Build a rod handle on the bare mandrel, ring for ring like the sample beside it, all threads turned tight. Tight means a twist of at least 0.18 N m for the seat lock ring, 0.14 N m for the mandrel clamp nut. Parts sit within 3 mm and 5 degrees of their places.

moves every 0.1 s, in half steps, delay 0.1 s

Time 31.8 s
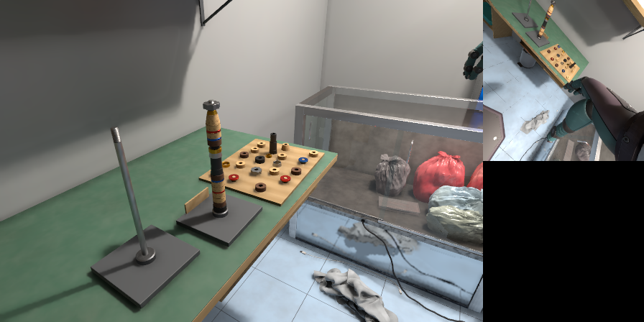C527 R640533409500600500406500533096t515488623i521606624m504606625r487607622l472604602e666402366

hold
Rm500498500
Ri498500500m500481499r500489501l500498501
Ri496500500m500456485r500458494l502476507
Ri495500500m502445462r502437467l506446496
Rm502460457r503450448l507440468
Ri498500500m502483470l505462455
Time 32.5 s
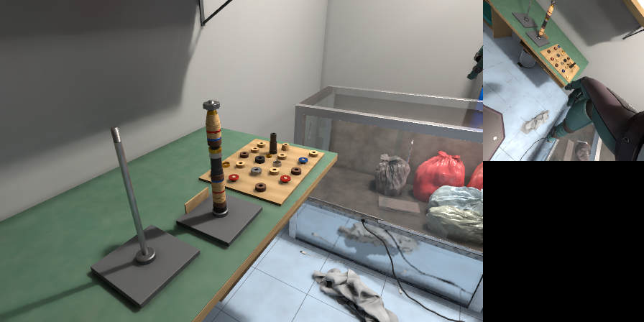C527 R640533409500600500406500533076t515488623i517605624m505552599r489549602l476561605e666402366

Rl501489465
Rm500499494l500500486
Rm500500495r500501495l500501494
B504499500
B514497500
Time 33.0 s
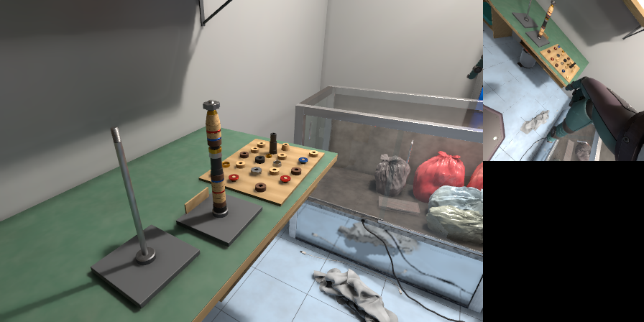C527 R640533409500600500406500533072t515488623i515605624m506543575r490540568l478538561e666402366

R498500501 B529495500
B542492500
B552490500
B557488500
B559488500
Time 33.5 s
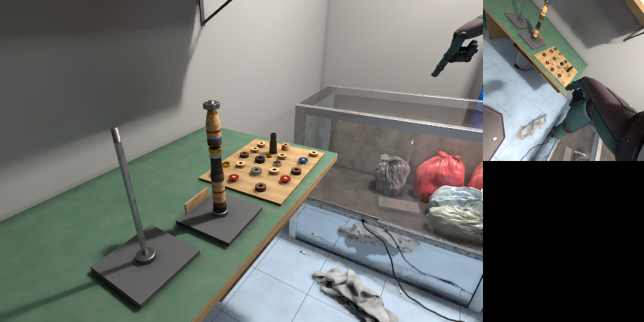C527 R622533419500600500406500533072t515488623i515605624m506543574r490540566l479539560e652402375

B557489500
B552490500
B543492500
B531494500
B517497500
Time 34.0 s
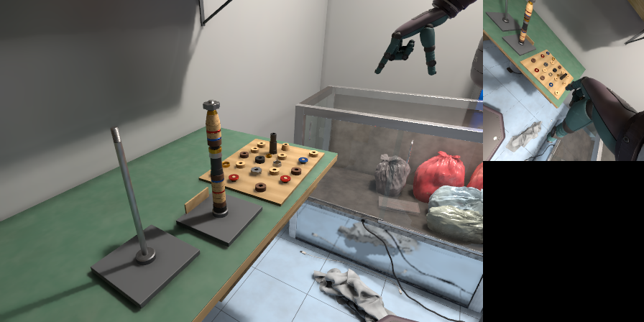C527 R597534434500600500406501533072t515488623i515606624m506543574r490540566l479539560e626402390

hold
hold
hold
hold
hold
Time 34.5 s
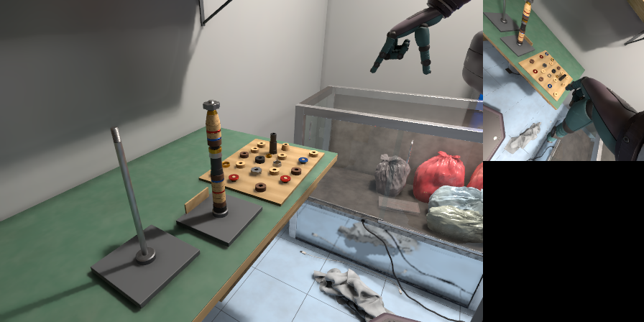C527 R597533434500600500406500533072t515488623i515606624m506543574r490540566l479539560e622402392

hold
hold
hold
R479510506499508502500t500504501i500496501
R454520514495518506500t500512501i500489501
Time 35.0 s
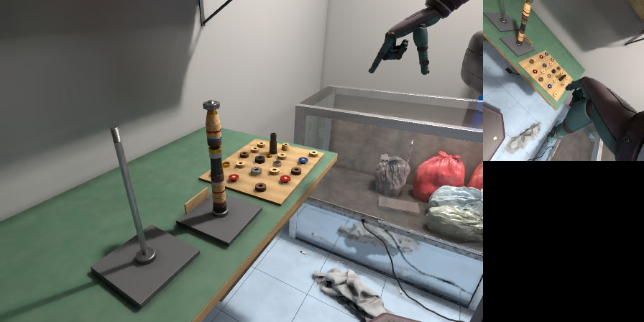C527 R596533435500600500406500534072t515488623i515605624m506543574r490540566l479539560e622402392

R426534525493530511500t500512501i500487501
R407540532491540513500t500513500i500487500
R396546536492546515500t500512500i500487500
R391548535490548514500t500513500i500487500
R391550533490548514500t500513500i500487500
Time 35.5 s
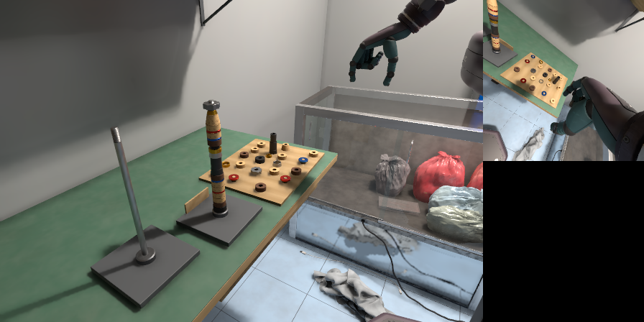C527 R579541440492600496416495555042t515507624i515584625m506543574r490540566l479539560e622407403

R389552534490548514500t500511500i500495500
R389552534491546513500t500502500i500496500
R390552536492548515500t500502500
R390550536492548515500i500497500
R391550535492548515500t501513498i501487498m500500498r500500498l500501498
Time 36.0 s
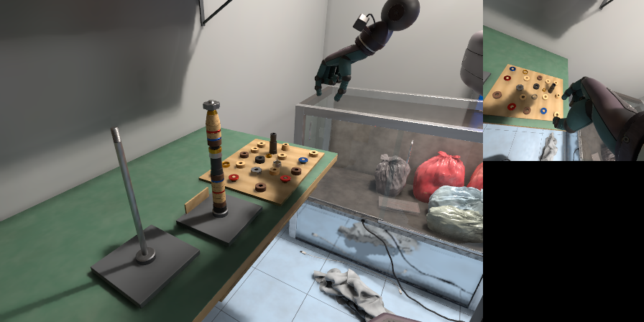C527 R556551447480598492439494579026t515518624i516575625m506543574r490540566l479539560e606417418

R391550535491548513500t500505499i500495499m500500499r500500499l500501499
R391550533491548513500t499499500i499503500m500500501
R389550534492548515500i499507501r500500501l501500501
R389548534492548515500m500500501
R391548533492548515500
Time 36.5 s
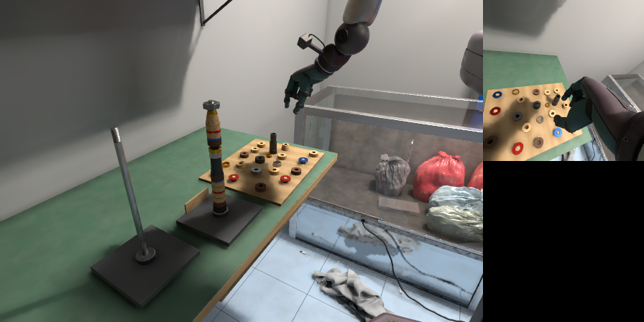C527 R533562455468594494469495595022t515521624i515573625m506543574r490540566l479539559e582429422

R395548532491546513500t500499500
R406542527493540512500
R425534521495534510500
R452520513496522507500
hold
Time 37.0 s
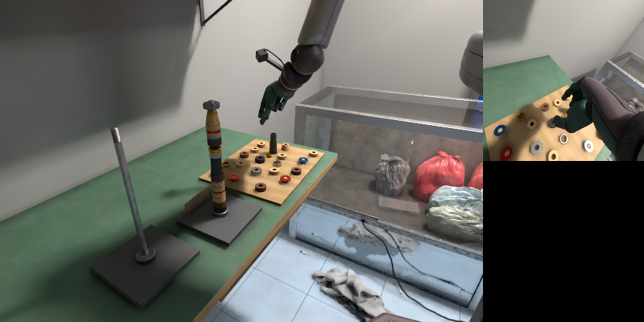C527 R513571461459591499498500600024t515520624i515574625m506543574r490540566l479539559e562441418

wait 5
R504498499
hold
hold
hold
R505518494
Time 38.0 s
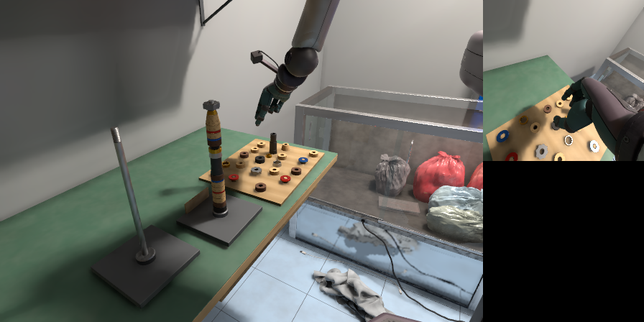C527 R511571461458591500501500600024t515520624i515574625m506543574r490540566l479539559e559443417

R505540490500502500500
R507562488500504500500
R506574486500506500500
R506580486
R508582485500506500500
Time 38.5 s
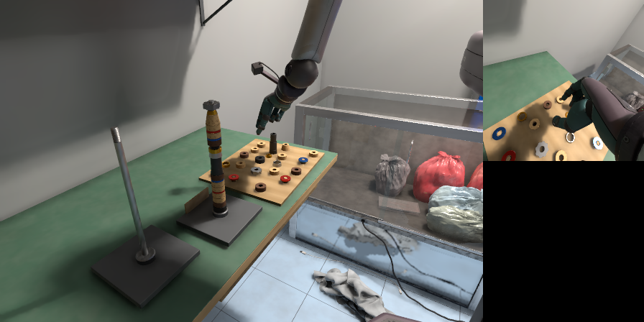C527 R512580460458591501503500600024t515520624i515574625m506543574r490540566l479539559e557450419

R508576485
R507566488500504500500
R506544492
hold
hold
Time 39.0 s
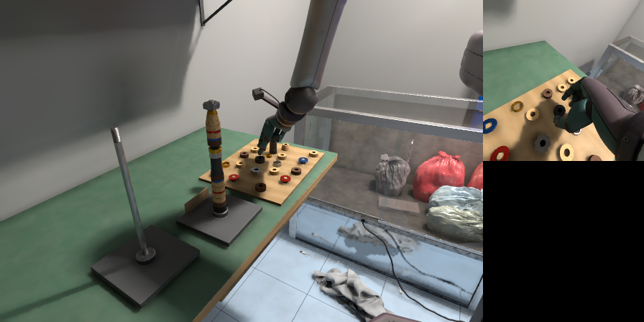C527 R513594457458591502506501600024t515520624i515574625m506543574r490540566l479539559e553463422

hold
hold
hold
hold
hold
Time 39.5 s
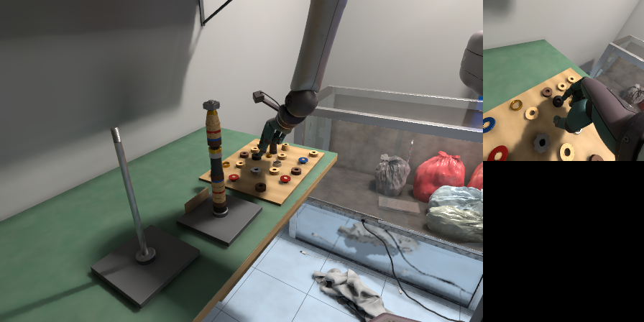C527 R513595457458591502506500600024t515520624i515574625m506543574r490540566l479539559e553464422

R497498505500514500500i500501500
R493498511500526500500
R490500516502534499500e468508470
R489500518502538499500
R491500517500538500500
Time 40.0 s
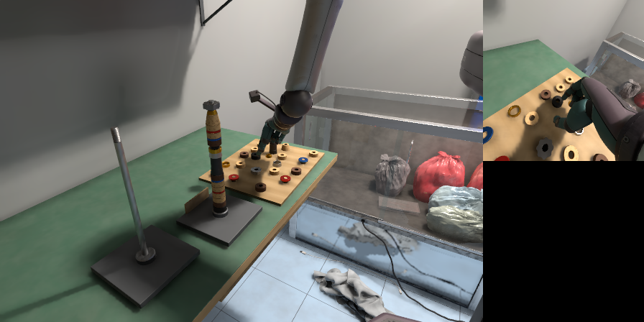C527 R512595459458591507517500599024t515520624i515574625m506543574r490540566l479539559e550464419

R491498517500540500500
R491498517500538500500
R490500516500536500500
R495500510500526500500
R497500505
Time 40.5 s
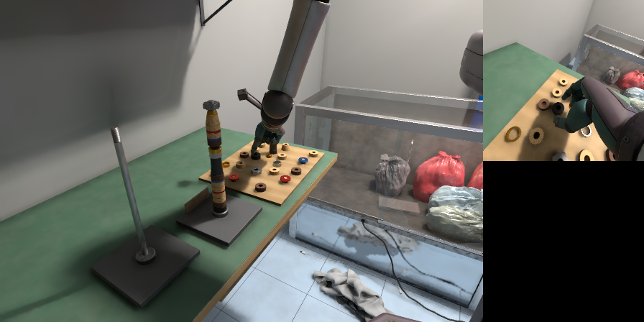C527 R510595464462591518542500591024t515520624i515574625m506543574r490540566l479539559e545467415

hold
hold
hold
hold
R506512505
R507526508
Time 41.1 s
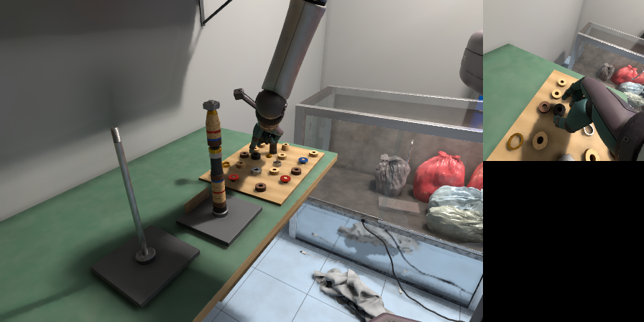C527 R509596464463591520548500588024t515520624i515574625m506543574r490540566l479539559e545468414

R507536510
R504538507
R504526505
R502514501
hold
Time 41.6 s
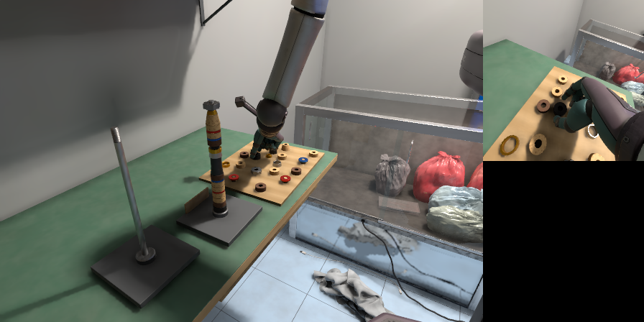C527 R510602466463591520548500588024t515520624i515574625m506543574r490540566l479539559e545474415

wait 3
R502500499
R502502499
R504504499
R504506499
R502506499
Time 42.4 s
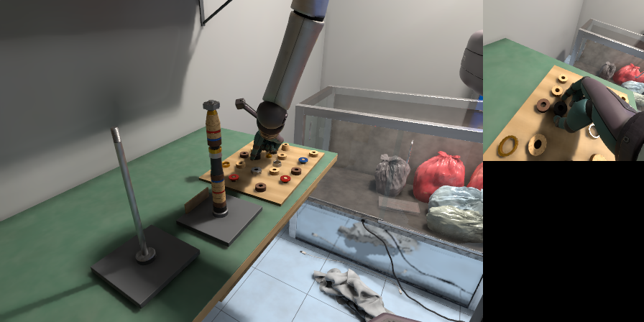C527 R510603466463591520548500588024t515520624i515574625m506543574r490540566l479539559e545475415

R502506499
R502498499t501499500
hold
hold
Rt500499500
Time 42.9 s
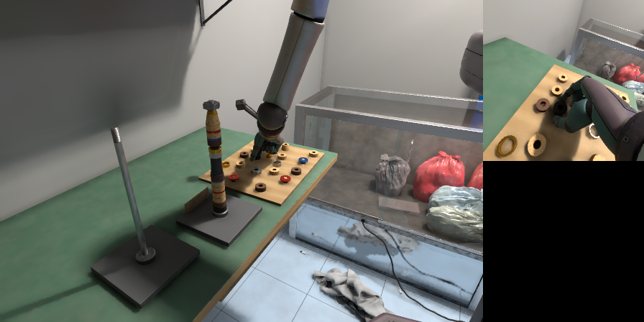C527 R510604466463591520548500588025t515519624i515574625m506543574r490540566l479539559e545475415

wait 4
R502498499501502502500t500505500i500496500
hold
Ri500496500
Rt500503500i500496500
Rt499500500i500499500
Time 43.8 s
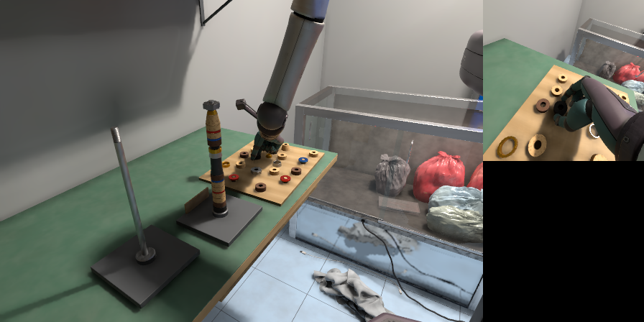C527 R510603466463590521549500587019t515523624i515571625m506543574r490540566l479539559e545475415

Rt500510498i501490498m500500499r500500499l500500499
Rt500502500i500498500m500501500r499500500l500499500
Rt501509498i501491498m500500499r500500499l500500499
Rt502520494i503480493m500500497r500500497l500500498
Rt503527491i504474490
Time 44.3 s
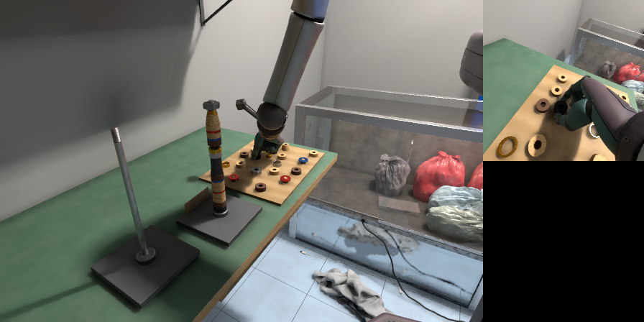C527 R510603466463590521549500587014t515526624i516567625m506543573r490540565l479539559e545475415

Rt502523493i503477492m500500497r500500497l501500497
Rm500500497r500500497
Rt503521493i501480493m500500497l501501498
Rt503518495i501483495m500500497r500500497l500500498
Rt503515496i501486496m500500497l500500498
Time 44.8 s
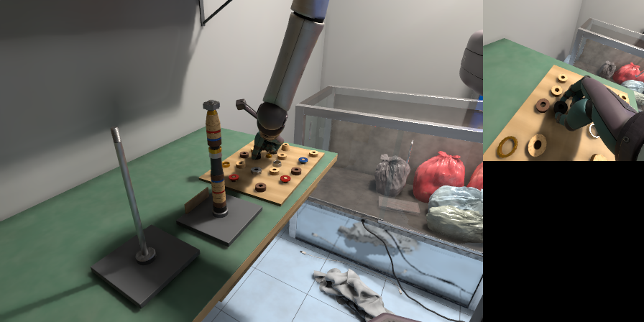C527 R510603466463590521549500587012t515527624i517565624m506544568r490540561l479540555e545475415

Rt502513497i501488497m500500497r500501497l500500498
Rt501510498i500491498m500500497l500501498
R501484498500496500500t501506499i500494499r500501498
R501462498500492500500t501504499i500495499m500501498r500501499l500501499
R496434487500486500500t501503499i501497499m500501500r499502499
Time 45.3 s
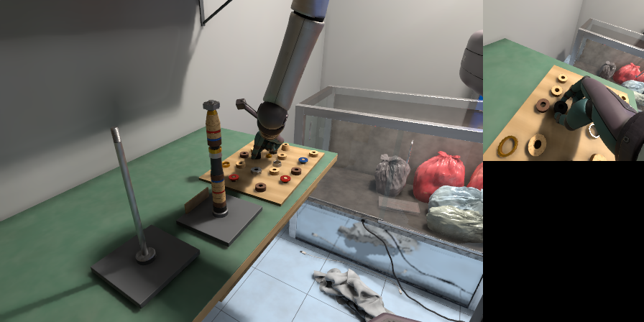C527 R510602466463590520548500588014t516526624i515567625m506544564r490541557l479541552e545475415

R485410471500480500500t500502499i500498499m500501502r499501501l500500501
R472398448500474500500m500500503r500500502l500500502
R462394430500472500500t500506499i501494499
R457394419500470500500t500512497i502488497
R453396414500470500500t501519495i503481494m500500499r500501499l501500499
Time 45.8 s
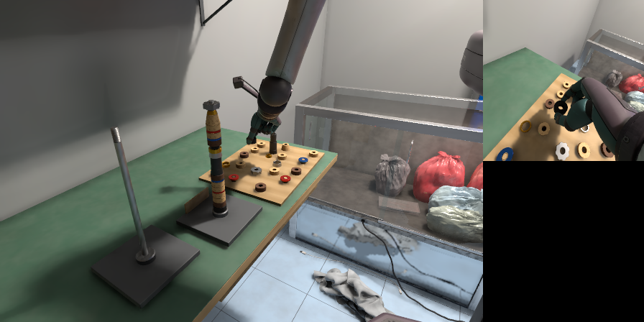C527 R505584458460590514534500594015t516526624i515568625m506544566r490542559l478541553e546458411

R453396414500470500500t501518495m500500498r500501498
R451396415500470500500i502482495l500501498
R452396416500470500500t501516496i502484496m500501498r499501498
R451396415500470500500t501515496i502485496
R453396414500470500500t501513497i502488497
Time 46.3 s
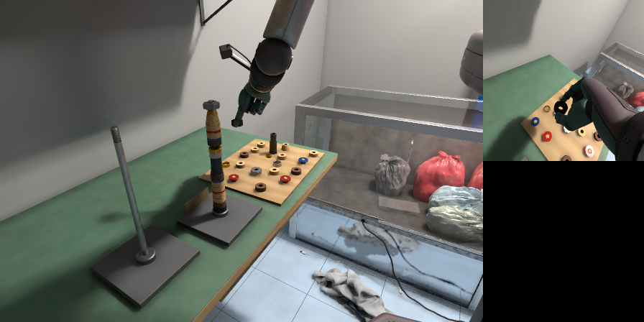C527 R495563440458591506513500599013t515527624i515566625m506545563r490543556l478542551e548439401

R453394414500470500500t501509498i501491497
R454394416500470500500t501507499i501493498
R451396415498470501500t501505499i501494499
R450398413498470501500i501495499
R449404409500468500500m500500501
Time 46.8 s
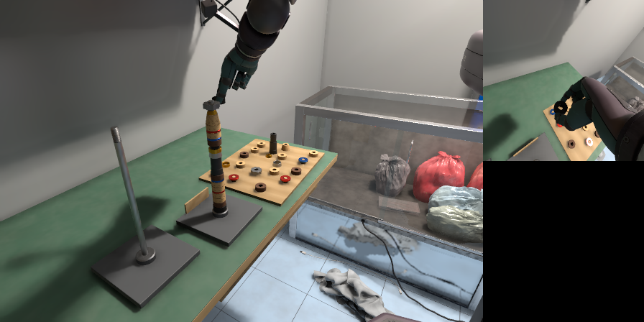C527 R485542422458591497492500600015t515526624i516567625m506545563r489543556l478542551e556422389

R449414402500468500500t500505499m500499501r500499501
R447428393500470500500l501499501
R446446385500470500500t500506499
R444466379500470500500t500508499i500493499
R445480373498470501500
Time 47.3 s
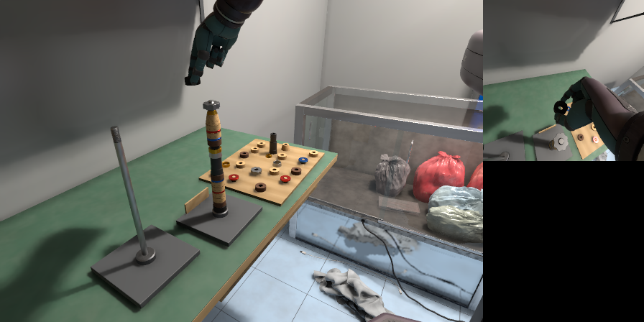C527 R474527400460591488471500596015t515526624i516567625m506544564r490542557l478541552e562414380

R445488373499470502500r500501499l500501499
R447496374499472502500t501505499i501494499
R451504381500474500500t500503499i501495499m500500501r500500501l500500501
R456514396500480500500t500502499i501496499m500500503r500499503l501499502
R464520415t500502499i500497499m500500504r500499503l501499503
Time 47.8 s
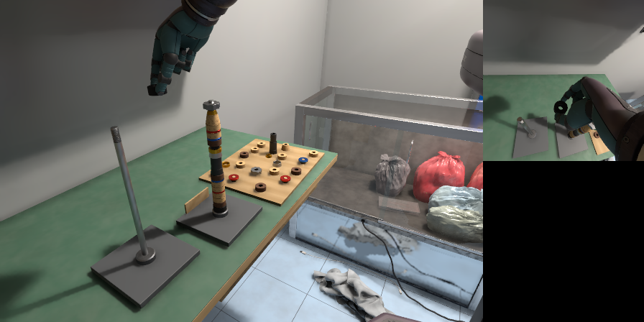C527 R463526374463591480453500588015t515526624i515567626m506544564r490542557l478541552e558416374

R471528433t500502500m500500504r500499503l501499503
R475528447m500500503r500499503
R482522462t500506499i501494499r500500501
Rm500500499r500500499l500500499
R497504490i501495499
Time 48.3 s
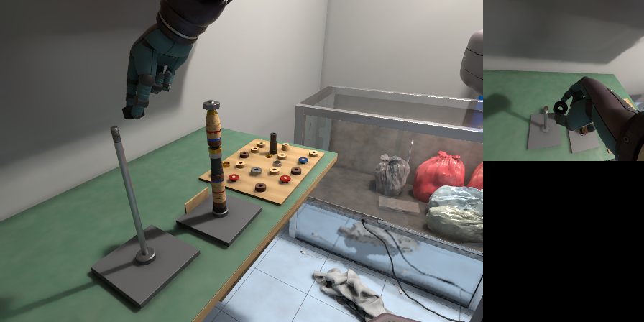C527 R457531362463591479449500586015t515525624i515567625m506544569r490541561l479540556e551421370

Rt500504499
Ri500496499
Rt500503499i500497499m500500501r500500501l501500501
Rt501504499
Rt501505499i501495499
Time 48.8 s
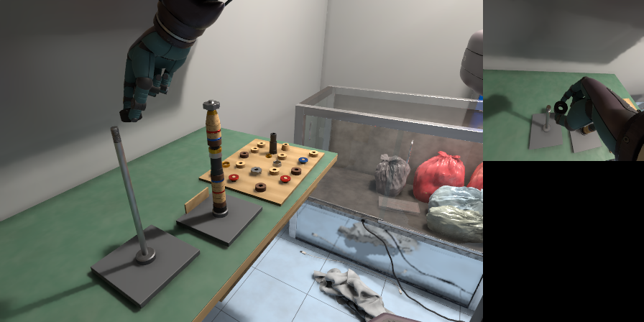C527 R456531361463591479449500586015t514525624i515567625m506544568r490541561l479540555e550422369

R505498503t501509498i501491498m500500499r500500499l500500499
R504498505t501512497i502488497m500500497r500501497l500500498
hold
Rm500500497r500501497l500501498
Rt501511498i501490498m500501497l500501498
Rt501510498r500501498
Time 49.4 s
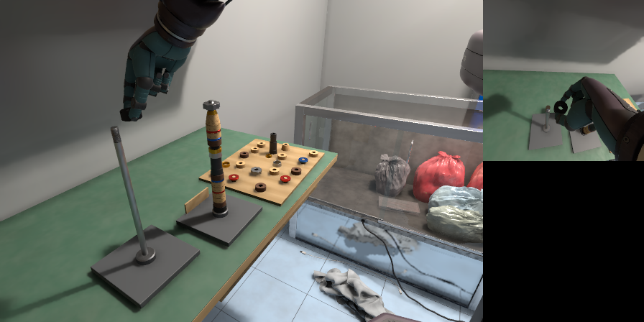C527 R456531361463591479449500586014t515526624i516566625m507544565r490542558l478540553e550422369

hold
Rt501507499i501492498l500501499
R499498496t500505499i500494498m500500501
R491500492t500504499i500496499m500500502r500499501l501500501
R486502490t500503499i500497499m500499503r500499503l501499503
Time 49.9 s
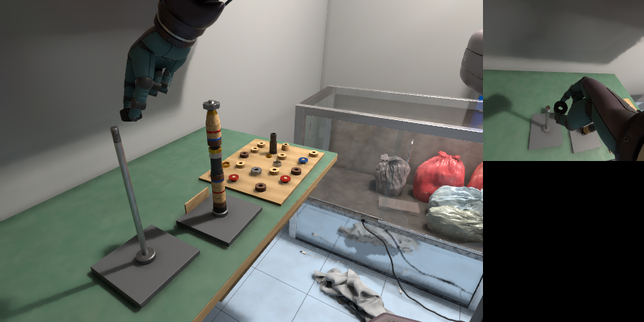C527 R456531361463591479450500586015t515526624i515566625m507545563r490543556l478542551e550422369

R484502488m500499504r500499503
R484502488t501506499i501495499l500499502
R486502488t501509498i501491498m500500501
R485500486t501512497i501488497m500501498r500501498l500500499
R486500488m500500497l501501498
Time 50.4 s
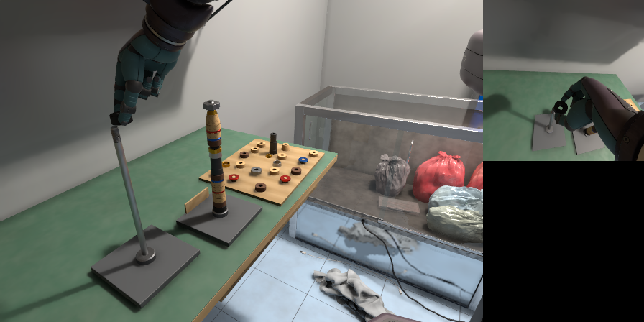C527 R453532359463591479450500586015t515526624i515567625m507544568r490542560l478540554e547425369

Rt501511498m500500497r500501497
R497500497t501510498i502490498m500501498l500501498
Rt501509498m500501498
Rt500508498i501492498
Rt500507499i501493499
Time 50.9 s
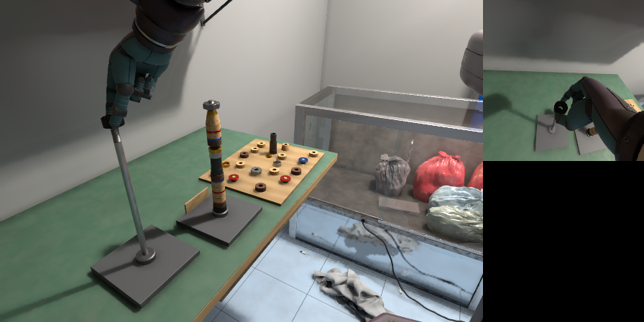C527 R450533357463591479449500586014t515526624i515566625m507545564r490543556l478542551e546426368

Rt500505499i500495499m500500501r499500501l501500501
R503500503t501504499i501496499m500499503r499499502l501499502
R501504504t500503499i500497499m500499504r500499503l501499503
R501506504t500503500m500499504r500499503
R501508502t500504499i500496499m500500503r500499503l500499502
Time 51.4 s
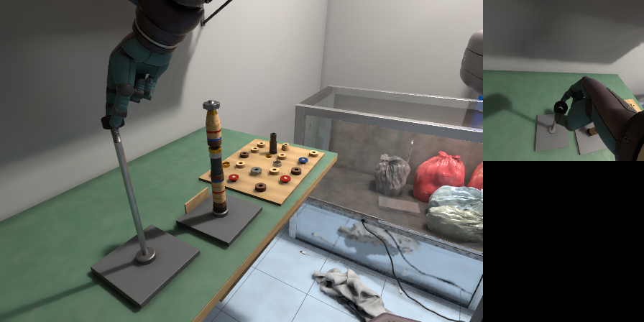C527 R450533357463591479449500586015t515525624i515567625m507544566r490542558l479541553e546426368

R502506501t500507499i501493499m500500501r500500501
Rm500501499r500500499l500500499
Rt500508499i501493499m500501498r500501498
Rt501506499i501494499
Rt501505499i501496499
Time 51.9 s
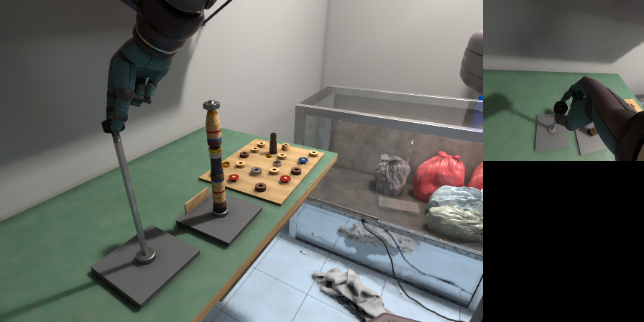C527 R450534357463591479449500586015t514526624i515567626m507544567r490542559l478540554e545427368

Rt501504499m500499501r500500501l501500501
R502500501t500502499i500498499
R502514501t500501500i500499500m500500501r500499500l500500501
R502534501m499500507r500498506l500499505
R502564501t501508499i501493499m499500506r500499505l500499504
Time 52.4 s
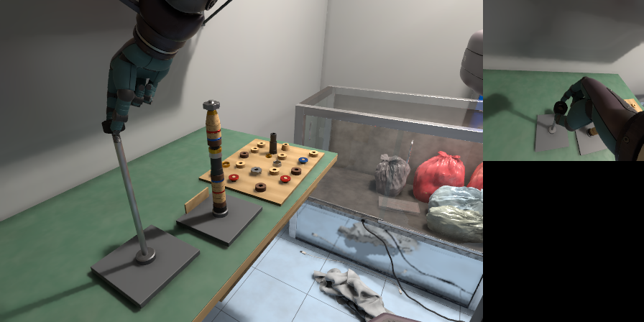C527 R450535357463591479449500586016t515525624i515567625m507544567r490542560l479540555e545428368

R502590501t501514497i501488497m500500502r500500501l501500501
R502614501t501515496i501487496m500500497r500500497l501501497
R504636501t501512497i501490497r500500497
R504642501t500510498i501492498m500500497r500500497l500500498
R504642501t500509498i501493498m500500497r500500497l500500498
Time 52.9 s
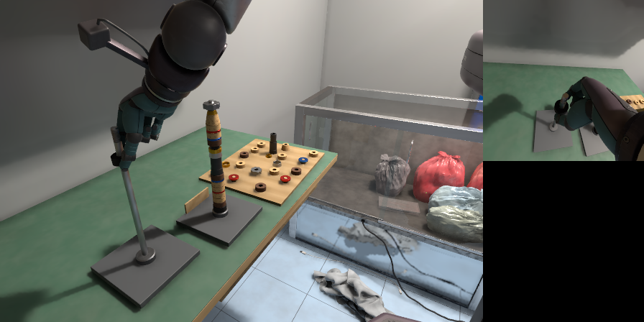C527 R450553357464591478449500586015t515525624i515566625m506544570r490540561l479540556e537439365

R504644501t500510498i501492498m500500497l500500498
R504644501m500500497r500501497l500501498
R504642501t501511498m500500497l500501498
R504634501i502491498l500501498
R505608503i501490498m500501498r499501499
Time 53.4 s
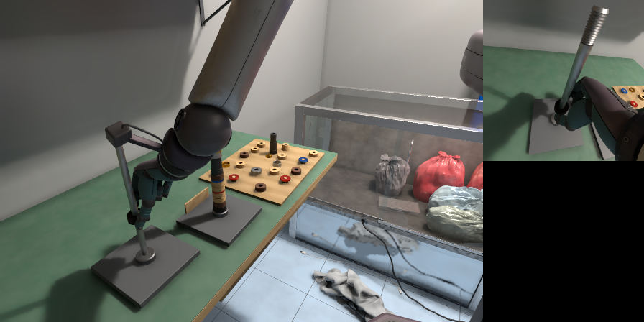C527 R450583357464591479449500586015t515525624i515566625m506544565r490541557l478541553e527462363

R505576503i501491498
R503542503t500509498m500501499r500501499
Rt500508498i501493498
Rt500506499i501494499m500500501r500501500
Rt499506499i500495499m500500502r500500501l501500501
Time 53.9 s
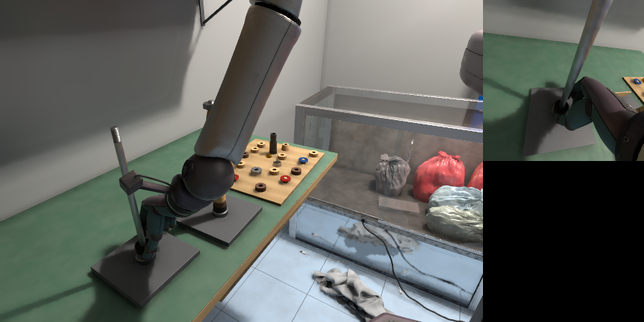C527 R450599357463591479449500586016t515525624i515566625m506545563r490542556l478541551e525476362

Rt500508498i501494498r500500502
hold
R515496508t500504499i501497499r499500500
R535492519t500499500i500500501m500500499r500500499l500500499
R567484528t499497500i499502500
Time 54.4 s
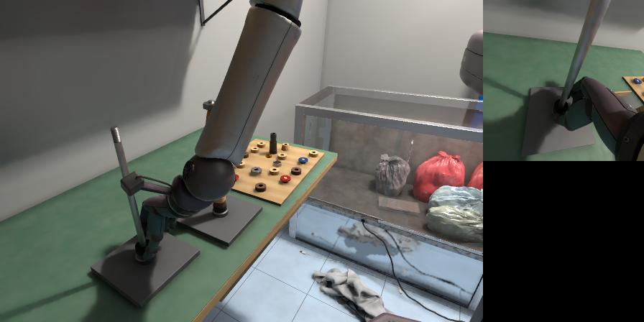C527 R451599357463591479449500586016t516525624i516567625m506545565r490542558l479541552e525476362

R599476531500498500500t499495500i499504500
R623472519500496500500t500495500i500507500m500499504r500500502l500499501
R636472509500494500500t500497500i500505500m500500506l501497503e513448542
R642472505498492501500m500500506r500498506l500498505e514452540
R644474515498492501500m500500506r500500504l500500504e514462546
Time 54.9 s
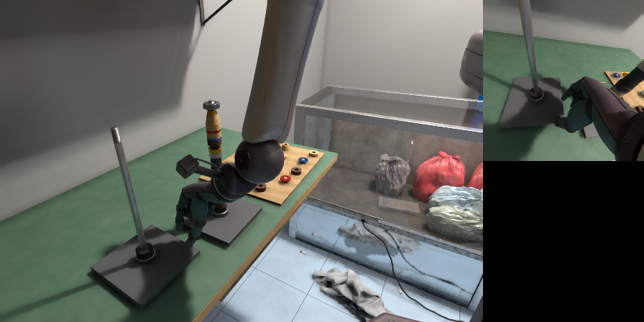C527 R472595362464591478448500585024t515520624i515573625m506544568r490542559l479539554e527466368

R641476530498492501500r500500504l500500503e515470550
R636480549500492500500m500499503r500500502e516478560
R624482571500492500500r500500502l500500502
R608484593m500500501r500500502
R580486614498494501500r500499502l501500502
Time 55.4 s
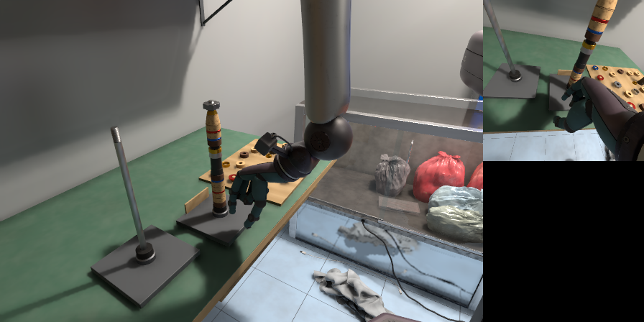C527 R499590371465591476443499582024t515519624i515574625m506543574r490541564l478539558e530460379

R547488628498492501500l501500501
R520490640500492500500
R502492646500492500500
R503500641
R513516634500494500500
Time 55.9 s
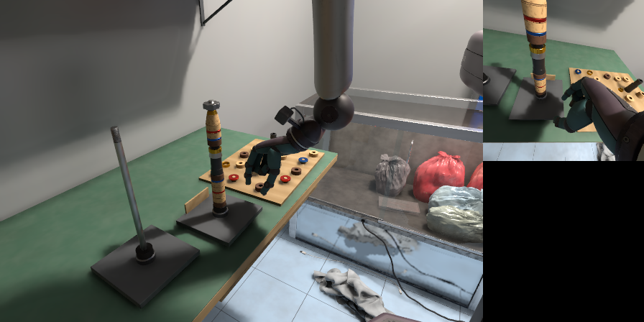C527 R506588397466590474439500579024t515519624i515574625m506544574r490540566l479539559e538457398

R528530613
R536538585
R533532553
R521520527
hold
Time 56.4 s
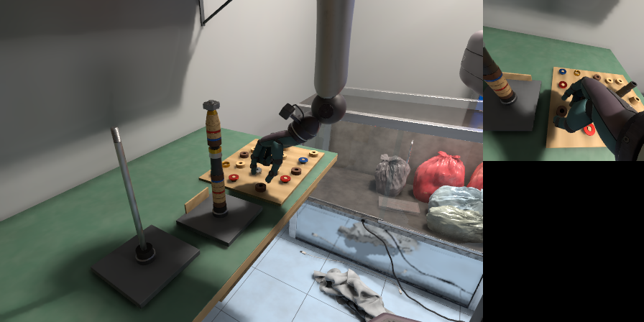C527 R511594416467590473437500578024t515519624i515574625m506544574r490540566l479539559e547461414

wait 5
R501500498
hold
hold
R499510502
R495522506
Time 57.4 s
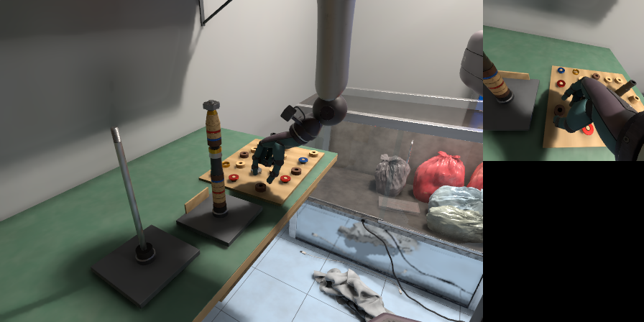C527 R512595417467590473437500578024t515519624i515574625m506544574r490540566l479539559e547462415

R496534507
R495538506
R499534502
R501526502
hold
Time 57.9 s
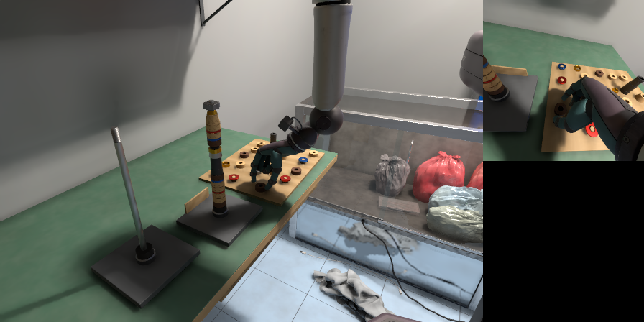C527 R511602418467590473437500578024t515519624i515574625m506544574r490540566l479539559e546469416

hold
R502502499
hold
Rt500505500i500495500
hold
Rt500505500i500495500
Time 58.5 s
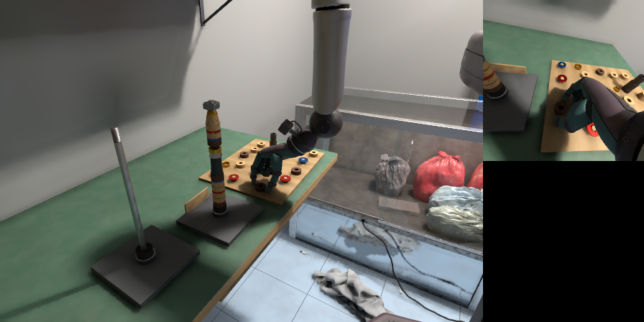C527 R511603418466590473437500578023t515520624i515573625m506544574r490540566l479539559e546471416

Rt500504500i500496500
Rt501509498i501491498m500500499r500500499l500500499
Rt500502500i500498500m499500500r499500500l500500501
Rt500507498i501493498m500500499r500500499l500500499
Rt501514496i502485496m500500497r500500497l500500498
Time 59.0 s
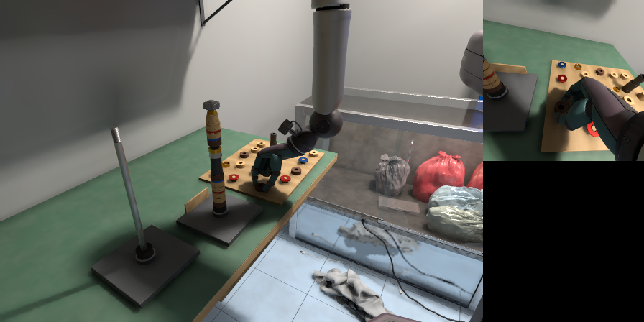C527 R511603418467590473437500578014t515526624i515567625m506544574r490540566l479539559e546471416

Rt501518495i502481494l501500497
Ri502483495m500500497r500500497
Rm500500497r500500497l501501498
Rt501515496i502485496m500500497l500500498
Rt501513497i502487497m500500497r500500497l500500498
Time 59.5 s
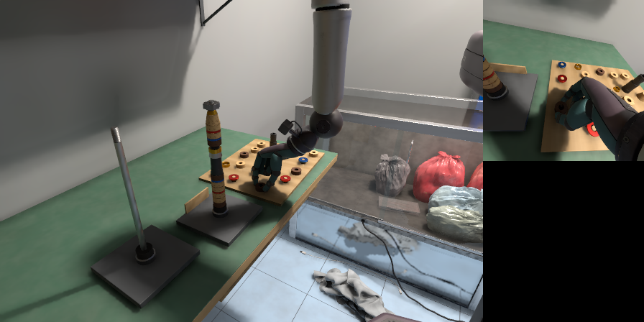C527 R511603418467590473437500578012t515527624i515566625m506544570r490540562l479539556e546471416

Rt501512497i502488497m500500497l500500498
R502494499t501509498i502491498m500500497r500501497l500501498
R501474498t501507498i501493498m500500497l500501498
R502452491500502500500t501506499i501494499m500501498
R498430465500504500500t501505499r499501499l500501499
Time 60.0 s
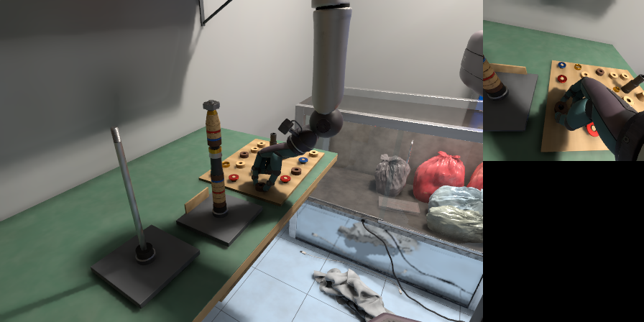C527 R511602418467590473437500578013t515527624i516566625m506544565r490541558l479540553e546470416

R495418435t501507498i501493498
R490418405500504500500t501507499r500502499
R489422388500504500500t500506499i500494498
R488426378500504500500t501509498i501492498r500501500
R488426376500504500500t501512497i501490497
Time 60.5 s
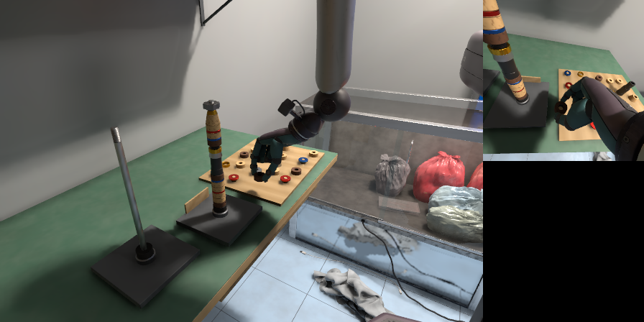C527 R509587405466590474440500580014t515526624i516566625m506545564r490543557l478541552e543455407

R482424378500506500500r500500499
R475420382i501489497m500500499l500500499
R466416389500504500500t501512497i502488497
R458412396500504500500t501513497
R448408405500506500500
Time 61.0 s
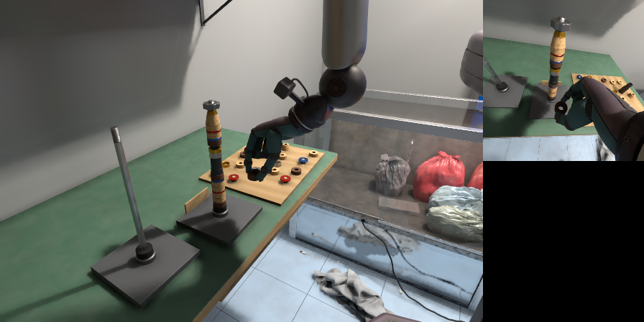C527 R504572381465590476442500582013t515527624i515566625m506545563r490543556l478541551e540440386

R439406416
R427402430500504500500t501512497
R417402446498504501500t501511497i501489497
R404402466498506501500t501510498
R397404485i501490498
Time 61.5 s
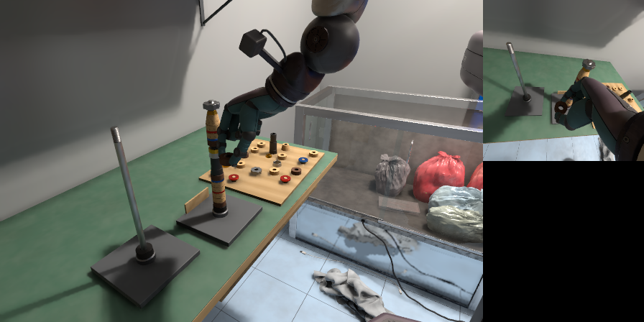C527 R491553364464591477445499584013t515527624i515566625m506545563r490543556l478541551e549423367

R391406500500504500500
R391408506500504500500t501509498
R389416506500504500500t500507498i501492498
R392428501498504501500t500505499i501494499m500500501l501500501
R402456488498504501500t500504499i501496499m500500502r500500502
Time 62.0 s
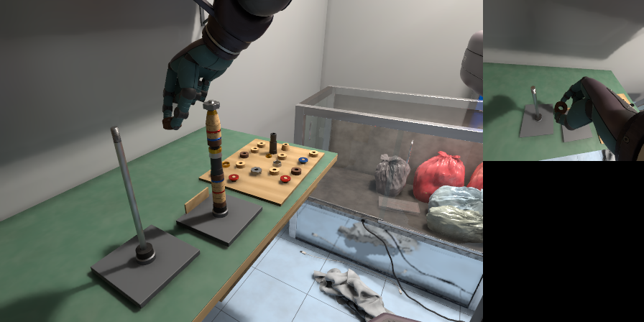C527 R469534363464591478448500585014t515527624i515566625m506545563r490543556l478541551e555417359

R417486475t500503499i500497499m500500503r500499503l501499502
R435508465i500497499m500499503r500499503l500499503
R454518466t500505499i500495499m500499503r500499502
R474514477t501509498i502491498m500500501l500500501
R490508488t501513497i502487497m500501499r499501499l500501499
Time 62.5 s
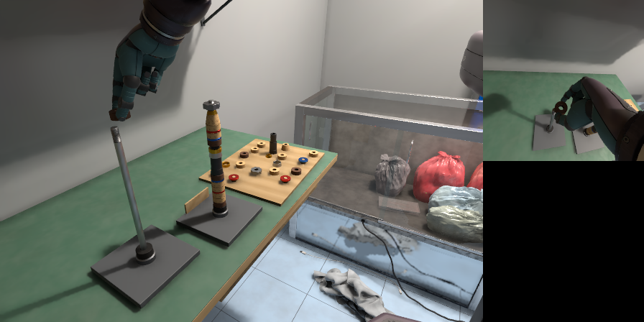C527 R452531358464591478450500586014t515526624i515567625m507544566r490542559l478540554e549423359

Rm500501498r499501498l500501498
R502500499m500501497r500501498
Rt501511498i501489497r500501498l500501498
Rt501509498i501490497r500501498
Rt501508498i501492498m500500499
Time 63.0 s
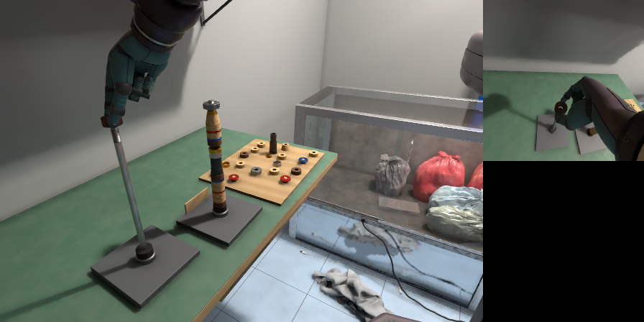C527 R450532356463590478450500586014t515527624i515566625m507545563r490543557l478542552e547425358

Rt500506499i501494499
R503496503t500505499i501495499m500500501r500500501l501499501
Rr500499501
Rt501504499i501496499m500499502r500499502l501499502
R505498503t500504499m500499503r500499502
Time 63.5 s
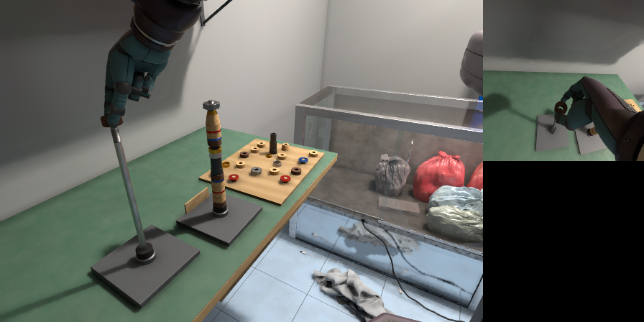C527 R450532357463590478450500586014t515526624i515566625m507545564r490542557l478541552e547424358

Rr500499502l500499502
Rt500507499i500494499
Rt501509498i501491498m500500499r500500499l500500499
R502500501t501510498i501490498m500501498r500501498
R502502501t501508498i501491498m500501498l501501498
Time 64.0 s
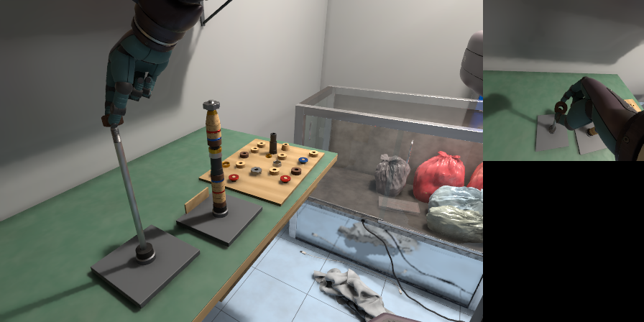C527 R450532357463590478450500586013t515527624i515566625m507544566r490542559l478540553e547424358

R502506499t501507499i501493498r500501498l500501499
R502506499t501505499i501494499r499500500
R502508501t500504499i500496499m500499501r500500501l500500501
R502508501t500504499m500499503r500499503l501499502
R504518501t500508498i501492498l501499502
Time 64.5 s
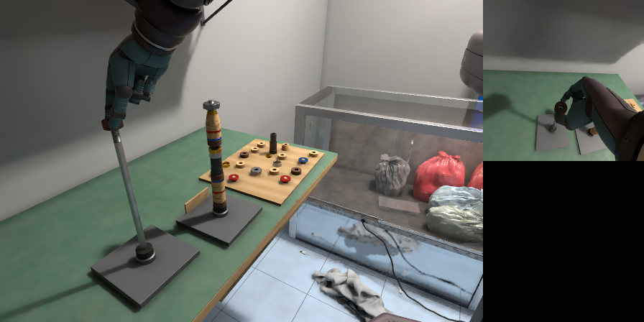C527 R450534357463590478450500586014t515526624i515567625m507544565r490542558l478541552e547425358

R504534501t501511497i502489497m500501500r500500499l501500500
R502562501t501513497i502487497m500501498l500501498
R502590501t501514497i502486496m500500497
R502612501t501515496i502485495m500500498r500501498
R504624501t501514497i502486496e448584466
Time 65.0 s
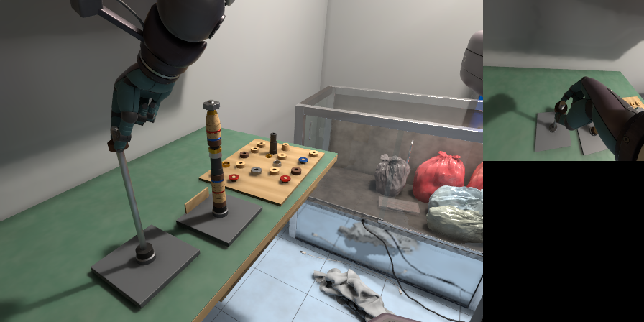C527 R450545357463591478450500586013t515527624i515566625m507544564r490542557l478541552e543430356

R504630501t501513497i502487497m500501499l500500499
R504630501
R505630503t501512497i501488497
R503630503t501509498i501490497
R502628501t501507499i501492498
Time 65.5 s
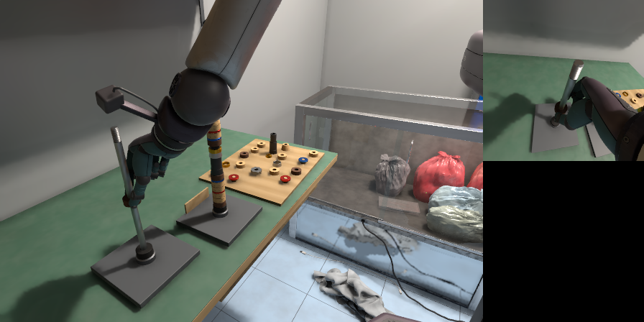C527 R450571357463591478450500586014t515527624i515566625m507545563r490543556l478541551e532449351

R502622501t501505499i501494499m500500501l501500501
R504604501i501495499m500499502r500500501
R504578501t501505499m500499503r500499502l501499502
R504548501t500504499i500496499m500499503r500499503l500499502
R502524501m500500503l500499502
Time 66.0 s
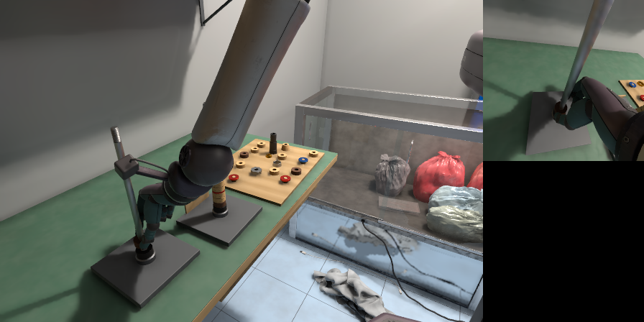C527 R450593357463591478450500586014t515526625i515567626m507544565r490542558l479541552e527469350

R502508501t500505499l500500502
Rt500506499i501493499
Rt500508498i501492498m500500499r500500499l500500499
Rm500500498l500501498
R507498502t501505499i501494499
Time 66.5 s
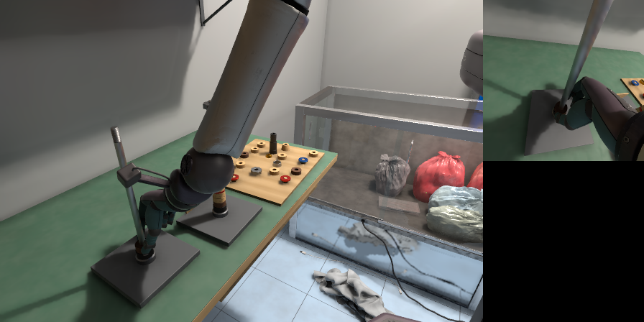C527 R450595357463590478450500586014t515527624i515566626m507544567r490542559l478540554e526472350

R522494512t500502500i500498500m500500501l500500501
R547490523t500499500i500501500r500500501
R583486531t500496500i500503500
R612482531500502500500t500493500i500507500m500500501r500500501l500500501
R631484519i500507500m500500502r500500502l501499503
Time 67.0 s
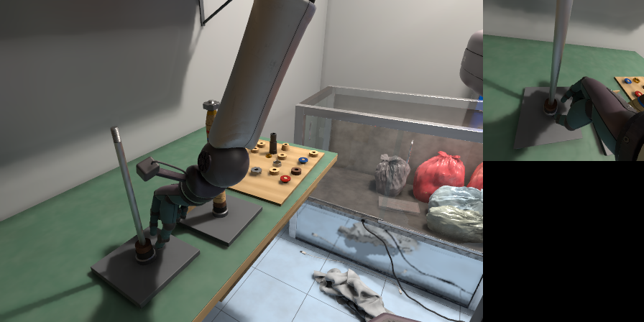C527 R458594360463591479450500587017t515524624i515569626m507544567r490542559l478541554e527468352

R640486506500502500500i500504500m499499505r500500503l501499504
R643488503500504500500m499500505r499500503l501499503
R642488507m500500504r500500502l500500502
R635486530500504500500r500500502
R626486558m500500502l500500501
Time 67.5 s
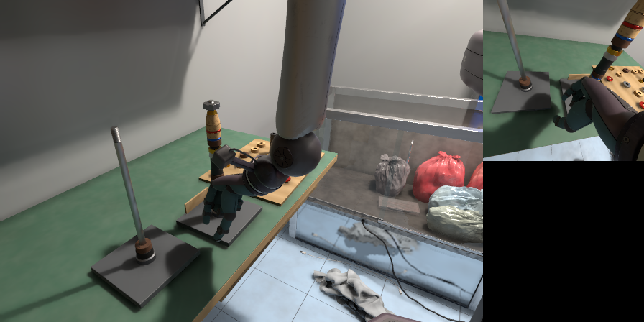C527 R486592363463591480452500588024t515520624i515574626m506544573r490542563l479539558e528460356

R604484588498504501500
R582486611498504501500r500499501
R557486627498504501500
R541488636500504500500r500499501
R523490639500504500500r500499501e522488594
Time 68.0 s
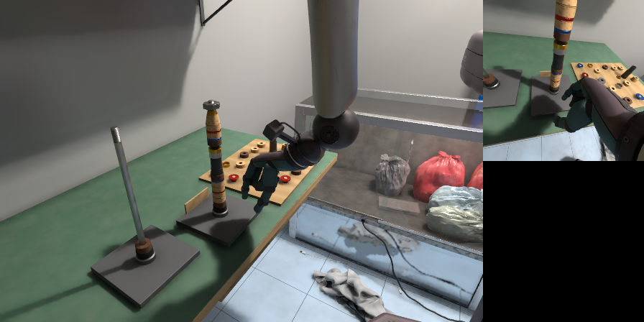C527 R504589382462590480454500589024t515520624i515574626m506543574r490541565l478539559e529457370

R508492642500504500500
R491494643500504500500
R478494642500504500500
R470496643500504500500
R465496640500504500500
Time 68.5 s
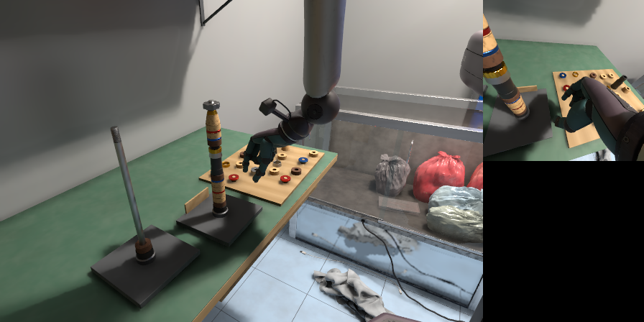C527 R503588411461590481457500590024t515520624i515574626m506543574r490540566l478539559e535455390

R465498638502504499500
R467502638502504499500
R479514632
R494528623
R509538600500502500500
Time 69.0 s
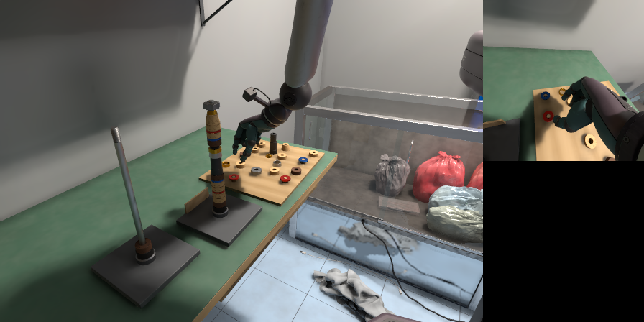C527 R496589439461591482459500591024t515520624i515574626m506543574r490540566l478539559e542457405

R516536574
R513526544
hold
hold
hold
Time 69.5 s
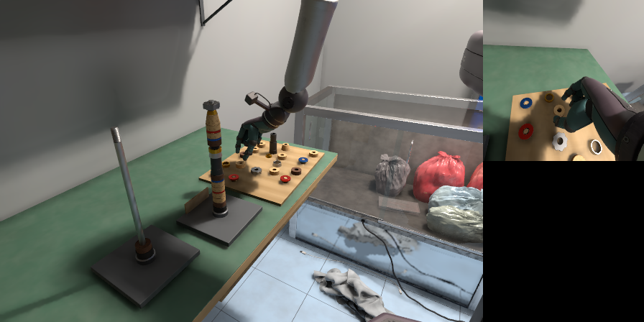C527 R498595451461591482459500591024t515520624i515574626m506543574r490540566l478539559e547465416

hold
hold
hold
R501498498
R501498496
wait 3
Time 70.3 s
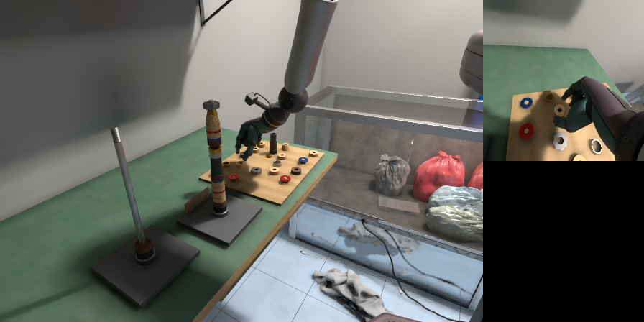C527 R498595451461591483459500591024t515520624i515574626m506543574r490540566l478539559e547465416

R499512504
R498524507
R498536509e492538500
R498536507e492540500
R499532502
R500526500
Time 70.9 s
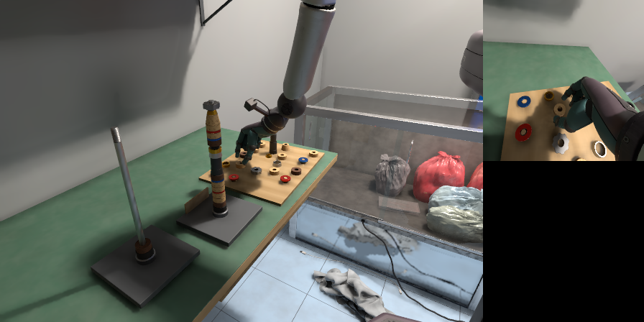C527 R497600452461591482459500591024t515520624i515574626m506543574r490540566l478539559e546470416

hold
hold
hold
hold
Rt500505500i500493500
hold
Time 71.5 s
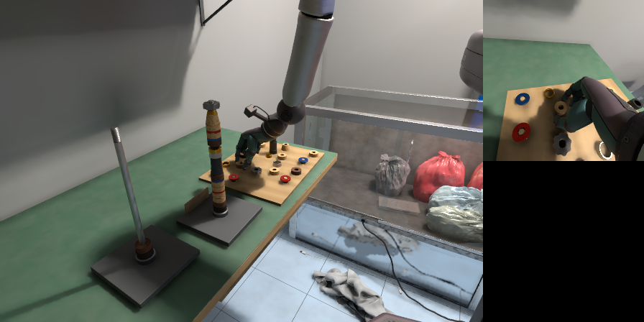C527 R497603452461591483459500591024t515520624i515574626m506543574r490540566l478539559e546474416

Rt500505500i500494500
Rt500501500i500497499
Rt500507499i501491498m500500499r500500499
Rt501513497i502485496m500500497r500500497l501500497
Rt501517495i502483495
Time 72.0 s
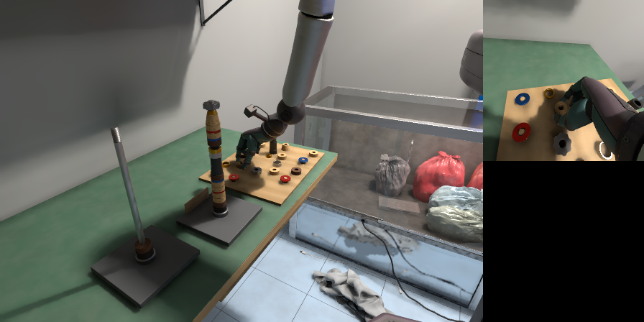C527 R497603452461591483459500591015t515525624i515566625m506543574r490540566l478539559e546474416

Rt501515496i502486496m500500497r500500497
Rt501512497i502488497m500500497r500500497l500500498
Rt501510498i502489498m500500497r500500497l500500498
Rt500509498i501490498m500500497r500500497l500501498
Rt500508499i500492498m500500497r500500497l501501498
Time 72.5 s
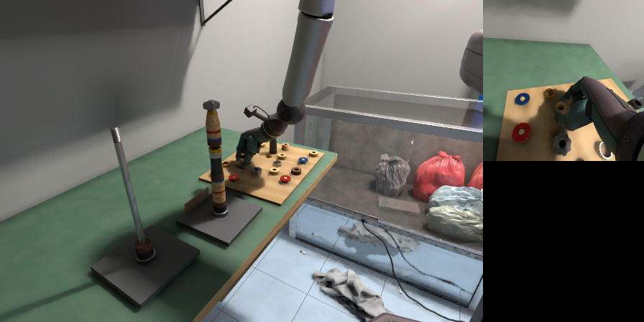C527 R497603452461591483459500591013t515526624i516565625m506544569r490540561l479540555e546474416

R502496499t500505499i500495498m500500497r500501498l500501498
R502476499t500504499i500496499m500501498
R499452496t500503499i500497499m500500501r499502501l500500501
R488422481500498500500i500498500m500500502r499501502l500499502
R474402462t500502500m500500503r500500503l500499503
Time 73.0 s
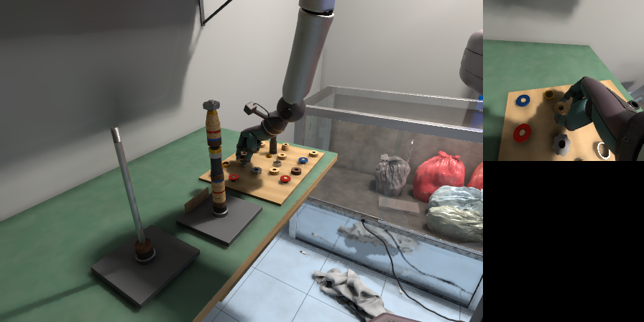C527 R497600452461591483459500591015t515525624i515566625m507544566r490541558l479541553e546471416

R462394443500496500500t500505499i501495499
R453392429500496500500
R449394421500496500500t500504499l501500500
R446394420500496500500i500496499
R446394420500496500500m500500501
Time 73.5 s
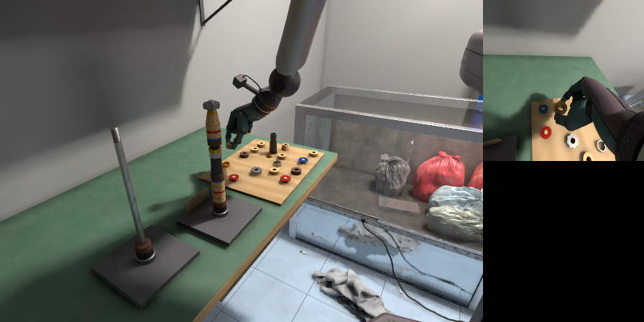C527 R489580441462591482457500590015t515525624i515566626m507544568r490541561l478540556e544452405

R446394420t500506499i500494499
R446394420500496500500i501494499m500500499r500501499l500500499
R446394420
R446394420498496501500l500501499
R446394420498496501500t500504500i501496499
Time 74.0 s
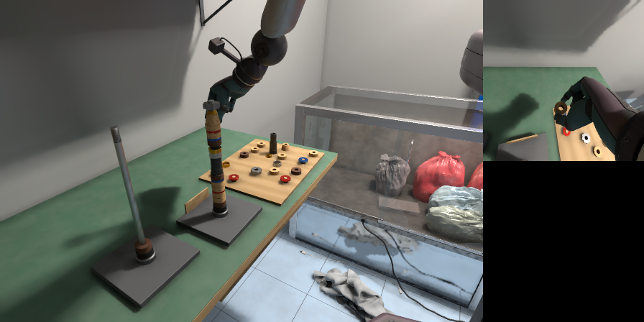C527 R478559425462591481455500589014t515525624i515566626m507544568r490541561l479540555e544435386

R448396418t500503500i500496499m500500501l500500501
R448402411500496500500i500497499m500500502r500499501
R449412401500496500500t500503499r500499502l500499502
R452426391500496500500m500500502
R458440381500496500500t500502500i500498500r500500502l501500502
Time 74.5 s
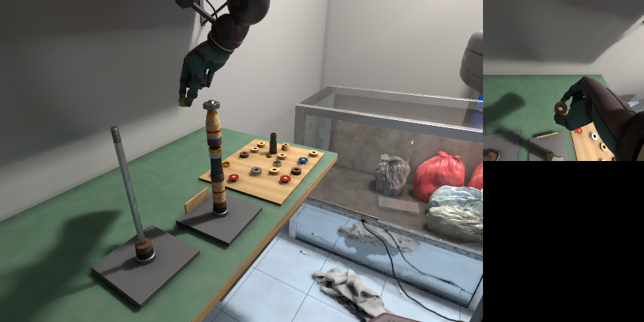C527 R467539407463591480453500588015t515525625i515566625m507544569r490541562l478540556e548424365

R462452374500496500500t500504499i500497499m500500502
R464460369t500506499i501494499m499500500r499500500l501500500
R466468368500496500500t500504499i501495499r500500499l500500499
R465476373t500505499m500500498r500500498
R468490382t500504499l500500499
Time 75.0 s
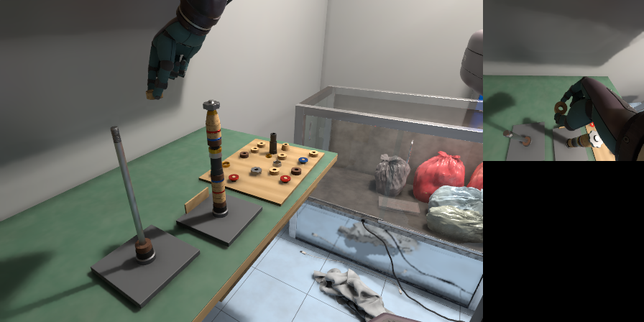C527 R459529382463591479451500587014t515525624i515566626m506544570r490541563l479540557e551424338

R469504397501498502500i500496499
R471516413
R473522431
R478524448
R488518466t501505499i501495499
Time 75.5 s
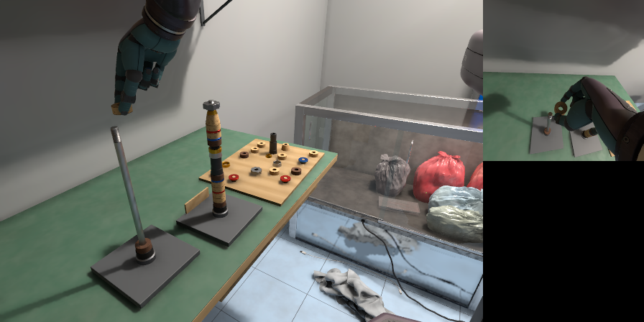C527 R452529361463591479450500586015t515525624i515566625m507544569r490541562l479540556e553433319

Rl500500499
Rt500505499
Rm500500499r500501499
Rt500506499
hold
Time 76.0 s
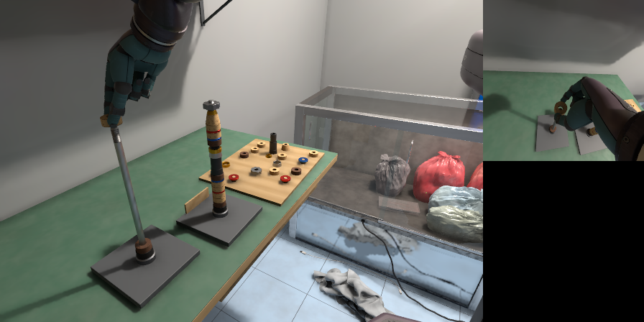C527 R450532357463591479450500586014t515525624i515566626m507544569r490541561l478540555e553437316

Rt500505499
hold
R504498505
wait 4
R504500501
R504504501
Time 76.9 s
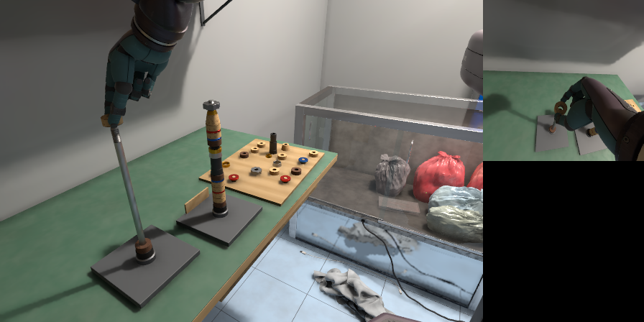C527 R450532357463591479450500586014t515525624i515566626m507544568r490542561l478540555e553437316

R502506501
R502508501
R502508501
R502512501t500506499i500494499m500500501
R502530501t501511498i501489498m500500499l500501499
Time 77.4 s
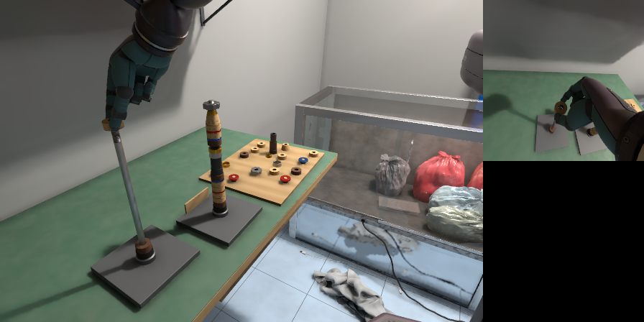C527 R450534357463591479450500586014t515525624i515566626m507544568r490542561l478540555e552437316

R502554501t501514497i502486496m500500498r499500498l500501498
R502588501t501512497i502487496m500500497r499500497
R502618501t500508498i501491497m500500497l501501498
R505636503t500506499i501493499m500501498r500501498l500501498
R504644501i501494499l500500499
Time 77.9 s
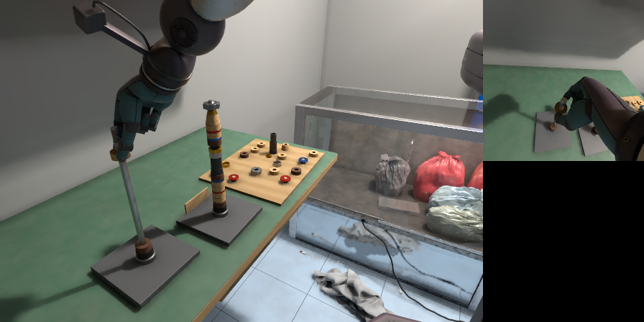C527 R450549357463591479450500586014t515526624i515565625m507544565r490542558l478541553e547445316

R504644501t500509498i501492498
R504646501t500507499i501493498
R505642503t501505499i501494499m500500501r500500501l501500501
R504634501t501504499i501495499m500500502r500499502l501500502
R504608501m500499503
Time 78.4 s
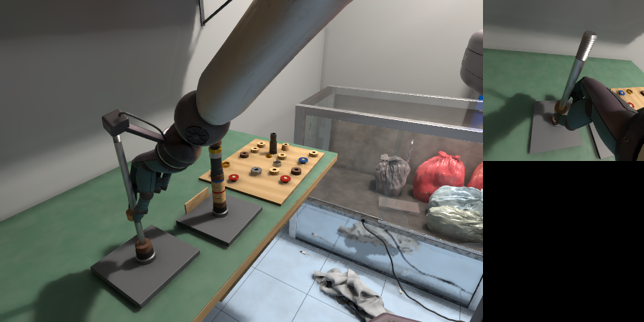C527 R450579357463591479450500586015t515526624i515566626m507544565r490542558l478541552e539468315

R502578501t500503499i500496499r500499502l500499502
R502544501m500500502r500500502
Rt500506499i501493498
Rt500509499i501491498m500500499r500500499l501500499
Rt501510498i502489497m500500497r500501497l501501498
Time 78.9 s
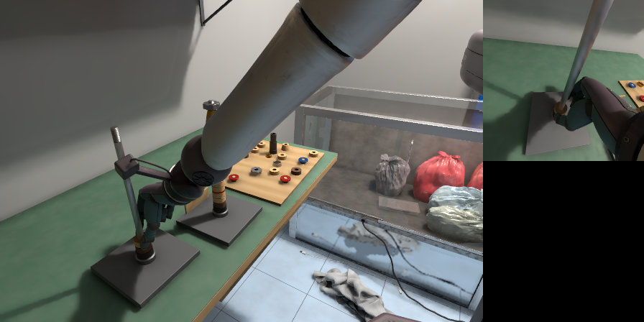C527 R450592357463591479450500586014t515526624i515566626m507544568r490542561l478540555e538482315

Rt501511497i502489497
Rt500509498i501490498m500501497r500501498l500501498
R513496509t500504499i500495499m499500500l500500499
R533492519t500500501i499500500m500500502r500499501l500499501
R566488530500502500500t500498500i500502500m500500502e497454509
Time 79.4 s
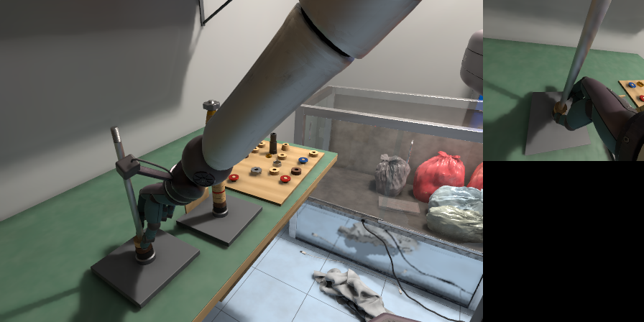C527 R451592357463590479450500586014t515526624i515566626m506544565r490542557l478541552e538482315

R600484532500506500500t500496500i500504500
R625482525500514500500t500494500i500508500m500499503r500500502l500500502
R639484512498520501500m500498504r500498503l500499504
R645486510500524500500m500500506r500498504
R645488517500526500500m499501505l501499504
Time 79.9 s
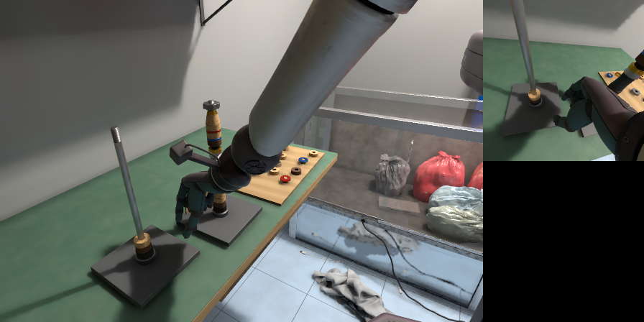C527 R472589362461590481457500590023t515520625i515574626m507543569r490540561l478539556e540472313

R642490534500528500500r500500502l501500502
R634494556500528500500m500500502r500500502l501500502
R623496575500528500500e491486513
R613500591499528498500m500500501r500500502l500500501e474498539
R604502602499528498500r500501501e462500555
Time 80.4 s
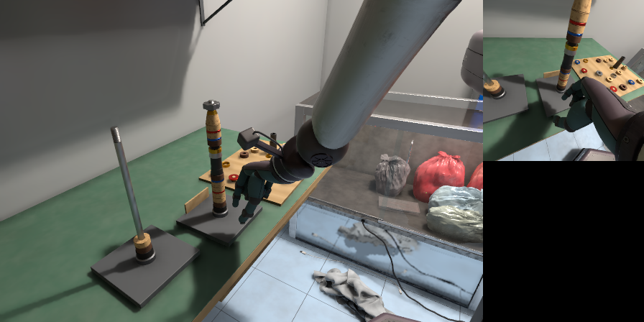C527 R499588372458590489475500597024t515520625i515575626m506543574r490539565l479539559e544468308

R598502610499528498500r500501501e454504570
R591500614500528500500e452508582
R586500618500528500500e451510592
R583500621500528500500e452512598
R578498625500528500500
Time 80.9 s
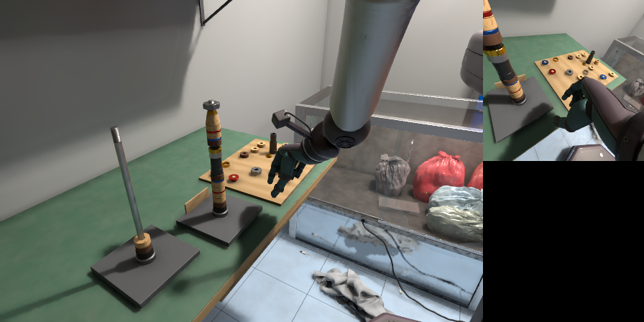C527 R518588395457590498494500600024t515520625i515575626m506543574r490540566l479539560e535468322

R574498626500528500500
R570496627500526500500
R571496629500528500500e475510625
R571496629500528500500e483510622
R569496630500528500500e491510622
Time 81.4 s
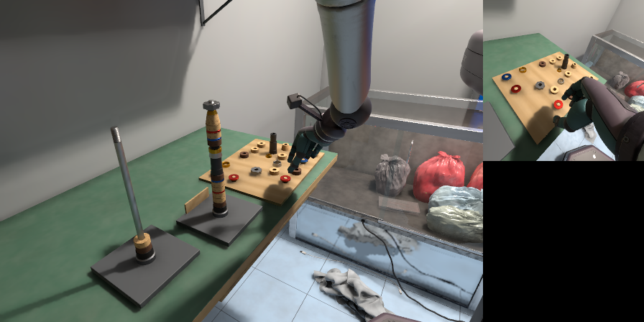C527 R532588421458591506514500599024t515520625i515575626m506543574r490540566l479539560e527470346

R569496630500528500500
R568498628500528500500
R570500627500528500500
R570508621500524500500e516512616
R572520614502518499500
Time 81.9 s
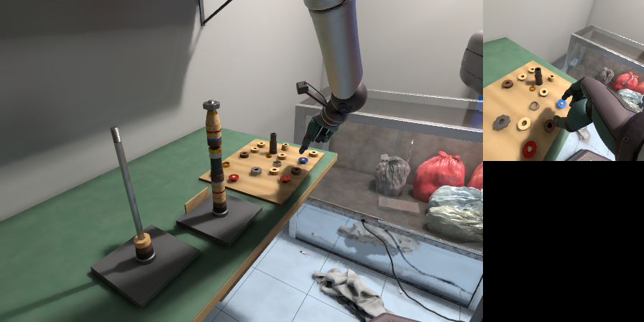C527 R545588448460591514533500594024t515520625i515575626m506543574r490540566l479539560e526471372

R567532597502512499500
R558538572
R541532546
R526520523
hold
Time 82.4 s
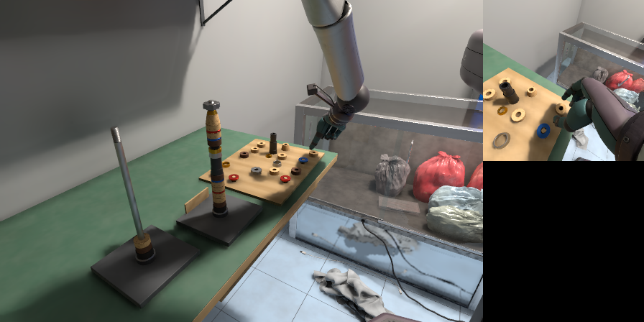C527 R557594464461590517539500592024t515520625i515575626m506543574r490540566l479539560e531478392

hold
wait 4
R499500498
hold
hold
hold
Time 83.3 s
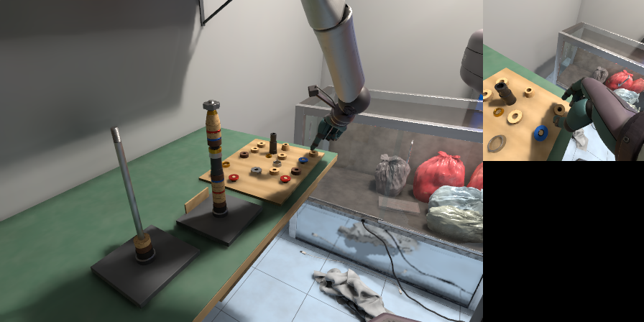C527 R557595465461591517539500592024t515520625i515575626m506543574r490540566l479539560e531479393

R504510505
R505522511
R508534512
R505538509
R504534505e500534500
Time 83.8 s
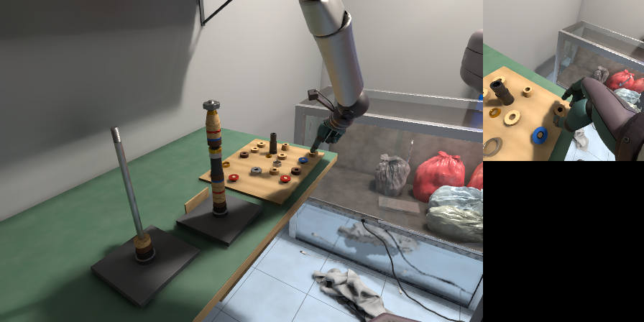C527 R558599467461591517539500592024t515520625i515575626m506543574r490540566l479539560e532482395

R502526501e499528496
R502516499e499518496
Re499510498
hold
R502500499
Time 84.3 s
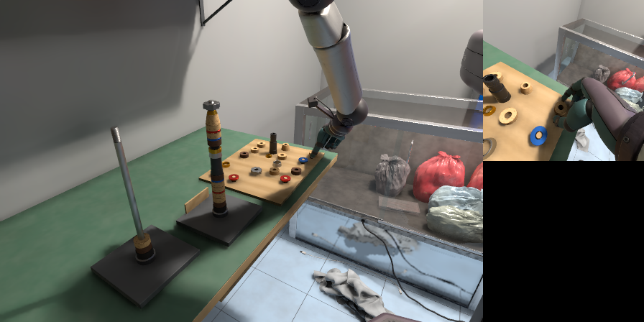C527 R558603467461591517539500592024t515520625i515575626m506543574r490540566l479539560e532488395

Rt500506500i500494500
hold
Rt500506500i500493500
Rt500504499i501494499
Rt501512497i502487497m500500498r500500498l500501498
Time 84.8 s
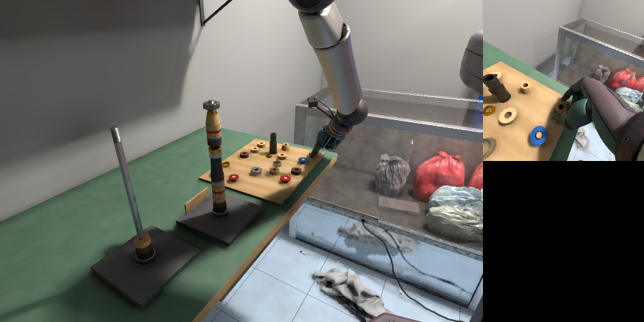C527 R558603467461591517539500592015t515526625i515568626m506543574r490540566l479539560e532488395

Rt500501500i500498500m500500501r499500500l501500500
Ri499499500m500500501r500500501
Rt500504499i500494498m500501500r500500501l501500500
Rt500508498i501491498m500500497r500500497l500500497
Rt500506499i501494499
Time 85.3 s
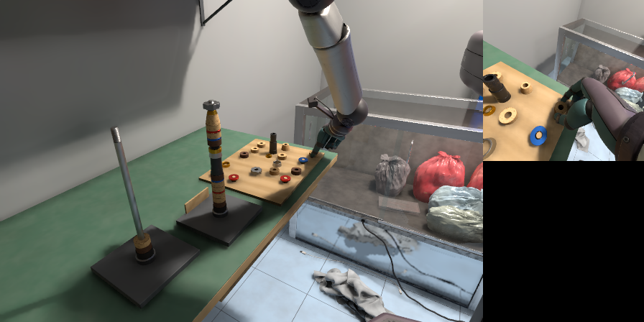C527 R558603467461591517539500592014t515526624i515566625m506544574r490540566l479539559e532488395

Rm500500497r500500497
Rm500500497r500500497l500500498
R502496499t500504499i500497499m500500497r500501498l500501498
R501476498500498500500t500503499l500501499
R498454492500494500500i500498499m500500501r500501501l500500501
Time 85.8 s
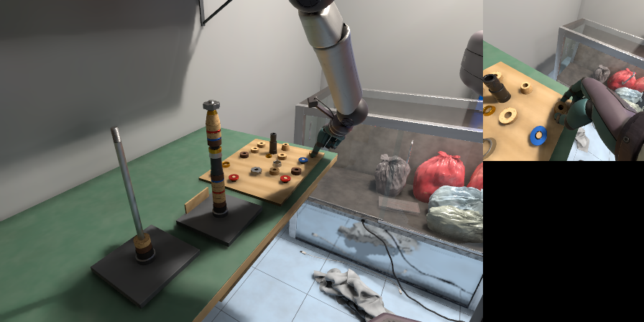C527 R558603467461591517539500592014t515526624i515567626m506544569r490541561l478540555e532488395

R482438470500488500500t500502500
R463434440500482500500t501505499i501495499r500500501e483438451
R444440412500480500500t501509498i501491498m500500499r500500499l501501499e475444418
R435450396498478501500t501511498i501490498m500500497r500500497l501501498e471448396
R430458387498478501500t501510498l501501498e477456390
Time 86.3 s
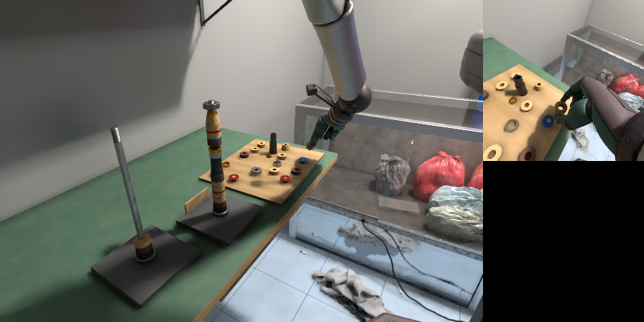C527 R552591457460591513530500595013t515527624i515566625m506544569r490541561l479540556e530477389

R430460385500478500500m500500497r500500497l500501498
R430462385501480502500t500507498i501492498m500500497l500500498
R428462388501480502500t500505499i501494499m500501498r500501498
R430462387500478500500t500504499i501495499m500501500r500501500e506450381
R430462385500478500500t500503499i500496499m500500502r500500502l500500502e514448381
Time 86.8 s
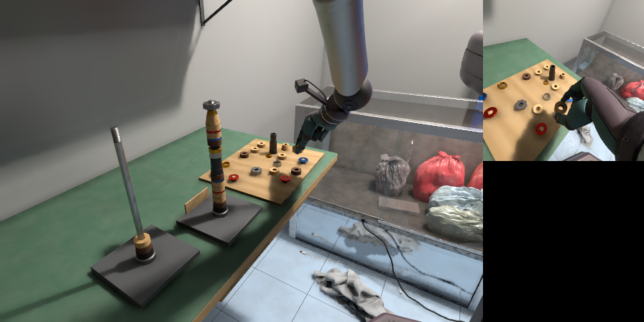C527 R537583434458590507516500599014t515527624i515567625m507544565r490542558l479541552e526467365

R428462386498478501500i500497499m500499504r500500503e522450380
R430462385498478501500t500502500r500499503l500499503e530450380
R428462388498478501500t501505499i501495499m500500503
R430460387500478500500t501510498i502491498m500501500r499500500l501500500
R430458387500478500500t501511498i501490498m500500497r500501498l501501498
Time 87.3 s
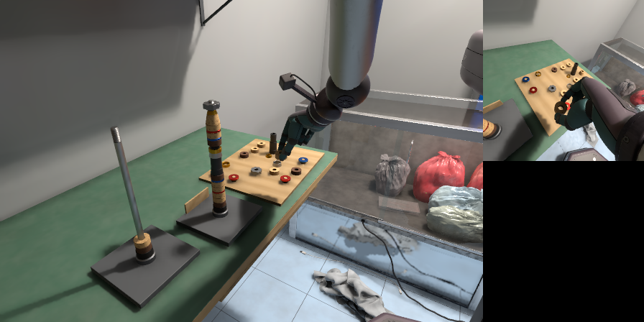C527 R522576410458591500500500600014t515526624i515567625m507543569r490541561l478540556e531457340

R431456389500480500500m500500497r500500497
R433452389500480500500t501509498m500500497r500501497l500501498e568456402
R435448390500478500500t500507498i501492498m500501498l500500498e575458404
R437442389499478502500t500505499i501494499l500500499e580458411
R438438391499478502500t500504499i501495499m500500501r500500501
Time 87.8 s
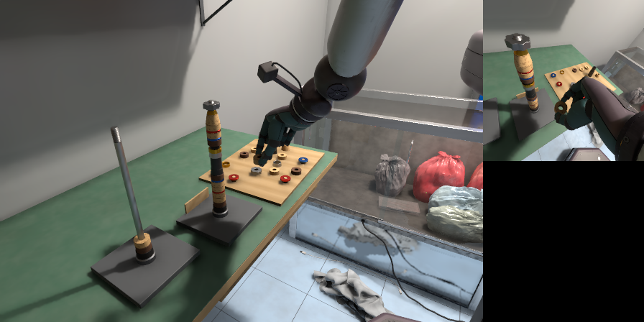C527 R508566387458591494485500599014t515527624i515566625m507544565r490542558l479541552e544447319

R434432399498478501500t500503499i501496499m500500502l500500502
R428426409500478500500i500497499m500499503r500499503
R419420424500478500500t500503500m500500504r500499503l501499503
R411416441500478500500t500506499i500495499
R401414463500480500500t501510498i502491498m499500500r500500499l501500500
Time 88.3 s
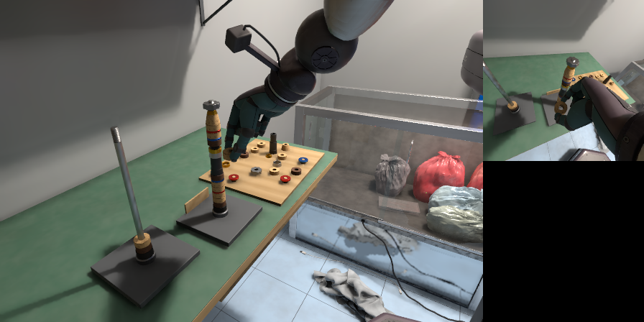C527 R493552367460591487470500595014t515526624i515567625m507544568r490541561l479540555e559439307

R395412484500480500500t501509498m500500497r500501497l500501498
R391412500501478502500t501507498i501492498
R389414506499478502500i500493499m500501498l500501498
R389422506499478502500t500506499i500494499l500500499
R393434499500482500500i501493499
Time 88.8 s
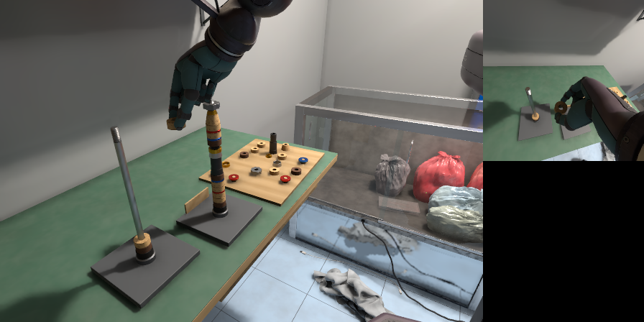C527 R471535364462591481456500590014t515527624i515567626m507544566r490542558l479541553e560430314

R404460485500486500500i501493498
R418488471t501504499i501495499l500500501
R437510465i501496499m500499502r500500501
R456518465t500503499i500497499m500499503r500499502l501499502
R476516476t500503500m500499503r500499503l501499502
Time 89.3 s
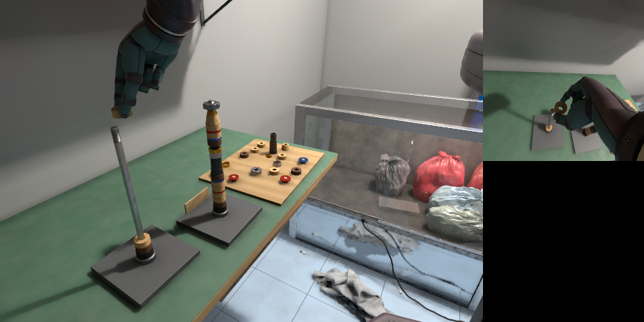C527 R452530359464591478449500586014t515526624i515567626m506544567r490542559l478541554e554432320

Rt500505499i500495499m500500502
Rt501509498i501491498m500501500r499500500
Rm500501498r499501498l500501498
Rt500507498i501492498m500500497r500500497
Rt500507499m500500497r500501498
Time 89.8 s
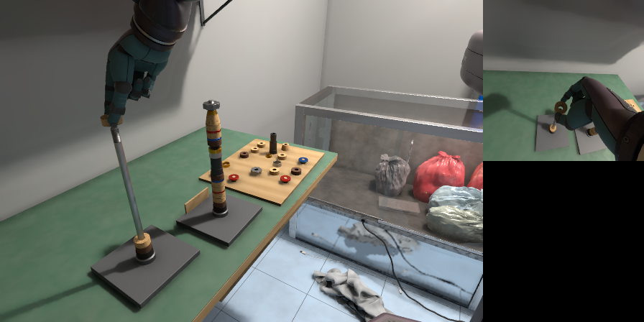C527 R450532357464591478449500586013t515527624i515567625m507544567r490541560l479541554e552435318

Rt500506499i501493499r500501498l500500499
R502498501t501507499i501492499
R503496503i501493499
Rt501505499i501495499m500500501
Rt501504499i501496499m500500502r500500501l501500501
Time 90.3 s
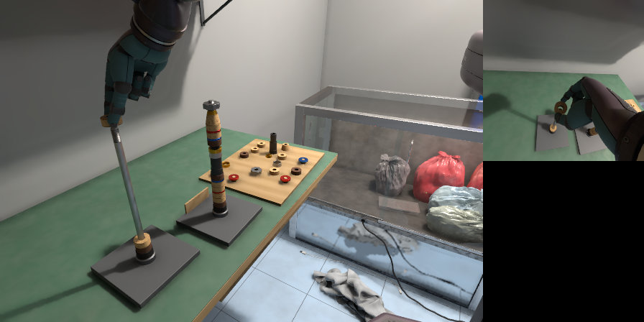C527 R450532357464591478449500586014t515527624i515566626m507544565r490542558l478541553e552435318

Rt500503499i500497499m500500503r500499502l501500502
Rm500500503r500499503l501499502
Rt500502499i500497499m500500503r500499503l500499502
Rt500503499m500500503l500499502
R502500501t500506499i501494499m500500501l500500501
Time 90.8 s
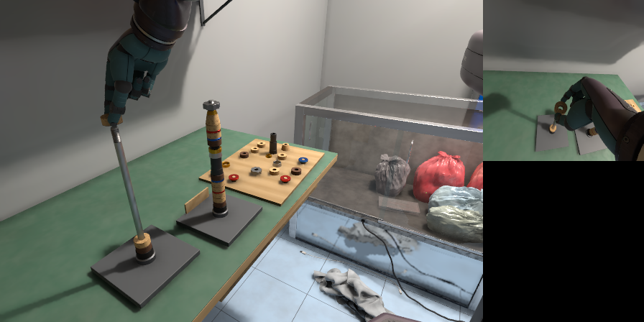C527 R450532357464591478449500586014t515526624i515567625m507544569r490541561l479540555e552435318

R504504501t501510498i502490498m500500498r500501499l500501499
R504506501t501514497i502486496m500500497r500500497l501501498
R504508501t501512498i502488497m500500497r500500497l501501498
R504508501t501510498i501490497m500500497r500501497l501501498
R502508501t501508498i501492498m500500497l500501498
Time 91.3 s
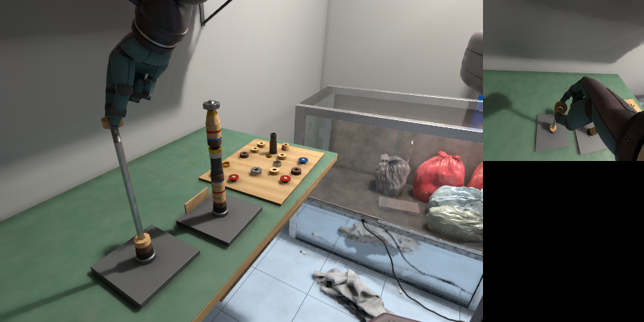C527 R450533357464591478449500586013t515527624i516566625m507544566r490541559l479541554e552436318

R502520501t501509498i501491498r500501498l500500498
R502538501t501510498i501490498m500501498l500500498
R502568501t501511497i501489497r499501498
R502598501l500501499
R504622501t501509498i502491498
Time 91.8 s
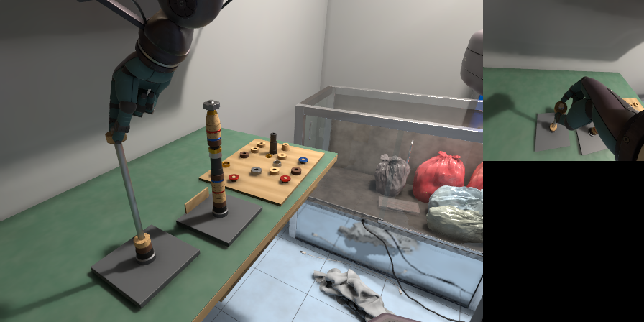C527 R450541357464591478449500586013t515527624i515566625m507545563r490543556l478541551e550439317

R504634501
R504638501
R502638501t501510498i501490497
R504636501
R504634501
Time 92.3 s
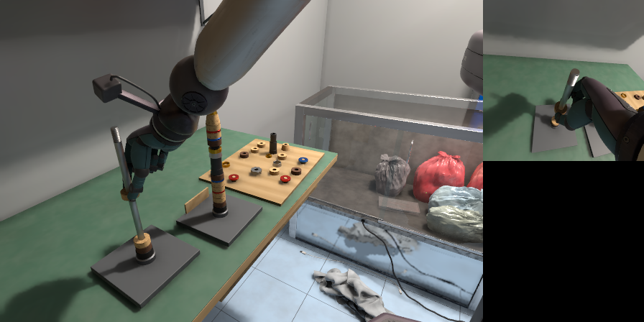C527 R450568357464591478449500586014t515527624i516566625m507545563r489543556l478542551e541458316

R505616503t501511498
R503588503t501512497i501488497
R503554503
R502526501t501511497i501489497
Rt501510498
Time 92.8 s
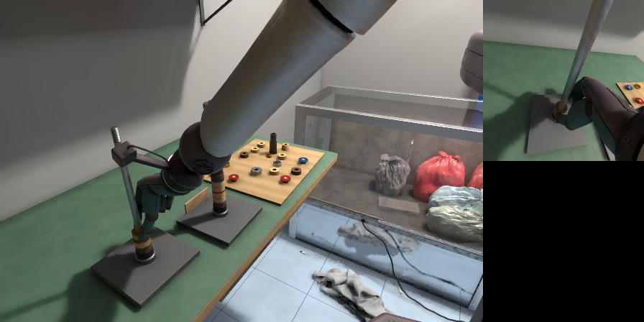C527 R450588357464591478449500586013t515527624i515566625m507545563r489543556l478542551e538477315

Rt501509498i502490498
Ri502491498
Rt501509498
R507498504t501506499i501494499
R525494513t500502500i500498500
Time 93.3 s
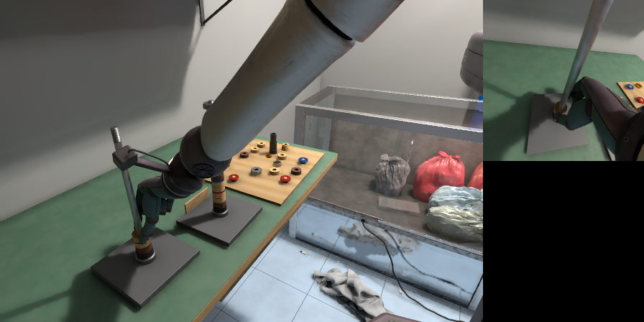C527 R450589357463591478449500586014t515527624i516566626m507545563r489543556l478542551e538479315

R549490525t500499500i500501500
R584484535501502498500t500497500i500503500
R613480535501504498500t500493500i500508500m500500502r500499501l500499501e511436497
R633480526503508495500m500499506r500499502
R643480517502510493500r500498506l501498505
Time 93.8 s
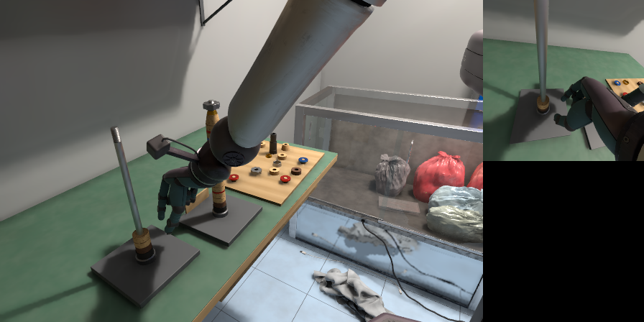C527 R464587362464591480451500587021t515522624i516572626m507544564r490542556l478542551e538471317

R648480514503510491500m499500506r500499504l501499503
R648482518503510491500m499500506r501497504l501499506
R642482534503510491500r500499505
R631482554503510491500m500500502l501499504
R611482583503512489500i499500500m500500501r500501503l500500502
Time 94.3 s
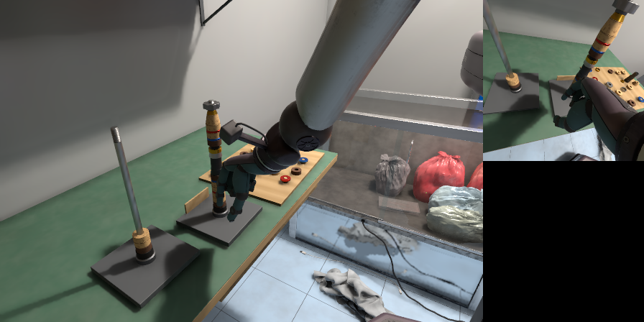C527 R493583367468593484457501590024t515520624i516574626m506543573r490539564l479540558e543461311

R588482609503512489500l500500501e466472573
R558484629503510489500
R534486640503510491500
R517488645503510491500
R507488648503512491500
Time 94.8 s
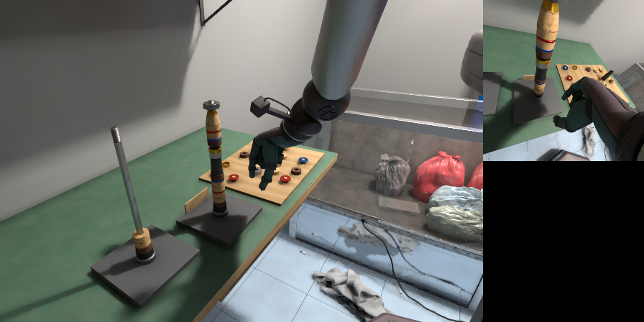C527 R507580390474596489464501593024t515520624i515574626m506543574r490540566l479539560e537455327

R504488649503512491500
R504488649503512491500
R504488649503510491500e487496617
R500488646503510491500e493498609
R480484625505510490500e498502582
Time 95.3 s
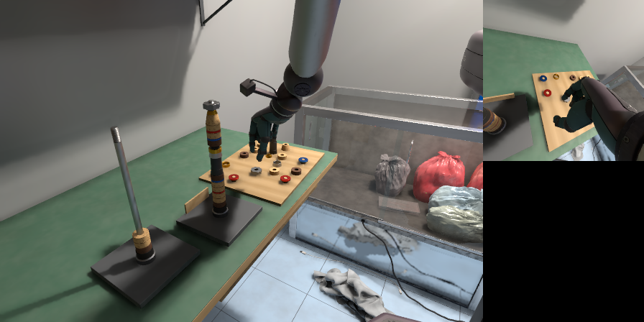C527 R507578421480598492472502596024t515520624i515574626m506543574r490540566l479539560e531452353

R453484594506512492500
R427498535504510493500
R416518484504510493500
R430554463
R457584467
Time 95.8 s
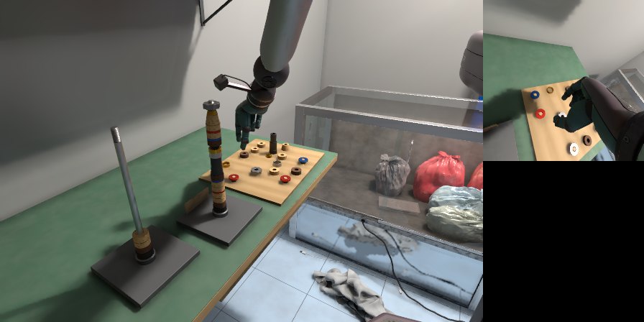C527 R496578433485599496479500598024t515520624i515575626m506543574r490540566l479539560e529455360

R483592484
R494582495
R500554500
hold
hold
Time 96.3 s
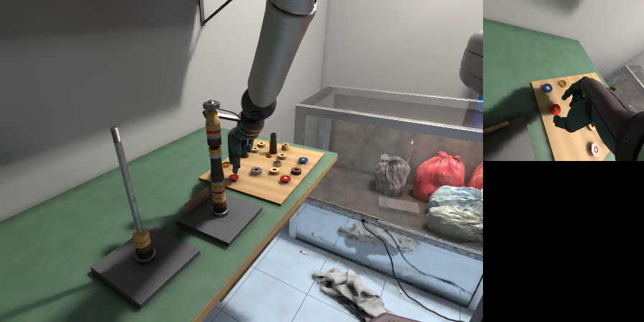C527 R492594429486599497480500598024t515520624i515575626m506543574r490540566l479539560e526472354

hold
hold
R502512506
R501524510
R501536510
R500538508
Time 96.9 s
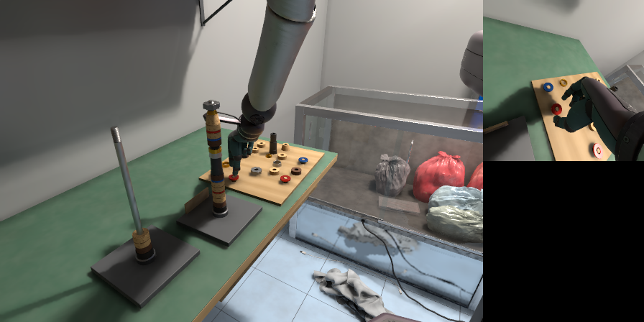C527 R492596430486599497480500598024t515520624i515575626m506543574r490540566l479539560e525475355

R504534505
R501526504
hold
hold
R502502501
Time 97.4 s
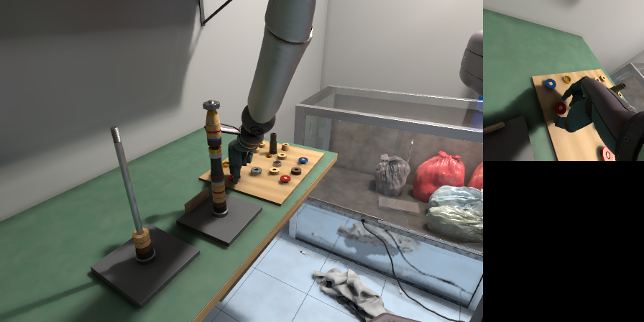C527 R492603431486599497480500598024t515520624i515575626m506543574r490540566l479539560e525482356

hold
Rt500505500i500493500
hold
Rt500505500i500493500
Rt500504500
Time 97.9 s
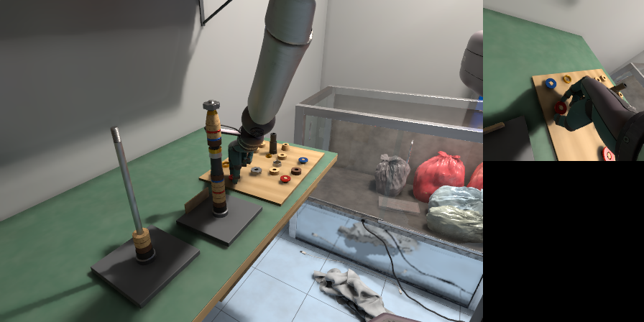C527 R492603431486599497480500598017t515524624i515569626m506543574r490540566l479539560e525482356

Rt500506499i501491498l500500499
Rt501513497i502485496m500500497r500500497l500500497
Rt501514496i502484495l501500497
Rt501511497i502488497m500500497r500500497
Rt500509498i501491498m500500497r500500497l501501498
Rt500508498i501492498m500500497l501500498
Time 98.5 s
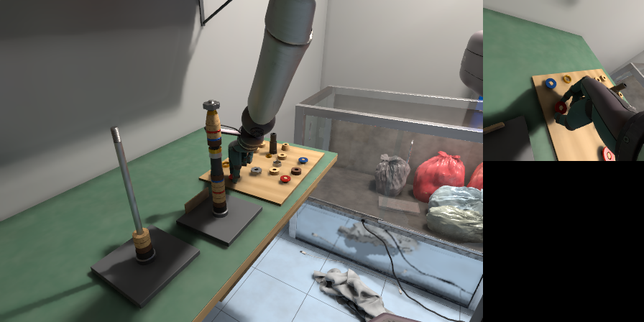C527 R492603431486599497480500598013t515526624i515565625m506543571r490540563l479539557e525482356

Rt501507499m500500497r500500497l500500498
Rt501506499i501493498m500500497r500500497l500500498
R502494501t501505499i501495499m500500497l500500498
R502474501499498502500t500505499i500496499m500501498r500501499l500501499
R502450499497496505500r499502500
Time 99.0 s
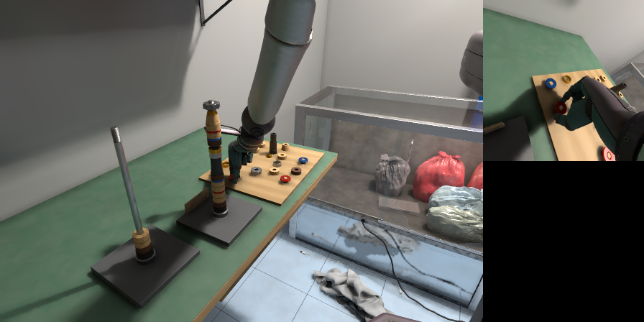C527 R492603431486599497480500598014t515525624i516565625m506544566r490540559l479540553e525482356

R496420499498494507500m500500501
R487398498497492509500
R467384495497490509500
R450382492495488512500
R434382491495488512500
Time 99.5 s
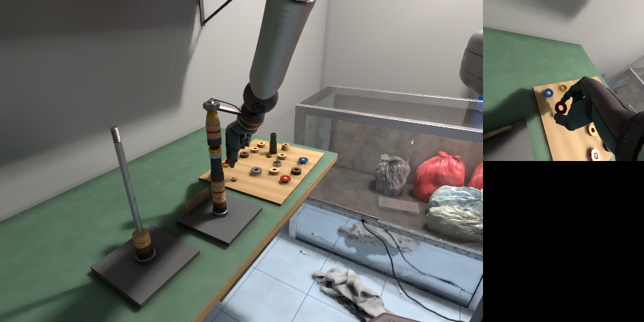C527 R489588430481598495475500597014t515526624i515566625m506544566r490542559l478541553e527465359

R427382487493488512500
R425384479493488512500
R425384466495488512500
R430388450495488512500
R436394434496488514500
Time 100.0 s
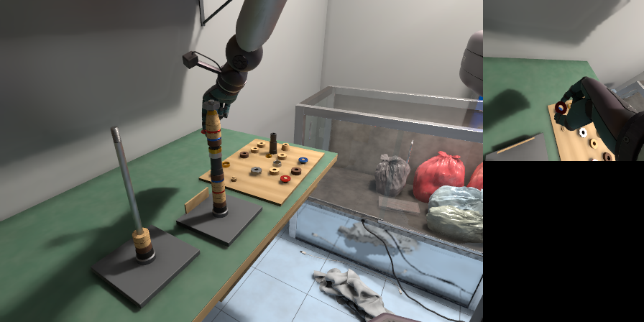C527 R474564427474596489467502594014t515526624i515566625m506544566r490542559l478541553e533445364

R446402418494488514500
R456410405494488514500
R464416394493488512500
R470422386495488512500
R475426382495488512500
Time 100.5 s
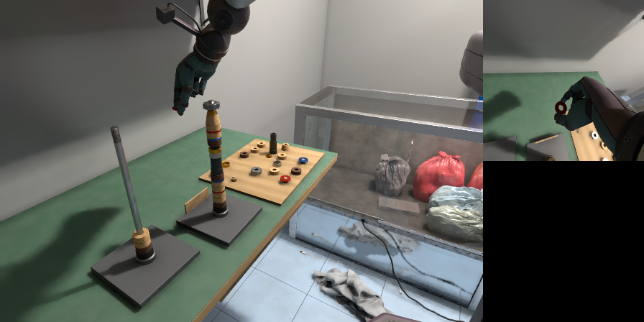C527 R463544410466593484459501591014t515526624i515566625m506544566r490542559l478541553e541432357

R482430380495488512500
R495432380496488514500
R507440379495490512500
R507458385495492510500
R499480394496494507500
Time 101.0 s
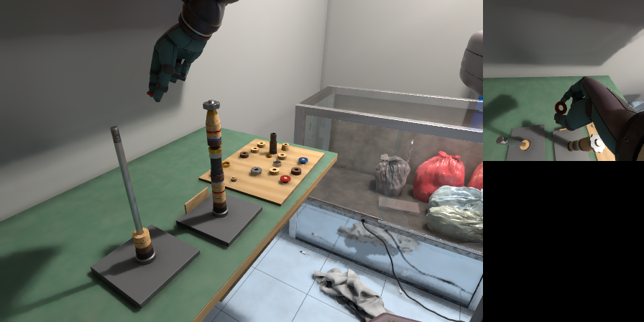C527 R459530385460589478452500588014t515526624i515566625m506544566r490542559l478541553e551424342

R486502412
R478516427
R473522437
R472526444
R474524447
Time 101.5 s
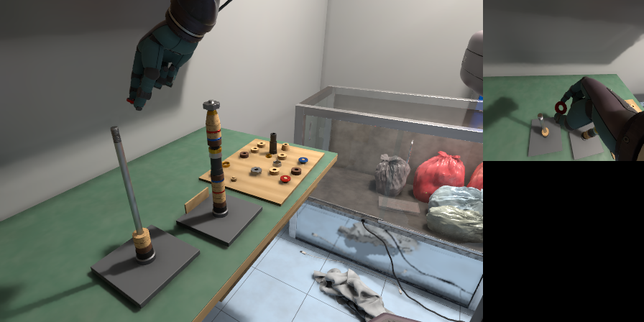C527 R456530366458587475450500586014t515526624i515566625m506544566r490542559l478541553e553427329

R478522454
R486514469
hold
hold
hold
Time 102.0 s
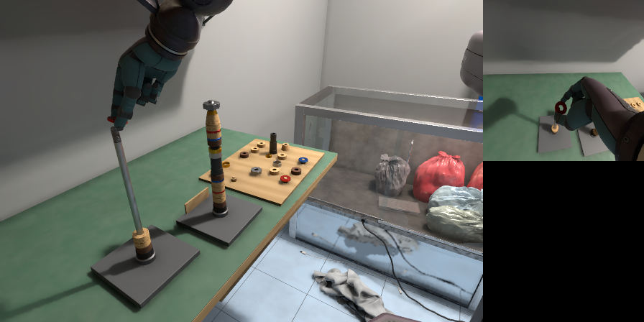C527 R452534358458587475450500586014t515526624i515566625m506544566r490542559l478541553e552433321

hold
R500502500
R500506500
R500508500
R502508501
R502504501
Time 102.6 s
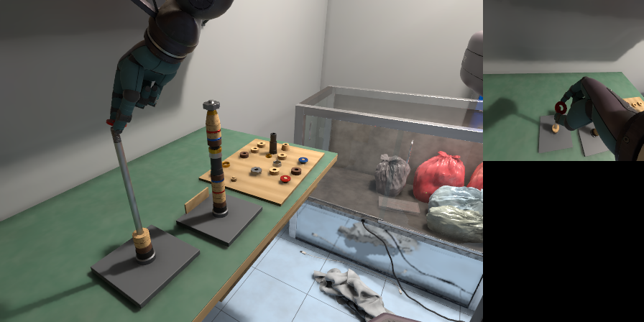C527 R451535358458587475450500586014t515526624i515566625m506544566r490542559l478541553e551434321

R502502501
R500500500
R498500499
R497498497
R497498497
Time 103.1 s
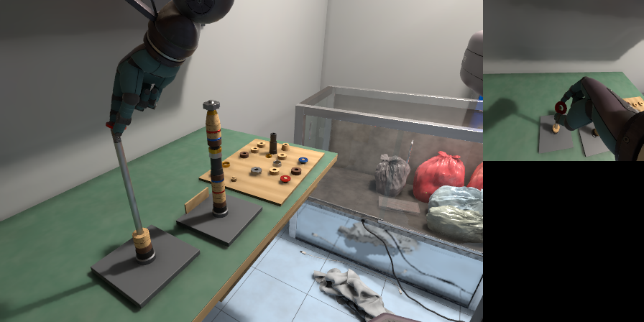C527 R451536357458587475450500586014t515526624i515566625m506544566r490542559l478541553e551435321

hold
R500498500
Rt501506499
hold
hold
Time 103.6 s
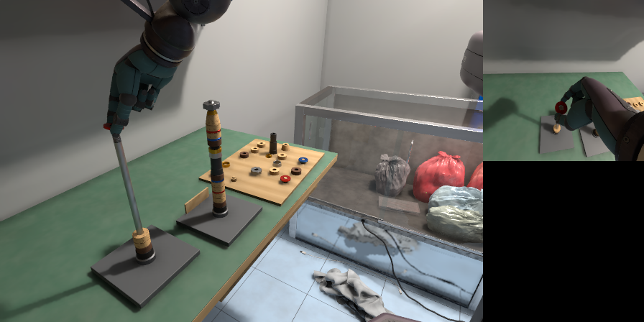C527 R450536357458587475450500586014t515526624i515566625m506544566r490542559l478541553e551436320

R502500501
R502502501
R502504501501500498500
R502506501505500494500e494506502
R500508500507500488500e494508500
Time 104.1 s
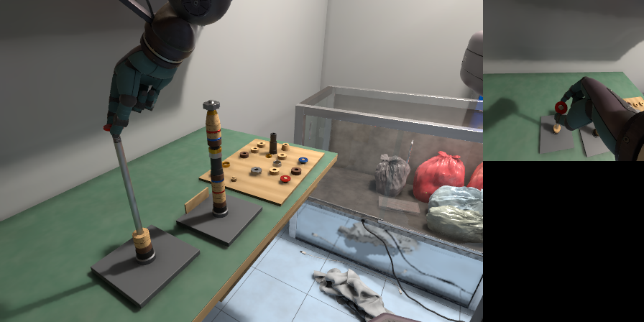C527 R450536357458587476450500586014t515526624i515566625m506544566r490542559l478541553e550436320

R500508500509500483500
R500508500511500480500
R500510500513500479500
R500512500511500482500
R500514500509500487500
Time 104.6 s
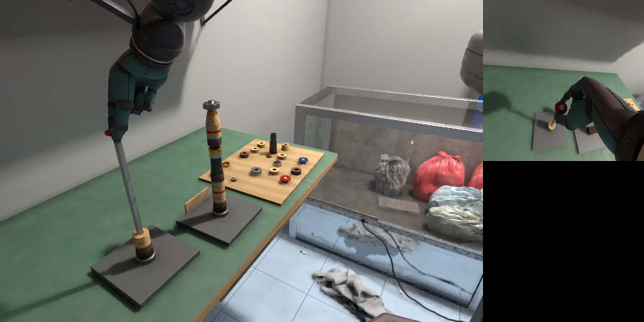C527 R450539357468593481450500586014t515526624i515566625m506544566r490542559l478541553e549438320

R502524499
R502536501
R502548501
R502554501
R502558501
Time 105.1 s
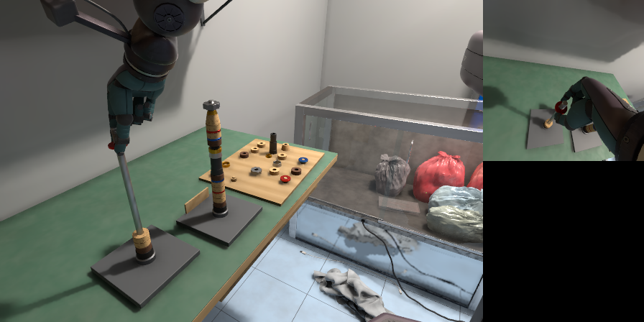C527 R450545357474595485450500586014t515526624i515566625m506544566r490542559l478541553e547443318

R502560501
R502560501500500500500
R502560501
R502560501
R502560501
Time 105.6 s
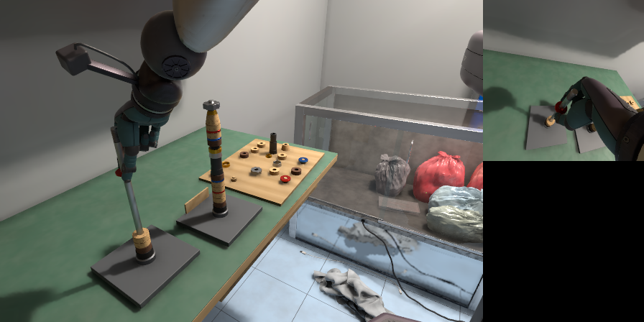C527 R450557357474595485450500586014t515526624i515566625m506544566r490542559l478541553e543452317

R502560501
R502560501
R504560501
R502558501
R502558501
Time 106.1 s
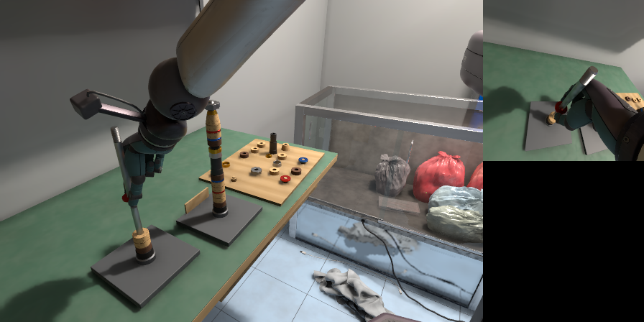C527 R450570357474595485450500586014t515526624i515566625m506544566r490542559l478541553e540462316

R502558501
R502560501
R502558501
R502552501
R502542501
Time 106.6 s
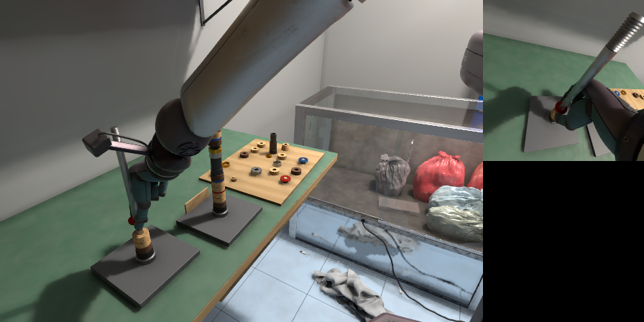C527 R450582357474595485450500586014t515526624i515566625m506544566r490542559l478541553e538473315

R502528501
hold
hold
hold
hold
hold
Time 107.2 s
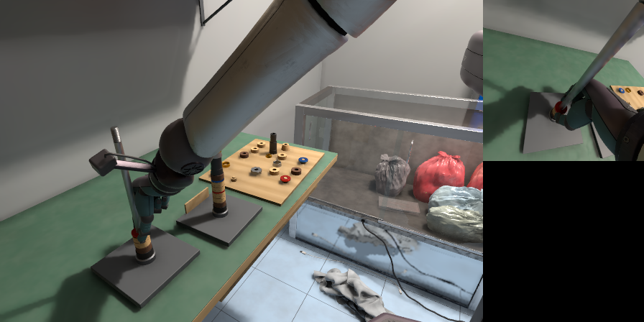C527 R450588357474595485450500586014t515526624i515566625m506544566r490542559l478541553e538479315

R522496512t500502499i500497499
R547490523t499500500i500500501
R583486531500502500500t500498500i500502500
R612484531499506502500t500495500i500506500
R633488518499510502500t500494500i500507499m500500502r500500502l500499502
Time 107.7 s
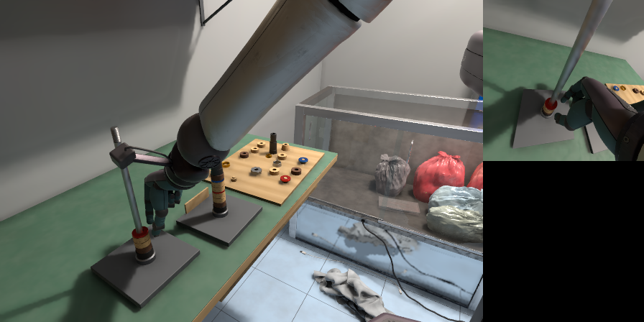C527 R458587360474595485450500587015t515525624i515567626m506544566r490542559l478541553e539475314

R643490509497512505500l500499504
R645494508497514505500m500500506
R644496519499516504500m500500506r500500502l501499504
R637500540499516504500e533502463
R628502564499516504500m500500502r500500502
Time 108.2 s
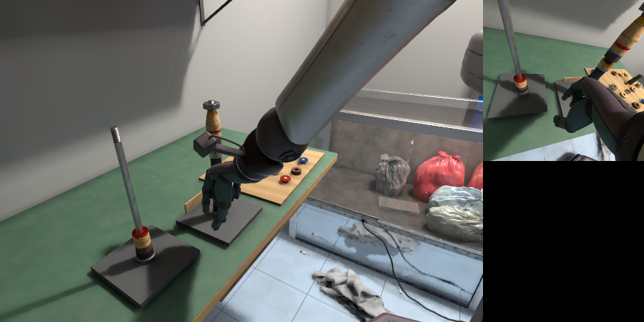C527 R486585363470594487459500591024t515520624i515574625m506543573r490542562l478539558e547469303

R614506587497516505500m500500501r500500502l500500501
R598508604497516505500r500500502
R584508617497516505500e444518565
R573508624499516504500r500499501e439528581
R560506630499516504500r500499501e436526593
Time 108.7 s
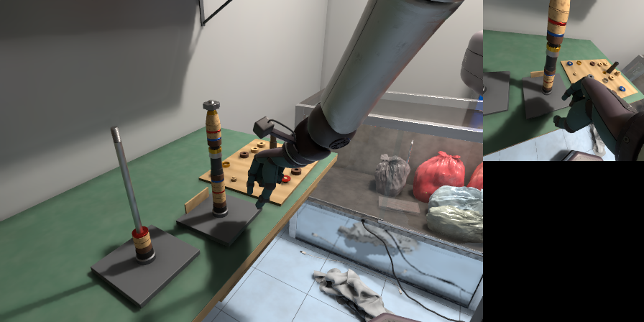C527 R506587382465593489469499595024t515520624i515574625m506543574r490541564l478539559e544471307

R549504635497516505500e435524610
R536502640497516505500r500499501
R527500642497516505500
R522500642500516506500e454512631
R524502641500516506500e464518630
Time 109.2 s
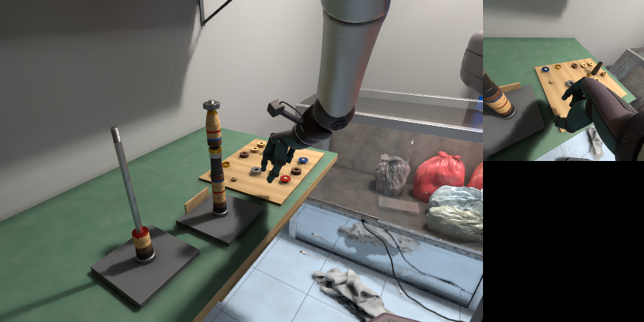C527 R514588410461592492480500598024t515520624i515574625m506543574r490540566l478539559e531475330

R531516631499512504500e473534619
R538528618499510502500e482544612
R541536594
R539536567
R529526539
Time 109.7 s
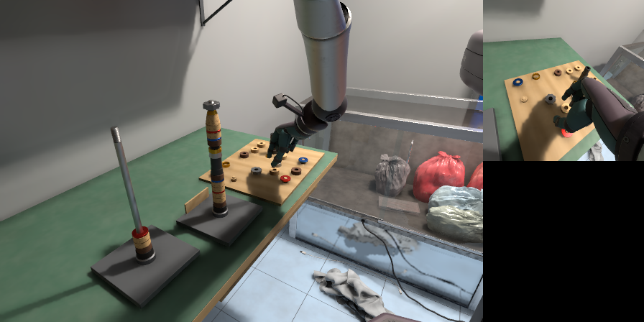C527 R520592435458591494487500599024t515520624i515574625m506543574r490540566l478539559e525482354

hold
hold
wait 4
R500500500
hold
hold
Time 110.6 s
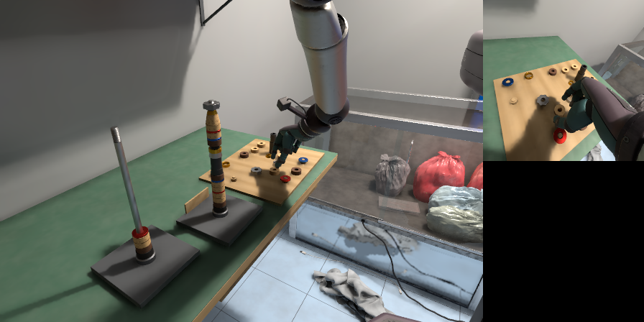C527 R523595438458591495487500599024t515520624i515574625m506543574r490540566l478539559e525486360

R502500499
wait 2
R502510506
R501524510
R502534512e503538510
R503538510
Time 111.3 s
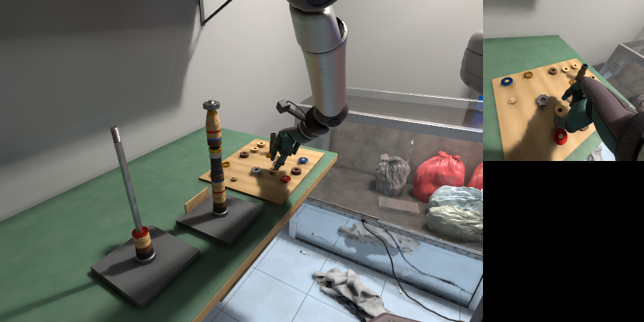C527 R522597439458591495488500599024t515520624i515574625m506543574r490540566l478539559e525487360

R504534505
R503526503
R502516501
hold
hold
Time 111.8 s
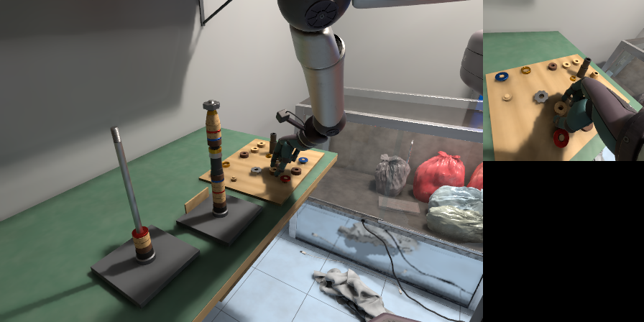C527 R522603440458591495487500599024t515520624i515574625m506543574r490540566l478539559e525493361

hold
Rt500505500i500496500
hold
Ri500496500
Rt500504500i500496500
Ri500496500
Rt500504499i500496499
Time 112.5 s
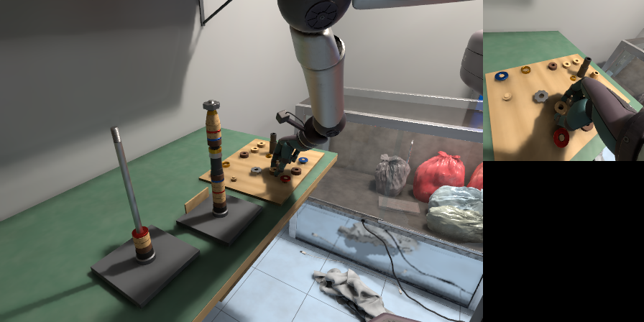C527 R522603440458591495487500599016t515525624i515570625m506543574r490540566l478539559e526494361

Rt501516496i502484496m500500498r500501498l501500498
Rt503526491i504474491m500500497r500500497
Rt503526491m500500497r500500497l501501497
Rt502524492i503477492m500500497r500500497
Rt502521493i503480493m500500497r500500497l501500498
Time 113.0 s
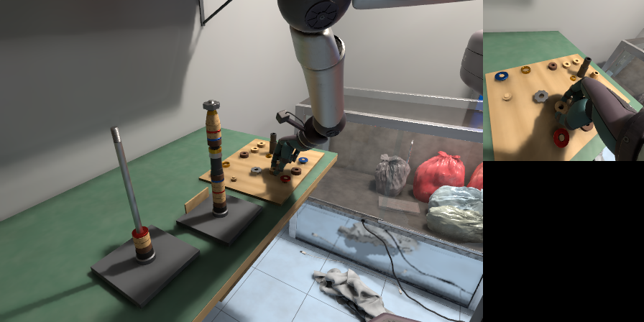C527 R522603440458591495487500599011t515528624i515566625m506543571r490540563l479539557e526494361

Rt502518495i503483495m500500497r500500497l500500498
Rt501514496i502486496m500500497r500500497l500500498
Rt501511497i502489497m500500497l500500498
Rt501510498i501491498m500500497r500501497l500501498
R502488499t501508498i501492498m500500497l500501498
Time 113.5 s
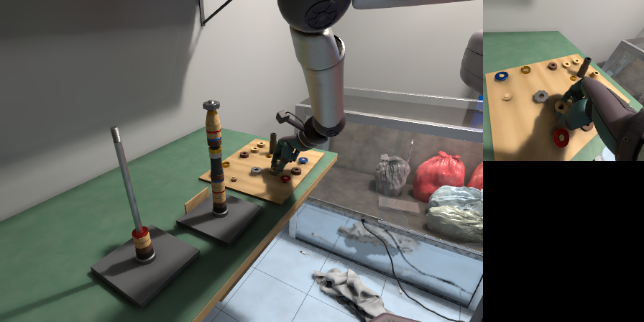C527 R522603440458591495487500599012t515528624i515567625m506544566r490540559l479540554e526494361

R502466499500496500500m500501498
R497442482500494500500r500501499l500501499e495448485
R489426455500492500500m500501499l500501499e497434457
R477422423501490502500t501510498i502490498r500501499
R470426400501490502500t501511497i502489497r499501499e509426405
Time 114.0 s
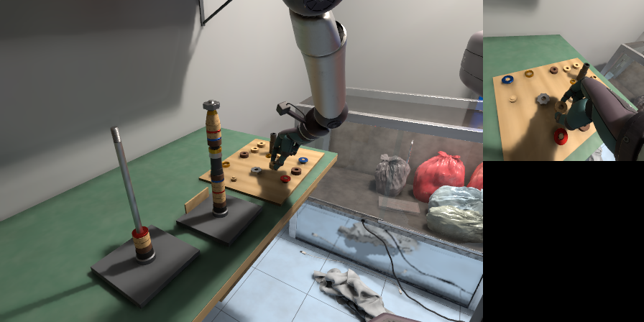C527 R522596437458591494485500599013t515528624i515567625m506545563r490541557l478541551e525487359

R468434388500488500500t501512497r499501499e517426397
R468438382500488500500e525424390
R468438380498488501500r500501500e535424393
R466438381498488501500e544422390
R466438381498488501500t501513497i501488497
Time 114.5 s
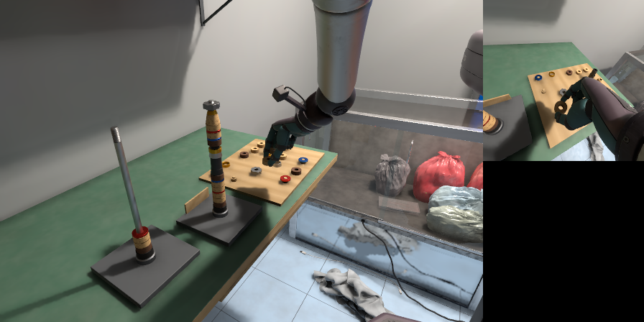C527 R515582415458591491477500597013t515528624i516567625m506545563r490542556l478542551e529471338

R466438381500488500500
R464438381500488500500
R463436384500488500500t501511497i502489497
R459430387498488501500t501510498i502490498e583420423
R457426392498488501500t500509498i501491498e588420432
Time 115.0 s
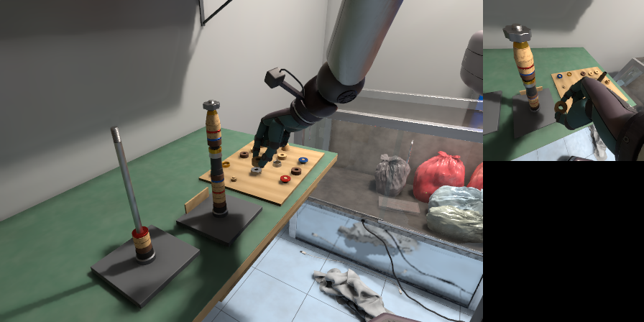C527 R507569390459591487469500595013t515528624i515567625m506545563r490543556l478542551e541455318

R450422398500488500500t501508498e588422444
R444418406500490500500t501507498i501492498e583424462
R431414418500490500500i501493499e572426482
R420412435500488500500t500506499m500500501e554432505
R408412457500488500500t500508498i501492498e531438526
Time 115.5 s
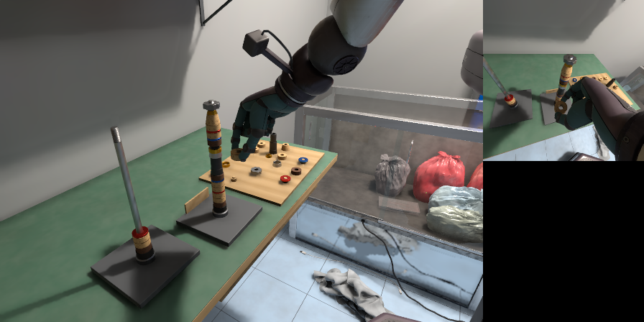C527 R497554370461591484462500593013t515528624i515567625m506545563r490543556l478542551e558439307

R397416477498488501500
R390418496498488501500t501506499i501494499
R385420506499488502500r500500501l501500501
R385426508501488502500t501508498i501493498
R386436503501490502500t501507498
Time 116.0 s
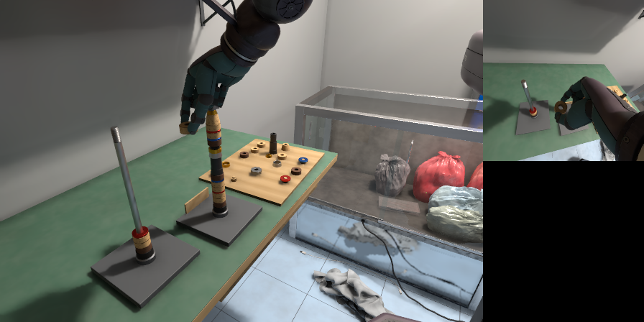C527 R475537364462591480454501589014t515527624i515567626m506545564r490543556l478542551e560427317

R397454490500492500500t500505499i500495499m500500501
R411480475500494500500t500507499i500493499r500499501l500499501
R431502467t501511497i502489497l500499500
R449518463i502489497m500500499r500500499l500500499
R468518470t500508498i501492498
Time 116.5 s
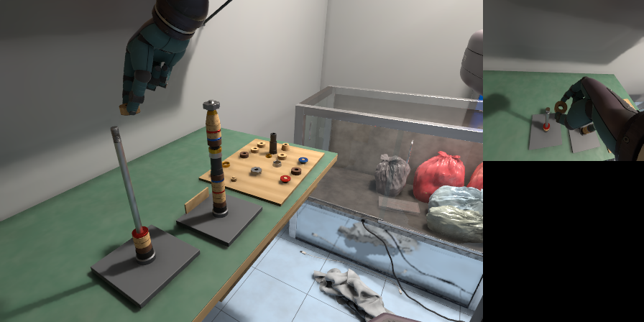C527 R455529361464591478449500586013t515528624i515567625m506545564r490542558l478541552e554428325

R483512480
Rt501509498i501491498r500501499
hold
hold
R502502501m500500499
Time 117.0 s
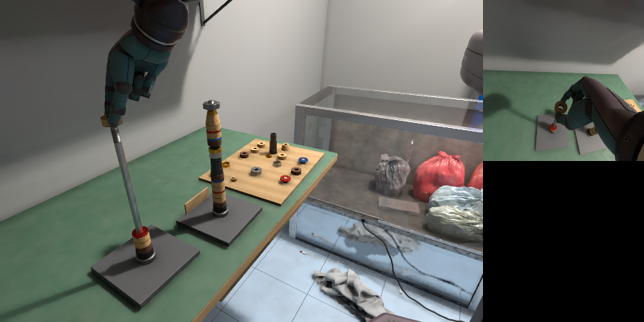C527 R450532357464591478449500586013t515528624i515567625m506545563r490543556l478542551e552432323

R502504499
R504506501
R504506501
R504508501
R502512501t501510498i501490498
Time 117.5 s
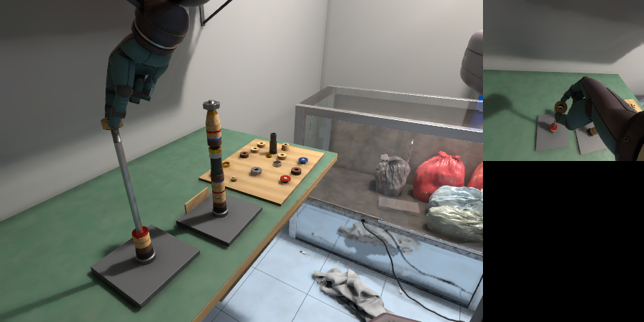C527 R450533357463590478449500586013t515528624i515567625m507545562r490543556l478542551e551433322

R502526501t501516495i502484495m500500501
R502546501t502517495i503483495
R502576501
R502602501t501516496
R502620501
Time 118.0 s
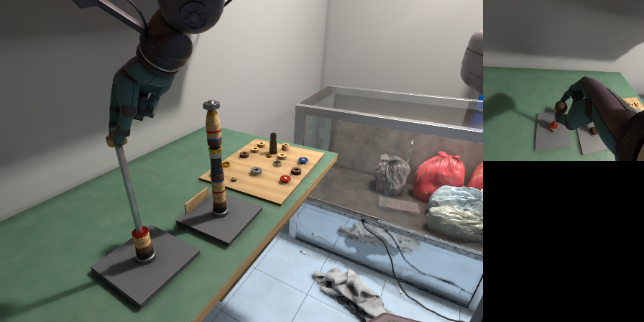C527 R450542357464591478449500586012t515528624i516567625m506545563r490543556l478542551e549438321

R502628501
R502632501t503516496i501485496m500500499
R502630501t504515496i501486496
R502626501t503514496i501487496
R502616501t503512497i502488497
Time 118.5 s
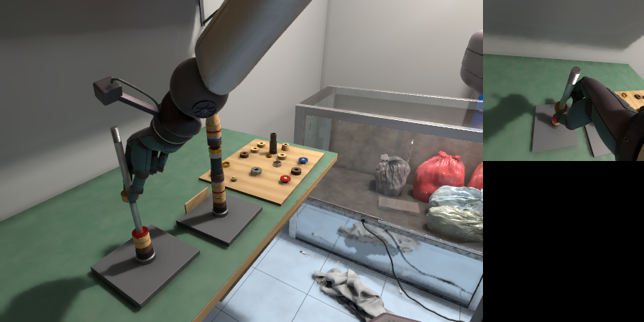C527 R450569357464591478449500586013t515528624i515567625m507545563r490543556l478542551e541458316

R502592501t502512497i502489497
R502564501t502511497
R502536501
hold
Rt502513497i502488497
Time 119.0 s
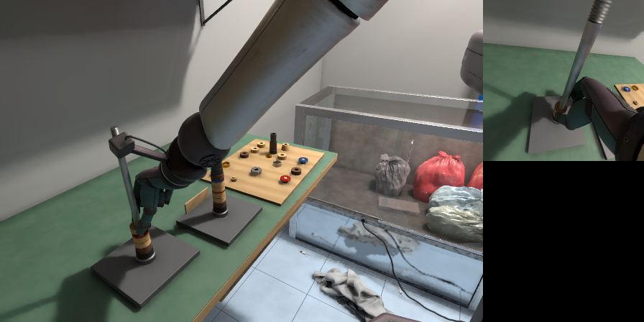C527 R450584357463591478449500586013t515528624i515567625m507545562r490543556l478542551e538475315

Rt502515496i502487496
Ri502486496
Ri501486496
R514496506t501508498i500493498
R532492517t500501500i501500500
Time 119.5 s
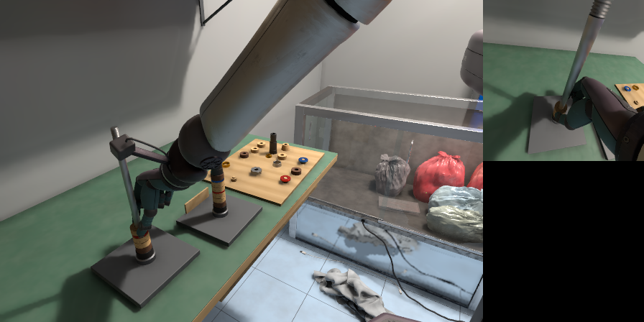C527 R450585357463590478449500586013t515528624i515566625m507545562r490543556l478541551e538475315

R565488528500502500500t500498500i501502500
R598486535500506500500t500496500i501504500e521474473
R624488531500510500500t500492500i500506500m500499503r500499502l500499501e536474454
R640492520500512500500i499505500m500499507r500500504l500499504
R644496515500514500500t499496500m500498507r500499504l500499503
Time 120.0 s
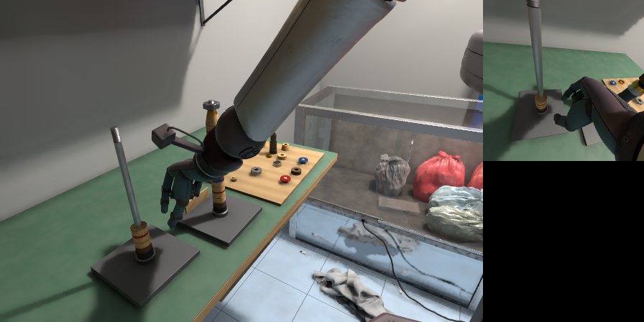C527 R466583362463590480452500588021t516522624i516572625m507544564r490542557l478541552e541471311

R646498514500516500500m500500506l501499505
R640502528500518500500m500500505r500497504l500500503
R634504549500518500500r500498504l500500503e524508470
R621508574500518500500r500499505l500500502e499516496
R606510593500516500500m500500501r500500502e475522522
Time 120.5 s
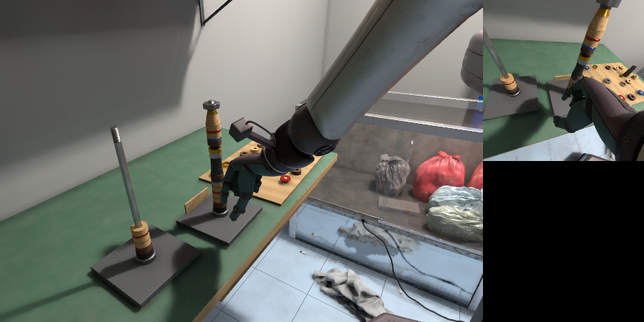C527 R494583368460590484463500593024t515520624i515573625m507543573r490540564l478540558e550470301

R590512611500518500500r500500502e454528549
R576512621500518500500e441526568
R564510629500518500500l501499501e434528587
R556508636500516500500e433528596
R548504638500516500500e436526607
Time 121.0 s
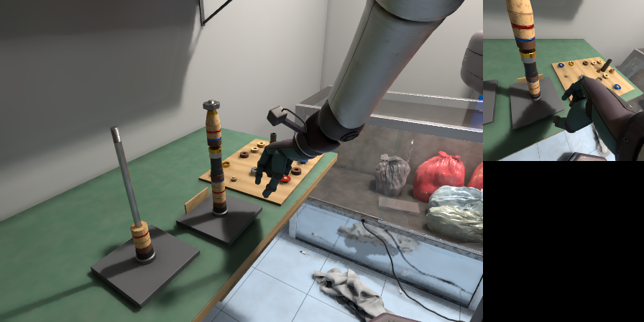C527 R511586391459590489475500597024t515520624i515573625m507543574r490540566l479539559e541475310

R542504640500518500500e441522616
R539502641500518500500e447516623
R535502642500518500500e455516628
R535502642500516500500e463514626
R535502642500516500500e471512626
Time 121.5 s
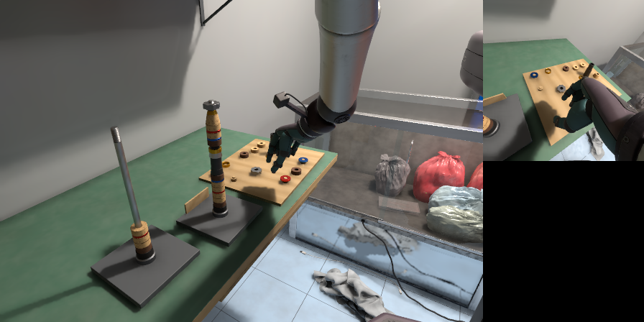C527 R518587420458590494486500599024t515520624i515573625m507543574r490540566l479539560e529479334

R535502642500518500500e481510629
R534502640500518500500e486512626
R539512635500516500500
R544524625500512500500
R545536608e509542606
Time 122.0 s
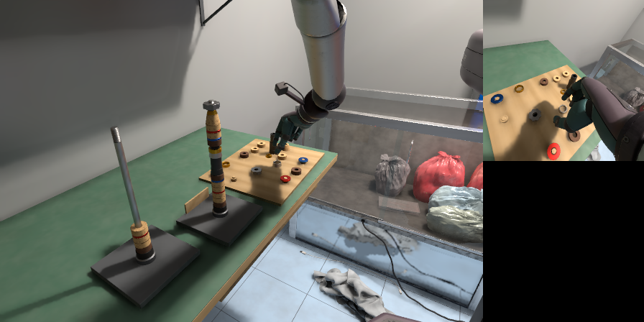C527 R525588448457590499498501600024t515520624i515573625m507543574r490540566l479539560e525482360

R541540581e512550580
R533534553
R521518527
R510508512
hold
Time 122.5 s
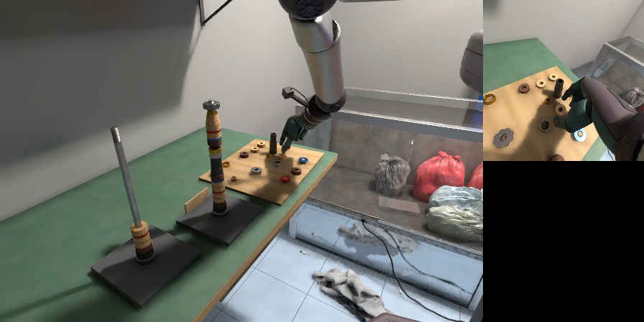C527 R531595462457590499500501600024t515520624i515573625m507543574r490540566l479539560e527490377

hold
hold
R502510506
R503522510
R503534511
R503538510
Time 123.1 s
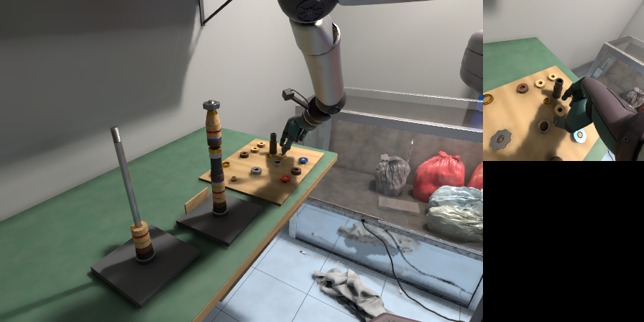C527 R531596463457590500500500600024t515520624i515573625m507543574r490540566l479539560e527492378

R502534506
R501526502
R502516499
hold
hold
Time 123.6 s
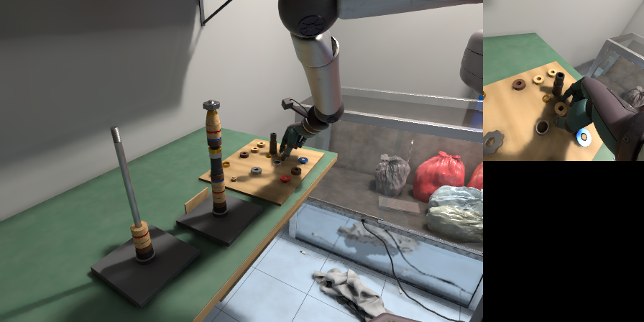C527 R531603464457590499500500600024t515520624i515573625m507543574r490540566l479539560e528497380

hold
Rt500505500i500496500
hold
hold
Rt500504500i500496500
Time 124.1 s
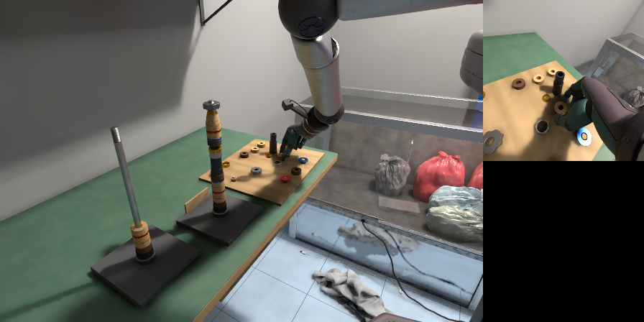C527 R531603464457590500500500600018t515524624i515570625m507543574r490540566l479539560e528497380

hold
Rt501509498i501491498m500501499r500501499l500500499
Rt502521493i503479493m500500497r500500497l500500498
Rt503529489i504473489m500500497l501500497
Rt502525491i504475491m500500497r500500497
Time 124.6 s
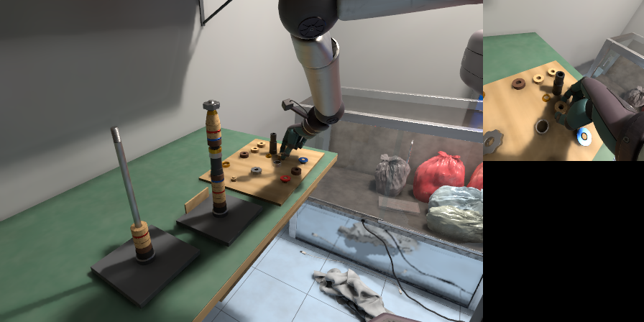C527 R531603464457590500500500600012t516528624i515567625m507543572r490540565l479539558e528497380

Rt502523492i504476492m500500497r500500497l501501497
Rt502521493i504478493m500500497r500500497
Rt502519494i503481494m500500497r500500497l500500498
Rt501515496i503484496m500500497r500500497l500500498
Rt500512497i501487497m500500497l500500498
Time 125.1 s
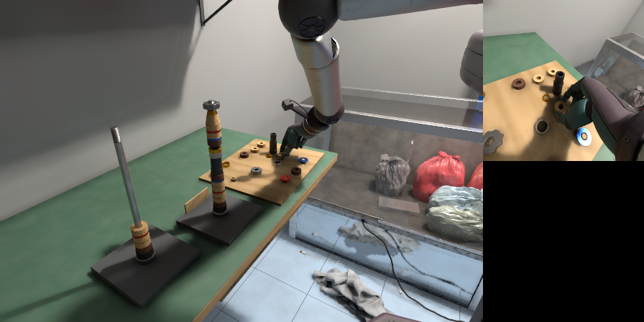C527 R531603464457590500500500600011t515529624i516567625m507543567r491540560l479540554e528497380

Rt501510497i501489497m500500497r500501497l500501498
R502486499t501507498i501492498m500501498e498496492
R500462500500498500500t501506499i501494499m500501498l500501499
R492434488500494500500t501507498i501493498m500501499r499501499l500501499
R480410468500490500500t501511497i501490497
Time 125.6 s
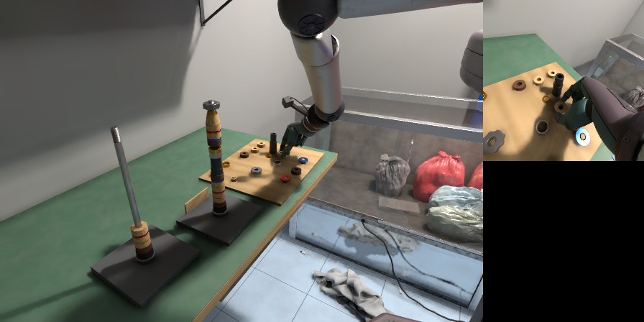C527 R531600464458591499499501600014t515527624i516567625m507544563r491541557l479541552e528496379

R467396447500488500500r499502499e483408445
R458392429500486500500t501513497i501487497e487402424
R450392419500486500500t502516496i502484496e495398416
R447394416500486500500i502484495
R447394414500486500500t501516496i502484495
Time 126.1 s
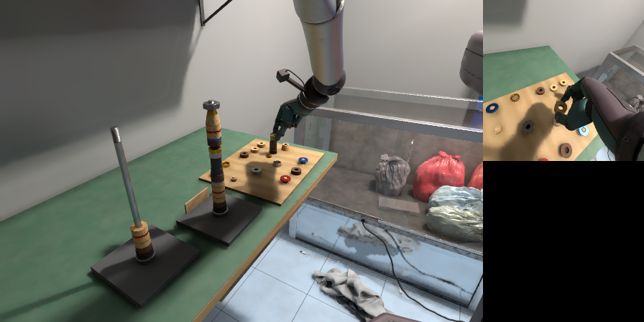C527 R523579452458591496491500600013t515528624i516566625m507545563r490543556l478541551e525478368

R447394414500486500500t501513497i502487496
R447396414500486500500t501512497i502489497e533384423
R447394416498486501500t501510498i501491498e544382424
R447394416498486501500t501509498i501492498e554382429
R447394416498484501500e567380438
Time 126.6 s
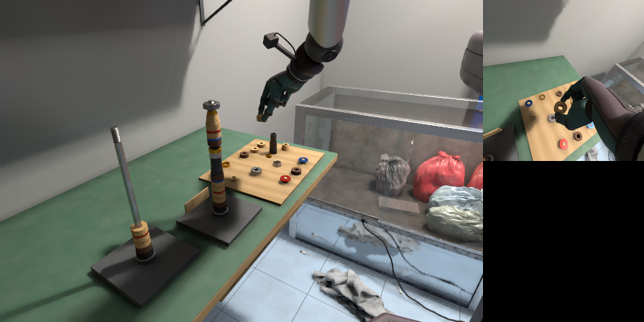C527 R512558434459591492481500598013t515527624i516566625m507545563r490543556l478541551e530454351

R447394416500484500500t501508498i501493498e578378447
R447394416501486502500t500507499
R445398414501486502500i500494499
R440404412500486500500t501509498i501492498
R432416406500486500500
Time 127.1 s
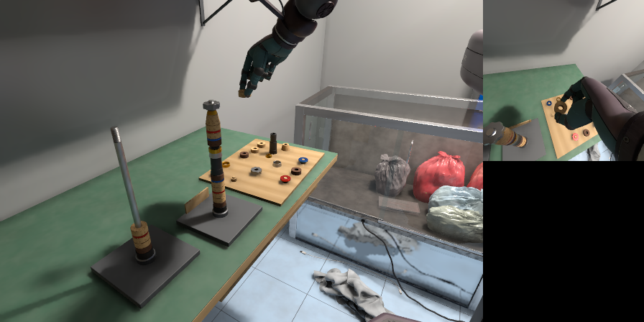C527 R501537416459590488471500596014t515527624i515567625m507545563r490543556l478541551e546429340

R424430402500486500500t501507498i501493498
R417448398498486501500t500506499i500494499m500500501
R410464396498484501500r500500501l500500501
R405476395498484501500t500508498i501491498
R403486396500484500500i501492498
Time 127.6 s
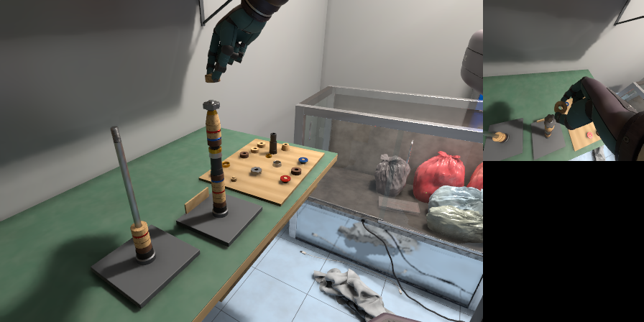C527 R484525396461591484462500592014t515527624i515567625m507545564r490542557l478541552e561415338

R403494394500486500500t500505499i501494499
R403500394500486500500t501504499i501496499m500500501r500500501e480520496
R408508396499486502500m500500502l501499501e472526496
R414514403499488502500t500504499m500499503r500499502l501499502e467532495
R423520413499490502500t500506499i501494499e463538488
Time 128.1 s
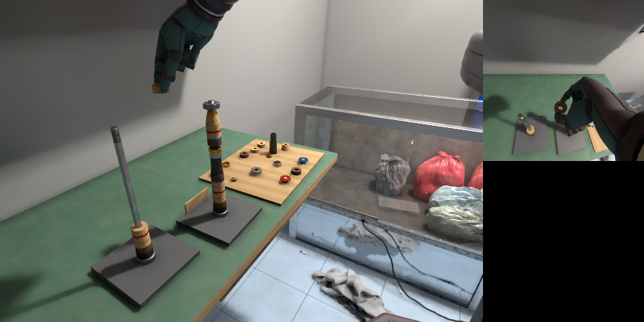C527 R464525374463591480452500588014t515527624i515567625m507545565r490542558l478541553e559418337

R434526422t500509498i501491498m499500500r500500499l501500500e463542480
R447530435t501510498i501490498m500501498r500501498l500501498e465544475
R460530445
R473524460500500500500t501509498i501491498m500501498r500501498
R487514477t501507498i501493498
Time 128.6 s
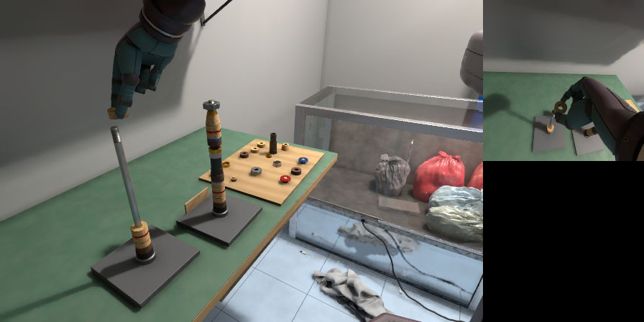C527 R451530359463590478450500586013t515527624i515567625m507545565r490542557l478541552e552425334

Rt500505499i500494499
Rt500504499i500496499m500499501r500499501l501500501
Rt500505499i501495499m500499502r500499502l501499502
Ri501495499
Rm500500502r500500502
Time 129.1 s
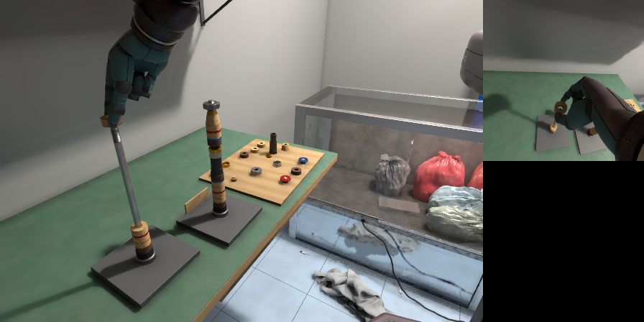C527 R450532357463590478450500586014t515527624i515567625m506544565r490542558l479541553e551428332

Rl500500501
hold
R503498503
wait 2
R505500503
R505502503
R504506501
R504508501
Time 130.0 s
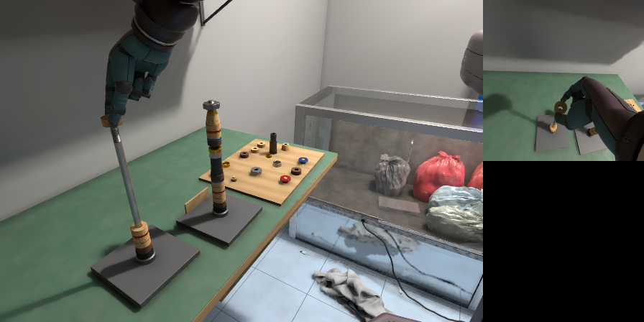C527 R450532357463590478450500586014t515527624i515567625m506544566r490542560l478541554e551428332

R504508501
R504512501t500507499i501493499m500500501
R502524501t501511497i502489497m500500499r500500499l500500499
R502544501t501514496i502486496m500500498r500500498
R502570501t501513497i501488497r500501497l500501498
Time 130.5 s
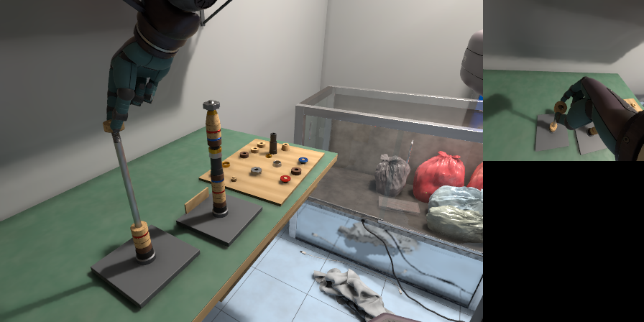C527 R451535357463590478450500586013t515527624i516567625m506544567r490542560l478541554e550430331

R502596501t501514497i501487497m500501498
R502612501i501486496m500501498l500501498
R505620503t501513497i502488497
R505624503t501510497i502490497r499500499
R504624501t500508498i501493498
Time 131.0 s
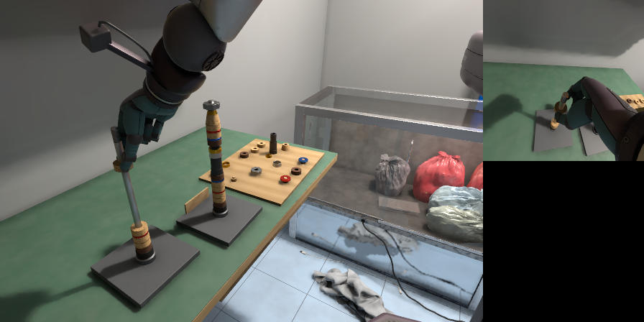C527 R450554357463591478450500586013t515527625i515566625m506545563r490543557l478542551e543445322

R502618501t500506499i500494499m500500501l501500501
R502608501t501509498i501493498m500499501r500500501
R502584501t501511498i502490498
R505560503t501509498i502491498r501500500
R505532503i501492498m500501499r500500499l500500499
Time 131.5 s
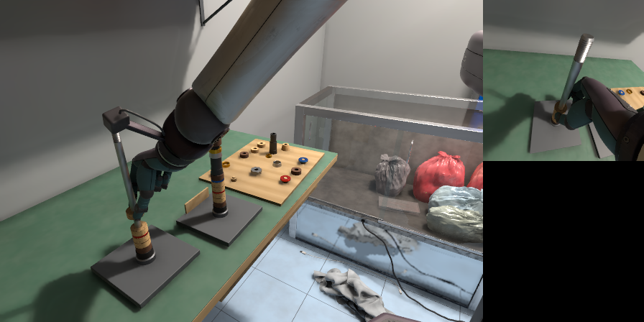C527 R450577357463590478450500586013t515527624i515566625m507544564r490543557l478542552e539468315

hold
Rt500508498i500493498
R502500501l500500501
Rm500499501r500500501
Rt500510498i501492498
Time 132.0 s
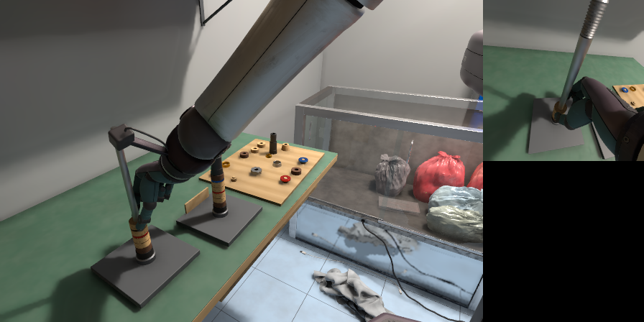C527 R450581357463590478450500586014t515527624i515566625m507545563r490543556l478542551e539473314

R513496509t500505499i501496499r500500499
R532492517t500499500i501500500m500501499r500500499l500500499
R563488529500502500500t500498500i500502500m500501499
R595486532499506498500t500495500i500505500e537494449
R621488526501512496500t500493500i499507500m500499504r500499502l501498502e548494437
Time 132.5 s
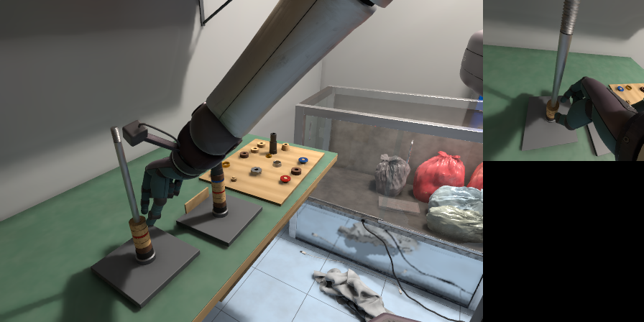C527 R456581360463590479450500587016t515526624i516567625m507545563r490542556l477542551e540472312

R634492516502520493500m500500506r500498506l501499503e557488433
R639496510502524491500m500500506l501498506e557482439
R640500514501526489500m500500506l500500504
R638504529501528489500m500499505r500500502l500500502
R633506547501528489500r500500502l500500502
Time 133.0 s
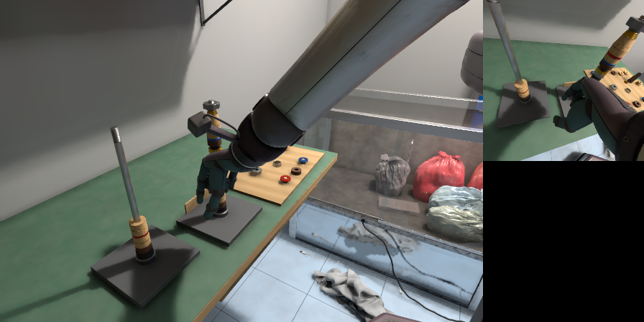C527 R483580364465592484463502593024t515520624i515574625m507544571r490540562l478540557e551470299

R623508567501528489500r500500502
R609508584501528489500m500500501r500500502
R597508600501528489500r500500502l501500501e469504528
R589508609501528489500
R584510617501526489500l501500501
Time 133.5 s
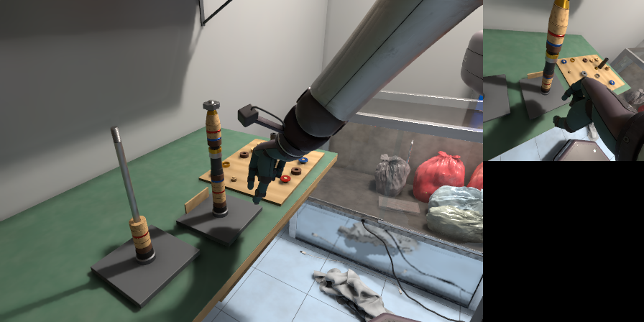C527 R506582379470595492482503598024t515519624i515574625m507544574r490540565l478540559e552469299

R576510621501526489500
R571510625501528489500
R566508626502528491500
R562508628502528491500e438508605
R560508628502526491500e442508612
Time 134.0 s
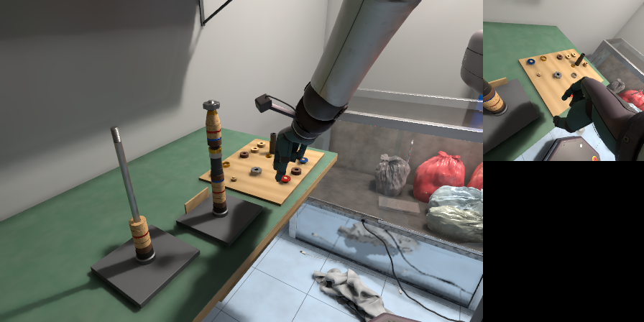C527 R521584404475597498502503600024t515519624i515574625m507544574r490540566l479540559e539471314

R560508628501528489500e447506623
R560508630501528489500e453500633
R560510630501528489500
R560510628502526491500
R560518622502524491500
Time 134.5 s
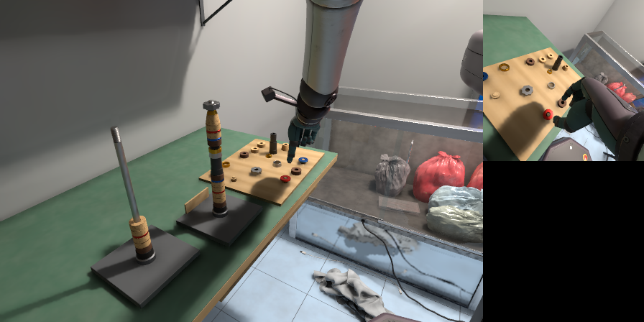C527 R532586431482598502521502598024t515519624i515574625m507544574r490540566l479540559e528472339

R563530611502518493500
R562538594501512496500
R555542571
R541532546e499556538
R524520524
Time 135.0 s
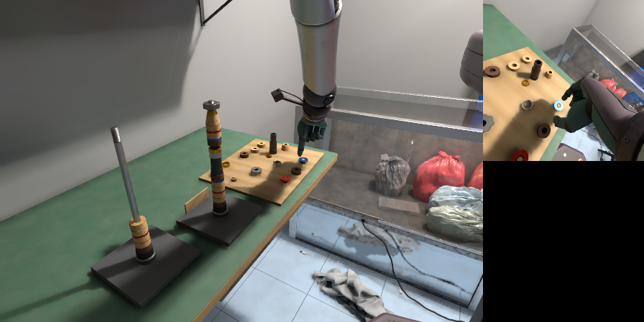C527 R544593451487599504531500595024t515519624i515574625m507544574r490540566l479540559e525478363

hold
hold
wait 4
R502500499
R499500498
hold
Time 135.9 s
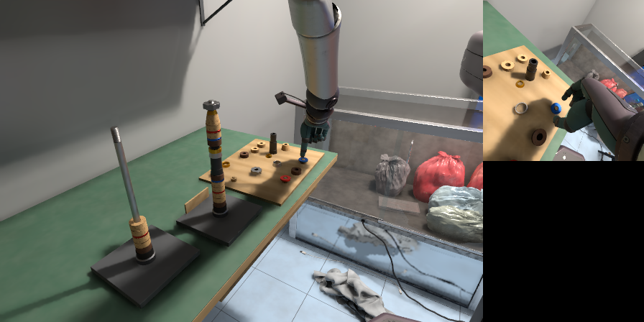C527 R546594453487599504531500595024t515519624i515574625m507544574r490540566l479540559e525482364

hold
R502500499
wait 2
R504512507
R506524513
R507536515
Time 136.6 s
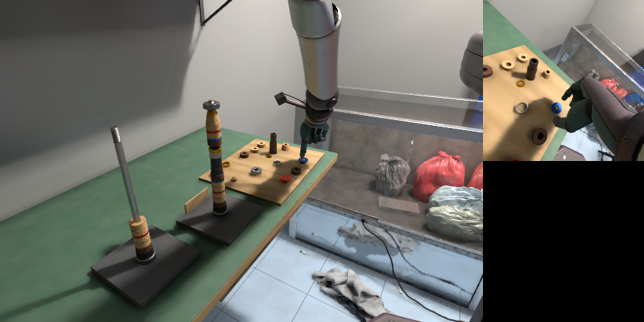C527 R546595453487599504531500595024t515519624i515574625m507544574r490540566l479540559e525483364

R507538510
R504534505
R503526503
R502516501
hold
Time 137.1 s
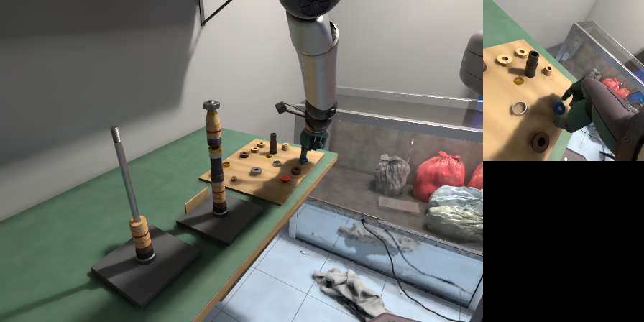C527 R546602455487599504531500595024t515519624i515574625m507544574r490540566l479540559e525490366

hold
hold
Rt499505500i500496500
hold
Rt500505500i500496500
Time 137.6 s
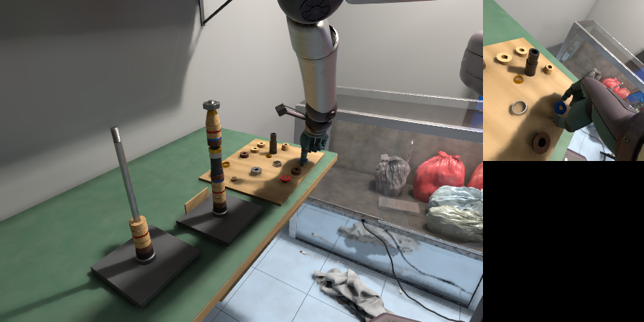C527 R547603455487599504531500595021t515522624i515572625m507544574r490540566l479540559e525491366

Rt500505500i500496500
Rt500501500i500499500
Rt501510498i501490498m500500499r500500499l500500499
Rt502520494i503481494m500500497r500500497l500500497
Rt503524492i504477492
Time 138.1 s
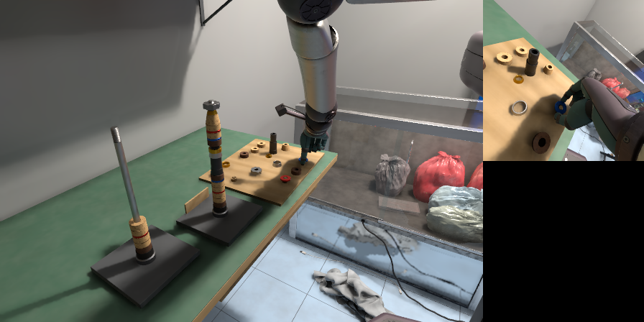C527 R546603455487599504531500595013t515527624i515567625m507544573r490540565l479540559e525491366

Rt502522493i503480493m500500497r500500497l501500497
Rt502523493i503479493m500500497r500500497
Rt502522493i502480493m500500497l501501498
Rt502521493i502481494m500500497r500500497l500500498
Rt502519494i502483495m500500497l500500498
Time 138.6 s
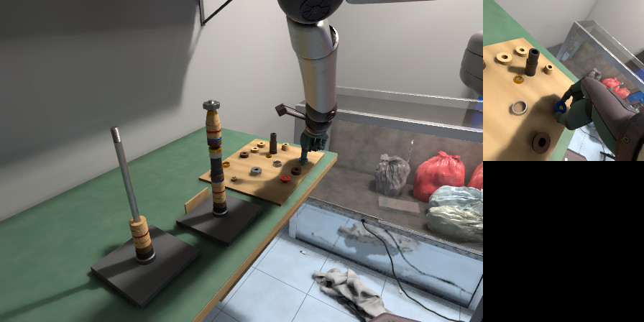C527 R546603455487599504531500595012t515528624i515566625m507544568r490540561l479540555e525491366

Rt502517495i503485496m500500497r500501497l500500498
Rt501515496i502487496m500500497l500501498
R502486499501498502500t501513497i501488497m500500497r500501498
R501464498501496502500t501512497i501489497m500501498r500501498l500501499
R490442482499490504500l500501499
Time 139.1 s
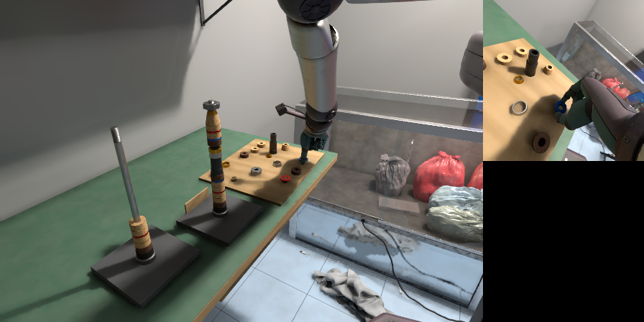C527 R546602455486599504531500595013t515527624i515566625m507544563r490541557l479541552e525491366

R475428453500484506500t502511497i502490497r499501499e496450439
R458424425498480509500t501510498r499502499
R448428403499480511500i501491498e507448387
R442434392499478511500t501513497i502488497r500501500e515448378
R439440387499478511500t501515496i502487497e524446378
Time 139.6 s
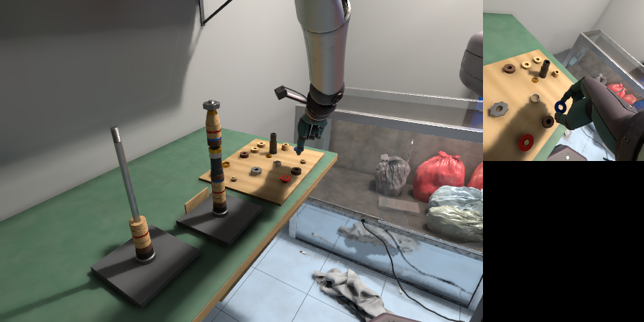C527 R539588443481598502520502598013t515527624i515567625m507545563r490543556l478542551e525481353

R438442385498478509500i502486496e532440379
R438442385497478509500t501513497e540436390
R438440385497478509500t501512497i501487497
R439440387497478511500i502488497
R437440388499478511500t501511497i502489497
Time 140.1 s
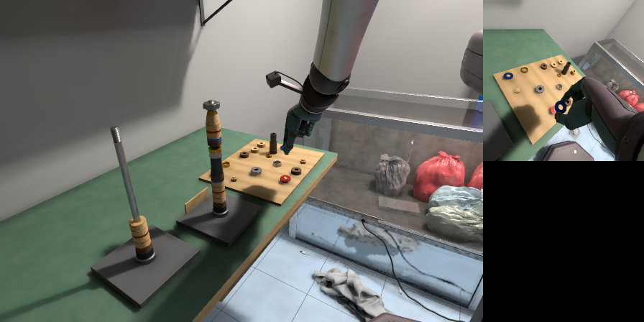C527 R526576419474597498504504600013t515528624i515567625m507545563r490543556l478542551e532469329

R437442388499478511500t501510498i502490498
R438442385499478511500t501509498i501491498e570430422
R438442385499478511500e575432429
R439440387498478509500t501508498i501492498e578432439
R439438387497478509500t500507498i501493498
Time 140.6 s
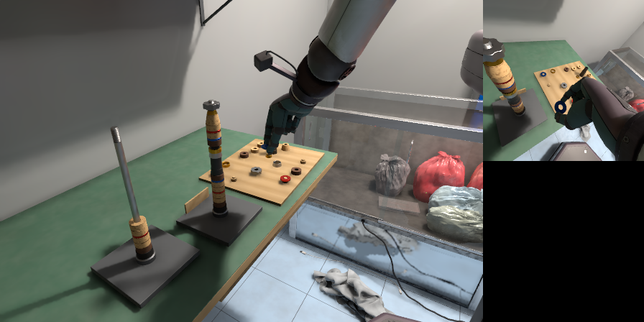C527 R512564395468594493488503599013t515527624i515567625m507545563r490543556l478542551e545454312

R437436389497478511500m500500501r500499501l500500501
R437436389499478511500
R435434394499478511500t501511498i501490498
R427430403499478511500t502515496i502486496
R414426424497478511500t501516496i502485496r500501499
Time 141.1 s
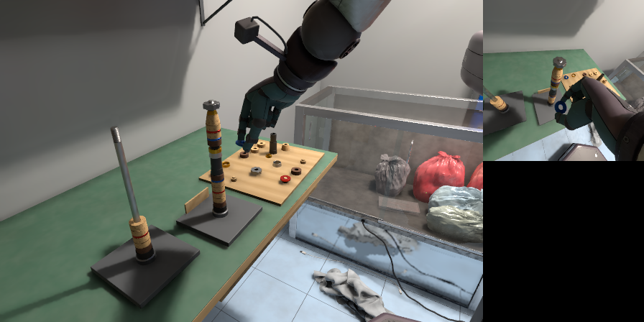C527 R499551372463592487473503596013t515528624i515567625m507545564r490542557l478542552e561440304

R399426451497478511500t501514496i502486496m500500499l501500499
R387426478498478509500t501512497i502487497
R379428499498478509500t501511497i501488497
R375432509499478511500i501489497
R378440510499478511500t501510498i501490498
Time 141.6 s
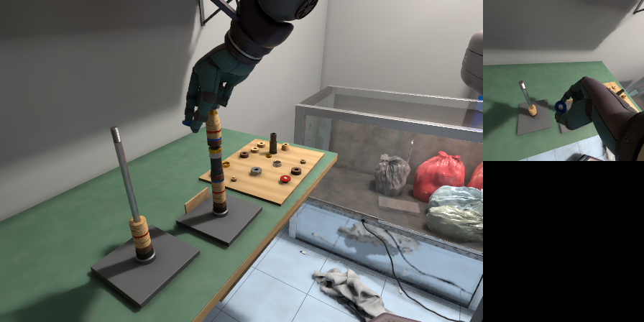C527 R477536364460589480458502591013t515528624i515567625m507545563r490543556l478542551e563428313

R387458499498482509500t501509498i502491498
R401482484500488506500t501508498
R422504471t500507498i501492498
R443518465t501506498i501493498m500500501
R464520469t501507499r500500501l500500501
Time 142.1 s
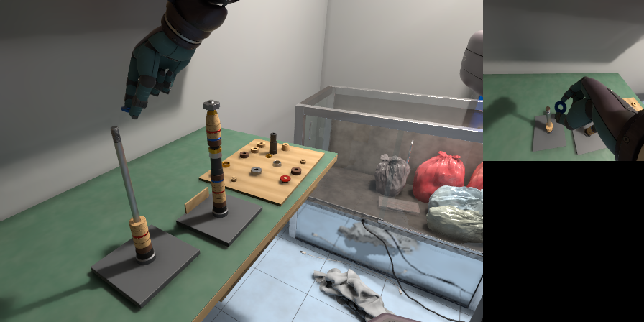C527 R455531361459588475449500586014t515527624i515567625m507545563r490543556l478542551e554427327

Rt501510498i501491498
R494504494t501514497i502487497
Rt501515496i502485496r500500499
Rt501513496i502487496m500500499l500500499
Rt501511497i501489497
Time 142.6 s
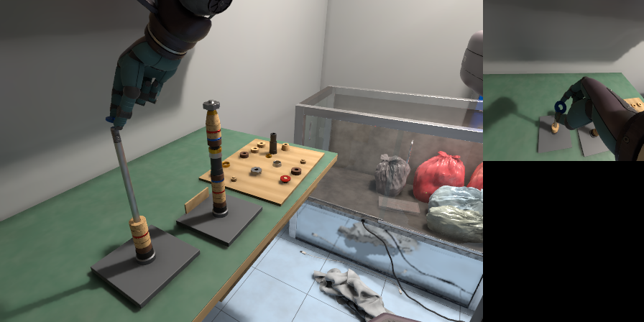C527 R452534358458587475449500586013t515528624i516566625m507545564r490543557l478542552e551430326

Rt501510498i501490498
hold
hold
Rt501508498i501492498
R505498503t501506498i501494498
Rt500504499i500495499m500500502r500500501l501499501
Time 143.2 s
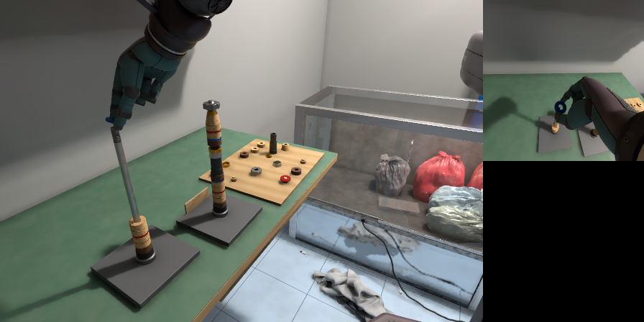C527 R452534358458587475449500586013t515527624i515567626m507545563r490543556l478542551e551430326

Rt500504499i500496499m500499503r500499503l501499502
Rt500508498i501492498m500499503l501499503
R502498501t501510498i502489497m500500501r500500501l500500501
Rm500501499r499501498l500501499
R502502499t501512497i502489497m500501498
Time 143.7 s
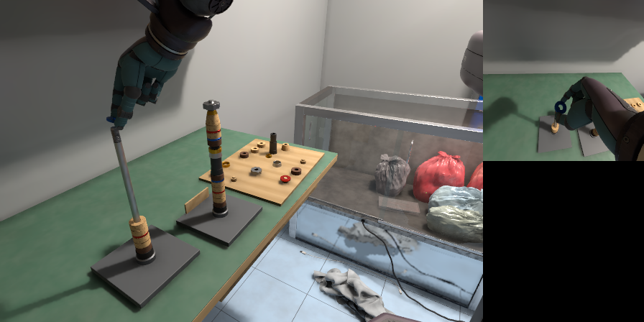C527 R452534358458587475449500586013t515527624i515566625m507544565r490542558l478541553e551430326

R502508499t501513497i502488497l500501498
R504510499m500500498
R502508499r500500499
R502504499
hold
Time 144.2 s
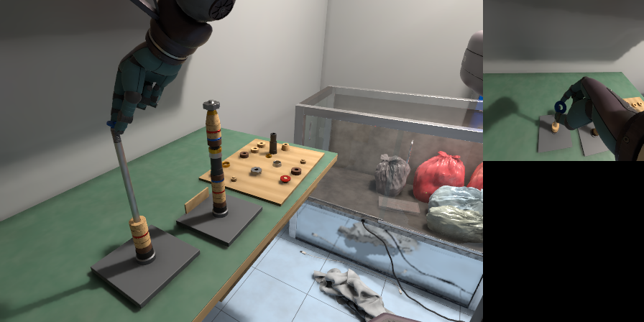C527 R452535358458587475449500586013t515527624i516566625m507545563r490543556l478542551e551432325

R500500500t501511497i501489497
R498498499
R497498497t501510498i501490498
R497498497
hold
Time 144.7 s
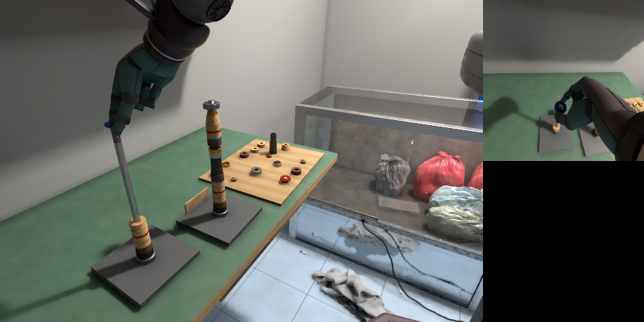C527 R451536357458587475449500586013t515527624i515567625m507545562r490543556l478542551e550432325

R500500500t501509498i501491497
Rt501506499i501493498
Rt501505499i501495499m500500502r500500501l501499501
Rt501506499i501494499r500499502l501499502
Rt501508498i501492498r500500501
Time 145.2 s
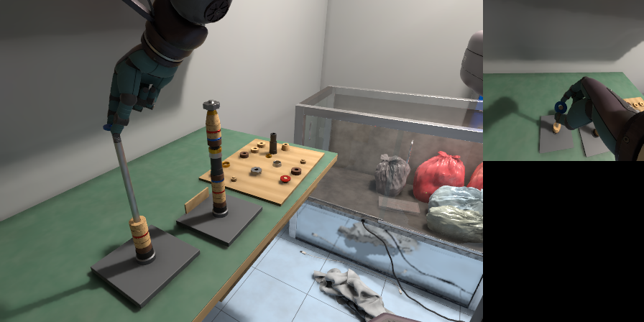C527 R450536357458587475449500586014t515527625i515567625m507545563r490543557l478541551e550433325

hold
Rt501507498i501493498
Rt501508498i501492498l500500499
R502500501t501510498i501490498m500500499r500500499
R502502501t501514497i502487497l500501499
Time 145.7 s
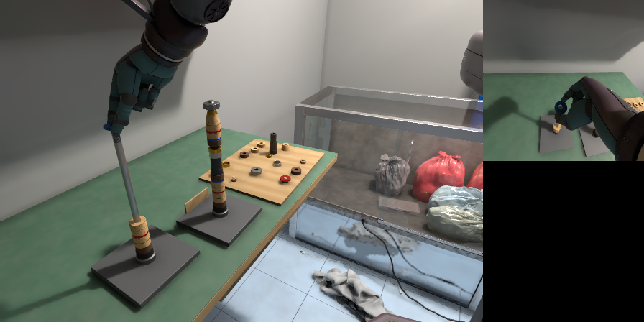C527 R450536357458587475449500586014t515527624i515566625m507545564r490543557l478541552e550433325

R502504501499500498500i502486496e495500510
R502506501503500495500t501512497i502488497r500501499e492498515
R502508501504500493500t501510498i502490498e490496522
R502510501506500492500t501508498i501492498e490498522
R502510501505500490500t501506498i501493498e489500524
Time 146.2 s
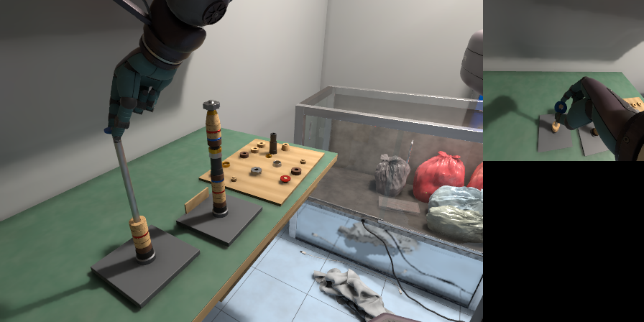C527 R450537357461589477449500586013t515527624i515567625m507545563r490543556l478542551e549432327

R502510501505500490500t501505499i501495499m500500501r500499501l501499501e490502522
R502510499504500493500t501504499m500500502r500499502l501499502e490504516
R502520499503500495500t501509498i501492498
R502534501t501511498i501489497l501500500
R502548501m500500499r500500499l500501499
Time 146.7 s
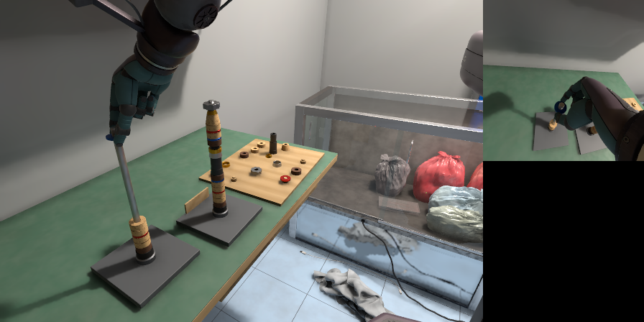C527 R450541357466592480449500586014t515527624i515566625m507545565r490542558l479541553e547433330

R502556501t501512497m500500498r500501498
R502560501t500511497l500501499
R502562501t500509498i501491498l500500499
R502564501t500508498
R504564501i501492498
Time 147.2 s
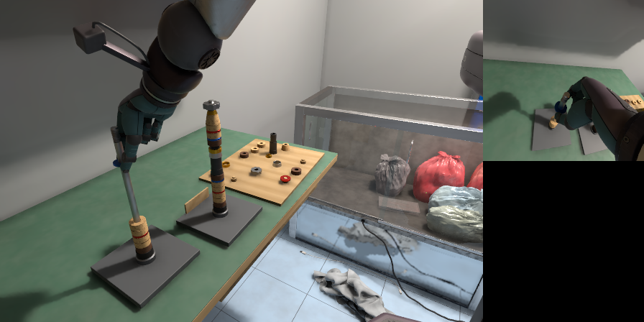C527 R450553357466592480449500586013t515527624i515566625m507545563r490543556l478542551e543442326

R504564501t501507498
R502562501t501507499i501493499
R502564501i501493498m500500501l501500501
R502564501t500509498i501491498
R502564501t500508498i501492498
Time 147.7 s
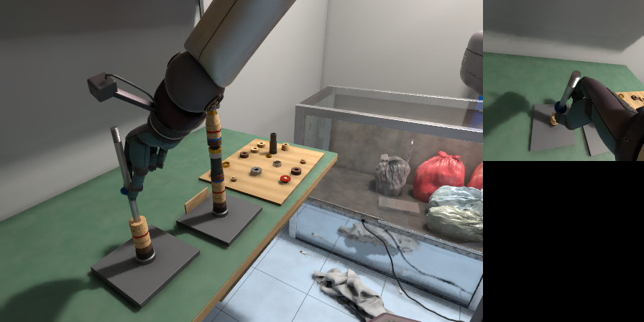C527 R450566357466592480449500586014t515527625i515566625m507545564r490543556l478542551e540454320

R504562501t500507499i501494499
R502558501t500506499r500499501
R504552501t500505499i501494499m499500501l500499501
R502540501t501504499i501495499m499500502r500499502
Rt501503499i501496499m500499503r500499502l500499502
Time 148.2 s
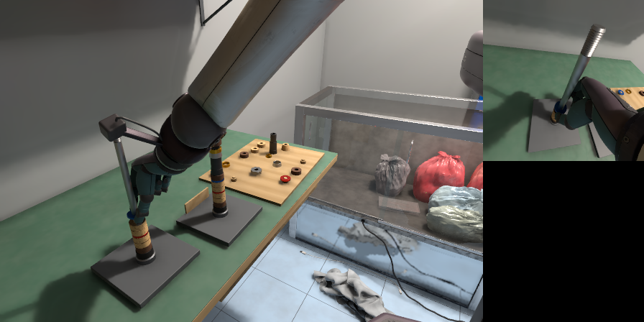C527 R450579357466592480449500586014t515527625i515567626m506544565r490542558l478541552e538467317

Ri500497499m500499503r500499503l501499502
Rt500504499m500500503l501499502
Rt500508498i501493498
Rt501512497i502488497m500501499r500501499l500501499
R507498502t500510498i501490498m500500498l500501499
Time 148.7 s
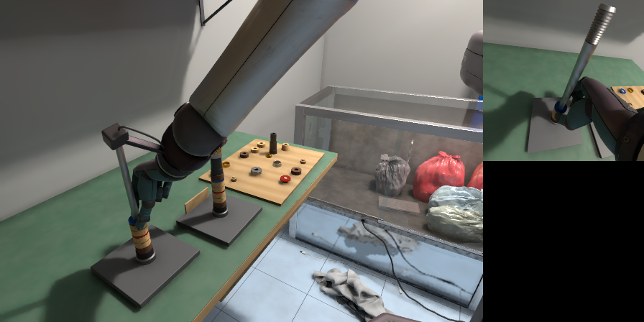C527 R450581357466592480449500586013t515527624i515567625m506544568r490541561l479540555e538470316

R525494513t500503500i500497500m500500499r500500499
R549490525t500498500i499502500m500499501r500499501l500499501
R585490533500504500500t500496500i500504500
R614490530500510500500t500492500i500507500m500500502r500499502e552512424
R636494519500516500500m500500502r500500502l500500502e568520408
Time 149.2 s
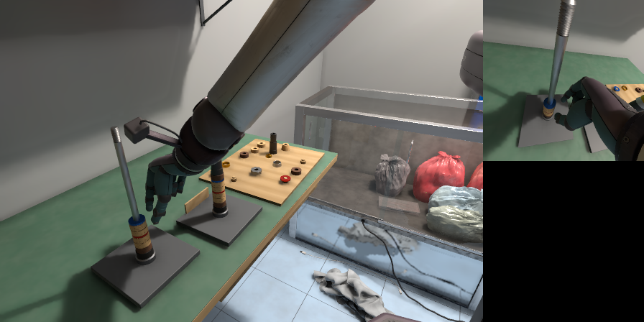C527 R459580360466592480450500587016t515525624i515570625m506543568r490541561l478540555e540469312

R644498513501520502500m500500505r500500503e578526405
R648502518501524502500i500501500e577530416
R645506529501524502500m500500504r500500502l500500502
R638510550501524502500r500500502
R627512568501524502500
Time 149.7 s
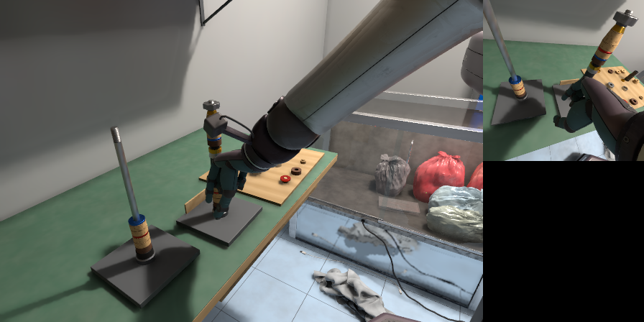C527 R488580365462592485463500593023t515520624i515574625m506543574r490541564l478540558e555475295

R617514588500524500500l501500501e512552486
R607516599498526501500r500499501l501500501
R598516610498526501500
R590516617501524502500e466560531
R580514624501524502500e454564547
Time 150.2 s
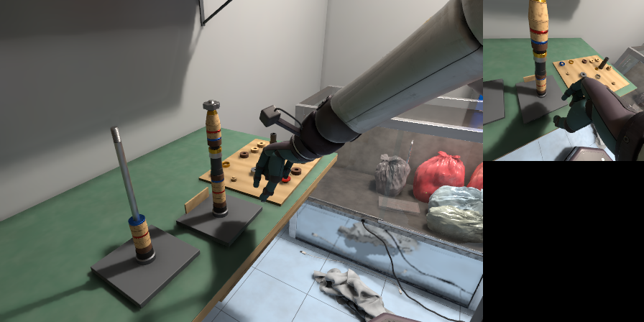C527 R510583384460591492480500598023t515520624i515574625m506543574r490540566l479540559e558485292

R571512629501524502500e442558564
R563510633500524500500e422536588
R560510634500524500500e418528602
R558510635501526502500e424530609
R557514633501524502500e435538610
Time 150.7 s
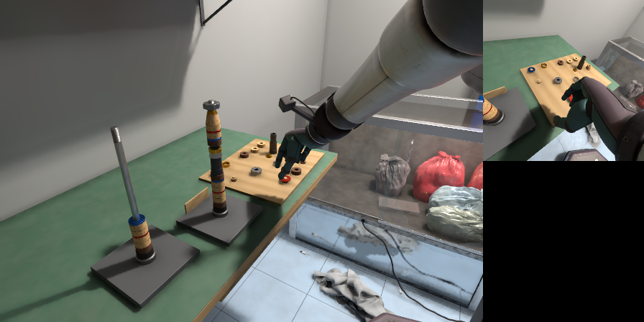C527 R523586410458591499497500600023t515520624i515574625m506543574r490540566l479540559e545495306

R561524624501520502500e451554607
R565536610500514500500e468570600
R560542586e484574578
R550540562500504500500e497568557
R534526536e502544533
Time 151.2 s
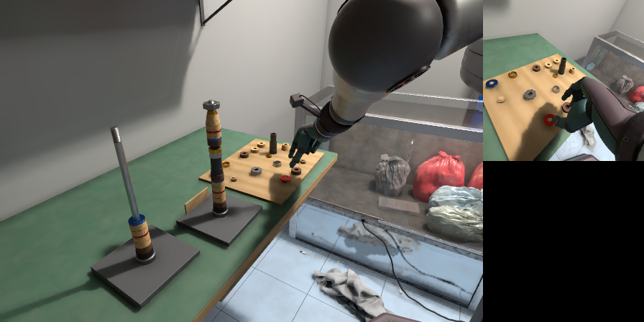C527 R534592433458591503508500600023t515520624i515574625m506543574r490540566l479540559e535506327

R520514517e503524516
Re502510506
hold
hold
hold
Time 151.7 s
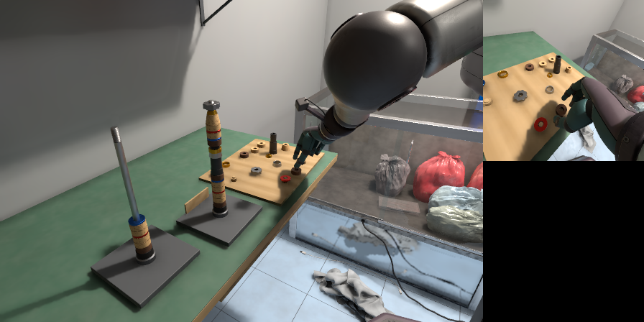C527 R537595436458591504509500600023t515520624i515574625m506543574r490540566l479540559e535512331

R505510509e494500516
R508522514e490500530
R509534516e493510533
R508538512e495512533
R507534508e495508526
R506528505e494502523
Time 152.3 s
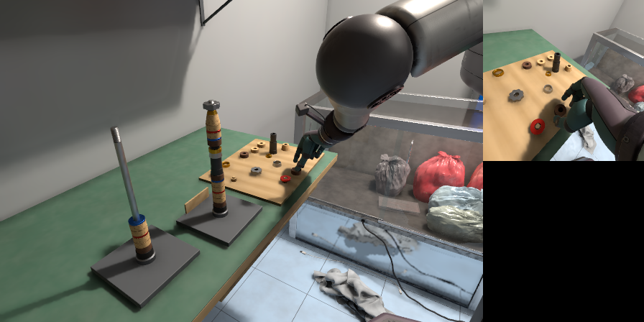C527 R538599439458591504509500600023t515520624i515574625m506543574r490540566l479540559e534513336

hold
R502508501
hold
hold
Rt500505500i500495500
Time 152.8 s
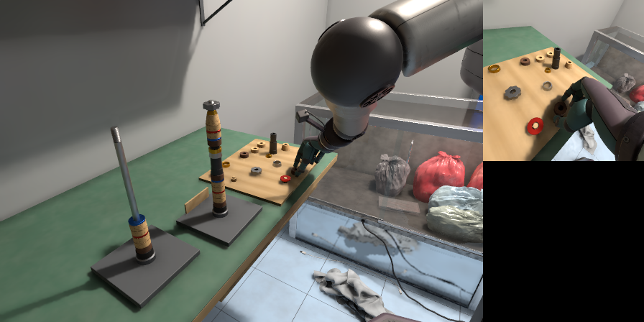C527 R539603439458591504509500600023t515520624i515574625m506543574r490540566l479540559e534514338

hold
Ri500495500
Rt500501500i500499500
Rt500508498i501491498m500500499r500500499
Rt500503500i500498500m500501500r499500500
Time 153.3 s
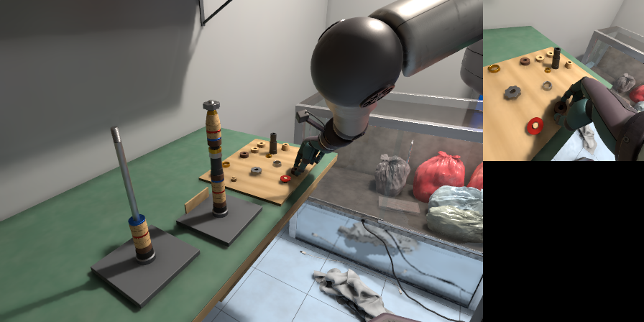C527 R539603439458591504509500600016t515525624i515569625m506543574r490540566l479540559e533514338

Rt501510498i501490498m500500499r500501499l500500499
Rt502520494i503479493m500500497r500500497l500500497
Rt503524492i504475491
Rt502520494i503480493m500500497r500500497
Rt502518495i502481494m500500497r500500497l501501498
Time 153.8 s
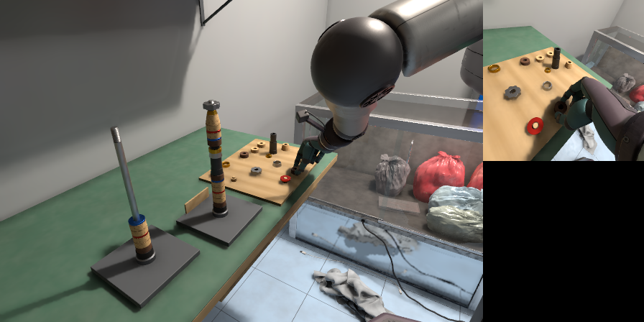C527 R539603439458591504509500600012t515528624i517566625m507543571r490540563l479540556e533514338

Rt502516496i501482495m500500497l501501498
Rt502514496i501485495m500500497r500500497l500501498
Rt501512497i501487496m500500497l500500498
Rt501509498i501491498m500500497r500501497l500500498
Rt501507498i501493498m500500497l500501498
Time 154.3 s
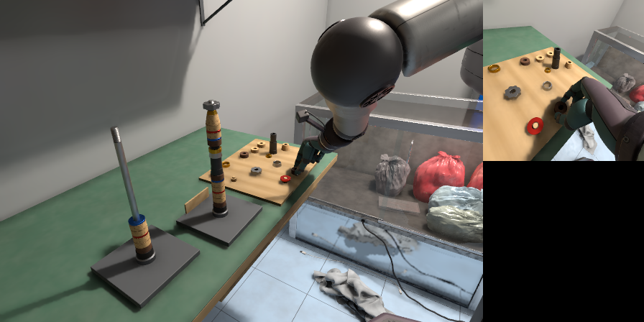C527 R539603439458591504509500600013t515527624i515566625m507543566r490540559l479541553e534514338

Rt501507499i501493499m500501498
R500500500t501505499i501494499r499501499
Rt500507498i501493498r499502499
Rt500506499
Rt500505499i501495499m500500501r500501501
Rt501508498i501492498r500500501l500499501
Rt502513497i502489497
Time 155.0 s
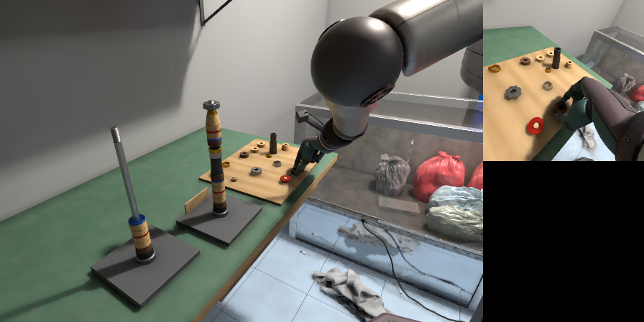C527 R538603439458591504509500600014t515526624i515566625m507544564r490542557l478542552e533514338

Rt501512497m500501499r500500499l500500499
R502488499i502488497
R502466499500496500500t501512497r500501498
R493442483500492500500t501513497i501487497
R476426457500488500500e494438458
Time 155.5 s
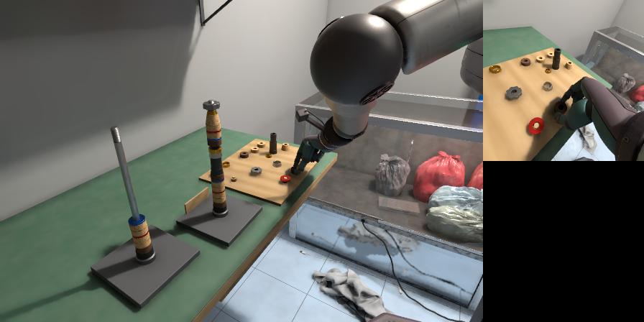C527 R538601439458591504508500600014t515527624i516566625m507545563r490543556l478541551e533512338

R460424429500484500500t501512497i501488497e503428428
R444428406500482500500t501510498i502490497e516422407
R439436395498482501500t501507499i501492498e524416399
R435440390499482502500t501506499i501494499
R435442390499484502500t501506499i501495499m500500501r500500501l501500501
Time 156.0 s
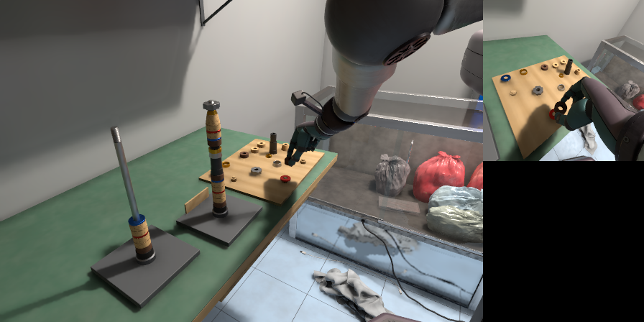C527 R530587425458591499498500600014t515526624i515566625m507545563r490543556l478541551e534498325

R437442388500482500500t501505499i501496499m500499502r500499502e547406408
R437440389500482500500t500504499m500499503r500499503l501499502e554404417
R435440390500482500500t500503499i500497499m500499503r500499503l500499503e558400424
R435438390500482500500t500504499i500495499m500500503e562398435
R436434392498482501500t501508498i501492498m500500501l500500501e563396447
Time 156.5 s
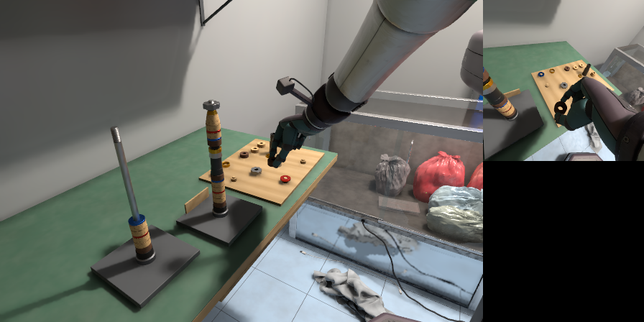C527 R517575402458591494486500599015t515526624i515567625m507544566r490542559l479541553e544479306

R436432394498482501500t501511497i502489497m500500498r500500498l500501499
R437428396500482500500t501512497i502489497l501501498
R434426399500482500500i502488497m500500497r500501497
R432422401500482500500t501513497i501486496m500501498l500500498
R429418411500482500500
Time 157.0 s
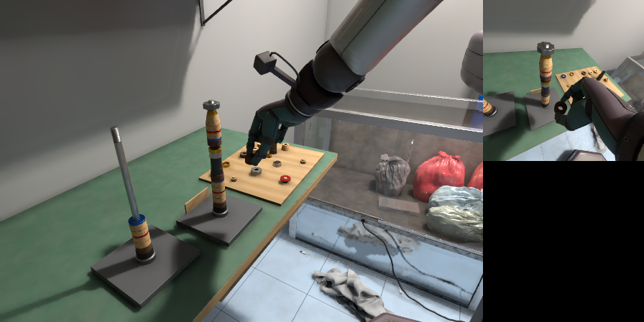C527 R503562379459591489474500596013t515527624i516566625m507544565r490542558l479541553e557457298

R420414422500482500500m500501499
R411414439498482501500i502487497
R399412457499482502500t501512497i502488497l500501500
R391414479499482502500t501511497i502489497
R386414497501482502500t501509498i502490497
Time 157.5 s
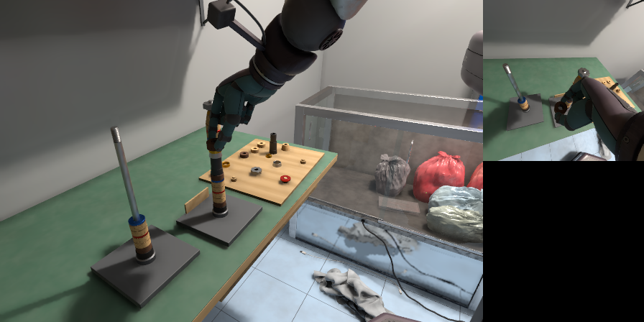C527 R486545364461591483462500592014t515527624i515566625m507545563r490543556l478541551e563436306

R385420508500484500500i501491498r500501499
R386428510500484500500t501508498i501492498
R391446500499486502500t501510498i501491498
R403472483e459502565
R422498471t501509498
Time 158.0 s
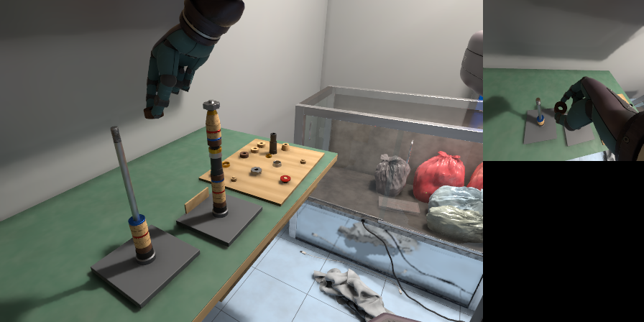C527 R462530363463591479451500587014t515527624i515566625m507545563r490543556l478542551e557424327

R441516466
R462518472500500500500t500507499i501492498
hold
R494504495
Rt501507499i501493499r499499500
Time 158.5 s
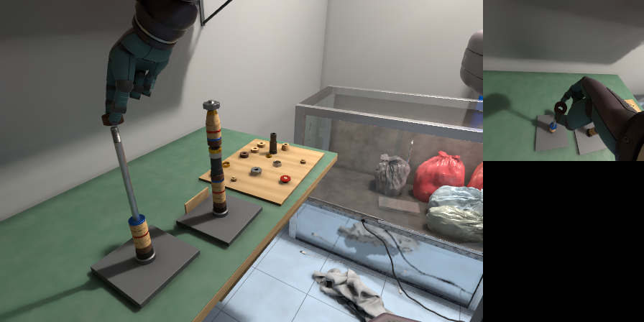C527 R450532357463591478449500586014t515526624i515566625m507545563r490543556l478542551e551428331

Rt501506499i501495499m500499501r500499501l501499501
Rt501504499m500499502r500499502
Rt500503499i500497499m500499503r500499503l501499502
R504500501t500502499i500498499m500500504r500499503l501499503
R504504501m500500504r500499503
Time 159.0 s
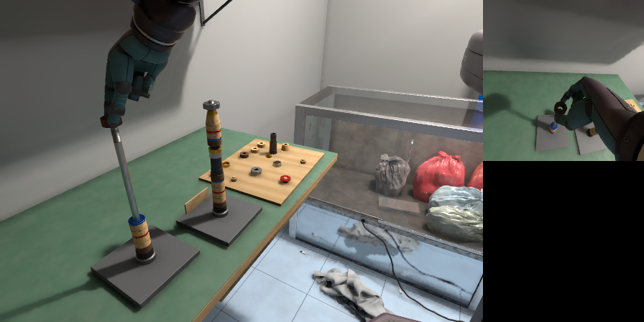C527 R450532357463591478449500586015t515526624i515566625m507544565r490542558l478541552e551428331

R504506501t501506499i501494499
R504508501t501511498i501489498m499500500r500500499
R504508501t502517496i503483496m500500497r500501498l500501498
R504512501t502518495i503481494r500501497
R502528501t501516495i502483494m500500497l500501498
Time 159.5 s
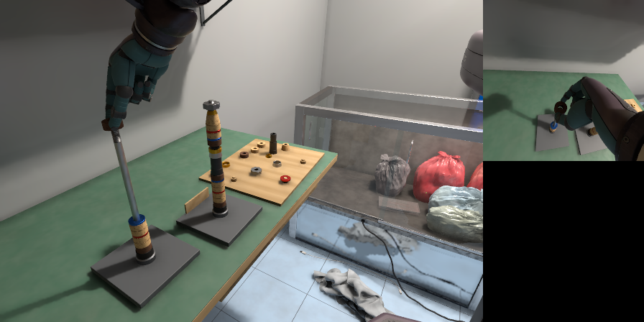C527 R450534357464591478449500586013t515527624i515566625m506544567r490542559l479541554e550429330

R502550501t501514496i501486495m500501498r500501498l500501498
R502584501t501513497i502488497m500501498
R502610501t501514496i502487496r499501498
R502630501t502516496i503485496
R502636501m500500499
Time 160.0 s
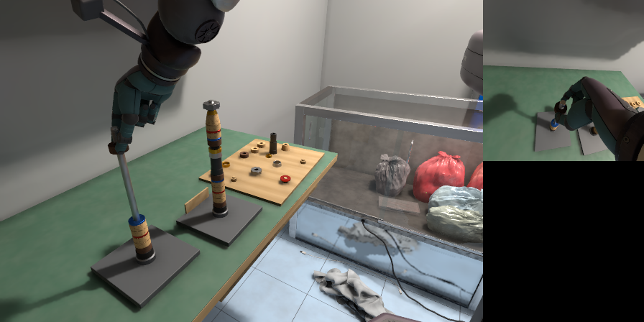C527 R450546357464591478449500586013t515527624i515566625m507545563r490543556l478542551e546439325

R502634501t502515496i502485496
R502626501
R504602501
R504572501t502513497i502487496
R504540501t502512497i502488496
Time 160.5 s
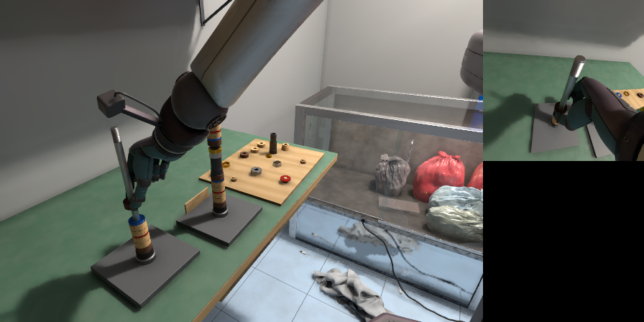C527 R450572357464591478449500586013t515527624i515566625m507545562r489543556l478542551e539463316

R502518501i502489497
hold
Rt502515496i502485496
R502498501t502516496
hold
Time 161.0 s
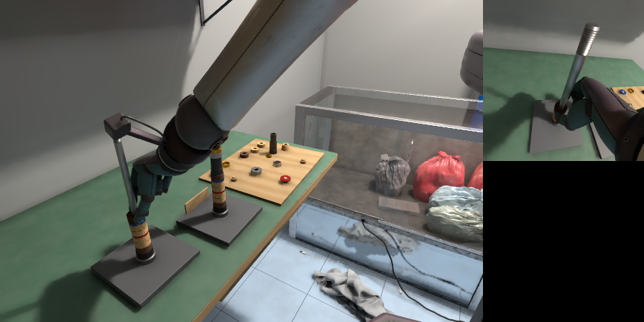C527 R450578357463590478449500586013t515527624i516566625m507545562r489543556l478542551e539469315

R512496507t501508498i501492498
R531492518t500499500i501500500
R563486527t500497500i500502500
R597480531500502500500t499496500i500504500e537492449
R620476522500504500500t499495500i499506500m500499503r500498502l500499502
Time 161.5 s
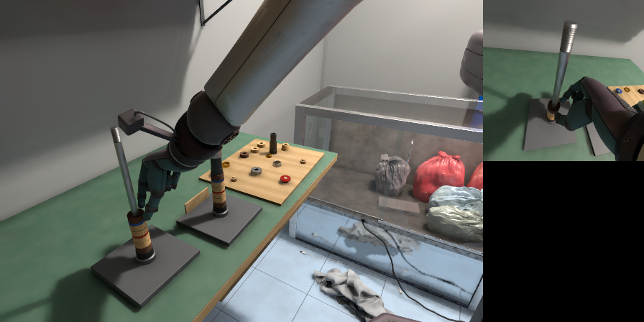C527 R456577360463590478449500586015t516525624i516567625m507545562r489543556l478542551e540468313

R633474510500508500500i499505500m500499506r500499504l500499503
R638476506500510500500t500497500r501497504l501498505
R639484512500510500500m500500506r500499505l501499503
R636494528500510500500t500501500i500499500m500500506r500500504l500500502e556520443
R631508546500510500500t500501500r500500504l500500502e542540454
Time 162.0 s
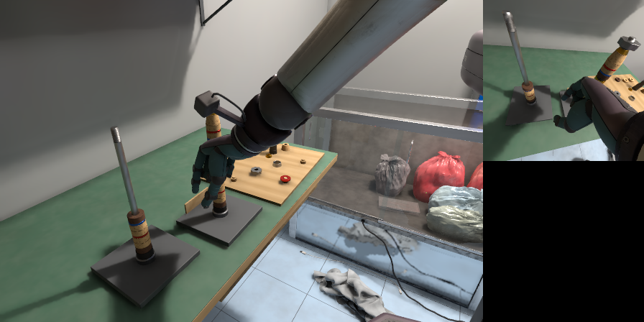C527 R482572362462590480454500589023t515521624i515573625m507544570r490540562l478540556e553466299

R620516566500510500500r500500502e522556470
R611522583500510500500r500500502l500500502
R595518601500510500500m499500501r500500502
R582514613500510500500l501500501e456564534
R567506624500510500500e441560553
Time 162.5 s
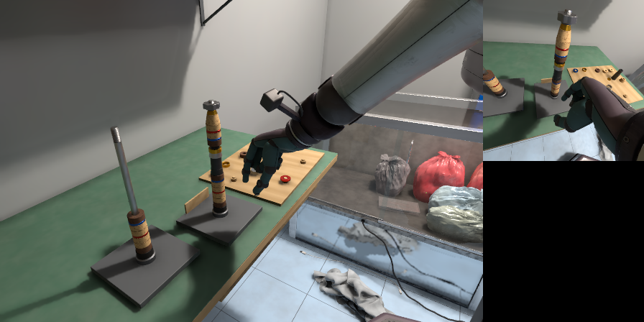C527 R505576378461590483461500592021t515522624i515572625m506544574r490540566l478540558e556476293

R554500630500510500500e430554573
R543496633500510500500l500499501e423542590
R537492637500510500500e424540600
R537492637500510500500e428538608
R537492637500510500500e434536614
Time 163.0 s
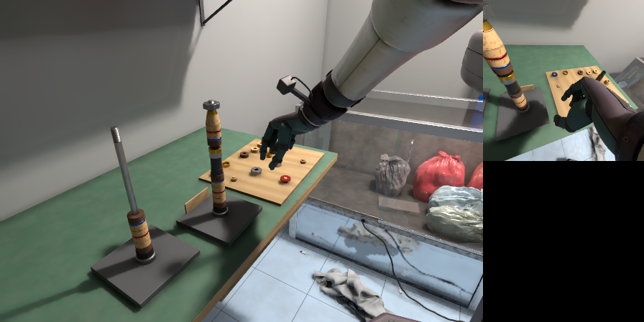C527 R514576404460590486467500594021t515522624i515572625m506544574r490540566l478539560e542487308

R537492637500510500500e440532620
R535492638500510500500e448530626
R535490638500510500500e457528628
R535490638500510500500e466526629
R537492637500510500500e473520632
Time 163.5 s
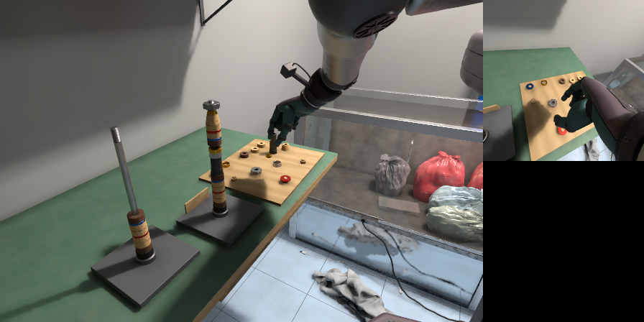C527 R521574432459590488474501596021t515522624i515572625m506544574r490540566l478539560e530493333

R537492637500510500500e482518633
R537492637502510499500e490512631
R537490637502510501500e497510628
R536502631502510501500e506516624
R533522622501508502500e514528615
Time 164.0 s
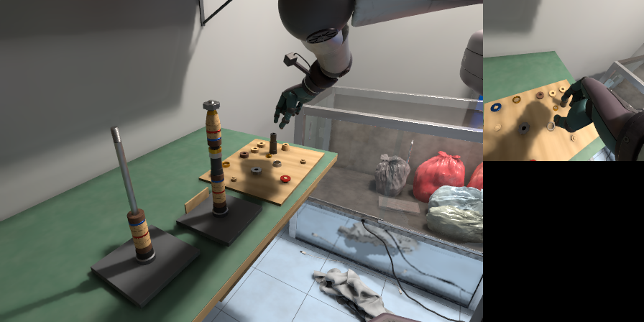C527 R528573460458590491480500598021t515522624i515572625m506544574r490540566l478539560e526497360

R527550596500506500500e520542592
R519580561e523556562
R509590531e523562533
R505586509
R502564501
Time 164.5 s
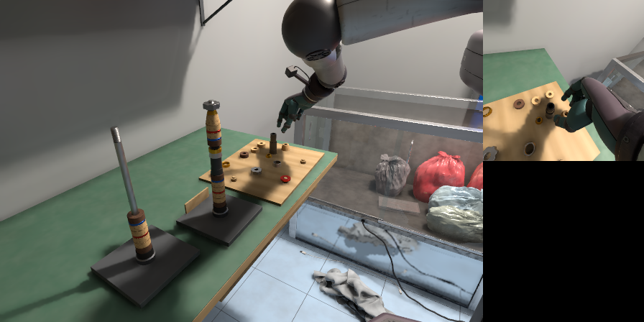C527 R531586476458590492483501599021t515522624i515572625m506544574r490540566l478539560e529505378

R502536499
hold
hold
hold
hold
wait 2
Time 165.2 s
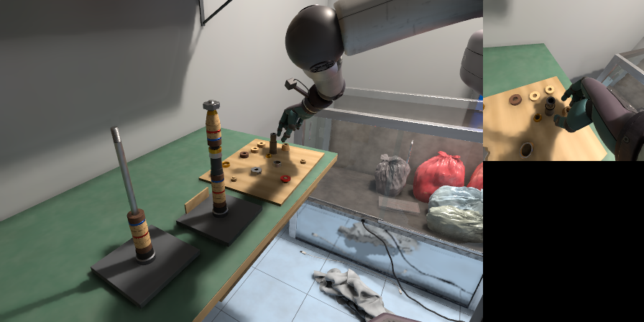C527 R531592476458590493484500599021t515522624i515572625m506544574r490540566l478539560e531510379

R501498498
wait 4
Re492458523
Re492422550
Re495388575
Re508382588
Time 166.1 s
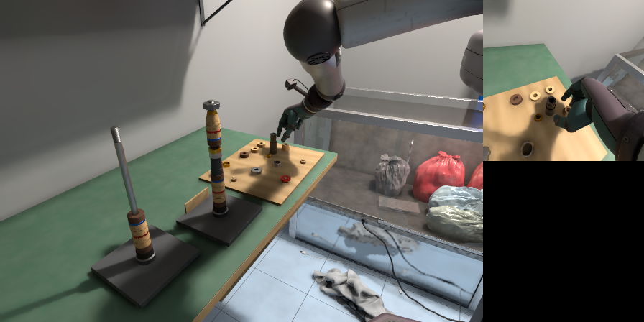C527 R531592476458590493484500599021t515522624i515572625m506544574r490540566l478539560e530505382

Re520382592
hold
hold
hold
hold
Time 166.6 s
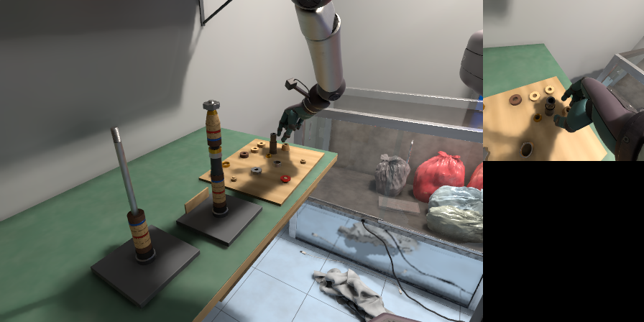C527 R531592476458590493484500599021t515522624i515572625m506544574r490540566l478539560e532486396

hold
hold
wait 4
R496514501
R490530501
R481540499
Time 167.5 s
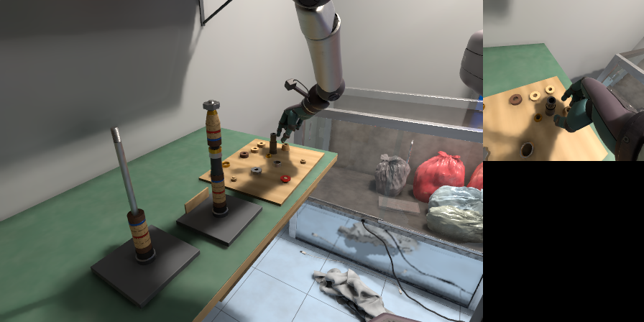C527 R531593476458590493483500599021t515522624i515572625m506544574r490540566l478539560e533486396

R474538497
R472526496
R474516495
R482506497
R491502498502500499500
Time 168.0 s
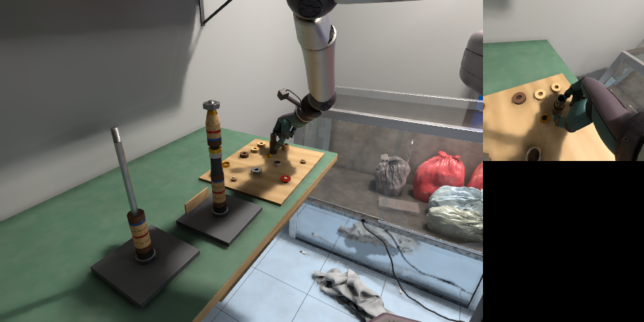C527 R526599476458590493484500599021t515522624i515572625m506544574r490540566l478539560e533490396

hold
hold
hold
R501498498t500504500i500495500
hold
Rt500504500i500495500
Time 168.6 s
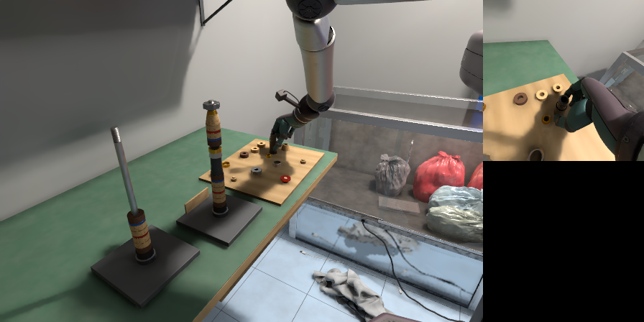C527 R525599476458591493484500599020t515522624i515571625m506544574r490540566l478539560e533491395

Rt500503500i500495500
Rt500503500
Rt500503500
Rt500499500
Rt500510498i501488497m500500499r500500499l501500499
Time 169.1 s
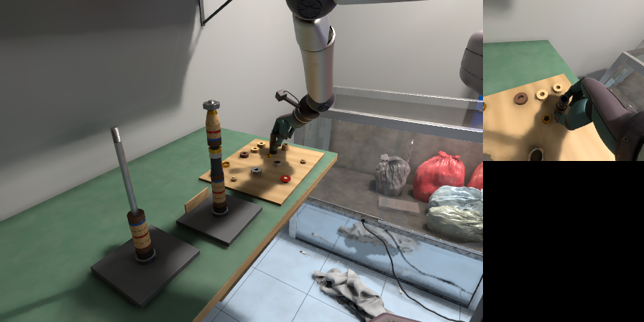C527 R525599475458591493484500599012t515527624i516565626m506544574r490540566l478539560e532491395

Rt502520494i503479492m500500497r500500497l501500497
Rt502523492i504477491
Rt502519494i503482493m500500497r500500497l501500497
Ri502483494m500500497r500500497l501500498
Rt502516495i501484494m500500497r500500497l500500498
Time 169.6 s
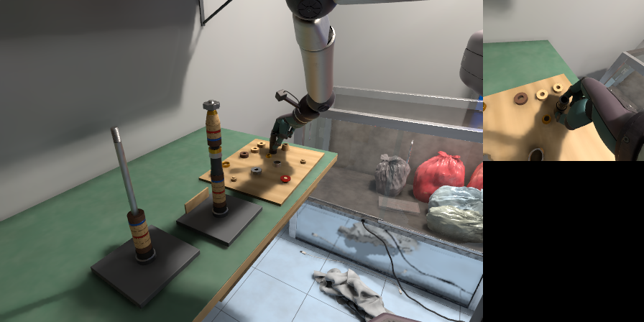C527 R525599476458591493484500599009t515529624i517562625m506544571r490540563l479539557e532491395

Rt502515496i502486496m500500497r500500497l500500498
Rt502512497i502488497m500500497r500500497l500500498
Rt501511497i501489497m500500497l500501498
Rt501509498i501491497m500500497r500501498l500501498
R502486499t500505499i500494498e496492493
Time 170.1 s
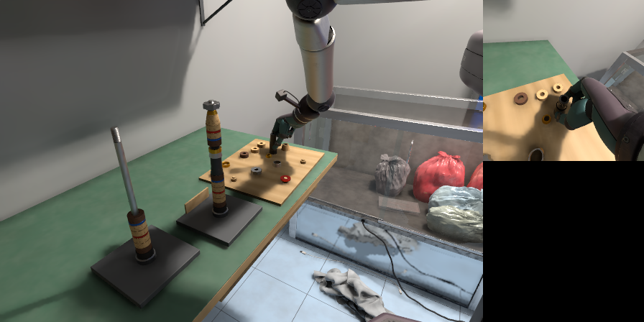C527 R525599476458591493484500599010t515528624i516562626m506544566r490540559l479540553e532491395

R499462498500498500500t500504500i500496499r500502500l500501500e496476495
R489434485500494500500t500504499m500500501l500500501e488446481
R472414463500492500500m500500502r499501501l500500502
R454408437500490500500i500496499m500500503r499500502e480412441
R438406419500488500500t500503499i500497499m500500503l501500502e478412419
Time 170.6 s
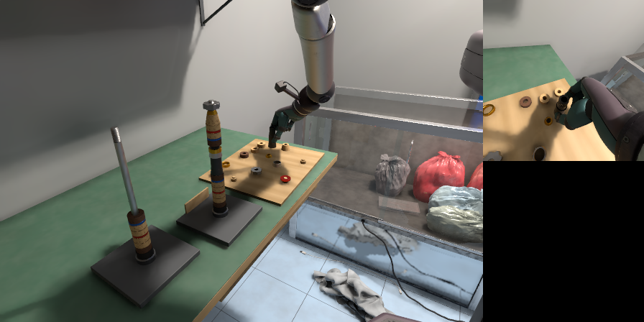C527 R523591474459591492481500598011t515527624i515563626m506544565r490542558l478541553e531484392

R430410408500486500500t501505499i501495499e483410411
R429414404500486500500t500506499i501493498m500501500l501500500e490414411
R429414404498486501500t501510498i502490497m500501498r500500498l500500498e499410413
R427414405498486501500m500500497r500501497
R427414405500488500500m500500497l500501498
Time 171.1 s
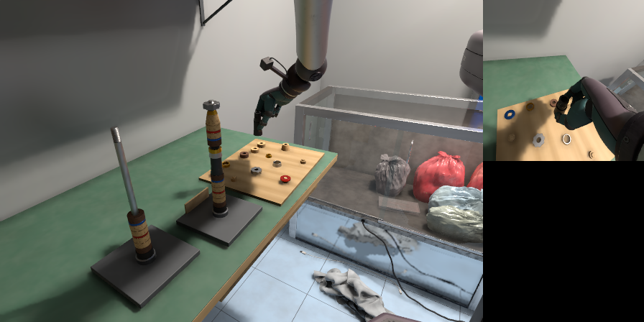C527 R510573456459591489473499596011t515528624i516562625m506544567r490542560l479540554e528465375

R427414405500488500500r500501498l500501498
R429414404500488500500t501509498i501492498m500501498e534406425
R427414405498486501500e540408433
R427414405498486501500t500508498
R427412405500486500500
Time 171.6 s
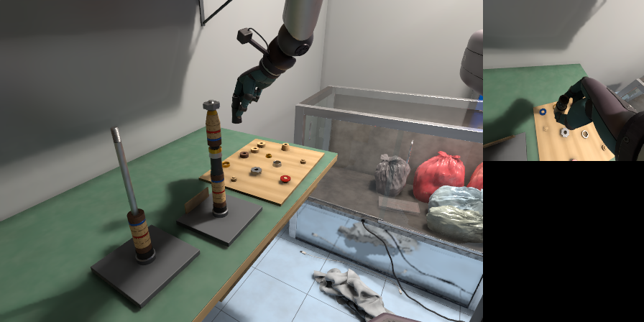C527 R494556436461591485464500593011t515528624i516563626m506545563r490543557l478541551e533446359

R429412404500486500500t500506498i500493498m500500501
R429414404500486500500t501506499r500500501l501500501
R429414404500486500500i501494499m500499502e565420487
R429418403500486500500t501508498i501492498
R429422396498488501500
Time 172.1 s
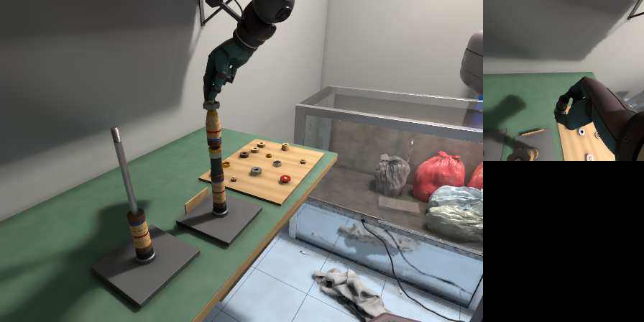C527 R479538416462591482456500590011t515528624i515563626m506545564r490543557l478541552e545428351

R433432391498488501500t500505499i500494498
R437442383499488502500t500504499i501495498m500500501r500499501l500499501
R441456374501486502500i501495499m500500502r500499502l500499502
R445468366500486500500t500507499i501494499
R448478363500486500500t501511497i502490497m500501500r500500499l501500500
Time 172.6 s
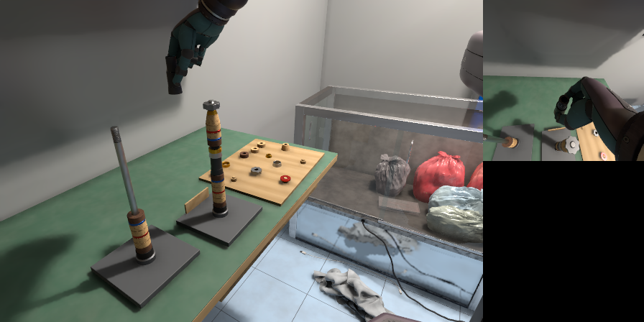C527 R465525393464591478448500585011t515528624i515563625m506544566r490542559l478541553e556417353

R455486372500488500500t501510498m500501498r500501498l500501498
R461492384500490500500t501507498i501491497e494508473
R466504402i500493498e486514473
R469516424i500492498r500500499e479524473
R471526440t500510498i501491498m500500499e474530470
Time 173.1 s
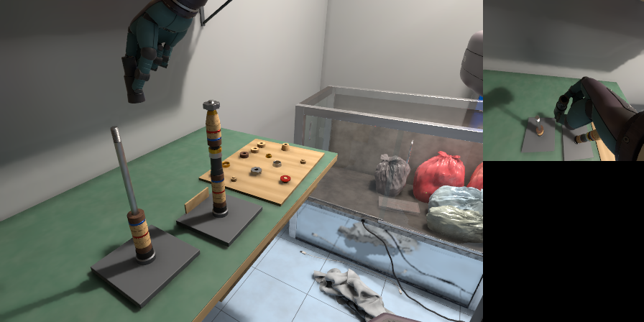C527 R456523367466591476441500581011t515528624i516562625m506545565r490543558l478541552e556417348

R472528450t501511497i502490497
R480522462t501510498m500500499r500501499l500500499
R489514476t500508498i501491497
Ri501493498
Rt501507498l501500500
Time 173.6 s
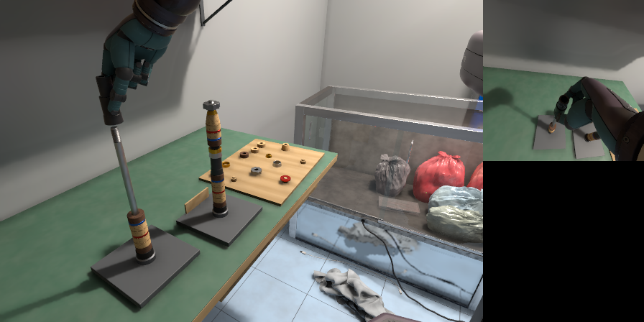C527 R450528357466591475441500581011t515528624i516562625m507545563r490543556l478541551e552422343

R502498501t501508498i501492498
Rt501509498
Rt501510498i501490498
hold
R505498503t501509498
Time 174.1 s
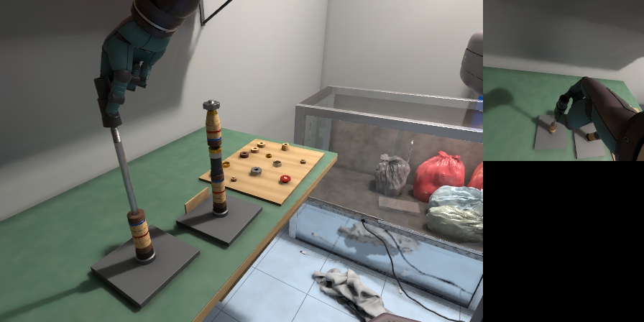C527 R450528357466591475441500581010t515528624i515563626m507545563r490543556l478541551e551423342

R506498505t500506499i501492498
Rt500505499i501494498m500500501r500499501l500500501
Rt500504499i501496498m500499503r500499502l500499502
Rt500503499i500497499m500499504r500499503l501499503
Rm500499504r500499503l501499503
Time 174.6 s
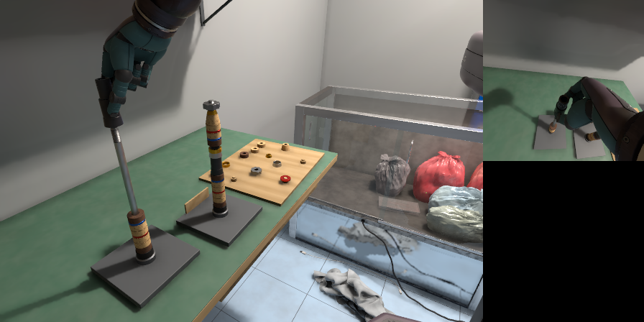C527 R450528357466591475441500581011t515528624i515563626m507544564r490542557l478541552e551423342

Rt501506499i501494499r500499503
R502498501t501509498i502491497m500501500r499500500l500501500
R501500502m500501498r499501498l500501498
R499504502t501507499i501492498
R499506504t501509498i501491498m500500498r500500498
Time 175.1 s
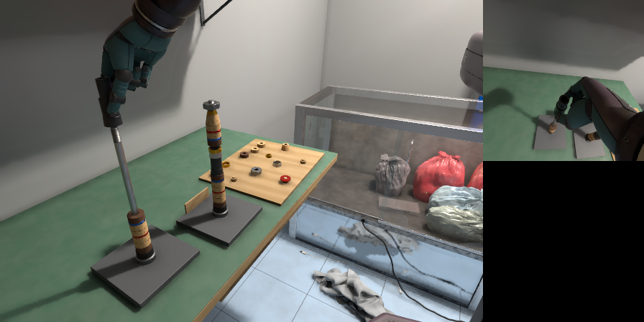C527 R450528357466591475441500581010t515528624i516562625m507544567r490542560l478541554e551423343

R501508504t501513497i501488497m500500498r500500498l500500499
R503506503t501511497i501490497m500501498r500501498l500500498
R504506501t501508498i501492498
R504506501t500506499i501494499l501500500
R502498501t500504499i501496499m500499502r500499501l501500502
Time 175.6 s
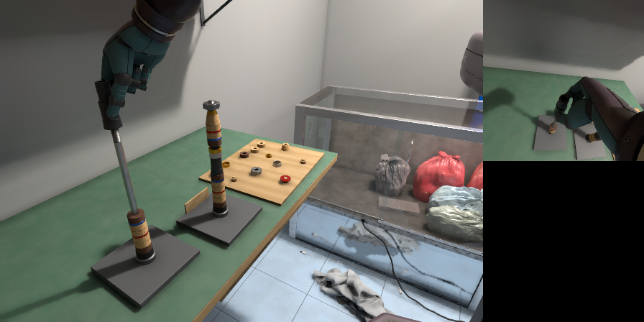C527 R450529358466591475441500581010t515528624i515563626m507545564r490543557l478541551e550424342

Rm500499503r500499503l501499503
Rt499503499m500499504r500499503
Rr500499503l500499502
Ri500495499
hold
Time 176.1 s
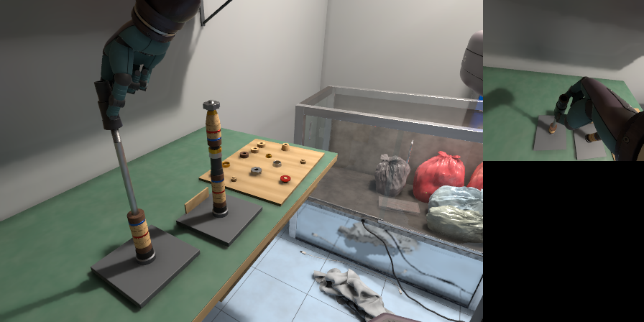C527 R450529358466591475441500581011t515528624i516563626m507544568r490542560l479540554e550424342

Rt500505499m500500501l501500501
R504496501t500506499i501494498l501500500
R504494501t500505499m500500499r500500499
R504492501
Rt501507499i501494499
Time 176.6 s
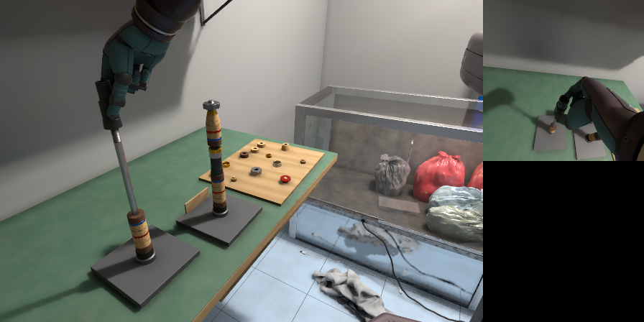C527 R450529358466591475441500581011t515528624i516563625m507544568r490541561l479540555e551424342

Rt501510498i501491498m500500499r500501498l500501499
Rm500500497l500501498
Rt501507499i501492498r500501497
Rt500505499i500494498r500500499
Rt500503499i500496499m500500501
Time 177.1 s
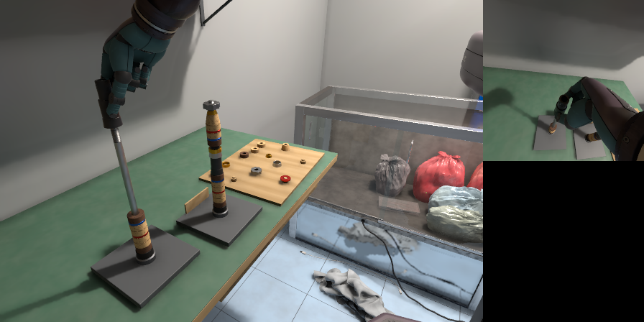C527 R450529358466591475441500581010t515528624i515563626m507544565r490542558l478541553e551423343

R504502499m499500503r500499502l501500502
R504504499t500503499i500497499m499500504r500499503
R504506499m500500504r500499503l500499503
R502506501m500500503r500500503l500499502
R503506503t500506499i501494499r500500501
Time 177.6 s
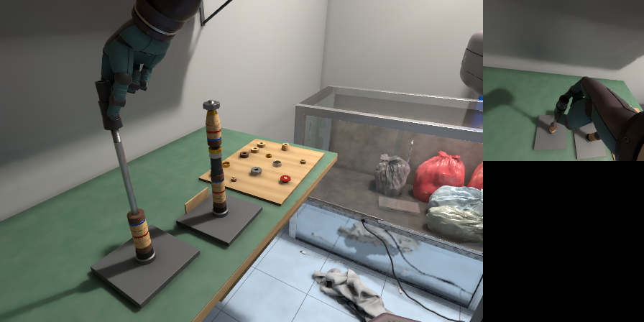C527 R450529357466591475441500581011t515527624i515563626m506544568r490541561l479540555e551424342

Rt501509498i502491498m500500499r500500499l500501499
Rm500500497r500500497l501501498
R504500501t501507499i501493498l501501498
Rt500506499i500495499m500500497r500501498l500501498
Rt500504499i500496499m500501499l500500499
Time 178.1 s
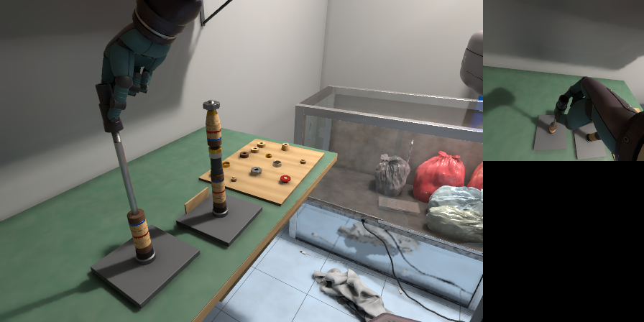C527 R450530357466591475441500581010t515528624i516562626m506544567r490541560l479541554e550424341

Ri500497499m500500501r500500501l500499500
Rt500503499m500500502l501499502
R502514501i500497499m500500503r500499503
R502534501m500500503l500500502
R502568501t501506499i501494499m500500502
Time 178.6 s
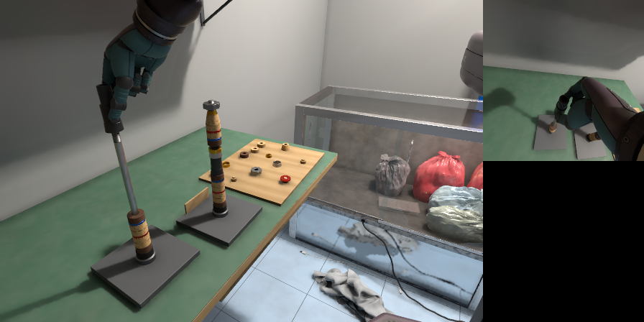C527 R450531357466591475441500581011t515527624i515563626m507544568r490541561l479540555e550425341

R502596501t501508499i501492498m500500499r500500499l500500499
R502616501m500500497r500501498
R502626501t501506499i501495499l500501498
R502624501t501505499i501496499
R502620501t500504499i500497499
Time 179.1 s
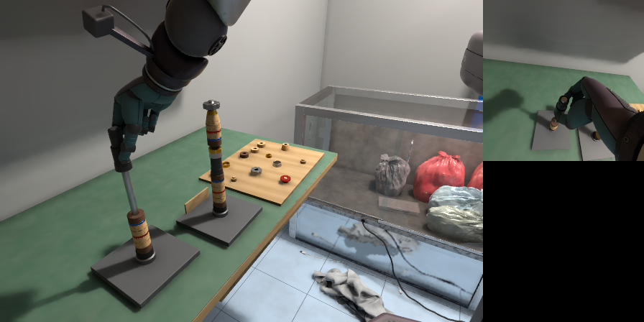C527 R450550357466591475441500581011t515527625i515562626m507544567r490541560l478540554e543441327

R502600501i500497499m500500501r500500501l501499501
R502574501t501503499i500498499m500500502r500499502l501499502
R502544501m500500503
Rr500499502l500500502
Rt501507498i501495499
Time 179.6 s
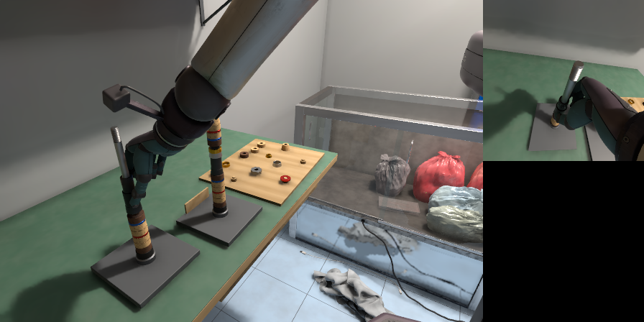C527 R450569357466591475441500581012t515527624i515563625m507544569r491541562l479540556e539461317

Rt500511498i501491498m500500499r499501499l500500499
R502500501t501514497i502487497m500500497r500500497l500500498
Rr500500497
R508498506t501509498i501492498m500500499r500500499
R525492520t500502499i500499499m500500501r500500501l500500501e510512478
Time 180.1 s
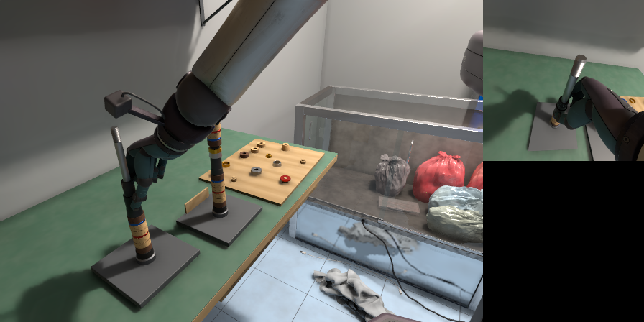C527 R450571357466591475441500581010t515528624i516562626m507544567r490541560l478540555e539463316

R540480536t500498500i500502500m500500502e515504474
R547452559t499496500i499504500r500500502e514478490
R538422570500498500500t500493500i500509500m500500502l500500501e508440519
R514398575t500494500i500510500m500500502r500500502l500500502e499404559
R495386575500498500500i500507500m499499503r500500502e497380593
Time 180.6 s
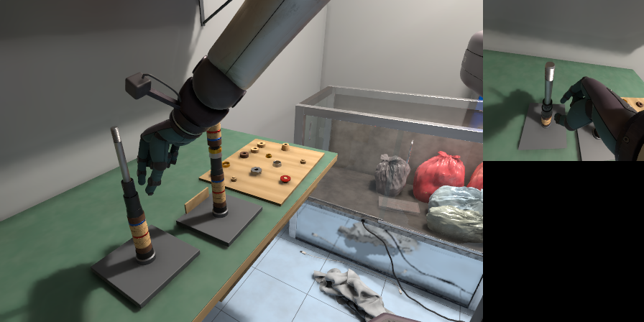C527 R456565365466591475441500581016t515524624i515566626m507544569r490541562l478540556e542460314

R485382576m499500503r500500502e501370621
R489382581500498500500t500501500i499500500m500500503r500500502l501500501
R503390593t500501500i500499500r500500502
R519406605501496502500l500500501e527410615
R543430614e521446577
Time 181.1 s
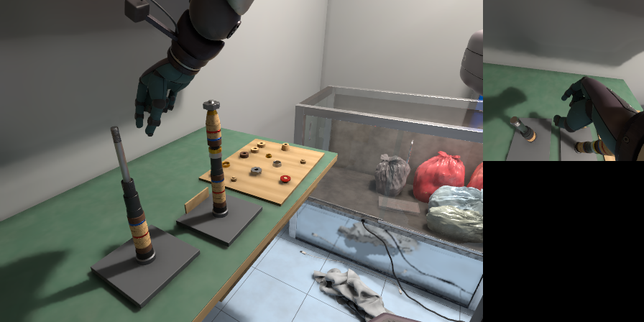C527 R454542381467591475440500580022t515521624i515573626m507543574r490540565l479540558e543435337

R561458617l500499501e510474547
R575480617e500492535
R585498616498498501500e491504534
R593514614e482514537
R596528609500498500500e475524541
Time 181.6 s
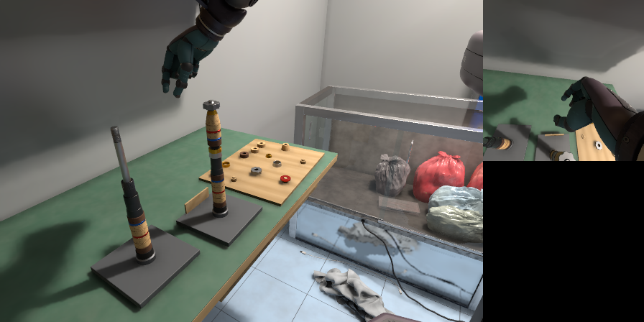C527 R465533404467591474439500579021t515521624i515572626m507543574r490540566l478539559e545428349

R597542600500498500500e470534545
R599554591e465546548
R600568581500498500500e461556551
R599578570e459566556
R596586563e458576561
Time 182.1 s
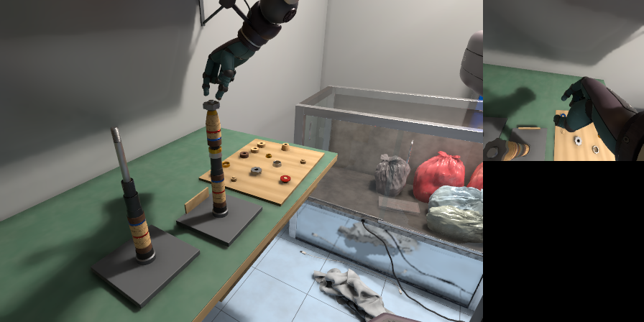C527 R484542424467591474437500578021t515521624i515572626m507543574r490540566l478539559e539435358

R597592556500498500500e461582564
R595596553e465590571
R595598553e471594576
R595598553500498500500e479596582
R595596551e486602584
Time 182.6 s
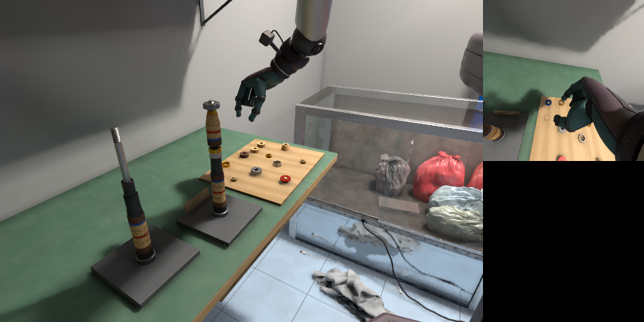C527 R503561436468591473436500577021t515521624i515572626m507543574r490540566l478539559e531452371

R592598549
R586600549501498502500
R575604546
R561600542e516600573
R543588533500500500500e514586554
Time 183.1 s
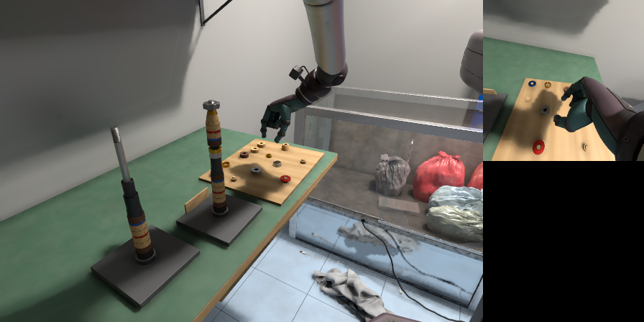C527 R521582446468591473435500576021t515521624i515572626m507543574r490540566l478539559e530472389

R530570522
R516542512
hold
hold
hold
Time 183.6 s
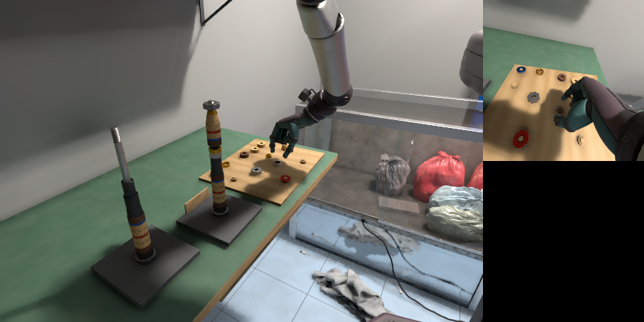C527 R527595451468591473435500576021t515521624i515572626m507543574r490540566l478539559e533485396

hold
hold
hold
R499500498
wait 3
R499510502
R496522507
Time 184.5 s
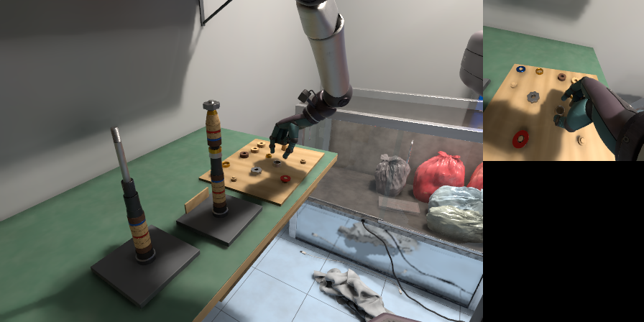C527 R527595451468591473435500576021t515521624i515572626m507543574r490540566l478539559e533485396

R494534508
R496538507
R499534502
R501526502e502524499
R502514499
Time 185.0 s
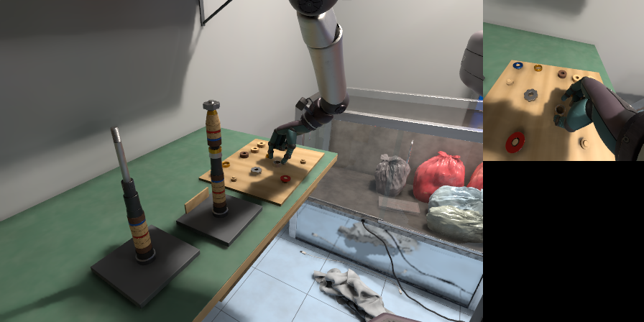C527 R525601452468591473435500576021t515521624i515572626m507543574r490540566l478539559e534489398

R502508499
hold
hold
hold
Rt500505500i500494500
R502498499
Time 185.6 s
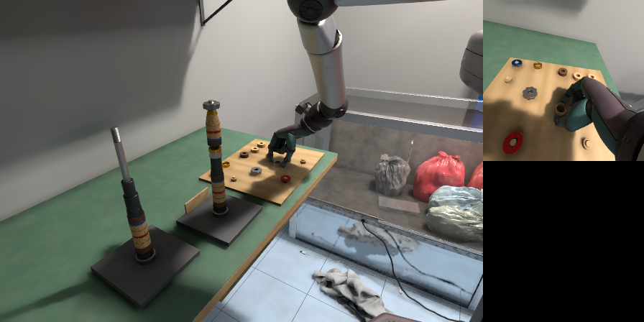C527 R525603453468591473435500576021t515521624i515572626m507543574r490540566l478539559e534492398

Ri500494500
Rt500504500i500495500
Rt500504500i500496500
Rt500501500i500498500
Rt500503499i500494498
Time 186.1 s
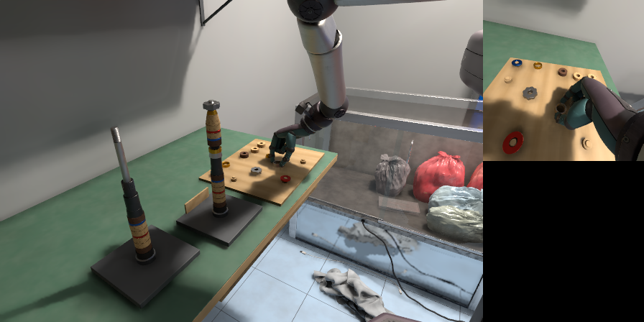C527 R525603453468591473435500576012t515527625i515565626m507543574r490540566l478539559e534492398

Rt500506498i501491497m500500497r500500497l501500498
hold
Rt501509498m500500497r500500497l501501497
Ri501494499m500500497r500500497
Rm500500497l500500498
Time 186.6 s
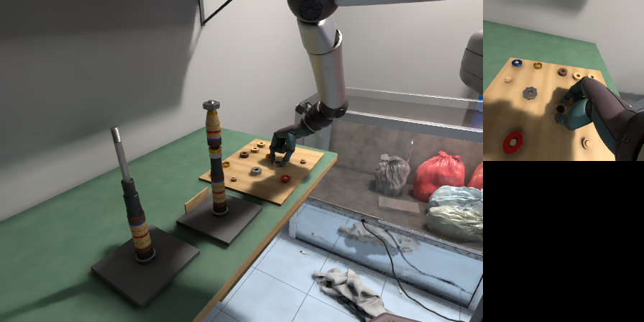C527 R525603453468591473435500576011t515527624i515563625m507543571r490540563l479539557e534492398

Rm500500497r500500497l500500498
hold
R502494499t501507499i501492498m500500497r499501498l500501498
R501476498
R500452492
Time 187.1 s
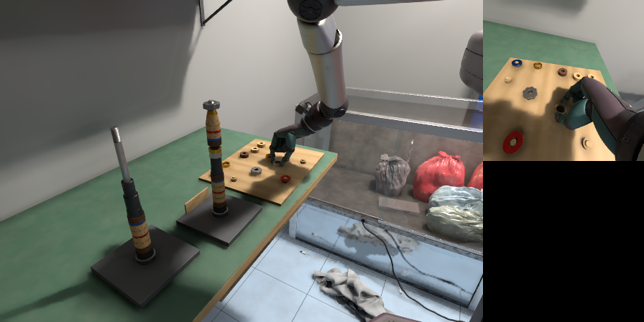C527 R526603453468591473435500576011t515528624i515563626m507544566r490541559l479540554e534492398

R491434465m500501499r500501498l500501499
R483426432500502500500
R474430401e466424410
R469436384e468426395
R469442376500502500500e474428387
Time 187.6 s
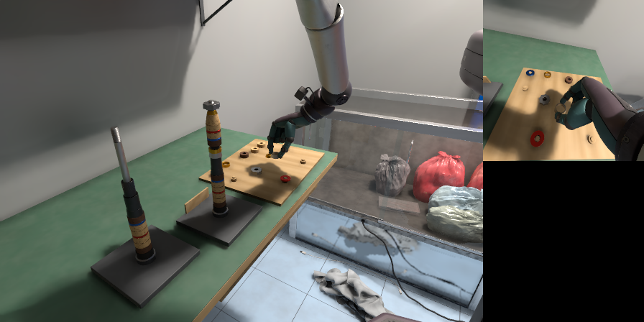C527 R522590442467591473436500577011t515528624i515563626m507545565r490542557l478541552e530480390

R468446374e485430388
R467446372e495428387
R467446372e503424384
R467444372498502501500e513420383
R467446372e521420385
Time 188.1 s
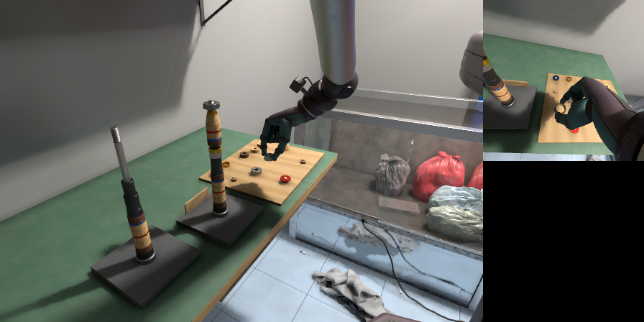C527 R515579416467591474437499578011t515528624i515563626m507545565r490542557l478541552e527465367

R469446371e533420381
R467446372e544420382
R466442374500502500500
R463438378
R460432383
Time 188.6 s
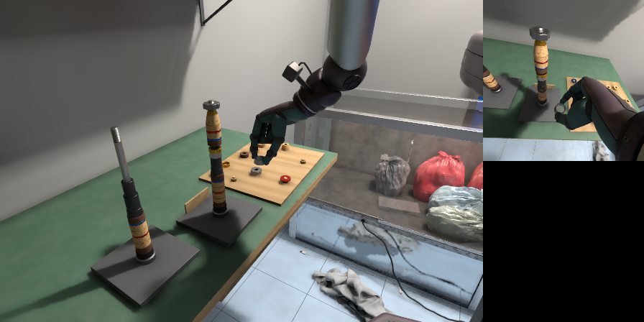C527 R508568390467591474438499578011t515528624i515563626m507545565r490542557l478541552e534449342

R458426389e586412413
R452418397500502500500e594414423
R444414406e596420437
R430412421e586430459
R415412440498502501500e569442481
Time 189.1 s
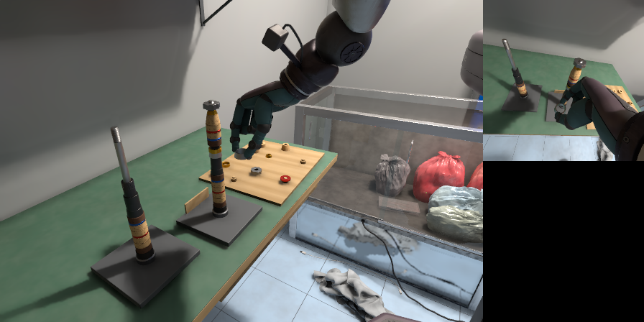C527 R498552368466591475439499579011t515528624i515563626m507545565r490542557l478541552e551431325

R400414466
R390420488
R383424506500502500500
R379428516
R381436515
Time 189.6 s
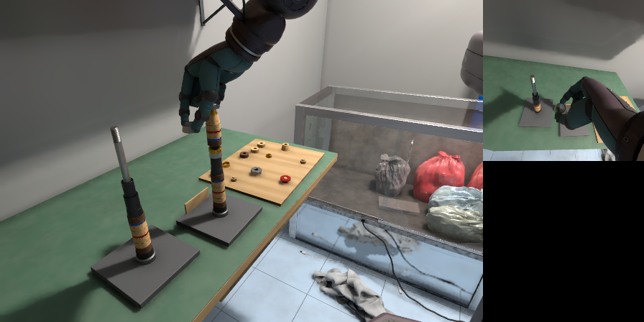C527 R476536362466591475440500580011t515528624i515563626m507545565r490542557l478541552e560422326

R385448508
R398470489
R417494473
R438512462
R457520463
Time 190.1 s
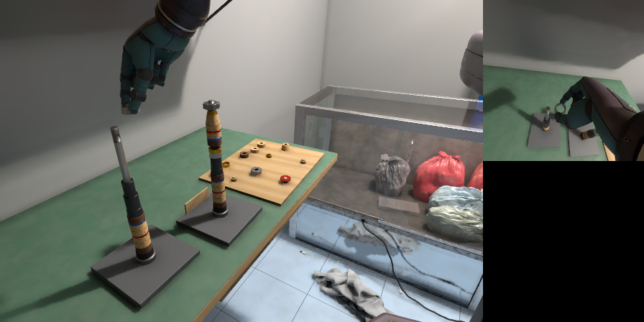C527 R454529361466591475440500580011t515528624i515563626m507545565r490542557l478541552e554424332

R477516473
hold
hold
hold
R502498501500502500500
hold
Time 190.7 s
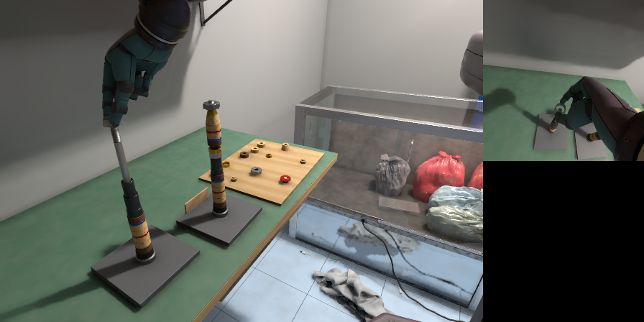C527 R450532357466591475440500580011t515528624i515563626m507545565r490542557l478541552e551429328

hold
hold
R503502503
R503504503
R503506503
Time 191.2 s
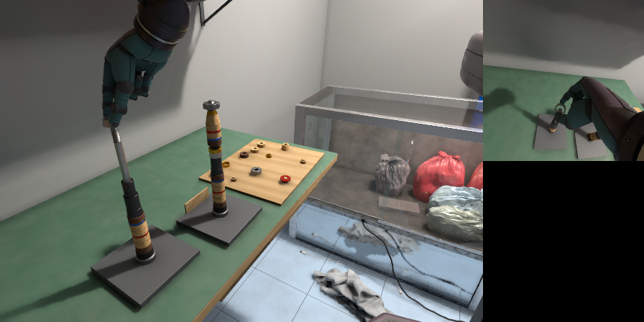C527 R450532357466591475441500581011t515528624i515563626m507545565r490542557l478541552e551430328

R503506503
R503508503
R502512501
R502530501
R502550501
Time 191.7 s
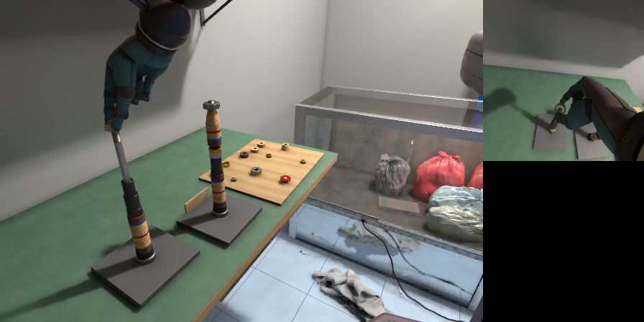C527 R450534357466591475441500581011t515528624i515563626m507545565r490542557l478541552e550431328

R502582501
R502602501
R502600501
R502582501
R505550503
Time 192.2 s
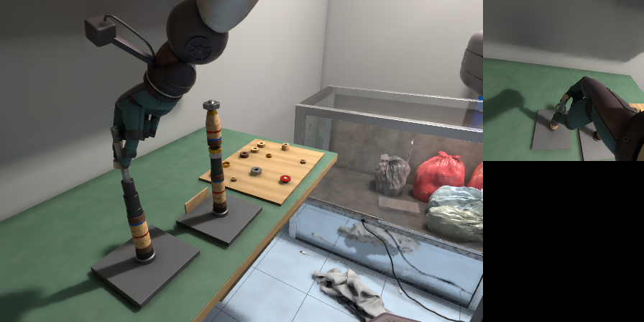C527 R450551357466591475441500581011t515528624i515563626m507545565r490542557l478541552e544442325

hold
hold
Rt502508498i501493498
hold
hold
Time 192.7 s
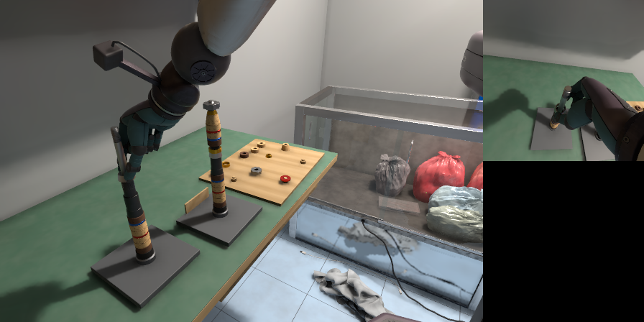C527 R450556357466591475441500581011t516528624i516563626m507545565r490542557l478541552e542447324

R502500501
R502502499
R502504499
R502506499
R502506501
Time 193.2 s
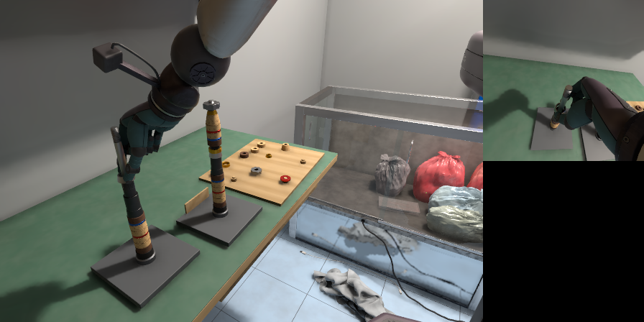C527 R450557357466591475441500581011t516528624i516564626m507545565r490542557l478541552e542447323

R502506501
R502504501
hold
hold
hold
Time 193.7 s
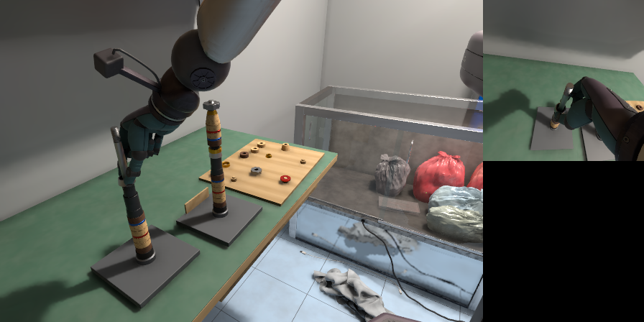C527 R450558357466591475441500581011t516528624i516564626m507545565r490542557l478541552e541448323

hold
hold
R503498503
R505498503t500507498
hold
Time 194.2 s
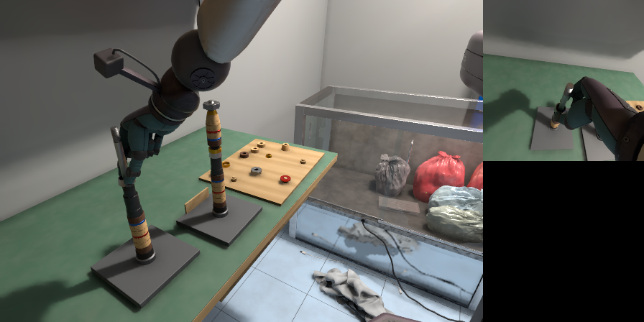C527 R450558357466591475441500581011t516528624i516564626m507545565r490542557l478541552e541448323

hold
hold
R502510501
R502524501
R502530501
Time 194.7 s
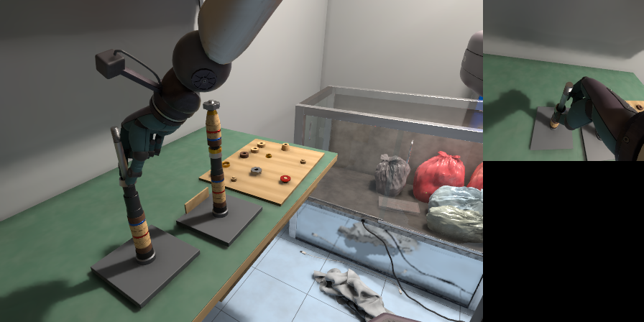C527 R450559357466591475441500581011t515528624i516563626m507545565r490542557l478541552e541448323

R502530501
hold
hold
hold
R502500501
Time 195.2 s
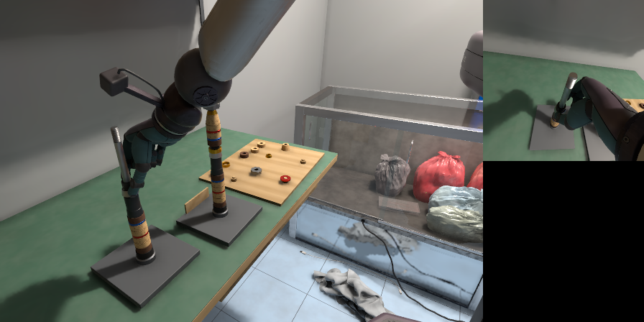C527 R450564357466591475441500581011t515528624i516563626m507545565r490542557l478541552e540453322

hold
hold
R521494514t500504499i500496499
R536486531t501500500i500499500
R539466559500504500500t500498500i500502500
R526444580500508500500t500494500i500507500r500500501
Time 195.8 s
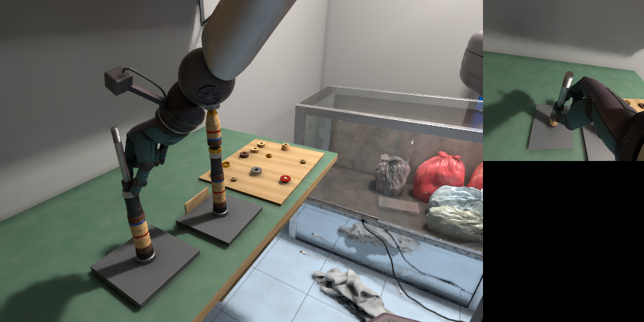C527 R452563359466591475441500581010t516529624i515562625m507545565r490542557l478541552e540451323

R497426593500512500500t500492500i500511500m500501503r500500502l501498503
R478422599500516500500t500494500i500508500m499501504r500497504l500499503
R476428608500518500500t499497500m499500506r500499505
R490440618500520500500t499501501i499499500m500499505r500499504l500500502
R514462628500520500500m500499504r500501503
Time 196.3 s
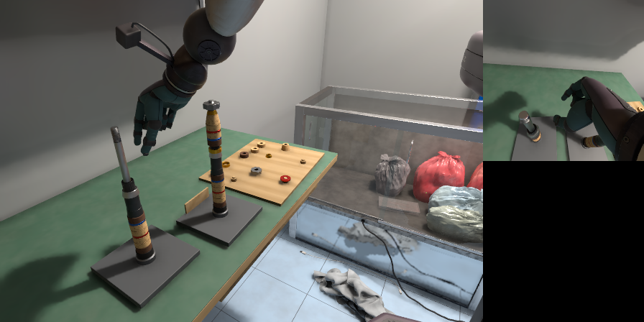C527 R452551377464591478448500585024t515521624i516573626m506545569r490540561l478540555e540441335

R534480632500520500500i500498500m500499503r500500502l500500502
R548494632500520500500t500501500r500500502
R554504630500520500500r500500502l500500502
R559516626500522500500
R561530624501522502500
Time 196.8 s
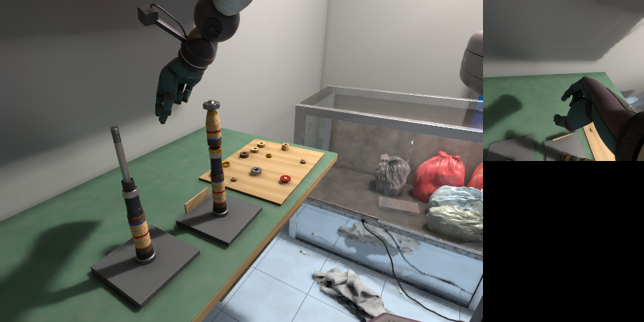C527 R457546403462591484460500592020t515522625i515572626m506543574r490540565l478540558e539437350

R563546617501520502500l501499501
R563562611500520500500e473544556
R564574600500520500500
R563586590500520500500
R563596583500520500500
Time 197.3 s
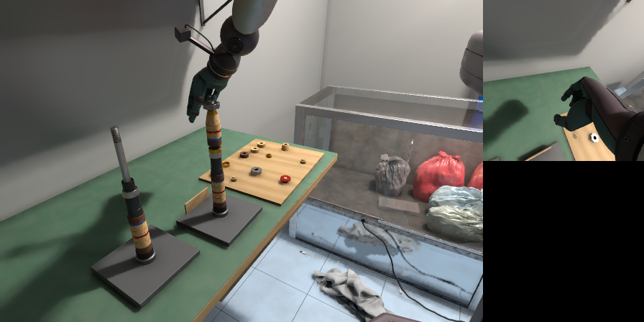C527 R469556427459591489474500597020t515523625i515572626m506543574r490540566l479539559e535442362

R561600578500520500500
R558602574500520500500
R554604569500520500500
R546606563501516502500
R538604557
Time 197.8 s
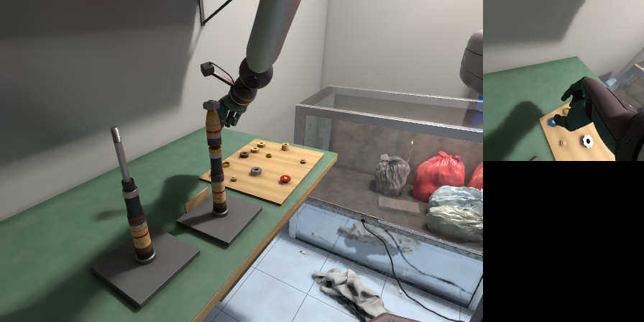C527 R480576443458591495488500599020t515523625i515572626m506543574r490540566l479539559e529460371

R527592546e491596532
R519574534500502500500e495580525
R510546520e497554511
Re499526504
hold
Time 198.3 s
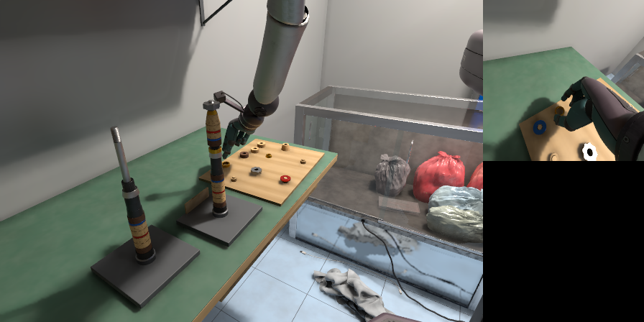C527 R485594452458591497492500600020t515523625i515572626m506543574r490540566l479539559e527477377

hold
hold
R504512505
R503524510
R504536513
R503538510
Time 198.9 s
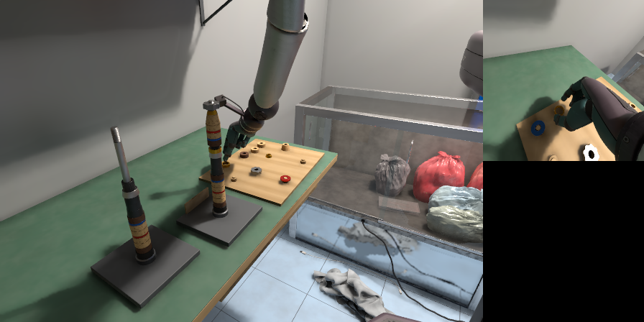C527 R485597453458591497492500600020t515523625i515572626m506543574r490540566l479539559e527480378

R502534508
R501526504
R502514501
R502506499
hold
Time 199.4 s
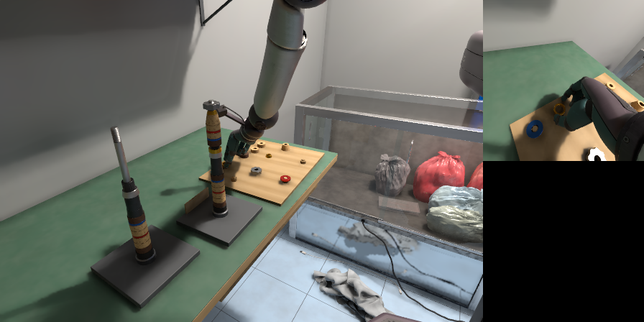C527 R486603455458591497492500600020t515523625i515572626m506543574r490540566l479539559e527486379

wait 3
R502500499
Rt500499500
hold
hold
R499498498
R499496496
R499498496
R501500498
hold
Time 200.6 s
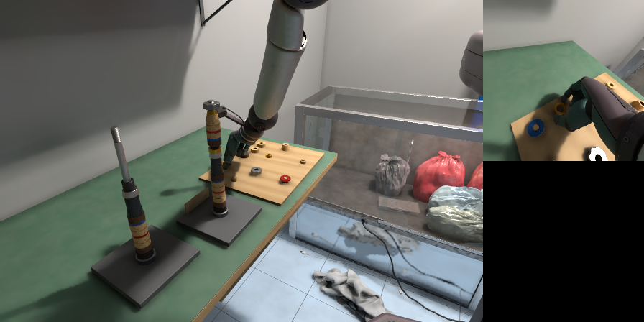C527 R485603454458591497492500600020t515522625i515572626m506543574r490540566l479539559e527486379

R502500499
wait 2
Rt500506500i500495500
hold
Ri500494500
Rt500506500i500494500
Rt500506500i500494500
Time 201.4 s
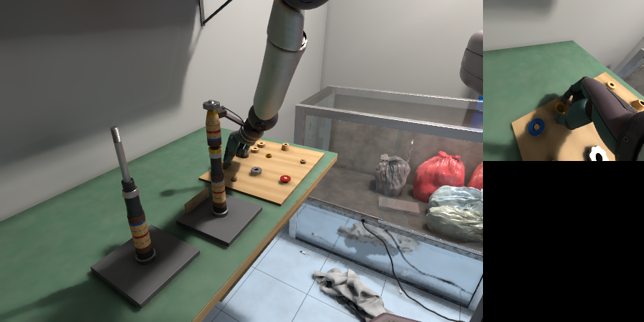C527 R485603454458591497492500600015t515526625i515567626m506543574r490540566l479539559e527487379

Rt500504499i500497499
Rt500508498i501494498m500500498r500500498l500500498
Rm500500497r500500497
Rt500510498i501493499m500500497r500500497l501500497
Rm500500497r500500497
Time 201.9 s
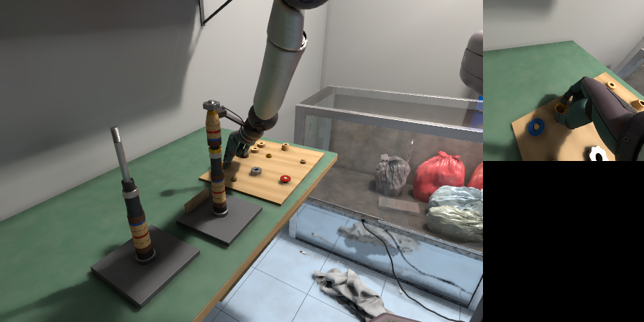C527 R485603454458591497492500600013t516526625i516564626m506544572r490540564l479539558e527486379

Rm500500497r500500497l501501498
hold
R502498501m500500497r500501498l500501498
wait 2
Rt500507498i500494498
Rm500500501
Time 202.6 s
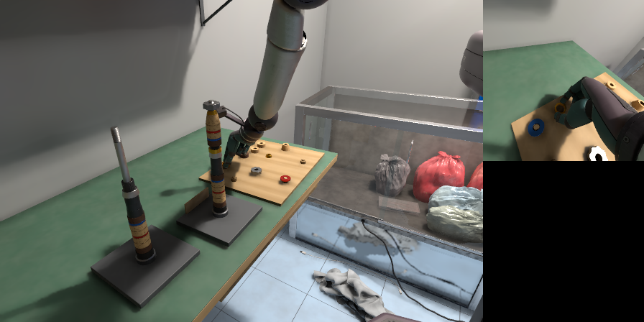C527 R485603454458591497492500600012t515527625i516565626m506544567r490541560l479540554e527486379

Rl500500501
hold
hold
R500476500500498500500
R498452494500494500500
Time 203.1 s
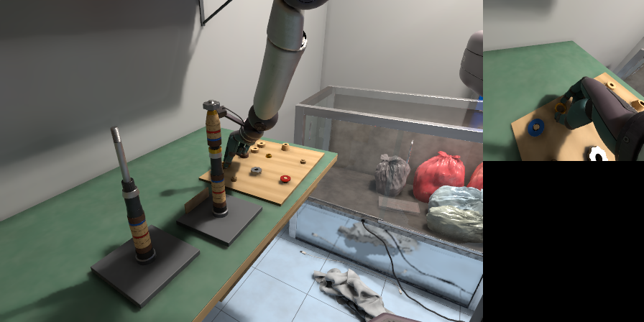C527 R485603454458591497492500600012t515527625i515565626m507544567r490541560l479540555e527486379

R489424478500490500500
R478408456500486500500
R466402435500484500500
R457402421500482500500
R453406414500482500500
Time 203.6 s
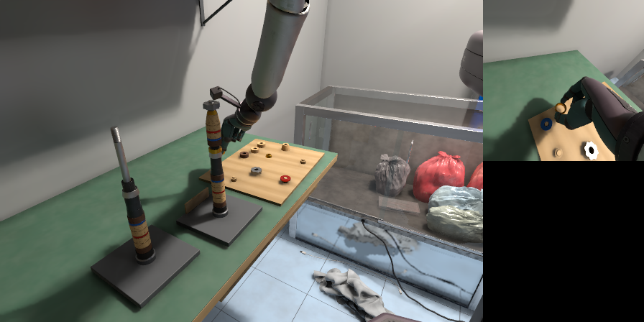C527 R481588447458591494484500599012t515527625i515565626m507544567r490541560l479540555e527472377

R452406410500482500500
R452406410500482500500
R452406410500482500500
R452406410498482501500
R452408410498482501500
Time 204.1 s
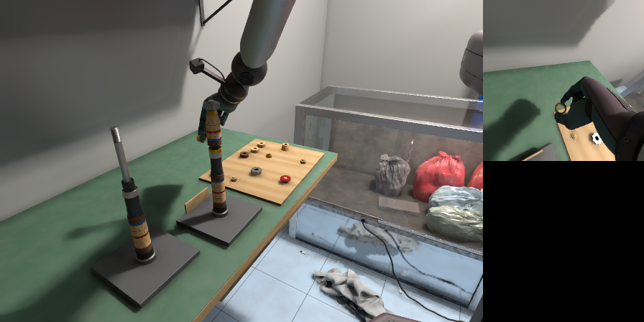C527 R471569428460591489472499596012t515527625i515565626m507544567r490541560l479540555e530454365

R454408410500482500500
R453408408500482500500
R456410405500482500500
R459414400500480500500
R464420394498480501500
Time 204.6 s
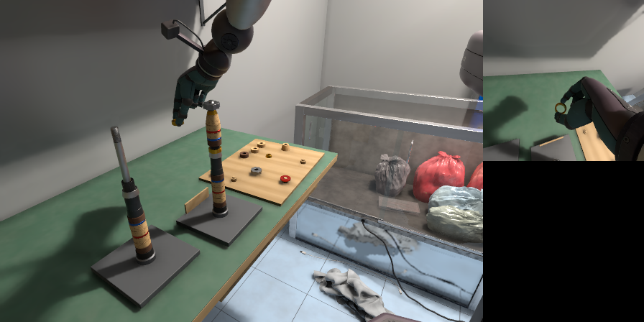C527 R461550409461591484460499592012t515527625i515565626m507544567r490541560l479540555e537439356

R469424390498482501500
R473430385500482500500
R477434382500482500500
R480438379500482500500
R482440380500482500500
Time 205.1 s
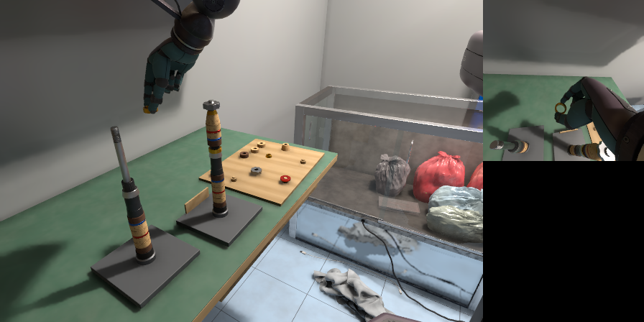C527 R455536385464591479449500586012t515527625i515565626m507544567r490541560l479540555e545429345

R490450390500484500500
R496462403498488501500
R496488418
R492508431
R487522443500498500500
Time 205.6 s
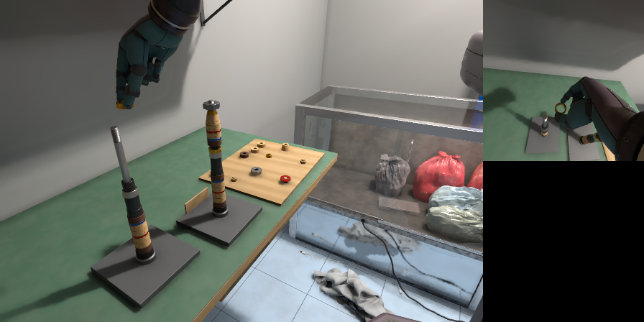C527 R453528364466591475441500581012t515527625i515565626m507544567r490541560l479540555e552425335

R486524454
R491518469
hold
R501502496
hold
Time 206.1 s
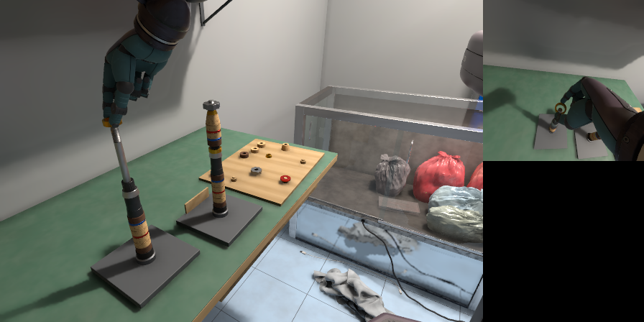C527 R450532357466591475441500581012t515527625i515565626m507544567r490541560l479540555e551430328

hold
hold
hold
R503498503
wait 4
R503502503
R503504503
R503506503
R502508501
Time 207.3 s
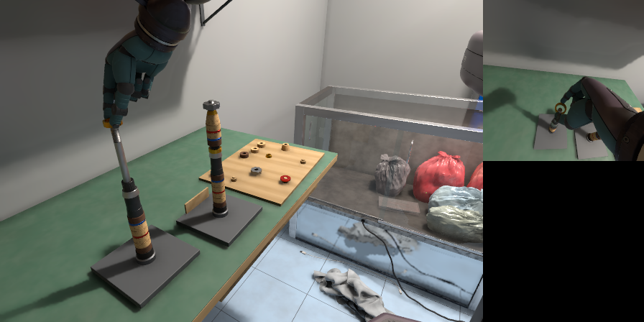C527 R450533357466591475441500580012t515527625i515565626m507544567r490541560l479540555e551430328

R502512501
R504530501
R504550501
R502580501
R502602501
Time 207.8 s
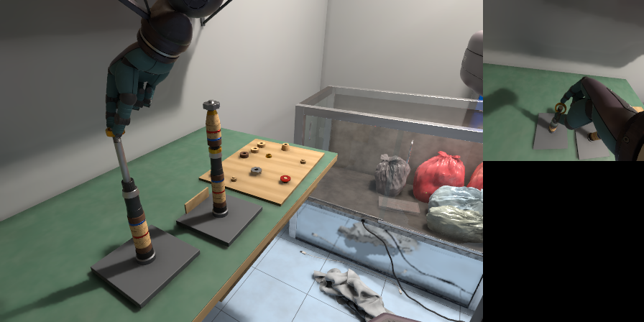C527 R450537357466591475441500580012t515527625i515565626m507544567r490541560l479540555e549433327

R502600501
R502582501t499506499i501493498m500500501
R504550501
hold
hold
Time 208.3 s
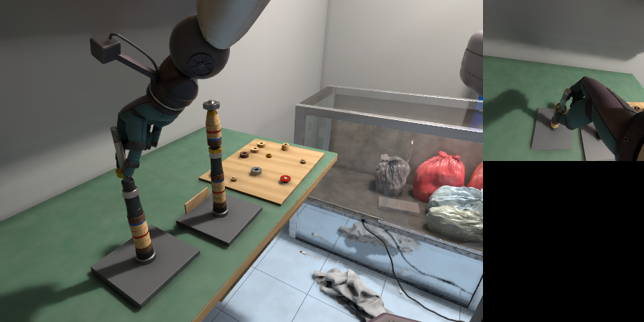C527 R450555357466591475441500580012t514527625i515564625m507544568r490541560l479540555e542446324

hold
hold
R501500502
R499502502t502508499
R499504502
R501506502
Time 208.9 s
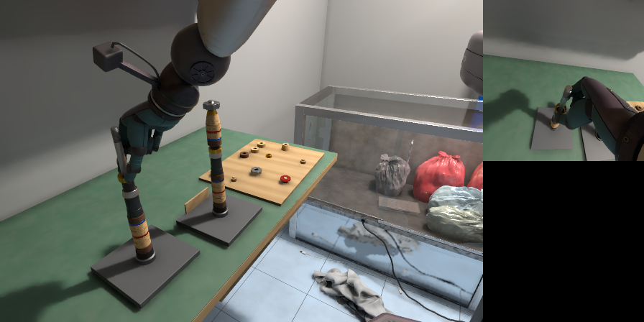C527 R450557357466591475441500580012t514527625i515564625m507544568r490541560l479540555e542447324

R502506501
R502506501
hold
R502504501
R502498501
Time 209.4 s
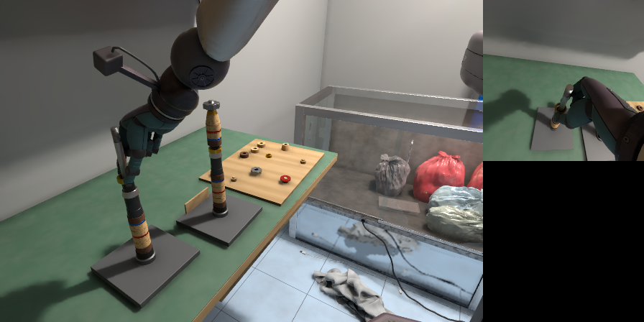C527 R450558357466591475441500580012t516527625i515565625m507544568r490541560l479540555e541448324

hold
hold
Rt499507498
hold
hold
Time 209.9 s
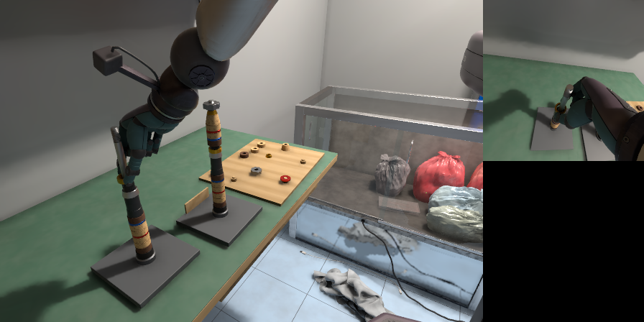C527 R450558357466591475441500580012t515527625i515565625m507544568r490541560l479540555e541448324

hold
R502502501
R502504501
R502508501
R504510501
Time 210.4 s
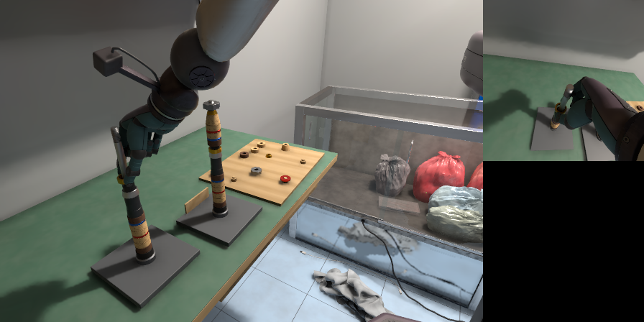C527 R450558357466591475441500580012t515527625i515565625m507544568r490541560l479540555e541448324

R504512501
R502496501
hold
hold
hold
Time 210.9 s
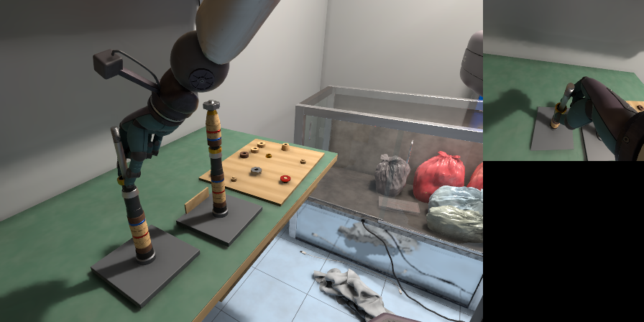C527 R450558357466591475441500580012t514527625i515565625m507544568r490541560l479540555e541448324

hold
hold
R504504501502500499500t501504499i501496499
R504508501503500497500t500501500i500499500
R506514500505500494500t500499500i500502500
R504514501504500493500t500497500i500504500
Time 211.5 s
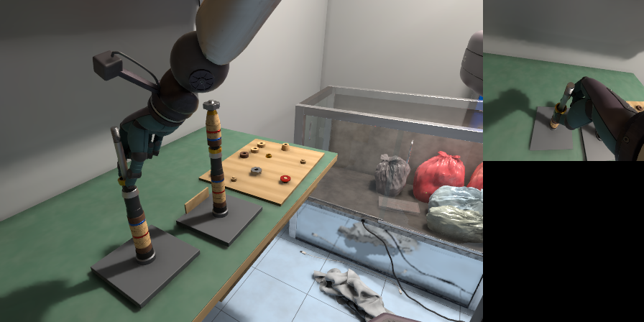C527 R450559357467591476441500580014t514526625i515566626m507544568r490541560l479540555e541449323

Rt500495500i500505500
hold
R505500503502500499500t501498500m500500502r500500502l500500502
Rt501500500m500500504
R504498501m500500505
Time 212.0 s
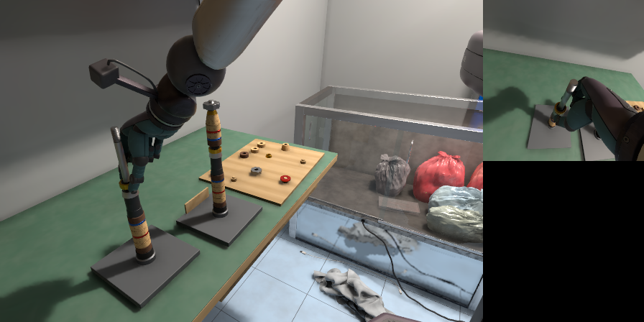C527 R450561357470593478441500580021t515522625i515571626m507544569r490541561l478540556e540450322

Rt500501500r500500502l500500502
hold
Rr500500502
Rt500507500i500494500r500499503l501499502
hold
Rt500506500i500493500
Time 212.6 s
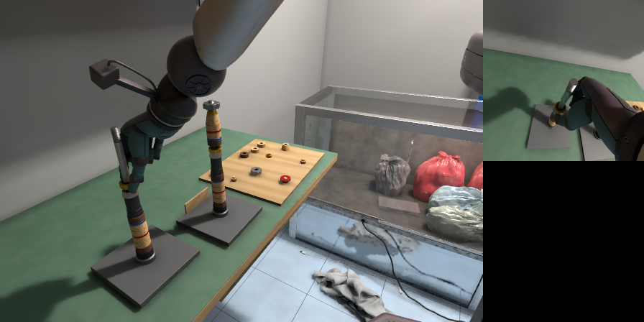C527 R450561357470593478441500580015t515526625i515568626m507544574r491540565l479540559e541451322

Rt500501499i500493499
Rt500505498i500495498
Rt501512497i502489497m500500498r500501498l500500498
Rt502519495i503484495m500500497r500500497
Rt502520495i503483495m500500497l501500497
Rm500500497r499500497
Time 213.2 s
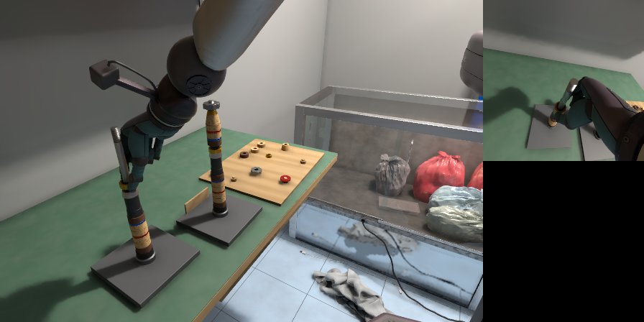C527 R450561357470593478441500580011t515528624i516565625m507544571r491540564l479539558e541451322

Rm500500497r500500497l501500497
Rt501518494i502483494m500500497r500500497
Rm500500497r500500497l500500498
Rm500500497r500500497l500500498
hold
Rt502518495m500500497r500501498l500501498
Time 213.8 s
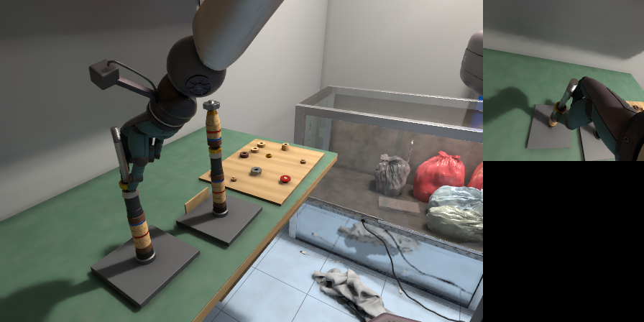C527 R450561357470593478441500580011t515528624i515564625m507544566r491540558l479539553e541451322

hold
hold
Rm500501499r499501499l500501499
hold
hold
Rr500502499l500501499
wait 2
Rt501509497i502491497m500500501r500499501l500499501
Rt500496500i500504500m500500502r500498502l500499502
Rt498495500i501505500m500500503r500499503l501499503
Rt493498500i507503500r500499503
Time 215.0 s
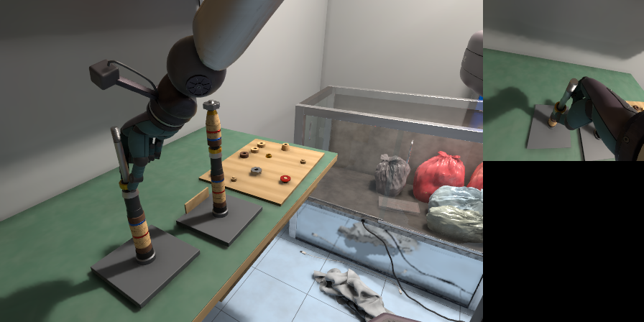C527 R450561357470593478441500580013t515527624i516566625m507545564r490542557l478541552e541451322

R502498501t487502500i512498500m500500502l501500502
Rt485507500i514493500m500500502r500500502
Rt490508500i509492500l500500501
Rt500511500i501490499m500500502
Rt510515499i494486496r500500501l500500501
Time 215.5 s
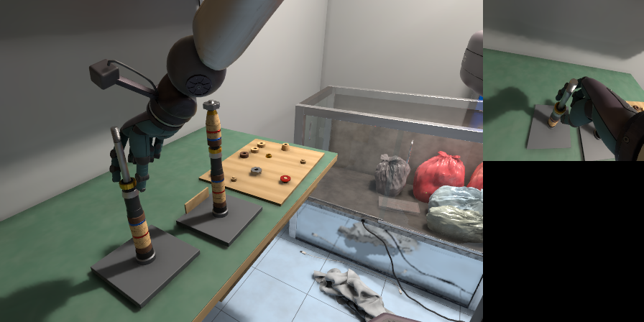C527 R450561357470593478441500580009t498529625i531563625m507545567r490541561l479541555e541451322

Rt514517497i491483494
Rt516511499i492486495
Ri493487495
Rt515510498i494490495
Rt515512497m500500501r500500501
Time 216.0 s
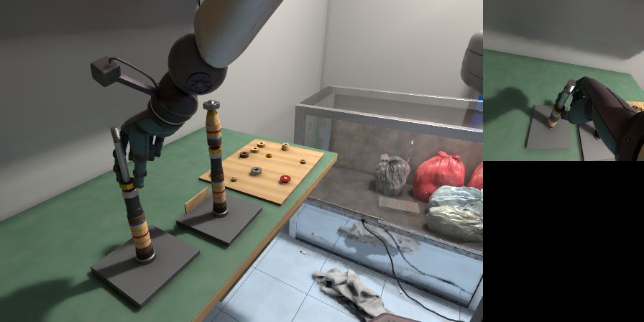C527 R451560358469593478441499581001t502534625i526556624m507545569r490541561l478541555e541450322

Rt515513496i494490495
Rt516515495
Rt515516494i495489495l501499501
Rt514518494
Rt513519494
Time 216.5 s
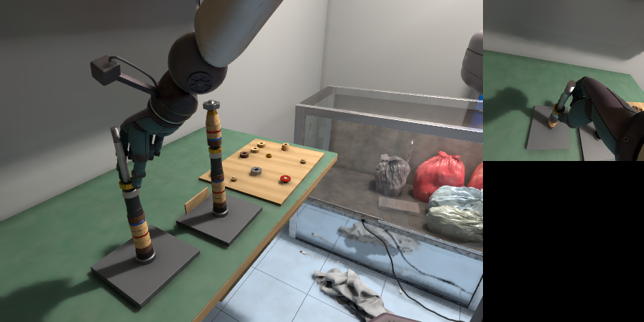C527 R450560358469593478441499580007t507529625i520558624m507545569r490541562l479541556e541450322

Rt505499500i497506501
Rt503496500i498509501
Rt501495500i499510501
Rt497497500i504509502
Rt490501500i509506502
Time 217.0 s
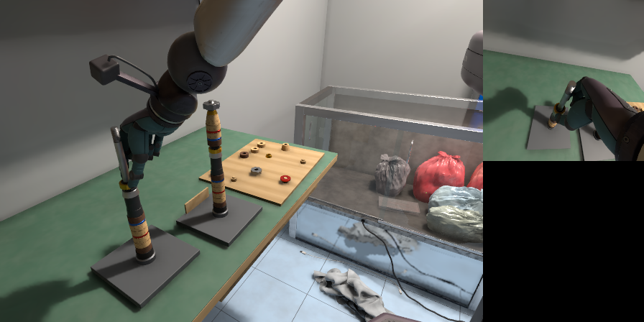C527 R450560357469593478441499580013t514525625i516561623m507545569r490541563l479540556e541450322

Rt486506500i514496501
Rt487508500i512493500
Rt495510500i504491499
Rt506513499i496487497
Rt513517498i491483495
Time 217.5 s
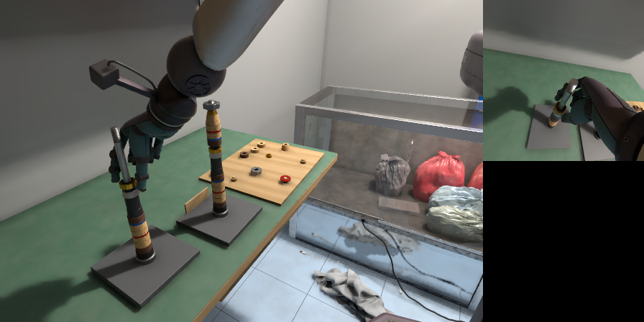C527 R450561357470593478441500580007t498531625i531561625m507545569r490541563l479540556e541451322

Rt516511499i492487496
Ri493487495
Rt516511498i494488495
Rt514513496i495491495
Rt514514496i494490495
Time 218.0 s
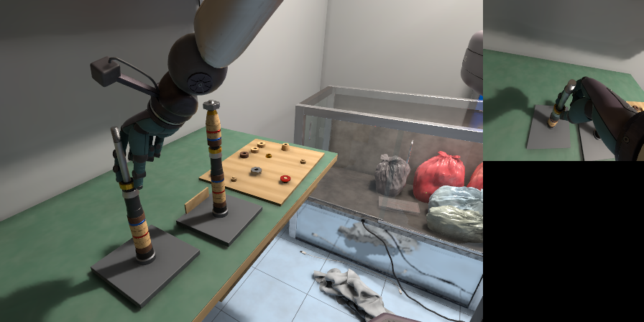C527 R451560357469593478441499580003t504533625i526556625m507545569r490541563l479540556e541450322

Rt514515495
Rt514517494i495489495
Ri496488495
Rt512520494
Rt503500500i496506501
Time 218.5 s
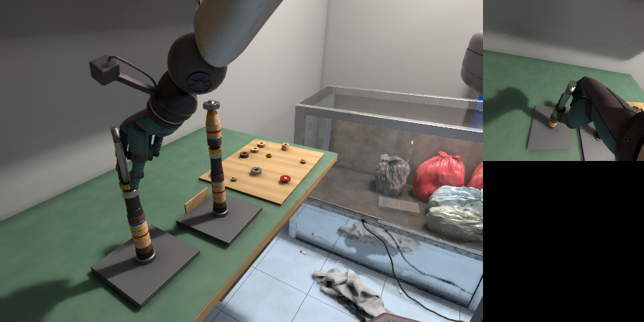C527 R450560357469592478441499580009t511528625i519559624m507545569r490541563l479540556e541450322

Rt499497500i498508501
Rt496490501i498510501
Rt494490501i501509501
Rt488493501i508502500
Rt482497501i513496500
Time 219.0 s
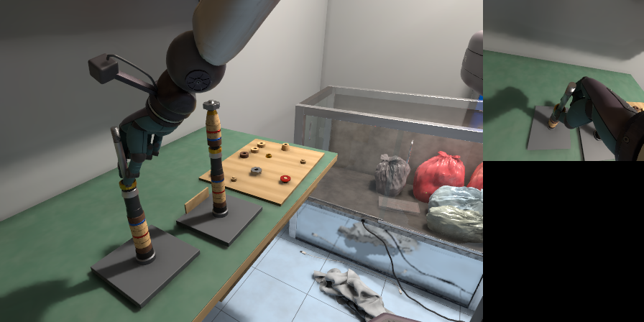C527 R450559357469592478441499580010t518532623i516568625m507545569r490541563l479540556e541450322

Rt480500501i514493500
Rt483501501i507492500
Rt492505499i499489498
Rt500510497i493485495
Rt504514496i492484494
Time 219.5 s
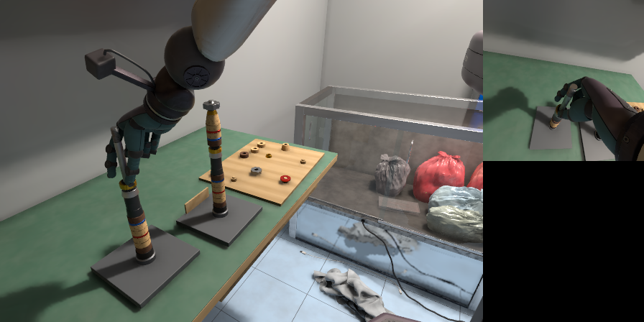C527 R450558356469592477440500580002t510535626i530559625m507545569r490541563l479540556e541449323

Rt504507498i495492497
Rt503506498
Rt503506497i496495497
Rt503507496i496495497
Rt503508496i496496497
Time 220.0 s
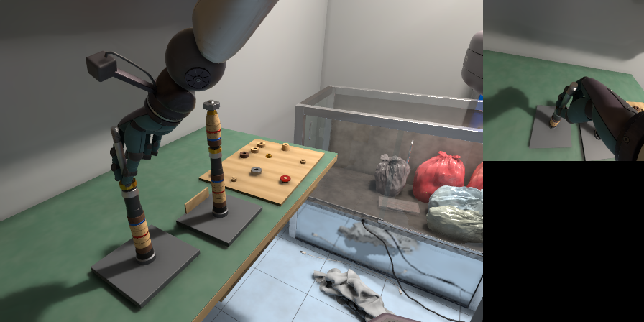C527 R450559356469592477440500580000t516537625i524551622m507545569r490541563l479540556e541449322

Rt503509495i496496497
Ri497496498
Rt502509496i498496499
Ri498497499
Rt496489502i496516504
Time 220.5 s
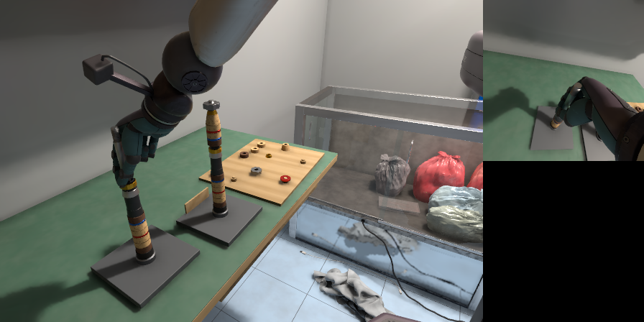C527 R449559356469592477440499580000t519538623i519550621m507545569r490541563l479540556e541450322

Rt495485502i496519504
Ri498519504
Rt492493500i503513503
Rt487501500i509508503
Rt485506500i513504503
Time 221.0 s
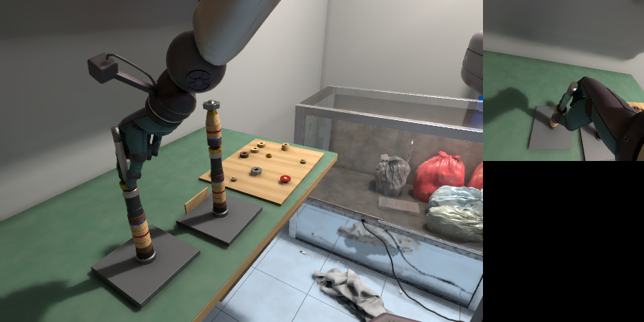C527 R450559357469592478440499580012t513525624i518558622m507545569r490541563l479540556e541450322

Rt489508500i511503503
Rt498510500i505501502
Rt508514499i498494500
Rt513517498i492485495
Rt516511499i493487496
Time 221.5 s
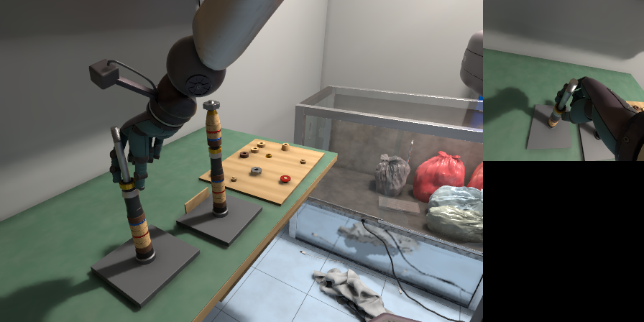C527 R450561357470593478441500581003t499534625i529558625m507545569r490541563l479540556e541451322

hold
Rt515511498i495491496
Rt514512497i494490495
Rt514514495
Rt514516494i494489494
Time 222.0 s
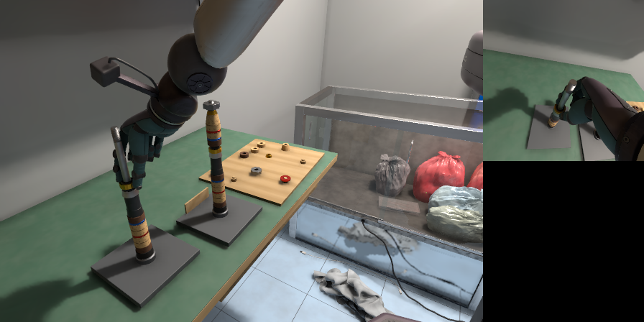C527 R450560357469593478441499580004t505531625i525557625m507545569r490541563l479540556e541450322

Rt513517494
Rt512518494i496488495
hold
Rt500499500i497505501
Rt496491501i498508501
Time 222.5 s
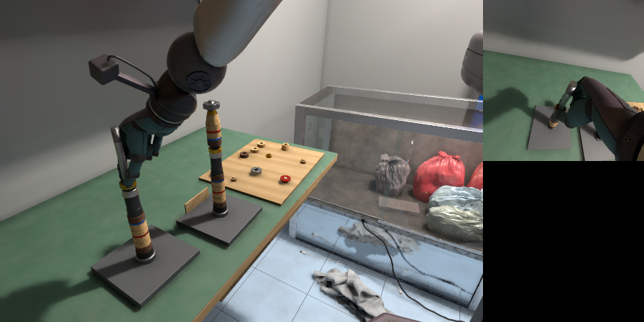C527 R450559357469592478441499580003t519534624i517559624m507545569r490541563l479540556e541450322

Rt496490501i499510501
Rt493490501i503509501
Rt487493501i509502500
R506510500t481497501i513496500
Rt479500501i512493500
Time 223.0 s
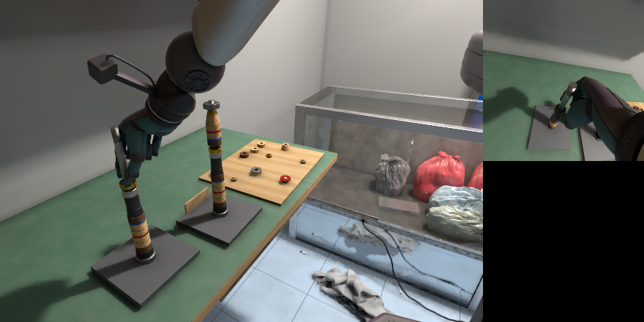C527 R450559357469592478441499580010t517532623i520568625m507545569r490541563l479540556e541450322

Rt484502501i506492500
Rt493506499i498488498
Rt501511497i492484495
Rt503513496i492484494
Rt504507498i496493497
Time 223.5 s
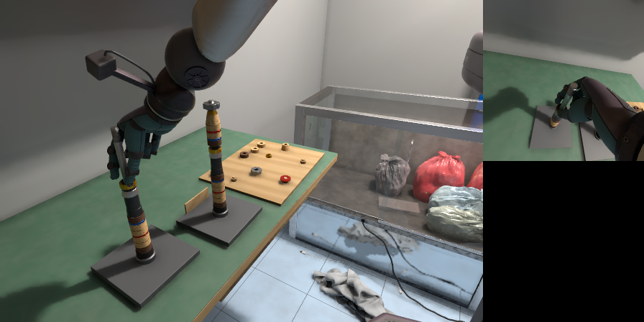C527 R450558356469592477440500580000t512537625i527553623m507545569r490541563l479540556e541449323

Ri497496498
Rt502506497i496496497
Rt502507496i496496497
Rt502508496i496496498
Rt503508495i497497498
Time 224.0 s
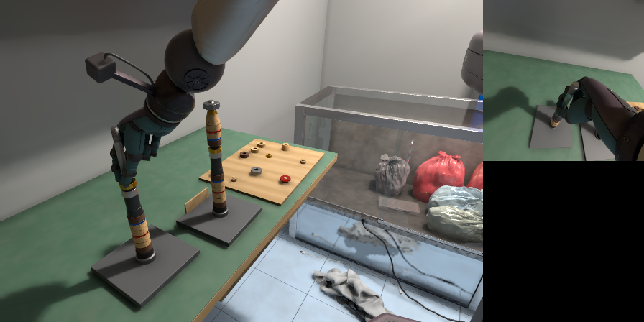C527 R450559356469592477440500580000t517538624i523550621m507545569r490541563l479540556e541450322

Ri497497498
Rt502509496
Rt503509496i498497499
Rt497488502i496516505
Rt497485502i497519505
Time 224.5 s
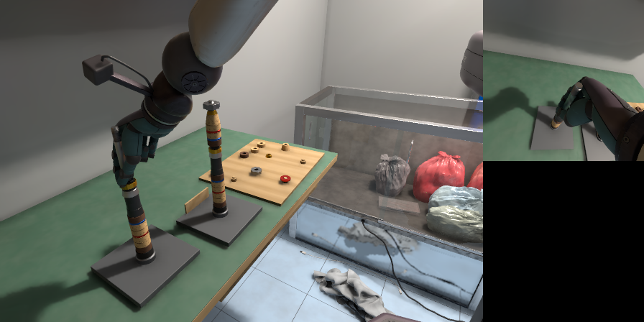C527 R448559356469592477440499580000t518538622i518550621m507545569r490541563l479540556e541450322

R516512512t495486502i499519504
Rt491494501i504515504
Rt486502500i510508503
Rt485507500i512504503
Rt490508500i510503503
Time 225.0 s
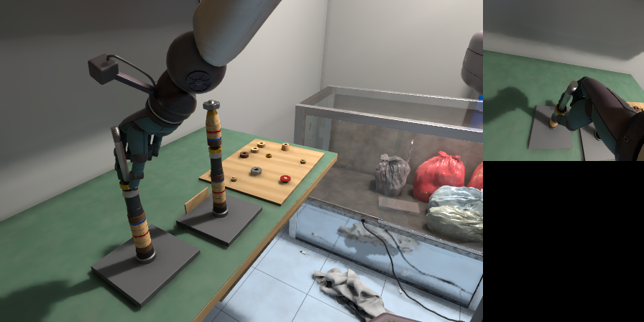C527 R450559357469592478441499580011t507525625i522557622m507545569r490541563l479540556e541450322

Rt500511500i503498501
R502500501t510515499i494487497
Rt514517497i491483494
Rt517511499i493487496
Ri493486495
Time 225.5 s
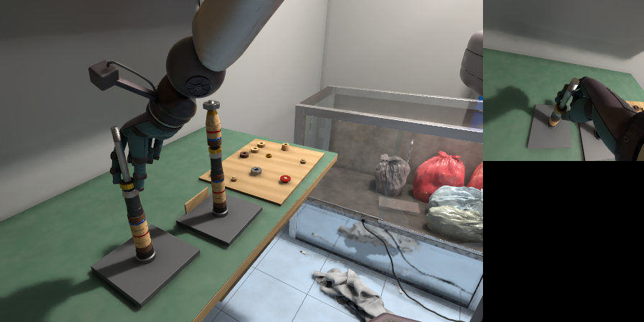C527 R450561357470593478441500580003t500534625i529559625m507545569r490541563l479540556e541451322

Rt515512497i493486494
Rt513514496i493485493
Rt512516495i493485493
Rt512517494i493484493
Rt511518493
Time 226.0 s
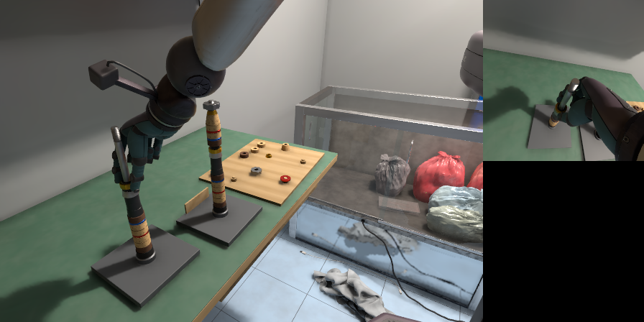C527 R450561357470593478441500580009t509529626i525562626m507545569r490541563l479540556e541451322

Ri496483493
hold
Rt498499500i497501500
Rt496495500i499504500
Ri500505500
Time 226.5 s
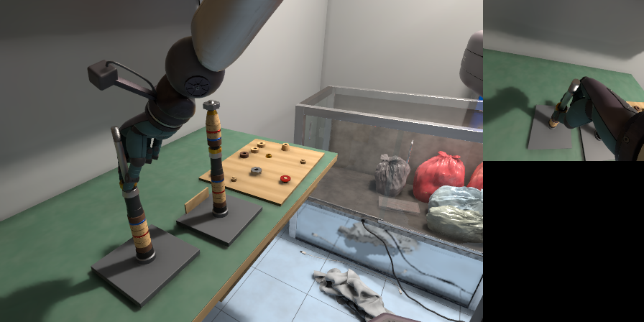C527 R450561357469593478440499580011t519528625i515565625m507545569r490541563l479540556e541451322

Rt493497500i505502500
Rt488501500i510498500
Rt485506500i514494500
Rt487508500i512493500
Rt496510499i505491499
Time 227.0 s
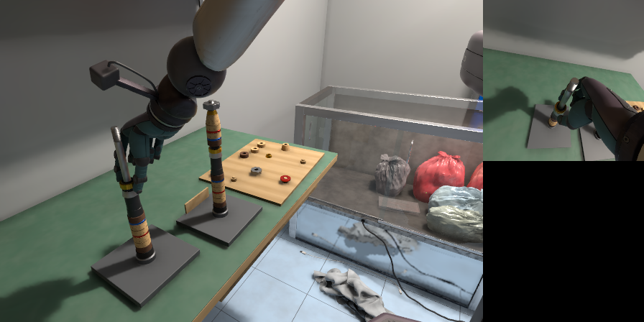C527 R450561357470593478441500580015t504526625i525566626m507545569r490541563l479540556e541451322

Rt506513499i496487497
Rt513517498i491483495
Rt516511499i492486495
Ri493487495
Rt515511498
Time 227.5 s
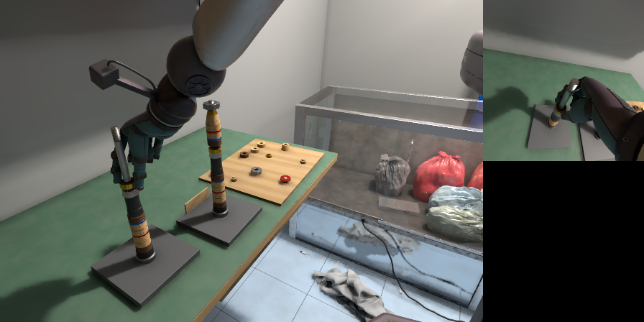C527 R450561357470593478441500581002t501534625i529558625m507545569r490541563l479540556e541451322

Rt514513497i494490495
Rt514513496i494490495
Rt515515495i494490495
Rt514517494i495489495
Ri495488495
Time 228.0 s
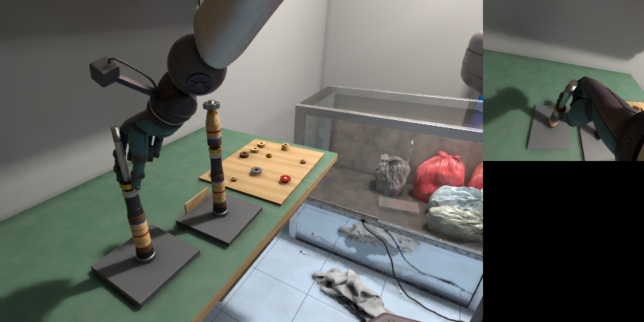C527 R450560357469593478441499580007t507530625i523558624m507545569r490541563l479540556e541451322

Rt511519494
Rt503500499i496505500
Rt498495500i498507501
Rt496489501i499510501
Rt493490501i501509501
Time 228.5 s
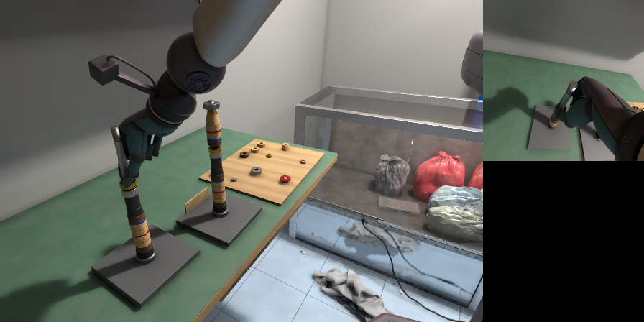C527 R450560357469592478441499580004t519533623i516560624m507545569r490541563l479540556e541450322

Rt487492501i507504501
Rt482496501i513497500
Rt479499501i513493500
Rt483501501i508492500
Rt491505500i499489498
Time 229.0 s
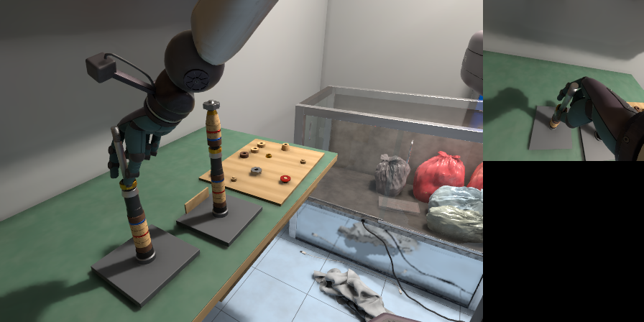C527 R449559357469592477440499580006t512534624i528565625m507545569r490541563l479540556e541450322

Rt500510498i493485496
Rt503513497i491484494
Rt504507498i495492497
hold
Rt502506497i498496498
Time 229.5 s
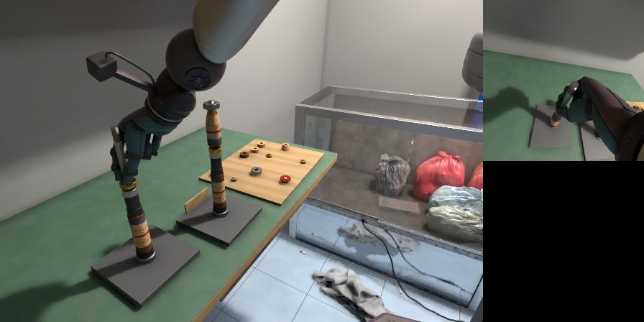C527 R450559356469592477440500580000t515539625i524550622m507545569r490541563l479540556e541449322

Rt502506496i497496497
Rt502507496i496496497
Rt502508496
Rt502508496i496496498
Rt502508496
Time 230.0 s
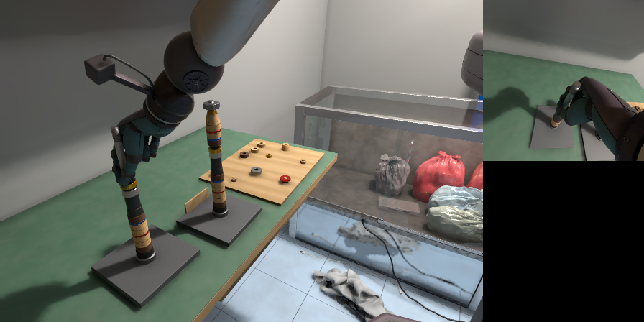C527 R449559356469592477440500580000t518539623i521550621m507545569r490541563l479540556e541450322

Ri498497499
Rt497488502i497516504
Rt497485502i497519504
Rt496486502i498519505
Rt493493501i503515504
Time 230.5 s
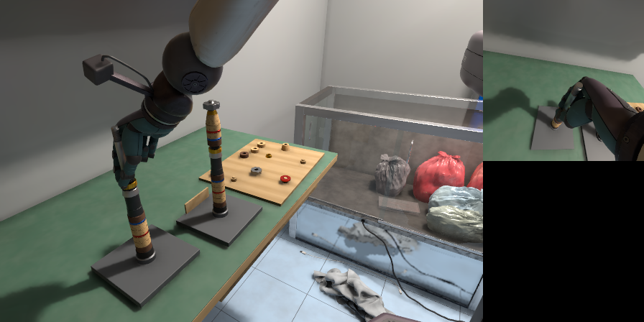C527 R449559355468592477440499580003t516531624i518554621m507545569r490541563l479540556e541450322

Rt488501500i509508503
Rt485506500i512504503
Rt489508500i511503503
R502510499t498510500i505499502
Rt508514499i496488497
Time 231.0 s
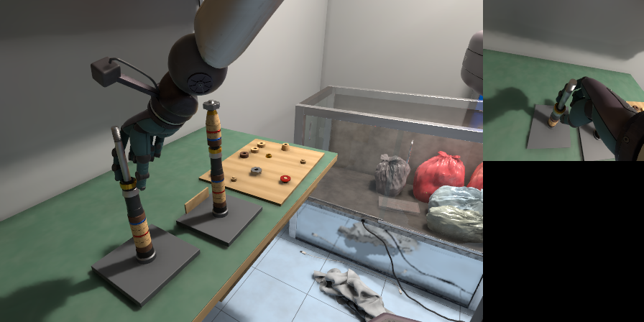C527 R450561358470593478441499581009t499529625i530562625m507545569r490541563l479540556e541451322

Rt513517497i491483494
Rt516512499i492487495
hold
Rt516512498i493487495
Rt513514496i493487494
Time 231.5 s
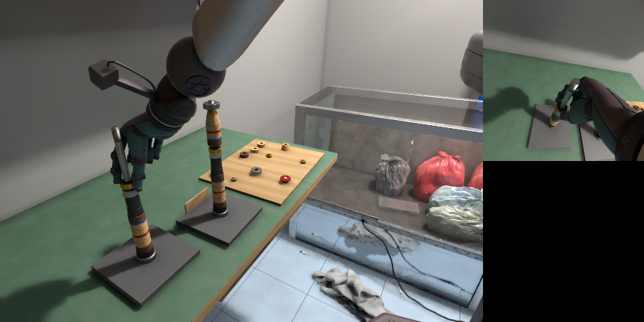C527 R450561357470593478441500580005t504532626i528559625m507545569r490541563l479540556e541451322

Rt512515495i493487494
Rt511516494
Rt510517494i495489495
Rt509518493
hold
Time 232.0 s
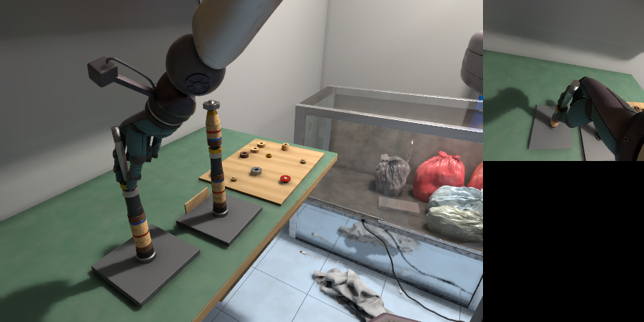C527 R450560357469592478440499580008t513529625i521558624m507545569r490541563l479540556e541451322

Rt497496500i497505501
Rt494488501i498509501
Rt493487501i498510501
Rt492491501i502509501
Rt489499501i509501501
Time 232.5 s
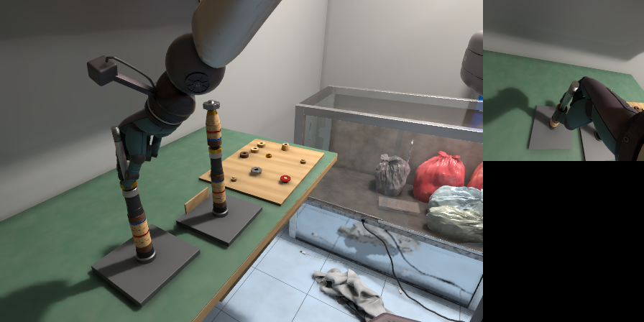C527 R450560357469593478441499580014t516527624i516566625m507545569r490541563l479540556e541451322

Rt485504500i513495500
Rt486508500i513492500
Rt494509500i506492499
Rt505512500i498489498
Rt512516498i492484495
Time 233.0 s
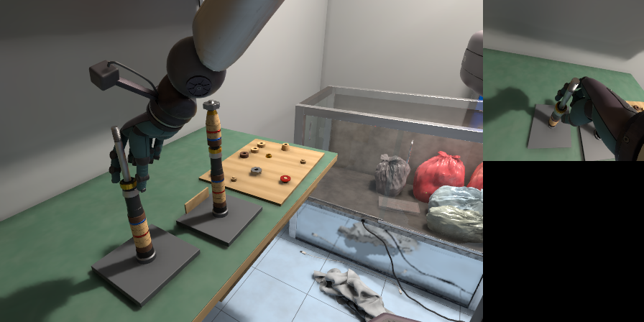C527 R450561357470593478441500580007t498531625i531561625m507545569r490541563l479540556e541451322

Rt513516497i491483494
Rt515511499i493487496
Rt516511498i495492496
Ri494491495
Rt515513496
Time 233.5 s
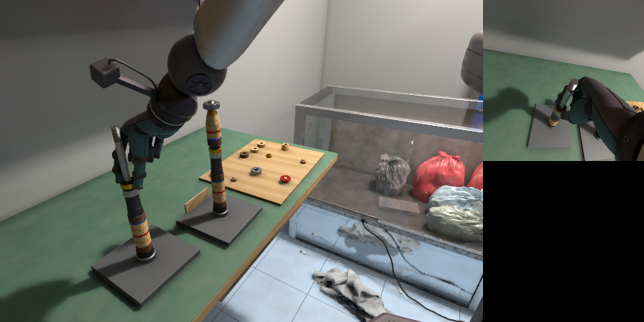C527 R450560357469593478441499580001t503534625i527555624m507545569r490541563l479540556e541451322

Rt514515495i494490495
Rt514517494i495489495
hold
Rt511519494i497487495
hold
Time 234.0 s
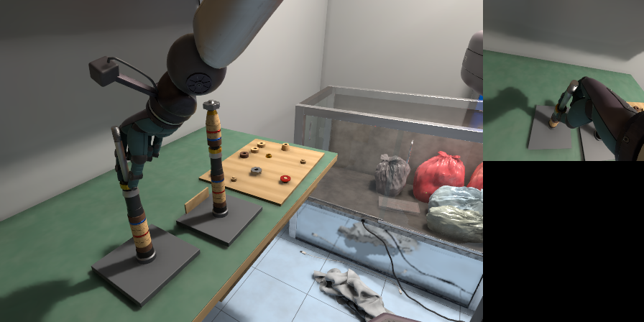C527 R450560357469592478441499580008t512529625i520560625m507545569r490541563l479540556e541451322

Rt499496500i497506501
Rt495489501i498509501
Rt494489501i501510501
R506512500t489491501i506508501
Rt485500500i511499500
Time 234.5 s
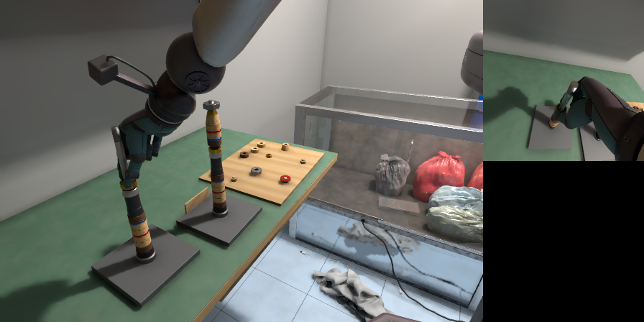C527 R450560357469593478441499580013t516527624i516566625m507545569r490541563l479540556e541451322

Rt485506500i513493500
Rt490509500i509492500
Rt500511500i501490499
Rt510515498i494486496
Rt514517497i491483494
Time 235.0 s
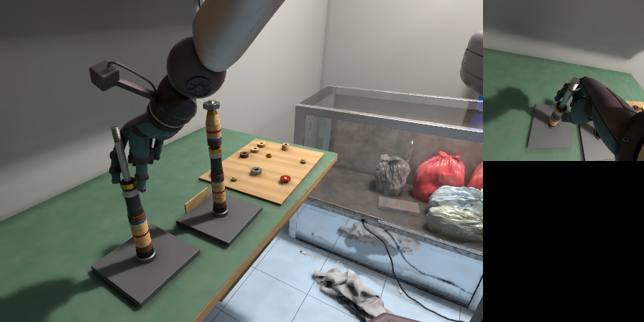C527 R450561357470593478441500580005t499533625i531560625m507545569r490541563l479540556e541451322

Rt516511499i493487495
Rt516511499i493487495
Rt516512498
Rt513514496i493487494
Rt512515495i494490495
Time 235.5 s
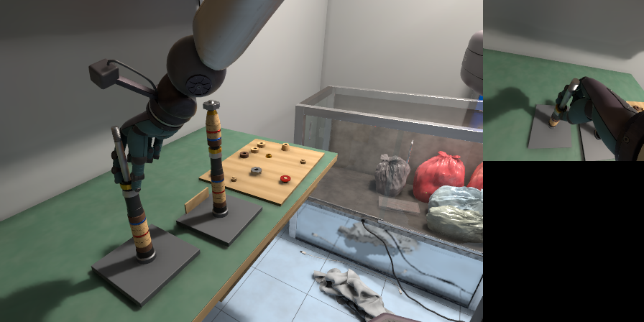C527 R450561357469593478440499580004t507531626i526556624m507545569r490541563l479540556e541451322

Rt511516494
Rt510518494i495489495
Rt509519493
hold
Rt497496500i497506501
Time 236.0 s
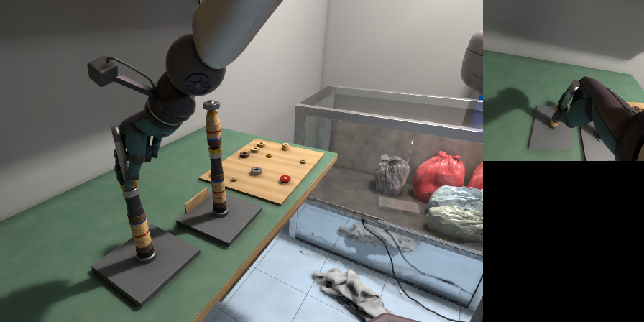C527 R450560357468592478440499580005t518532625i518560624m507545569r490541563l479540556e541451322

Rt493488501i497509501
Rt493487501i499510501
Rt491491501i503508501
Rt488499500i510500500
Rt485505500i514495500
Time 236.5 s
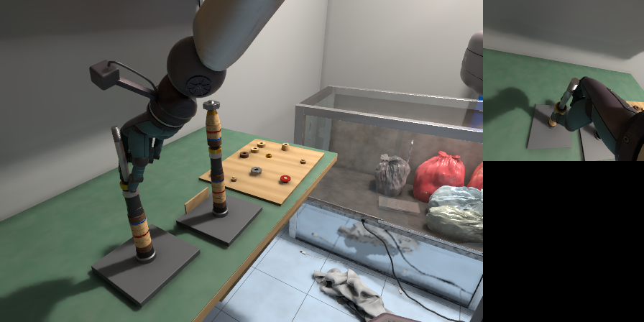C527 R450561357470593478441499580017t514525624i517568625m507545569r490541563l479540556e541451322

Rt487508500i512493500
Rt495510500i504491499
Rt506513499i496487497
Rt513517498i491483495
Rt516511499i492487496
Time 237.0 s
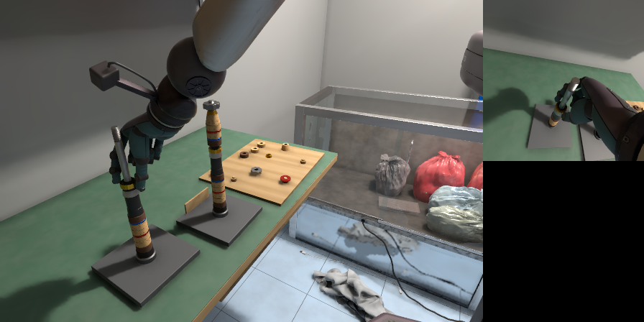C527 R450561357470593478441500580003t500534624i530559624m507545569r490541563l479540556e541451322

hold
hold
Ri496491496
hold
hold
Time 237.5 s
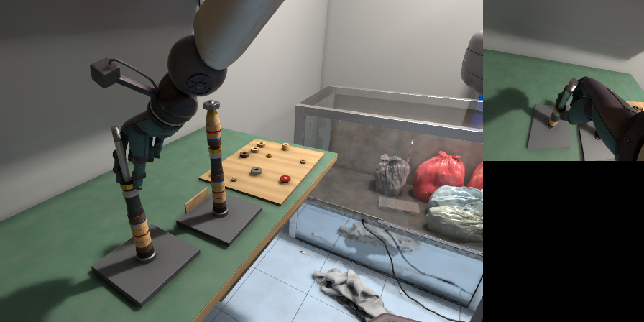C527 R450561357469593478441499580003t504532625i526556624m507545569r490541563l479540556e541451322

Rt512513497
Rt513513497
hold
Rt509517496i496488495
Rt504511498i498495497
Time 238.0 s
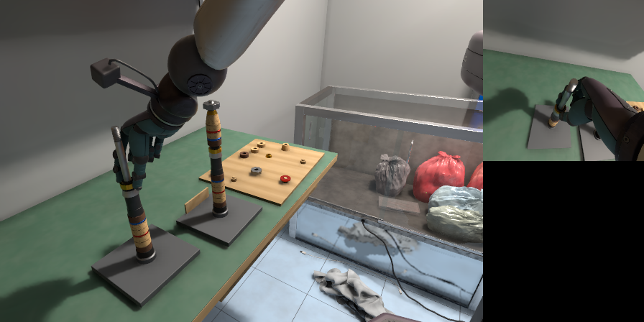C527 R450561357469593478441499580004t505531625i526556624m507545569r490541563l479540556e541451322

Rt498501499i502504500
Rt496497500i504508501
Rt498495500i501509502
Rt504494500i496510502
R502500501t510494500i490506500
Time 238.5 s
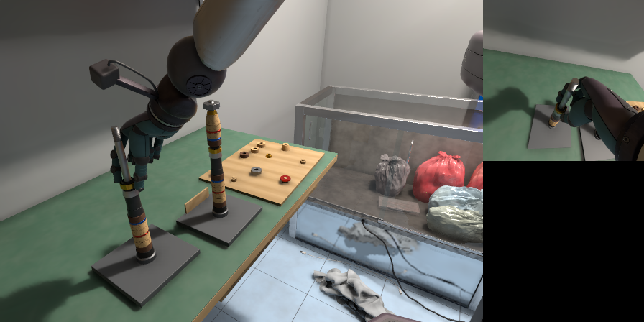C527 R450561357470593478441499580010t501529625i528563625m507545569r490541563l479540556e541451322

Rt512496500i489504500
Rt499501500i501500500
Rt503500500i498501500m500499503r500500502l500500501
Rt504500500i497501500m499499505l500500502
Rt506498500i495502500
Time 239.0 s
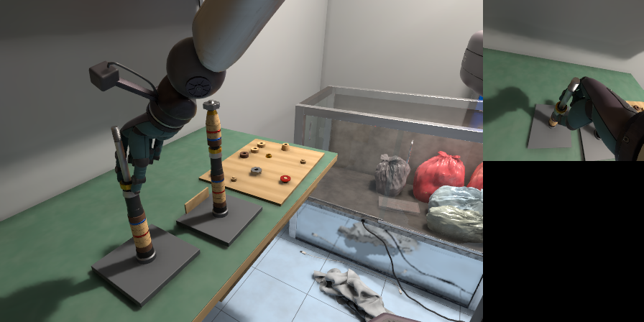C527 R450561357470593478441500580016t509525625i521569626m507544570r490541563l479540557e540451322

R503498503r500500502l500500502
R504498505i499501500
Rr500499501l500499501
R504498505
hold
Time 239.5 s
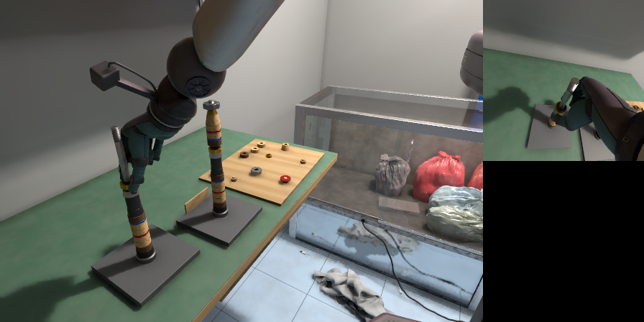C527 R450561357470593478441500580019t515523625i515571625m506544574r490541566l479540559e540451322

hold
hold
Rt500506500i500495500
hold
Rt500506500i500495500
Rt500501500i500495500
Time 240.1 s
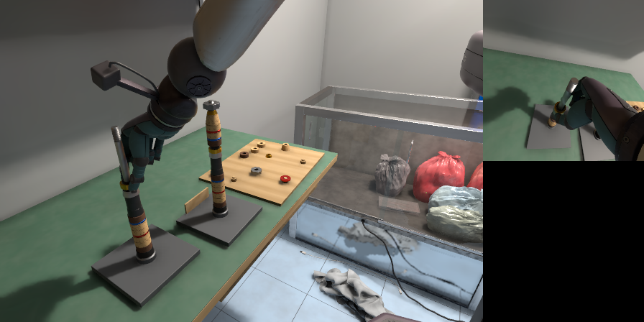C527 R450561358470593478441500580014t515526625i516568626m506544574r490540566l479539560e540451322

R501498502t500503499i500498499
Rt501510497i501492497m500500499r500500499l500500499
Rt502517495i502487496m500500497r500500497l501500497
R502498501t502520494i502484495
Rm500500497r500500497l501501497
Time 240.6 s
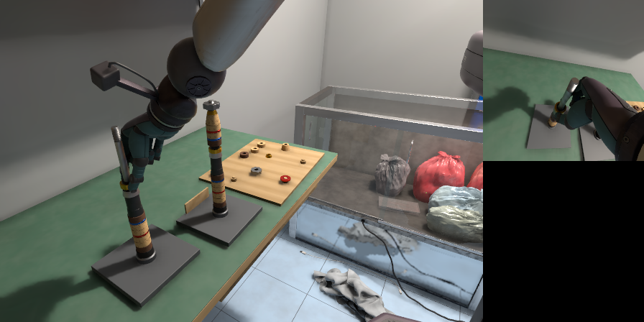C527 R450561358470593478441500580012t515528624i516565625m506544572r490540564l479539558e540451322

Rm500500497r500500497l501501497
Rm500500497
Rm500500497r500500497l500500498
hold
Rm500500497r499501497l500500498
hold
Rm500500497l500501498
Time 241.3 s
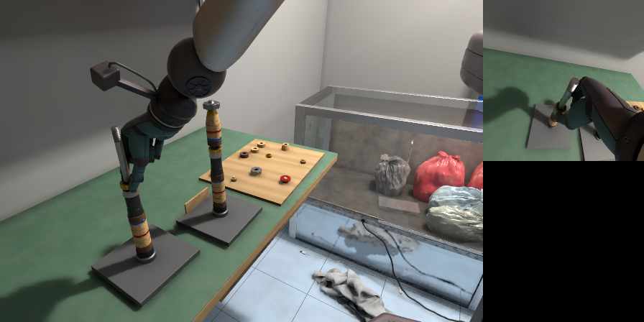C527 R450561358470593478441500580011t514528624i515565625m506544567r490540559l479540553e540451322

hold
Rt503518495m500501498r500501499l500501499
hold
hold
Rt503519494m500500499r500501499l500501500
hold
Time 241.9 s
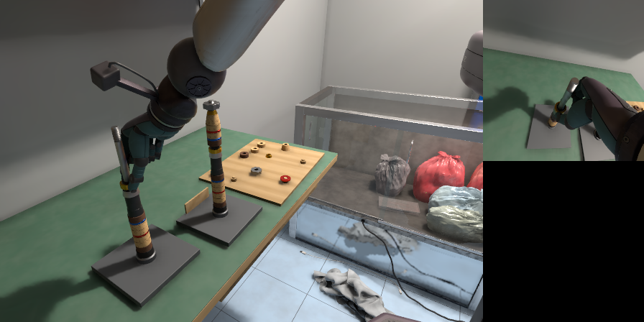C527 R450561358470593478441500580012t515528624i515565625m506545563r490542556l478542551e540451322

hold
Rt501514496i502487496m500500501r500500501l500500501
Rt500499500i500501500m500500502r500499502l500499501
Rt499495500i501505500m500500503r500499503l501499502
Rt495497500i505504500m500500503
Rt489501500i511500500m500500503r500500502l501500502
Rt485506500i514494500r500500502
Rt487508500i511492500
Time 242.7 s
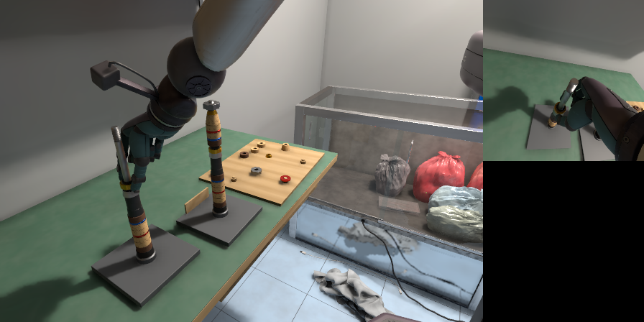C527 R450561358470593478441500581017t509524625i521568625m506545566r490541559l479541553e540451322

Rt497510500i504491499m500500501l500499501
Rt507514499i495487497r500500501
Rt514517498i491484495m500500501l500500501
Rt516511499i492487496m500500501
Ri493488495
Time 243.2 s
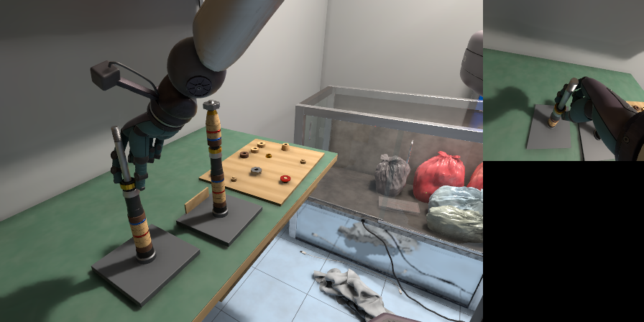C527 R450561358470593478441500580002t500534625i529558625m506545568r490541561l478540555e540451322

Rt515512498m500500501r500500501
Rt515513496i494489494
Rt515514495i494490495l500500501
Rt515516495i494490495
Rt514518494i495489495
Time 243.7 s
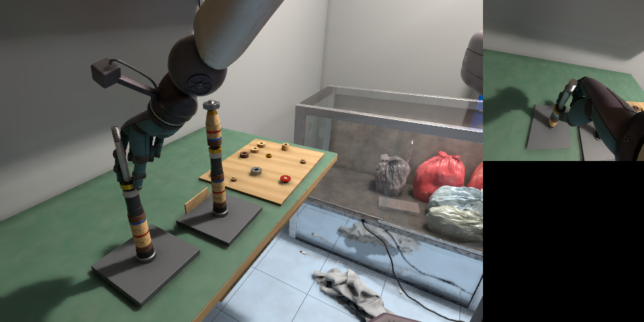C527 R450561358469593478441499580006t506530625i524557624m506545569r490541562l478541556e540451322

Ri496488495
Rt510521493
Rt502501499i496506501
Rt498495500i498508501
Rt496490501i498510502
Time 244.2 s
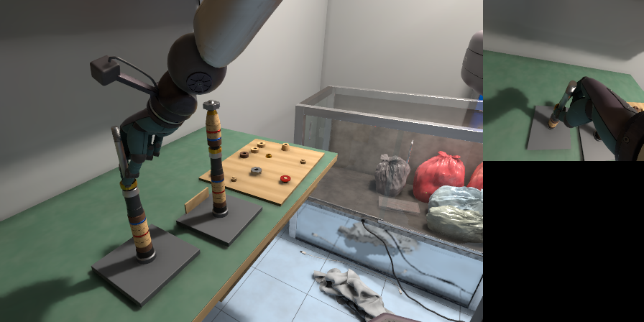C527 R450560358469592478441499580004t520533624i516559624m506545569r490541562l478541556e541450322

Rt494491501i501510501
R506510500499500498500t487493501i508502500
R506510498t480497501i514496500
Rt478501501i514493500
Rt483502501i508492500
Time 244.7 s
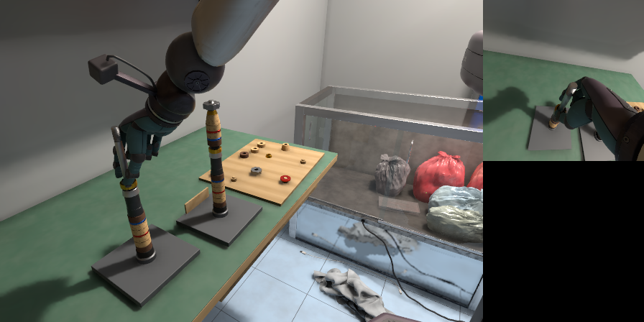C527 R449559358469592477441500580010t516532624i524567625m506545569r490541562l478541556e540450323

Rt492506500i499489498
Rt499512497i492484495
Rt502514496i491484494
Rt503508498i495492497
Rt502507497i497496498
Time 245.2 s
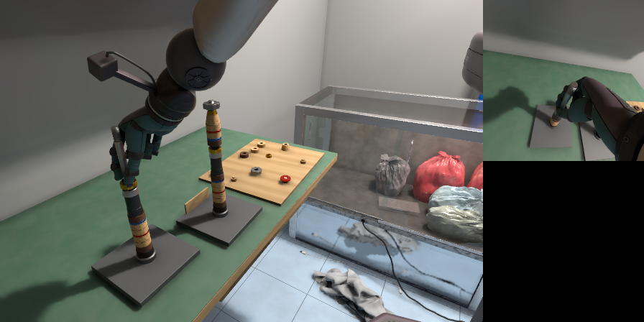C527 R450559356469592477440500580000t514537626i525550622m506545569r490541562l478541556e541449323

Rt502507497
Rt503509496i497496497
Rt503509495i496496497
Rt503509495i496497498
Rt502509495i496497498
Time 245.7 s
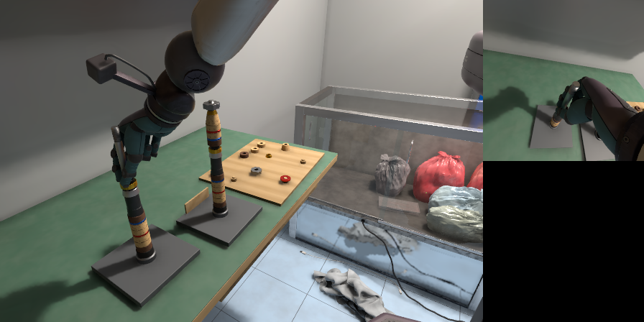C527 R449560356469592477440500580000t518538624i522550621m506545569r490541562l478541556e540450323

Rt502509496
Ri498498500
Rt497488502i496517505
Rt497485502i496520505
Rt496486502i497520505
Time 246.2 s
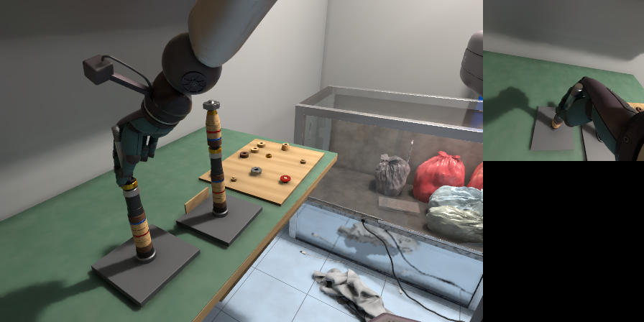C527 R448559356468592477440499580000t519537623i518550620m506545569r490541562l478541556e540450323

Rt492493501i503516504
Rt486501500i510509503
Rt484507500i514505503
Rt488509500i511502503
Rt499511499i504496500
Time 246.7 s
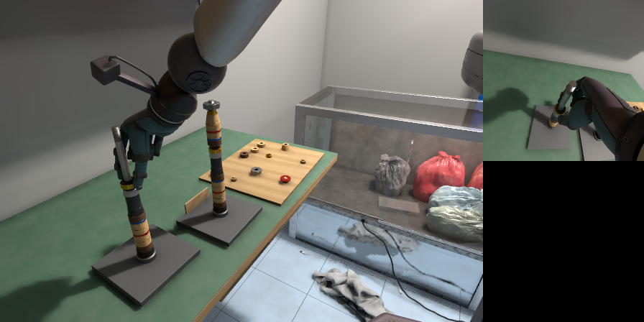C527 R450560358469593478441500581012t503526625i526561624m506545569r490541562l478541556e540450323

Rt509515499i495487497
Rt514517497i491484494
Rt516511499i492487495
hold
Rt516512498i493487495
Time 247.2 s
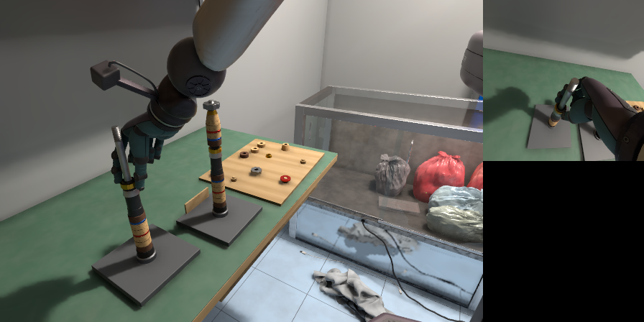C527 R450561358470593478441500581003t501534625i529558625m506545569r490541562l478541556e540451323

Rt515514496i493487494
Rt515515495i493487493
Rt515517494i493486493
Rt514518494
Ri496483494
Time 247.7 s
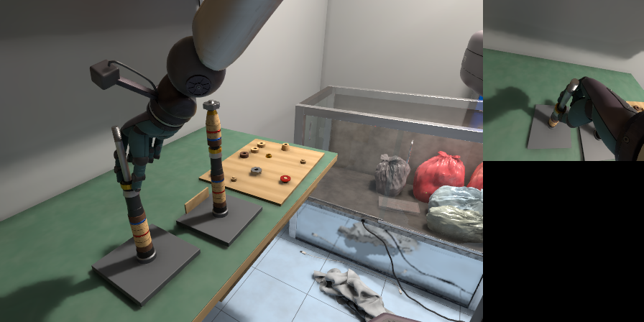C527 R450561358470593478441500580010t508529625i522563625m506545569r490541562l478541556e540451323

Rt510520493
Rt503500499i498502500
Rt501497499i499504500
Rt500496500i500505500
Rt495497500i503503500
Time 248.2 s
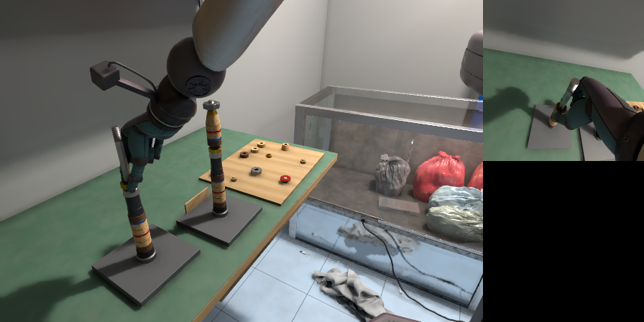C527 R450561358470593478441500580014t516526624i515566625m506545569r490541562l478541556e540451322

Rt489500500i510500500
Rt484505500i514495500
Rt485508500i513492500
Rt494510500i506491499
Rt505513499i497488497
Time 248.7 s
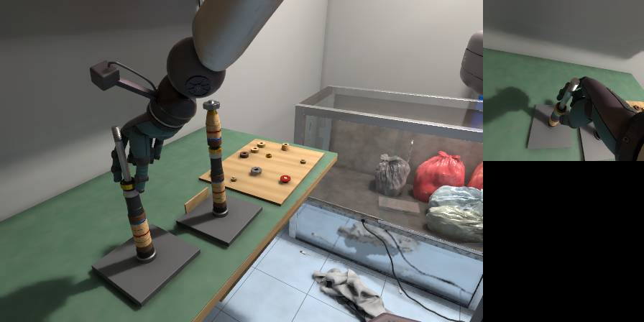C527 R450561358470593478441500580012t500527625i529564625m506545569r490541562l478541556e540451323

Rt513517498i492484495
Rt516512499i492487496
Rt516511499
Rt516511498
Rt515512497i495491496
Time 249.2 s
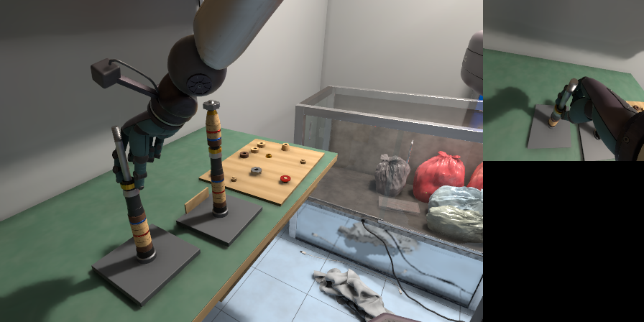C527 R450561358470593478441500580002t502533625i527555624m506545569r490541562l478541556e540451323

Rt515514496i494491495
Rt515516495
Rt515517494i495489495
Rt513519493i496488495
hold
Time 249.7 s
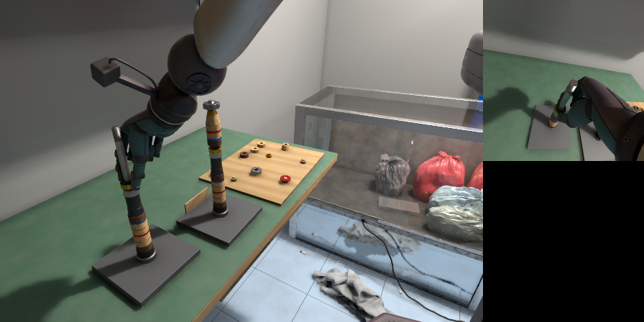C527 R450560358469592478441499580008t509528625i521558624m506545569r490541562l478541556e540451323

Rt504501499i496506501
Rt499494501i498508501
Rt498490501i498510501
R504512501t496490501i500509501
Rt489492501i506503500
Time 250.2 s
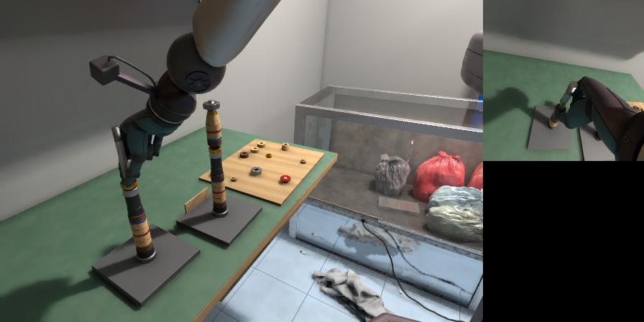C527 R450560358469592478441500581008t519532623i516566625m506545569r490541562l478541556e540450323

Rt483496502i513497500
Rt479500502i514493500
Rt482502501i509492500
Rt490505499i501489498
Rt499511497i494485496
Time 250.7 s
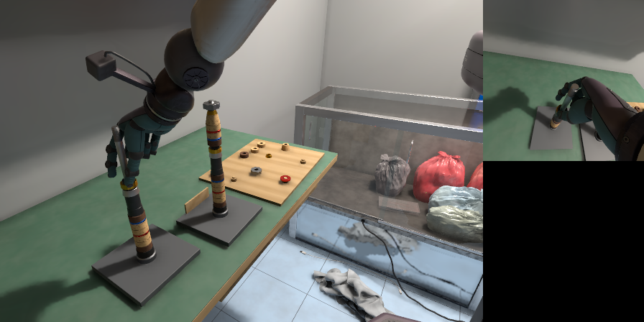C527 R449559357469592477440500580005t510533626i531563625m506545569r490541562l478541556e540449323

Rt509518496i491484494
Rt514512498i493489496
Ri495493497
Rt514513497i495492496
Rt513515496i494492496
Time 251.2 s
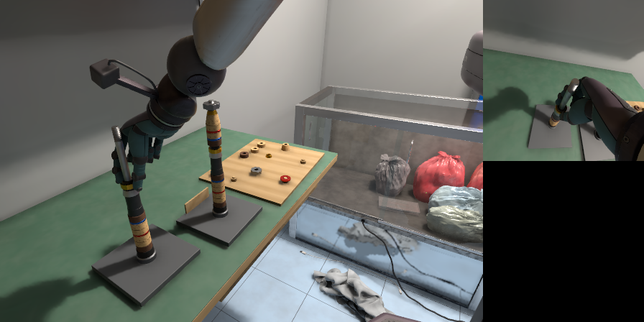C527 R450561357469593478441500580004t504531625i526554623m506545569r490541562l478541556e540451323

Rt513517494i494491495
Rt512518494
Rt510519493i496489495
Rt508520493
Rt506520493
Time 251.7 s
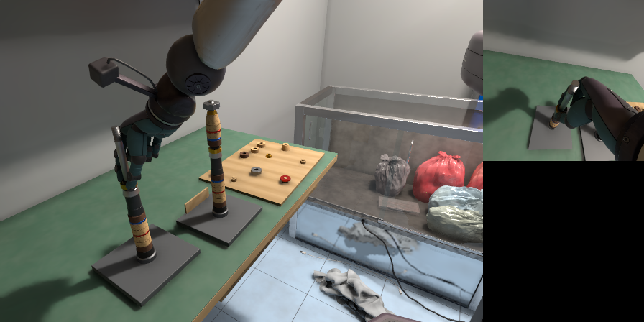C527 R450560357469592478440499580009t515528625i520558624m506545569r490541562l478541556e540451323

Rt496493501i497507501
Rt495490501i497511502
hold
Rt490491501i504507501
Rt482494502i511499500
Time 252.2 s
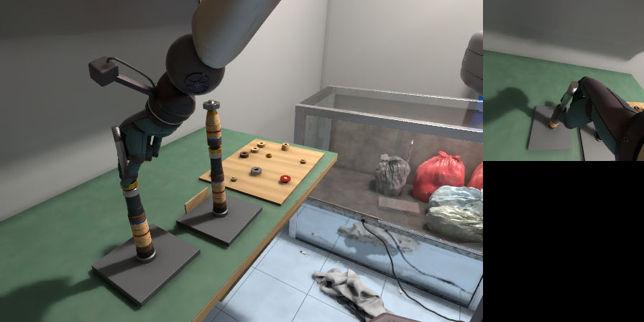C527 R450560358469592478441499581009t521532623i515567625m506545569r490541562l478541556e540451323

Rt477498501i515494499
Rt478501501i513493500
Rt485504500i504491499
Rt494509498i495487497
Rt501513497i491483495
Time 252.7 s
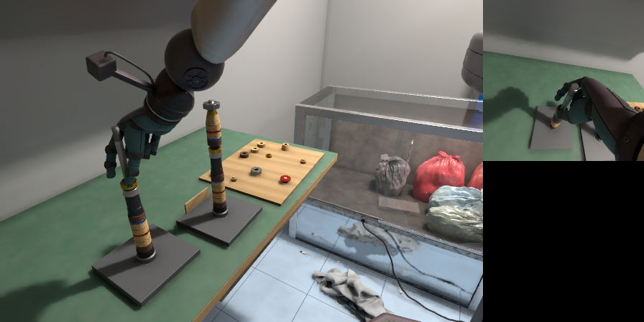C527 R449559357469592477440500580004t511534626i532561625m506545569r490541562l478541556e540449323

Rt503509498i493489496
Rt502507498
Rt501508497i497497498
Rt500508496
Rt500508495i497498498
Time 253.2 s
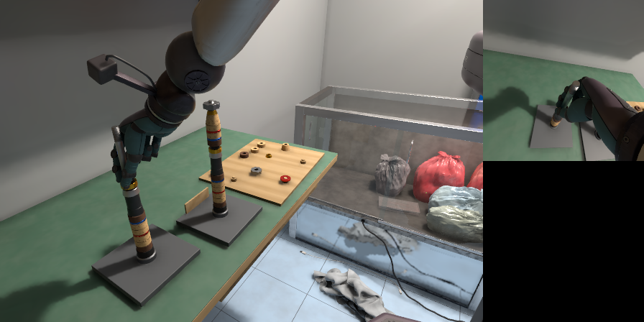C527 R450560356469592477440500580000t519537626i523549621m506545569r490541562l478541556e540450323

Rt501509495i497498498
Rt502510495i497499499
Rt502510495i497499499
Ri498499500
Rt497490502i496517506
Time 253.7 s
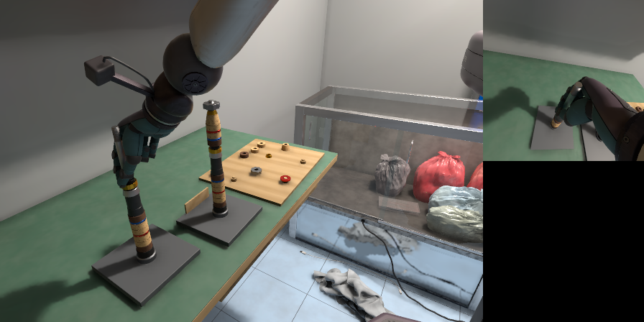C527 R449560356469592477440500580000t520538623i519548619m506545569r490541562l478541556e540450323

Rt497487502i496520506
Rt498487502i496521506
R515514514t496492501i499520505
Rt489498500i505516504
Rt484504500i511511504
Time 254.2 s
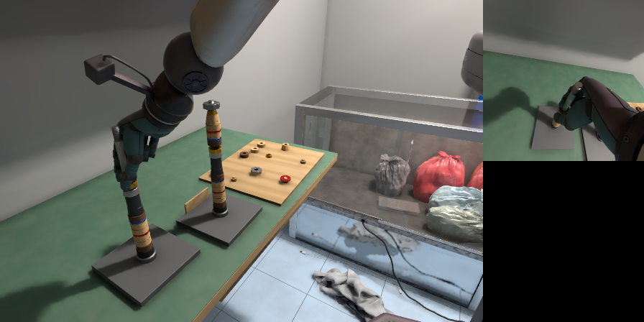C527 R449559356468592477440499580010t516525625i518554621m506545569r490541562l478541556e540450323

Rt484508499i513504503
Rt492509500i509502503
Rt503512500i500492499
Rt512516499i493485496
Rt514517497i491484494
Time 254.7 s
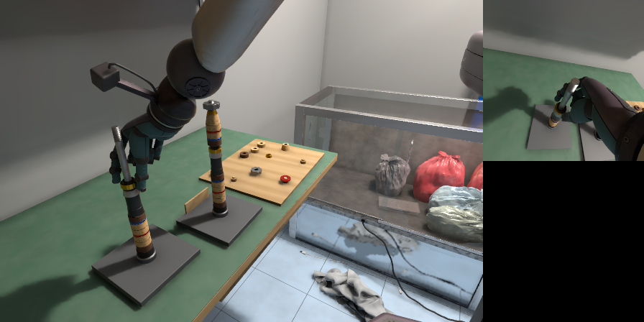C527 R450562358470593478441500581004t499533625i531559625m506545569r490541562l478541556e540451323

Rt516511498i492487495
hold
Rt516512497i493487494
Rt516514496
Rt516516495i493486493
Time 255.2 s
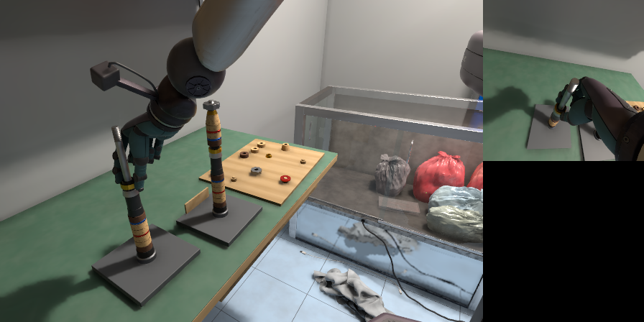C527 R450562358470593478441500580006t503531625i527560625m506545569r490541562l478541556e540451323

Rt515517494i494485493
Rt514518494i495484493
Ri497483494
hold
Rt503499499i498503500
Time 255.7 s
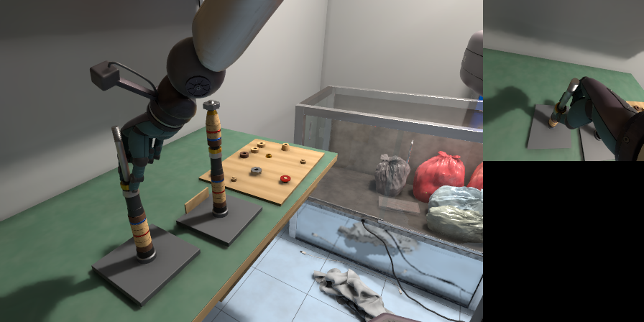C527 R450561358470593478441500580012t514527625i517563625m506545569r490541562l478541556e540451323

Rt501496499i499506500
Rt499496500i500505500
Rt493498500i506502500
Rt486502500i512498500
Rt484507500i515493500
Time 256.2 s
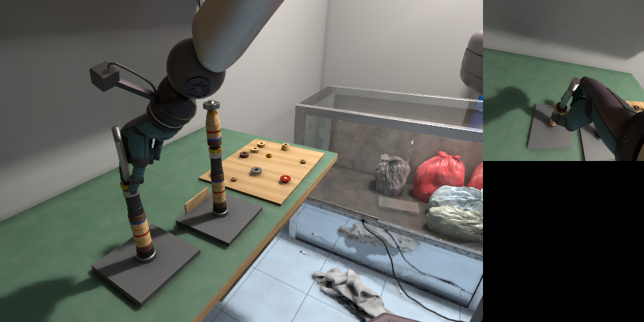C527 R450562358470593478441500580018t514523625i517569625m506545569r490541562l478541556e540451323

Rt489509500i511492500
Rt499511500i503490499
Rt509515499i494486497
Rt514517497i491483494
Rt516512499i492487495
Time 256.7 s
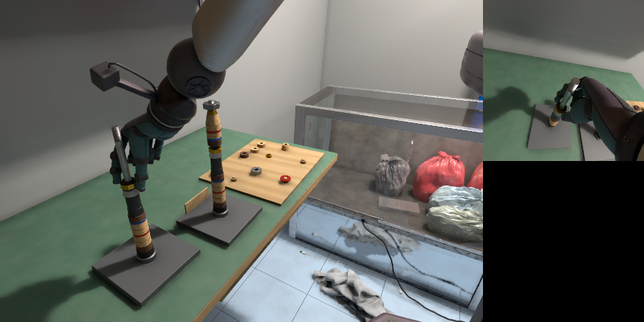C527 R450562358470593478441500580003t500533625i530558625m506545569r490541562l478541556e540451323

Ri493488495
Rt515512498
Rt514514496i495491495
Rt514515495i494491495
Rt514517494i494491495
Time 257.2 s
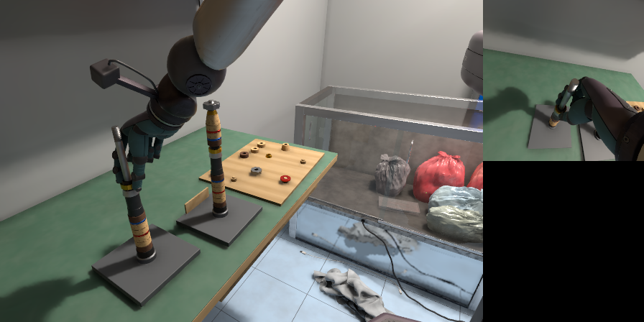C527 R450561357469593478440500580005t506530626i526555624m506545569r490541562l478541556e540451323

Rt512519493i495490495
Ri496489495
Rt507520493
Rt498497500i496506501
Rt496490501i498509502
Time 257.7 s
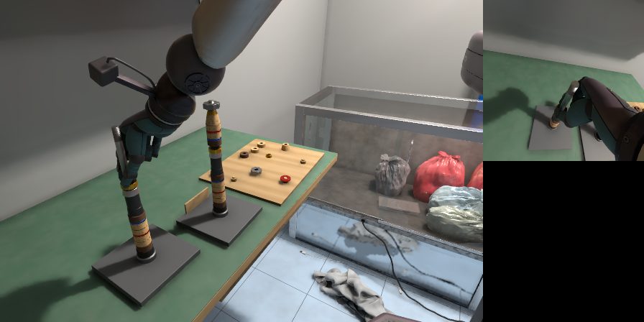C527 R449560358469592478440499580003t521534623i517559623m506545569r490541562l478541556e540451323

Rt495489501i498511502
Rt491491501i502508501
Rt484496501i509501500
Rt482505500i514495500
Rt485508500i514492500
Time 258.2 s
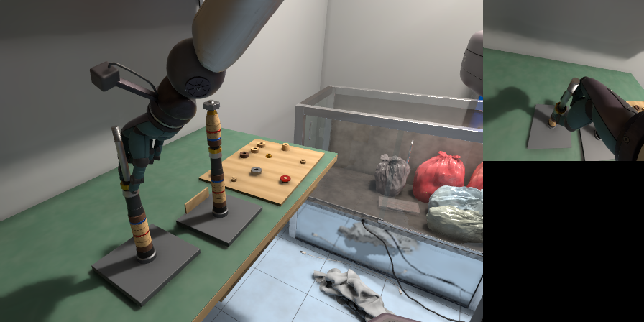C527 R450562358470593478441500581018t512524625i519569625m506545569r490541562l478541556e540451323

Rt494509500i506491499
Rt505513499i497488497
Rt513516498i491484495
Rt516512499
R502500501t516511499i494488496
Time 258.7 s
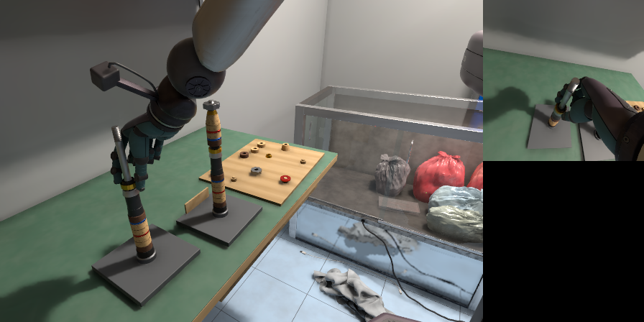C527 R450562358470593478441500580002t500534625i529558624m506545569r490541562l478541556e540451323

Rt516512498i495489495
Rt515513496i495491495
Ri494490495
Rt515515495i493490495
Rt515517494i494490495
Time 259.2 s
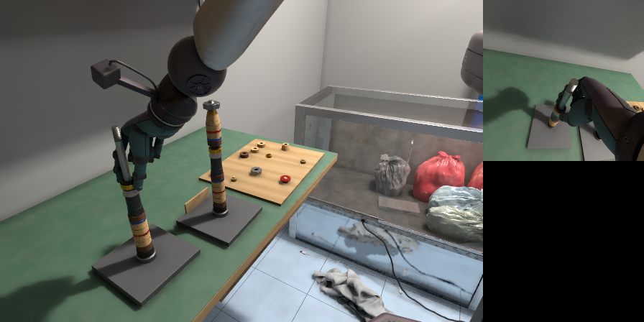C527 R450561358469593478441500580005t505531625i525556624m506545569r490541562l478541556e540451323

Ri495489495
Rt511520493
Rt503501499i496505501
Rt498494500i498508501
Rt497490501i498510501
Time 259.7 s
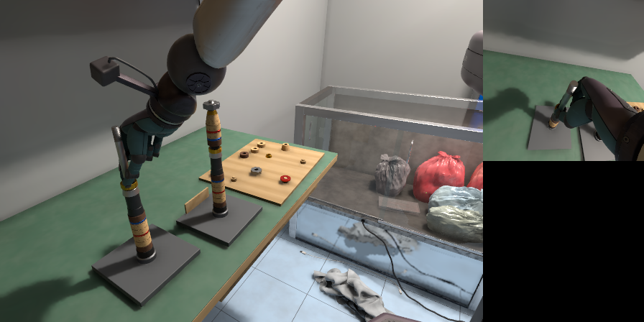C527 R450560358469592478441499580004t519533623i516559624m506545569r490541562l478541556e540451323

Rt495491501i500510501
Rt489492502i507504501
Rt482496502i513497501
Rt479500501i515493500
Rt481502501i509492500
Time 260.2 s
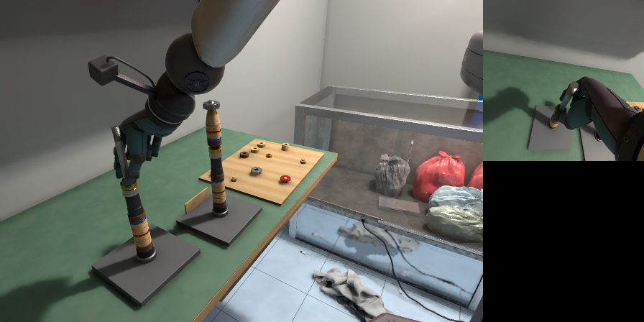C527 R449560358469592477441500580010t517532624i523568625m506545569r490541562l478541556e540450323

Rt489505500i500489498
Rt497510498i493485496
Rt502514496i491484494
Rt503508498i495491497
Rt502507498i498497499
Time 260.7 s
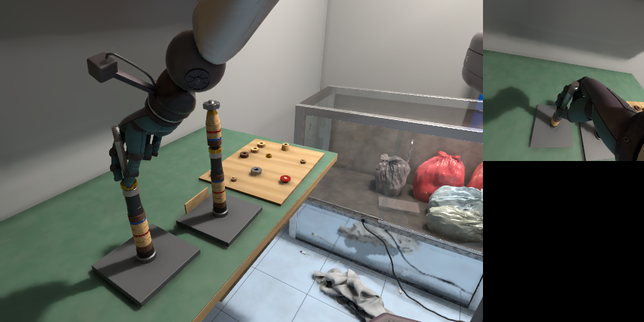C527 R450559356469592477440500580000t514537626i525549622m506545569r490541562l478541556e541450323

Rt502507497i498497498
Rt501508496i497498498
Rt501509495i496498498
Rt501509495
Rt502510495i497499499
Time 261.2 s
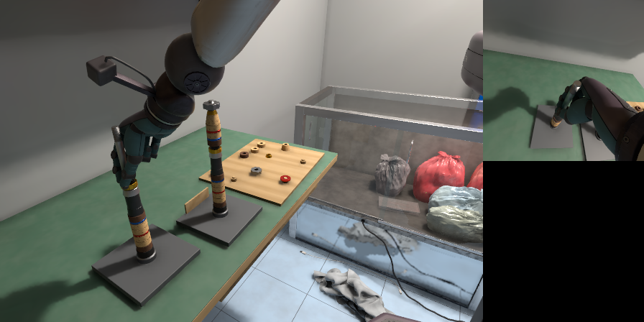C527 R449560356469592477440500580000t519537624i521548620m506545569r490541562l478541556e540450323

hold
Ri498501501
Rt496486502i496518506
Rt496484502i496521506
Rt496486502i496522506
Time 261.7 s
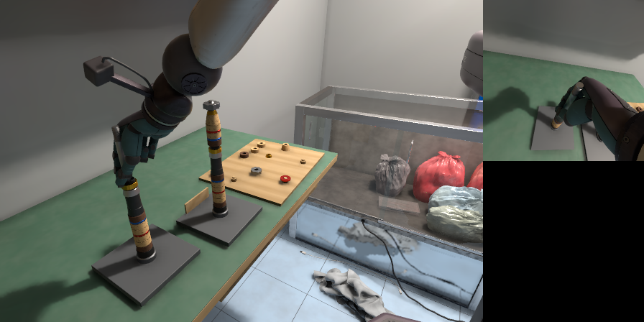C527 R448560356468592477440499580000t520537623i519548619m506545569r490541562l478541556e540450323

Rt493493501i501520505
Rt487500500i508515504
Rt483506500i513507503
Rt486508500i512502503
Rt496510500i505494501
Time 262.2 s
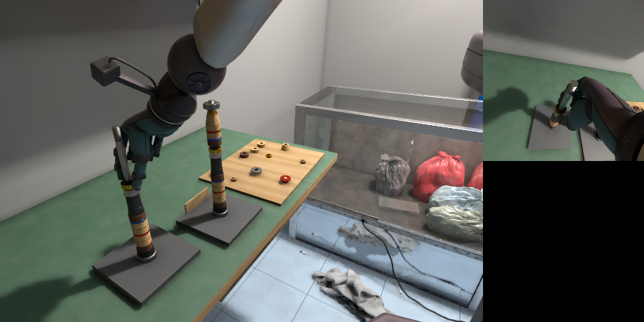C527 R450561358470593478441500581013t504526625i525563624m506545569r490541562l478541556e540451323

Rt507514499i496488497
Rt514517498i491484495
Rt516511499i492487495
hold
Rt516511499i494488495
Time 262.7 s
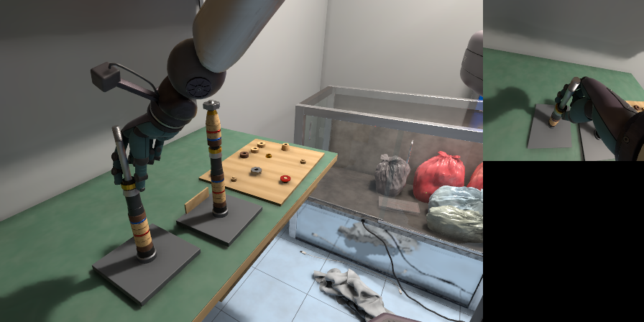C527 R450562358470593478441500580003t500534625i529558625m506545569r490541562l478541556e540451323

Ri494487495
Rt514514497
Ri494487494
Rt514515496i494486494
Ri494486494
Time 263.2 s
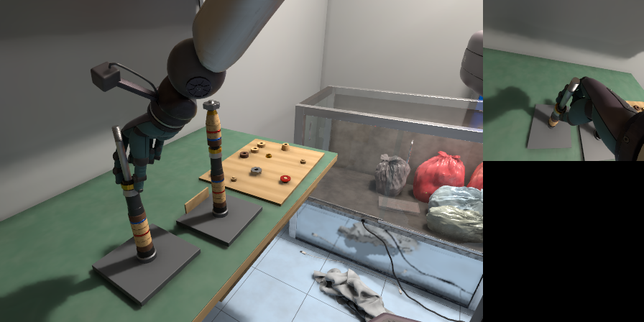C527 R450562358470593478441500580007t504530625i527560625m506545569r490541562l478541556e540451323

Rt513516496i495486494
Rt508519495i497484494
Rt503511497i499492496
Rt498501499i502501499
Rt497497500i502504500
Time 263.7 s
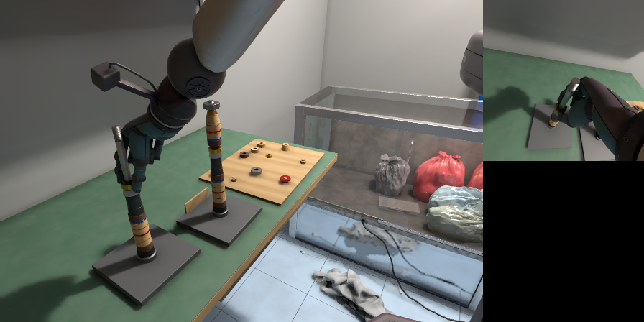C527 R450562358470593478441500580010t507529625i524562625m506545569r490541562l478541556e540451323

Rt500496499i500504500
Rt504496500i496504500
Rt507497500i492503500
Rt508498500i492502500
Rt499500500i501500500
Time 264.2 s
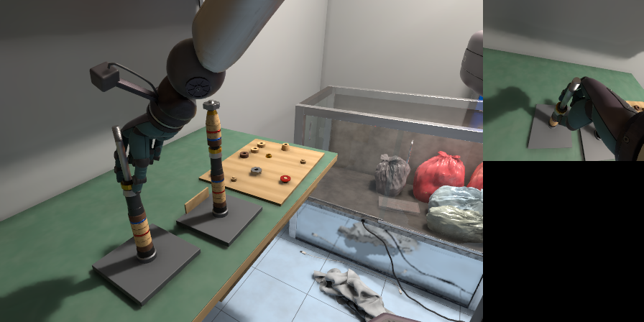C527 R450562358470593478441500580017t509524625i521568625m506545569r490541562l478541556e540451323

Rt502500500i498501501m500499504r500500502l500499501
Rt503500500l501498503
Rt504499500i497502500m500499504r500500502
R503500503i499501500r500500502l500500501
R504500505r500499501l500500501
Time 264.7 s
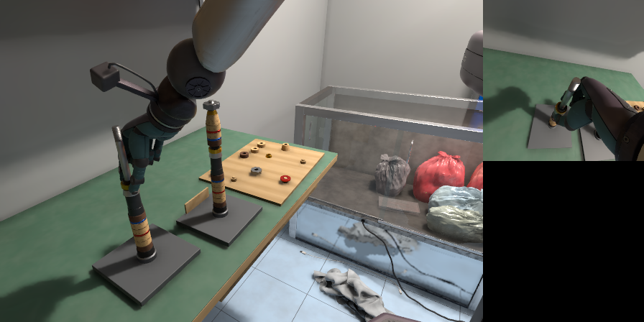C527 R450562358470593478441500580018t515524625i516570626m506544573r490541564l479539559e540451323

Ri499500500r500499501
hold
R505498503
hold
hold
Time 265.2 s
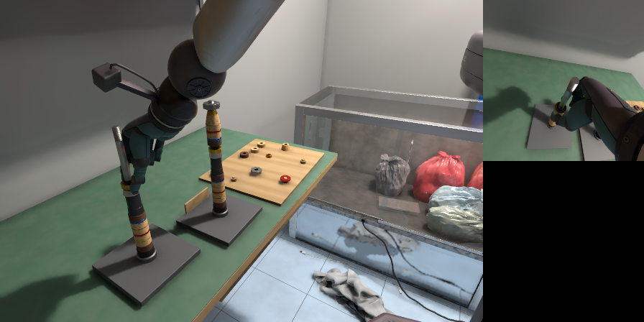C527 R450562358470593478441500581019t515523625i515571626m506543574r490540566l479539560e540451323

hold
Rt500506500i500495500
hold
Rt500506500i500494500
Rt500500499i500494500
Rt500502499i500498499
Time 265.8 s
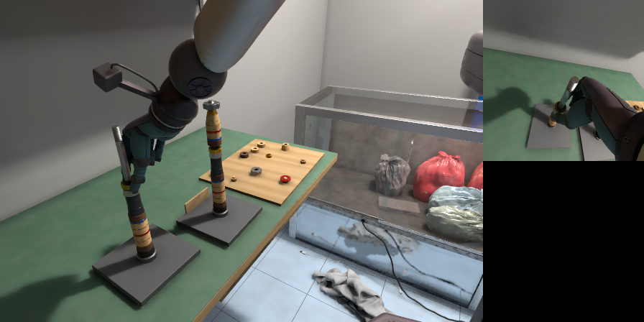C527 R451562358470593478441500580013t515527625i515566626m506543574r490540566l479539560e540451323

Rt501508498i501493498m500500499r500500499l500500499
Rt502516496i502488496m500500497r500500497l501500497
Rt502521494i503484495
Ri502484495m500500497r500500497l501501497
Rt501519495m500500497r500500497l501500497
Rm500500497r500500497l500500498
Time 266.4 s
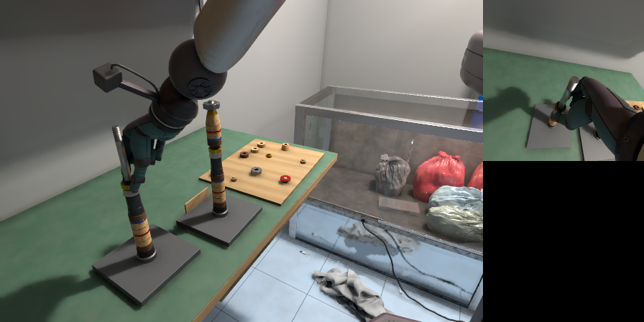C527 R451562358470593478441500580011t515528624i516564625m506544571r490540563l479539557e540451323

Rm500500497r500500497l500500498
hold
Rt502518495m500500497r500501497l500501498
hold
Rm500500497l500501498
Rm500501497r499501499
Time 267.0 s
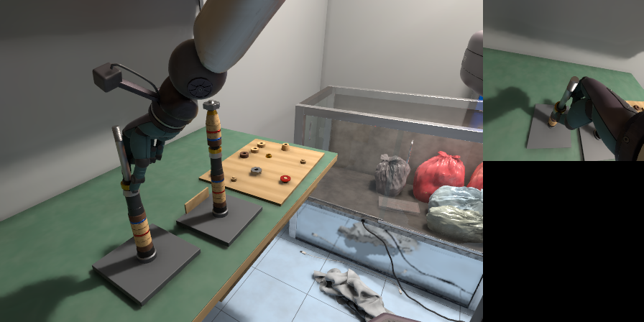C527 R451562358470593478441500580011t515528624i515564625m506544566r491541558l479540553e540451323

hold
hold
Rr500501499l500501499
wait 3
Rt501513497i502488497m500500501r500500501l500500501
Rt500498500i500502500m500500502r500499502
Rt499495500i501505500m500500503r500499503l500499502
Rt494497500i505504500m500500503l501499502
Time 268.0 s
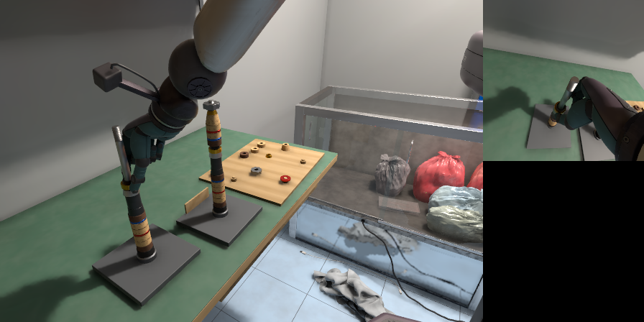C527 R451562358470593478441500580014t515526625i515566625m507545564r490541557l478542552e540451323

Rt488501500i511499500r500500502l501499502
R502498499t485506500i514494500m500500502
Rt489509500i511492500r500500502l500500501
Rt498510500i503491499l500500501
Rt508514499i495487497m500500501
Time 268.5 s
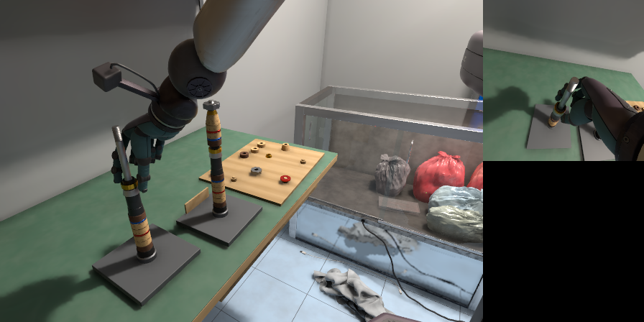C527 R450562358470593478441500580008t498530625i531562625m507545568r490541560l478540554e540451323

Rt513517497i491483494
Rt516511499i492486495m500500501r500500501l500500501
hold
Rt516511498i493486494m500500501
Rt515514496i493486493
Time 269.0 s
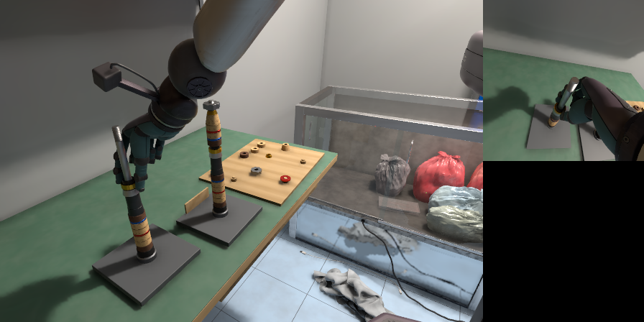C527 R450562358470593478441500580006t503531625i528560626m506545569r490541562l478540556e540451323

Rt514515495i493485493
Rt514517494i493485493
Rt513518494
Rt512519494i496483494
hold
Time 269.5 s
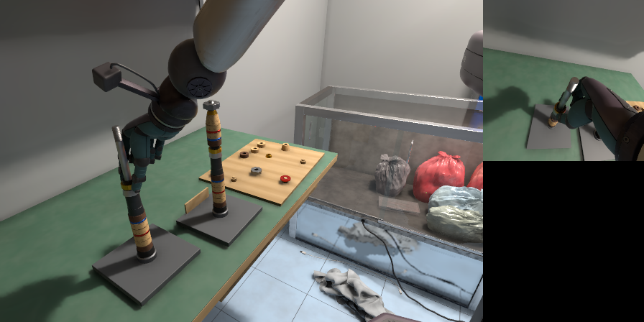C527 R450562358470593478441500580011t511528625i519563625m506545569r490541562l478540556e540451323

Rt502500499i497501500
Rt500497499i499504500
Rt500496499i500505500
Rt497498500i504503500
Rt491500500i510500500
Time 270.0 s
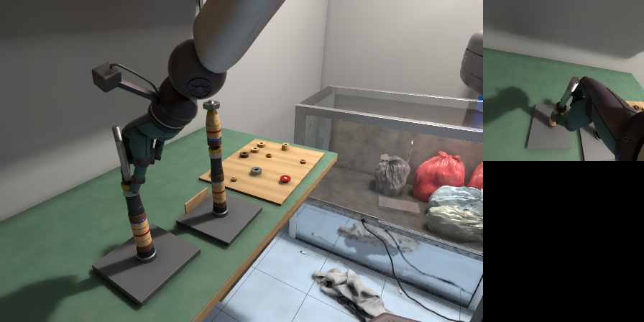C527 R450562358470593478441500580017t514524624i515568625m507545569r490541562l478540556e540451323

Rt486505500i514495500
Rt486508500i512493500
Rt494509500i506492499
Rt504512500i497488498
Rt512516498i492484495
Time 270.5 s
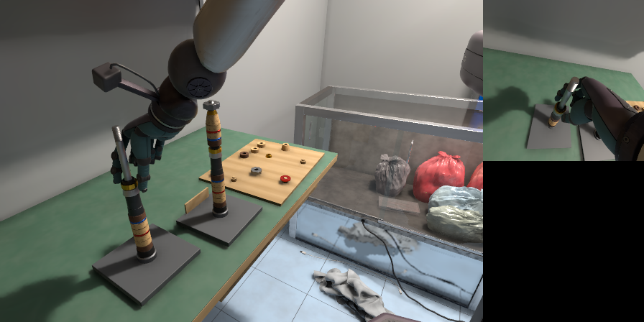C527 R450562358470593478441500580006t499532625i531560625m507545569r490541562l478540556e540451323

Rt514517497i491483494
Rt516511499i493486495
Rt516511499i493486495
Rt516512498i492486494
Rt516514496i492485493
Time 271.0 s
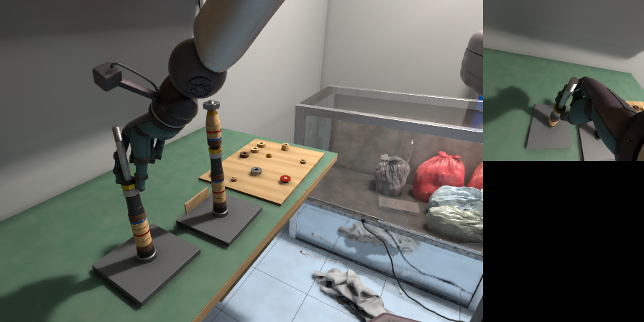C527 R451562358470593478441500581005t503532625i528560626m507545569r490541562l478540556e540451323

Rt516515495i493485493
Rt515516494i494484493
Rt514518494
Ri497483494
Rt511519494i499483494
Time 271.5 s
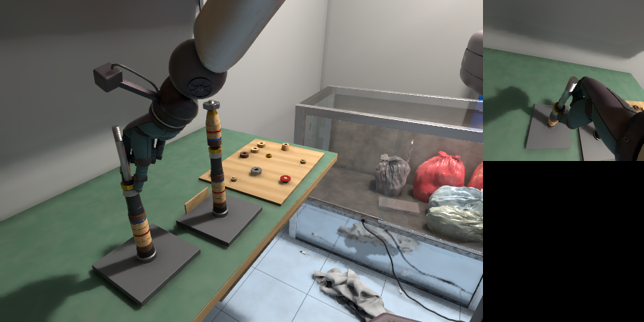C527 R451562359470593478441500581010t510528625i518563625m507545569r490541562l478540556e540451323

Rt504498500i497504500
Rt503495500i499506500
Rt501496500i502506500
Rt495499500i507502500
Rt488503500i512497500
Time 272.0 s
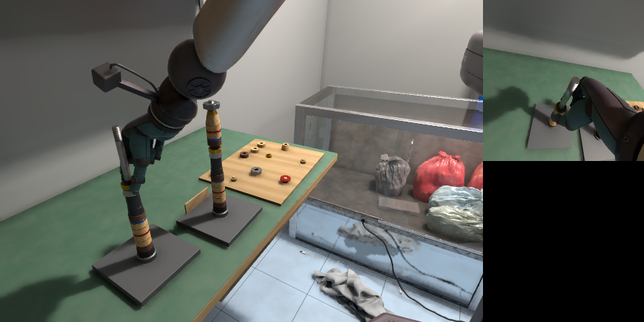C527 R450562358470593478441500580018t513524625i517569625m507545569r490541562l478540556e540451323

Rt485507500i513493500
Rt490508500i509492500
Rt500511499i501490498
Rt510515498i494486496
Rt514517497i491483494
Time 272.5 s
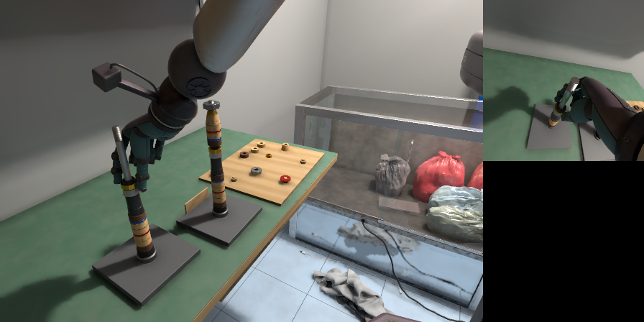C527 R450562358470593478441500580003t500533625i530559625m507545569r490541562l478540556e540451323

Rt515511499i492487496
Ri493487495
Rt515511498i493486494
Rt515514496
Rt515515495i494485493
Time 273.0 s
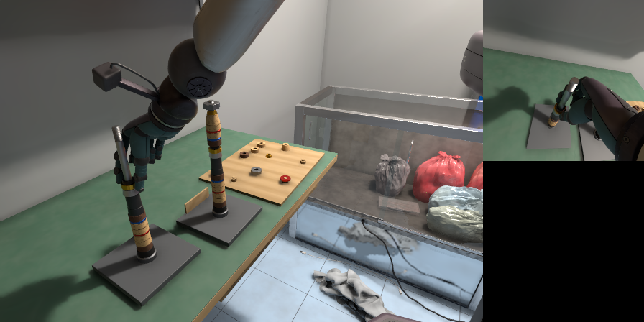C527 R450562358470593478441500580007t504530625i526560626m507545569r490541562l478540556e540451323

Rt514517494i493485493
Rt513518494
Rt512519494
Ri499483494
Rt502500499i498502500
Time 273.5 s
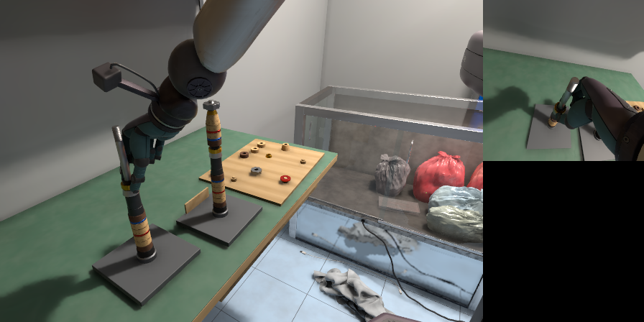C527 R450562358470593478441500580012t514527625i517563625m507545569r490541562l478540556e540451323

Rt500497499i499505500
Rt499496499i500505500
Rt495498500i504503500
Rt489501500i510499500
Rt485506500i514495500
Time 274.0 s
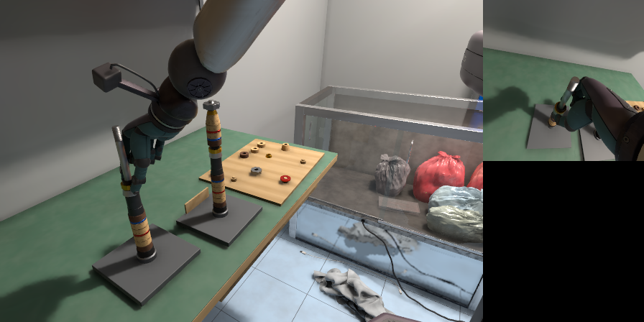C527 R450562358470593478441500580018t512523624i518568625m507545569r490541562l478540556e540451323

Rt487508500i512493500
Rt496510500i505491499
Rt506513499i496487497
Rt513517498i491483495
Rt516511499i492486496
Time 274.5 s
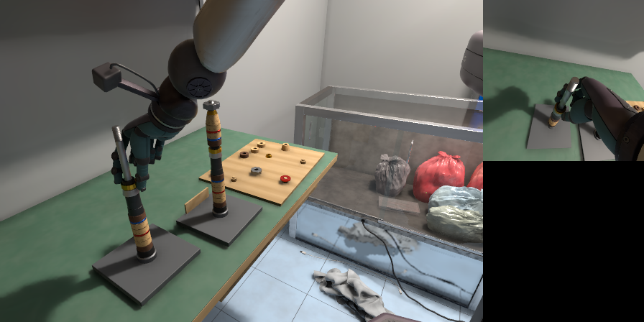C527 R450562358470593478441500580003t500534624i530559625m507545569r490541562l478540556e540451323

R502500501
Rt515511498i493486494
Rt515513497
Rt515514496i493485493
Rt515515495i494485493
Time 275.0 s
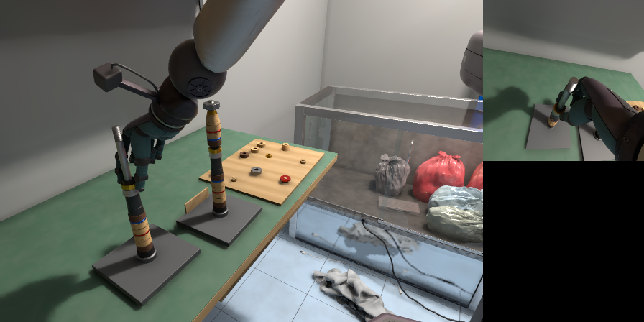C527 R450562359470593478441500581007t504531625i526561626m507545569r490541562l478540556e540451323

Rt515517494i494484493
hold
Rt513519494i498484494
Rt506499500i497502500
Rt505497500i498504500
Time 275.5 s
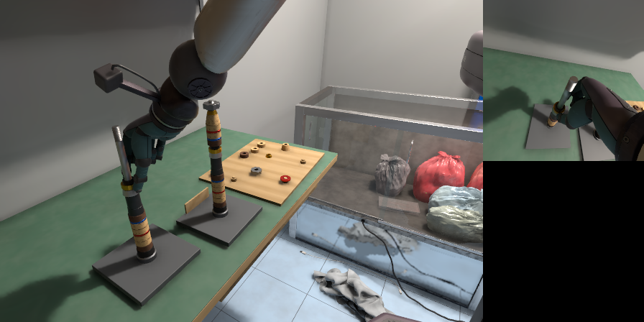C527 R451562359470593478441500581011t511528625i517563625m507545569r490541562l478540556e540451323

Rt504495500i499506500
Rt499497500i502504500
Rt492500500i508501500
Rt486504500i513496500
Rt486508500i513493500
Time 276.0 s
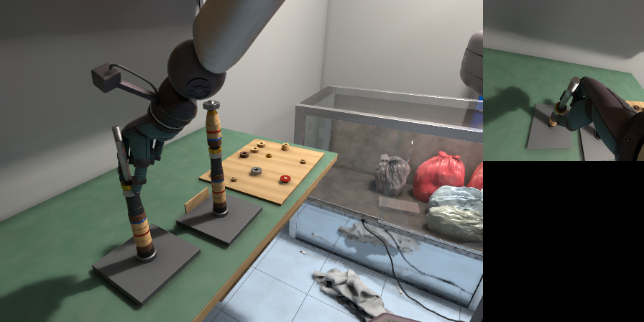C527 R450562358470593478441500580018t509524625i521568625m507545569r490541562l478540556e540451323

Rt492509500i508492500
Rt502512499i499489498
Rt511516498i492484495
Rt514517497i491483494
Rt516511499i493487495
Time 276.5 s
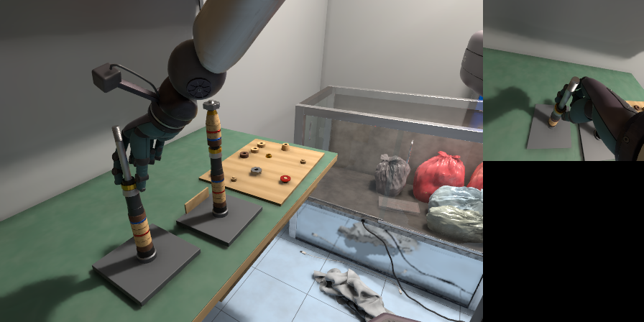C527 R450562358470593478441500580002t500534624i529559625m507545569r490541562l478540556e540451323

Ri493487495
Rt516511498i493486494
Rt515514496i493486493
Rt515516495i493485493
Rt514517494i493485493
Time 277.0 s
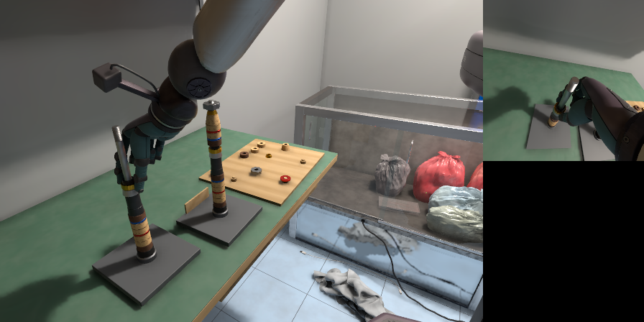C527 R450562358470593478441500580008t506529625i525561625m507545569r490541562l478540556e540451323

Rt513519494
Ri497483494
Rt509521493i499483494
Rt502499499i498503500
Rt500496499i499505500
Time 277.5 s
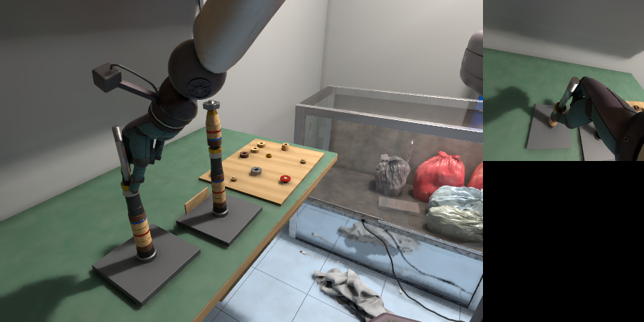C527 R450562358470593478441500580012t515527625i515563625m507545569r490541562l478540556e540451323

Rt499496499i501505500
Rt494499500i505502500
Rt488502500i511498500
Rt485507500i514494500
Rt489508500i511492500
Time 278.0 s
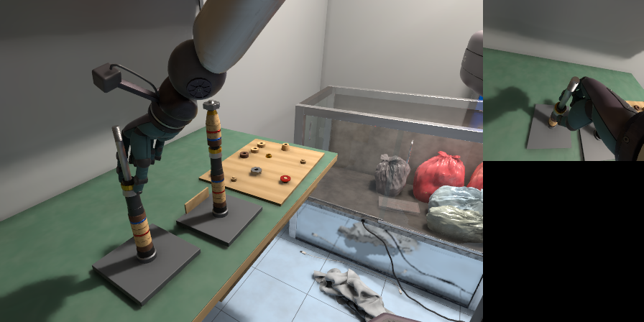C527 R450562358470593478441500580016t506525625i524567625m507545569r490541562l478540556e540451323

Rt498510500i503491499
Rt508514499i495487497
Rt513517498i491483495
Rt516512499i492486495
hold
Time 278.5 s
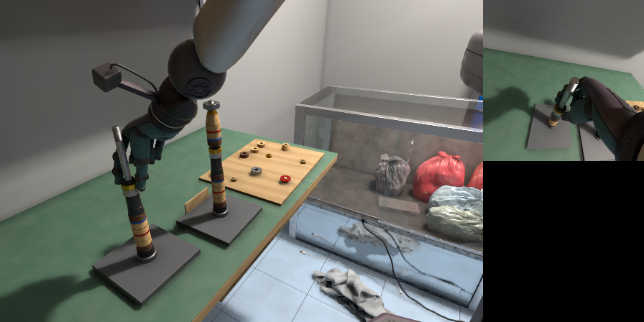C527 R450562358470593478441500581003t500534625i529559626m507545569r490541562l478540556e540451323

Rt516512498i493486494
Rt515513496i493486493
Rt515515495i492485493
Rt515516495i493485493
Rt515517495
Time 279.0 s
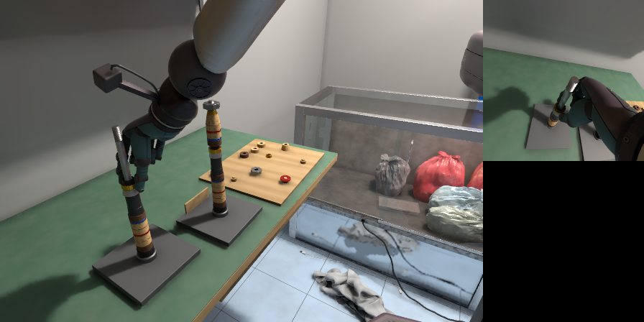C527 R450562359470593478441500581008t506530625i522562626m507545569r490541562l478540556e540451323

Rt513518494i497484494
Rt512519494
Rt505499500i497502500
Rt503497500i499505500
Rt502496500i500506500
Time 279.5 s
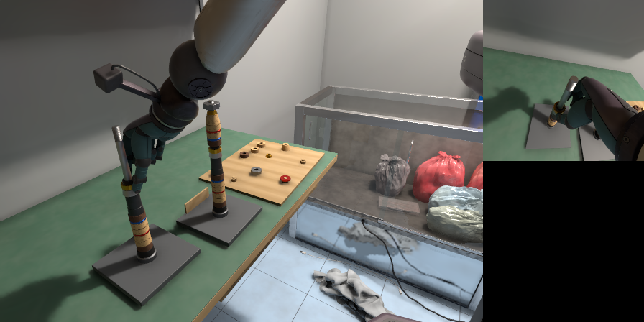C527 R451562359470593478441500580013t512526625i515564625m507545569r490541562l478540556e540451323

Rt498497500i503503500
Rt491500499i509500500
Rt486505500i514495500
Rt486508500i513493500
Rt494509500i506492500
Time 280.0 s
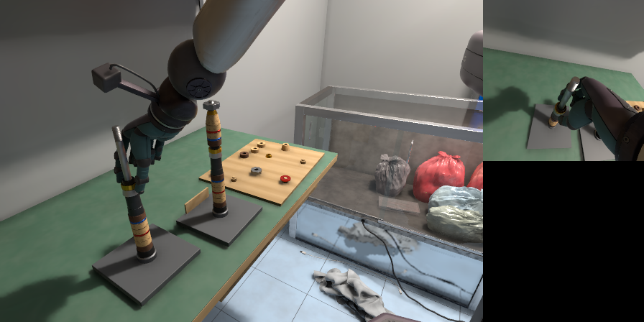C527 R450562358470593478441500580014t502526625i527566625m507545569r490541562l478540556e540451323

Rt505513499i498488498
Rt513516498i492484495
Rt513516497i491483494
Rt515511499i492487495
Rt516511498
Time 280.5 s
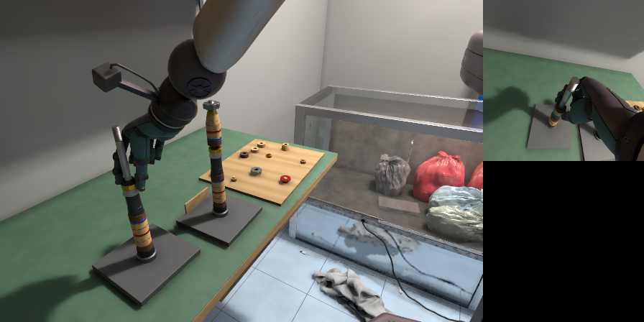C527 R450562358470593478441500580002t500534624i528559626m507545569r490541562l478540556e540451323

hold
Rt516514496i494486493
Rt515516495i494485493
Rt514517494i493485493
Rt513519494
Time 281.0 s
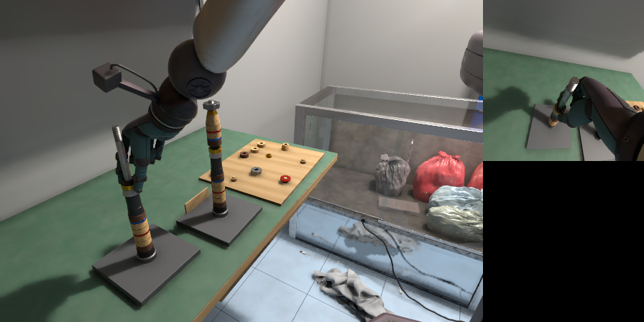C527 R450562358470593478441500580010t508528625i523562625m507545569r490541562l478540556e540451323

hold
Ri500483494
Rt501499499i498503500
Rt500496499i499506500
Rt498497499i501505500
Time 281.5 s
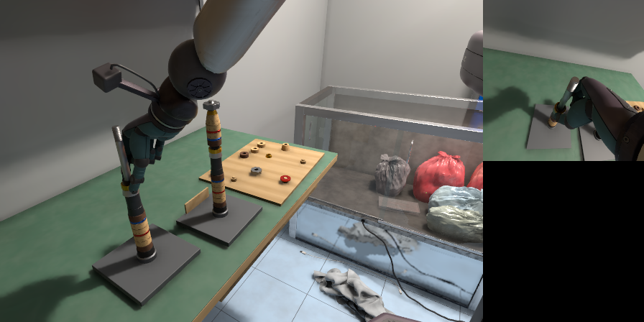C527 R450562358470593478441500580014t515526625i515565625m507545569r490541562l478540556e540451323

Rt493499500i507502500
Rt487503500i512497500
Rt485507500i514493500
Rt490508500i509492500
Rt500511500i501490499
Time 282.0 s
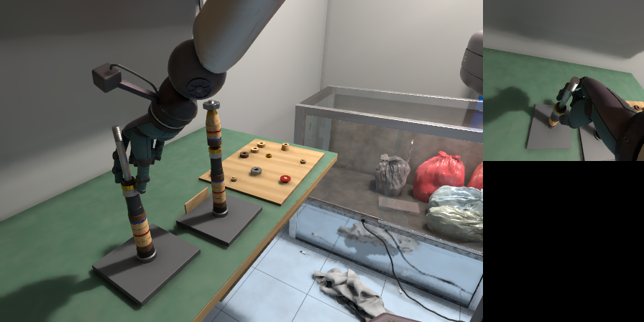C527 R450562358470593478441500580011t500528625i530564625m507545569r490541562l478540556e540451323

Rt509515499i493486496
Rt514517497i491483494
Rt516511499i492487495
R502500501t516511499
Rt516511498
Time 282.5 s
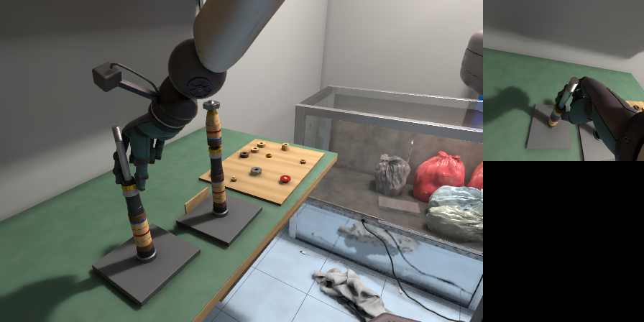C527 R450562358470593478441500581004t501533625i528559625m507545569r490541562l478540556e540451323

Rt516514496i494486494
Rt515515495i493485493
Rt515516495
Rt514517494i495484493
Rt513518494i497484494
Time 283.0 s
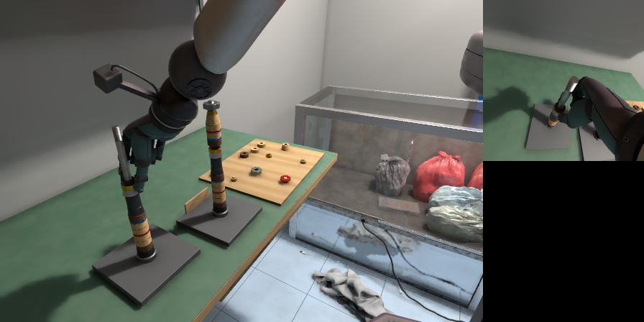C527 R451563359470593478441500581010t507529625i520562625m507545569r490541562l478540556e540452323

Rt512519494
Rt505499500i498503500
Rt503496500i499506500
Rt502496500i500506500
Rt497498500i504503500
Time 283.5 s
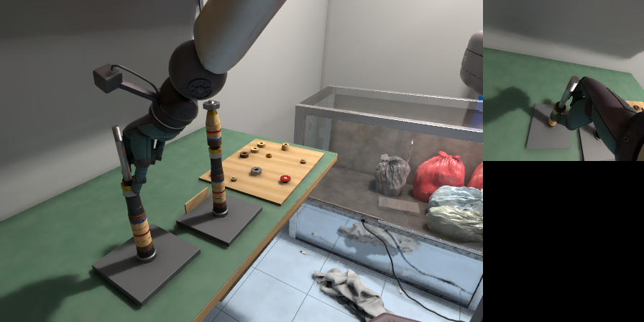C527 R450562358470593478441500580016t513525625i515567625m507545569r490541562l478540556e540452323

Rt490501500i510499500
Rt486506500i514494500
Rt487508500i512492500
Rt496510499i505491499
Rt506513499i496488497
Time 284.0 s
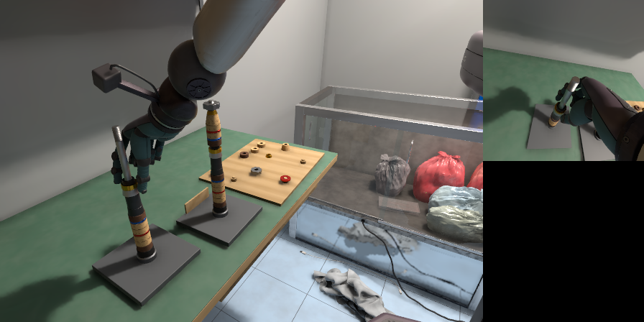C527 R450562358470593478441500580009t498529625i531562625m507545569r490541562l478540556e540452323

Rt513516498i491484495
Rt516511499
Ri493487496
Rt516511498i494487495
Rt515513497i494486494
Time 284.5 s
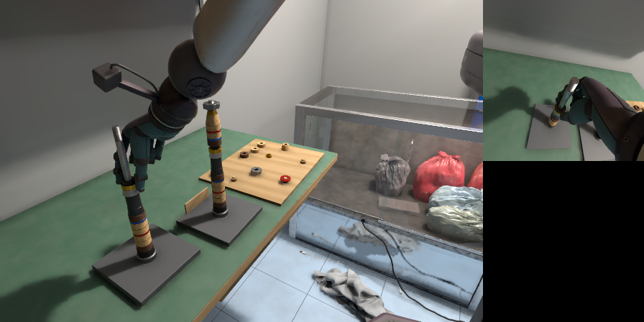C527 R450562358470593478441500580006t503531625i527560626m507545569r490541562l478540556e540451323

Rt514515495i493486493
Rt514516495i493485493
Rt514518494
Ri496484494
Rt511520494
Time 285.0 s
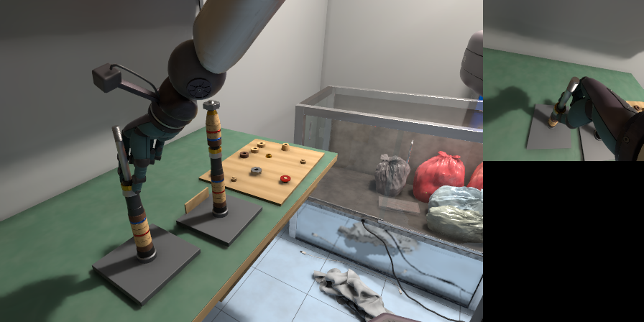C527 R450562358470593478441500580011t511527625i520562625m507545569r490541562l478540556e540451323

Rt503501499i496502500
Rt501498499i499504500
Rt500496499i500505500
Rt497497500i502503500
Rt492500500i508501500
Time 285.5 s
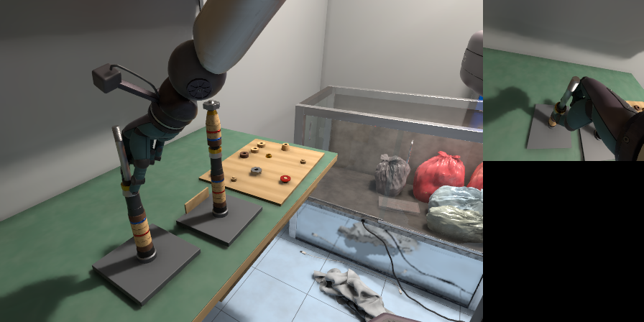C527 R450562358470593478441500580017t515524624i516567625m507545569r490541562l478540556e540452323

R502498501t487504500i513496500
Rt486508500i514493500
Rt492509500i508492500
Rt502512499i499489498
Rt511516498i492485495
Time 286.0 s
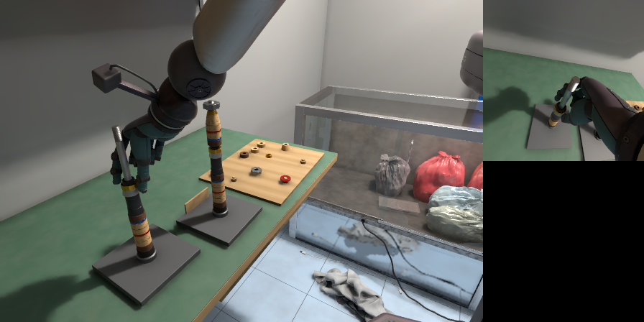C527 R450562358470593478441500580006t499531625i532561625m507545569r490541562l478540556e540452323

Rt514517498i491483494
Rt516511499i492487495
hold
Rt516512497
Rt515515496i493486494
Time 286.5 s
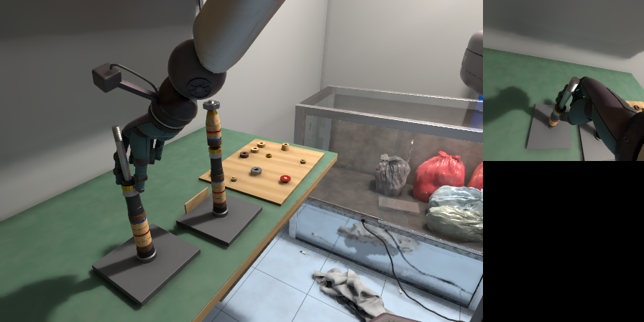C527 R450562358470593478441500580007t504530625i527560626m507545569r490541562l478540556e540451323

Rt514517495i493485493
Rt514518494
Ri495484493
hold
Rt509520493i499483494
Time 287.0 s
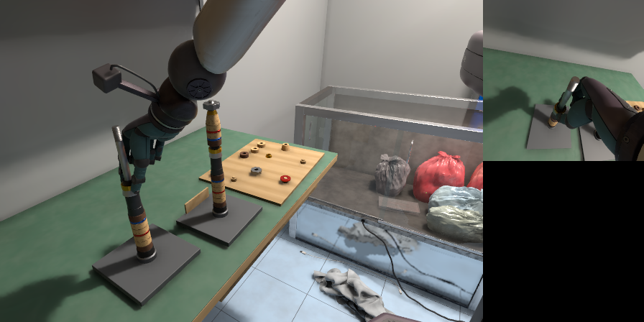C527 R450562358470593478441500580012t513527625i517563625m507545569r490541562l478540556e540452323

Rt501499499i499502500
Rt500496499i500506500
Rt498497499
Rt493499500i505502500
Rt488502500i511498500
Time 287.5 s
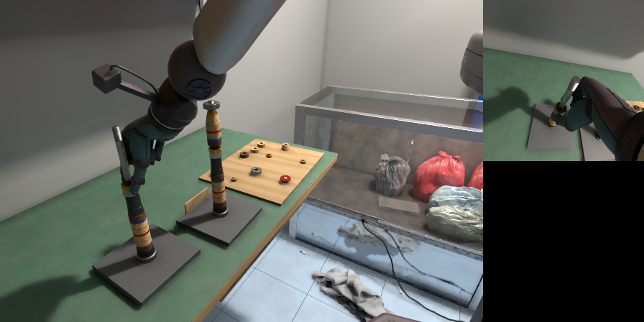C527 R450562358470593478441500580018t514524624i516568625m507545569r490541562l478540556e540452323

Rt485506500i514494500
Rt489508500i511492500
Rt498510500i503491499
Rt508514499i495486497
Rt513517498i491483495
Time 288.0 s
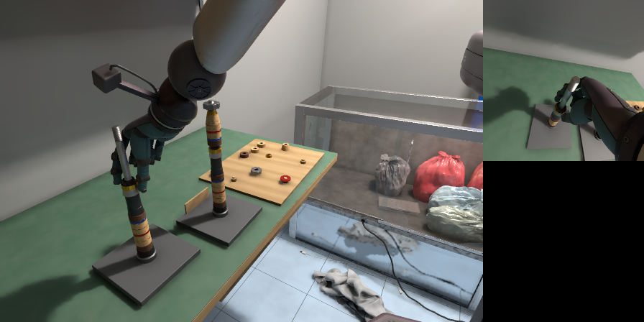C527 R450562358470593478441500580005t499532625i531559625m507545569r490541562l478540556e540452323

Rt516512499i492486495
R502500501
Rt516512498i493487494
Rt515514497i493487494
Rt515516495i493486493
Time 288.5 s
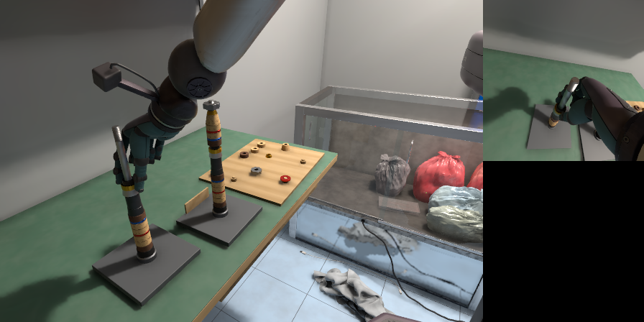C527 R450562358470593478441500580007t505530626i527560625m507545569r490541562l478540556e540451323

Rt514517494i494485493
Rt513519493i495484493
Ri495483494
Ri497483494
Rt502500500i497502500
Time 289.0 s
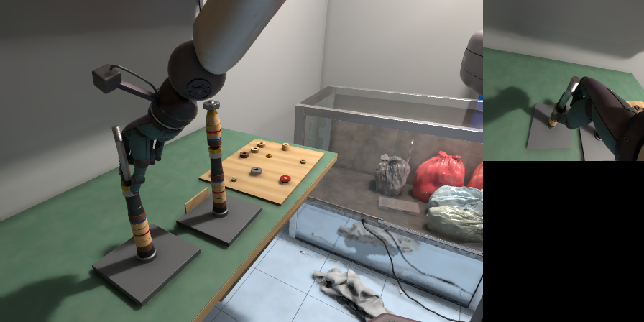C527 R450563358470593478441500580012t514527625i516563625m507545569r490541562l478540556e540452323

Rt500497499i500504500
Rt499496499i500505500
Rt496498500i503503500
Rt490501500i509500500
Rt486505500i514495500
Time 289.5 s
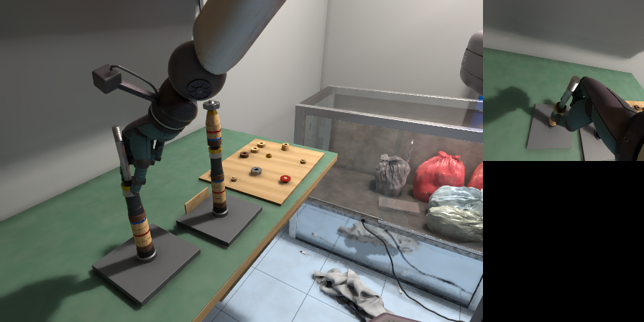C527 R450563358470593478441500580018t512523625i517568625m507545569r490541562l478540556e540452323

Rt486508500i513493500
Rt494509500i506492499
Rt504513499i497488497
Rt513516498i492484495
Rt514516497i491483494
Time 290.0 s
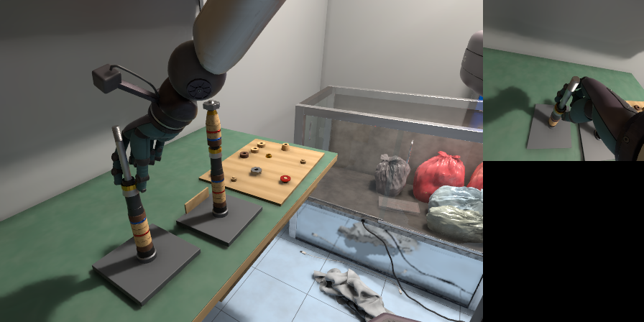C527 R450562358470593478441500580003t499534625i530559625m507545569r490541562l478540556e540452323

Rt516511499i493487496
Ri493487495
Rt516512498i492487494
Rt515514496i492486493
Rt515516495i493485493
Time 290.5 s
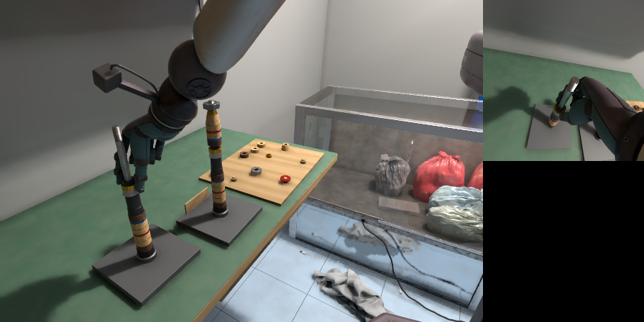C527 R450562358470593478441500580008t504530625i525561626m507545569r490541562l478540556e540452323

Rt514518494
Rt513519494i496484494
Rt511520493
hold
Rt501499499i498503500
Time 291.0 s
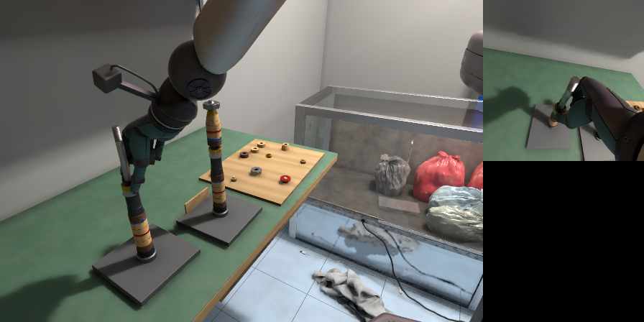C527 R450562358470593478441500580012t514527625i516563625m507545569r490541562l478540556e540452323

Rt500496499i499506500
Rt498496500i501505500
Rt493499500i507502500
Rt487503500i512497500
Rt486507500i514493500
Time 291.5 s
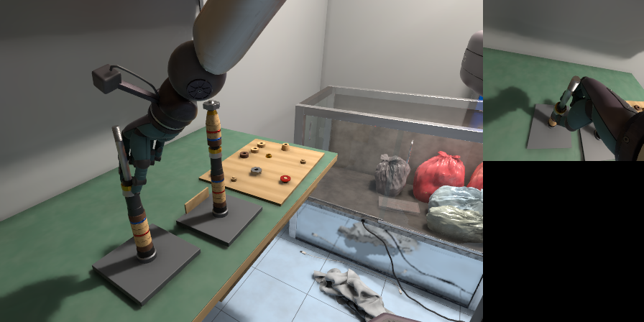C527 R450563358470593478441500580018t510524625i520568625m507545569r490541562l478540556e540452323

Rt490508500i509492500
Rt500511500i501490499
Rt510515499i494486496
Rt514517497i491483494
Rt516512499i492486495
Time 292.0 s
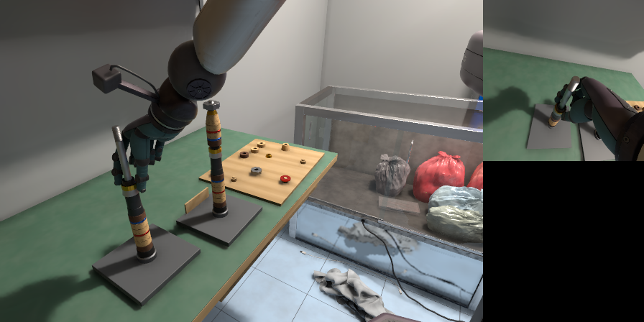C527 R450562358470593478441500580003t500533625i530558625m507545569r490541562l478540556e540452323

hold
Rt515512497i492486494
Rt515514496
Rt515515495i493486493
Rt514517494i494485493
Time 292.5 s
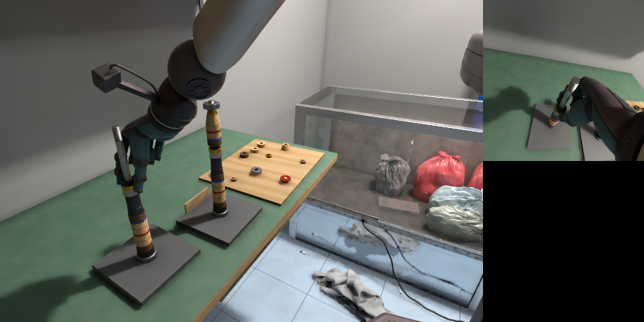C527 R450562358470593478441500580009t506529625i525561626m507545569r490541562l478540556e540452323

Rt513519494
Ri497483494
Rt509520494
Rt501500499i497502500
Rt500497499i498505500
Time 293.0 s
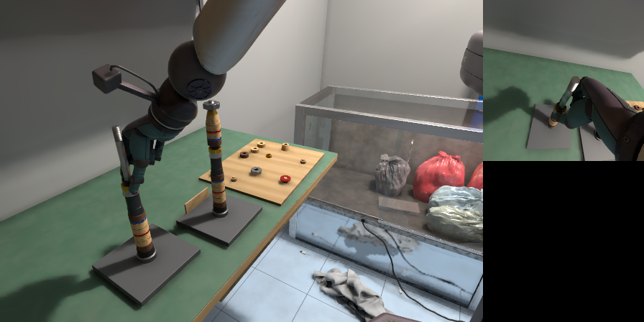C527 R450562358470593478441500580012t515527625i517564625m507545569r490541562l478540556e540452323

Rt499496499
Rt495498500i504503500
Rt489501500i510499500
Rt485506500i514495500
Rt487508500i512493500
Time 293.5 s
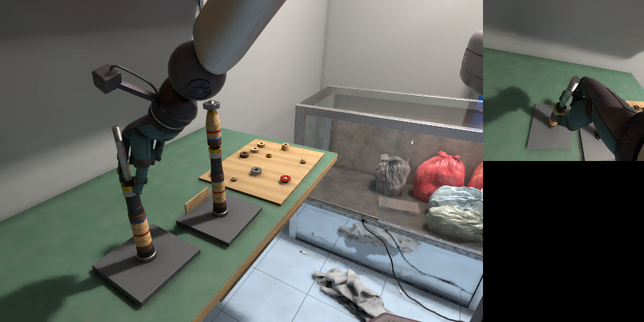C527 R450562358470593478441500580017t507524625i523568626m507545569r490541562l478540556e540452323

Rt496510500i505491499
Rt506513499i496487497
Rt513517498i491483495
Rt516511499i492486495
Ri493487495
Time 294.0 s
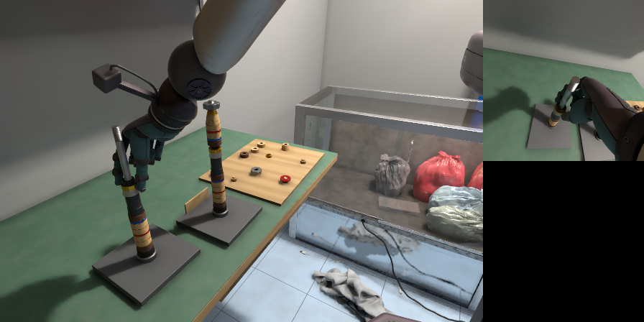C527 R450562358470593478441500580003t500534624i529559626m507545569r490541562l478540556e540452323

Rt516511498
Rt515513497i493486494
Rt515515496i493485493
Rt515516495i494485493
Rt515517494i496484493
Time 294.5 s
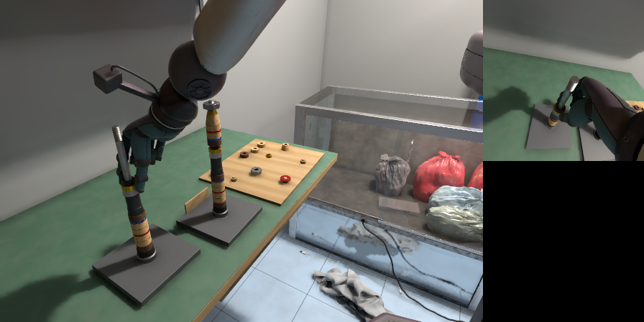C527 R450563359470593478441500581008t505530625i522562626m507545569r490541562l478540556e540452323

Ri497484494
Rt513519494i497483494
Rt506499500i496501500
Rt505497500i498504500
Rt504495500i500506500
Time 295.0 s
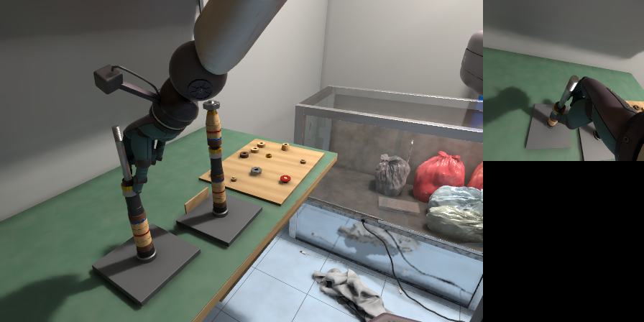C527 R451563358470593478441500580013t511527625i515564626m507545569r490541562l478540556e540452323

R500498500t500497500i503504500
Rt492500500i508500500
Rt487504500i513496500
Rt486508500i513493500
Rt492509499i508492499
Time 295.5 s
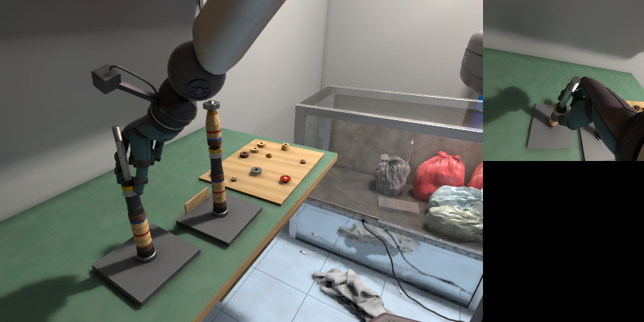C527 R450563358470593478441500580015t504526625i526566626m507545569r490541562l478540556e540452323

Rt502512499i499489498
Rt511515498i493485495
Rt514517498i491483494
Rt516511499i493487495
Ri493488495
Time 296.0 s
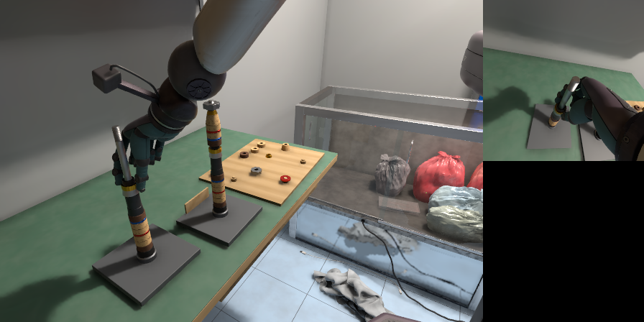C527 R450562358470593478441500580002t500534624i529557625m507545569r490541562l478540556e540452323

Rt516512498i492488495
Rt515514496i492487494
Rt515516495
Rt515517494i495485493
Rt514518494i495484493
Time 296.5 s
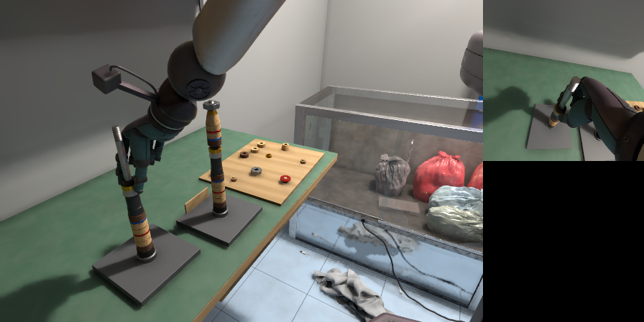C527 R450563358470593478441500580009t506529625i523561625m507545569r490541562l478540556e540452323

Rt514519494
Ri499483494
Rt503499499i498503500
Rt502496499i499506500
Rt501497500i500505500
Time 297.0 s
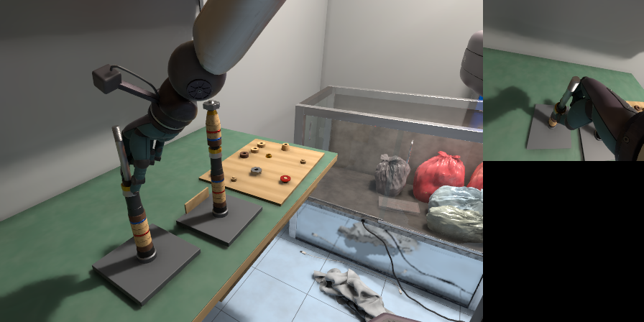C527 R450563358470593478440500580014t513526624i516565625m507545569r490541562l478540556e540452323

Rt495499500i505502500
R502498501t488502500i511498500
Rt485506500i514494500
Rt489508500i511492500
Rt498510500i503491499
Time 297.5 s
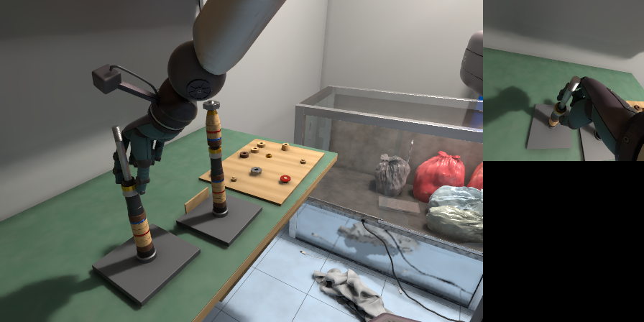C527 R450563358470593478441500580013t500527625i529564625m507545569r490541562l478540556e540452323

Rt508514499i495487497
Rt514517498i491483495
Rt516512499i492487495
Rt515511499i493487495
Ri494487495
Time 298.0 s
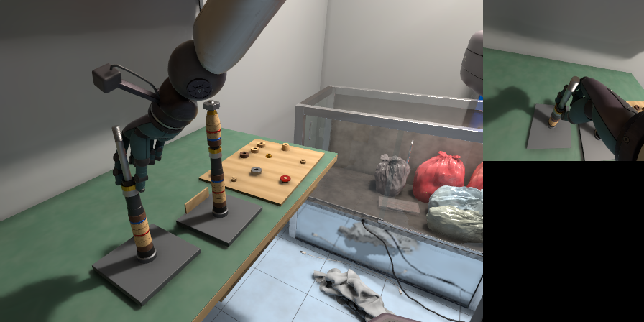C527 R450562358470593478441500580004t502532625i528559626m507545569r490541562l478540556e540452323

Ri494487495
Rt514513498
Ri494487494
Rt514514497
Rt514514497i495487494
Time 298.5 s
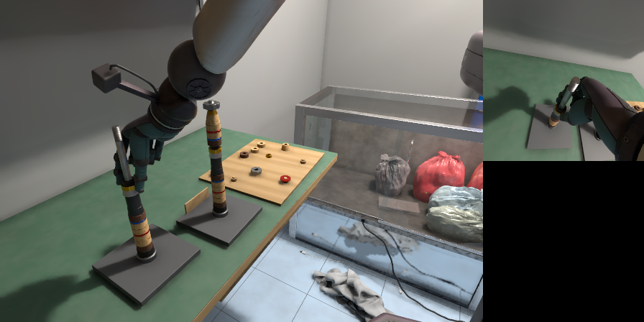C527 R450562358470593478440500580006t503531625i526560626m507545569r490541562l478540556e540452323

hold
Rt510517496i496485494
Rt504509498i499492497
Rt499499499i503501499
Rt498496500i503503500
Rt501495500i500505500
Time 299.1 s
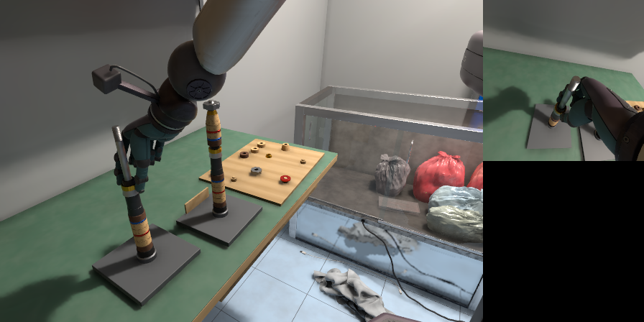C527 R450563358470593478441500580008t503531624i526562625m507545569r490541562l478540556e540452323

Rt506495500i494505500
Rt511495500i490505500
Rt511497500i490503500
Rt499501500i501500500m500500501
Rt502500500i498501500m500499504r500500502l500500502
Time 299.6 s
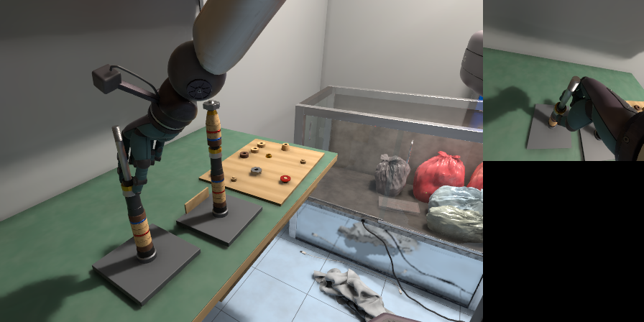C527 R450563358470593478441500580018t512524624i518569625m507545569r490541562l478540556e540452323

Rt503500500i497501500m500499505
Ri497502500
Rt502497500i499505501m499500504
Rt500487502i501514502m499504520
Rt500476501i502525501m498524541r500499501
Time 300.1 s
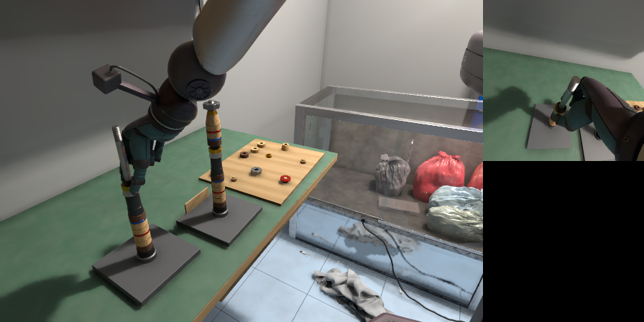C527 R450563358470593478441500580019t515523624i516571626m506543575r490541564l478540558e540452323

Rt500473499i506528498m499547545l501499501
Rt501480498i506520497m500549528r500500502l501499502
Rt500486498i505510498m502541511r500500502
Ri502504499m502521500r500500501
Rm501510499
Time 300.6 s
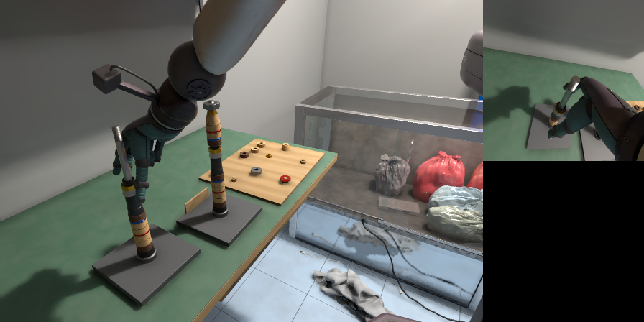C527 R450563358470593478441500580094t515491624i523605625m505596626r490540566l479539559e540452323

R502498501500498500500t500504501i500494501m500496499
R502498501500486500500t500516501i500488501m500488500
R503500503498472501500i500487500m500487500
R501498504498462501500t500511500i501489500m500487500
R501496504498456501500t500511500i501488500m500488500
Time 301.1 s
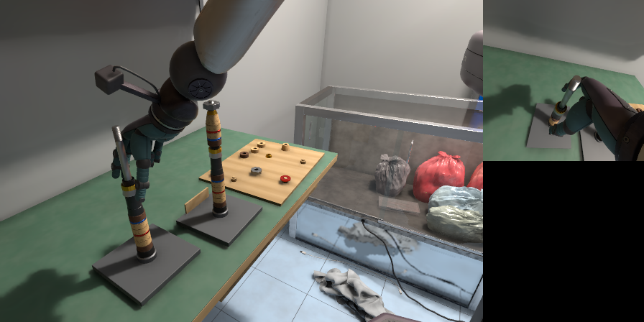C527 R450563358472593476436500577077t515502625i523594625m506594625r490540566l479539559e539450327

R501496502498454501500t500513500i500487500m500488500
R502496499498452501500t500512500i500488500m500488500
R500496500497452503500t500510500i500489500m500489500
R500494500497454503500t500507499i500496499m500496499r500500499
R501494502499468502500t500501500i500497500m500497500r499500500
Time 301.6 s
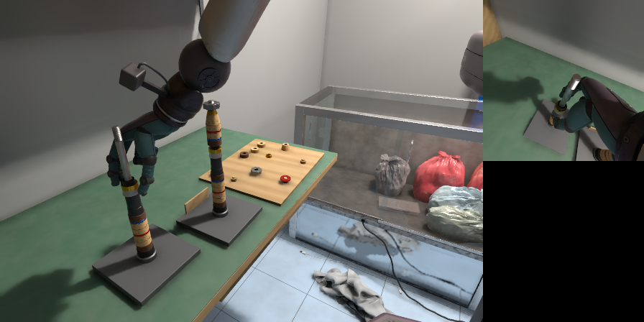C527 R451563358481593467415501553042t515518625i524575625m506575625r490540566l479539559e535444352

R501492502499482502500t500504499i499497500m500497500
Rt502519495i499489498m500490497r500500498l500500498
Rt500504500i500498500m500498500r501500500l500499500
Rt500495501i501503500m500503501r500500501l500500501
Rt499491502i501505501m500505502
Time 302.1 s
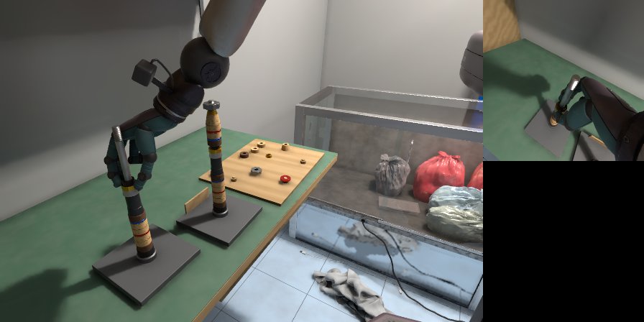C527 R451563358485592464408500540023t516529623i523567624m506567623r490540565l479539558e535443366

Rt500495501i500503501
hold
hold
Rt500501500i500499500
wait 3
Rt500511500i500488500m500489500
Rt500513500i500487500m500488500
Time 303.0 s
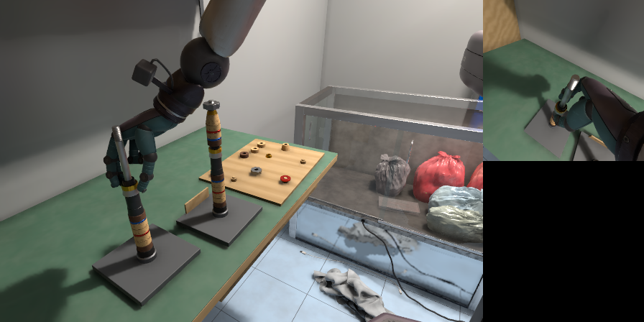C527 R450563358485592464408500540035t515522625i524572626m506572625r490540566l478539560e535443366

Rt500512500i500493500m500488500
Rt501506498i499494498m500496498
Rt502524491i497486495m499489494r500500497l501500498
Rt504537482i496479492m499482490l501500497
Rt505540480i496477491m499480490r500500497
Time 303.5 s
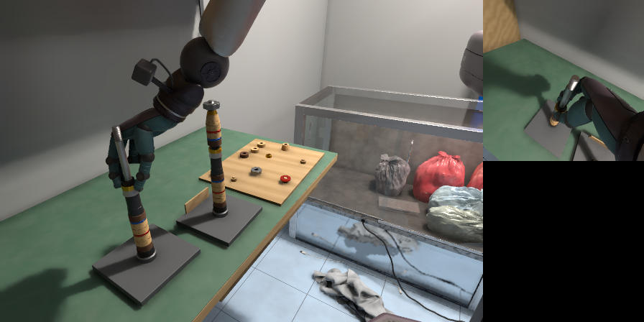C527 R450563358485592464408500540020t515529625i524564626m506565626r490540566l479539560e535443366

Rt506542477i496475489m499478489r500500497l501500497
Rt507542477r500500497
Rr500500497l500500498
R504500505499506498500t507541478r500500497l500500498
R505500503499522498500m506482491l500500498
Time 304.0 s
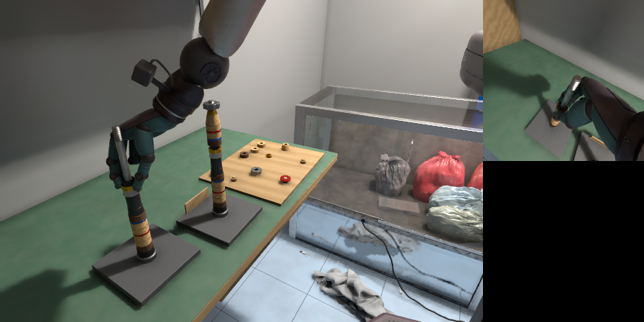C527 R450563357484592464408500540017t515531624i521564626m499562624r490540561l479539555e535443366

R507500502499536498500t503540478r500501497l500501498
R506500500500546500500
R506498500500542500500t502539480i499475490m503483492l500501498
R504498501500528500500t502538481i499477490m503483492r500501499
R505498503i499476490l500501499
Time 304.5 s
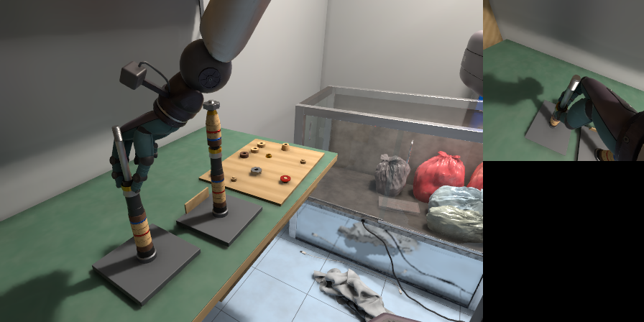C527 R450563357477592468419500558018t515530624i521564626m503563624r490541557l478541552e535444347

Rr500501499l500501499
Ri498477491r500501499
hold
R504498501500502500500
R504498501500514500500
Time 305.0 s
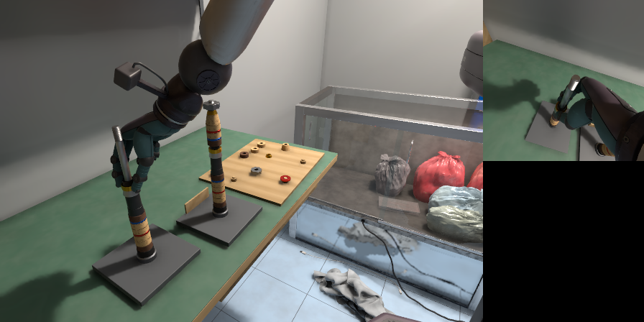C527 R450563358476592470422500563018t514530624i524563626m507564625r490542556l478542551e536445342

R504498501500530500500t504537482i496479491m498482492r499501500
R504498499500542500500
R506498498500548500500
R506498500500550500500
R506498500501548502500t508537482i497478491m501480491
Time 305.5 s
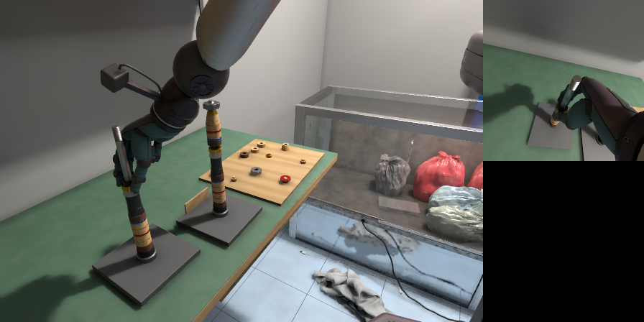C527 R450563357471592475436501577018t511531624i524563626m505565625r490543556l478542551e539449327

R506498500501536502500
R505498503
hold
R503498503500504500500t511536484i494480492
hold
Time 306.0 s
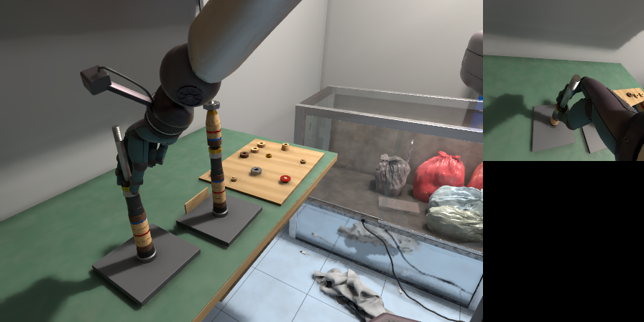C527 R450563357465592482454501589017t510531623i526561626m509566626r489543556l478542551e543458314

Rt512535484i494481492
Rt513534485m496480491
hold
R505498503500508500500t512535484
R505498503500522500500t511537482i497478491
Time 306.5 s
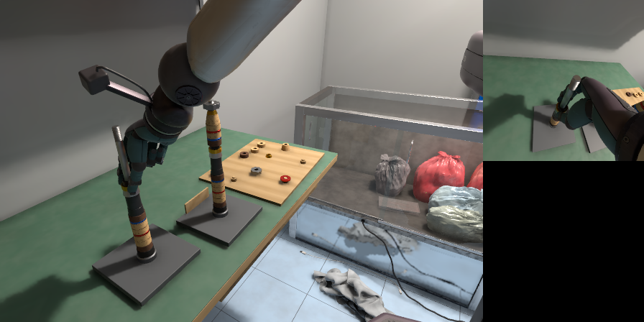C527 R450563357466592482455501589019t513530624i524563626m505565625r489543556l478542551e543458313

R504498499500536500500t507539481i497477490
R503498497501546502500
R501496498501548502500t505539481e515564460
R501498498500550500500
R501496498500542500500
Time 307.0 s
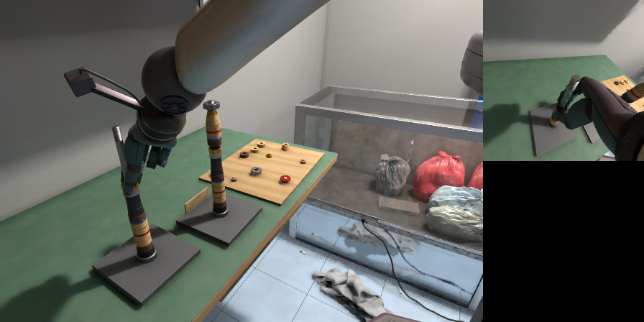C527 R450563357462592491476500597018t516530624i523563626m504563625r489543556l478542551e546468305

R502498499500528500500
hold
hold
hold
hold
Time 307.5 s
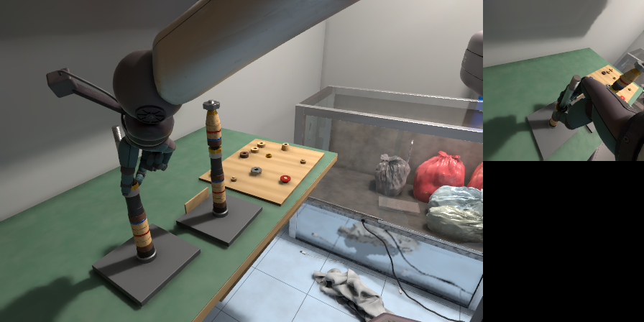C527 R450563357461592498495500600018t515530624i523562626m504563625r489543556l478542551e547473303

Rt505532487i498482493m501486494
Rt502513496i499493498m501495498
Rt500499500i499501500m500501500
Rt500497500i499503500m499503500
Rt500496500i499505500m499504500
Rt500492499i500509499m501510500r500500503l500499501
R504498501t500494500m502507500r500499504l501498505
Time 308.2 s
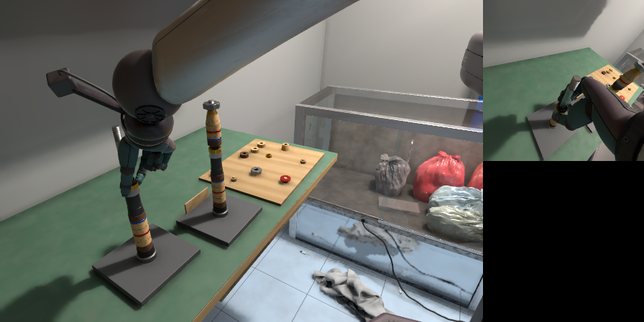C527 R450563357461592498495500600025t515526624i523566626m503566625r489543556l478542551e547473303

Rt500497500i500504499m502503500r500498507l501499504
Rr500499504l501498504
Ri500499500m501499500r500501503l501499504
Rt500501500r500500502l501499504
Rr500500502l500500502
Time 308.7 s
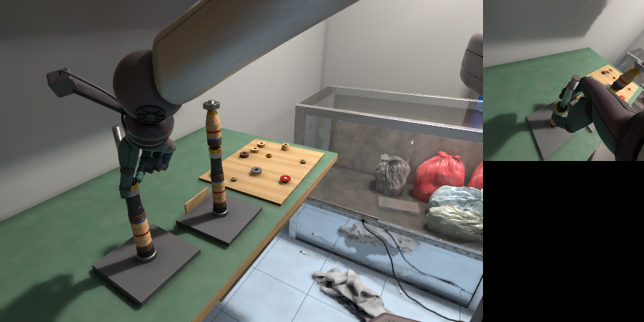C527 R450563357461592498495500600037t515521624i523573625m506572625r490541563l479539557e547473303

Rl500500501
Rr500499501l500500501
hold
R502498501500494500500r500499501
R503498503498480501500
R502498506498466501500
R502496508500456500500
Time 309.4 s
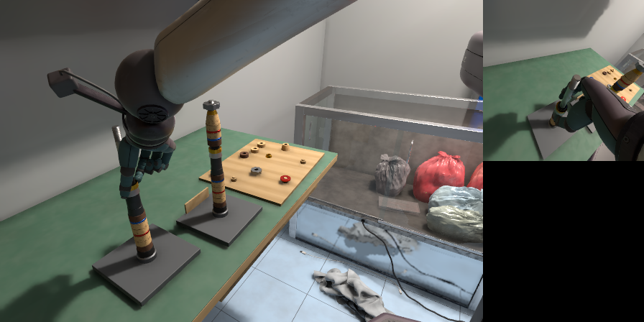C527 R450563357462592496491500600035t515522624i523572625m506572625r490540566l478539560e547472303

R504498505501452502500
R504498505501450502500
R503498503500450500500
R502498506500450500500
R501496504500452500500
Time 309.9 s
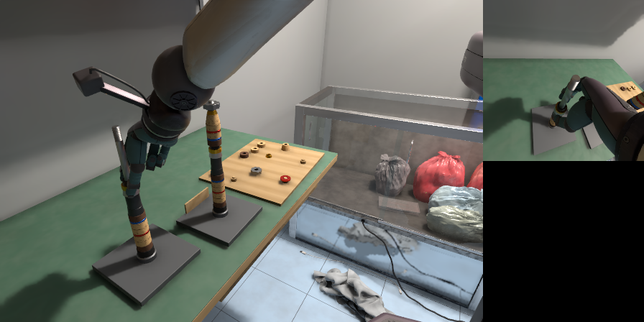C527 R450563358465592484460500592035t515522624i523572625m506572625r490540566l478539560e544460311

R501496504498452501500
R503496503498450501500
R501496504498450501500
R501496504499450502500
R501496502499450502500
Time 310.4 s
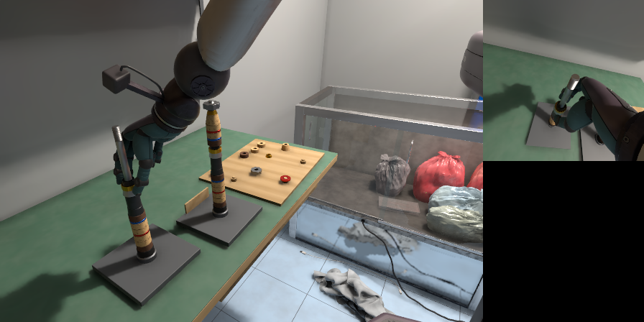C527 R451563358473592473431501572035t515522624i523572625m506572625r490540566l478539560e537448333

R501496502500450500500
R501496502500450500500
R499494504498458501500
R499494504499474502500
hold
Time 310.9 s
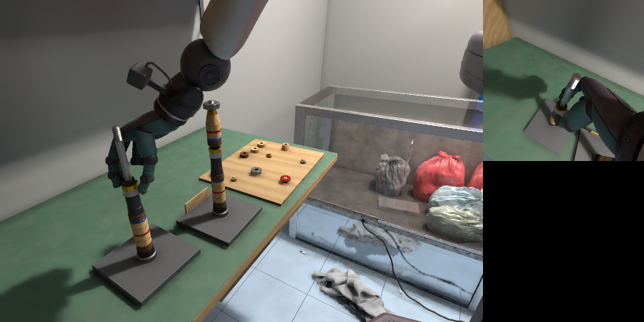C527 R451563358483592465411501545035t515522624i523572625m506572625r490540566l478539560e535443362

hold
R502498501500498500500
hold
hold
hold
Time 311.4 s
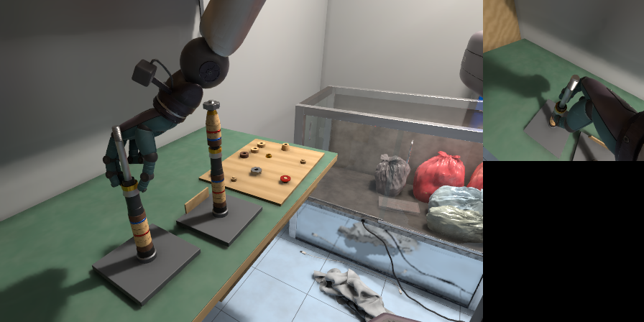C527 R450563358485592464408500539035t515522624i523572625m506572625r490540566l478539560e535443368

Rt500504500i500497500m500496500
Rt500511500i500490500m500489500
Rt500511500i500490500m500489500
Rt500510500i500490500m500490500
Rt502513496i499496498m500496497r500500499l501501499
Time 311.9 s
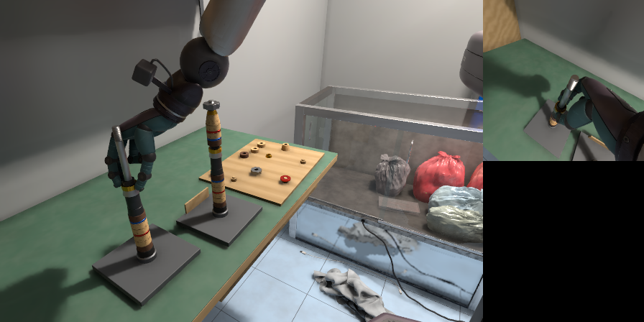C527 R450563358485592464408500539022t515528625i524565625m506565626r490540566l478539560e535443368

Rt504530487i498488495m499489493r500500497l501500497
Rt506542477i497481491m499482489l501500497
R502498501r500500497l501500497
Rt506542478i496477491m499478490r500500497l501500497
hold
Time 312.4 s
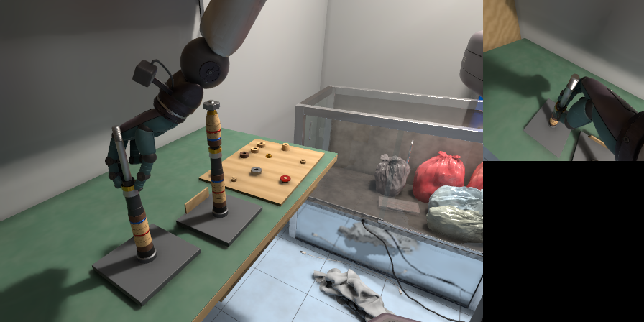C527 R451563358485592464408500539018t515531623i524565625m506564624r490540563l479539557e535443368

R502498501500502500500r500500497l500500498
R502500501500514500500t506542477i497476490m506484492l500500498
R504500501498530499500r500501497l500501498
R504498499498542501500
R502496493498546501500
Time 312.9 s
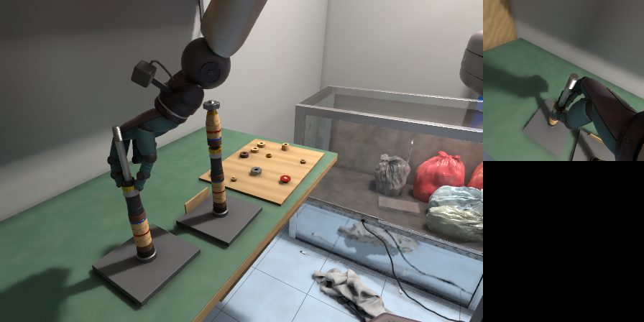C527 R451563359483592466411500545018t516531624i522565625m505561624r490540559l479539553e535443362

R500496492501534502500t503542477r500501499l500501499
hold
hold
R499496496498502501500t507541478r500501499l500501499
hold
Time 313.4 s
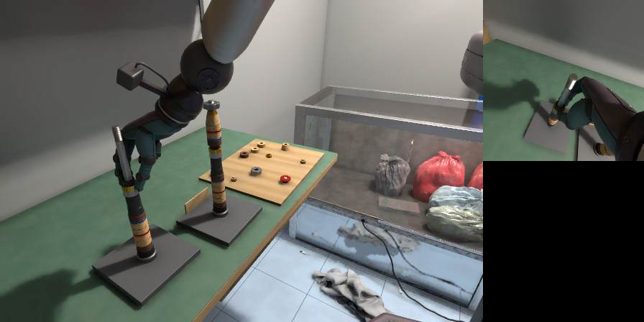C527 R451563359476592470422500563017t512531623i521565625m507562624r490541557l478541552e536445343

hold
hold
R502498501500500500500
hold
Rt509541478m498481491r499501499
hold
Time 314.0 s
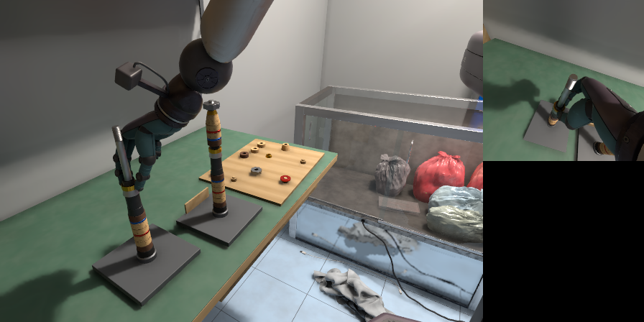C527 R451563359477593470423501564017t512531623i521565625m507562624r490542556l478542551e536444343

R502498501
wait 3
Rt507532486i500481493m498485493
Rt502512497i500493498m499495498
Rt500499500i499501500m501501500
Rt499497500i498503500m501504500
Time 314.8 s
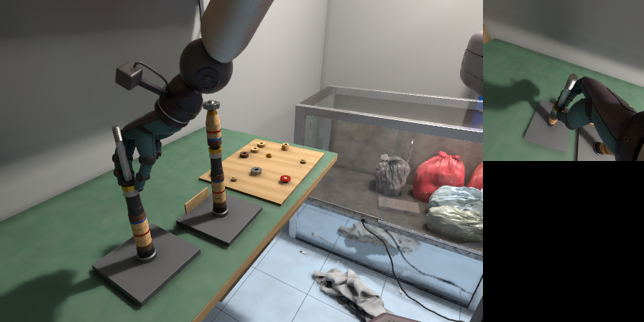C527 R451563359477593470423501563018t512530624i523566625m506561624r490543556l478542551e536444343

Rt500496499i499505500m501506500
Rt501491500i500509500m500510501r500498504l500498504
Rt502492500i501506500m500507501r500499504l500499503
Rt502496501i502500500r500498507l501498506
Rl501500503
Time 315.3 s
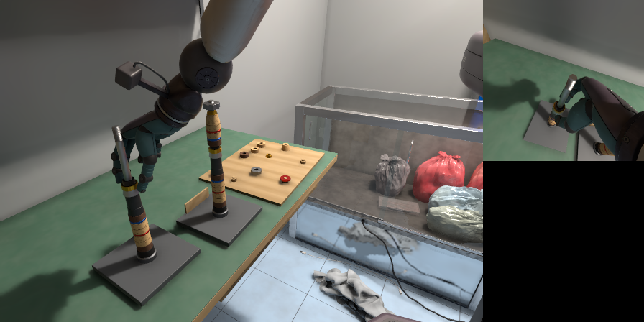C527 R451563359476592470423501563037t513521624i522575625m507572625r490541559l478540554e536444343

Rr500500504l500500503
Rt501501500r500500502l500500502
Rr500500502
hold
Rr500500501l501500501
Rr500500501
R502498499500492500500
R499498498499476502500
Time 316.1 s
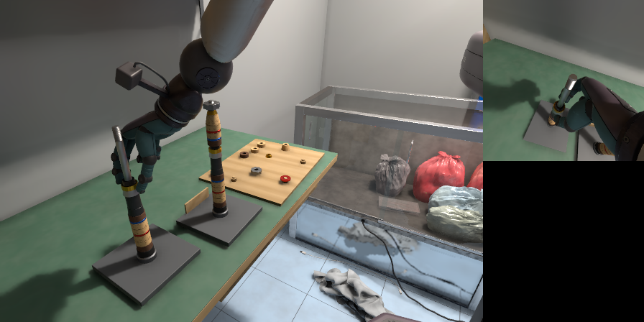C527 R451563359476592470423501563035t515522624i524572625m507572625r490541566l479540559e536444343

R497498497499462502500
R496498499499454502500
R496494501498460501500
hold
hold
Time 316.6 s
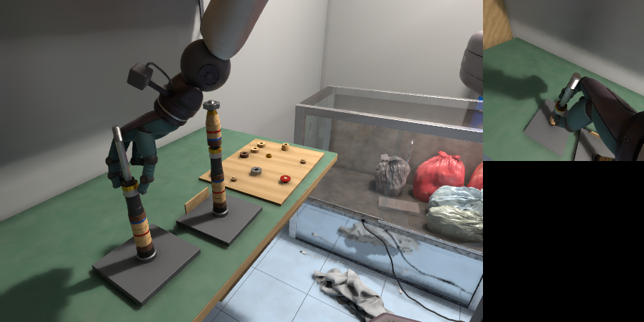C527 R451563358484592465410501544035t515522624i524572625m507572625r490541566l479540559e534443363

hold
hold
hold
hold
Rt500511500i500488500m500488500
hold
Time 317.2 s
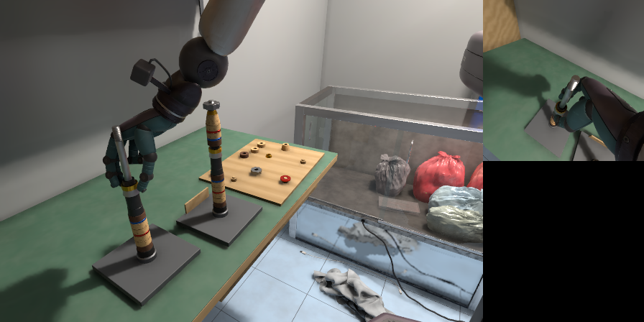C527 R450563358485592464408501540035t515522624i524572625m507572625r490541566l479540559e535443368

Rt500511500i500488500m500489500
Rt501507498i499496499m499495498
Rt503525490i498489495m499488493r500500498l500500498
Rt505540480i496481491m498480489r500500497
Rt506542478i496478490m499478488l501500497
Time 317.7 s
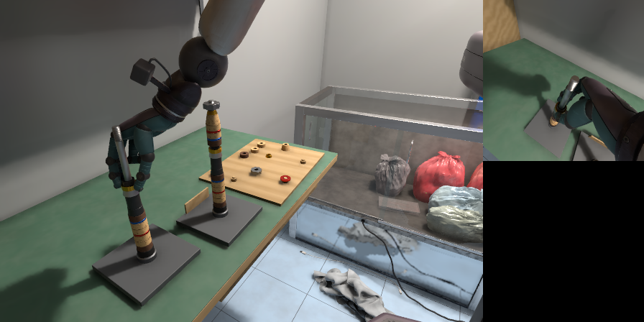C527 R450563358485592464408501540020t515529624i524563626m506565626r490541566l479540559e535443368

Rr500500497
Rt506541478i497477490r500500497l501501498
Rl500500498
R503496497501506502500r500500497l500500498
R505498496501522502500
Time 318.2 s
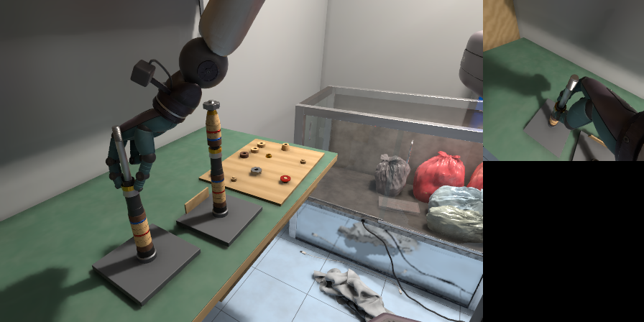C527 R450563358485592464408501540019t516530624i525563625m511564625r490540561l479540555e535443368

R505498496501536502500i495479491r500501497l500501498
R505496496500544500500
R503496497501540502500t507540479m494477489r500501498l500501498
hold
R502496501501514502500t511540479i497477491m494475488r500501499l500501499
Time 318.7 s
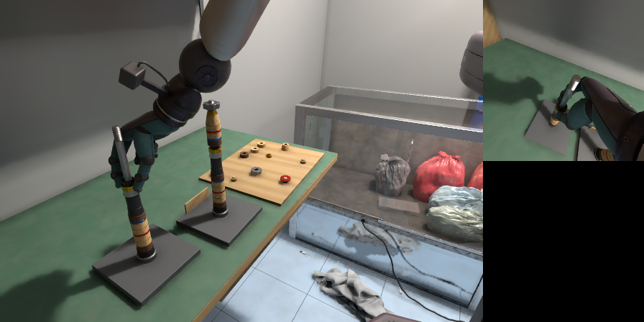C527 R450563357478592468419501558019t512531623i524564625m510566625r490541557l478541552e535444348

hold
hold
Rt511540479i494480491m493475487r499501499
Rt511539480
Rt512538481i494481492m496476488
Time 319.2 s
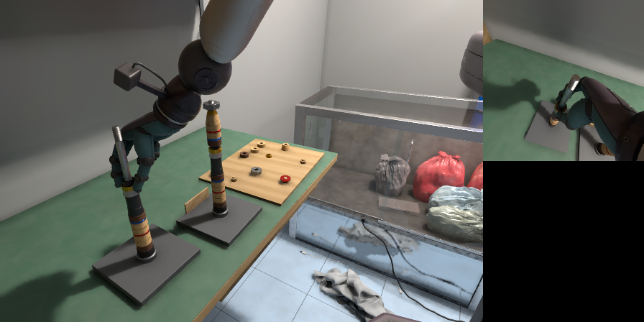C527 R450563358476592470422501563018t512531623i526562625m509566626r490542556l478542551e536445343

Rt511539480i496479491m503481491
R502498501498508501500t511541478i496477490m505484493
R502498499498520501500
R501498496498532501500t508541478m501482492
R501498496500538500500
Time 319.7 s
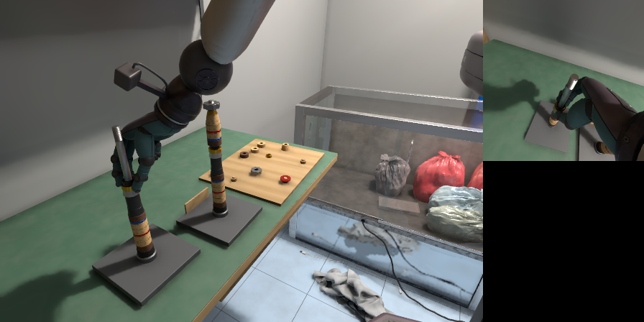C527 R451563358475592471425501566017t516530624i527563626m505562624r489543556l478542551e536445340

R501498496499540502500t508540479
R501496496499542502500t508537482i493478491m499483492
R498496494499534502500
hold
Rt513537482
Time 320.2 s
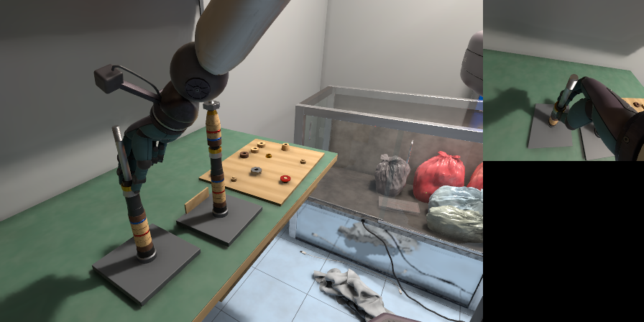C527 R451563358468592478445500583018t511531623i523564626m506563625r489543556l478542551e541453320

hold
R499498498500504500500t514538481i497476490m500482491
hold
hold
Rt515539480
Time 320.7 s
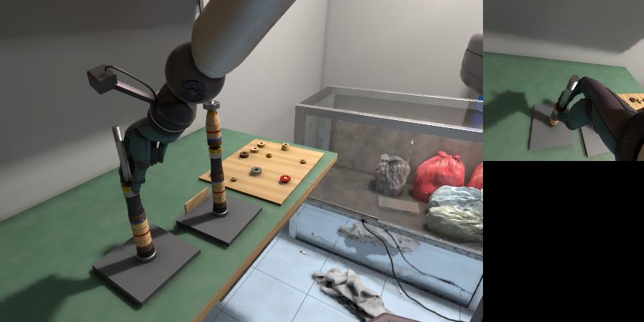C527 R451563358467592480448500586018t511531623i521565626m505563625r489543556l478542551e542455317

R502498501500500500500
hold
hold
hold
R502498501500500500500
Ri499474489
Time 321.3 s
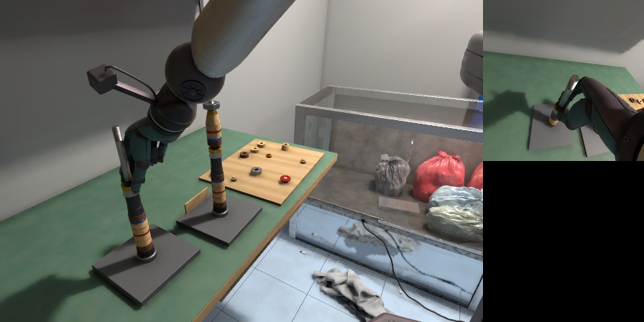C527 R451563358468593480448500585018t512531623i521565626m506563625r489543556l478542551e542455317

hold
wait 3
Rt508523492i498485495m500490496
Rt501502500i500499500m500499500
Rt500498500i500502500m500502500
Rt500497500i499504500m500504500
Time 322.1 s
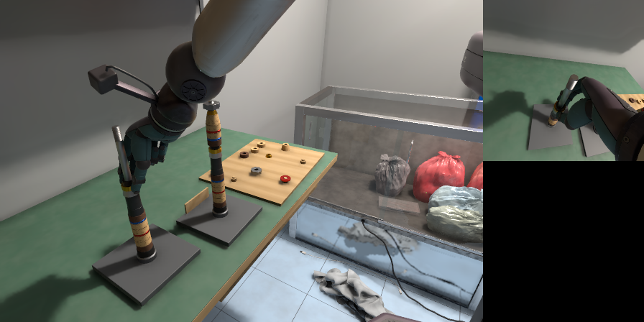C527 R451563358468593480448500585020t512529624i525565626m506563625r489543556l478542551e542455317

Rt501492500i499508500m500509500r500499502l500499501
Rt503492500i499507499m500510500r500500504l501498503
Ri500503499m500506500r500499503l501498506
Rt502499500m500501500r500499506l500500504
Ri500499500l500500502
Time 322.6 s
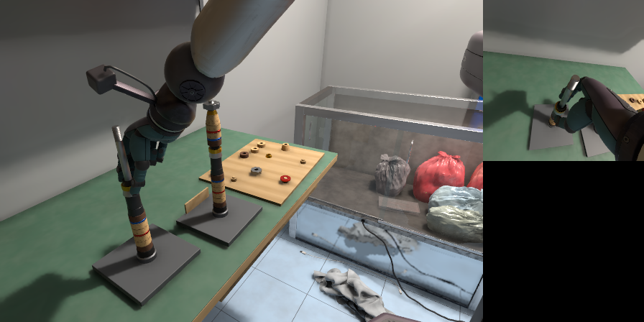C527 R451563358468593480448500585038t515520624i524573625m506574625r490542560l478540555e542455317

Rr500499505l500500502
Rm500499500
hold
Rl501500501
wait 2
R501498502499490502500l500499501
R498500501499476502500
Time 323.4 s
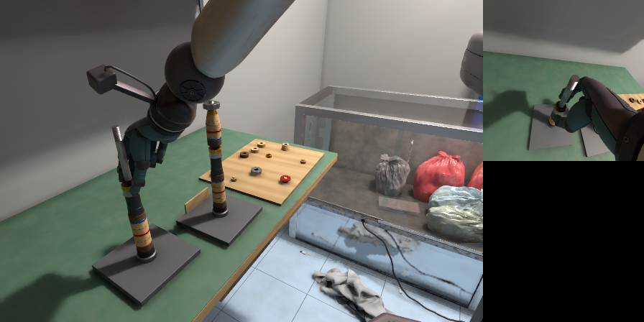C527 R451563358468593480448500585036t515521624i524572625m506572625r490540566l479540558e542455317

R499500502499464502500
R499498502498458501500
R501496504500456500500
R501494502500456500500
R501494502498456501500
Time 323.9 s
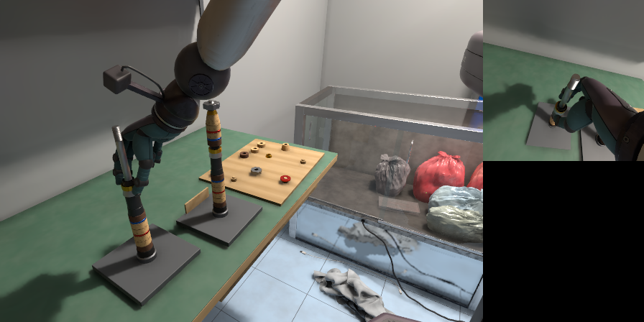C527 R450563358473592473430501572036t515521624i524572625m506572625r490540566l478539559e537447334

R501496502498456501500
R499496504498456501500
R499496504499456502500
R499494504499468502500
hold
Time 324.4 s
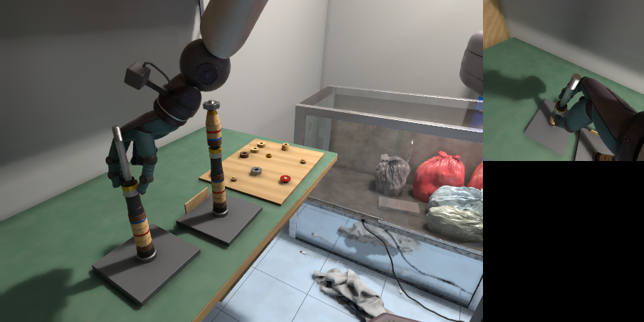C527 R451563358483592466412501547036t515521624i524572625m506572625r490540566l478539559e535443361

hold
hold
hold
Rt500503500i500496500m500496500
Rt500511500i500489500m500489500
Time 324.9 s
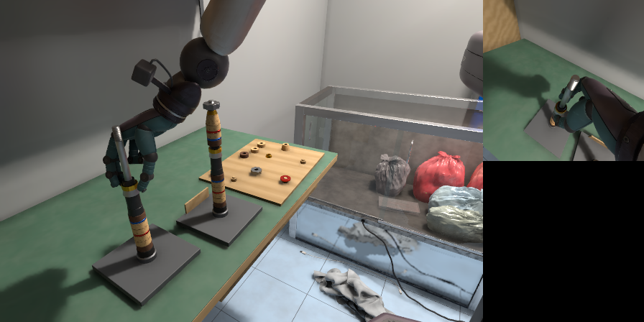C527 R450563358485592464408500540036t515521624i524572625m506572625r490540566l478539559e535443369

Ri500489500m500488500
Rt500510500m500493500
Rt500505499i499497499m500497498l501500500
Rt502523491i498489496m500489494r500500498l501501498
Rt505538481i497481492m499481490r500500497
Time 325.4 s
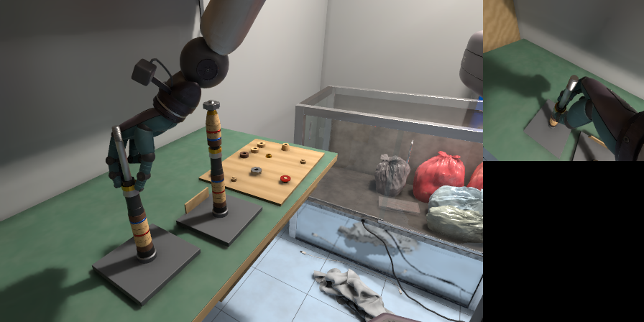C527 R450563358485592464408500540022t515528625i524564626m506565626r490540566l479539559e535443369

Rt505542478i497478491m499479489l501500497
Rt505543478i496476490m499477489r500500497l501500498
Rr500500497l501500498
R502496501500498500500m499478490l500500498
Rt505543477r500500497l500500498
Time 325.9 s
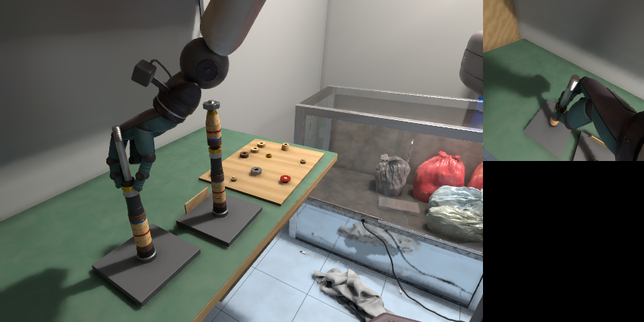C527 R450563358485592464408500540019t516529624i521564625m505563625r490540561l479540555e535443369

R504498501500502500500
R504500501500514500500r500501497l500501498
R506500500499530498500
R506500500499542498500
R506498500500546500500t505542478i500475490r500501498l500501499
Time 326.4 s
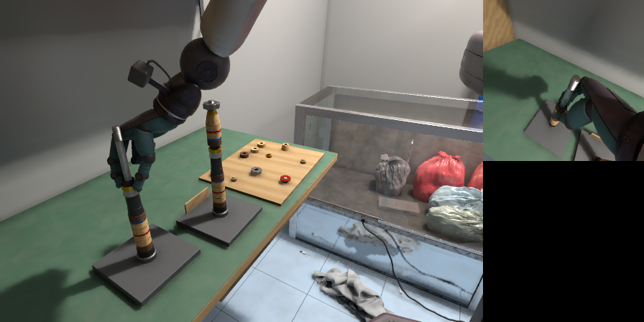C527 R450563358482592466412500548018t514530624i520564625m503563625r490541558l478541552e535443363

R504498501500536500500
hold
Rt508540479i492481492r500502499l500501499
Rt508534484i494493497m502479489
Rt509531487i495495498m502480490
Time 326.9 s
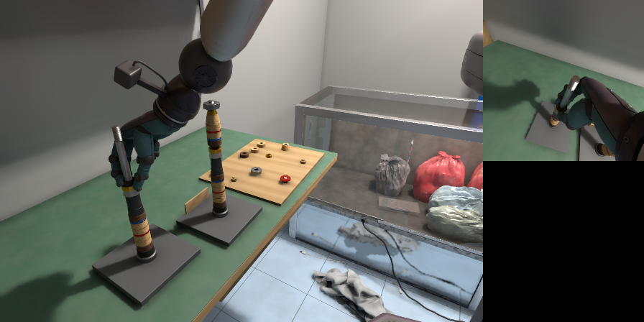C527 R450562357475592469422500563013t510531623i526555623m503564626r490543556l478542551e536444345

Rt511531486
R502498501500500500500t511532486m497479490
Rt511532486i496493497m498478489
hold
R502500501
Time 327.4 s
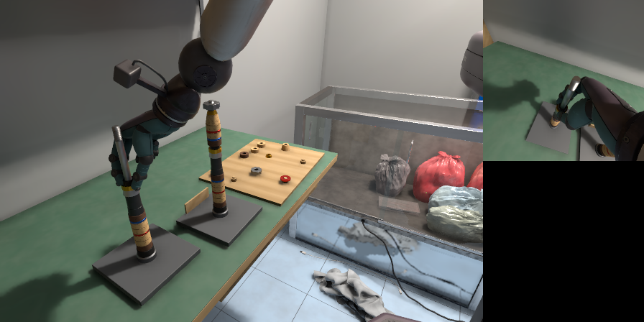C527 R450562357475592470422500563015t511531623i525556624m505566626r490543556l478542551e536444344

R502498501500500500500
Rt511532486m499477489
hold
hold
Rt501524489i497489495m503477488
Rt496521490i498490496
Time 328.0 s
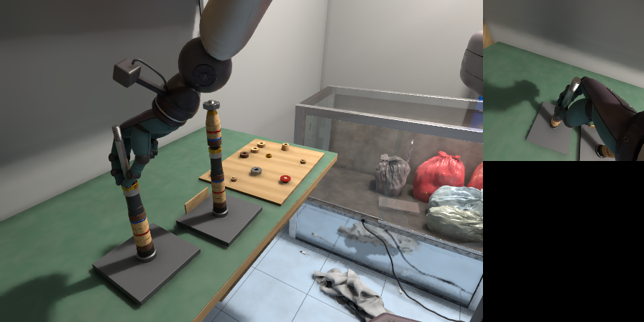C527 R450561357475592470422499563007t523538622i523557624m502564625r490543556l478542551e536444344

Rm501479490
Rt496522490i499492497m494478489
Rt498513495i499496499m496487495
Rt501501500i500501500m503497499
Rt502497500i500504501m506501500
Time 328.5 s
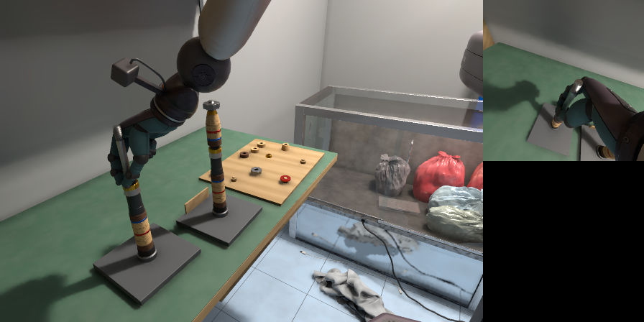C527 R449561357474592470422499563006t520538622i522553623m504565626r490543556l478542551e536444344

Rt501496500i500506500m503503499
Rt498490501i500511501m502508499r500499502l500499501
Rt495487502i501515502m499507500r500498504l500499503
Rt495490502i501515502m497504500r500497505l500499504
Rt496495501i501508501m496500500r500499506l501498506
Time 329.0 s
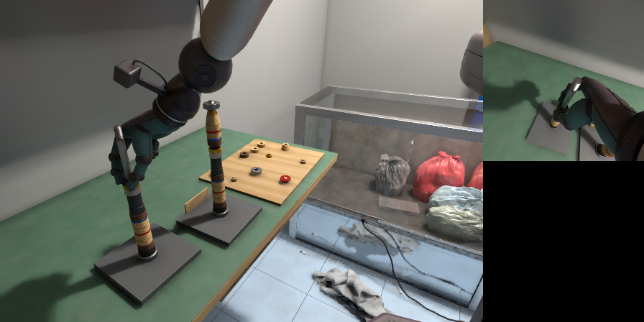C527 R450562357475592470422500563027t520528623i523566624m511573625r490542557l478541552e536444344

Rt497498500i500501500m498498500
Rt498499500i500498500m499499500r500500503l501500502
Rr500500502l500500502
Rr500500502
Rr500500502
hold
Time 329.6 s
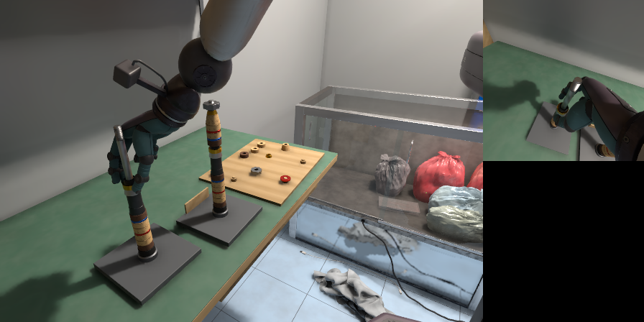C527 R450562357475592470422500563035t515522624i524572625m507572625r490541565l478540559e536444344

R502498501500498500500l501499501
R504502505499488498500
R505506509499472498500
R505506511499460498500
R503500510498456501500
R502494506499464502500
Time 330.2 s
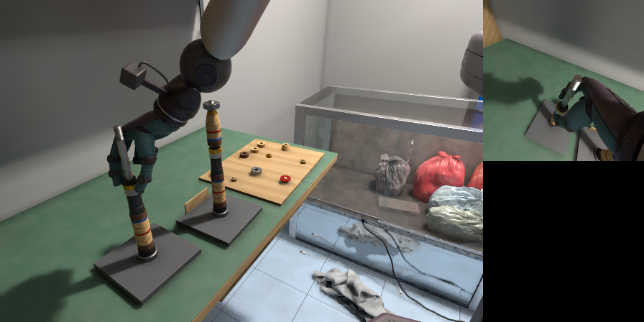C527 R451563358480592467415501553035t515522624i524572625m507572625r490541566l479539560e535443355

hold
hold
hold
hold
hold
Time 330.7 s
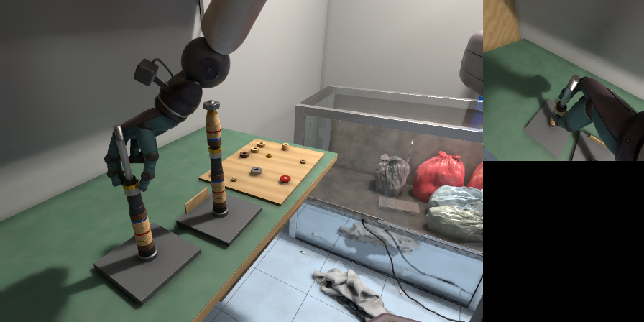C527 R451563358485592464408500539035t515522624i524572625m507572625r490541566l479539560e535443370

Rt500504500i500496500m500495500
Rt500511500i500489500m500488500
Rt500511500i500489500m500488500
Rt500510500m500495500
Rt501513496i499494498m499493497r500500499l500501499
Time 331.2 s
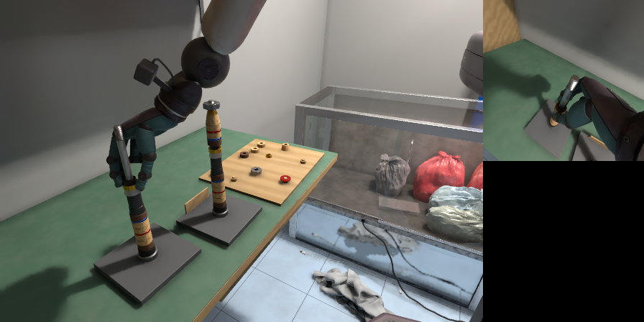C527 R451562359485592464408500539022t515527625i524565626m507565627r490541566l479539560e535443370

Rt503531487i497486494m499485492r500500497l500500497
Rt505543476i496478490m498478487l501500497
Rt505542477r500500497l501500497
Rt505543477i497476490m500476488r500500497l501501497
Rt505541478i498478491m504475488
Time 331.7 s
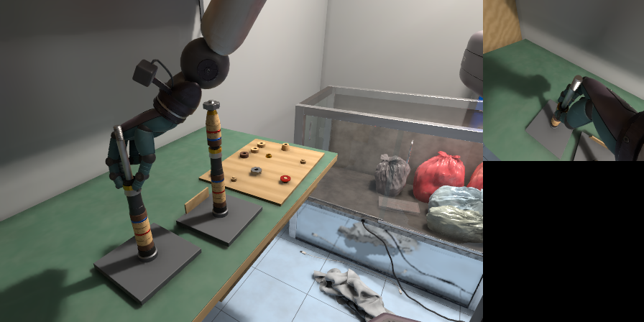C527 R450563357485592464408500539017t516532623i522562625m500564624r490540562l479539556e535443370

R504498507499504498500t504541478r500500497l500500498
R506498505499516498500m499475488l500500498
R505498503500530500500r500500497l500500498
R507498502500542500500i494481492l500501498
R507500504500546500500
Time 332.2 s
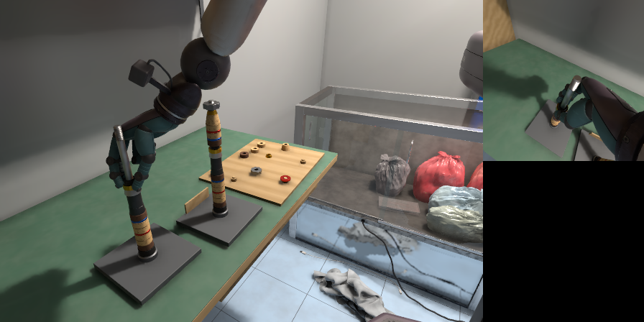C527 R450563358482592465412500547016t515531624i526560624m503565625r491540558l479540553e535443364

R506500506500536500500t505540479i495483493r499501499l500501499
hold
Rt509539480i497484494m502473486l500501499
R507504510501506498500i498489496r500501499
Rt509538481i499490496
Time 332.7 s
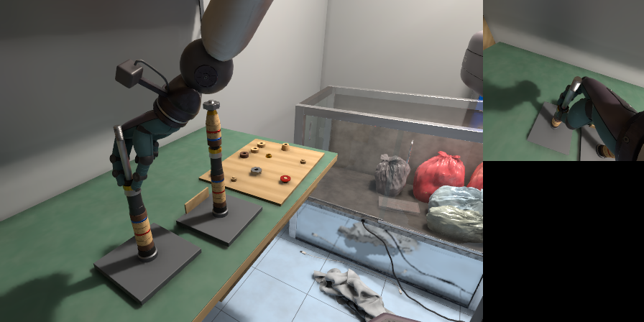C527 R450562357475592469422500562015t511531624i523556623m504566626r490541557l478541551e536444346

Rt509537482i499491496m501474487r500501499
Rt509536483r500502499
R502498501500500500500i497492497
Ri497491496m505477488
hold
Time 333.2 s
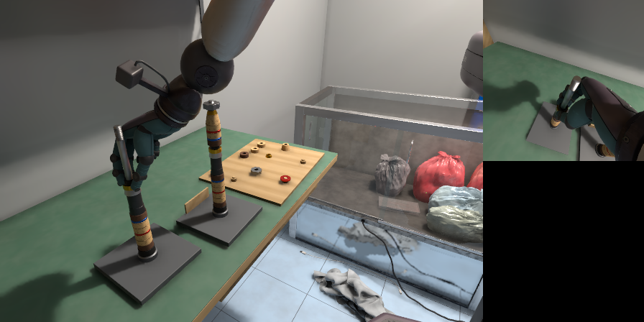C527 R450562357474592470422499563014t514531624i524557623m499563625r490543556l478542551e536444344

hold
R502498501500500500500
Rt505536482m506477487
hold
hold
Rt504536483i497489496m498476489
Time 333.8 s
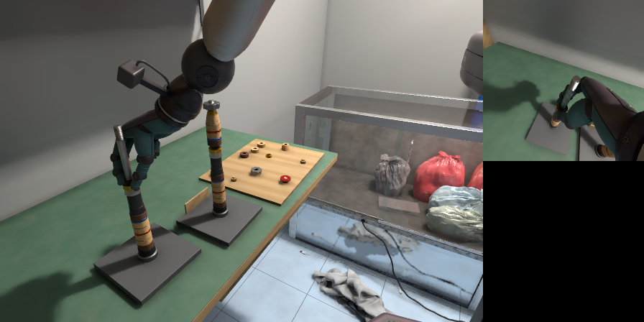C527 R450562358474592470422499563015t515531624i524557623m509566626r490543556l478542551e536444344

Ri497490496m496477489
hold
Rt503531484i498487494m501476489
Rt502527487i499488495m498479491
Rt501512496i500495498m501491497
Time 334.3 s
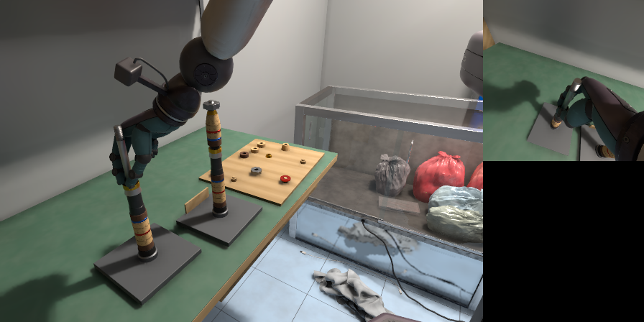C527 R450561357474592469422499562008t517537622i522554623m501565626r490543556l478542551e536443344

Rt500499500i500504501m505501500
Rt499497500i500506501m502503500
Rt499495500i500507501m501504500
Rt498486501i501514501m501508499r500498504l500499503
Rt496484502i500513502r500499503
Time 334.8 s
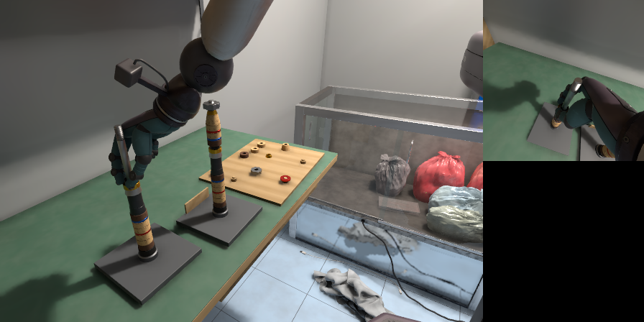C527 R450561357474592469422499563016t519534622i523560624m507570626r490543556l478542551e536443344

Rt496484501m500501499r500498507l501498506
Rt498495501r500499504
Rt500501500i500501500m499497500r500500504l500500503
Rr500500502l500500502
Rr500500502l500500502
hold
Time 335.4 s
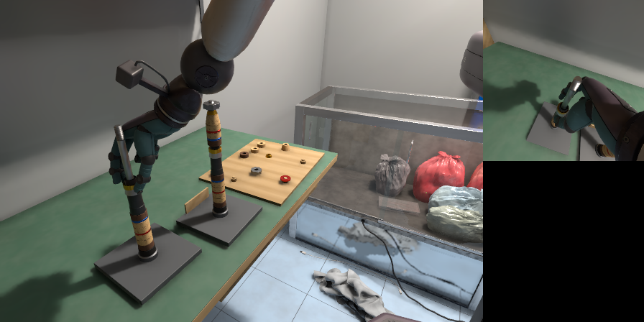C527 R450562357474592470422499563036t515521624i523571625m506572625r490541564l478540558e536444344

Rr500499501
Rr500499501
R503500503499496498500r500499501
R504504507499482496500
R503506511499468496500
R503502511499456498500
R500496508500458500500
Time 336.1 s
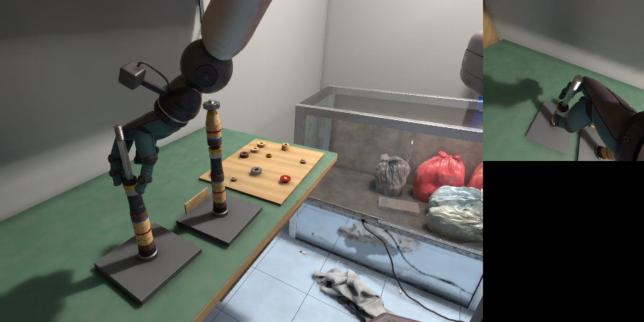C527 R451563358479592468417501556036t515521624i523571625m506572625r490540566l479539559e535443352

R499492504501470502500
R501494502
hold
hold
hold
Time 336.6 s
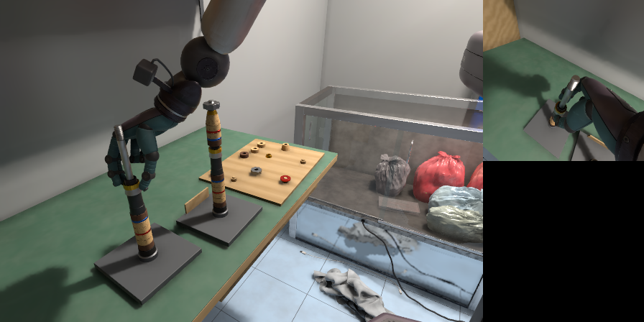C527 R451563359485592465408500540036t515521624i523571625m506572625r490540566l479539559e535443370

R502498501t500502500i500497500m500497500
Rt500511500i500488500m500488500
hold
Rt500510501i500495500m500490500
Rt500503499i500497499m500498499
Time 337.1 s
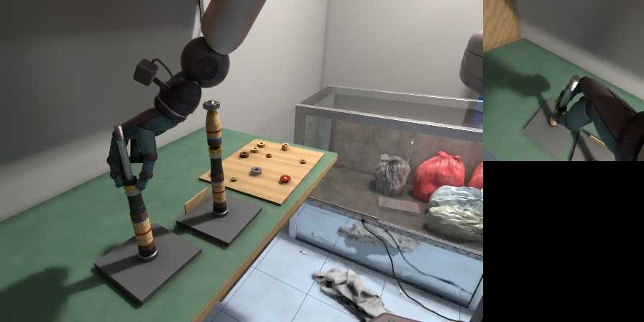C527 R451563359485592464408500539022t515527624i524564626m506565626r490540566l479539559e535443370

Rt502521492i498489495m500490494r500501498l500500499
Rt505537482i497480492m499482490r500500497l501500497
Rt506542478i496477490m499478488
Rt506542478i496476490m499478489r500500497l501501498
Ri496475490r500500497l500500498
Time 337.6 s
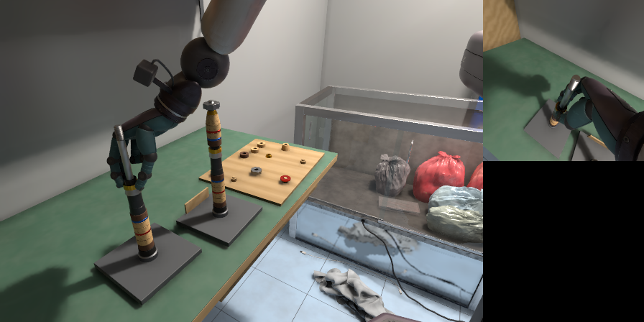C527 R451563358485592464408500539018t515530624i524563625m505564625r490540563l479540557e535443370

Rm501478489l500500498
Ri500474489r500500497l500500498
hold
R507500504499514498500t505542478i504473489m506481491r500501497l500501498
R507502504499530498500
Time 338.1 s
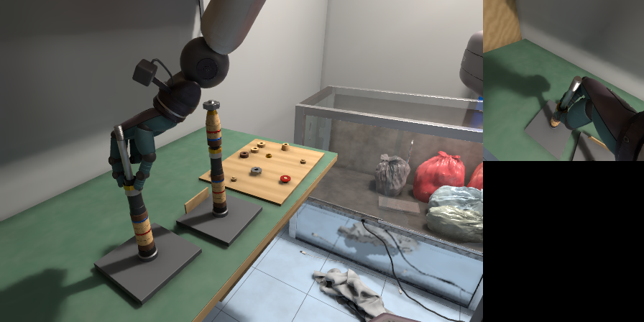C527 R450562358485592464408500539018t515530624i516564625m499561624r491540559l479540554e535443370

R509500502499542498500
R508498498498546501500t502543477r499501499l500501498
R506498498500538500500
R504498499
Rt505541478m500479489r500502499
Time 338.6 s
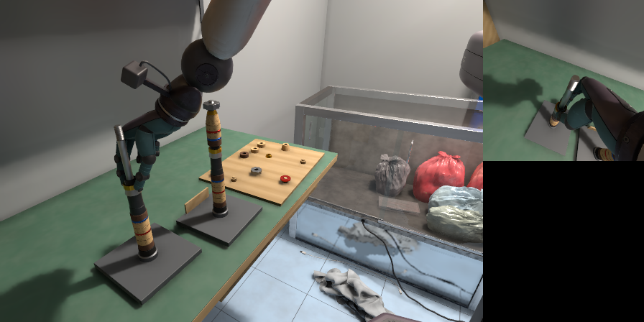C527 R451563359477592468420500560019t513530624i516564625m505563625r490541557l478542551e535443349

hold
hold
Rt506541479i502475489
R504498499500506500500
R506500498500520500500
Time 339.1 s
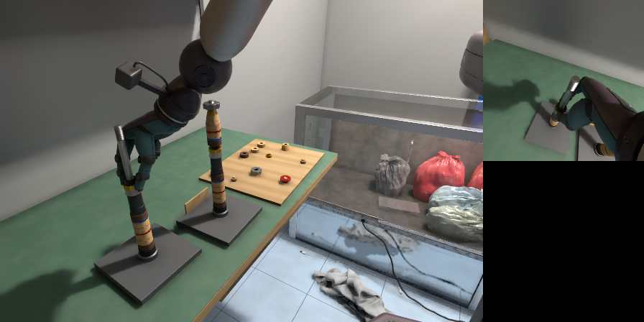C527 R451563359476592470423501563019t512529624i518563625m508563625r490543556l478542551e536444345

R506500498500534500500
R505500496501544502500t506540480i501476490
R505498496501548502500
R505498496501550502500
R505498496501544502500t511539481m496477488
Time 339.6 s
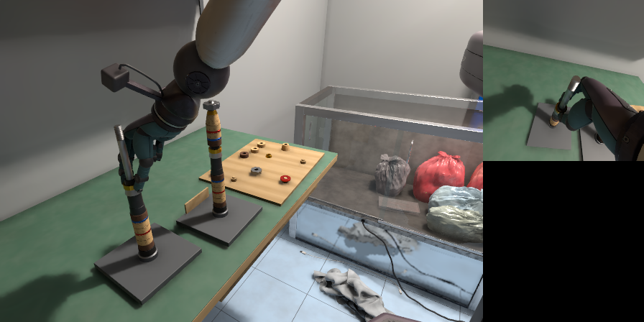C527 R451563358470592476438501578019t508530623i519563626m509564626r490543556l478542551e539450327

R506498498501530502500
R506498498t515538482i501477490
hold
Rt517537483i500479491m496476487
Ri496483493
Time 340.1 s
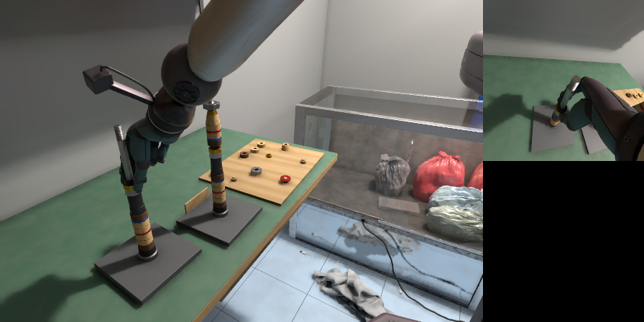C527 R451563358466592482454501589017t507531622i525561625m510564626r490543556l478542551e543459313

Rt515536484i495484494m497480490
R502498501500500500500t515536483i495483493m499482491
Ri496481492m500483492
Rt515535483i495480492m501484493
hold
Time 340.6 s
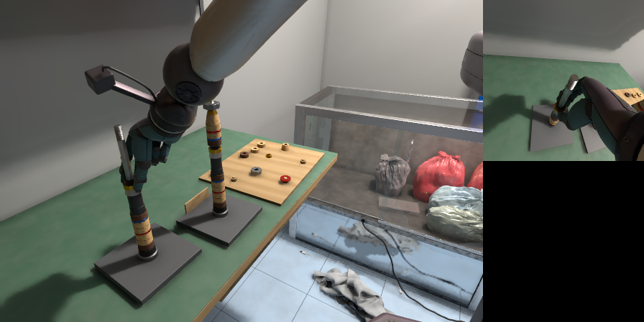C527 R452563359466592482454500589016t510531623i526563626m503561624r490543556l478542551e543459312

hold
Rt508519494i497489497m501493497
Rt499500500i501500500m501500500
Rt500498500i501502500m500502500
Rt500496500i501504500m499504500
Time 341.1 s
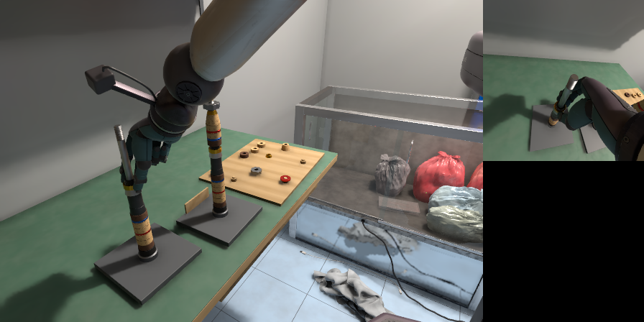C527 R452563359466592482454500589018t510530623i527565626m503562625r490543556l478542551e543459312

Rt502492500i500509499m500510500r500499502l500499501
Rt505491501i498507500m502511501r500500504l501498505
R502498501t505494501i497504500m503506501r500499505l500499504
Rt503499501i498500500r500497505l501498504
Rr500497504l500499504
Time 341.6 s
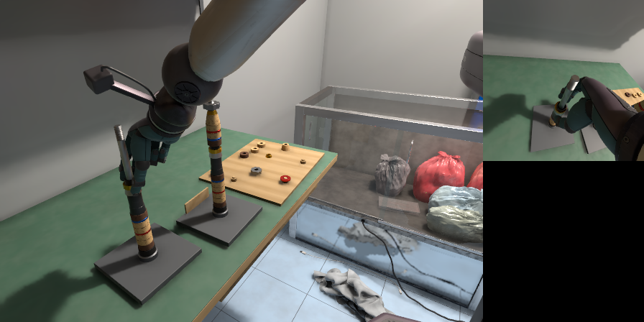C527 R451563359466592482455500589038t514520624i525573626m505573625r490542560l478540555e543459312

Rm501499500r500498503l500499504
Rr500500502
Rr500500502
Rl501500501
Ri499500500
R502498501500498500500r500501501
R501500502500486500500
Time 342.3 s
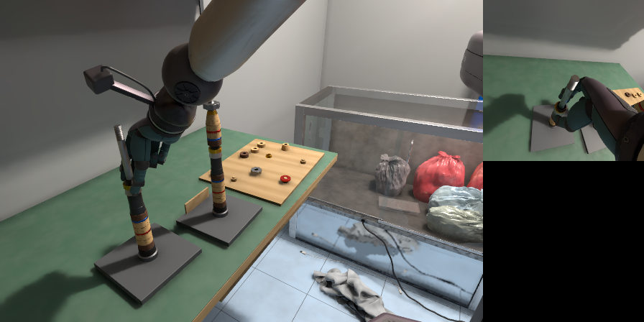C527 R451563359466592482455500589035t515521624i524572626m506571625r490540566l479539560e543459312

R501500502500470500500
R499498502498458501500
R499496504499452502500
R501496504499452502500
R501494502499450502500
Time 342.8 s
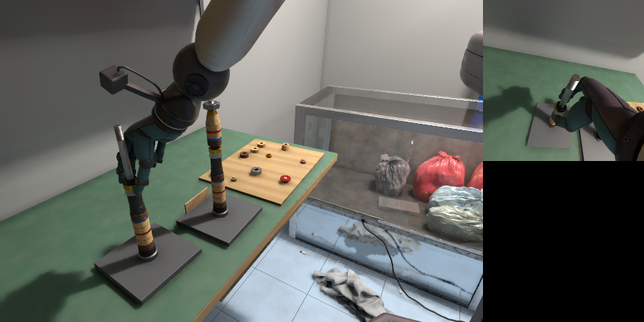C527 R451563359471592475436501577035t515521624i523572626m506571625r490540566l479539560e539450327

R500494500500450500500
R499494502498450501500
R499496502498450501500
R499494504498454501500
R501494504499466502500
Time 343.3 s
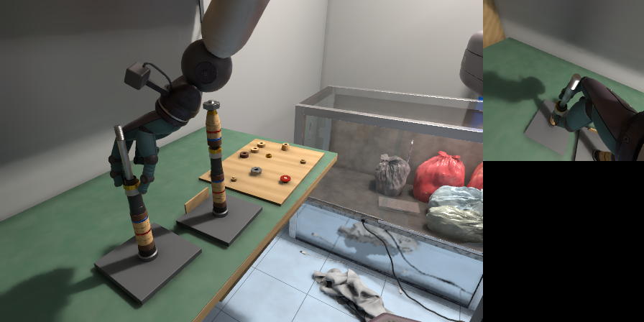C527 R451563358482592466413501550035t515521624i523572626m506571625r490540566l479539560e535443357

R501494502
hold
R502498499
hold
hold
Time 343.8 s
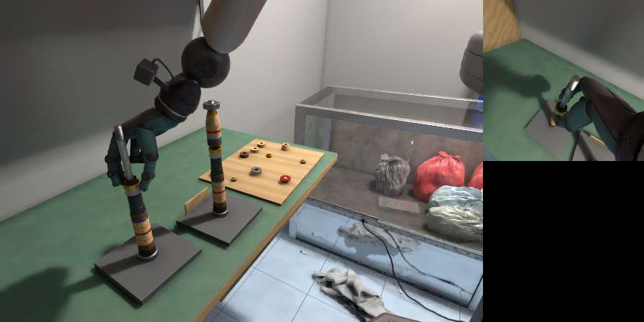C527 R451563358485592464408500540035t515521624i523572626m506571625r490540566l479539560e535443371

hold
Rt500506500i500493500m500494500
Rt500512500i500487500m500488500
Rt500512500i500487500m500488500
Rt500504500i500496500m500500499
Rt502517494i499492496m499492495r500500499l500501499
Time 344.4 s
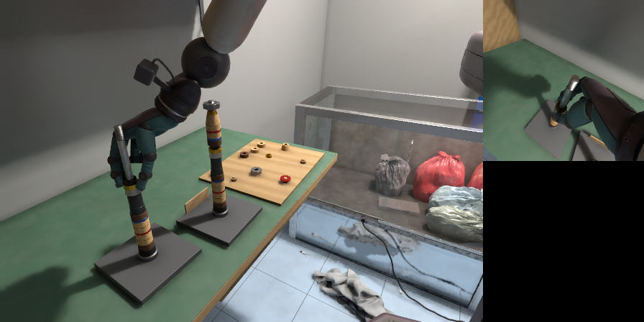C527 R451563359484592464408500540022t515527625i524564627m506565627r490540566l479539560e535443372

Rt504533486i497484493m499484492r500500497l500500497
Rt505537482i497480491m499481491
Rt504537482m499481491r500500497l501500497
Rt504538482i497478492m499480491r500500497
Rt504540480i496477491m500480491r500500497l501501498
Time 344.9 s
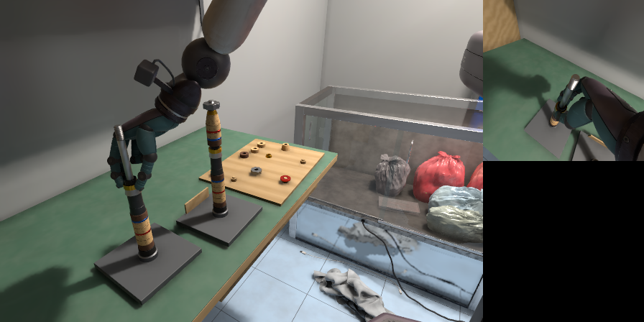C527 R451563359485592464408500540018t516530624i525564625m505564624r490540563l479539557e535443372

R502496501500502500500t505542478i495476490m501479491r500500497l500500498
R504498501500514500500t505542477m502479490r500500497l500500498
R504500501500530500500t505539480i493480492m502480491l500500498
R504500499500542500500t504537482i492482492m500481491r500501497l500501498
R506498500500544500500t506539481i493482492m495478490
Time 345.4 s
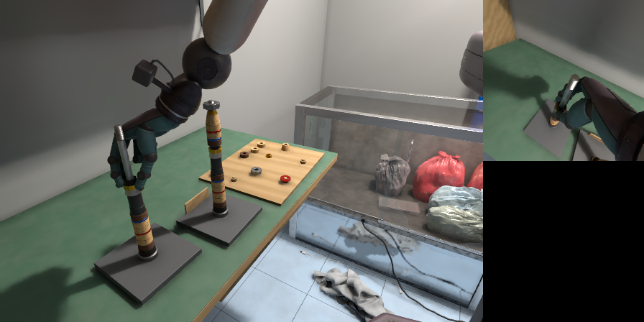C527 R451563358482592465411500546017t514530624i528560625m510565625r491540559l479540553e535443365

R506498505500534500500t507532486i495485494m496480492l500501499
Rt510533485i497484493m497478490r499501499l500501499
Rt512534484
Ri497485494m499477489r499501499l500501499
Rt512537482i497491497m500475488r500502499
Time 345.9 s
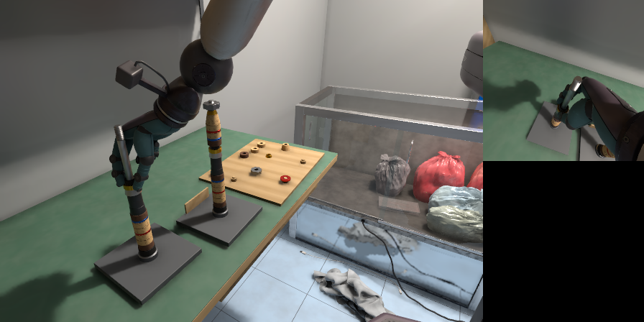C527 R450562357475592469422500562015t511531624i524555623m505567626r490542556l478541551e536443347

hold
R502498501500500500500t511538481r500501500
hold
hold
hold
R502498501500500500500t512538481m493475487
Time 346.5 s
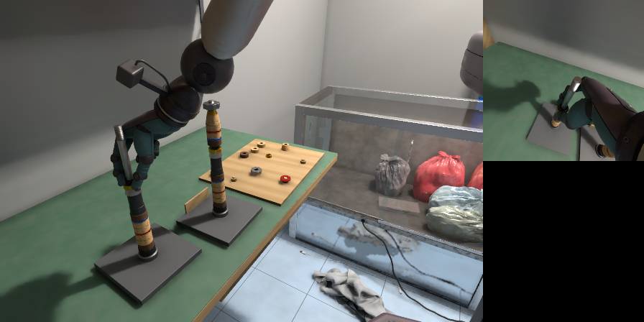C527 R450562357475592469422499562015t512531624i523555623m512566626r490543556l478542551e536443347

hold
hold
Rt509539480i498490496m492471485
Rt496518490i498490496m494479491
Rt495517491
Rt495516490
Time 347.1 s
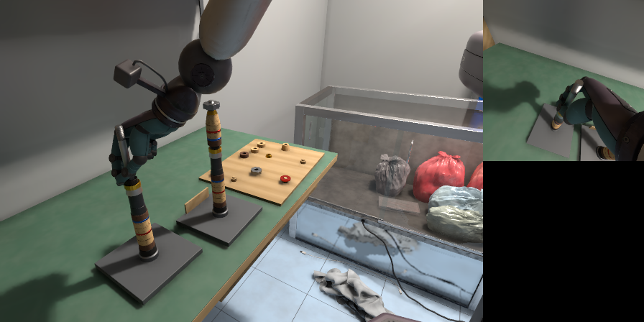C527 R449562357474592470422498562000t525549617i522553623m510562625r490543556l478542551e536443346

Rt497511492i499492496m495484493
Rt499501497i500499500m498496498
Rt500496499i500505502m500501500
Rt500494500i500507502m502504500
Rt499492501i500509501m501505499
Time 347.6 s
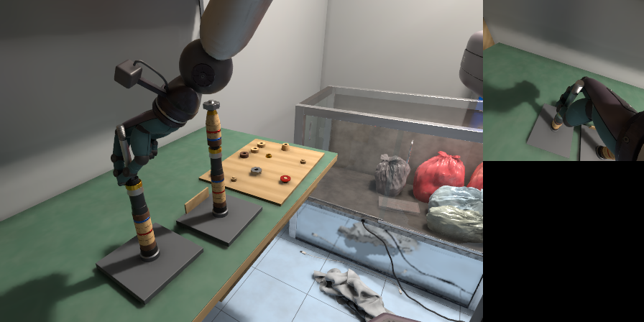C527 R450562357474592470422498562000t526546616i521555624m510563625r490543556l478542551e536443346

Rt494480505i501515501m499508499r500499502l500499501
Rt490476507i502515502r500498506l501498505
Rt488477506i502512502m497502500r500499504l500498504
Rt494491503r500498506l501499506
Rt499500501m498499500r500499505
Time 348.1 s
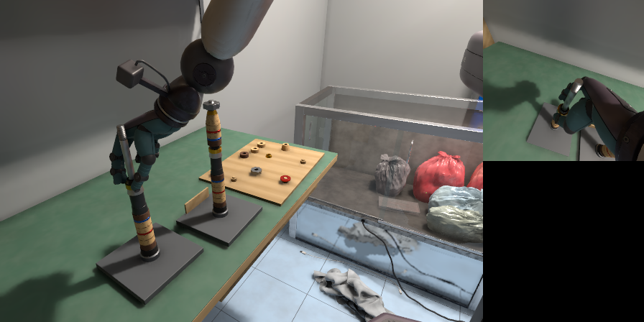C527 R450562357475592469422499562037t516520623i523573627m509573625r490542560l478540554e536443346

Rt501504500i500500499m498500500l501500504
Rr500500502l500500502
Ri500499499r500500501
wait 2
R506502506501488498500i501499500
R510506512501472496500
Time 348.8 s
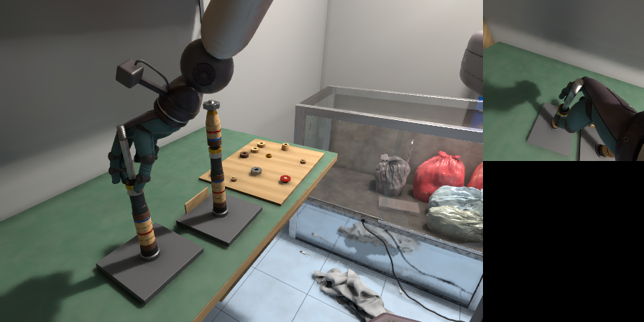C527 R450562357475592469422499562037t515521624i523573626m506572625r490540566l478539559e536443346

R510504514499460498500
R507500510498456501500
R504494505499466502500
R502494501
hold
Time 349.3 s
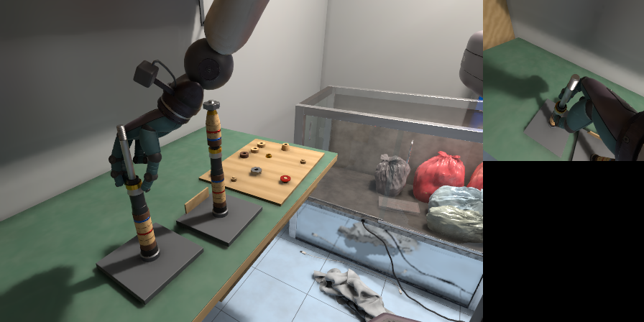C527 R452563359484592465410500543036t515521624i524572626m506572625r490540566l478539559e535443368

hold
hold
hold
Rt500510500i500486499m500488500
hold
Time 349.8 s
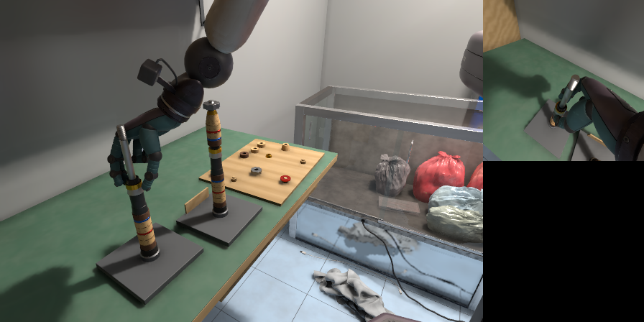C527 R452563359485592464408500540036t515521624i524572626m506572625r490540566l478539559e535443372

Rt500510501i499493500m500488500
Rt500499500i499498499m500498499
Rt502516495i498490497m500492496r500500499l501500499
Rt504533486i497481493m499483491r500500497l501500497
Rt505543478i496475490m499477488
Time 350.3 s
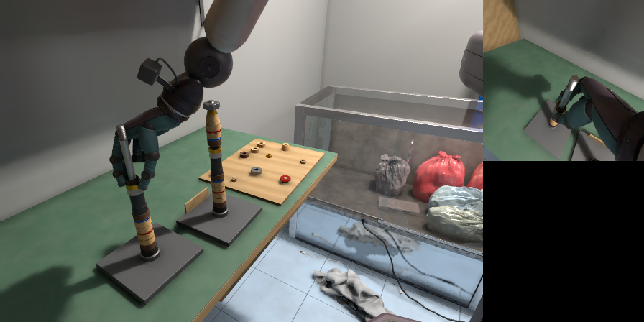C527 R452563359484592464408500540022t515528624i524564626m506565626r490540566l479539559e536443372

Ri496476489r500500497l500500497
Rt505542478i495474489m497476488r500500497l500500498
Rt504543477i495476489m493476488l501500498
Rt505542478i494477490r500500497l501501498
Rt506538481i495494498l500501498
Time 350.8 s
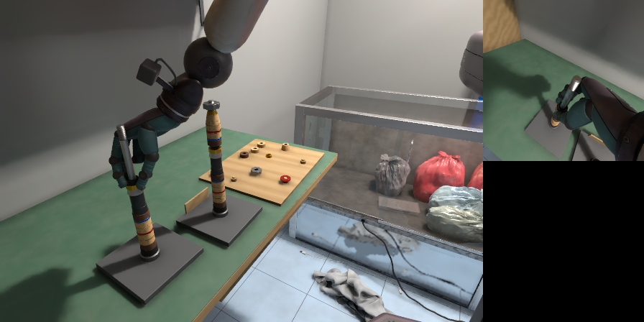C527 R452562358484592464408500539012t515531623i526551622m504565626r490540561l479540555e535443371

R504502505499508498500t505534484i495499500r500501497l500500498
R506502505499524498500t505533485m498478490l500500498
R507506508501538498500t503530486l500501498
R509508508501546498500t497522490i498493497m498471486r499501499
R509506508501542498500t496520491i498493498
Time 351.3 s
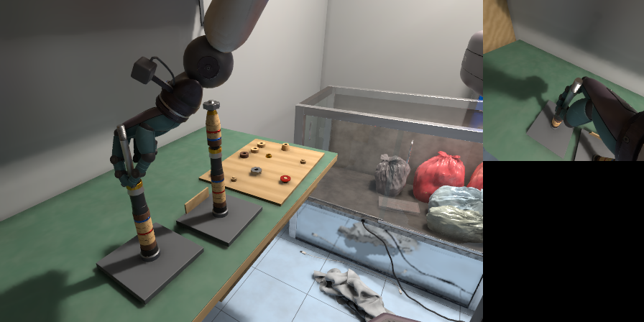C527 R451562357481592465412500548004t521540621i523552623m505566626r490541557l479541552e535442363

Rt495520492i499494499r500501499
Rt494517493i498492497m499478490r500501499
Rt493515494i499494497m499480491
Rt492511496i499496498m499482492r500501499l500501500
Rt491509497i499497499
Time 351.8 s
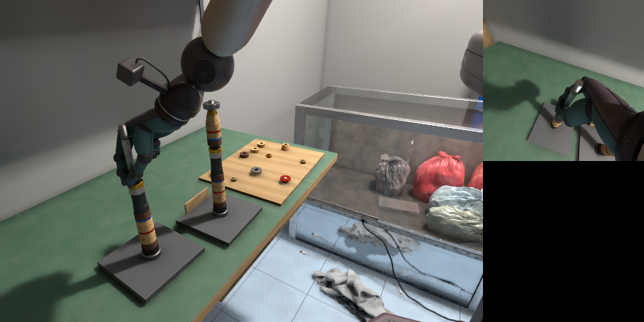C527 R451561358475592469422500563002t521539622i523549623m507564627r490542556l478541551e536442347

Rt491507497i499498499m498484493
R502498501500500500500
Rt490507498m499483493
Rm500481492
hold
Rt493510496m499484492
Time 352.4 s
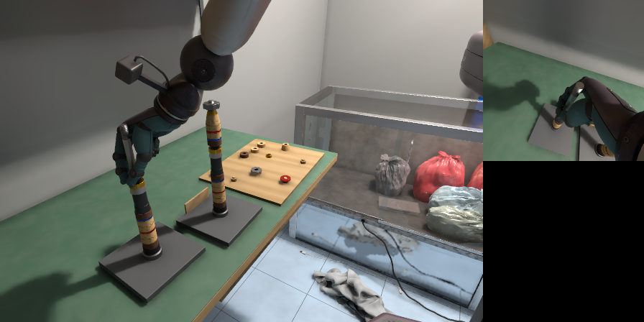C527 R450561358475592469422500563004t517537623i522549623m507562626r490543556l478542551e536442347

hold
Rt495512496i500497500m497484493
hold
Rt499508498i500499500m499493498
Rt501502499i500501499m501499499
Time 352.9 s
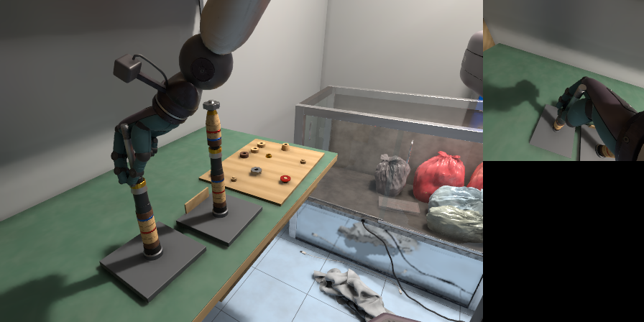C527 R450560357474591469422499563000t513537623i522547623m507557624r490543556l478542551e536442347

Rt500497500i500503500m501503500
Rt499495500i500504500m501505500
Rt499492500i501510501m501507500r500499501l500500501
Rt499484501i501518502m500513501r500498504l501498503
Rt499482501i501517502m500514501l501497504
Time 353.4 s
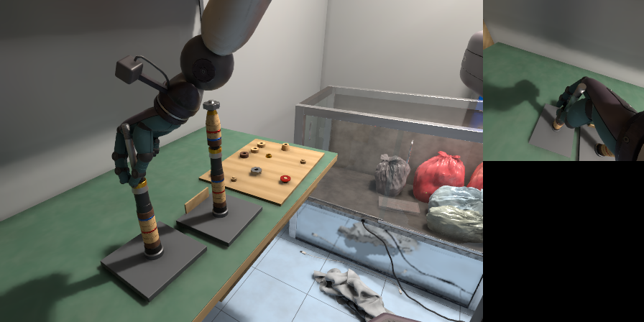C527 R451561358475592469422500563009t515534623i523553623m509562624r490543556l478542551e536442347

Rt499484501i500512502m498507501r500499506l500499504
Rt501498501m498500501r500499505l500499502
Rt501504500i500503500m498498500r500499504l500500502
Rr500500502
Ri500501500r500500502l500500502
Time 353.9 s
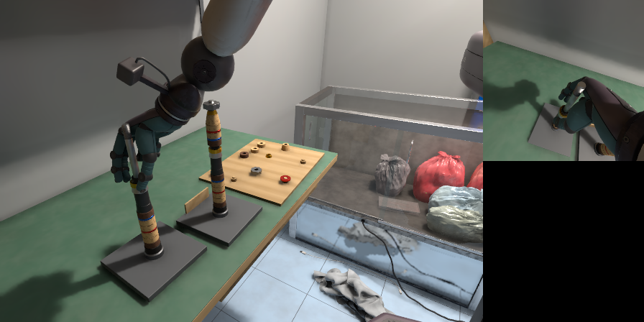C527 R451561358475592469422500563038t515519624i523571625m506572626r490540564l478540556e536442347

Rt500501500
Rl500500502
hold
Rl501500501
hold
R507502504503492497500
R513506509508482493500
R514506510514472492500
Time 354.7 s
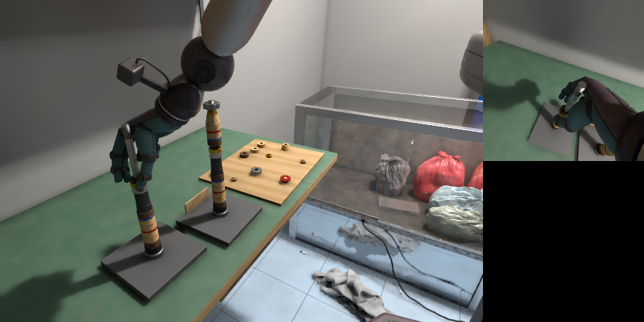C527 R451562358477592469421500561035t515522624i524572625m506572625r490540566l479540559e536442347

R514504510516466491500
R509500508512472492500
hold
hold
hold
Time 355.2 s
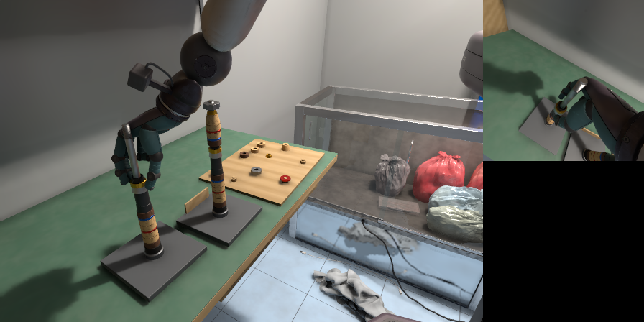C527 R453563360487596474411500547035t515522624i524572625m506572625r490540566l479540559e536441355

hold
Rt500502500i500498500m500498500
Rt500511500i500488500m500488500
Rt500511500i500488500
Rt500511500i500492500m500489500
Rt501506498i499496498m500497498
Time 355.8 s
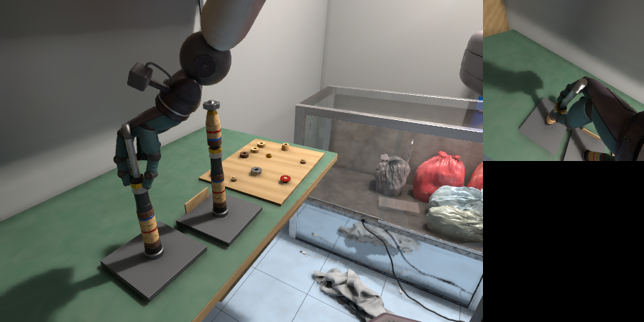C527 R453563360487596474411500546022t515527625i524564626m506565626r490540566l479540559e536441356

Rt502518493i498491496m500492495r500501498l500500498
Rt503529488i498486494m499487492r500500497
Rt503529488i498485494m499485493l501500497
Ri498484495r500500497
Ri497484495r500500497l501500498
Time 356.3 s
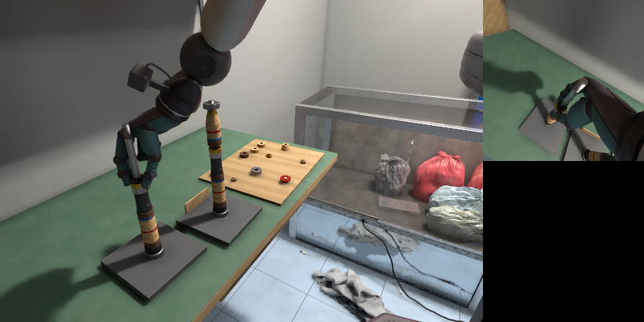C527 R453563360487596474411500546019t516530624i524563625m505564624r490540563l479540556e536441356

Rt502528489r500500497l500500498
R502498501500508500500r500500497l500500498
R504498501500518500500
R504498499500528500500r500501497l500501498
R504498499500534500500
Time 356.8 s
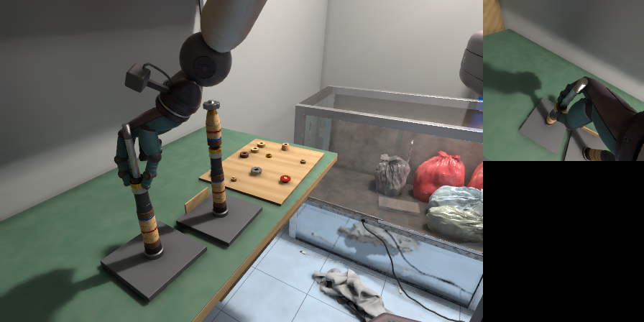C527 R453563360486596475414500551019t515530624i524563626m505564624r491540559l479540554e536441353

R504498499500528500500
Rr499501499l500501499
hold
hold
R503498503500502500500t507528489r500501499
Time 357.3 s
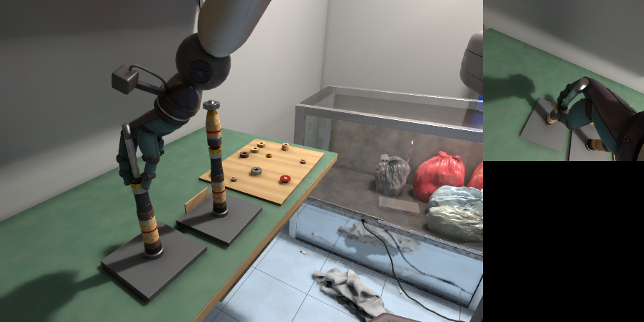C527 R453563359482596477422501563018t512530623i524563625m505564625r490542557l478541552e537444339

hold
hold
R504500501500514500500
R504500501500526500500
R504498501500536500500t508528489i497484494r500501500
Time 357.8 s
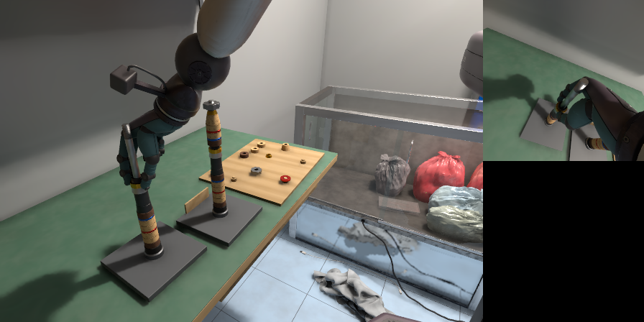C527 R453563359481596478425501566018t512530623i524563625m505564625r490542556l478542551e537444337

R504498501500538500500
R504498501501528502500
hold
Rt512528489m500484494
hold
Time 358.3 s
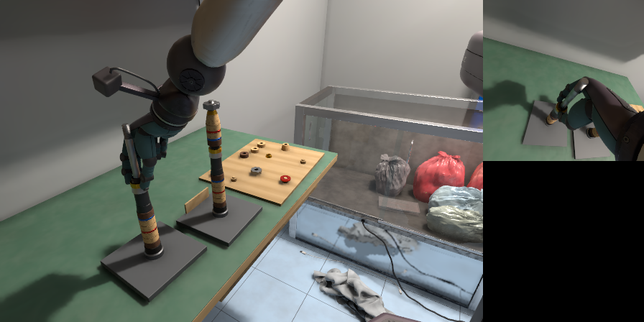C527 R453563359477596482438500578018t510531623i525562625m505565625r490543556l478542551e541451322

hold
R502498501500514500500
R502498501500524500500t513528489i496483494m500484493
R504498499500522500500
Rt514528489
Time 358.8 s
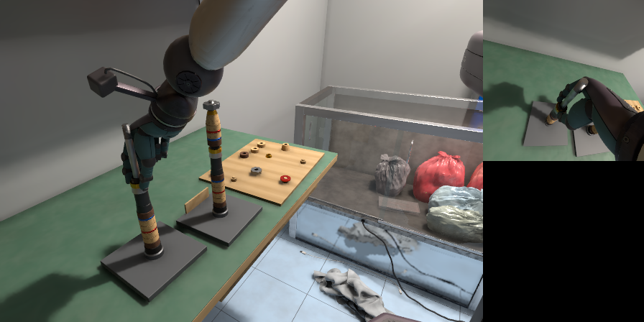C527 R453563359476596484444500583018t510531623i525562626m507565626r490543556l478542551e542454318

hold
R502498501t515528489i495483493
hold
Rt516529488m498483492
hold
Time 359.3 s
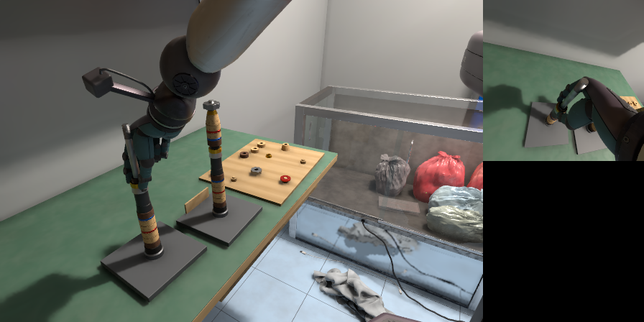C527 R453563359476596484446500584019t511530623i524562626m507565626r490543556l478542551e543456315

Rt509515496i498491497m499491497
Rt499500500i501500500m501500501
Rt498498500i500502500m501503501
Rt499496500i500504500m501504500
Rt501493500i500509499m501508499r500499502l500499501
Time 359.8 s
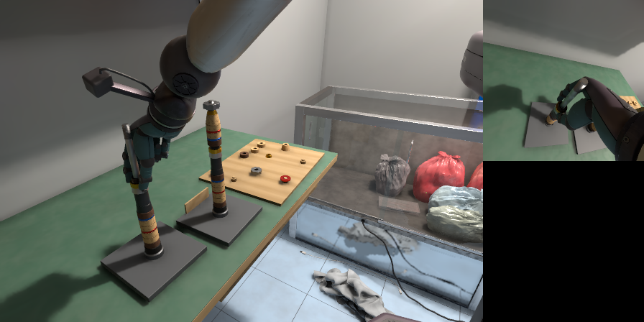C527 R453563359476596484447500585023t511528624i525565626m507567626r490543556l478542551e543456315

Rt503493500i499509499m500506499r500498504l500498504
Rt503496501i499505500m499502500r500499503l500499503
Ri499500500m499499500r500499506l501498503
Rl501499504
Rt501501500r500499505
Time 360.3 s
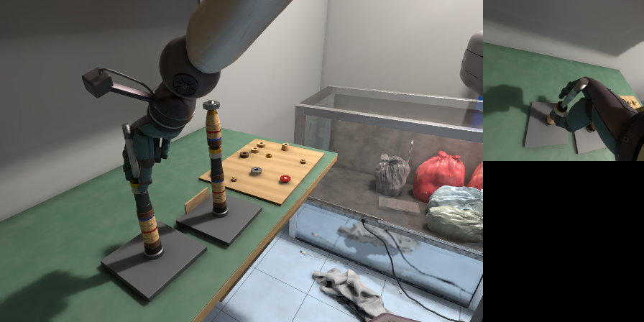C527 R453563359476596485447500585036t514521625i524573625m506572626r490541562l479539556e543456315

Rr500500502l500501503
Rr500500502l500500502
Rl500500501
hold
R505498503t500497500i500502500m500502500
R520494511
R536490522
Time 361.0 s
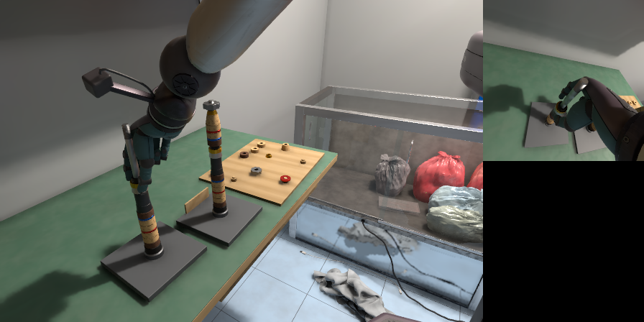C527 R453563359475596485447500585037t515521625i524573625m506573625r490540566l479539559e543456315

R549486529
R549486529
R537488520
hold
hold
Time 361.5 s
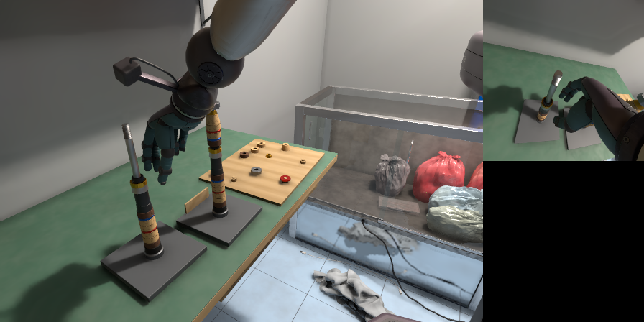C527 R461560364475596484447500585040t514519625i524574625m506574625r490540566l479539559e544450317

hold
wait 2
Rt500497500i499505501m500496498
Rt500487501i497515502m499483487
Rt500477500i495524500m499471467
Rt501474498i495524497m500476459
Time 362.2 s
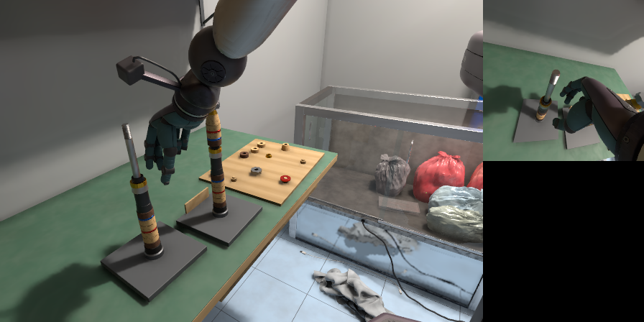C527 R462560364475596485447500585047t514511625i522585627m506561617r490540566l479539559e544449317

Rt501481498i495516497m501489466
Ri496508498m501498486
Rm500499494
Rt500499500m500500496
R506500500500502500500t500510502i500494502
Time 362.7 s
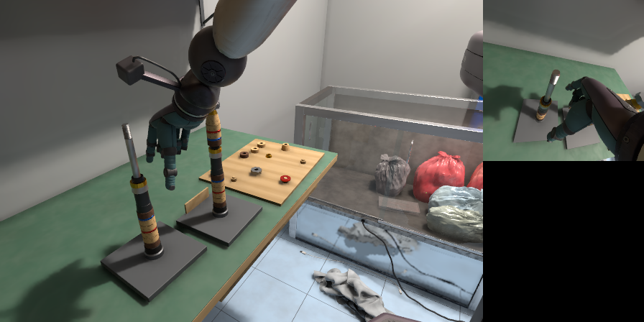C527 R462560364475596485447500585072t515488623i515606624m506543577r490540566l479539559e544449317

R525502492498504501500t500517502i500488502
R551506482499508502500t500515501i500488501
R585512470499512502500t500510500i500489500
R614516461499514504500t500509499i500490499
R632522468499516504500t500512500i500488500
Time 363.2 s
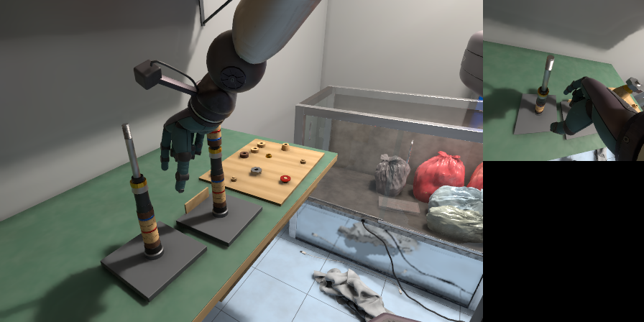C527 R470562361474595485451500587046t515506625i515590625m506544574r490540566l479539559e548449313

R641528482499518504500t500512500i500488500
R638534514499520504500t500504500i500495500
R630540544499520504500t501517497i502482497m500500498r500500498l500500498
R615544576499518502500t500502500i500496500m500500501r499500500l501500500
R599544598499518502500t500501500i500498500m500500501l500500501e441516553
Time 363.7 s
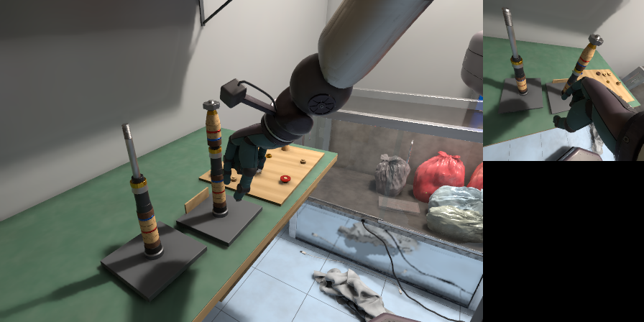C527 R497569362469594488463499593018t516524624i516570624m506544573r490540565l479539559e557450302

R580542614499518502500t499495501i499505501r500500501l500500501e423522578
R563540625499518504500
R544536633499518504500
R525532639499518504500
R506528643499518504500
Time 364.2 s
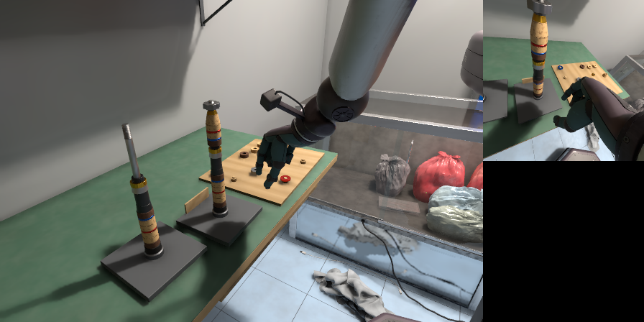C527 R510577386465593492475499597024t515520625i515574625m506544574r490540566l478539560e542454318

R490524645499518504500e442528626
R479520644499520504500e456526622
R475516644499520504500e465524619
R473516644499520504500e473524619
R471516645499518504500e480524615
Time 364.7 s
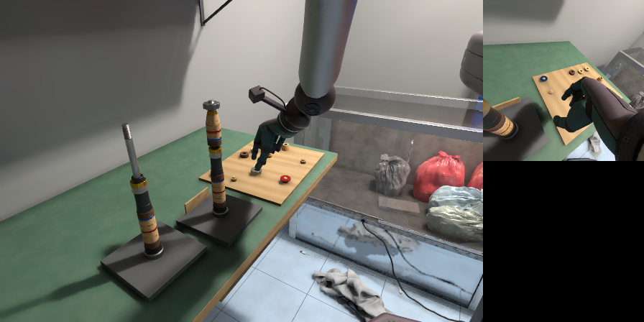C527 R507582415462592496488500599024t515520625i515574625m506544574r490540566l479539560e530459344

R471516645499518504500e487532615
R471516645499518504500
R473516644499518504500
R476520641499518504500
R486530634501516502500
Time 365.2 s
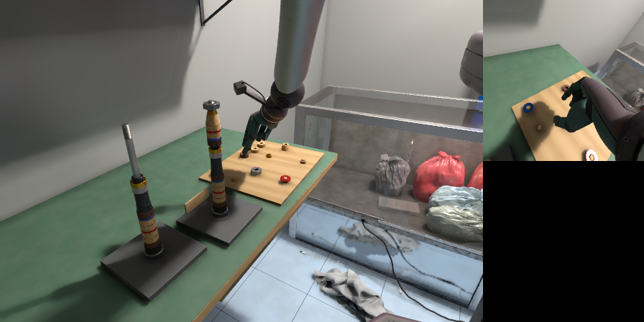C527 R500586445459591500501500600024t515520625i515574625m506544574r490540566l479539560e527465368

R498540624501512502500
R510544601
R515540577
R514526546
R509514522
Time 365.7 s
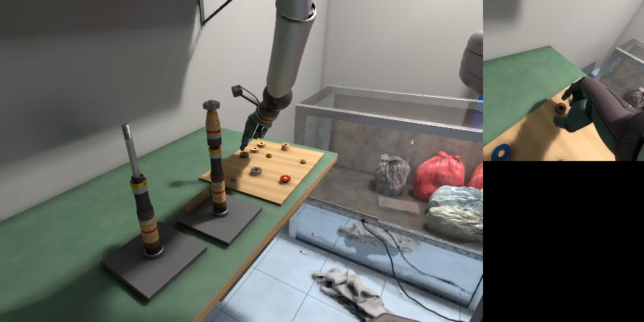C527 R500594467458591503507500600024t515520625i515574625m506544574r490540566l479539560e529475387

hold
hold
hold
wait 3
R499498498
hold
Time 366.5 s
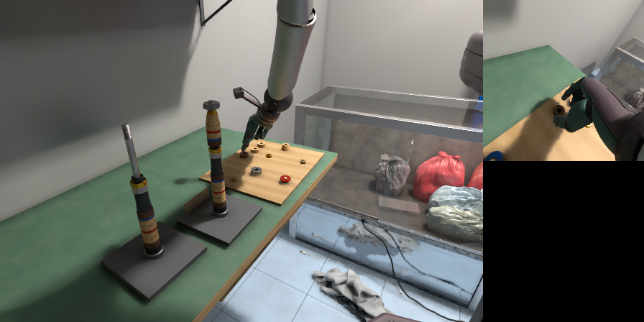C527 R500595468458591503507500600024t515520625i515574625m506544574r490540566l479539560e530477390

hold
R502498499
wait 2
R503510503
R502524508
R503534510
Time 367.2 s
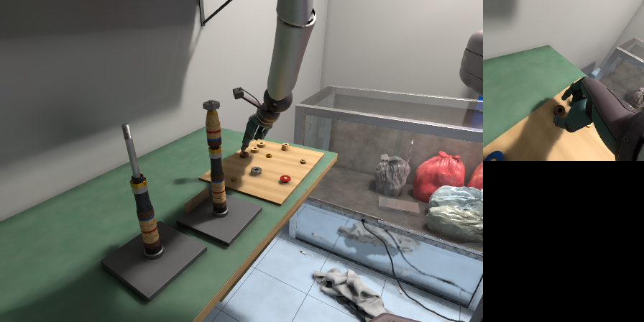C527 R500596468458591503507500600024t515520625i515574625m506544574r490540566l479539560e530477390

R502538508
R503532503
R504526501
hold
hold
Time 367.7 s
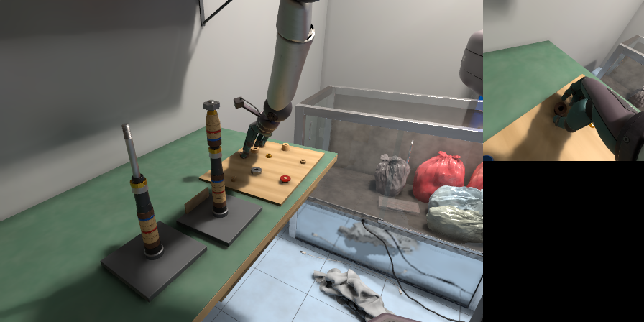C527 R500602469458591503507500600024t515520625i515574625m506544574r490540566l479539560e530484391

hold
hold
Rt500507500i500496500
hold
Ri500496500
Ri499496500
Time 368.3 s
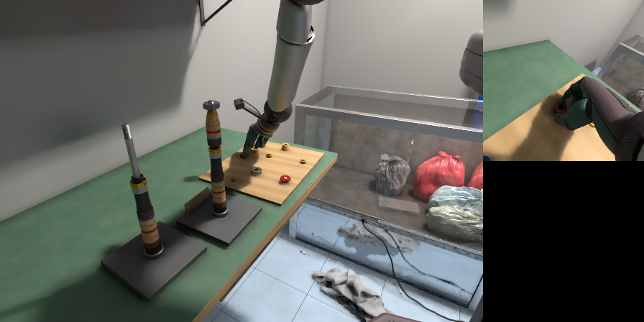C527 R500603469458591503507500600016t515526625i516571625m506544574r490540566l479539560e530485391

Ri499500500
Rt501512497i501490498m500500498r500500499l500500499
Rt502523493i503480494m500500497r500500497l501500497
Rt502524492i503477493m500500497
Rt502520493i503478493m500500497r500500497l501501497
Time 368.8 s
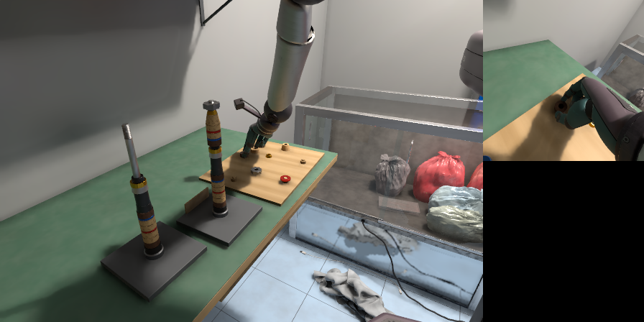C527 R500603469458591503507500600011t515530624i515569625m506544572r490540564l479539558e530485391

Rt502518495i503481495m500500497r500500497l501501497
Rt502515496i503484496m500500497r500500497
Rt502513496i502486496m500500497r500500497l500500498
Rt501511497i501489497m500500497r500500497l500500498
Rt501508498i500491498m500500497l500500498
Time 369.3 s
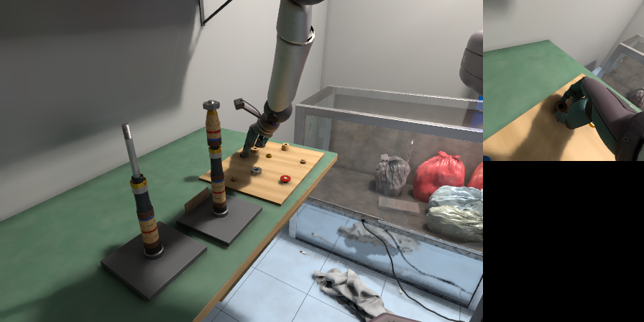C527 R500603469458591503507500600012t515529624i516568625m506544567r490540560l479540554e530485391

R500496500t501507498i500493498m500500497r500501498l500501498
R500476500500496500500
R498452494500494500500t501507499i501493499m500501498e502456506
R489428478500490500500t501509498i502491498r499501499l500501500e501428496
R476412455500486500500t501513497i502487497e499410475
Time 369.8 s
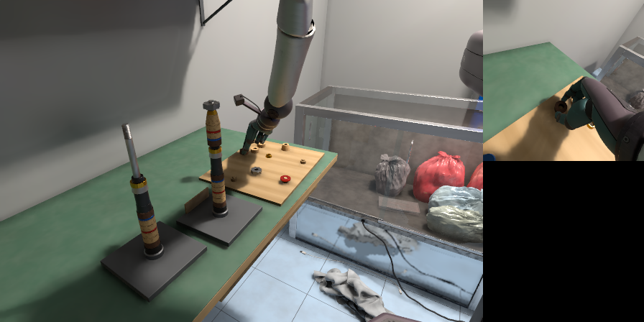C527 R500599469458591502505500600013t515529624i515569625m506544563r490541557l479541552e531482391

R463406432500482500500t501512497i502488497r499501499e497404457
R454406418500480500500t501511497i501489497r500501499l500500499e498408444
R451408408500480500500t501510498i501490498
R449410407498482501500r500501499
R448410405498482501500t501509498i501491498
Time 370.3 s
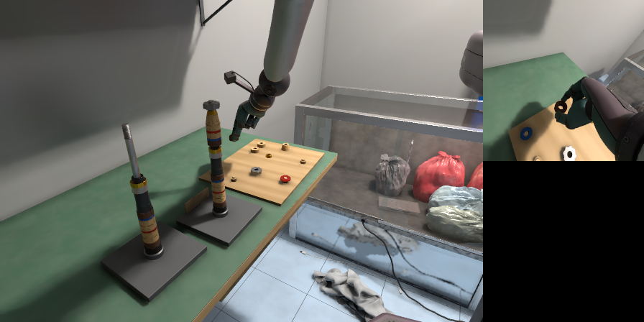C527 R492580454458591497493500600013t515529624i515568625m506545563r490542556l478542551e530463383

R448410405498482501500t501508498i501492498
R448410405500480500500t501506499i501494499l500500501
R448410405500480500500t501505499i501495499m500500501r500500501
R449410407500480500500t501504499m500500502r500499502l501499502
R449412407500480500500i501496499m500499503r500499503l501499502
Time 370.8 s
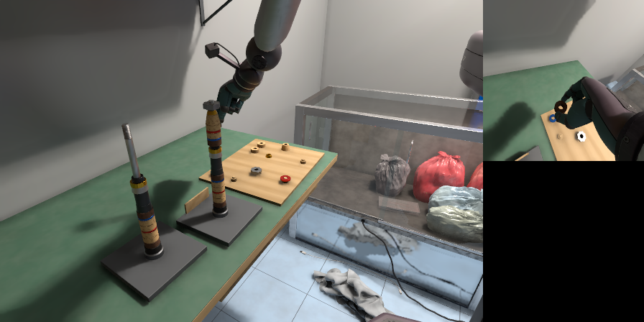C527 R481562435459591492480500598013t515528625i515569625m506545563r490543556l478541551e534446369

R449412407500482500500m500499503l501499502
R449412407498482501500t501506499i501495499
R449410407498482501500t501509498i501491498
R450412404498480501500t501511497i501488497m500501498r500500499l500501499
R453418399500480500500r500501498
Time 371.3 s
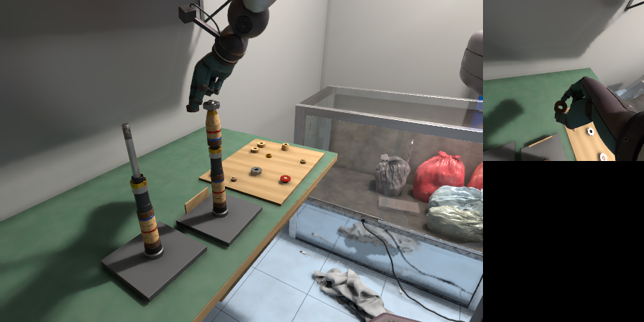C527 R470544415460591486468500595012t515529624i515569625m506544567r490542559l479540554e541432358

R457426392500480500500m500501497l500501498
R465438383500482500500i502489498r500501498
R469450378500482500500
R474460372500482500500
R476464372500482500500t500509498i501491498
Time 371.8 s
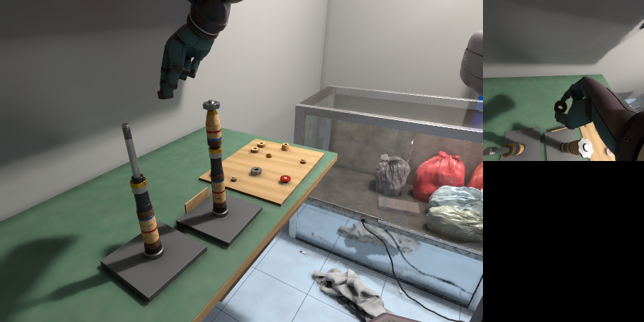C527 R462531392463591481455500589013t516529624i515568625m506545563r490543556l478541551e549424346

R477472375498482501500t500508498i501492498
R475482384498484501500t500507498
R475500403t501506499i501493499
R476516422m500500501
R479524439t501508498i500492498
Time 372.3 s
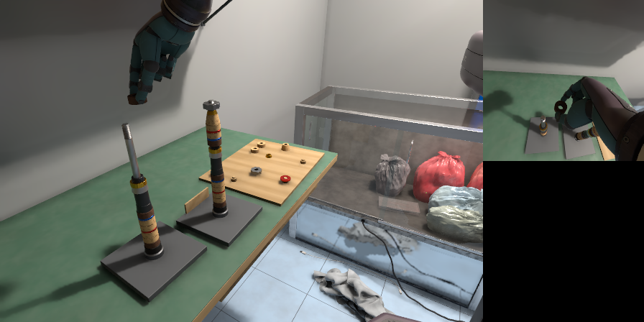C527 R456528368465591477446501584013t515528624i516569625m506545563r490543556l478541551e554424334

R484526453t501507498i500493498
R491518469501500502500t501505499i501495499r500499501l501500501
Ri501496499m500499502r500499502l501499502
Rt501507499i501494499
Rt501508498i501492498m500500501
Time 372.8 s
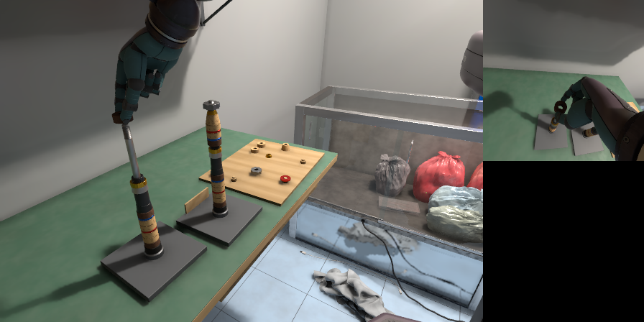C527 R453532360465591477446500584013t515528624i515569625m506544565r490542558l479541553e552429326

R502498501t501509498m500501499r500501499l500501499
Rt501508498m500501498r500501498
hold
hold
R503498503m500500499l500500499
hold
Rt501509498i501491498r500500499
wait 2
R506500498
R508502498
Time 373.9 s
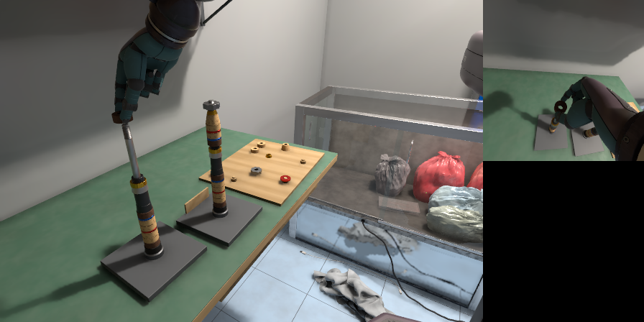C527 R453532360465591477446500584013t515529624i515568625m506545563r490543556l478541551e552429326

R510506497t501508498i501492498
R506506498
R504508501
R504512501t501510497i501490498
R504524501t501516495i502484496r499500500
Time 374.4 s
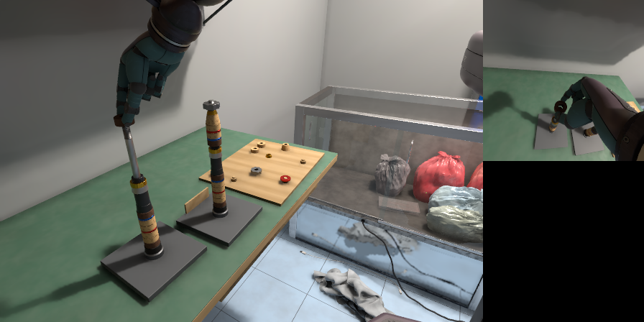C527 R454533360465591477446500584013t515528624i515568625m506545563r490543556l478541551e552430325

R504538501t501519494i502482495
R502562501i503481494
R502582501i503482495
R503592503t502517495i503483495
R502586501
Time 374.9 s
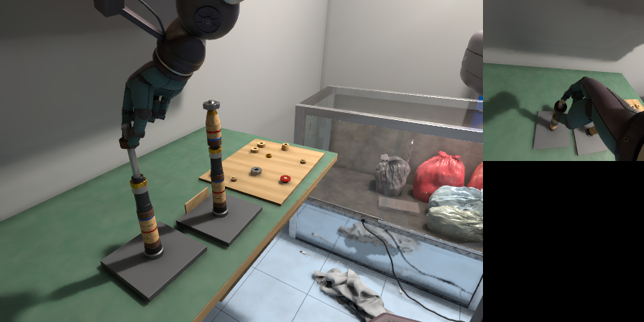C527 R454544360465591477446500584012t515529624i516568625m506545563r489543556l478541551e548436323

R502568501
R504548501
R502526501
hold
R502502501
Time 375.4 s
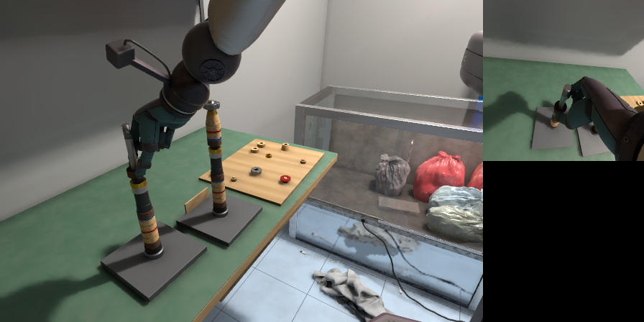C527 R454556360465591477446500584012t515529624i516568625m506545563r489543556l478541551e543446321

hold
hold
R521492513t502509498i501491498
R536480529t499500500i500499500
R536454550501498498500t499498500i500502500
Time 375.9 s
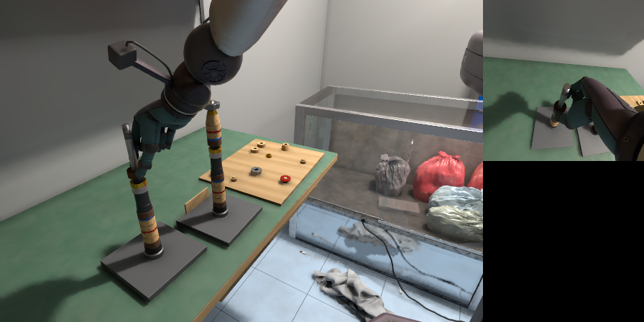C527 R455556360464591477446500584012t516529624i516568625m506545563r489543556l478541551e543446321

R522426566503498495500t499495500i500505500
R502410581504496493500t500491500m500499504r500499504l501498502
R493408594506494492500i499504500m500500506l501498505
R500420609508494491500t500495500m500500506r501497504l501498505
R511436620508494491500m500500506r500499505l500500503
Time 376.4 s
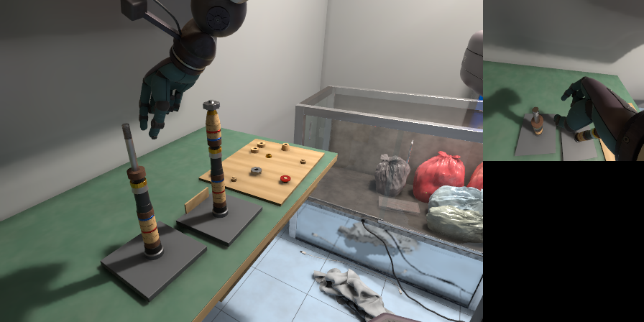C527 R458542375469592479444500583022t515522624i516573625m506544568r490542560l479539554e546433335

R524452627508494491500m500499505r500499505l500500502
R529464631506492492500r500501503l500500502
R536484633506492492500r500500502
R540504632506494492500m500500501l501500502
R542532623508494491500r500500501
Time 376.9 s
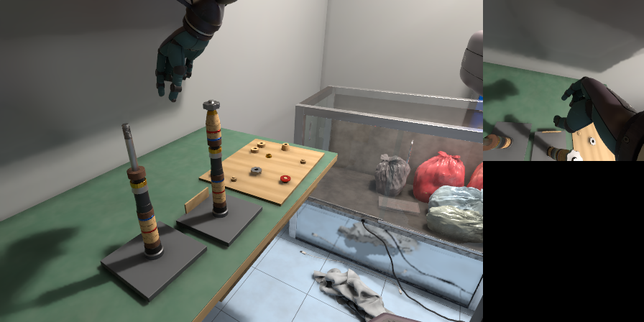C527 R462534401475595482440500580023t515520624i515574625m506543574r490540565l478539558e548423359

R543556613508494491500
R542582598507494489500l500500501
R541598586505494490500
R540608576506494492500
R540612571506494492500
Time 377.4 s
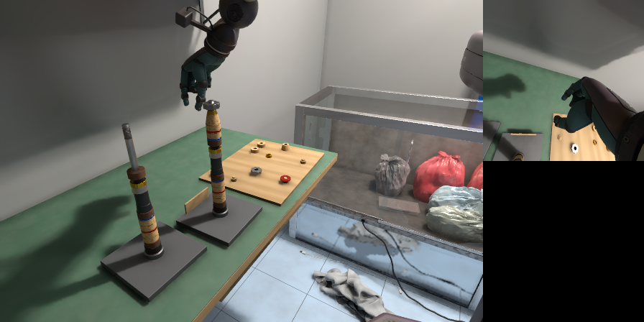C527 R470548423483597486437500577023t515520624i515574625m506543574r490541566l479539560e546429378

R540614569508494491500e463582551
R539612566508494491500e463588545
R534614557e463594536
R527616546505496494500
R517616528
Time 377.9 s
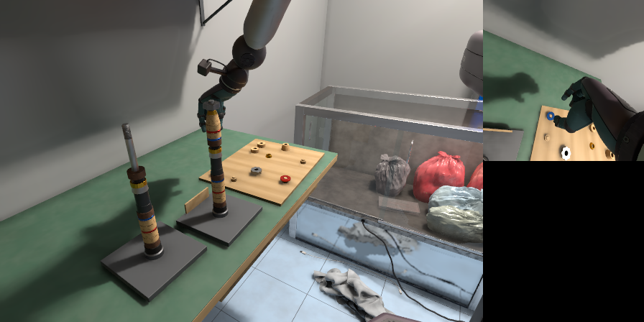C527 R477572436489599489434501575023t515520624i515574625m506543574r490541566l479539560e539445389

R511614515
R506598506
R504578501
R502548499
hold
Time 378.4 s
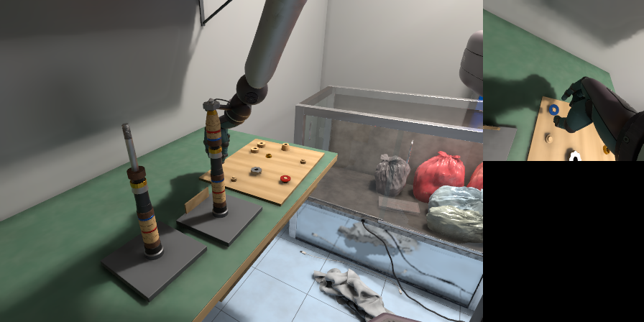C527 R479593439491599490433501574023t515520624i515574625m506543574r490541566l479539560e533464392

R502508499
hold
hold
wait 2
R499510502
R495522506
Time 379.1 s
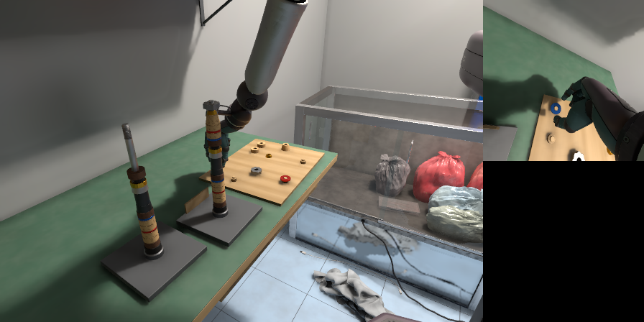C527 R479595439490599490433501574023t515520624i515574625m506543574r490541566l479539560e532467392

R494534506
R495538506
R497534503
R501526502
hold
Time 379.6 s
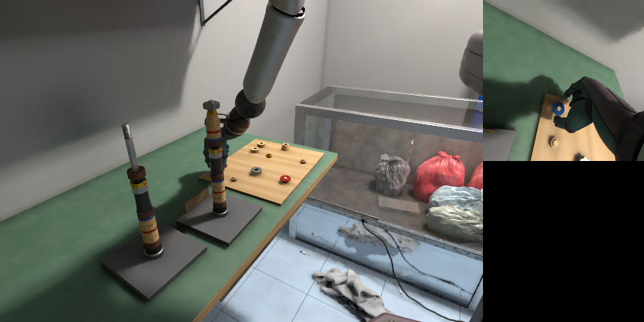C527 R478601440491599490433501574023t515520624i515574625m506543574r490541566l479539560e532473393

R502506499
R502502499
hold
hold
R502498499t501504500i500496500
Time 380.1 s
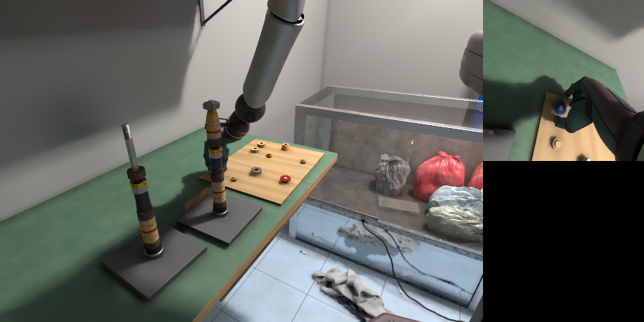C527 R478603440490599490433501574023t515520624i515574625m506543574r490541566l479539560e531475393

hold
Rt500504500i500496500
Rt500504500i500496500
Ri500496500
Rt500499500i499500500
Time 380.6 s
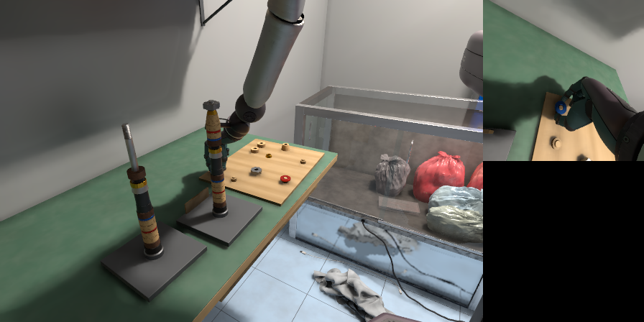C527 R478603440490599490433501574016t515525624i515568625m506543574r490541566l479539560e531475393

Rt501514496i502486496m500500499r500500499l500500499
Rt502527491i504474490m500500497r500500497l501500497
Rt503533487i505468486
Rt504531488i505470487m500500497r500500497l501501497
Rt504529489i504472488m500500497r500500497l501500497
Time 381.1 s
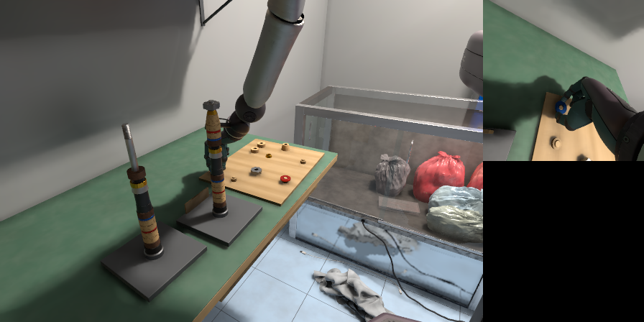C527 R478603440490599490433501574011t514528623i517565625m506544571r490540563l479539557e531475393

Rt504527490i503474490m500500497l500500498
Rt503524492i504478492m500500497r500500497l500500498
Rt502519494i503482494m500500497l500500498
Rt502515496i503485496m500500497r500501497l500501498
R502486499t502512497i502488497m500500497l500501498
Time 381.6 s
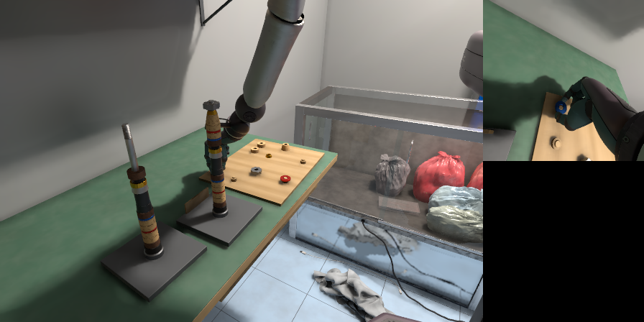C527 R478603440490599490433501574012t515528624i515566625m507544566r490540559l479540553e531475393

R502466501499502502500t501511497i501490497m500500497r500501498
R501436498497502505500t501510498m500501498l500501499
R498412492494504508500t501514496i502486496r499501499
R491394478494504508500t502517495i503483495l500501499
R482388462492504509500t502519494i503482494r500501499
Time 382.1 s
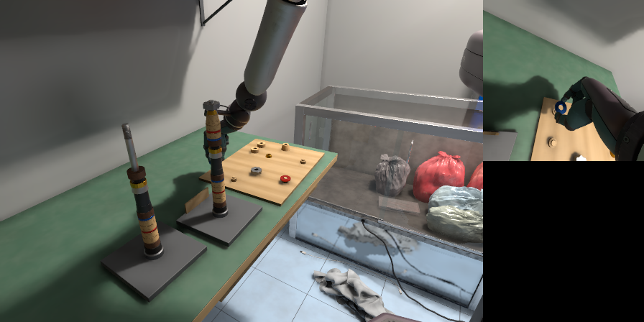C527 R477593439487599489434500575013t515527624i515566625m507544563r490542557l478541551e533468393

R475388445492504509500t502520494i503481494r500501499
R469390432493506511500t502521494i503480494
R465392425493506511500
R464392423493506511500t502520494
R462392424490506509500t501517495i503482494
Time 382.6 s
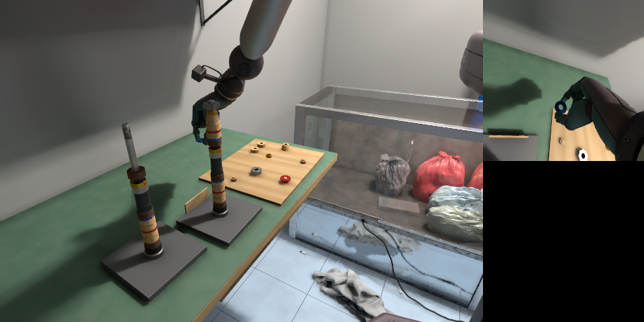C527 R471570427480597485437499578012t516528624i515566625m507545563r490543556l478542551e536448386

R462392424490506509500t501515496i502485495
R464392421490504509500t501513497i502486496
R464392421493504511500t501512497i502487497
R467396418493504511500i502488497
R469402411493506511500
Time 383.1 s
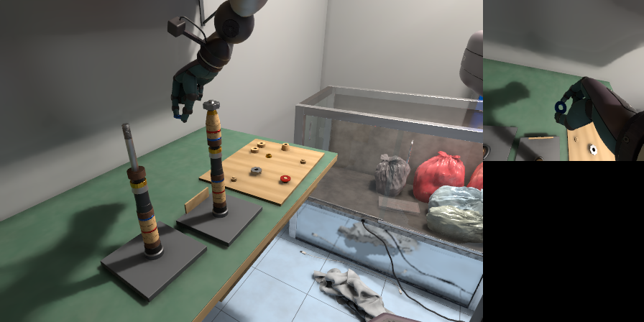C527 R463548411473594480440500580013t515527624i515566625m507545563r490543556l478542551e542433374

R474412401493506511500t501511497i501489497
R480422391493506511500i501490497
R487432383492506509500t500510498
R492438377491506511500
R496450376493506511500t501511497i502489497
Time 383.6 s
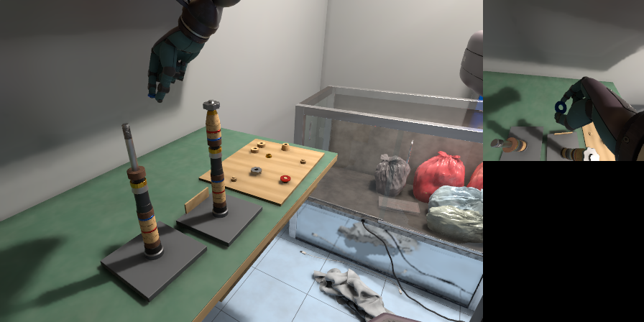C527 R457532390465591477443500582013t515527624i515566625m507545563r490543556l478542551e548423356

R496464378493504511500t501513497i502488497
R498488390494504508500
R495514407
R494532431
R491540448
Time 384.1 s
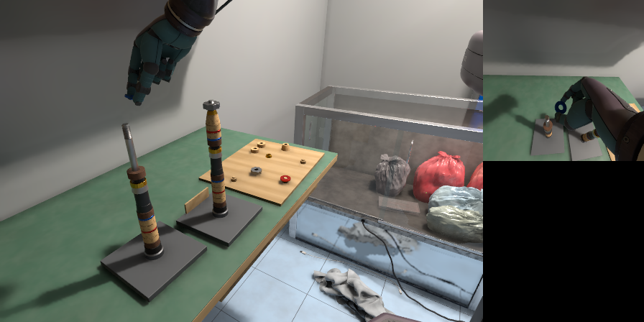C527 R456528367460588474446500584013t515527624i515566625m507545563r490543556l478542551e554423334

R495534468t501511497i501489497
R499522484
hold
Ri502490497
R502498499
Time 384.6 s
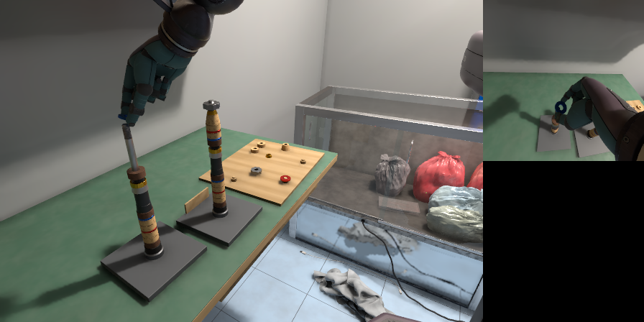C527 R455534361459588474446500584013t515527624i515566625m507545563r490543556l478542551e552429327

hold
Rt502514496i502486496
Rt502516496i502484496
R502500501t502517495i502483495
R504504499
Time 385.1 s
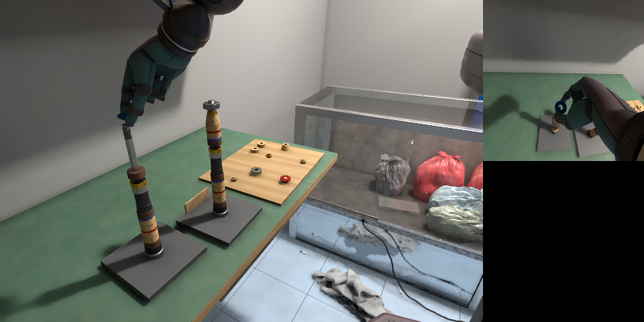C527 R455534361459588474446500584013t516528624i515566625m507545563r490543556l478542551e552429327

R504508499t501515496i502485496
R504510499t501514496i502486496
Rt501513497i502487497
R502504499t501512497i502488497
R500500500t501511497
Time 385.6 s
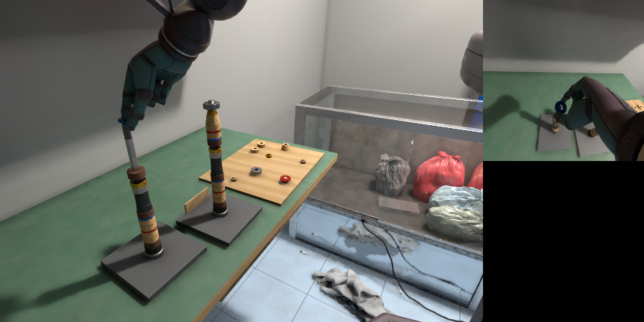C527 R455535360459588474446500584013t516528624i515567625m507545563r490543556l478542551e551430326

R499500498t501510497i502489497
R498498499t500509498i501490498
R498498499
R498498499t501511497i502489497
Rt501510498
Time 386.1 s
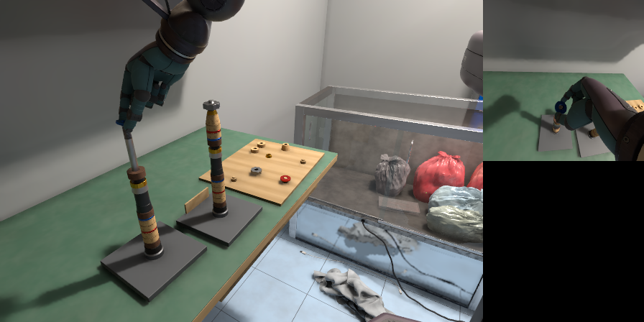C527 R454535360459588474446500584013t515527624i515567625m507545563r490543556l478542551e551431326

Rt501509498i502491498
R502498499
Rt501510497i501490497
Rt501510498
Rt501509498
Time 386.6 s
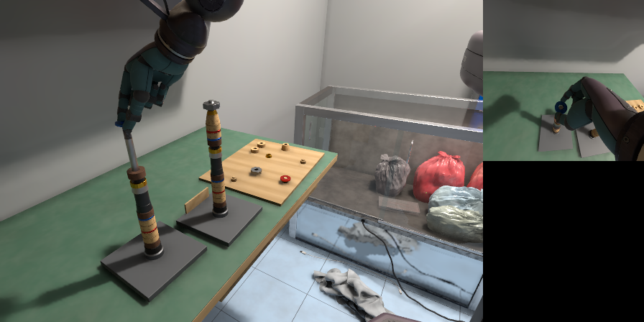C527 R454536360459588474446500584013t515527624i515567625m507545563r490543556l478542551e551431326

Rt502512497i502487497
Rt502514496i502486496
R502500501t502515496i502485496
R502502501t502514497
R502504501501500498500t502513497i502486496
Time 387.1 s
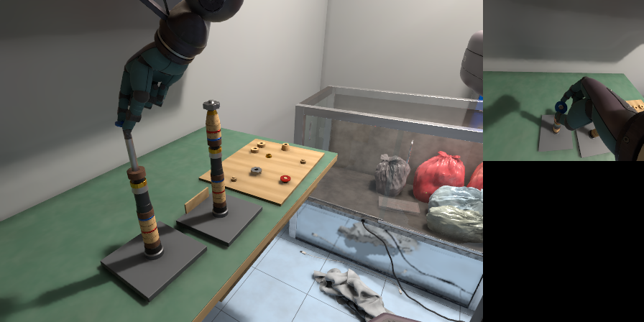C527 R454536360459588474446500584013t515528624i515566625m507545563r490543556l478542551e551431325

R502506501504500493500
R500506500507500488500t502512497i502488497
R500508500510500484500t501510497i502489497e495514491
R500510500511500482500t501510498i501490498e495516489
R500510500513500481500t501509498
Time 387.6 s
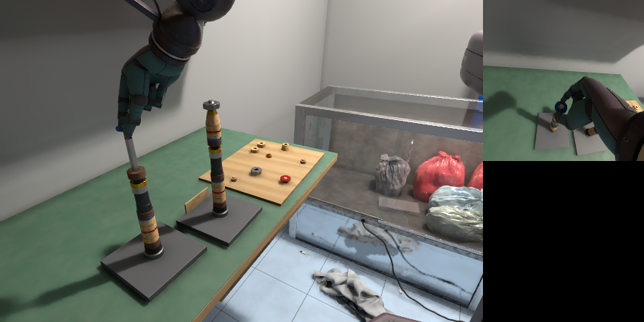C527 R454538360466591477446501584013t515528624i516567625m507545563r490543556l478542551e550433324

R500510500512500484500t501510497i501489497
R502512499509500487500t501509498i502490498
R502522499t501508498i502492498
R502534501i501492498
R502544501
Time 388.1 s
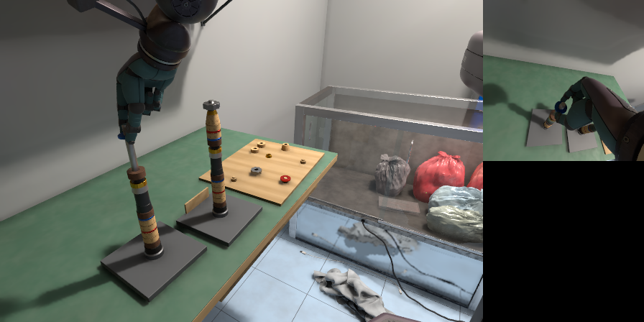C527 R453541360475595483446500584013t515527624i516567626m507545563r490543556l478542551e549437322

R502550501i501491497
R502552501t500509498i501489497
R504552501t500510498
R504546501t501514496i502485496
R504538501t501515496
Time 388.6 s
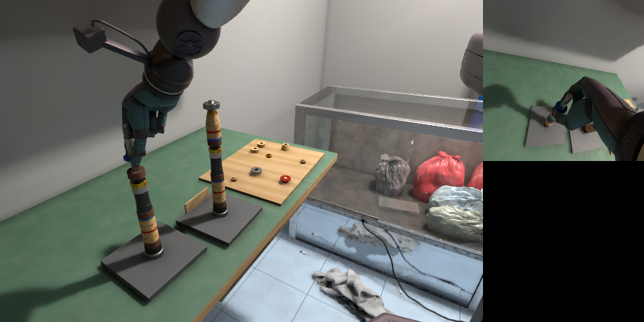C527 R453552360475595484446500584013t515527624i515567625m507545563r490543556l478542551e545444320

R504524501t501514496
hold
Rt500513497i502486497
Rt500511497i502487497
hold
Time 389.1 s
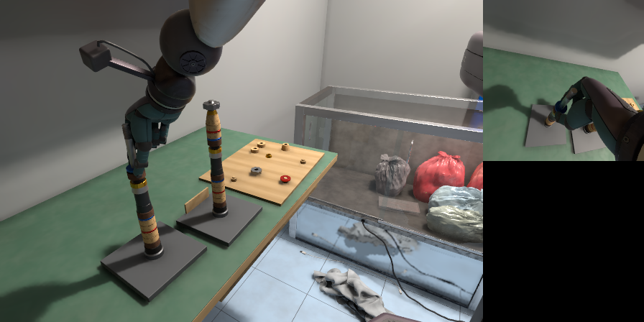C527 R454556360475595483446500584013t515528624i515567625m507545563r490543556l478542551e544447320

Rt500509498i502489497
R513496509t500505499i501494499
R529488520t500501500i499500500
R537470541t500498500i500502500
R530442564498504501500t500496500i500504500
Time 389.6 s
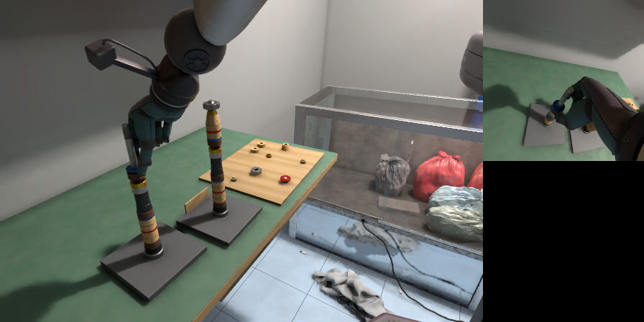C527 R456555361475595484446500584013t515528624i515567626m507545563r490543556l478542551e544446320

R513424584499506502500t500493500i500507500m500500502r500499502l500499502
R495418602499508502500t500494500m500500506r500499504l500499503
R495432614499508502500r500497505l501497504
R505454626499508504500m500500506r500499506l501499505
R520474634499510504500m500499505r500500504
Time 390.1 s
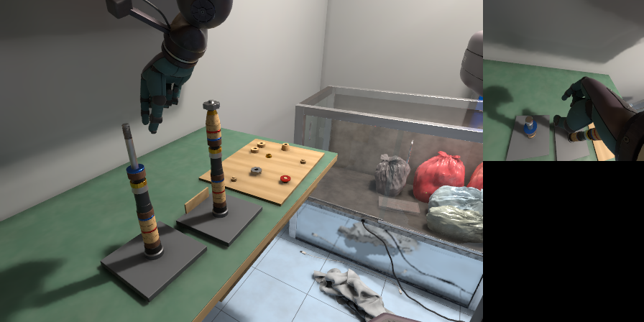C527 R457541379473595484450500586024t515521624i515574626m507544569r490540560l478539554e545435332

R528488640499510504500m500499505r500501503l500500503
R534496640499510502500m500500502r500500502
R538504639499510504500m500500501r500500502l500500502
R544512637499510504500
R551522633497510505500r500500501
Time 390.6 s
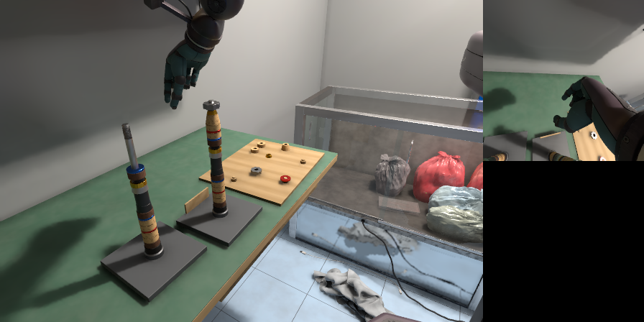C527 R462540408469594485456500590024t515520624i515574626m507543574r490541565l478539559e543430353

R557534627497510505500
R563548619497510503500
R569560609499510502500
R572572599499510502500
R576578592499510504500e493546586
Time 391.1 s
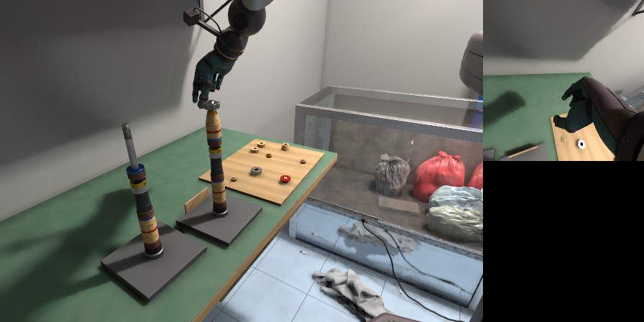C527 R473549432466593486462500593024t515520624i515574626m507543574r490541566l478540559e543432375

R580584584499510504500
R581588580499510504500
R580588578499510504500
R580590578499510504500
R578588579499510504500
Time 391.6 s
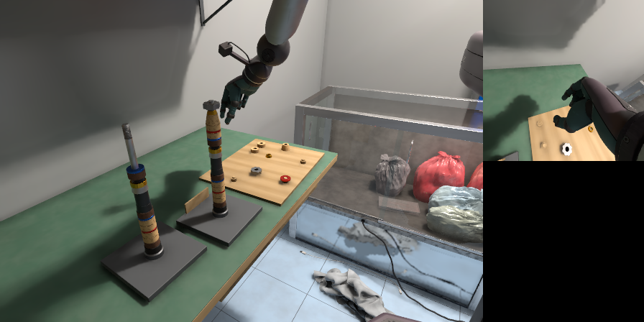C527 R489566450463592488469500595024t515520624i515574626m507543574r490541566l478540559e542442392

R578590579497510505500
R578588579499510502500
R574586580499508502500e527578582
R566582580499506502500e532580578
R554572575
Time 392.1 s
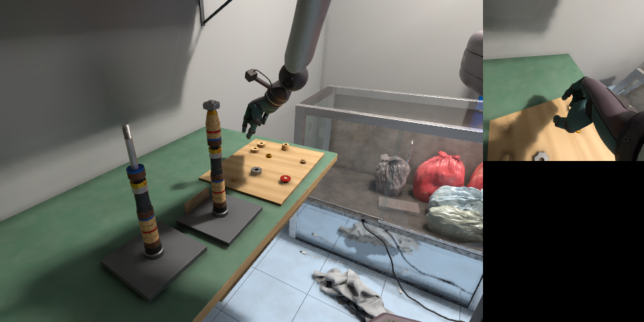C527 R504585466460591489475501597024t515520624i515574626m507543574r490541566l478540559e545457410

R543560564
R529540548
R516522526
hold
hold
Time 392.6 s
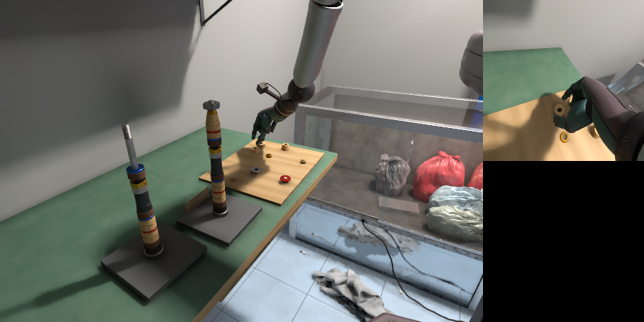C527 R510595477459591489476501597024t515520624i515574626m507543574r490541566l478540559e552469422

hold
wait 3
R501498496
hold
R499498498
hold
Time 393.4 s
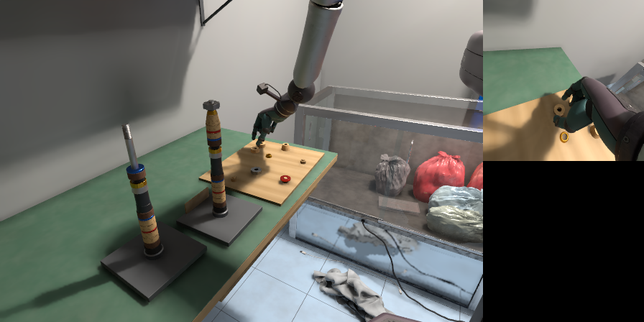C527 R510595477459591489476501597024t515520624i515574626m507543574r490541566l478540559e552469422

hold
hold
R501510502
R500522506
R498534509
R500538506
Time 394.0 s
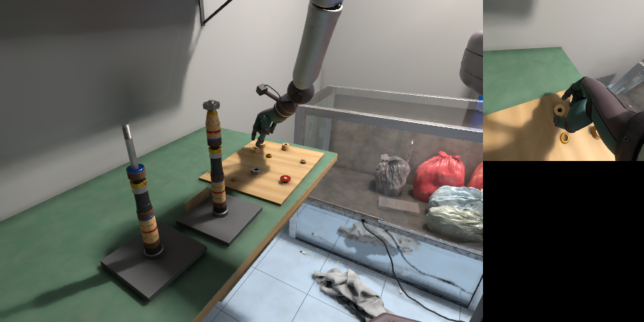C527 R510596478459591489476501597024t515520624i515574626m507543574r490541566l478540559e552470423

R501534502
R500526500
hold
R502506499
R502502499
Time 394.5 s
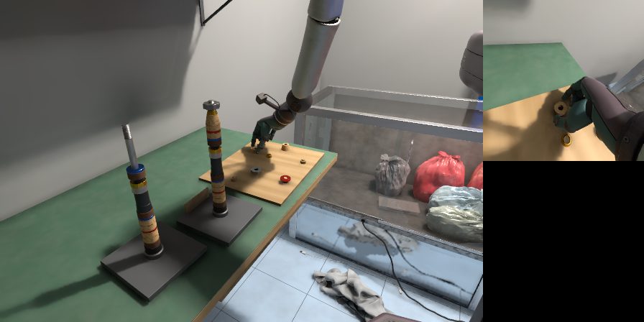C527 R510603479459591489476501597024t515520624i515574626m507543574r490541566l478540559e552477424

hold
Rt500504501i501494500
R501498498
Rt500504500i500494500
Rt500504499i500496499
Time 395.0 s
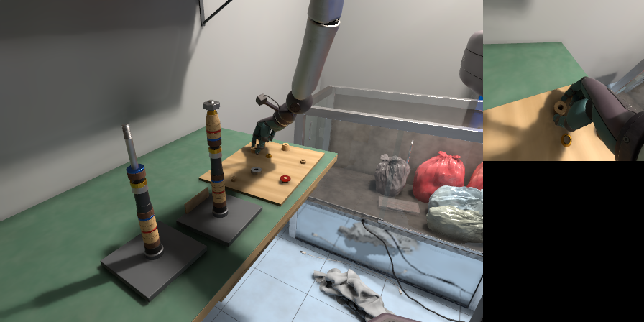C527 R510603479459591489476501597019t515523625i515570626m507543574r490541566l478540559e552477424

Rt500513497i501487497m500500498r500500498l501500499
Rt500504499i500495499m499500500r500499500l501500500
Rt501510498i501489498m500500498r500500498l500500498
Rt502518495i503483495m500500497r500500497l500500497
Rt502517495
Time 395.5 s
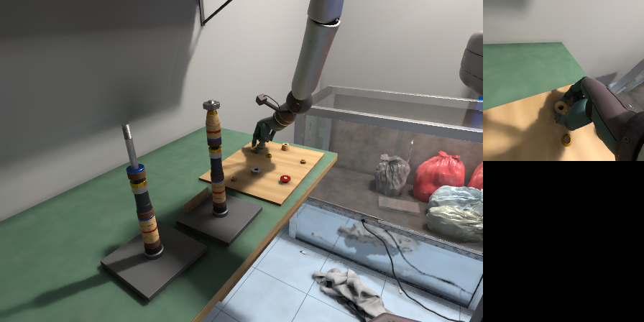C527 R510603479459591489476501597013t515526624i515566625m506543573r490540565l479540559e552477424

Rt501514496i502486496m500500497r500500497l501501498
Rt501511498i501489497m500500497r500500497l501501498
Rt501509498i500490497m500500497l501501498
Rt501508498i500492498m500500497r500500497l500500498
Rt501507499i501494499m500500497l500500498
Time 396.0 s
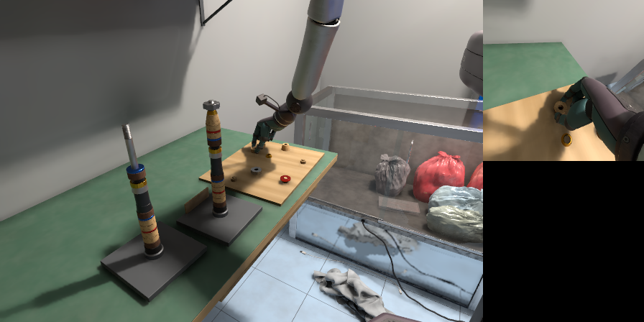C527 R510603479459591489476501597013t515526624i516566625m507543567r490540560l479541554e552477424

R501494498t501505499i501496499m500501498r500501498
R499474498t500504499m500501500r500502500
R496448493500498500500t500503499i500497499m500500503r500501502l500500502
R483422472500494500500m500500504
R469408447500492500500t500507499i500494499
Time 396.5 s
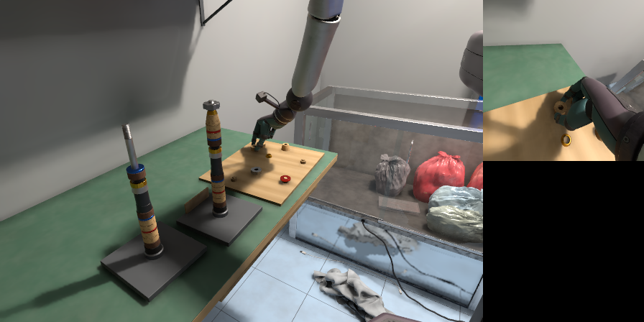C527 R509600478459591489476501597014t515526624i515566625m507544566r490542559l479541553e552474423

R453404422500490500500t500511498i501489498m500500499r499500499l500500499
R445406408500490500500t501511498i502488497m500500497r499501498l500501498e462410422
R441408401500490500500t501509498i502490497r500501497e461416414
R440408397500490500500t501506499i501493498m500501498r500501498l500501498e468416409
R440408399500490500500t500505499i500495499l501500500
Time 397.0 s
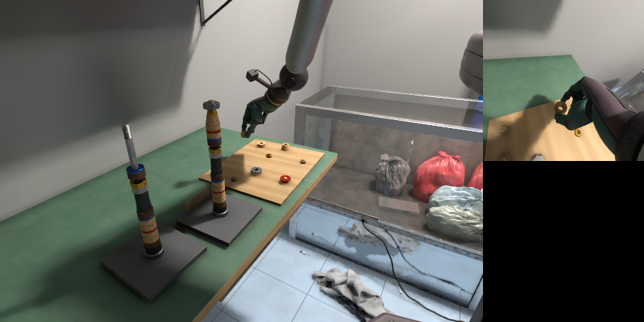C527 R500582464460591487470500595013t515527624i515566625m507544566r490542558l478541553e547456412

R438410398500490500500t500504499i500496499m500500501r500500501l501499501
R438410400500490500500t500504499m500499502r500499502l501499502
R438410398500490500500t500503499i500497499m500499503r500499503l500499502
R440410399500490500500m500500503r500499503l500499502
R440410397500490500500t500506499i501494499
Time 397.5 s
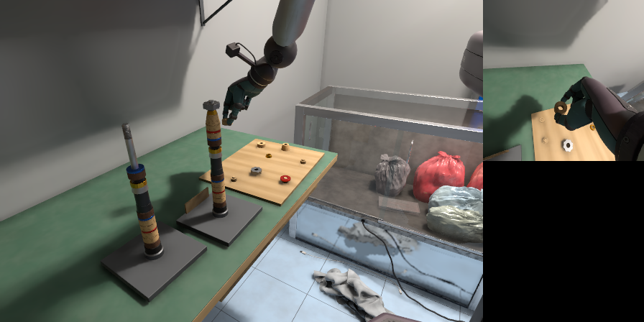C527 R488563443461591485463500593014t515526624i515567625m507544567r490542559l479541554e544440393

R440410399498490501500t501509498i502490498m499500500r500500499l501500500
R440410397498490501500t501512497i502487497m500500497r500501497l501501498
R440414397500492500500t501511498i502489497
R442418392500490500500t501510498i501490498m500500497r500501497l500501498
R444428385500490500500t501508498i501492498m500501498l500501498
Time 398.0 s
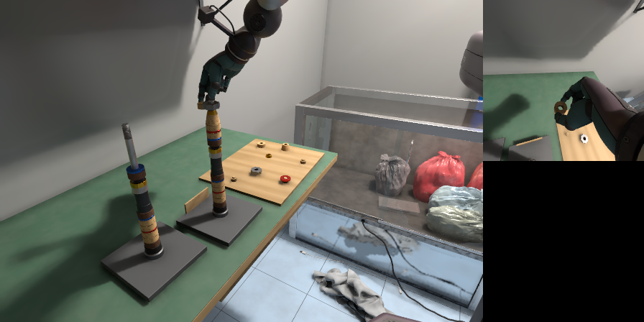C527 R475545422462591482457500590013t515527624i515566625m507544566r490542559l479541553e547427375

R446436378500490500500t500507498i500493498
R451446373500490500500t500505499i500495499
R456454367500490500500t500504499i500496499m500500502r500500502l500499502
R461460364500490500500m500499503r500499502
R465464362498492501500r500499502
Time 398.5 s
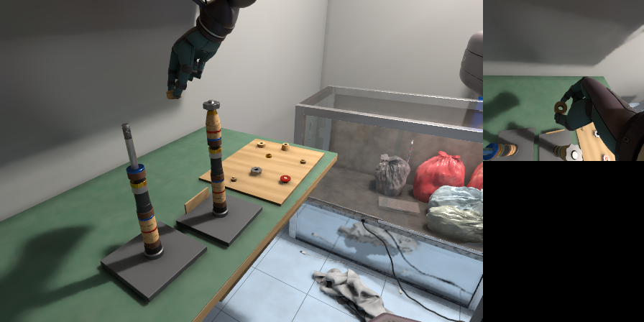C527 R464533397464591479451500587014t515526624i515566625m507545564r490542557l478541552e550422354

R471470364498492501500i501495499m500500502r500499502l501500501
R476478372500492500500t500507499i501493498r500500501
R478496392i501492498m500500499r499501499
R475512411t500508498m500500498l500500499
R477524432r500501498l500501498
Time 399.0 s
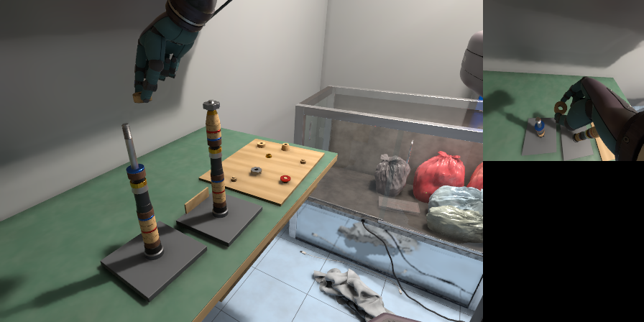C527 R458528370465591477446501584014t515526624i515566625m507544567r490542560l479541554e554424333

R480526448t501508499m500501498r500501498
R488518468t501508499
R495508485i501492498
hold
Rt500505499i501495499
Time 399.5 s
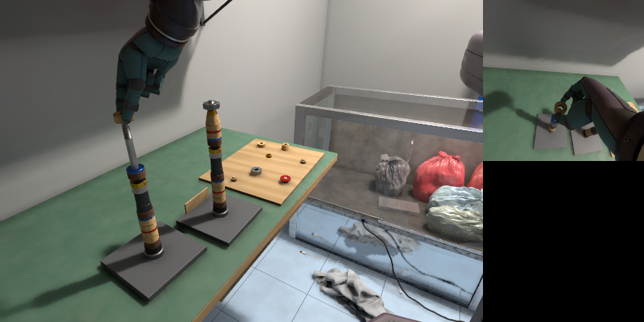C527 R454532360465591477446500584014t515526625i515566625m507545564r490543557l478542552e553430324

Rt500504499i501496499m500499502r500499501l500499501
Rt500503499i500497499m500499503r500499502l500499502
Rm500499504r500499503l501499503
Rt500505499i500496499r500499503
R503498503t501508498i502492498r500500501
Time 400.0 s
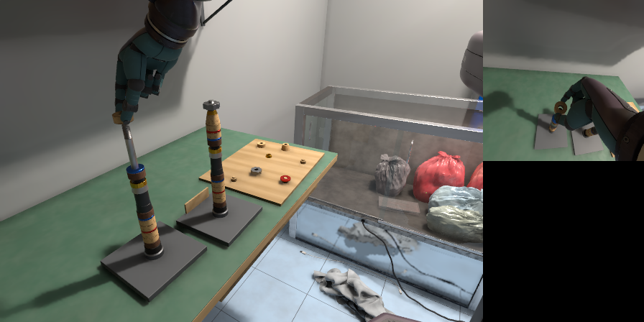C527 R453532360465591477446500584014t515526624i515567625m507544567r490542559l478541554e553430324

Rt501512497i502488497m500501498r500501498l500500499
Rt501512497m500500497l500500498
R503498503t501514497i502486497r500501497
Rm500500497r500501497l500501498
Rt501513497
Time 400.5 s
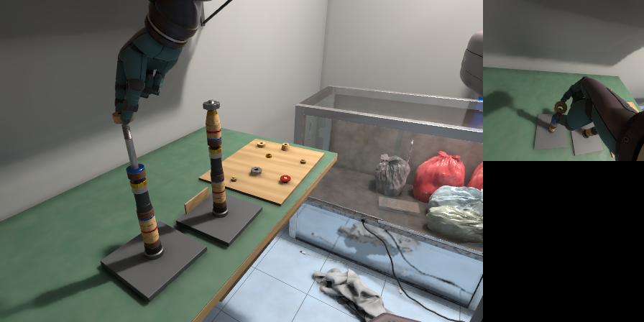C527 R453532360465591477446500584013t515527624i515566625m507544565r490542558l479540553e553430324

Rt501510498i501490497m500501498l500501498
R504500501t500506499i500493498
R504502501t501504499i500495499m500500501r500500501l500500501
R504506499i500496499m500500503r500499502l501499502
R504508499t501503499i501497499m499499504r500499503l501499503
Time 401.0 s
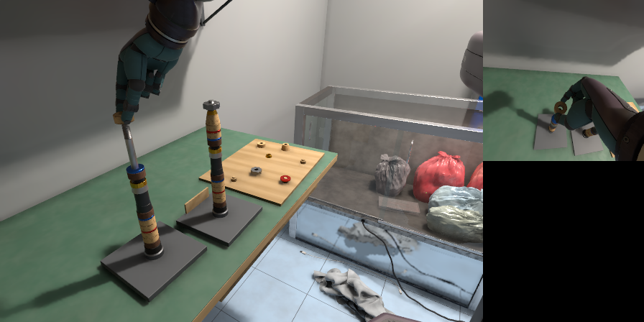C527 R454532360465591477446500584014t515526625i515566625m507545563r490543556l478542551e553430325

R504508499i500498499m499500504r500499503l501499503
R504508501t500502500m500500504r500499503l500499503
R503518503t500507499i501493499r500499503
R503536503t500514497i502485497m500500501r500500501
R502560501t501522493i503478493m500500498r499501498l500501498
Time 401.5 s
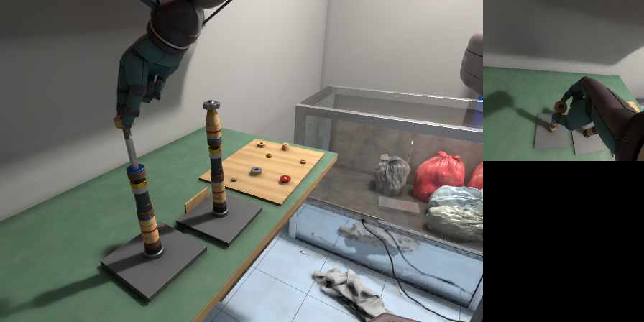C527 R454534360465591477446500584014t516526624i515567625m507544569r490541561l478540556e552432324

R502584499t501519494i503480493m500500497l501501498
R504590499t502515496i503485495m500500497r500500497l501501498
R504576501t501511497i502488496m500500497r500501497l500501498
R505550503t501509498i502489497
Ri501490498m500501498r500501498l500501498
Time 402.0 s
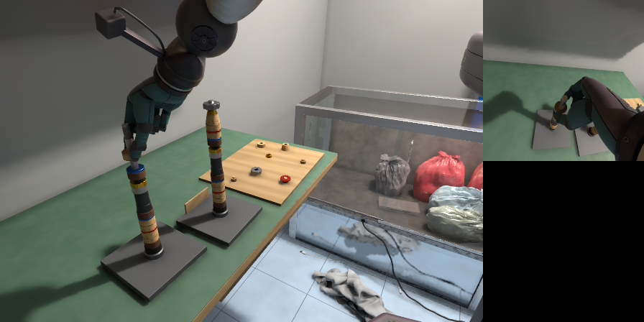C527 R454549360465591477446500584013t515527624i515566625m507544565r490542558l479541553e546441322

Rt501512497i501488497
Ri502487496m500501499
Rt501511498i502488497
Rt501510498i502489497
R507498502t501507498i501492498
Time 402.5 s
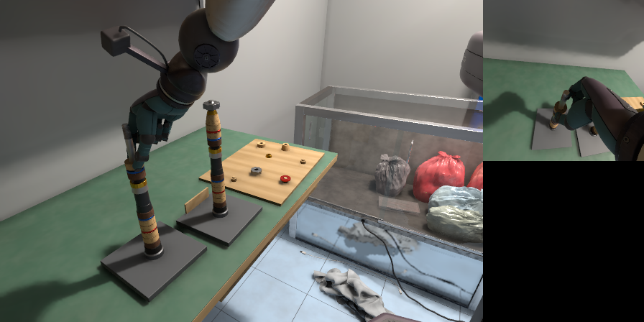C527 R454553360465591477446500584013t515527624i515566625m507545563r490543556l478542551e544444322

R522494510t500503499i500497499
R544492520t500499500i500501500
R578494522499504498500t499497500i500503500
R605502514501506496500t499494500i500506500
R621516499502510493500t500494500i500506500m500499505r500499502l501498502
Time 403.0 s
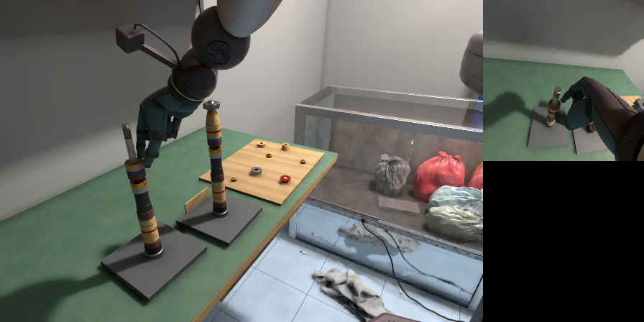C527 R459552362465591477446500584015t516526624i515567625m507545563r490543556l478542551e546440323

R627530491503512491500i500504500m500500506r500498506l500499503
R625542500505512490500m500500506r500498506l501498505e534518433
R625550519505514490500t500499500m500500506r500499503l500499503e522526447
R619554539505514488500r500500502e505530467
R612556554505514488500m500499503r500500502l500500502
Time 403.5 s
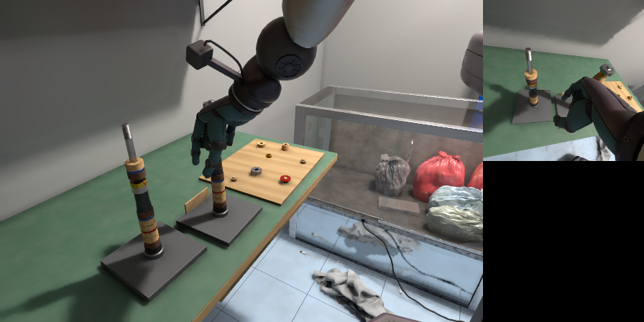C527 R484558363469593482453501588023t515521624i515573625m507544571r490540562l479540556e553440313

R606556566505514488500
R599558577505514488500m500500501r500500502
R587556588503514489500r500500502l500500502
R576554600503514489500
R563550611505514488500
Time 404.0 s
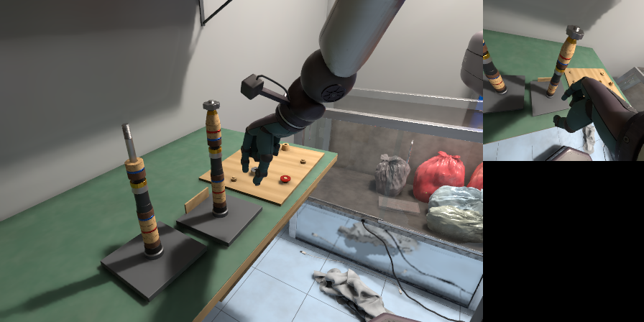C527 R505570376475596488462502593023t515520624i515573625m507544574r490540565l478540558e548447314

R552546616505514490500
R545544620505514490500
R543544623505514490500e444550590
R543546623505514488500e451552592
R544548618503514489500e457556592
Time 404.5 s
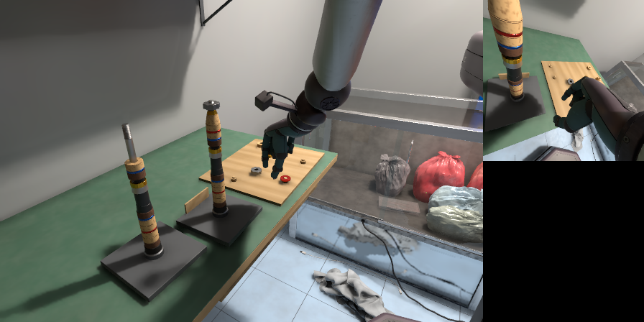C527 R515580400481598493472501596023t515520624i515573625m507544574r490540566l478540559e535456331

R550552608503512491500e463560591
R554554596e468562589
R554550574e476560574
R547544553e484554557
R530528531e491536532
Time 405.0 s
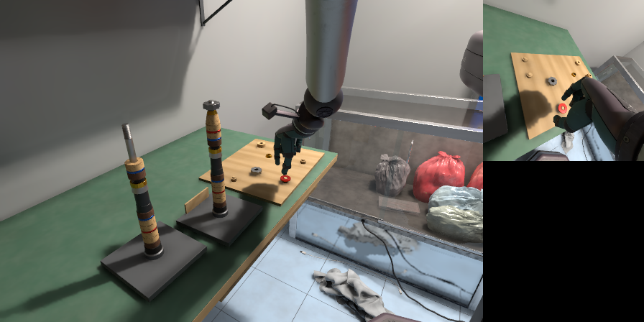C527 R525591421487599496478501598023t515520624i515573625m507544574r490540566l478540559e527468349

R517514516
hold
hold
hold
R502510506
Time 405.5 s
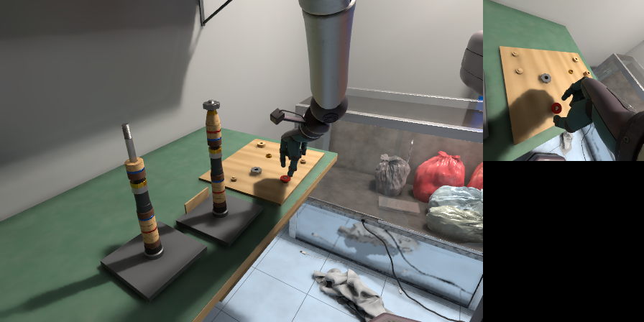C527 R529595425487599497478501598023t515520624i515573625m507544574r490540566l478540559e526472353

R501522510
R500534513
R499538511
R500534506
R503526503
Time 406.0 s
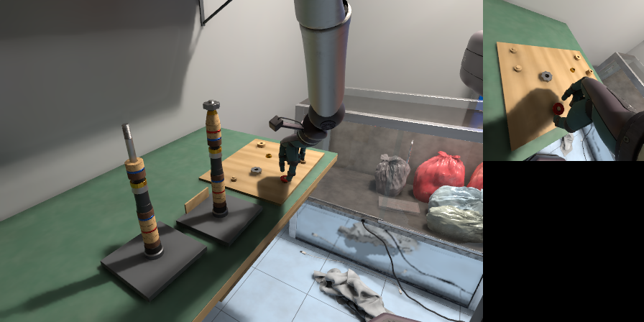C527 R528600427487599496479501598023t515520624i515573625m507544574r490540566l478540559e525477355

R502516501
hold
hold
R502500501
Rt500504500i500496500
hold
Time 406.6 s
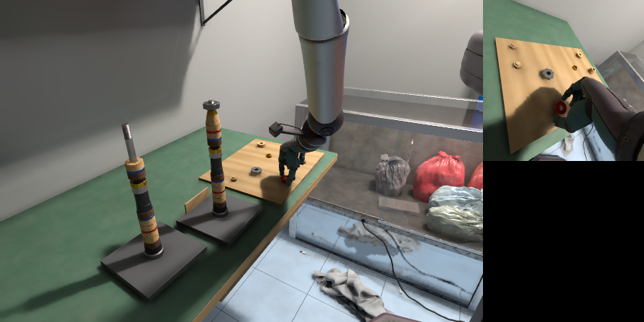C527 R528603427487599497479501598023t515520624i515573625m507544574r490540566l478540559e525481355

Rt500504500i500496500
Rt500504500i500496500
Ri500496500
Rt500503499i500496499
Rt501516496i502484495m500500498r500500498l501500498
Rt502527491i504474490m500500497r500500497
Rt502528490i504473490m500500497l501500497
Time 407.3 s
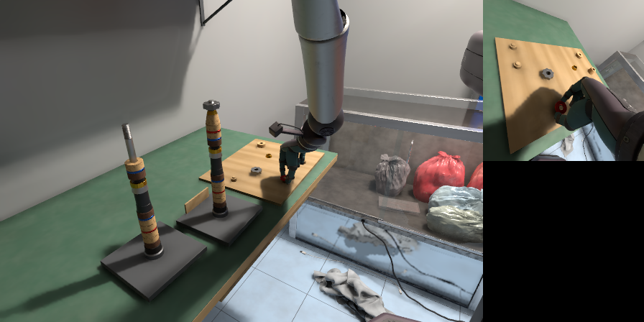C527 R528603427487599497479501598013t516527624i515566625m507544573r490541565l479540558e525481356

Rm500500497r500500497
Rt502525491i504476491m500500497r500500497l500500498
Rt502522493i504478493m500500497r500500497l500500498
Rt501518494i503482494m500500497r500500497l500500498
Rt501515496i503485496m500500497l500501498
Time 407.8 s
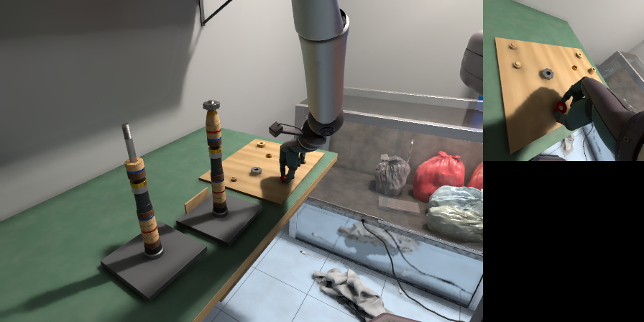C527 R528603427487599497479501598012t515528624i515566625m507544568r490540560l479540555e525481356

Rt501511497i502489497m500500497r500501497l500501498
R502486499t500508498i501492498m500500497l500501498
R502466499499498502500t500507498l500501498
R496442487497496505500t501509498i501490498m500501498r499501499
R485424463496492507500t501512497i502488497e510422478
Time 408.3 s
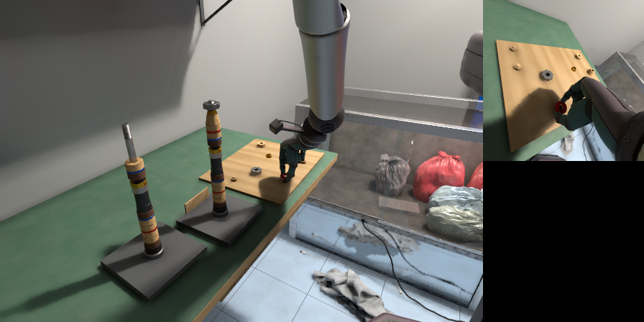C527 R528600427486599496478501598013t515527624i515566625m507544564r490541557l478541552e525479356

R472416435497490509500t501515496i502485496r499501499
R461418414497490509500i502486496r500501499
R455422401495490512500
R453426395495490512500t502513497i502487496
R453428393495488512500
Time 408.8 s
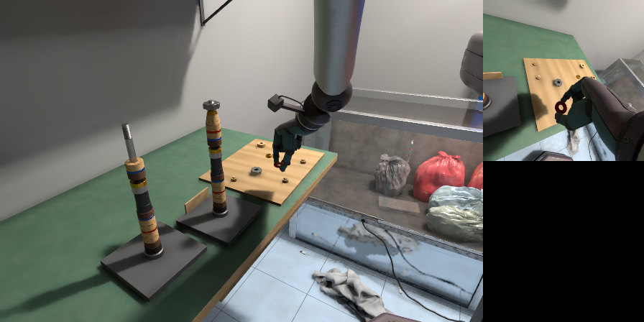C527 R521584412480598493472501596013t515527624i515566625m507545563r490542556l478542551e529462346

R453428393495488510500i502488497e554424415
R451428394495488510500
R452428396495490510500t501514497
R448428397495490512500
R446428399495490512500t501512497
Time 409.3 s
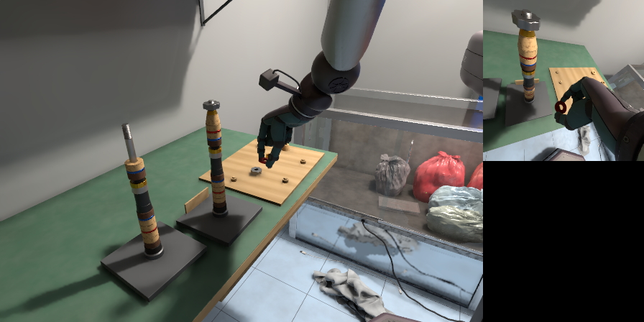C527 R511569390474596488464502593013t516528624i516566625m507545563r490542556l478542551e540446329

R443428400495488510500t501510497i501489497
R437428404495488510500t500508498i500491498
R430426408495488510500i500492498
R424424416495488512500
R416422431495490512500t500508498
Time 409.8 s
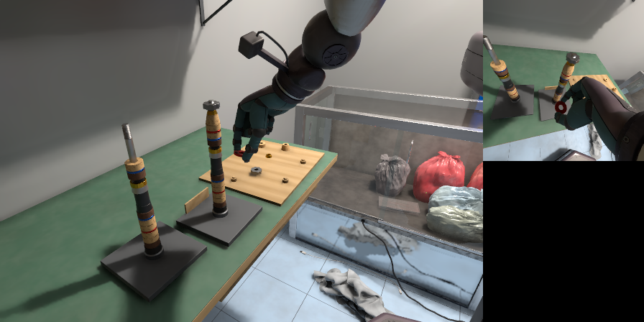C527 R498555370468593483457502590014t515527624i515567625m507545563r490542556l478542551e554434317

R408418453495490512500
R401416478495488512500t500507499
R397416506495488512500m500500501
R397422525495488510500
R397428531497490509500
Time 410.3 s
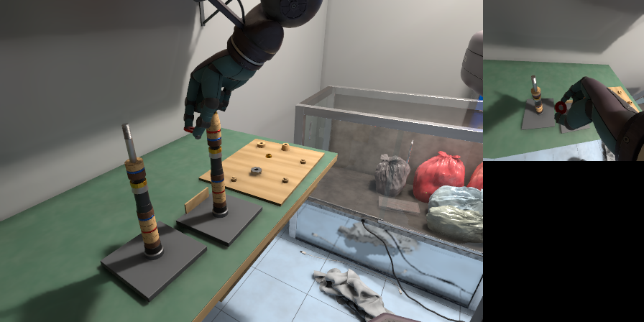C527 R478538362463590477450501586014t515527624i515566625m507545563r490542556l478542551e560426320

R401448519497492509500t501506499i501494499r500500501l500500501
R412474500i501495499m500499501
R428500482t501505499i501496499m500499502r500500502l501499502
R443516471t500504499m499499503r500499502l501499502
R463518476t500503499i501497499m499500503r500499503l501499502
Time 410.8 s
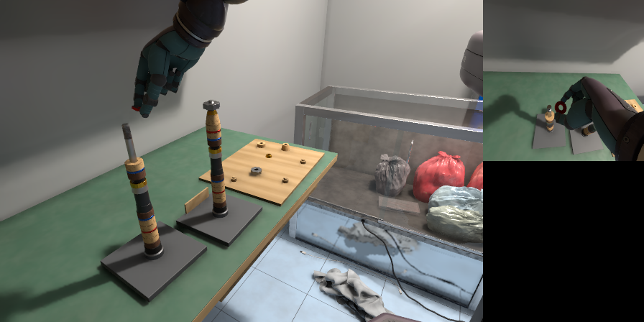C527 R458532363460588473446501584014t516527625i515567625m507544565r490542558l478541553e555425330

Rt500505499i501495499
R494504495t501508498i501492498
Rt501513497i501487497m500500499r500501498l500501499
Rt501515496i501485496m500500497l500501498
Rr500501497
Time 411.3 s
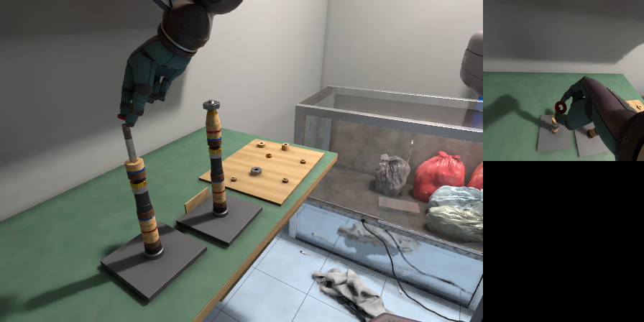C527 R455534361460588474446501584013t516527624i515566625m506544566r490542559l479541554e552429327

Rt501513497i502487497m500501498l500501498
R504502499t501511497i502489497m500501498r500501498
R504506499t501510498i502490498
R504510499t500508498i501492498
R504508499t500507498
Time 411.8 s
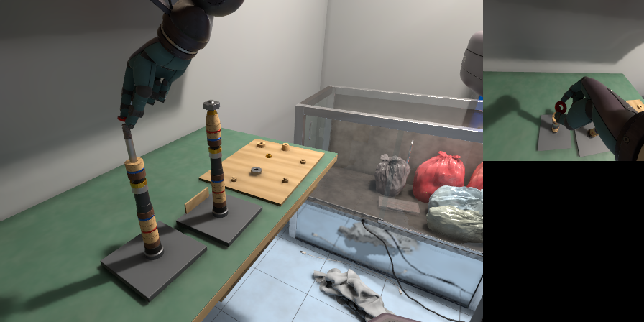C527 R455534361460588474446501584014t516527624i515566626m506545563r490543556l478542551e552430327

R502506499t500506498i501493498m500500501
Rt500506499i501494499m500499502r500499501l501499501
R500500500t501508498i501493498
R498498499t501512497i501489497m500500501
R498498499t501512497m500501499r499501499
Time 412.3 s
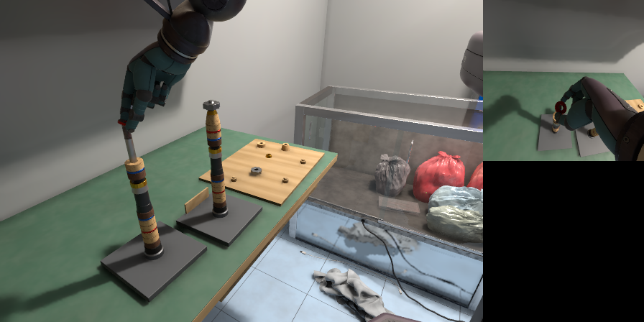C527 R454536360460588473446501584013t515527624i515566625m506544564r490542557l479541552e551431326

R498498499t501513497i502488497l500501499
hold
R500500500
hold
R502498499t501511498
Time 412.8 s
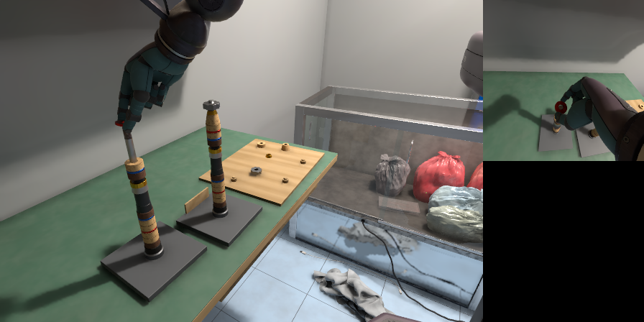C527 R454536360460588474446501584013t515528624i516566625m506545563r490543556l478542551e551431326

hold
Ri501489497m500500499
Rt502509498i501490498
Rt502507498i501492498
Rt501506499i501493499m500500501
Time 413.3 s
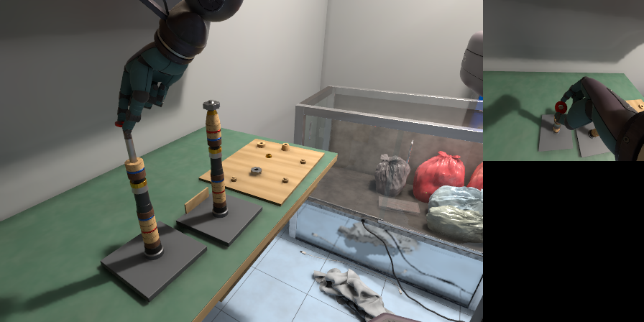C527 R454536360460588474446501584014t515527624i515567626m506545562r490543556l478542551e551431326

Rt501503499i501495499m500499502r500499501l500499501
R502500501i500495499m500499504r500499503l501499502
R502502501i500496499m500499504r500499503l501499503
R502504501501500498500r500499503l501499503
R502506499505500494500t501506499i501493498l500499501
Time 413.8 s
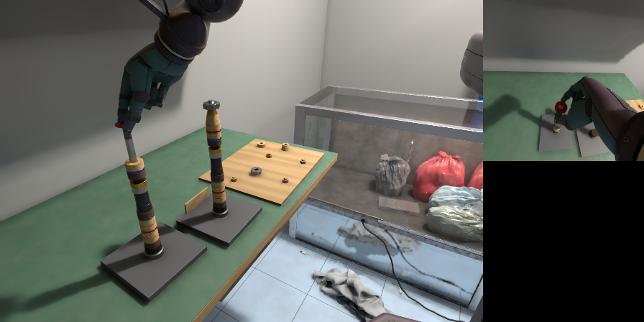C527 R454536360460588474446501584014t516527624i515567626m506544566r490542559l479541554e551431326

R500508500507500489500t501508498i502490497m500501499r500500499l500500499
R500508500510500484500t501510498i502488497m500501498r500501497l500501498
R500510500511500482500t501513497i502486496m500501497
R500510500511500482500t501517495i502483495r500501498l500501498
R502510499510500484500m500500498r500501498e493518490
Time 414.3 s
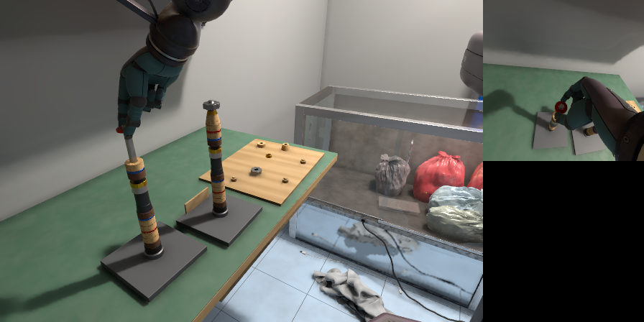C527 R453538360468592479446501584013t516528624i515566625m506545564r490542558l478541553e550434323

R502512499509500487500t501515496i502484496
R502522501t501514496i502485496
R502534501t501513497i502486496
R502546501t501511497i502487496
R502552501t501510498i502489497
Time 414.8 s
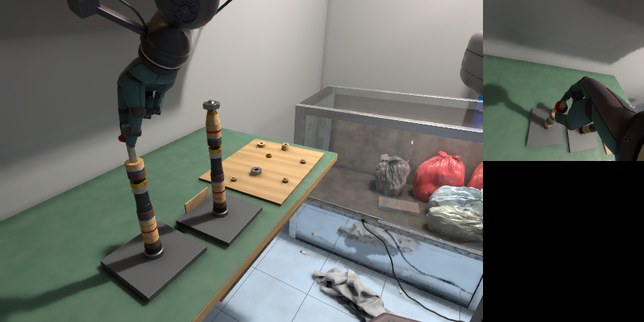C527 R454543359475595483446501584007t516531624i516561624m506545563r490543556l478542551e548438321

R502546501t500503499i500498500
R504540501t499493502i499506502m500500501
R505526503m500499504r500499503l501499503
Rm500499506r500498505l501498504
Rm500500507r500498506l501498505
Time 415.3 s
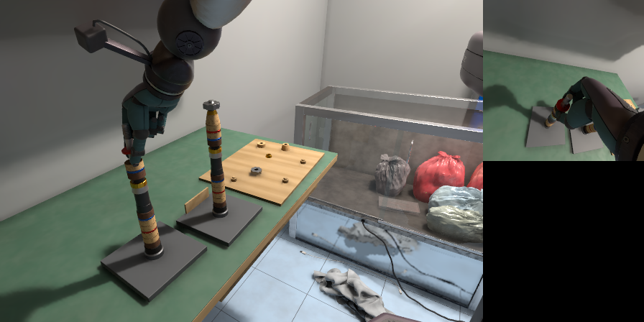C527 R453551360474595483446500584008t515530624i516561624m506544565r490542558l478541553e545444320

Rm500500505r500499505
Rm500500504l500500503
hold
R515502508i499505501r500500501
R531498520t500496500i499508501m500500501r500500501
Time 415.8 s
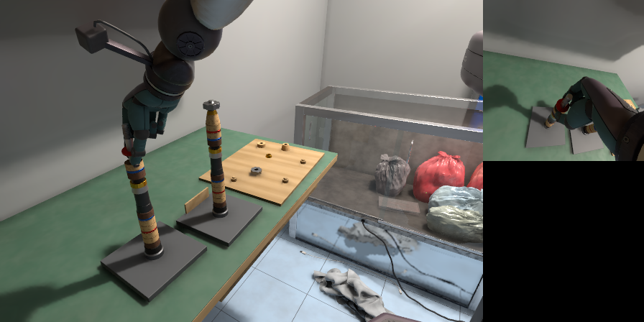C527 R453551360474595483446500584009t515528624i516561624m506543572r490541564l478540558e545444320

R542480542500502500500t500493500i499511501m500500502r500500502l501500501
R541450567499506502500t500492500i499509501
R530424585499512502500
R515412598499518502500
R508418608499520502500i500501500
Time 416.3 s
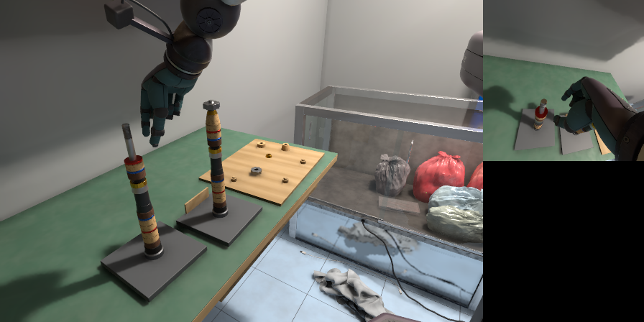C527 R459543371473595484449500586023t515520624i515573625m507543574r490541566l479540559e547437324

R511432618499522502500
R524456627499522502500
R539478630499522502500
R550498631501522504500
R554510630501522504500
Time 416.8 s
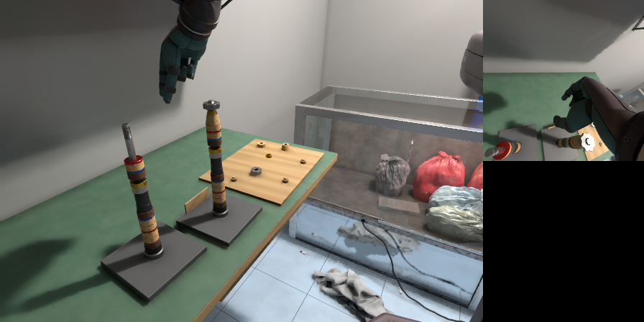C527 R463533395469594487463500593024t515520624i515574625m507543574r490541566l479540559e548429337

R557522627501522504500
R561532626499522504500
R562542621499522504500
R565552616499522502500
R564560608499522502500
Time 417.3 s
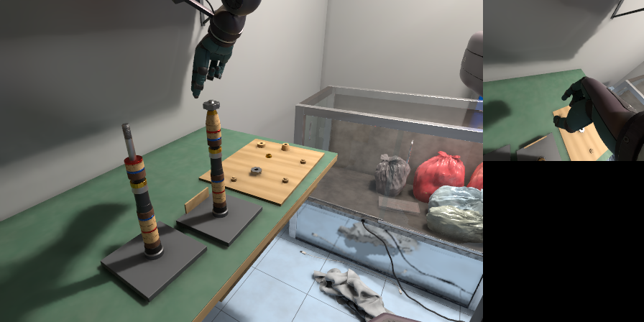C527 R474539421465593493478499598024t515520624i515574625m507543574r490541566l479540559e544430350

R567570603501522502500
R568576599501522504500
R569582596501522504500
R568584594499522504500
R568584592499522504500
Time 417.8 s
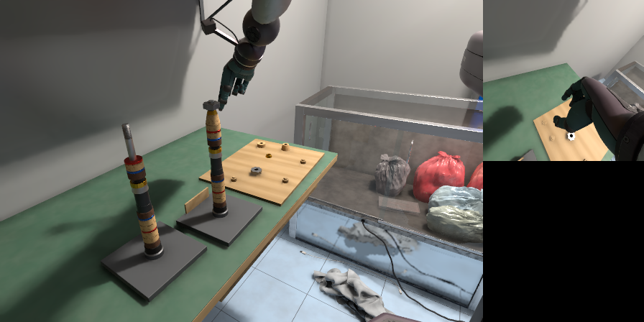C527 R487554442462593498493499600024t515520624i515574625m507543574r490541566l479540559e537438364

R568584592499522504500
R568584592499522504500e480576571
R567584590499522504500e484580572
R567584590501522502500e489584572
R565584591501522502500e495584575
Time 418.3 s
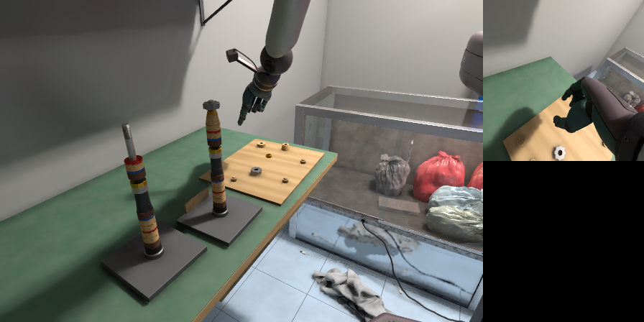C527 R500571461460592503509500600024t515520624i515574625m507543574r490541566l479540559e533452379

R565584591501522502500e500590575
R563582590499520504500e508584573
R558578589
R550570581501508502500
R540558569
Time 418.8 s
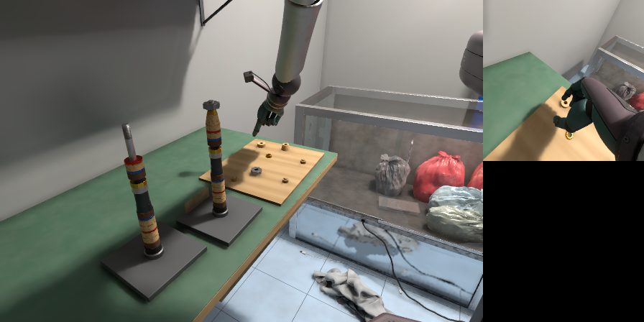C527 R512588480459591508521501598024t515520624i515574625m507543574r490541566l479540559e533469395

R527540548
hold
R507508510
hold
hold
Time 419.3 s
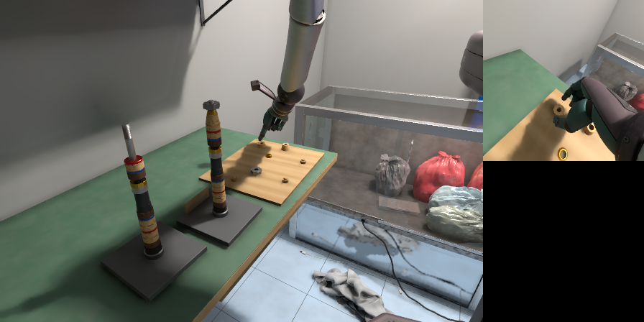C527 R516595488459591509523500597024t515520624i515574625m507543574r490541566l479540559e537477405

hold
hold
hold
R499498498
R499498496
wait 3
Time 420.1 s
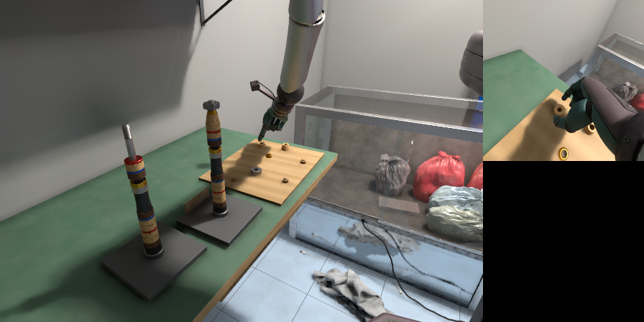C527 R516595487459591509523500597024t515520624i515574625m507543574r490541566l479540559e537477404

R503510503
R504522507
R505534509
R504538507
R502532506
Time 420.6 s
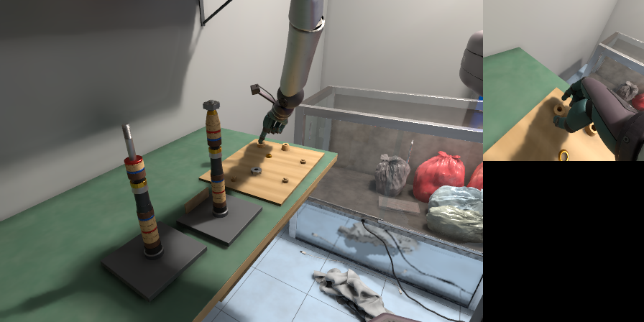C527 R516599489459591509523500597024t515520624i515574625m507543574r490541566l479540559e537480405

R502526501
hold
hold
hold
hold
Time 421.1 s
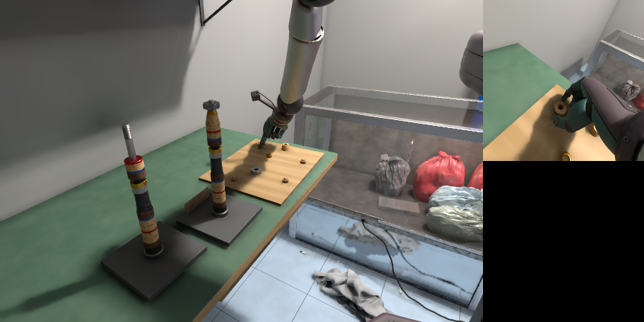C527 R516603489459591509523500597024t515520624i515574625m507543574r490541566l479540559e538485406

Rt500505500i500495500
hold
Rt500505500i500495500
Rt500501500i500499500
R502500499t500508498i501491498m500500499r500500499
Rt502519495i503480494m500500497r500500497l500500498
Rt502527491i504473490
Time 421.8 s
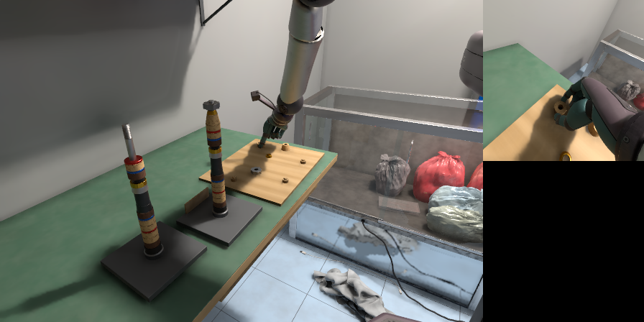C527 R516603489459591509523500597015t515525624i515568625m507543574r490541566l479540559e537486406

Rt503525492i504476491m500500497r500500497l500500497
Rt502523493i504478492m500500497r500500497
Rt502518495i503482495m500500497l501501498
Rt501509498i500490498m500500497r500500497l501501498
Rt501505499i500494499m500500497l500501498
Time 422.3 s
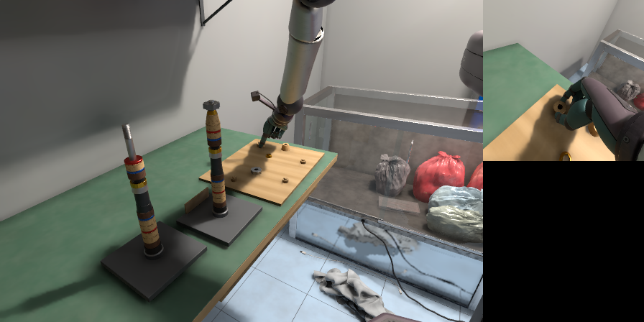C527 R516603489459591509523500597012t515527624i516566625m507543569r490541561l479540555e538486406

Rt500504499i500495499m500500497r500501497l500500498
Rt500503499i500497499m500501498l500500499
R501494498m500501500r500501500
R501474498500498500500m500500502l500500501
R498448492500494500500r500500502
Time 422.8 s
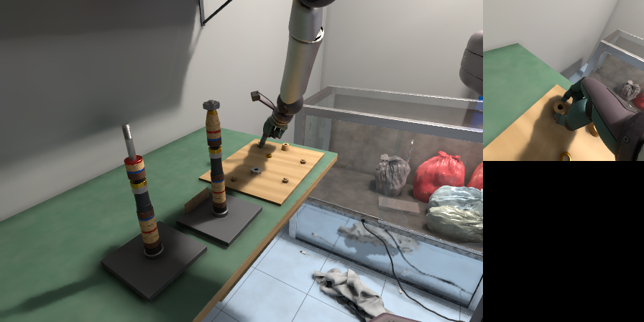C527 R516603489459591509523500597015t515526624i515567625m507544565r490541558l479541553e538486406

R486424473500488500500t501506499i501494499m500500501r499500501
R471412446500484500500t500507499i501493499m500501499r499501499l500500499
R455408422500480500500m500501498
R446410406500478500500i501492498m500501498r500501498l500501498
R443414396498478501500t501508499i501491498m500500498
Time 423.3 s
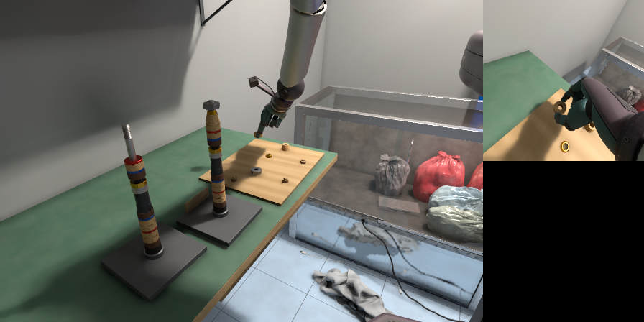C527 R512589482459591506515500599014t515526624i515567626m507544566r490542559l478541553e537470403

R443416394498478501500r500500498
R443416394500478500500e495416420
R443416394500478500500t501507498i501493498e498422417
R441416395500478500500t500506499i501494499m500500501r500500501
R441416395498480501500t500504499i501496499m500500502r500500502l501499501
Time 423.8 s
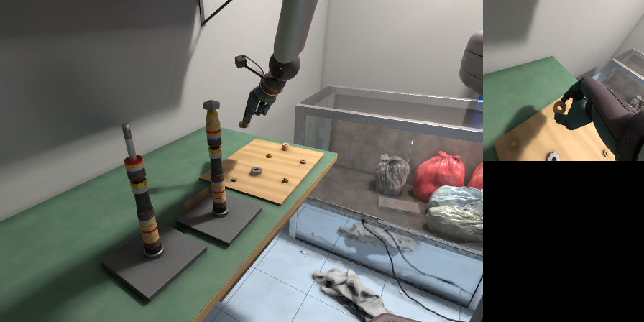C527 R500572461458591500499500600014t515526625i515566625m507544564r490542557l478542552e536452388

R443416394498478501500m500500503r500499503l501499502
R443416394500478500500t500503499i500497499m500500503l501499503
R443416396500478500500m500499503r500499503
R441416397500478500500t500505499i500495499
R443416396500478500500r500500501
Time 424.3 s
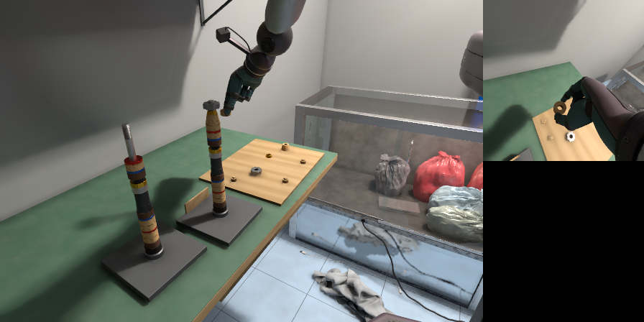C527 R488555439459591493484500599015t515526624i515567625m507544568r490541560l479540555e539436372

R443416396500478500500t500506499i501494499m500501500r500500499
R443418394498480501500
R442420392498480501500t500505499m500501499l500500499
R443428388498478501500i501495499
R445440381500478500500
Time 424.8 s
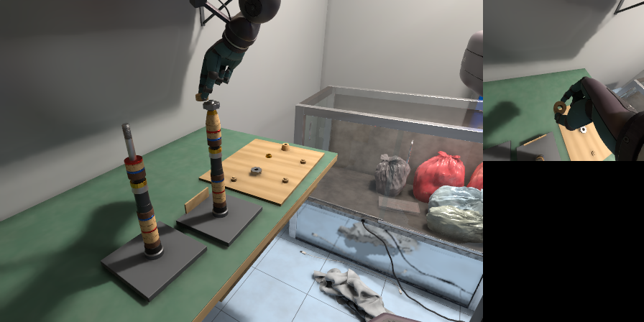C527 R476538417460591487470500595014t515526624i515567625m507544568r490541560l479540555e547425358

R449454373500478500500
R452464368500478500500
R453470366500478500500
R455474365500478500500
R459482370498480501500
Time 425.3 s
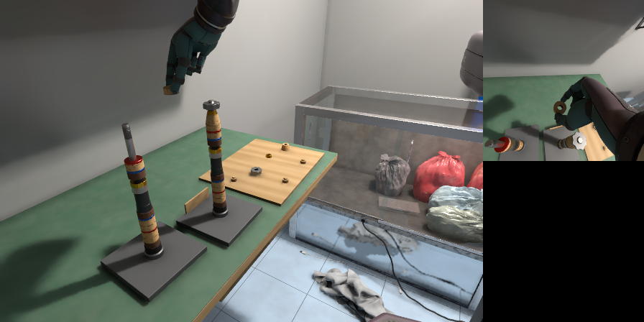C527 R465529391463591481456500590014t515526624i515567625m507544567r490541560l478540554e553422343

R461492378498482501500
R464506394
R469518411
R472524429
R479526446
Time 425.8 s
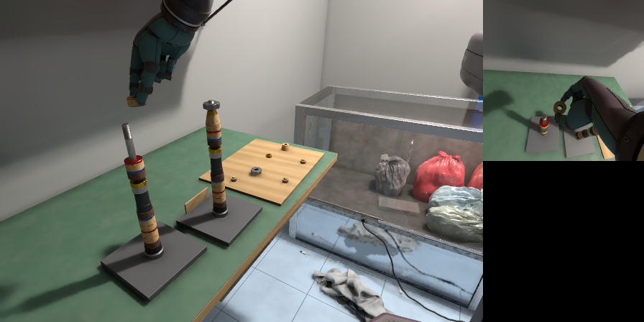C527 R457528367465591477446501584014t515526624i515567625m507544567r490541560l478540554e554425331

R486518467501500502500
hold
hold
hold
hold
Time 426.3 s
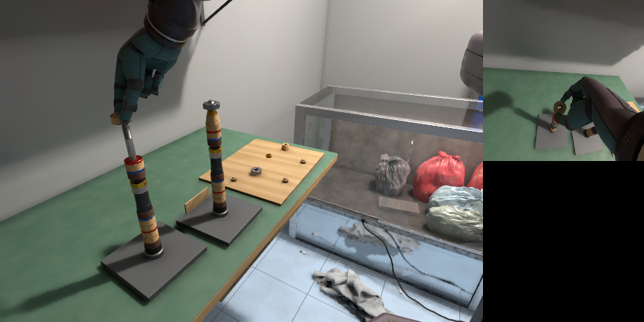C527 R453532359465591477446500584014t515526624i515567625m507544567r490541560l478540554e553430324

Rt501504499i500495499m499499501l501500501
hold
R506498505
hold
hold
hold
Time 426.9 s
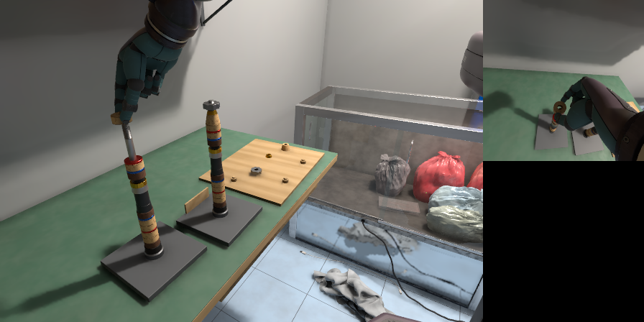C527 R453532360465591477446500584014t515526624i515567625m506543568r490541560l479540555e553430324

hold
R505502503
R506504505
R506506505
R506508505
R505508503
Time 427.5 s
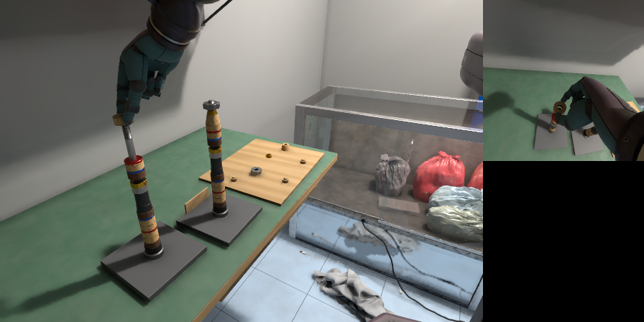C527 R454533360465591477446500584014t515526624i515567625m506543568r490541560l479540555e552430324

R504512501t501507499i501494499
R504524501t501509498i501492498m500501498r500501498l500501498
R502538501i501491498m500500497
R502556501r500501497
R502568501i501492498m500501497l500500498
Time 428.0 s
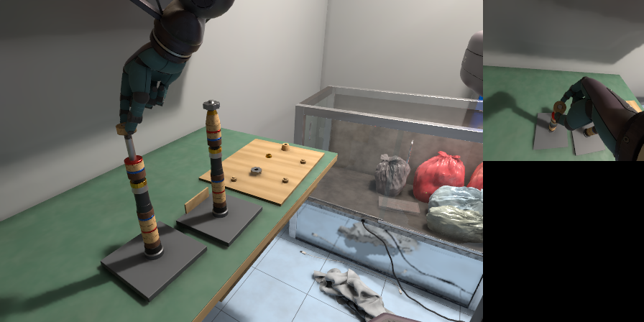C527 R454538360465591477446500584013t516527624i515567625m506544566r490542559l478541553e551433324

R502564501
R502548501t500507498
R502528501
Rt500507499
Rt500508498
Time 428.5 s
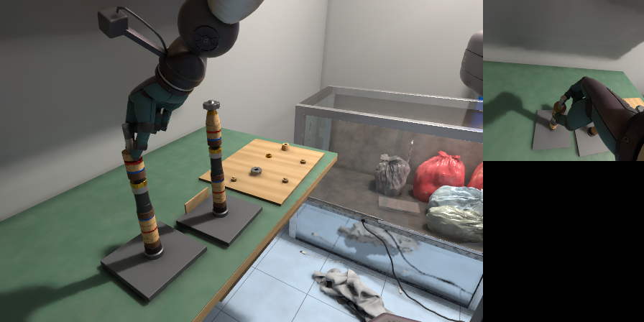C527 R454548360465591477446500584014t515526624i515566625m506545564r490542557l478541551e546440323

Rt500509498i501492498r500501499
Rl500501500
hold
R515494508t501504499i501496499
R534486521t501500500i501500500r500499500l500499500
R548462535500502500500t500497500i500502500
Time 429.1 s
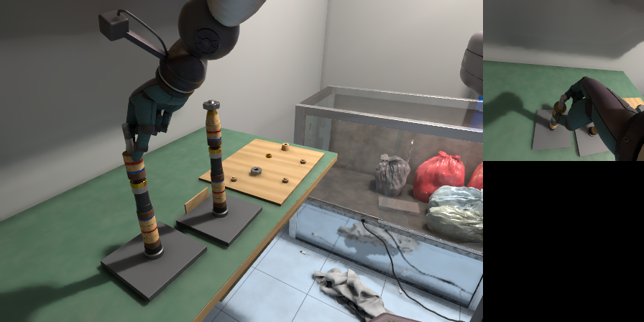C527 R454549360465591477446500584014t515527624i515566625m506545564r490543556l478542551e546440323

R552430549500508500500t500495500i500505500
R552404560500512500500t499494500i499507500m500499504r500498503l501499503
R551394570500518500500m500499507r500499506
R557408585500520500500m500499507l501498504
R570436600500522500500m500500506r500500503l501499505
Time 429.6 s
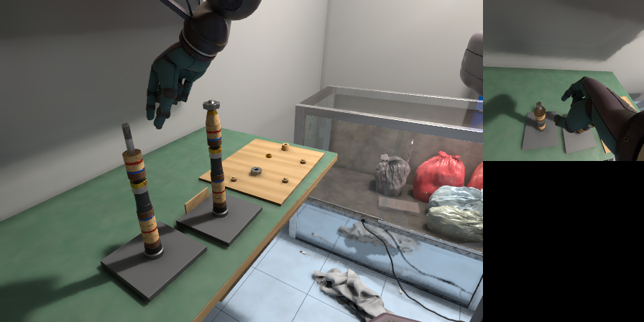C527 R463535370463591479451500587022t515521624i515572625m506544567r490541559l478540554e553428327

R580462612500522500500t500503500i500497500m500500504r500499504l500499505
R588478618500522500500t501509499i501492499m500500501r500500502l500500502
R589488619500522500500t501503500i501496500m500500501r500500503l500500501
R590496619499522498500t500498501i500501501m500500501l500500501
R589508619500522500500i499504501
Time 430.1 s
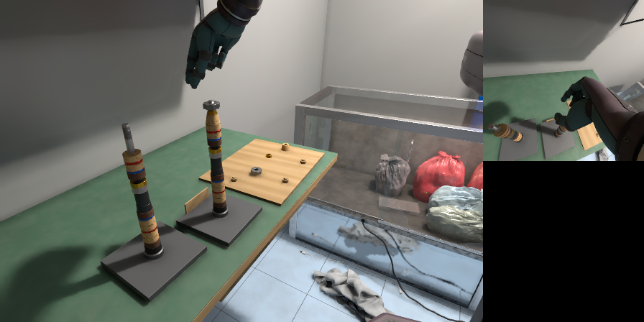C527 R478526392460591485465500594014t515526623i516568625m506543573r490540565l479539559e559418336

R588522618500522500500
R585536614500520500500e475504570
R582550611500520500500e465518571
R576564606500522500500e453532573
R573578601500522500500e444548576
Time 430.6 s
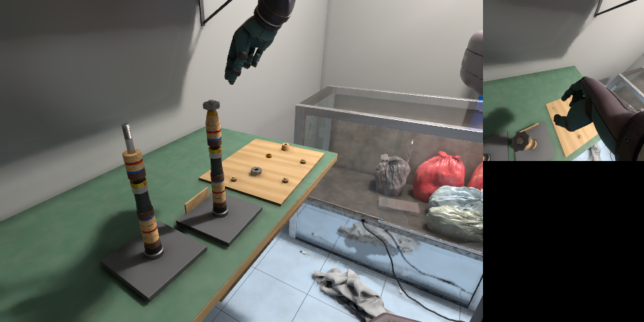C527 R495531416459591491479500598020t515522625i515572626m506543574r490540566l478539560e557416350

R567588597500522500500
R566596593500522500500
R563598592500522500500
R563600590500522500500
R563600590500522500500
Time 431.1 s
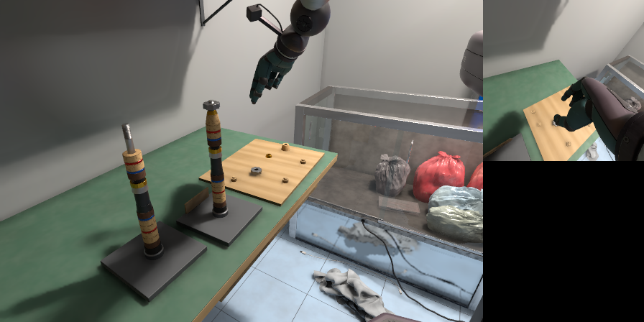C527 R508549436458591497495501600021t515522625i515572626m506543574r490540566l478539560e545428366

R563600590500522500500
R563600590500522500500e464602580
R563600590500522500500
R562600588500522500500
R562600588500522500500
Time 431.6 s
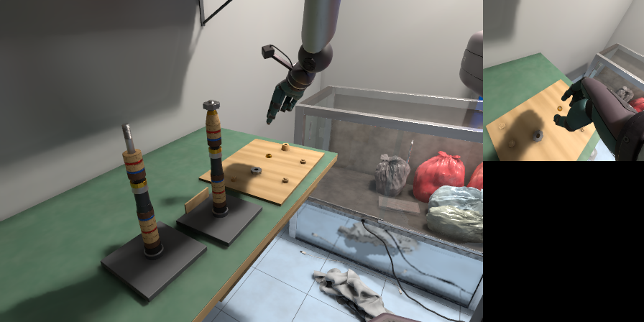C527 R520570455458591503510501600021t515522625i515572626m506543574r490540566l478539560e536447384

R562596586500520500500
R562592586502514499500
R555580577502510499500
R547564565
R535544546
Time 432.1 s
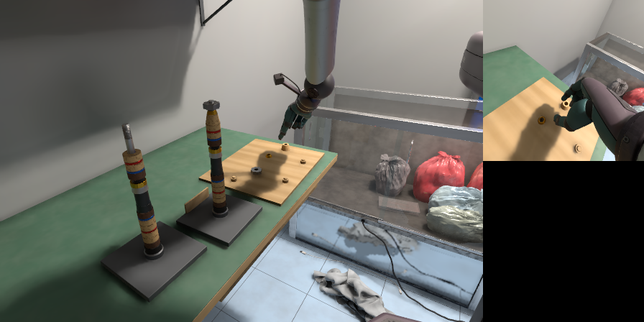C527 R532589473459591509522501598021t515522625i515572626m506543574r490540566l478539560e536467400

hold
R509508510
hold
hold
hold
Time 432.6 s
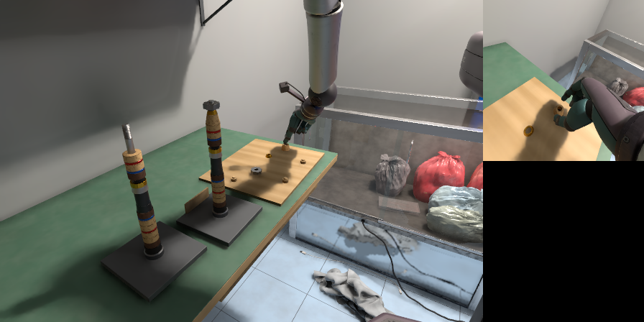C527 R536595479459591509523500597021t515522625i515572626m506543574r490540566l478539560e539472407

hold
hold
R499498496
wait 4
R504512505e498516501
R505524509e499528504
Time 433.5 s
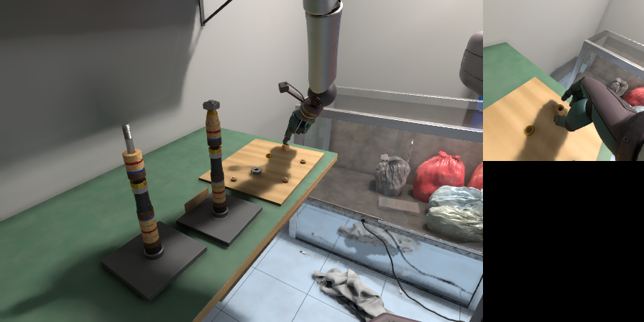C527 R536595479459591509523500597021t515522625i515572626m506543574r490540566l478539560e539472406

R505536511e500540508
R505538509e503538510
R504534507e502538508
R503526503e501528504
R502516499e501516502
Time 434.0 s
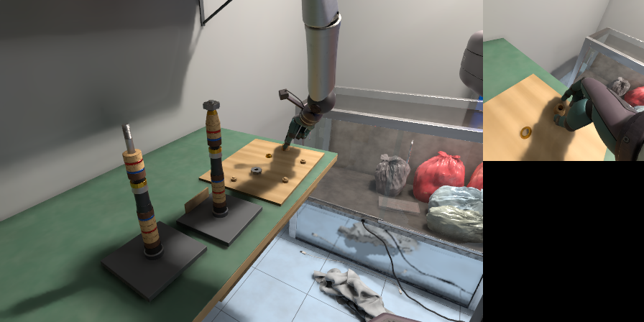C527 R536601481460591509523500597021t515522625i515572626m506543574r490540566l478539560e539479408

R502506499e501512502
Re500502500
hold
hold
Rt500507500i500493500
hold
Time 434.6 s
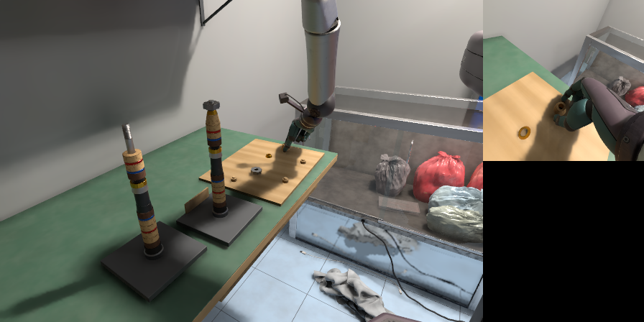C527 R537603481459591509523500597020t515522625i515572626m506543574r490540566l478539560e539481408

Rt500506500i500493500
Rt500505500i501493500
Rt500503499i500495499
Rt500505498i500494498m500500498r500500498l501501498
Rm500500497r500500497
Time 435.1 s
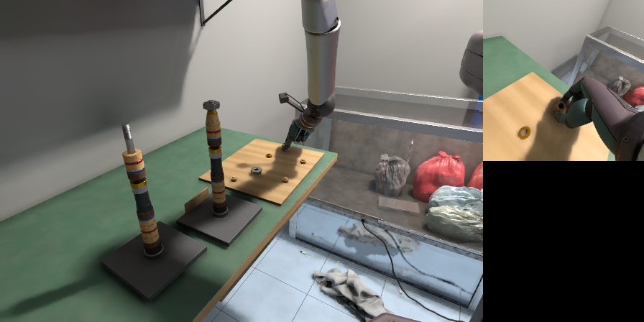C527 R537603481459591509523500597011t515528625i515565626m506543574r490540566l478539560e539481408

Ri501496499m500500497l501500497
Rt501505499m500500497r500500497l500500498
hold
hold
R501476498501496502500m500500498r499501499l500501499
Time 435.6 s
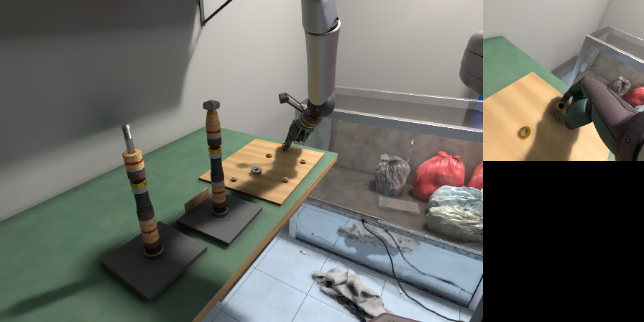C527 R537603481459591509523500597011t515528624i515565626m506544570r490540562l479539556e539481408

R498452494501494502500
R485424477500488500500e501424489
R470410455500484500500e492410467
R454404430500482500500e486404446
R445406416500480500500e483404430
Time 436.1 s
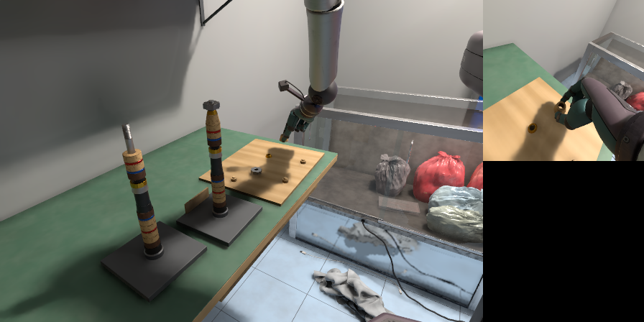C527 R533592477459591507517500599011t515528624i515565626m506544568r490541561l478540555e539471407

R439410410500480500500
R437410408498480501500
R437412408498480501500
R436412407498480501500
R438412406500480500500
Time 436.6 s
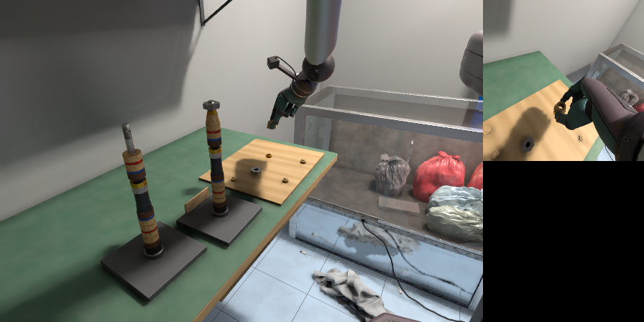C527 R521573459458591501503500600011t515528624i515565626m506544568r490541561l478540555e537452392

R436412407500480500500
R437412408500480500500e526420415
R437412408500480500500e533422417
R437412408500480500500e538426419
R439410410500480500500e546428423
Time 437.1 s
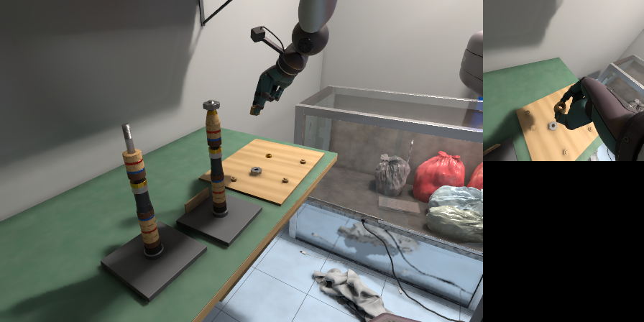C527 R508555439459591495489500599011t515528624i515565626m506544568r490541561l478540555e541434374

R439410410498480501500e551432426
R439412408498478501500e554438431
R437412408498480501500e556442437
R437414408500480500500
R434420405500480500500
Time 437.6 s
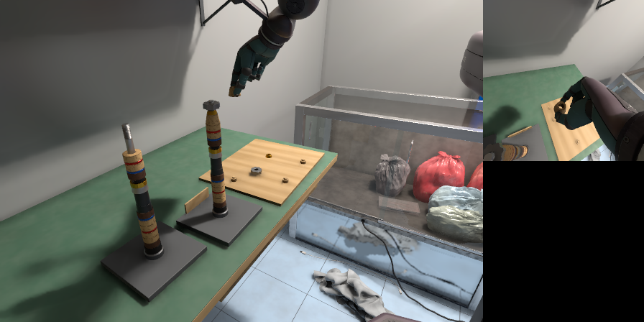C527 R495537420460591489475501597011t515528624i515565626m506544568r490541561l478540555e551420359

R432430399500480500500
R428446392501480502500
R426462389501480502500
R425480385500480500500
R423490383498480501500
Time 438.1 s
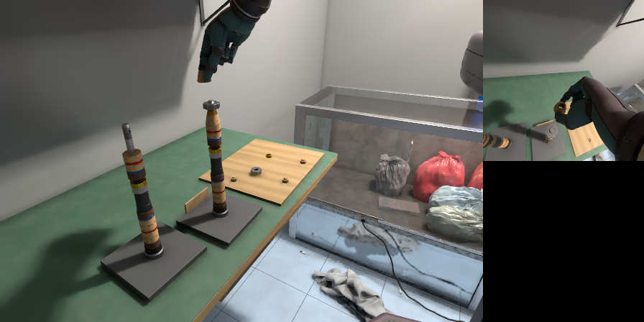C527 R480526399461591484461500592011t515528624i515565626m506544568r490541561l478540555e559415346

R421496384498480501500
R421500386498480501500
R426508393500480500500
R432514399501484502500
R442520411501488502500
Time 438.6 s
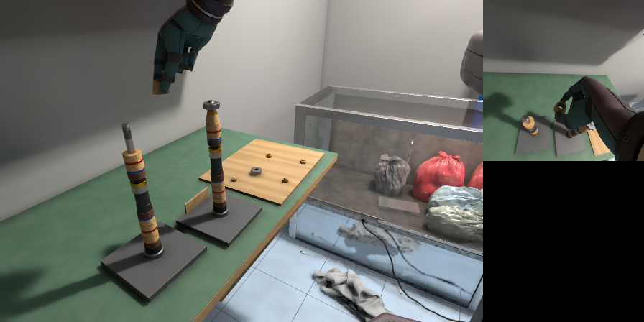C527 R464526375465591478449501586011t515528624i515565626m506544568r490541561l478540555e558419336

R450526425
R461528441
R469526453
R482518470
hold
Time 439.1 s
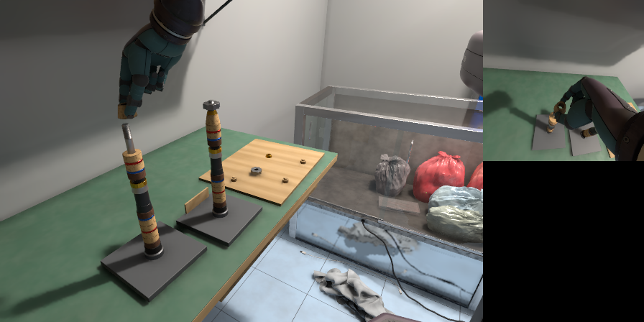C527 R454531361465591477446500584011t515528624i515565626m506544568r490541561l478540555e553428327

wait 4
R502498501
R503498503
hold
hold
hold
R505500503
R507504502
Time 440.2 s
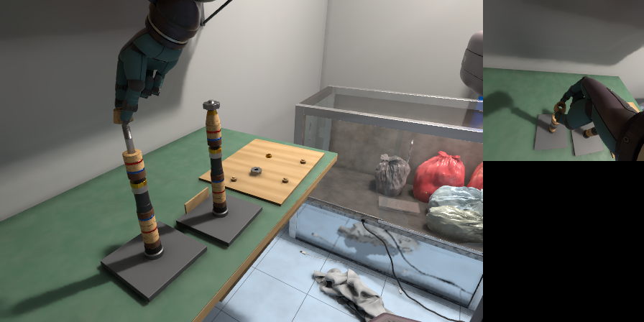C527 R453532360465591477446500584011t515528624i515565626m506544568r490541561l478540555e552430325

R507506502
R504508501
R502508501
R502512501
R502520501
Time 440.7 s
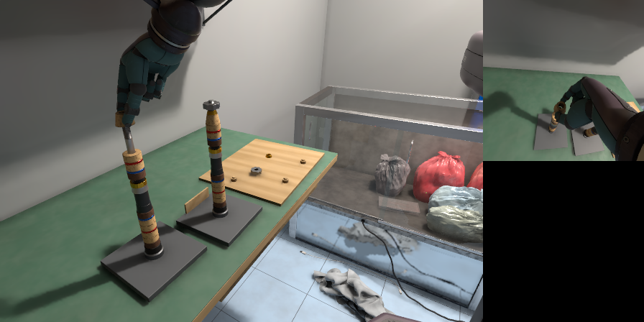C527 R454534360465591477446500584011t515528624i515565626m506544568r490541561l478540555e552430325

R502530501
R502544501
R502552501
R504548501
R502536501
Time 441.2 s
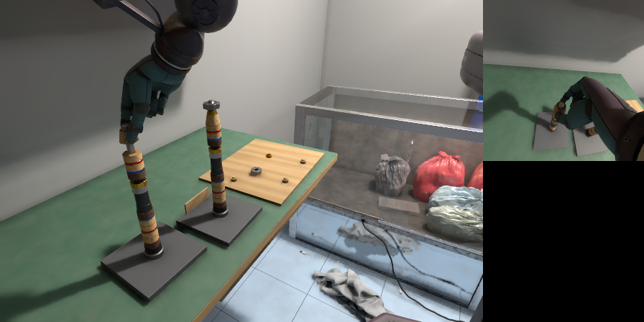C527 R454542360465591477446500584011t515528624i515565626m506544568r490541561l478540555e549435324

R505520503
hold
hold
R502500501
hold
R502498501
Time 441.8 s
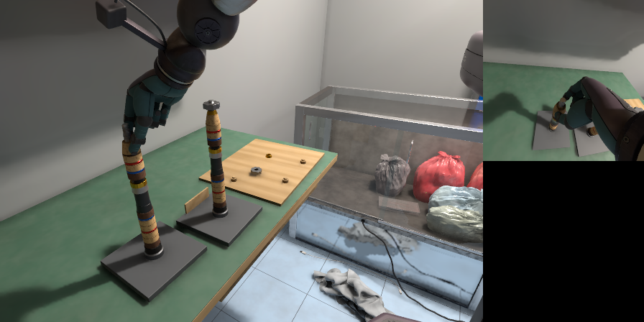C527 R454545360465591477446500584011t516528624i515565626m506544568r490541561l478540555e547438323

R513494509t500502499i500497499
R531488520t501500500i500500501
R551468537499504498500t500498500i500502500
R566442553499508496500t500495500i500505500
R570418565501514496500t499492500i500509499m500500502r500500502l500500502
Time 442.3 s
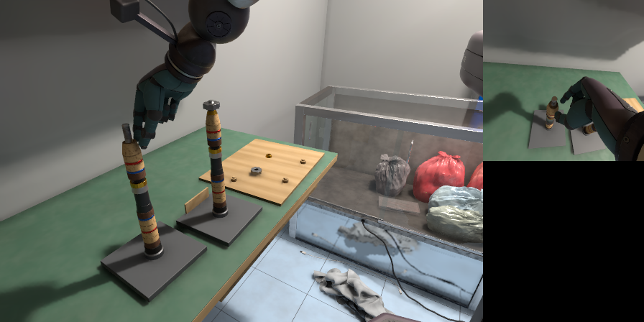C527 R459543364465591477447500585012t516527624i516566626m506544568r490541561l478540555e548435324

R566404572500518494500m500501503l500499503
R563410583502522491500i499504499m500501504r500500502
R561428598502522491500m500500504r500500502l501499502
R564456614501524489500t500506500i500496500m500499504r500499503
R565478625501524489500t500505500e507472556
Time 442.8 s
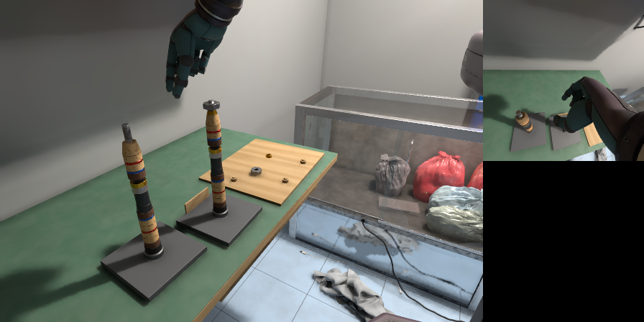C527 R471526380467593483458502591023t515521624i515574625m506544573r490541564l479539559e559421330

R566494628502524491500l500500501
R566508628502524491500t500503500i500496500
R567522624502522491500t500503499i500496499m500500499
R566538620502522491500t501516496i502484496m500500497r500501498l501500498
R564556614502524491500t500504499i500495499m500500499r500500499l501500500
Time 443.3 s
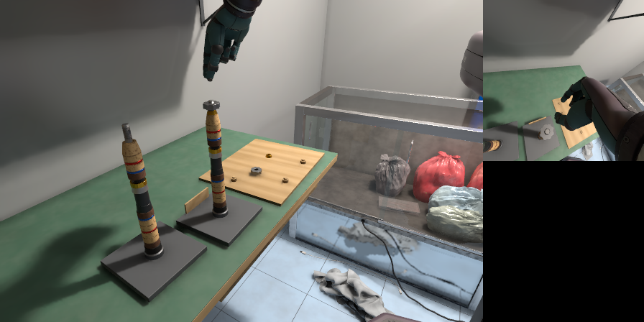C527 R484527406471595489474504597012t515528624i515567625m507543574r490540566l478539560e558417342

R562572607502524491500t501513496i502487496m500500498r500500498l500500498
R559588597502524491500t499492502i498507502m500500502r500500501l500500501
R556598588502524491500t499492503
R554606582502524491500t499490503i498509503
R551608579503524491500
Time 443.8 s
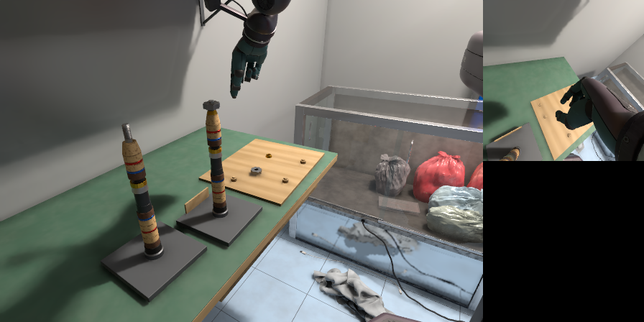C527 R496543427475597494491504600009t515530624i515564625m507543574r490540566l479539559e547426352

R550610577503524491500
R550610577502524493500
R552610576502524493500
R552610576502522491500
R552610576502522491500
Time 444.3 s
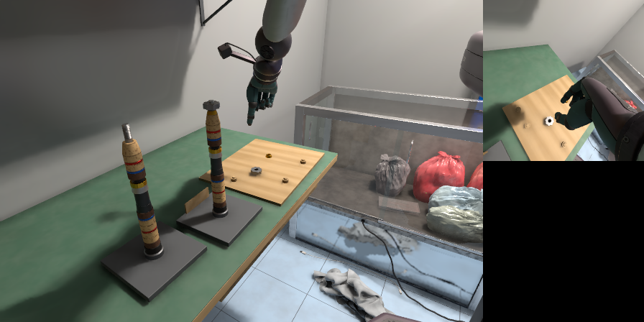C527 R506566443481598499508503600012t515527624i515566625m507543574r490540566l479539560e533445360

R550610577502522491500
R551604579502520493500
R551598579503516495500
R547584573501510498500
R540566563
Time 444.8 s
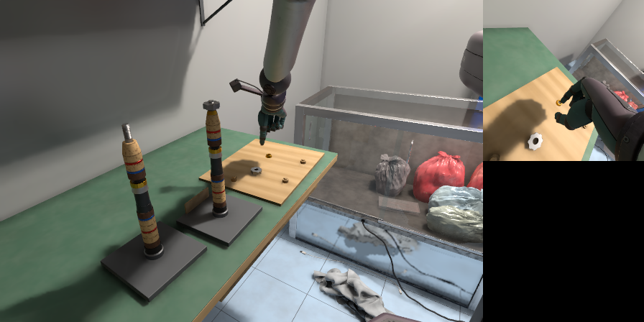C527 R516588459486599502522501598012t515527624i515566625m507543574r490540566l479539560e527468372

R530544545500502500500
R518522526
hold
R505502503
hold
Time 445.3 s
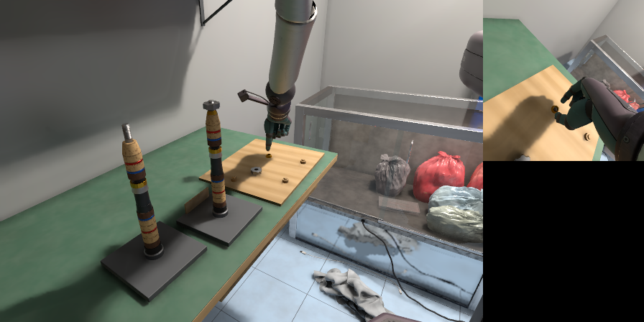C527 R520595466486599502523501597012t515527624i515566625m507543574r490540566l479539560e528476381

hold
R502512506
R502524508
R503534510
R502536508
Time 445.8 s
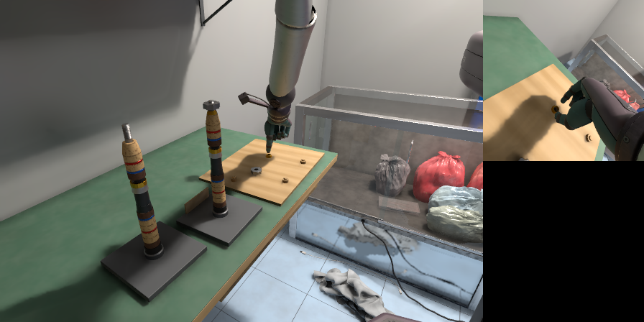C527 R520598467487599503523501597012t515527624i515566625m507543574r490540566l479539560e528478382

R503532503
R501526502
hold
hold
hold
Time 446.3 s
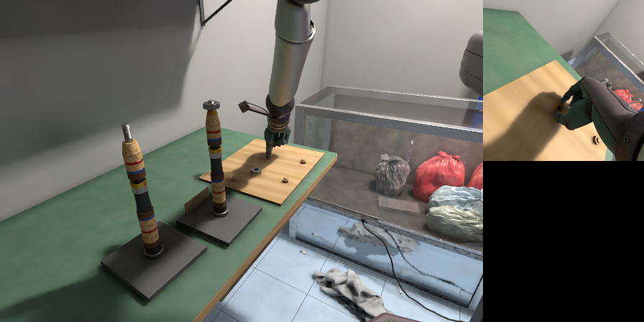C527 R520604468486599503523501597012t515527624i515566625m507543574r490540566l479539560e528484383

hold
Rt500505500i501495500
hold
Rt500505500i501494500
R502500499t500504500i500496500
Rt500502499i500497499
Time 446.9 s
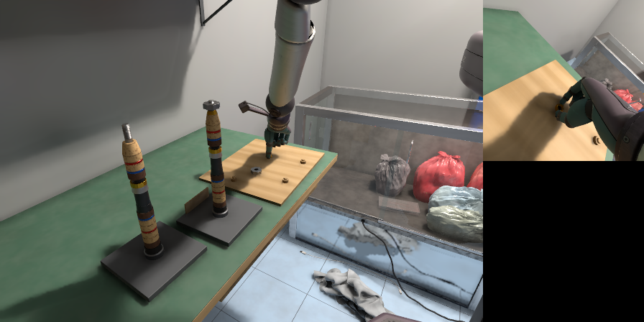C527 R520604468486599503523501597006t515532624i516562626m507543574r490540566l479539560e528485383

Rt500503499i500495498m500500497r500500498l500500498
Rt500505499i501494498r500500497
Rm500500497l501500497
R502498499m500500497r500500497
Rr500501498l501501498
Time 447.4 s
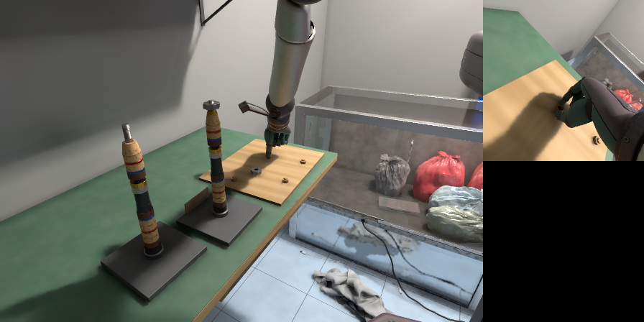C527 R520604468486599503523501597005t515532625i516560625m507543571r490540563l479539557e528485383

hold
R502498499
hold
hold
R502474499500496500500
R499450496500492500500
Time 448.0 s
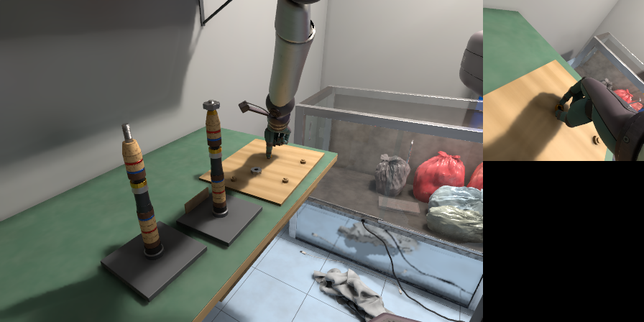C527 R520603468486599503523501597005t515532625i516560625m507543569r490541561l479540556e528484383

R488422481500488500500
R476408461500484500500
R459400441500482500500
R451398427500480500500
R446400420500478500500
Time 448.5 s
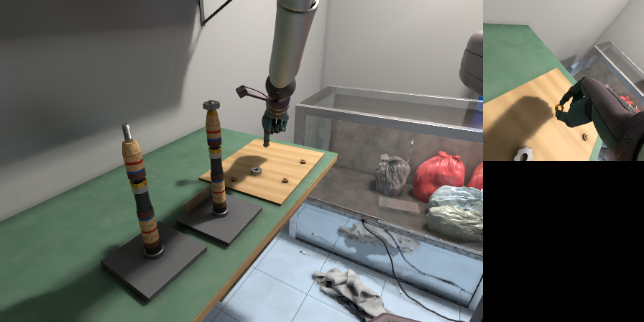C527 R517589463486599502515500599005t515532625i516560625m507543569r490541561l479540556e528470379

R446400418500478500500
R446402418500478500500
R446402418500478500500
R443402417500478500500
R443402417500478500500
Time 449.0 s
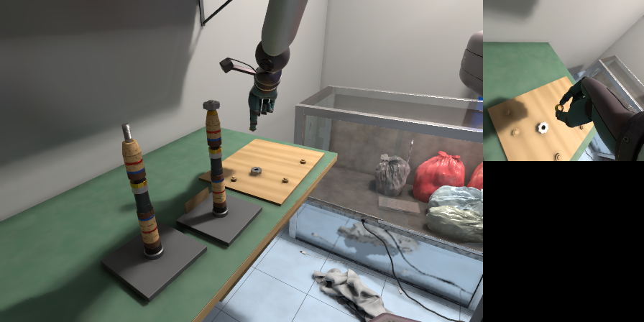C527 R505569446486599500499500600005t515532625i516560625m507543569r490541561l479540556e531451364

R444402419498480501500e546418444
R446402418498478501500
R446400420500478500500
R446400418500478500500
R444402419500478500500
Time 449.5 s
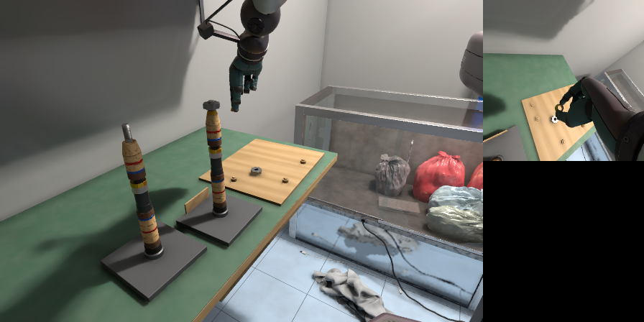C527 R494549429486599498484500599005t515532625i516560625m507543569r490541561l479540556e540434352

R443404417500480500500
R442412411500480500500
R441424403500478500500
R441440395500478500500
R439456387498478501500
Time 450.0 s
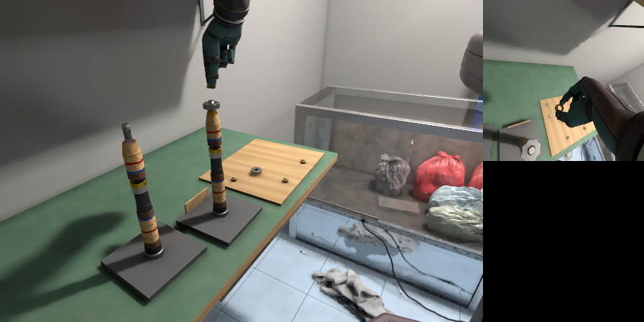C527 R482531411487599496470500595005t515532625i516560625m507543569r490541561l479540556e551424342

R439470383498478501500
R438482379498478501500
R438492379500478500500
R436500379500478500500
R439510387500480500500t501506498m500500499r500500499l500500499
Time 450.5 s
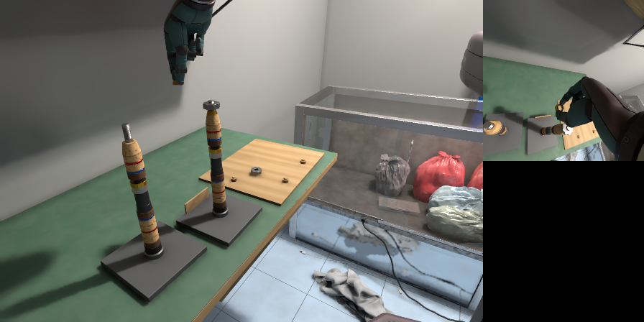C527 R469524387488599494455500589005t515532625i516560625m507543569r490541561l479540556e555423333

R441518397498484501500
R450526413498490501500
R457528427
R467530441
R473526454
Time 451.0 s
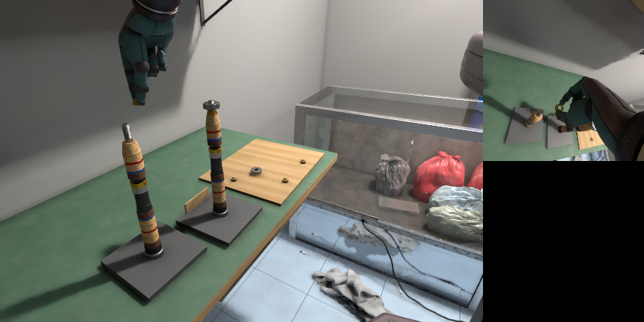C527 R457528366489599492446501584004t515533624i516560625m507543569r490541561l479540555e552430326

R485518471
hold
hold
hold
hold
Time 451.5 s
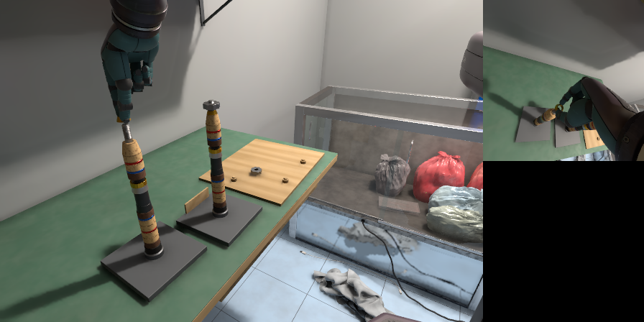C527 R453532360489599492446501584004t515533624i516560625m507543569r490541561l479540555e550435323

R502500501
R504502501
hold
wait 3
R504500501
R504502501
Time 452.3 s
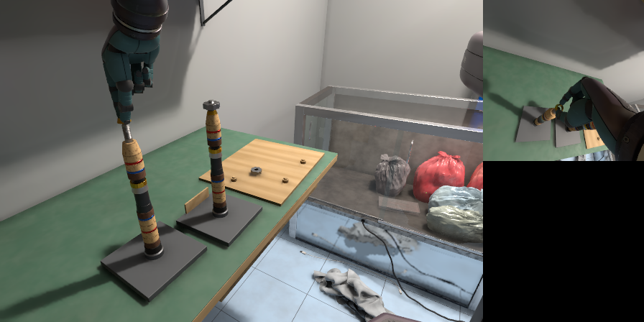C527 R453532360489599492446501584004t515533624i516560625m507543569r490541561l479540555e550435323

R504504501
R502508501
R502512501
R502520501
R502530501
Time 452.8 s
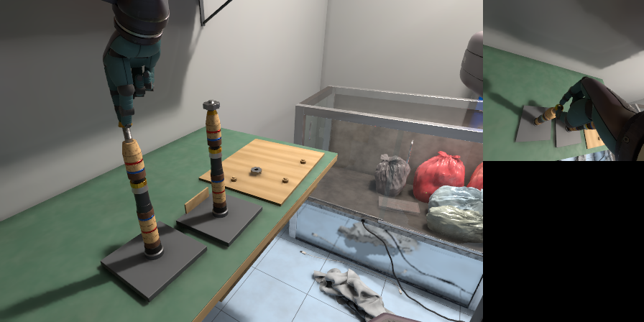C527 R453534360489599492446501584004t515533624i516560625m507543569r490541561l479540555e549436323

R502532501
R502530501
hold
R502508501t499505499
hold
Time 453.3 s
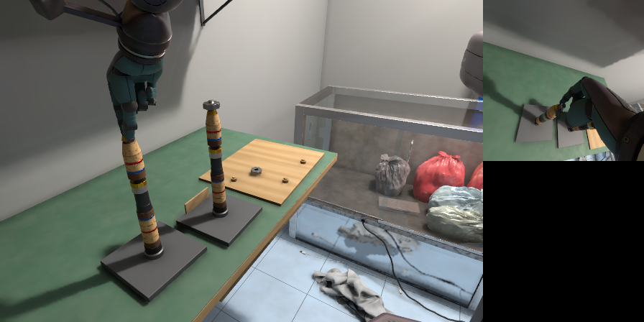C527 R453540360489599492446501584004t515533624i516560625m507543569r490541561l479540555e547439322

hold
hold
R521494514t500503499i500498499
R542486529t501500500i500499500
R562470552502502499500t500497500i500503500
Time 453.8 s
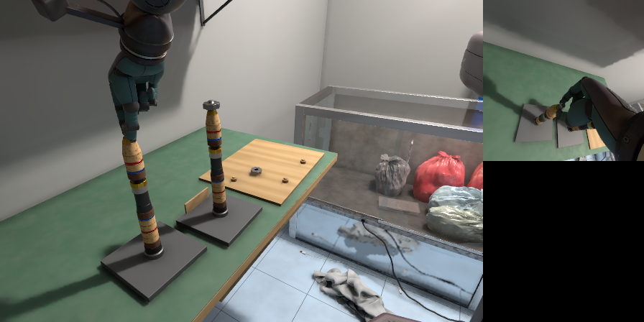C527 R454540361489599492446501584002t515534624i516559625m507543569r490541561l479540555e547439322

R575456574501502498500t500489501i499511501m500500502r500500502l500500501
R573446591501504498500t500484500i499516500l500499502e531430547
R571442604501504496500i499513500m500500502l500499503
R565446610503506495500m499500502r500500502
R562454615503506495500t500498500m499500504r500500502l500500502
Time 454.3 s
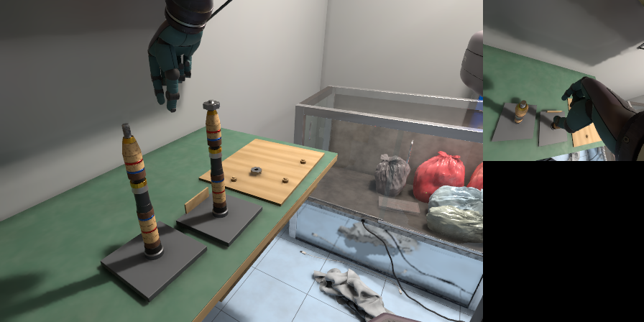C527 R468531377490599493448501585026t515518624i515575625m507543571r490541563l478539557e553427328

R561464619503506495500r500500502
R562476623503506495500r500500502l501500502
R563492625503506495500
R564510623503506495500r500499501
R564534614503506497500
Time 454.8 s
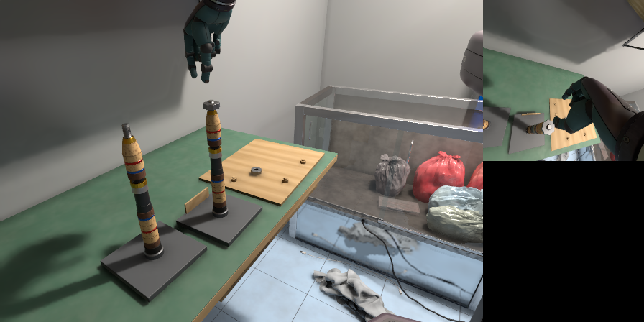C527 R480526402493600495452501588027t515517624i515576625m506543574r490541566l479539560e556418342

R564558602503506497500
R563582585503506495500
R562598573503506495500
R560608566501506496500
R558612560501506498500
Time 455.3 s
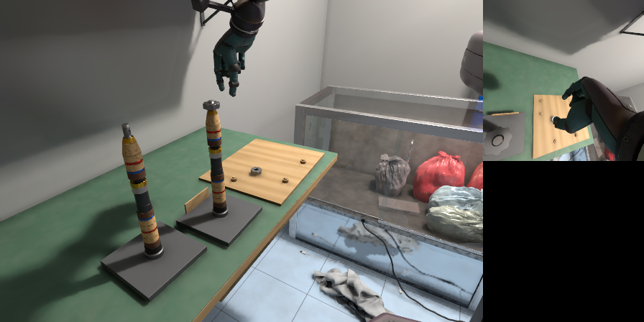C527 R492540421496600497455501589027t515517624i515576625m506543574r490540566l479539560e550422353

R558612560503508497500
R557612558503508497500
R557612556503506497500
R554614555503506497500
R547616546
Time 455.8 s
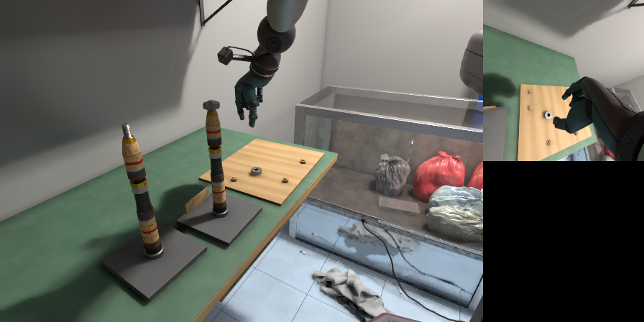C527 R503563432499600499459501591027t515517624i515576625m506543574r490540566l479539560e538438361

R538616536501504498500
R526616523
R514612512
R508598506
R504578501
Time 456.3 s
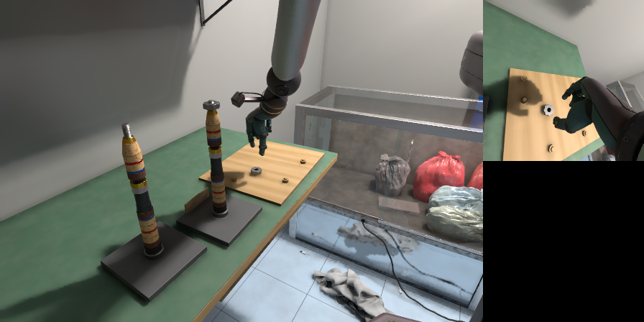C527 R509587439500600500461501592027t515517624i515576625m506543574r490540566l479539560e529459367

R504548501
R502524499
hold
hold
hold
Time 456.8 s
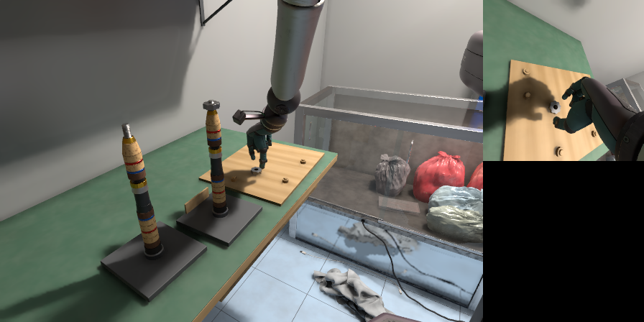C527 R509595439500600500461500592027t515517624i515576625m506543574r490540566l479539560e526469367

R500510506
R498524509
R499534511e495540506
R498538509e496542499
R500534506
R501526502
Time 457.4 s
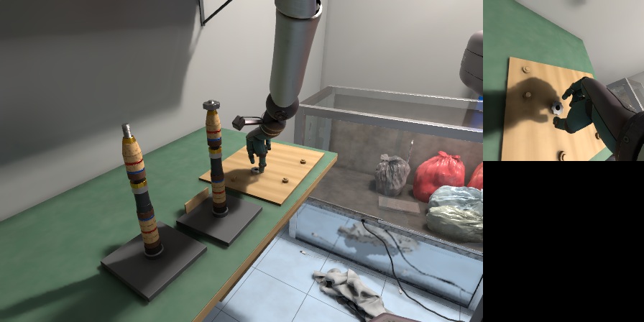C527 R508600440500600500461500592027t515517624i515576625m506543574r490540566l479539560e526474368

R501516502
hold
hold
hold
Rt500505500i500495500
hold
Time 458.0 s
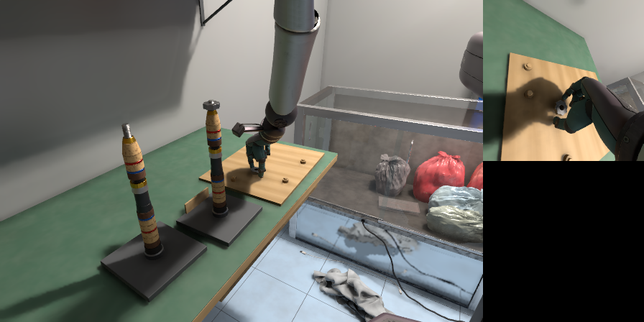C527 R508604440500600500461500592027t515517624i515576625m506543574r490540566l479539560e525478368

Rt500505500i500495500
Rt500504500i500495500
Rt500504500i500495500
Rt501504499i501494499
Rt501516496i502482496m500500498r500501498l500500498
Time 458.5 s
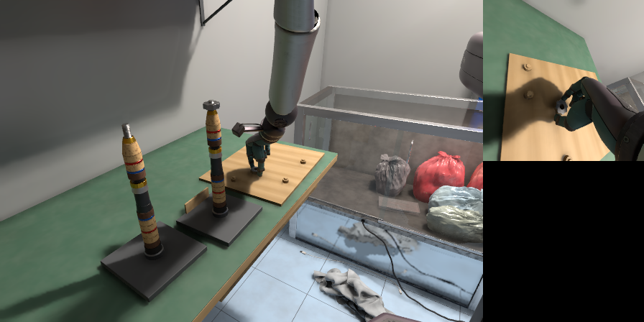C527 R508603440500600500461500592019t515524624i515572626m506543574r490540566l479539560e525478368

Rt503525492i504474491m500500497r500500497l500500497
Rt502526492i504473491m500500497r500500497
Rt502524492i503475491m500500497r500500497l501500497
R502498499i503477492m500500497r500500497
Rt502522493i503479493m500500497r500500497l501501498
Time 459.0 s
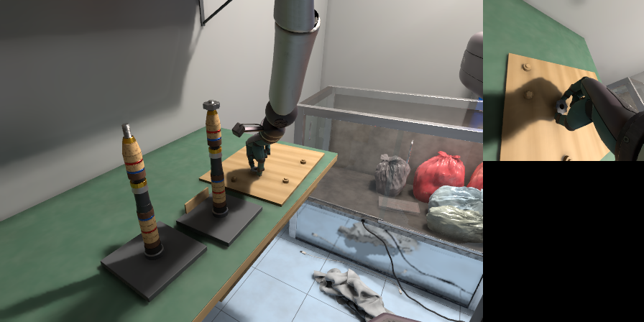C527 R508604440500600500461500592015t515526624i516568625m506543571r490540562l479539557e525478368

Rt501519494i503481494m500500497r500500497l500500498
Rt501518495i501482495m500500497l500500498
Rt501516495i501483495m501500497r500501497l500500498
R502486501t501515496i502485496m501500497l500501498
R502464501t501514496m500501498
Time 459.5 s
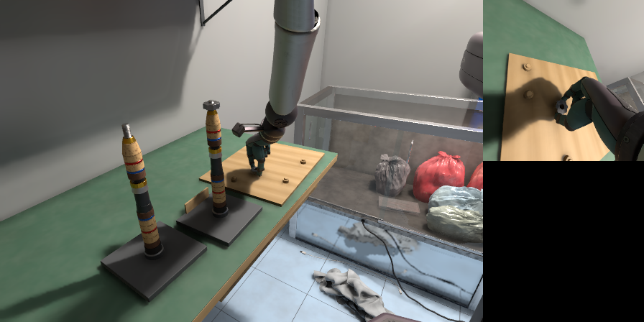C527 R508604440500600500461500592015t515526624i515569625m506543566r491540558l479540553e525478368

R499436498500498500500i502486497r499501499l500501499
R496410495500496500500m500501499l500501499
R490390486t501515496i502485496m500501499r499501499
R481378479500494500500r500502499
R472374469
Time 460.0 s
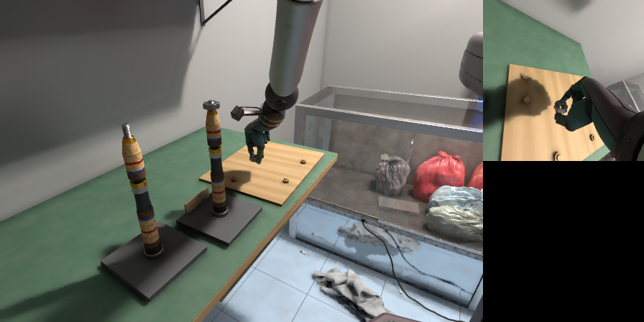C527 R507591440500600500460500592016t515526624i515569625m507545563r490542556l478541551e527465368

R466372462500494500500t501514497i502486496
R463372459499494498500
R460372458
R459372456500494500500
R459374456498494501500
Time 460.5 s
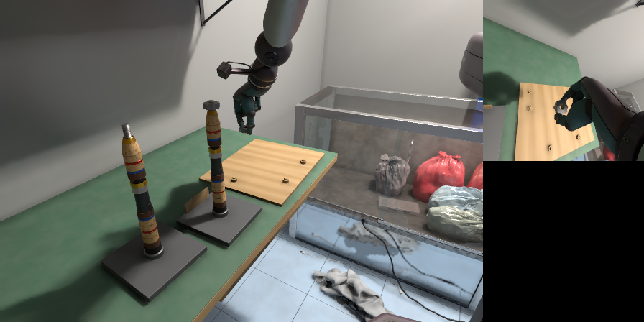C527 R500565432501600500456500590016t515526624i515568625m506545563r490543556l478541551e535442361

R458376452498494501500
R455380447500494500500
R449386436500494500500
R446398425e549450454
R440412412500496500500
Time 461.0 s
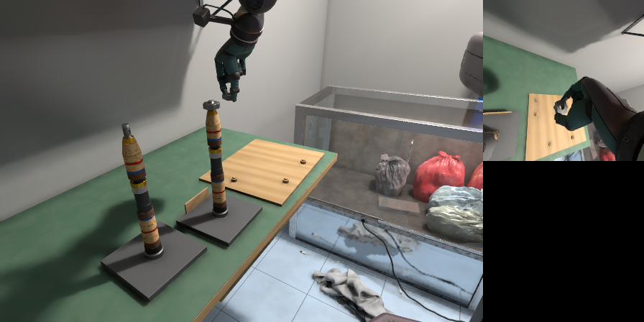C527 R491540422500600500453500588016t515526624i515569625m506545563r490543556l478541551e548425352

R437426402500494500500
R436444392
R434458386500494500500
R435470382500494500500
R434478380500494500500
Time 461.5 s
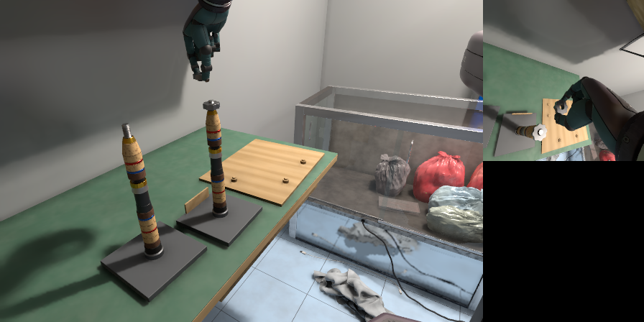C527 R478526401501600500450500586016t515526624i515569625m506545563r490543556l478541551e554421341

R438486385498494501500
R447496393
R453506408498496501500
R460516424
R465522440
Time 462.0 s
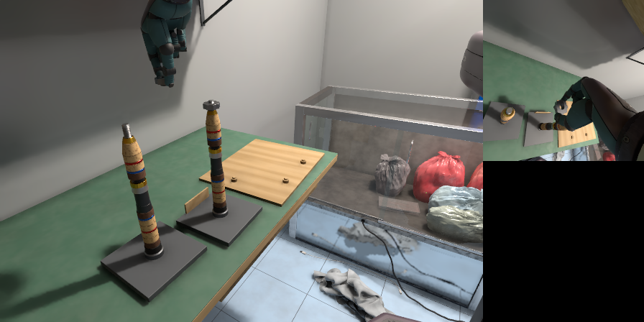C527 R465523378501600500447500585016t515526624i515569625m506545563r490543556l478541551e554425331

R467526447
R468526449
R468526449
R468526451t500515496
R470524455
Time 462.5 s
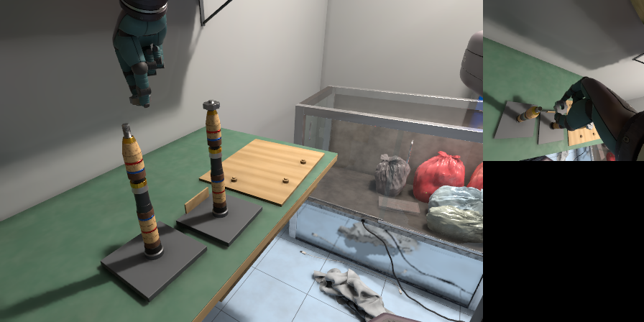C527 R458529367501600500446501584016t515526624i515569625m506545563r490543556l478541551e550432326

R477518465
R487510479
hold
hold
hold
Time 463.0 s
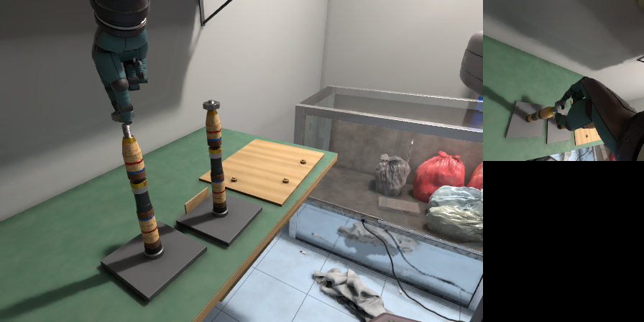C527 R453532360501600500446501584016t514526624i515569625m506545563r490543556l478541551e547438324

hold
R504502499
R504506499
R504508499
R502506501
R502506501
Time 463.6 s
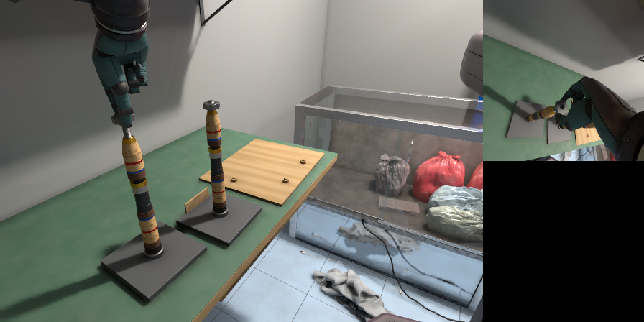C527 R453534359501600500446501584016t514526624i515569625m506545563r490543556l478541551e547438324

R502506501
hold
hold
hold
hold
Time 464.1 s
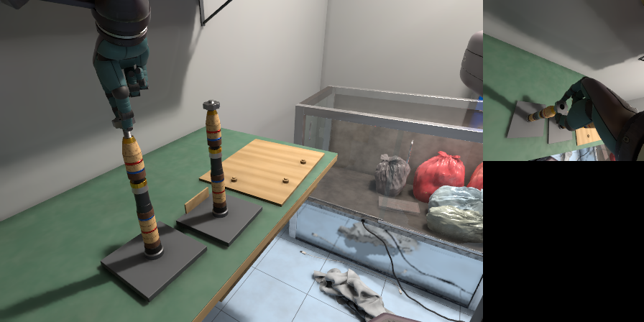C527 R453535359501600499446501584016t514526624i515569625m506545563r490543556l478541551e546439323

R502500501
R502504501
R502508501
R502510501
R502510501
R502510501
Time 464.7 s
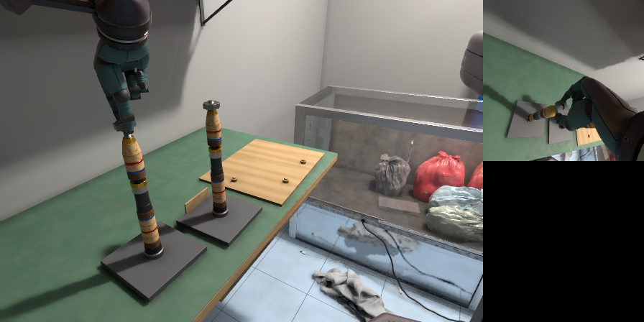C527 R453536359501600500446501584016t514526624i515569625m506545563r490543556l478541551e546440323

R502508501
R502504501t503516496i503486497
R502498501
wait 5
Rt501509498i501491498m500500501r500500501l500500501
Rt500496500i500504500m500500502r500499502l500499502
Rt498495500i502505500m500500503r500499502
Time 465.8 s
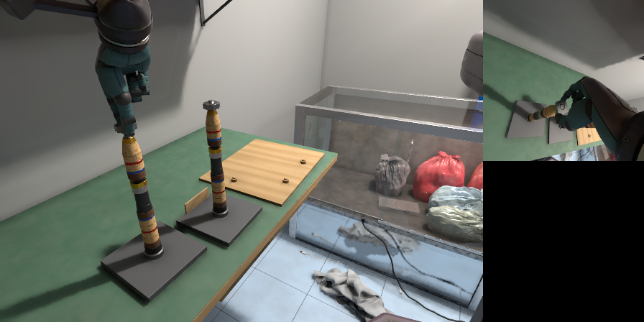C527 R453537359501600500446501584016t514526624i516569625m506545563r490543556l478541551e546440323

Rt492498500i508502500r500499502l501499502
Rt486503500i514497500m500500502r500500502
Rt484508500i516492500m500500502l501500502
Rt489510500i510491500r500500501
Rt499512500i501489499m500500502r500500501
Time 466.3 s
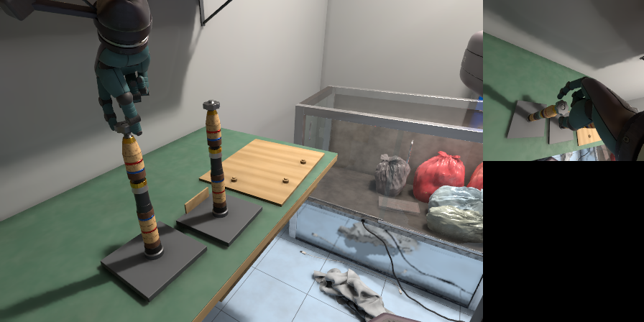C527 R453537359501600499446501584017t500525624i530569625m506545567r490542559l479540554e546440323

Rt510515499i493485496r500500501
Rt514517498i490484495l500500501
Rt516511499i492488496r500500501
Ri492488496
Rt516511498i492488495
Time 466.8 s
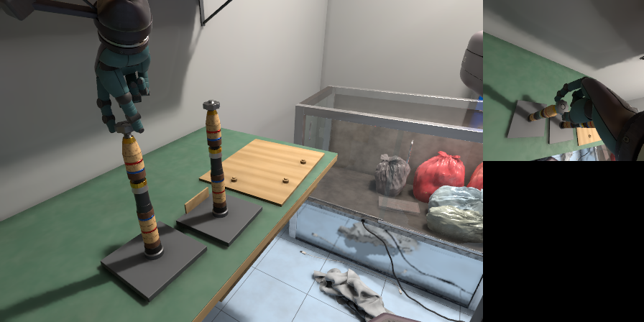C527 R453537359500600499446501584005t498533624i531560625m506545568r490542561l479540555e546440323

Rt515513496i491488494m500500501
Rt516515495i491487494
Rt515517494i492486494
Rt514519494i494485494
Rt511520494i495484495
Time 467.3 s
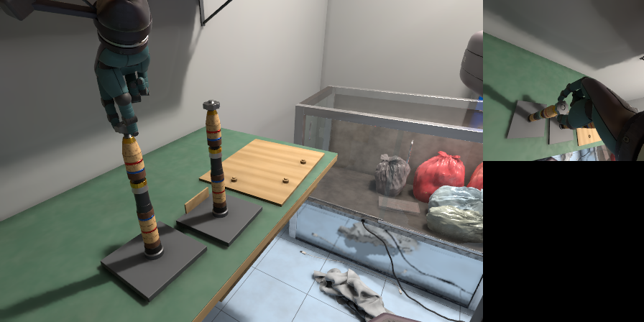C527 R453537359500600500446501584014t509526625i522566625m506545569r490542561l479540556e546440323

hold
Rt501499499i497502500
Rt499496499i499504500
Rt498495500i500505500
Rt493498500i505503500
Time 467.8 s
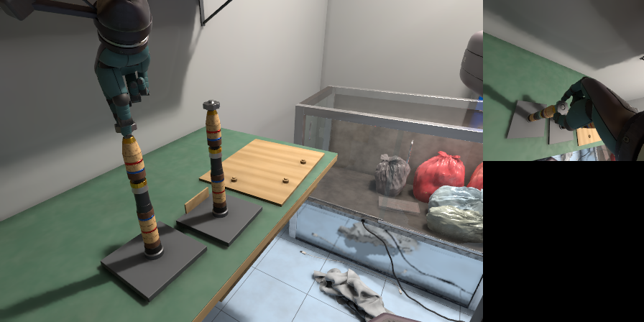C527 R453537359500600500446501584019t518524624i515570626m506545569r490542561l479540556e546440323

Rt485502500i512499500
Rt481507500i517493500
Rt484509500i514491500
Rt495511500i506490499
Rt506514499i496487497
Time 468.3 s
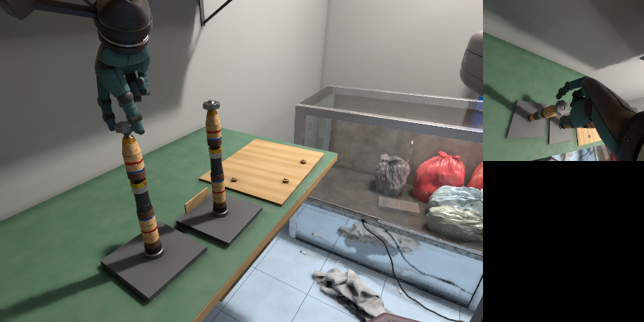C527 R453537359501600499446501584014t497527625i532567626m506545569r490542561l479540556e546440323

Rt514517498i491483495
Rt516511499i491487496
hold
Rt516511498i492488495
Rt515513497i492487494
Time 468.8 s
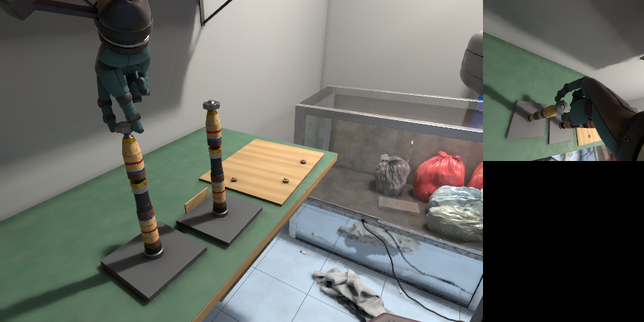C527 R453537359500600500446501584007t500531625i530561625m506545569r490542561l479540556e546440323

Rt516515496i492487494
Rt515516495i491487494
Rt514518494
Rt513519493i494484494
Ri497483495
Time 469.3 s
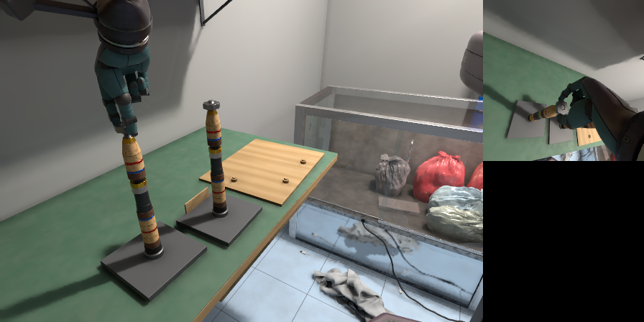C527 R453537359500600500446501584015t511526625i521567625m506545569r490542561l479540556e546440323

Rt502500499i496501500
Rt499497500i498503500
Rt499495500i499505500
Rt496497500i502503500
Rt489500500i509500500
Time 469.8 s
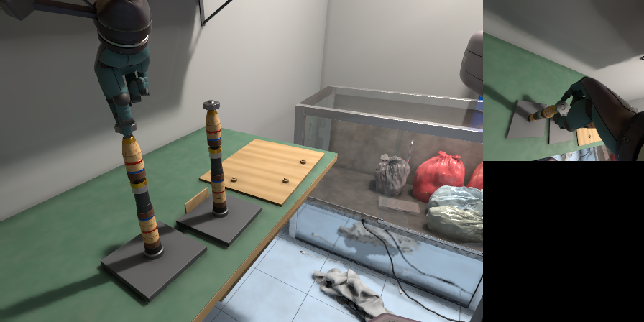C527 R453537359500600500446501584020t517523624i515571625m506545569r490542561l479540556e546440323

Rt483505500i516495500
Rt482509500i516491500
Rt490510500i510491500
Rt502513499i500489498
Rt511516499i492485496
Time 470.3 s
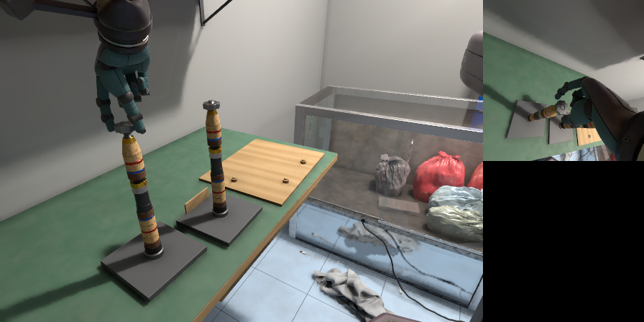C527 R453537359501600499446501584011t496529625i534565626m506545569r490542561l479540556e546440323

Rt514517498i490484495
Rt516511499i492488496
hold
Rt516511498i492488495
Rt516513496i492487494
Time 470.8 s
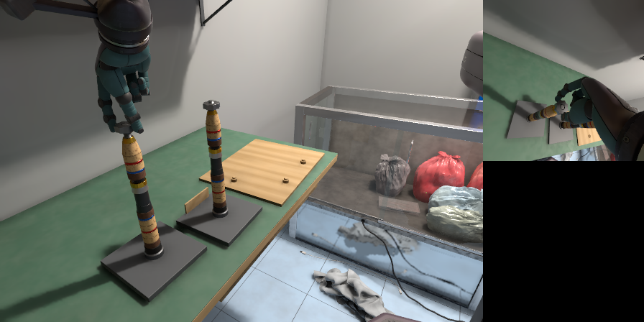C527 R453537359500600500446501584007t500531625i530561626m506545569r490542561l479540556e546440323

Rt516515495i491487494
Rt516516495i492486494
Rt515518494i493485494
Rt513520494
Ri498482495
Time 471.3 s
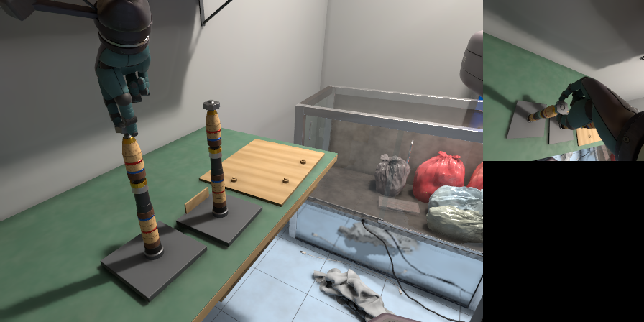C527 R453537359500600500446501584015t511526625i519567626m506545569r490542561l479540556e546440323

Rt502499499i497502500
Rt500496499i498505500
Rt498496500i500504500
Rt492498500i506502500
Rt485502500i514497500
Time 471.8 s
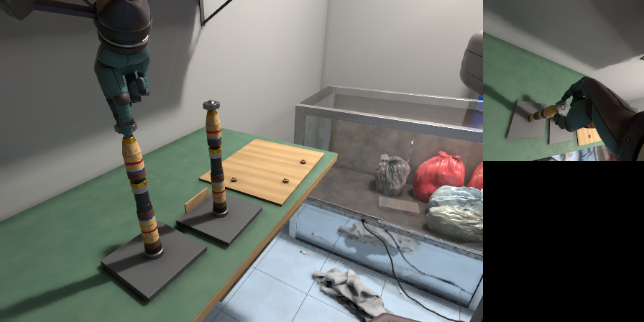C527 R453537359500600500446501584021t516523624i514572626m506545569r490542561l479540556e546440323

Rt482508500i518492500
Rt486510500i513491500
Rt497511500i504490499
Rt508515499i494486497
Rt514517498i490483495
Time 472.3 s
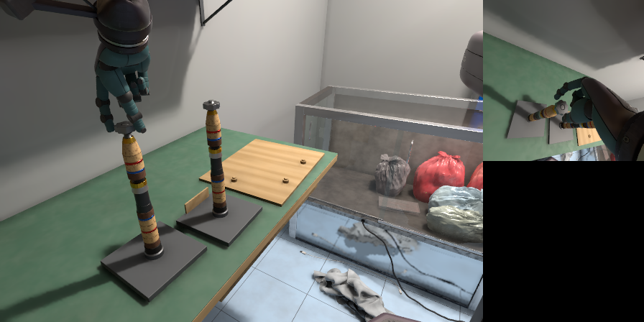C527 R453537359501600499446501584008t496531624i534563626m506545569r490542561l479540556e546440323

Rt516511500i492488496
Rt515510499
Rt516511498i492488495
Rt516513496i492488494
Rt516514496i491487494
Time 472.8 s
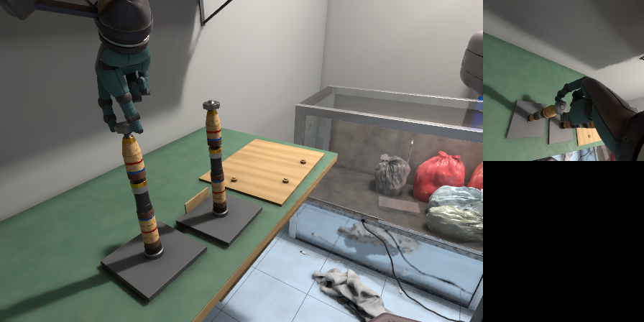C527 R453537360500600500446501584008t501530625i530562626m506545569r490542561l479540556e546440323

Rt516516495i492486494
Rt515518494i493485494
Rt514519493i495484494
hold
Rt504500500i496501500
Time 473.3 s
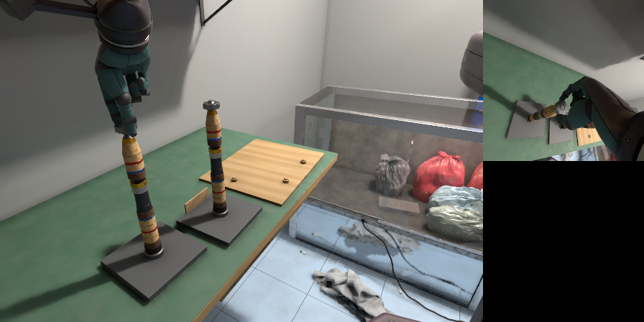C527 R453537359500600500446501584016t512526625i519568625m506545569r490542561l479540556e546440323

Rt501497500i497504500
Rt499496500i498505500
Rt495497500i503503500
Rt488500500i511499500
Rt483506500i517494500
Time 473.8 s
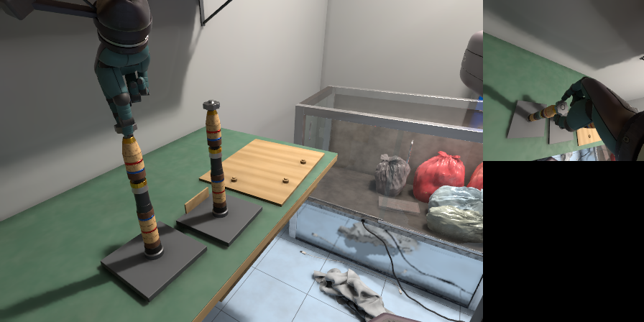C527 R453537359500600500446501584022t515522624i515573625m506545569r490542561l479540556e546440323

Rt483510500i515491500
Rt492511499i508490499
Rt504513499i498487498
Rt513516499i492484496
Rt514516498i491485495
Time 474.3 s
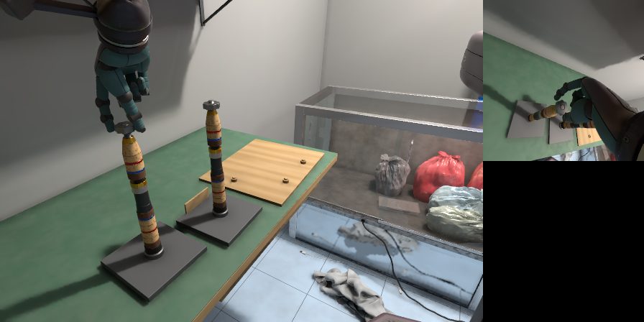C527 R453537359501600499446501584005t496533624i533561625m506545569r490542561l479540556e546440323

Rt516510500i492488496
Rt516510499i492488495
Rt516511498i491488495
Rt516513496i491488494
Rt516515495i491487494
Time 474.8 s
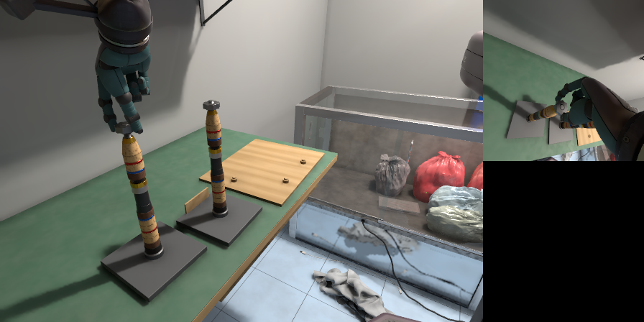C527 R453537360500600500446501584009t501530625i529562626m506545569r490542561l479540556e546440323

Rt516517494i493486494
Rt514518494i494484494
Rt512520494
Rt510520494i499482495
Rt502498499i498503500
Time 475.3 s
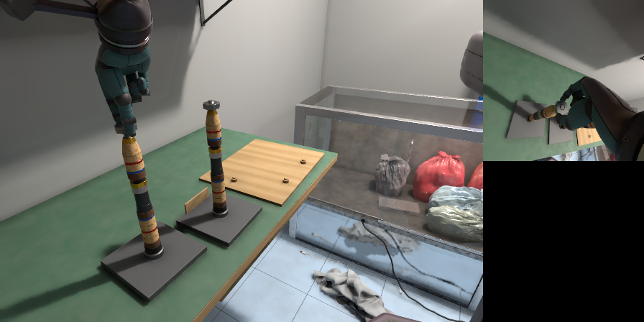C527 R453537360500600500446501584016t514525625i516568625m506545569r490542561l479540556e546441323

Rt501496499i499505500
Rt498496500i501505500
Rt491498500i508501500
R503500503t484503500i515496500
Rt482509500i517492500
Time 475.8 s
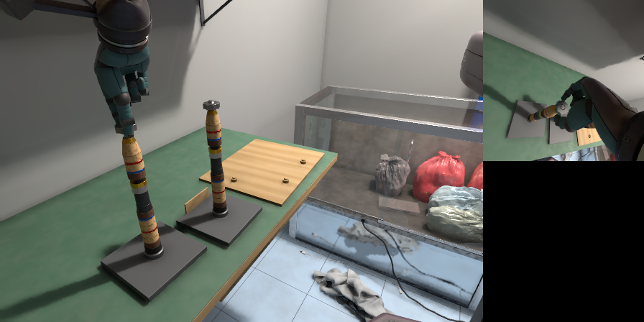C527 R453537359500600500446501584022t513521624i517573626m506545569r490542561l479540556e546440323

Rt488510500i511491500
Rt499512500i502489499
Rt510515499i493485496
Rt514517498i490483495
Rt516511499i492488496
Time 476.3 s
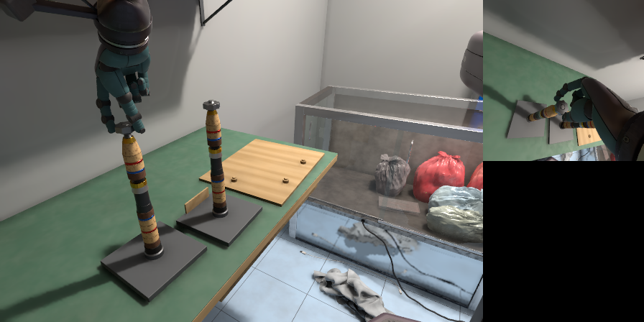C527 R453537359501600499446501584005t497533625i532559625m506545569r490542561l479540556e546441323

hold
Rt516512498i492488495
Rt516514496i492488494
Rt516515496i491488494
Rt516516495i492487494
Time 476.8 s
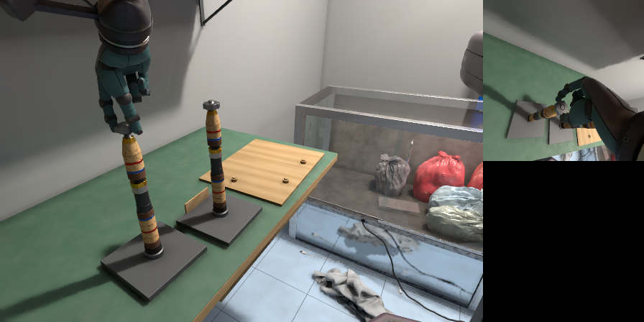C527 R453537360500600500446501584010t502529625i528562626m506545569r490542561l479540556e546441323

Rt515518494i493485494
Rt513519493i494484494
Rt511520494i497483495
Rt503500499i497502500
Rt501497499i499505500
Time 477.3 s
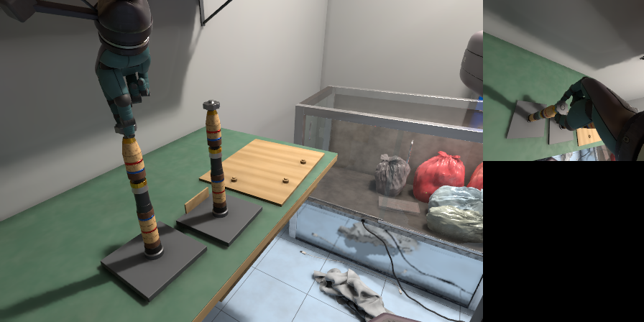C527 R453538360500600500446501584016t515525625i515567625m506545569r490542561l479540556e545441323

Rt500496500i500505500
Rt494498500i505503500
Rt487501500i513499500
Rt482507500i517493500
Rt484510500i514491500
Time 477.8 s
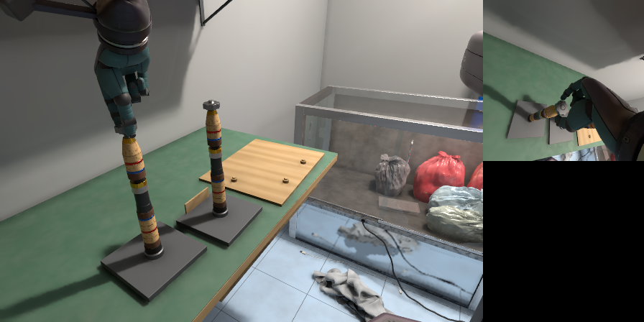C527 R453537359500600499446501584022t510522624i521573626m506545569r490542561l479540556e546441323

Rt494511500i505490499
Rt506514500i496487498
Rt514517498i491483495
Rt517512499i492488496
hold
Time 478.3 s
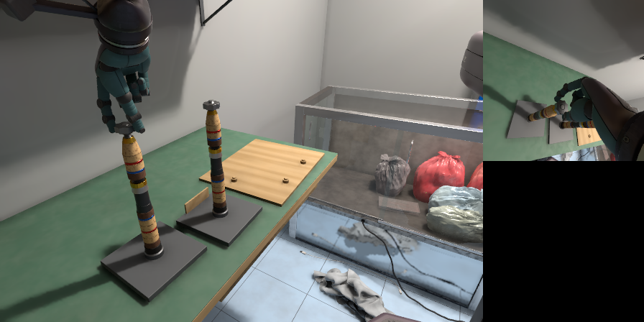C527 R453537359501600499446501584004t497533624i531560625m506545569r490542561l479540556e546441323

Rt516511498i492488495
Rt515513497i492488495
Rt516514496i492487494
Rt516516495i492487494
Rt515518494i493486494
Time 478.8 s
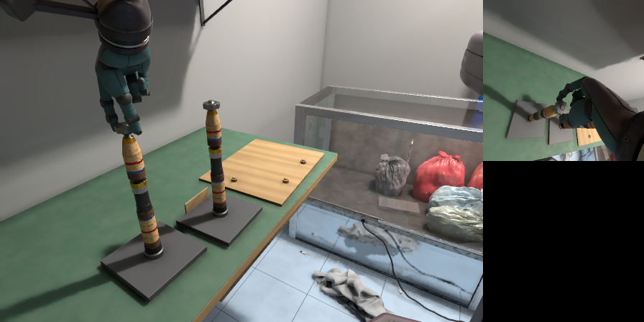C527 R453537360500600500446501584011t504528625i526564625m506545569r490542561l479540556e546441323

Rt514519494i494485495
Rt512520494
Rt505500499i497501500
Rt502498499i498504500
Rt501496499i499505500
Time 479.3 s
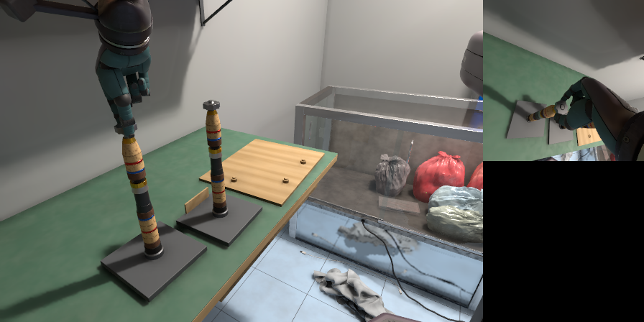C527 R453537360500600500446501584017t515525625i515568625m506545569r490542561l479540556e546441323

Rt497497500i502503500
Rt490500500i510500500
Rt483505500i516495500
Rt482509500i516492500
Rt489510500i509491500
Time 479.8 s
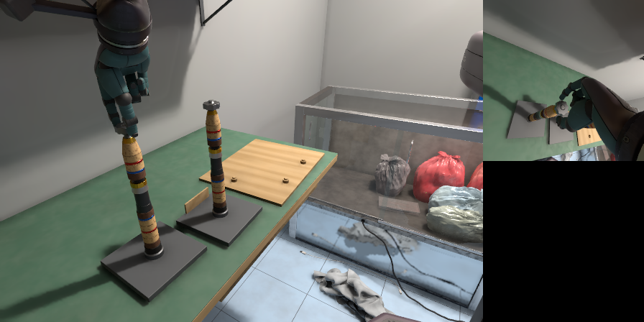C527 R453537359500600499446501584020t506523624i525571626m506545569r490542561l479540556e546441323

Rt502513499i500489498
Rt512516499i493484496
Rt515517498i491484495
Rt516510500i492488496
Rt516510499
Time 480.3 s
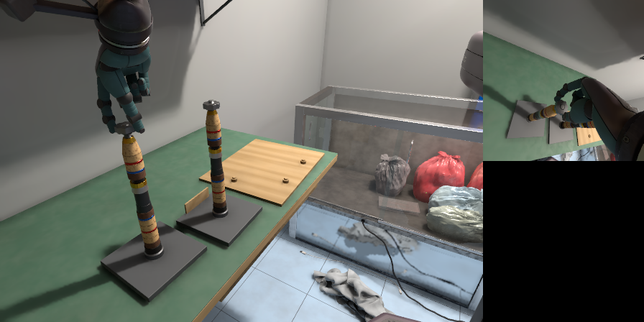C527 R453537359501600500446501584004t498534624i532559625m506545569r490542561l479540556e546441323

Rt516511498i491488495
Rt516514496i491488494
Rt516515495i491487494
Rt516517494i493486494
Rt514519494i494485494
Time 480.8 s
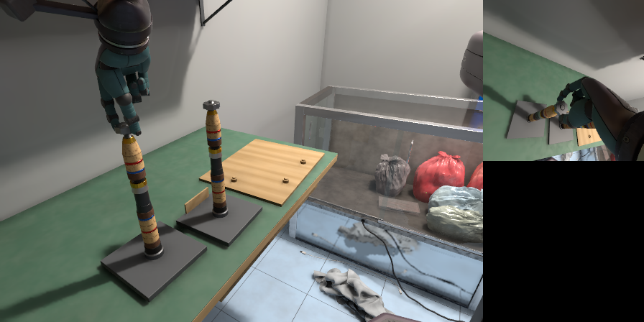C527 R453537360500600500446501584013t505527625i524565625m506545569r490542561l479540556e546441323

Rt512520494
Rt510520494
Rt503499499i498502500
Rt501496499i498505500
Rt499496499i500505500
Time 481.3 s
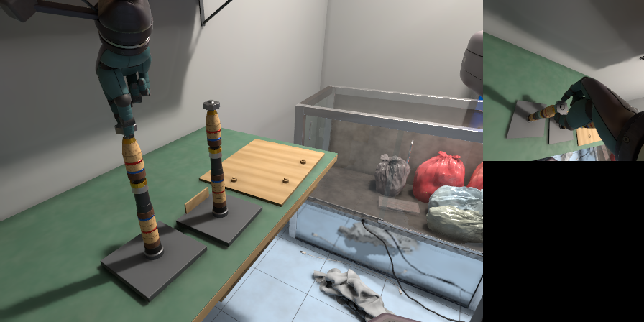C527 R453537360501600500446501584017t515525625i515568625m506545569r490542561l479540556e546441323

Rt493498500i507503500
Rt486503500i514498500
Rt482508500i517492500
Rt486510500i512490500
Rt497511500i504489499
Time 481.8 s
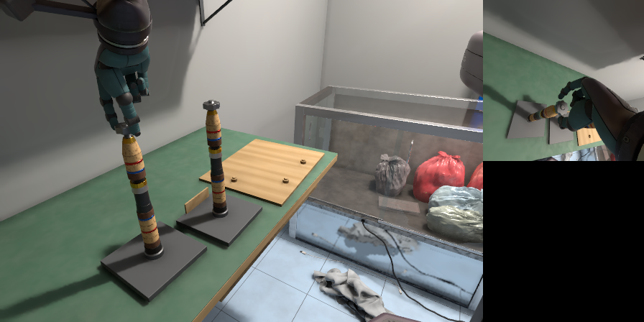C527 R453537359500600499446501584018t502525624i528570625m506545569r490542561l479540556e546441323

Rt508515499i495486497
Rt514517498i491484495
R502498501t516511500i492488496
Rt516510499
Rt516511498i492488495
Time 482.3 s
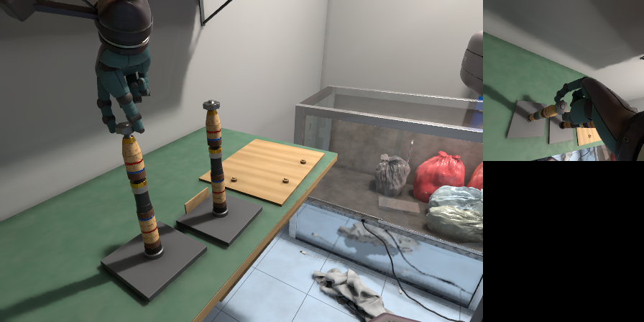C527 R453537359501600499446501584004t498533624i531560625m506545569r490542561l479540556e546441323

Rt515513497i491488495
Rt516514496i491488494
Rt516516495i492487494
Rt515518494i493485494
Rt513519494i494484495
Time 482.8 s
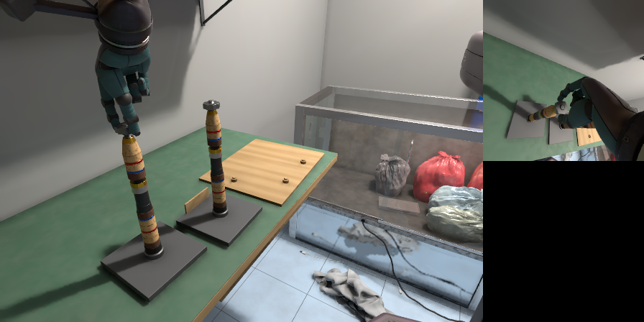C527 R453537360500600500446501584013t507527625i524565625m506545569r490542561l479540556e546441323

Rt511520494
Rt504500499i497502500
Rt501497499i498504500
Rt500496499i499505499
Rt496497500i504503500
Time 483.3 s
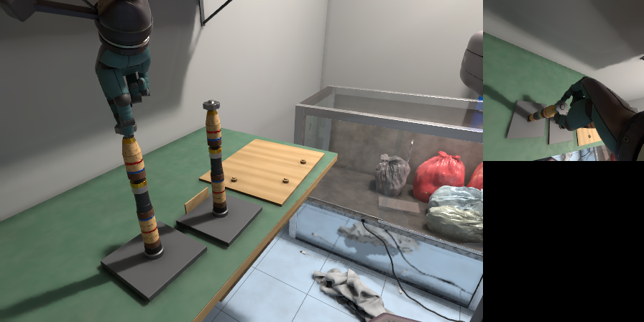C527 R453537359500600500446501584019t516524624i515570626m506545569r490542561l479540556e546441323

Rt488500500i511500500
Rt483506500i517494500
Rt483510500i515491500
Rt492511500i507490500
Rt504513500i498488498
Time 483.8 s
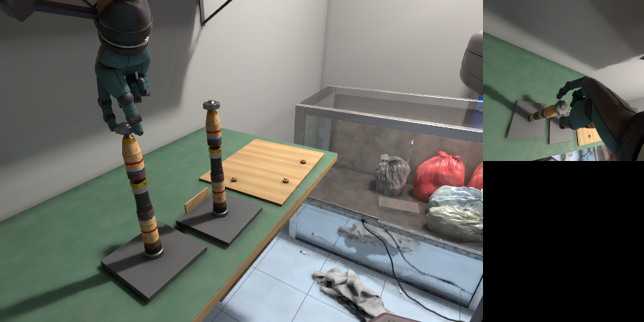C527 R453537359501600499446501584015t498526624i532568625m506545569r490542561l479540556e546441323

Rt512516499i491484496
Rt514517498i491484495
Rt516510499i492488496
Ri492488495
Rt517511497i492488494
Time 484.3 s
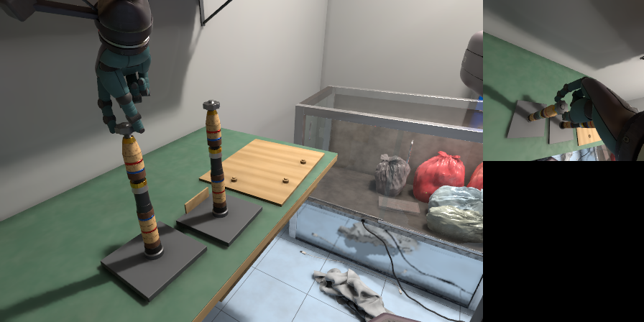C527 R453537359500600500446501584005t498533624i531560626m506545569r490542561l479540556e546441323

Rt516514496i492487494
Rt516516495i492487494
Rt515517494i492486494
Rt514518494i494484494
Rt512520494i496483495
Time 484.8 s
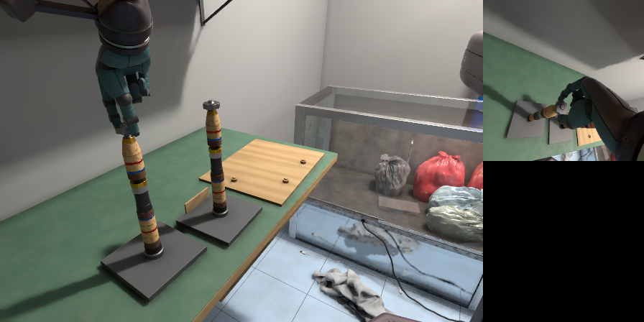C527 R453537360500600500446501584014t509526625i521566625m506545569r490542561l479540556e546441323

hold
Rt502498499i498503500
Rt500496499i499505500
Rt498496500i502505500
Rt491499500i508502500
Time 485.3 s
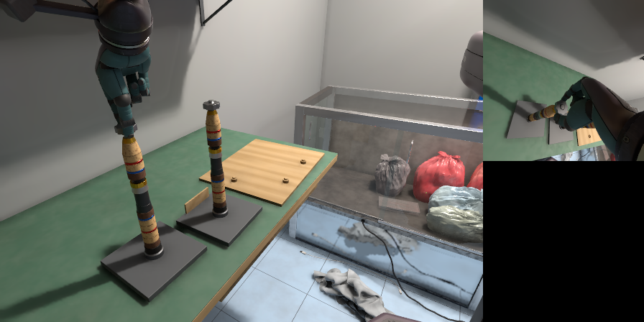C527 R453537359500600500446501584019t516524624i514570625m506545569r490542561l479540556e546441323

Rt484503500i515497500
Rt482509500i517492500
Rt488510500i511491500
Rt499512500i501489499
Rt510515499i493485497
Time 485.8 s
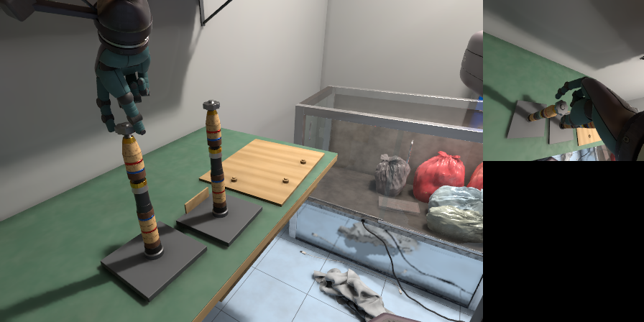C527 R453537359500600499446501584012t496528625i533566626m506545569r490542561l479540556e546441323

Rt514517498i490483495
Rt516511499i492488495
Rt516510499
Rt516511498i493488495
Rt516513497i493487495
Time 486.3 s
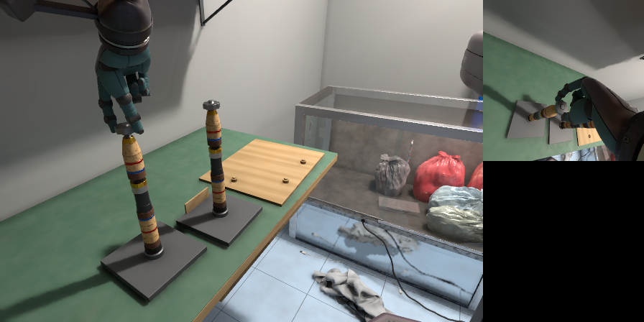C527 R453537360500600500446501584007t500531625i529562625m506545569r490542561l479540556e546441323

Rt516515495i492487494
Rt515516495i492486494
R502498499t515518494i493485494
Ri495484495
Rt511520494
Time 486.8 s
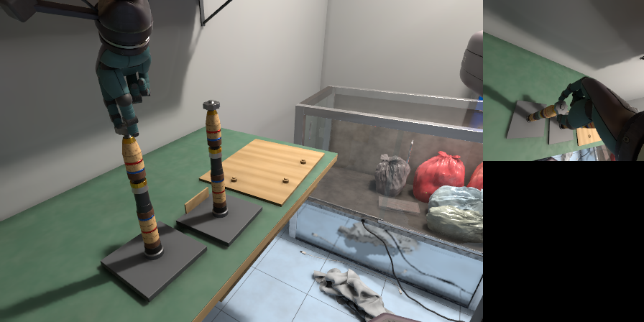C527 R453538360501600500446501584015t510526625i520567625m506545569r490542561l479540556e546441323

Rt504500499i497502500
Rt502496499i498505500
Rt500496499
Rt495498500i505503500
Rt487502500i513499500
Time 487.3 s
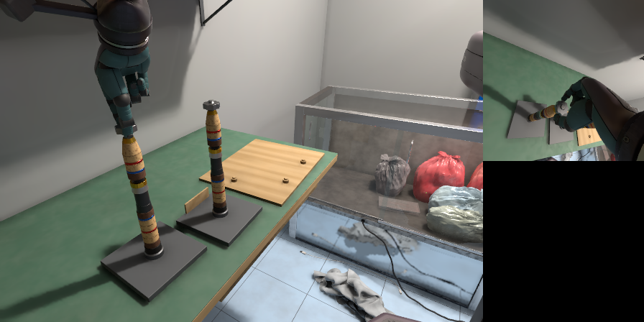C527 R453537359500600500446501584021t516522624i515572626m506545569r490542561l479540556e546441323

Rt482507500i517494500
Rt484509500i514491500
Rt494511500i505490499
Rt506514499i496486497
Rt514517498i491483495
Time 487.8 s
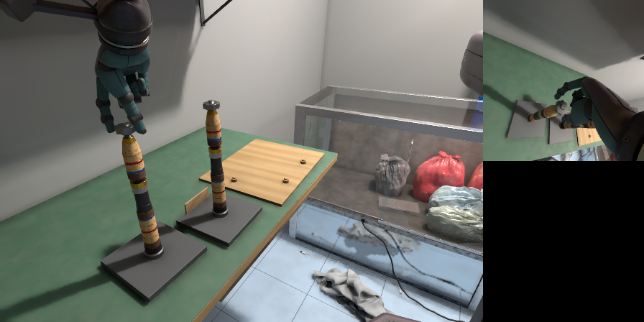C527 R453537359501600499446501584009t495530624i534564626m506545569r490542561l479540556e546441323

Rt516511500i492488496
Ri492488496
Rt515511499
Rt515513498i492488495
Rt515514496
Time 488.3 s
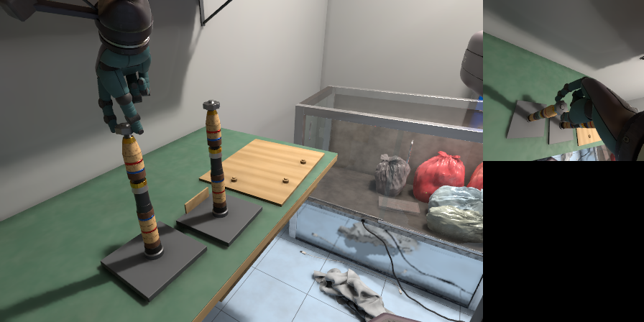C527 R453537360500600500446501584008t501530625i530561626m506545569r490542561l479540556e546441323

Rt515515496i492487494
Rt514516495i493486494
Rt514517495
Rt512518494i496485494
Rt502500499i498502500
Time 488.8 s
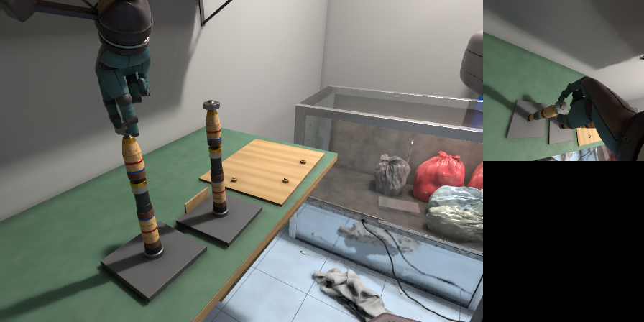C527 R453538360500600500446501584014t509526625i521566625m506545569r490542561l479540556e546441323

R502498499t499498499i499504500
Rt499496500i501505500
Rt497498500i503503500
Rt492501500i508500500
Rt488505500i512495500
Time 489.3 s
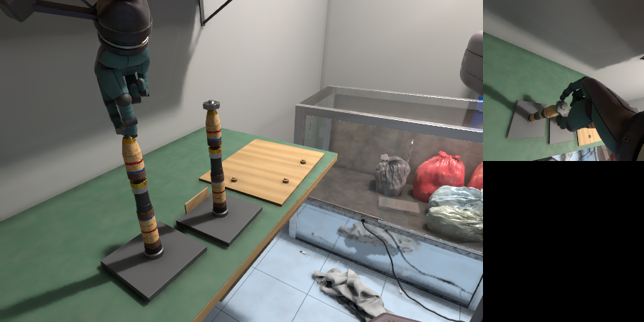C527 R453537359500600500446501584021t509522624i520572625m506545569r490542561l479540556e546441323

Rt488508500i512492500
Rt493509500i506492500
Rt503512499i498489498
Rt512516499i492485496
Rt514517498i490484495
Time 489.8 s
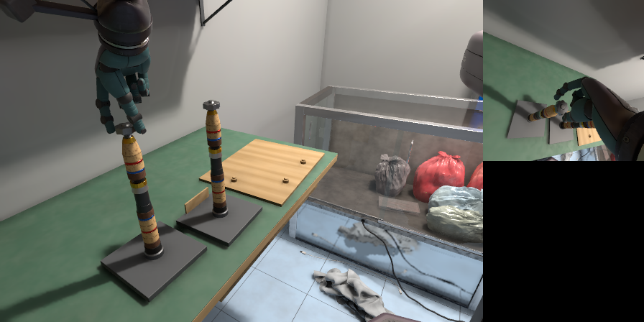C527 R453538359501600499446501584006t496532624i533562625m506545569r490542561l479540556e546441323

Rt516511500i492488496
hold
Rt515511499
Rt514512499
Rt513513498
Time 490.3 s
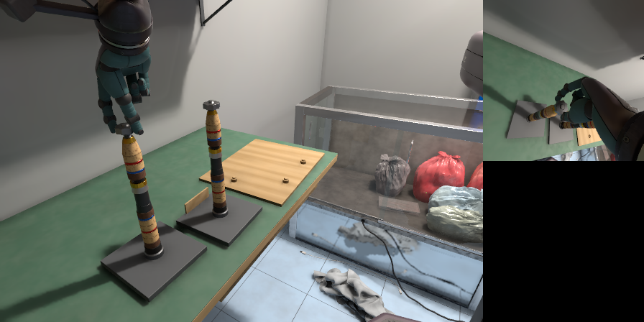C527 R453537359500600500446501584008t501530625i530561625m506545569r490542561l479540556e546441323

hold
hold
Rt512514498i493487495
hold
Rt507515497i495488495
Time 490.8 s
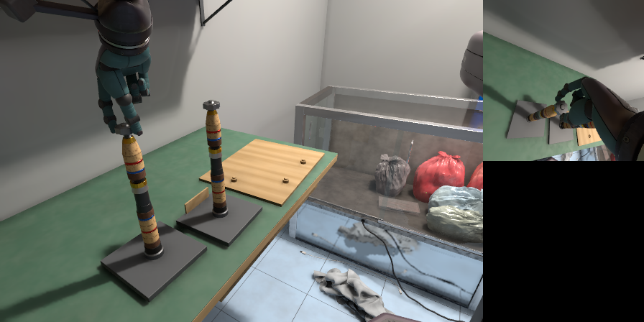C527 R453538359500600500446501584009t502529625i530562626m506545569r490542561l479540556e546441323

Rt499507499i500497499
Rt494500499i504503500
Rt496498499i502505500
Rt502495499i497507500
Rt510493500i490508500
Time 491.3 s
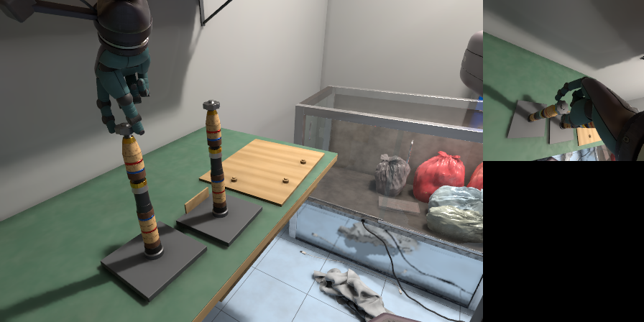C527 R453538359500600499446501584011t497529624i532565625m506545569r490542561l479540556e546441323

Rt515493500i487506500
Rt499500500i501499500
Rt499501500i501499500m500499502r500499502l500500501
Rt505499500i495501500m500499504r500500502l500500502
Rt510497500m500499504
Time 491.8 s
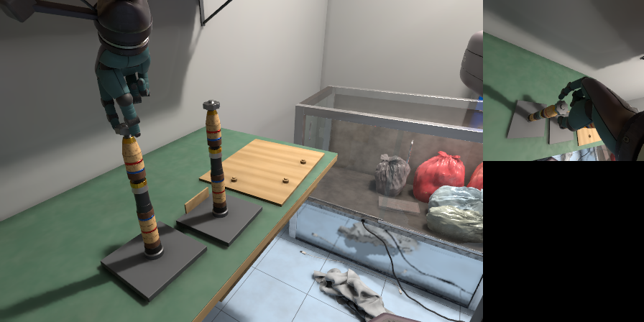C527 R453538359501600499446501584019t505524624i525571625m506545570r490542562l478540556e546441323

Rt508508500i493499500r500499503l501499503
Rt503506500i497497500
Rt501505500i498496500
Rt501499500i500495500
Rt501507499i501494499
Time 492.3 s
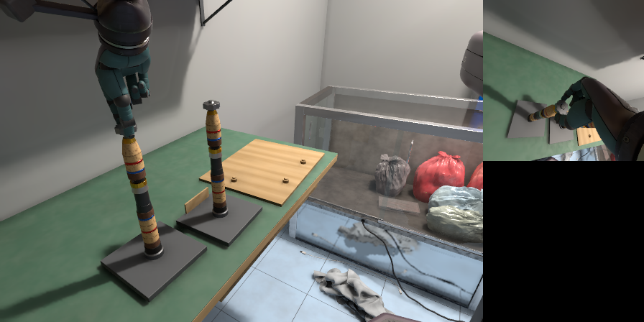C527 R453538359501600499446501584017t514525625i515571626m506544574r490541566l479539560e546441323

Rt502514496i502489497m500500497r500500497l500500498
Rt502521494i502484495
Rm500500497l501500497
Rm500500497r500500497
Rm500500497l501500497
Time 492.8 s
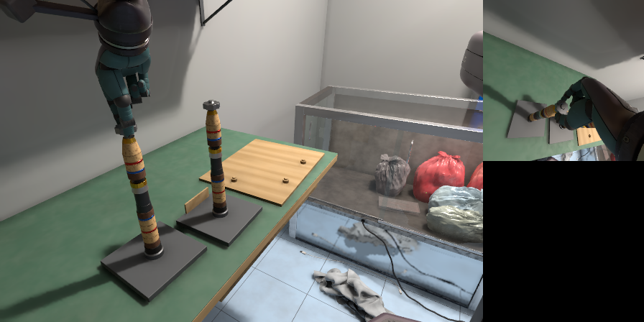C527 R453538359501600499446501584015t515527624i515569625m507544570r490540563l479539557e546441323

Rm500500497r500500497
hold
Rm500500497r499500497l500500498
hold
Rm500500497r500501498l500501498
hold
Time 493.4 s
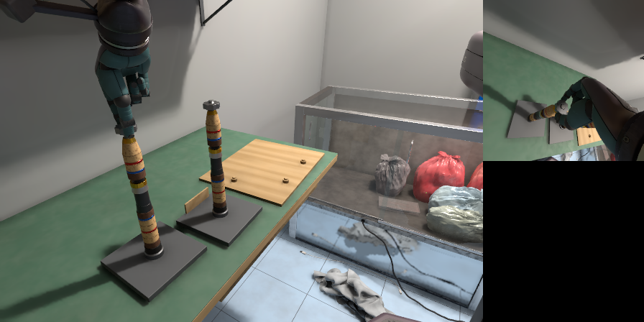C527 R453538359501600499446501584015t515526624i515569625m507544565r490540558l479539553e546441323

hold
Ri502484496m500501499r499501499l500501499
hold
hold
Rt501519495r500501499l500501499
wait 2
Rt501513497i501488497m500500501r500499501l500499501
Rt500498500i500502500m500500502r500499502l500499502
Rt499495500i501505500m500500503r500499503
Rt494497500i507503500l501500502
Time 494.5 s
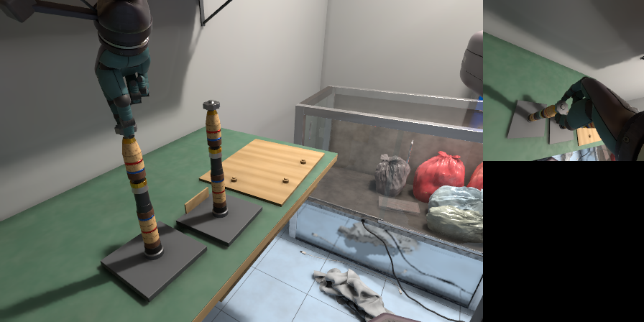C527 R453538359501600499446501584018t514525625i515570625m507545564r490541557l478541552e545441323

Rt487502500i513499500m500500502r500500502l501500502
Rt483507500i516493500m500500502r500500502
Rt487510499i512491500
Rt497511499i503490499m500500502r500500501l500500501
Rt508515499i494486497r500500501
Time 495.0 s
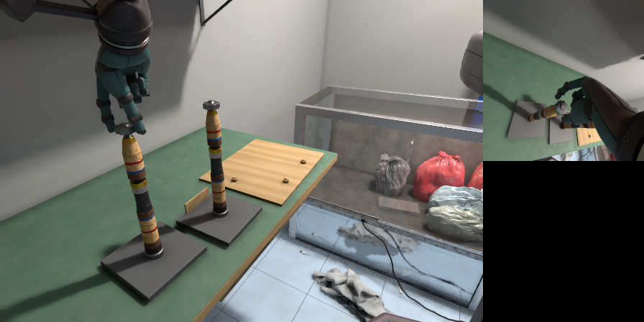C527 R453538359501600500446501584010t496530624i533565625m507545568r490541560l479541554e545441323

Rt514517499i491484495
Rt517512500i493488496r500500501
Ri493488496l501499501
Rt516512498i492488495m500500501
Rt516514497i492487495
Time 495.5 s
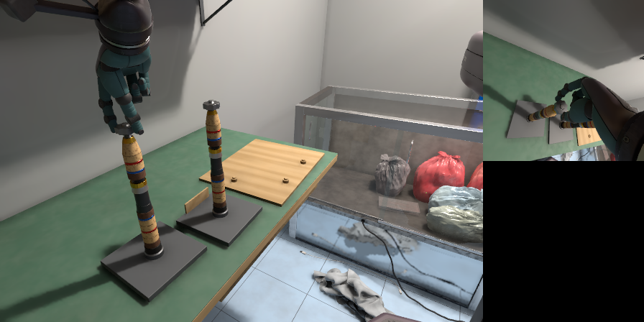C527 R453537360501600500446501584008t501531625i529562625m507545569r490541562l479540556e546441323

Rt516515495i492487494
Rt515517495i492486494
Rt515518494i493485494r500500501
Rt513520494i495484495
Rt511521493
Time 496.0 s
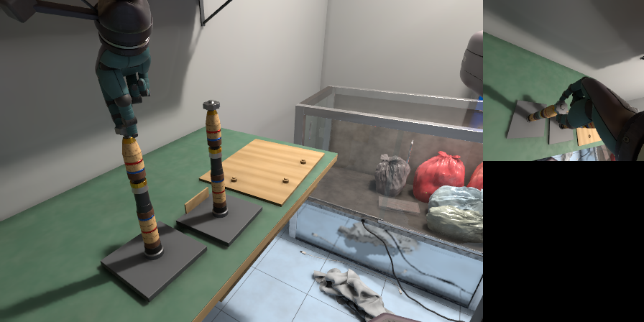C527 R453538360501600500446501584015t511526625i518567625m507545570r490541562l479540556e545441323

Rt503500499i498502500
Rt501497499i499504500
Rt500496500i499505500
Rt496498500i503503500
Rt489501500i511500500
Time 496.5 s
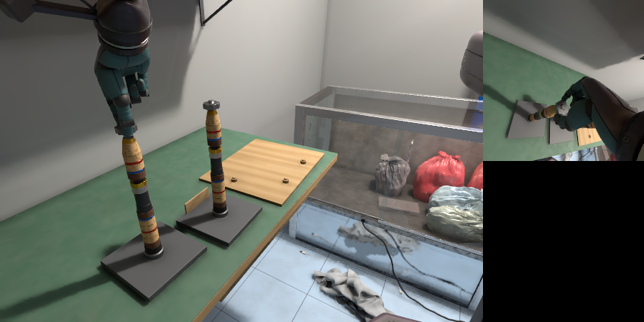C527 R453538359500600500446501584021t515523625i514573625m507545570r490541563l479540556e546441323

Rt483506500i517495500
Rt484509500i516491500
Rt492510499i508490499
Rt503513500i497487498
Rt512516499i491484496
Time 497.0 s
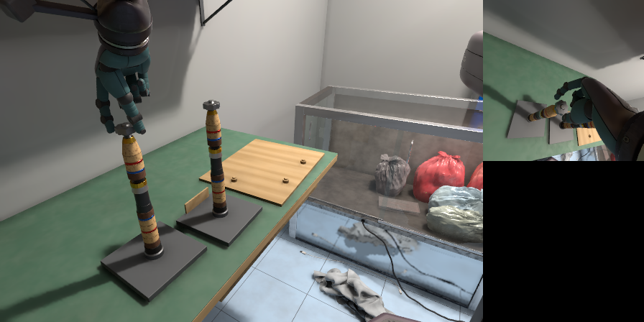C527 R453538359501600499446501584008t496531624i533563625m507545570r490541563l479540556e546441323

Rt514517498i491485495
Rt516512500i493488496
Rt516512499i492488495
Rt516513498
Rt516515496i492487494
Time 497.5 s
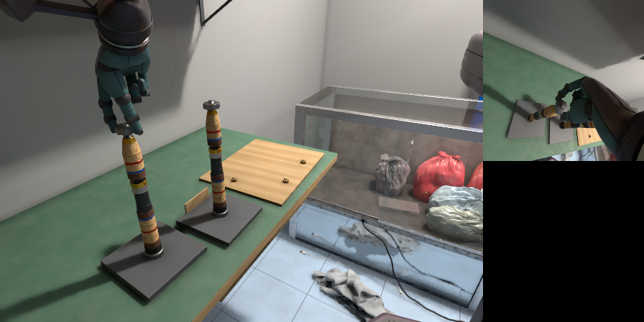C527 R453537359500600500446501584009t501530626i528563626m507545570r490541563l479540556e546441323

R502500501t516516495i493486494
Rt515518494i493486494
Rt514520493i494484494
hold
Ri499483495
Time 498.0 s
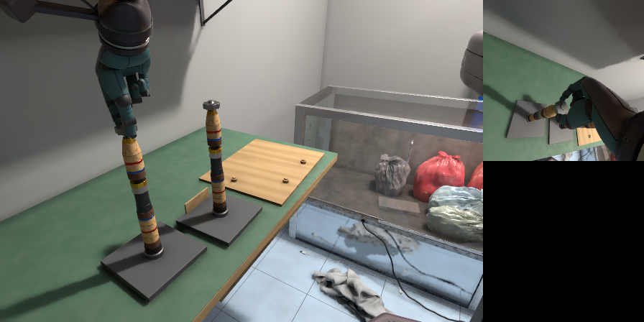C527 R453538360501600500446501584015t513526625i517567625m507545570r490541563l479540556e545441323

Rt502499499i498503500
Rt501496499i498506500
Rt498497500i499505500
Rt491499500i507502500
Rt484504500i514497500
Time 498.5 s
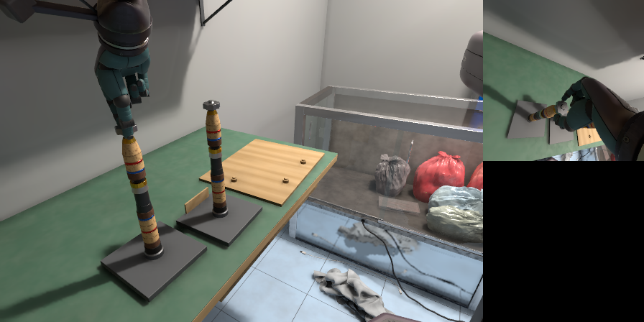C527 R453538359500600500446501584022t515522625i515573625m507545570r490541563l479540556e545441323

Rt482508500i517492500
Rt488510500i512491500
Rt499512500i502489499
Rt510516499i494485496
Rt514518498i490483494
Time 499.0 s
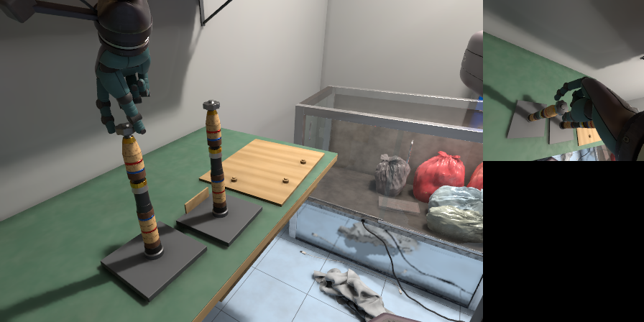C527 R453538359501600499446501584006t496532625i532561625m507545570r490541563l479540556e545441323

Rt516512500i492488496
Rt516511499
Rt517512498i493488495
Rt516514496i492487494
Rt515516495i492487494
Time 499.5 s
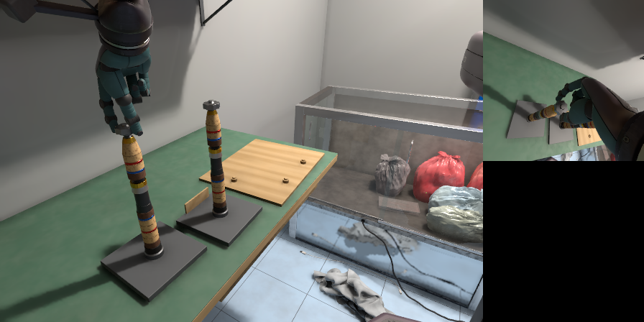C527 R453538360501600500446501584010t503529625i528563625m507545570r490541563l479540556e545441323

Rt514518494i492486494
Rt514519494i494485495
Rt512520494i496484495
Rt510521493
Rt503500499i498502500
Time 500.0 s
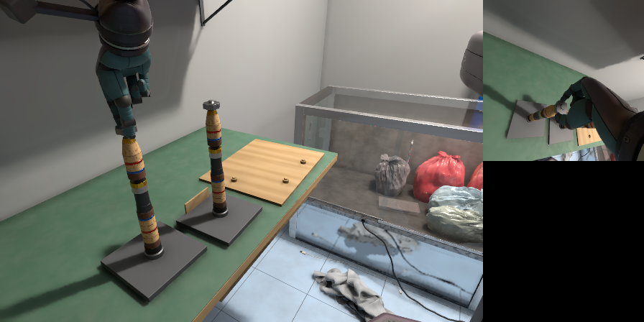C527 R453538360501600500446501584015t515526625i516568625m507545570r490541563l479540556e545441323

Rt501497499i499505500
Rt500497500i499505500
Rt495498500i504503500
Rt487501500i512499500
Rt482506500i517494500
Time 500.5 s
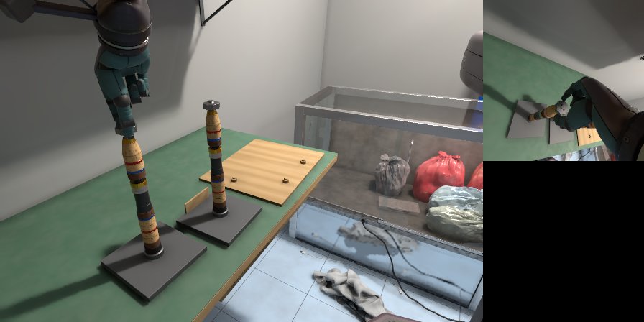C527 R453538359500600500446501584022t513522625i517573625m507545570r490541563l479540556e545441323

Rt484509499i515491500
Rt494511499i506490499
Rt505514500i496487498
Rt513517499i491484495
Rt517512500i492488496
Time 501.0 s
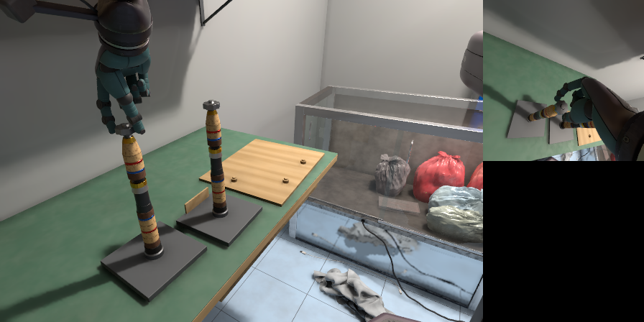C527 R453538359501600499446501584005t497532625i531560625m507545570r490541563l479540556e545441323

hold
Rt516512498i492488495
Rt515514497i492488495
Rt515516495i492487494
Rt515517494i492486494
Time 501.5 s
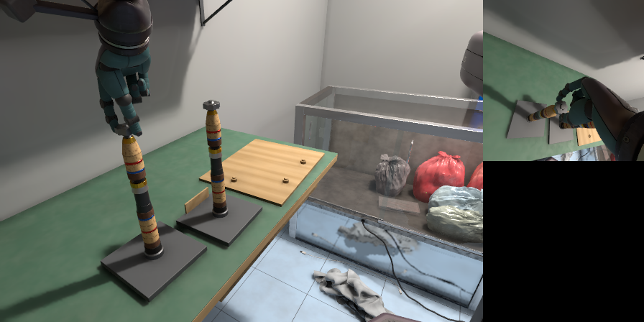C527 R453538359501600499446501584011t504528625i526564625m507545570r490541563l479540556e545441323

Rt514519494i493485494
Rt513520494i495484495
Rt511521494i498483495
Rt503501499i497502500
Rt501498499i498504500
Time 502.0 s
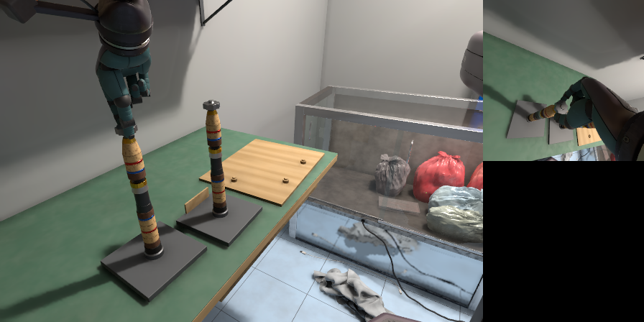C527 R453538360501600500446501584016t516526625i515568625m507545570r490541563l479540556e545441323

Rt500496499i499505500
Rt498497500i502503500
Rt490500500i509501500
Rt483505500i515496500
Rt482509500i516492500
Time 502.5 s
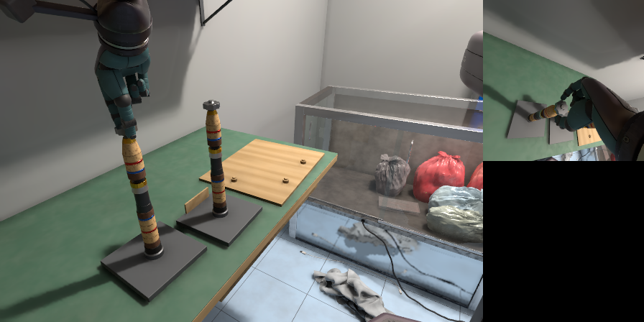C527 R453538359500600499446501584021t509522625i520573626m507545570r490541563l479540556e545441323

Rt490510499i510491499
Rt501512500i500488498
Rt511516499i493484496
Rt514518498i491484495
Rt516512499i492488496
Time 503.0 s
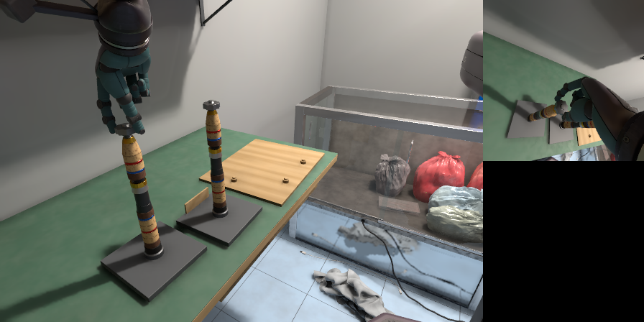C527 R453538359501600499446501584005t498533625i531560625m507545570r490541563l479540556e545441323

Rt516512499
Rt516512498i492488495
Rt516515496
Rt516516495i492487494
Rt515518494i493486494
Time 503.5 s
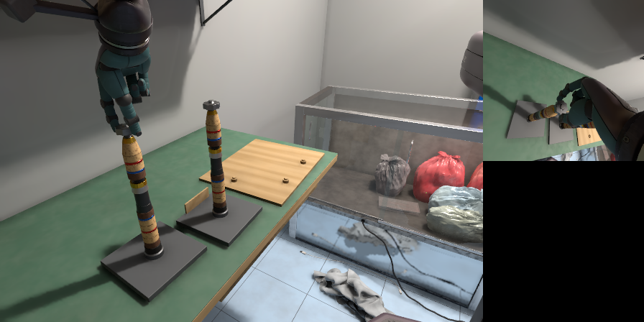C527 R453538360501600500446501584012t505528625i526564625m507545570r490541563l479540556e545441323

Rt514519494i493485495
Rt512521494
hold
Rt501500499i498503500
Rt500496499i499505500
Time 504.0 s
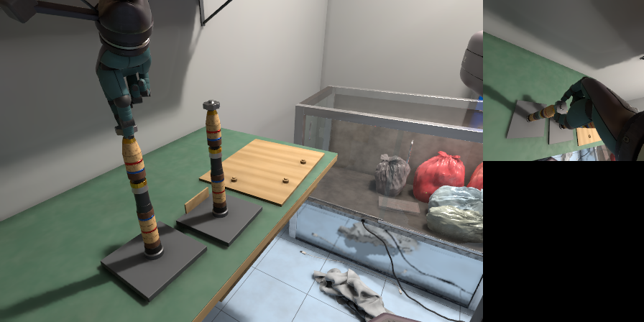C527 R453538360501600500446501584016t516526625i515568625m507545570r490541563l479540556e545441323

Rt499496499i499505500
Rt493498500i505503500
Rt485503500i513498500
Rt482508500i518493500
Rt486510499i513491499
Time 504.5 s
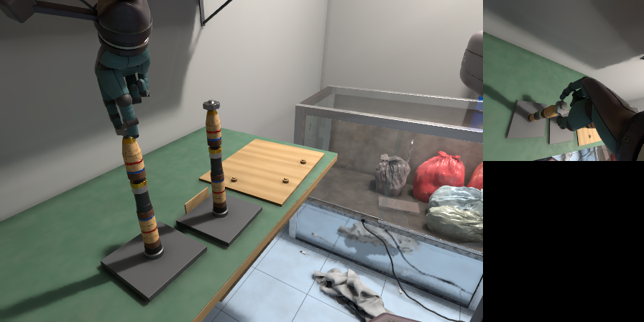C527 R453538359500600499446501584020t505523625i524572626m507545570r490541563l479540556e545441323

Rt497511500i504490499
Rt508515499i495486497
Rt514517499i491483496
R502500501t516512500i492488496
hold
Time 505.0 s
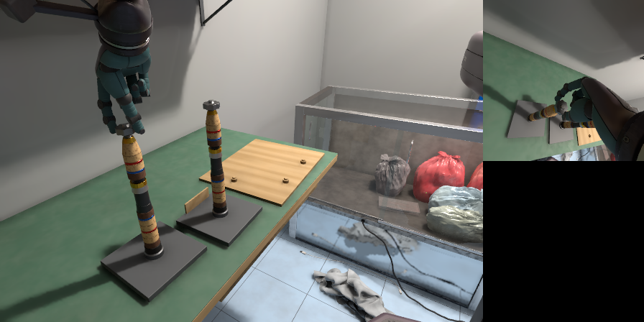C527 R453538359500600499446501584005t498533625i531561625m507545570r490541563l479540556e546441323

Rt516512498
Rt516514497i493487495
R502500501t516515495i492487494
Rt516517495i492486494
Rt515519494i493485494
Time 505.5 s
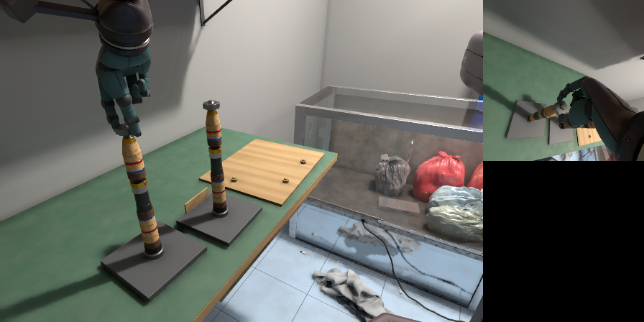C527 R453538360500600500446501584013t506527625i524565625m507545570r490541563l479540556e545441323

Ri495484495
Rt511521493i497483495
Rt503501499i496502500
Rt501497499i498504500
Rt500496499i499505500
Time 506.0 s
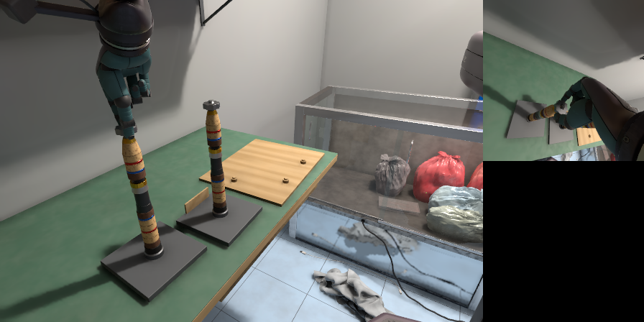C527 R453538359500600500446501584017t516525625i514569625m507545570r490541563l479540556e545441323

Rt496498500i503503500
Rt489501500i511500500
Rt482506500i516495500
Rt483509500i516492500
Rt492510499i508491499
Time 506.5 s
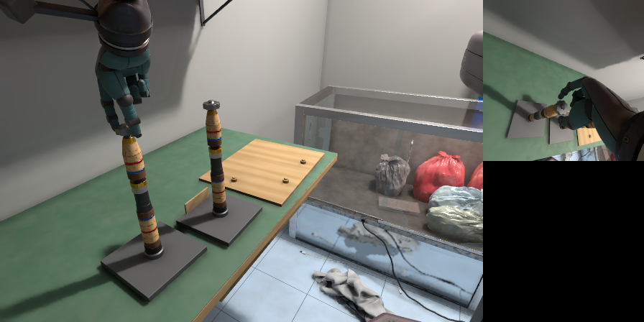C527 R453538359501600499446501584017t501525625i528570626m507545570r490541563l479540556e545441323

Rt504513500i498487498
Rt512516499i491484496
Rt514517498i491484495
Rt516512500i493488496
Rt517511499i493488495
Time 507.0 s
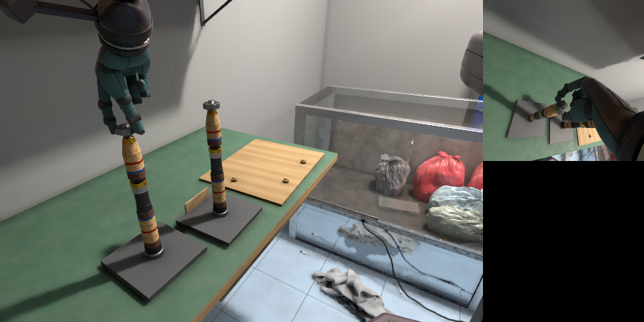C527 R453538359500600499446501584005t498533625i530561625m507545570r490541563l479540556e545441323

Rt517513498i492488495
Rt516515496i491487494
Rt515516495i492486494
Rt514518494i493485494
Rt513520493i495484494
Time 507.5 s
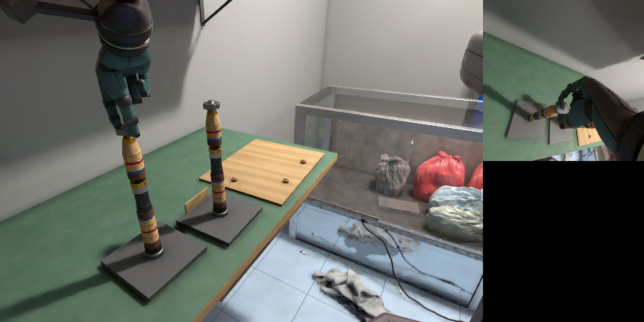C527 R453538360501600500446501584014t508527625i522566625m507545570r490541563l479540556e545441323

Rt511521493
Rt509521493i500483495
Rt502499499i499503500
Rt500496499i499506500
Rt497496500i500505500
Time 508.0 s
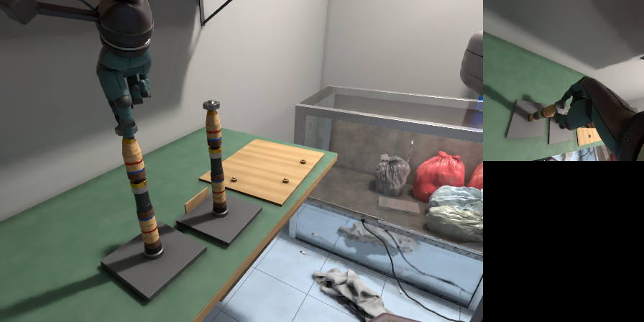C527 R453538359501600500446501584018t516525625i515570625m507545570r490541563l479540556e545441323

Rt491499500i507502500
Rt484503500i514497500
Rt482508500i517492500
Rt488510500i512491500
Rt499512500i502489499
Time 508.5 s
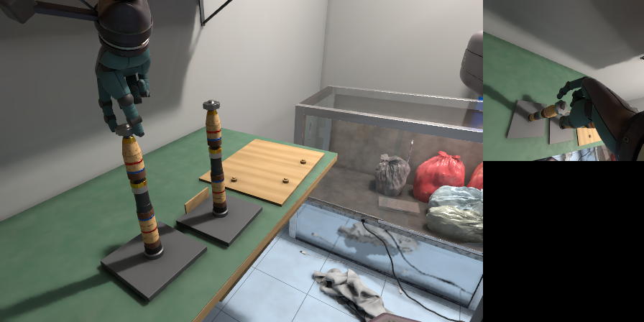C527 R453538359500600499446501584015t498526625i531568625m507545570r490541563l479540556e545441323

Rt510516499i494485496
Rt514518499i490483495
Rt516512500i492488496
Rt516511499
Rt517512498i493488495
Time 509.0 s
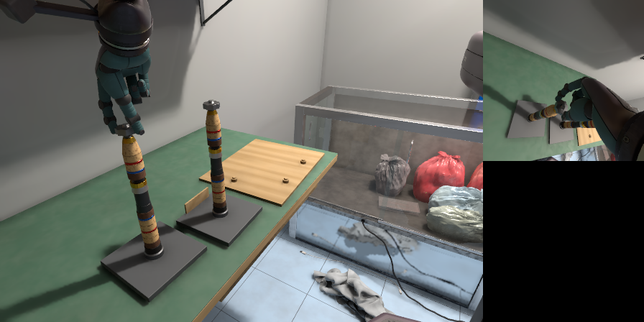C527 R453538359500600500446501584007t499531625i529562625m507545570r490541563l479540556e545441323

Rt516515496i493487494
Rt515516495i492487494
Rt514517494i492486494
Rt514519494i493485495
Rt512520494
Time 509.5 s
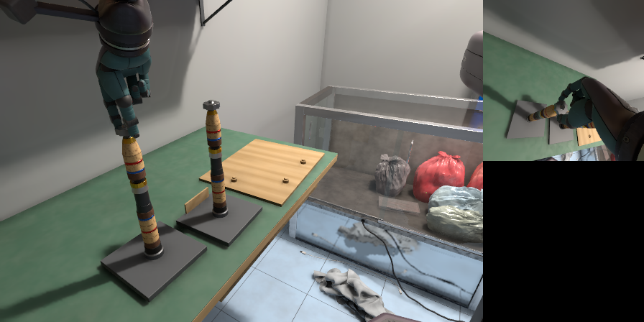C527 R453538360501600500446501584015t509526625i520567625m507545570r490541563l479540556e545441323

Rt510521493i499483495
Rt503500499i498502500
Rt501497499i498505500
Rt500496500i499505500
Rt494498500i504503500
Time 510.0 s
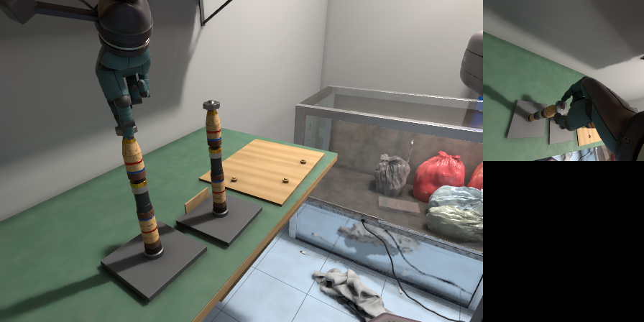C527 R453538359500600500446501584019t516524624i514571625m507545570r490541563l479540556e545441323

Rt487501500i512499500
Rt482507500i517494500
Rt484509499i515491500
Rt494511499i506490499
Rt506514500i496487498
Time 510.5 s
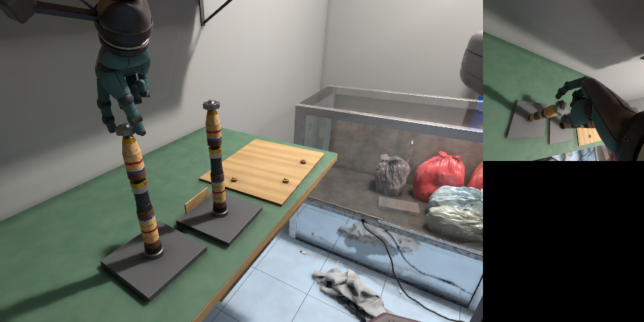C527 R453538359500600499446501584012t496529624i533566626m507545570r490541563l479540556e545441323

Rt514517499i491483495
Rt517512500i492487496
Ri493488496
Rt516512498i492488495
Rt515514497i492487495
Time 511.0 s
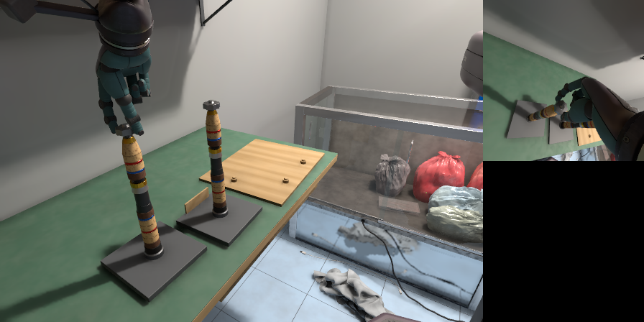C527 R453538360500600500446501584008t501531625i529562626m507545570r490541563l479540556e545441323

Rt515515496i492487494
Rt515517495i492486494
Rt515518494
Ri495484494
Rt511521493i498483495
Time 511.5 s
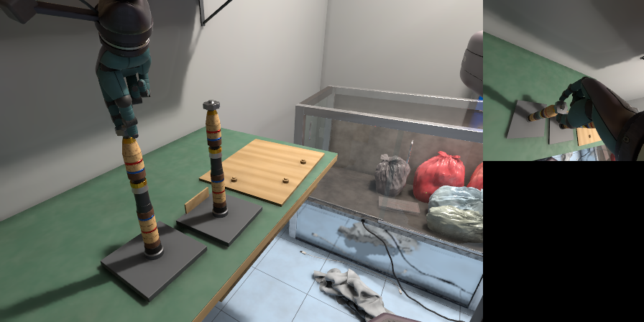C527 R453538360501600500446501584015t511526625i519567625m507545570r490541563l479540556e545441323

Rt504501499i497501500
Rt502498499i498504500
Rt502496499i499505500
R502500501t498497500i502503500
Rt490500500i509501500
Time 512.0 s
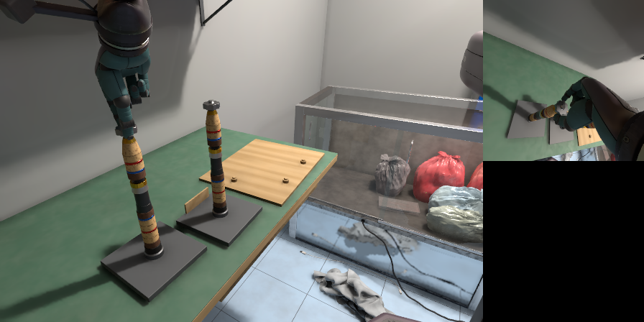C527 R453538359500600500446501584021t516523624i514572625m507545570r490541563l479540556e545441323

Rt483505500i515496500
Rt482509500i516492500
Rt490510500i510491500
Rt501512500i500488498
Rt511516499i492484496
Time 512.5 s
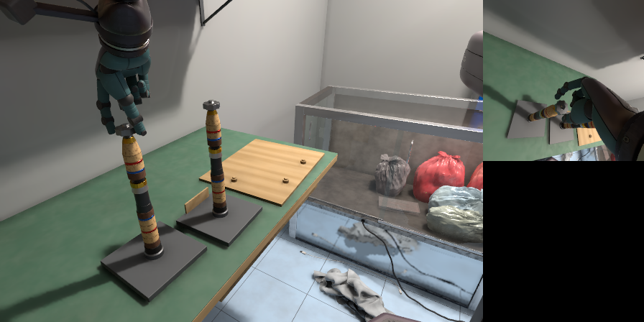C527 R453538359501600499446501584009t496530625i533564626m507545570r490541563l479540556e545441323

Rt515518498i491483494
Rt516512499i493488496
Ri493488496
Rt516512498i491488495
Rt516514496
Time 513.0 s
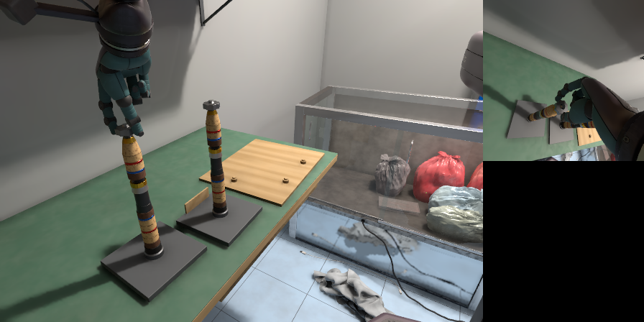C527 R453538359500600500446501584008t501530625i529562625m507545570r490541563l479540556e545441323

Rt516516495i492487494
Rt515518494i493486494
Rt514519494i493485494
Rt512520494
hold
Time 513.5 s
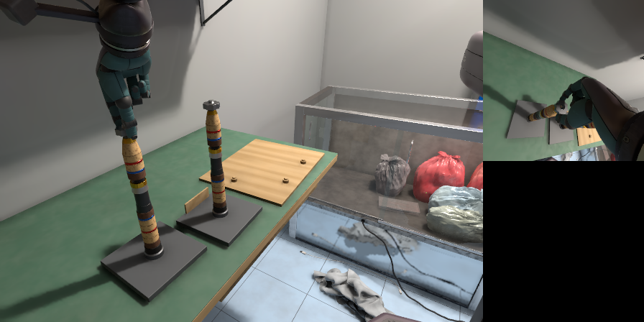C527 R453538360501600500446501584015t513526625i517568625m507545570r490541563l479540556e545441323

Rt502499499i499503500
Rt501496499i499506500
Rt499496499
Rt493498500i505502500
Rt485503500i513497500
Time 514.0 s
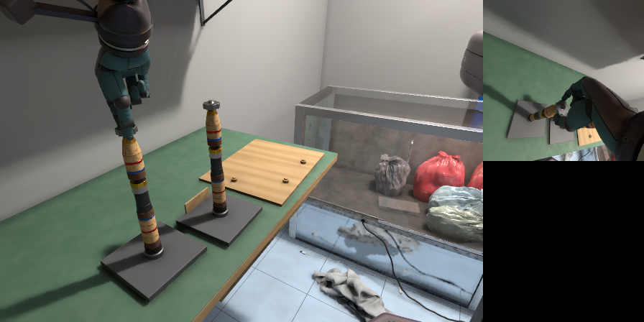C527 R453538359500600500446501584022t516522624i515573625m507545570r490541563l479540556e545441323

Rt481508500i517493500
Rt486510500i513491500
Rt497511500i504490500
Rt508515499i495486497
Rt514518499i491483495
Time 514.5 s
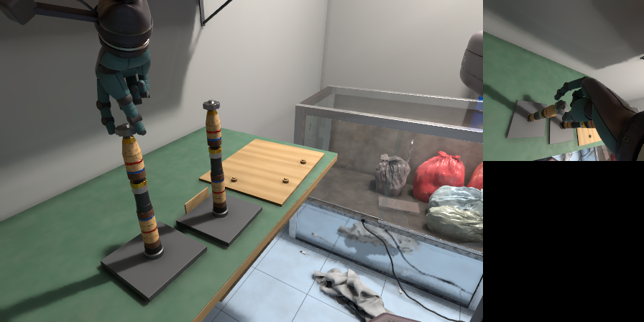C527 R453538359501600499446501584007t496532625i532562625m507545570r490541563l479540556e545441323

Rt516512500i492487496
Rt516511499
Rt516512498i492488495
Rt515514496i492487494
Rt515516495i492487494
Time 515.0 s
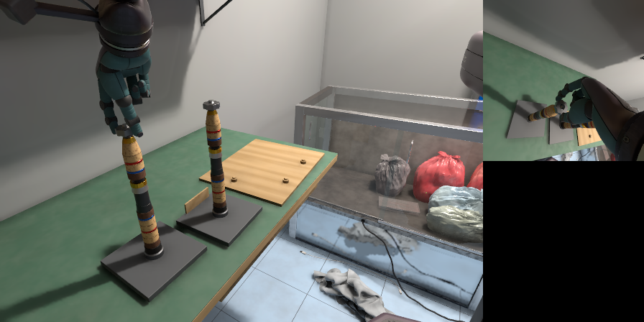C527 R453538360500600500446501584010t503529626i528563626m507545570r490541563l479540556e545441323

Rt515518494i493486494
Rt514519494i494485494
Ri495484495
Rt510521494
Rt503501499i497502500
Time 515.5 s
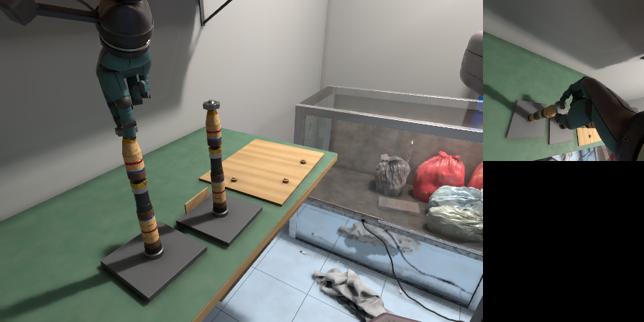C527 R453538360501600500446501584015t514526625i516568625m507545570r490541563l479540556e545441323

Rt501497499i499504500
Rt500496499i499505500
Rt496497500i503503500
Rt488500500i510500500
Rt482506500i516495500
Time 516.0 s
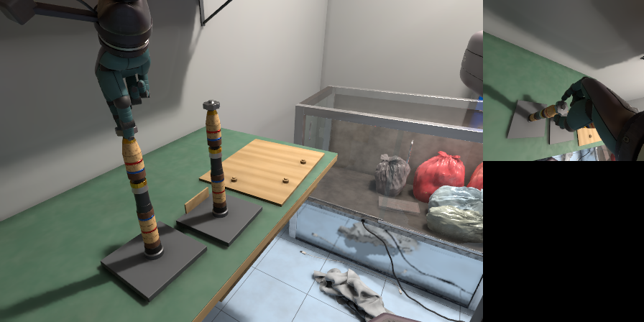C527 R453538359500600500446501584022t514522625i516573625m507545570r490541563l479540556e545441323

Rt483510500i516491500
Rt492511499i508490499
Rt504513500i498488498
Rt512516499i491484496
Rt514517498i491484495
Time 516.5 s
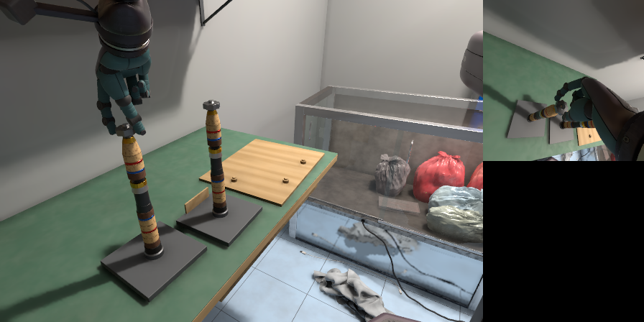C527 R453538359501600499446501584005t497532625i531561625m507545570r490541563l479540556e545441323

Rt516512500i493488496
Rt516511499i493488495
Rt517513498i492488495
Rt516515496i492487494
Rt515516495i492486494
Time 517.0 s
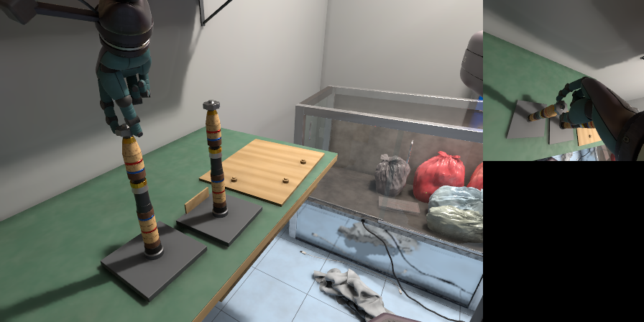C527 R453538360500600500446501584011t503529626i526564626m507545570r490541563l479540556e545441323

Rt514518494i493485494
Rt514520493i495484494
Ri497483495
hold
Rt502499499i498503500
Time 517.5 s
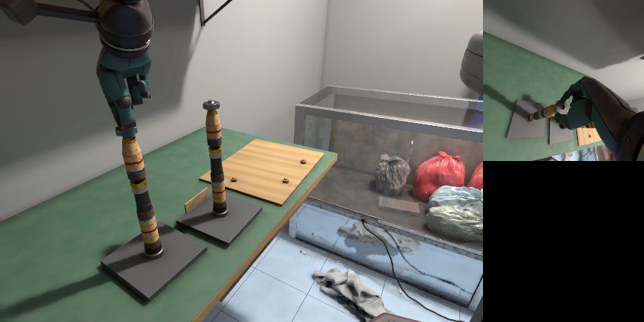C527 R453538360501600500446501584015t515526625i515568625m507545570r490541563l479540556e545441323

Rt501496499i499505500
Rt499496500i501505500
Rt492499500i508502500
Rt484503500i514497500
Rt482508500i517492500
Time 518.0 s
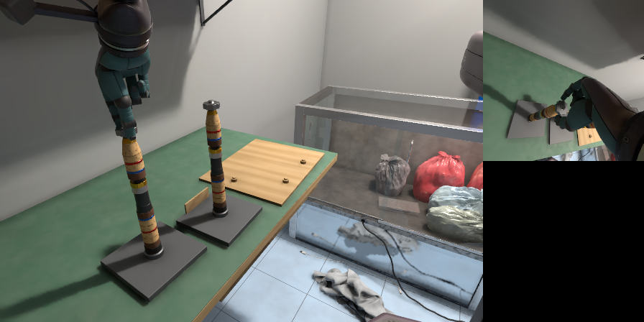C527 R453538359500600500446501584021t511522625i520573625m507545570r490541563l479540556e545441323

Rt488510500i511491500
Rt499512500i502489499
Rt510516499i494485496
Rt514518498i491483494
Rt516512500i492488496
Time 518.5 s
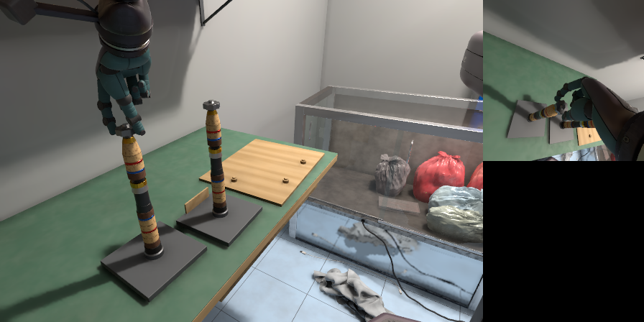C527 R453538359501600499446501584005t498533625i532561625m507545570r490541563l479540556e545441323

Rt516511499
Rt516512498i492488495
Rt516514496i492488494
Rt515515495i491487494
Rt516517495
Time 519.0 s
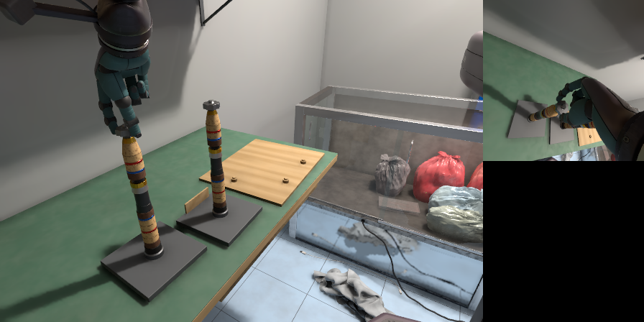C527 R453538359500600499446501584010t504529625i527563625m507545570r490541563l479540556e545441323

Rt515518494i493486495
Rt514519494i494485495
Rt513520494i496484495
Rt507517496i498486496
Rt502504499i499496499
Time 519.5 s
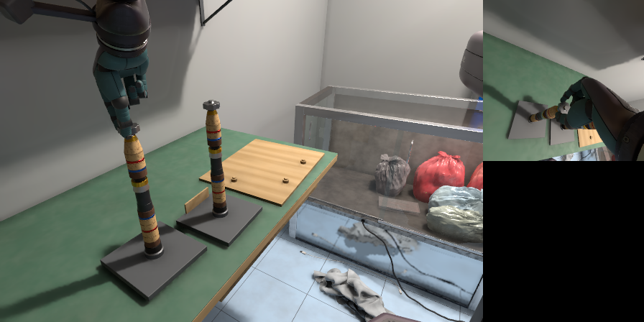C527 R452538359500600499445501584011t517530624i516567625m507545570r490541563l479540556e545441323

Rt499493500i498506500
Rt499492500i498506500
hold
Rt498498500i500502500
Rt498500500i501501500
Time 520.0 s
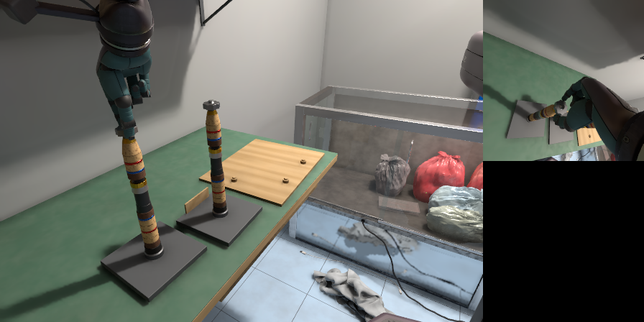C527 R453538360500600499446501584022t516522624i514573625m507545570r490541563l479540556e545441323

Rt500499500i501500500
Rt501500500i500499500m500500501r500500501l500500501
Rt500499500m500499504r500500502l500500502
Rm500499504
Ri500501500
Rt499496501i501506502m499501505r500500501
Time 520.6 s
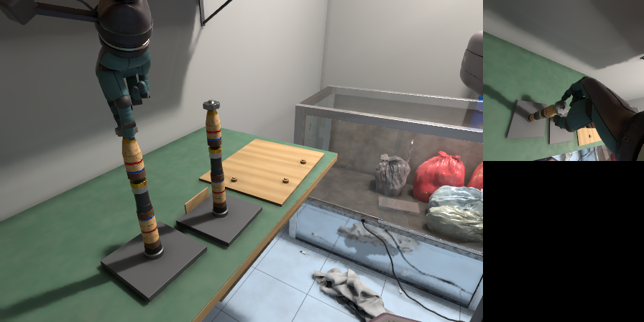C527 R453538359501600499446501584022t515521624i515573625m507544573r490541564l479540558e545441323

Rt500485502i501516502m498506525
Rt500475500i504524500m497528544l500500501
Rt500474498i505525497m499550544r500499501
Rt500482497i506516497m501555524
Rt500491498i505508498m500540510l500499501
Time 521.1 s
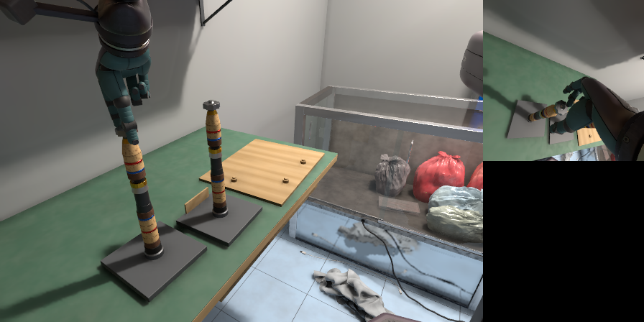C527 R453538359500600500446500584069t515497625i518598626m504565616r490541565l479540559e545441323

Rm502520500
Ri502501500m501506500
R504498501500496500500t500507501i501493501m502492500
R504498501500484500500t500511501i500488501m501488500
R504498501501470502500t500514501i500486501m500489500
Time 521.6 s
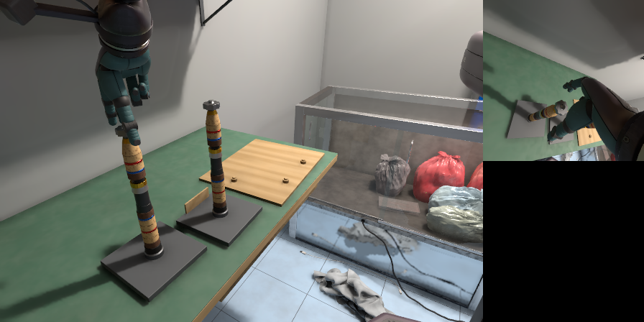C527 R453538359501600500446501584096t515490624i524604625m506604626r490540566l478539560e545441323

R505498503501460502500t500512500i500488500m500489500
R504500501501456502500t500511500i500488500m500489500
R505500503500454500500t500512500i500489500m500489500
R504502501500456500500t500511500i500490500m500488500
R502498501501468502500t500503500i500499500m500498500
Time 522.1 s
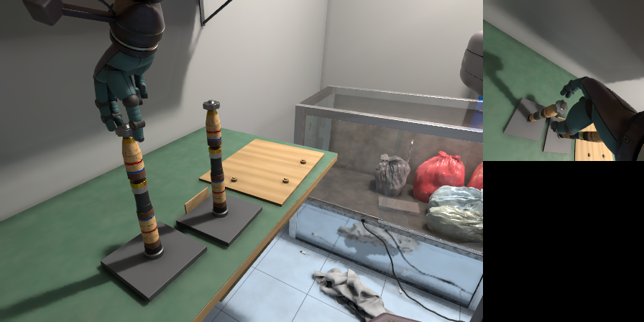C527 R453539359500600500426500568059t515510625i524582626m506585626r490540566l478539560e547436328

Rt501511498i500495499m500494498r500501498l501501498
Rt500499500i500498500m500498500r499500500l501500500
Rt500508499i500493499m500493499r500500499l500500499
Rt499498500i500500501m500501500r500500501l500500501
Rt500499500i500501500m500499500
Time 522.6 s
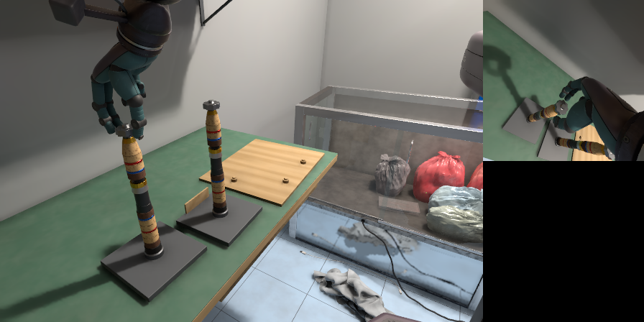C527 R453538359500600501418499557042t515519624i524575625m506576625r490540565l479539559e547433332

Ri500502500
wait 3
Rm500501500
hold
hold
Rt500507500i500493500m500493500
Rt500512500i500489500m500488500
Rt500511500i500489500m500488500
Rt500501500i500499500m500501500
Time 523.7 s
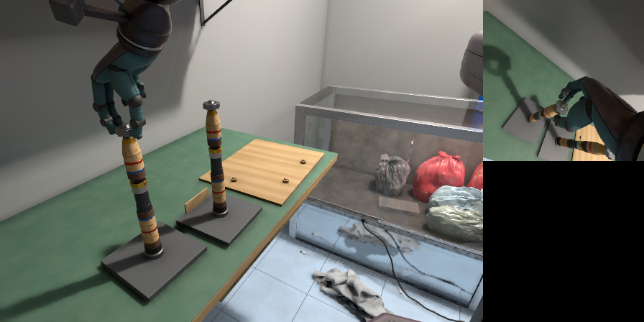C527 R453539359500600500418499557031t515524624i524570625m506570625r490540566l479539560e547433332

Rt501508498i499498499m500498498r500500499l500500499
R504500501t502519494i499494497m499493496r500500497l500500497
Rt502524492i499490497m499489496l501500497
Rt501518495i499492498m500491497r500500497
Rt500515496i499491498r500500497l501501498
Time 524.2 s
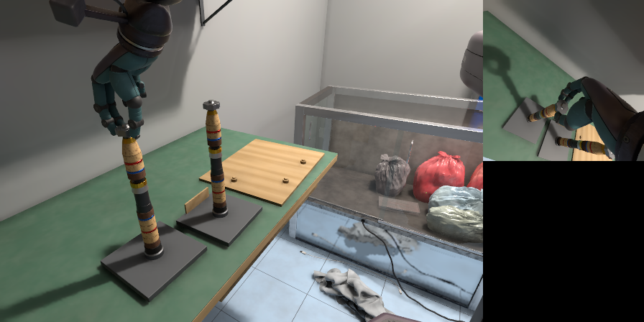C527 R453539359500600500418499557026t516527624i524568625m506568625r490540563l479539557e547433332

Rl500500498
R503498503500502500500r500500497l500500498
R502498501500510500500r500500497l500500498
R502498501500520500500t500519495i499491498m499490497l500501498
R502498501500526500500t500516496i499492499m499491498r500501498l500501498
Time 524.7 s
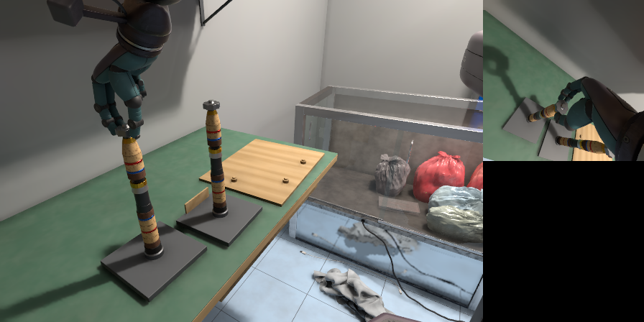C527 R453539359500600500419500559026t516526624i524567625m507568625r490540559l479540554e547433331

R502498501500528500500r500501498l500501498
R503498503500520500500t502518495i498492498m500490497
Rt504520494i498491497m500489496r499501499l500501499
R505498503t505523493i498491497m499487495
Rt506524492i498490497r499501499
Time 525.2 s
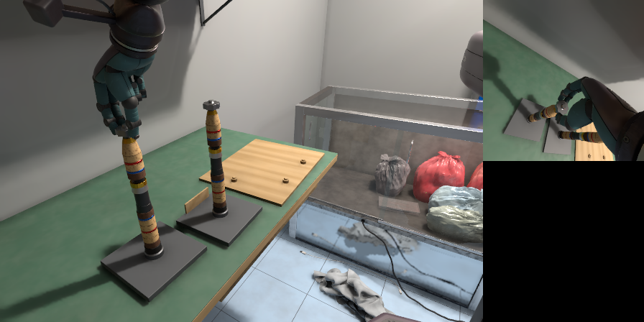C527 R453539359500600500428499570026t513526624i524566625m507568625r490541557l478541551e547436326

Rr500502499
hold
R505498503500508500500
R505498503500518500500
R503498503500526500500
R503498503500530500500
R503498503500526500500
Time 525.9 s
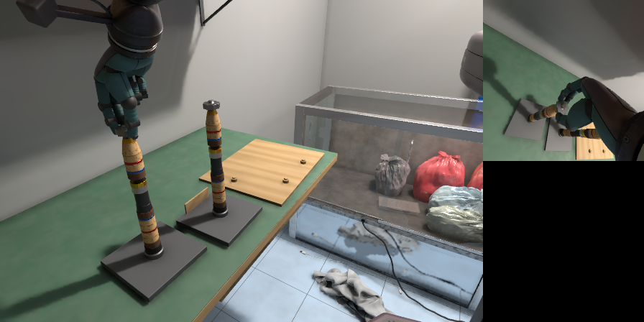C527 R453539359500600500434499575025t513527624i524566625m506568625r490543556l478542551e547438324

R503498503500518500500t507523493i498489497
hold
Rt509523493
hold
hold
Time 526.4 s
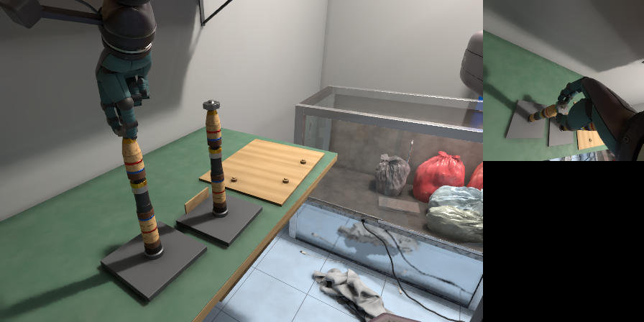C527 R453539359500600501443499582025t512527624i524566625m506568625r490543556l478542551e546441322

R503498503500510500500
R503498503500518500500t509523492
R503498503500518500500
hold
Rt510524492
hold
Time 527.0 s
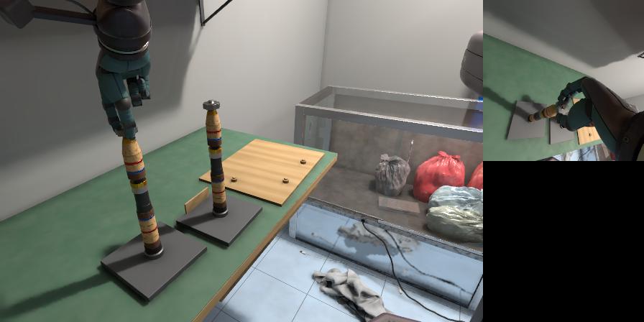C527 R453539359500600501449499586025t512527624i524566625m506568625r490543556l478542551e545443321

hold
Rt506512497i499495499m500493498
Rt499500500i500499500m500499500
Rt500498500i500502500m500502500
Rt500497500i500504500m500504500
Rt501491500i499510500m500510500r500499502l500499501
Rt502491500i499510500m500508500r500496504l500500503
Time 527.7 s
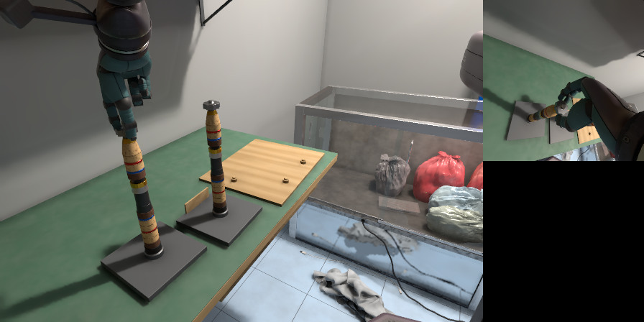C527 R453539360500600501450499587032t512523624i525569625m506571625r490543556l478542551e545443321

Rt502494500i499506500r500499505l500499504
Rt502499500m500501500r500499503
Rr500500502l501498505
Rr500500502l501498503
Rr500500502l501499503
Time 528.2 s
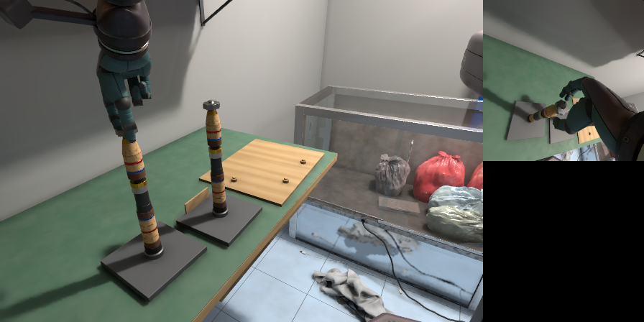C527 R453539359500600501450499587046t515516624i524577625m506578625r490541561l478540557e545443321

Rr500500502
Rr500500502
Rr500500502l500500501
R504494501t500494500i500506500m500506500r500500502
R504478501t500493500i500507500m500507500
R507458502
R523438501
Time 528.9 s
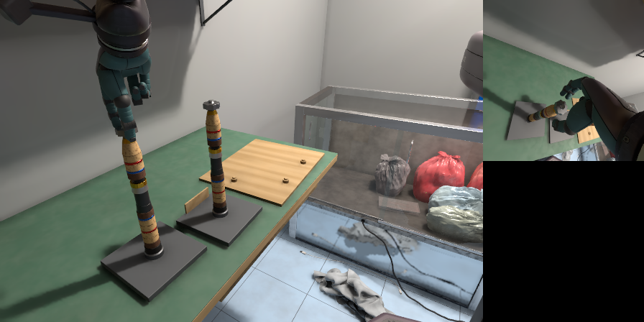C527 R453537359500600501450499587057t515511624i524583625m506583625r490541566l479539560e546442321

R547430503
R582440500
R611458500
R630474500
R632482500
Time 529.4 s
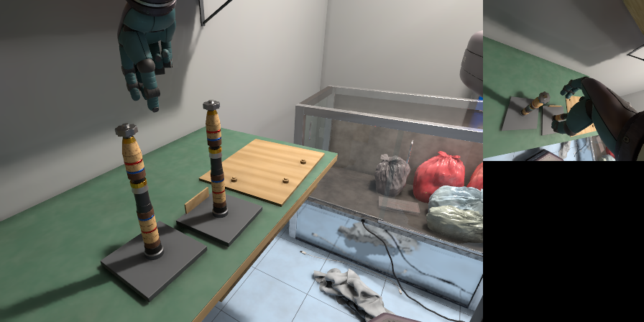C527 R466526359500600501450499587060t515510624i524584625m506585625r490541566l479539560e555430320

R614486503
R589490502
R555494502
hold
R513498500
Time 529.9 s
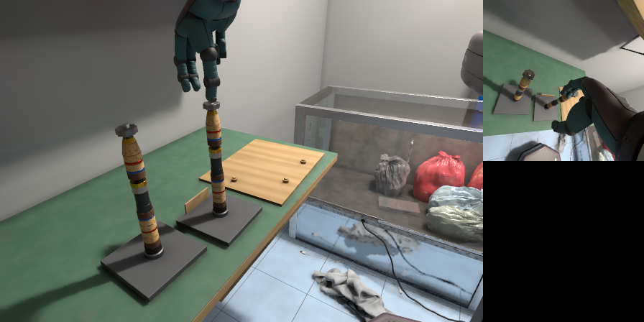C527 R485524359500600501450499586060t515510624i524584625m506585625r490541566l479539560e570420317

hold
hold
hold
hold
hold
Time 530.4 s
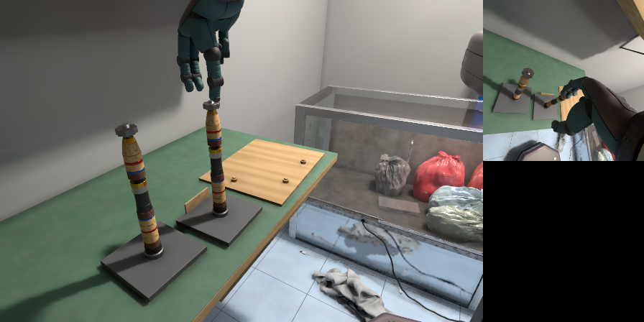C527 R486524359500600501450499587060t515510624i524584625m506585625r490541566l479539560e571420317

hold
hold
hold
hold
hold
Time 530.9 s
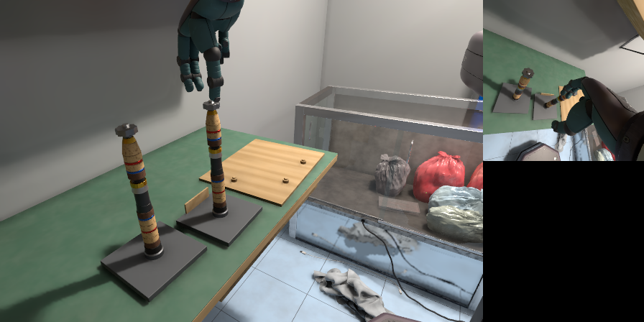C527 R486524359500600501450499587060t515510624i524584625m506585625r490541566l479539560e571420317

done
